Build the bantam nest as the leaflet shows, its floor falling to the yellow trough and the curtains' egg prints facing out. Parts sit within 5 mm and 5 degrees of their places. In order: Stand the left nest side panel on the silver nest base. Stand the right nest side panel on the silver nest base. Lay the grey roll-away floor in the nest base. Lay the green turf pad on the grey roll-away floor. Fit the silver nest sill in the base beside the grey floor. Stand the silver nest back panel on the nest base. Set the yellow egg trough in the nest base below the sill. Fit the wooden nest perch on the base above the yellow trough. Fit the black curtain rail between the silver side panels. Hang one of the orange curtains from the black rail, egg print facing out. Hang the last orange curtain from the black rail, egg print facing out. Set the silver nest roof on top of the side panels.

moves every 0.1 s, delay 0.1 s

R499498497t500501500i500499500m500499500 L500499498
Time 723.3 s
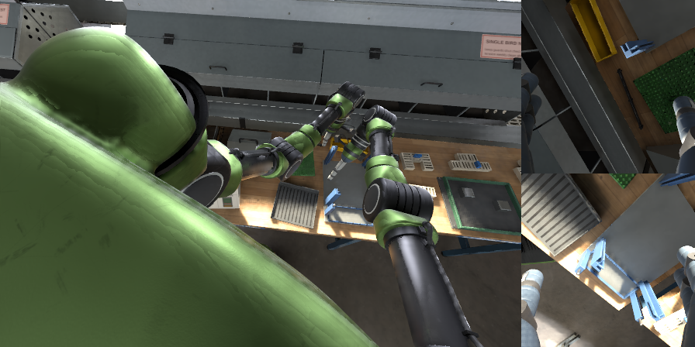C564 R583684348500600500571500570126t500425646i512574647m488574647e571605281 L583684394534588534438548438126t500575645i512426647m488426647e514630324 E545563

Rt500509500i500491500m500491500 L496497502501497499500
Rt500512500i500488500m500488500 L490493509503492498500
Rt500511499i500489499m500489499 L479487519507485496500
Rt500510499i500490499m500490499 L467481527510479493500
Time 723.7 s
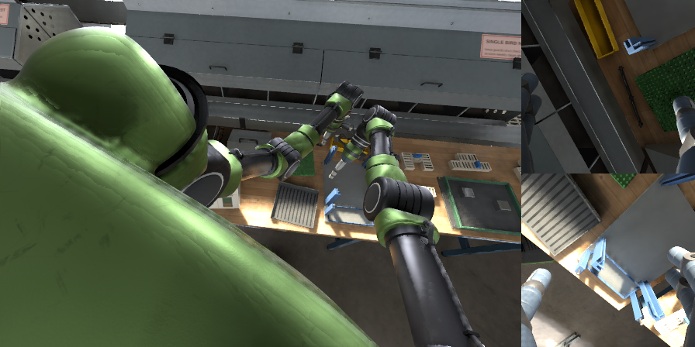C564 R583684349500600500571500570108t500437646i512562647m488562647e570604281 L581682396533586538443551435126t500575645i512426647m488426647e512631324 E545563

R499498496t500511500i500489500m500489500 L456475531514476491500
Rt500512500i500488500m500488500 L446469530519475489500
Rt500512500i500488500m500488500 L441465521524479488500
Rt500512500i500488500m500488500 L438463508529484488500
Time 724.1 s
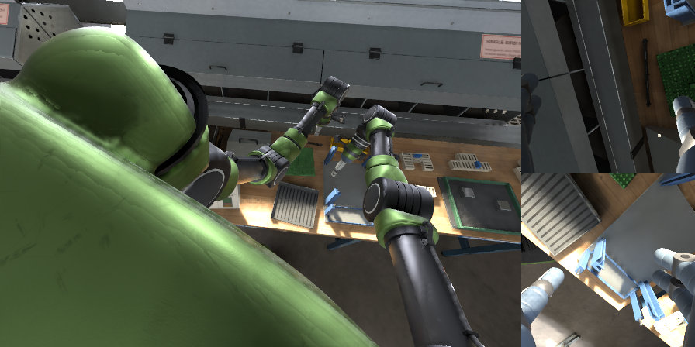C564 R583684348500600500571500570080t500451645i512548647m488548647e571604281 L566674407529574561467568434126t500575645i512426647m488426647e501640318 E545563

Rt500512500i500488500m500488500 L437461494533490489500
Rt500512500i500488500m500488500 L437459482535494491500
Rt500512500i500488500m500488500 L436458475534498491500
Rt500512500i500488500m500488500 L437458472532501491500
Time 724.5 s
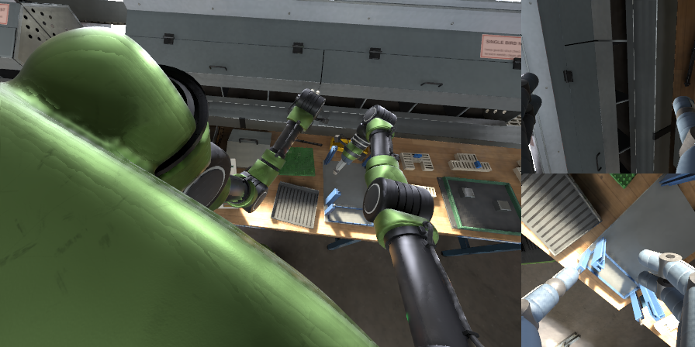C564 R583684348500600500571500570055t500463646i512535647m488535647e571605281 L548663406529548583480588456126t500575645i512426647m488426647e489649305 E545563

Rt500512500i500488500m500488500 L437458472528502490500
Rt500502500i500499500m500499500 L436458474524502490500
Rt500509498i500493499m500493499 L438459477520501490500
Rt500504500i500496500m500496500 L442462480517500490500
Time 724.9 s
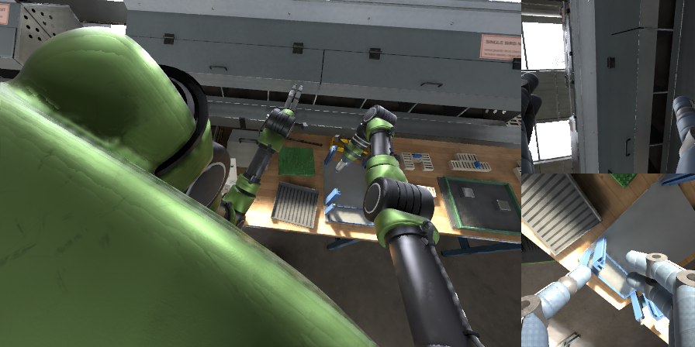C564 R583684348500600500571500570033t500475645i512525647m488525647e571604281 L526647397535516592491599486126t500575645i512426647m488426647e469655279 E545563

R507499497500503498500t500504500i500495500m500495500 L451467484513499492500
R517500496500508495500t500503499i500497499m500497499 L461474487510499493500
R532500495500515491500t500513495i500490497m500490497 L475482491507499496500
R546500492501522487500t500503499i500497499m500497499 L486490494
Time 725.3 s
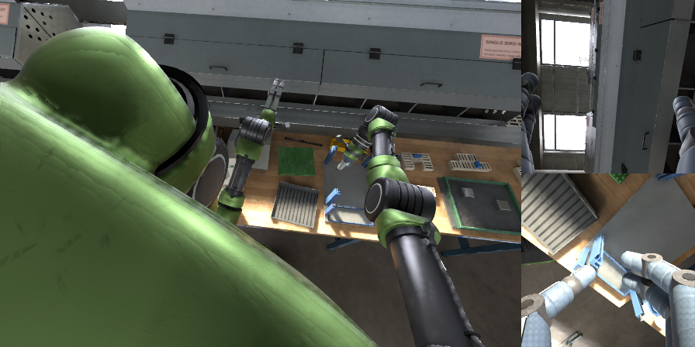C564 R587684348504600499576497565018t500483643i512518645m488518645e573605281 L512638393535502594499600498126t500575645i512426647m488426647e464654267 E545563

R559499489502528483500t500506498i500494499m500494499
R568497486503532481500t500493503i500504502m500504502 L498498498
R573494483505534480500
R575491479507535480500
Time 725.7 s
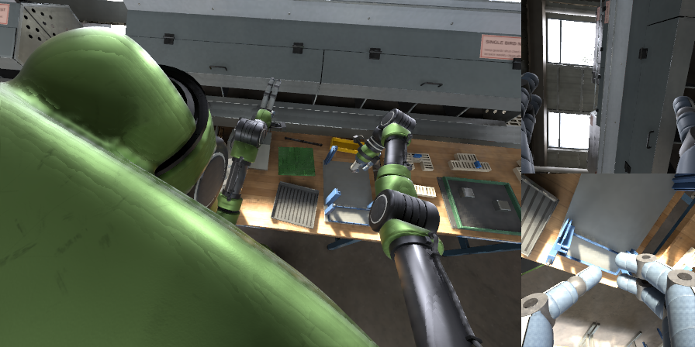C564 R605684346520598498589483542016t500483644i512517646m488517646e576610276 L511637393535500594499600500126t500575645i512426647m488426647e464653266 E545563

R575489476509535481500
R574487473511535481500
R572485471513534481500
R570483470515534482500
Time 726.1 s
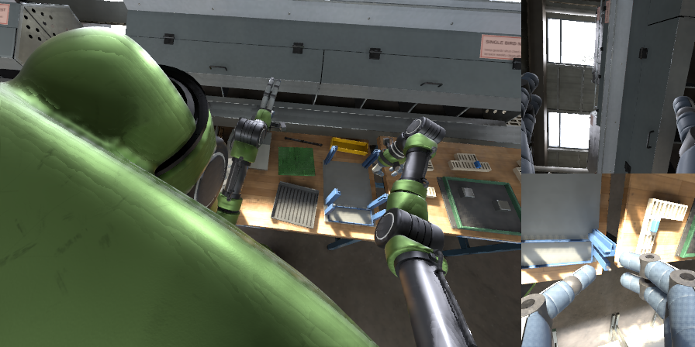C564 R632680338541591495591459498023t500479645i512519647m488519647e583621265 L511637393535500594500600500126t500575645i512426647m488426647e464654266 E545563

R568481469517533482500
R566480468519532483500
R564479467520531483500
R563478466522531484500
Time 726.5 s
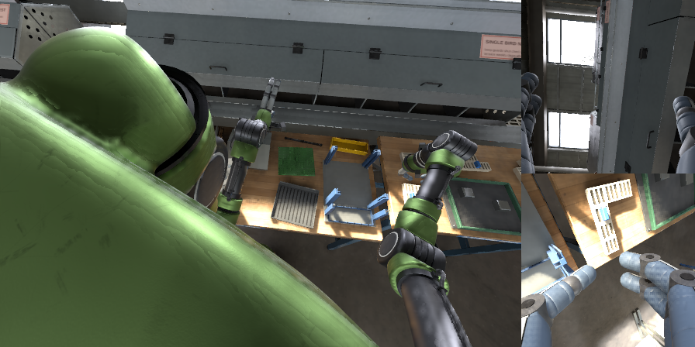C564 R654674328556583495574448458023t500479645i512519647m488519647e585628254 L511637393535500594499600500126t500575645i512426647m488426647e464654266 E545563

R562476465523530484500
R561475464524529484500
R559474463526528484500
R558473462527528485500
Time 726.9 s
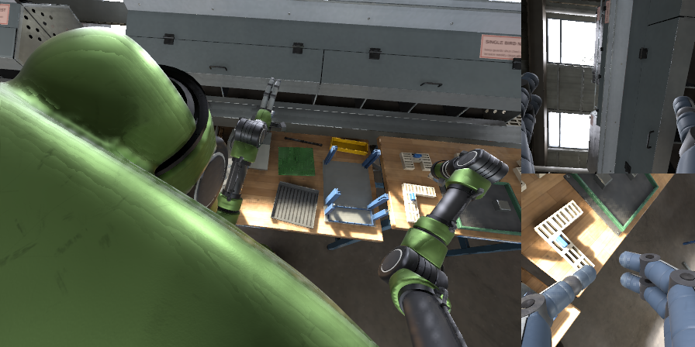C564 R672667319566575495550451429023t500479645i512519647m488519647e587632247 L511637393535500594499600500126t500575645i512426647m488426647e464654266 E545563

R557472460528527485500
R557470459529526485500
R554470459529523485500
R550471460528521486500
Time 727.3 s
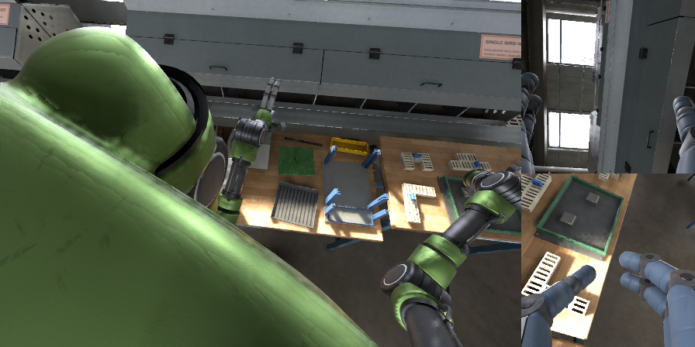C564 R693657306577564496515475404023t500479645i512519647m488519647e588637237 L511637393535500594499600500126t500575645i512426647m488426647e464654266 E545563

R542474465524518488500
R533479472519514490500
R521486481513509493500
R511492489
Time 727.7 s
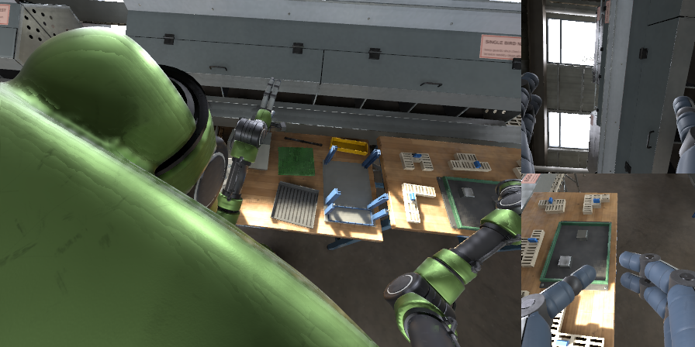C564 R705650296583556496497498400023t500479645i512519647m488519647e590639232 L511637393535500594499600500126t500575645i512426647m488426647e464654266 E545563

hold
hold
hold
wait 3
R498498499 L498499499
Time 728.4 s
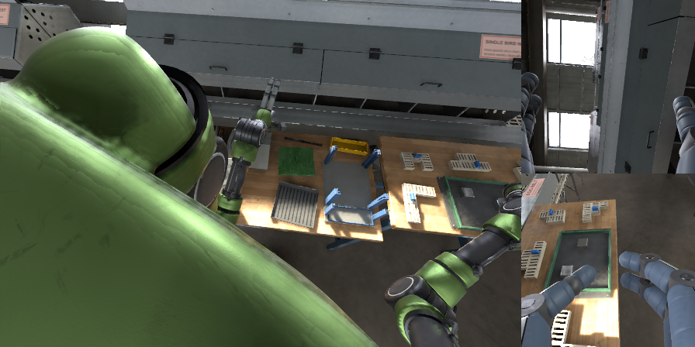C564 R706649295583555496495501400023t500479645i512519647m488519647e590639232 L511637393535500594499600500126t500575645i512426647m488426647e464654266 E545563

hold
hold
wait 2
B499502503
B498507510
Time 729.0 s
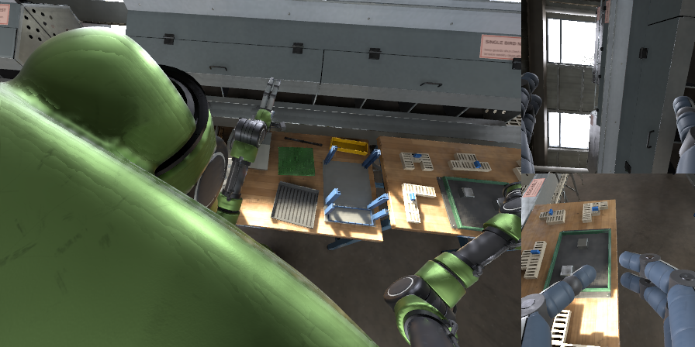C564 R706649295583555496495500400023t500479645i512519647m488519647e589639232 L510637393535500594499600500126t500575645i512426647m488426647e463654266 E545563

B496513520
B493520530
L495501502 B491527540
B489533549
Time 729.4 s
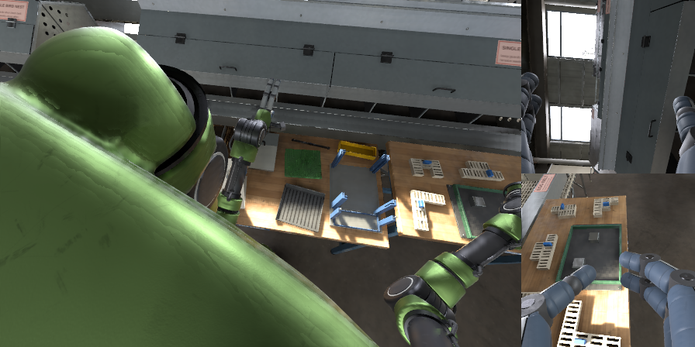C564 R705650295583555496495501400023t500479645i512519647m488519647e586639235 L509637393534500594499600500126t500575645i512426647m488426647e460654267 E545564

B487538556
B484542563
B483546569
B481548574
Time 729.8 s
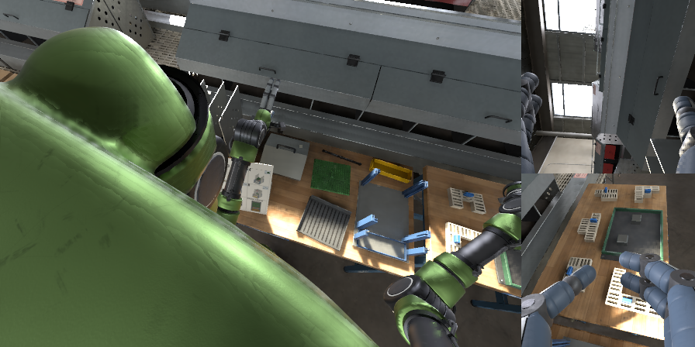C564 R706649295583555496495500400023t500479645i512519647m488519647e586639235 L510637393535500594499600500126t500575645i512426647m488426647e459653266 E545563

B480550578
B479552580
B480553581
B480553580
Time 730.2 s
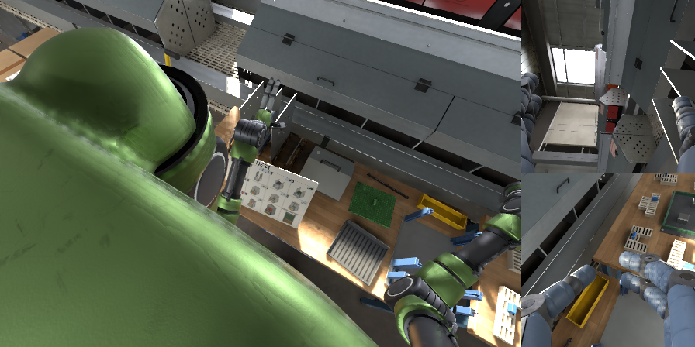C564 R706649295583555496495500400023t500479645i512519647m488519647e589639231 L510637393535500594499600500126t500575645i512426647m488426647e463653265 E545563

B480552579
B481550576
B482547572
B484543566
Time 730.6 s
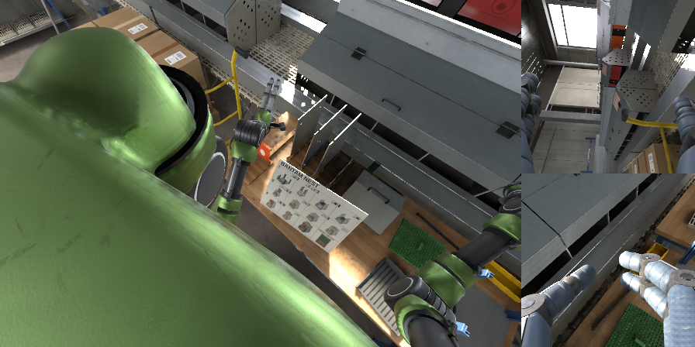C564 R706649294583555496495500400023t500479645i512519647m488519647e587639234 L510637392535500594500600500126t500575645i512426647m488426647e461653265 E545563

B486539559
B488534552
B490529544
B492522534
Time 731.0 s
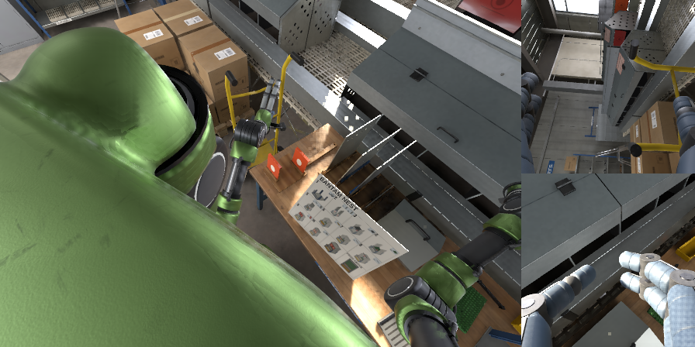C564 R707649295584555496495500400023t500479645i512519647m488519647e589639233 L511637393535500594500600500126t500575645i512426647m488426647e463653265 E545563

B494516524
B497510515
hold
hold
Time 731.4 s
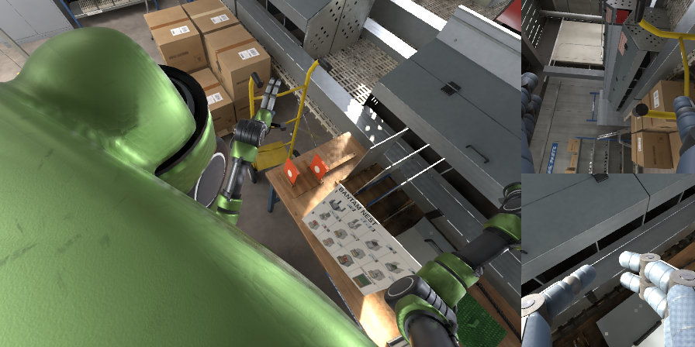C564 R707649295584555496495500400023t500479645i512519647m488519647e591639231 L511637393535500594500600500126t500575645i512426647m488426647e465653266 E545563

hold
hold
hold
hold
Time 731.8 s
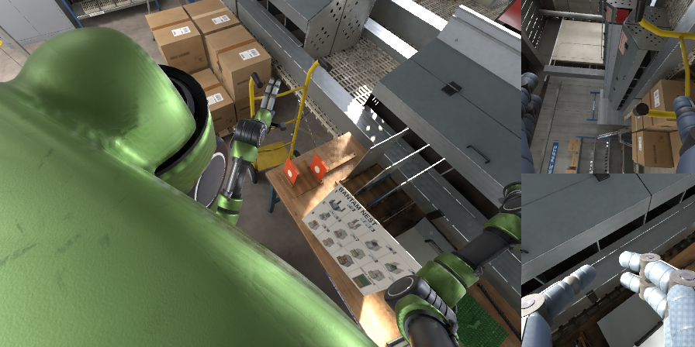C564 R706649295583555496495500400023t500479645i512519647m488519647e589639232 L510637393535500594499600500126t500575645i512426647m488426647e463654266 E545563

hold
hold
hold
hold
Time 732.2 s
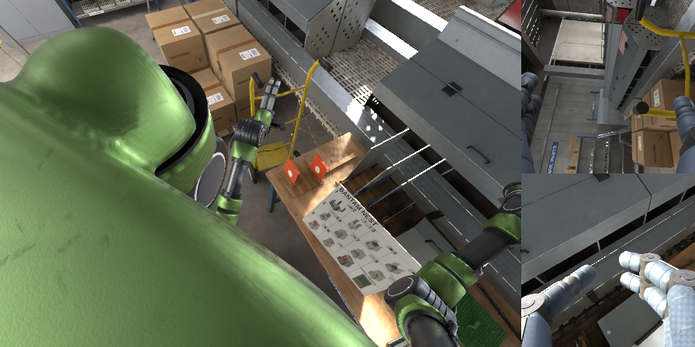C564 R706649295583555496495500400023t500479645i512519647m488519647e590639231 L511637393535500594500600500126t500575645i512426647m488426647e464653266 E545563

E489499
E465497
E432494
E399491
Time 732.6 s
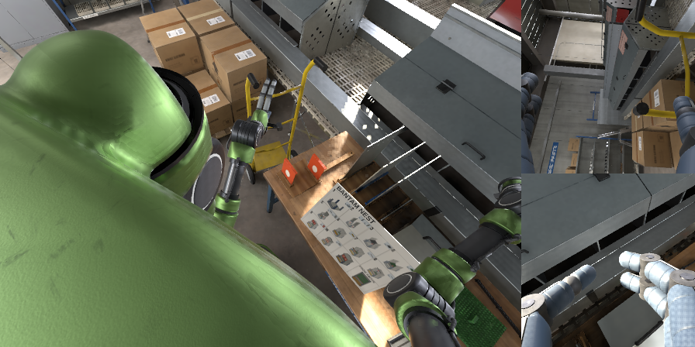C564 R701649311583555503503500400023t500479645i512519647m488519647e589639238 L498637393527500596499600500126t500575645i512426647m488426647e461654263 E541563

E374488
E360487
E360487
E373489
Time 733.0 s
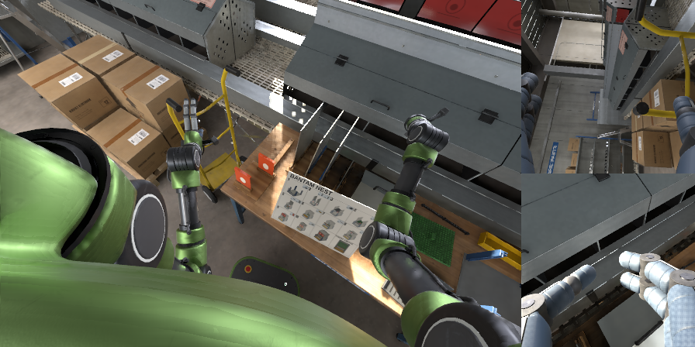C561 R634650401571555544553500415023t500479645i512519647m488519647e574640282 L417638370475500597499600500126t500575645i512426647m488426647e451654239 E511560

E399491
E434494
hold
hold
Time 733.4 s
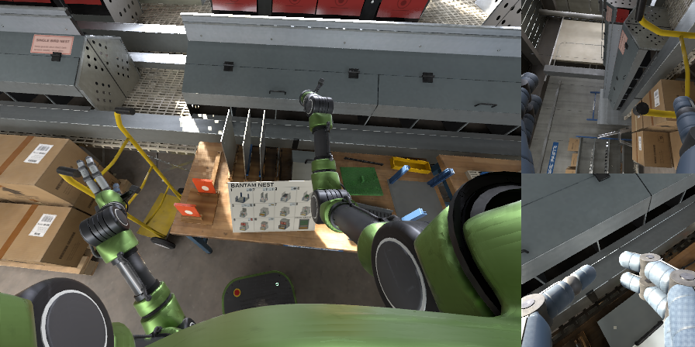C559 R558651439548555568582500442023t500479645i512519647m488519647e549641307 L370638326439500580499600500126t500575645i512426647m488426647e452655219 E488558

hold
hold
hold
hold
R488499496499498500500
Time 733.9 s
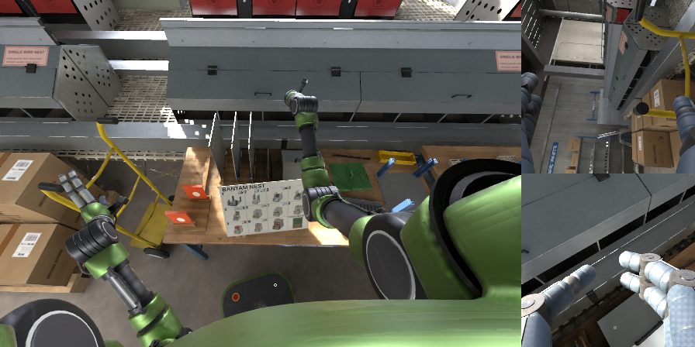C558 R548651442545555571584500446023t500479645i512519647m488519647e545641309 L366639320436500577499600500126t500575645i512426647m488426647e453655216 E485558

R475500493499496500500
R455500489498493500500
R440501486497491500500
R428500483496489500500
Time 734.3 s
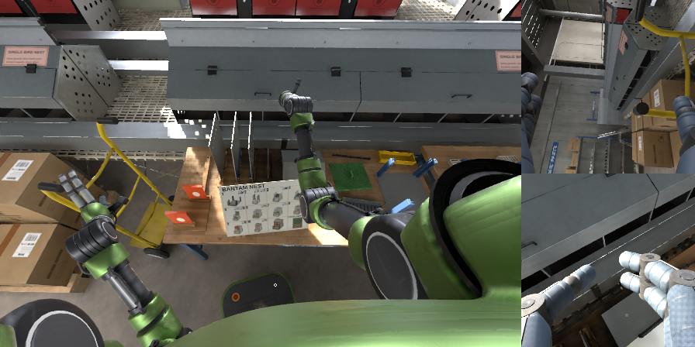C558 R536651439540556572587499452023t500479645i512519647m488519647e542641307 L366638320436500577499600500126t500575645i512426647m488426647e453655216 E485558

R422501481495488500500
R419501479495487500500
R419501478495487500500
R419501477495487500500
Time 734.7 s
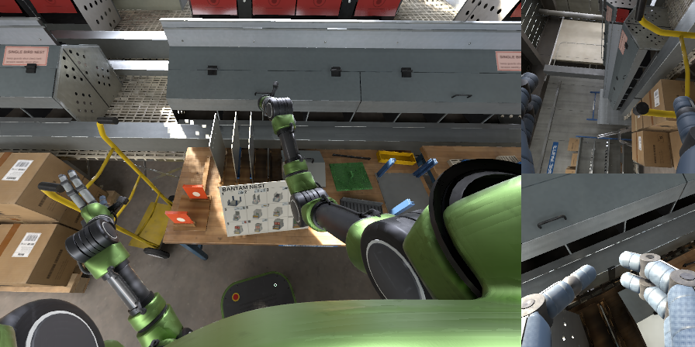C558 R511652433531560574593497464023t500479645i512519647m488519647e535641306 L366639320436500576500600500126t500575645i512426647m488426647e453655216 E485558

R419502476495487499500
R419504476495487499500
R421507476495487499500
R427515477495488499500
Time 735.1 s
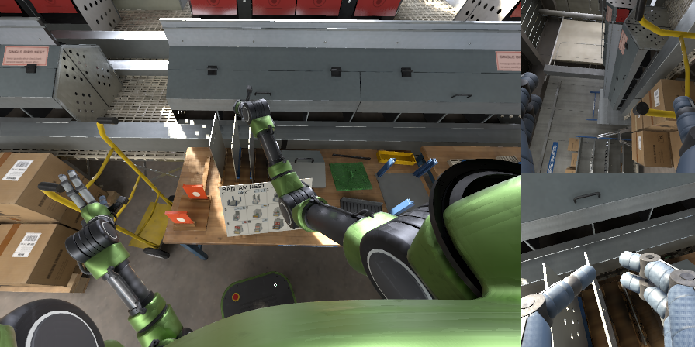C558 R485653426521564574597494477023t500479645i512519647m488519647e527639306 L366639320436500576500600500126t500575645i512426647m488426647e453655217 E485558

R436522479496489499500
R456528484
R475529490
R491522495499498500500
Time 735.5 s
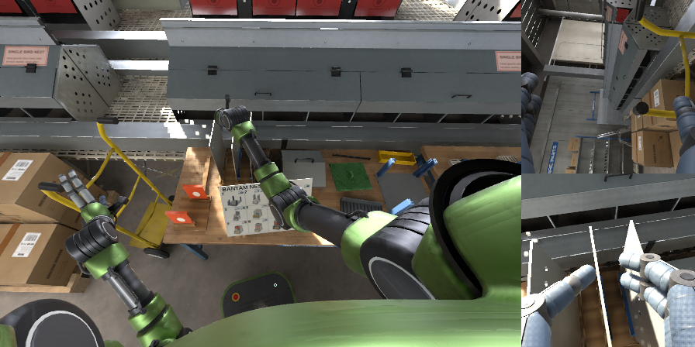C558 R468661421515566573599492486023t500479645i512519647m488519647e522638305 L366639320436500577500600500126t500575645i512426647m488426647e453655217 E485558

hold
hold
hold
hold
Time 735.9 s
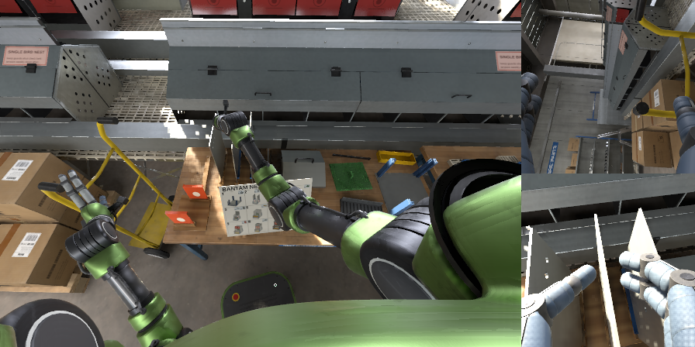C558 R467664420515567573599492488023t500479645i512519647m488519647e521638304 L366639320436500577500600500126t500575645i512426647m488426647e453655216 E485558

hold
R501509499
R501520499
R502530499
R502533499
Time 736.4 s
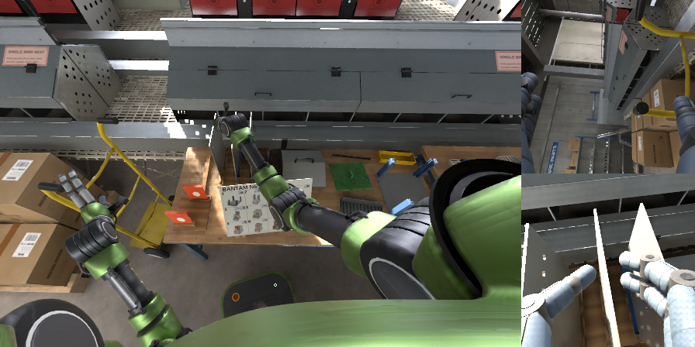C558 R467668421515567573599492488023t500479645i512519647m488519647e521639304 L366639320436500577500600500126t500575645i512426647m488426647e453655217 E485558

R501531499501499500500
R501527499
R501522499
R501517498
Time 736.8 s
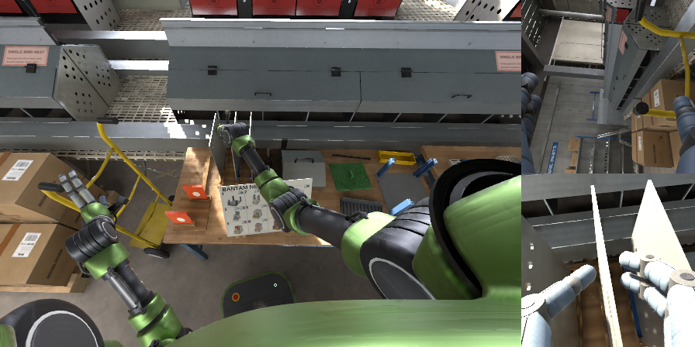C558 R467679421514566574599492488023t500479645i512519647m488519647e522639303 L366639320436500577500600500126t500575645i512426647m488426647e453655216 E485558

R501511498
hold
hold
hold
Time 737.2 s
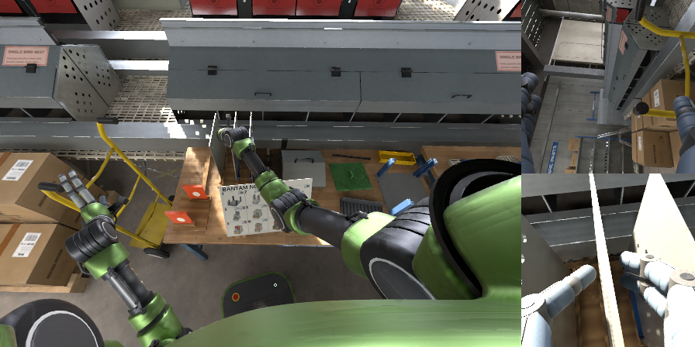C558 R467682420514566574599492488023t500479645i512519647m488519647e522639303 L366639320436500577500600500126t500575645i512426647m488426647e453655217 E485558

hold
Rt500504500i500496500m500496500
Ri500495500m500495500
Rt500505500i500495500m500495500
Rt500504500i500495500m500495500
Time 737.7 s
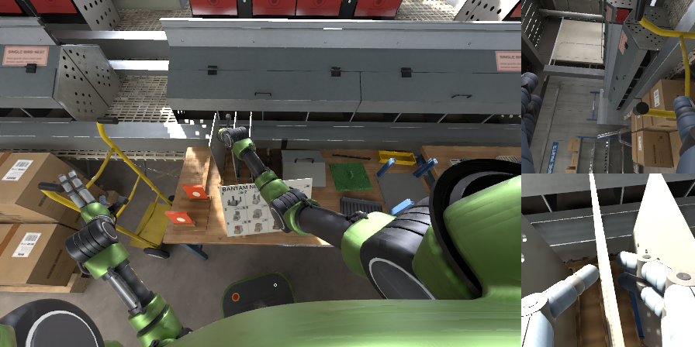C558 R467682420514566574599492488015t500483645i512515647m488515647e522639303 L366639320436500577500600500126t500575645i512426647m488426647e453655217 E485558

Rt500504500i500495500m500495500
Rt500505500i500495500m500495500
Rt500505500i500495500m500495500
Rt500505500i500495500m500495500
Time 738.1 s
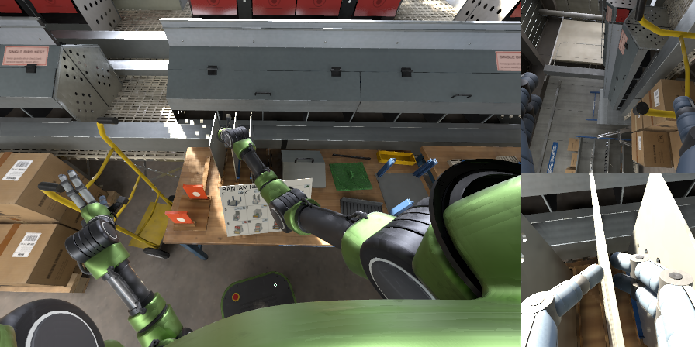C558 R467682420514566574599492488004t500489645i512510647m488510647e522639303 L366639320436500577500600500126t500575645i512426647m488426647e453655217 E485558

Rt500505500i500495500m500495500
Rt500505498i500496498m500496498
Rt500514492i500489494m500489494
R501499500t500523486i500482490m500482490
Rt500524485i500480489m500480489
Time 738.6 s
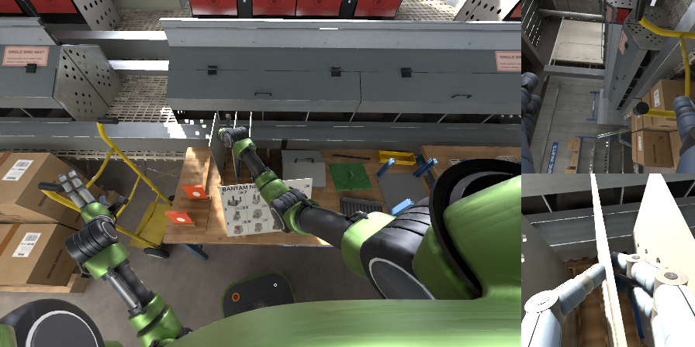C558 R468682420514566574599492488000t500492645i512508646m488507646e522639303 L366639320436500577500600500126t500575645i512426647m488426647e453655216 E485558

R501495499
R501490499i500480489
R501481498
R501471498
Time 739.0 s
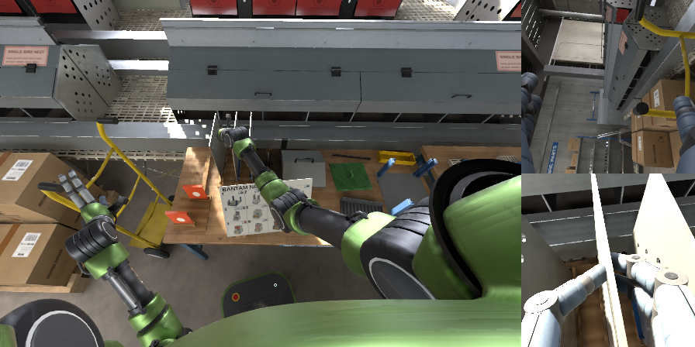C558 R468681420514566573599492488000t500492644i512507646m488507646e522639303 L366639320436500577500600500126t500575645i512426647m488426647e453655216 E485558

R501458496
R502446493500501500500
R504433489
R506424486500502500500
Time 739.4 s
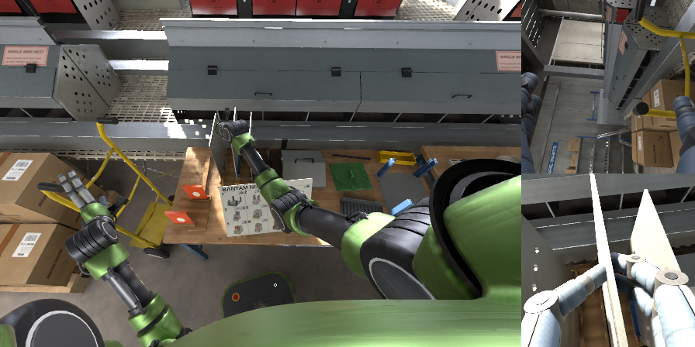C558 R468669419514566573599492488000t500492644i512507646m488507646e522640302 L366639320436500577500600500126t500575645i512426647m488426647e453655216 E485558

R509416481
R512411477
R515407473501501501500
R519406471
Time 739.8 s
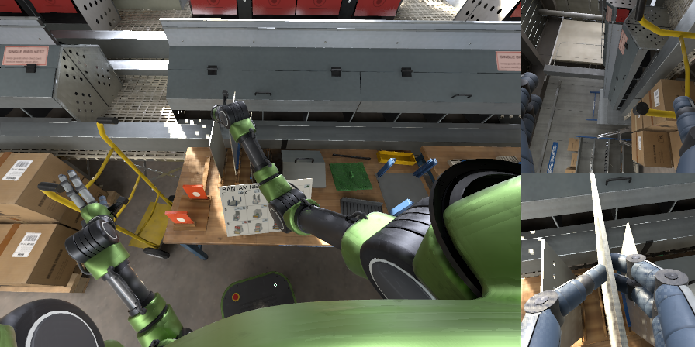C558 R470643414515566573599492487000t500492644i512507646m488507646e521639303 L366639320436500577500600500126t500575645i512426647m488426647e453655216 E485558

R524406470501500502500
R530409469501500503500
R539415470501500503500
R548423472501500502500
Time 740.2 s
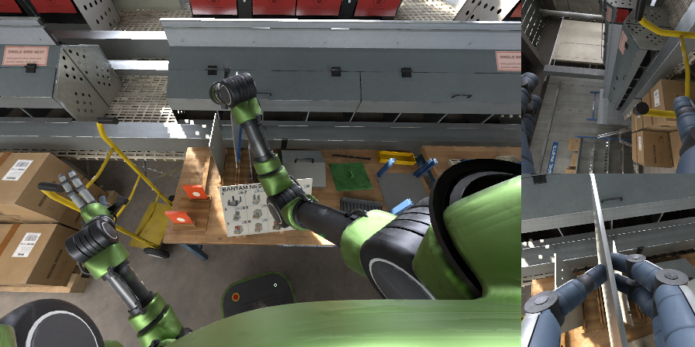C558 R478614405513566574599495487000t500492644i512507646m488507646e520635308 L366639320436500577500600500126t500575645i512426647m488426647e453655216 E485558

R561436476501500500500
R573450479500501498500
R584466483500504496500
R591480486499506496500
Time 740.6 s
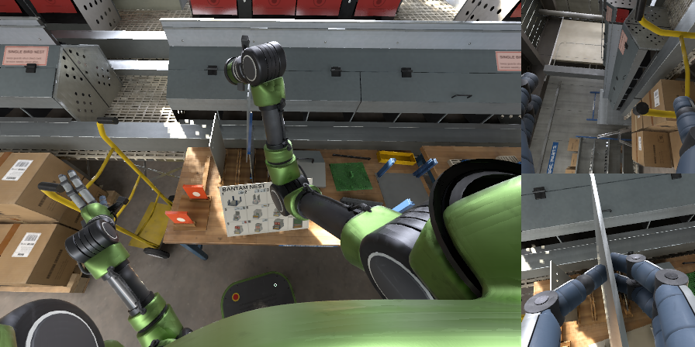C558 R496595398513565575599495487000t500492644i512507646m488507646e526632315 L366639320436500577500600500126t500575645i512426647m488426647e453655216 E485558

R595493489498507496500
R598502491498508498500
R598509493498508499500
R598513493499508499500
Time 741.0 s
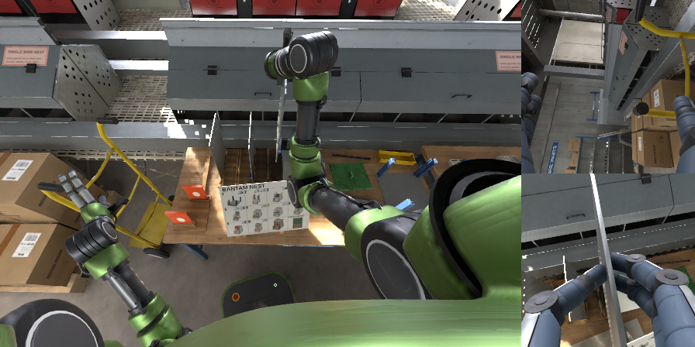C558 R526593395520566572598492480000t500492644i512507646m488507646e541634317 L366639320436500577499600500126t500575645i512426647m488426647e453655216 E485558

R597515493500507499500
R597517492500506499500
R597518492
R596519491
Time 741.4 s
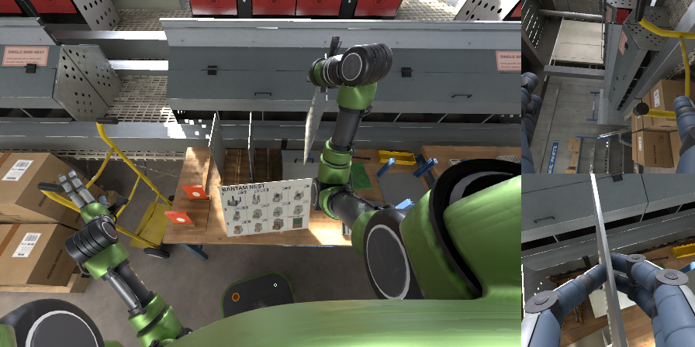C558 R553597394525566571596491474000t500492644i512507646m488507646e553637314 L366638320436500577499600500126t500575645i512426647m488426647e453655216 E485558

R596519491
R595519490
R595519489500499499500
R595520488500498499500
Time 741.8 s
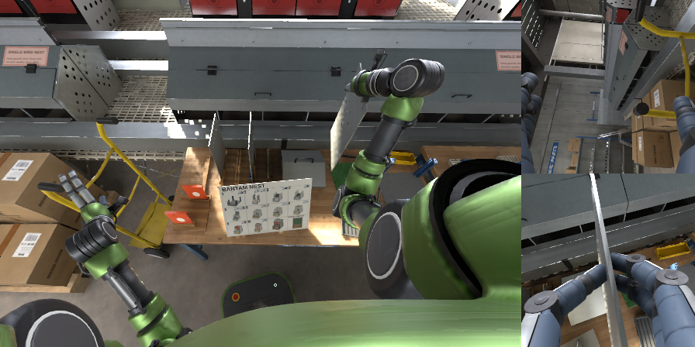C558 R587605392526566570596491472000t500492644i512507646m488507646e573640305 L366638320436500577499600500126t500575645i512426647m488426647e453655216 E485558

R595520487500496499500
R595520486500496500500
R594520485500496500500
R593521485500496500500
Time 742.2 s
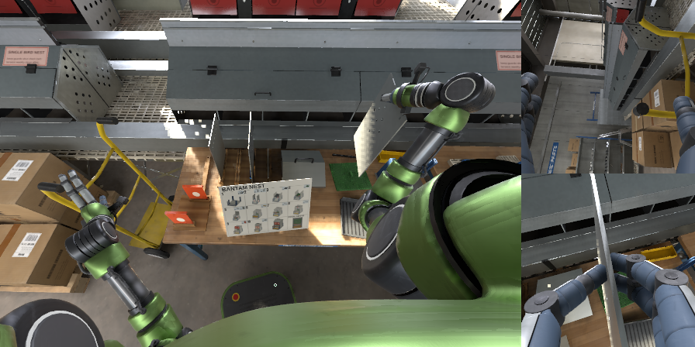C558 R618612389524566571597491476000t500492644i512507646m488507646e587637300 L366638320436500577499600500126t500575645i512426647m488426647e452655216 E485558

R593522484501496499500t500522487m500479489
R592524482501496499500
R588527481501496499500
R583531481500496500500
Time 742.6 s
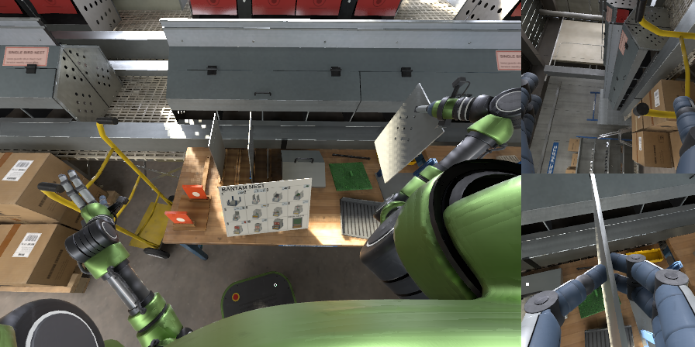C558 R648621385520566572598491481000t500492644i512507646m488507646e600631296 L366638320436500577499600500126t500575645i512426647m488426647e452655217 E485558

R571535482500496500500
R559537483500496499500
R542535486500496499500
R527530490
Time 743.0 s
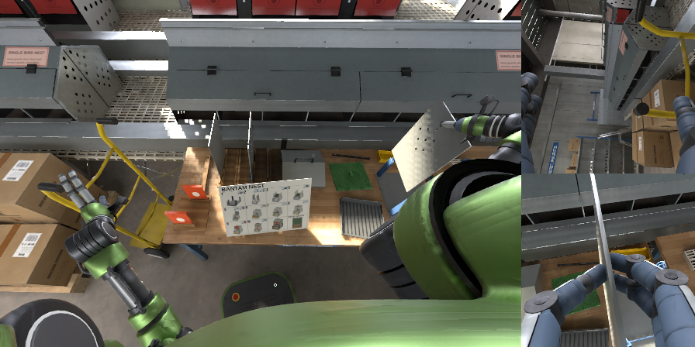C558 R671633380516566573599491486000t500492644i512507646m488507646e610623294 L365638320436500577499600500126t500575645i512426647m488426647e452655217 E485558

R514522493
R506514495
R502507497
hold
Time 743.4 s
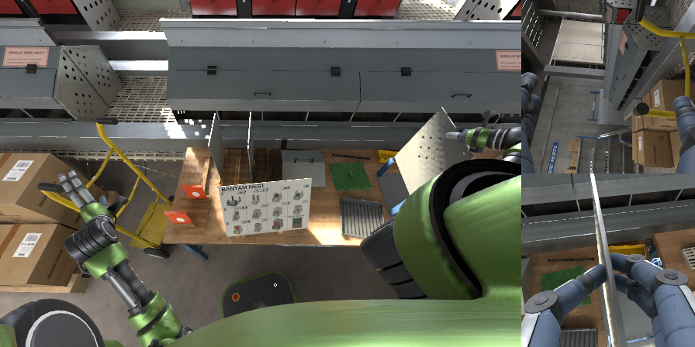C558 R676640378515566574599490488000t500492644i512507646m488507646e612622293 L365638320436500577499600500126t500575645i512426647m488426647e452655217 E485558

R499499498
hold
R498497498500499500500
hold
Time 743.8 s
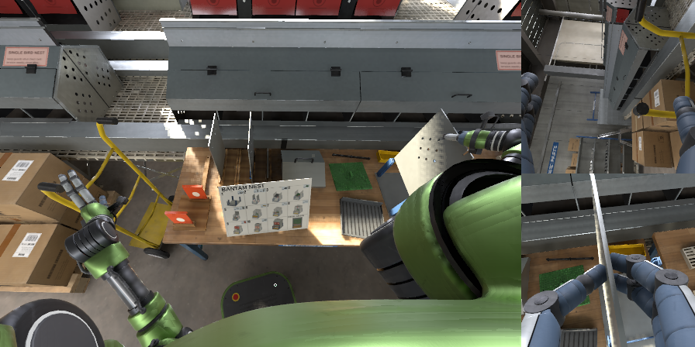C558 R677641378516566573599490488000t500492644i512507646m488507646e612622293 L365638320436500577499600500126t500575645i512426647m488426647e452655217 E485558

hold
hold
hold
hold
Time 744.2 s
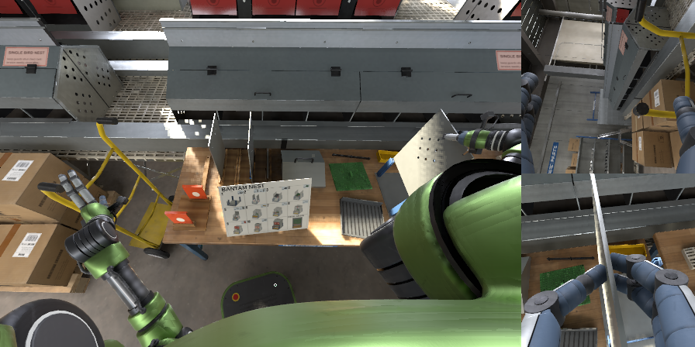C558 R676641378515566573599491489000t500492644i512507646m488507646e612622293 L365638320436500577499600500126t500575645i512426647m488426647e452655217 E485558

R498496497
hold
hold
hold
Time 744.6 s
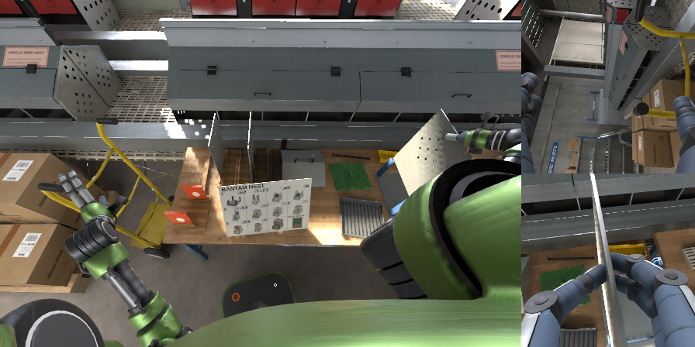C558 R676641378515566573599491489000t500492644i512507646m488507646e612622293 L365638320436500577499600500126t500575645i512426647m488426647e452655217 E485558

hold
R498497497
R498498497
R497499496
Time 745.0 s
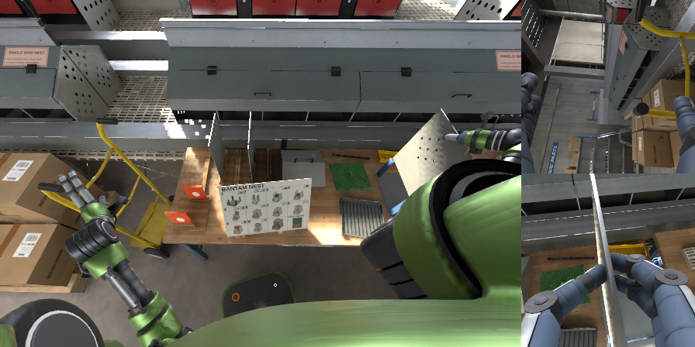C558 R676641378515566573599491489000t500492644i512507646m488507646e612622293 L365638320436500577499600500126t500575645i512426647m488426647e452655217 E485558

R497500496500501500500
R498500495
R498499496
hold
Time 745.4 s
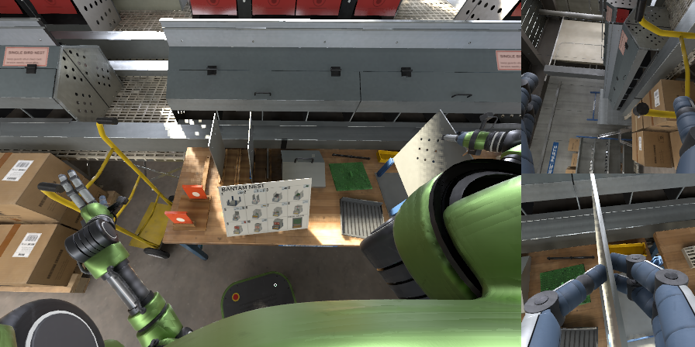C558 R676642377515566573599491488000t500492644i512507646m488507646e611623292 L365638320436500577499600500126t500575645i512426647m488426647e452655217 E485558

hold
hold
R499499497
R499502497499499500500
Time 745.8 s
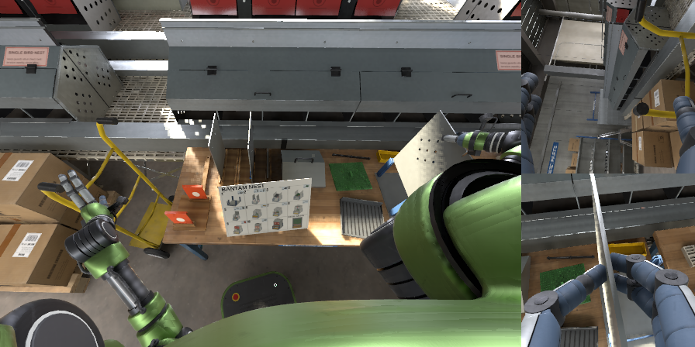C558 R676642377515566573599491488000t500492644i512507646m488507646e611623292 L365638320436500577499600500126t500575645i512426647m488426647e452655217 E485558

R499504497
R499505498
R499506498
R499505498
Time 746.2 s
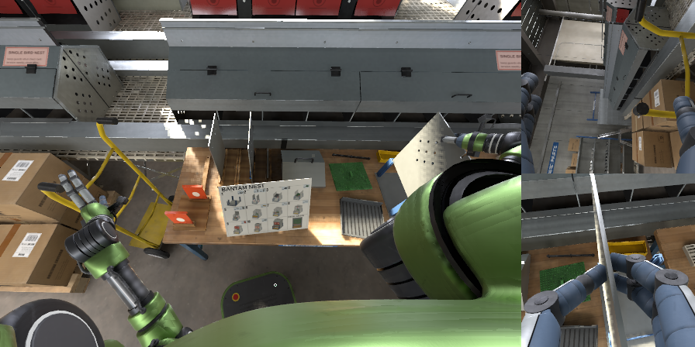C558 R676644377515567573599491489000t500492644i512507646m488507646e611623292 L365638320436500577499600500126t500575645i512426647m488426647e452655217 E485558

R498504497
hold
hold
R499497498
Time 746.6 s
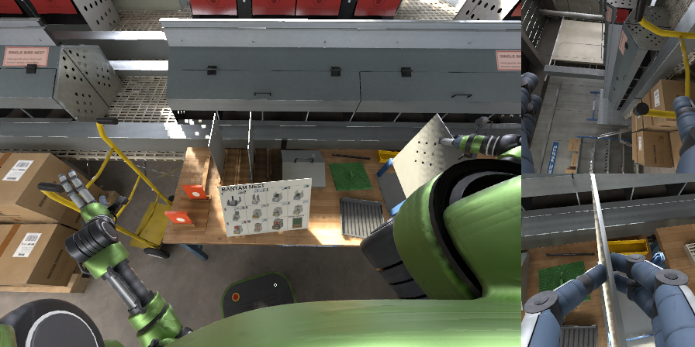C558 R676646377515567573599491489000t500492644i512507646m488507646e611624292 L365638320436500577499600500126t500575645i512426647m488426647e452655217 E485558

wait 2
R499500498
R499504498
R499511498
R498518498t500521488i500480489m500478488
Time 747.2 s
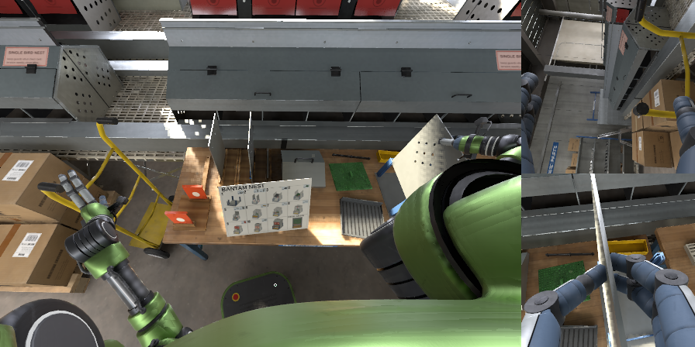C558 R676647377515567573599491489000t500492644i512507646m488507646e611624292 L365638320436500577499600500126t500575645i512426647m488426647e452655217 E485558

R498526498
R498532498
R498537498500501499500
R498540498
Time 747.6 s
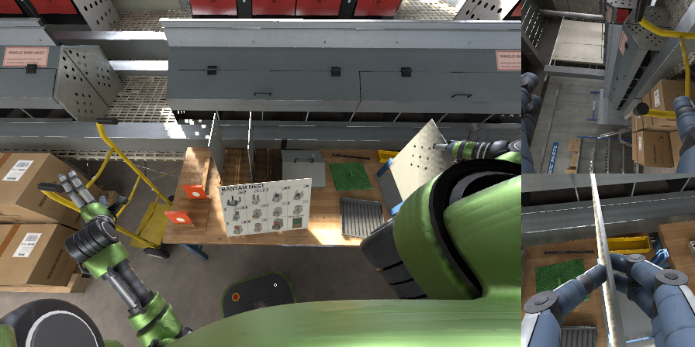C558 R676656377515567573599491489000t500492644i512507646m488507646e610625291 L365638320436500577499600500126t500575645i512426647m488426647e452655217 E485558

R498541498
R498540498
R498537498
R499533498
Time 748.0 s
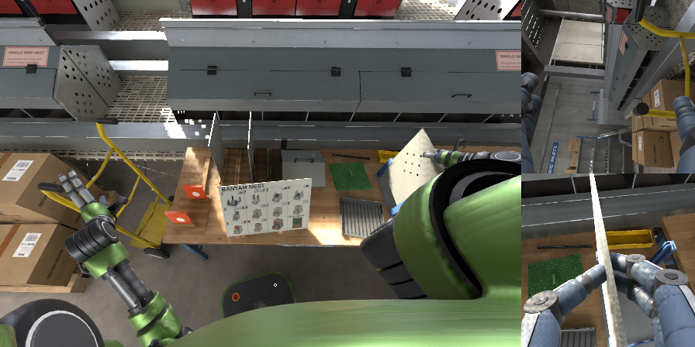C558 R676670377516567573599490488000t500492644i512507646m488507646e609626291 L365638320436500577499600500126t500575645i512426647m488426647e452655217 E485558

R499527498
R499522498
R499515498
R499510498
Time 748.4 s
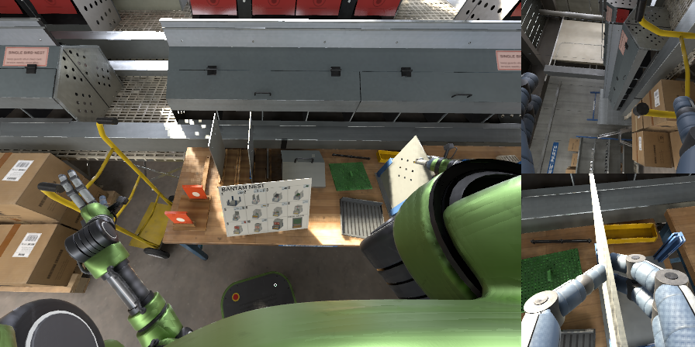C558 R675680377516567573599490488000t500492644i512507646m488507646e610624292 L365638320436500577499600500126t500575645i512426647m488426647e452655217 E485558

R498506498
R498503498
hold
R499498498
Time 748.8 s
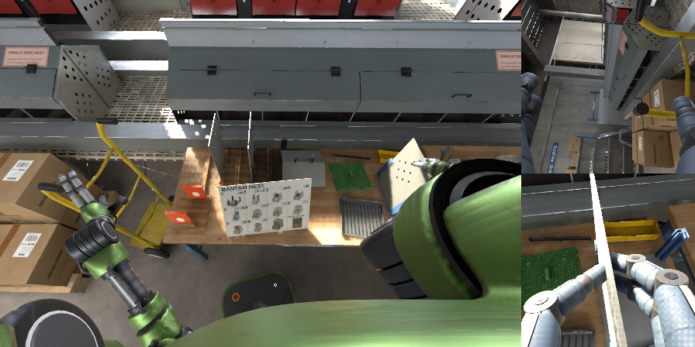C558 R675683377516567572599490488000t500492644i512507646m488507646e611624292 L365638320436500577499600500126t500575645i512426647m488426647e452655217 E485558

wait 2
R499498498t500517492i500485493m500483492
Rt500506498i500495498m500494498
Rt500499500i500501500m500501500
Rt500498500i500502500m500502500
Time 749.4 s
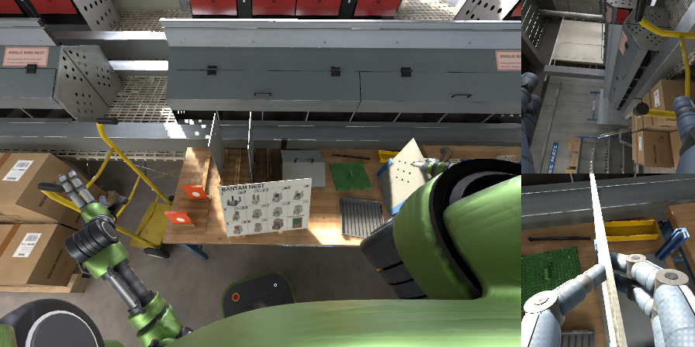C558 R676683377516567573599490488000t500491645i512508646m488507647e611624292 L365638320436500577499600500126t500575645i512426647m488426647e452655217 E485558

Rt500497499i500503499m500503499
Rt500496499i500504499m500504499
Rt500491500i500509500m500509500
Rt500493501i500508501
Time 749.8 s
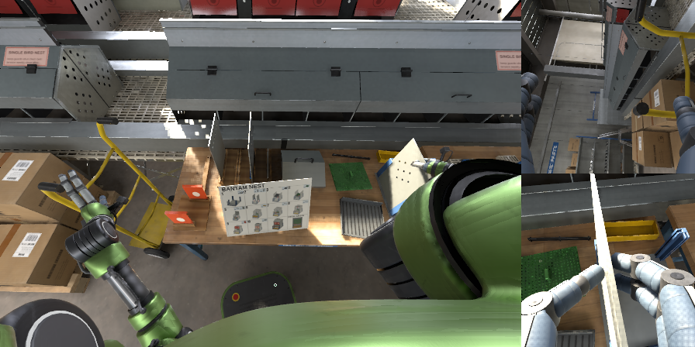C558 R676683377516567573599490488010t500485644i512513646m488513646e611624292 L365639320436500577499600500126t500575645i512426647m488426647e452655217 E485558

Rt500495501
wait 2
Ri500501500m500501500
hold
R499498499
R499496499
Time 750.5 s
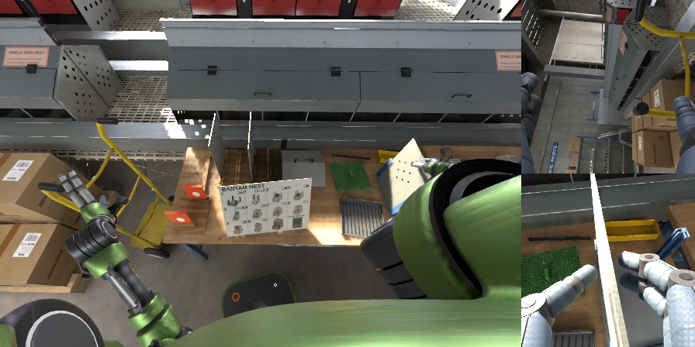C558 R676683377516567572599490488021t500481645i512519646m488519646e611624292 L365638320436500577499600500126t500575645i512426647m488426647e452655217 E485558

R499487499
R498476499
R496464500
R491456501500499500500
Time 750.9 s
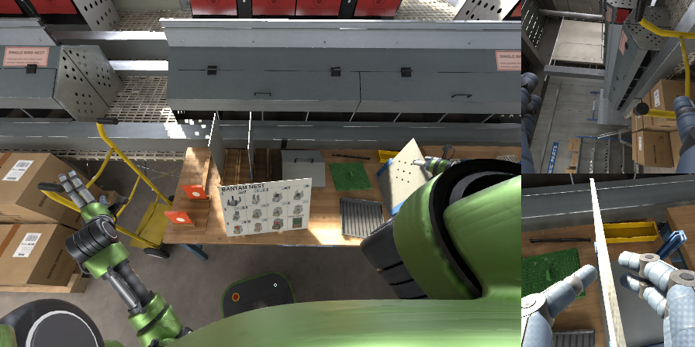C558 R675677377516567572599490488021t500481645i512519646m488519646e610625292 L365638320436500577499600500126t500575645i512426647m488426647e452655217 E485558

R475454507499497499500
R457457513498496499500
R440466518497495499500
R429474521496495499500
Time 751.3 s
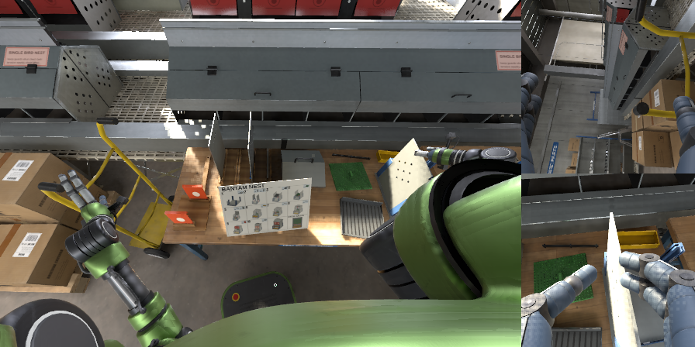C558 R665664381514568572599489491021t500481645i512519646m488519646e602632292 L365638320436500576499600500126t500575645i512426647m488426647e452655217 E485558

R423481522495495499500
R420485522495495499500
R419489521496496499500
R419491521496496499500
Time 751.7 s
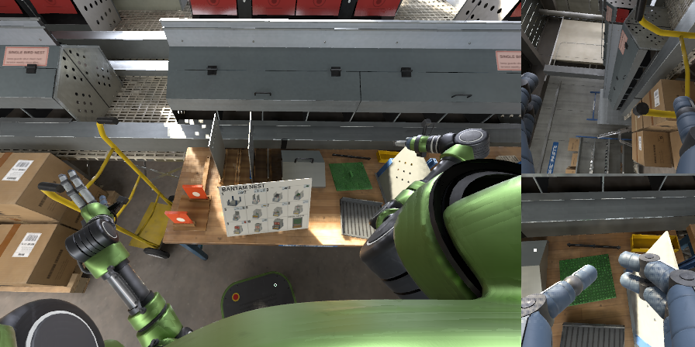C558 R640659388512572568599487497021t500481645i512519646m488519646e590639293 L366639320436500576499600500126t500575645i512426647m488426647e452655217 E485558

R419492520496497499500
R418493520496497499500
R418494519496498500500
R418494519497498500500
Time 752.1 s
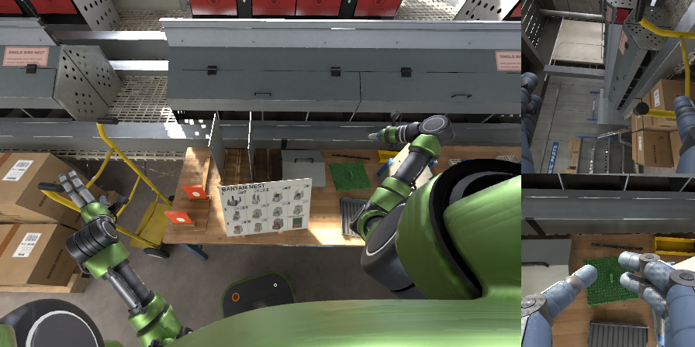C558 R618657394511575565599485500021t500481645i512519646m488519646e581643294 L366638320436500576499600500126t500575645i512426647m488426647e452655217 E485558

R418493519497498499500
R418494518
R418494518498499499500
R418494517
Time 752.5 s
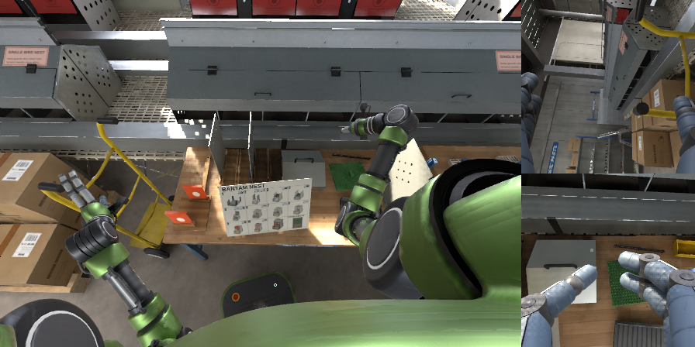C558 R589656401511577563599484502021t500481645i512519646m488519646e567646296 L366638320436500576499600500126t500575645i512426647m488426647e453655217 E485558

R418494517498500500500
R418493516499501500500
R417494516
R417494515500502500500
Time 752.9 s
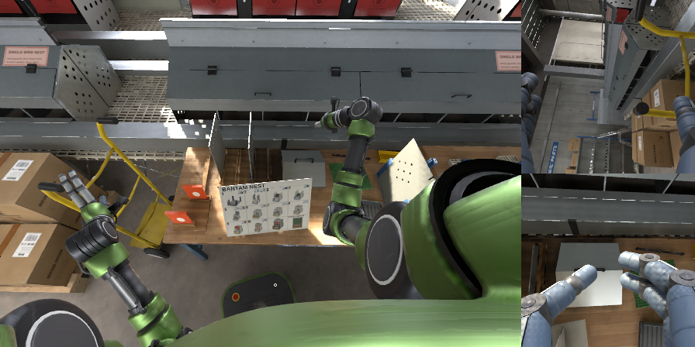C558 R566654406512578561599484502021t500481645i512519646m488519646e561647297 L366639320436500576499600500126t500575645i512426647m488426647e453655217 E485558

R417494515
R418494515501503501500
R418495515501503501500
R417496514501503501500
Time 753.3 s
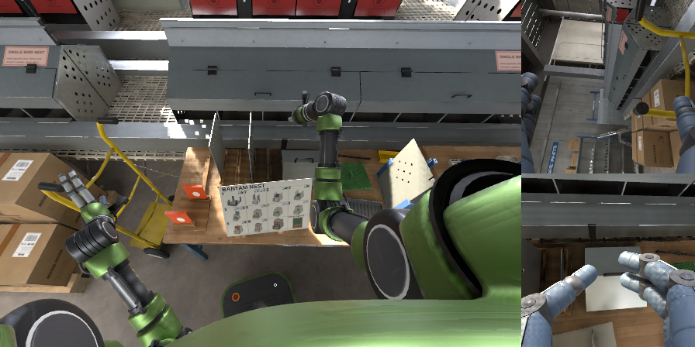C558 R537653412514578561599484499021t500481645i512519646m488519646e549645301 L366639320436500576499600500126t500575645i512426647m488426647e453655217 E485558

R417497513502504501500
R417499513502504501500
R417502512503504502500
R419506512503504502500
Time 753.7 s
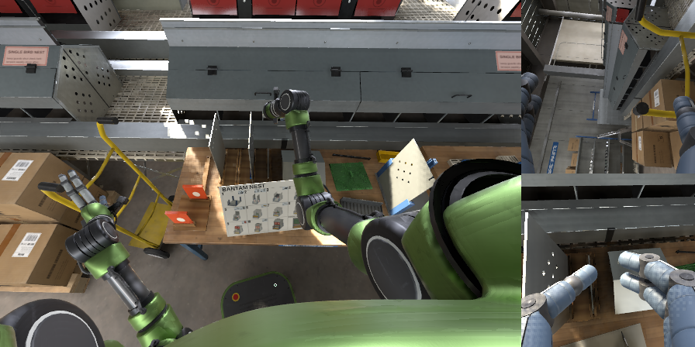C558 R511652417516577561599485494021t500481645i512519646m488519646e538642305 L366639320436500576500600500126t500575645i512426647m488426647e453655217 E485558

R425515510504504502500
R436524508
R455529505503502501500
R475530502
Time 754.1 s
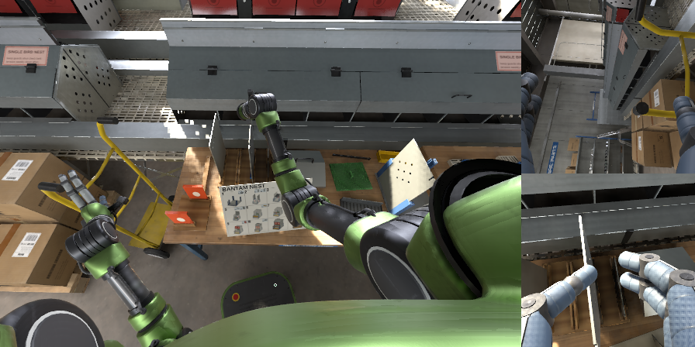C558 R489659420517576563598486489021t500481645i512519646m488519646e529639307 L366639320436500576500600500126t500575645i512426647m488426647e453655216 E485558

R490521500
hold
hold
hold
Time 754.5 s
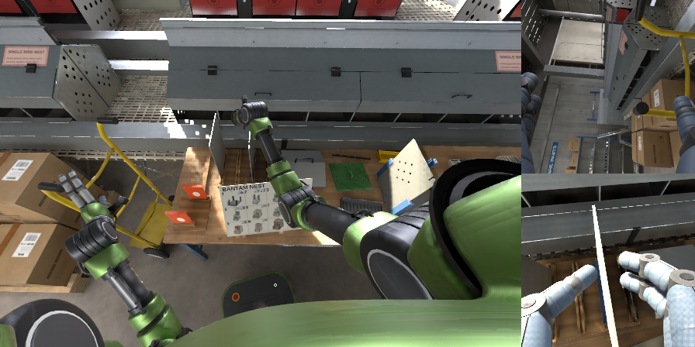C558 R486664421517575564598487489021t500480645i512519646m488519646e528639306 L366639320436500577500600500126t500575645i512426647m488426647e453655216 E485558

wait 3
R501500499
R502500500
R503500500
hold
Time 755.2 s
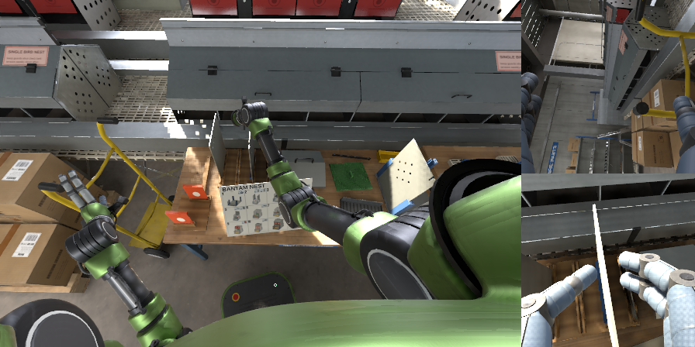C558 R486664421517575564599487489021t500480645i512519646m488519646e528640306 L366639320436500577500600500126t500575645i512426647m488426647e453655216 E485558

hold
hold
R501510498
R502520497
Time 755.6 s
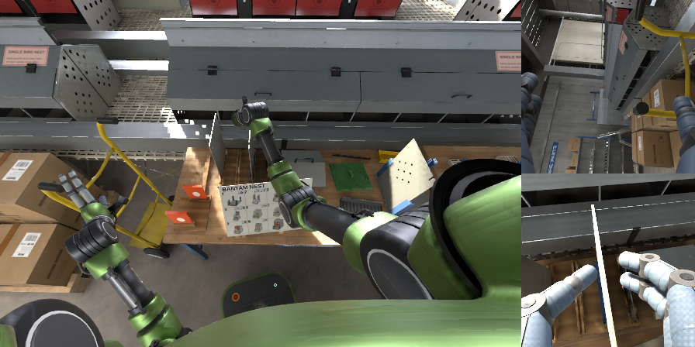C558 R487665421517575564599487489021t500481645i512519646m488519646e529640306 L366639320436500577500600500126t500575645i512426647m488426647e453655216 E485558

R502530496
R502533496
R501532497
R501527498
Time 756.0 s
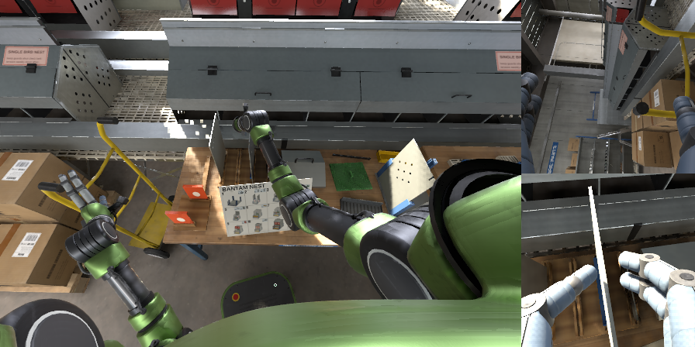C558 R487674420517575564598487489021t500480645i512519646m488519646e529641304 L366639320436500577500600500126t500575645i512426647m488426647e453655217 E485558

R500522499
R501517499
R501511498
hold
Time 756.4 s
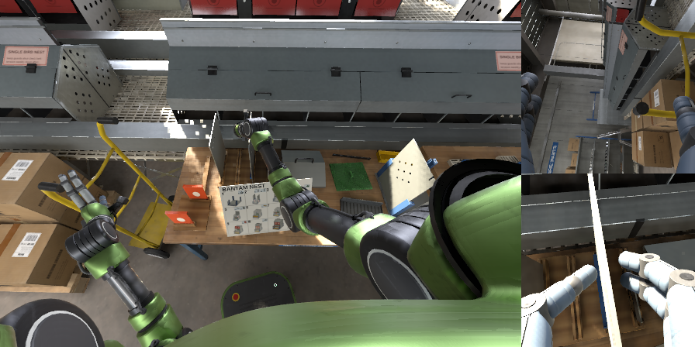C558 R487681420517575564599487489021t500480645i512519646m488519646e530642303 L366639320436500577500600500126t500575645i512426647m488426647e453655216 E485558

hold
R500500499
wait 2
Rt500503500i500496500m500496500
Rt500504500i500495500m500495500
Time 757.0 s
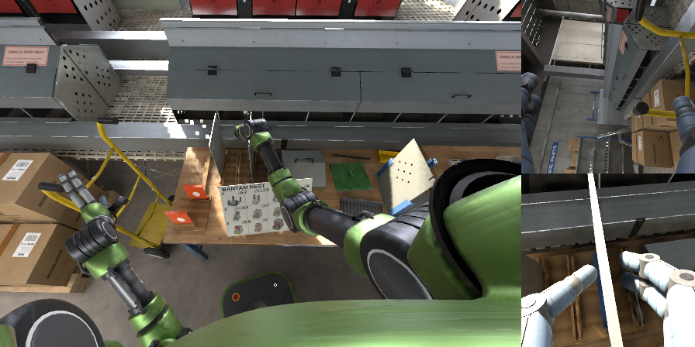C558 R487682420517575564599487489021t500481645i512519646m488519646e530642303 L366639320436500577500600500126t500575645i512426647m488426647e453655217 E485558

Rt500504500m500495500
Rt500504500i500495500m500495500
Rt500504500i500495500m500495500
R501499499t500504500i500495500m500495500
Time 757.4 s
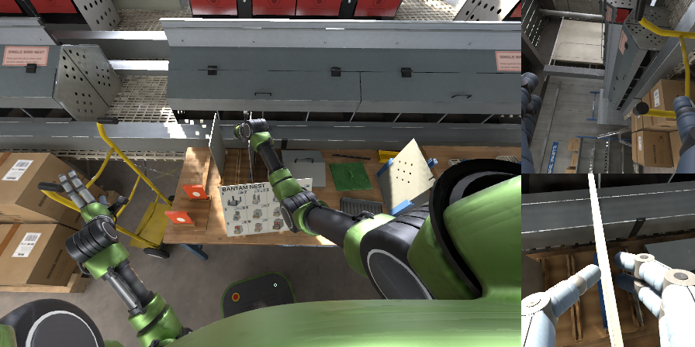C558 R487682420517575564599487489010t500486645i512513647m488513647e530642303 L366639320436500577500600500126t500575645i512426647m488426647e453655217 E485558

Rt500504500i500495500m500495500
Rt500504500i500495500m500495500
Rt500504500i500495500m500495500
Rt500504498i500496498m500496498
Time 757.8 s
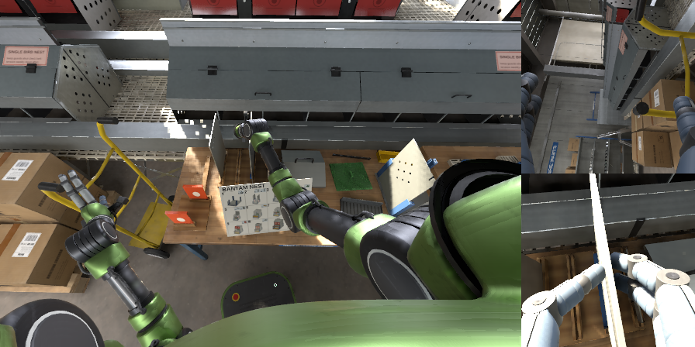C558 R487682420517575564599487489002t500489645i512508647m488508647e530642303 L366639320436500577500600500126t500575645i512426647m488426647e453655217 E485558

Rt500514492i500489494m500489494
Rt500523486i500483490m500482490
Rt500524486i500481490m500481490
Rm500481490
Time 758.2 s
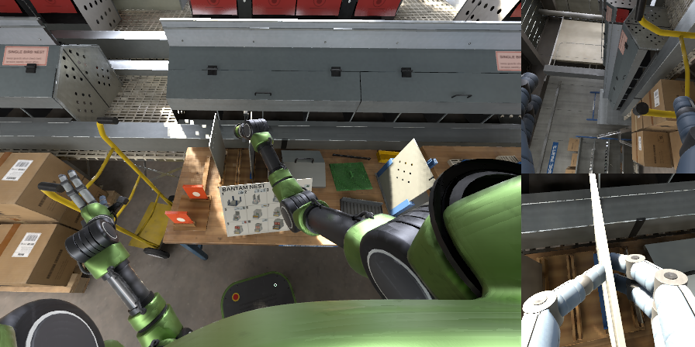C558 R487682420517575564599487489000t500492644i512507646m488506646e530642303 L366639320436500577500600500126t500575645i512426647m488426647e453655216 E485558

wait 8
R501497499
R501495499
R501492499
R501485499
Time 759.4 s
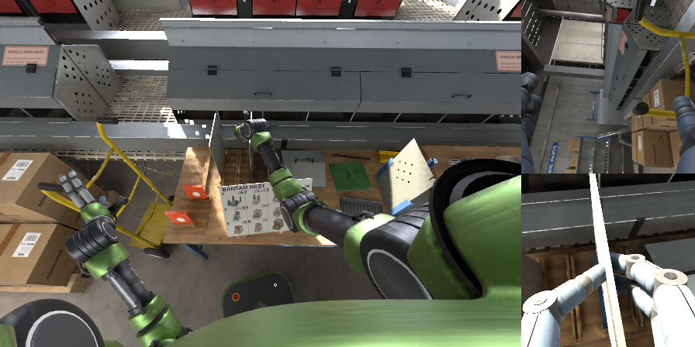C558 R487682420517575563599487489000t500492644i512507646m488506646e530642303 L366639320436500577500600500126t500575645i512426647m488426647e453655216 E485558

R501477498
R505469497500499500500
R510461496500497500500
R521456494500495500500
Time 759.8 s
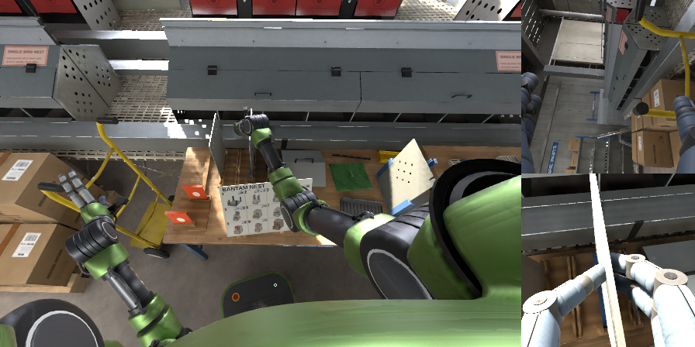C558 R488674420516575564599487490000t500492644i512506646m488506646e530642303 L366639320436500577500600500126t500575645i512426647m488426647e453655216 E485558

R532454492500493500500
R544454489500490501500
R553454487500488501500
R557457485499487501500
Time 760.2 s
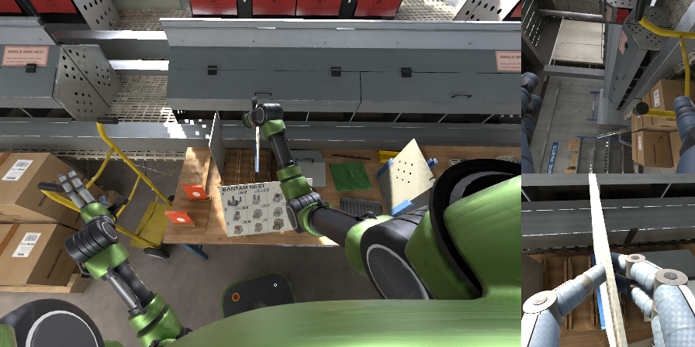C558 R500660417510576565599488499000t500492644i512507646m488506646e536643302 L366639320436500577500600500126t500575645i512426647m488426647e453655216 E485558

R555460485499488501500
R547467486500489500500
R537473489500491500500
R526482492
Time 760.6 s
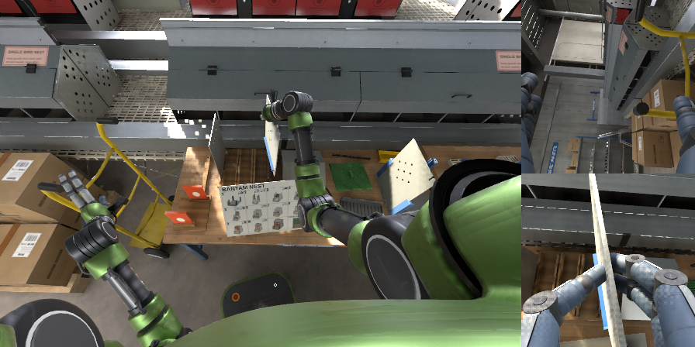C558 R514650414502576565599488511000t500492644i512507646m488506646e542644302 L366638320436500577499600500126t500575645i512426647m488426647e453655216 E485558

R516487494500497500500
R509493496
R504495497500499500500
hold
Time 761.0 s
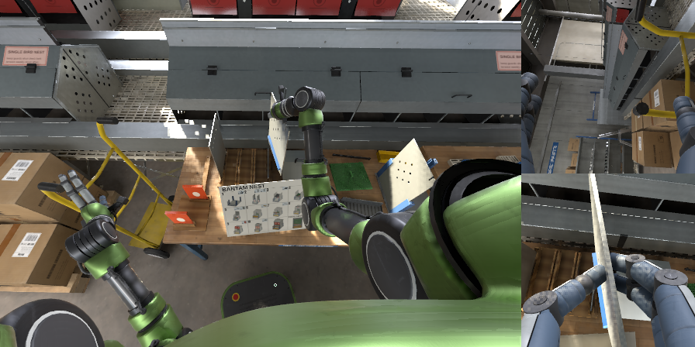C558 R519647412499576565598488515000t500492644i512507646m488506646e545644303 L366639320436500577499600500126t500575645i512426647m488426647e453655216 E485558

hold
hold
hold
hold
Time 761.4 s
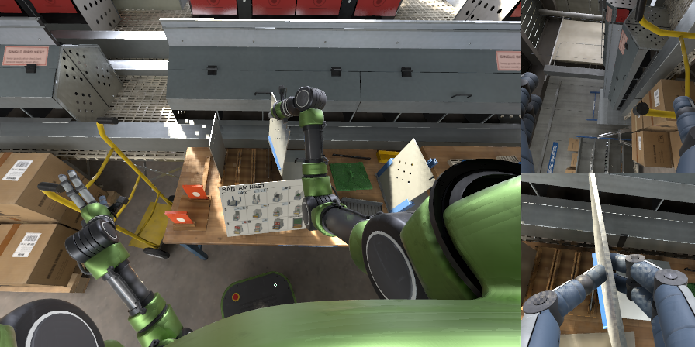C558 R519647412499576565598488515000t500492644i512507646m488506646e545644303 L366639320436500577499600500126t500575645i512426647m488426647e453655216 E485558

hold
R499497498
Ri500481489m500480489
hold
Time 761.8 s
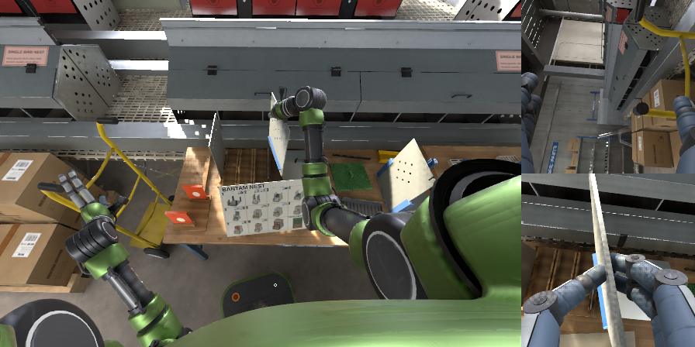C558 R519647412499576565598488515000t500492644i512506646m488506646e545644303 L366639320436500577499600500126t500575645i512426647m488426647e453655216 E485558

hold
hold
B498495498
B495487494
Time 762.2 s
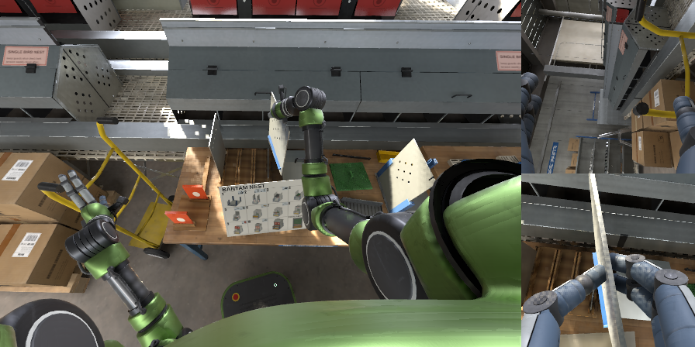C558 R519647412499576565598488515000t500492644i512506646m488506646e546644303 L366639320436500577500600500126t500575645i512426647m488426647e454655216 E485558

B491477490
B488467486
B484458483
B481452479
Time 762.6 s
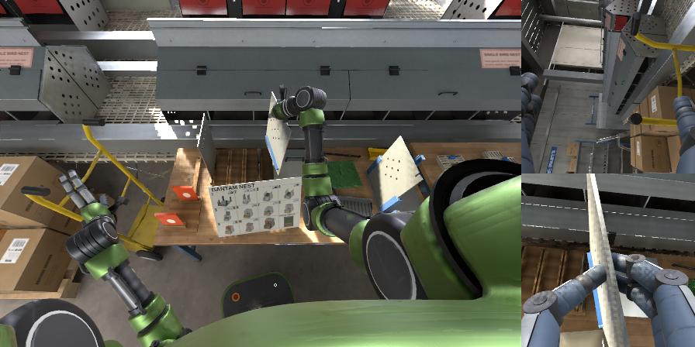C559 R520647412499576565598488515000t500492644i512507646m488506646e547644303 L367639320436500577500600500126t500575645i512426647m488426647e455655216 E485558

B479446477
B477442475
B475439474
R500498498 B475437472
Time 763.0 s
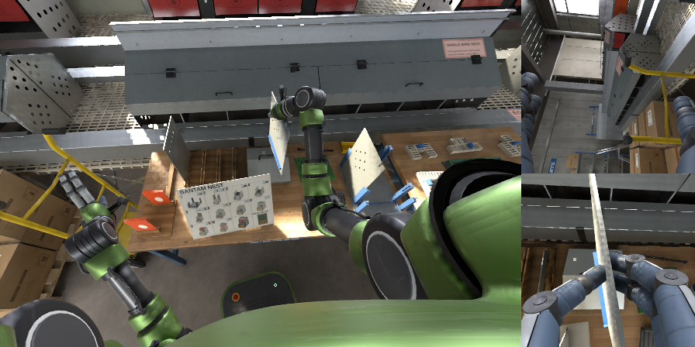C559 R519647412499576565598488515000t500492644i512506646m488506646e541644303 L366639320436500577499600500126t500575645i512426647m488426647e450655216 E485558

B475437472
B475438473
B476440474
B478444475
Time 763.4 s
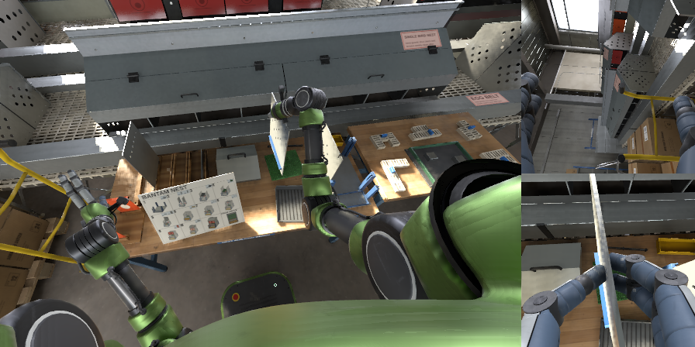C559 R519647412499576565598489515000t500492644i512506646m488506646e544644303 L366638320436500576499600500126t500575645i512426647m488426647e452655216 E485558

B481450478
B483457481
B486465485
Rt500522488 B490473488
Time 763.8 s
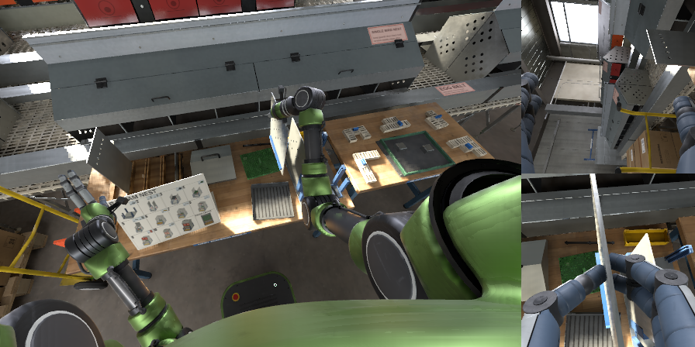C558 R518647412499576565598489515000t500492644i512506646m488506646e541644304 L365638320436500576499600500126t500575645i512426647m488426647e449655216 E485558

B494482492
B497492496
hold
hold
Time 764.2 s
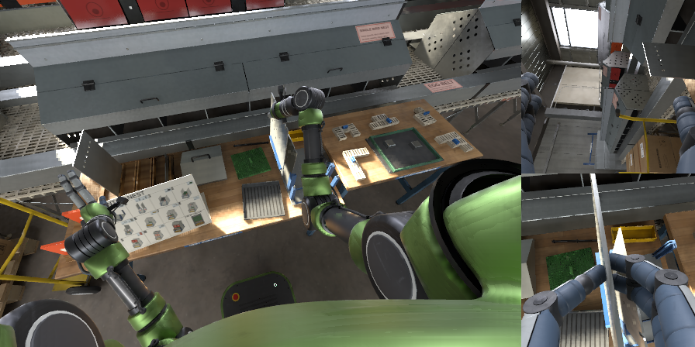C558 R518647412499576565598489515000t500491644i512506646m488506646e543644303 L365638320436500576499600500126t500575645i512426647m488426647e451655216 E485558

hold
hold
hold
hold
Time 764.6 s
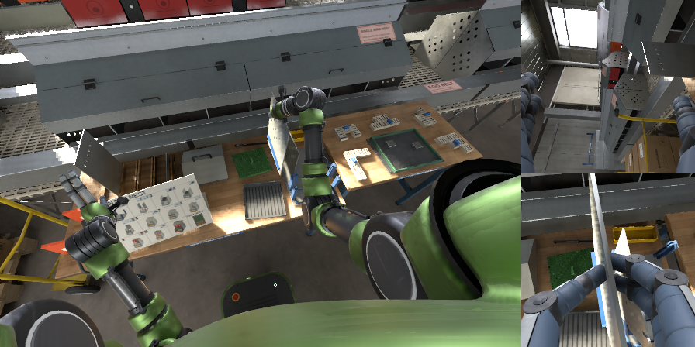C558 R519647412499576565598488515000t500491644i512506646m488506646e546644303 L366639320436500577500600500126t500575645i512426647m488426647e454655216 E485558

hold
hold
hold
hold
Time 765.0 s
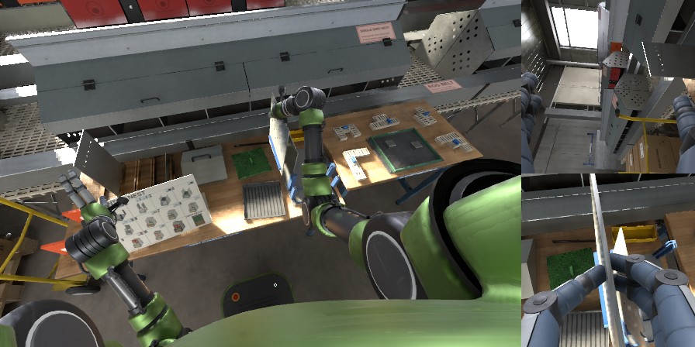C558 R519647412499576565598488515000t500491644i512506646m488506646e545644303 L366639320436500577499600500126t500575645i512426647m488426647e453655216 E485558

hold
hold
hold
R501495498
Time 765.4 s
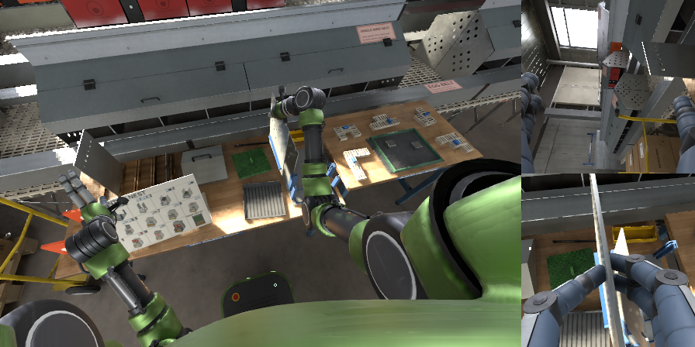C558 R519647412499576565598488515000t500491644i512506646m488506646e545644303 L366639320436500577499600500126t500575645i512426647m488426647e453655216 E485558

R501490497
R503481496500499500500
R505470494
R509457492
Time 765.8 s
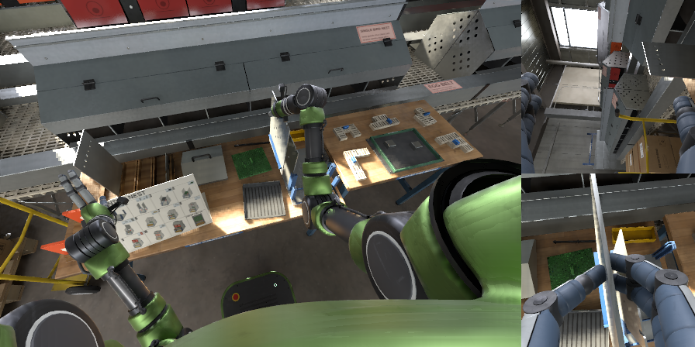C558 R520643412498576565598488516000t500491644i512506646m488506646e545643305 L366639320436500577500600500126t500575645i512426647m488426647e453655216 E485558

R512444491500499500500i500481490m500479488
R515434490500499501500
R518426491501499502500
R522423493501500503500
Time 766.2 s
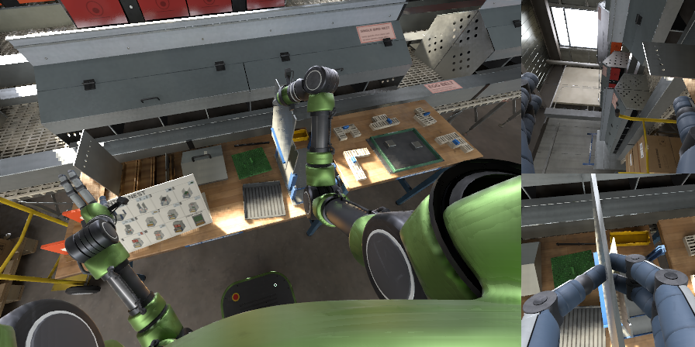C558 R524624409497576565598489517000t500491644i512506646m488506646e547638312 L366639320436500577499600500126t500575645i512426647m488426647e453655216 E485558

R526423496501502505500
R533429500501504505500
R541439505501506505500
R550456511501507503500
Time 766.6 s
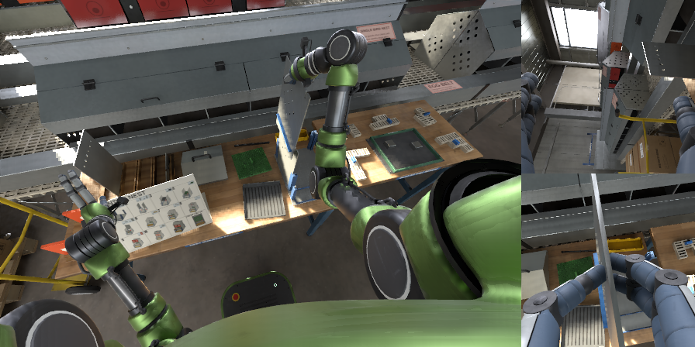C558 R532604409495575566599494514000t500491644i512506646m488506646e550631321 L366639320436500577499600500126t500575645i512426647m488426647e453655216 E485558

R557474515501507500500
R562496519501505498500
R564514520500502496500
R563531520499498495500
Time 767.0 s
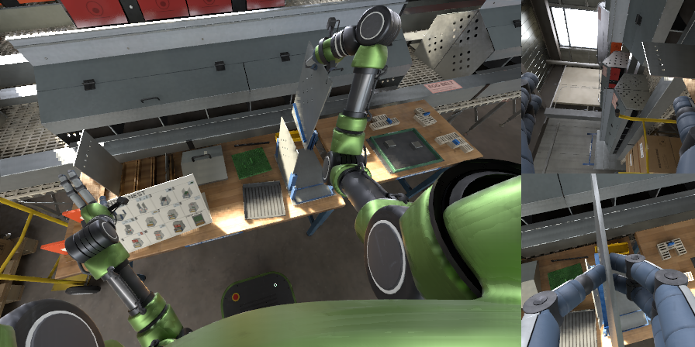C558 R550597415499575566600494508000t500491644i512506646m488506646e559623328 L366639320436500577499600500126t500575645i512426647m488426647e453655216 E485558

R562541519499495495500
R559549518499494496500
R556553516500493497500
R552555514
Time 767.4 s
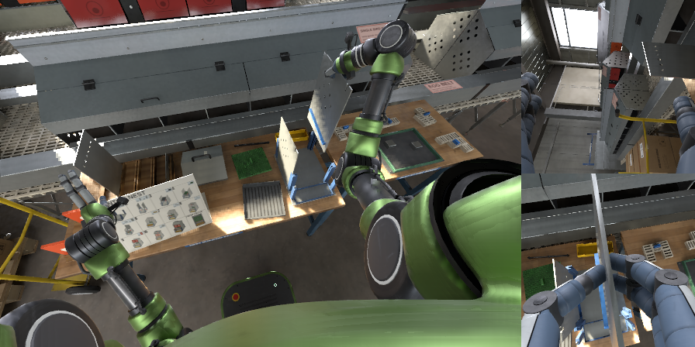C559 R572613423499576565598489514000t500491644i512506646m488506646e570624325 L366638320436500577499600500126t500575645i512426647m488426647e453655216 E485558

R547555513500496499500
R539552510500498500500
R531547508
R521538505
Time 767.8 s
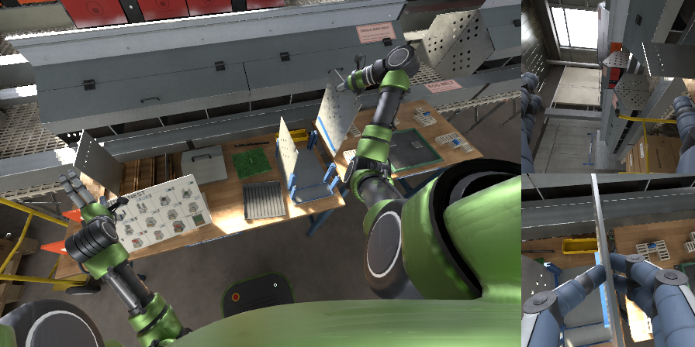C559 R585631427497576565598489517000t500491644i512506646m488506646e575625322 L366638320436500577499600500126t500575645i512426647m488426647e452655216 E485558

R513530502501501500500
R507519500
R503511499
R500504498
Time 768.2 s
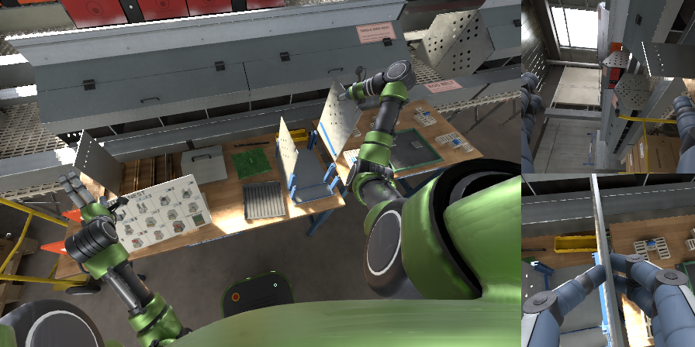C559 R589640429497576565598489517000t500491644i512506646m488506646e576626320 L366638320436500577499600500126t500575645i512426647m488426647e452655216 E485558

hold
hold
hold
R499497498
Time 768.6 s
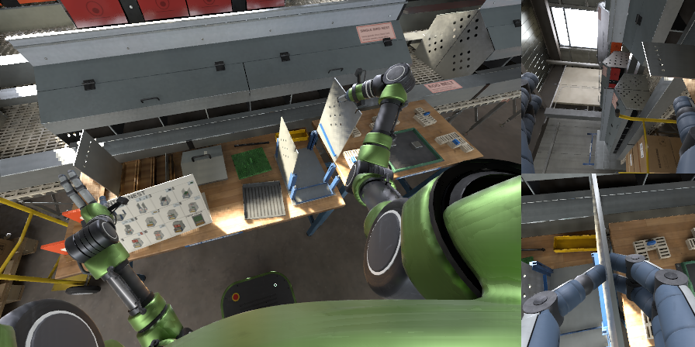C558 R589640429498576565598489516000t500491644i512506646m488506646e576626320 L366638320436500577499600500126t500575645i512426647m488426647e453655216 E485558

hold
hold
hold
R498498497
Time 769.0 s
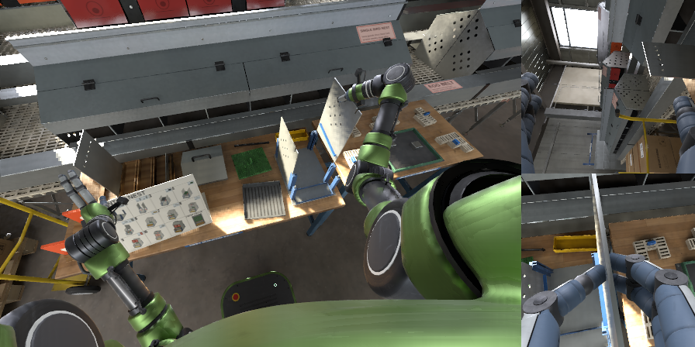C559 R589641429498576565598489516000t500491644i512506646m488506646e576626320 L366638320436500577499600500126t500575645i512426647m488426647e453655216 E485558

R498499497
R498501497499500500500
R498501497
R498501497
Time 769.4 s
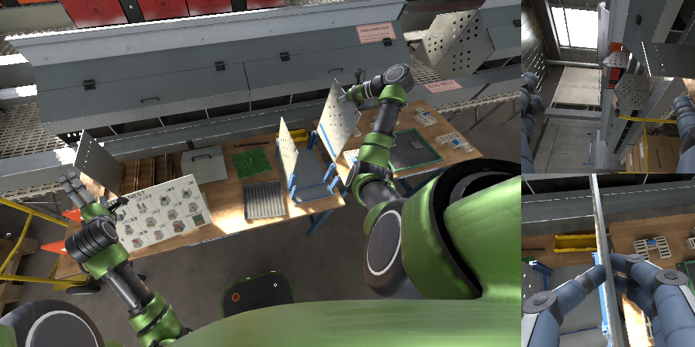C558 R589641428498576565598489517000t500491644i512506646m488506646e576627320 L366638320436500577499600500126t500575645i512426647m488426647e453655216 E485558

R498500497500499500500
R498500497
hold
hold
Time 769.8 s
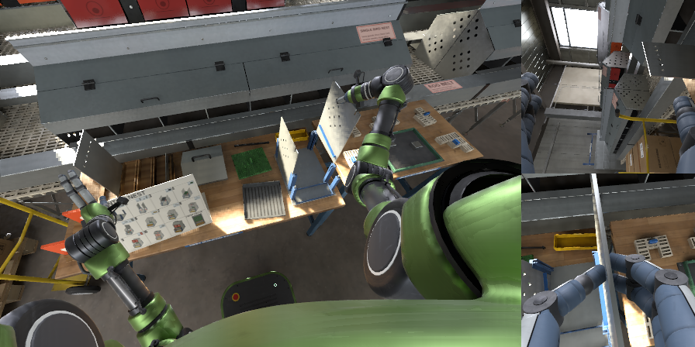C559 R589642428497576565598489517000t500491644i512506646m488506646e576627320 L366638320436500577499600500126t500575645i512426647m488426647e453655216 E485558

hold
hold
hold
hold
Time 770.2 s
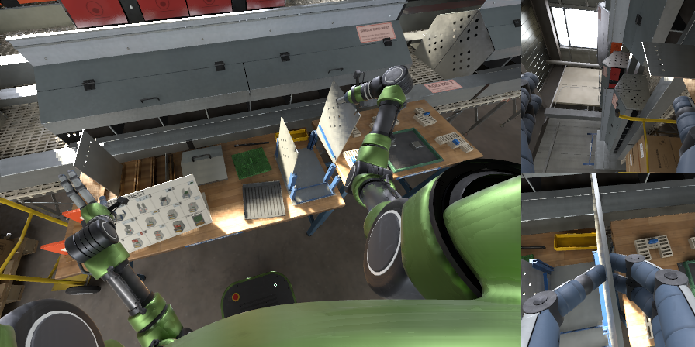C558 R589643428497576565598489517000t500491644i512506646m488506646e576627320 L366638320436500577499600500126t500575645i512426647m488426647e453655216 E485558

R498496497
hold
hold
hold
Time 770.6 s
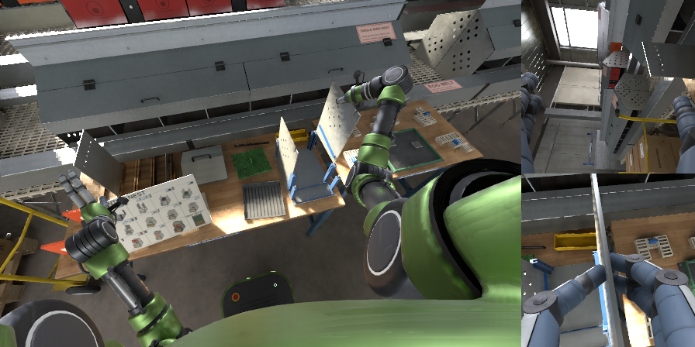C559 R588642428497576565598489517000t500491644i512506646m488506646e576627320 L366638320436500577499600500126t500575645i512426647m488426647e453655216 E485558

hold
R499499498
R500500499
R500503498
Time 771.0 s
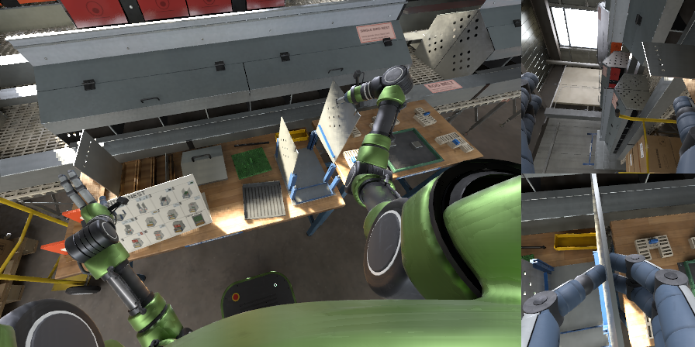C558 R588643428497576565598489517000t500491644i512506646m488506646e576627320 L366638320436500577499600500126t500575645i512426647m488426647e453655216 E485558

R500504498
R499506498
R499506498
hold
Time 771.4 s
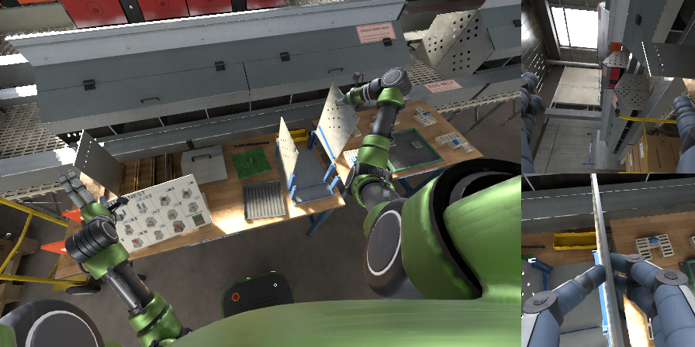C558 R589645428497576565598489517000t500491644i512506646m488506646e576627319 L366638320436500577499600500126t500575645i512426647m488426647e453655216 E485558

hold
hold
hold
R499500497
R499503497
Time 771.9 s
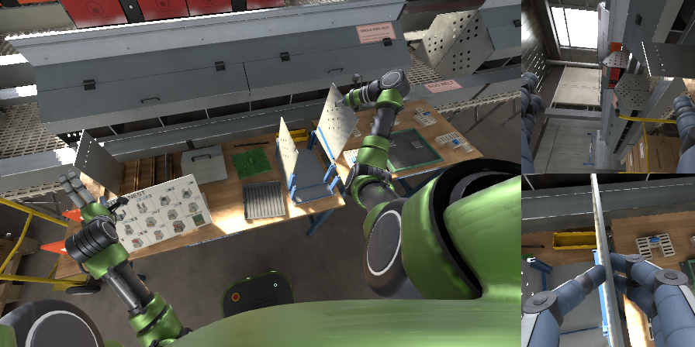C558 R589646428497576565598489517000t500491644i512506646m488506646e576628319 L366638320436500577499600500126t500575645i512426647m488426647e453655216 E485558

R499511497
R499517498
R499526498
R499532498
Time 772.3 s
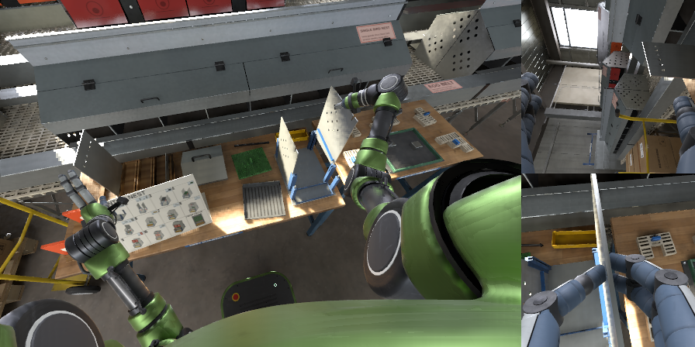C558 R589652428497576565598489517000t500491644i512506646m488506646e575629318 L366638320436500577499600500126t500575645i512426647m488426647e453655216 E485558

R499537497
R499539497
R499541497500500499500
R498541497
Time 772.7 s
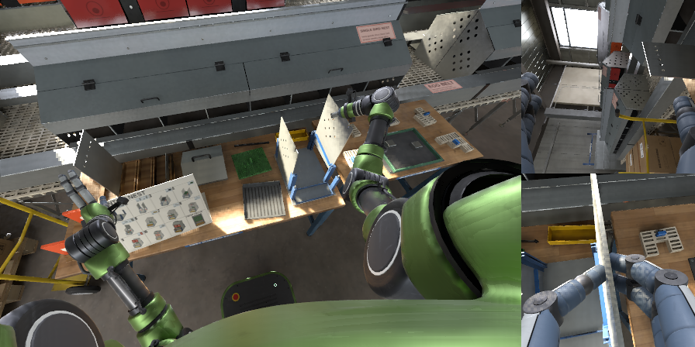C558 R589665428497576565598489518000t500491644i512506646m488506646e574631316 L366638320436500577499600500126t500575645i512426647m488426647e453655216 E485558

R498538497
R499534497
R499529498
R499523498
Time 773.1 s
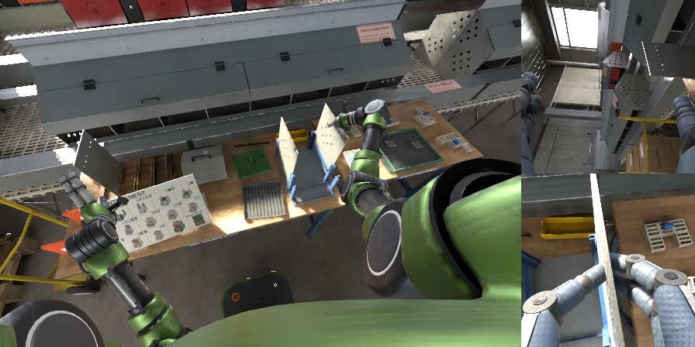C558 R588677428497576565598489518000t500491644i512506646m488506646e574632315 L366638320436500577499600500126t500575645i512426647m488426647e453655216 E485558

R499516498
R499511497
R499506498
R499503498
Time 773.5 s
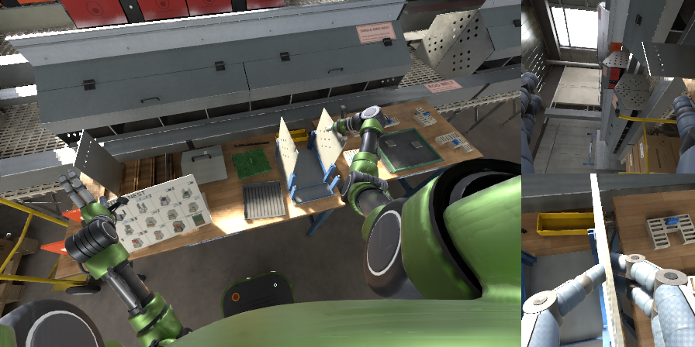C559 R588683428497576565598489518000t500491644i512506646m488506646e574632315 L366638320436500577499600500126t500575645i512426647m488426647e453655216 E485558

Rt500521488m500478487
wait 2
R499498498t500516492i500486493m500483491
Rt500506498i500495498m500494498
Rt500499500i500501500m500501500
Rt500498500i500502500m500502500
Rt500497500i500503500m500503500
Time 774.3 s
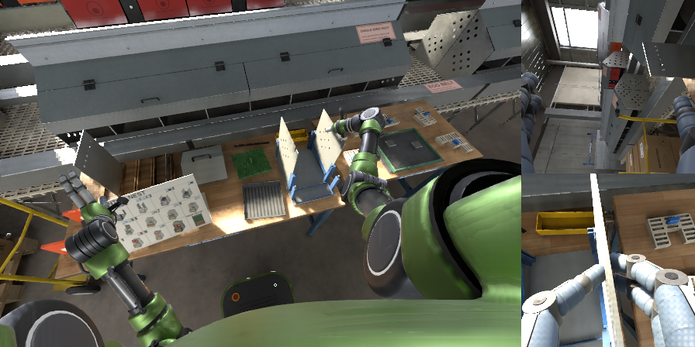C558 R589683428497576565598488518001t500489645i512508646m488508646e574632315 L366638320436500577499600500126t500575645i512426647m488426647e453655216 E485558

Rt500497500i500504500m500504500
Rt500491500i500509500m500510500
Rt500493500
Ri500506500
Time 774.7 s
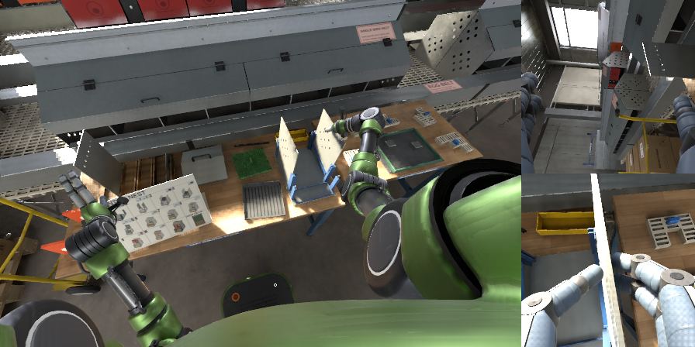C558 R589683428497576565598488517014t500483645i512514646m488514646e574632315 L366639320436500577499600500126t500575645i512426647m488426647e453655216 E485558

Rt500498501
hold
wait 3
R500497499
R500487499
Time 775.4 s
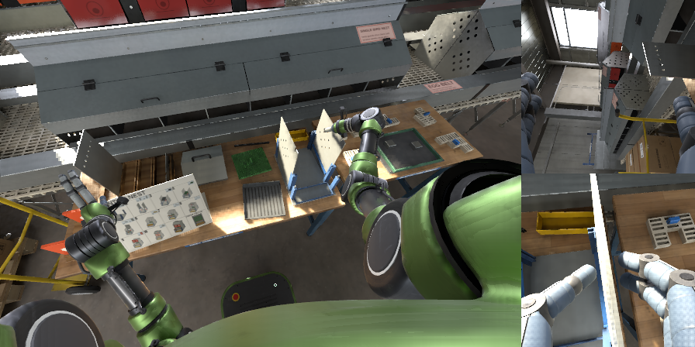C558 R588683428497576565598488517022t500480646i512518646m488519646e574632315 L366638320436500577499600500126t500575645i512426647m488426647e453655216 E485558

R499475499
R497463498i500501501
R492456496499500500500
R478457491497503501500
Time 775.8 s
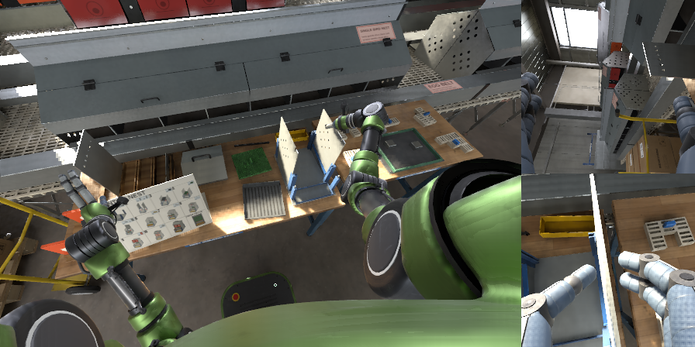C558 R588674428497576564598489517022t500480646i512519647m488519646e574632315 L366638320436500577499600500126t500575645i512426647m488426647e453655216 E485558

R464462487495506502500
R459472485495508503500
R463479487496508502500
R476488490
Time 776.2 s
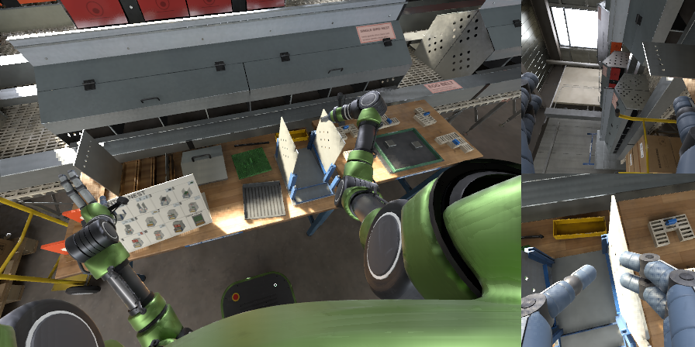C558 R577664424500580561599491511022t500480646i512519647m488519646e568636312 L366639320436500576499600500126t500575645i512426647m488426647e453655216 E485558

R487493494
R495497497499501501500
hold
R500499499
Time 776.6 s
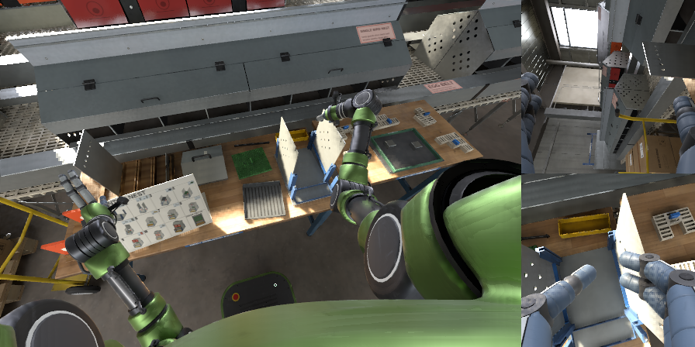C558 R574662423501581559599492508022t500480646i512519647m488519646e566637311 L366638320436500577499600500126t500575645i512426647m488426647e453655217 E485558

hold
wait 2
R500499499
R500499500
hold
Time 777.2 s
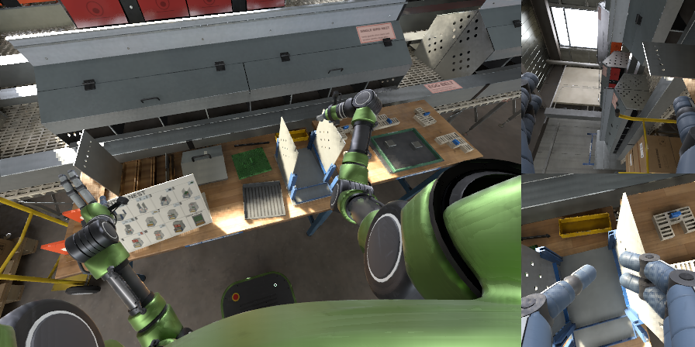C558 R574662423501581559599493508022t500480646i512519647m488519646e567637311 L366638320436500577499600500126t500575645i512426647m488426647e453655217 E485558

hold
hold
hold
B502502500
B506509500
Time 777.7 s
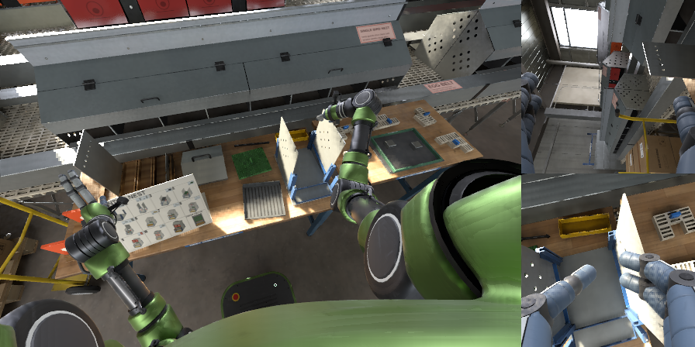C558 R574662423501581559599493508022t500480646i512519647m488519646e566637312 L366638320436500577499600500126t500575645i512426647m488426647e452655217 E485558

B512520500
B519531500
B525539500
B530546500
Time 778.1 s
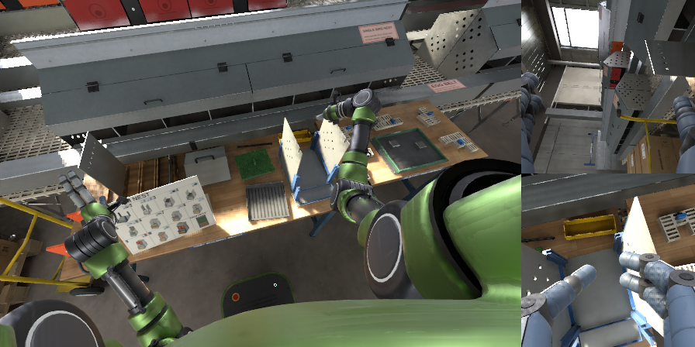C558 R572663424500580559599493509022t500480646i512519647m488519646e560637313 L364638320436499576499600500126t500575645i512426647m488426647e447655219 E485558

B533551500
B535554499
B535555499
B534554499
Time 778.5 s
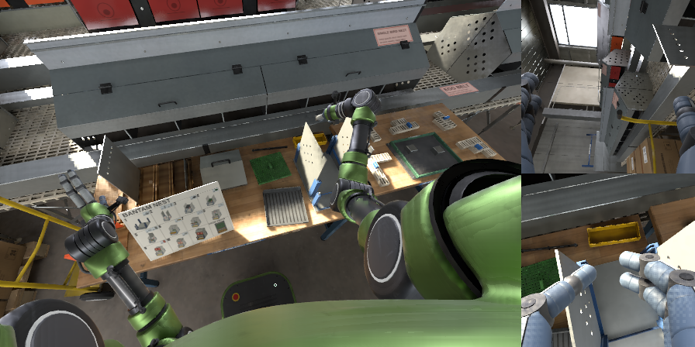C558 R574663424501581559599492508022t500480646i512519647m488519646e564637312 L366639320436500577500600500126t500575645i512426647m488426647e450655217 E485558

B531550500
B528545500
B524538500
B519529500
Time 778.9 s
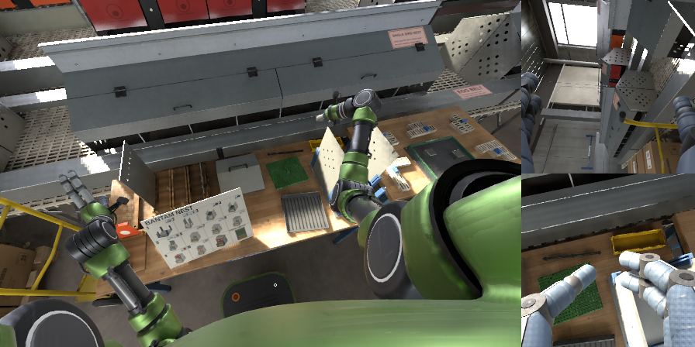C558 R575662423501581559599492508022t500480646i512519647m488519646e566637312 L366639320436500577500600500126t500575645i512426647m488426647e452655217 E485558

B512519500
B506509500
hold
hold
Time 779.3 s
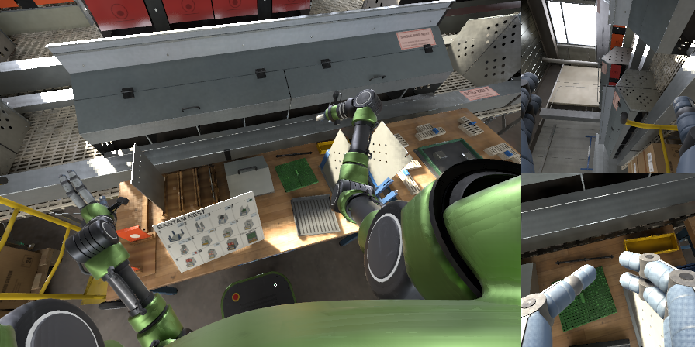C559 R575662423501581559599492508022t500480646i512519647m488519646e569637311 L367639320436500577500600500126t500575645i512426647m488426647e455655215 E485558

hold
hold
hold
hold
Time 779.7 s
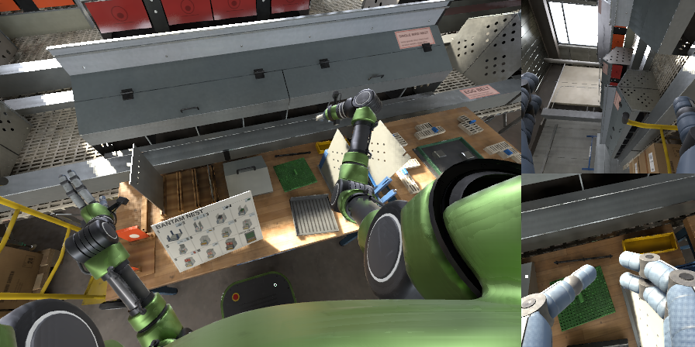C558 R574663424501581559599493508022t500480646i512519647m488519646e566637312 L366638320436500576499600500126t500575645i512426647m488426647e452655217 E485558

hold
hold
hold
R500506493497504501500t500499500i500501500m500502500
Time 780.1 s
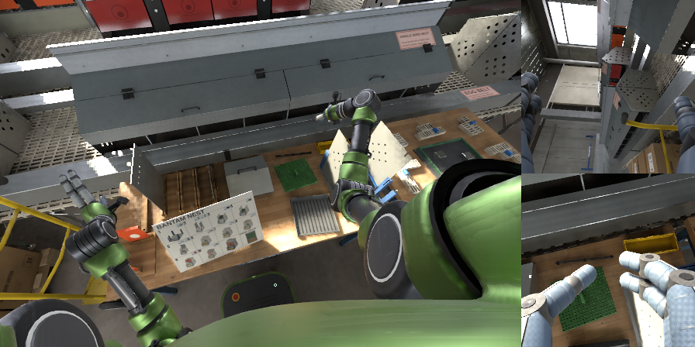C558 R574662423501581559599493508022t500480646i512519647m488519646e567637311 L366639320436500577500600500126t500575645i512426647m488426647e453655216 E485558

R498514488493509503500
R496525480488517505500
R495534473485523507500
R495541466482528508500
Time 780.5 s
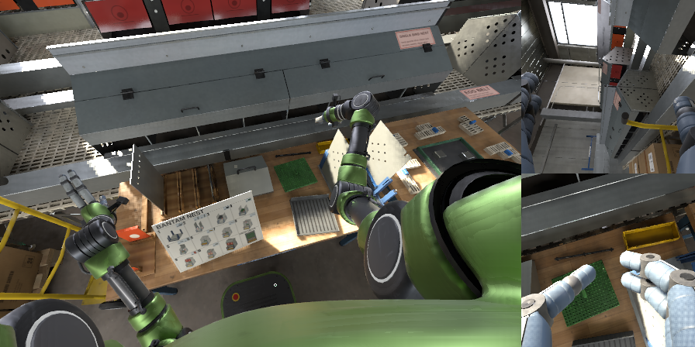C558 R574668420504585552600496498024t500479646i512520647m488520646e565640308 L366638320436500577499600500126t500575645i512426647m488426647e453655216 E485558

R496545462481532508500
R495547460481534508500
R495548460481535508500
R495548459482536507500
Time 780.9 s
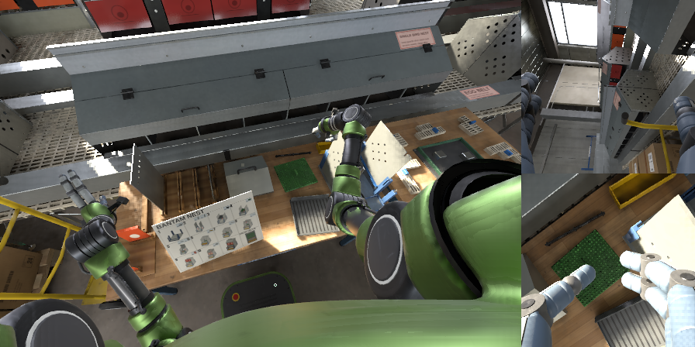C558 R573683408511595530593501464024t500479646i512520647m488520646e561645301 L366638320436500577499600500126t500575645i512426647m488426647e453655217 E485558

R495548459483536507500
R494549458484537506500
R494550457485537505500
R494552456486538504500
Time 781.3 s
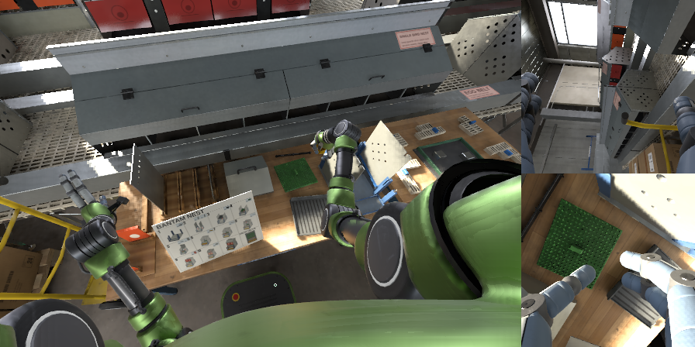C558 R571699394511599507572497430024t500479646i512520647m488520646e558649293 L366639320436500577499600500126t500575645i512426647m488426647e453655217 E485558

R495554455487538503500
R494557455488538502500
R494560455489536501500
R495562460491531500500
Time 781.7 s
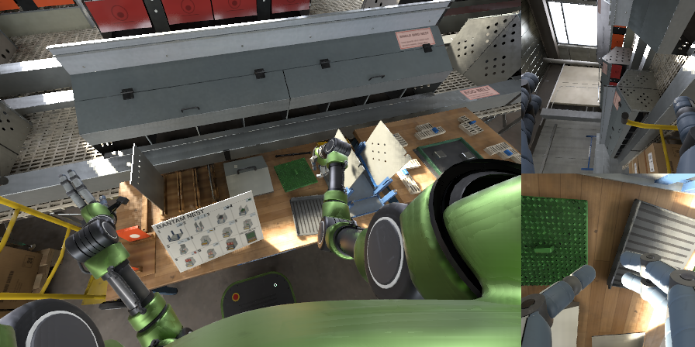C558 R570716380506599488538487408024t500479646i512520647m488520646e555652285 L366638320436500577499600500126t500575645i512426647m488426647e453655217 E485558

R496561467494525499500
R497551478496516499500
R498540487498509499500
R499524494
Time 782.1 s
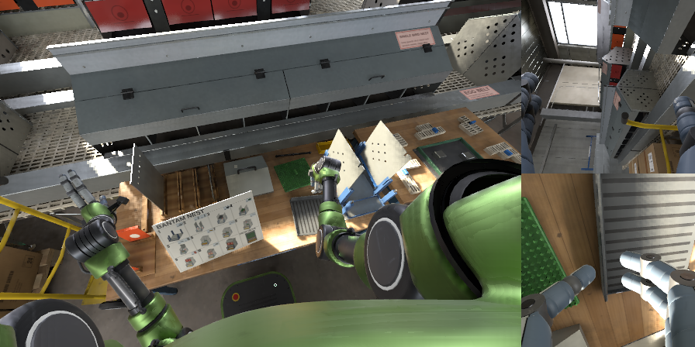C558 R568735370502598480513480403024t500479646i512520647m488520646e554653283 L366639320436500577499600500126t500575645i512426647m488426647e453655217 E485558

hold
hold
hold
R500500499
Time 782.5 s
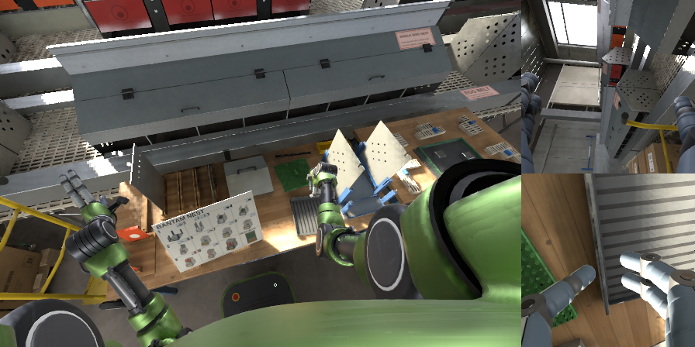C558 R568739369502598479510479403024t500479646i512520647m488520646e554653283 L366639320436500577499600500126t500575645i512426647m488426647e453655217 E485558

hold
hold
R500510499501500501500
R500521498
R501529498
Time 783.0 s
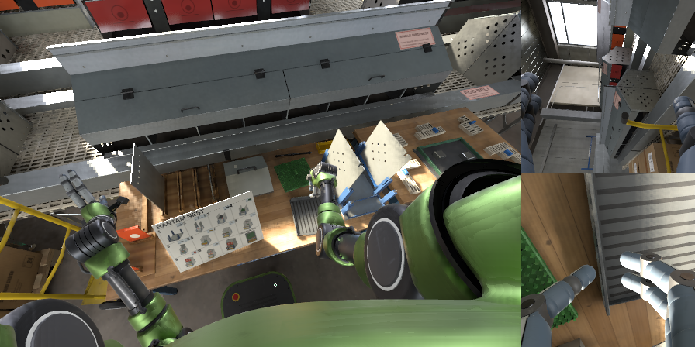C558 R568741369502598480510480403024t500479646i512520647m488520646e555652284 L366639320436500577499600500126t500575645i512426647m488426647e453655217 E485558

R500529499
R500525500501500500500
R500520499
R500515499
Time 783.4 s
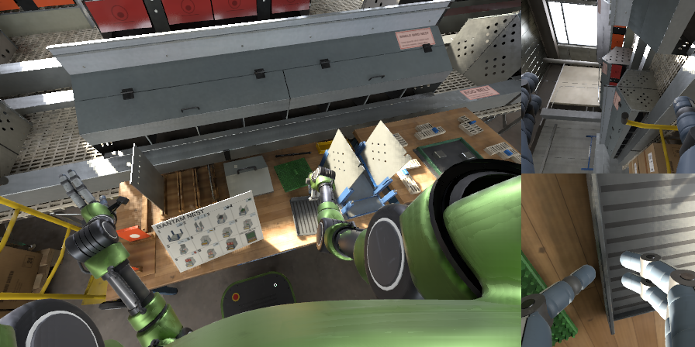C558 R568749369502598480511480403024t500479646i512520647m488520646e555651288 L366639320436500577499600500126t500575645i512426647m488426647e453655217 E485558

R500512498
hold
hold
R500501500
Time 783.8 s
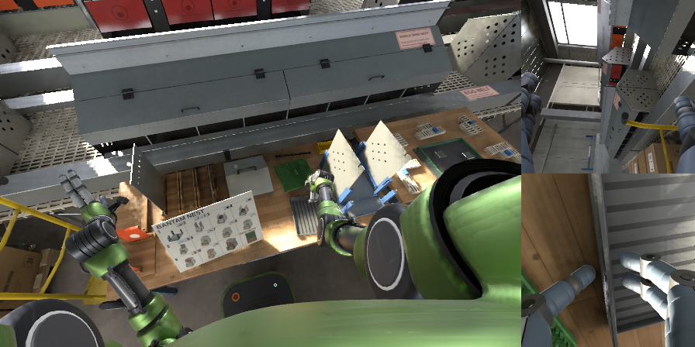C558 R568754369502598480511480403024t500479646i512520647m488520646e556650291 L366639320436500577499600500126t500575645i512426647m488426647e453655217 E485558

hold
hold
hold
hold
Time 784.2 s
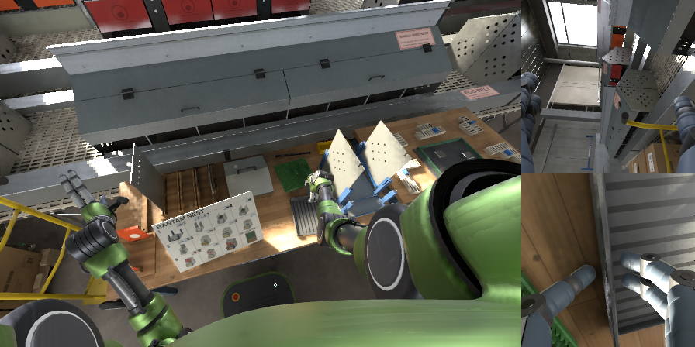C558 R568754369502598481511480402024t500479646i512520647m488520646e556650291 L366639320436500577499600500126t500575645i512426647m488426647e453655217 E485558

hold
hold
R500500499
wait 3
Rt500505500i500494500m500495500
hold
Rt500505500i500494500
Rt500506500i500494499m500495500
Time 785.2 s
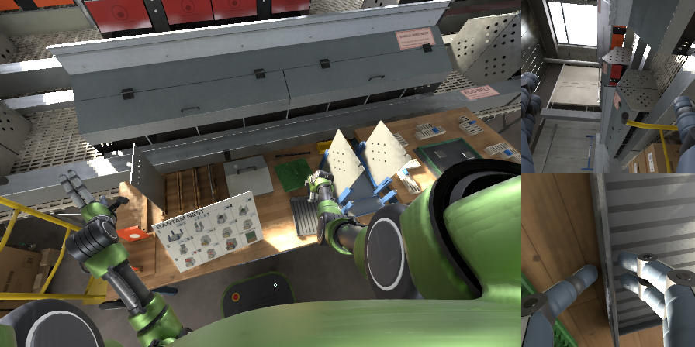C558 R568755369502598481511481402016t500483646i512516647m488517646e556650291 L366639320436500577499600500126t500575645i512426647m488426647e453655217 E485558

Rt500505500i500494499m500495500
Rt500506500i500494500m500495500
Rt500506500i500495500m500495500
Rt500501500i500495500m500495500
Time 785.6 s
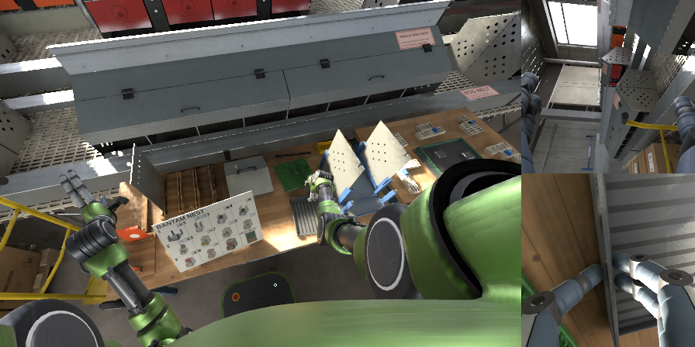C558 R568755369502598481511481402005t500489646i512510647m488511647e556650291 L366639320436500577499600500126t500575645i512426647m488426647e453655217 E485558

R500499499i500500499m500495500
Rt500508496i500494497m500496498
Rt500519491i500487494m500490495
Rt500527485i500480491m500483491
Rt500527484i500478489m500481490
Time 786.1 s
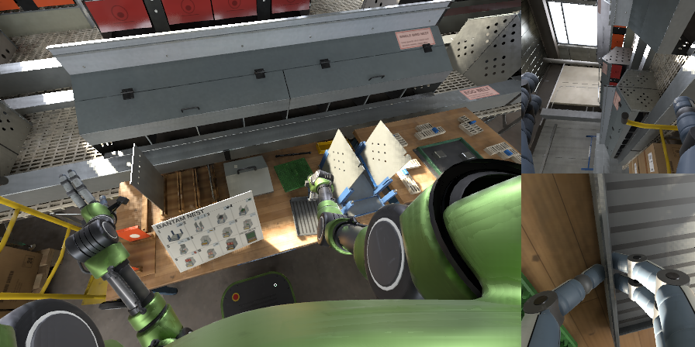C558 R568755369502598481511480403000t500491645i512509647m488509646e556650291 L366639320436500577499600500126t500575645i512426647m488426647e453655217 E485558

Rm500480490
Rt500525485
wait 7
R500494499
R500487499
R500479499
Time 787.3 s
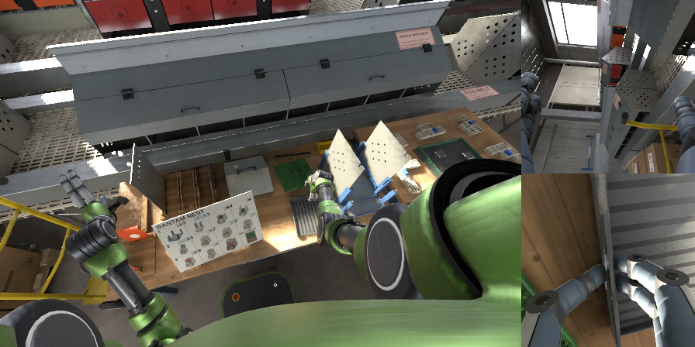C558 R568754369502598481511481402000t500492645i512509647m488509646e556650290 L366639320436500577499600500126t500575645i512426647m488426647e453655217 E485558

R500472499
R500467499
R500464499t500524486m500479488
R500462499
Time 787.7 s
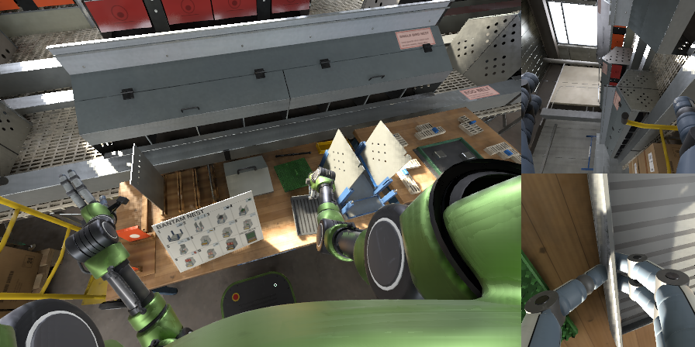C558 R568746369502598481511481402000t500492644i512509647m488510647e555652284 L366638320436500577499600500126t500575645i512426647m488426647e453655217 E485558

R500461499t500523487i500476488
R499459500
R499455502499499500500
R497448505499498500500t500521489i500474486m500476487
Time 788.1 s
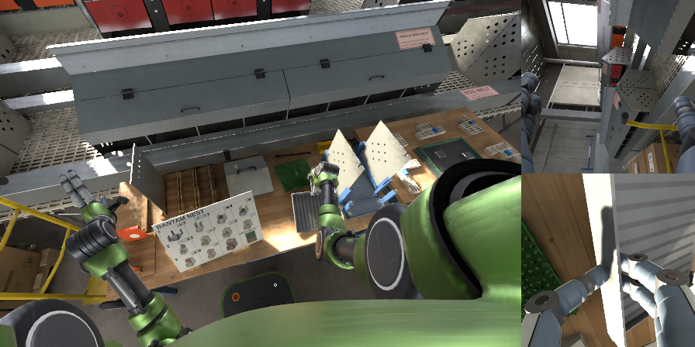C558 R568735369502598481511481402000t500493644i512510648m488511647e554653281 L366639320436500577499600500126t500575645i512426647m488426647e453655217 E485558

R494438509499497500500
R491429513499496500500
R488423517499495500500
R486421518499495500500
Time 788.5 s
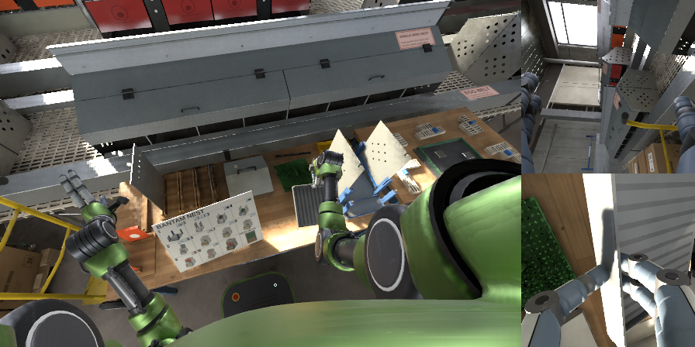C558 R566714373502598481514481403000t500493644i512510648m488511647e553653281 L366638320436500577499600500126t500575645i512426647m488426647e453655217 E485558

R485421519499495500500
R485420519499495500500
R485420518498496500500
R485420518498496500500
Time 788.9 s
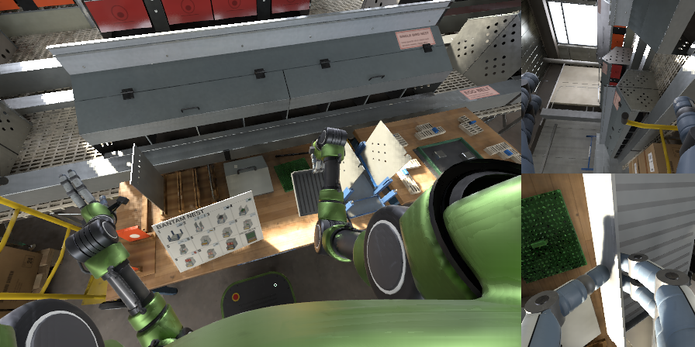C558 R562689379504598481519481404000t500493644i512510648m488511647e553650290 L366639320436500577499600500126t500575645i512426647m488426647e453655217 E485558

R484420517498496500500
R485422516499496500500t500520490i500473485m500476486
R485426515499496500500
R487435512
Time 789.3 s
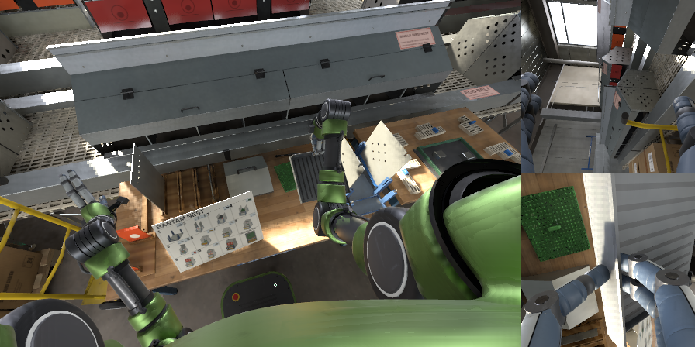C558 R557667384504598481523480405000t500493644i512510648m488511647e553646300 L366639320436500577499600500126t500575645i512426647m488426647e453655217 E485558

R490448509499498500500
R493464505
R496479502
hold
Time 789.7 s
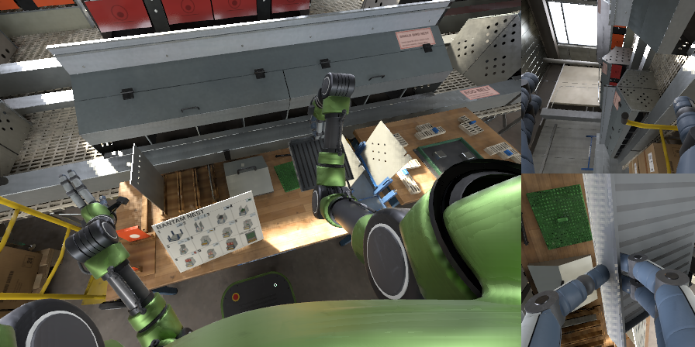C558 R554649388505598481526480405000t500493644i512510648m488511647e552639311 L366639320436500577499600500126t500575645i512426647m488426647e453655216 E485558

hold
hold
hold
R500499499499500500500
Rt500519491i500473484m500475486 B501495500
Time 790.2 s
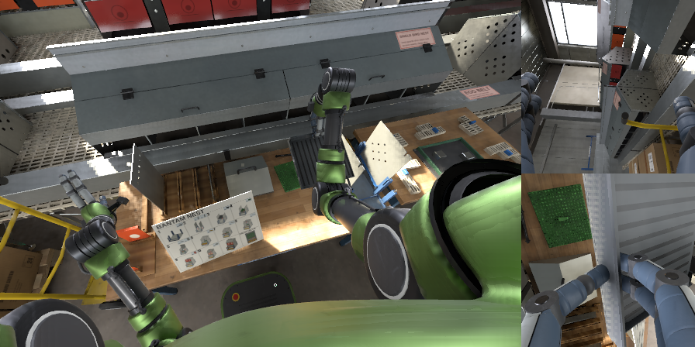C558 R553648388505598480526480406000t500493644i512510648m488511647e552639312 L366638320436500577499600500126t500575645i512426647m488426647e453655216 E485558

B503485500
B505474500
B506465500
B508456500
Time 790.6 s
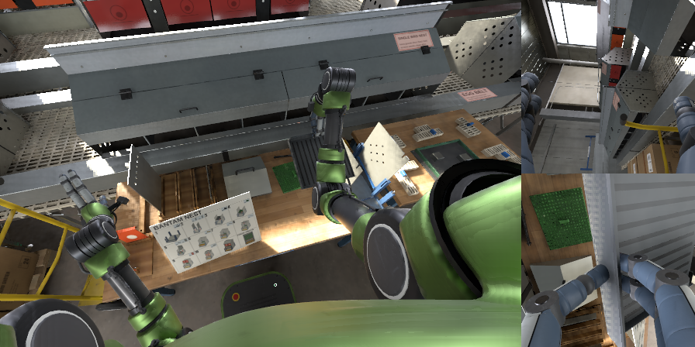C558 R555647389505598480526479406000t500493644i512510648m488510647e557639314 L367639321436500577500600500126t500575645i512426647m488426647e457655218 E485558

B510449500
B511443500
B511440500
B511439500
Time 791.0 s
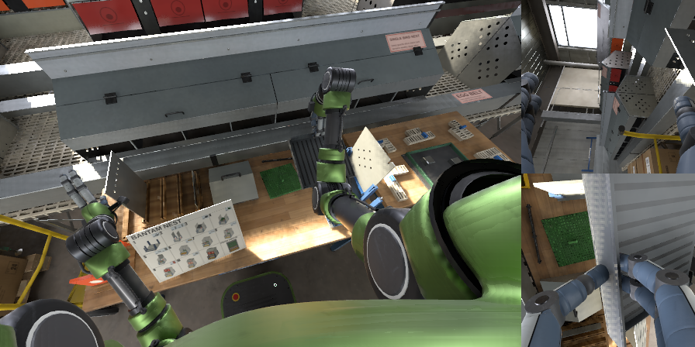C558 R554648388505598480526479406000t500493644i512510648m488510647e552639312 L366639320436500577499600500126t500575645i512426647m488426647e453655217 E485558

B511439500
B511441499
B510445499
Rt500518492i500473484m500475485 B509450500
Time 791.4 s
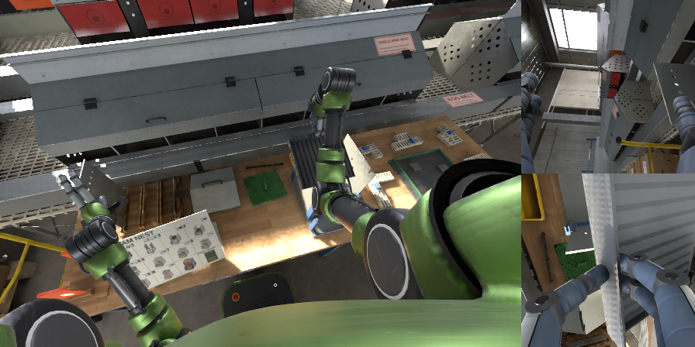C558 R553648388505598480526479406000t500493644i512510648m488510647e554639313 L366638320436500577499600500126t500575645i512426647m488426647e455655217 E485558

B508457500
B506466500
B504476500
B503486500
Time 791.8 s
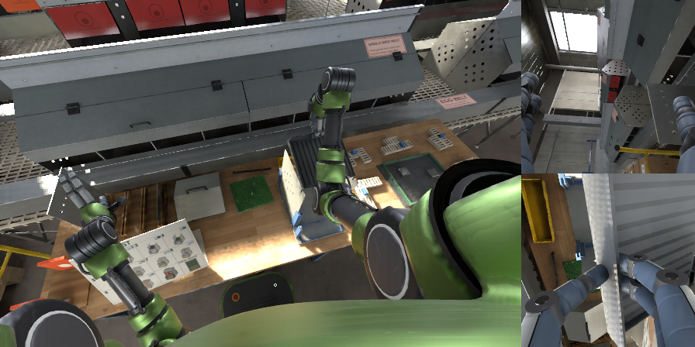C559 R553648388504598480526479406000t500492644i512510648m488510647e551639311 L365638319436500576499600499126t500575645i512426647m488426647e452655216 E485558

hold
hold
hold
hold
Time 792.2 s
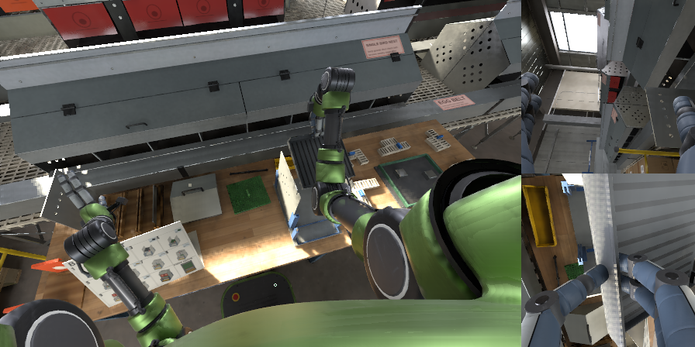C558 R553648388505598480526479406000t500492644i512510648m488510647e551639311 L365638320435500576499600500126t500575645i512426647m488426647e452655216 E485558

hold
hold
Rt500518492i500472483m500475485
hold
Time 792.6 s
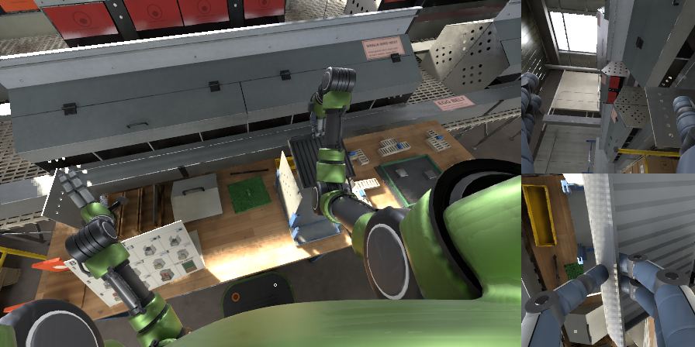C558 R553648388505598480526479406000t500492644i512510648m488510647e552639312 L366638320436500577499600500126t500575645i512426647m488426647e453655216 E485558

hold
hold
hold
hold
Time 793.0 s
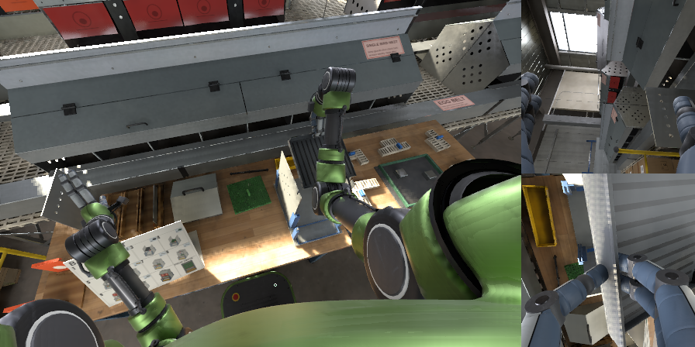C558 R554648388505598480526479406000t500492644i512509647m488510647e552639312 L366639320436500577500600500126t500575645i512426647m488426647e453655216 E485558

hold
R501503500499501501500
R501507500
R501510501499501502500
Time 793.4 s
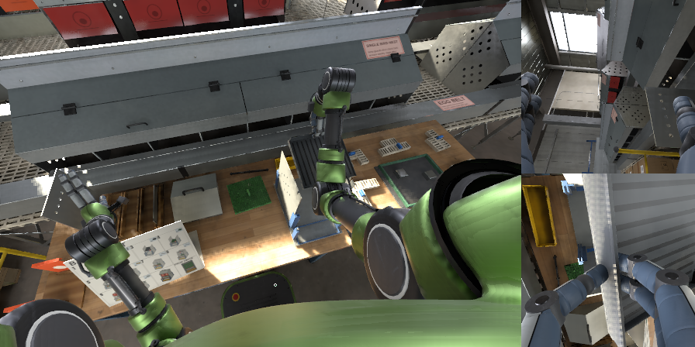C558 R554648388504598480526479406000t500492644i512509647m488510647e552639312 L366638320436500577499600500126t500575645i512426647m488426647e453655216 E485558

R501511501499501502500
R501512501499501502500
R501512500
R501509499m500474484
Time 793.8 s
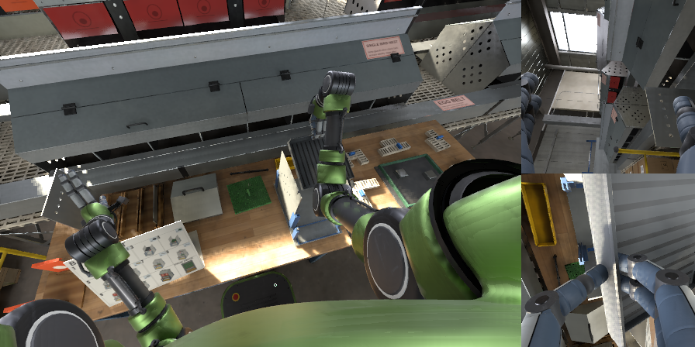C558 R554652389502598479525479405000t500492644i512509647m488510647e553640310 L366639320436500577499600500126t500575645i512426647m488426647e453655216 E485558

R501506499
R501503499
R502501499
R502501499
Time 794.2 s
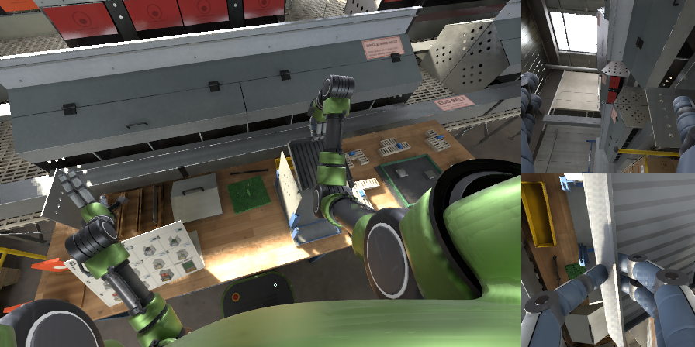C558 R554655389501598479525479405000t500492645i512509647m488510647e553640310 L366638320436500577499600500126t500575645i512426647m488426647e453655216 E485558

R501501499500500499500
R499504498500500498500
R498506498500500497500
R497509498500500497500
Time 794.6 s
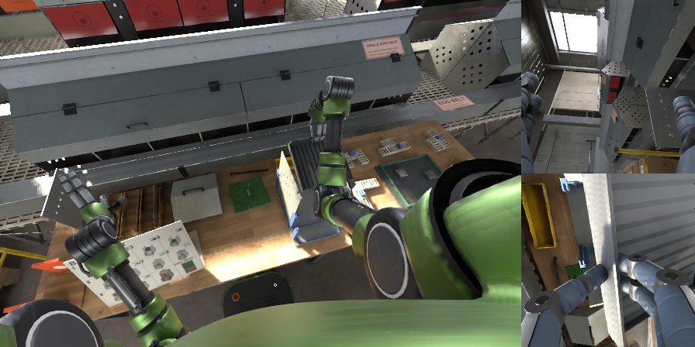C558 R555656389502598479525479405000t500492645i512509647m488510647e553641309 L366638320436500577499600500126t500575645i512426647m488426647e453655216 E485558

R497511498501500497500
R496513498
R497513497500500498500
R498509498
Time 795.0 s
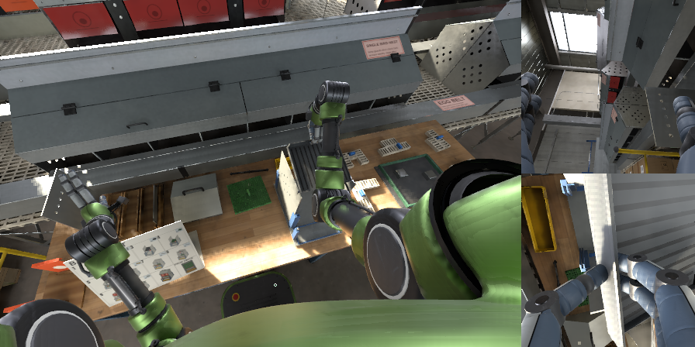C558 R554659389505598480524480405000t500492645i512509647m488510647e552642307 L366639320436500577499600500126t500575645i512426647m488426647e453655216 E485558

hold
hold
Ri500472482
hold
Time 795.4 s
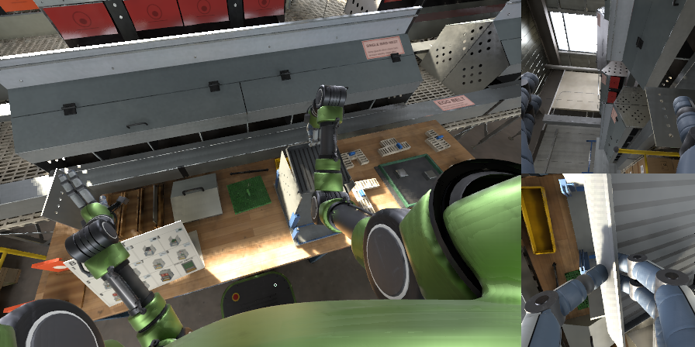C558 R553662389506598480524479405000t500492645i512509647m488510647e551643306 L366639320436500577499600500126t500575645i512426647m488426647e453655216 E485558

hold
R500510499
R500522499
R500535499
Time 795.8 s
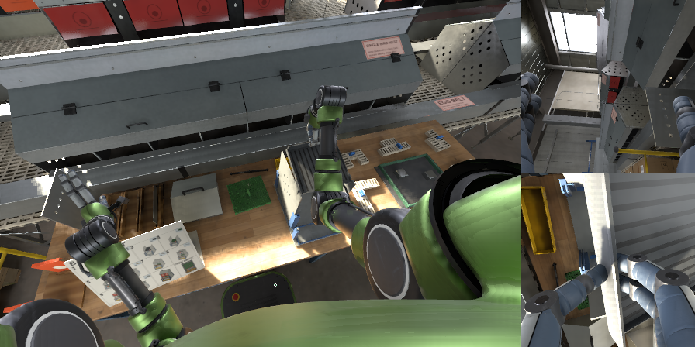C558 R553664389506598480524479405000t500492645i512509647m488510646e551643305 L366639320436500577499600500126t500575645i512426647m488426647e453655216 E485558

R500542498
R500545499500500499500
R500547499
R499547499
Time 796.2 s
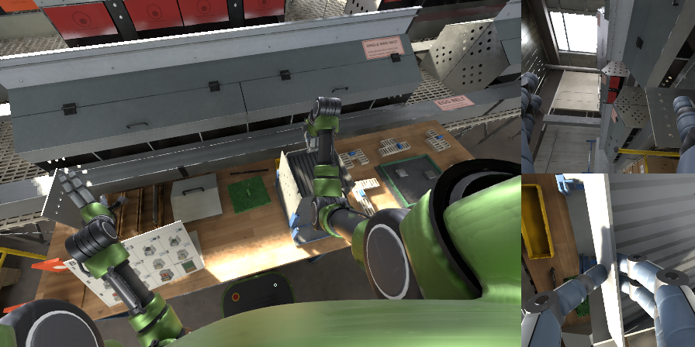C558 R553677389506598480524479405000t500492645i512509647m488510646e551646301 L366639320436500577499600500126t500575645i512426647m488426647e453655216 E485558

R499547499
R500548498
R500548499
R500547499
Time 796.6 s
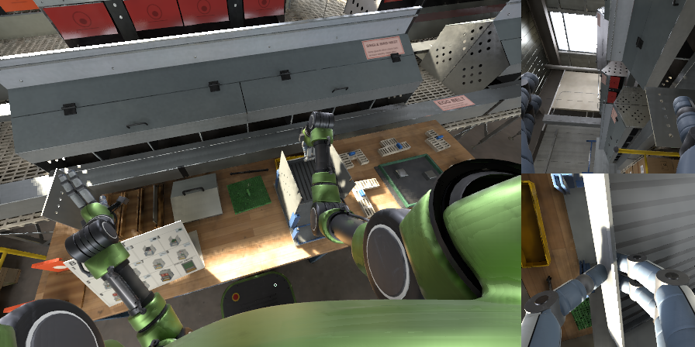C558 R553693389507598480524479405000t500492645i512509647m488510646e551647298 L366639320436500577499600500126t500575645i512426647m488426647e453655216 E485558

R500547499
R500547499
R500547499
R500546499
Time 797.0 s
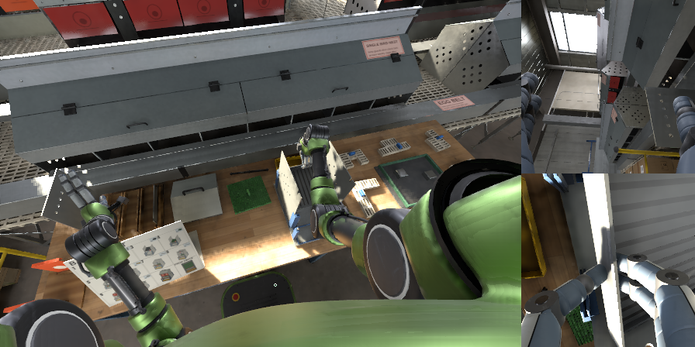C558 R553708390507598480524479405000t500492645i512509647m488509646e551647297 L366639320436500577499600500126t500575645i512426647m488426647e453655217 E485558

R500544499
R500538499
R500530499
R500522499
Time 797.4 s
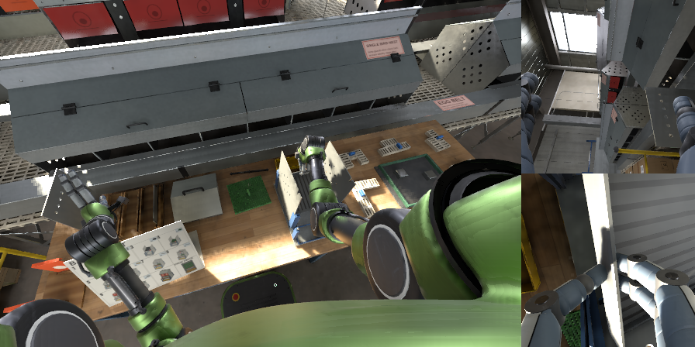C558 R553723390507598480524479405000t500492645i512509647m488509646e551646299 L366639320436500577499600500126t500575645i512426647m488426647e453655216 E485558

R500517499
R500513499
R500512500
R499510501
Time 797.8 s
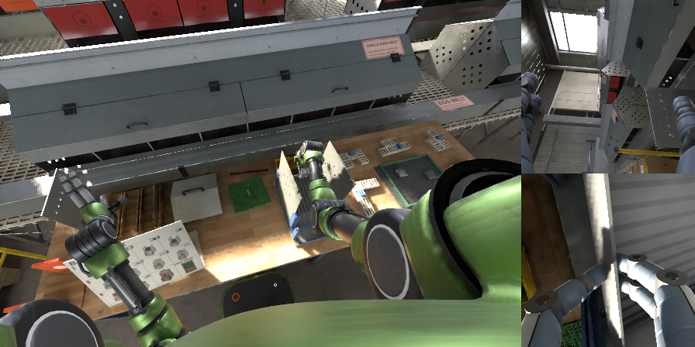C558 R553729390507598480524479405000t500492645i512509647m488509646e551645301 L366639320436500577499600500126t500575645i512426647m488426647e453655216 E485558

R499510502
R499509502
R500509502
R500509501
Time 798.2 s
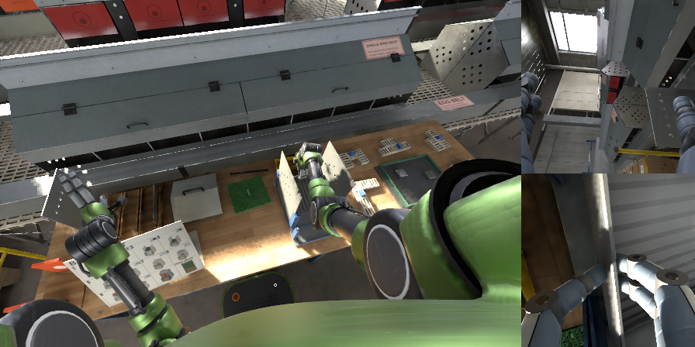C558 R553732390507598480524479405000t500492645i512508647m488509646e551644304 L366639320436500577499600500126t500575645i512426647m488426647e453655216 E485558

R500507501
R499505500
hold
hold
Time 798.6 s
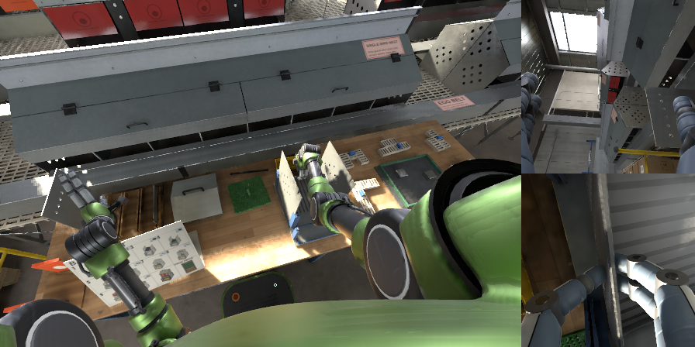C558 R553735391507598480524479405000t500491645i512508646m488509646e551643306 L366638320436500577499600500126t500575645i512426647m488426647e453655217 E485558

R500500499
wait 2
R500501499500500500500t500510496i500485493m500486493
Rt500499500i500499500m500499500
Rt500498500i500501500m500501500
Rt500497500i500502499m500502499
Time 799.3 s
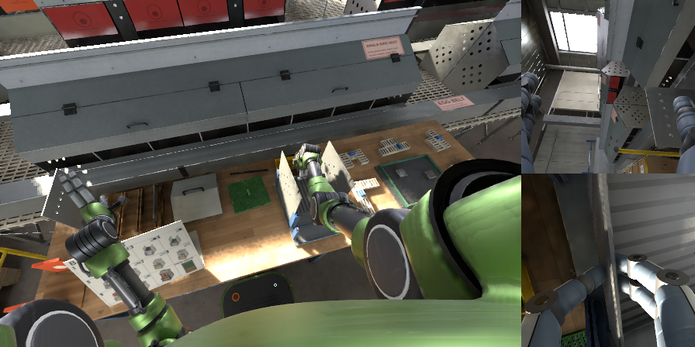C558 R553735392507598481524480405003t500490645i512510647m488511647e551643306 L366639320436500577499600500126t500575645i512426647m488426647e453655217 E485558

Rt500497500i500503499m500503499
Rt500492500i500508500m500508500
Rt500491500i500508500m500509501
Rm500505501
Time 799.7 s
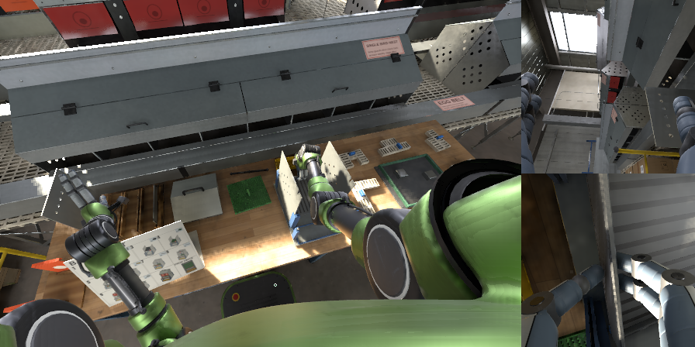C558 R553735391507598480524479405014t500484645i512515647m488516646e551643306 L366639320436500577499600500126t500575645i512426647m488426647e453655216 E485558

Rt500497500
hold
hold
hold
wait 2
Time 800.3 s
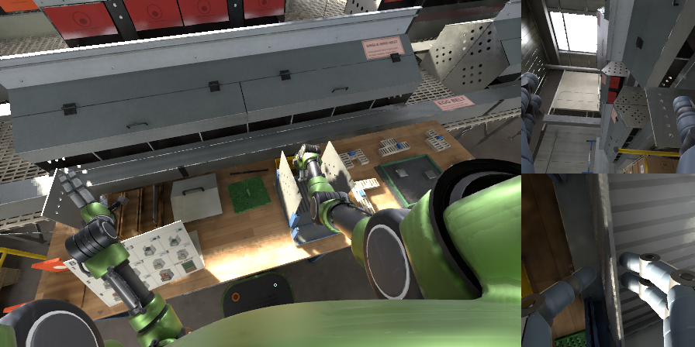C558 R553735391507598480524479405023t500480645i512519646m488519647e551643306 L366639320436500577499600500126t500575645i512426647m488426647e453655216 E485558

R500494498
R500485497
R500475496
R500464495500499500500
R491459503499495499500
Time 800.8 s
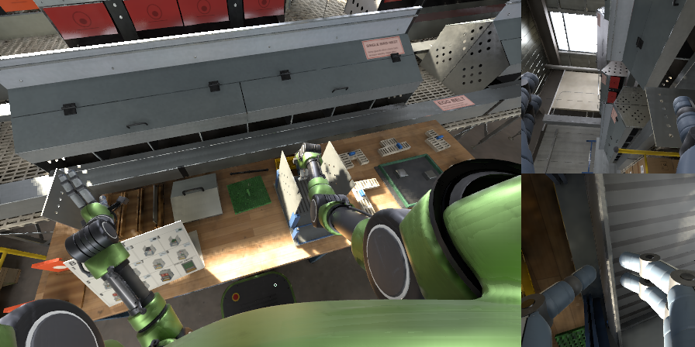C558 R553731391507598480524479405023t500480645i512519646m488519647e551645302 L366639320436500577499600500126t500575645i512426647m488426647e453655216 E485558

R476458516498487498500
R460463530498477497500
R448470538500468496500
R444478537502462495500
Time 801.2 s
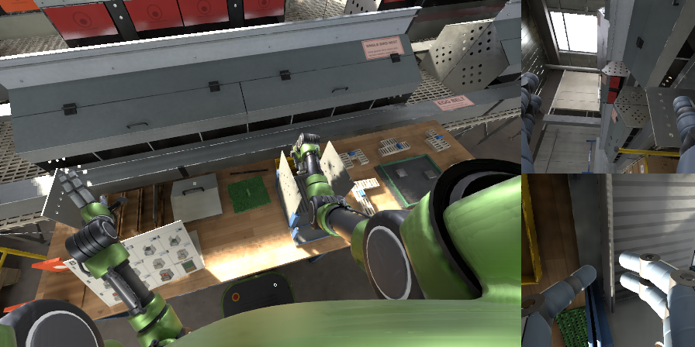C558 R545718397512597481538477410023t500480645i512519646m488519647e547641309 L366638320436500577499600500126t500575645i512426647m488426647e453655217 E485558

R444484531505459494500
R446489523507458494500
R448492514508458494500
R449496505508458495500
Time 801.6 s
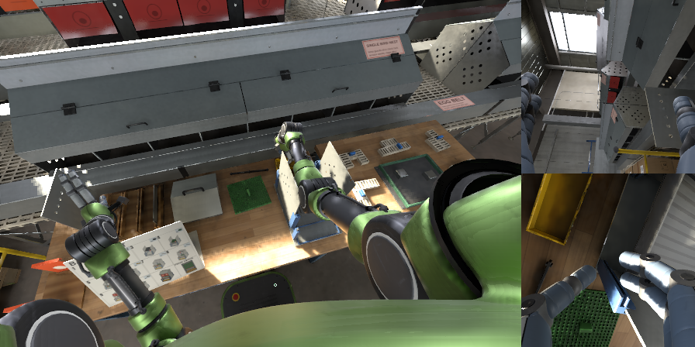C559 R531714405524597491568477430023t500480645i512519646m488519647e542636314 L366639320436500577500600500126t500575645i512426647m488426647e453655216 E485558

R449499497508458495500
R448502485507457496500
R445506472507457496500
R444509458506458498500
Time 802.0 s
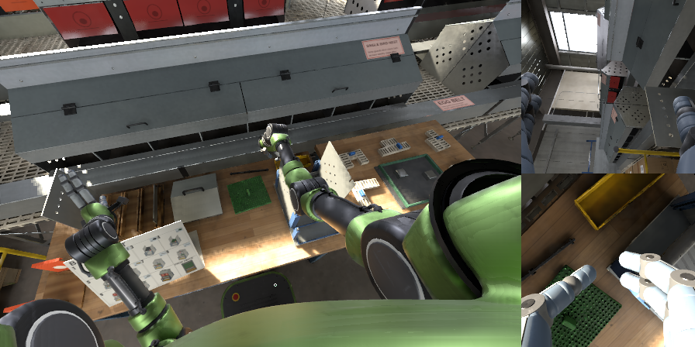C558 R512713406529595514593476471023t500480645i512519646m488519647e534639310 L366639320436500576500600500126t500575645i512426647m488426647e453655216 E485558

R444512446506461500500
R446513440506465502500
R450513439506470503500
R457511445505476503500
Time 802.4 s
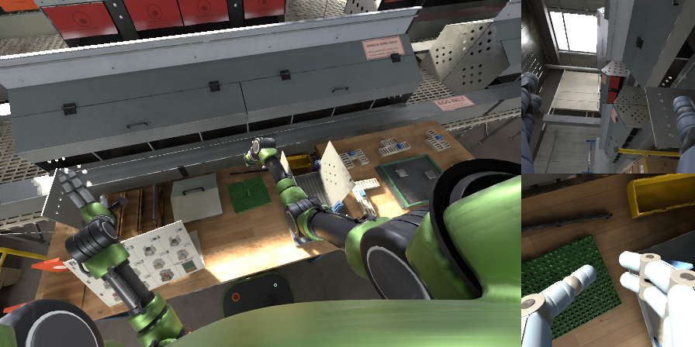C558 R494717390519593531597476511023t500480645i512519646m488519647e534647294 L366639320436500576500600500126t500575645i512426647m488426647e453655217 E485558

R467509455504483503500
R478506469503489503500
R488503482
hold
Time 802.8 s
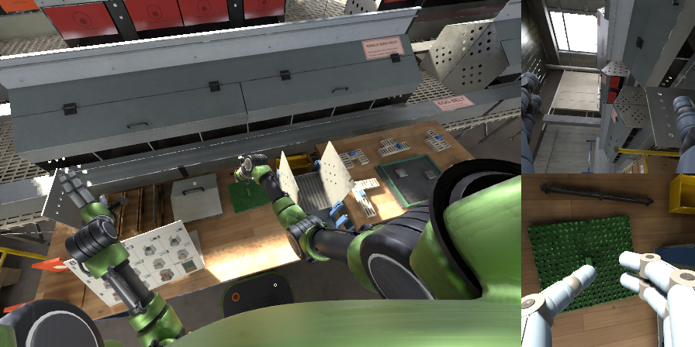C558 R483720377510592539593478528023t500480645i512519646m488519647e535651285 L366639320436500577500600500126t500575645i512426647m488426647e453655217 E485558

hold
hold
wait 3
R502499500
hold
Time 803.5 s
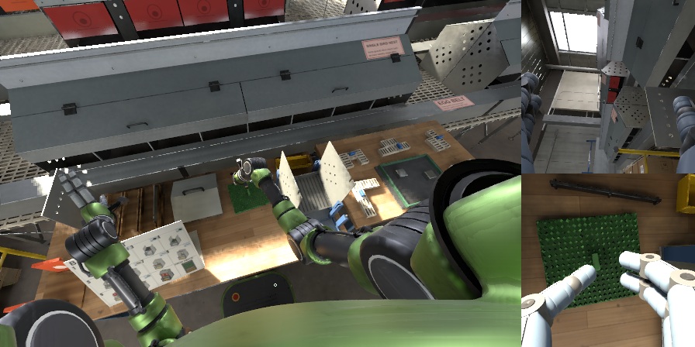C558 R482720376509592539593479529023t500480645i512519646m488519647e535651284 L366639320436500577500600500126t500575645i512426647m488426647e453655217 E485558

hold
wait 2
R501502499 L501501499
R500508499e500509501 L501508499e499509501
R500518499e500518501 L501517499e499518501
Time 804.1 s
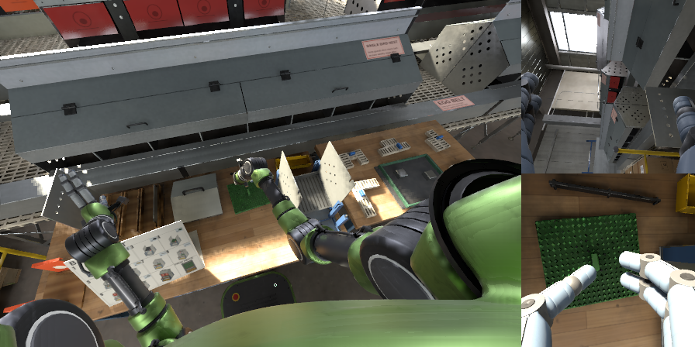C558 R483720376509592539593479529023t500480645i512519646m488519647e535651284 L366639320436500577500600500126t500575645i512426647m488426647e453656217 E485558

R500526499e500525501 L501527499e500526500
R501531499e499528501 L500531499e501528499
R501532499e499528501 L500532499e501528499
R501528499e500528501 L501528499e500528500
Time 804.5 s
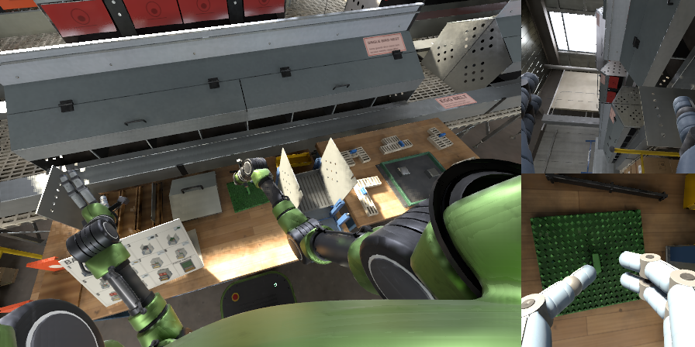C558 R482721376509592539593479529023t500480645i512519646m488519647e535652284 L366640320436500577500600500126t500575645i512426647m488426647e453656216 E485558

R501519499e500525500 L501519499e498526502
hold
hold
hold
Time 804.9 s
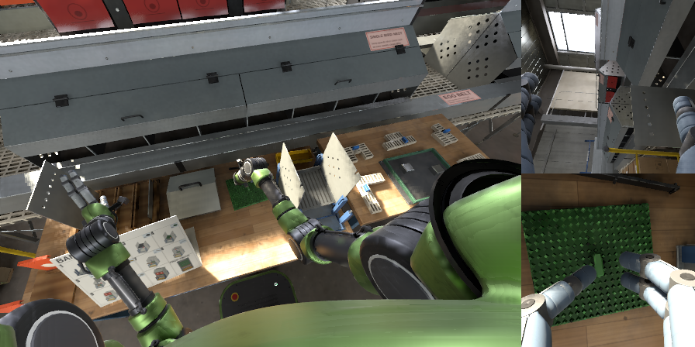C558 R483720376509592539593479529023t500480645i512519646m488519647e535651284 L366639320436500577500600500126t500575645i512426647m488426647e453655217 E485558

hold
R500511500
R500522500
R500533501
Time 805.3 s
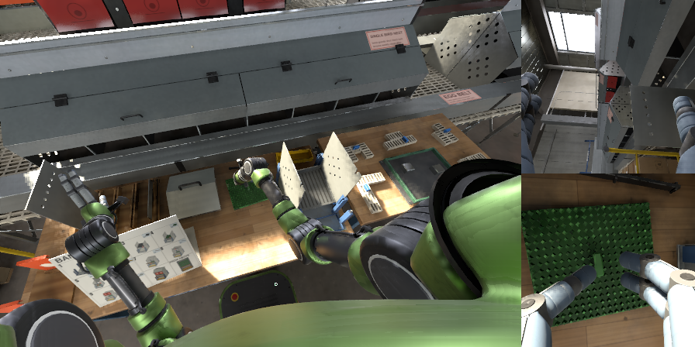C558 R483722376509592539593479529023t500480645i512519646m488519647e535651285 L366639320436500577500600500126t500575645i512426647m488426647e453655217 E485558

R501537501
R501535500
R501529499
R501522499
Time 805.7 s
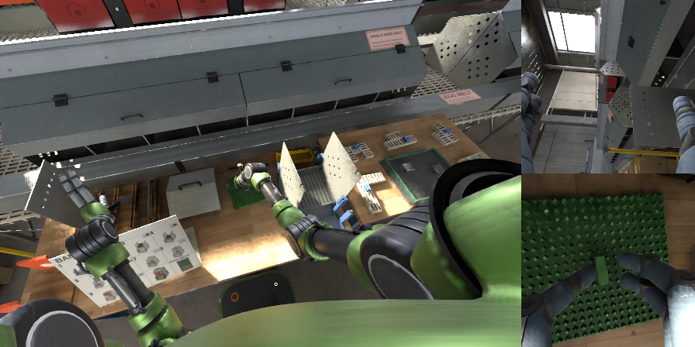C558 R483733376509592539593479529023t500480645i512519646m488519647e533649288 L366639320436500577500600500126t500575645i512426647m488426647e453655217 E485558

R501517498
R501510499
hold
hold
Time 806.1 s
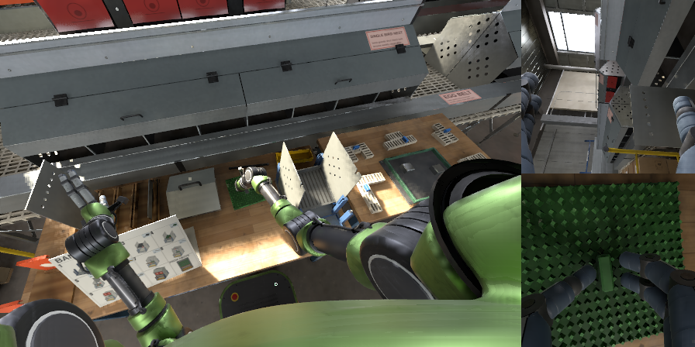C558 R483738376509592539593479529022t500480645i512519646m488519647e532649290 L366639320436500577500600500126t500575645i512426647m488426647e453655217 E485558

hold
Rt500499501
R501501499
Rt500502501i500496500m500495500
Rt500504501i500495500
Rt500504500m500494500
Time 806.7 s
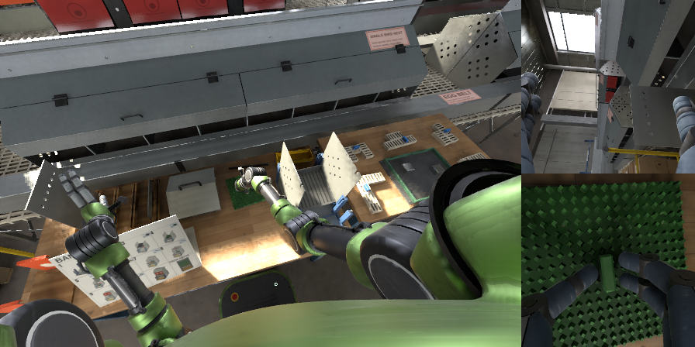C558 R482738376508592539593479529018t500482645i512518647m488517647e532649290 L366639320436500577500600500126t500575645i512426647m488426647e453655217 E485558

Rt500505500i500495500m500494500
Rt500505500i500495500m500494500 L501499499
Rt500499500i500495500m500494500
Rt500505498i500496499m500495498
Rt500515493i500489495m500488494
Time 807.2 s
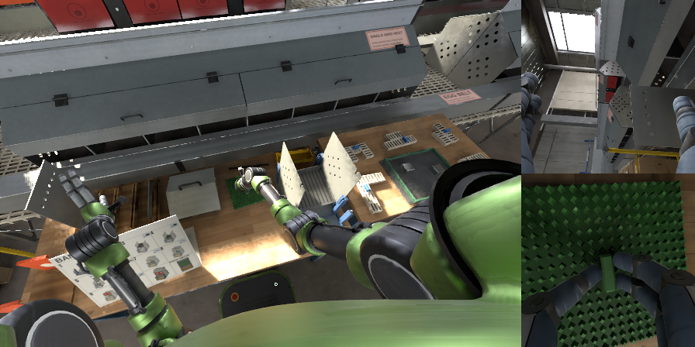C558 R482738376509592539593479529009t500485646i512512647m488511648e532649290 L366639320436500577500600500126t500575645i512426647m488426647e453655217 E485558

Rt500525487i500483491m500482490
Ri500483491
Rt500517491i500487494m500486493
Rt500517492
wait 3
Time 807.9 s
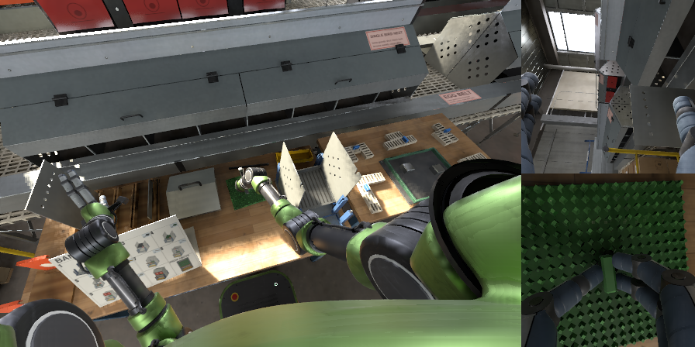C558 R483739376509592539593479529006t500488644i512512646m488511646e532649290 L366639320436500577500600500126t500575645i512426647m488426647e453655217 E485558

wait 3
R500497499
R500489499
R500480499
R501473500
R501470499
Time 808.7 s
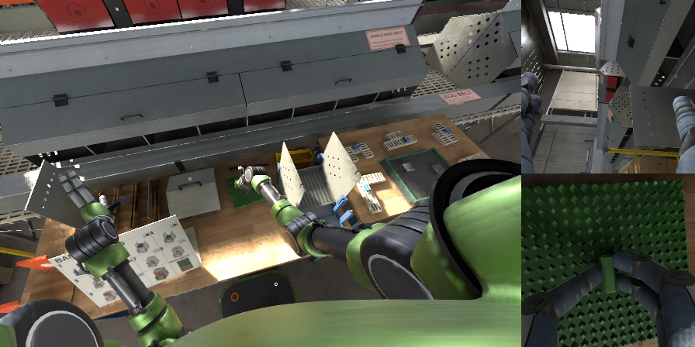C558 R482735376509592539593479529006t500488644i512512646m488511646e533649289 L366639320436500577500600500126t500575645i512426647m488426647e453655217 E485558

R501478499t500519491i500484493m500483492
R501487499t500521489i500482492m500481491
Rt500524487i500480490m500479490
hold
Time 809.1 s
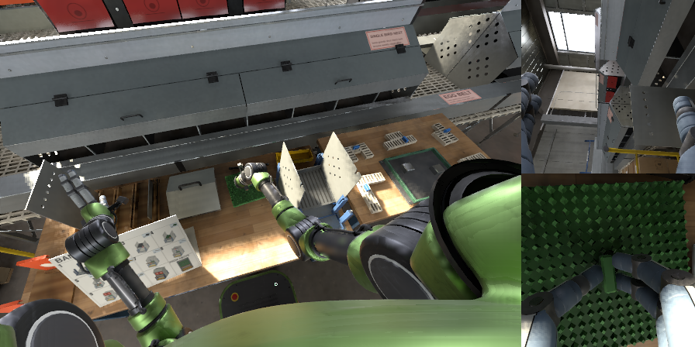C558 R483729376509592539593479529006t500488644i512512646m488511646e534650286 L366639320436500577500600500126t500575645i512426647m488426647e453655217 E485558

hold
Ri500481491
B499500500
B493500500
B480500500
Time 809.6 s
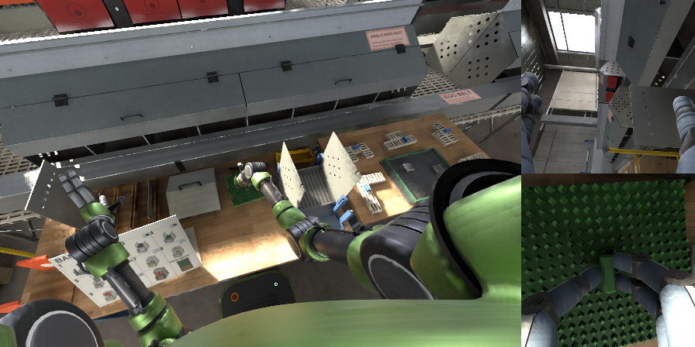C558 R483729376509592539593479529006t500488644i512512646m488511646e534650285 L366639320436500577500600500126t500575645i512426647m488426647e453655216 E485558

B466500500
B454500500
B445500499
B440500499
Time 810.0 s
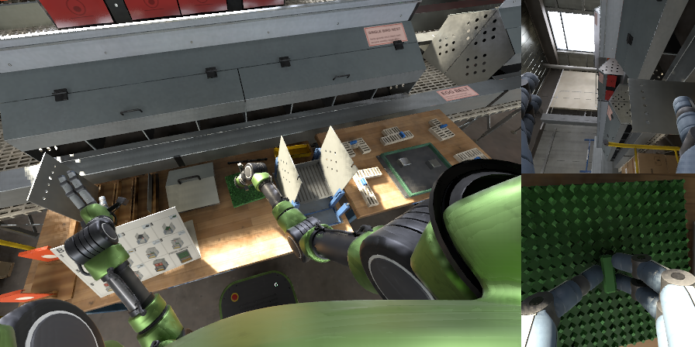C559 R483729374509592539593479529006t500488644i512512646m488511646e535651283 L366639318436500576500600499126t500575645i512426647m488426647e454655214 E485558

B439500499
B442500500
R499501502500500500500 B448500500
B457499500
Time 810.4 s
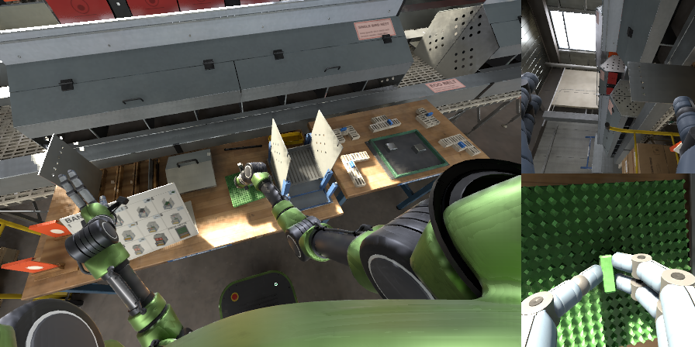C558 R482729377509592539593479529006t500488644i512512646m488511646e534650285 L366638321436500577499600500126t500575645i512426647m488426647e453655216 E485558

R500500501 B468499499
B482500500
hold
hold
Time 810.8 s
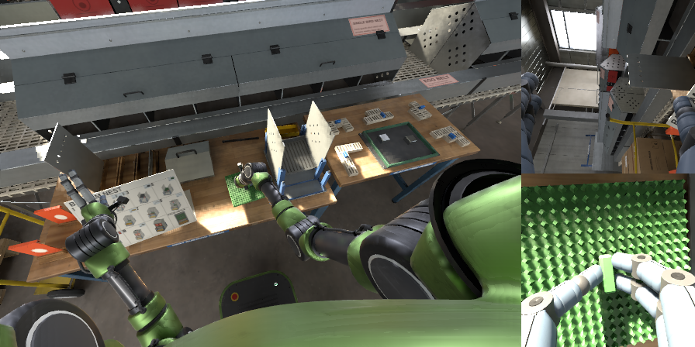C558 R482728378508591540593479529006t500488644i512512646m488511646e533650289 L366638321436499577499600500126t500575645i512426647m488426647e452655219 E485558

hold
hold
hold
hold
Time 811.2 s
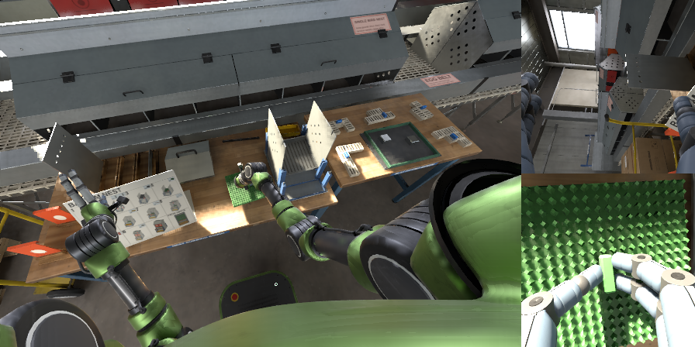C559 R483729376509592539593479529006t500488644i512512646m488511646e535650285 L366639320436500577500600499126t500575645i512426647m488426647e454655215 E485558

hold
hold
Rt500523488
hold
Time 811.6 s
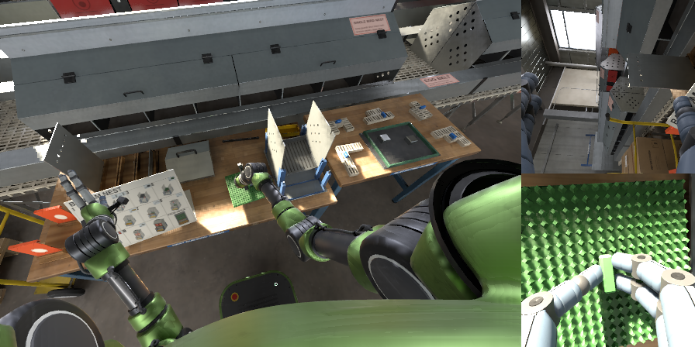C558 R483729376509592539593479529006t500488644i512512646m488511646e534650287 L366638320436500577500600500126t500575645i512426647m488426647e453655217 E485558

hold
hold
hold
R500487501
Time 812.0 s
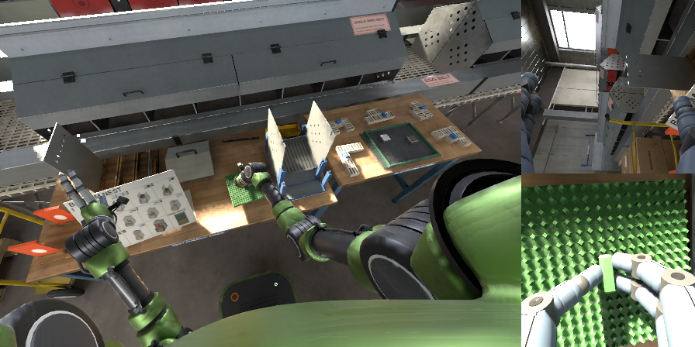C558 R483729376509592539593479529006t500488644i512512646m488511646e534650286 L366639320436500577500600500126t500575645i512426647m488426647e453655216 E485558

R498473504
R497454508
R496439509501500501500
R497427510502501501500
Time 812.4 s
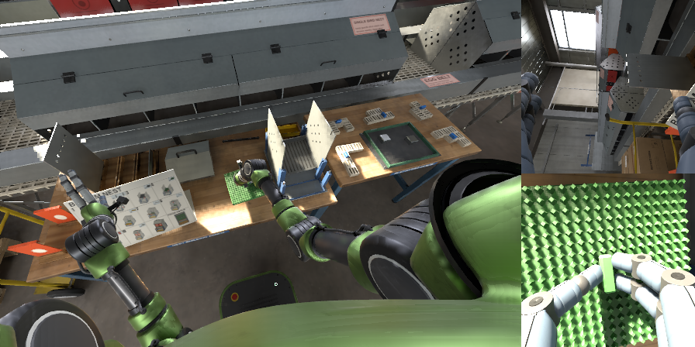C558 R482720378509592539593479529006t500488644i512512646m488511646e534651286 L366639320436500577500600500126t500575645i512426647m488426647e453655217 E485558

R497420511
R498416512502502500500
R499415512502503500500
R501414512502503501500
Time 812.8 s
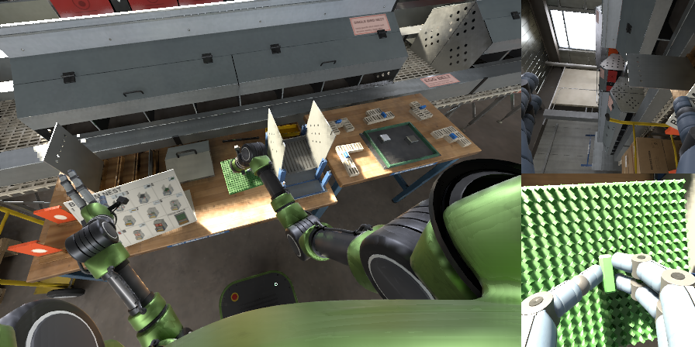C558 R481695382508591541594479527006t500488644i512512646m488511646e533649288 L366639320436500577499600500126t500575645i512426647m488426647e453655217 E485558

R504415512502504501500
R508415514502504501500
R514417515502504500500
R523421518502503500500
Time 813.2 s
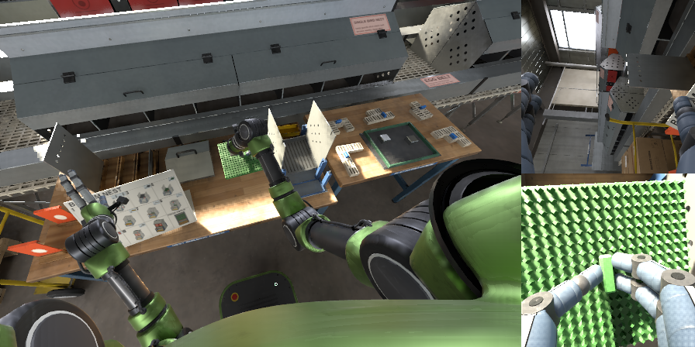C558 R482668386509590543595480523006t500488644i512512646m488511646e530646296 L366639320436500577500600500126t500575645i512426647m488426647e453655217 E485558

R533427521503503499500
R546438525
R557449529503502499500
R567462532502502500500
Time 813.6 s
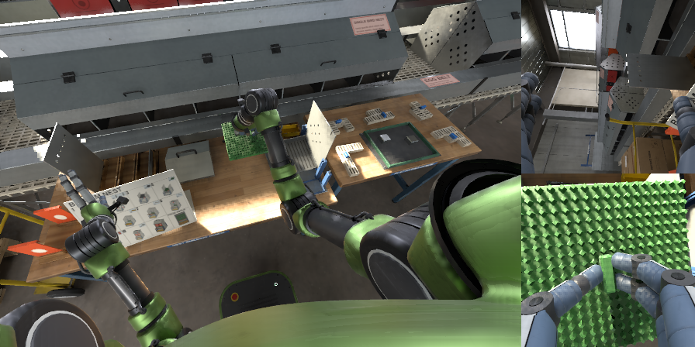C558 R490648392510589545596479520006t500488644i512512646m488511646e530641304 L366639320436500577500600500126t500575645i512426647m488426647e453655217 E485558

R573473533502501501500
R576482533502500501500
R578489533502500501500
R578496533503500501500
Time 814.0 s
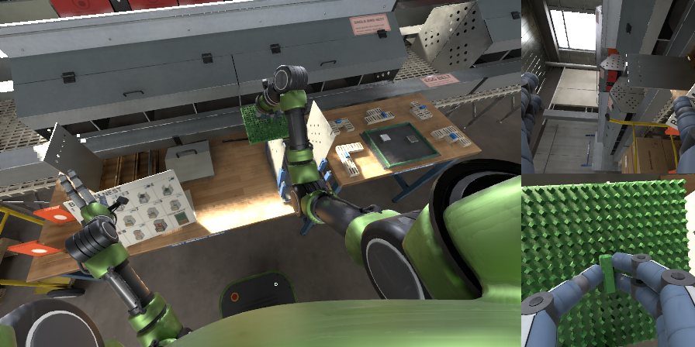C558 R515637404510588547596479519006t500488644i512512646m488511646e541636314 L366639320436500577499600500126t500575645i512426647m488426647e453655216 E485558

R576504531503499501500
R568513527i500480490
R556521521503499500500
R537526513
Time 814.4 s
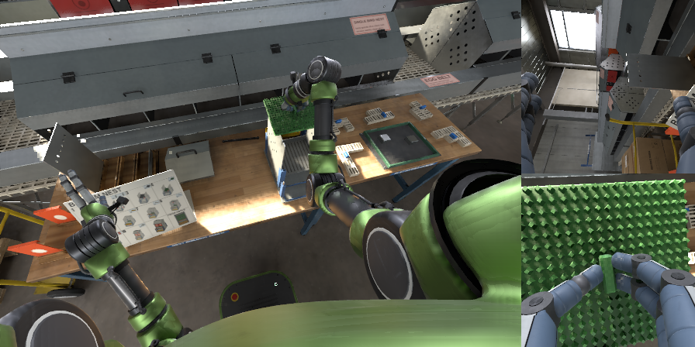C558 R538639414508587549596480519006t500488644i512512646m488511646e551634318 L366638320436500577499600500126t500575645i512426647m488426647e453655216 E485558

R520526506
R508518501
R502509499
hold
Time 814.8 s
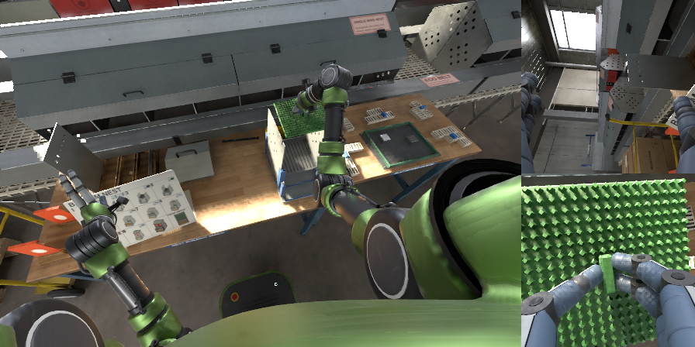C558 R545647417508586550596480519006t500488644i512511646m488511646e553636316 L366638320436500577499600500126t500575645i512426647m488426647e453655216 E485558

hold
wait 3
R499498498
hold
hold
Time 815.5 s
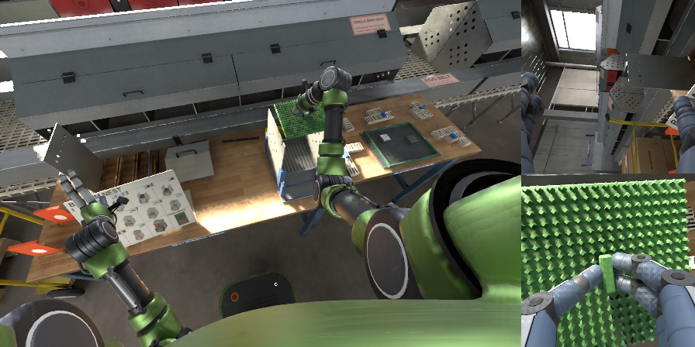C558 R545647417509586550596479519006t500488644i512511646m488511646e553636316 L366638320436500577499600500126t500575645i512426647m488426647e453655216 E485558

hold
R499503497499499502500
R499508495499499503500
R499515495499499503500
R499522495499499502500
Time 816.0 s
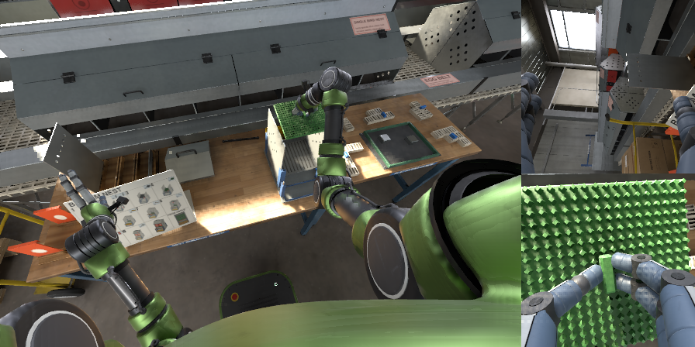C558 R545648417507586550596481520006t500488644i512511646m488511646e553636315 L366639320436500577499600500126t500575645i512426647m488426647e453655216 E485558

R500532496
R500541497
R500547499
R500551498
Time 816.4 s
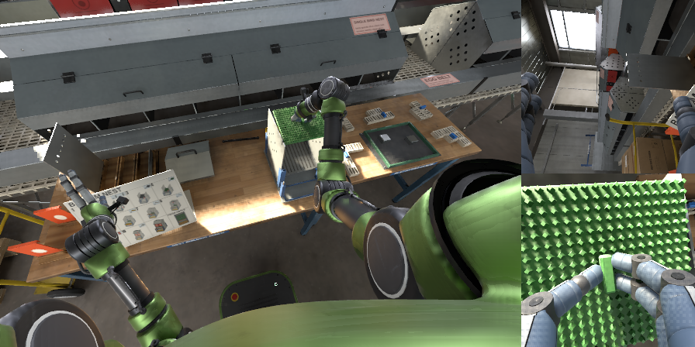C558 R545660416505587549596483521006t500488644i512511646m488511646e553639311 L366638320436500577499600500126t500575645i512426647m488426647e453655216 E485558

R500552499
R500552498
R500552498
R500552498
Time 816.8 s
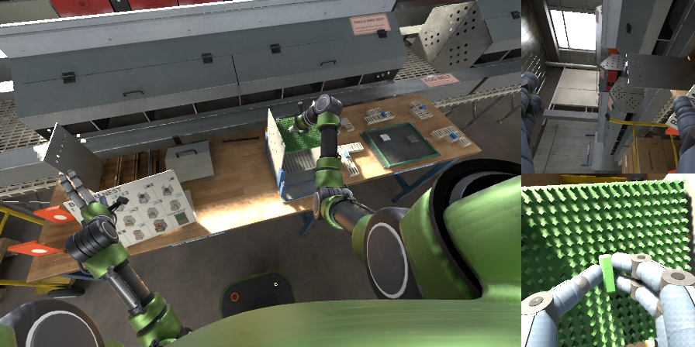C558 R545674416505587549596483521006t500488644i512511646m488511646e553641308 L366638320436500577499600500126t500575645i512426647m488426647e453655216 E485558

R500553498
R500552498
R500552498
R500551498
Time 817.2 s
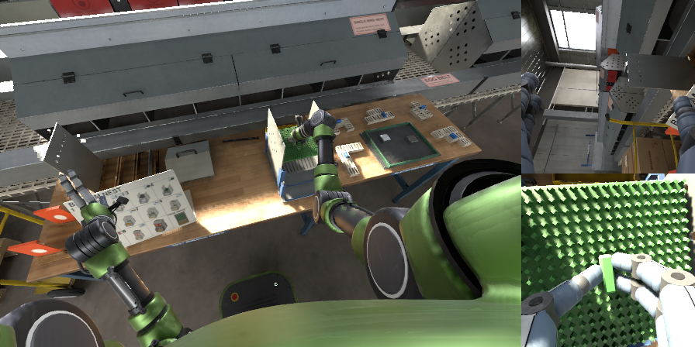C558 R545694416505587549596483521006t500488644i512511646m488511646e553643306 L366638320436500577499600500126t500575645i512426647m488426647e453655217 E485558

R500546499t500522489m500479489
R500538499
R499524499
R499512498
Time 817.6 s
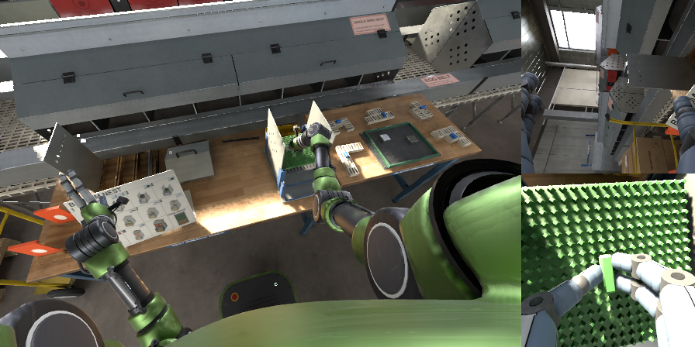C558 R545707416505587549596483521006t500488644i512511646m488510646e553642307 L366638320436500577499600500126t500575645i512426647m488426647e453655216 E485558

hold
hold
hold
hold
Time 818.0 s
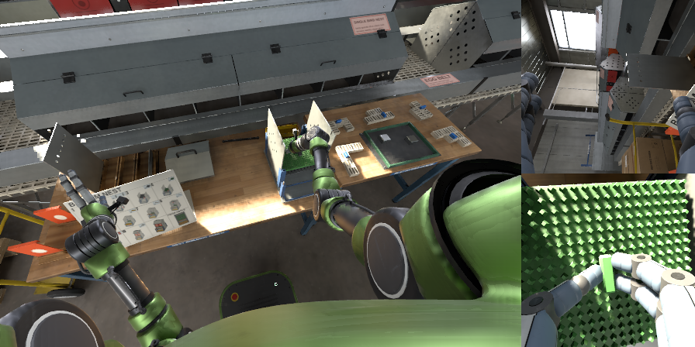C558 R544711416505587549596483521006t500488644i512511646m488510646e553642307 L366638320436500577499600500126t500575645i512426647m488426647e453655217 E485558

R501508501
R501516502
R501520503501499501500
R500519502
R500514501
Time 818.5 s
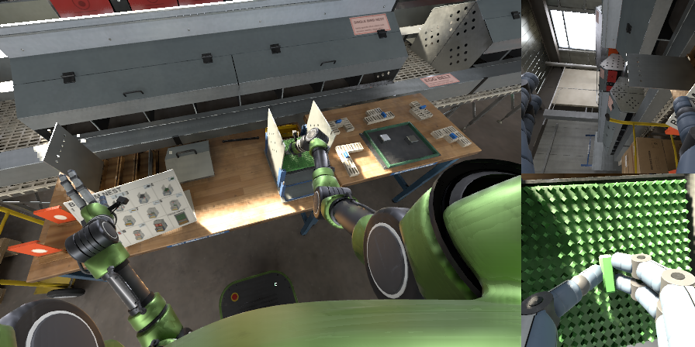C558 R545716417504587549596483521006t500488644i512511646m488510646e554640310 L366639320436500577499600500126t500575645i512426647m488426647e453655217 E485558

R500511500
R500508500
R500507500
hold
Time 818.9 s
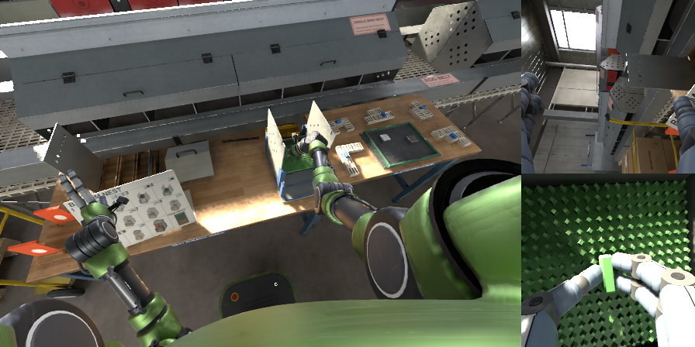C558 R545720417504587550596483521006t500488644i512511646m488510646e554638312 L366638320436500577499600500126t500575645i512426647m488426647e453655216 E485558

hold
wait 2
R500499499t500517492i500485493m500484493
Rt500506498i500495498m500494498
Rt500499500i500501500m500501500
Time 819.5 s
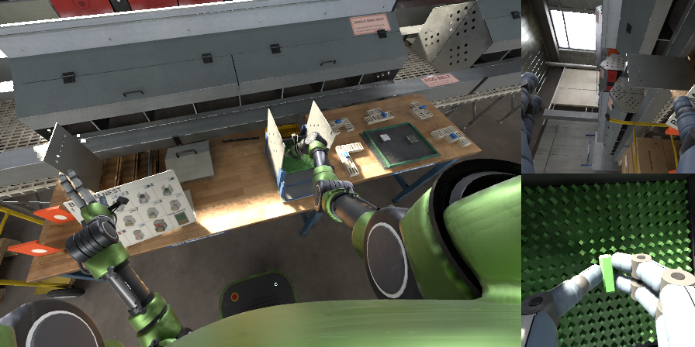C558 R545721418504587550596484521007t500487644i512512646m488511646e554638313 L366638320436500577499600500126t500575645i512426647m488426647e453655217 E485558

Rt500498500i500502500m500502500
Rt500497500i500503500m500503500
Rt500496500i500504500m500504500
Rt500491500i500507500m500509500
Rt500490501
Rt500490501
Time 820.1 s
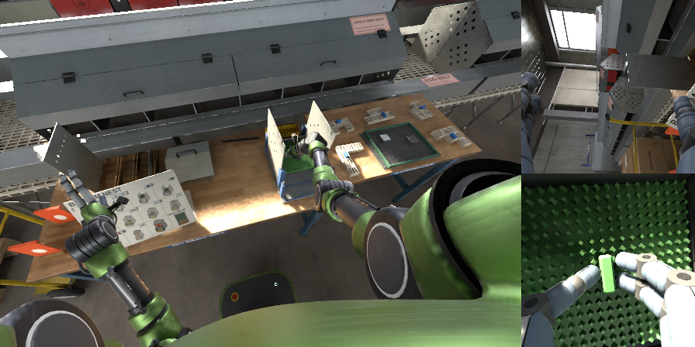C558 R545721418504587550596483521020t500481644i512518646m488518646e554638313 L366639320436500577499600500126t500575645i512426647m488426647e453655217 E485558

Rt500492501i500503500
Rt500493501
hold
hold
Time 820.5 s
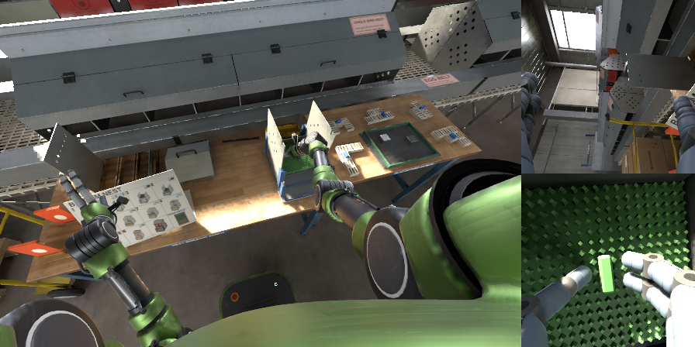C558 R545720418504587550596484521030t500475645i512522647m488522646e554638313 L366639320436500577499600500126t500575645i512426647m488426647e453655217 E485558

Rt500496502i500500501
Rt500497502
hold
R499500498
R500493497t500497501
R500483496t500498501
R501470495500500499500t500500501
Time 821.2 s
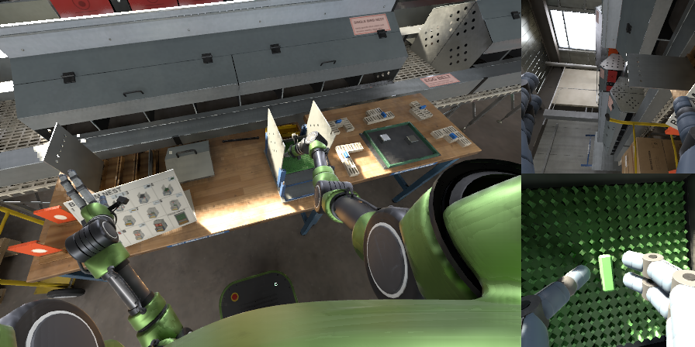C558 R545719417504587550596484521032t500473646i512522647m488522646e554639311 L366639320436500577499600500126t500575645i512426647m488426647e453655216 E485558

R502458492501499499500t500504499
R505448487505495497500
R509440481510491494500
R515434473515485491500
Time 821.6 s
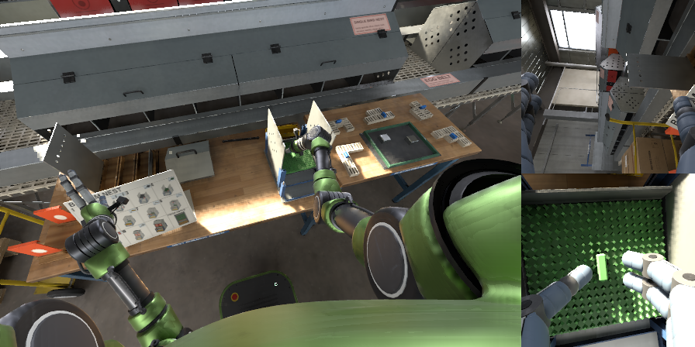C558 R546704414504584554595480525029t500476646i512522647m488522646e554644303 L366638320436500577499600500126t500575645i512426647m488426647e453655216 E485558

R520429466520481490500
R525428460524477488500
R530429456526476486500
R533431454528476483500
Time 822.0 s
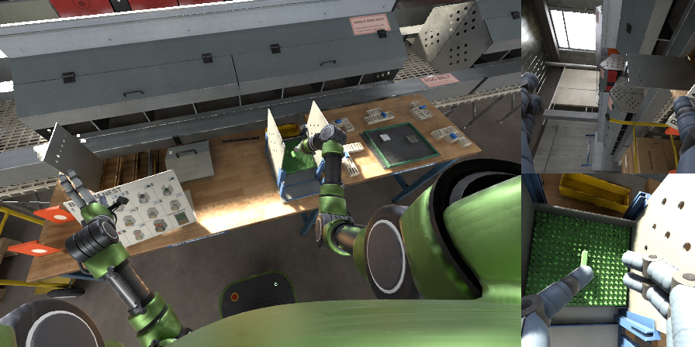C558 R552684405500572570586465536028t500476645i512522647m488522646e554650290 L366638320436500577499600500126t500575645i512426647m488426647e453655217 E485558

R537433454528477481500
R541436455529479480500
R545438456528481479500
R548440456528484477500
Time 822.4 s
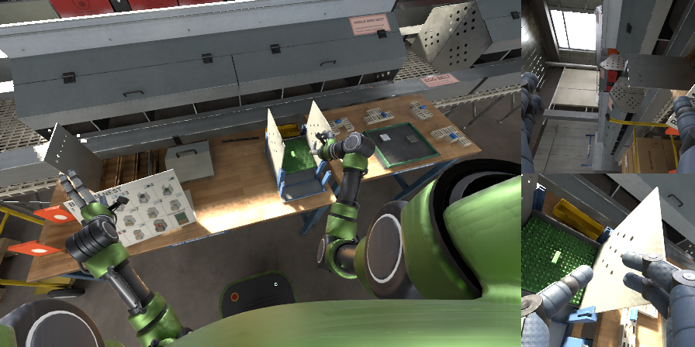C558 R564663392492548587567437540028t500476645i512522647m488522646e555655275 L366638320436500577499600500126t500575645i512426647m488426647e453655217 E485558

R550441457528486475500
R552443457528488473500
R553444457527489471500
R553444457526491468500
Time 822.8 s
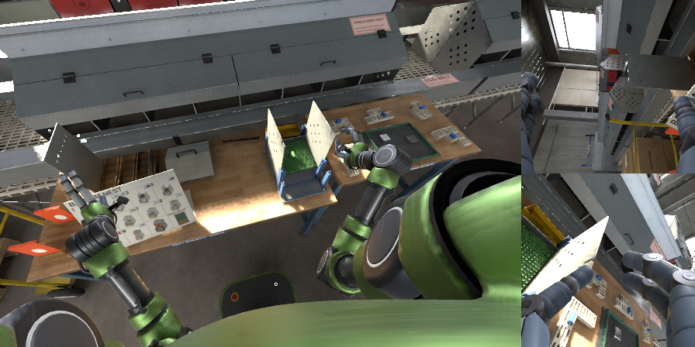C558 R580644379487522597541412526028t500476645i512522647m488522646e554656265 L366638320436500577499600500126t500575645i512426647m488426647e453655217 E485558

R553445457524492466500
R550448459522494464500
R546452461520496465500
R538462468516497470500
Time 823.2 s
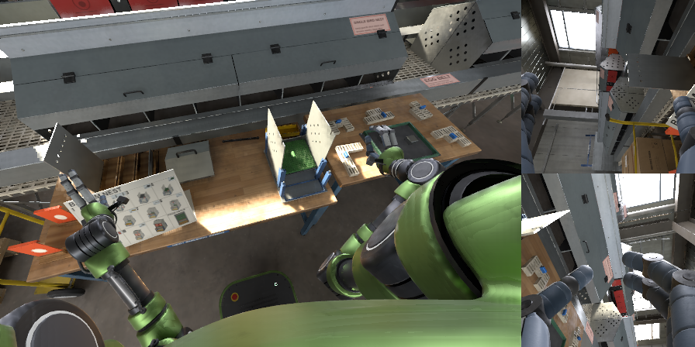C558 R598624365482500598499400500028t500476645i512522647m488522646e556656263 L366639321436500577499600500126t500575645i512426647m488426647e452655217 E485558

R528471475511498477500
R517482484507499486500
hold
hold
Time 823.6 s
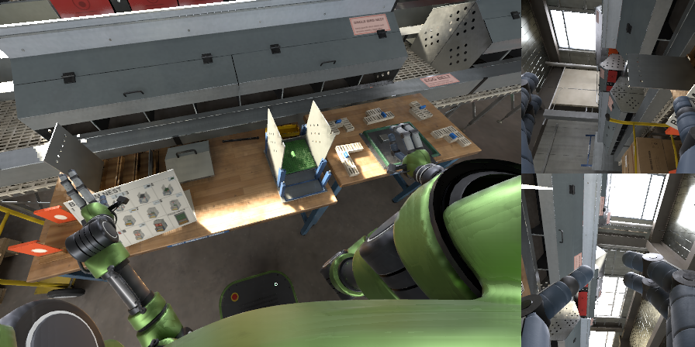C558 R605617358479494598479403490028t500476645i512522647m488522646e558656263 L366638321436500577499600500126t500575645i512426647m488426647e452655217 E485558

hold
hold
hold
B506503495
B518508487
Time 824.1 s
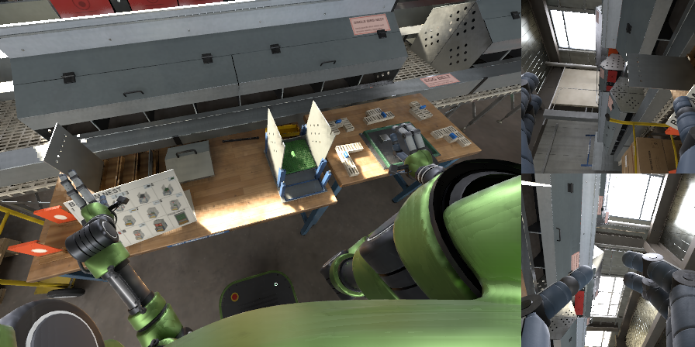C558 R605617358480494598479403489028t500476645i512522647m488522646e557656263 L366638321436500577499600500126t500575645i512426647m488426647e452655218 E485558

B531513477
B541517470
R494501507499500499500 B549520464
B555522460
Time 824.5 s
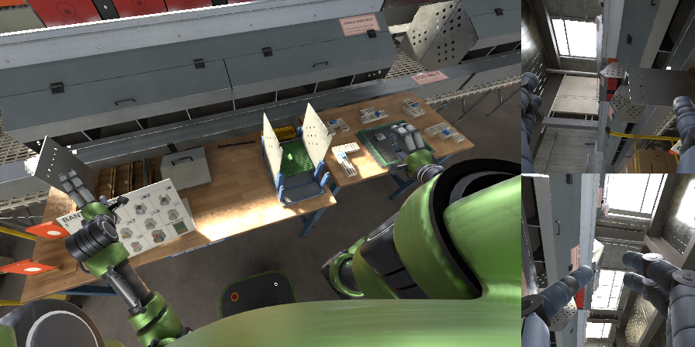C558 R605616359480493598479403489028t500476645i512522647m488522646e556656265 L365638321436499577499600500126t500575645i512426647m488426647e451655219 E485558

B557522458
B556522458
B551520461
B544518466
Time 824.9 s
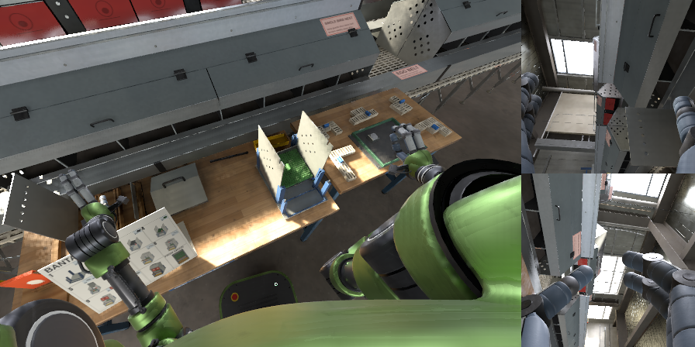C558 R605617358480494598478403490028t500476645i512522647m488522646e558656262 L366639320436500577500600500126t500575645i512426647m488426647e453655217 E485558

B535514473
B524510481
B512505491
hold
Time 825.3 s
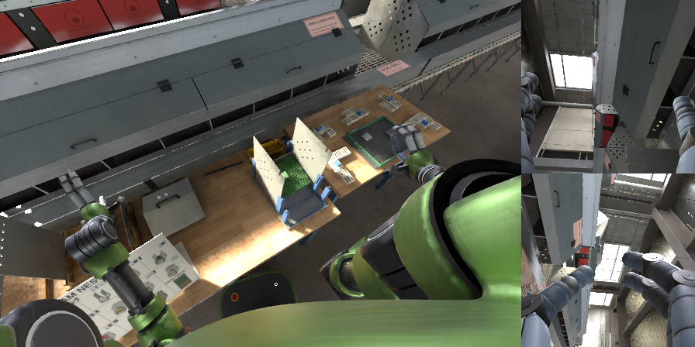C559 R606617357480495598478403490028t500476645i512522647m488522646e559656261 L366639319436500576500600499126t500575645i512426647m488426647e454655215 E485558

hold
hold
hold
hold
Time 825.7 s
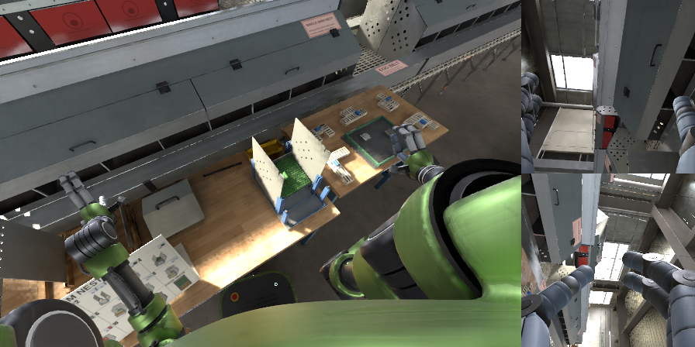C558 R605616358480494598479403490028t500476645i512522647m488522646e557656264 L366638320436500576499600500126t500575645i512426647m488426647e452655218 E485558

hold
hold
hold
hold
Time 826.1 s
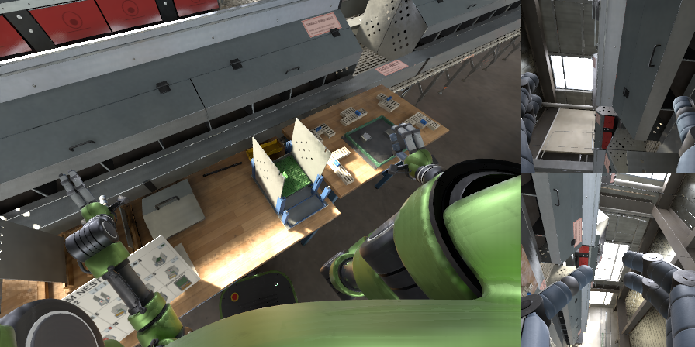C558 R605617358480494598479403490028t500476645i512522647m488522646e558656262 L366639320436500577500600500126t500575645i512426647m488426647e453655217 E485558

L497506499495502502500t500494500i500506500m500506500
L493514501488504505500t500488500i500512500m500512500
L488525503479507509500t500488500i500512500m500512500
L485533503472509511500t500489500i500511500m500511500
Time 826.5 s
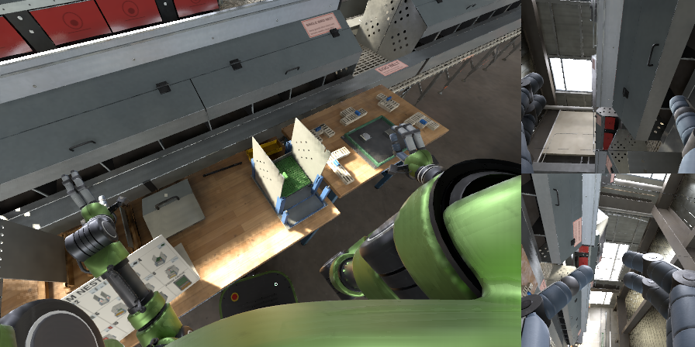C558 R605617358480494598479403490028t500476645i512522647m488522646e557656263 L364641321437503578496600493114t500566646i512435647m488435647e451656219 E485558

L482540503467512512500t500489500i500511500m500511500
L481544503464514512500t500489500i500511500m500511500
L480546502463517511500t500489500i500511500m500511500
L480546502462518509500t500489500i500511500m500511500
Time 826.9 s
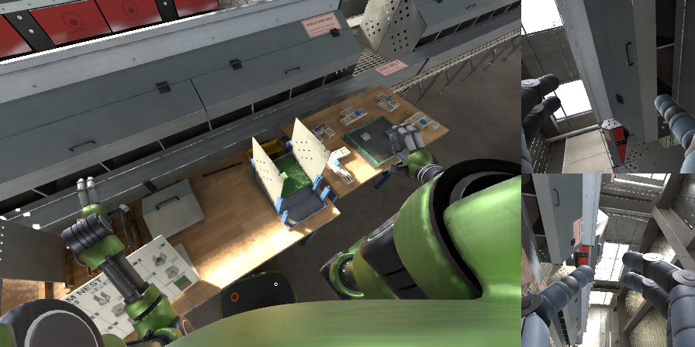C558 R605617358480494598479403490028t500476645i512522647m488522646e558656263 L360652322445521581482592464090t500554646i512447647m488447647e447656224 E485558

L480546501462520507500t500489500i500511500m500511500
L481546501462521505500t500489500i500511500m500511500
L481546500463522503500t500489500i500512500m500512500
L482546499463523502500t500488500i500512500m500512500
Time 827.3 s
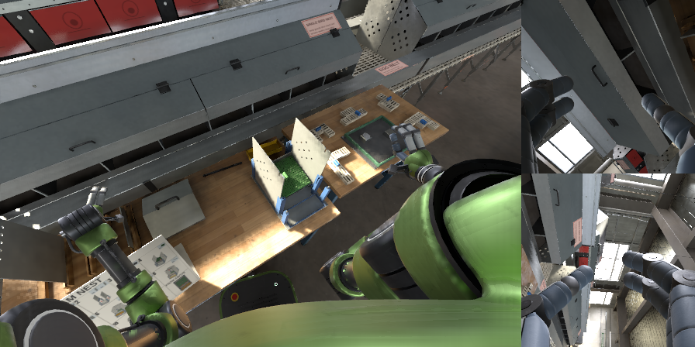C558 R605617358480494598479403490028t500476645i512522647m488522646e558656263 L354670323461553575462565434060t500539646i512462647m488462647e437656235 E485558

L483545498464524500500t500488500i500512500m500512500
L484544498464524498500t500487500i500513500m500513500
L485543497465525496500t500496499i500503499m500503499
L485542497466526494500t500487496i500510497m500510497
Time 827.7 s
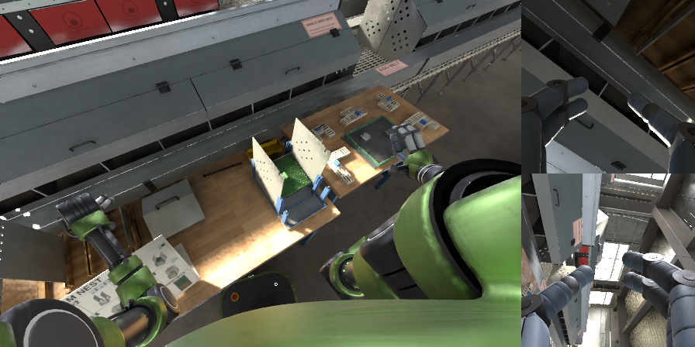C558 R605617358480494598479403490028t500476645i512522647m488522646e558656263 L349684323476577559445540427035t500526646i512474647m488474647e430655242 E485558

L486543496467527493500t500497499i500502499m500502499
L487543496468527491500t500490497i500508498m500508498
L489546495470526491500t500502501i500500501m500500501
L491547495474524490500t500497500i500502500m500502500
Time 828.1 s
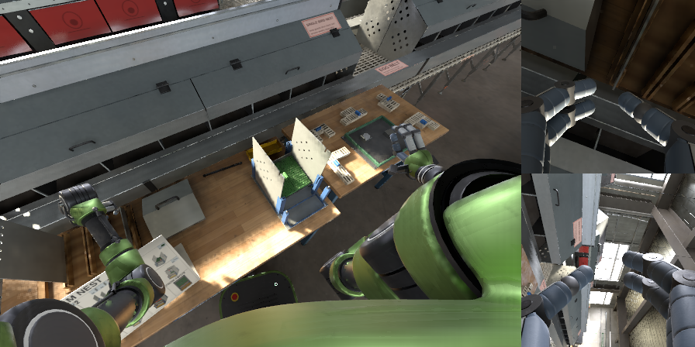C558 R605617358480494598479403490028t500476645i512522647m488522646e558656263 L344700321499596527424517437017t500516643i512482645m488482645e417648256 E485558

L494544495482517493500t500490497i500507498m500507498
L497537496490510496500t500500501i500500501m500500501
L500525497t500506503
Lt500508503i500496502m500496502
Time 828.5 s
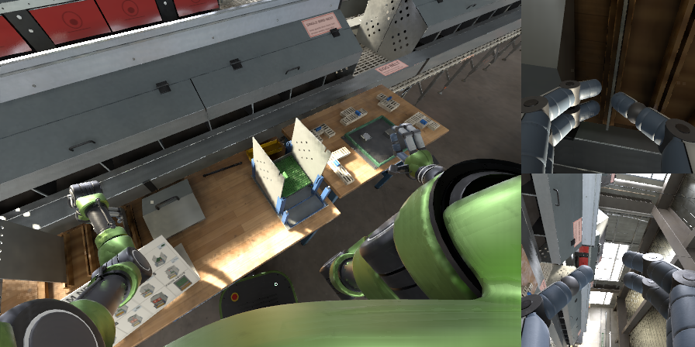C558 R605617358480494598479403490028t500476645i512522647m488522646e558656262 L343714319510599507415512449012t500514644i512484645m488484645e411644262 E485558

hold
L500501499500500500500t500502500
hold
hold
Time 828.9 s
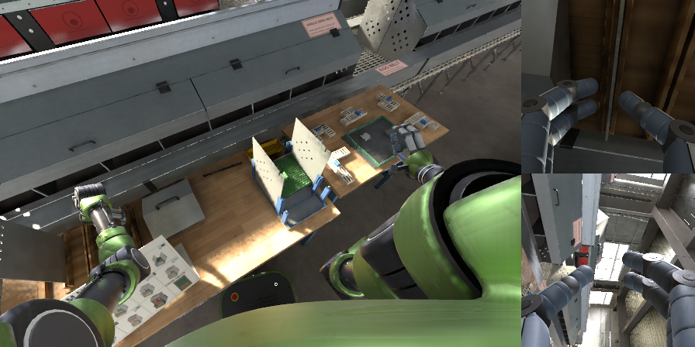C558 R605617358480494598479403490028t500476645i512522647m488522646e558656263 L343716319510599506414511450021t500520646i512482647m488482647e411644263 E485558

hold
hold
hold
L501509499
L501519500
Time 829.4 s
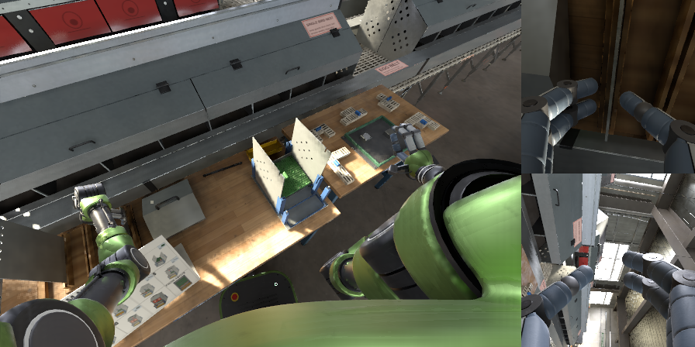C558 R605617358480494598479403490028t500476645i512522647m488522646e558656263 L343717319510599506414512449022t500520646i512482647m488482647e410643263 E485558

L501528500500500499500
L500530500
L500527499
L500521499
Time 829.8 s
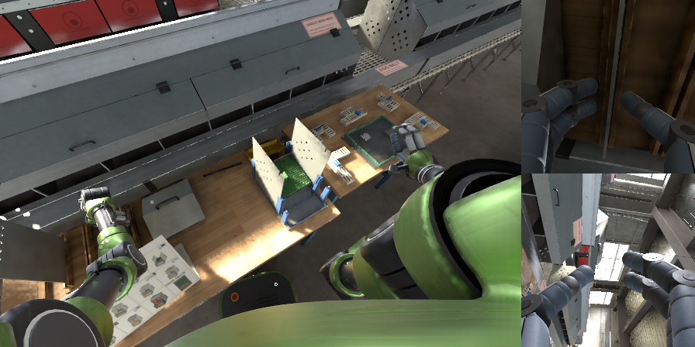C558 R605617358480494598479403490028t500476645i512522647m488522646e558656263 L343726319511599506415512449022t500520646i512482647m488482647e408641265 E485558

L501516498
L501513498
hold
hold
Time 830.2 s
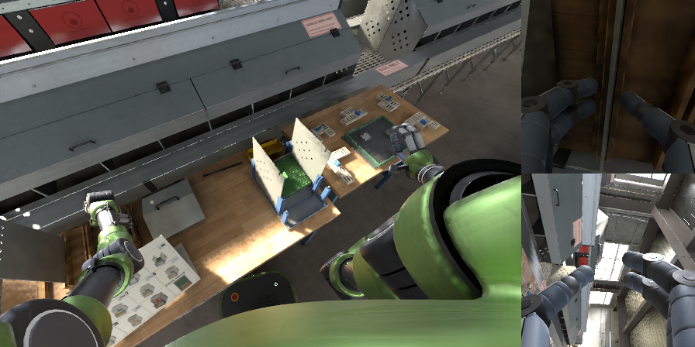C558 R605617358480494598479403490028t500476645i512522647m488522646e558656263 L343731319511599506415512449022t500520646i512482647m488482647e407640267 E485558

hold
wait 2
Lt500495500i500505500m500505500
hold
Lt500495500i500505500m500505500
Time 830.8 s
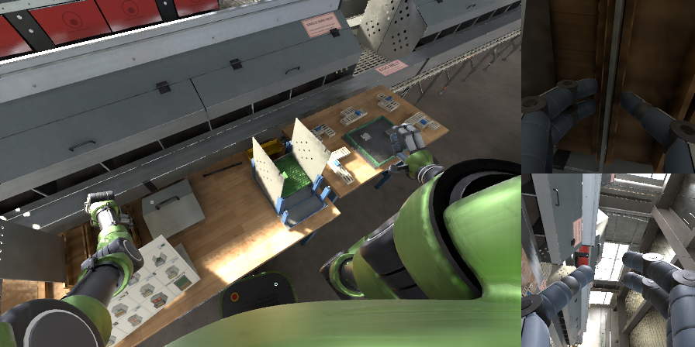C558 R605617358480494598479403490028t500476645i512522647m488522646e558656263 L343731319511599506415512449017t500518646i512484647m488484647e407640267 E485558

Lt500495500i500505500m500505500
Lt500495500i500505500m500505500
Lt500495500i500505500m500505500
Lt500495500i500505500m500505500
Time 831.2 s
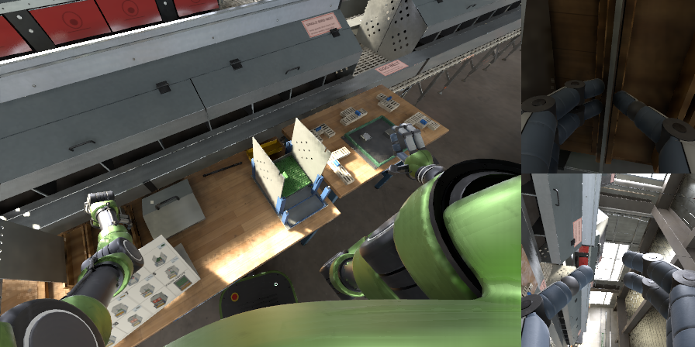C558 R605617358480494598479403490028t500476645i512522647m488522646e558656263 L343731319511599506415512449005t500512646i512489647m488489647e407640267 E485558

Lt500495500i500505500m500505500
Lt500495498i500504499m500504499
Lt500486492i500511494m500511494
L500500500t500477486i500518490m500518490
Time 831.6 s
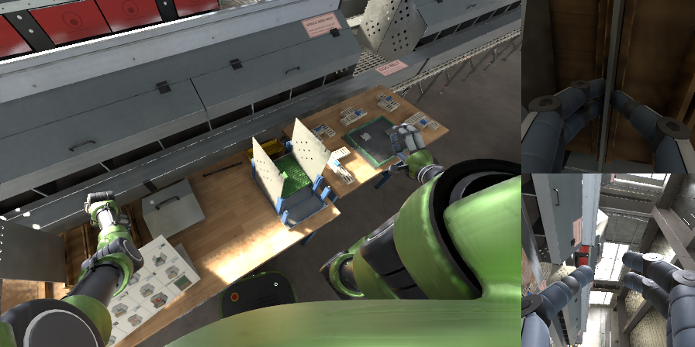C558 R605617358480494598479403490028t500476645i512522647m488522646e558656263 L343731319511599506415512449000t500509646i512493647m488493647e407640267 E485558

L500499500t500475484i500520489m500520489
hold
Lt500476486
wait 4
L501494499
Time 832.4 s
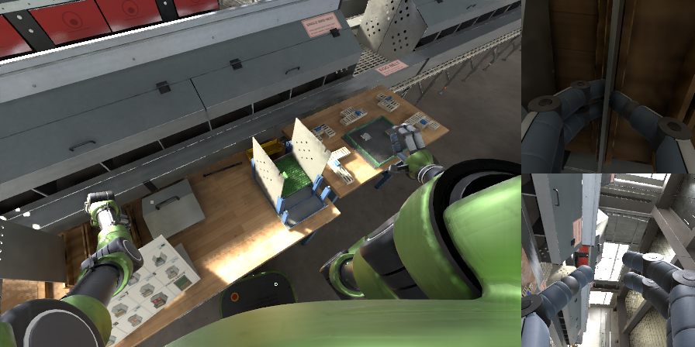C558 R605616358480494598479403490028t500476645i512522647m488522646e558656263 L343731319511599506415512449000t500508644i512493646m488493646e407640267 E485558

L501487499
L501478499
L501470499
L506463500500501500500
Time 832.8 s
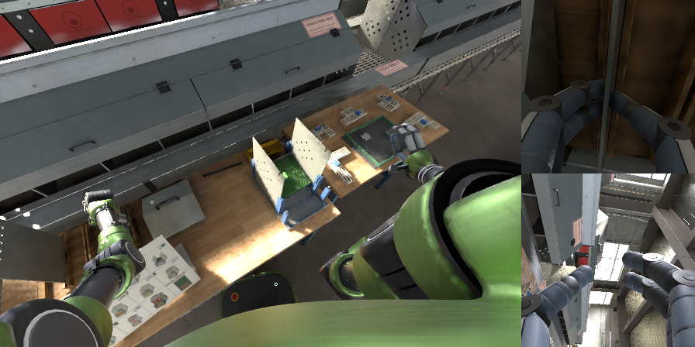C558 R605617358480494598479403490028t500476645i512522647m488522646e558656262 L343727319511599506415512449000t500508644i512493646m488493646e408641266 E485558

L514458502500503500500
L528454505500507501500
L545453508500512500500
L559455510500516500500
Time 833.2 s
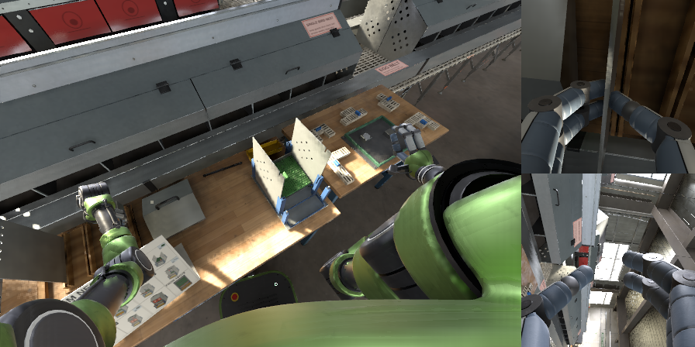C558 R605616358480494598479403490028t500476645i512522647m488522646e558656263 L350712321510599505412512455000t500508644i512493646m488493646e416646260 E485558

L568458512500519500500
L573464513501521501500
L576471514501523501500
L578479514501524500500
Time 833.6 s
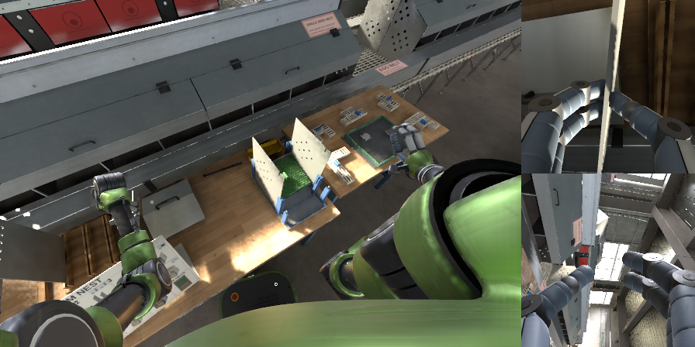C558 R605617358480494598479403490028t500476645i512522647m488522646e558656263 L372700325510599503404510475000t500508644i512493646m488493646e427652254 E485558

L580488515500524500500
L580497517500523500500
L579506518500521500500
L576513519500519500500
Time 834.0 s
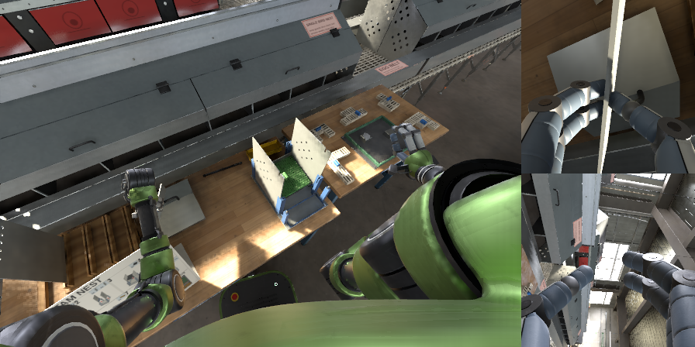C558 R605617358480494598479403490028t500476645i512522647m488522646e558656263 L397698331509600501400509501000t500508644i512493646m488493646e436654249 E485558

L571518519500517500500
L561519517500514500500
L548517514501511500500
L532512509501507499500
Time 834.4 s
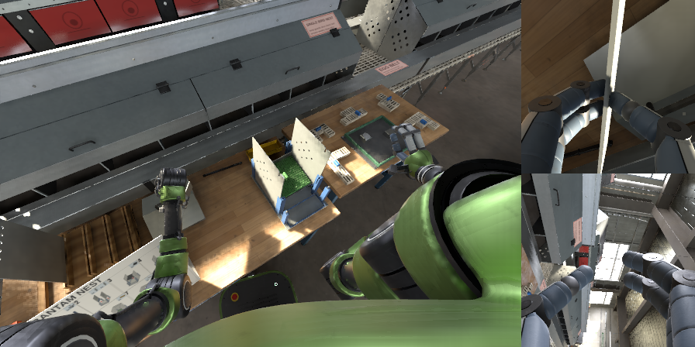C558 R605617358480494598479403490028t500476645i512522647m488522646e557656263 L416703336509600499402509516000t500508644i512493646m488493646e440654249 E485558

L517507505501504499500
L507502501t500477487i500521489m500521489
hold
hold
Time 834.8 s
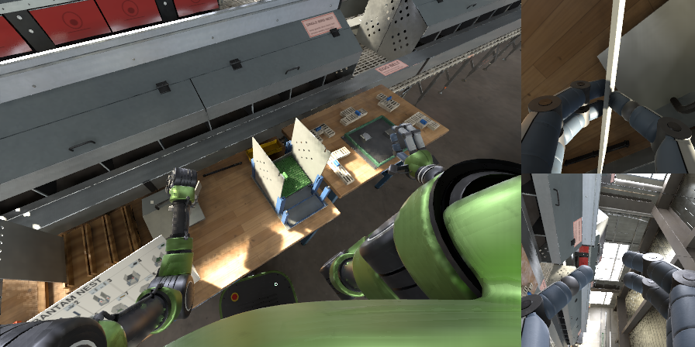C558 R605617358480494598479403490028t500476645i512522647m488522646e558656263 L422706338509600499403509521000t500508644i512493646m488493646e441654249 E485558

hold
B499498501
B497492503
L500499499 B494484507
B490475510
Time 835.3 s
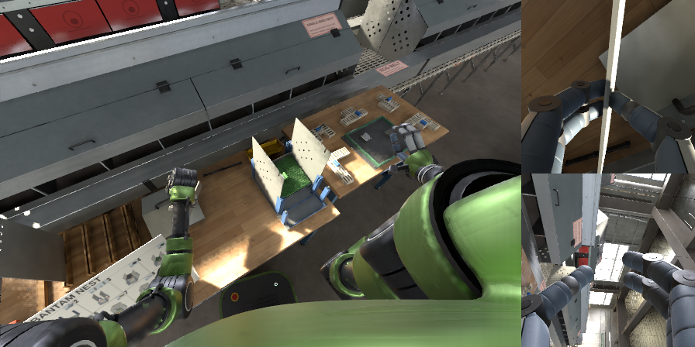C558 R606616358480494598478403490028t500476645i512522647m488522646e559656262 L423706338510600499403510521000t500508644i512493646m488493646e443654249 E485558

B486466513
B483458516
B481452520
B480447522
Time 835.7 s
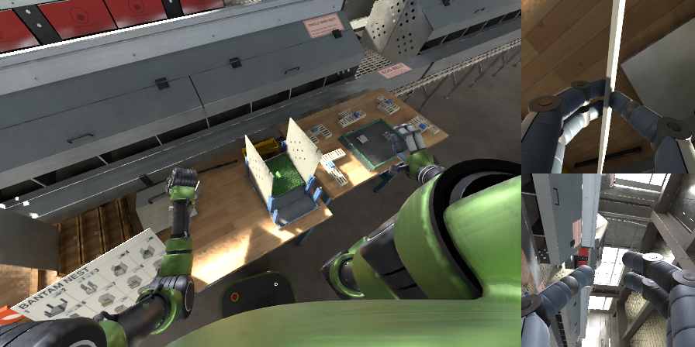C558 R606616358480494598479403490028t500476645i512522647m488522646e558656263 L422706338510600499403509521000t500508644i512493646m488493646e442654249 E485558

B478442523
B477439524
B476437525
B476436526
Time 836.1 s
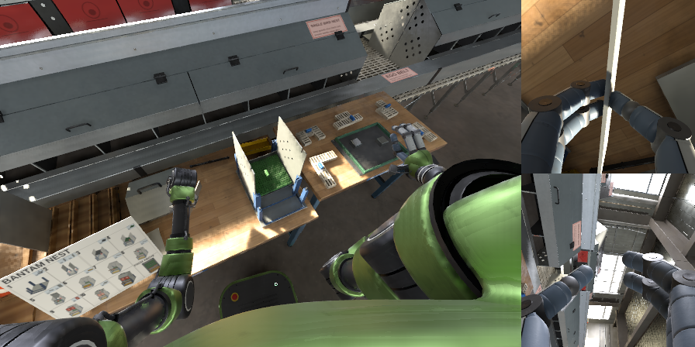C558 R605617358480494598479403490028t500476645i512522647m488522646e558656263 L422706338510600499403509521000t500508644i512493646m488493646e441654249 E485558

B476436526
B476438525
B477441524
B479445522
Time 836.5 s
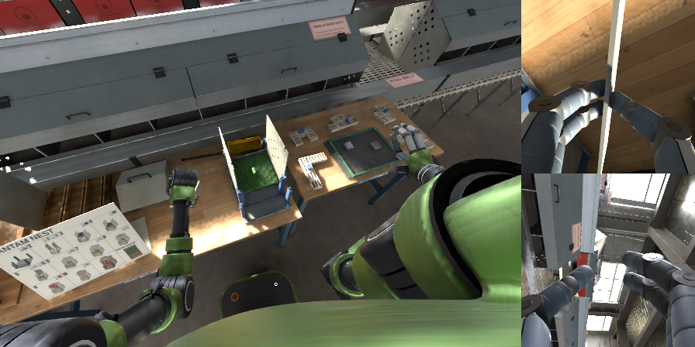C558 R605617358480494598479403490028t500476645i512522647m488522646e557656263 L422705338509600499403509521000t500508644i512493646m488493646e440654249 E485558

B481450520
B483457517
B486464515
B489471512
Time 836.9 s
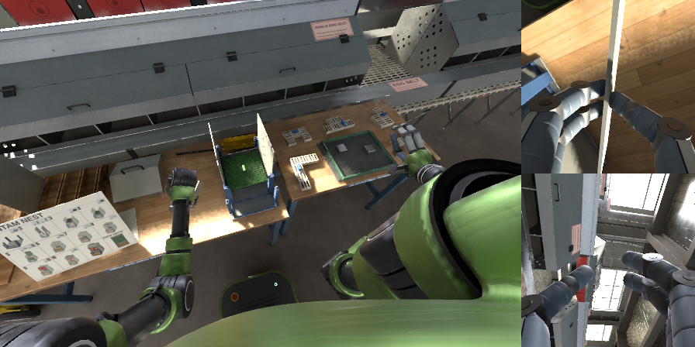C558 R604617358480494598479403490028t500476645i512522647m488522646e556656263 L421705338509600499403509521000t500508644i512493646m488493646e440654249 E485558

B492480508
B495489505
hold
Lt500478488i500521488m500521488
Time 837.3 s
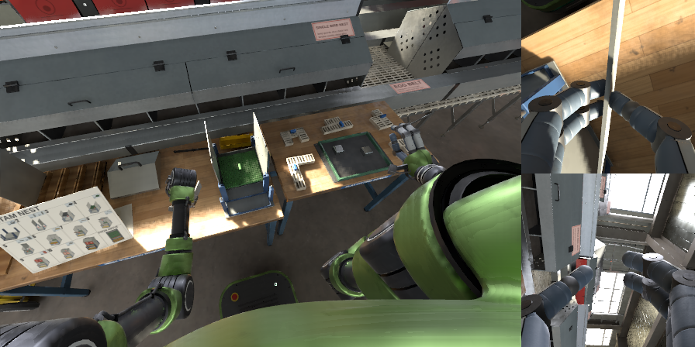C558 R604617358479494598479403490028t500476645i512522647m488522646e556656263 L421705338509600499403509521000t500508644i512493646m488493646e439654249 E485558

hold
hold
hold
hold
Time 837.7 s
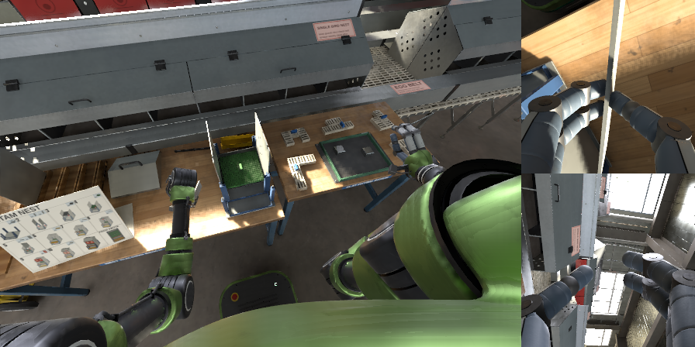C558 R605617358480494598479403490028t500476645i512522647m488522646e558656262 L422706338509600499403509521000t500508645i512493646m488493646e442654249 E485558

hold
hold
hold
L505490493500502500500
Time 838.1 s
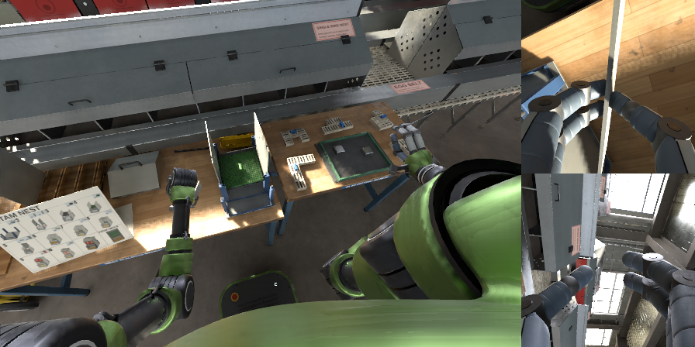C558 R605617358480494598479403490028t500476645i512522647m488522646e557656263 L422706338509600499403509521000t500508645i512493646m488493646e441654249 E485558

L512479486500505500500
L524463478500510500500
L534452474499515500500
L547448480498522499500
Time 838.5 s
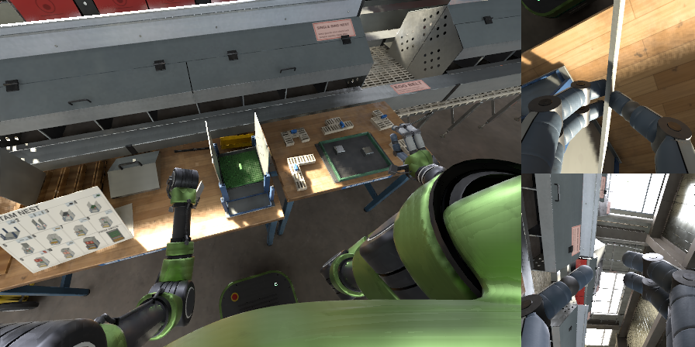C558 R605617358480494598479403490028t500476645i512522647m488522646e558656262 L428696333509600498405509529000t500508645i512493646m488493646e442655244 E485558

L557450491496527498500
L566460510495528496500
L571470526495527495500
L574482536495529495500
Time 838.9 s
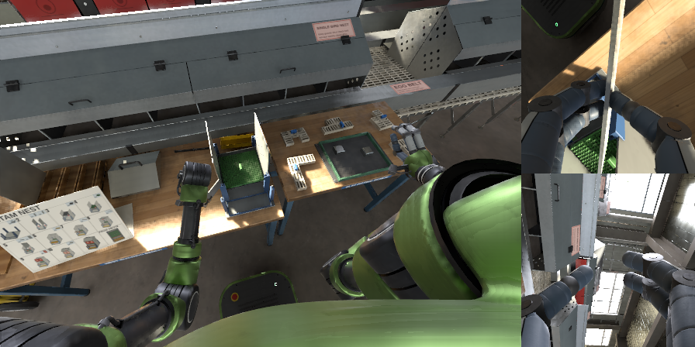C558 R605617358480494598479403490028t500476645i512522647m488522646e557656263 L447683334510599491417513555000t500508645i512493646m488493646e446654249 E485558

L575491540496532496500
L573499540500537498500
L567506540503539499500
L557513540505539500500
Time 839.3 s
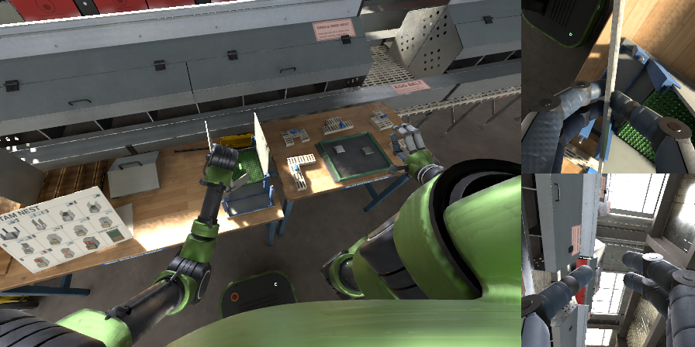C558 R605617358480494598479403490028t500476645i512522647m488522646e557656262 L470682346508599485444517581000t500508645i512493646m488493646e452650261 E485558

L546517539506535500500
L530519534505525500500
L515518527504515499500
L504513518
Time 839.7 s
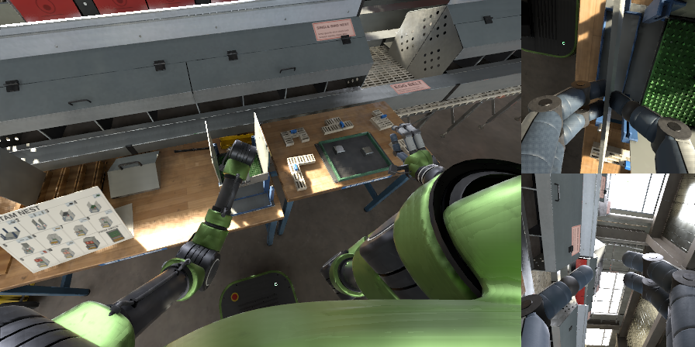C558 R605617358480494598479403490028t500476645i512522647m488522646e557656262 L482688358503599488472513595000t500508645i512493646m488493646e457646268 E485558

hold
hold
hold
hold
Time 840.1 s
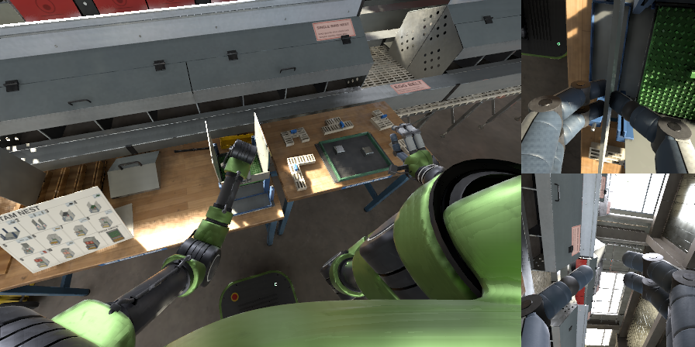C558 R605617358480494598479403490028t500476645i512522647m488522646e557656262 L482689361503599489474512596000t500508645i512493646m488493646e457646269 E485558

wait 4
L499499499
hold
hold
L496501505501501501500
L493503511
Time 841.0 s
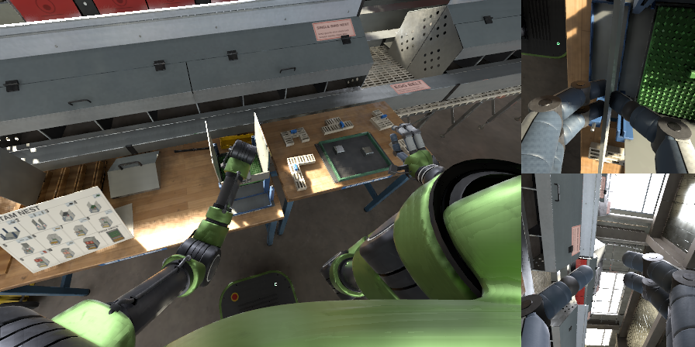C558 R605617358480494598479403490028t500476645i512522647m488522646e557656262 L482689361503599489474511596000t500508645i512493646m488493646e457646269 E485558

L492505515
L493504515
L495503511
L497503507
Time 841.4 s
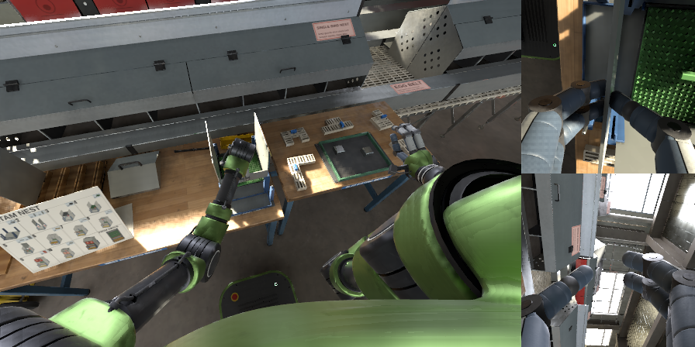C558 R605617358480494598479403490028t500476645i512522647m488522646e557656262 L480691366502599490474511596000t500508645i512493646m488493646e457644273 E485558

L498502503
L499503501
L499504499
L499505499
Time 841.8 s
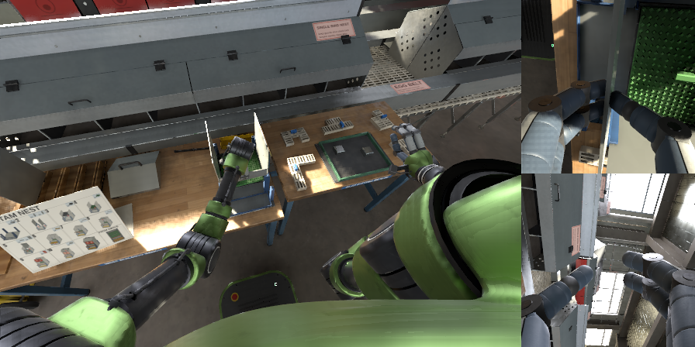C558 R605617358480494598479403490028t500476645i512522647m488522646e557656262 L480692367502599490475511596000t500508645i512493646m488493646e457643274 E485558

L499507498
L499508499
hold
hold
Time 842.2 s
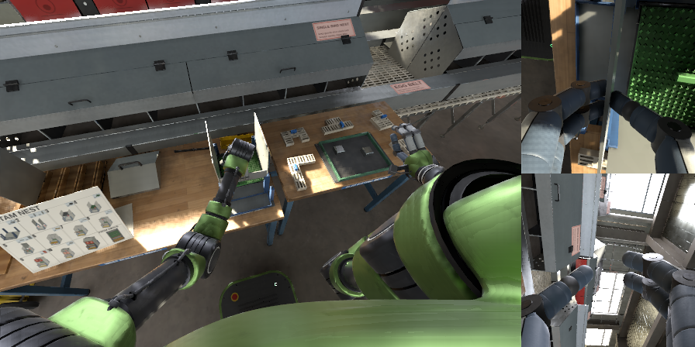C558 R605617358480494598479403490028t500476645i512522647m488522646e557656262 L479695367502599490475511596000t500508645i512494646m488493646e457644273 E485558

L499501499
hold
hold
hold
L499496498500500498500
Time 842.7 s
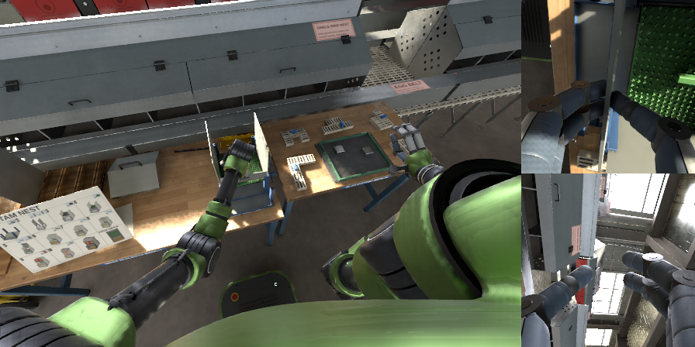C558 R605617358480494598479403490028t500476645i512522647m488522646e557656262 L479695367502599490474510596000t500508645i512494645m488493646e457644274 E485558

L499492498
L499489498500499497500
L499488498500499497500
hold
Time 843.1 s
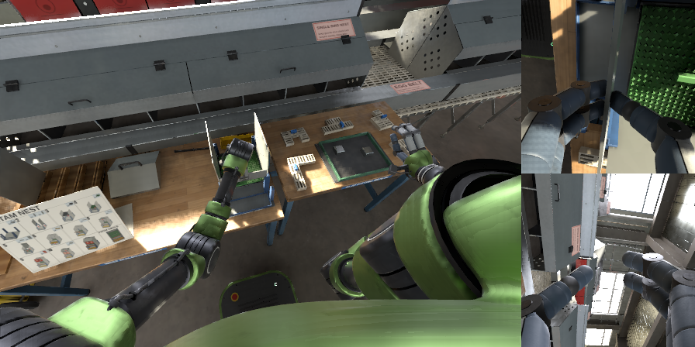C558 R605617358480494598479403490028t500476645i512522647m488522646e557656262 L479693367504599489474511596000t500508645i512493646m488493646e456644273 E485558

hold
hold
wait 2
L500500499
L500501499500500499500
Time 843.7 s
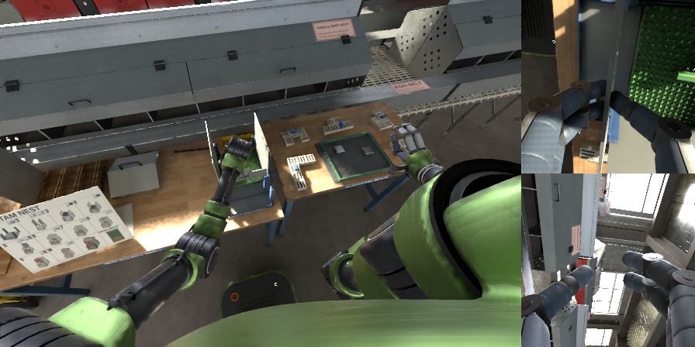C558 R605617358480494598479403490028t500476645i512522647m488522646e557656262 L479692367505599489474512596000t500508645i512493646m488493646e456644273 E485558

L500504499
L500505499
L500507499
L500507499
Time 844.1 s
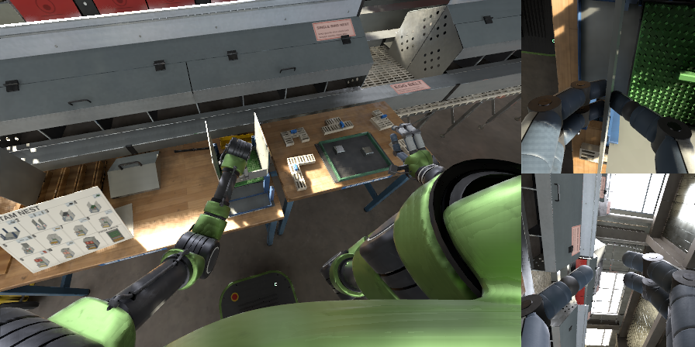C558 R605617358480494598479403490028t500476645i512522647m488522646e557656262 L480694367506599489474512596000t500508645i512493646m488493646e456644273 E485558

L499505499
hold
hold
hold
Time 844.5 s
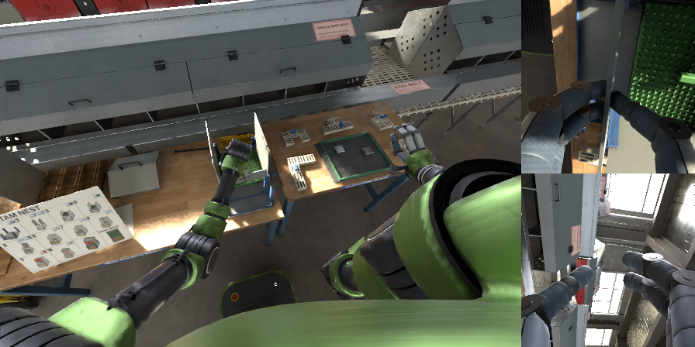C558 R605617358480494598479403490028t500476645i512522647m488522646e557656262 L480695367506599489474512596000t500508645i512493646m488493646e456644273 E485558

hold
L500496499i500520489m500522487
L499492498
L499490498
L498489498501500501500
hold
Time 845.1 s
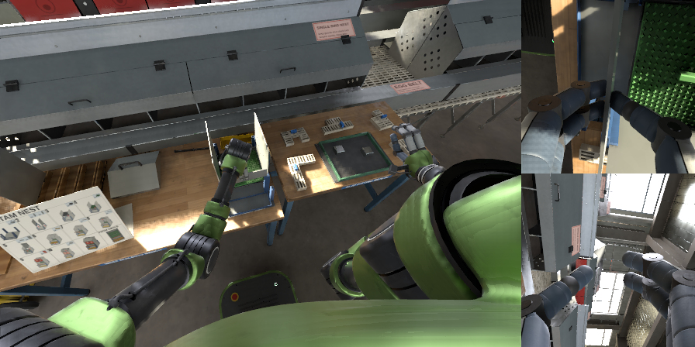C558 R605617358480494598479403490028t500476645i512522647m488522646e557656262 L479693367506599489474512596000t500508645i512493646m488493646e456644273 E485558

hold
hold
L499498499
hold
hold
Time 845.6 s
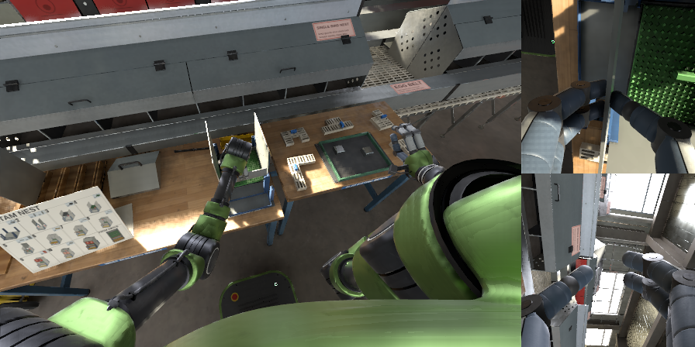C558 R605617358480494598479403490028t500476645i512522647m488522646e557656262 L479692367505599490474511596000t500508645i512493646m488493646e456644273 E485558

hold
L500500499500501500500
L501502499
L501505499
L500506498
L499507498
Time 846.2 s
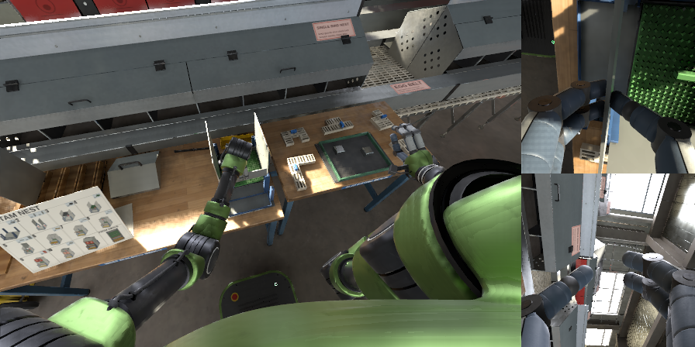C558 R605617358480494598479403490028t500476645i512522647m488522646e557656262 L479693367505599490475511596000t500508645i512493646m488493646e456644273 E485558

L499507498
L499505499
hold
hold
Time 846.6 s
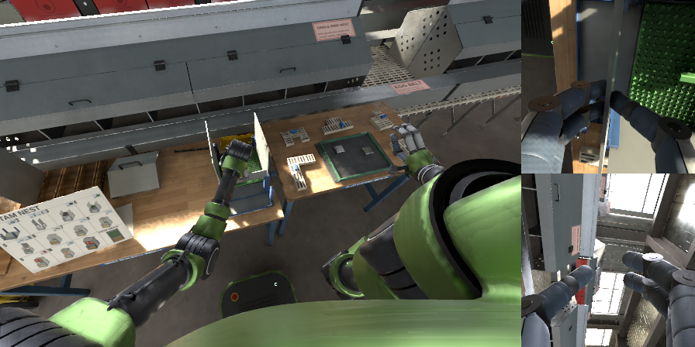C558 R605617358480494598479403490028t500476645i512522647m488522646e557656262 L479695367505599490475511596000t500508645i512493646m488493646e456644273 E485558

hold
hold
L500509498
L500519498
L499523498
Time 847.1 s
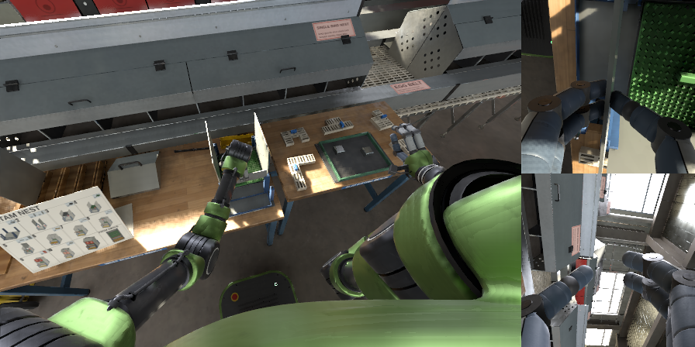C558 R605617358480494598479403490028t500476645i512522647m488522646e557656262 L479697367505599490475511596000t500508645i512493646m488493646e456644273 E485558

L499521499
L499517499
L499514499500500501500
L500509499
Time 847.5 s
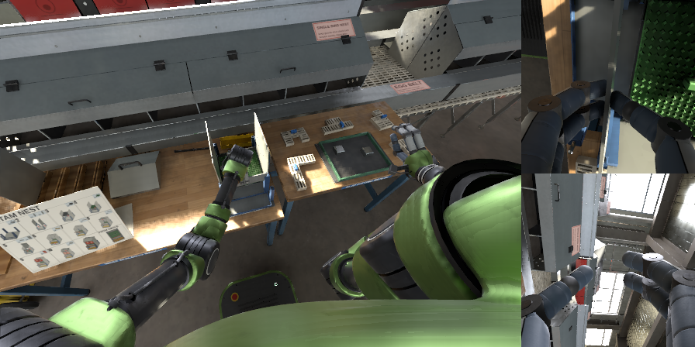C558 R605617358480494598479403490028t500476645i512522647m488522646e557656262 L479703367505599490475511596000t500508645i512493646m488493646e456644272 E485558

hold
hold
hold
Lt500483492i500515492m500517491
Lt500494498i500505498m500506498
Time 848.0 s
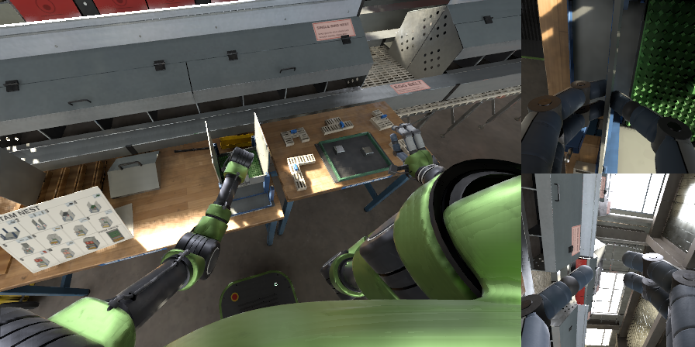C558 R605617358480494598479403490028t500476645i512522647m488522646e557656262 L480706367504599489475511596000t500508645i512493646m488493646e456644273 E485558

Lt500501500i500499500m500499500
Lt500502500i500498500m500498500
Lt500503500i500497500m500497500
Lt500504500i500497500m500496500
Lt500509500i500491500m500491500
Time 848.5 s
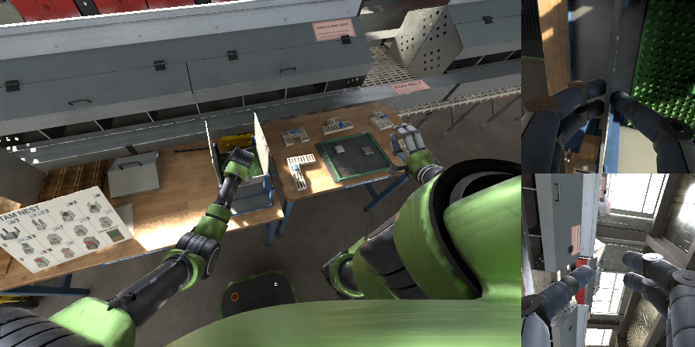C558 R605617358480494598479403490028t500476645i512522647m488522646e557656262 L480706367504599489475511596004t500512645i512490646m488490646e456644273 E485558

hold
Lm500494500
hold
hold
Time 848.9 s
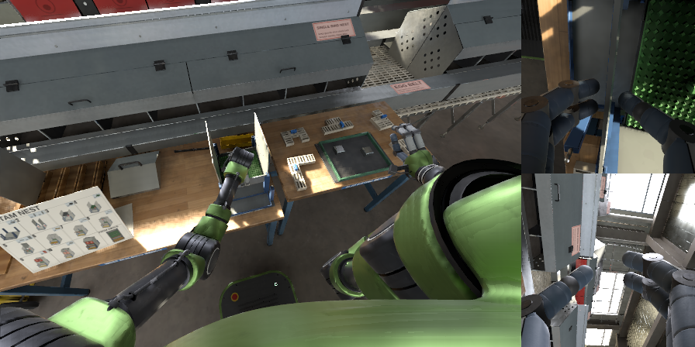C558 R605617358480494598479403490028t500476645i512522647m488522646e557656262 L480706367504599489475511596021t500520645i512482646m488482646e456644273 E485558

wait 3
L499497499
L499488499
L499476498
L501464495500500501500
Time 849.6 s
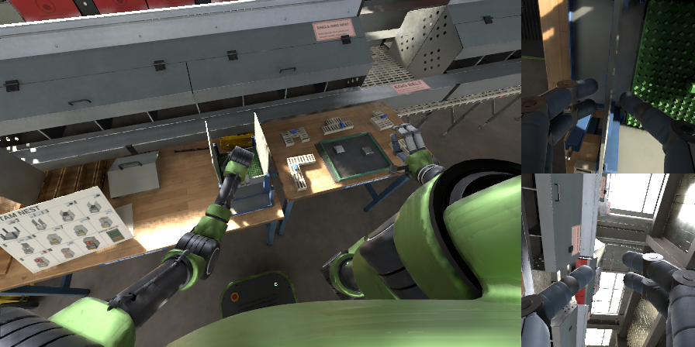C558 R605617358480494598479403490028t500476645i512522647m488522646e557656262 L479703367504599490475511596021t500520645i512482646m488481646e456644273 E485558

L501458489498500502500
L499465471493498504500
L494478451487496505500
L483496437483494503500
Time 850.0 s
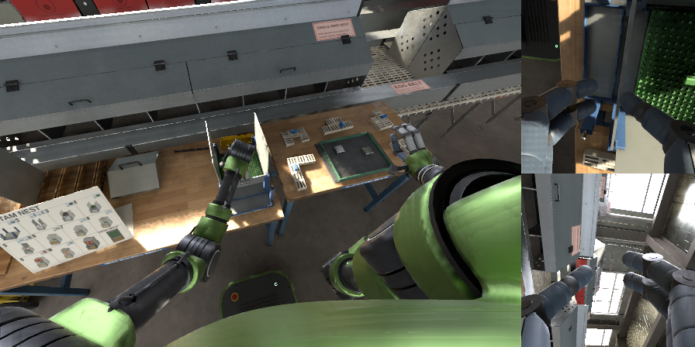C558 R605617358480494598479403490028t500476645i512522647m488522646e557656262 L480692362502599486473514595021t500520645i512482646m488481646e457645272 E485558

L471509432480491500500
L460520433480489498500
L453526436480488497500
L449530439483487496500
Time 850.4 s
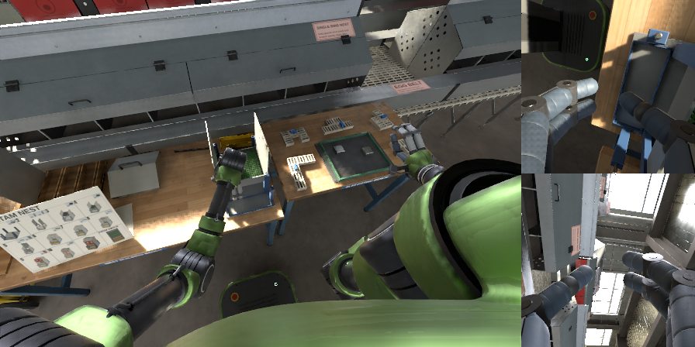C558 R605617358480494598479403490028t500476645i512522647m488522646e557656263 L469696339505593465463535586021t500520645i512482646m488481646e451650260 E485558

L447531442487486496500
L445532444491485497500
L443533446494485499500
L442534447497484500500
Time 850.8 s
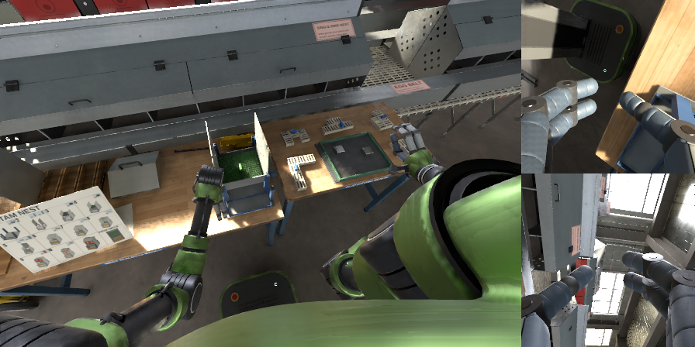C558 R605617358480494598479403490028t500476645i512522647m488522646e557656263 L452706321515588455452546574021t500520645i512482646m488481646e444655247 E485558

L441534448499484502500
L441534448500483503500
L441533448501482503500
L441533448502481504500
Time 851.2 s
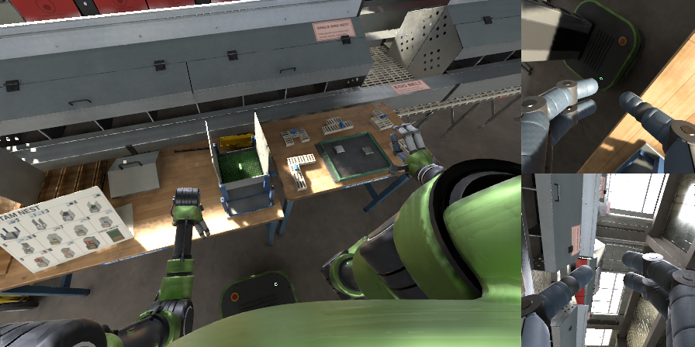C558 R605617358480494598479403490028t500476645i512522647m488522646e558656263 L434717305522588458438546564021t500520645i512482646m488481646e443656231 E485558

L441533448503480505500
L441533448504479506500
L441533449504478506500
L444531451505478506500
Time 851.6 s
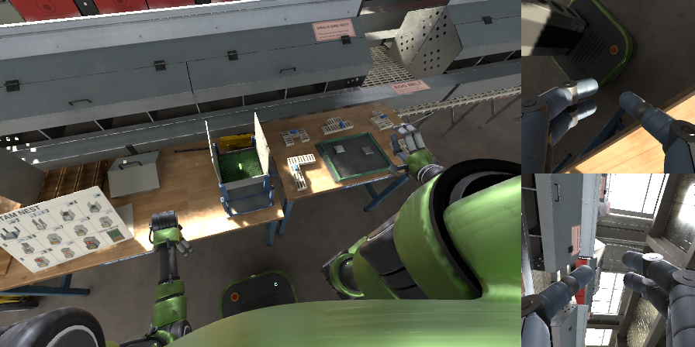C558 R605617358480494598479403490028t500476645i512522647m488522646e558656263 L415728289527591467423541549021t500520645i512482646m488481646e446656220 E485558

L448528454505479507500
L457523461504482507500
L467517470503486506500
L479511481
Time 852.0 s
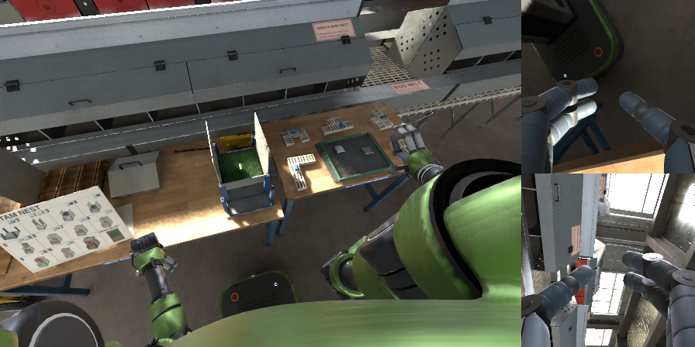C558 R605617358480494598479403490028t500476645i512522647m488522646e558656263 L402735277527593476413534534021t500520645i512482646m488481646e451655217 E485558

L489505491501496502500
hold
hold
hold
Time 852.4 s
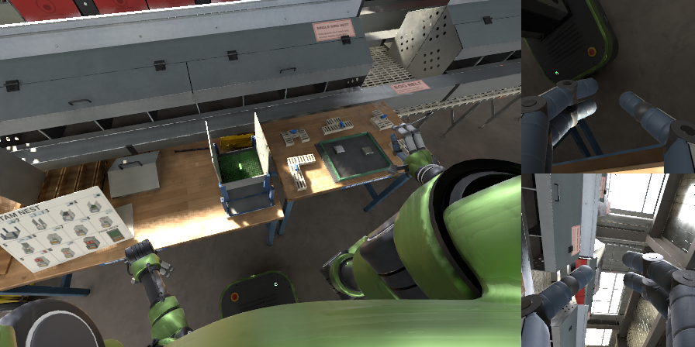C558 R605617358480494598479403490028t500476645i512522647m488522646e558656263 L398737274526594479410532530021t500520645i512482646m488481646e452655217 E485558

L500500499
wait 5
B503501504
B510506518
L500501500 B520512536
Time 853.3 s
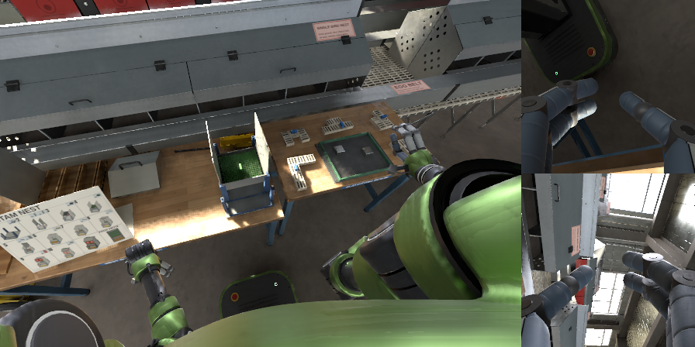C558 R605617358480494598479403490028t500476645i512522647m488522646e557656263 L398737274526594479410532530021t500520645i512482646m488481646e452655218 E485558

B528518551
B534521559
B535522561
B531519555
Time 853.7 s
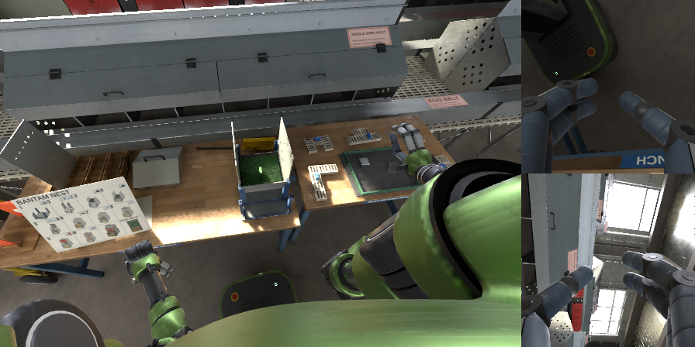C558 R604617358479494598479403490028t500476645i512522647m488522646e554656266 L397738274526594479410532530021t500520645i512482646m488481646e450655218 E485558

B524515543
B514509527
hold
hold
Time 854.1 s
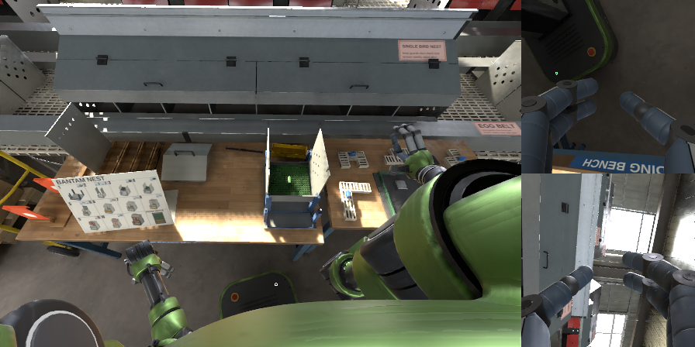C559 R606616357480495598478403490028t500476645i512522647m488522646e559656261 L399738273527594479410532530021t500520645i512482646m488481646e455655215 E485558

hold
hold
hold
hold
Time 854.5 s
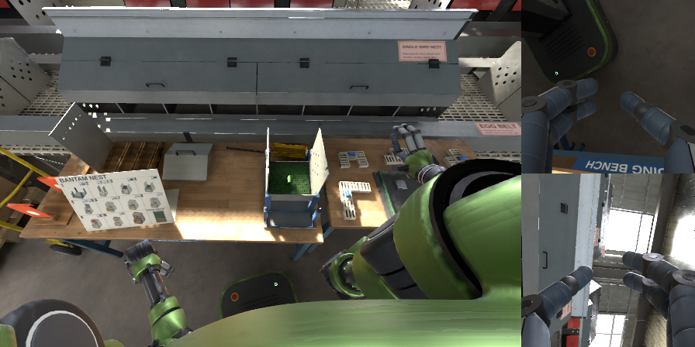C558 R605617359480494598479403490028t500476645i512522647m488522646e557656264 L397737275526594479410532530021t500520645i512482646m488481646e451655218 E485558

hold
hold
hold
hold
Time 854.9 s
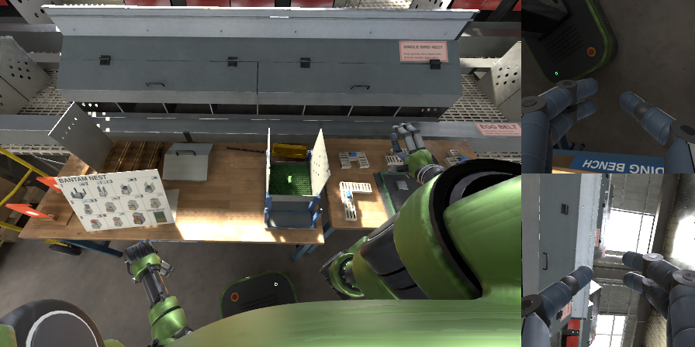C558 R605617358480494598479403490028t500476645i512522647m488522646e558656263 L398738274526594479410532530021t500520645i512482646m488481646e453655217 E485558

hold
hold
hold
R499501499 L500502499
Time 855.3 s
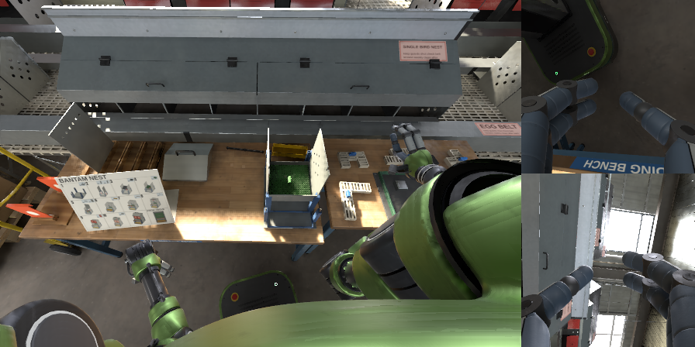C558 R605617358480494598479403490028t500476645i512522647m488522646e557656263 L398738274526594479410532530021t500520645i512482646m488481646e452655217 E485558

R500506498e500507500 L500507499e500507500
R500514498e500514500 L500514499e500514500
R500521498e500522500 L500521499e500522500
R500528499e499526499 L500527499e500526500
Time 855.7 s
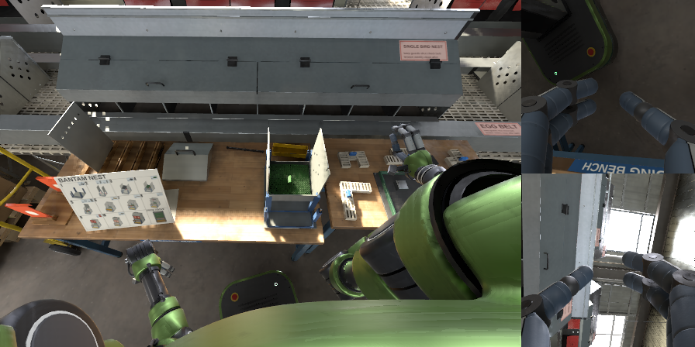C558 R605617358480494598479403490028t500476645i512522647m488522646e557657263 L398738274526594479410532530021t500520645i512482646m488481646e452656218 E485558

R500532499e497528498 L500532499e499528501
R500531499e498528498 L500532499e499528501
R500529499e499528499 L499530500e499528501
R500527499e500528500 L500528499e500528500
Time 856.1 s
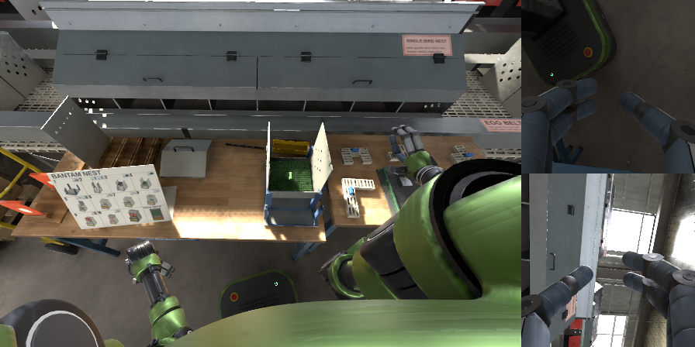C558 R605618358480494598479403490028t500476645i512522647m488522646e557657262 L398739274526594479410532530021t500520645i512482646m488481646e452656218 E485558

R500528499e500528500 L500528499e500528500
R499526499e500528500 L500527499e500528500
R499527499e500528500 L500527499e500528500
R499527499e500528500 L500528499e500528500
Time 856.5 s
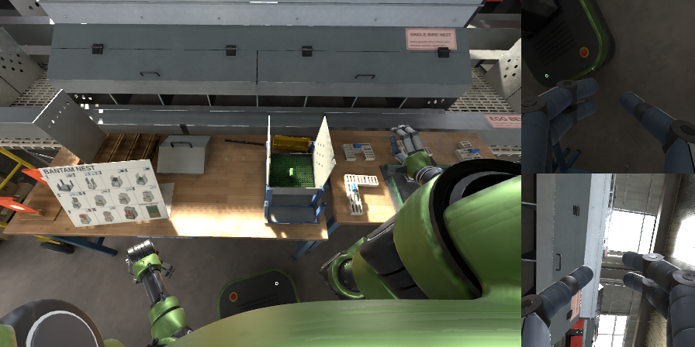C558 R605618358480494598479403490028t500476645i512522647m488522646e556657262 L398739274526594479410532530021t500520645i512482646m488481646e452657218 E485558

R500528499e500528500 L500528499e500528500
R500527499e500528500 L500528499e500528500
R500526499e501528500 L500527500e500528500
R500526498e501528500 L500527500e500528500
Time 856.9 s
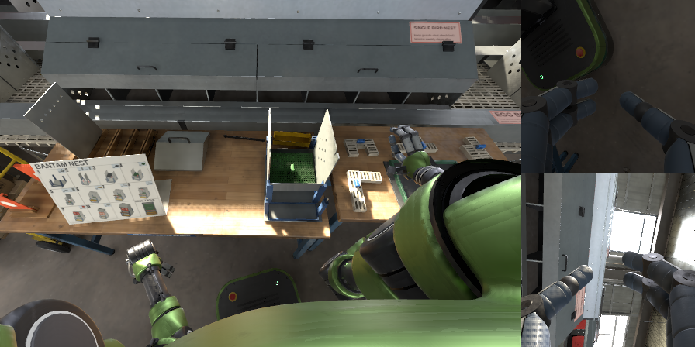C558 R605619358480494598479403490028t500476645i512522647m488522646e556657262 L398739274526594479410532530021t500520645i512482646m488481646e452657218 E485558

R500527498e500528500 L500527500e500528500
R500526499e501528500 L500527499e500528500
R500526499e501528501 L500526499e500528500
R500522499e503528502 L500523499e501528499
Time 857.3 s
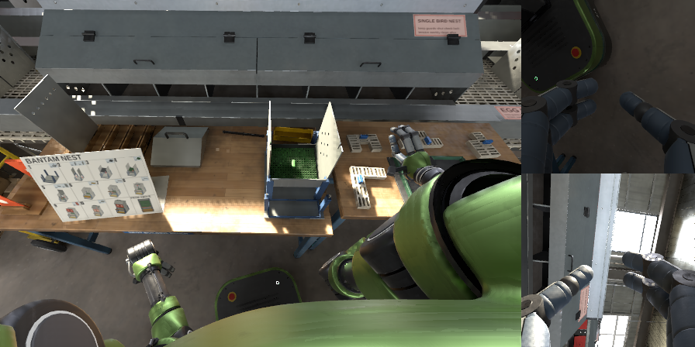C558 R605618358480494598479403490028t500476645i512522647m488522646e556656262 L398739274526594479410532530021t500520645i512482646m488481646e452655218 E485558

R500517499e504524503 L500518499e501524499
R500510499
hold
hold
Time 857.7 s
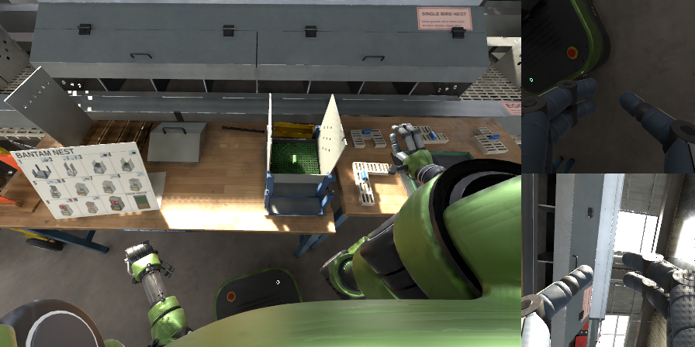C558 R605616358480494598479403490028t500476645i512522647m488522646e558656263 L398738274526594479410532530021t500520645i512482646m488481646e452655217 E485558

hold
R497502508498495496500t500503500i500497500m500497500
R495503520496490492500t500504499i500496499m500497499
R491505537493482487500t500503500i500497500m500498500
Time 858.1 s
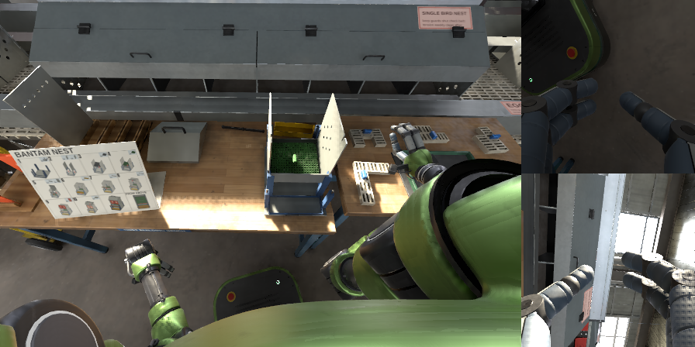C558 R605617361475497597476403490024t500479645i512520647m488520646e560656265 L398738274526594479410532530021t500520645i512482646m488481646e453655217 E485558

R488507550490475483500t500505499i500496499m500497500
R485508560488469481500t500500501i500500501m500499500
R483509566486466480500i500501500
R481509568485464481500m500501500
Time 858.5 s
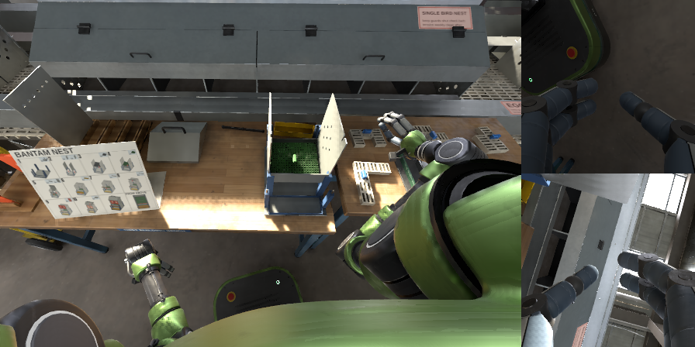C558 R600620378449515584460409492021t500480646i512518647m488518646e574650282 L398738274526594479410532530021t500520645i512482646m488481646e452655217 E485558

R479509568484464482500t500499500
R477509567483464484500
R475509564483464485500
R474509559483465486500
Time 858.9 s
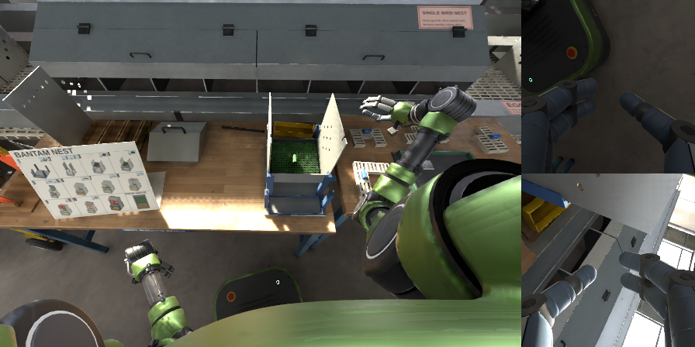C558 R592625399425539553448415488022t500480646i512519647m488519646e584634307 L398738274526594479410532530021t500520645i512482646m488481646e452655217 E485558

R473509554483467485500
R471510548484469484500
R469512543486469481500
R466515537490469478500
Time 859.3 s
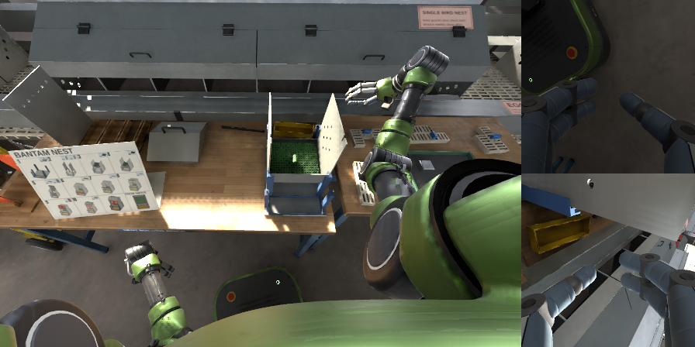C558 R585628413420556520441421483022t500480646i512519647m488519646e584618325 L398738274526594479410532530021t500520645i512482646m488481646e452655217 E485558

R463517531494468475500
R462520525498467473500
R462521521501466472500
R462523517503466472500
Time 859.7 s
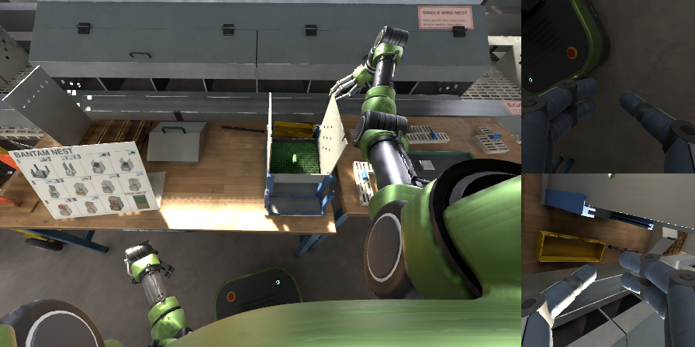C558 R574634423436576489431436465023t500480646i512519647m488519646e576598340 L398738274526594479410532530021t500520645i512482646m488481646e452655216 E485558

R462524514504465473500
R462526511505464474500
R462528510506464475500
R462532509507463476500
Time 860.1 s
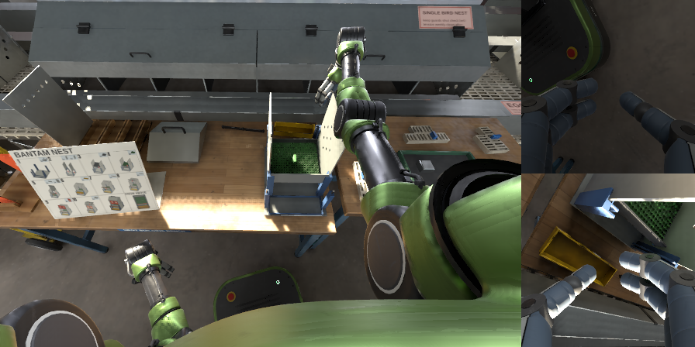C558 R562644428472592472437461433023t500480646i512519647m488519646e558593345 L398738273526594479410532530021t500520645i512482646m488481646e453655216 E485558

R462536508508463478500
R462544506511463479500
R462551504514464482500
R465559502517468486500
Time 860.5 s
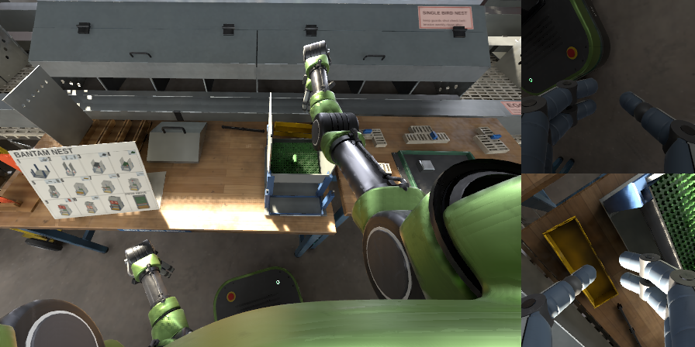C558 R552655431502597476459479411023t500480646i512519647m488519646e548600343 L398738273526594479410532530021t500520645i512482646m488481646e453655216 E485558

R470562500519473490500
R479556499515481495500
R488545498510489498500
R494527498
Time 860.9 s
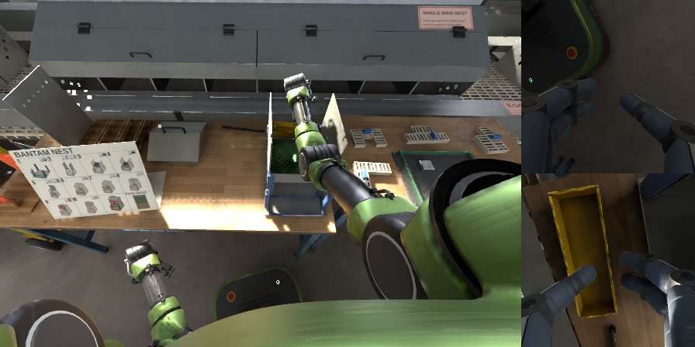C558 R543676432517598498486500401023t500480646i512519647m488519646e541621330 L398738274526594479410532530021t500520645i512482646m488481646e453655217 E485558

R498514498
hold
hold
hold
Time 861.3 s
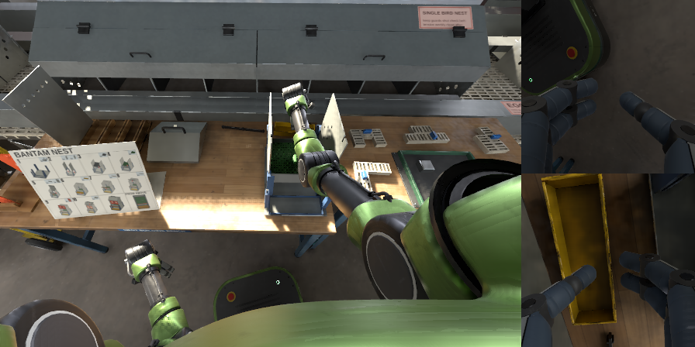C558 R542679432517599499488502401023t500480646i512519647m488519646e541623328 L398738274526594479410532530021t500520645i512482646m488481646e453655217 E485558

hold
hold
hold
R501499500
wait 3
R501508499
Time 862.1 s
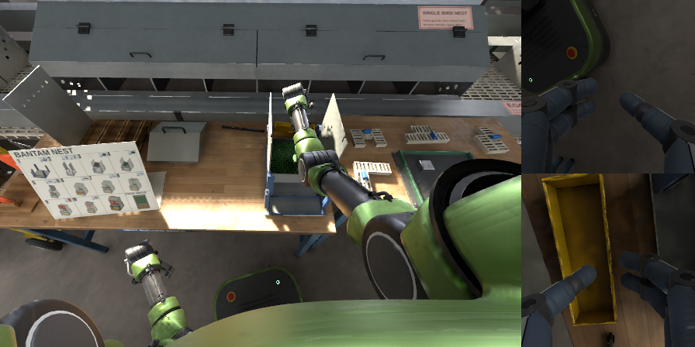C558 R543680432517599499488502401023t500480646i512519647m488519646e541623329 L398738274526594479410532530021t500520645i512482646m488481646e453655217 E485558

R501518498
R501526498500500499500
R501529498
R501526498
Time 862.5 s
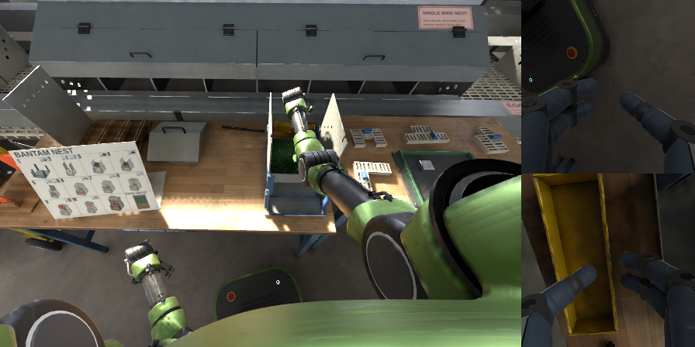C558 R543686432518598499488502401023t500480646i512519647m488519646e541622329 L398738274526594479410532530021t500520645i512482646m488481646e453655217 E485558

R501522498
R500517499
R500513499
R500508499
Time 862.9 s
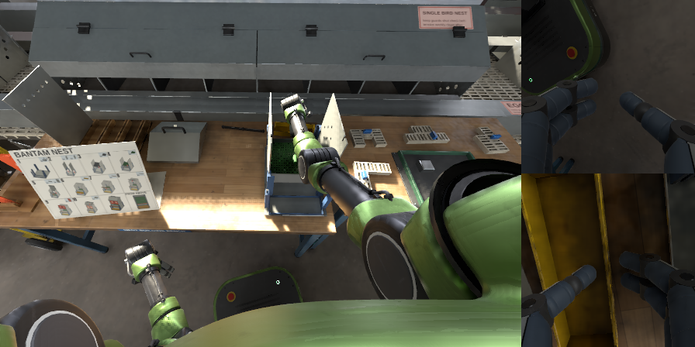C558 R543693432518598499488502401023t500480646i512519647m488519646e541620330 L398738274526594479410532530021t500520645i512482646m488481646e453655217 E485558

hold
R500501499
hold
hold
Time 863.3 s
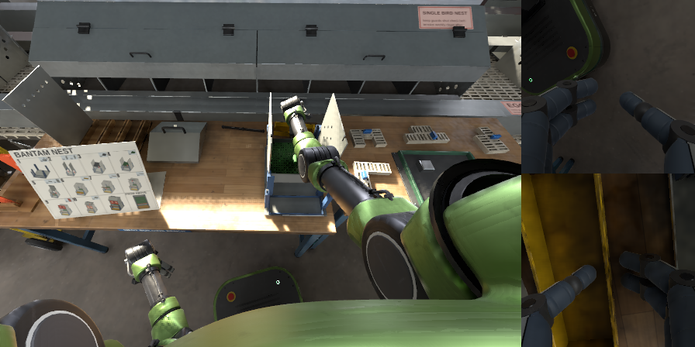C558 R543694432518598499488502401023t500480646i512519647m488519646e541620331 L398738274526594479410532530021t500520645i512482646m488481646e453655217 E485558

hold
Rt500505500i500495500m500496500 L495490504502494500500i500499500m500499500
L489480510504487499500
Rt500506500i500495500m500496500 L480465517507478499500
Rt500506500i500495500m500496500 L474453522509471498500
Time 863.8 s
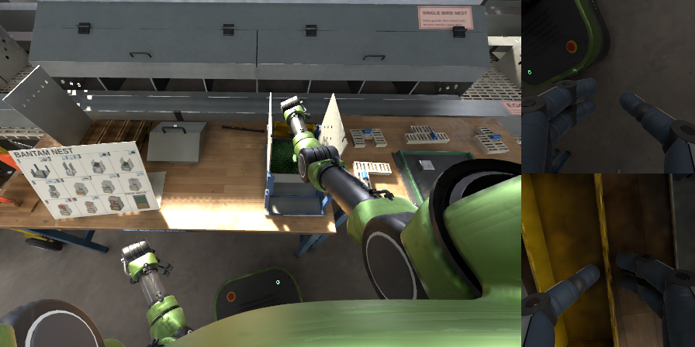C558 R543694432518598499488502401015t500484646i512515647m488516646e541620331 L396734276528594483408532524022t500520645i512481646m488481646e453655217 E485558

Rt500506500i500495500m500496500 L469443526511466498500
Rt500506500i500495500m500496500 L466437530513463497500
Rt500506500i500495500m500496500 L464435531515461496500
Rt500505500i500495500m500496501 L463434533516461495500
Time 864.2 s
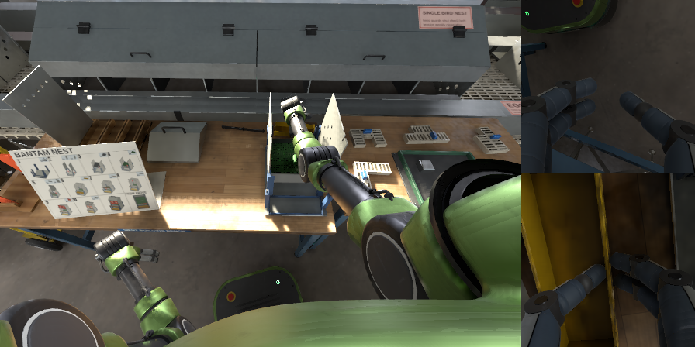C558 R543694432518598499488502401002t500491646i512510647m488511646e541620331 L385714286532594510407534488022t500520645i512481646m488480646e448656224 E485558

Rt500500499i500499499m500496500 L463435534518462494500
Rt500506497i500495498m500497499 L464435535518462493500
Rt500516492i500488495m500490495 L464436537519463492500
R500497499t500525486i500481491m500483491 L464437538520463491500
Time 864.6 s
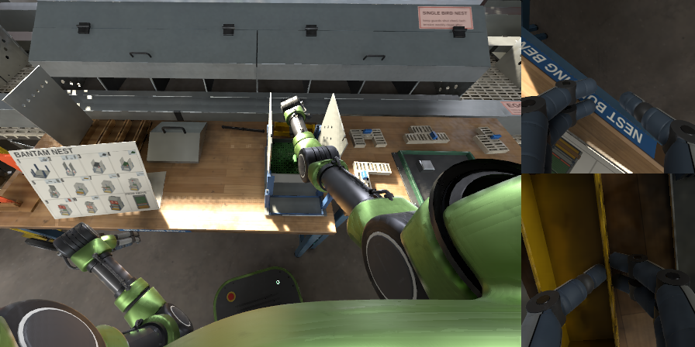C558 R543694432518598499488502401000t500492645i512509647m488509647e541620331 L374693298528587542421545459022t500520645i512481646m488480646e439656231 E485558

R500487499t500527484i500478489m500481490 L464438539520464489500
R500476499m500481490 L464439540520465488500
R500466499t500525484 L463439541520466486500
R502459499500501500500 L463439542521466485500
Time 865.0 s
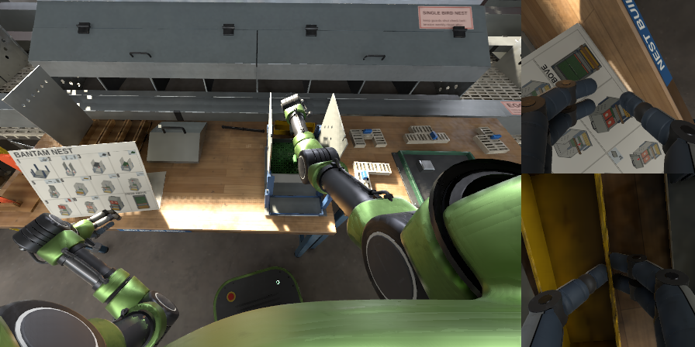C558 R543689432518598499488502401000t500494645i512508647m488509646e541622329 L362674312515572568447564444022t500520645i512481646m488480646e428655238 E485558

R508453500499508500500 L463440543521466483500
R516447501498517500500 L464441543520467481500
R526445502497529499500 L465441543519468479500
R534447501496537498500 L465442543518469477500
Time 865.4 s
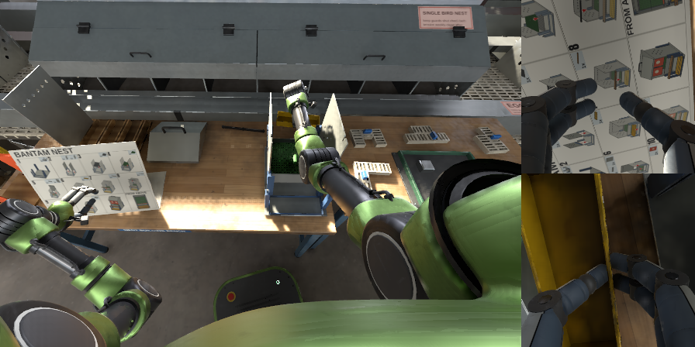C558 R546676432518598496478500403000t500494645i512508647m488509646e542621330 L351657325501555583477581447022t500520645i512481646m488480646e420652244 E485558

R540452499497543497500 L466444543517470475500
R544457496498545497500 L467445542516471473500
R549462493500546497500 L468447541515472472500
R553466489501546498500 L469449541513472470500
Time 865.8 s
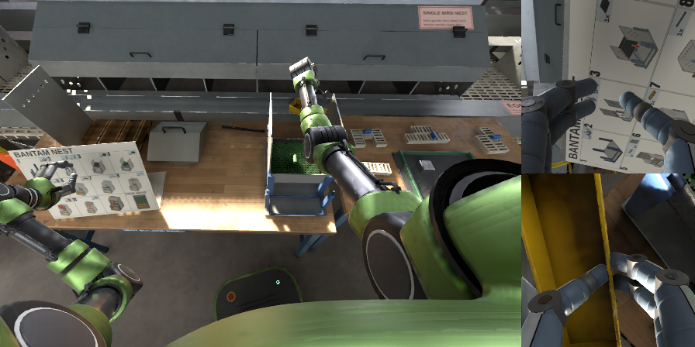C559 R560660431515598484432499427000t500494645i512508647m488509646e545605340 L338637341483540590522591464022t500520645i512481646m488480646e405644254 E485558

R557469485501546498500 L471452540511473468500
R561472481502546499500 L472455540509474467500
R567475475502546499500 L473458539506475466500
R572479470502546499500 L474460538504476465500
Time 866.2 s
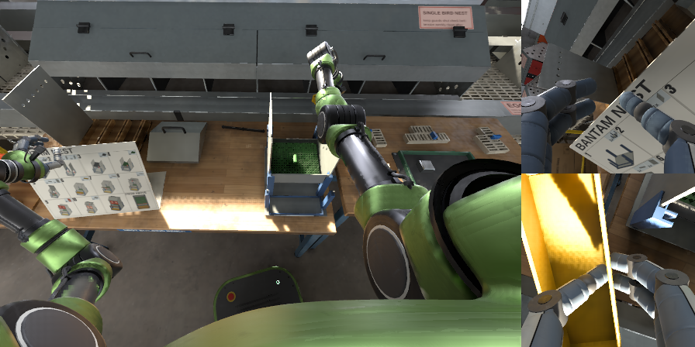C559 R579651427507598481405500470000t500494645i512508647m488509646e554594345 L329622354471538588560579486022t500520645i512481646m488480646e393633264 E485558

R577483463501544500500 L476462536503476465500
R579487458501541501500 L478464535502476465500
R579491452500535502500t500524486m500480490 L479467534500476465500
R577495447499529503500 L480469532499476465500
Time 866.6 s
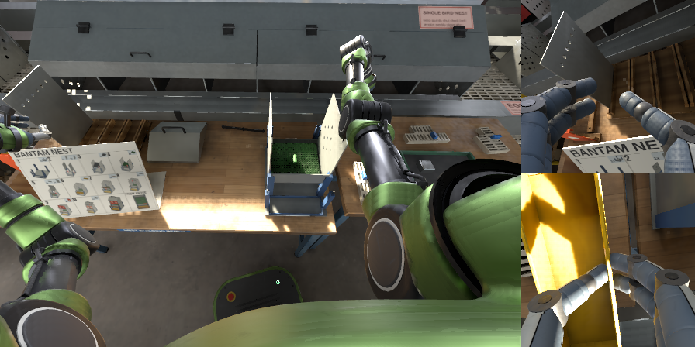C559 R600647417498598481401500511000t500494645i512508647m488509646e565592344 L321612364466547581584554504022t500520645i512481646m488480646e386622271 E485558

R571499441499520504500 L482471529499476466500
R564502436499511504500 L484474525499478469500
R551506432500502501500 L488479520499482474500
R538507428501496498500 L491484514499486481500
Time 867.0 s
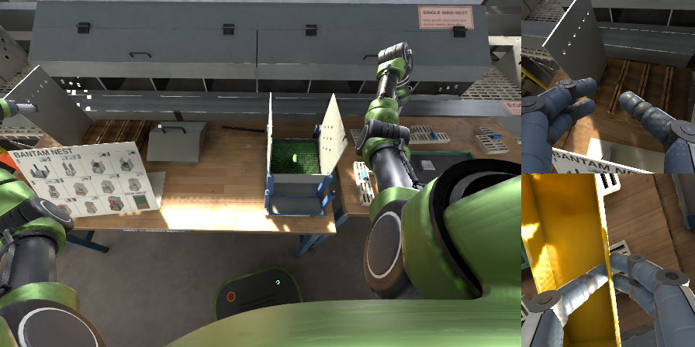C559 R624647396490598482405496532000t500494645i512508647m488509646e581607333 L315603374467562571594518529022t500520645i512481646m488480646e377603280 E485558

R524509423501491496500 L495490508499491488500
R514509418501489495500
R506509414501488496500
R500509410500488496500 L499499499
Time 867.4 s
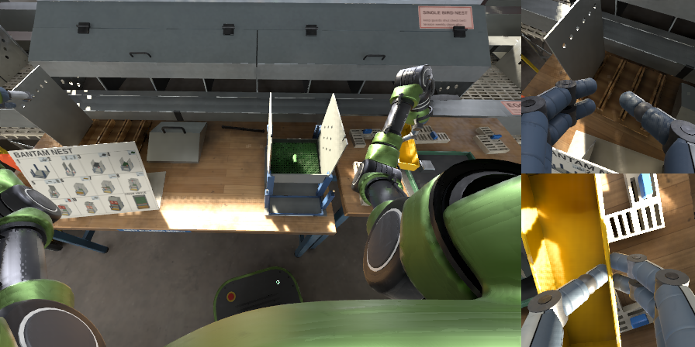C559 R631650372496599484402499522000t500494645i512508647m488509646e580630314 L314601377468566568593508536022t500520645i512481646m488480646e376598282 E485558

R495509408499489497500
R492509408499491498500
R489509408499494499500
R488508409499496500500
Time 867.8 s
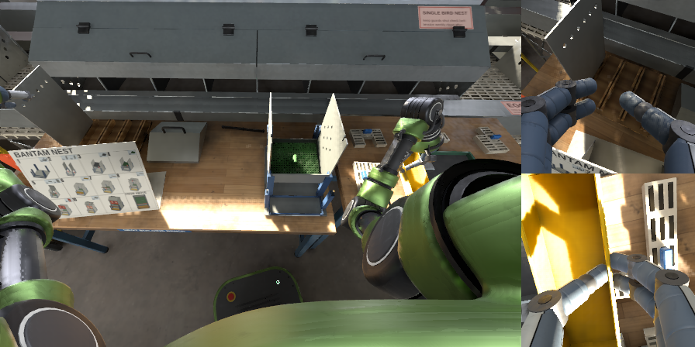C558 R629654343500599483401502512000t500494645i512508647m488509646e573646293 L313601377468566568593508536022t500520645i512481646m488480646e376598283 E485558

R487508412
R487507417499500500500
R488506431
R491504447499502500500
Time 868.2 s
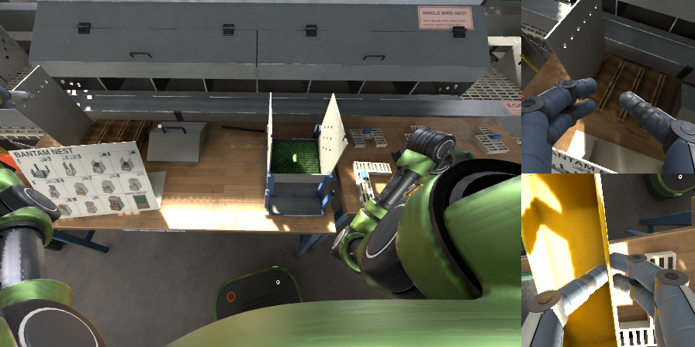C558 R625656317500599483401502511000t500494645i512508647m488509646e565654275 L313601377468566568593508536022t500520645i512481646m488480646e376598283 E485558

R494502468
hold
Ri500478488m500479489
R501500498
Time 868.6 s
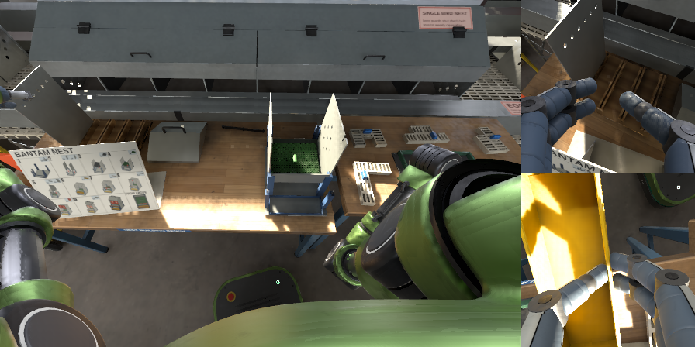C558 R624657309500599483401502512000t500494645i512508647m488509646e561655270 L313601377468566568593508536022t500520645i512481646m488480646e376598283 E485558

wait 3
R501500499
R501501499 L501498499
hold
hold
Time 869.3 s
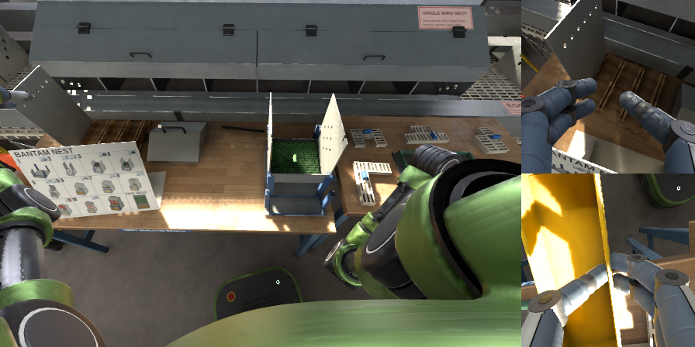C558 R624657309500598482401502512000t500494645i512508646m488509646e561655269 L313601377468566568593508536022t500520645i512481646m488480646e376598283 E485558

hold
hold
B500502499
B501509496
B503520491
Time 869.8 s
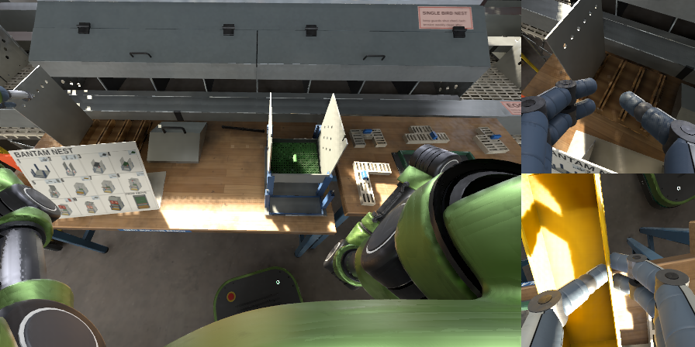C558 R624657309500598482401502512000t500494645i512508646m488509646e560655269 L313601377468566568593508536022t500520645i512481646m488480646e375598283 E485558

L498501498 B505530486
B506539482
B507547479
Rt500523487 B509554476
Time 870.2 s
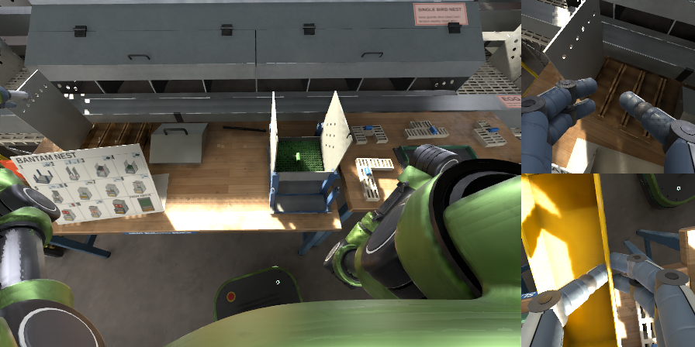C558 R623657309500598482401502512000t500494645i512508646m488509646e560655269 L313601377468566568593508536022t500520645i512481646m488480646e375598283 E485558

B510559473
B511563471
B511565470
B511565470
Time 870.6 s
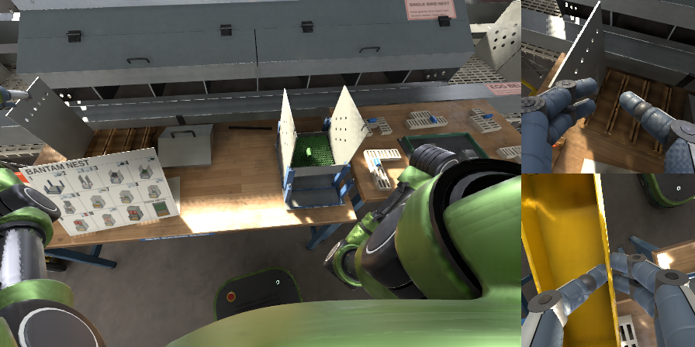C558 R624657309500598482401502512000t500494645i512508646m488509646e558655268 L313601377468566568593508536022t500520645i512481646m488480646e372598284 E485558

B511563471
B510560472
B509556474
B508550477
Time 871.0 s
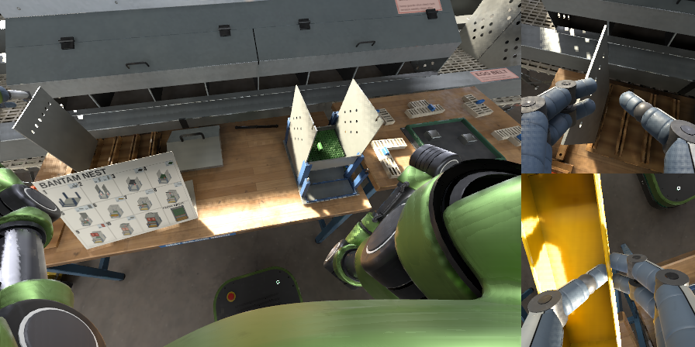C558 R624657309500598482401502512000t500494645i512508646m488509646e562655270 L314601377468566568593508536022t500520645i512481646m488480646e376598283 E485558

B507543480
B505534484
B504525489
B502515493
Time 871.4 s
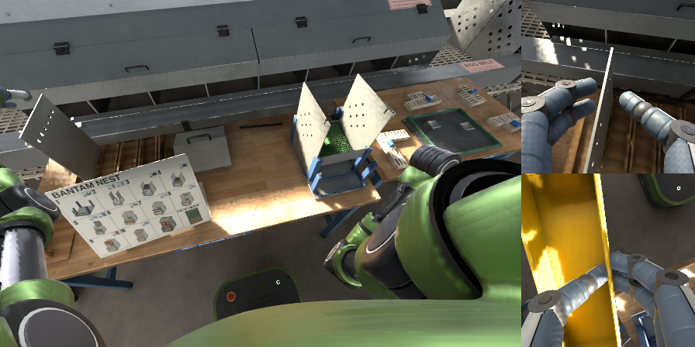C558 R625657309500598482401502512000t500494645i512508646m488509646e562655269 L314601377468566568593508536022t500520645i512481646m488480646e376598283 E485558

hold
hold
Rm500479488
hold
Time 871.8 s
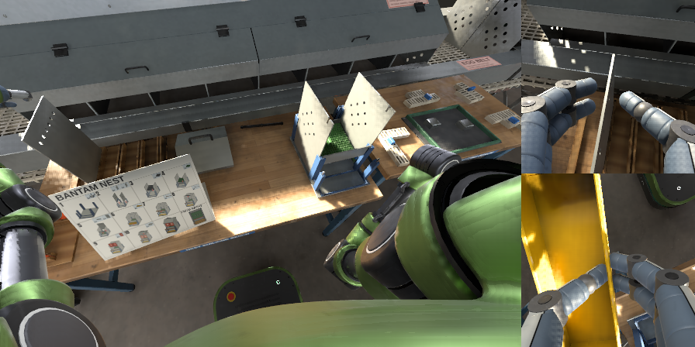C558 R624657309500598482401502512000t500494645i512508646m488509646e561655269 L314601377468566568593508536022t500520645i512481646m488480646e376598283 E485558

hold
hold
hold
hold
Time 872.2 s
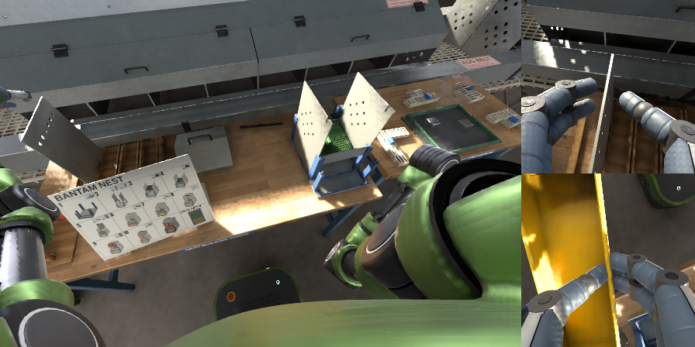C558 R624657309500598482401502512000t500494645i512508646m488509646e561655269 L313601377468566568593508536022t500520645i512481646m488480646e376598283 E485558

hold
L499510497
L496523496
L494535494
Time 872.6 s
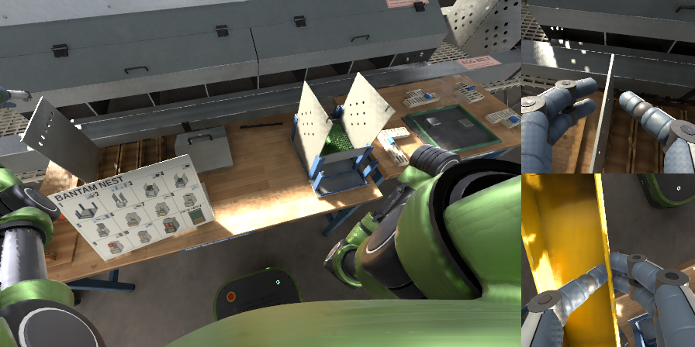C558 R624657309500598482401502512000t500494645i512508646m488509646e561655269 L313602377468566568593508536022t500520645i512481646m488480646e376599282 E485558

L495540495
L497538496
L499534497
L500527498
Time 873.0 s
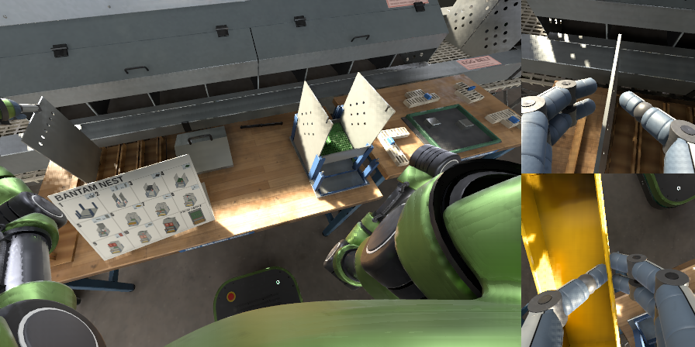C558 R624657309500598482401502512000t500494645i512508646m488509646e561655269 L312615376468566568593508536022t500520645i512481646m488480646e377604280 E485558

L501521498
L501513499
hold
hold
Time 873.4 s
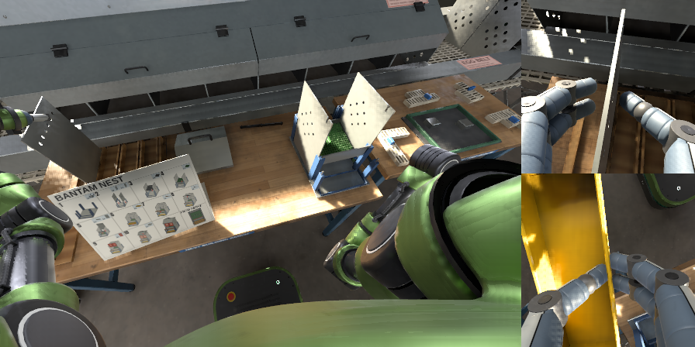C558 R624657309500598482401502512000t500494645i512508646m488509646e561655269 L311621375468566568593508536022t500520645i512481646m488480646e378607279 E485558

L501500499
hold
hold
Lt500496500i500504500m500505500
hold
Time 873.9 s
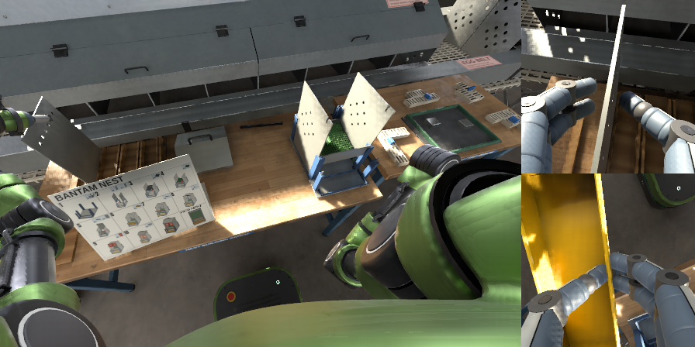C558 R624657309500598482401502512000t500494645i512508646m488509646e561655269 L311622375468566568593508536022t500520645i512481646m488481646e378607280 E485558

Lt500496500
Lt500496500i500504500m500505500
Lt500496500i500504500m500505500
Lt500496500i500504500m500505500
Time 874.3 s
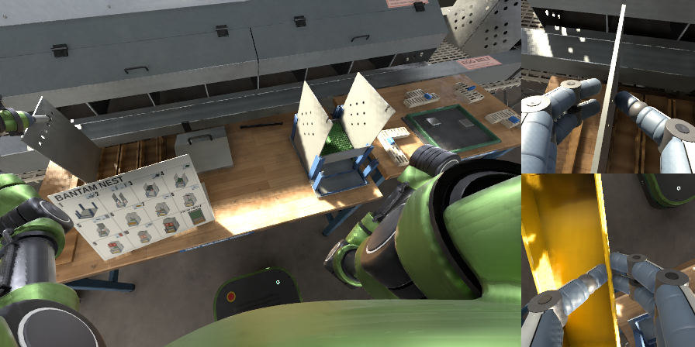C558 R624657309500598482401502512000t500494645i512508646m488509646e561655269 L311622375468566568593508536011t500515645i512486646m488487647e378607280 E485558

Lt500496500i500504500m500505500
Lt500496500i500504500m500505500
Lt500496500i500504500m500505500
Lt500501500i500504500m500501500
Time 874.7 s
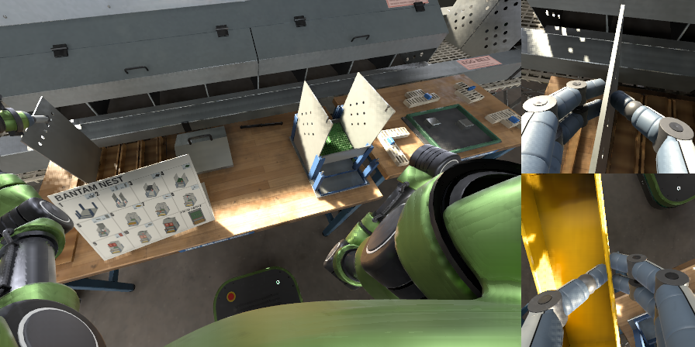C558 R624657309500598482401502512000t500494645i512508646m488509646e561655269 L311622375468566568593508536002t500510646i512491646m488492647e378607280 E485558

Lt500501500i500504500m500500499
Lt500493497i500503498m500506497
Lt500482492i500509495m500513494
Lt500474485i500516491m500520490
Lt500475485i500519490m500522489
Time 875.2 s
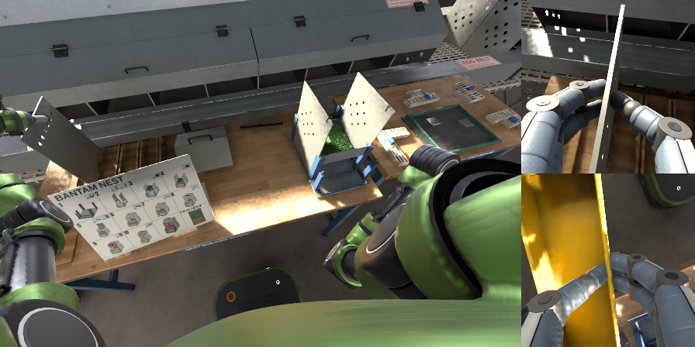C558 R624657309500598482401502512000t500494645i512508646m488509646e561655269 L311622375468566568593508536000t500507644i512492646m488493646e378607279 E485558

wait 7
L501497499
hold
L501496499
L501494498
L501488498
L502481499
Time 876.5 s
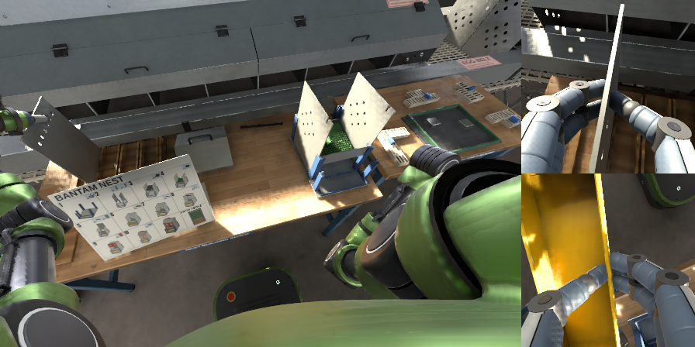C558 R624657308500598482401502512000t500494645i512508646m488509646e561655269 L311622375468567567593508536000t500507644i512492646m488493646e378606279 E485558

L504472500
L508464502501502500500
L515459507501504500500
Rt500522488i500478488m500478488 L524457512500507500500
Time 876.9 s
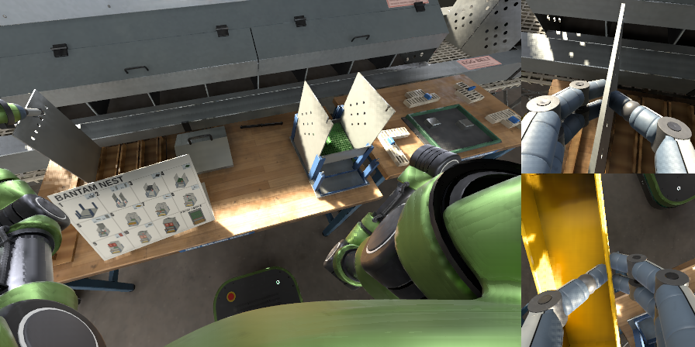C558 R624657308500598482401502512000t500494645i512508646m488509646e561655269 L313612376469566568593508535000t500508644i512492646m488493646e377603281 E485558

L536458519500511500500
L547460525500514500500
L556464530500517500500t500477487m500522488
L564469533500519501500
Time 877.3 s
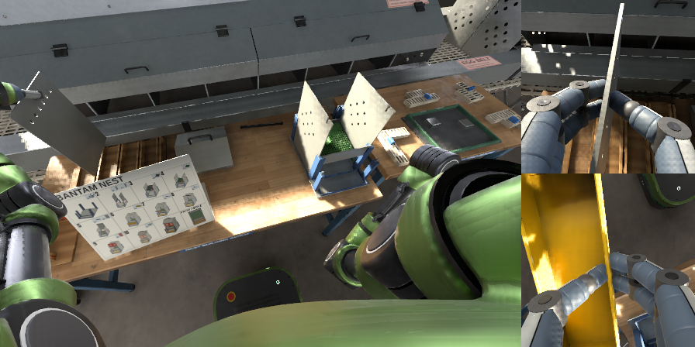C558 R624657308500598482401502512000t500493645i512508646m488509646e561655269 L324601383477566571597508524000t500508644i512493646m488493646e378599285 E485558

L569474534500520501500
L572478534500520500500
L574481533500520500500
L575482532500520500500
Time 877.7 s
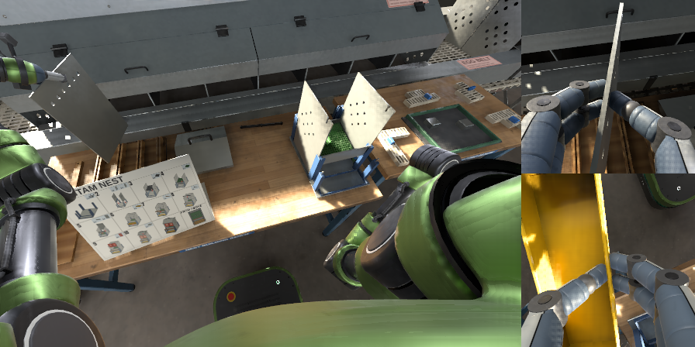C559 R624657308500598482401502512000t500493645i512508646m488509646e561655269 L345594394492566574600509503000t500508644i512493646m488493646e383594293 E485558

L576484531500519500500
L576485530500519500500
L577486528500518500500
L577486527500517500500
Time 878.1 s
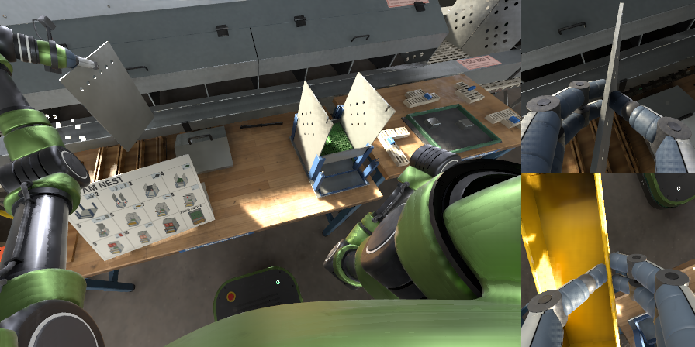C559 R624657308500598482401502512000t500493645i512508646m488509646e561655269 L372589406510567574597509479000t500508644i512493646m488493646e393588303 E485558

L578486525501516500500
L579486523501515500500
L579486521501515500500
L580487519500514500500
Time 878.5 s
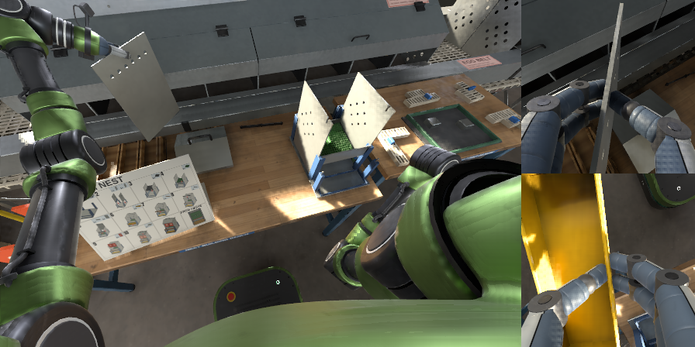C559 R624657308500598482401502512000t500493645i512508646m488509646e561655269 L397585414522566572592509463000t500508644i512493646m488493646e403583310 E485558

L580487517500514500500
L579487515500513500500
L576487512500512500500
L571487510500511500500
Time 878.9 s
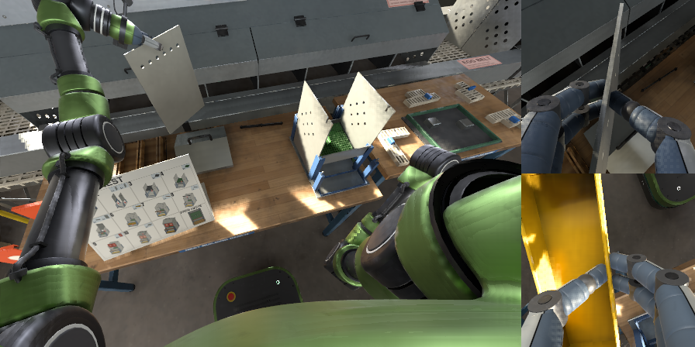C559 R624657308500598482401502512000t500493645i512508646m488509646e561655269 L423582420532567567586509450000t500508644i512493646m488493646e414578316 E485558

L561489507500509500500
L550490505501507500500
L536493503501505500500
L523494501501504500500
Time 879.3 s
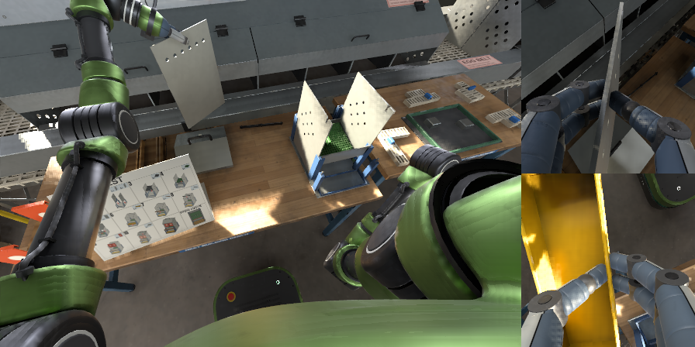C559 R624657308500598482401502512000t500493645i512508646m488509646e561655269 L441579423538566565581510442000t500508644i512492646m488493646e422574319 E485558

L512496499
Lt500478487m500523487
L502498497
hold
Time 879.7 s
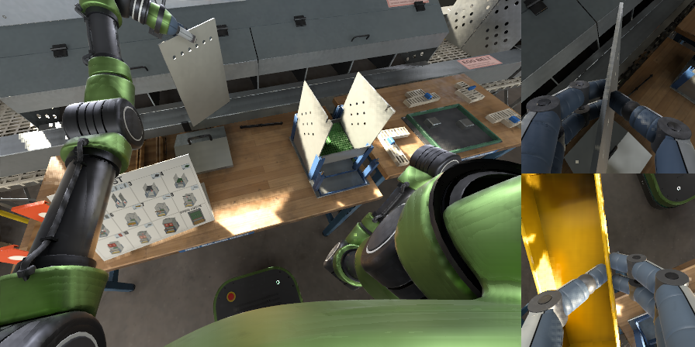C559 R624657308500598482401502512000t500493645i512508646m488509646e561655269 L444579423539566564580510441000t500508644i512493646m488493646e424573319 E485558

hold
hold
hold
hold
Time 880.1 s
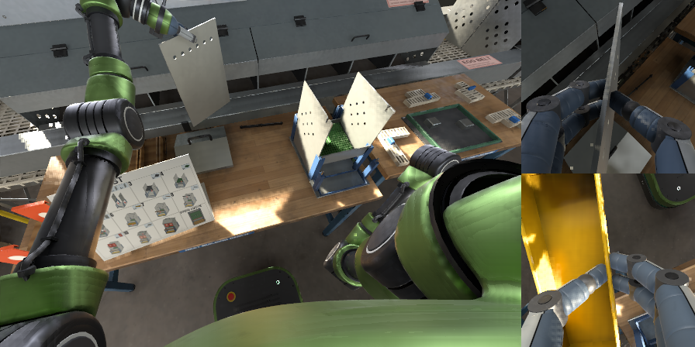C559 R624657308500598482401502512000t500493645i512508646m488509646e561655269 L444579423539566564580510441000t500508644i512493646m488493646e424573319 E485558

L498498496
hold
hold
hold
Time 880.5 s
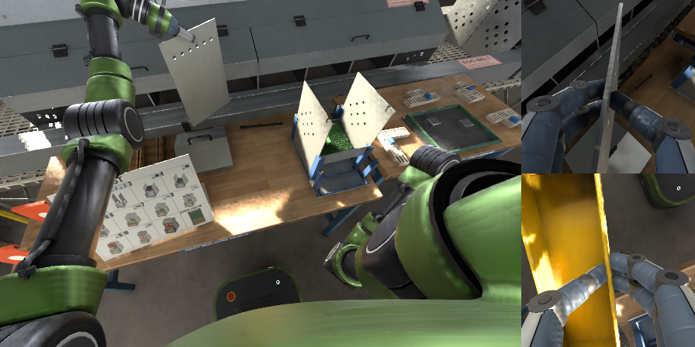C559 R624657308500598482401502512000t500493645i512508646m488509646e561655269 L444579423539566564580510441000t500508644i512493646m488493646e424573319 E485558

hold
B501500497
B503499487
B507497473
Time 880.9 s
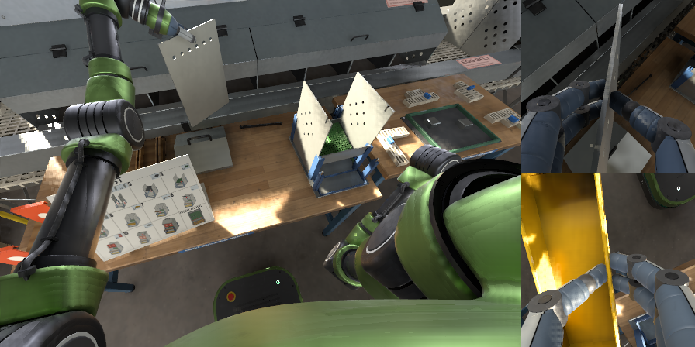C558 R624657308500598482401502512000t500493645i512508646m488509646e561655269 L444579423539566564580510441000t500508644i512493646m488493646e424573320 E485558

B510495459
B513494447
B515494438
B517493431
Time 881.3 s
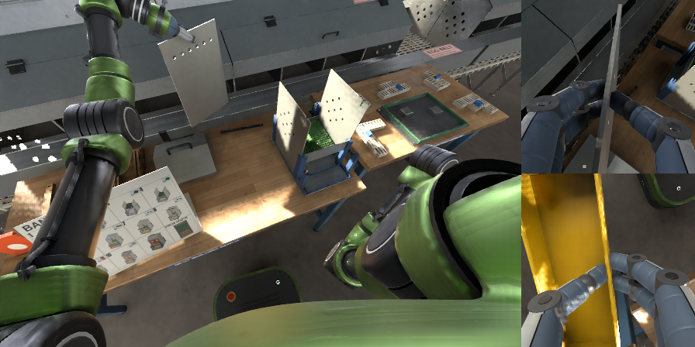C559 R624657308500598482401502512000t500493645i512508646m488509646e561655269 L444579423539566564580510441000t500508644i512493646m488493646e424573319 E485558

B518492427
B518492426
B517492429
B516493434
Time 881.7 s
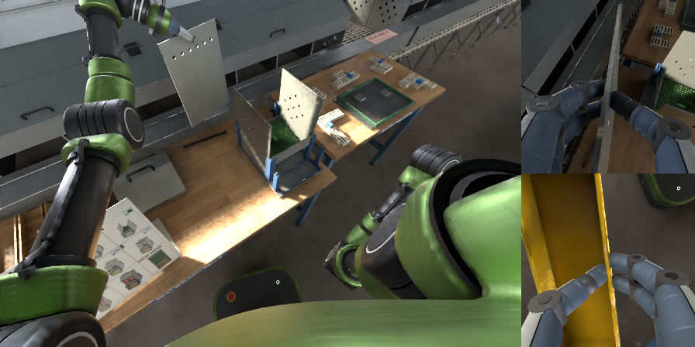C559 R624657308500598482401502512000t500493645i512508646m488509646e561655268 L444579423539566564580510441000t500508644i512493646m488493646e424573319 E485558

B514494442
B511495452
B508496465
B505498479
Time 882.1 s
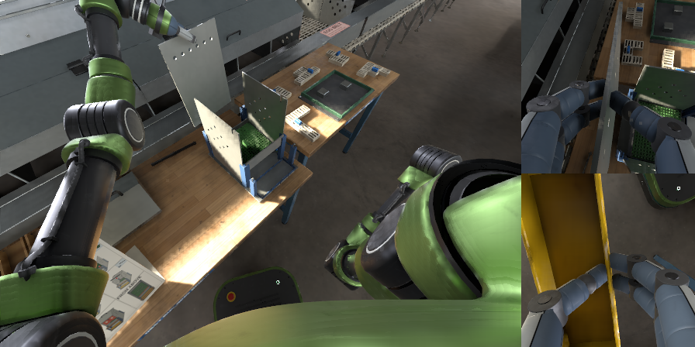C559 R624657308500598482401502512000t500493645i512508646m488509646e560655268 L444579423539566564580510441000t500508644i512493646m488494646e424573319 E485558

hold
hold
hold
hold
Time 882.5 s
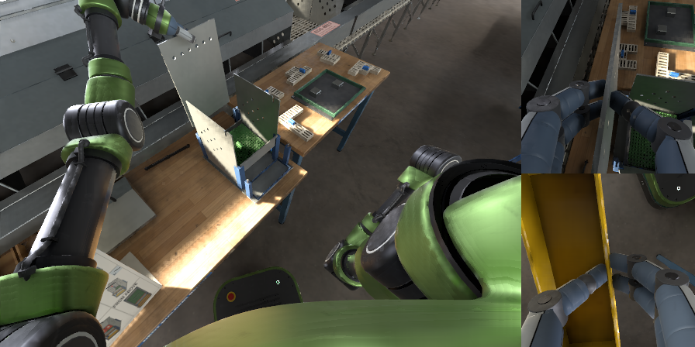C559 R624657308500598482401502512000t500493645i512508646m488509646e561655269 L444579423539566564580510441000t500508644i512493646m488493646e424573319 E485558

hold
L501499499
L502500498500501500500
L504501498501502500500
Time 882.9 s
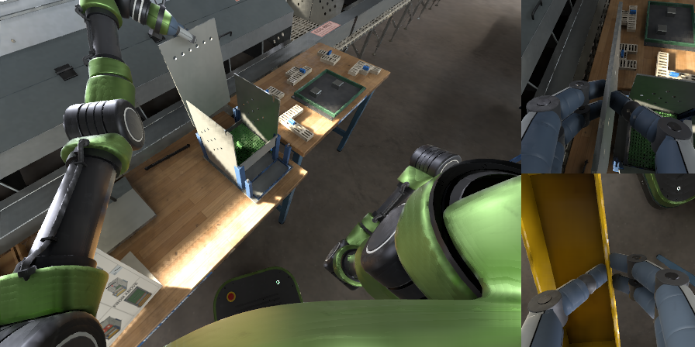C559 R624657308500598482401502512000t500493645i512508646m488509646e561655269 L444579423539566564580510441000t500508644i512493646m488493646e424573319 E485558

L506502498501503499500
L509503498
L510503497500502499500
L511503494500502500500t500478488i500519490m500523487
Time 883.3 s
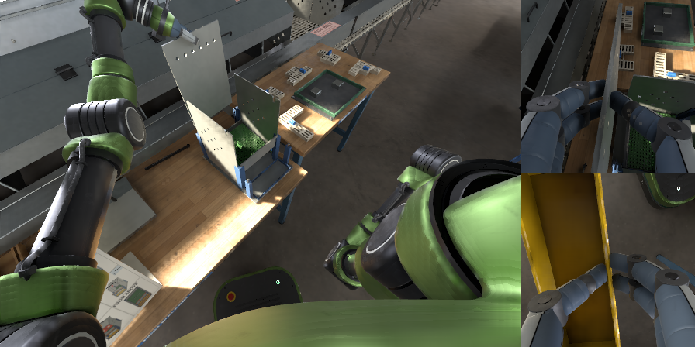C559 R624657308500598482401502512000t500493645i512508646m488509646e561655269 L447581423541566563578510439000t500508644i512493646m488493646e425573319 E485558

L510502491
L510501489
L509500489
L508500490
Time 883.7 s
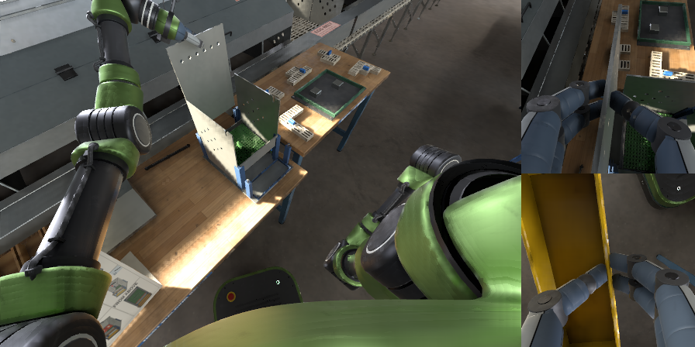C559 R624657308500598482401502512000t500493645i512508646m488509646e561655269 L450582421542566563578510438000t500508644i512493646m488494646e427578319 E485558

L506500492
L504500493
hold
hold
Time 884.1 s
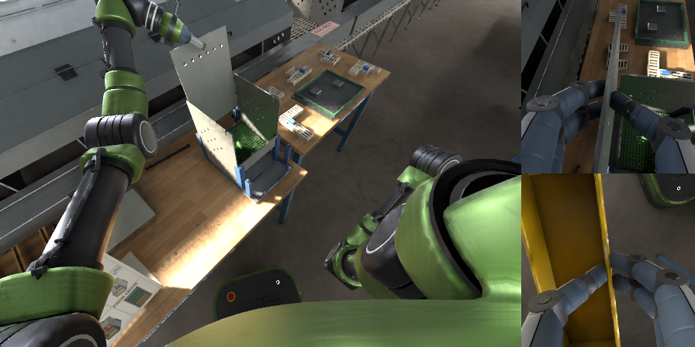C559 R624657308500598482401502512000t500493645i512508646m488509646e561655269 L452582420542566563578510438000t500508644i512493646m488494646e428581319 E485558

hold
hold
L499498497
hold
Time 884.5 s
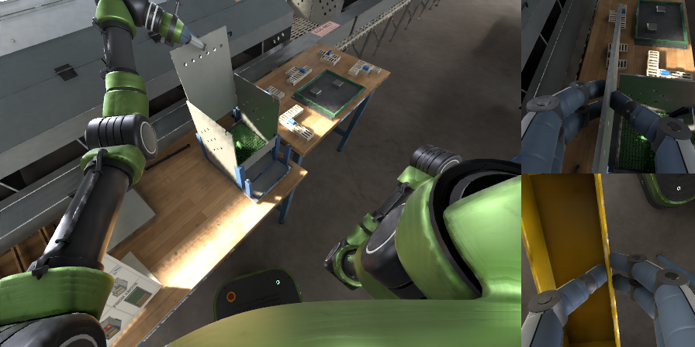C559 R624657308500598482401502512000t500493645i512508646m488509646e561655269 L452582420542566562577510438000t500508644i512493646m488494646e428581319 E485558

L499500497
L498501497
L498503497501500499500
L498504497
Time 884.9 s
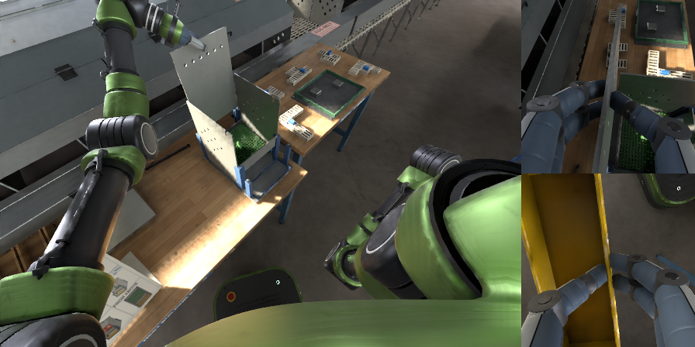C559 R624657308500598482401502512000t500493645i512508646m488509646e561655269 L452583419542566562577510438000t500508644i512493646m488494646e428582318 E485558

L498505497
L499505497
L499504497
hold
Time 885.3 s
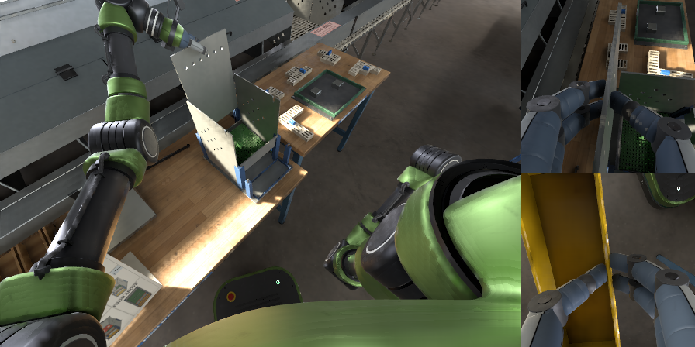C559 R624657308500598482401502512000t500493645i512508646m488509646e561655269 L452585419543565563578510438000t500508644i512493645m488494646e427584318 E485558

hold
hold
L500501499
hold
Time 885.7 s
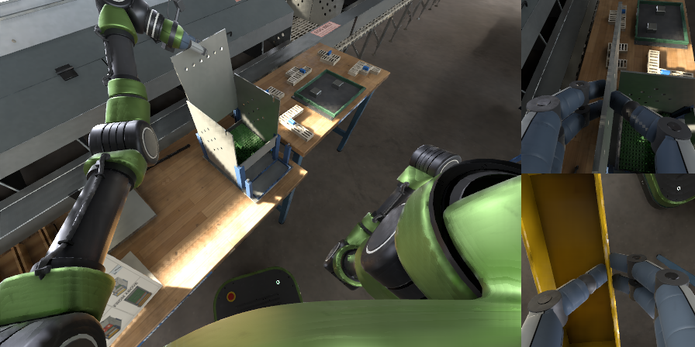C558 R624657308500598482401502512000t500493645i512508646m488509646e561655269 L451585419543565563578510438000t500508644i512493645m488494646e427585318 E485558

hold
L500498499
L500494499
L500491499
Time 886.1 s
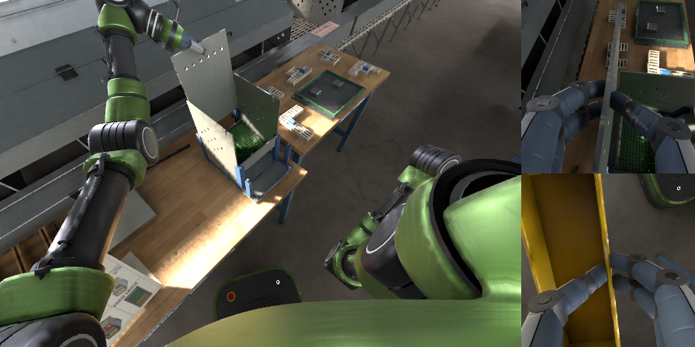C558 R624657309500598482401502512000t500493645i512508646m488509646e561655269 L451585419543565563578510438000t500508644i512493645m488494646e427584318 E485558

L501488498
L500485497
L500484496
hold
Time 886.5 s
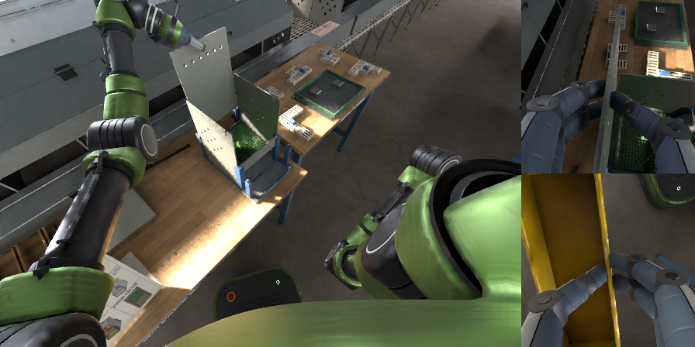C559 R624657308500598482401502512000t500493645i512508646m488509646e561655269 L452582419543565563578510438000t500508645i512493645m488494646e427582318 E485558

L499493497
hold
Rm500478487
hold
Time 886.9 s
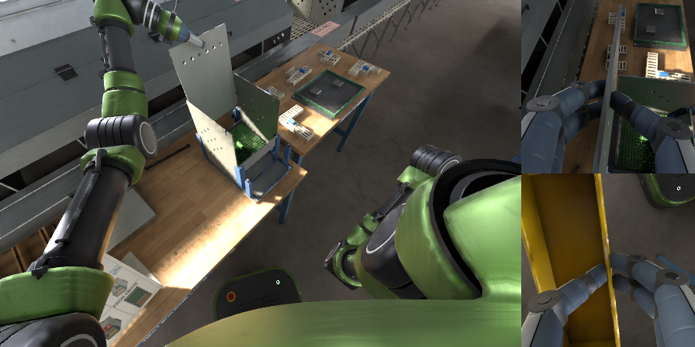C559 R624657308500598482401502512000t500493645i512508646m488509646e561655269 L452581419543565563578510438000t500508645i512493645m488494646e427582318 E485558

hold
hold
L499499498
L498500499
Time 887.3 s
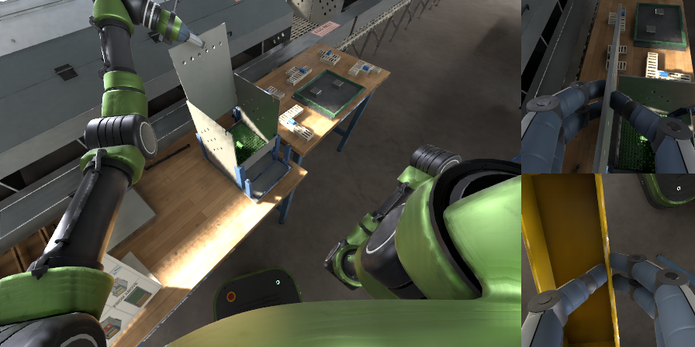C559 R624657308500598482401502512000t500493645i512508646m488508645e561655269 L452581419543565563578510438000t500508645i512493645m488494646e427582318 E485558

L498501499500500501500
L498501499499500501500
L499501499
hold
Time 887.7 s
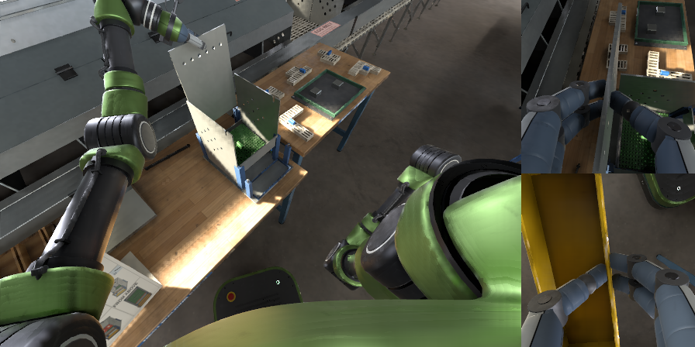C559 R624657308500598482401502512000t500493645i512508646m488508645e561655269 L451582419542566562577510438000t500508645i512493645m488494646e427581318 E485558

L499499498
hold
hold
L498499498500500501500t500479489m500524486
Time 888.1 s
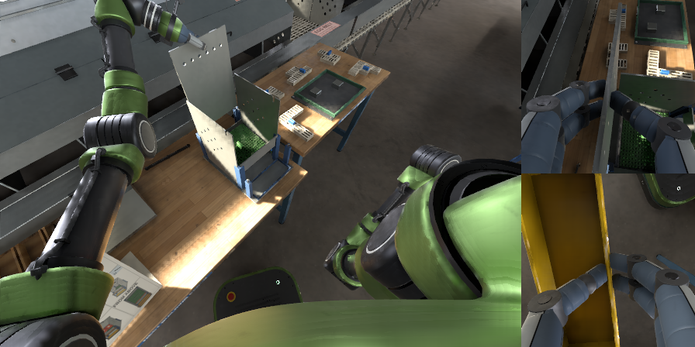C559 R624657308500598482401502512000t500493645i512508646m488508645e561655269 L451582420542566562577510437000t500508645i512493645m488494646e427581319 E485558

L498501499499500501500
L499503499
L499505498
L499507497
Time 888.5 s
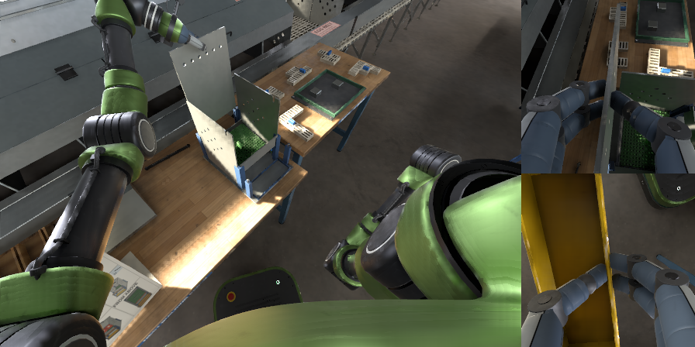C559 R624657308500598482401502512000t500493645i512508646m488508645e561655269 L451583420541567562577510437000t500508645i512493645m488494646e427580319 E485558

L499508497
L499506497
hold
hold
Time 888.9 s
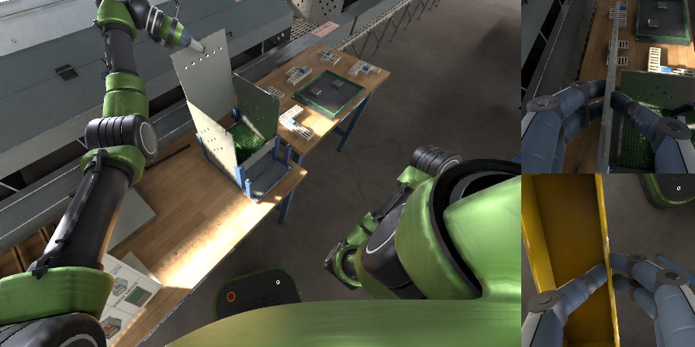C558 R624657309500598482401502512000t500493645i512508646m488508645e561655270 L451585420541567562577510437000t500508645i512493645m488494646e427582319 E485558

hold
L500504500
L500503500
L501501499
L501499499
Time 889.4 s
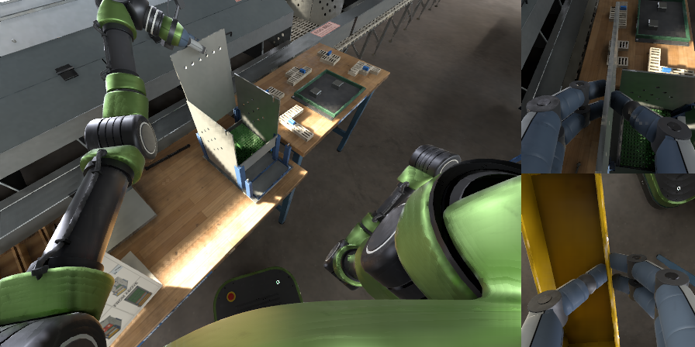C558 R624657309500598482401502512000t500493645i512508646m488508645e561655269 L451584420541567562577510437000t500508645i512493645m488494646e427582319 E485558

L501496498
L501493498500500500500
L500491497
L500490497
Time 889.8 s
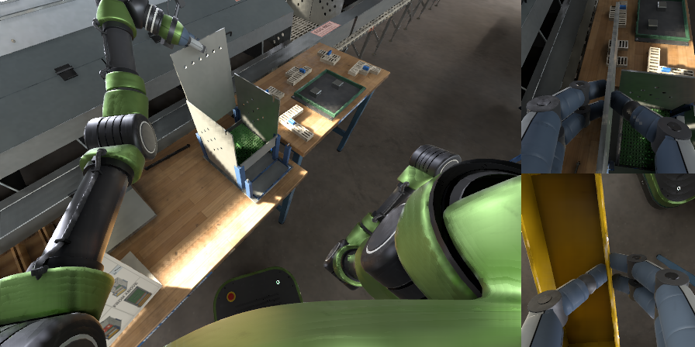C559 R624657308500598482401502512000t500493645i512508646m488508645e561655269 L451584420541567562577510437000t500508645i512493645m488494646e427581319 E485558

L499490496
hold
L499495497
hold
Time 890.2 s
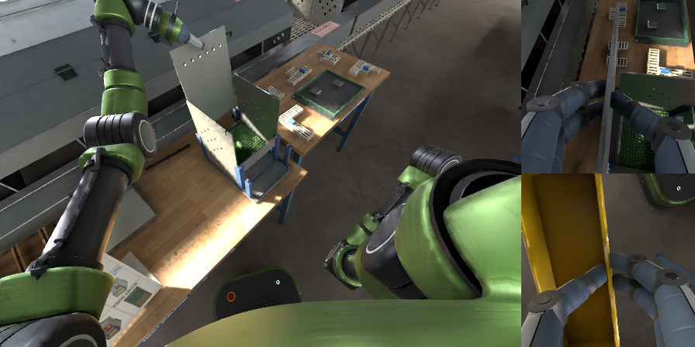C559 R624657308500598482401502512000t500493645i512508646m488508645e561655269 L451582419541567562577510437000t500508645i512493645m488494646e427580319 E485558

hold
hold
hold
hold
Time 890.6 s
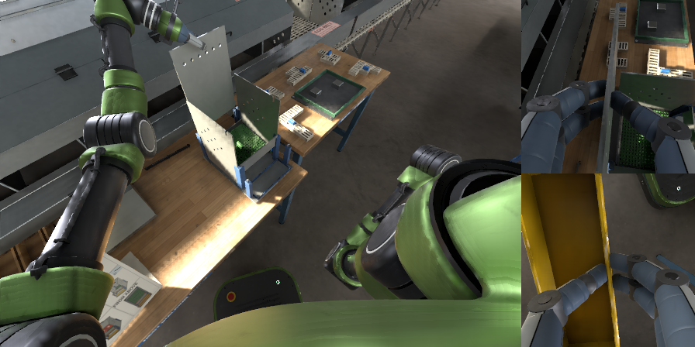C559 R624657308500598482401502512000t500493645i512508646m488508645e561655269 L451582419541567562577510437000t500508645i512493645m488494646e427580319 E485558

L500498498500501500500
hold
L500499498500502501500
hold
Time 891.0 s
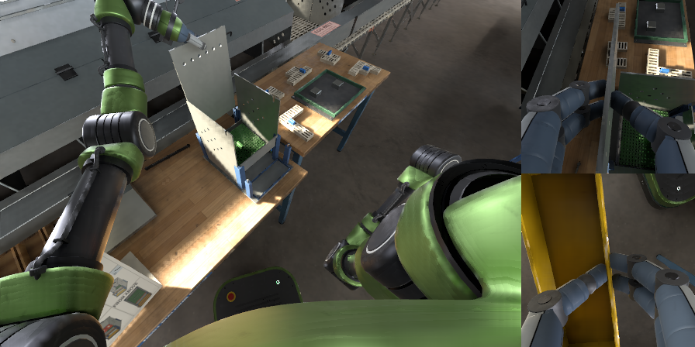C559 R624657308500598482401502512000t500493645i512508646m488508645e561655269 L452582419542567561577510437000t500508645i512493645m488494646e427579319 E485558

L500499498500502500500
hold
L499498497500501500500
L499498497
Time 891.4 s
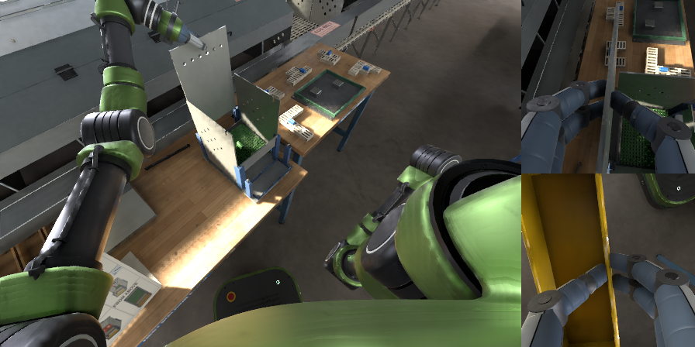C559 R624657308500598482401502512000t500493645i512508646m488508645e561655269 L452582420543567560576510435000t500508645i512493645m488494646e428579319 E485558

hold
hold
L500500497
L500502497
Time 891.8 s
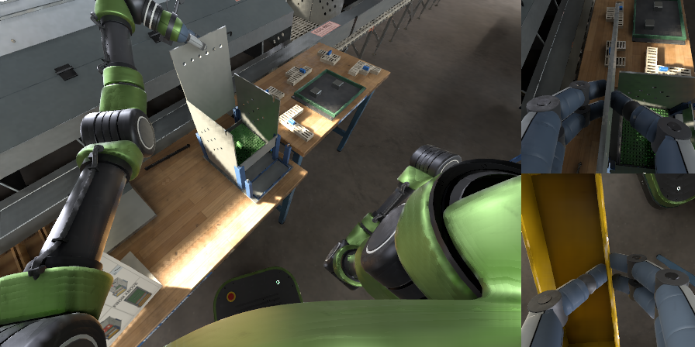C559 R624657308500598482401502512000t500493645i512508646m488508645e561655269 L452582419543567560575510435000t500508645i512493645m488494646e428579319 E485558

L499504497
L499505498
L499506498
L499506498
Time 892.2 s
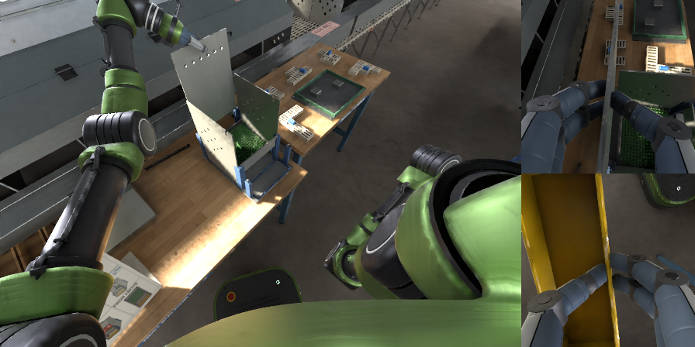C559 R624657308500598482401502512000t500493645i512508646m488508645e561655269 L452584419543567560575510435000t500508645i512493645m488494646e428580319 E485558

L499504497
hold
hold
hold
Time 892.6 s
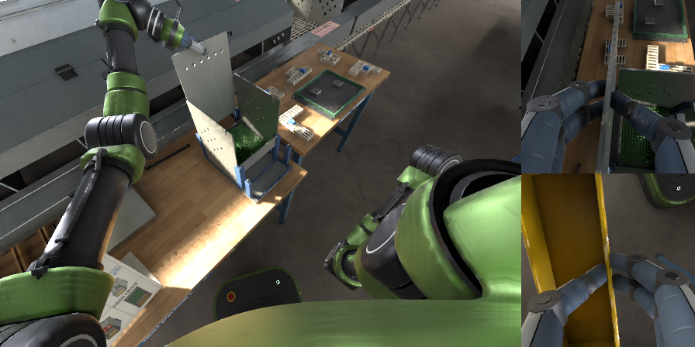C559 R624657308500598482401502512000t500493645i512508646m488508645e561655269 L452586419543567560575510435000t500508645i512493645m488494646e428581319 E485558

L499501498
L499505498
L499512498
L499519497
L499527497
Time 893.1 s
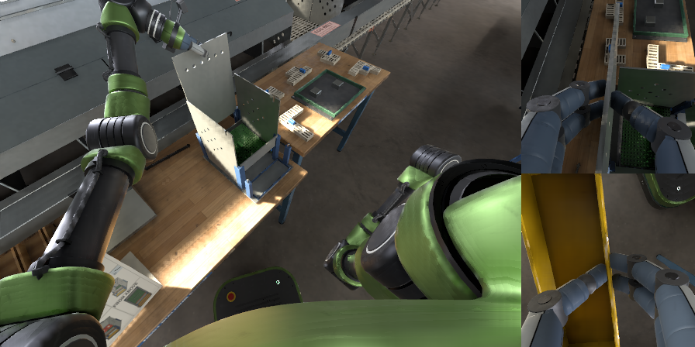C559 R624657308500598482401502512000t500493645i512508646m488508645e561655269 L452588419543567560575510435000t500508645i512493645m488494646e428582318 E485558

L499533497
L499538498
L499540498
L499541498
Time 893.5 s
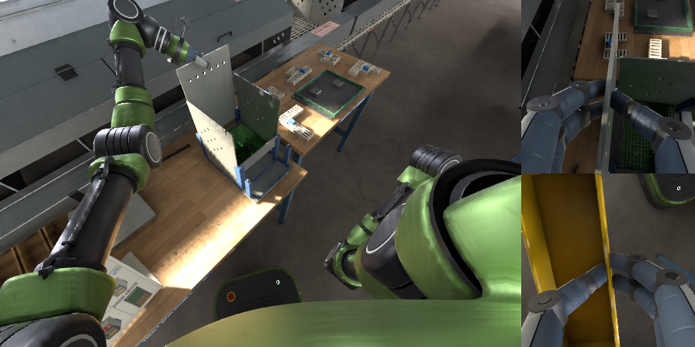C559 R624657308500598482401502512000t500493645i512508646m488508645e561655269 L452598419543567560575510435000t500508645i512493645m488494646e428589317 E485558

L499541498499500500500
L499539497
L499535497
L499530497
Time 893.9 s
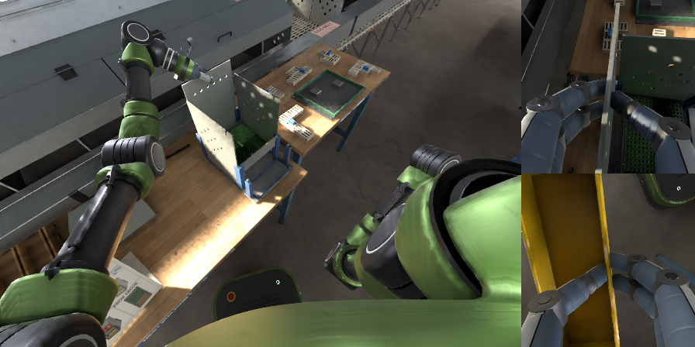C559 R624657308500598482401502512000t500493645i512508646m488508645e561655269 L452611419543568560575510435000t500508645i512493645m488494646e428595315 E485558

L499524498
L499517498
Ri500477487 L499511498
L499507497
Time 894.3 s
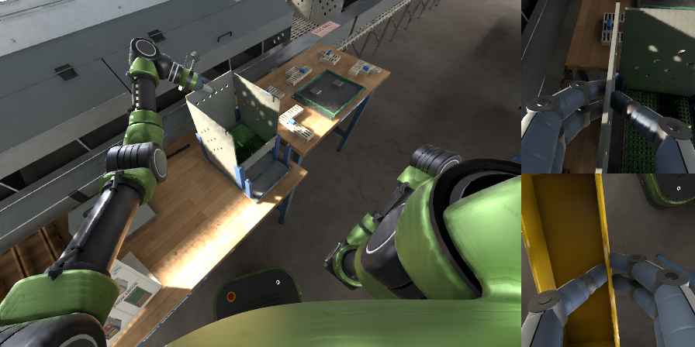C559 R624657308500598482401502512000t500493645i512508646m488508645e561655269 L452621419543568560575510435000t500508645i512493645m488494646e428598313 E485558

L499504497
hold
hold
hold
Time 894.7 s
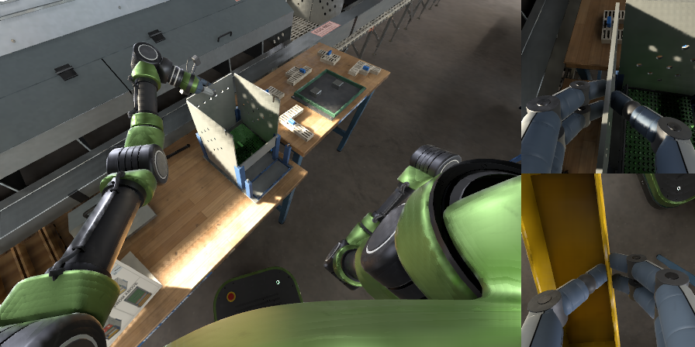C559 R624657308500598482401502512000t500493645i512508646m488508645e561655269 L452623419543568560575510435000t500508645i512493645m488494646e428599313 E485558

R495510501500504501500 L500500498t500488495i500510496m500512494
R490523505500508501500 Lt500501500i500501500m500501500
R483541509500513502500 Lt500501500i500499500m500499500
R478555514501518502500 Lt500502500i500497500m500498500
R474565517502522502500 Lt500503499i500496499m500496499
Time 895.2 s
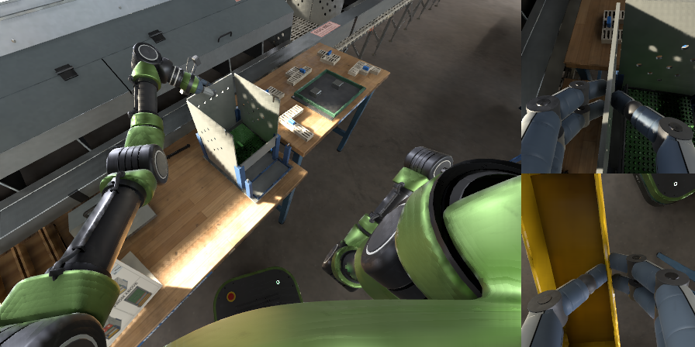C558 R621663310497598482402501519000t500493645i512508646m488508645e559655268 L452623420543568560575510435001t500511645i512492646m488493646e429599314 E485558

R471569518504525501500 L499497499t500508500i500491500m500491500
R471568518507528501500 L499487498t500509500m500490500
R472563518510529500500 L499474498i500494501
R474555517513531500500 L497461496501500500500t500503500
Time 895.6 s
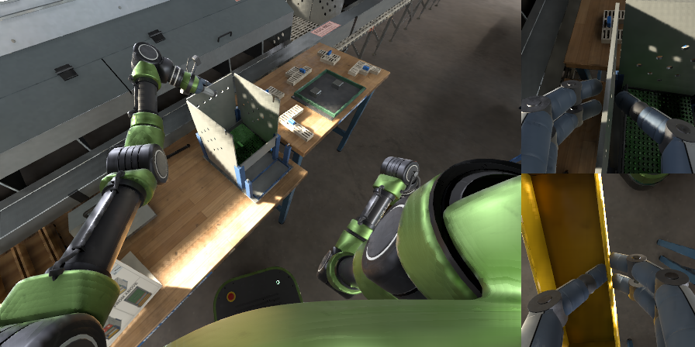C559 R612687317491599489412497547000t500493645i512508646m488508645e554656262 L452621419543568560575510435018t500519645i512483646m488484646e429598314 E485558

R476548517515533500500 L494454493502499499500
R478541516517535500500 L487453484505496498500i500499500
R480534516518536500500 L478458473508494496500
R482528515518537501500 L470467461510491495500
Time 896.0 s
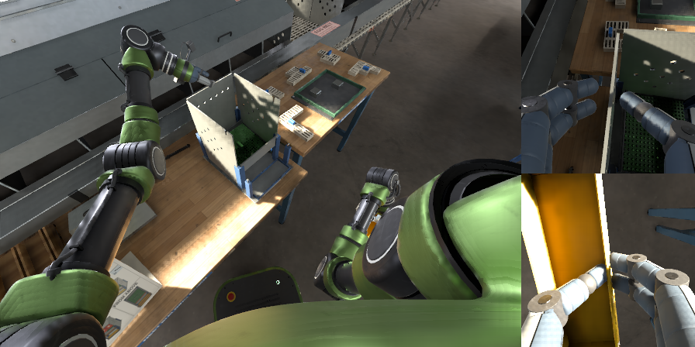C559 R604703323490599508434487574000t500493645i512508646m488508645e551656259 L449608417542566563577511437022t500520645i512482646m488481646e426600312 E485558

R483522514518538502500 L463476450512488494500
R484518513517540503500 L459484441514486494500
R484514511516541505500 L455490435515484494500
R485510511514541506500 L453494430515483494500
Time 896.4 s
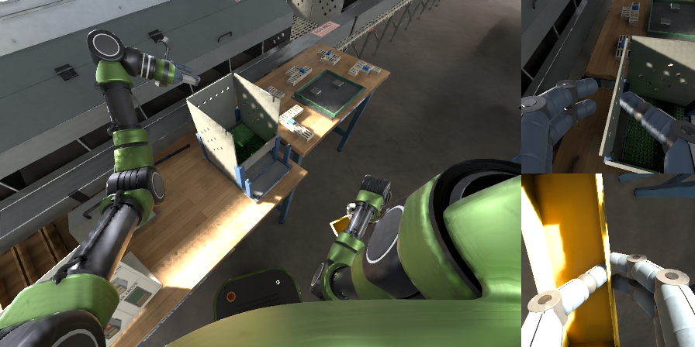C558 R599711329497595530470470590000t500493645i512508646m488508645e548656254 L438600403536554576585514450022t500520645i512481646m488481646e421620299 E485558

R486507510513541507500 L452497428514482495500
R486504510511541508500 L451499427514482495500
R486502509509541510500 L451500428514482496500
R486500508507541511500 L451502428513482496500
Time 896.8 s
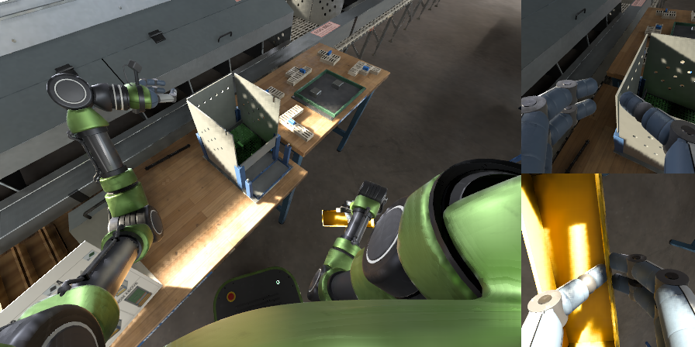C558 R595713332505591542508458590000t500493645i512508646m488508645e547656252 L424599384524541588593515467022t500520645i512481646m488481646e419634284 E485558

R486498507506541512500 L451502428512482497500
R485495507504541513500 L451502429511482497500
R484493506502541513500 L450503429511482498500
R483490505500540514500 L449503430510483498500
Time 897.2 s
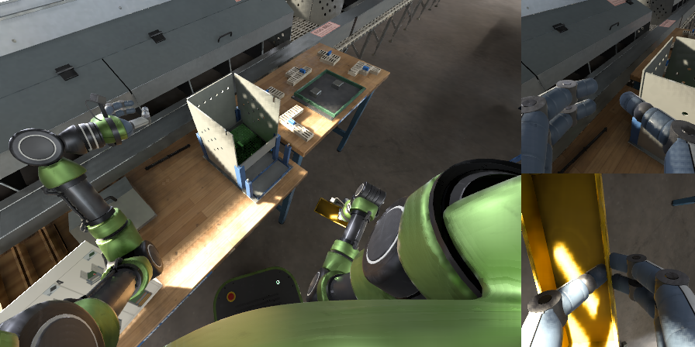C558 R590713336515589544556456570000t500493645i512508646m488508645e546656250 L406599359505527596599515491022t500520645i512481646m488481646e419648259 E485558

R482488504498539514500 L449503431510483498500
R481484503497538514500 L448503432509483499500
R481482503496537514500 L448503432509483499500
R479479502495537514500 L447504432509483500500
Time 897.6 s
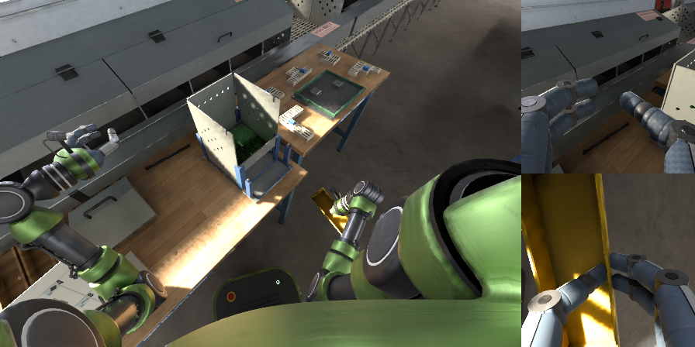C558 R585710337518591536583466544000t500493645i512508646m488508645e546656250 L392600340490518598599513508022t500520645i512481646m488481646e423652246 E485558

R478477502494536513500 L447504432509483500500
R476475502494535512500 L447504432509483501500
R475473502494535510500 L448503432509482501500
R472471502495535509500 L450503434509483501500
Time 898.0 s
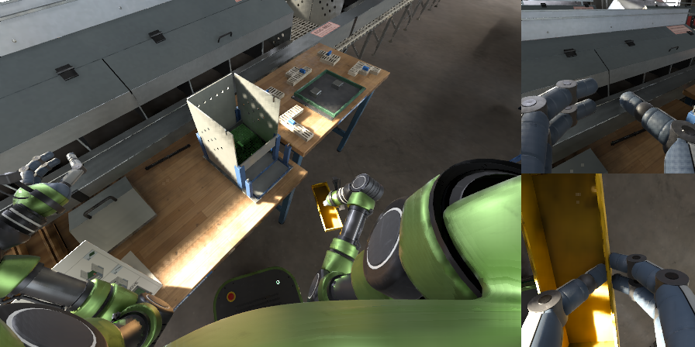C558 R577702338517596522598482504000t500493645i512508646m488508645e546656250 L373601316470507595595511529022t500520645i512481646m488481646e430655233 E485558

R469469501495534508500 L454503439508484501500
R464467501497533507500 L461503449507486501500
R459466502498532505500 L470502460505489501500
R452467504500530504500 L481502475503493501500
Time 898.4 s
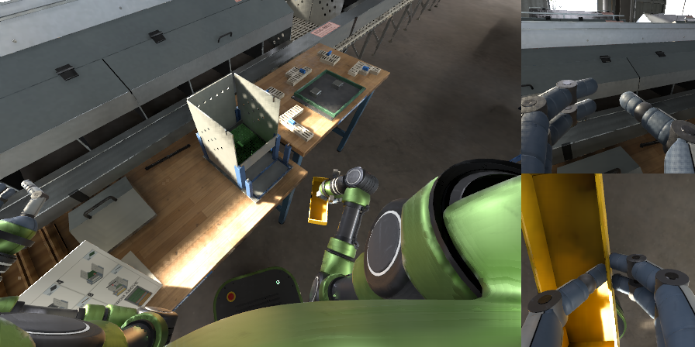C558 R567692339516598510594488468000t500493645i512508646m488508645e547656248 L359601297455499589589509545022t500520645i512481646m488481646e433656230 E485558

R444469506501528503500
R435474510502525502500
R428482514503521501500
R430494518504516500500
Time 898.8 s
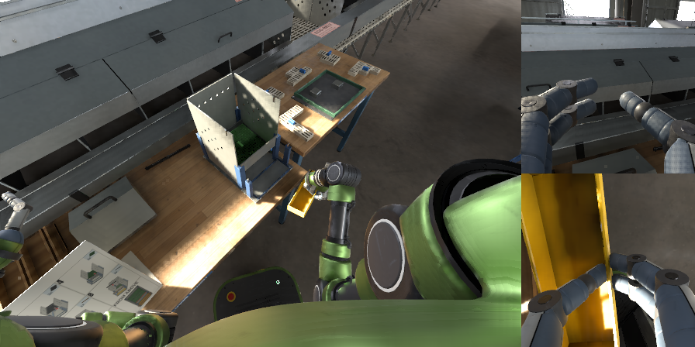C558 R549683341516598506580490441000t500493645i512508646m488508645e550656247 L355602293451497587587509549022t500520645i512481646m488481646e434656230 E485558

R436505520504512500500
R451512520 L501499499
R466514517502504501500
R481510511
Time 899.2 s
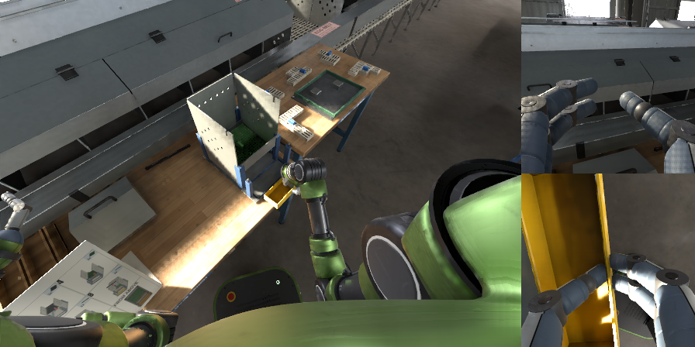C558 R530684347518598507572492431000t500493645i512508646m488508645e551656253 L355602293451497587587509549022t500520645i512481646m488481646e434656229 E485558

hold
L501499498
hold
hold
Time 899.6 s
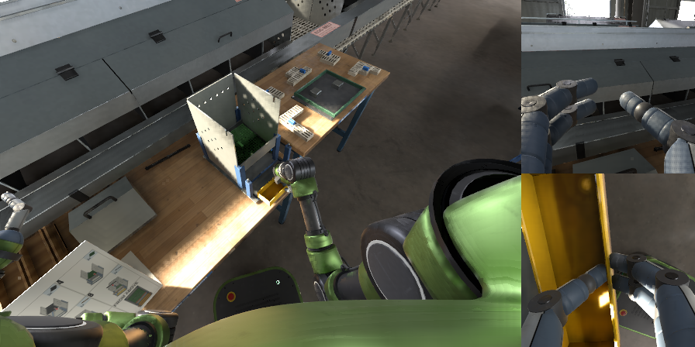C558 R526686349517598508571493430000t500493645i512508646m488508645e551656254 L355602293451497587587509549022t500520645i512481646m488481646e434656229 E485558

hold
hold
hold
L502499500
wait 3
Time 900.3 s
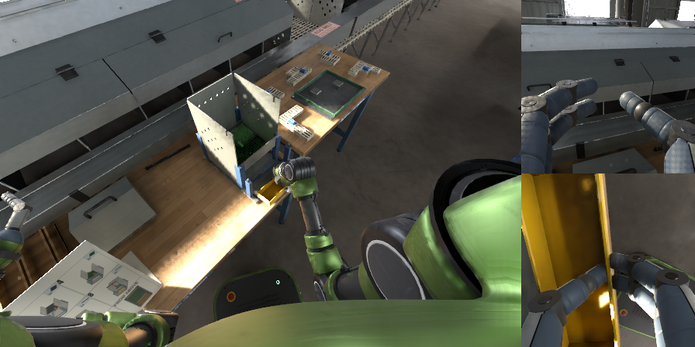C558 R526686349517598508571493430000t500493645i512508646m488508645e551656254 L355602293451497587587509549022t500520645i512481646m488481646e434656229 E485558

hold
R501500500503500502500
R501501501505500504500
R501501501507500505500
R500501502507500505500
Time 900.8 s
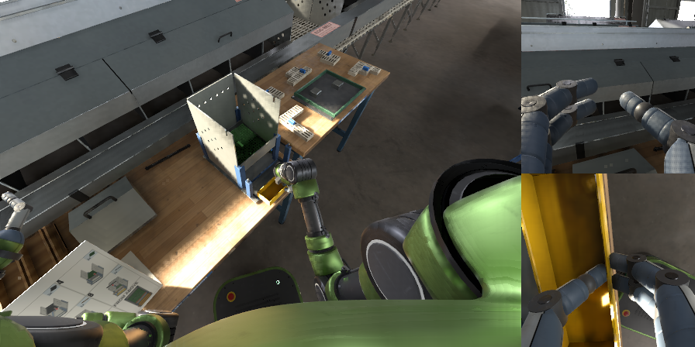C558 R526687350514598511572498430000t500493645i512508646m488508645e551656251 L355602293451497587587509549022t500520645i512481646m488481646e434656229 E485558

R494502507505500504500
R487502514
R481503519
R478502521501500501500 L501499500
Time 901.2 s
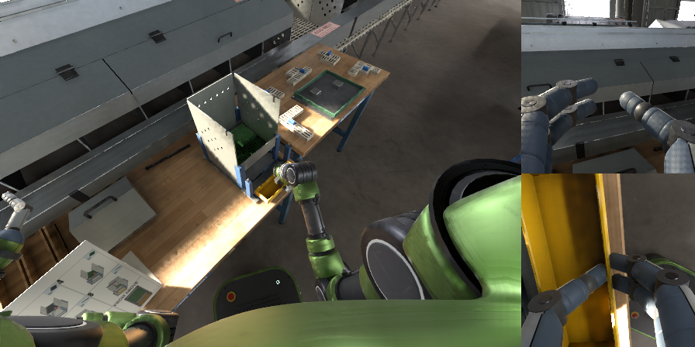C558 R523687354511598515572503430000t500493645i512508646m488508645e551656253 L355602293451497587587509549022t500520645i512481646m488481646e434656230 E485558

R478502520
R480502519
R484503514
R490504510
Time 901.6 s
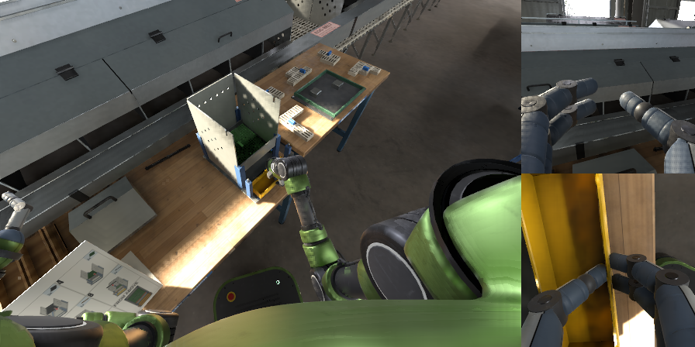C558 R516689360511598516572503430000t500493645i512508646m488508645e549656259 L355602293451497587587509549022t500520645i512481646m488481646e434656229 E485558

R494506505
R498508502
R499509500
R500508499
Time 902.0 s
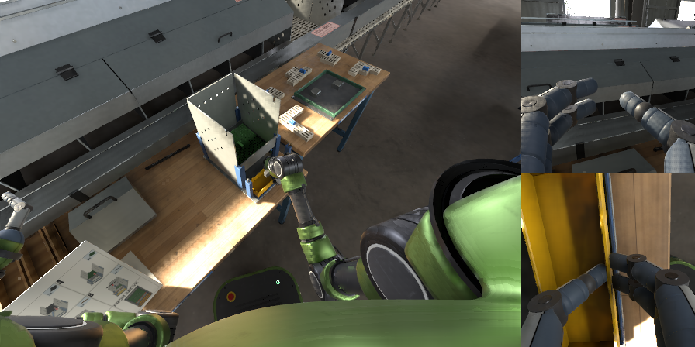C558 R515691361511598516572503430000t500493645i512508646m488508645e549656261 L355602293451497587587509549022t500520645i512481646m488481646e434656229 E485558

hold
hold
hold
R501500499
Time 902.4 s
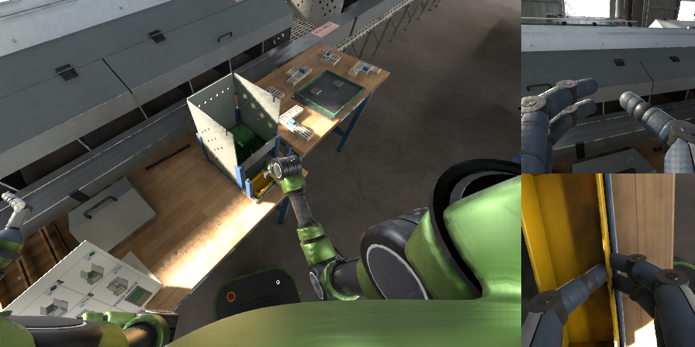C558 R515692361511598516572504430000t500493645i512508646m488508645e549656260 L355602293451497587587509549022t500520645i512481646m488481646e434656229 E485558

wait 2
Rt500512495i500488495m500489495 L501502502497498505500t500509500i500490500m500491500
Rt500501500i500499500m500499500 L502505506494497511500t500511500i500489500m500489500
Rt500499500i500501500m500501500 L503510510488496519500
Rt500498500i500503500m500502500 L504513514484496525500
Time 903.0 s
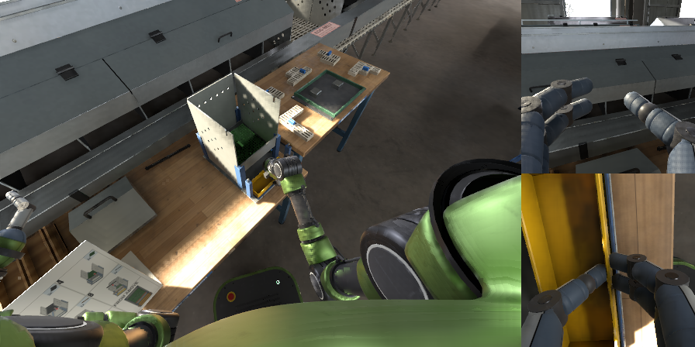C558 R515692361511598516572504430000t500492646i512509647m488510646e549656260 L356603294449497586585516550038t500529645i512473646m488473646e435656230 E485558

Rt500497499i500503499m500503499 L504515517480496530500
R501498500t500491499i500508499m500508499 L505517518478497532500
R501488500t500489499i500508500m500509500 L505518518476498533500
R501476499t500492500m500506501 L505518518475499534500
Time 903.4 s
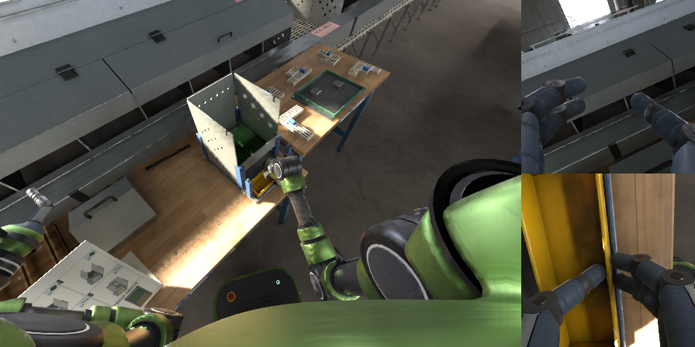C558 R515693361511598516572504430008t500488645i512513646m488513645e549656260 L356607299447498585574547548044t500531645i512471646m488470646e437656230 E485558

R504464496499501500500t500497500m500502501 L505518518473500534500
R510461490496502499500 L504519518473502533500
R524475478490504498500 L504519518472503532500
R538494464484507498500 L503519519471504531500
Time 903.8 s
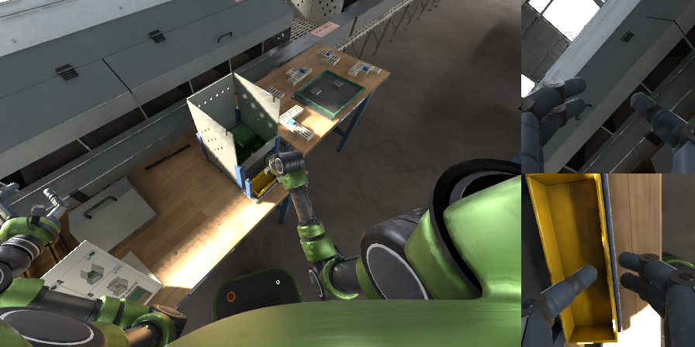C558 R516684360511598515571503430021t500480645i512518646m488519646e548656262 L357613305447502585549582529044t500531645i512470646m488470646e438656230 E485558

R549514454480509497500 L503520520470506530500
R553526448478511497500 L502522521470507529500
R554533446477512497500 L500524523469509527500
R553536445477513497500 L499525525469510526500
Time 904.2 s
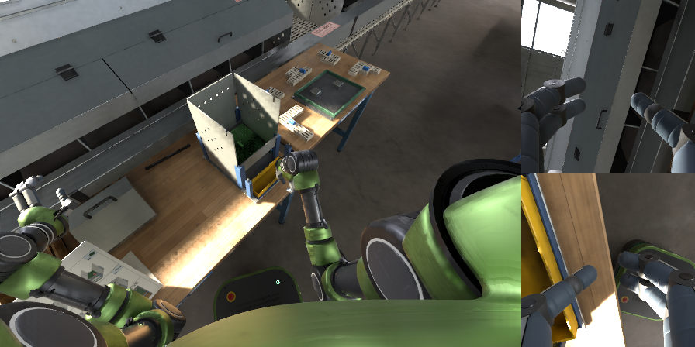C558 R529685347514599495565487425021t500480645i512518646m488519646e550656257 L358620312450512586519598498044t500531645i512470646m488470646e436656232 E485558

R552537445478513497500 L498526527468511524500
R552536445479514496500 L497527529467512523500
R550534446480515496500 L496528530465512522500
R546532449482514497500 L495529531464512520500
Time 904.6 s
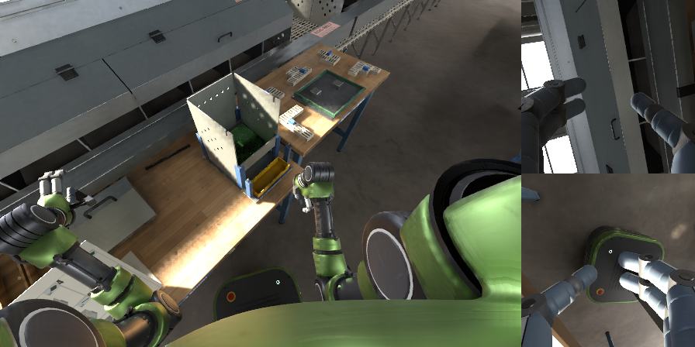C558 R548698327514593466551464422021t500480645i512518646m488519646e550656247 L357631322455531584486590459044t500531645i512470646m488470646e431655240 E485558

R538526458486512497500 L495530532463512518500
R529520467490510498500 L494530533463512515500
R518511480494506498500 L493531533462512512500
R509506489 L492531534461512509500
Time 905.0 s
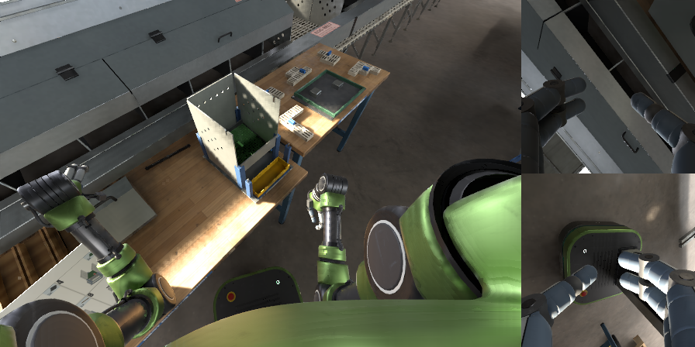C558 R560706314510587451539451422021t500480645i512518646m488519646e547655243 L355641332458554573463563432044t500531645i512470646m488470646e426652251 E485558

L490532534460512504500
L489532534460512500500
L487532532461512495500
L487531531462513491500
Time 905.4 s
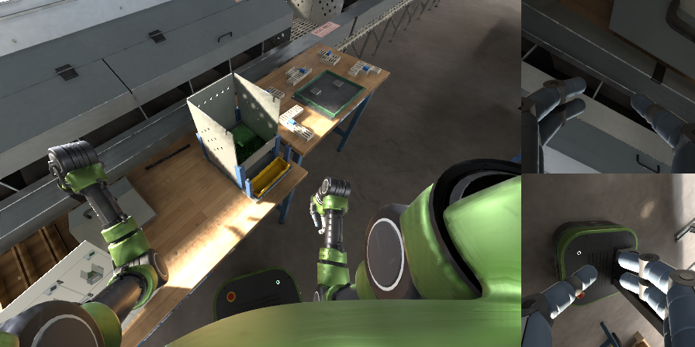C558 R561707312511586449538449422021t500480645i512518646m488519646e547655242 L352652343463580548450527418044t500531645i512470646m488470646e419644268 E485558

L487529528465513487500
L488526525468512486500
L489523522472512485500
L490520519476512486500
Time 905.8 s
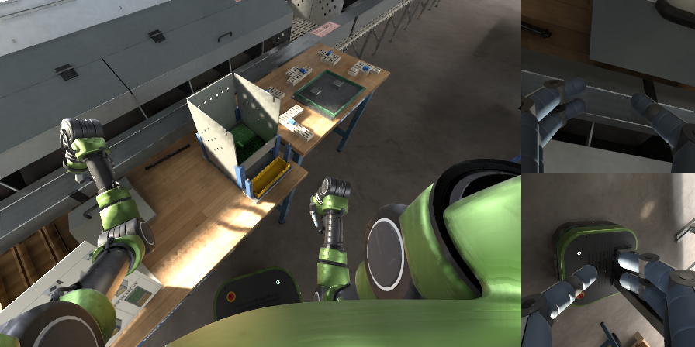C558 R561707312511586449538449422021t500480645i512518646m488519646e547655242 L348661350478595521442505419044t500531645i512470646m488470646e412634281 E485558

L492517516480512487500
L494515512484511489500
L496511509488510491500
L498508505492508494500
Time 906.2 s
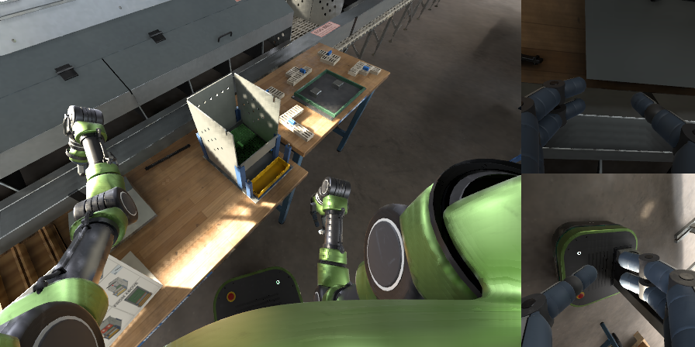C558 R561707312511586449538449422021t500480645i512518646m488519646e547655242 L346668356495600497430494428044t500531645i512470646m488470646e404613296 E485558

L500504502496505496500
hold
hold
hold
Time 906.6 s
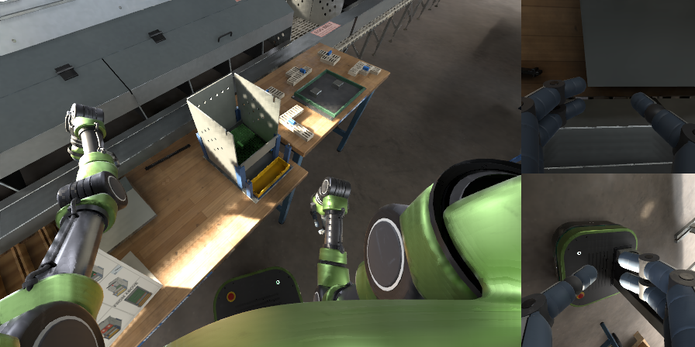C558 R561707312511586449538449422021t500480645i512518646m488519646e547655242 L345670357499600492426494433044t500531645i512470646m488470646e402609299 E485558

hold
hold
B498504501
B494510503
B489517505
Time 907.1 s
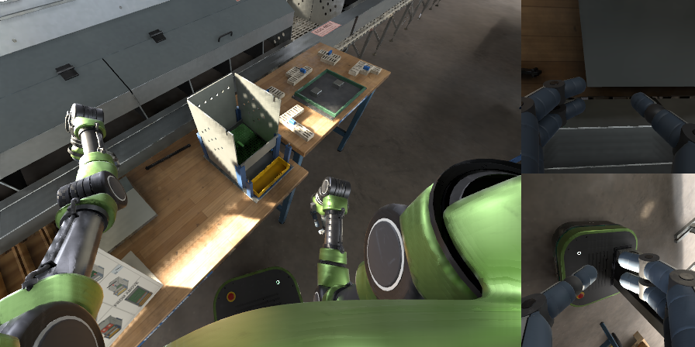C559 R561707312510585449538449423021t500480645i512518646m488519646e546655241 L345670357499600492426494433044t500531645i512470646m488470646e401609298 E485558

B485523507
B482530510
B478536512
B474541513
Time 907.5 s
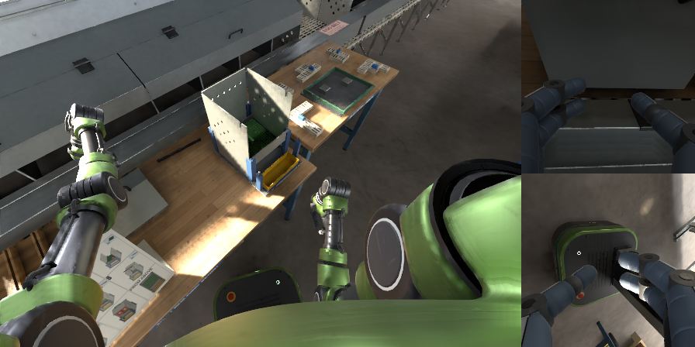C559 R561707312510586449538449423021t500480645i512518646m488519646e547655241 L345670357499600492426494433044t500531645i512470646m488470646e402609298 E485558

B471545514
B469550516
B466554517
B464557518
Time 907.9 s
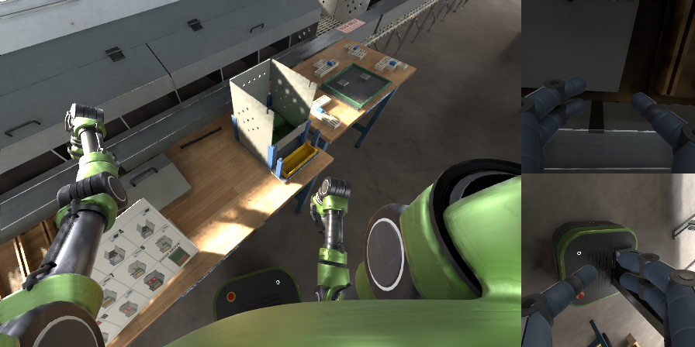C559 R561707312511586449538449423021t500480645i512518646m488519646e547655241 L345670357499600492426494433044t500531645i512470646m488470646e402609298 E485558

B463558518
R500499499 B463560519
B462560519
B462560519
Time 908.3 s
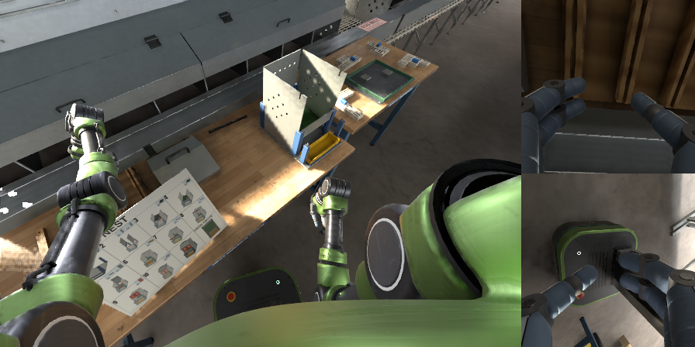C558 R561707312511586449538449422021t500480645i512518646m488519646e547655241 L345670357499600492426494433044t500531645i512470646m488470646e402609299 E485558

B462559519
B463558519
B465555518
B467552516
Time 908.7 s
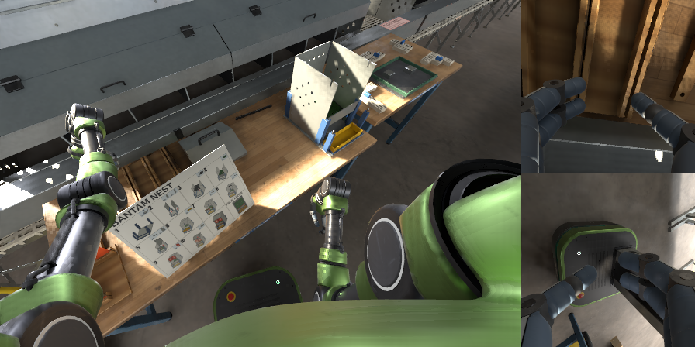C558 R562707312511586449538449422021t500480645i512518646m488519646e548655242 L345670357500600492426494433044t500531645i512470646m488470646e403609299 E485558

B470548515
L502498500 B473544514
B477538512
B480532510
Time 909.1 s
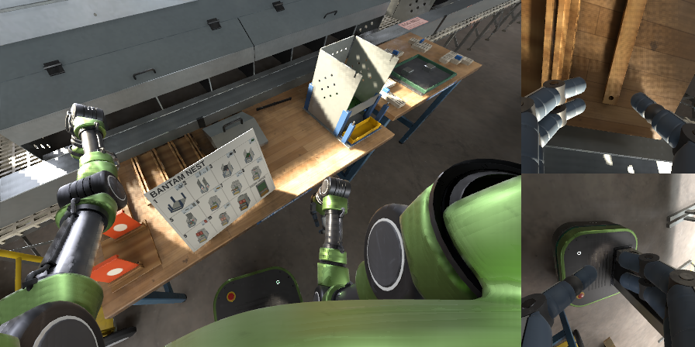C558 R562707313511586449538449422021t500480645i512518646m488519646e548655242 L346670358500600492426494433044t500531645i512470646m488470646e403609300 E485558

B483526509
B487520507
B492513504
B496507502
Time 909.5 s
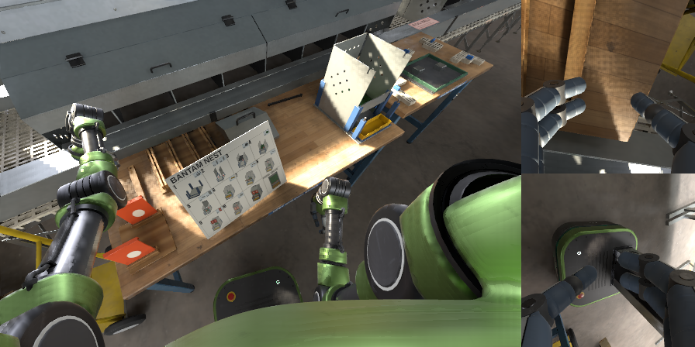C558 R562706313511586450538449422021t500480645i512518646m488519646e548655243 L346670358500600492426494433044t500531645i512470646m488470646e403609300 E485558

hold
hold
hold
hold
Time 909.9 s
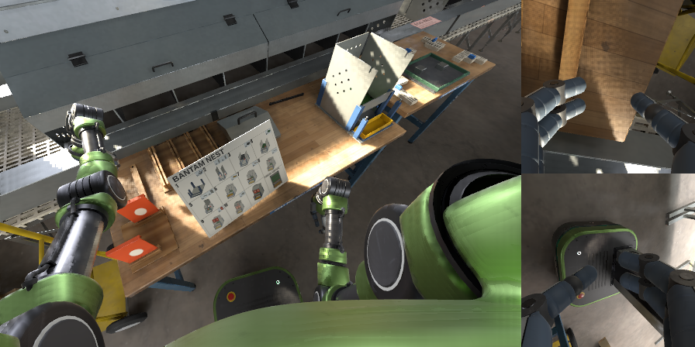C559 R561707312511585449538449423021t500480645i512518646m488519646e547655241 L345670357499600492426494433044t500531645i512470646m488470646e402608299 E485558

hold
hold
hold
hold
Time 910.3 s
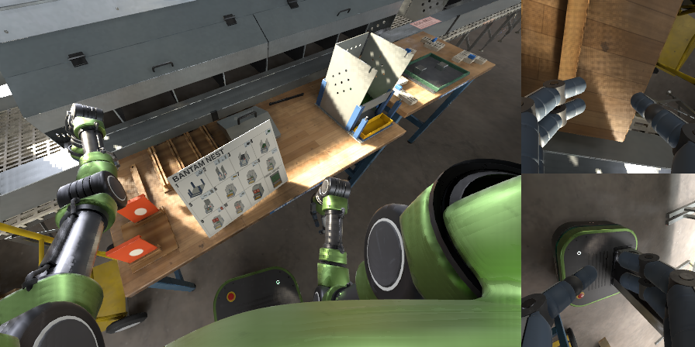C558 R561707312511586449538449422021t500480645i512518646m488519646e547655242 L345670357499600492426494433044t500531645i512470646m488470646e402609299 E485558

L508501498500501500500
L517505497500503501500
L530510495501506501500
L540514494501509502500
L547518492502512503500
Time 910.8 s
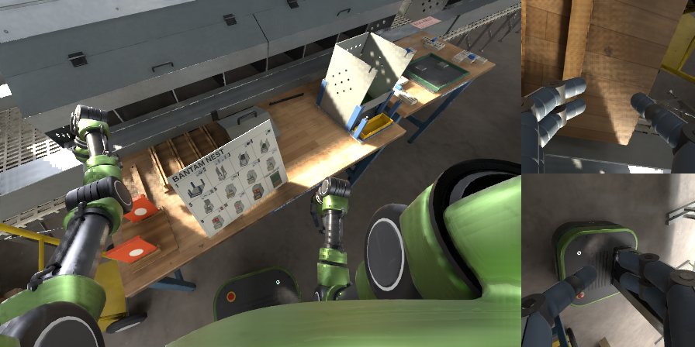C558 R561707312511586449538449422021t500480645i512518646m488519646e547655242 L351672357498600492424494436044t500531645i512470646m488470646e408618295 E485558

L547522492503513503500
L535524493503510503500
L520524496
L509517498
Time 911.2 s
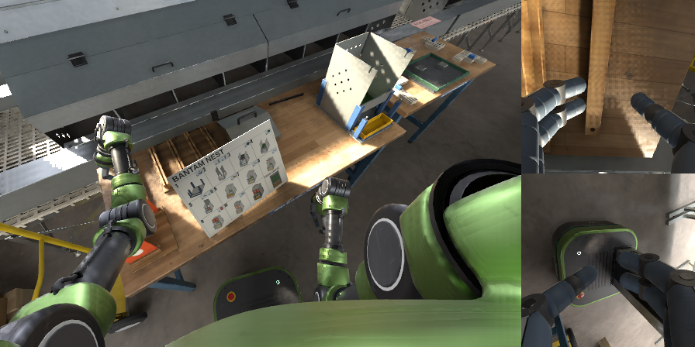C558 R561707312511586449538449422021t500480645i512518646m488519646e547655242 L363679355494600496416493446044t500531645i512470646m488470646e417631288 E485558

L503510499
hold
hold
hold
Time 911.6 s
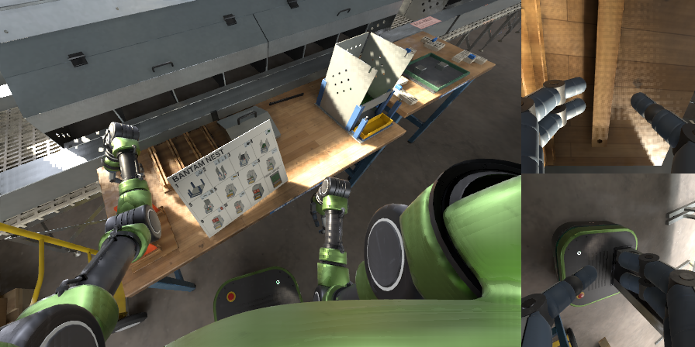C558 R561707312511586449538449422021t500480645i512518646m488519646e547655242 L365683355494600496416493446044t500531645i512470646m488470646e418631287 E485558

L500508499
L500517499
L500526499500499499500
L500529499
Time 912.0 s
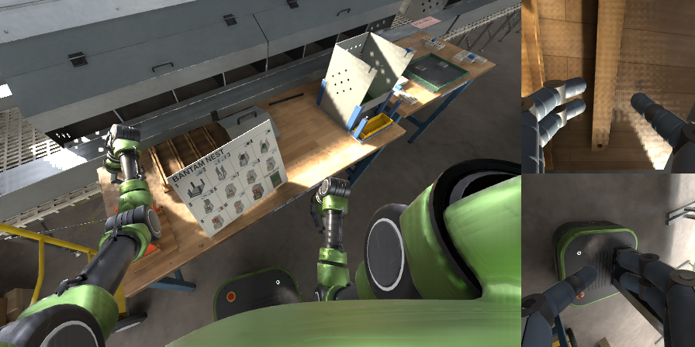C558 R561707312511586449538449422021t500480645i512518646m488519646e547655242 L365687355494600496416493446044t500531645i512470646m488470646e418631287 E485558

L500527499
L500523498
L500518498
L500514499
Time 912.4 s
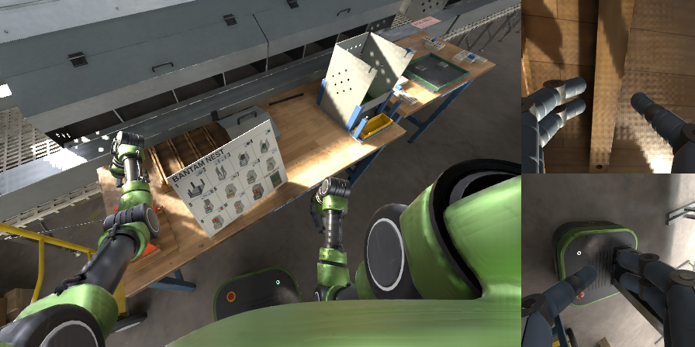C558 R561707312511586449538449422021t500480645i512518646m488519646e547655242 L365695355495600496416493446044t500531645i512470646m488470646e417630288 E485558

L500509499
hold
hold
hold
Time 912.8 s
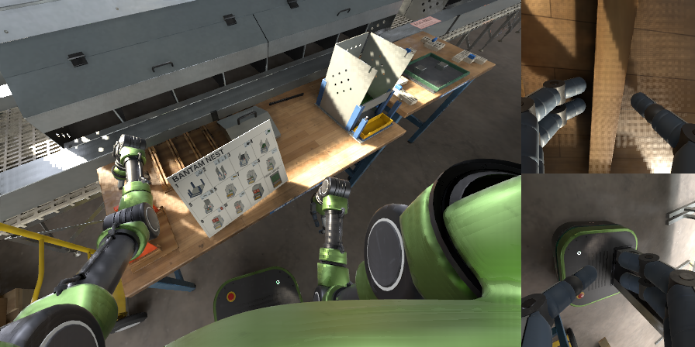C558 R561707312511586449538449422021t500480645i512518646m488519646e547655242 L365698355495600496416493446044t500531645i512470646m488470646e417630288 E485558

hold
Lt500495500i500504500m500504500
hold
Li500504500m500504500
Lt500496500i500504500m500504500
Lt500496500i500504500m500504500
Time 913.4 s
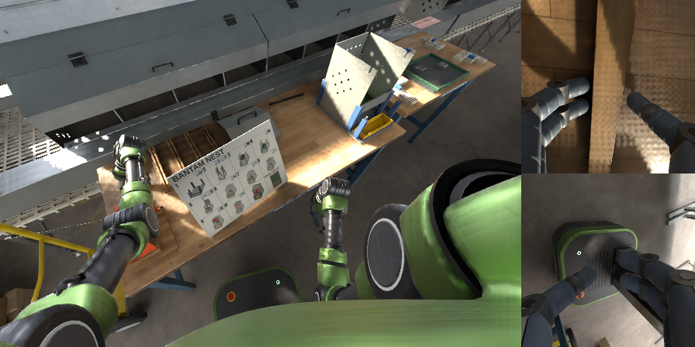C558 R561707312511586449538449422021t500480645i512518646m488519646e547655242 L365698355495600496416493446035t500526645i512474646m488474646e417630288 E485558

Lt500496500i500504500m500504500
Lt500496500i500504500m500504500
Lt500496500i500504500m500504500
Lt500501500i500504500m500504500
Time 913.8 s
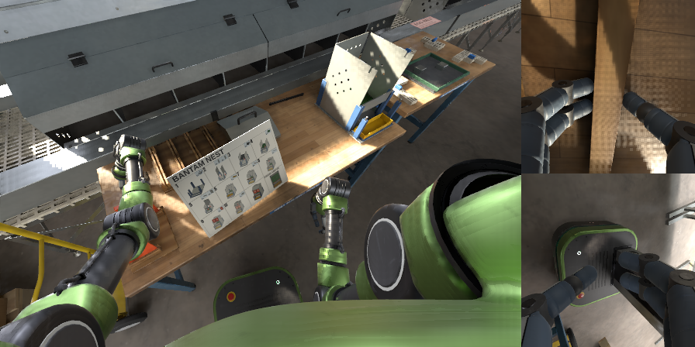C558 R561707312511586449538449422021t500480645i512518646m488519646e547655242 L365698355495600496416493446026t500522645i512479647m488479646e417630288 E485558

Lt500491497i500506498m500506498
Lt500481492i500513495m500513495
Lt500473487i500519492m500519492
Lt500475488
Li500520492m500520492
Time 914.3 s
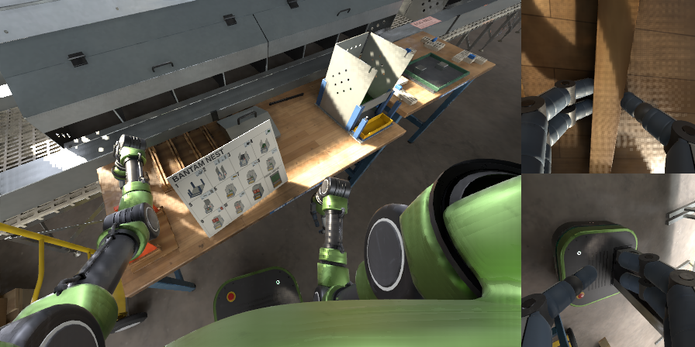C558 R561707312511586449538449422021t500480645i512518646m488519646e547655242 L365698355495600496416493446022t500519644i512480646m488480646e417630288 E485558

hold
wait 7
L501493499
L501484499
L501475499
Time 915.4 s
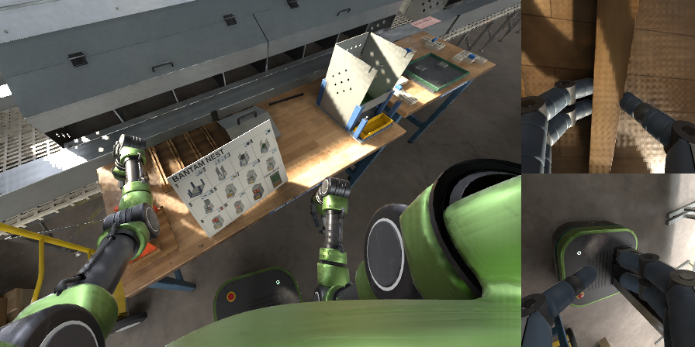C558 R561707312511586449538449422021t500480645i512518646m488519646e547655242 L365696355495600496416493446022t500519644i512480646m488480646e417630288 E485558

L500468500501501501500
L500462502501507501500
L501457506502515502500
L504454509502524503500
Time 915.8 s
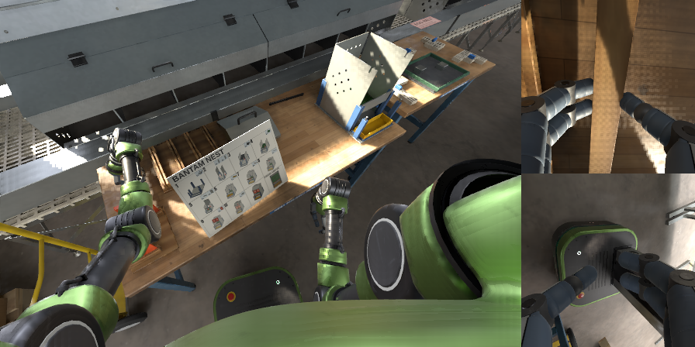C558 R561707312511586449538449422021t500480645i512518646m488519646e547655242 L365687355494600497414493449022t500519644i512480646m488480646e418631287 E485558

L509452509501532504500t500477490i500521492
L516450506501537505500
L524447503502539505500
L533445500502539505500
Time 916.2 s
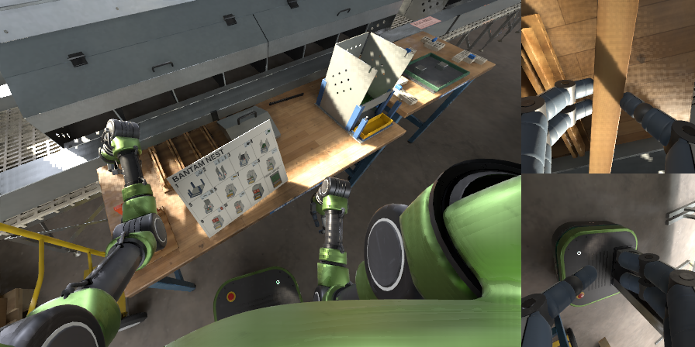C558 R561707312511586449538449423021t500480645i512518646m488519646e547655242 L369670358489599503402490486022t500519644i512480646m488480646e423637281 E485558

L543444499502539504500
L553446499502537504500
L561450498503535504500
L564456497504533504500
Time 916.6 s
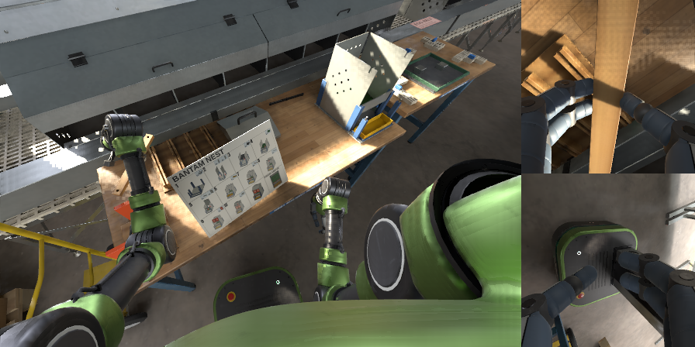C558 R561707312511586449538449423021t500480645i512518646m488519646e547655242 L384653359487599510405485526022t500519644i512480646m488480646e429642276 E485558

L564463496504530504500
L557470496503526503500
L546477497503521502500
L531485497502514501500
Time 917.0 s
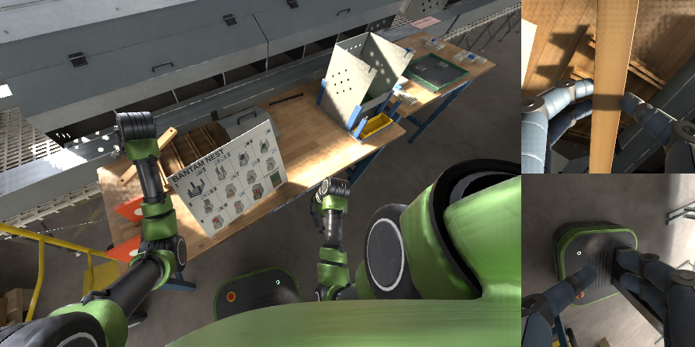C558 R561707312511586449538449423021t500480645i512518646m488519646e547655242 L402642358487598518418480553022t500519644i512480646m488480646e435645272 E485558

L517492498501508501500
hold
hold
L501499499
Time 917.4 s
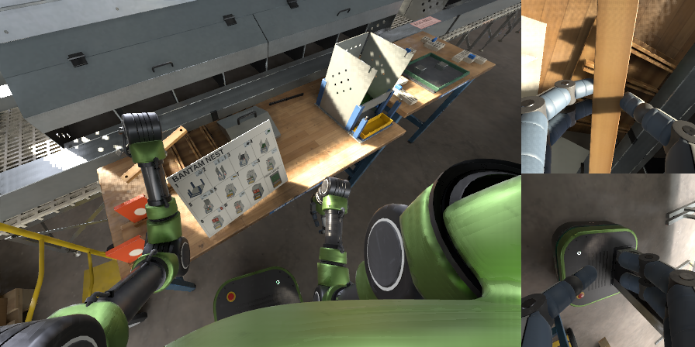C558 R561707312511586449538449423021t500480645i512518646m488519646e547655242 L406641358488597520422478558022t500519644i512480646m488480646e437646272 E485558

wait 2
B501498500
B504494498
B508487496
B512480493
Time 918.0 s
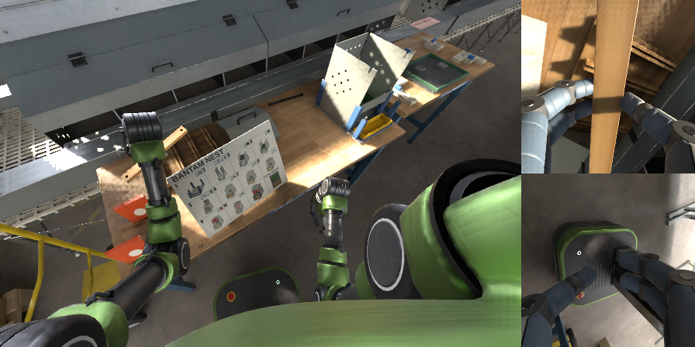C558 R562706313511586449538449422021t500480645i512518646m488519646e549655244 L407641358488597520422478558022t500519644i512480646m488480646e438646273 E485558

L503499501500500500500t500478491i500521491m500521491 B516473491
B520467489
L502499500 B523462488
B526457486
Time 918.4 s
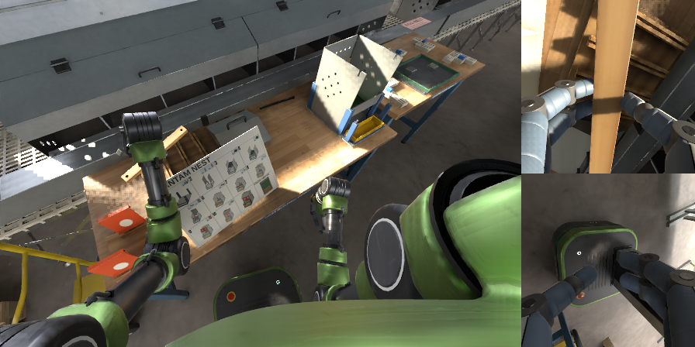C558 R561707313511586449538449422021t500480645i512518646m488519646e549655244 L407641358488597520422479558022t500519644i512480646m488480646e439646274 E485558

B529452484
B532447482
B533444482
B535441481
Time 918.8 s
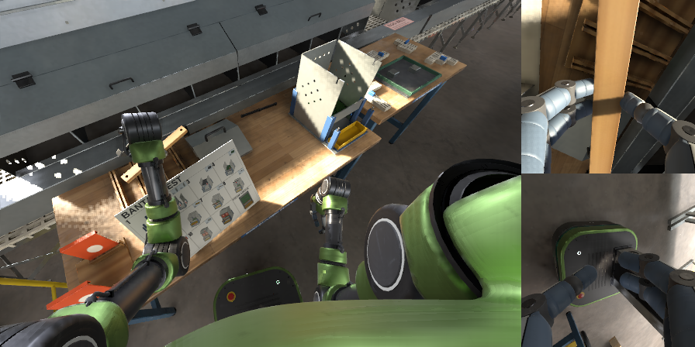C558 R561707313511586449538449422021t500480645i512518646m488519646e550655245 L407641358488597520422479558022t500519644i512480646m488480646e440646275 E485558

B536440480
B536439480
B536439480
B536439480
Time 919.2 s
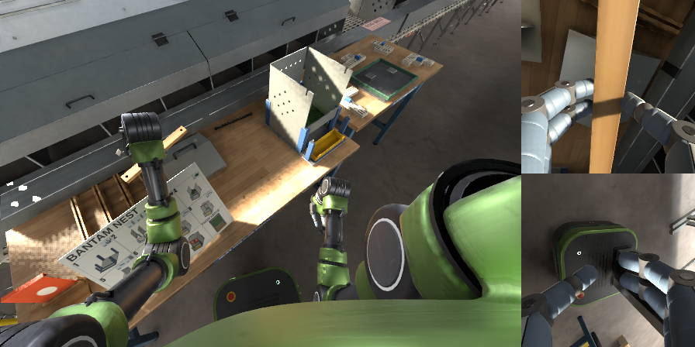C558 R561707312511586449538449423021t500480645i512518646m488519646e550655244 L407641358488597520422479558022t500519644i512480646m488480646e440646275 E485558

B536440480
B534442481
B533445482
B530449483
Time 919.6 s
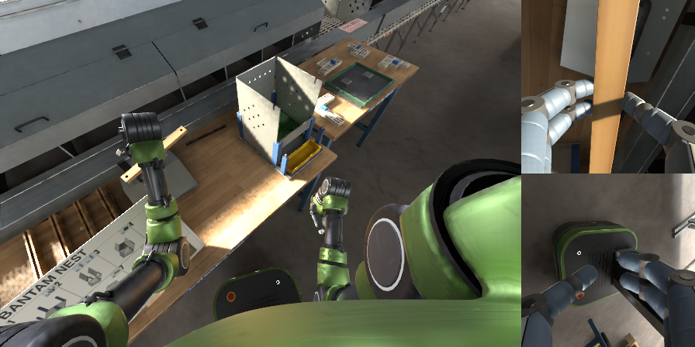C559 R561707312511585449538449423021t500480645i512518646m488519646e549655243 L407641358488597519422479558022t500519644i512480646m488480646e439646274 E485558

B528453484
B525458486
B522463488
B519469490
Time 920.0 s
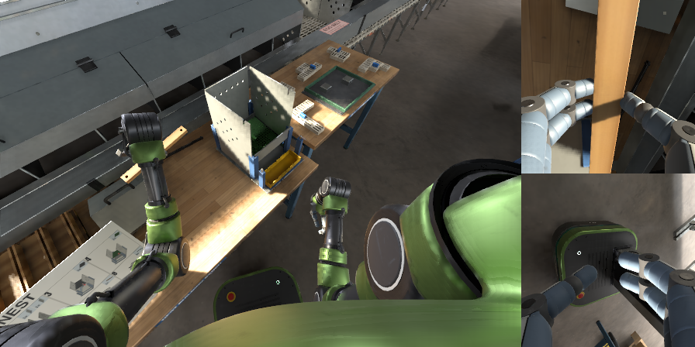C559 R561707312510586449538449423021t500480645i512518646m488519646e548655243 L406641358488597520422478558022t500519644i512480646m488480646e438646273 E485558

B515476492
B511483494
B507489496
hold
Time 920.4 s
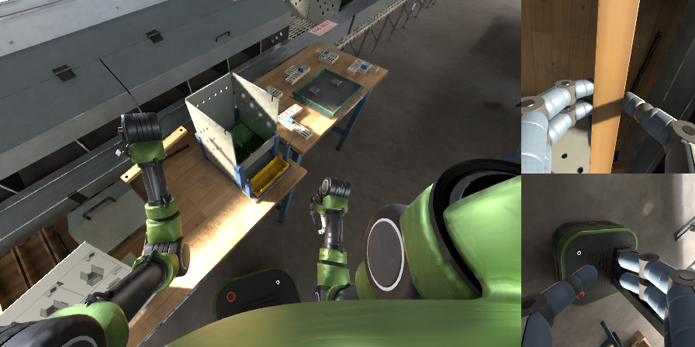C559 R561707312510585449538449423021t500480645i512518646m488519646e547655241 L406641358488597519422479558022t500519644i512480646m488480646e436646271 E485558

hold
hold
L504491493500502500500 B500500500
L511481488499504500500
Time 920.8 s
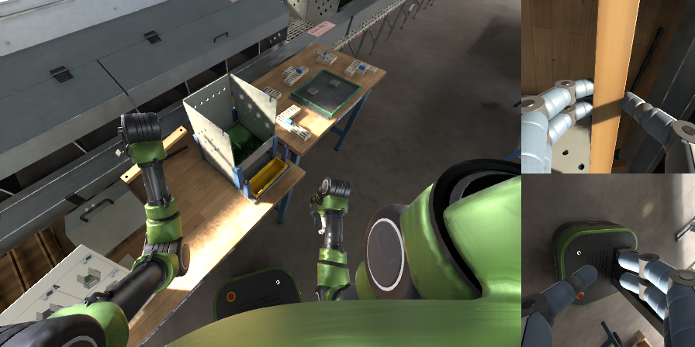C558 R561707312511586449538449422021t500480645i512518646m488519646e547655242 L407641358488597520422479558022t500519644i512480646m488480646e437646272 E485558

L521467479499506499500
L528456471500509499500
L535448466502512499500
L541444465503514499500
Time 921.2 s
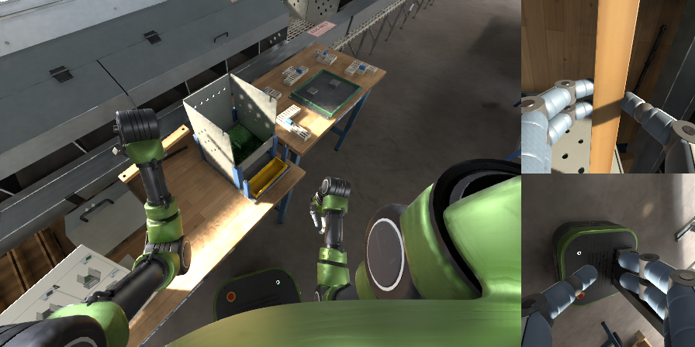C558 R561707312511586449538449423021t500480645i512518646m488519646e547655242 L413631351490597520426479564022t500519644i512480646m488480646e438645273 E485558

L550446468505517500500
L558451473507519501500
L567461480507521502500
L573471486505522503500
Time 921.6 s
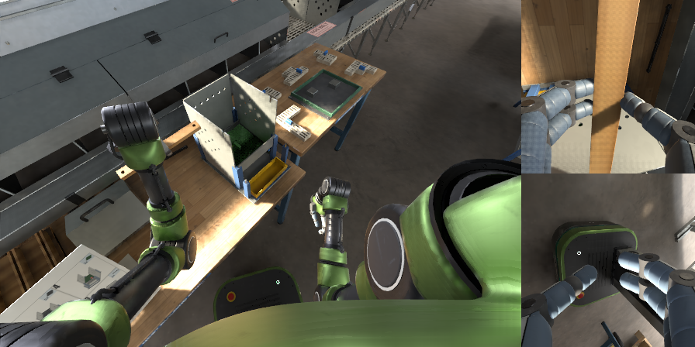C558 R561707312511586449538449423021t500480645i512518646m488519646e547655242 L429614343494596528439474575022t500519644i512480646m488480646e445643277 E485558

L578484491502522504500
L580493495499520504500
L581504499496516503500
L580512503493511502500
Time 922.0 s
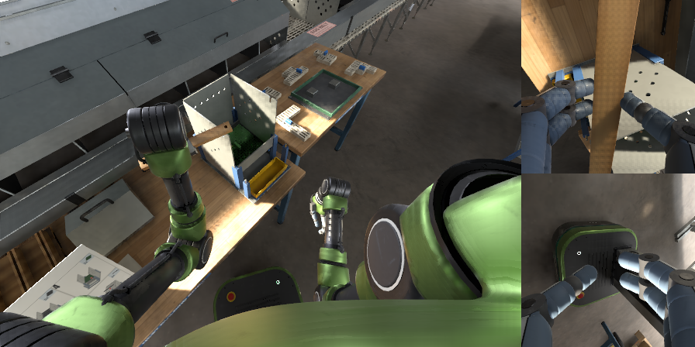C558 R561707312511586449538449423021t500480645i512518646m488519646e547655242 L453609340496595531459470586022t500519644i512480646m488480646e457641278 E485558

L577521508490505500500
L574528513488498499500
L568536520488490497500
L561543527489484497500
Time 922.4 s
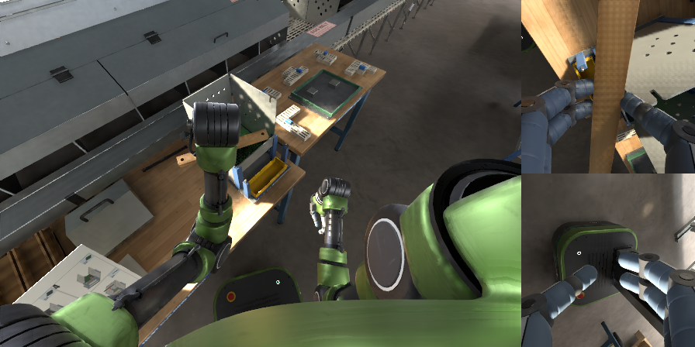C558 R561707312511586449538449423021t500480645i512518646m488519646e547655242 L478616344497598520463480591022t500519644i512481646m488480646e468639277 E485558

L553548534491479497500
L547552538493476498500
L541556540495476499500
L535558539496477499500
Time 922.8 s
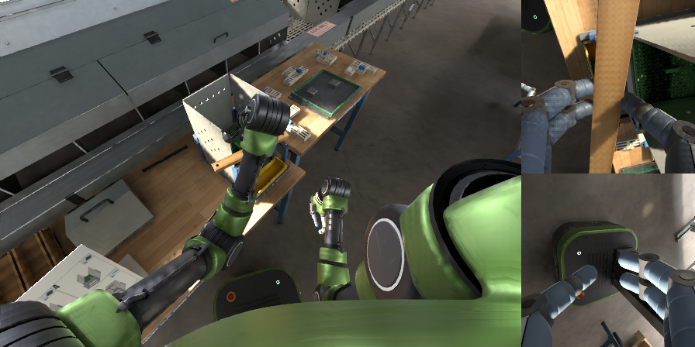C558 R561707312511586449538449422021t500480645i512518646m488519646e547655242 L495631354496600509443491582022t500519644i512481646m488480646e475634280 E485558

L527557533498482499500
L519552526500486499500
L511544516
L505534508
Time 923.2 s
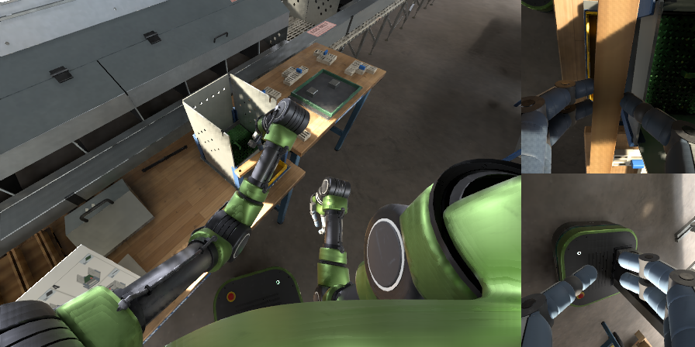C558 R561707312511586449538449423021t500480645i512518646m488519646e547655242 L504649364495600505428493569022t500519644i512481646m488480646e478630283 E485558

L501521502
L499510500500499500500
L499503499
hold
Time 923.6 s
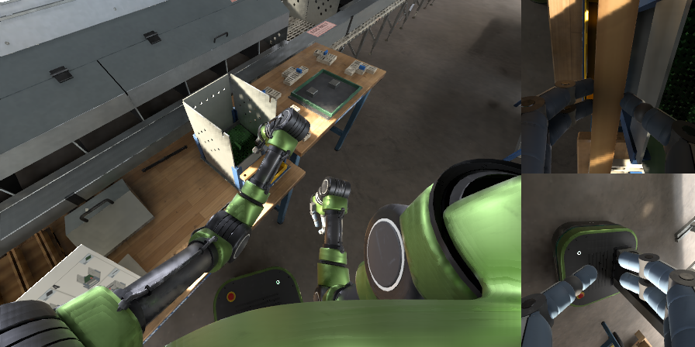C558 R561707312511586449538449422021t500480645i512518646m488519646e547655242 L505656366495600505427493568022t500519644i512481646m488480646e478631283 E485558

Lt500478492i500522491m500521491
hold
hold
hold
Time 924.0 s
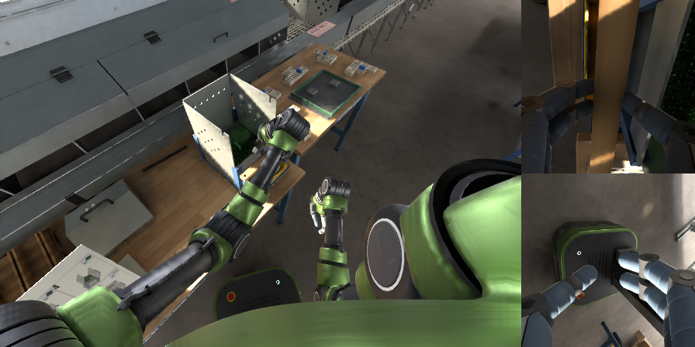C558 R561707312511586449538449423021t500480645i512518646m488519646e547655242 L505657366495600505426493567022t500520645i512481646m488481645e477631283 E485558

L499499499
hold
L498499499
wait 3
L500503499499500499500
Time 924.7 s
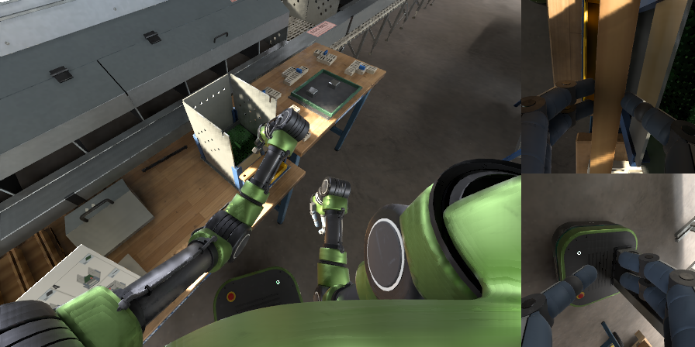C558 R561707312511586449538449423021t500480645i512518646m488519646e547655242 L505657366495600505426493567022t500520645i512481646m488481645e477631282 E485558

L501506499
L501509500498500499500
L500509500
L500508499
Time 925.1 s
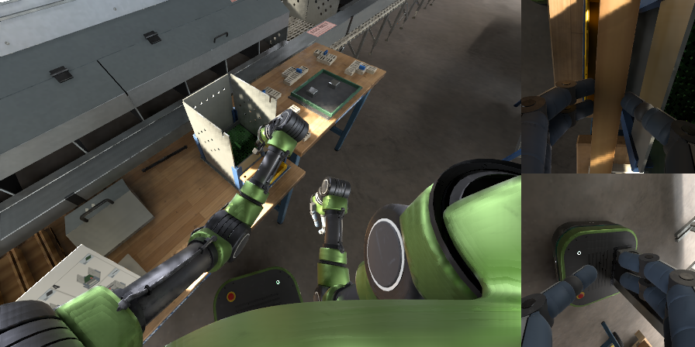C558 R561707312511586449538449423021t500480645i512518646m488519646e547655242 L505659366496600503426495567022t500520645i512481646m488481645e477631283 E485558

L500508499
hold
hold
L499500499
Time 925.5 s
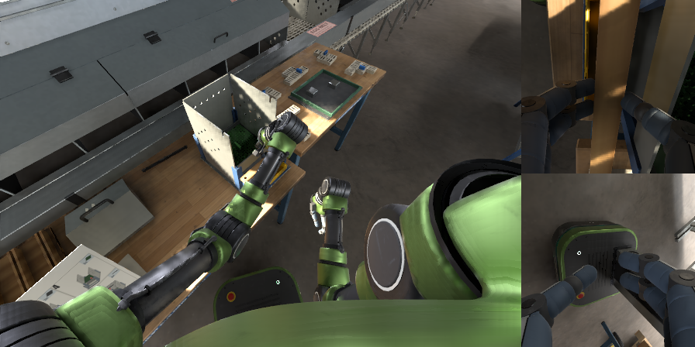C558 R561707312511586449538449422021t500480645i512518646m488519646e547655242 L506661366496600502426495567022t500520645i512481646m488481645e477631283 E485558

hold
hold
L499503498
L499508498501499501500
L500510498
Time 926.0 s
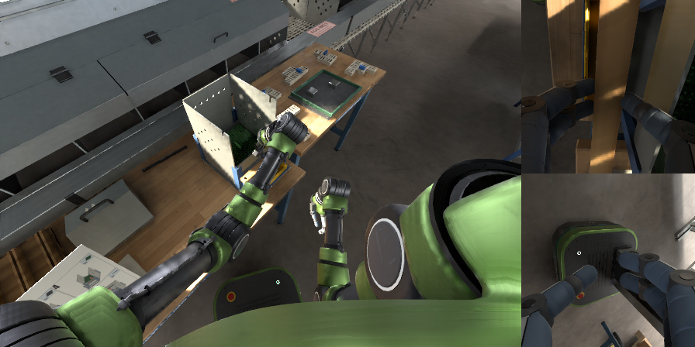C558 R561707312511586449538449423021t500480645i512518646m488519646e547655242 L505662366496600503426495567022t500520645i512481646m488481645e477631282 E485558

L500510498
L500507499500500500500
hold
L499500499
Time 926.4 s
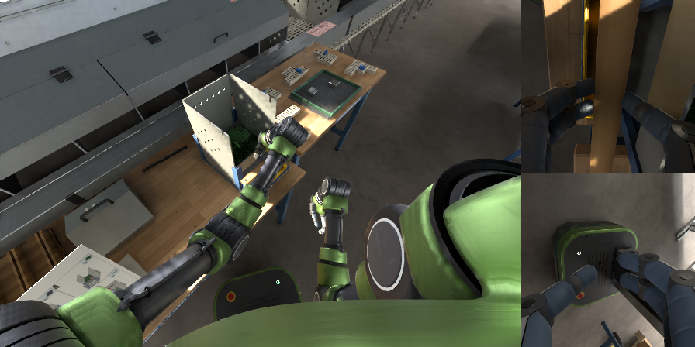C558 R561707312511586449538449423021t500480645i512518646m488519646e547655242 L506665366495600503426494567022t500520645i512481646m488481645e477632282 E485558

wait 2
Lt500482493i500516493m500515494
Lt500494498i500506498m500505498
Lt500501500i500499500m500499500
Lt500502500i500498500m500498500
Lt500503500i500497500m500497500
Lt500504500i500496500m500496500
Lt500506500i500494500m500494500
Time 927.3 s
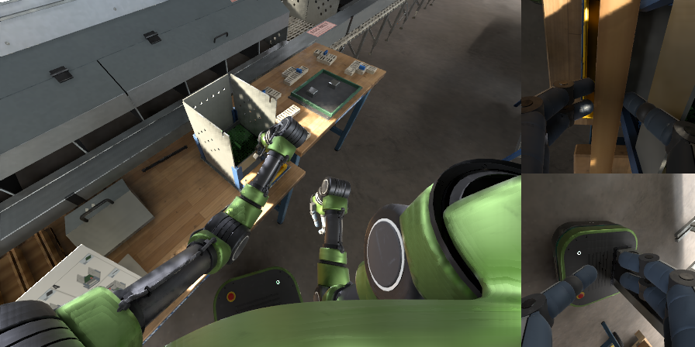C558 R561707312511586449538449422021t500480645i512518646m488519646e547655242 L505665366495600503426494567029t500524645i512478646m488478646e477632282 E485558

hold
Li500496501m500496501
hold
hold
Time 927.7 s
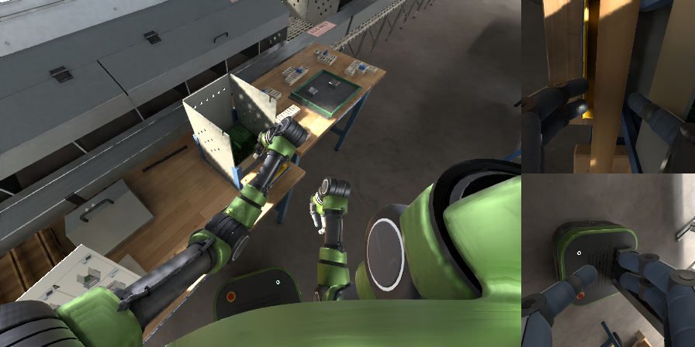C558 R561707312511586449538449422021t500480645i512518646m488519646e547655242 L506665366495600503426494567040t500529645i512472647m488471647e477632282 E485558

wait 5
L499498499
L499488499
L499476499
L497463500
L494454501499501501500
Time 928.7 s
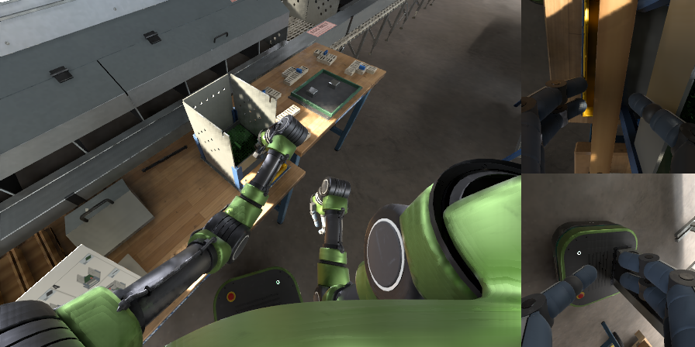C558 R561707312511586449538449423021t500480645i512518646m488519646e547655242 L505661366495600503426494567040t500529645i512472647m488471647e477631283 E485558

L485444506498502502500
L475438510496503504500
L464434514495504505500
L456434516493505505500
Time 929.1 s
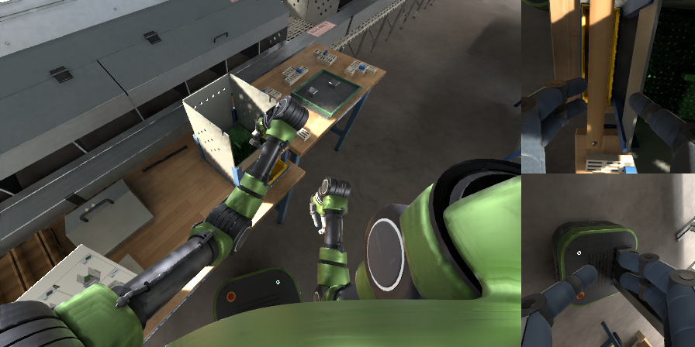C558 R561707312511586449538449423021t500480645i512518646m488519646e547655242 L500644368493600501428494569040t500529645i512472647m488471647e478625289 E485558

L449436518493506506500
L445439518492507506500
L441443518492507506500
L437447517491507506500
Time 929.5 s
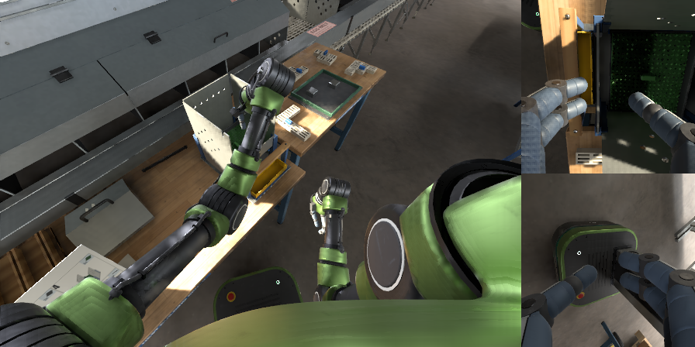C558 R561707312511586449538449423021t500480645i512518646m488519646e547655242 L485624374486599493433496574040t500529645i512472647m488471647e474615300 E485558

L432453515491507506500
L428459513490506507500
L424469510490505506500
L420479507490504505500
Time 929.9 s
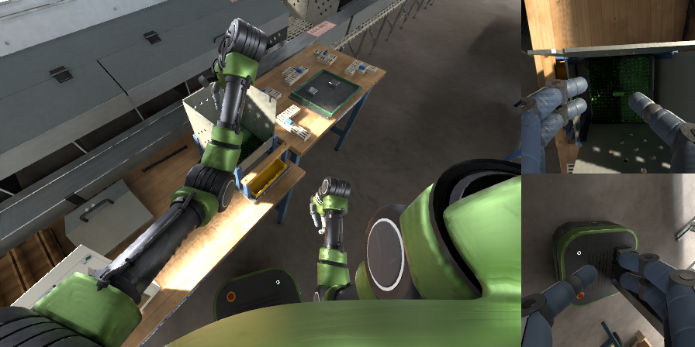C558 R561707312511586449538449422021t500480645i512518646m488519646e547655242 L463609379479596484438500579040t500529645i512472647m488471647e465606308 E485558

L418494506491502503500
L418507506492501502500
L422523506494501500500
L426535507497501498500
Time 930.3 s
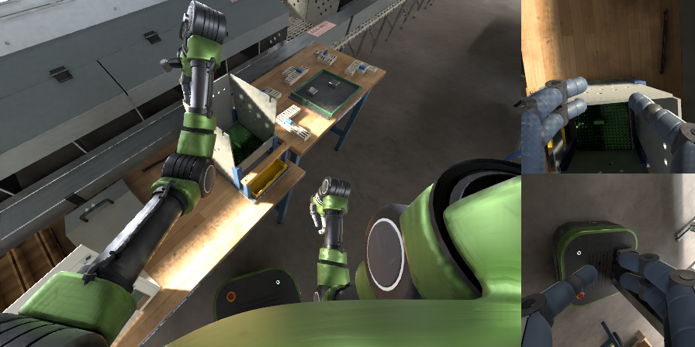C558 R561707312511586449538449422021t500480645i512518646m488519646e547655242 L441607381475594476440505580040t500529645i512472647m488471647e455605311 E485558

L430545508499501496500
L434550508501500495500
L438556508503500494500
L441559508505500494500
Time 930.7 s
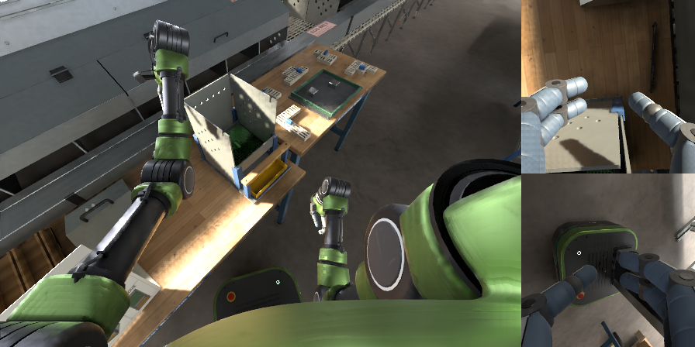C558 R561707312511586449538449422021t500480645i512518646m488519646e547655241 L416622384479594473441510580040t500529645i512472647m488471647e439610309 E485558

L444562507507499493500
L446563507508499493500
L449565506510498492500
L451567506511497492500
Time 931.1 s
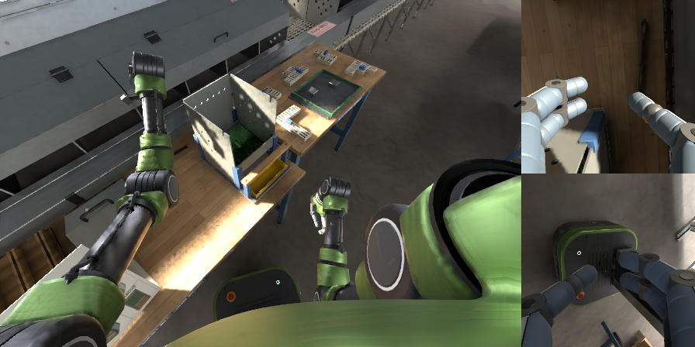C558 R561707312511586449538449422021t500480645i512518646m488519646e547655242 L398642387486597479441509580040t500529645i512472647m488471647e429616304 E485558

L453569505512496491500
L456570504512495491500
L462569503511495492500
L470567502510496493500
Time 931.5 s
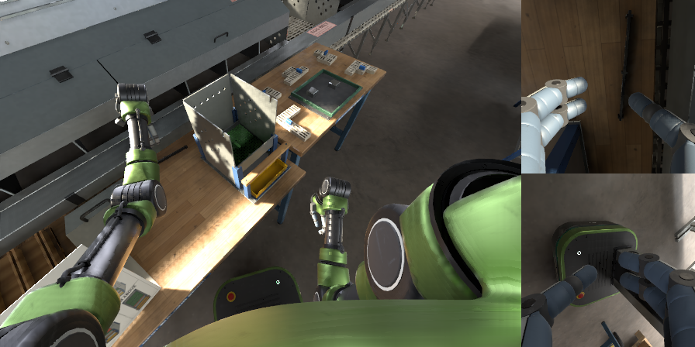C558 R561707312511586449538449422021t500480645i512518646m488519646e547655242 L383664390497599490438506579040t500529645i512472647m488471647e420620299 E485558

L480556501508497496500
L489543500505498498500
L496526499
hold
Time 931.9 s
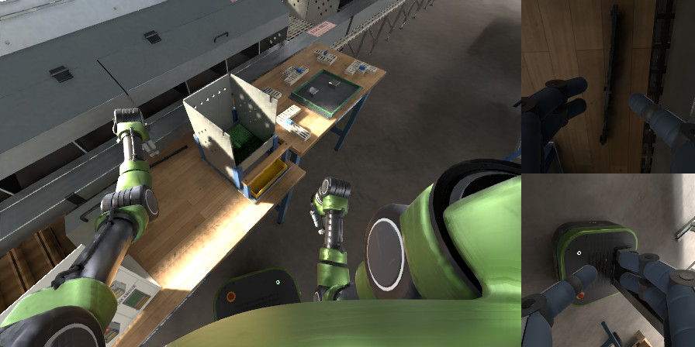C558 R561707312511586449538449422021t500480645i512518646m488519646e547655242 L377682390502600497436503577040t500529645i512472647m488471647e418621297 E485558

hold
hold
hold
hold
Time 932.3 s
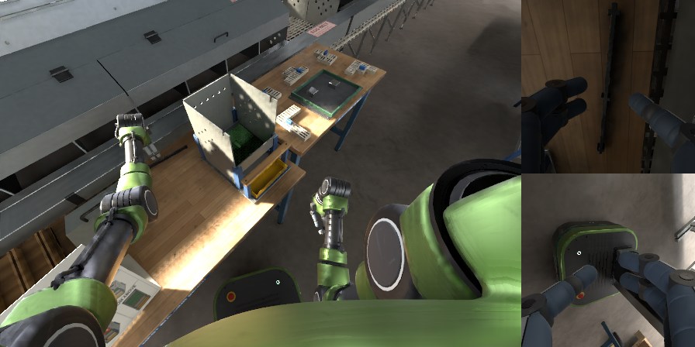C558 R561707312511586449538449422021t500480645i512518646m488519646e547655242 L377684390502600498436503577040t500529645i512472647m488471647e417621297 E485558

hold
L501499499
L502499500
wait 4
L500510497t500496500i500506500m500505500
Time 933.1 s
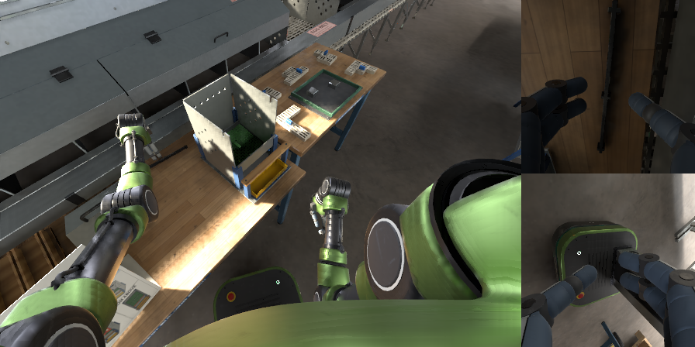C558 R561707312511586449538449422021t500480645i512518646m488519646e547655242 L377684391502600498436503577040t500529645i512472647m488471647e418621297 E485558

L500520496
L500529496t500496500i500506500m500505500
L501530497t500496500i500505500m500505500
L501526498t500496500i500504500m500505500
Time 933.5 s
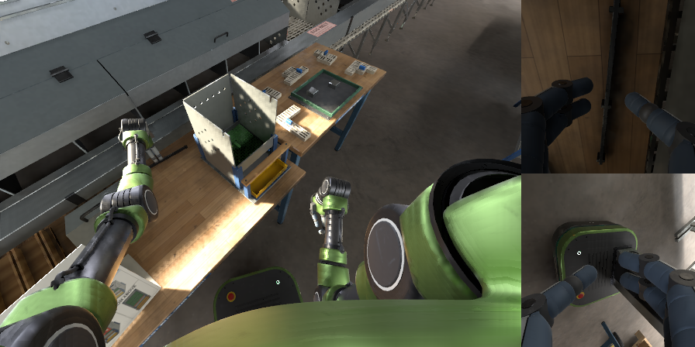C558 R561707312511586449538449422021t500480645i512518646m488519646e547655242 L377691390502600498436503577029t500524645i512478647m488477647e417621297 E485558

L501520499t500496501
L501514499t500496499i500505499m500503499
L501511499t500498500i500501500m500501500
L500507499
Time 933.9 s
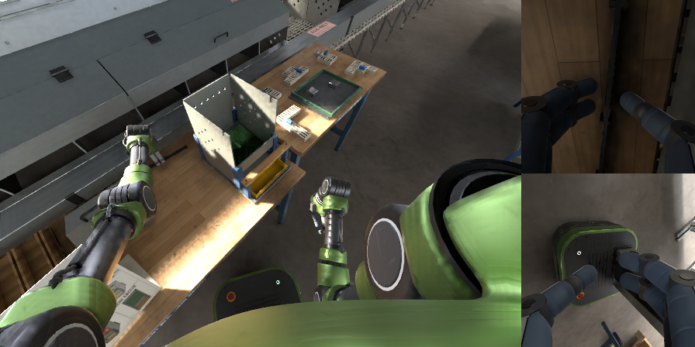C558 R561707312511586449538449422021t500480645i512518646m488519646e547655242 L377697390502600498436503577021t500520645i512482647m488481646e417619299 E485558

L500503499
Li500499500
hold
Lt500502501
hold
Lt500498501i500505500m500504500
Lt500496501m500505500
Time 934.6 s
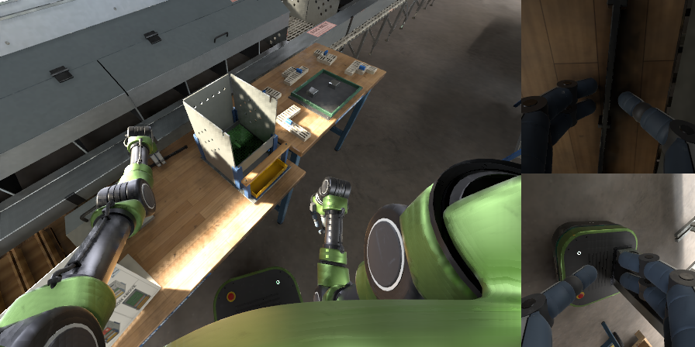C558 R561707312511586449538449422021t500480645i512518646m488519646e547655242 L377698390502600498436502577020t500519645i512481647m488481647e416617300 E485558

Lt500496500i500505500m500505500
Lt500494500i500506500m500505500
Lt500494500i500505500m500505500
Lt500495500i500506500m500505500
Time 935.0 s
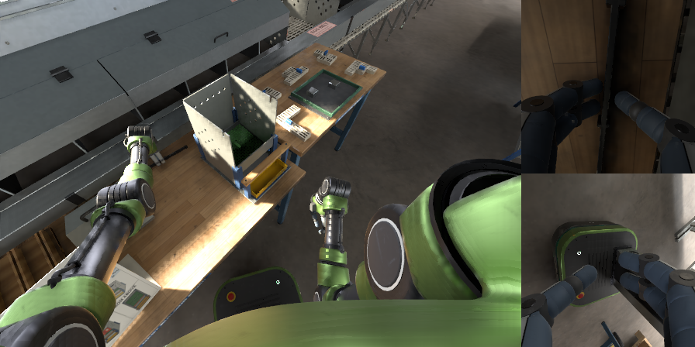C558 R561707312511586449538449422021t500480645i512518646m488519646e547655242 L377698390502600499436502577011t500515646i512487647m488486647e416617300 E485558

Lt500495500i500506500m500505500
Lt500499500i500501500m500505500
Lt500498499i500503499m500502499
Lt500493497i500506497m500504498
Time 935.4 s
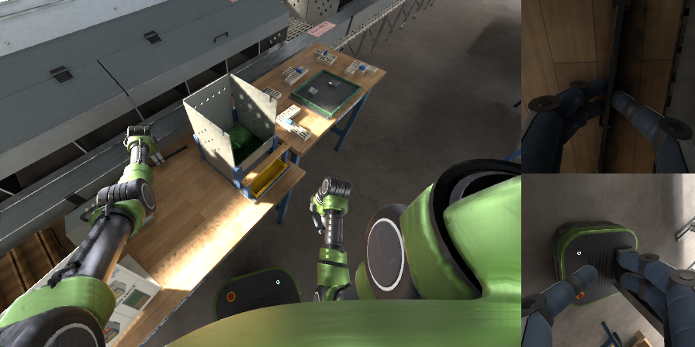C558 R561707312511586449538449422021t500480645i512518646m488519646e547655242 L377698390502600499436502577003t500511646i512491648m488491647e416617300 E485558

Lt500489495i500509496m500506496
Lt500488495i500509496m500508497
Lt500489495
hold
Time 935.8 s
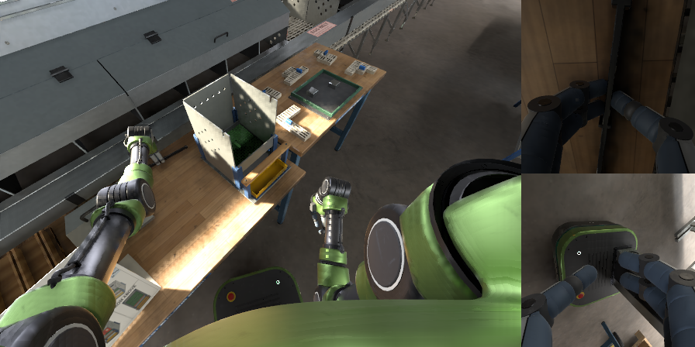C558 R561707312511586449538449422021t500480645i512518646m488519646e547655242 L377698390502600498436502577001t500510645i512492647m488491647e416617300 E485558

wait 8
L501499497
L501495497
L500490498
L500482499
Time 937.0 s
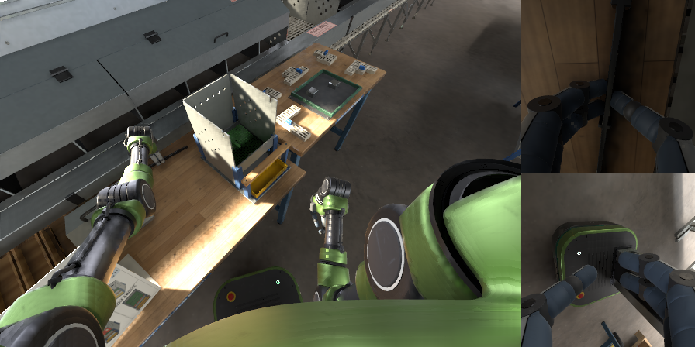C558 R561707312511586449538449422021t500480645i512518646m488519646e547655242 L377698390502600498436503577001t500510645i512492647m488491647e417619299 E485558

L500477499
L501476498
L501478498
L500484499
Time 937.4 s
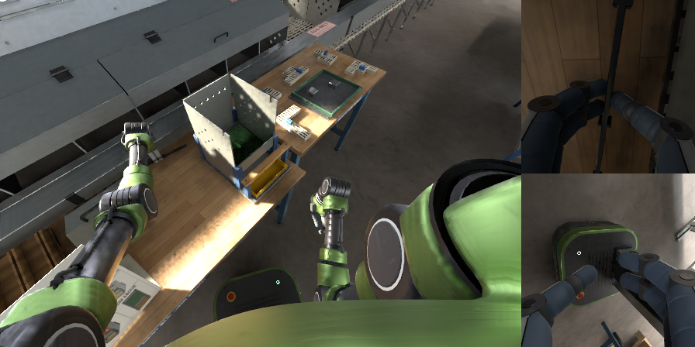C558 R561707312511586449538449422021t500480645i512518646m488519646e547655242 L377691390502600498436502577001t500510645i512492647m488491647e418621297 E485558

L500490499t500490496m500509496
hold
hold
hold
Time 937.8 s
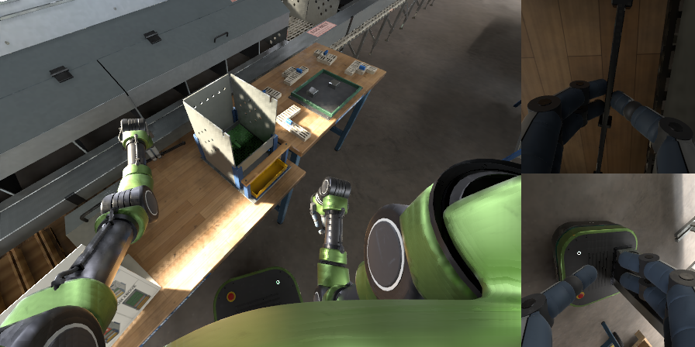C558 R561707312511586449538449422021t500480645i512518646m488519646e547655242 L377688390502600498436503577001t500510645i512492647m488491647e418621297 E485558

hold
R500498499 L501498499
R500494499e500495501 L501494499e500493501
R500488499e500488501 L501487499e500487501
R500480499e500480501 L500480499e500479501
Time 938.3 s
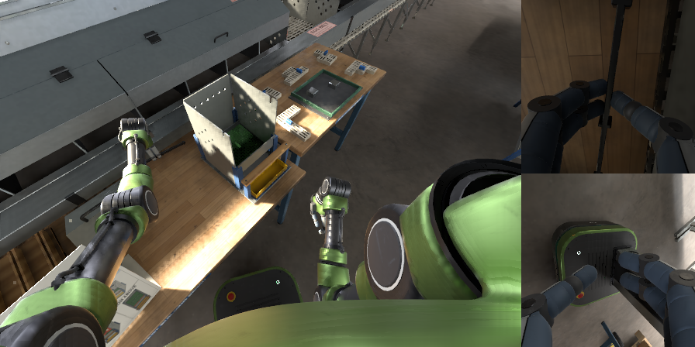C558 R561706312511586449538449423021t500480645i512518646m488519646e547655241 L377688390502600498436503577001t500510645i512492647m488491647e418621297 E485558

R500474499e500476502 L500473499e500475501
R501469499e500474502 L500468498e500473500
R501468500e500473502 L500467499e500472500
R501469500e500473502 L500468499e500472501
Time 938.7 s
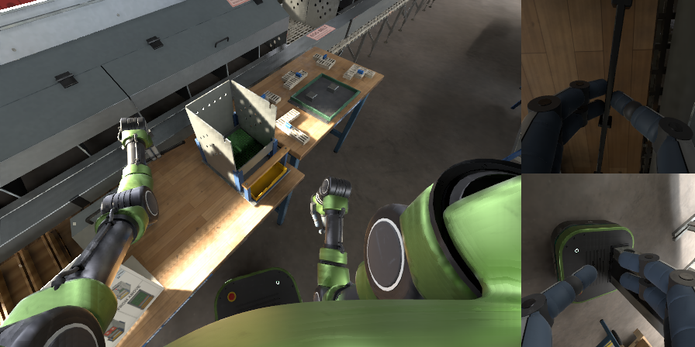C558 R561705312511586449538449422021t500480645i512518646m488519646e547655242 L377687390502600498436503577001t500510645i512492647m488491647e418622296 E485558

R500472499e500473502 L500471499e500471501
R500472499e500473501 L501471499e500471501
R500472499e500472501 L501471499e500471501
R500473499e500472501 L501472499e500471501
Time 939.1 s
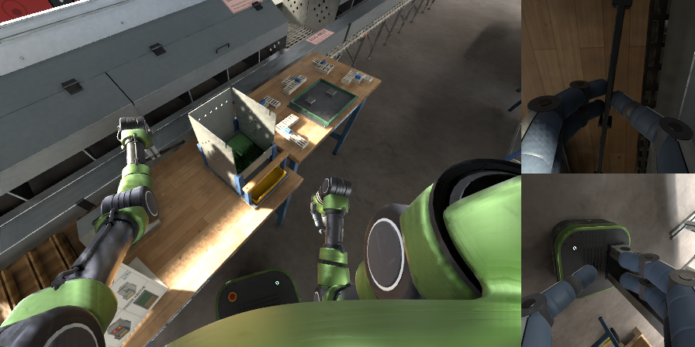C558 R561705312511586449538449422021t500480645i512518646m488519646e547656242 L377687390502600498436503577001t500510645i512492647m488491647e418623296 E485558

R500472499e500472501 L500472499e499471501
R500474499e500473501 L500473499e499471501
R500473499e500473502 L500472499e499471501
R500473499e500473502 L500472499e500471501
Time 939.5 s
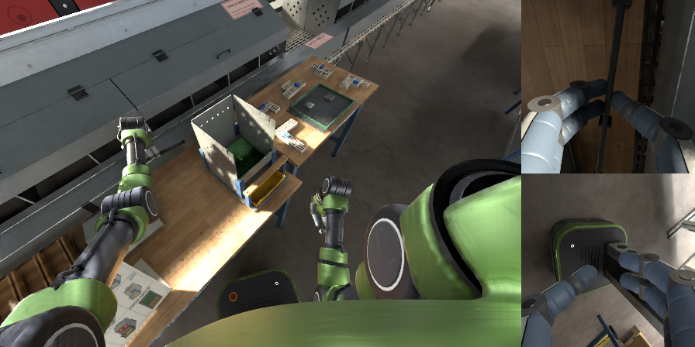C558 R561705312511586449538449422021t500480645i512518646m488519646e547655242 L377687390502600498436503577001t500510645i512492647m488491647e418622296 E485558

R501473499e500473502 L501472498e500471501
R501472499e500472502 L501471498e500471501
R501472499e500472502 L501471498e500470501
R500472499e500472502 L500471499e499470501
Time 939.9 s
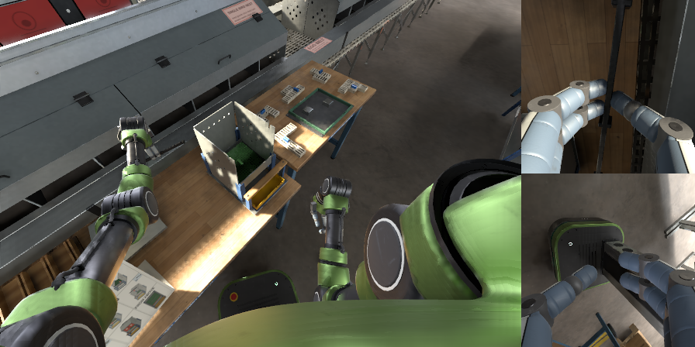C558 R561705312511586449538449423021t500480645i512518646m488519646e547655242 L377687390502600498436503577001t500510645i512492647m488491647e418622296 E485558

R500474499e500473501 L500473499e499470502
R500478499e500473501 L500478499e499470502
R500485499e500479501 L500484499e499476502
Re500487501 Le499484502
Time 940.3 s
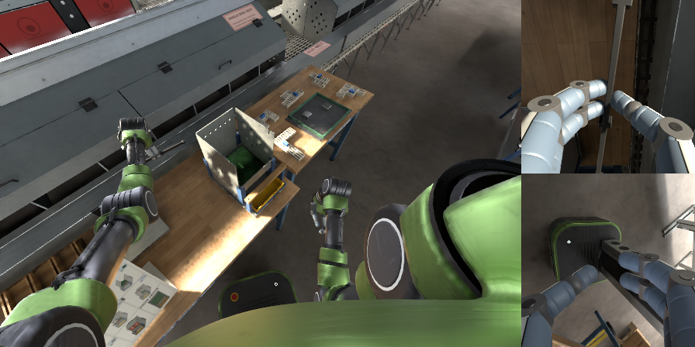C558 R561706312511586449538449423021t500480645i512518646m488519646e547655241 L377688390502600498436503577001t500510645i512492647m488491647e418622296 E485558

hold
hold
hold
L509488499
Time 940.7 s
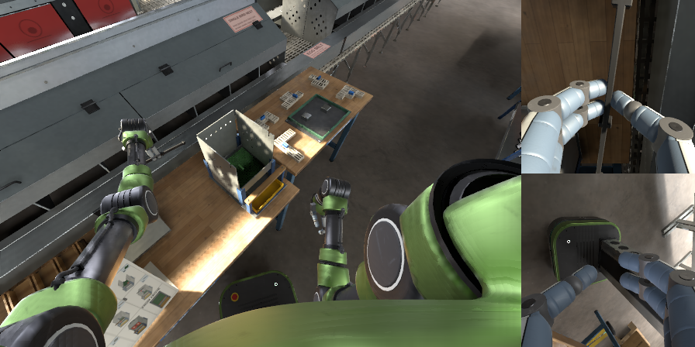C558 R561707312511586449538449423021t500480645i512518646m488519646e547655241 L377689390502600498436503577001t500510645i512492647m488491647e418621297 E485558

L518477499
L531462499
R501499499 L540450499500499500500
L549441498500498499500
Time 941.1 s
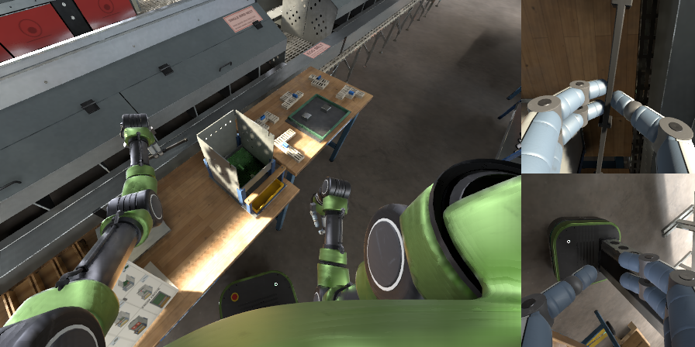C558 R561707312511586449538449423021t500480645i512518646m488519646e547655241 L385679390502600498436502577001t500510645i512492647m488491647e422625295 E485558

L554437497501497499500
L560438495503494499500
L564442493503492498500
L570450490503493499500
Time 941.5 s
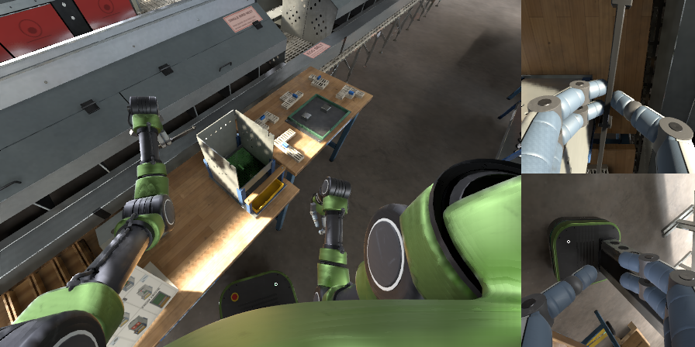C558 R561707312511586449538449423021t500480645i512518646m488519646e547655241 L400662389502600501433501574001t500510645i512492647m488491647e427627294 E485558

L575459488501495500500
L580469486499498501500
L583477486497500501500
L585483485496501500500
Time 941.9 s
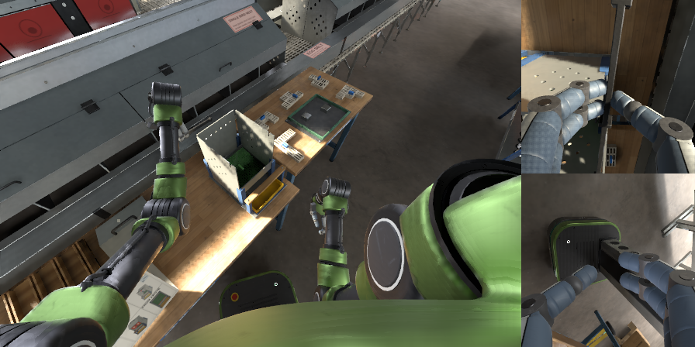C558 R561707312511586449538449423021t500480645i512518646m488519646e547655241 L427649386502600502429500570001t500510645i512492647m488491647e441630294 E485558

L585488485
L585490485
L585493484
L585496484499498499500
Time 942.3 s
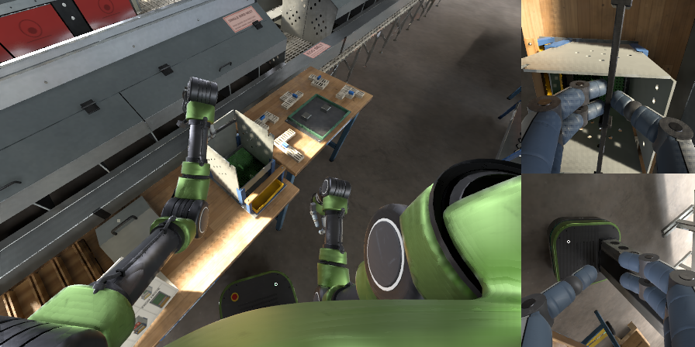C558 R561707312511586449538449423021t500480645i512518646m488519646e547655241 L454646381502600499430502571001t500510645i512492647m488491647e453629293 E485558

L583502484499497499500
L573511485499496500500t500491496m500510495
L560520487500496500500
L539525491
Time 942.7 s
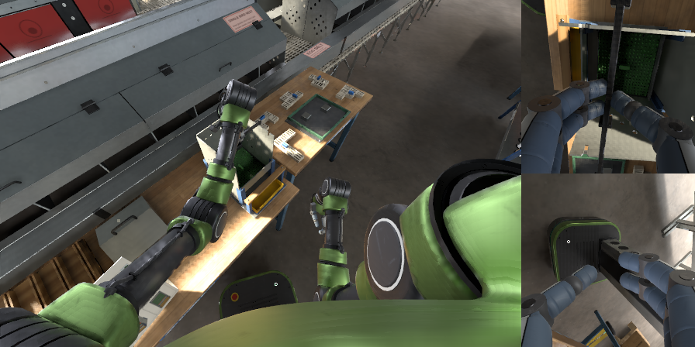C558 R561707312511586449538449423021t500480645i512518646m488519646e547655241 L478648377502600498427502568001t500510645i512492647m488492646e464628292 E485558

L521526494
L508518497
L502510498
hold
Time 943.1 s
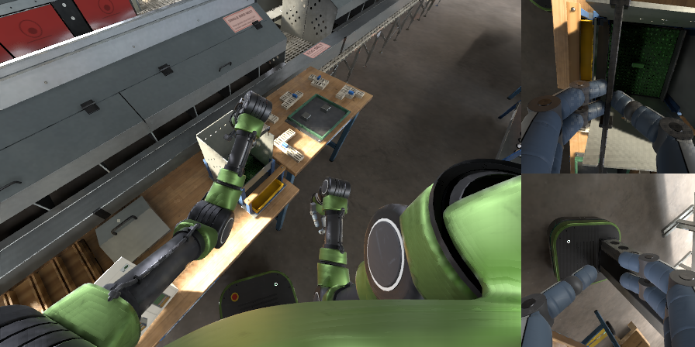C558 R561707312511586449538449423021t500480645i512518646m488519646e547655241 L484655376502600499426502567001t500510645i512492647m488492646e467630289 E485558

hold
hold
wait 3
L497499498
hold
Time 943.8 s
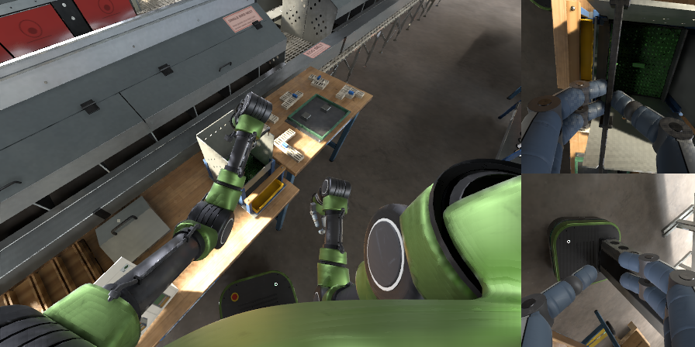C558 R561707312511586449538449423021t500480645i512518646m488519646e547655241 L484656376502600499426502567001t500510645i512492647m488492646e466630289 E485558

hold
hold
hold
L499499499498500500500
L499499499496500501500
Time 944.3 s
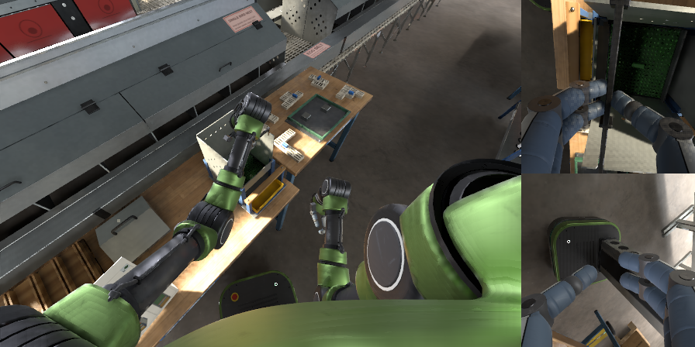C558 R561707312511586449538449423021t500480645i512518646m488519646e547655242 L483656376502600498426503567001t500510645i512492647m488492646e466630289 E485558

L499499499494500501500
L500500499494500501500
L499503499
L499506498
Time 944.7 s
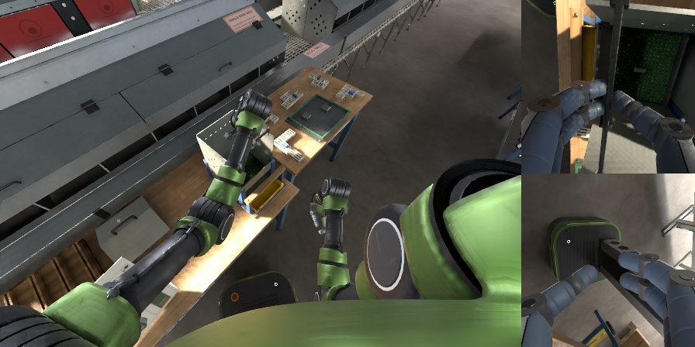C558 R561707312511586449538449423021t500480645i512518646m488519646e547655241 L483656376501600493426506567001t500510645i512492647m488492646e467628291 E485558

L500506499
L501505500
L501504500
L501503501501500499500
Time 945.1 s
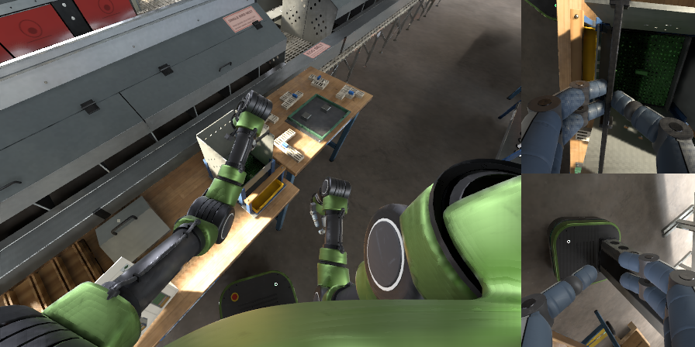C558 R561707312511586449538449422021t500480645i512518646m488519646e547655241 L484658376501600491426506567001t500510645i512492647m488492646e467627292 E485558

L501504500502500498500
L500505499503500498500
L499506498503500497500
L498506498503500497500
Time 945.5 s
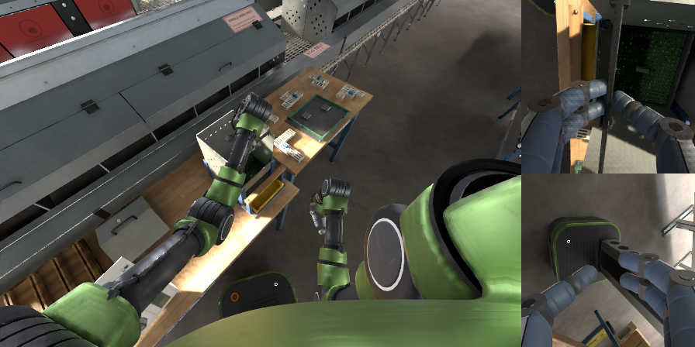C558 R561707312511586449538449423021t500480645i512518646m488519646e547655241 L484660377503600494426506567001t500510645i512492647m488492646e466629291 E485558

L498507498
L498508498502500498500
L498510497
L498510497
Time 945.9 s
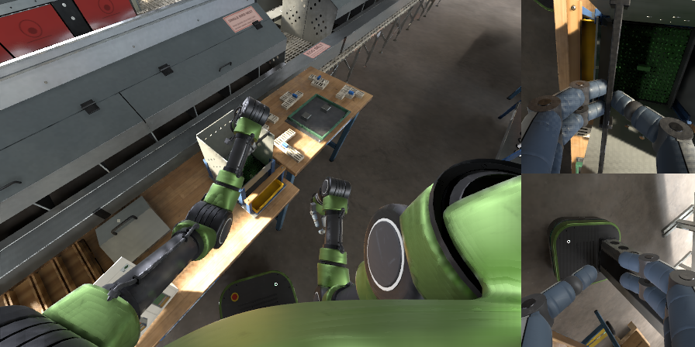C558 R561707312511586449538449423021t500480645i512518646m488519646e547655241 L484663376505600496426507567001t500510645i512492647m488492646e465631289 E485558

hold
L499503498m500508496
hold
hold
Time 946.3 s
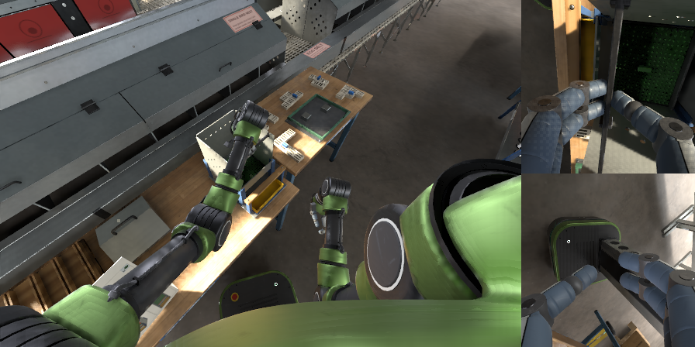C558 R561707312511586449538449422021t500480645i512518646m488519646e547655241 L483665376505600496426507567001t500510645i512492647m488492646e465631288 E485558

hold
Lt500493497i500507497m500507497
Lt500498499i500502499m500502499
Lt500501500i500499500m500499500
Lt500502500i500498500m500498500
Lt500503500i500497500m500497500
Lt500504500i500496500m500496500
Lt500508500i500490500m500491500
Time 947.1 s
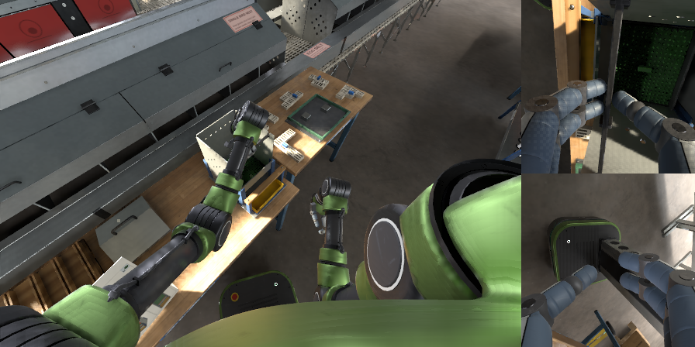C558 R561707312511586449538449423021t500480645i512518646m488519646e547655242 L484665376505600496426507567007t500513645i512489647m488489646e465631288 E485558

Lt500507500
hold
hold
hold
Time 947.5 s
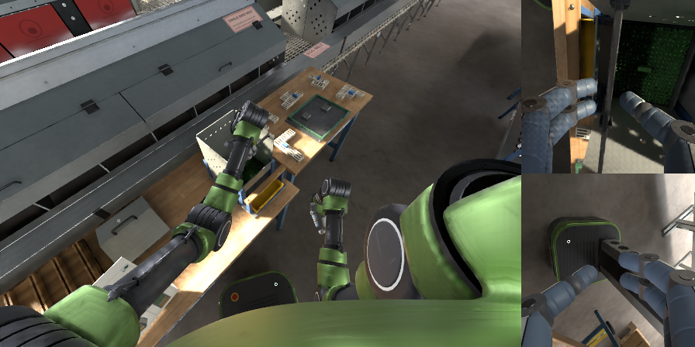C558 R561707312511586449538449423021t500480645i512518646m488519646e547655241 L484665376505600496426507567024t500521645i512480647m488480646e465631288 E485558

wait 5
L499497499
L499489499
L499478498
L498468497
L495462494499500501500
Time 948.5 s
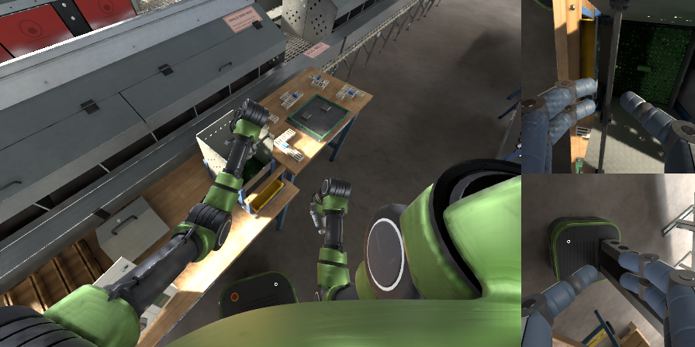C558 R561707312511586449538449423021t500480645i512518646m488519646e547655241 L483661376505600496426507567024t500521645i512480647m488480646e465630289 E485558

L483466482498499502500
L469473469497499503500
R499499499 L457485456496498504500
L450495449496498504500
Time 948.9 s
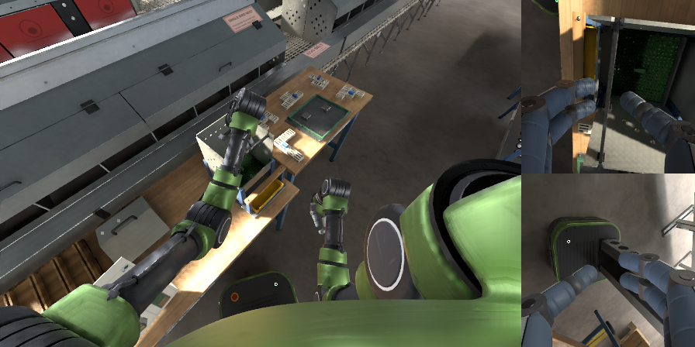C558 R561707312511586449538449423021t500480645i512518646m488519646e546655241 L478651370503600495426506567024t500521645i512480647m488480646e463633287 E485558

L449508447497496505500
L452521450499495504500
L462536460503493502500
L473546472507492500500
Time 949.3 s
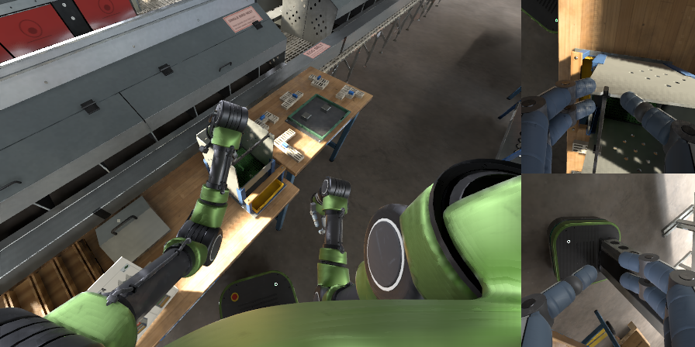C558 R561707312511586449538449422021t500480645i512518646m488519646e547655242 L463654355499600493423504563024t500521645i512480647m488480646e456643275 E485558

L483544483509492498500
L490537490508493497500
L495523495
L498512497503497499500
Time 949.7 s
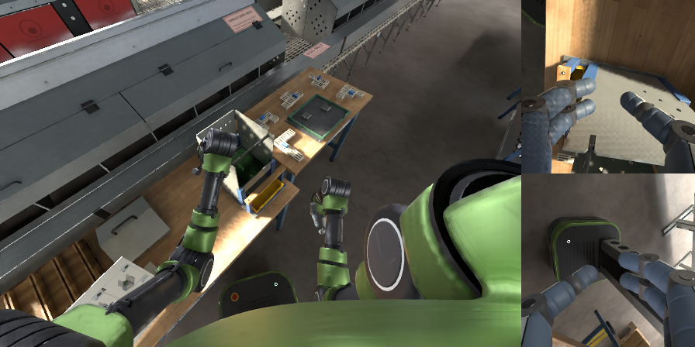C558 R561707312511586449538449422021t500480645i512518646m488519646e547655242 L457666350501600500418501557024t500521645i512480647m488480646e452649265 E485558

hold
hold
hold
hold
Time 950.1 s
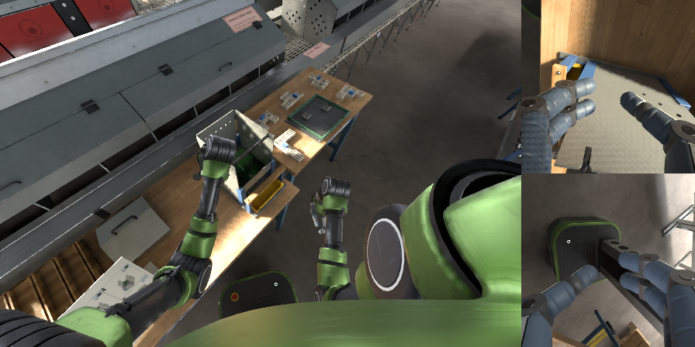C558 R561707312511586449538449423021t500480645i512518646m488519646e547655242 L457669349502600503417500555024t500521645i512480647m488480646e451650262 E485558

hold
hold
L500500499
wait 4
B498502501
B495507502
B491513503
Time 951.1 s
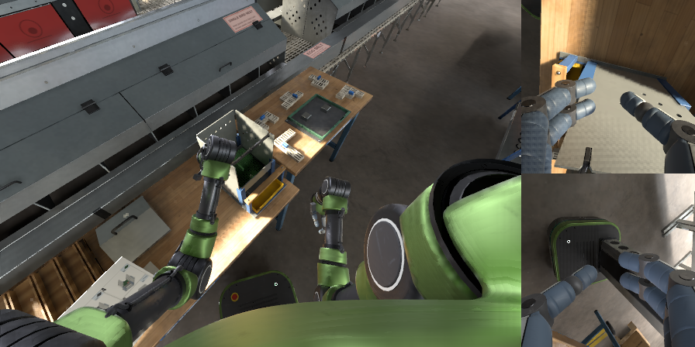C559 R561707312511585449538449423021t500480645i512518646m488519646e546655241 L457669349502600503417500555024t500521645i512480647m488480646e451650261 E485558

B487518505
B483523506
B480527508
B477532509
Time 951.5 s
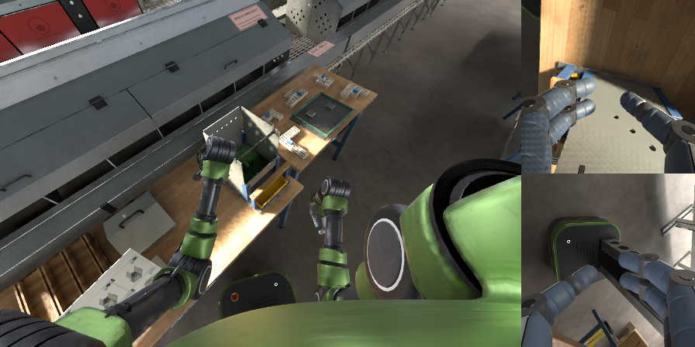C559 R560707312511586449538449423021t500480645i512518646m488519646e545655239 L456669349502600503417500555024t500521645i512480647m488480646e450650259 E485558

B473536510
B470540511
B468544512
B465548513
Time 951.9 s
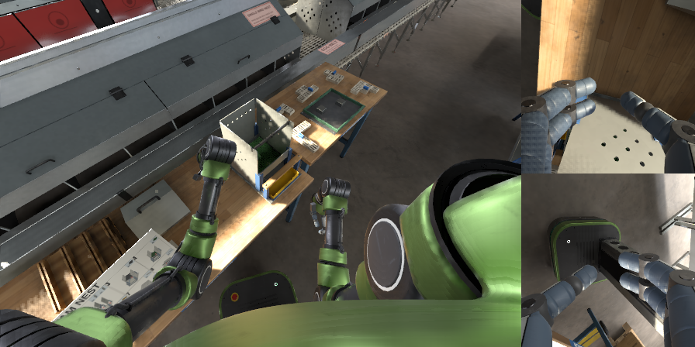C559 R561707312511585449538449423021t500480645i512518646m488519646e546655241 L457669349502600503417500555024t500521645i512480647m488480646e451650261 E485558

B463550514
B461552515
B459555516
B457557516
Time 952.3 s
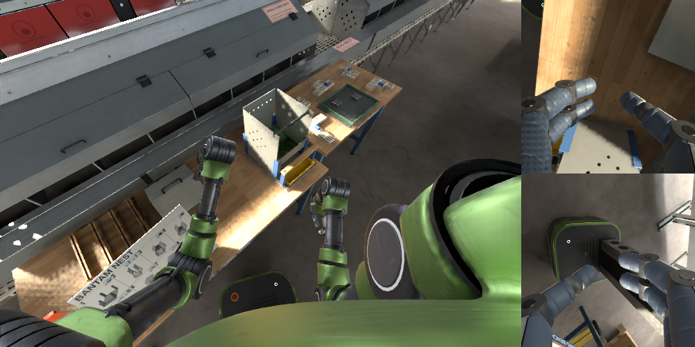C558 R561707312511586449538449423021t500480645i512518646m488519646e544655239 L457669349502600503417500555024t500521645i512480647m488480646e449650258 E485558

B457558516
B457559516
B456559517
B456559517
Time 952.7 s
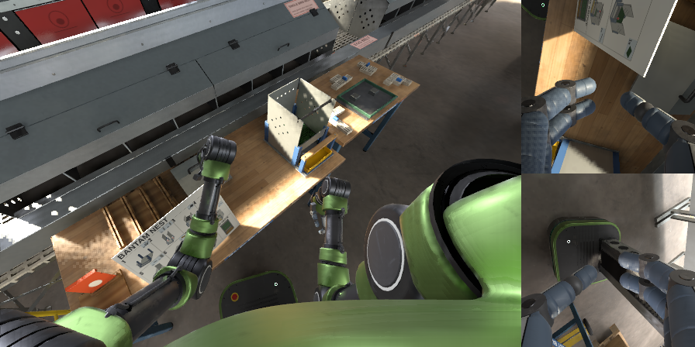C558 R561707312511586449538449422021t500480645i512518646m488519646e547655242 L457669349502600503417500555024t500521645i512480647m488480646e451650262 E485558

L500499499 B456558516
B457558516
B458556516
B460554515
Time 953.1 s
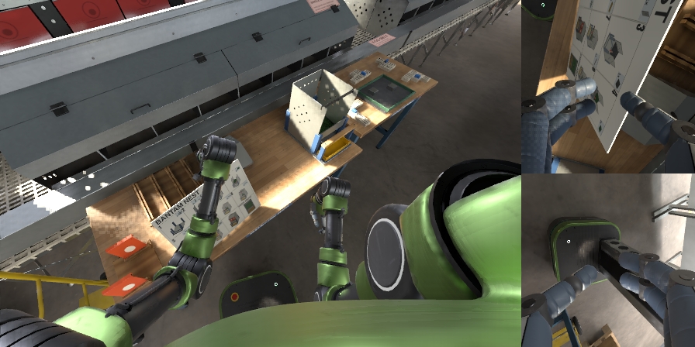C558 R561707312511586449538449422021t500480645i512518646m488519646e545655239 L457669350502600503417500555024t500521645i512480647m488480646e449650259 E485558

B461552514
B463550514
B466546513
B469542512
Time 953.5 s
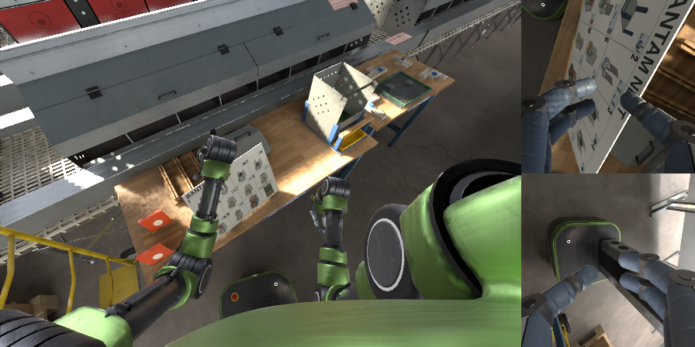C558 R561707313511586449538449422021t500480645i512518646m488519646e545655240 L457669350502600503417500555024t500521645i512480647m488480646e450650260 E485558

B471539511
B474535510
B478531508
B481526507
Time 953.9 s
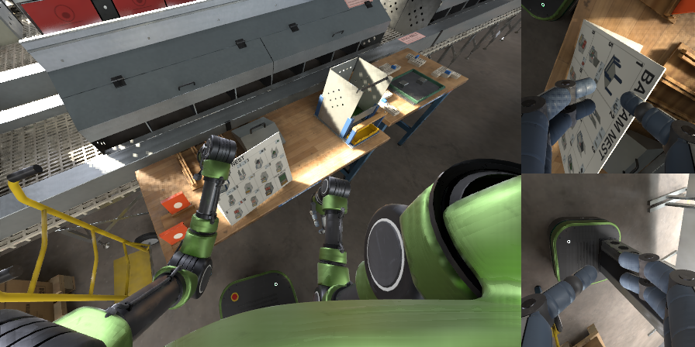C558 R561707313511586449538449422021t500480645i512518646m488519646e546655241 L457669350502600503417500555024t500521645i512480647m488480646e451650261 E485558

B484521506
B488516505
B492511503
B496506502
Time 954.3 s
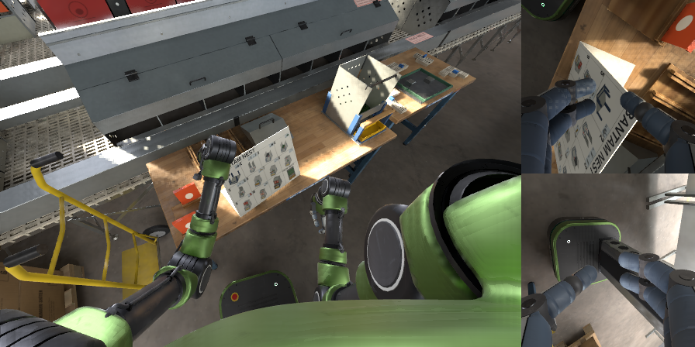C558 R561707313511586449538449422021t500480645i512518646m488519646e547655242 L457669350502600503417500555024t500521645i512480647m488480646e452650263 E485558

hold
hold
hold
hold
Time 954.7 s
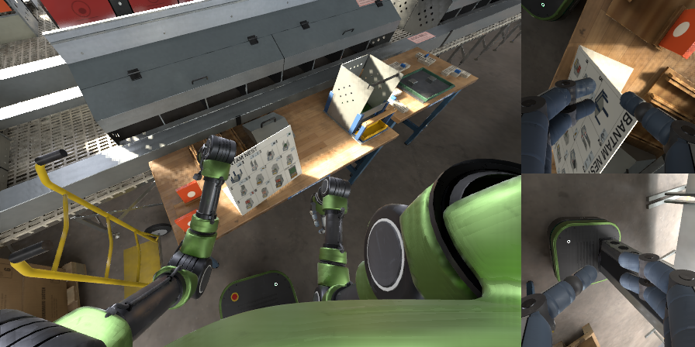C558 R561707312511586449538449423021t500480645i512518646m488519646e547655242 L457669350502600503417500555024t500521645i512480647m488480646e451650262 E485558

hold
hold
hold
hold
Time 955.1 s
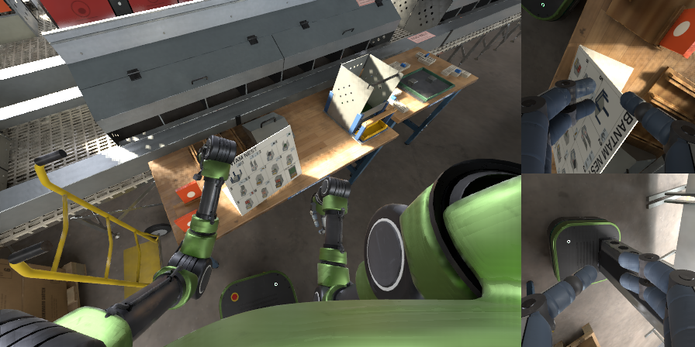C558 R561707312511586449538449422021t500480645i512518646m488519646e547655242 L457669350502600503417500555024t500521645i512480647m488480646e452650262 E485558

hold
L492502494499503500500t500504500i500497499m500496500
L482506487498507500500
L469511477497512499500i500497500
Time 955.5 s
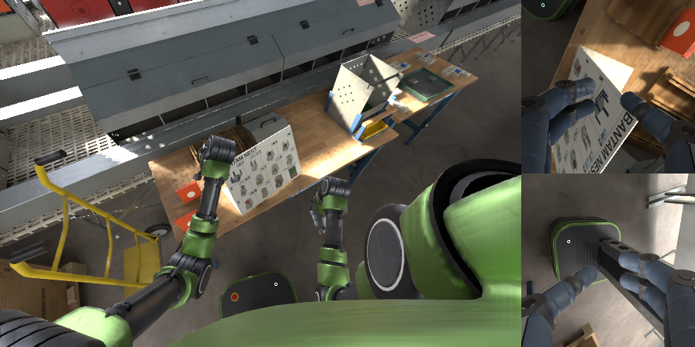C558 R561707312511586449538449423021t500480645i512518646m488519646e547655242 L456669349502600503417500556025t500522645i512479647m488480646e451650262 E485558

L458515470497515499500
L449519464496518499500
L444521461497520499500
L442522459498520500500
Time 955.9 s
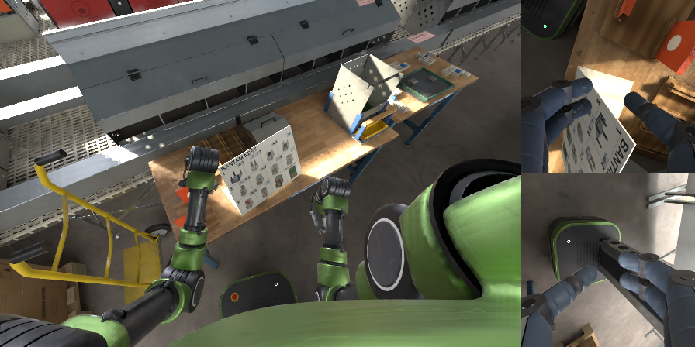C558 R561707312511586449538449422021t500480645i512518646m488519646e547655242 L445674341503600498426503567031t500525645i512477647m488477646e446653252 E485558

L443524459499519500500
L449527462499517500500
L457531467500513500500
L471531477500509501500
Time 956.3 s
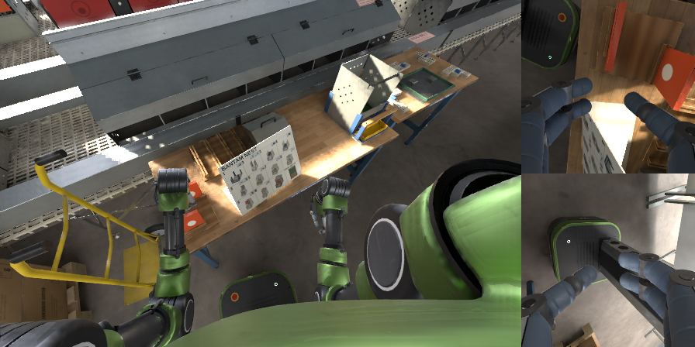C558 R561707312511586449538449422021t500480645i512518646m488519646e547655242 L427681329503600496442505582031t500525645i512476647m488477646e442656237 E485558

L484528487
L494520494
hold
L500504499
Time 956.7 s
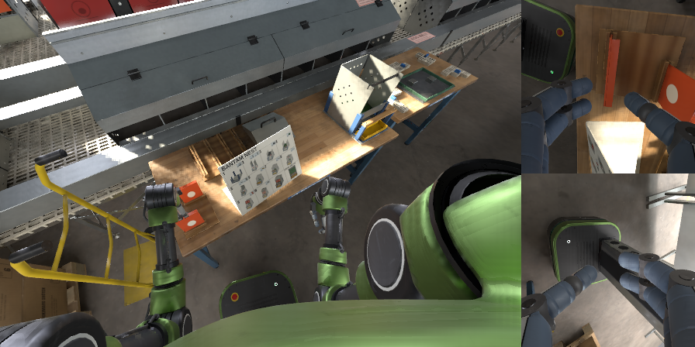C558 R561707313511586449538449422021t500480645i512518646m488519646e547655242 L420691324502600495449505586031t500525645i512476647m488477646e443656229 E485558

hold
hold
L500508499
L500517499500499499500
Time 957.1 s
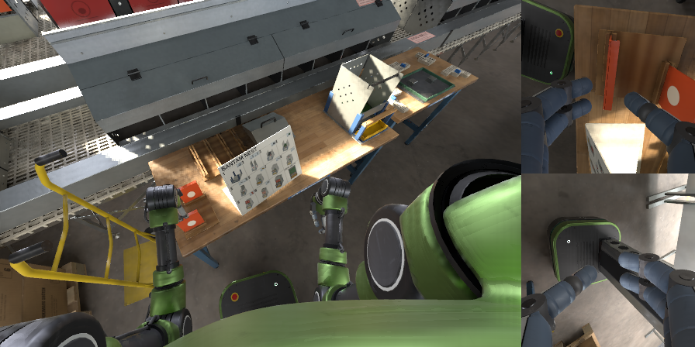C558 R561707313511586449538449422021t500480645i512518646m488519646e547655242 L420692324502600495449505586031t500525645i512476647m488477646e443656229 E485558

L500526499
L500529499
L500527499
L500523499
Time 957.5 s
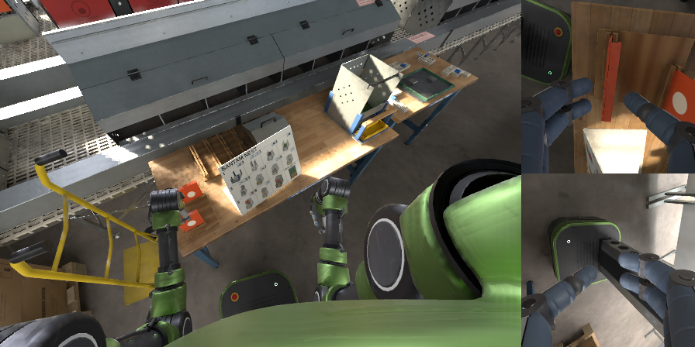C558 R561707312511586449538449422021t500480645i512518646m488519646e547655242 L420701324503600495448506585031t500525645i512476647m488477646e443656227 E485558

L500518499
L500515499
L500510499
hold
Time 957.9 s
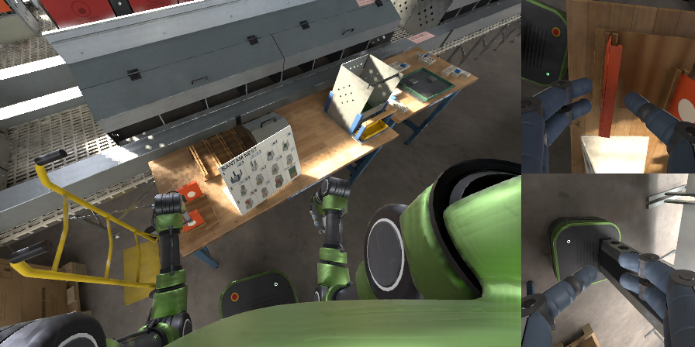C558 R561707312511586449538449422021t500480645i512518646m488519646e547655242 L420706324503600495448506585031t500525645i512476647m488477646e443656227 E485558

hold
hold
hold
Lt500495500i500505500m500504500
hold
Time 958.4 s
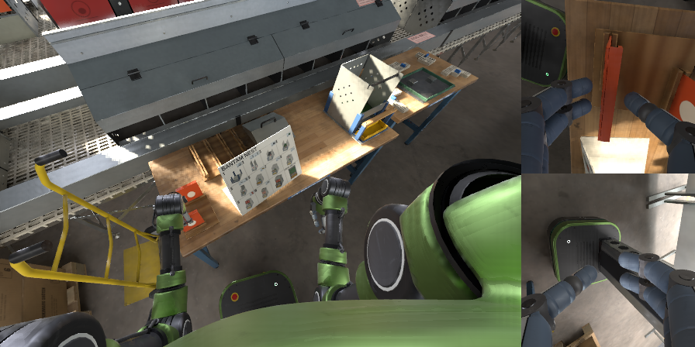C558 R561707312511586449538449422021t500480645i512518646m488519646e547655242 L420707324503600495448506585029t500524645i512477647m488477646e443656227 E485558

Lt500495500i500505500m500504500
Lt500495500i500505500m500504500
Lt500495500i500505500m500504500
Lt500495500i500505500m500504500
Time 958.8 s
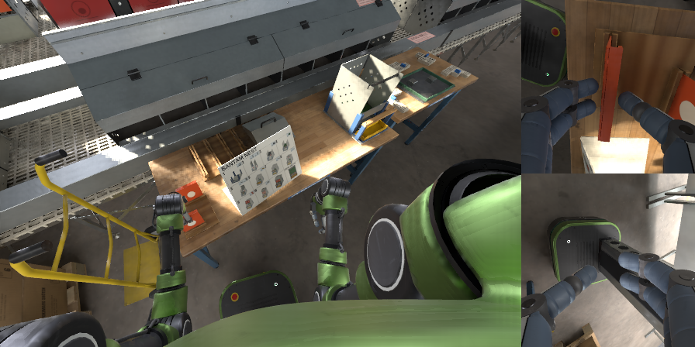C558 R561707312511586449538449422021t500480645i512518646m488519646e547655242 L420707324503600495448506585018t500518645i512483647m488482646e443656227 E485558

Lt500495500i500505500m500504500
Lt500495500i500505500m500504500
Lt500501500i500501500m500504500
Lt500501500m500502500
Lt500494498i500505498m500503499
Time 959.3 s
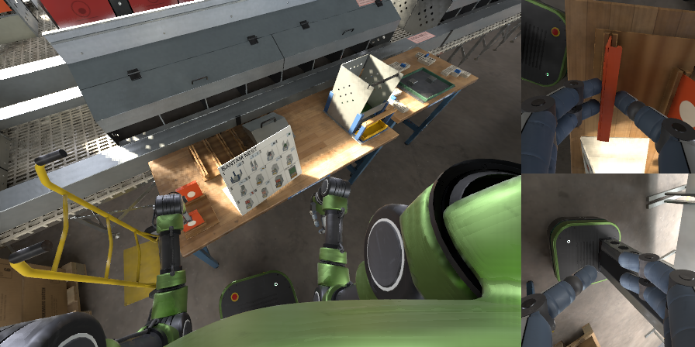C558 R561707313511586449538449422021t500480645i512518646m488519646e547655242 L420706324503600495448506585012t500515646i512487647m488487647e443656227 E485558

Lt500488496i500509497m500505498
Lt500485494i500511496m500508497
Lm500509496
Li500512495
L500499499
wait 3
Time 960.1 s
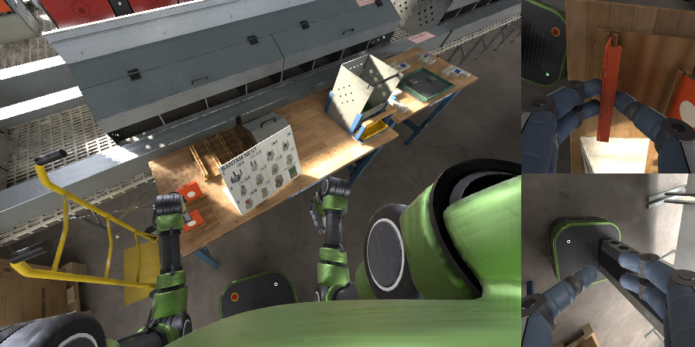C558 R561707312511586449538449422021t500480645i512518646m488519646e547655242 L420707324503600495448506585008t500512645i512487647m488487646e443656227 E485558

hold
hold
L500499499
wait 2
L500494499
L500484499
L500474499
L501466500
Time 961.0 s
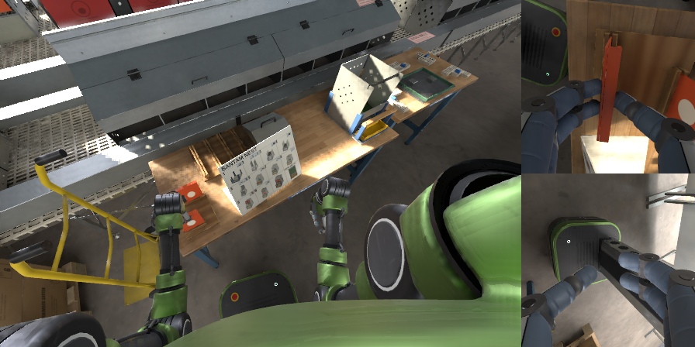C558 R561707312511586449538449422021t500480645i512518646m488519646e547655242 L420703323503600495448506585008t500512645i512487647m488487646e443656227 E485558

L508461504499501499500
L519456512497501498500
L533454521495502498500
L545453528494502497500
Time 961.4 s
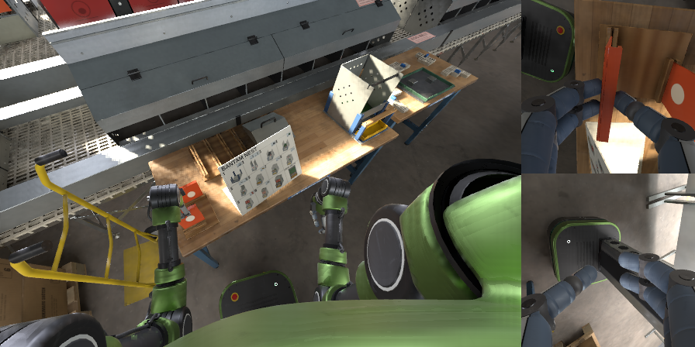C558 R561707313511586449538449422021t500480645i512518646m488519646e547655242 L424690327504600493449508586008t500512645i512487647m488487646e443656233 E485558

L554454533493501497500
L558454536493499496500
L558456537493496496500
L555459537493493495500
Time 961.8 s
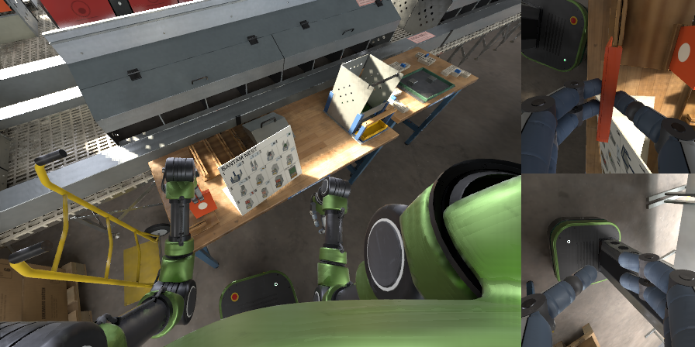C558 R561707312511586449538449423021t500480645i512518646m488519646e547655242 L439677336507599487450515585008t500512645i512487647m488487646e443655247 E485558

L547465534494491496500
L536473529496489497500
L523481521498491498500
L512489511500494499500
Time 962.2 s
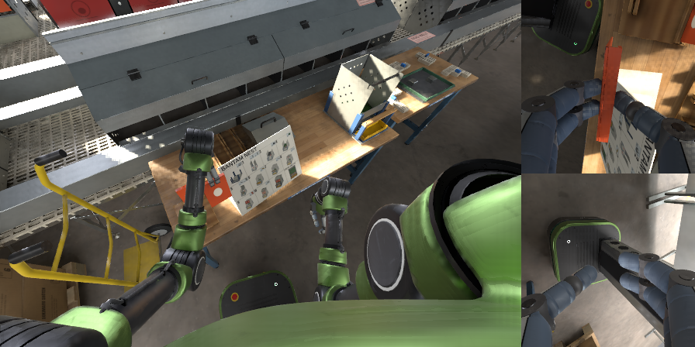C558 R561707312511586449538449423021t500480645i512518646m488519646e547655242 L454666347512597481441523578008t500512645i512487647m488487646e448647268 E485558

hold
hold
L500499499
hold
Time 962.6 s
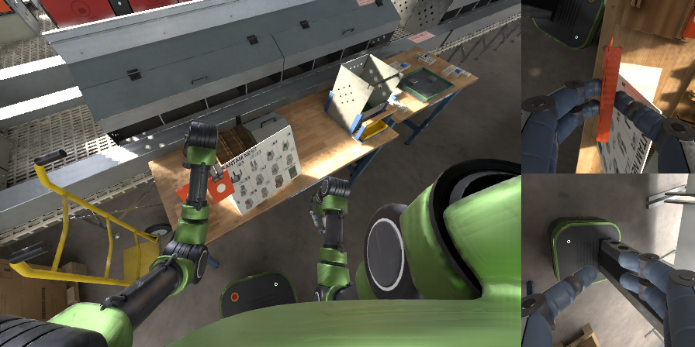C558 R561707312511586449538449422021t500480645i512518646m488519646e547655242 L456665349513597482440522577008t500512645i512487647m488487646e449647270 E485558

hold
B501499500
B502495499
B505489497
B508482496
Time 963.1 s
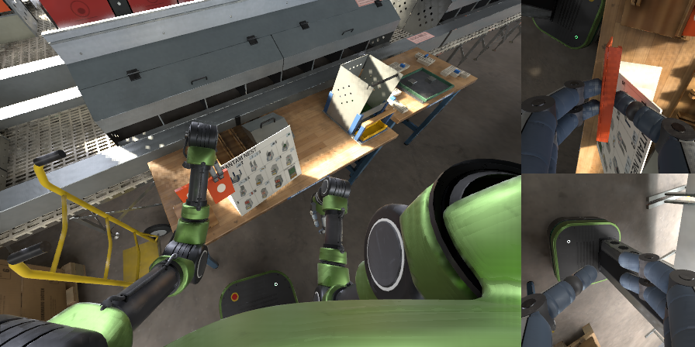C558 R562706313511586449538449422021t500480645i512518646m488519646e548655243 L456665349514597482440522577008t500512645i512487647m488487646e450647270 E485558

B510476495
B512470493
B515465491
B517461491
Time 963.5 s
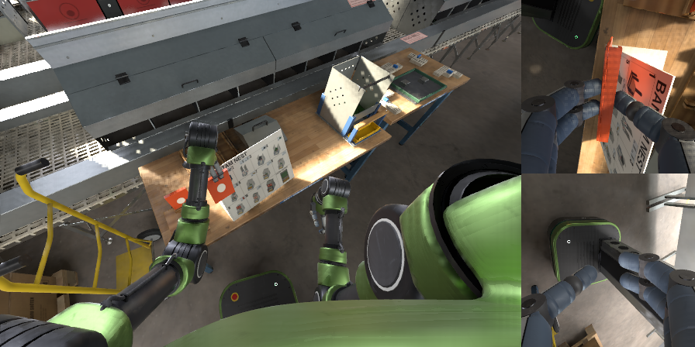C558 R561707313511586449538449422021t500480645i512518646m488519646e546655241 L456665349514597482440523577008t500512645i512487647m488487646e447647268 E485558

B519456490
B521451489
B523447487
B524444486
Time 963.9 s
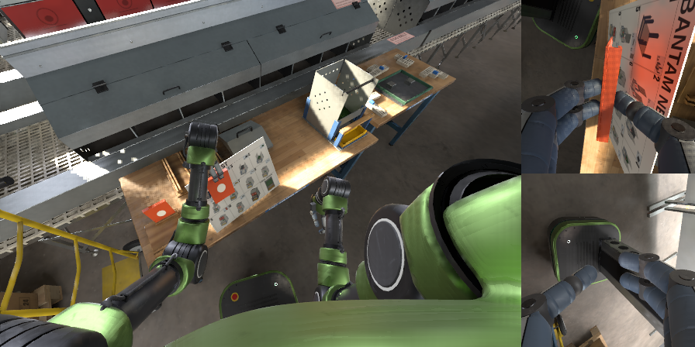C558 R561707313511586449538449422021t500480645i512518646m488519646e548655242 L456665349514597482440522577008t500512645i512487647m488487646e449647270 E485558

B525441486
B526438486
B527435485
B528433484
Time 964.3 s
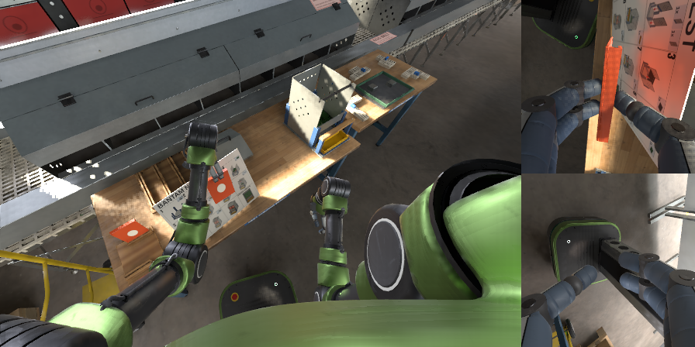C558 R561707312511586449538449422021t500480645i512518646m488519646e547655242 L456665349513597482440522577008t500512645i512487647m488487646e449647270 E485558

B528433484
B528433484
B529432484
B529432484
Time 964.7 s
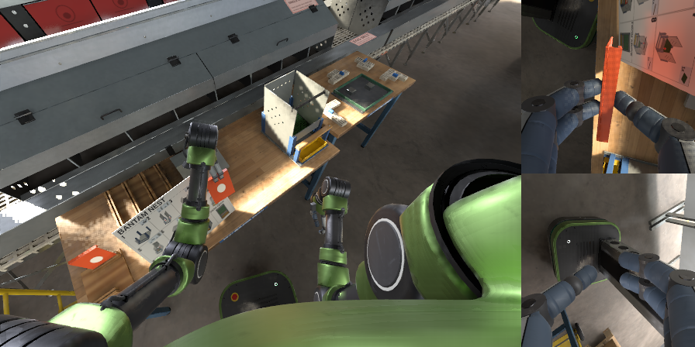C558 R561707312511586449538449422021t500480645i512518646m488519646e547655242 L456665349513597482440522577008t500512645i512487647m488487646e449647269 E485558

B528434484
B527436485
B526438486
B525440486
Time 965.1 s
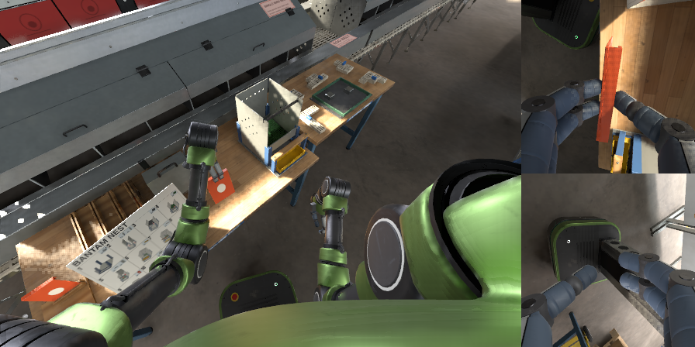C558 R561707312511586449538449423021t500480645i512518646m488519646e544655239 L456665349513597482440522577008t500512645i512487647m488487646e445647266 E485558

B524444486
B523447487
B521451489
B519456490
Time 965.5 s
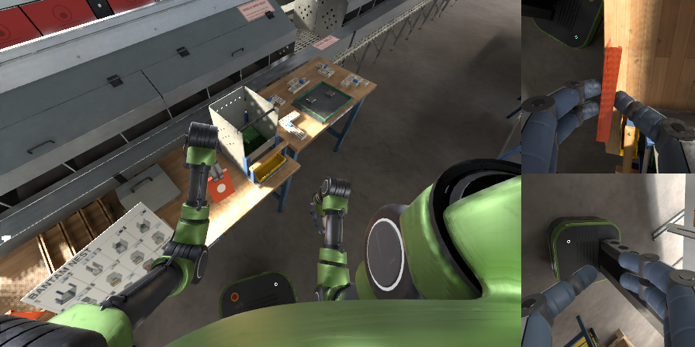C559 R561707312510586449538449423021t500480645i512518646m488519646e546655241 L456665349513597482440522577008t500512645i512487647m488487646e448647269 E485558

B517461491
B514466492
B512471493
B510477494
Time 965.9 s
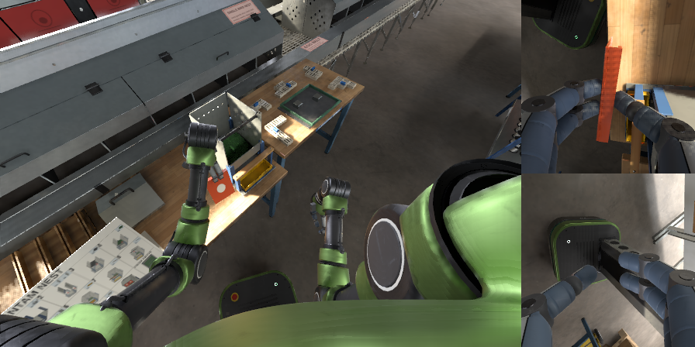C559 R560707312510586449538449423021t500480645i512518646m488519646e546655241 L455665348513597482440522577008t500512645i512487647m488487646e448647269 E485558

B508482496
B505488497
B502494499
hold
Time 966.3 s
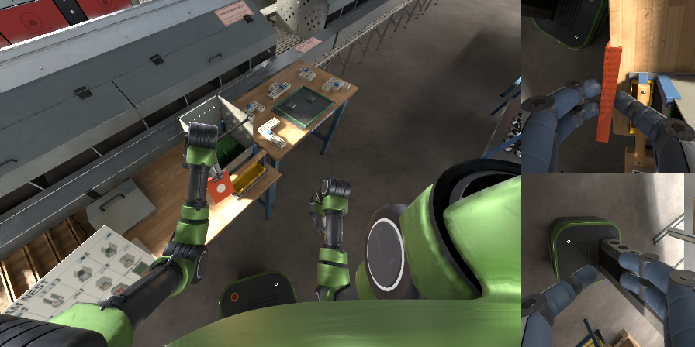C559 R560707312510585449538449423021t500480645i512518646m488519646e546655241 L455665348513597482440522577008t500512645i512487647m488487646e448647268 E485558

hold
hold
hold
hold
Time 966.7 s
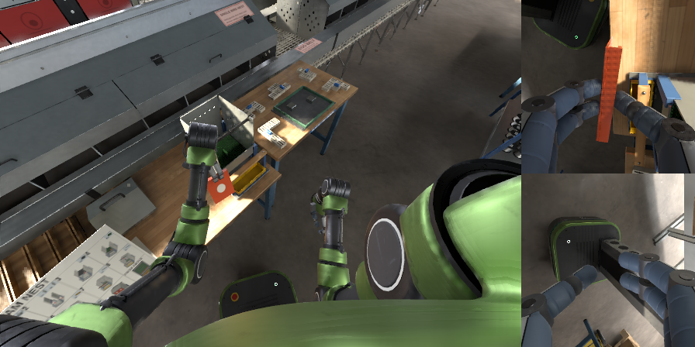C558 R561707312511586449538449422021t500480645i512518646m488519646e547655242 L456665349513597482440522577008t500512645i512487647m488487646e449647270 E485558

L504496510501499501500t500488495i500511496m500510496
L508492522502497502500
L513486539504495503500
L517482553506493504500
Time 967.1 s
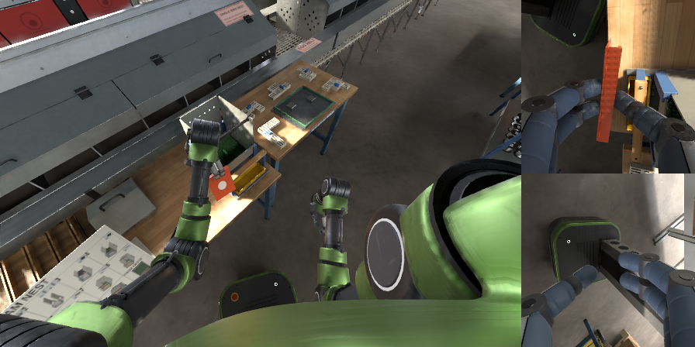C558 R561707312511586449538449422021t500480645i512518646m488519646e547655242 L457664353512598483438521576008t500512645i512487647m488487646e449646272 E485558

L521479565507492505500
L522478570508492506500
L518481568508493507500
L512486562508494507500
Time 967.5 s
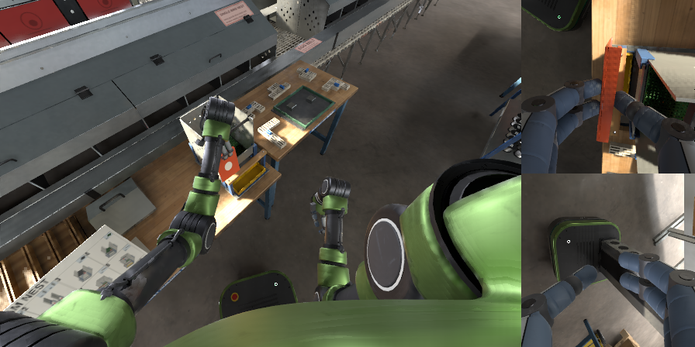C558 R561707312511586449538449423021t500480645i512518646m488519646e547655241 L464658376507599492430511571008t500512645i512487647m488487646e456632290 E485558

L502496547506496505500
L494504532
L492506517503499501500
hold
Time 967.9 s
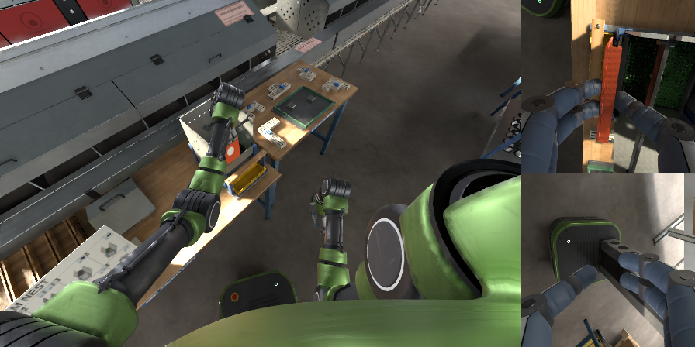C558 R561707312511586449538449423021t500480645i512518646m488519646e547655241 L464658389503600496428505569008t500512645i512487647m488487646e458624297 E485558

hold
hold
hold
hold
hold
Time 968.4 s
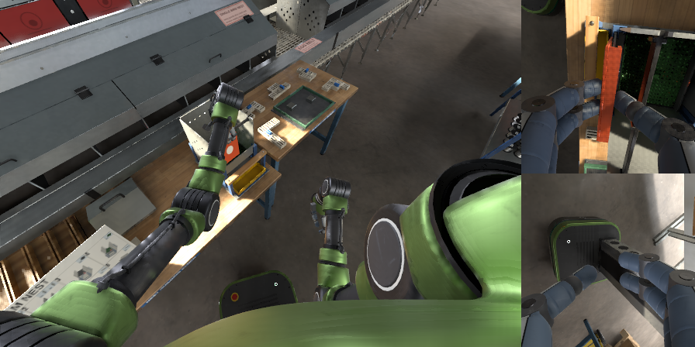C558 R561707312511586449538449422021t500480645i512518646m488519646e547655241 L463658390503600498427504569008t500512645i512487647m488487646e458624297 E485558

hold
L498499498
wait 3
L494500502499499500500
L489501507
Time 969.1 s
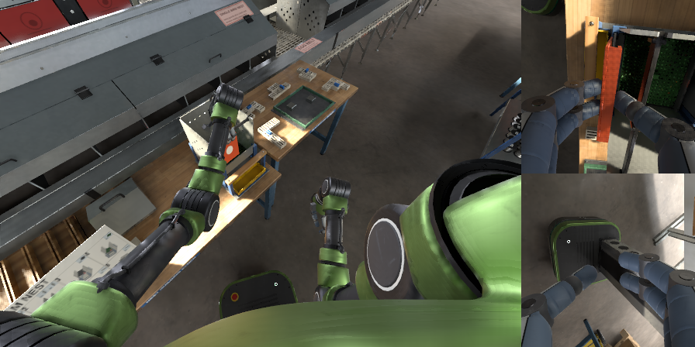C558 R561707312511586449538449422021t500480645i512518646m488519646e547655241 L463658390503600498427504569008t500512645i512487647m488487646e457624298 E485558

L482501513499499500500
L479502516499499500500
L480502516
L484503512
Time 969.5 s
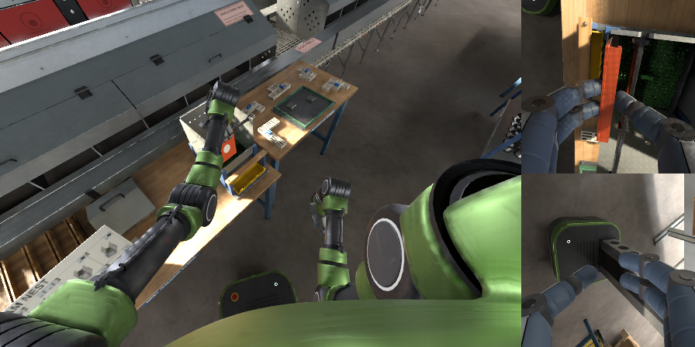C558 R561707312511586449538449422021t500480645i512518646m488519646e547655241 L458659394503600496427505568008t500512645i512487647m488487646e455620301 E485558

L490504507
L495506503
L498507500
L499508499
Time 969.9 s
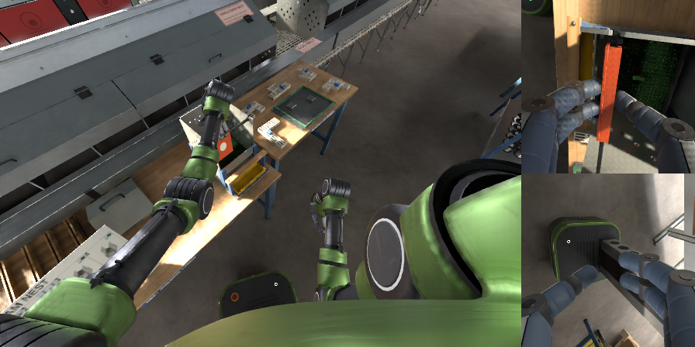C558 R561707312511586449538449423021t500480645i512518646m488519646e547655241 L455660397503600496426505568008t500512645i512487647m488487646e454618303 E485558

L500508498
L500507498
L500505498
hold
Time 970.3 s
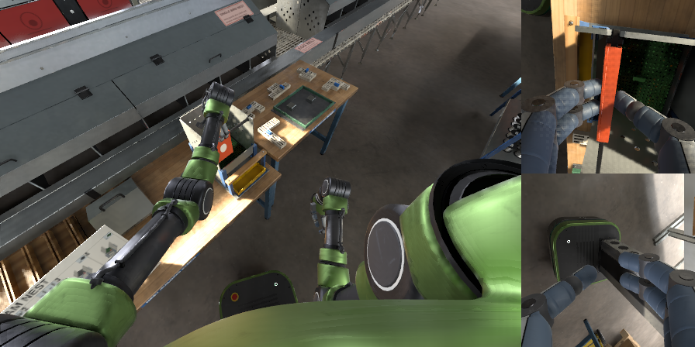C558 R561707312511586449538449423021t500480645i512518646m488519646e547655241 L455663397503600496426505568008t500512645i512487647m488487646e454619302 E485558

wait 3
Lt500494498i500506498m500505498
Lt500501500i500501500m500501500
Lt500501500i500499500m500499500
Lt500502500i500497500m500497500
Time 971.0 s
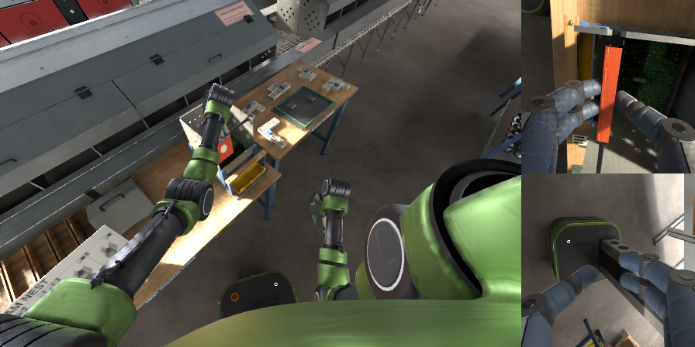C558 R561707312511586449538449422021t500480645i512518646m488519646e547655241 L455664397503600496426505568011t500514646i512486647m488486646e454619302 E485558

Lt500503500i500496500m500496500
Lt500509500i500492500m500492500
Lt500509500i500492500m500493500
Li500494499
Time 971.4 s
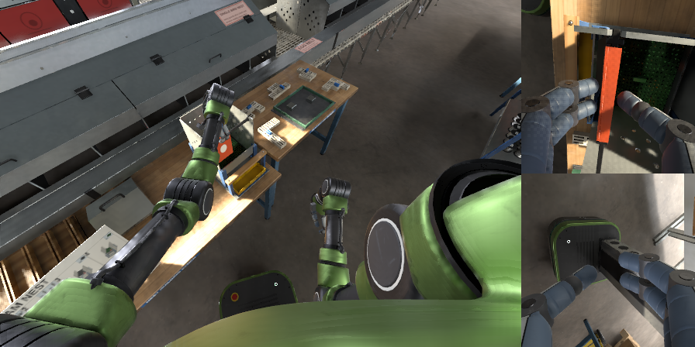C558 R561707312511586449538449423021t500480645i512518646m488519646e547655241 L455664397503600496426505568025t500521646i512479647m488479646e454619302 E485558

hold
hold
Lm500499500
hold
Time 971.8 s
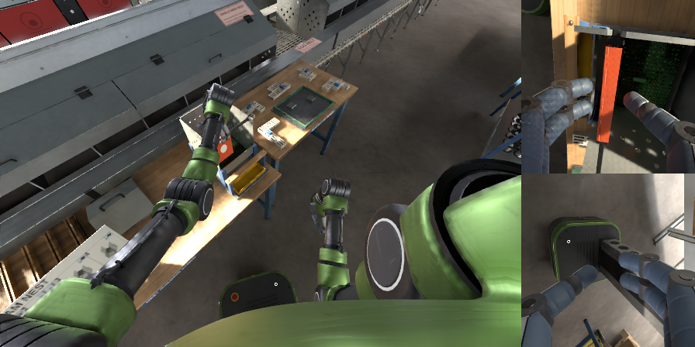C558 R561707312511586449538449422021t500480645i512518646m488519646e547655241 L455664397503600496426505568030t500524646i512477646m488477646e454619302 E485558

hold
hold
hold
hold
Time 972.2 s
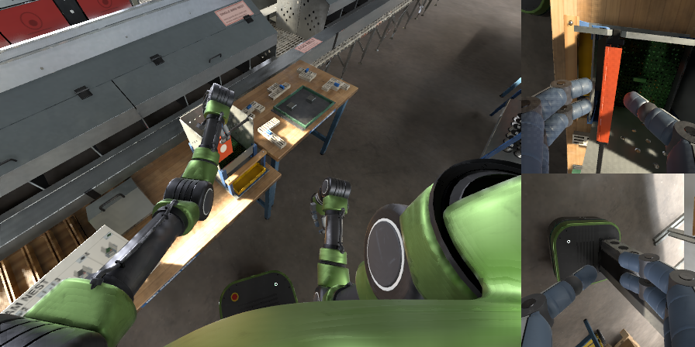C558 R561707312511586449538449423021t500480645i512518646m488519646e547655241 L455664397503600496426505568031t500524646i512476646m488476646e454619302 E485558

L499493498
L499482498
L498470497500501500500
L496461495500502499500
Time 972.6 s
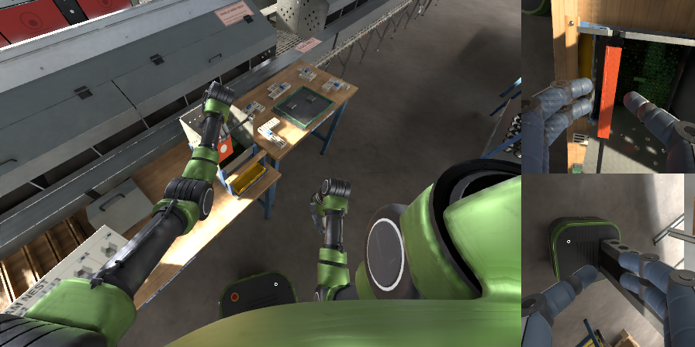C558 R561707312511586449538449423021t500480645i512518646m488519646e547655241 L455660397503600496427505568031t500524646i512476646m488476646e454619303 E485558

L488463486501507498500
L476472474502513497500
L464487459502518497500
L455501449501520496500
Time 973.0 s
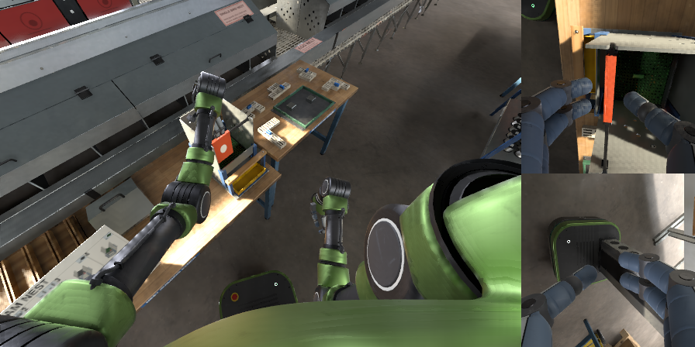C558 R561707312510586449538449423021t500480645i512518646m488519646e547655241 L449651391505600497435505576031t500524646i512476646m488476646e450624298 E485558

L456518447500519495500
L465535453499517494500
L478543464498513494500
L488542475498509495500
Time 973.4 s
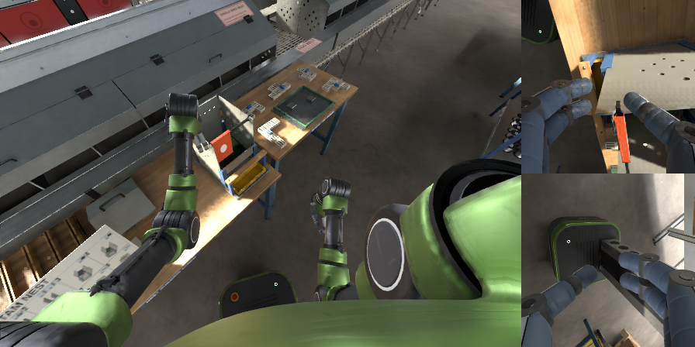C558 R561707312511586449538449422021t500480645i512518646m488519646e547655242 L439657377509600496449508586031t500524646i512476646m488476646e444635288 E485558

L494531484498506496500
hold
hold
hold
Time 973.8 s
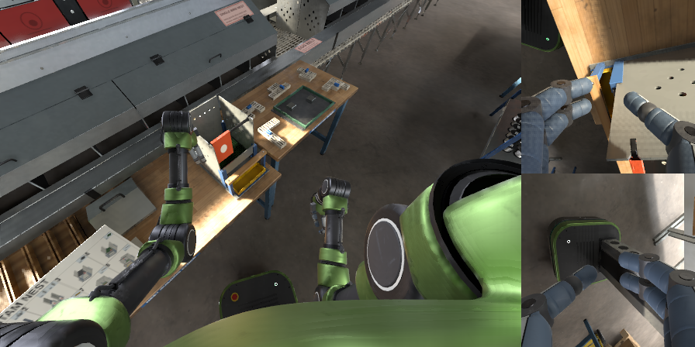C558 R561707312511586449538449422021t500480645i512518646m488519646e547655242 L436667372513599493456512589031t500524646i512476646m488476646e441641280 E485558

hold
hold
L500500499 B499502500
B498505501
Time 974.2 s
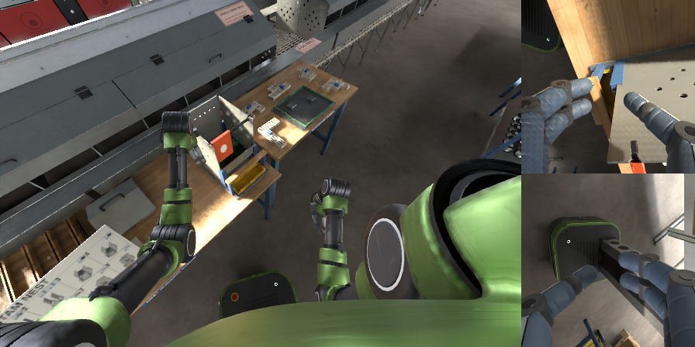C558 R561707312511586449538449423021t500480645i512518646m488519646e547655241 L436667372513599493456512589031t500524646i512476646m488476646e440641279 E485558

B495511503
B492517504
B490523505
B488529506
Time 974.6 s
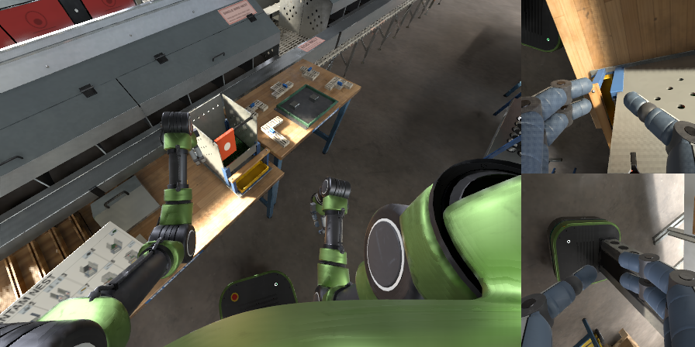C559 R560707311510585449538449423021t500480645i512518646m488519646e547655241 L436667372513599493456512589031t500524646i512476646m488476646e441641279 E485558

B485534507
B482539509
B481543510
B479548511
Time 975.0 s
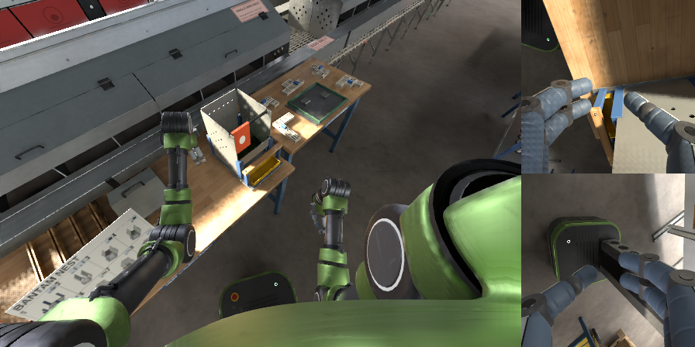C559 R561707312511586449538449423021t500480645i512518646m488519646e546655241 L436667372513599493456512589031t500524646i512476646m488476646e440641279 E485558

L499499498 B477551511
B475555512
B474558513
B472561514
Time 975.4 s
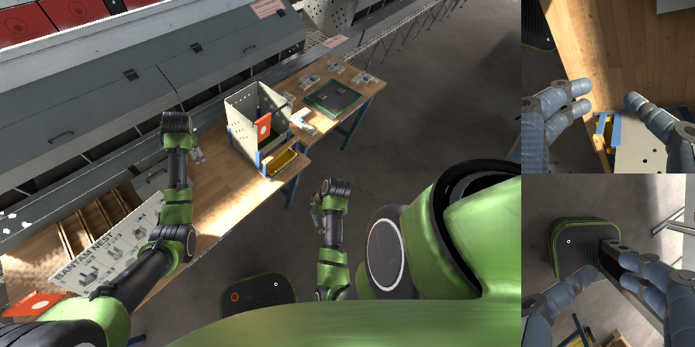C559 R561707312511586449538449423021t500480645i512518646m488519646e549655243 L436667372513599493456512589031t500524646i512476646m488476646e443641282 E485558

B471564514
B471566514
B470566515
B469566515
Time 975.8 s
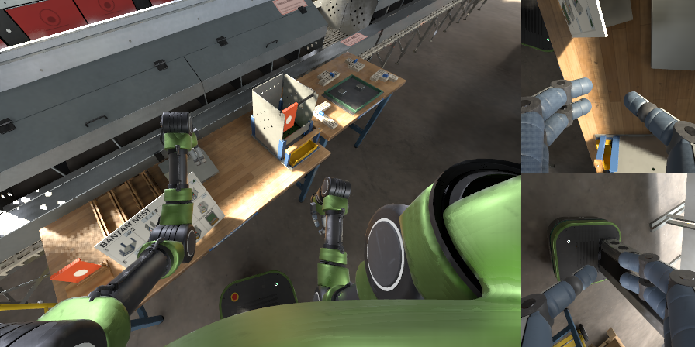C558 R561707312511586449538449422021t500480645i512518646m488519646e550655244 L436667372513599493456512589031t500524646i512476646m488476646e444641282 E485558

B469567515
B470567515
B470566515
B471565515
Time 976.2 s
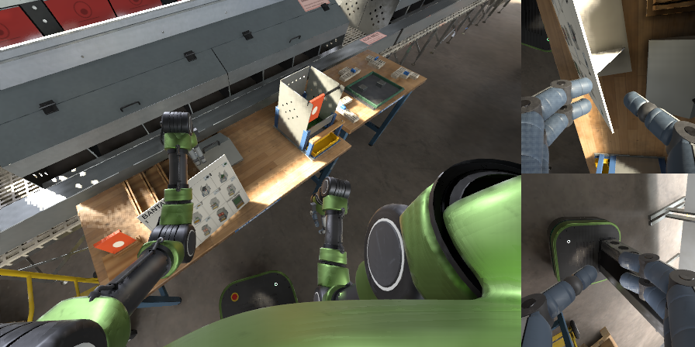C558 R561707312511586449538449422021t500480645i512518646m488519646e547655242 L436667372513599493456512589031t500524646i512476646m488476646e441641280 E485558

B472563514
B473561513
B474558513
B475555513
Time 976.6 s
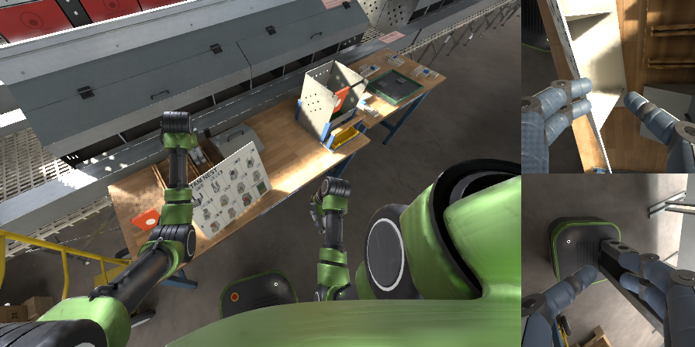C558 R561707312511586449538449422021t500480645i512518646m488519646e550655244 L437667372513599493456512589031t500524646i512476646m488476646e444641282 E485558

B477551512
B479546510
B481542509
B483538508
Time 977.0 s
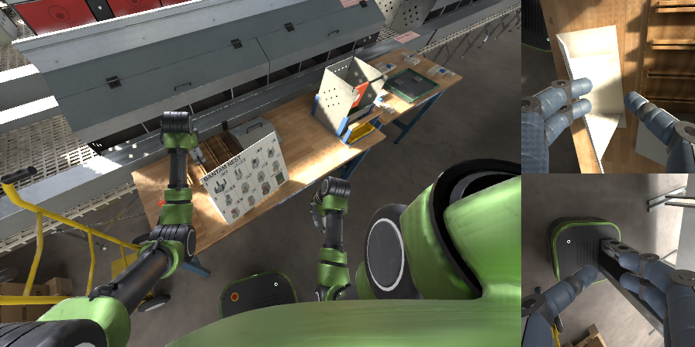C558 R561707312511586449538449422021t500480645i512518646m488519646e548655242 L437667372513599493456512589031t500524646i512476646m488476646e441641280 E485558

B486533507
B488527506
B491521505
B493516504
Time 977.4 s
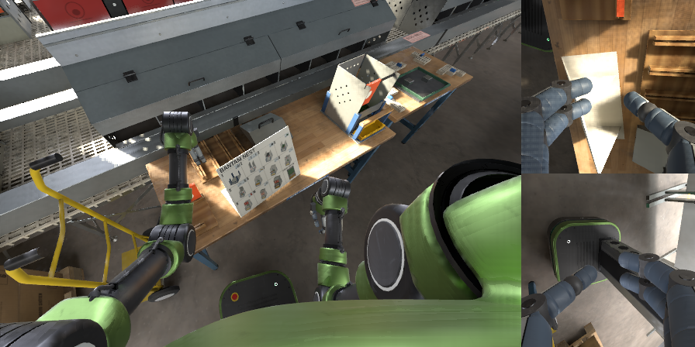C558 R561707313511586449538449422021t500480645i512518646m488519646e548655242 L437667372513599493456512589031t500524646i512476646m488476646e442641280 E485558

B496510502
hold
hold
hold
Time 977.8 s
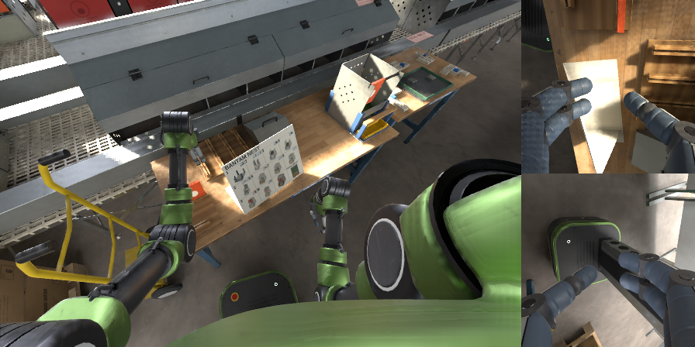C558 R561707312511586449538449422021t500480645i512518646m488519646e548655242 L437667372513599493456512589031t500524646i512476646m488476646e441641280 E485558

hold
hold
hold
hold
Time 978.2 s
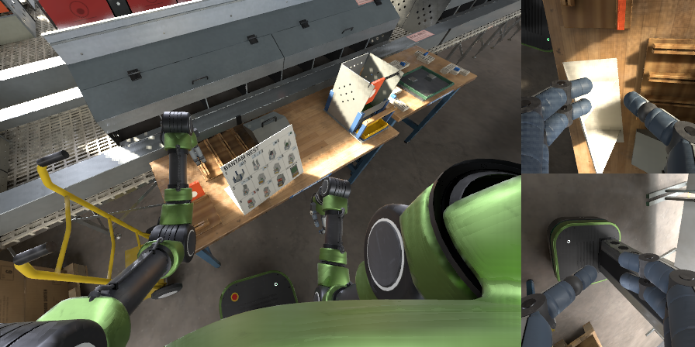C558 R561707312511586449538449422021t500480645i512518646m488519646e547655242 L436667372513599493456512589031t500524646i512476646m488476646e441641280 E485558

hold
hold
hold
hold
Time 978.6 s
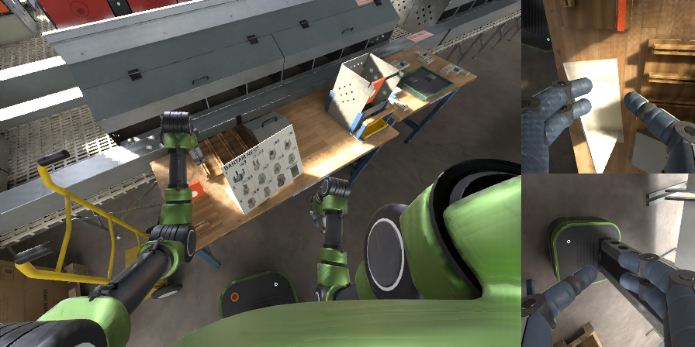C558 R561707312511586449538449423021t500480645i512518646m488519646e547655242 L436667372513599493456512589031t500524646i512476646m488476646e441641280 E485558

hold
hold
hold
hold
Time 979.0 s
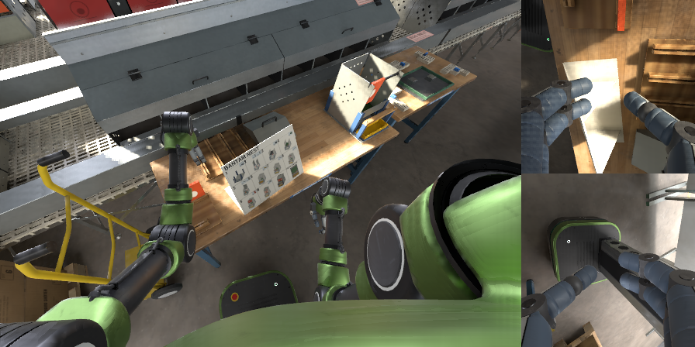C558 R561707312511586449538449422021t500480645i512518646m488519646e547655242 L436667372513599493456512589031t500524646i512476646m488476646e441641280 E485558

L492507494500499501500
L482515488500498503500
L468527480501496505500
L457536474501495506500
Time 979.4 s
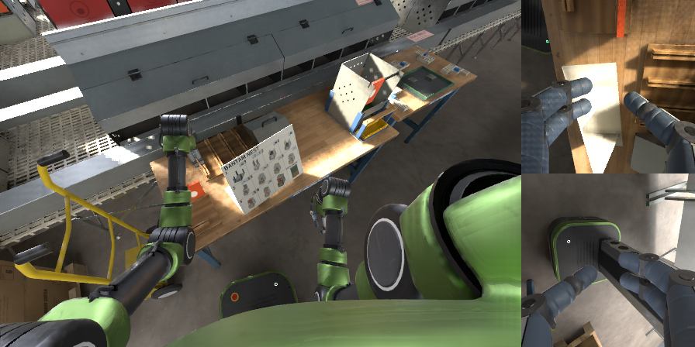C558 R561707312511586449538449423021t500480645i512518646m488519646e547655241 L433670370512599493455511588031t500524646i512476646m488476646e440642278 E485558

L452543471502494507500
L454546472502495507500
L467543479501496505500
L481537487
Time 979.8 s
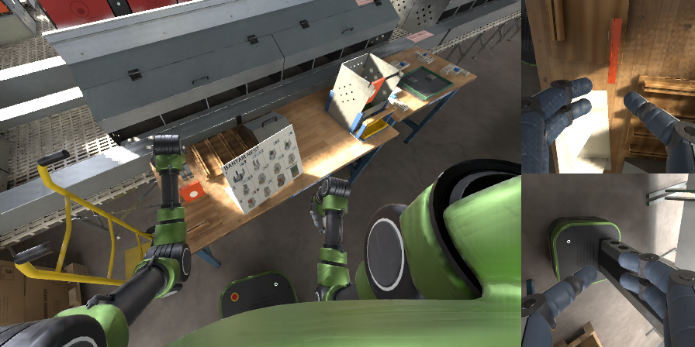C558 R561707312511586449538449422021t500480645i512518646m488519646e547655242 L418685361504600495448506585031t500524646i512476646m488476646e437648266 E485558

L492525494500499502500
hold
hold
hold
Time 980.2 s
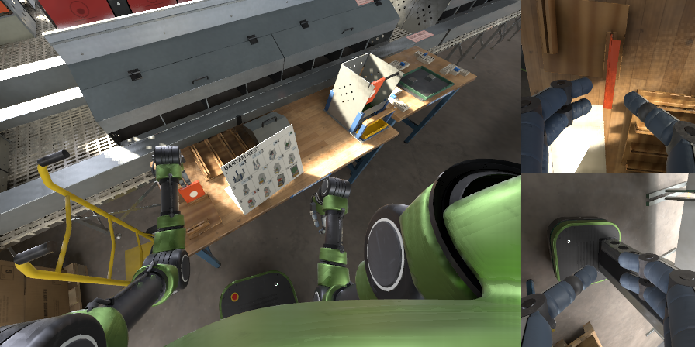C558 R561707312511586449538449423021t500480645i512518646m488519646e547655242 L415691360503600495448506585031t500524646i512476646m488476646e437649264 E485558

hold
hold
hold
hold
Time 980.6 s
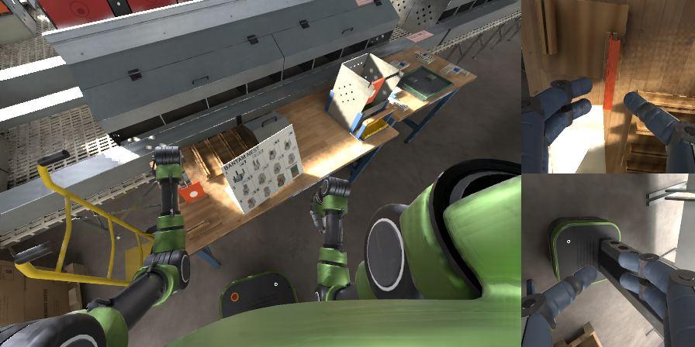C558 R561707312511586449538449422021t500480645i512518646m488519646e547655242 L416692360503600495448505585031t500524646i512476646m488476646e437649264 E485558

L501499500
hold
hold
hold
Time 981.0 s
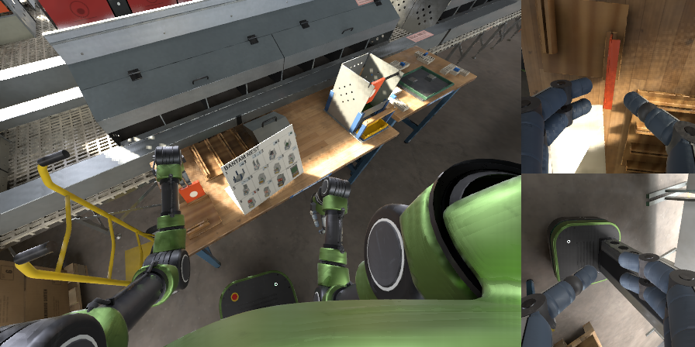C558 R561707312511586449538449422021t500480645i512518646m488519646e547655242 L416691360503600495448505585031t500524646i512476646m488476646e437649264 E485558

hold
hold
L500508499
L500518498
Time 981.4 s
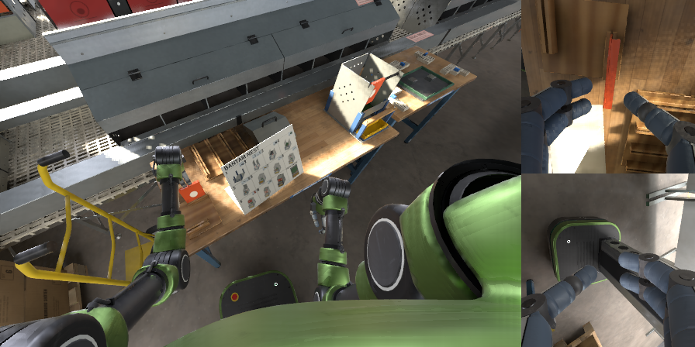C558 R561707312511586449538449422021t500480645i512518646m488519646e547655242 L416692360503600495448505585031t500524646i512476646m488476646e437649264 E485558

L500527498
L500530498
L500527498
L500523499
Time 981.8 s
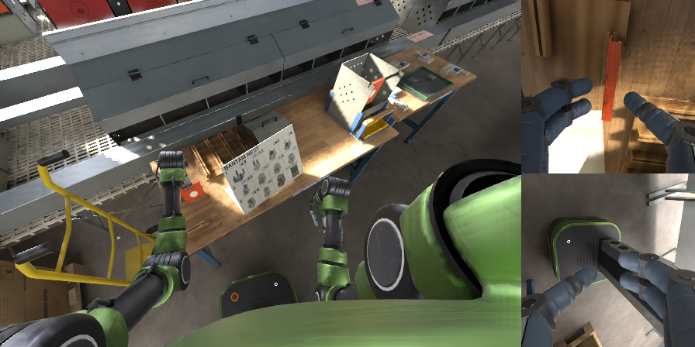C558 R561707312511586449538449422021t500480645i512518646m488519646e547655242 L416701360503600495448506585031t500524646i512476646m488476646e437650263 E485558

L500518499
L500515499
hold
hold
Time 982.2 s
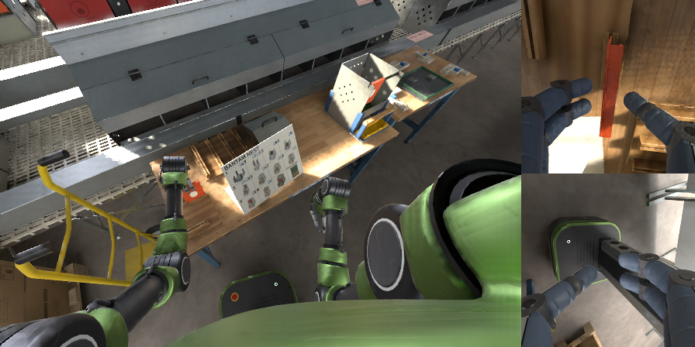C558 R561707312511586449538449422021t500480645i512518646m488519646e547655242 L416706360503600495448506585031t500524646i512476646m488476646e437650262 E485558

L499501499
hold
hold
hold
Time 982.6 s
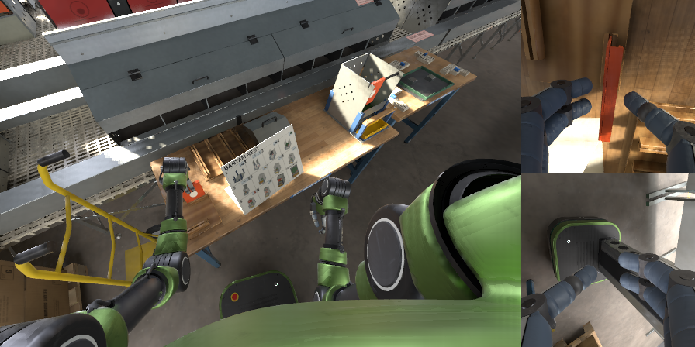C558 R561707312511586449538449422021t500480645i512518646m488519646e547655242 L416707360503600495448505585031t500524646i512476646m488476646e437650262 E485558

hold
hold
Lt500495500i500504500m500504500
Lm500505500
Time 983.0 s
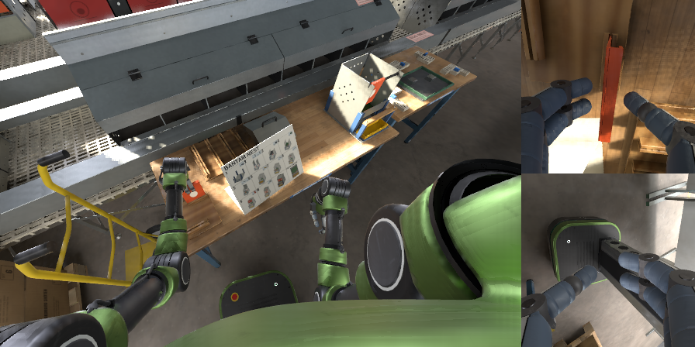C558 R561707312511586449538449422021t500480645i512518646m488519646e547655242 L416707360503600495448505585030t500524646i512476646m488476646e437650262 E485558

Lt500494500i500504500
Lt500494500i500504500m500505500
Lt500494500i500504500m500505500
Lt500494500i500504500m500505500
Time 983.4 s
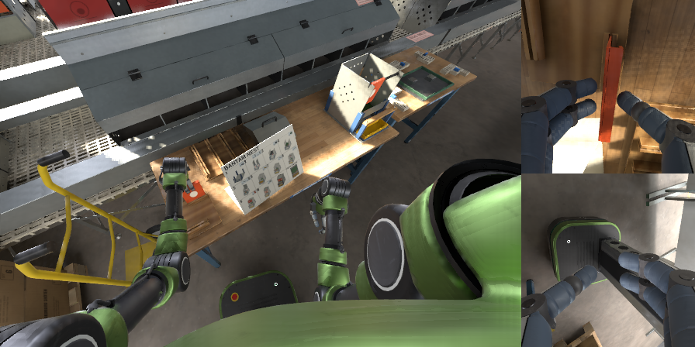C558 R561707312511586449538449422021t500480645i512518646m488519646e547655242 L416707360503600495448505585016t500516646i512482646m488483647e437650262 E485558

Lt500494500i500504500m500505500
Lt500494500i500504500m500505500
Lt500500499i500504500m500500499
Lt500496497i500502499m500504498
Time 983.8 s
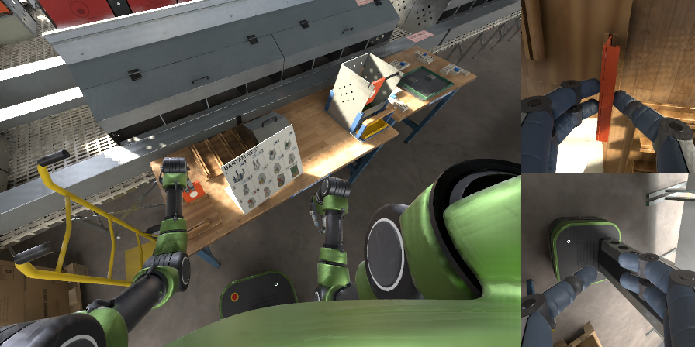C558 R561707312511586449538449422021t500480645i512518646m488519646e547655242 L415706360503600495448505585010t500512647i512485647m488485647e437650262 E485558

Lt500490496i500505498m500507497
Lt500485494i500508497m500510497
Li500509496m500511496
hold
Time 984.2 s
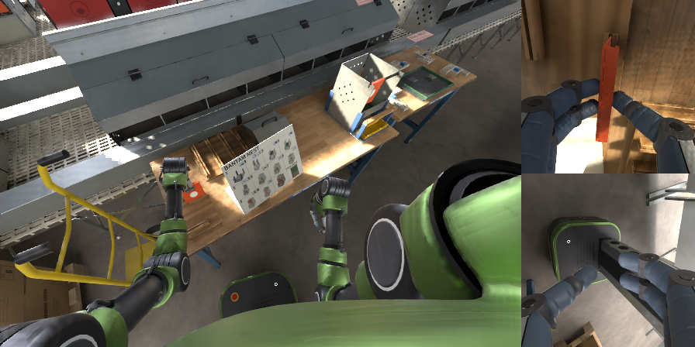C558 R561707312511586449538449423021t500480645i512518646m488519646e547655242 L416707360503600495448505585008t500511645i512485646m488485647e437650262 E485558

hold
hold
hold
hold
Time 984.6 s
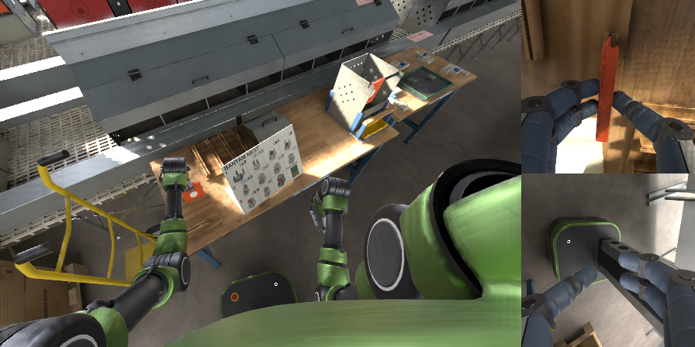C558 R561707312511586449538449422021t500480645i512518646m488519646e547655242 L416707360503600495448505585008t500511645i512485646m488485647e437650262 E485558

hold
hold
hold
hold
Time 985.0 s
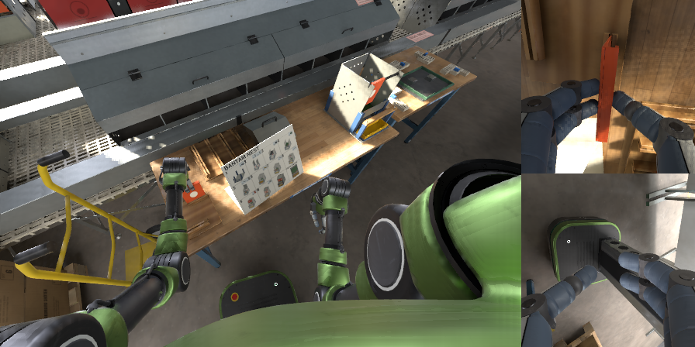C558 R561707312511586449538449422021t500480645i512518646m488519646e547655242 L416707360503600495448505585008t500511645i512485646m488485647e437650262 E485558

L500497499
L500489499
L500479499
L500470500
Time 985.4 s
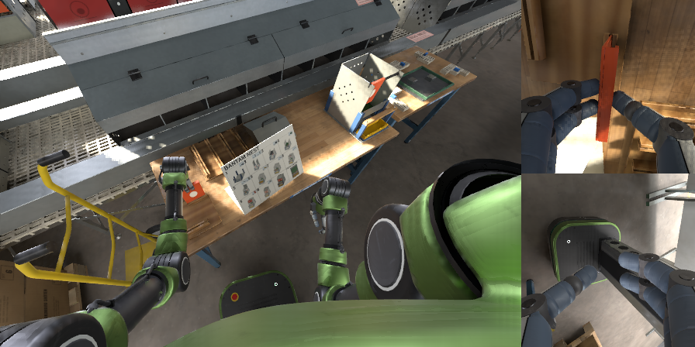C558 R561707312511586449538449422021t500480645i512518646m488519646e547655242 L416704360503600495448505585008t500511645i512485646m488485647e437650262 E485558

L499464501
L493457507500498500500
L486450513500497500500
L479446518500495500500
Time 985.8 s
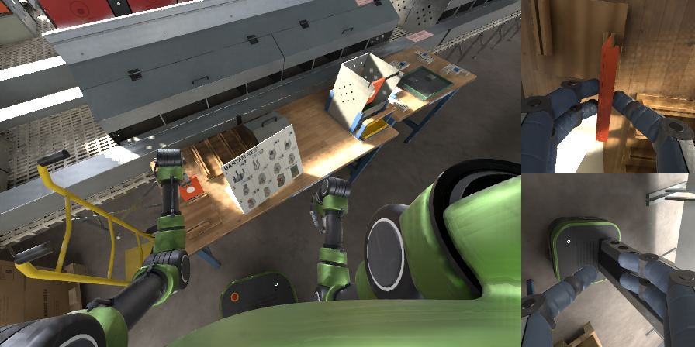C558 R561707312511586449538449422021t500480645i512518646m488519646e547655242 L414694361503600496447505584008t500510645i512485646m488485647e437649264 E485558

L476445521501494500500
L478452519
L482462515500496500500
L489476508
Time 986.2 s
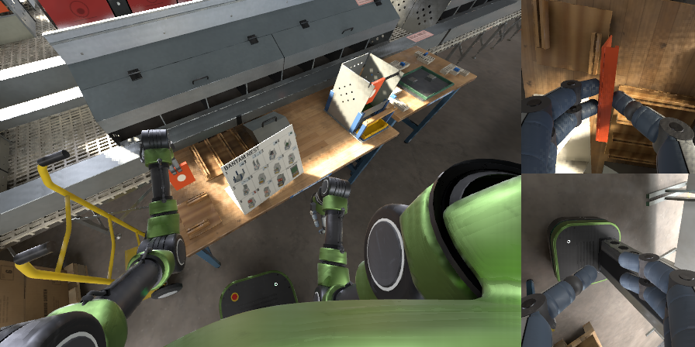C558 R561707312511586449538449423021t500480645i512518646m488519646e547655242 L407676368503600496442505581008t500510645i512485646m488485647e433644274 E485558

hold
hold
hold
hold
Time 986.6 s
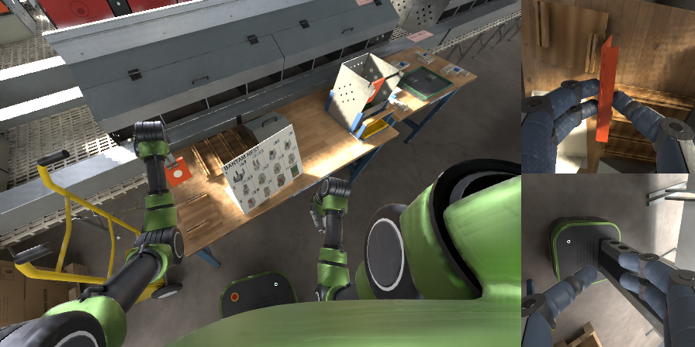C558 R561707312511586449538449422021t500480645i512518646m488519646e547655242 L405673369503600496441505581008t500510645i512485646m488485647e432642277 E485558

hold
hold
hold
B501499500
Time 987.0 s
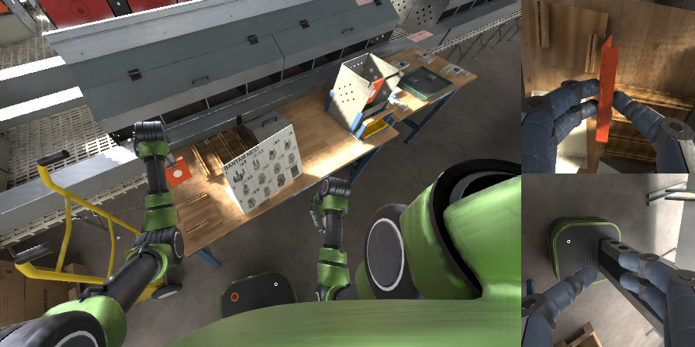C558 R561707312511586449538449422021t500480645i512518646m488519646e547655242 L405673369503600496441505581008t500510645i512485646m488485647e432642277 E485558

B502495499
Lt500489495i500510497m500512496 B504490498
B507484497
B509479495
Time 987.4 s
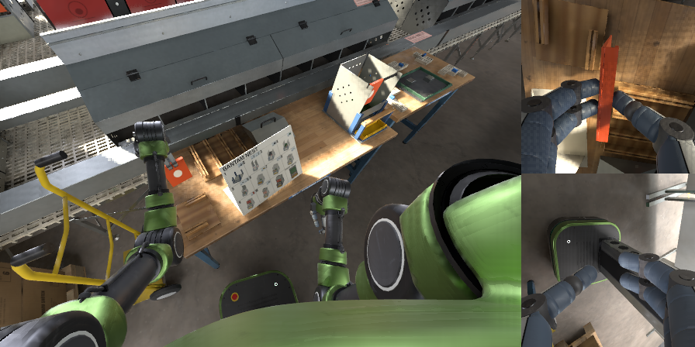C558 R562706313511586449538449422021t500480645i512518646m488519646e548655243 L406673370503600496441505581008t500511645i512485646m488486647e433642278 E485558

B511473494
B514468493
B516464493
B517460491
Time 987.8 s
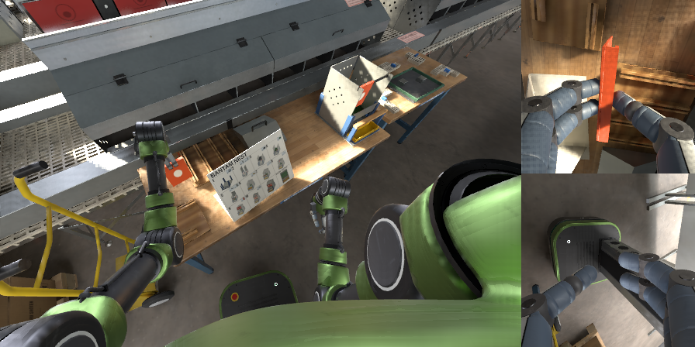C558 R561707312511586449538449422021t500480645i512518646m488519646e547655242 L406673370503600496441505581008t500511645i512486646m488486647e433642277 E485558

B519455490
B521451489
B522447489
B523444488
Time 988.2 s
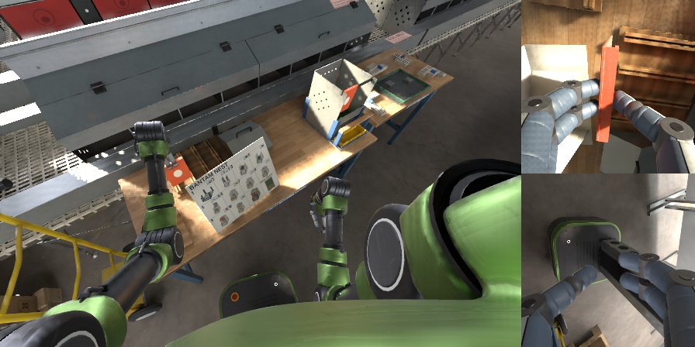C558 R561707312511586449538449422021t500480645i512518646m488519646e548655242 L406673370503600496441505581008t500511645i512486646m488486647e433642277 E485558

B525441488
B526438487
B527436486
B528434485
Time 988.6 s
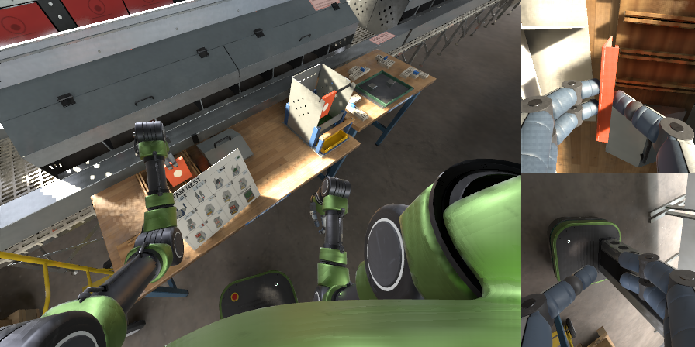C558 R561707312511586449538449422021t500480645i512518646m488519646e544655240 L406673369503600496441505581008t500511645i512486646m488486647e429642274 E485558

B528433486
B528432486
B529431485
B529431485
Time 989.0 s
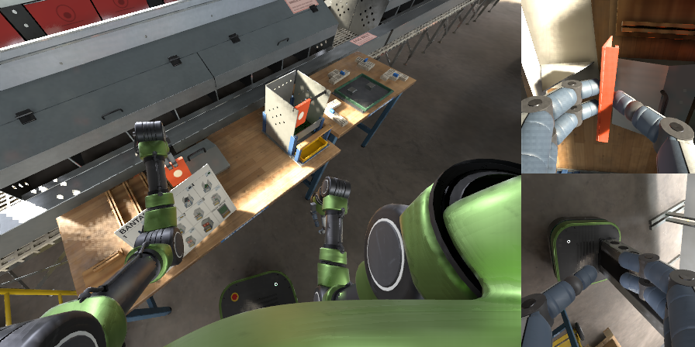C558 R561707312511586449538449422021t500480645i512518646m488519646e547655242 L405673369503600496441505581008t500511645i512486646m488486647e432642277 E485558

B529432485
B528433486
B528434486
B527436486
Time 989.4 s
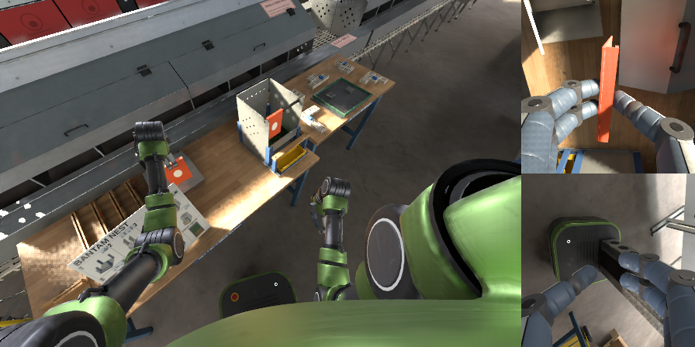C559 R561707312511586449538449423021t500480645i512518646m488519646e544655239 L405673369503600496441505581008t500511645i512486646m488486647e429642273 E485558

B526438486
B525440487
B524443488
B522447489
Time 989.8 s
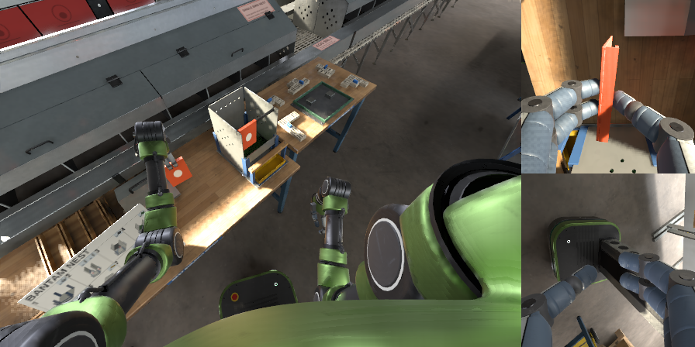C558 R561707312511586449538449423021t500480645i512518646m488519646e547655241 L405673369503600496441505581008t500511645i512486646m488486647e432642276 E485558

B521450489
B520454490
Li500510496 B518458491
B515463492
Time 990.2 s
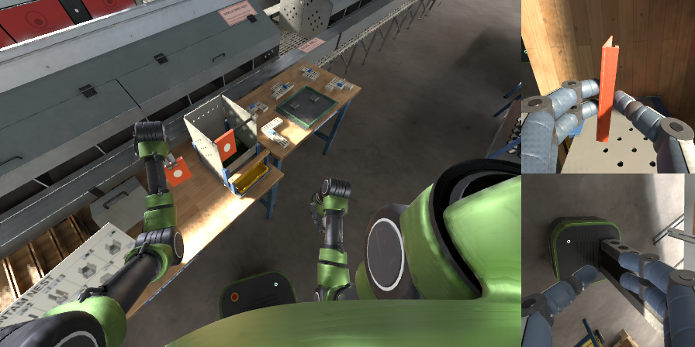C559 R561707312510586449538449423021t500480645i512518646m488519646e546655241 L405673369503600496441505581008t500511645i512486646m488486647e432642276 E485558

B513468493
B512473494
B510478496
B507483497
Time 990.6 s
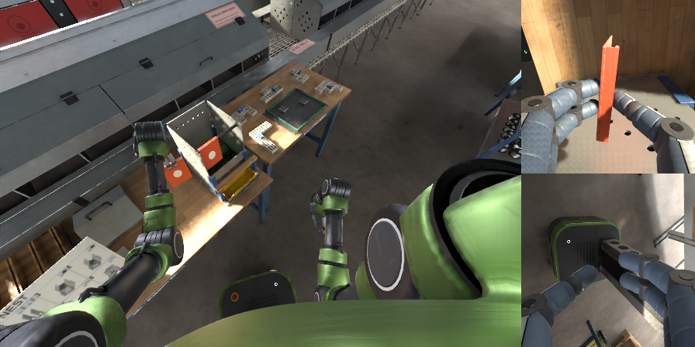C558 R561707312510586449538449423021t500480645i512518646m488519646e546655241 L405673369503600496441505581008t500511645i512486646m488486647e431642276 E485558

B505488498
B503494498
hold
hold
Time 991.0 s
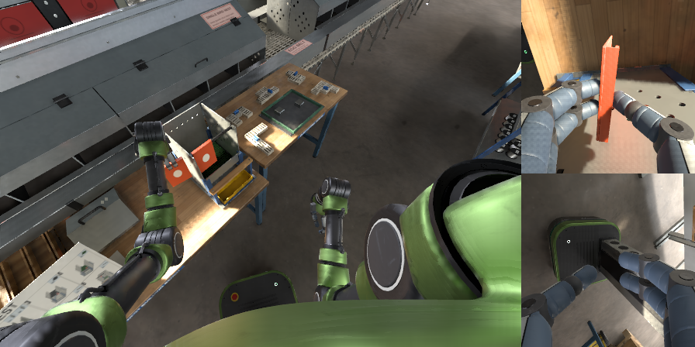C559 R561707312510586449538449423021t500480645i512518646m488519646e546655241 L405673369503600496441505581008t500511645i512486646m488486647e431642276 E485558

hold
hold
hold
hold
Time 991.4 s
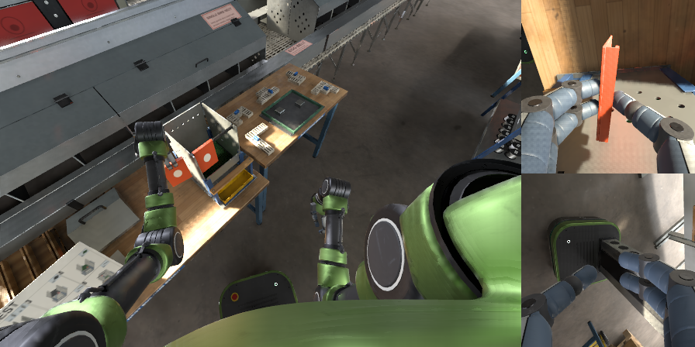C558 R561707312511586449538449422021t500480645i512518646m488519646e547655242 L405673369503600496441505581008t500511645i512486646m488486647e432642277 E485558

hold
hold
hold
hold
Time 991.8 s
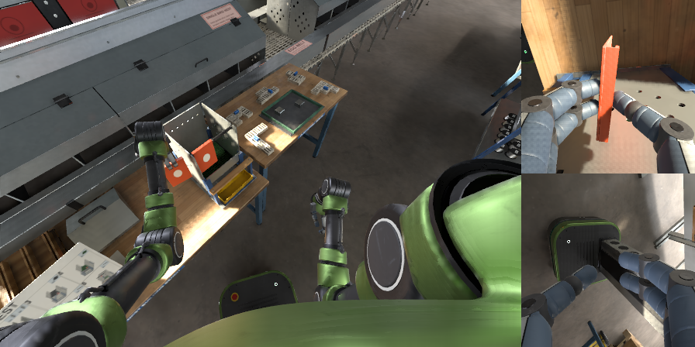C558 R561707312511586449538449422021t500480645i512518646m488519646e547655242 L405673369503600496441505581008t500511645i512486646m488486647e432642277 E485558

hold
L506495489500501500500
L513489479499502500500
L524481464498504501500
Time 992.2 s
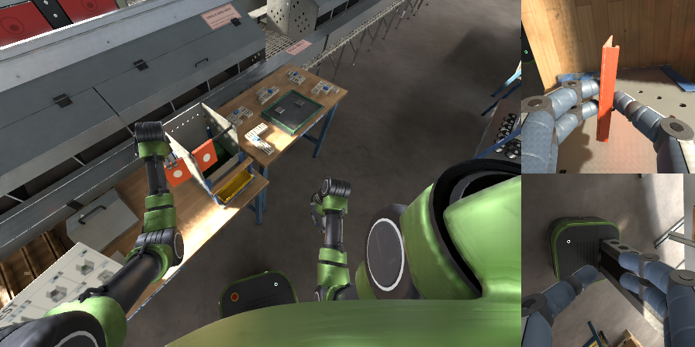C558 R561707312511586449538449423021t500480645i512518646m488519646e547655241 L407672367503600496442505581008t500511645i512486646m488486647e433643275 E485558

L534474455497505501500
L548469456498505501500
L558466466498504500500
L567468487499500499500
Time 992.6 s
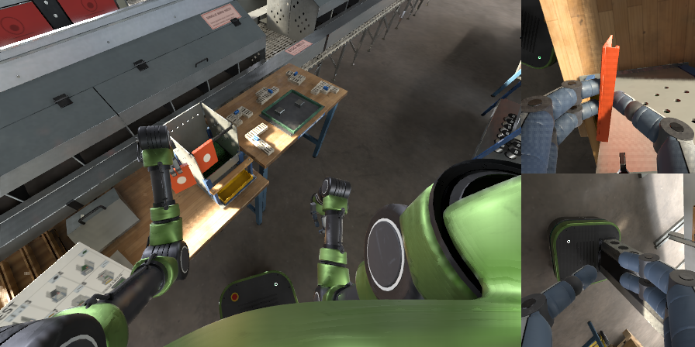C558 R561707312511586449538449422021t500480645i512518646m488519646e547655242 L420664355501600494446506584008t500511645i512486646m488486647e438648268 E485558

L571471508501495499500
L570476530502491499500
L567482544502489500500
L562487553502488500500
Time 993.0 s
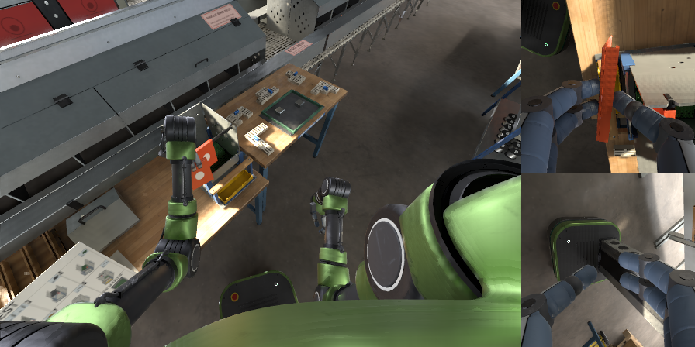C558 R561707312511586449538449423021t500480645i512518646m488519646e547655242 L441656361502600495440505580008t500511645i512486646m488486647e446644276 E485558

L558491559501488500500
L554494563501489500500
L549497564501490500500
L539501559502492500500
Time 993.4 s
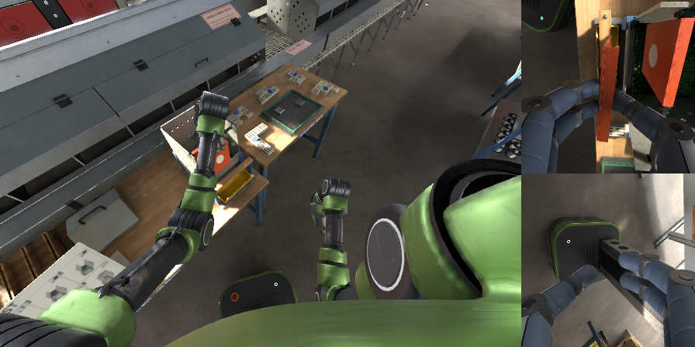C558 R561707312511586449538449423021t500480645i512518646m488519646e547655242 L457654378502600496431505573008t500511645i512486646m488486647e453635288 E485558

L526505551502494500500t500489496i500511495
L511510539502496500500
L499512527
L494509515
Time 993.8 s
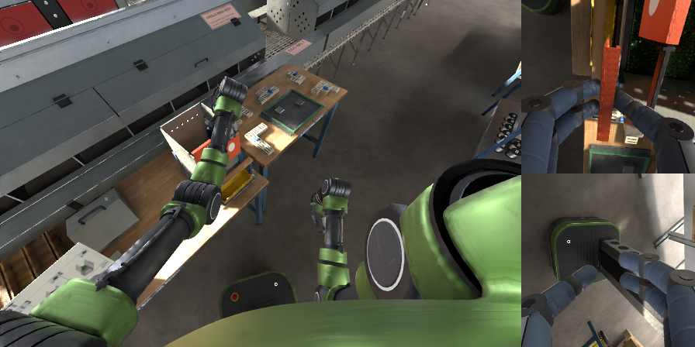C558 R561707312511586449538449423021t500480645i512518646m488519646e547655241 L465657395502600497426504568008t500512646i512486646m488486647e459618302 E485558

L494505506
hold
hold
hold
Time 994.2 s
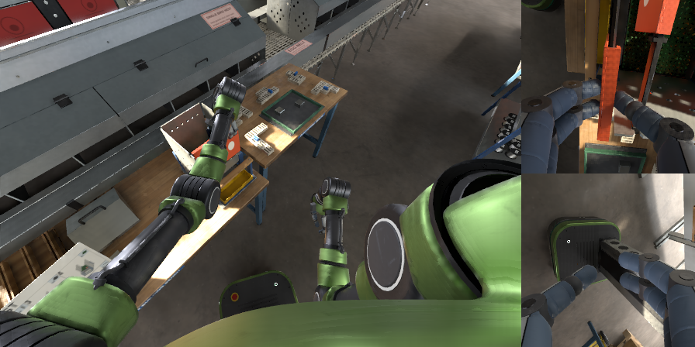C558 R561707312511586449538449422021t500480645i512518646m488519646e547655241 L464658397502600498426503567008t500512646i512487646m488487647e459617303 E485558

hold
hold
Lt500488495i500509497
L498499498
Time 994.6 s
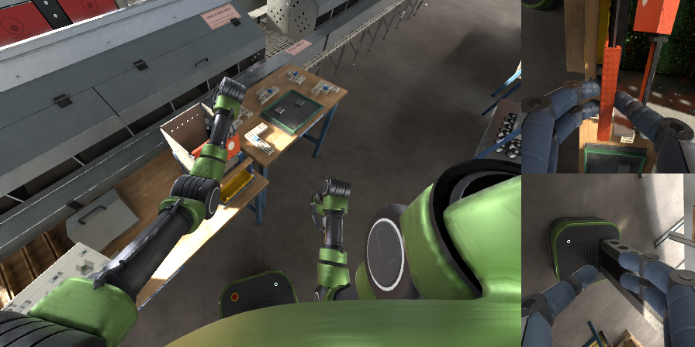C558 R561707312511586449538449423021t500480645i512518646m488519646e547655241 L464658397502600498426503567008t500512646i512486646m488487647e459617303 E485558

hold
hold
hold
hold
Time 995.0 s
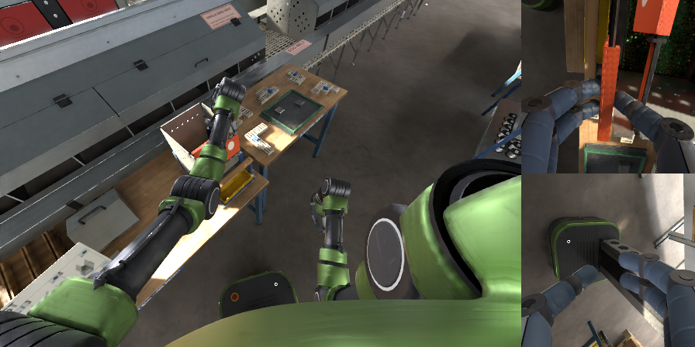C558 R561707312511586449538449422021t500480645i512518646m488519646e547655241 L464658397502600498426503567008t500512646i512486646m488487647e458617303 E485558

hold
L494500502501500500500
L488502507502500501500
L481503512
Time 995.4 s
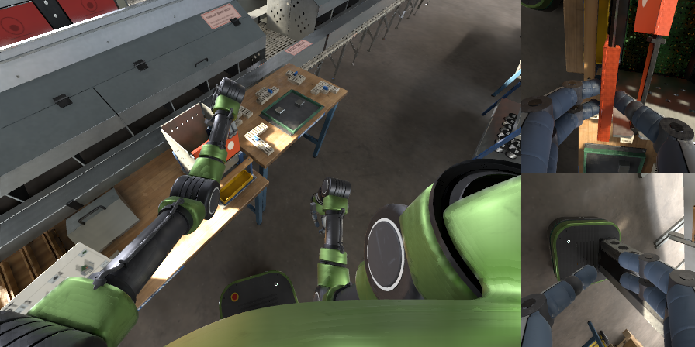C558 R561707312511586449538449422021t500480645i512518646m488519646e547655241 L463659398502600498426503567008t500512646i512486646m488487647e458617303 E485558

L479503516
L480502515501500500500
L484502513
L490504507
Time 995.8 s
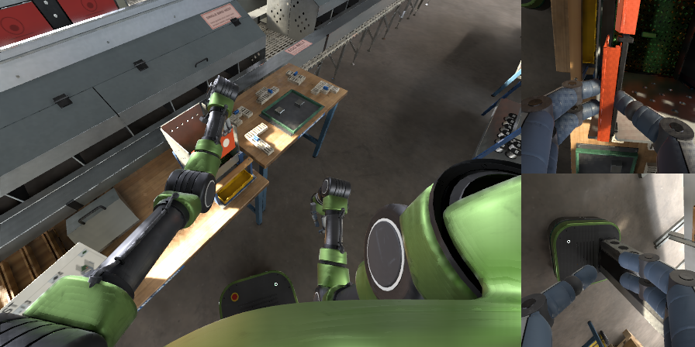C558 R561707312511586449538449423021t500480645i512518646m488519646e547655241 L457660403502600499426502567008t500512646i512486646m488487647e456614306 E485558

L494506503
L497507500
L499508498
L500508498
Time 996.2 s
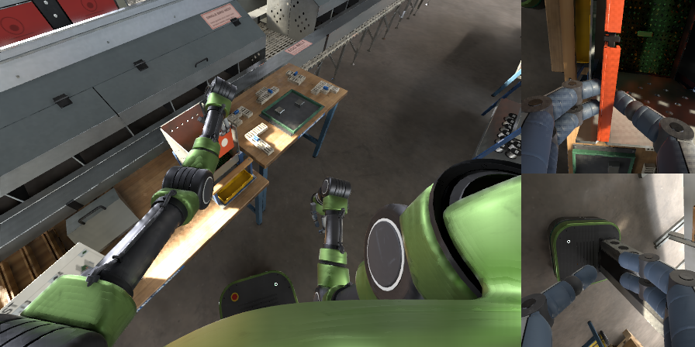C558 R561707312511586449538449422021t500480645i512518646m488519646e547655241 L456662404502600500426502568008t500512646i512486646m488486647e455612307 E485558

L500508497
hold
hold
L500500498
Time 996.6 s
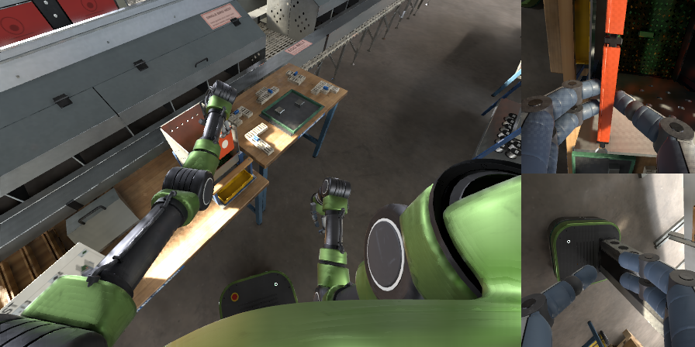C558 R561707312511586449538449423021t500480645i512518646m488519646e547655241 L456664404502600500426501568008t500512646i512486646m488487647e455613306 E485558

hold
hold
hold
hold
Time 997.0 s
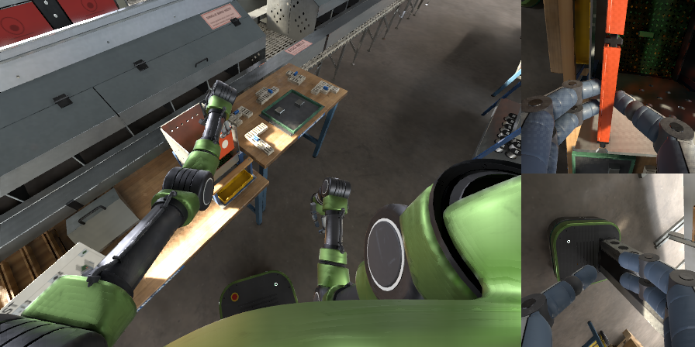C558 R561707312511586449538449422021t500480645i512518646m488519646e547655241 L456664404502600500426501568008t500512646i512486646m488487647e455613307 E485558

hold
hold
Lt500491496i500507497m500507497
Lt500498499i500502499m500502499
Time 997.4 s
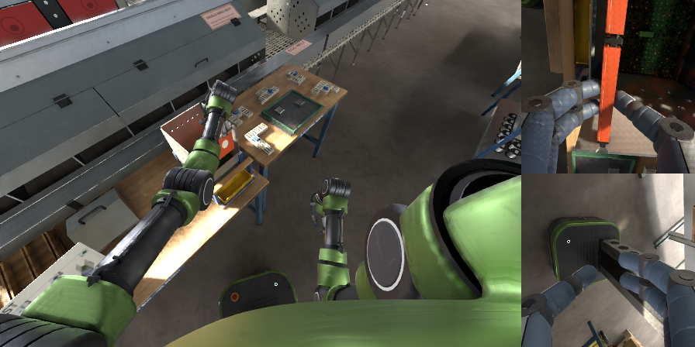C558 R561707312511586449538449422021t500480645i512518646m488519646e547655241 L456664404502600500426501568008t500512646i512486646m488486647e455613307 E485558

Lt500501500i500499500m500499500
Lt500502500i500498500m500498500
Lt500503500i500497500m500497500
L499500499t500505500i500495500m500496500
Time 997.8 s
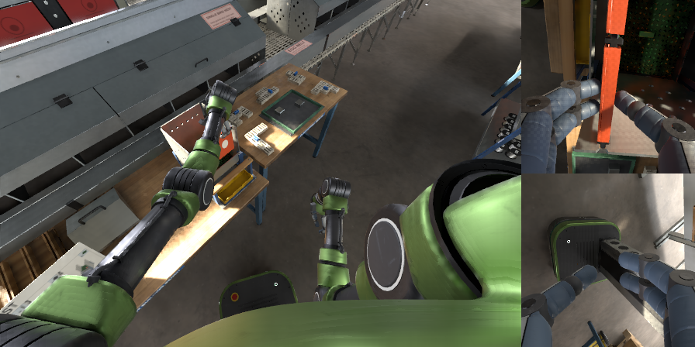C558 R561707312511586449538449422021t500480645i512518646m488519646e547655241 L456664404502600500426501568012t500514646i512485646m488485647e455613306 E485558

Lt500511499i500491500m500492500
Li500494500
Lt500506500
hold
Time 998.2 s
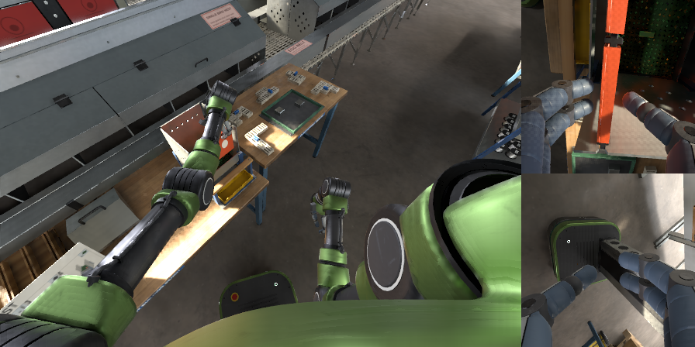C558 R561707312511586449538449422021t500480645i512518646m488519646e547655241 L456665404502600500426501568030t500525645i512477646m488477647e455613306 E485558

hold
Li500500501
hold
hold
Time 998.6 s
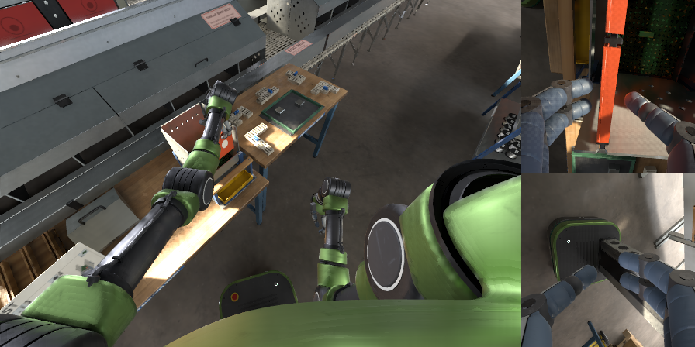C558 R561707312511586449538449423021t500480645i512518646m488519646e547655241 L456665404502600500426501568032t500525646i512477647m488476647e455613307 E485558

hold
hold
L499496498
L499487498
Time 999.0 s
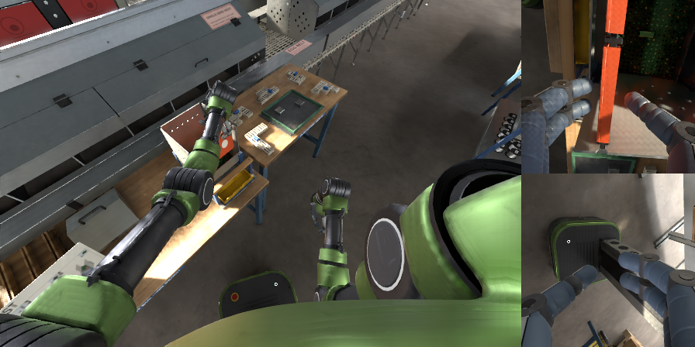C558 R561707312511586449538449423021t500480645i512518646m488519646e547655241 L456664404502600500426501568031t500525646i512477647m488476647e455613306 E485558

L499476499
L496466501499501500500
L492462503498502500500
L486471505496503501500
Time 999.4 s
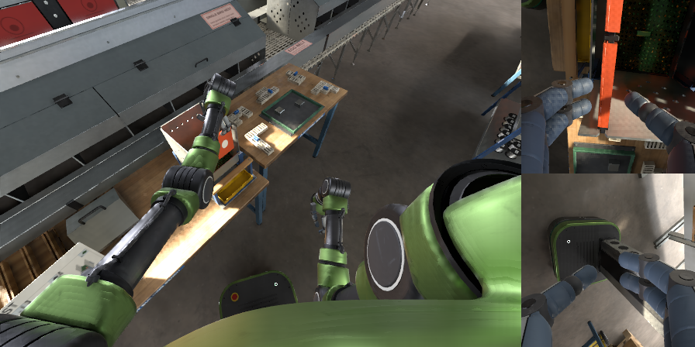C558 R561707312511586449538449423021t500480645i512518646m488519646e547655241 L455657404502600499427502568031t500525646i512477647m488476647e455612307 E485558

L482483505495503501500
L485493503496503501500
L490497501
hold
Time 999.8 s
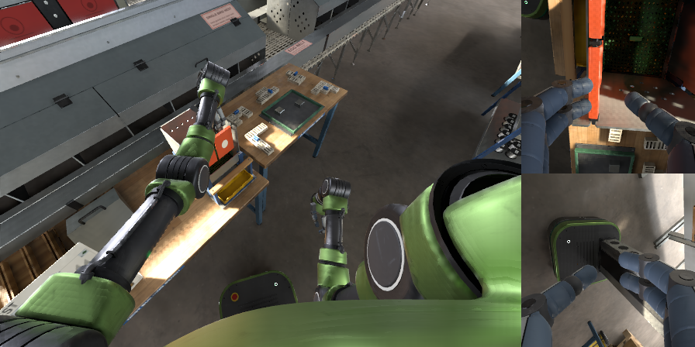C558 R561707312511586449538449423021t500480645i512518646m488519646e547655241 L451652406501600494429504570031t500525646i512477647m488476647e453605311 E485558

hold
hold
hold
hold
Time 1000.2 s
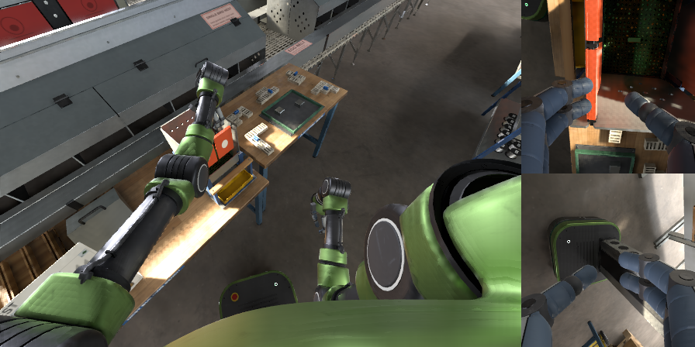C558 R561707312511586449538449422021t500480645i512518646m488519646e547655241 L450652406500600494429504570031t500525646i512477647m488476647e453605311 E485558

hold
B500501500
B499506500
B497514500
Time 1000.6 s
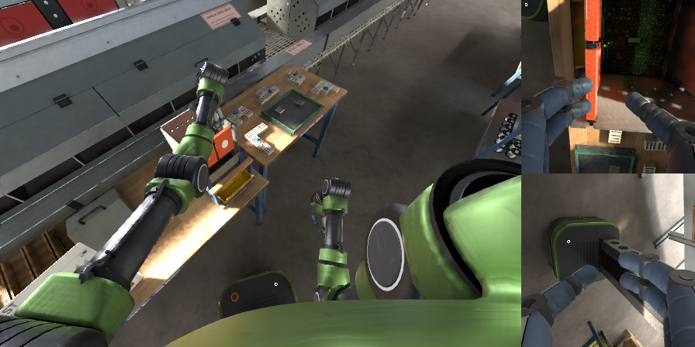C559 R561707312510586449538449423021t500480645i512518646m488519646e546655241 L450652406500600494429504570031t500525646i512477647m488476647e452605311 E485558

B496524501
B494534501
B493543501
B492550501
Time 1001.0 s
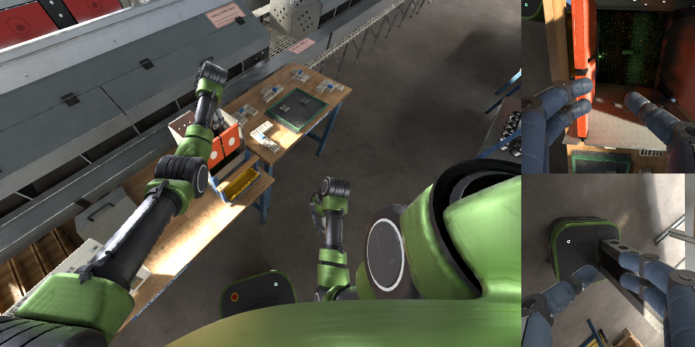C559 R560707311510586449538449423021t500480645i512518646m488519646e545655240 L449652406500600494429504570031t500525646i512477647m488476647e451606310 E485558

L499498498500500500500 B491556501
B489561501
L501499499 B489565501
B489567501
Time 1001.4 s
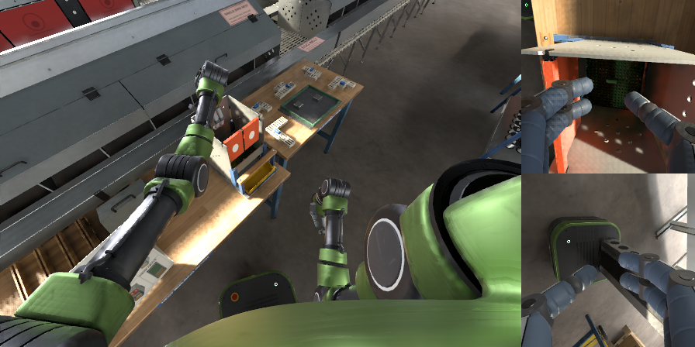C559 R561707312511585449538449423021t500480645i512518646m488519646e550655242 L450652406500600494429504570031t500525646i512477647m488476647e455605312 E485558

B488567502
B488567502
B489565501
B490562501
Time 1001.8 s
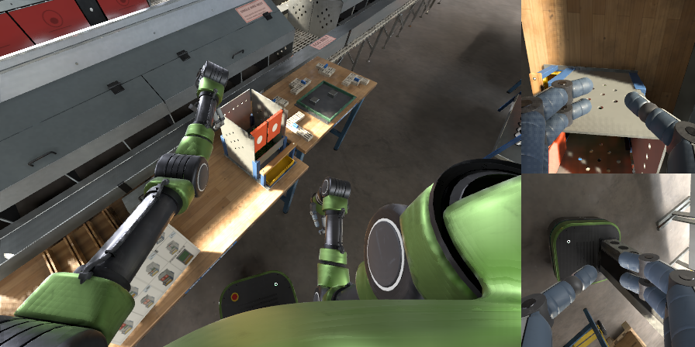C558 R561707312511586449538449422021t500480645i512518646m488519646e547655242 L450652406500600494429504570031t500525646i512477647m488476647e453605312 E485558

B490557501
L501499499 B491551501
B493543501
B494535501
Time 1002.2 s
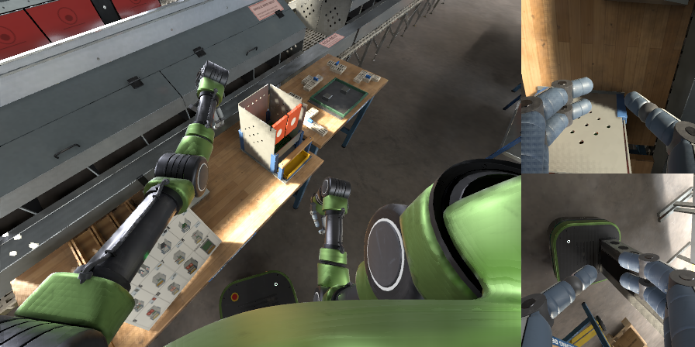C558 R562706312511586449538449422021t500480645i512518646m488519646e548655242 L451652407501600494429504570031t500525646i512477647m488476647e454605312 E485558

B496526501
B497517500
hold
hold
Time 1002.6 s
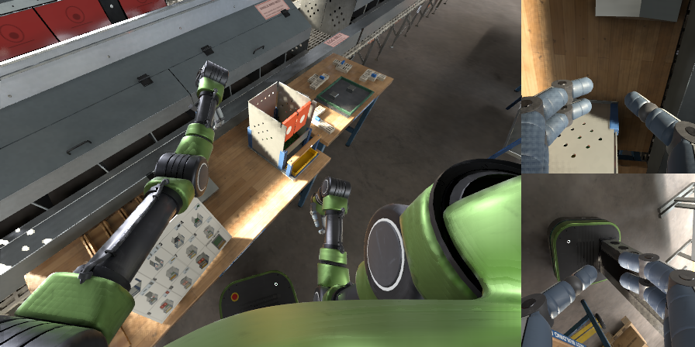C558 R562706312511586449538449422021t500480645i512518646m488519646e548655242 L451652407501600494429505570031t500525646i512477647m488476647e454605312 E485558

hold
hold
hold
hold
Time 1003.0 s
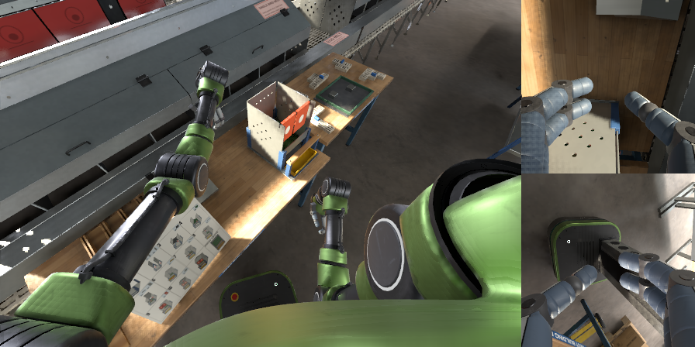C559 R561707312510586449538449423021t500480645i512518646m488519646e546655241 L450652406500600494429504570031t500525646i512477647m488476647e452605311 E485558

hold
L491506494t500502500i500497500m500498500
L483514490499500500500
L470526483m500498500
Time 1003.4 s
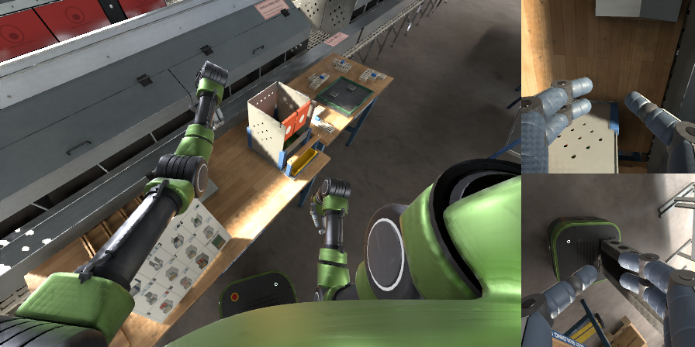C558 R561707312511586449538449422021t500480645i512518646m488519646e547655241 L448653405500600494429504570034t500526646i512475647m488475647e452607311 E485558

L459534477498499500500
L449541472
L444545468
L442547466
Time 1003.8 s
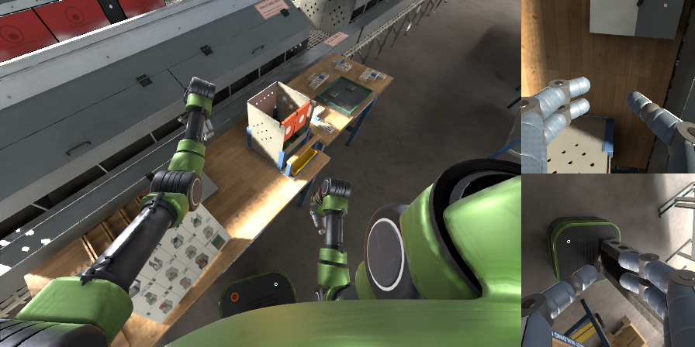C558 R561707312511586449538449422021t500480645i512518646m488519646e547655241 L436663399500600492429506570036t500527646i512474647m488474647e447615306 E485558

L442547465501500500500
L442547465503500500500
L443548465504500500500
L444549465504499500500
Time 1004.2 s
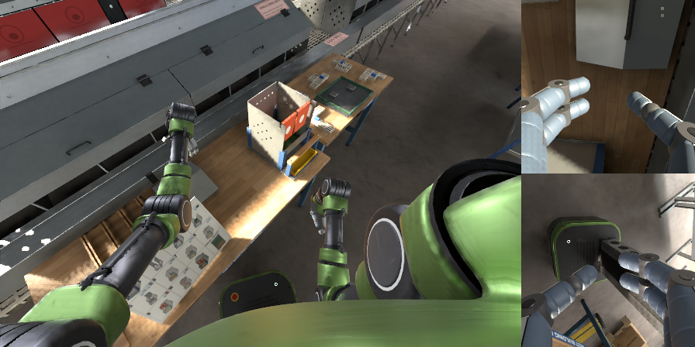C558 R561707312511586449538449422021t500480645i512518646m488519646e547655241 L416681387501600494429505570036t500527646i512474647m488474647e437631292 E485558

L446551465505499501500
L453553468504499500500
L462553473504499500500
L475547482503499500500
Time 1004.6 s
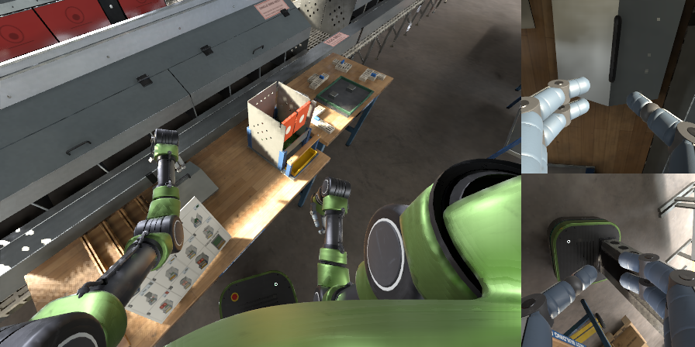C558 R561707312511586449538449422021t500480645i512518646m488519646e547655242 L400697378501600499428502569036t500527646i512474647m488474647e431639282 E485558

L487539489
L495524495
L499513497
hold
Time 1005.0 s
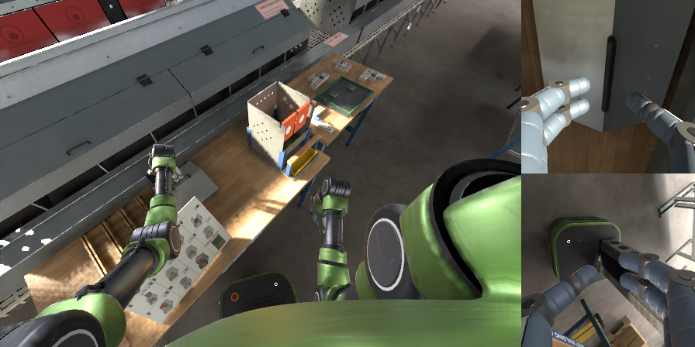C558 R561707312511586449538449422021t500480645i512518646m488519646e547655242 L397708375501600500427500569036t500527646i512474647m488474647e430640280 E485558

hold
L500499499
hold
hold
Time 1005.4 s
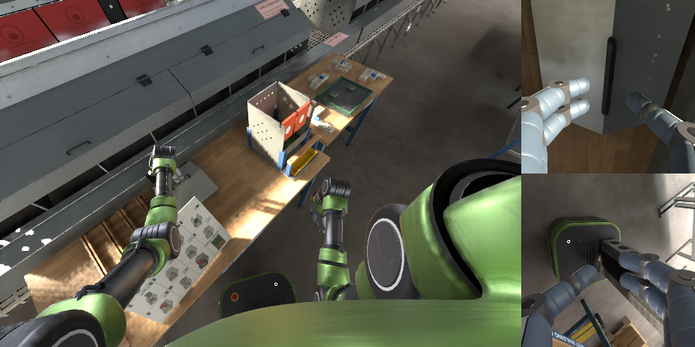C558 R561707312511586449538449422021t500480645i512518646m488519646e547655242 L397708375501600500427500569036t500527646i512474647m488474647e430640280 E485558

hold
L501499500
L502499501
hold
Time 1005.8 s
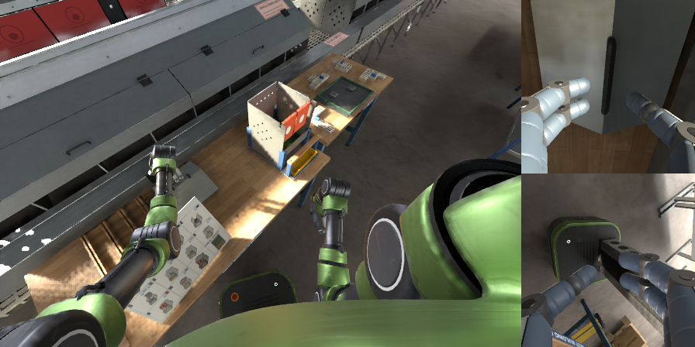C558 R561707312511586449538449422021t500480645i512518646m488519646e547655242 L397708375501600500427500569036t500527646i512474647m488474647e430640280 E485558

hold
hold
hold
hold
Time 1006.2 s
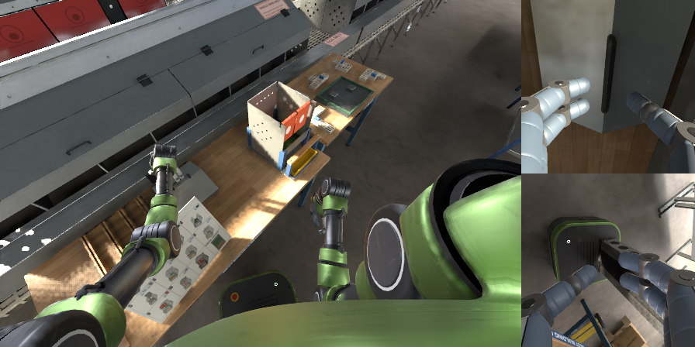C558 R561707312511586449538449422021t500480645i512518646m488519646e547655242 L397708376501600500427500569036t500527646i512474647m488474647e430640280 E485558

hold
L500509498
L501518498500500501500
L501527498
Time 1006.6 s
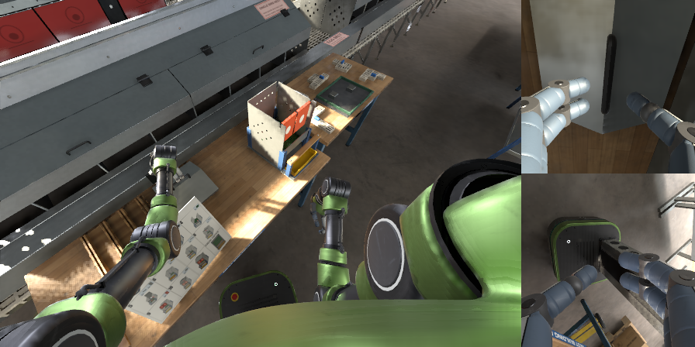C558 R561707312511586449538449422021t500480645i512518646m488519646e547655242 L397710375500600500427500569036t500527646i512474647m488474647e430639280 E485558

L501529499
L500526499
L500521499
L500516499
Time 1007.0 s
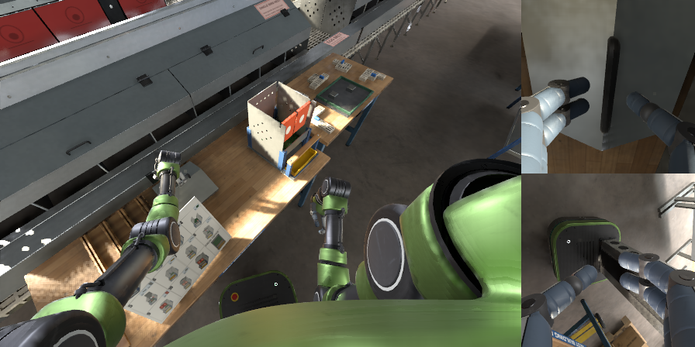C558 R561707312511586449538449422021t500480645i512518646m488519646e547655242 L397718376500600500427500569036t500527646i512474647m488474647e430638282 E485558

L500513499
L500508499
hold
hold
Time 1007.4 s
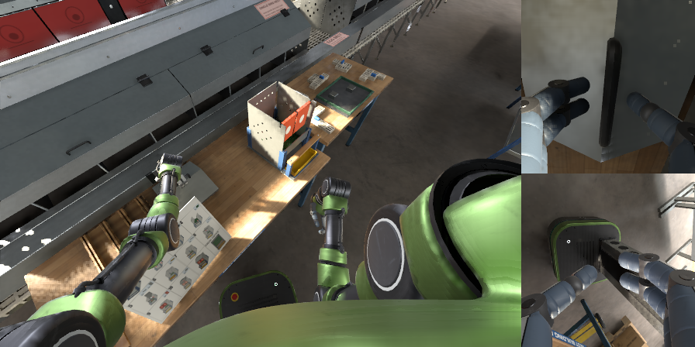C558 R561707312511586449538449422021t500480645i512518646m488519646e547655242 L397722375500600500427500569036t500527646i512474647m488474647e429637284 E485558

hold
hold
Lt500494500i500506500m500505500
hold
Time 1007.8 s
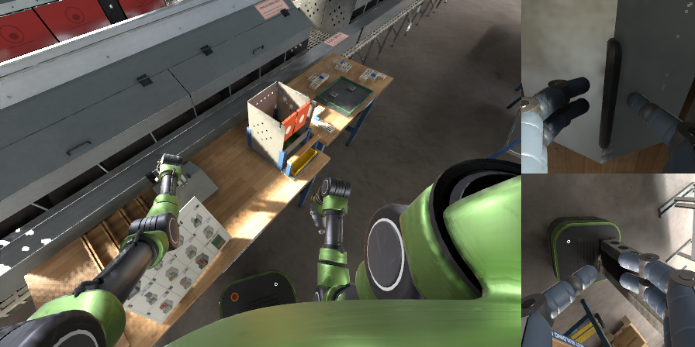C558 R561707312511586449538449422021t500480645i512518646m488519646e547655242 L397723375500600500427500569036t500527646i512474647m488474647e429636284 E485558

Lt500494500i500506500m500505500
Lt500494500i500506500m500505500
Lt500494500i500506500m500505500
Lt500494500i500506500m500505500
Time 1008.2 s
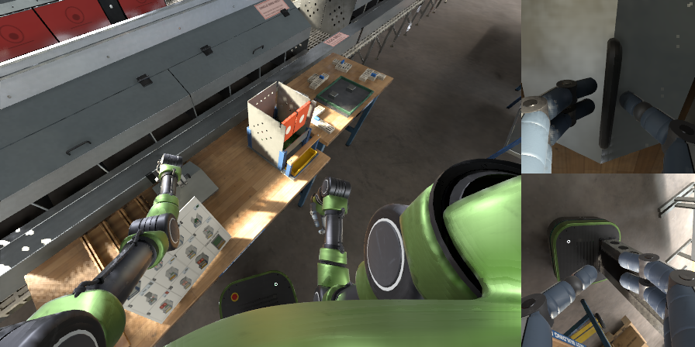C558 R561707312511586449538449422021t500480645i512518646m488519646e547655242 L397723375500600500427500569019t500518646i512483647m488481647e429636284 E485558

Lt500494500i500506500m500505500
Lt500494500i500506500m500505500
Lt500494500i500506500m500505500
Lt500494500i500506500m500505500
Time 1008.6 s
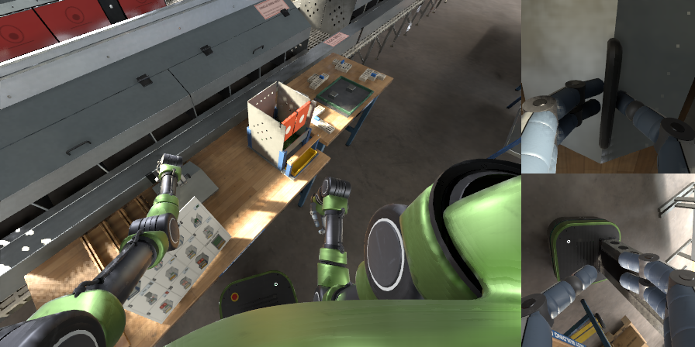C558 R561707312511586449538449422021t500480645i512518646m488519646e547655242 L397723375500600500427500569007t500511646i512489647m488486647e429636284 E485558

Lt500495500i500506500m500505500
Lm500505500
Lt500499499i500503499m500505499
Lt500496498i500503498m500502499
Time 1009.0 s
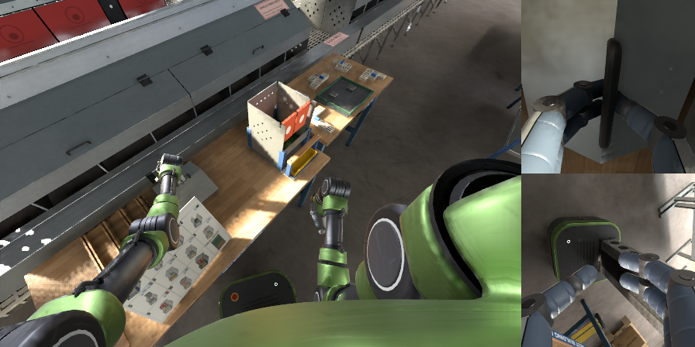C558 R561707312511586449538449422021t500480645i512518646m488519646e547655241 L397723375500600500427500569000t500507646i512495647m488493647e429636284 E485558

L501494499t500488494i500509496m500507497
L501484499t500479488i500515492m500513493
L501475499t500474483i500520489m500517490
L500466500t500476485
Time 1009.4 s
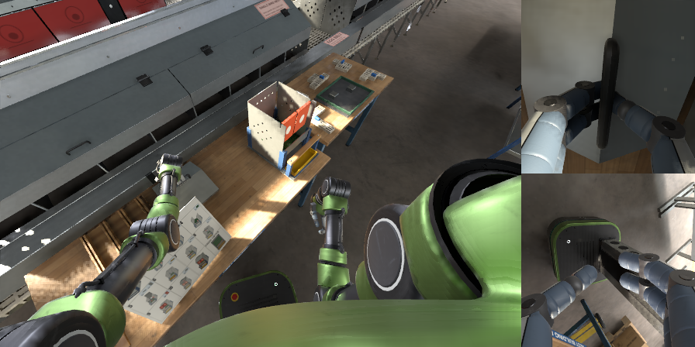C559 R561707312511585449538449423021t500480645i512518646m488519646e547655241 L398720375500600500427500569000t500502644i512497646m488496645e430638282 E485558

L500466499
Lt500479487m500515492
hold
Lt500479486
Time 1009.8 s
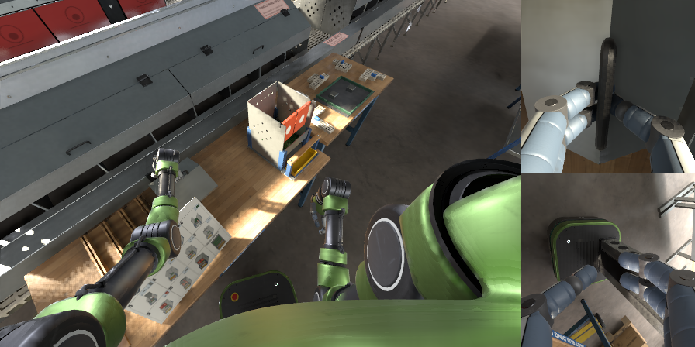C558 R561707312511586449538449422021t500480645i512518646m488519646e547655241 L397713375500600500427500569000t500501643i512498645m488496644e431639280 E485558

hold
hold
L501496499
L502494500
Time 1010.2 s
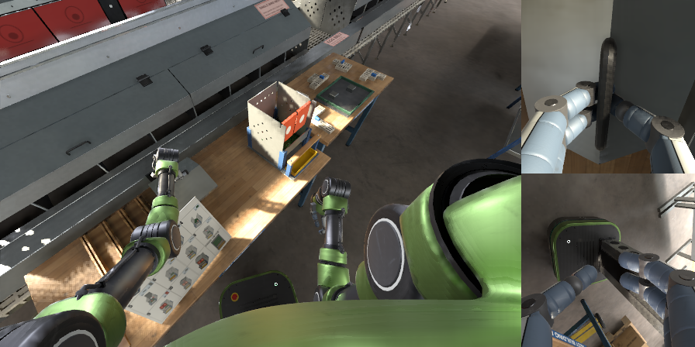C559 R561707312511586449538449423021t500480645i512518646m488519646e547655241 L397713375500600500427500569000t500501643i512498646m488497644e431639280 E485558

L503491501
L504486505500499500500
L507478509
L510469514
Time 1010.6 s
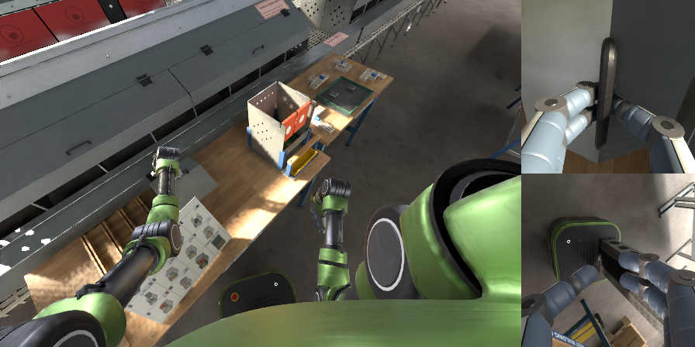C558 R561707312511586449538449423021t500480645i512518646m488519646e547655241 L398710377500600500427500568000t500501643i512498645m488496644e431639281 E485558

L514458519500499500500
L518449523500498500500
L522441526
L524435529500498499500
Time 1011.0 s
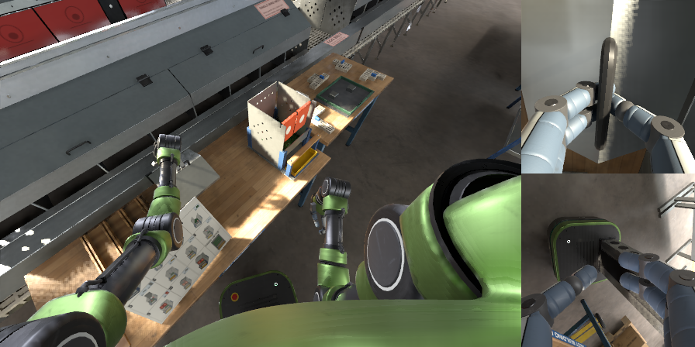C559 R561707312511586449538449423021t500480645i512518646m488519646e547655241 L403696384500600500426500567000t500501643i512498645m488496644e433635286 E485558

L525431529
L526429529500498499500
L526428528
L527427528
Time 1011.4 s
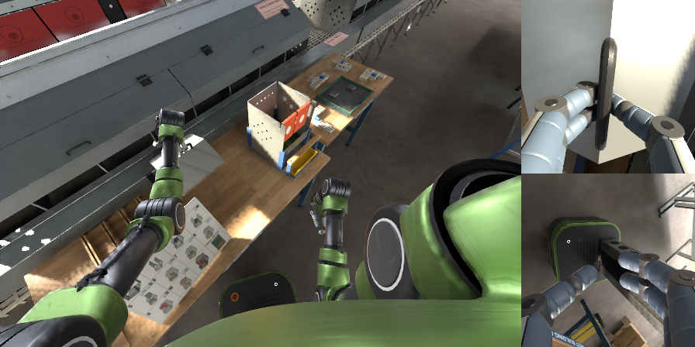C559 R561707312511586449538449423021t500480645i512518646m488519646e547655241 L411675393500600500425500566000t500501643i512498645m488496644e435627296 E485558

L527427527
L527427526
L526428524
L525432521500501500500
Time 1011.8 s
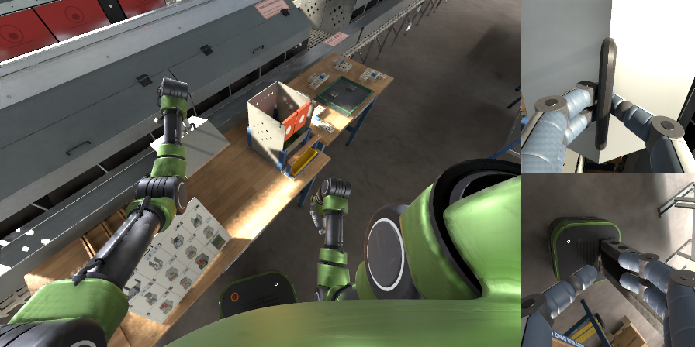C559 R561707312511586449538449423021t500480645i512518646m488519646e547655241 L420653402500600500424500565000t500501643i512498645m488497644e438615306 E485558

L523437519
L520445515
L516454512
L512465508501501499500
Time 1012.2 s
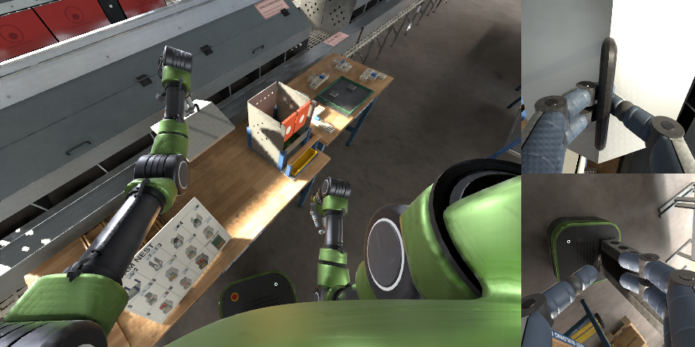C559 R561707312511586449538449423021t500480645i512518646m488519646e547655241 L426636408500600500425500566000t500501643i512498645m488497644e441603313 E485558

L509476505
L505484502
hold
L500494498500500500500
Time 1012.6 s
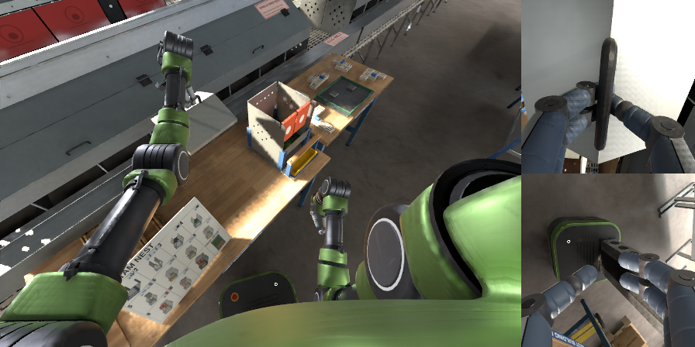C559 R561707312511586449538449423021t500480645i512518646m488519646e547655241 L428631410501600501425500567000t500501643i512498645m488497644e442599314 E485558

hold
hold
hold
hold
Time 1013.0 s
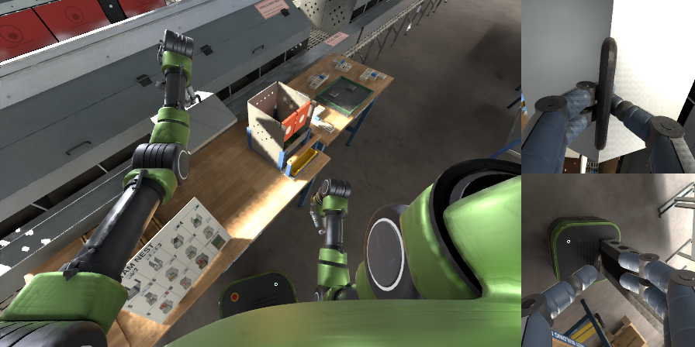C559 R561707312511586449538449423021t500480645i512518646m488519646e547655241 L429631410501600500425500567000t500501643i512498645m488497644e442598314 E485558

L500496496
hold
hold
hold
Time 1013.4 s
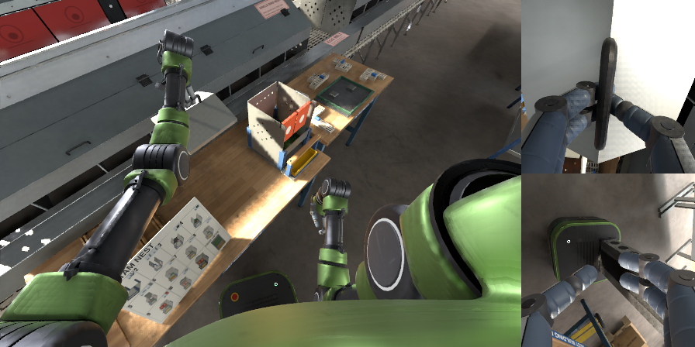C559 R561707312511586449538449423021t500480645i512518646m488519646e547655241 L429630410501600500425500567000t500501643i512498645m488497644e442599314 E485558

hold
B500498500
B501492500
B503483500
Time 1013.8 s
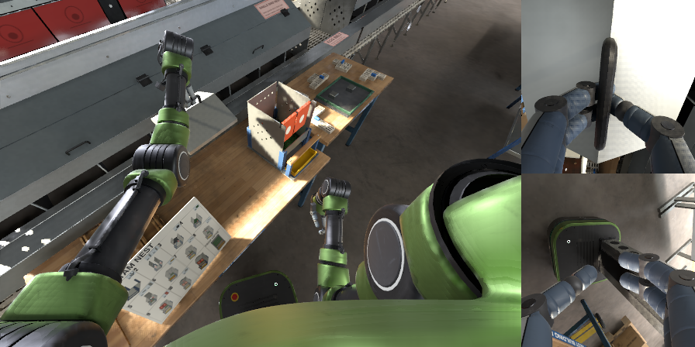C559 R561707312511586449538449423021t500480645i512518646m488519646e547655241 L429631410501600501425500567000t500501643i512498645m488496644e443599314 E485558

B504474500
B505466500
B507459499
B508453499
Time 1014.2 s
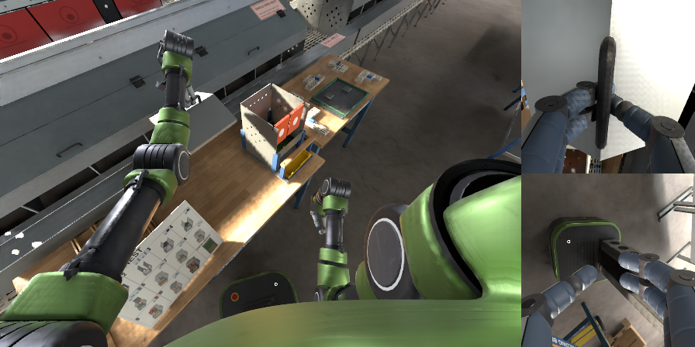C558 R562707312511586449538449422021t500480645i512518646m488519646e548655241 L429631410501600501425500567000t500501643i512498645m488496644e443599315 E485558

B508448500
B509443500
B510440500
B510437500
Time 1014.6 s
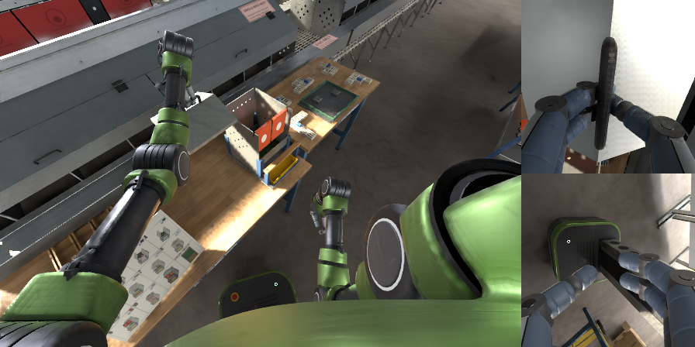C558 R561707312511586449538449422021t500480645i512518646m488519646e548655241 L429630410501600501425500567000t500501643i512498645m488496644e443599314 E485558

B510436499
B510436499
B510438499
B509441500
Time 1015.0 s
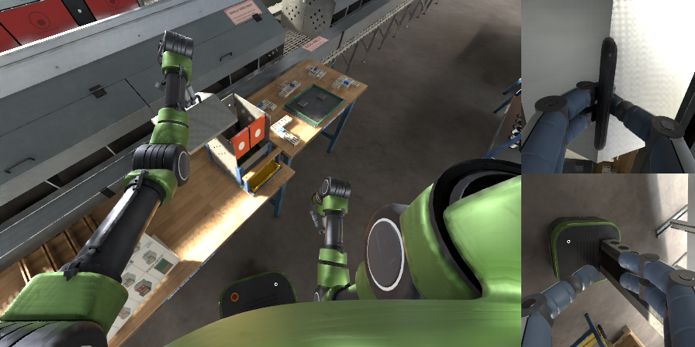C559 R561707311511586449538449423021t500480645i512518646m488519646e543655239 L428631410501600500425500567000t500501643i512498645m488496644e439599312 E485558

B509444500
B508449500
B507455500
B506462500
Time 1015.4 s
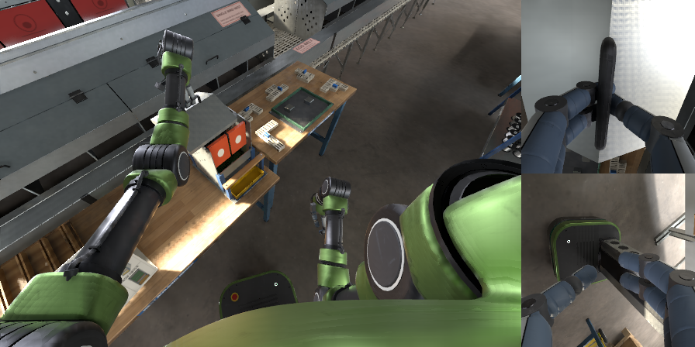C559 R561707311510585449538449423021t500480645i512518646m488519646e544655239 L428630409501600500425500567000t500501643i512498645m488496644e439599313 E485558

B505469500
B504478499
B502486500
hold
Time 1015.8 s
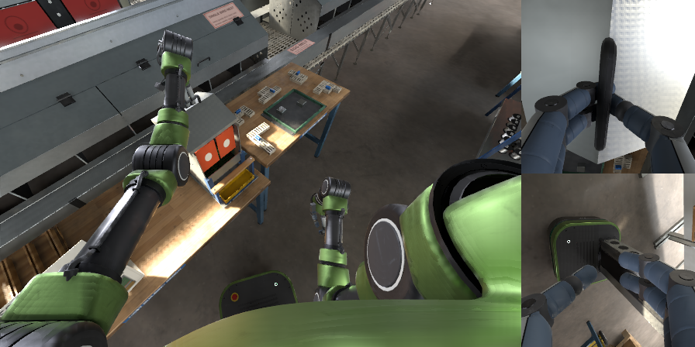C559 R560707311510585449538449423021t500480645i512518646m488519646e546655240 L428630409501600500425500567000t500501643i512498645m488496644e441599313 E485558

hold
hold
hold
hold
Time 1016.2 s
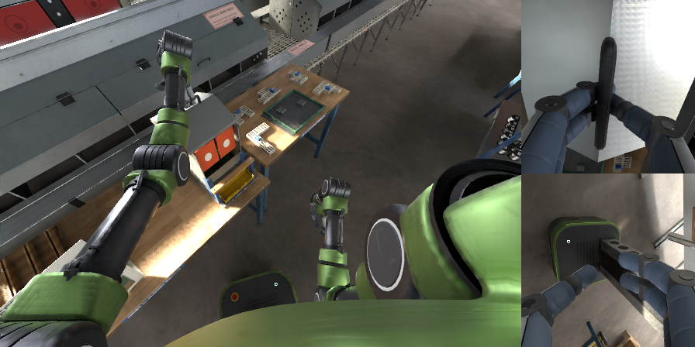C558 R561707312511586449538449422021t500480645i512518646m488519646e548655241 L429630410501600501425500567000t500501643i512498645m488496644e443599314 E485558

hold
L502498498
L501499498
L500501498
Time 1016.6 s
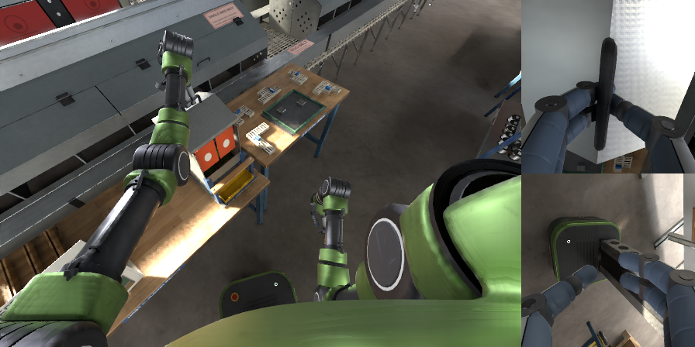C559 R561707312511586449538449423021t500480645i512518646m488519646e547655241 L429631410501600500425500567000t500501643i512498645m488496644e442599314 E485558

L501502499501501499500
L502504499
L504506500501501499500
L505506501501501499500
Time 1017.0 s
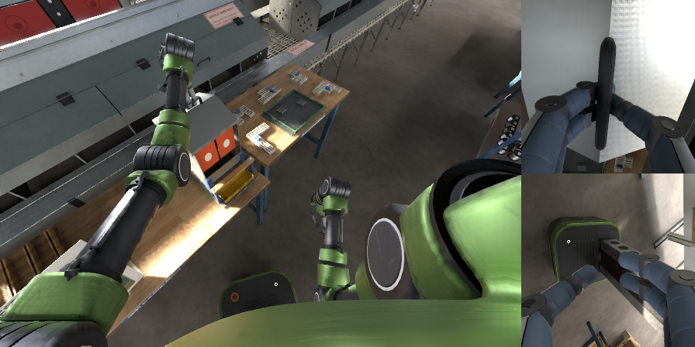C559 R561707312511586449538449423021t500480645i512518646m488519646e547655241 L429633410502600501426500567000t500501643i512498645m488497644e443600314 E485558

L505506501501501499500
L504505500501501499500
L503504499
L502503499
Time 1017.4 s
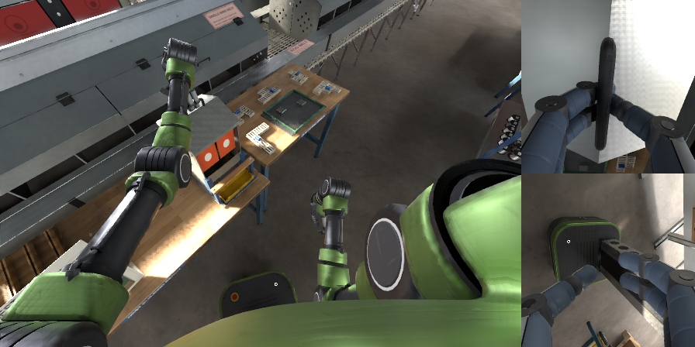C559 R561707312511586449538449423021t500480645i512518646m488519646e547655241 L431636411502600502427501568000t500501643i512498645m488497644e443601313 E485558

L502501499
L501499499501500499500
hold
L500497498
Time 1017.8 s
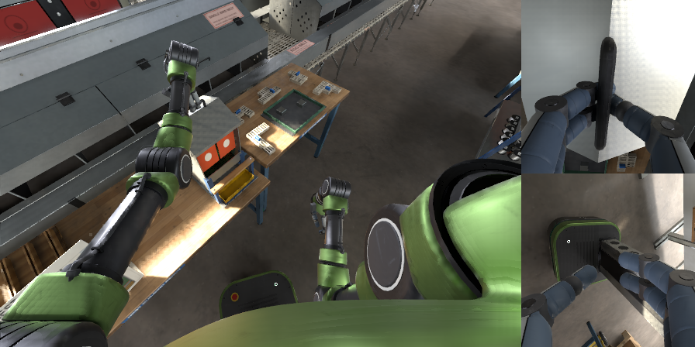C559 R561707312511586449538449423021t500480645i512518646m488519646e547655241 L431637411503600502427501568000t500501643i512498645m488497644e443601313 E485558

hold
hold
hold
hold
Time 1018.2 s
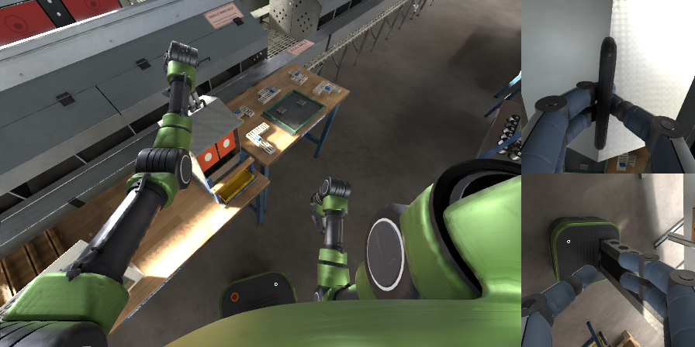C559 R561707312511586449538449423021t500480645i512518646m488519646e547655241 L431637411503600503427501568000t500501643i512498645m488497644e443601313 E485558

L499496497
hold
hold
hold
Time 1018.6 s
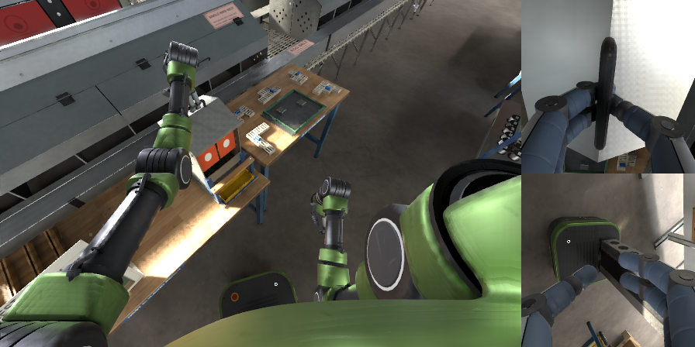C559 R561707312511586449538449423021t500480645i512518646m488519646e547655241 L431637411503600503427501568000t500501643i512498645m488496644e443601313 E485558

hold
L499497498
L499498498
L499499497500500501500
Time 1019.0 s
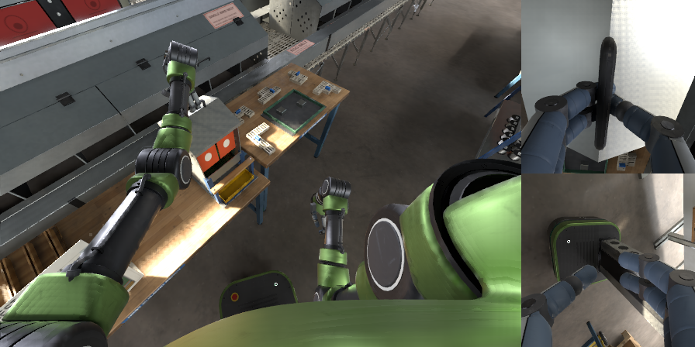C559 R561707312511586449538449423021t500480645i512518646m488519646e547655241 L431637411503600503427501568000t500501643i512498645m488496644e443601313 E485558

L499500497
L499502497
L498502498
L498503498
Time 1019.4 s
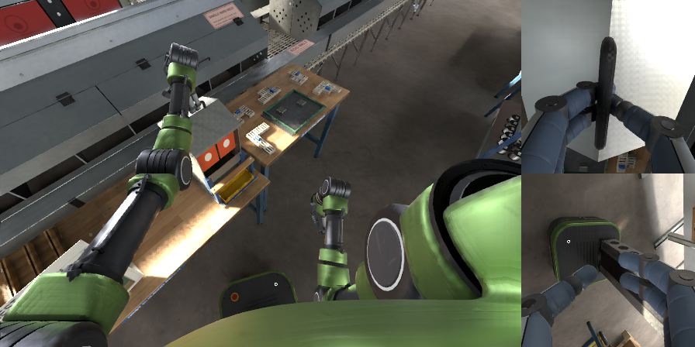C559 R561707312511586449538449423021t500480645i512518646m488519646e547655241 L431639411502600502427500568000t500501643i512498645m488496644e443602313 E485558

L499504498
L500504498
L500503498
hold
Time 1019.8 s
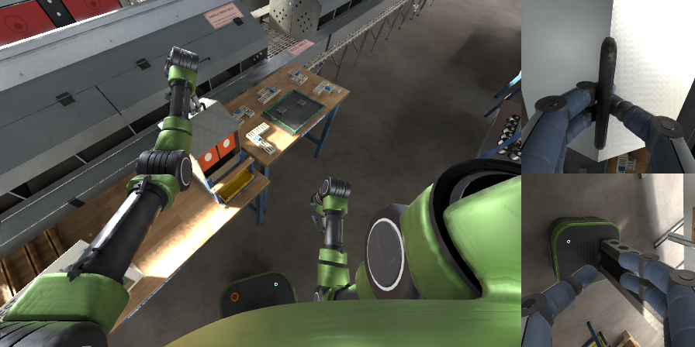C559 R561707312511586449538449423021t500480645i512518646m488519646e547655241 L431641411502600502427500568000t500501643i512498645m488496644e443603312 E485558

L500499497
hold
hold
hold
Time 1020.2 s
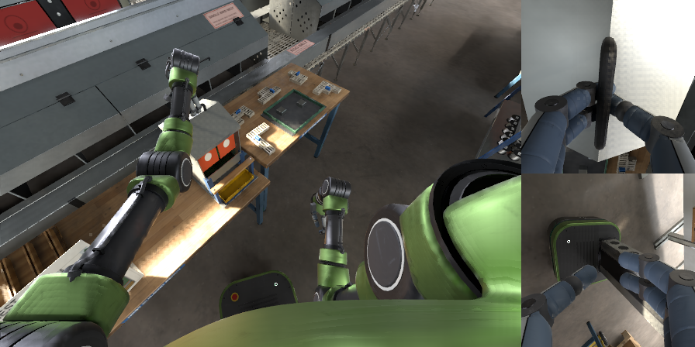C559 R561707312511586449538449423021t500480645i512518646m488519646e547655241 L431642411502600503427500568000t500501643i512498645m488496644e443603312 E485558

L500499498t500486492i500512493m500511495
Lt500498499i500502499m500501500
Lt500509502i500493501m500492502
Lt500517502i500485501m500484502
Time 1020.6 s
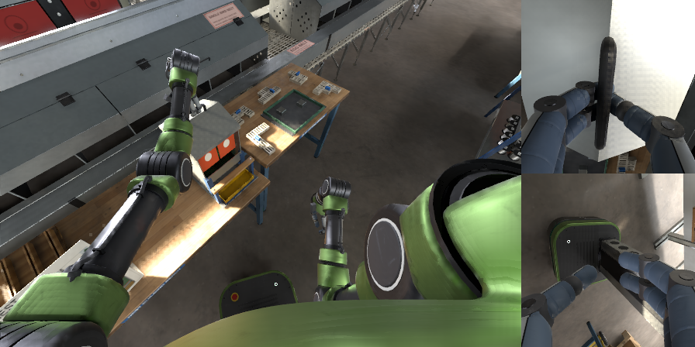C559 R561707312511586449538449422021t500480645i512518646m488519646e547655241 L431642411502600503427500568000t500503644i512496646m488494645e443603312 E485558

L499499498t500522502i500482501m500484501
Lt500518501i500482500m500485500
hold
Li500494500
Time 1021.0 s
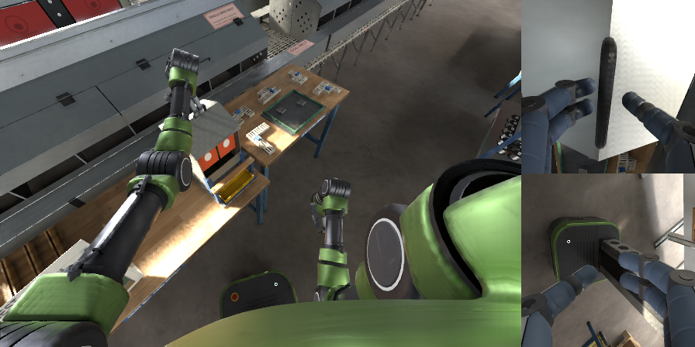C558 R561707312511586449538449422021t500480645i512518646m488519646e547655241 L430642411502600503427500568032t500525646i512476646m488477646e443603313 E485558

hold
hold
L500497498
L500487498
L500476498
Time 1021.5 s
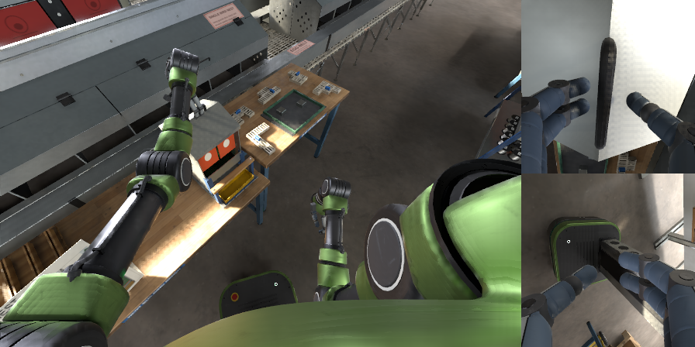C558 R561707312511586449538449422021t500480645i512518646m488519646e547655241 L430642411502600502427500568035t500527646i512474647m488475646e443603313 E485558

L498467494
L496465488
L491469475
L486475462
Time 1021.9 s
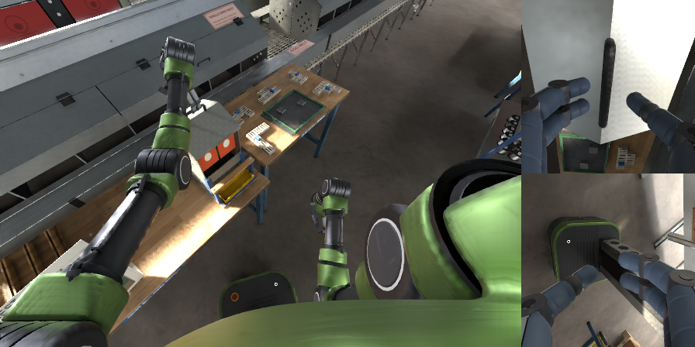C558 R561707312511586449538449423021t500480645i512518646m488519646e547655241 L430632410502600503427500568035t500527646i512474647m488475646e442602313 E485558

L482479451
L480480444
L479480440
L478480440
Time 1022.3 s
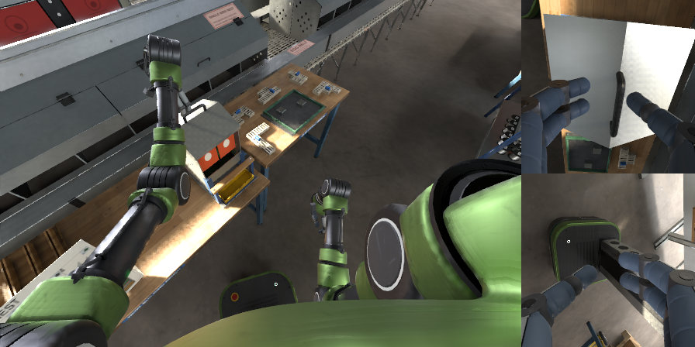C558 R561707312511586449538449422021t500480645i512518646m488519646e547655241 L424625393502600503427499568035t500527646i512474647m488475646e439615306 E485558

L481483448
L485487458
L491492473
hold
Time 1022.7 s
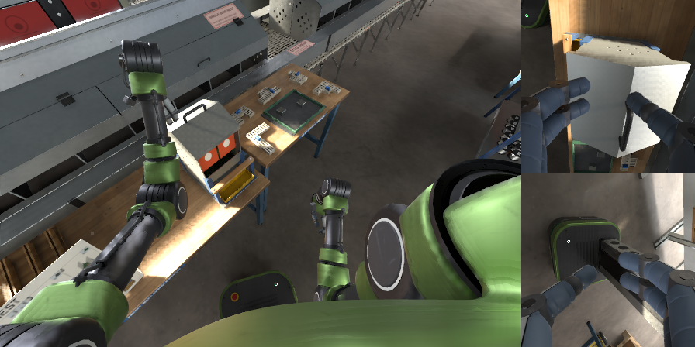C558 R561707312511586449538449422021t500480645i512518646m488519646e547655242 L419620379502600503427499568035t500527646i512474647m488475646e436622301 E485558

hold
hold
hold
hold
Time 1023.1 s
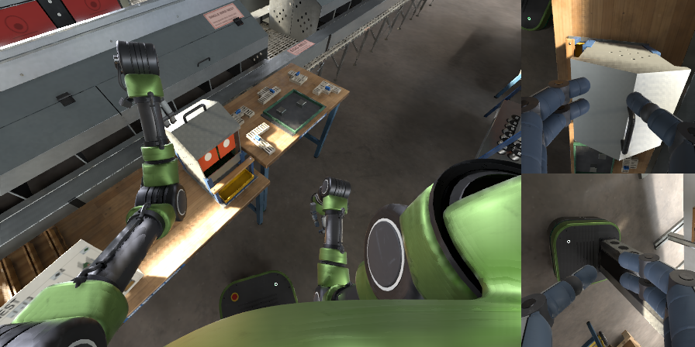C558 R561707312511586449538449423021t500480645i512518646m488519646e547655241 L418620378502600503427500568035t500527646i512474647m488475646e436622300 E485558

hold
hold
hold
hold
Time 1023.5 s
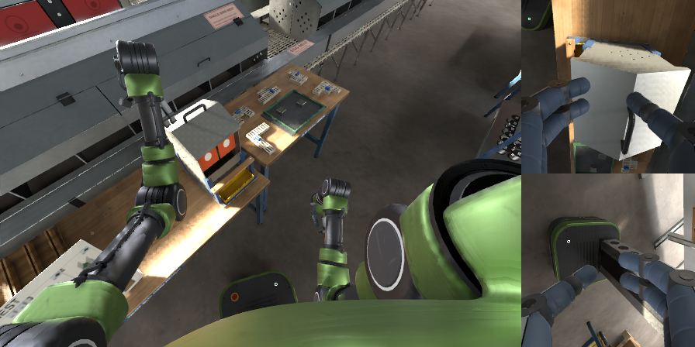C558 R561707312511586449538449422021t500480645i512518646m488519646e547655241 L418620378502600502427500568035t500527646i512474647m488475646e436622301 E485558

hold
L499499499
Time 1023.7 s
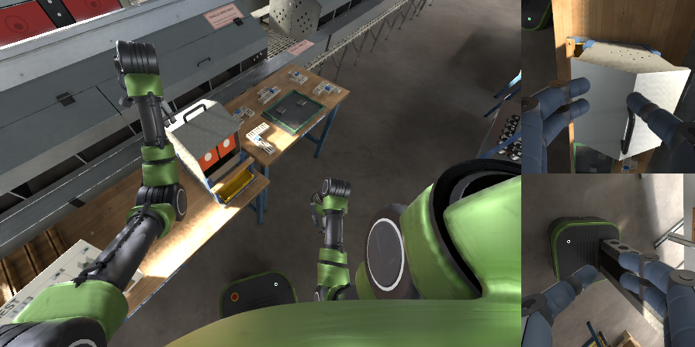C558 R561707312511586449538449422021t500480645i512518646m488519646e547655241 L418620378502600502427500568035t500527646i512474647m488475646e436622300 E485558

hold
hold
L500499499
done
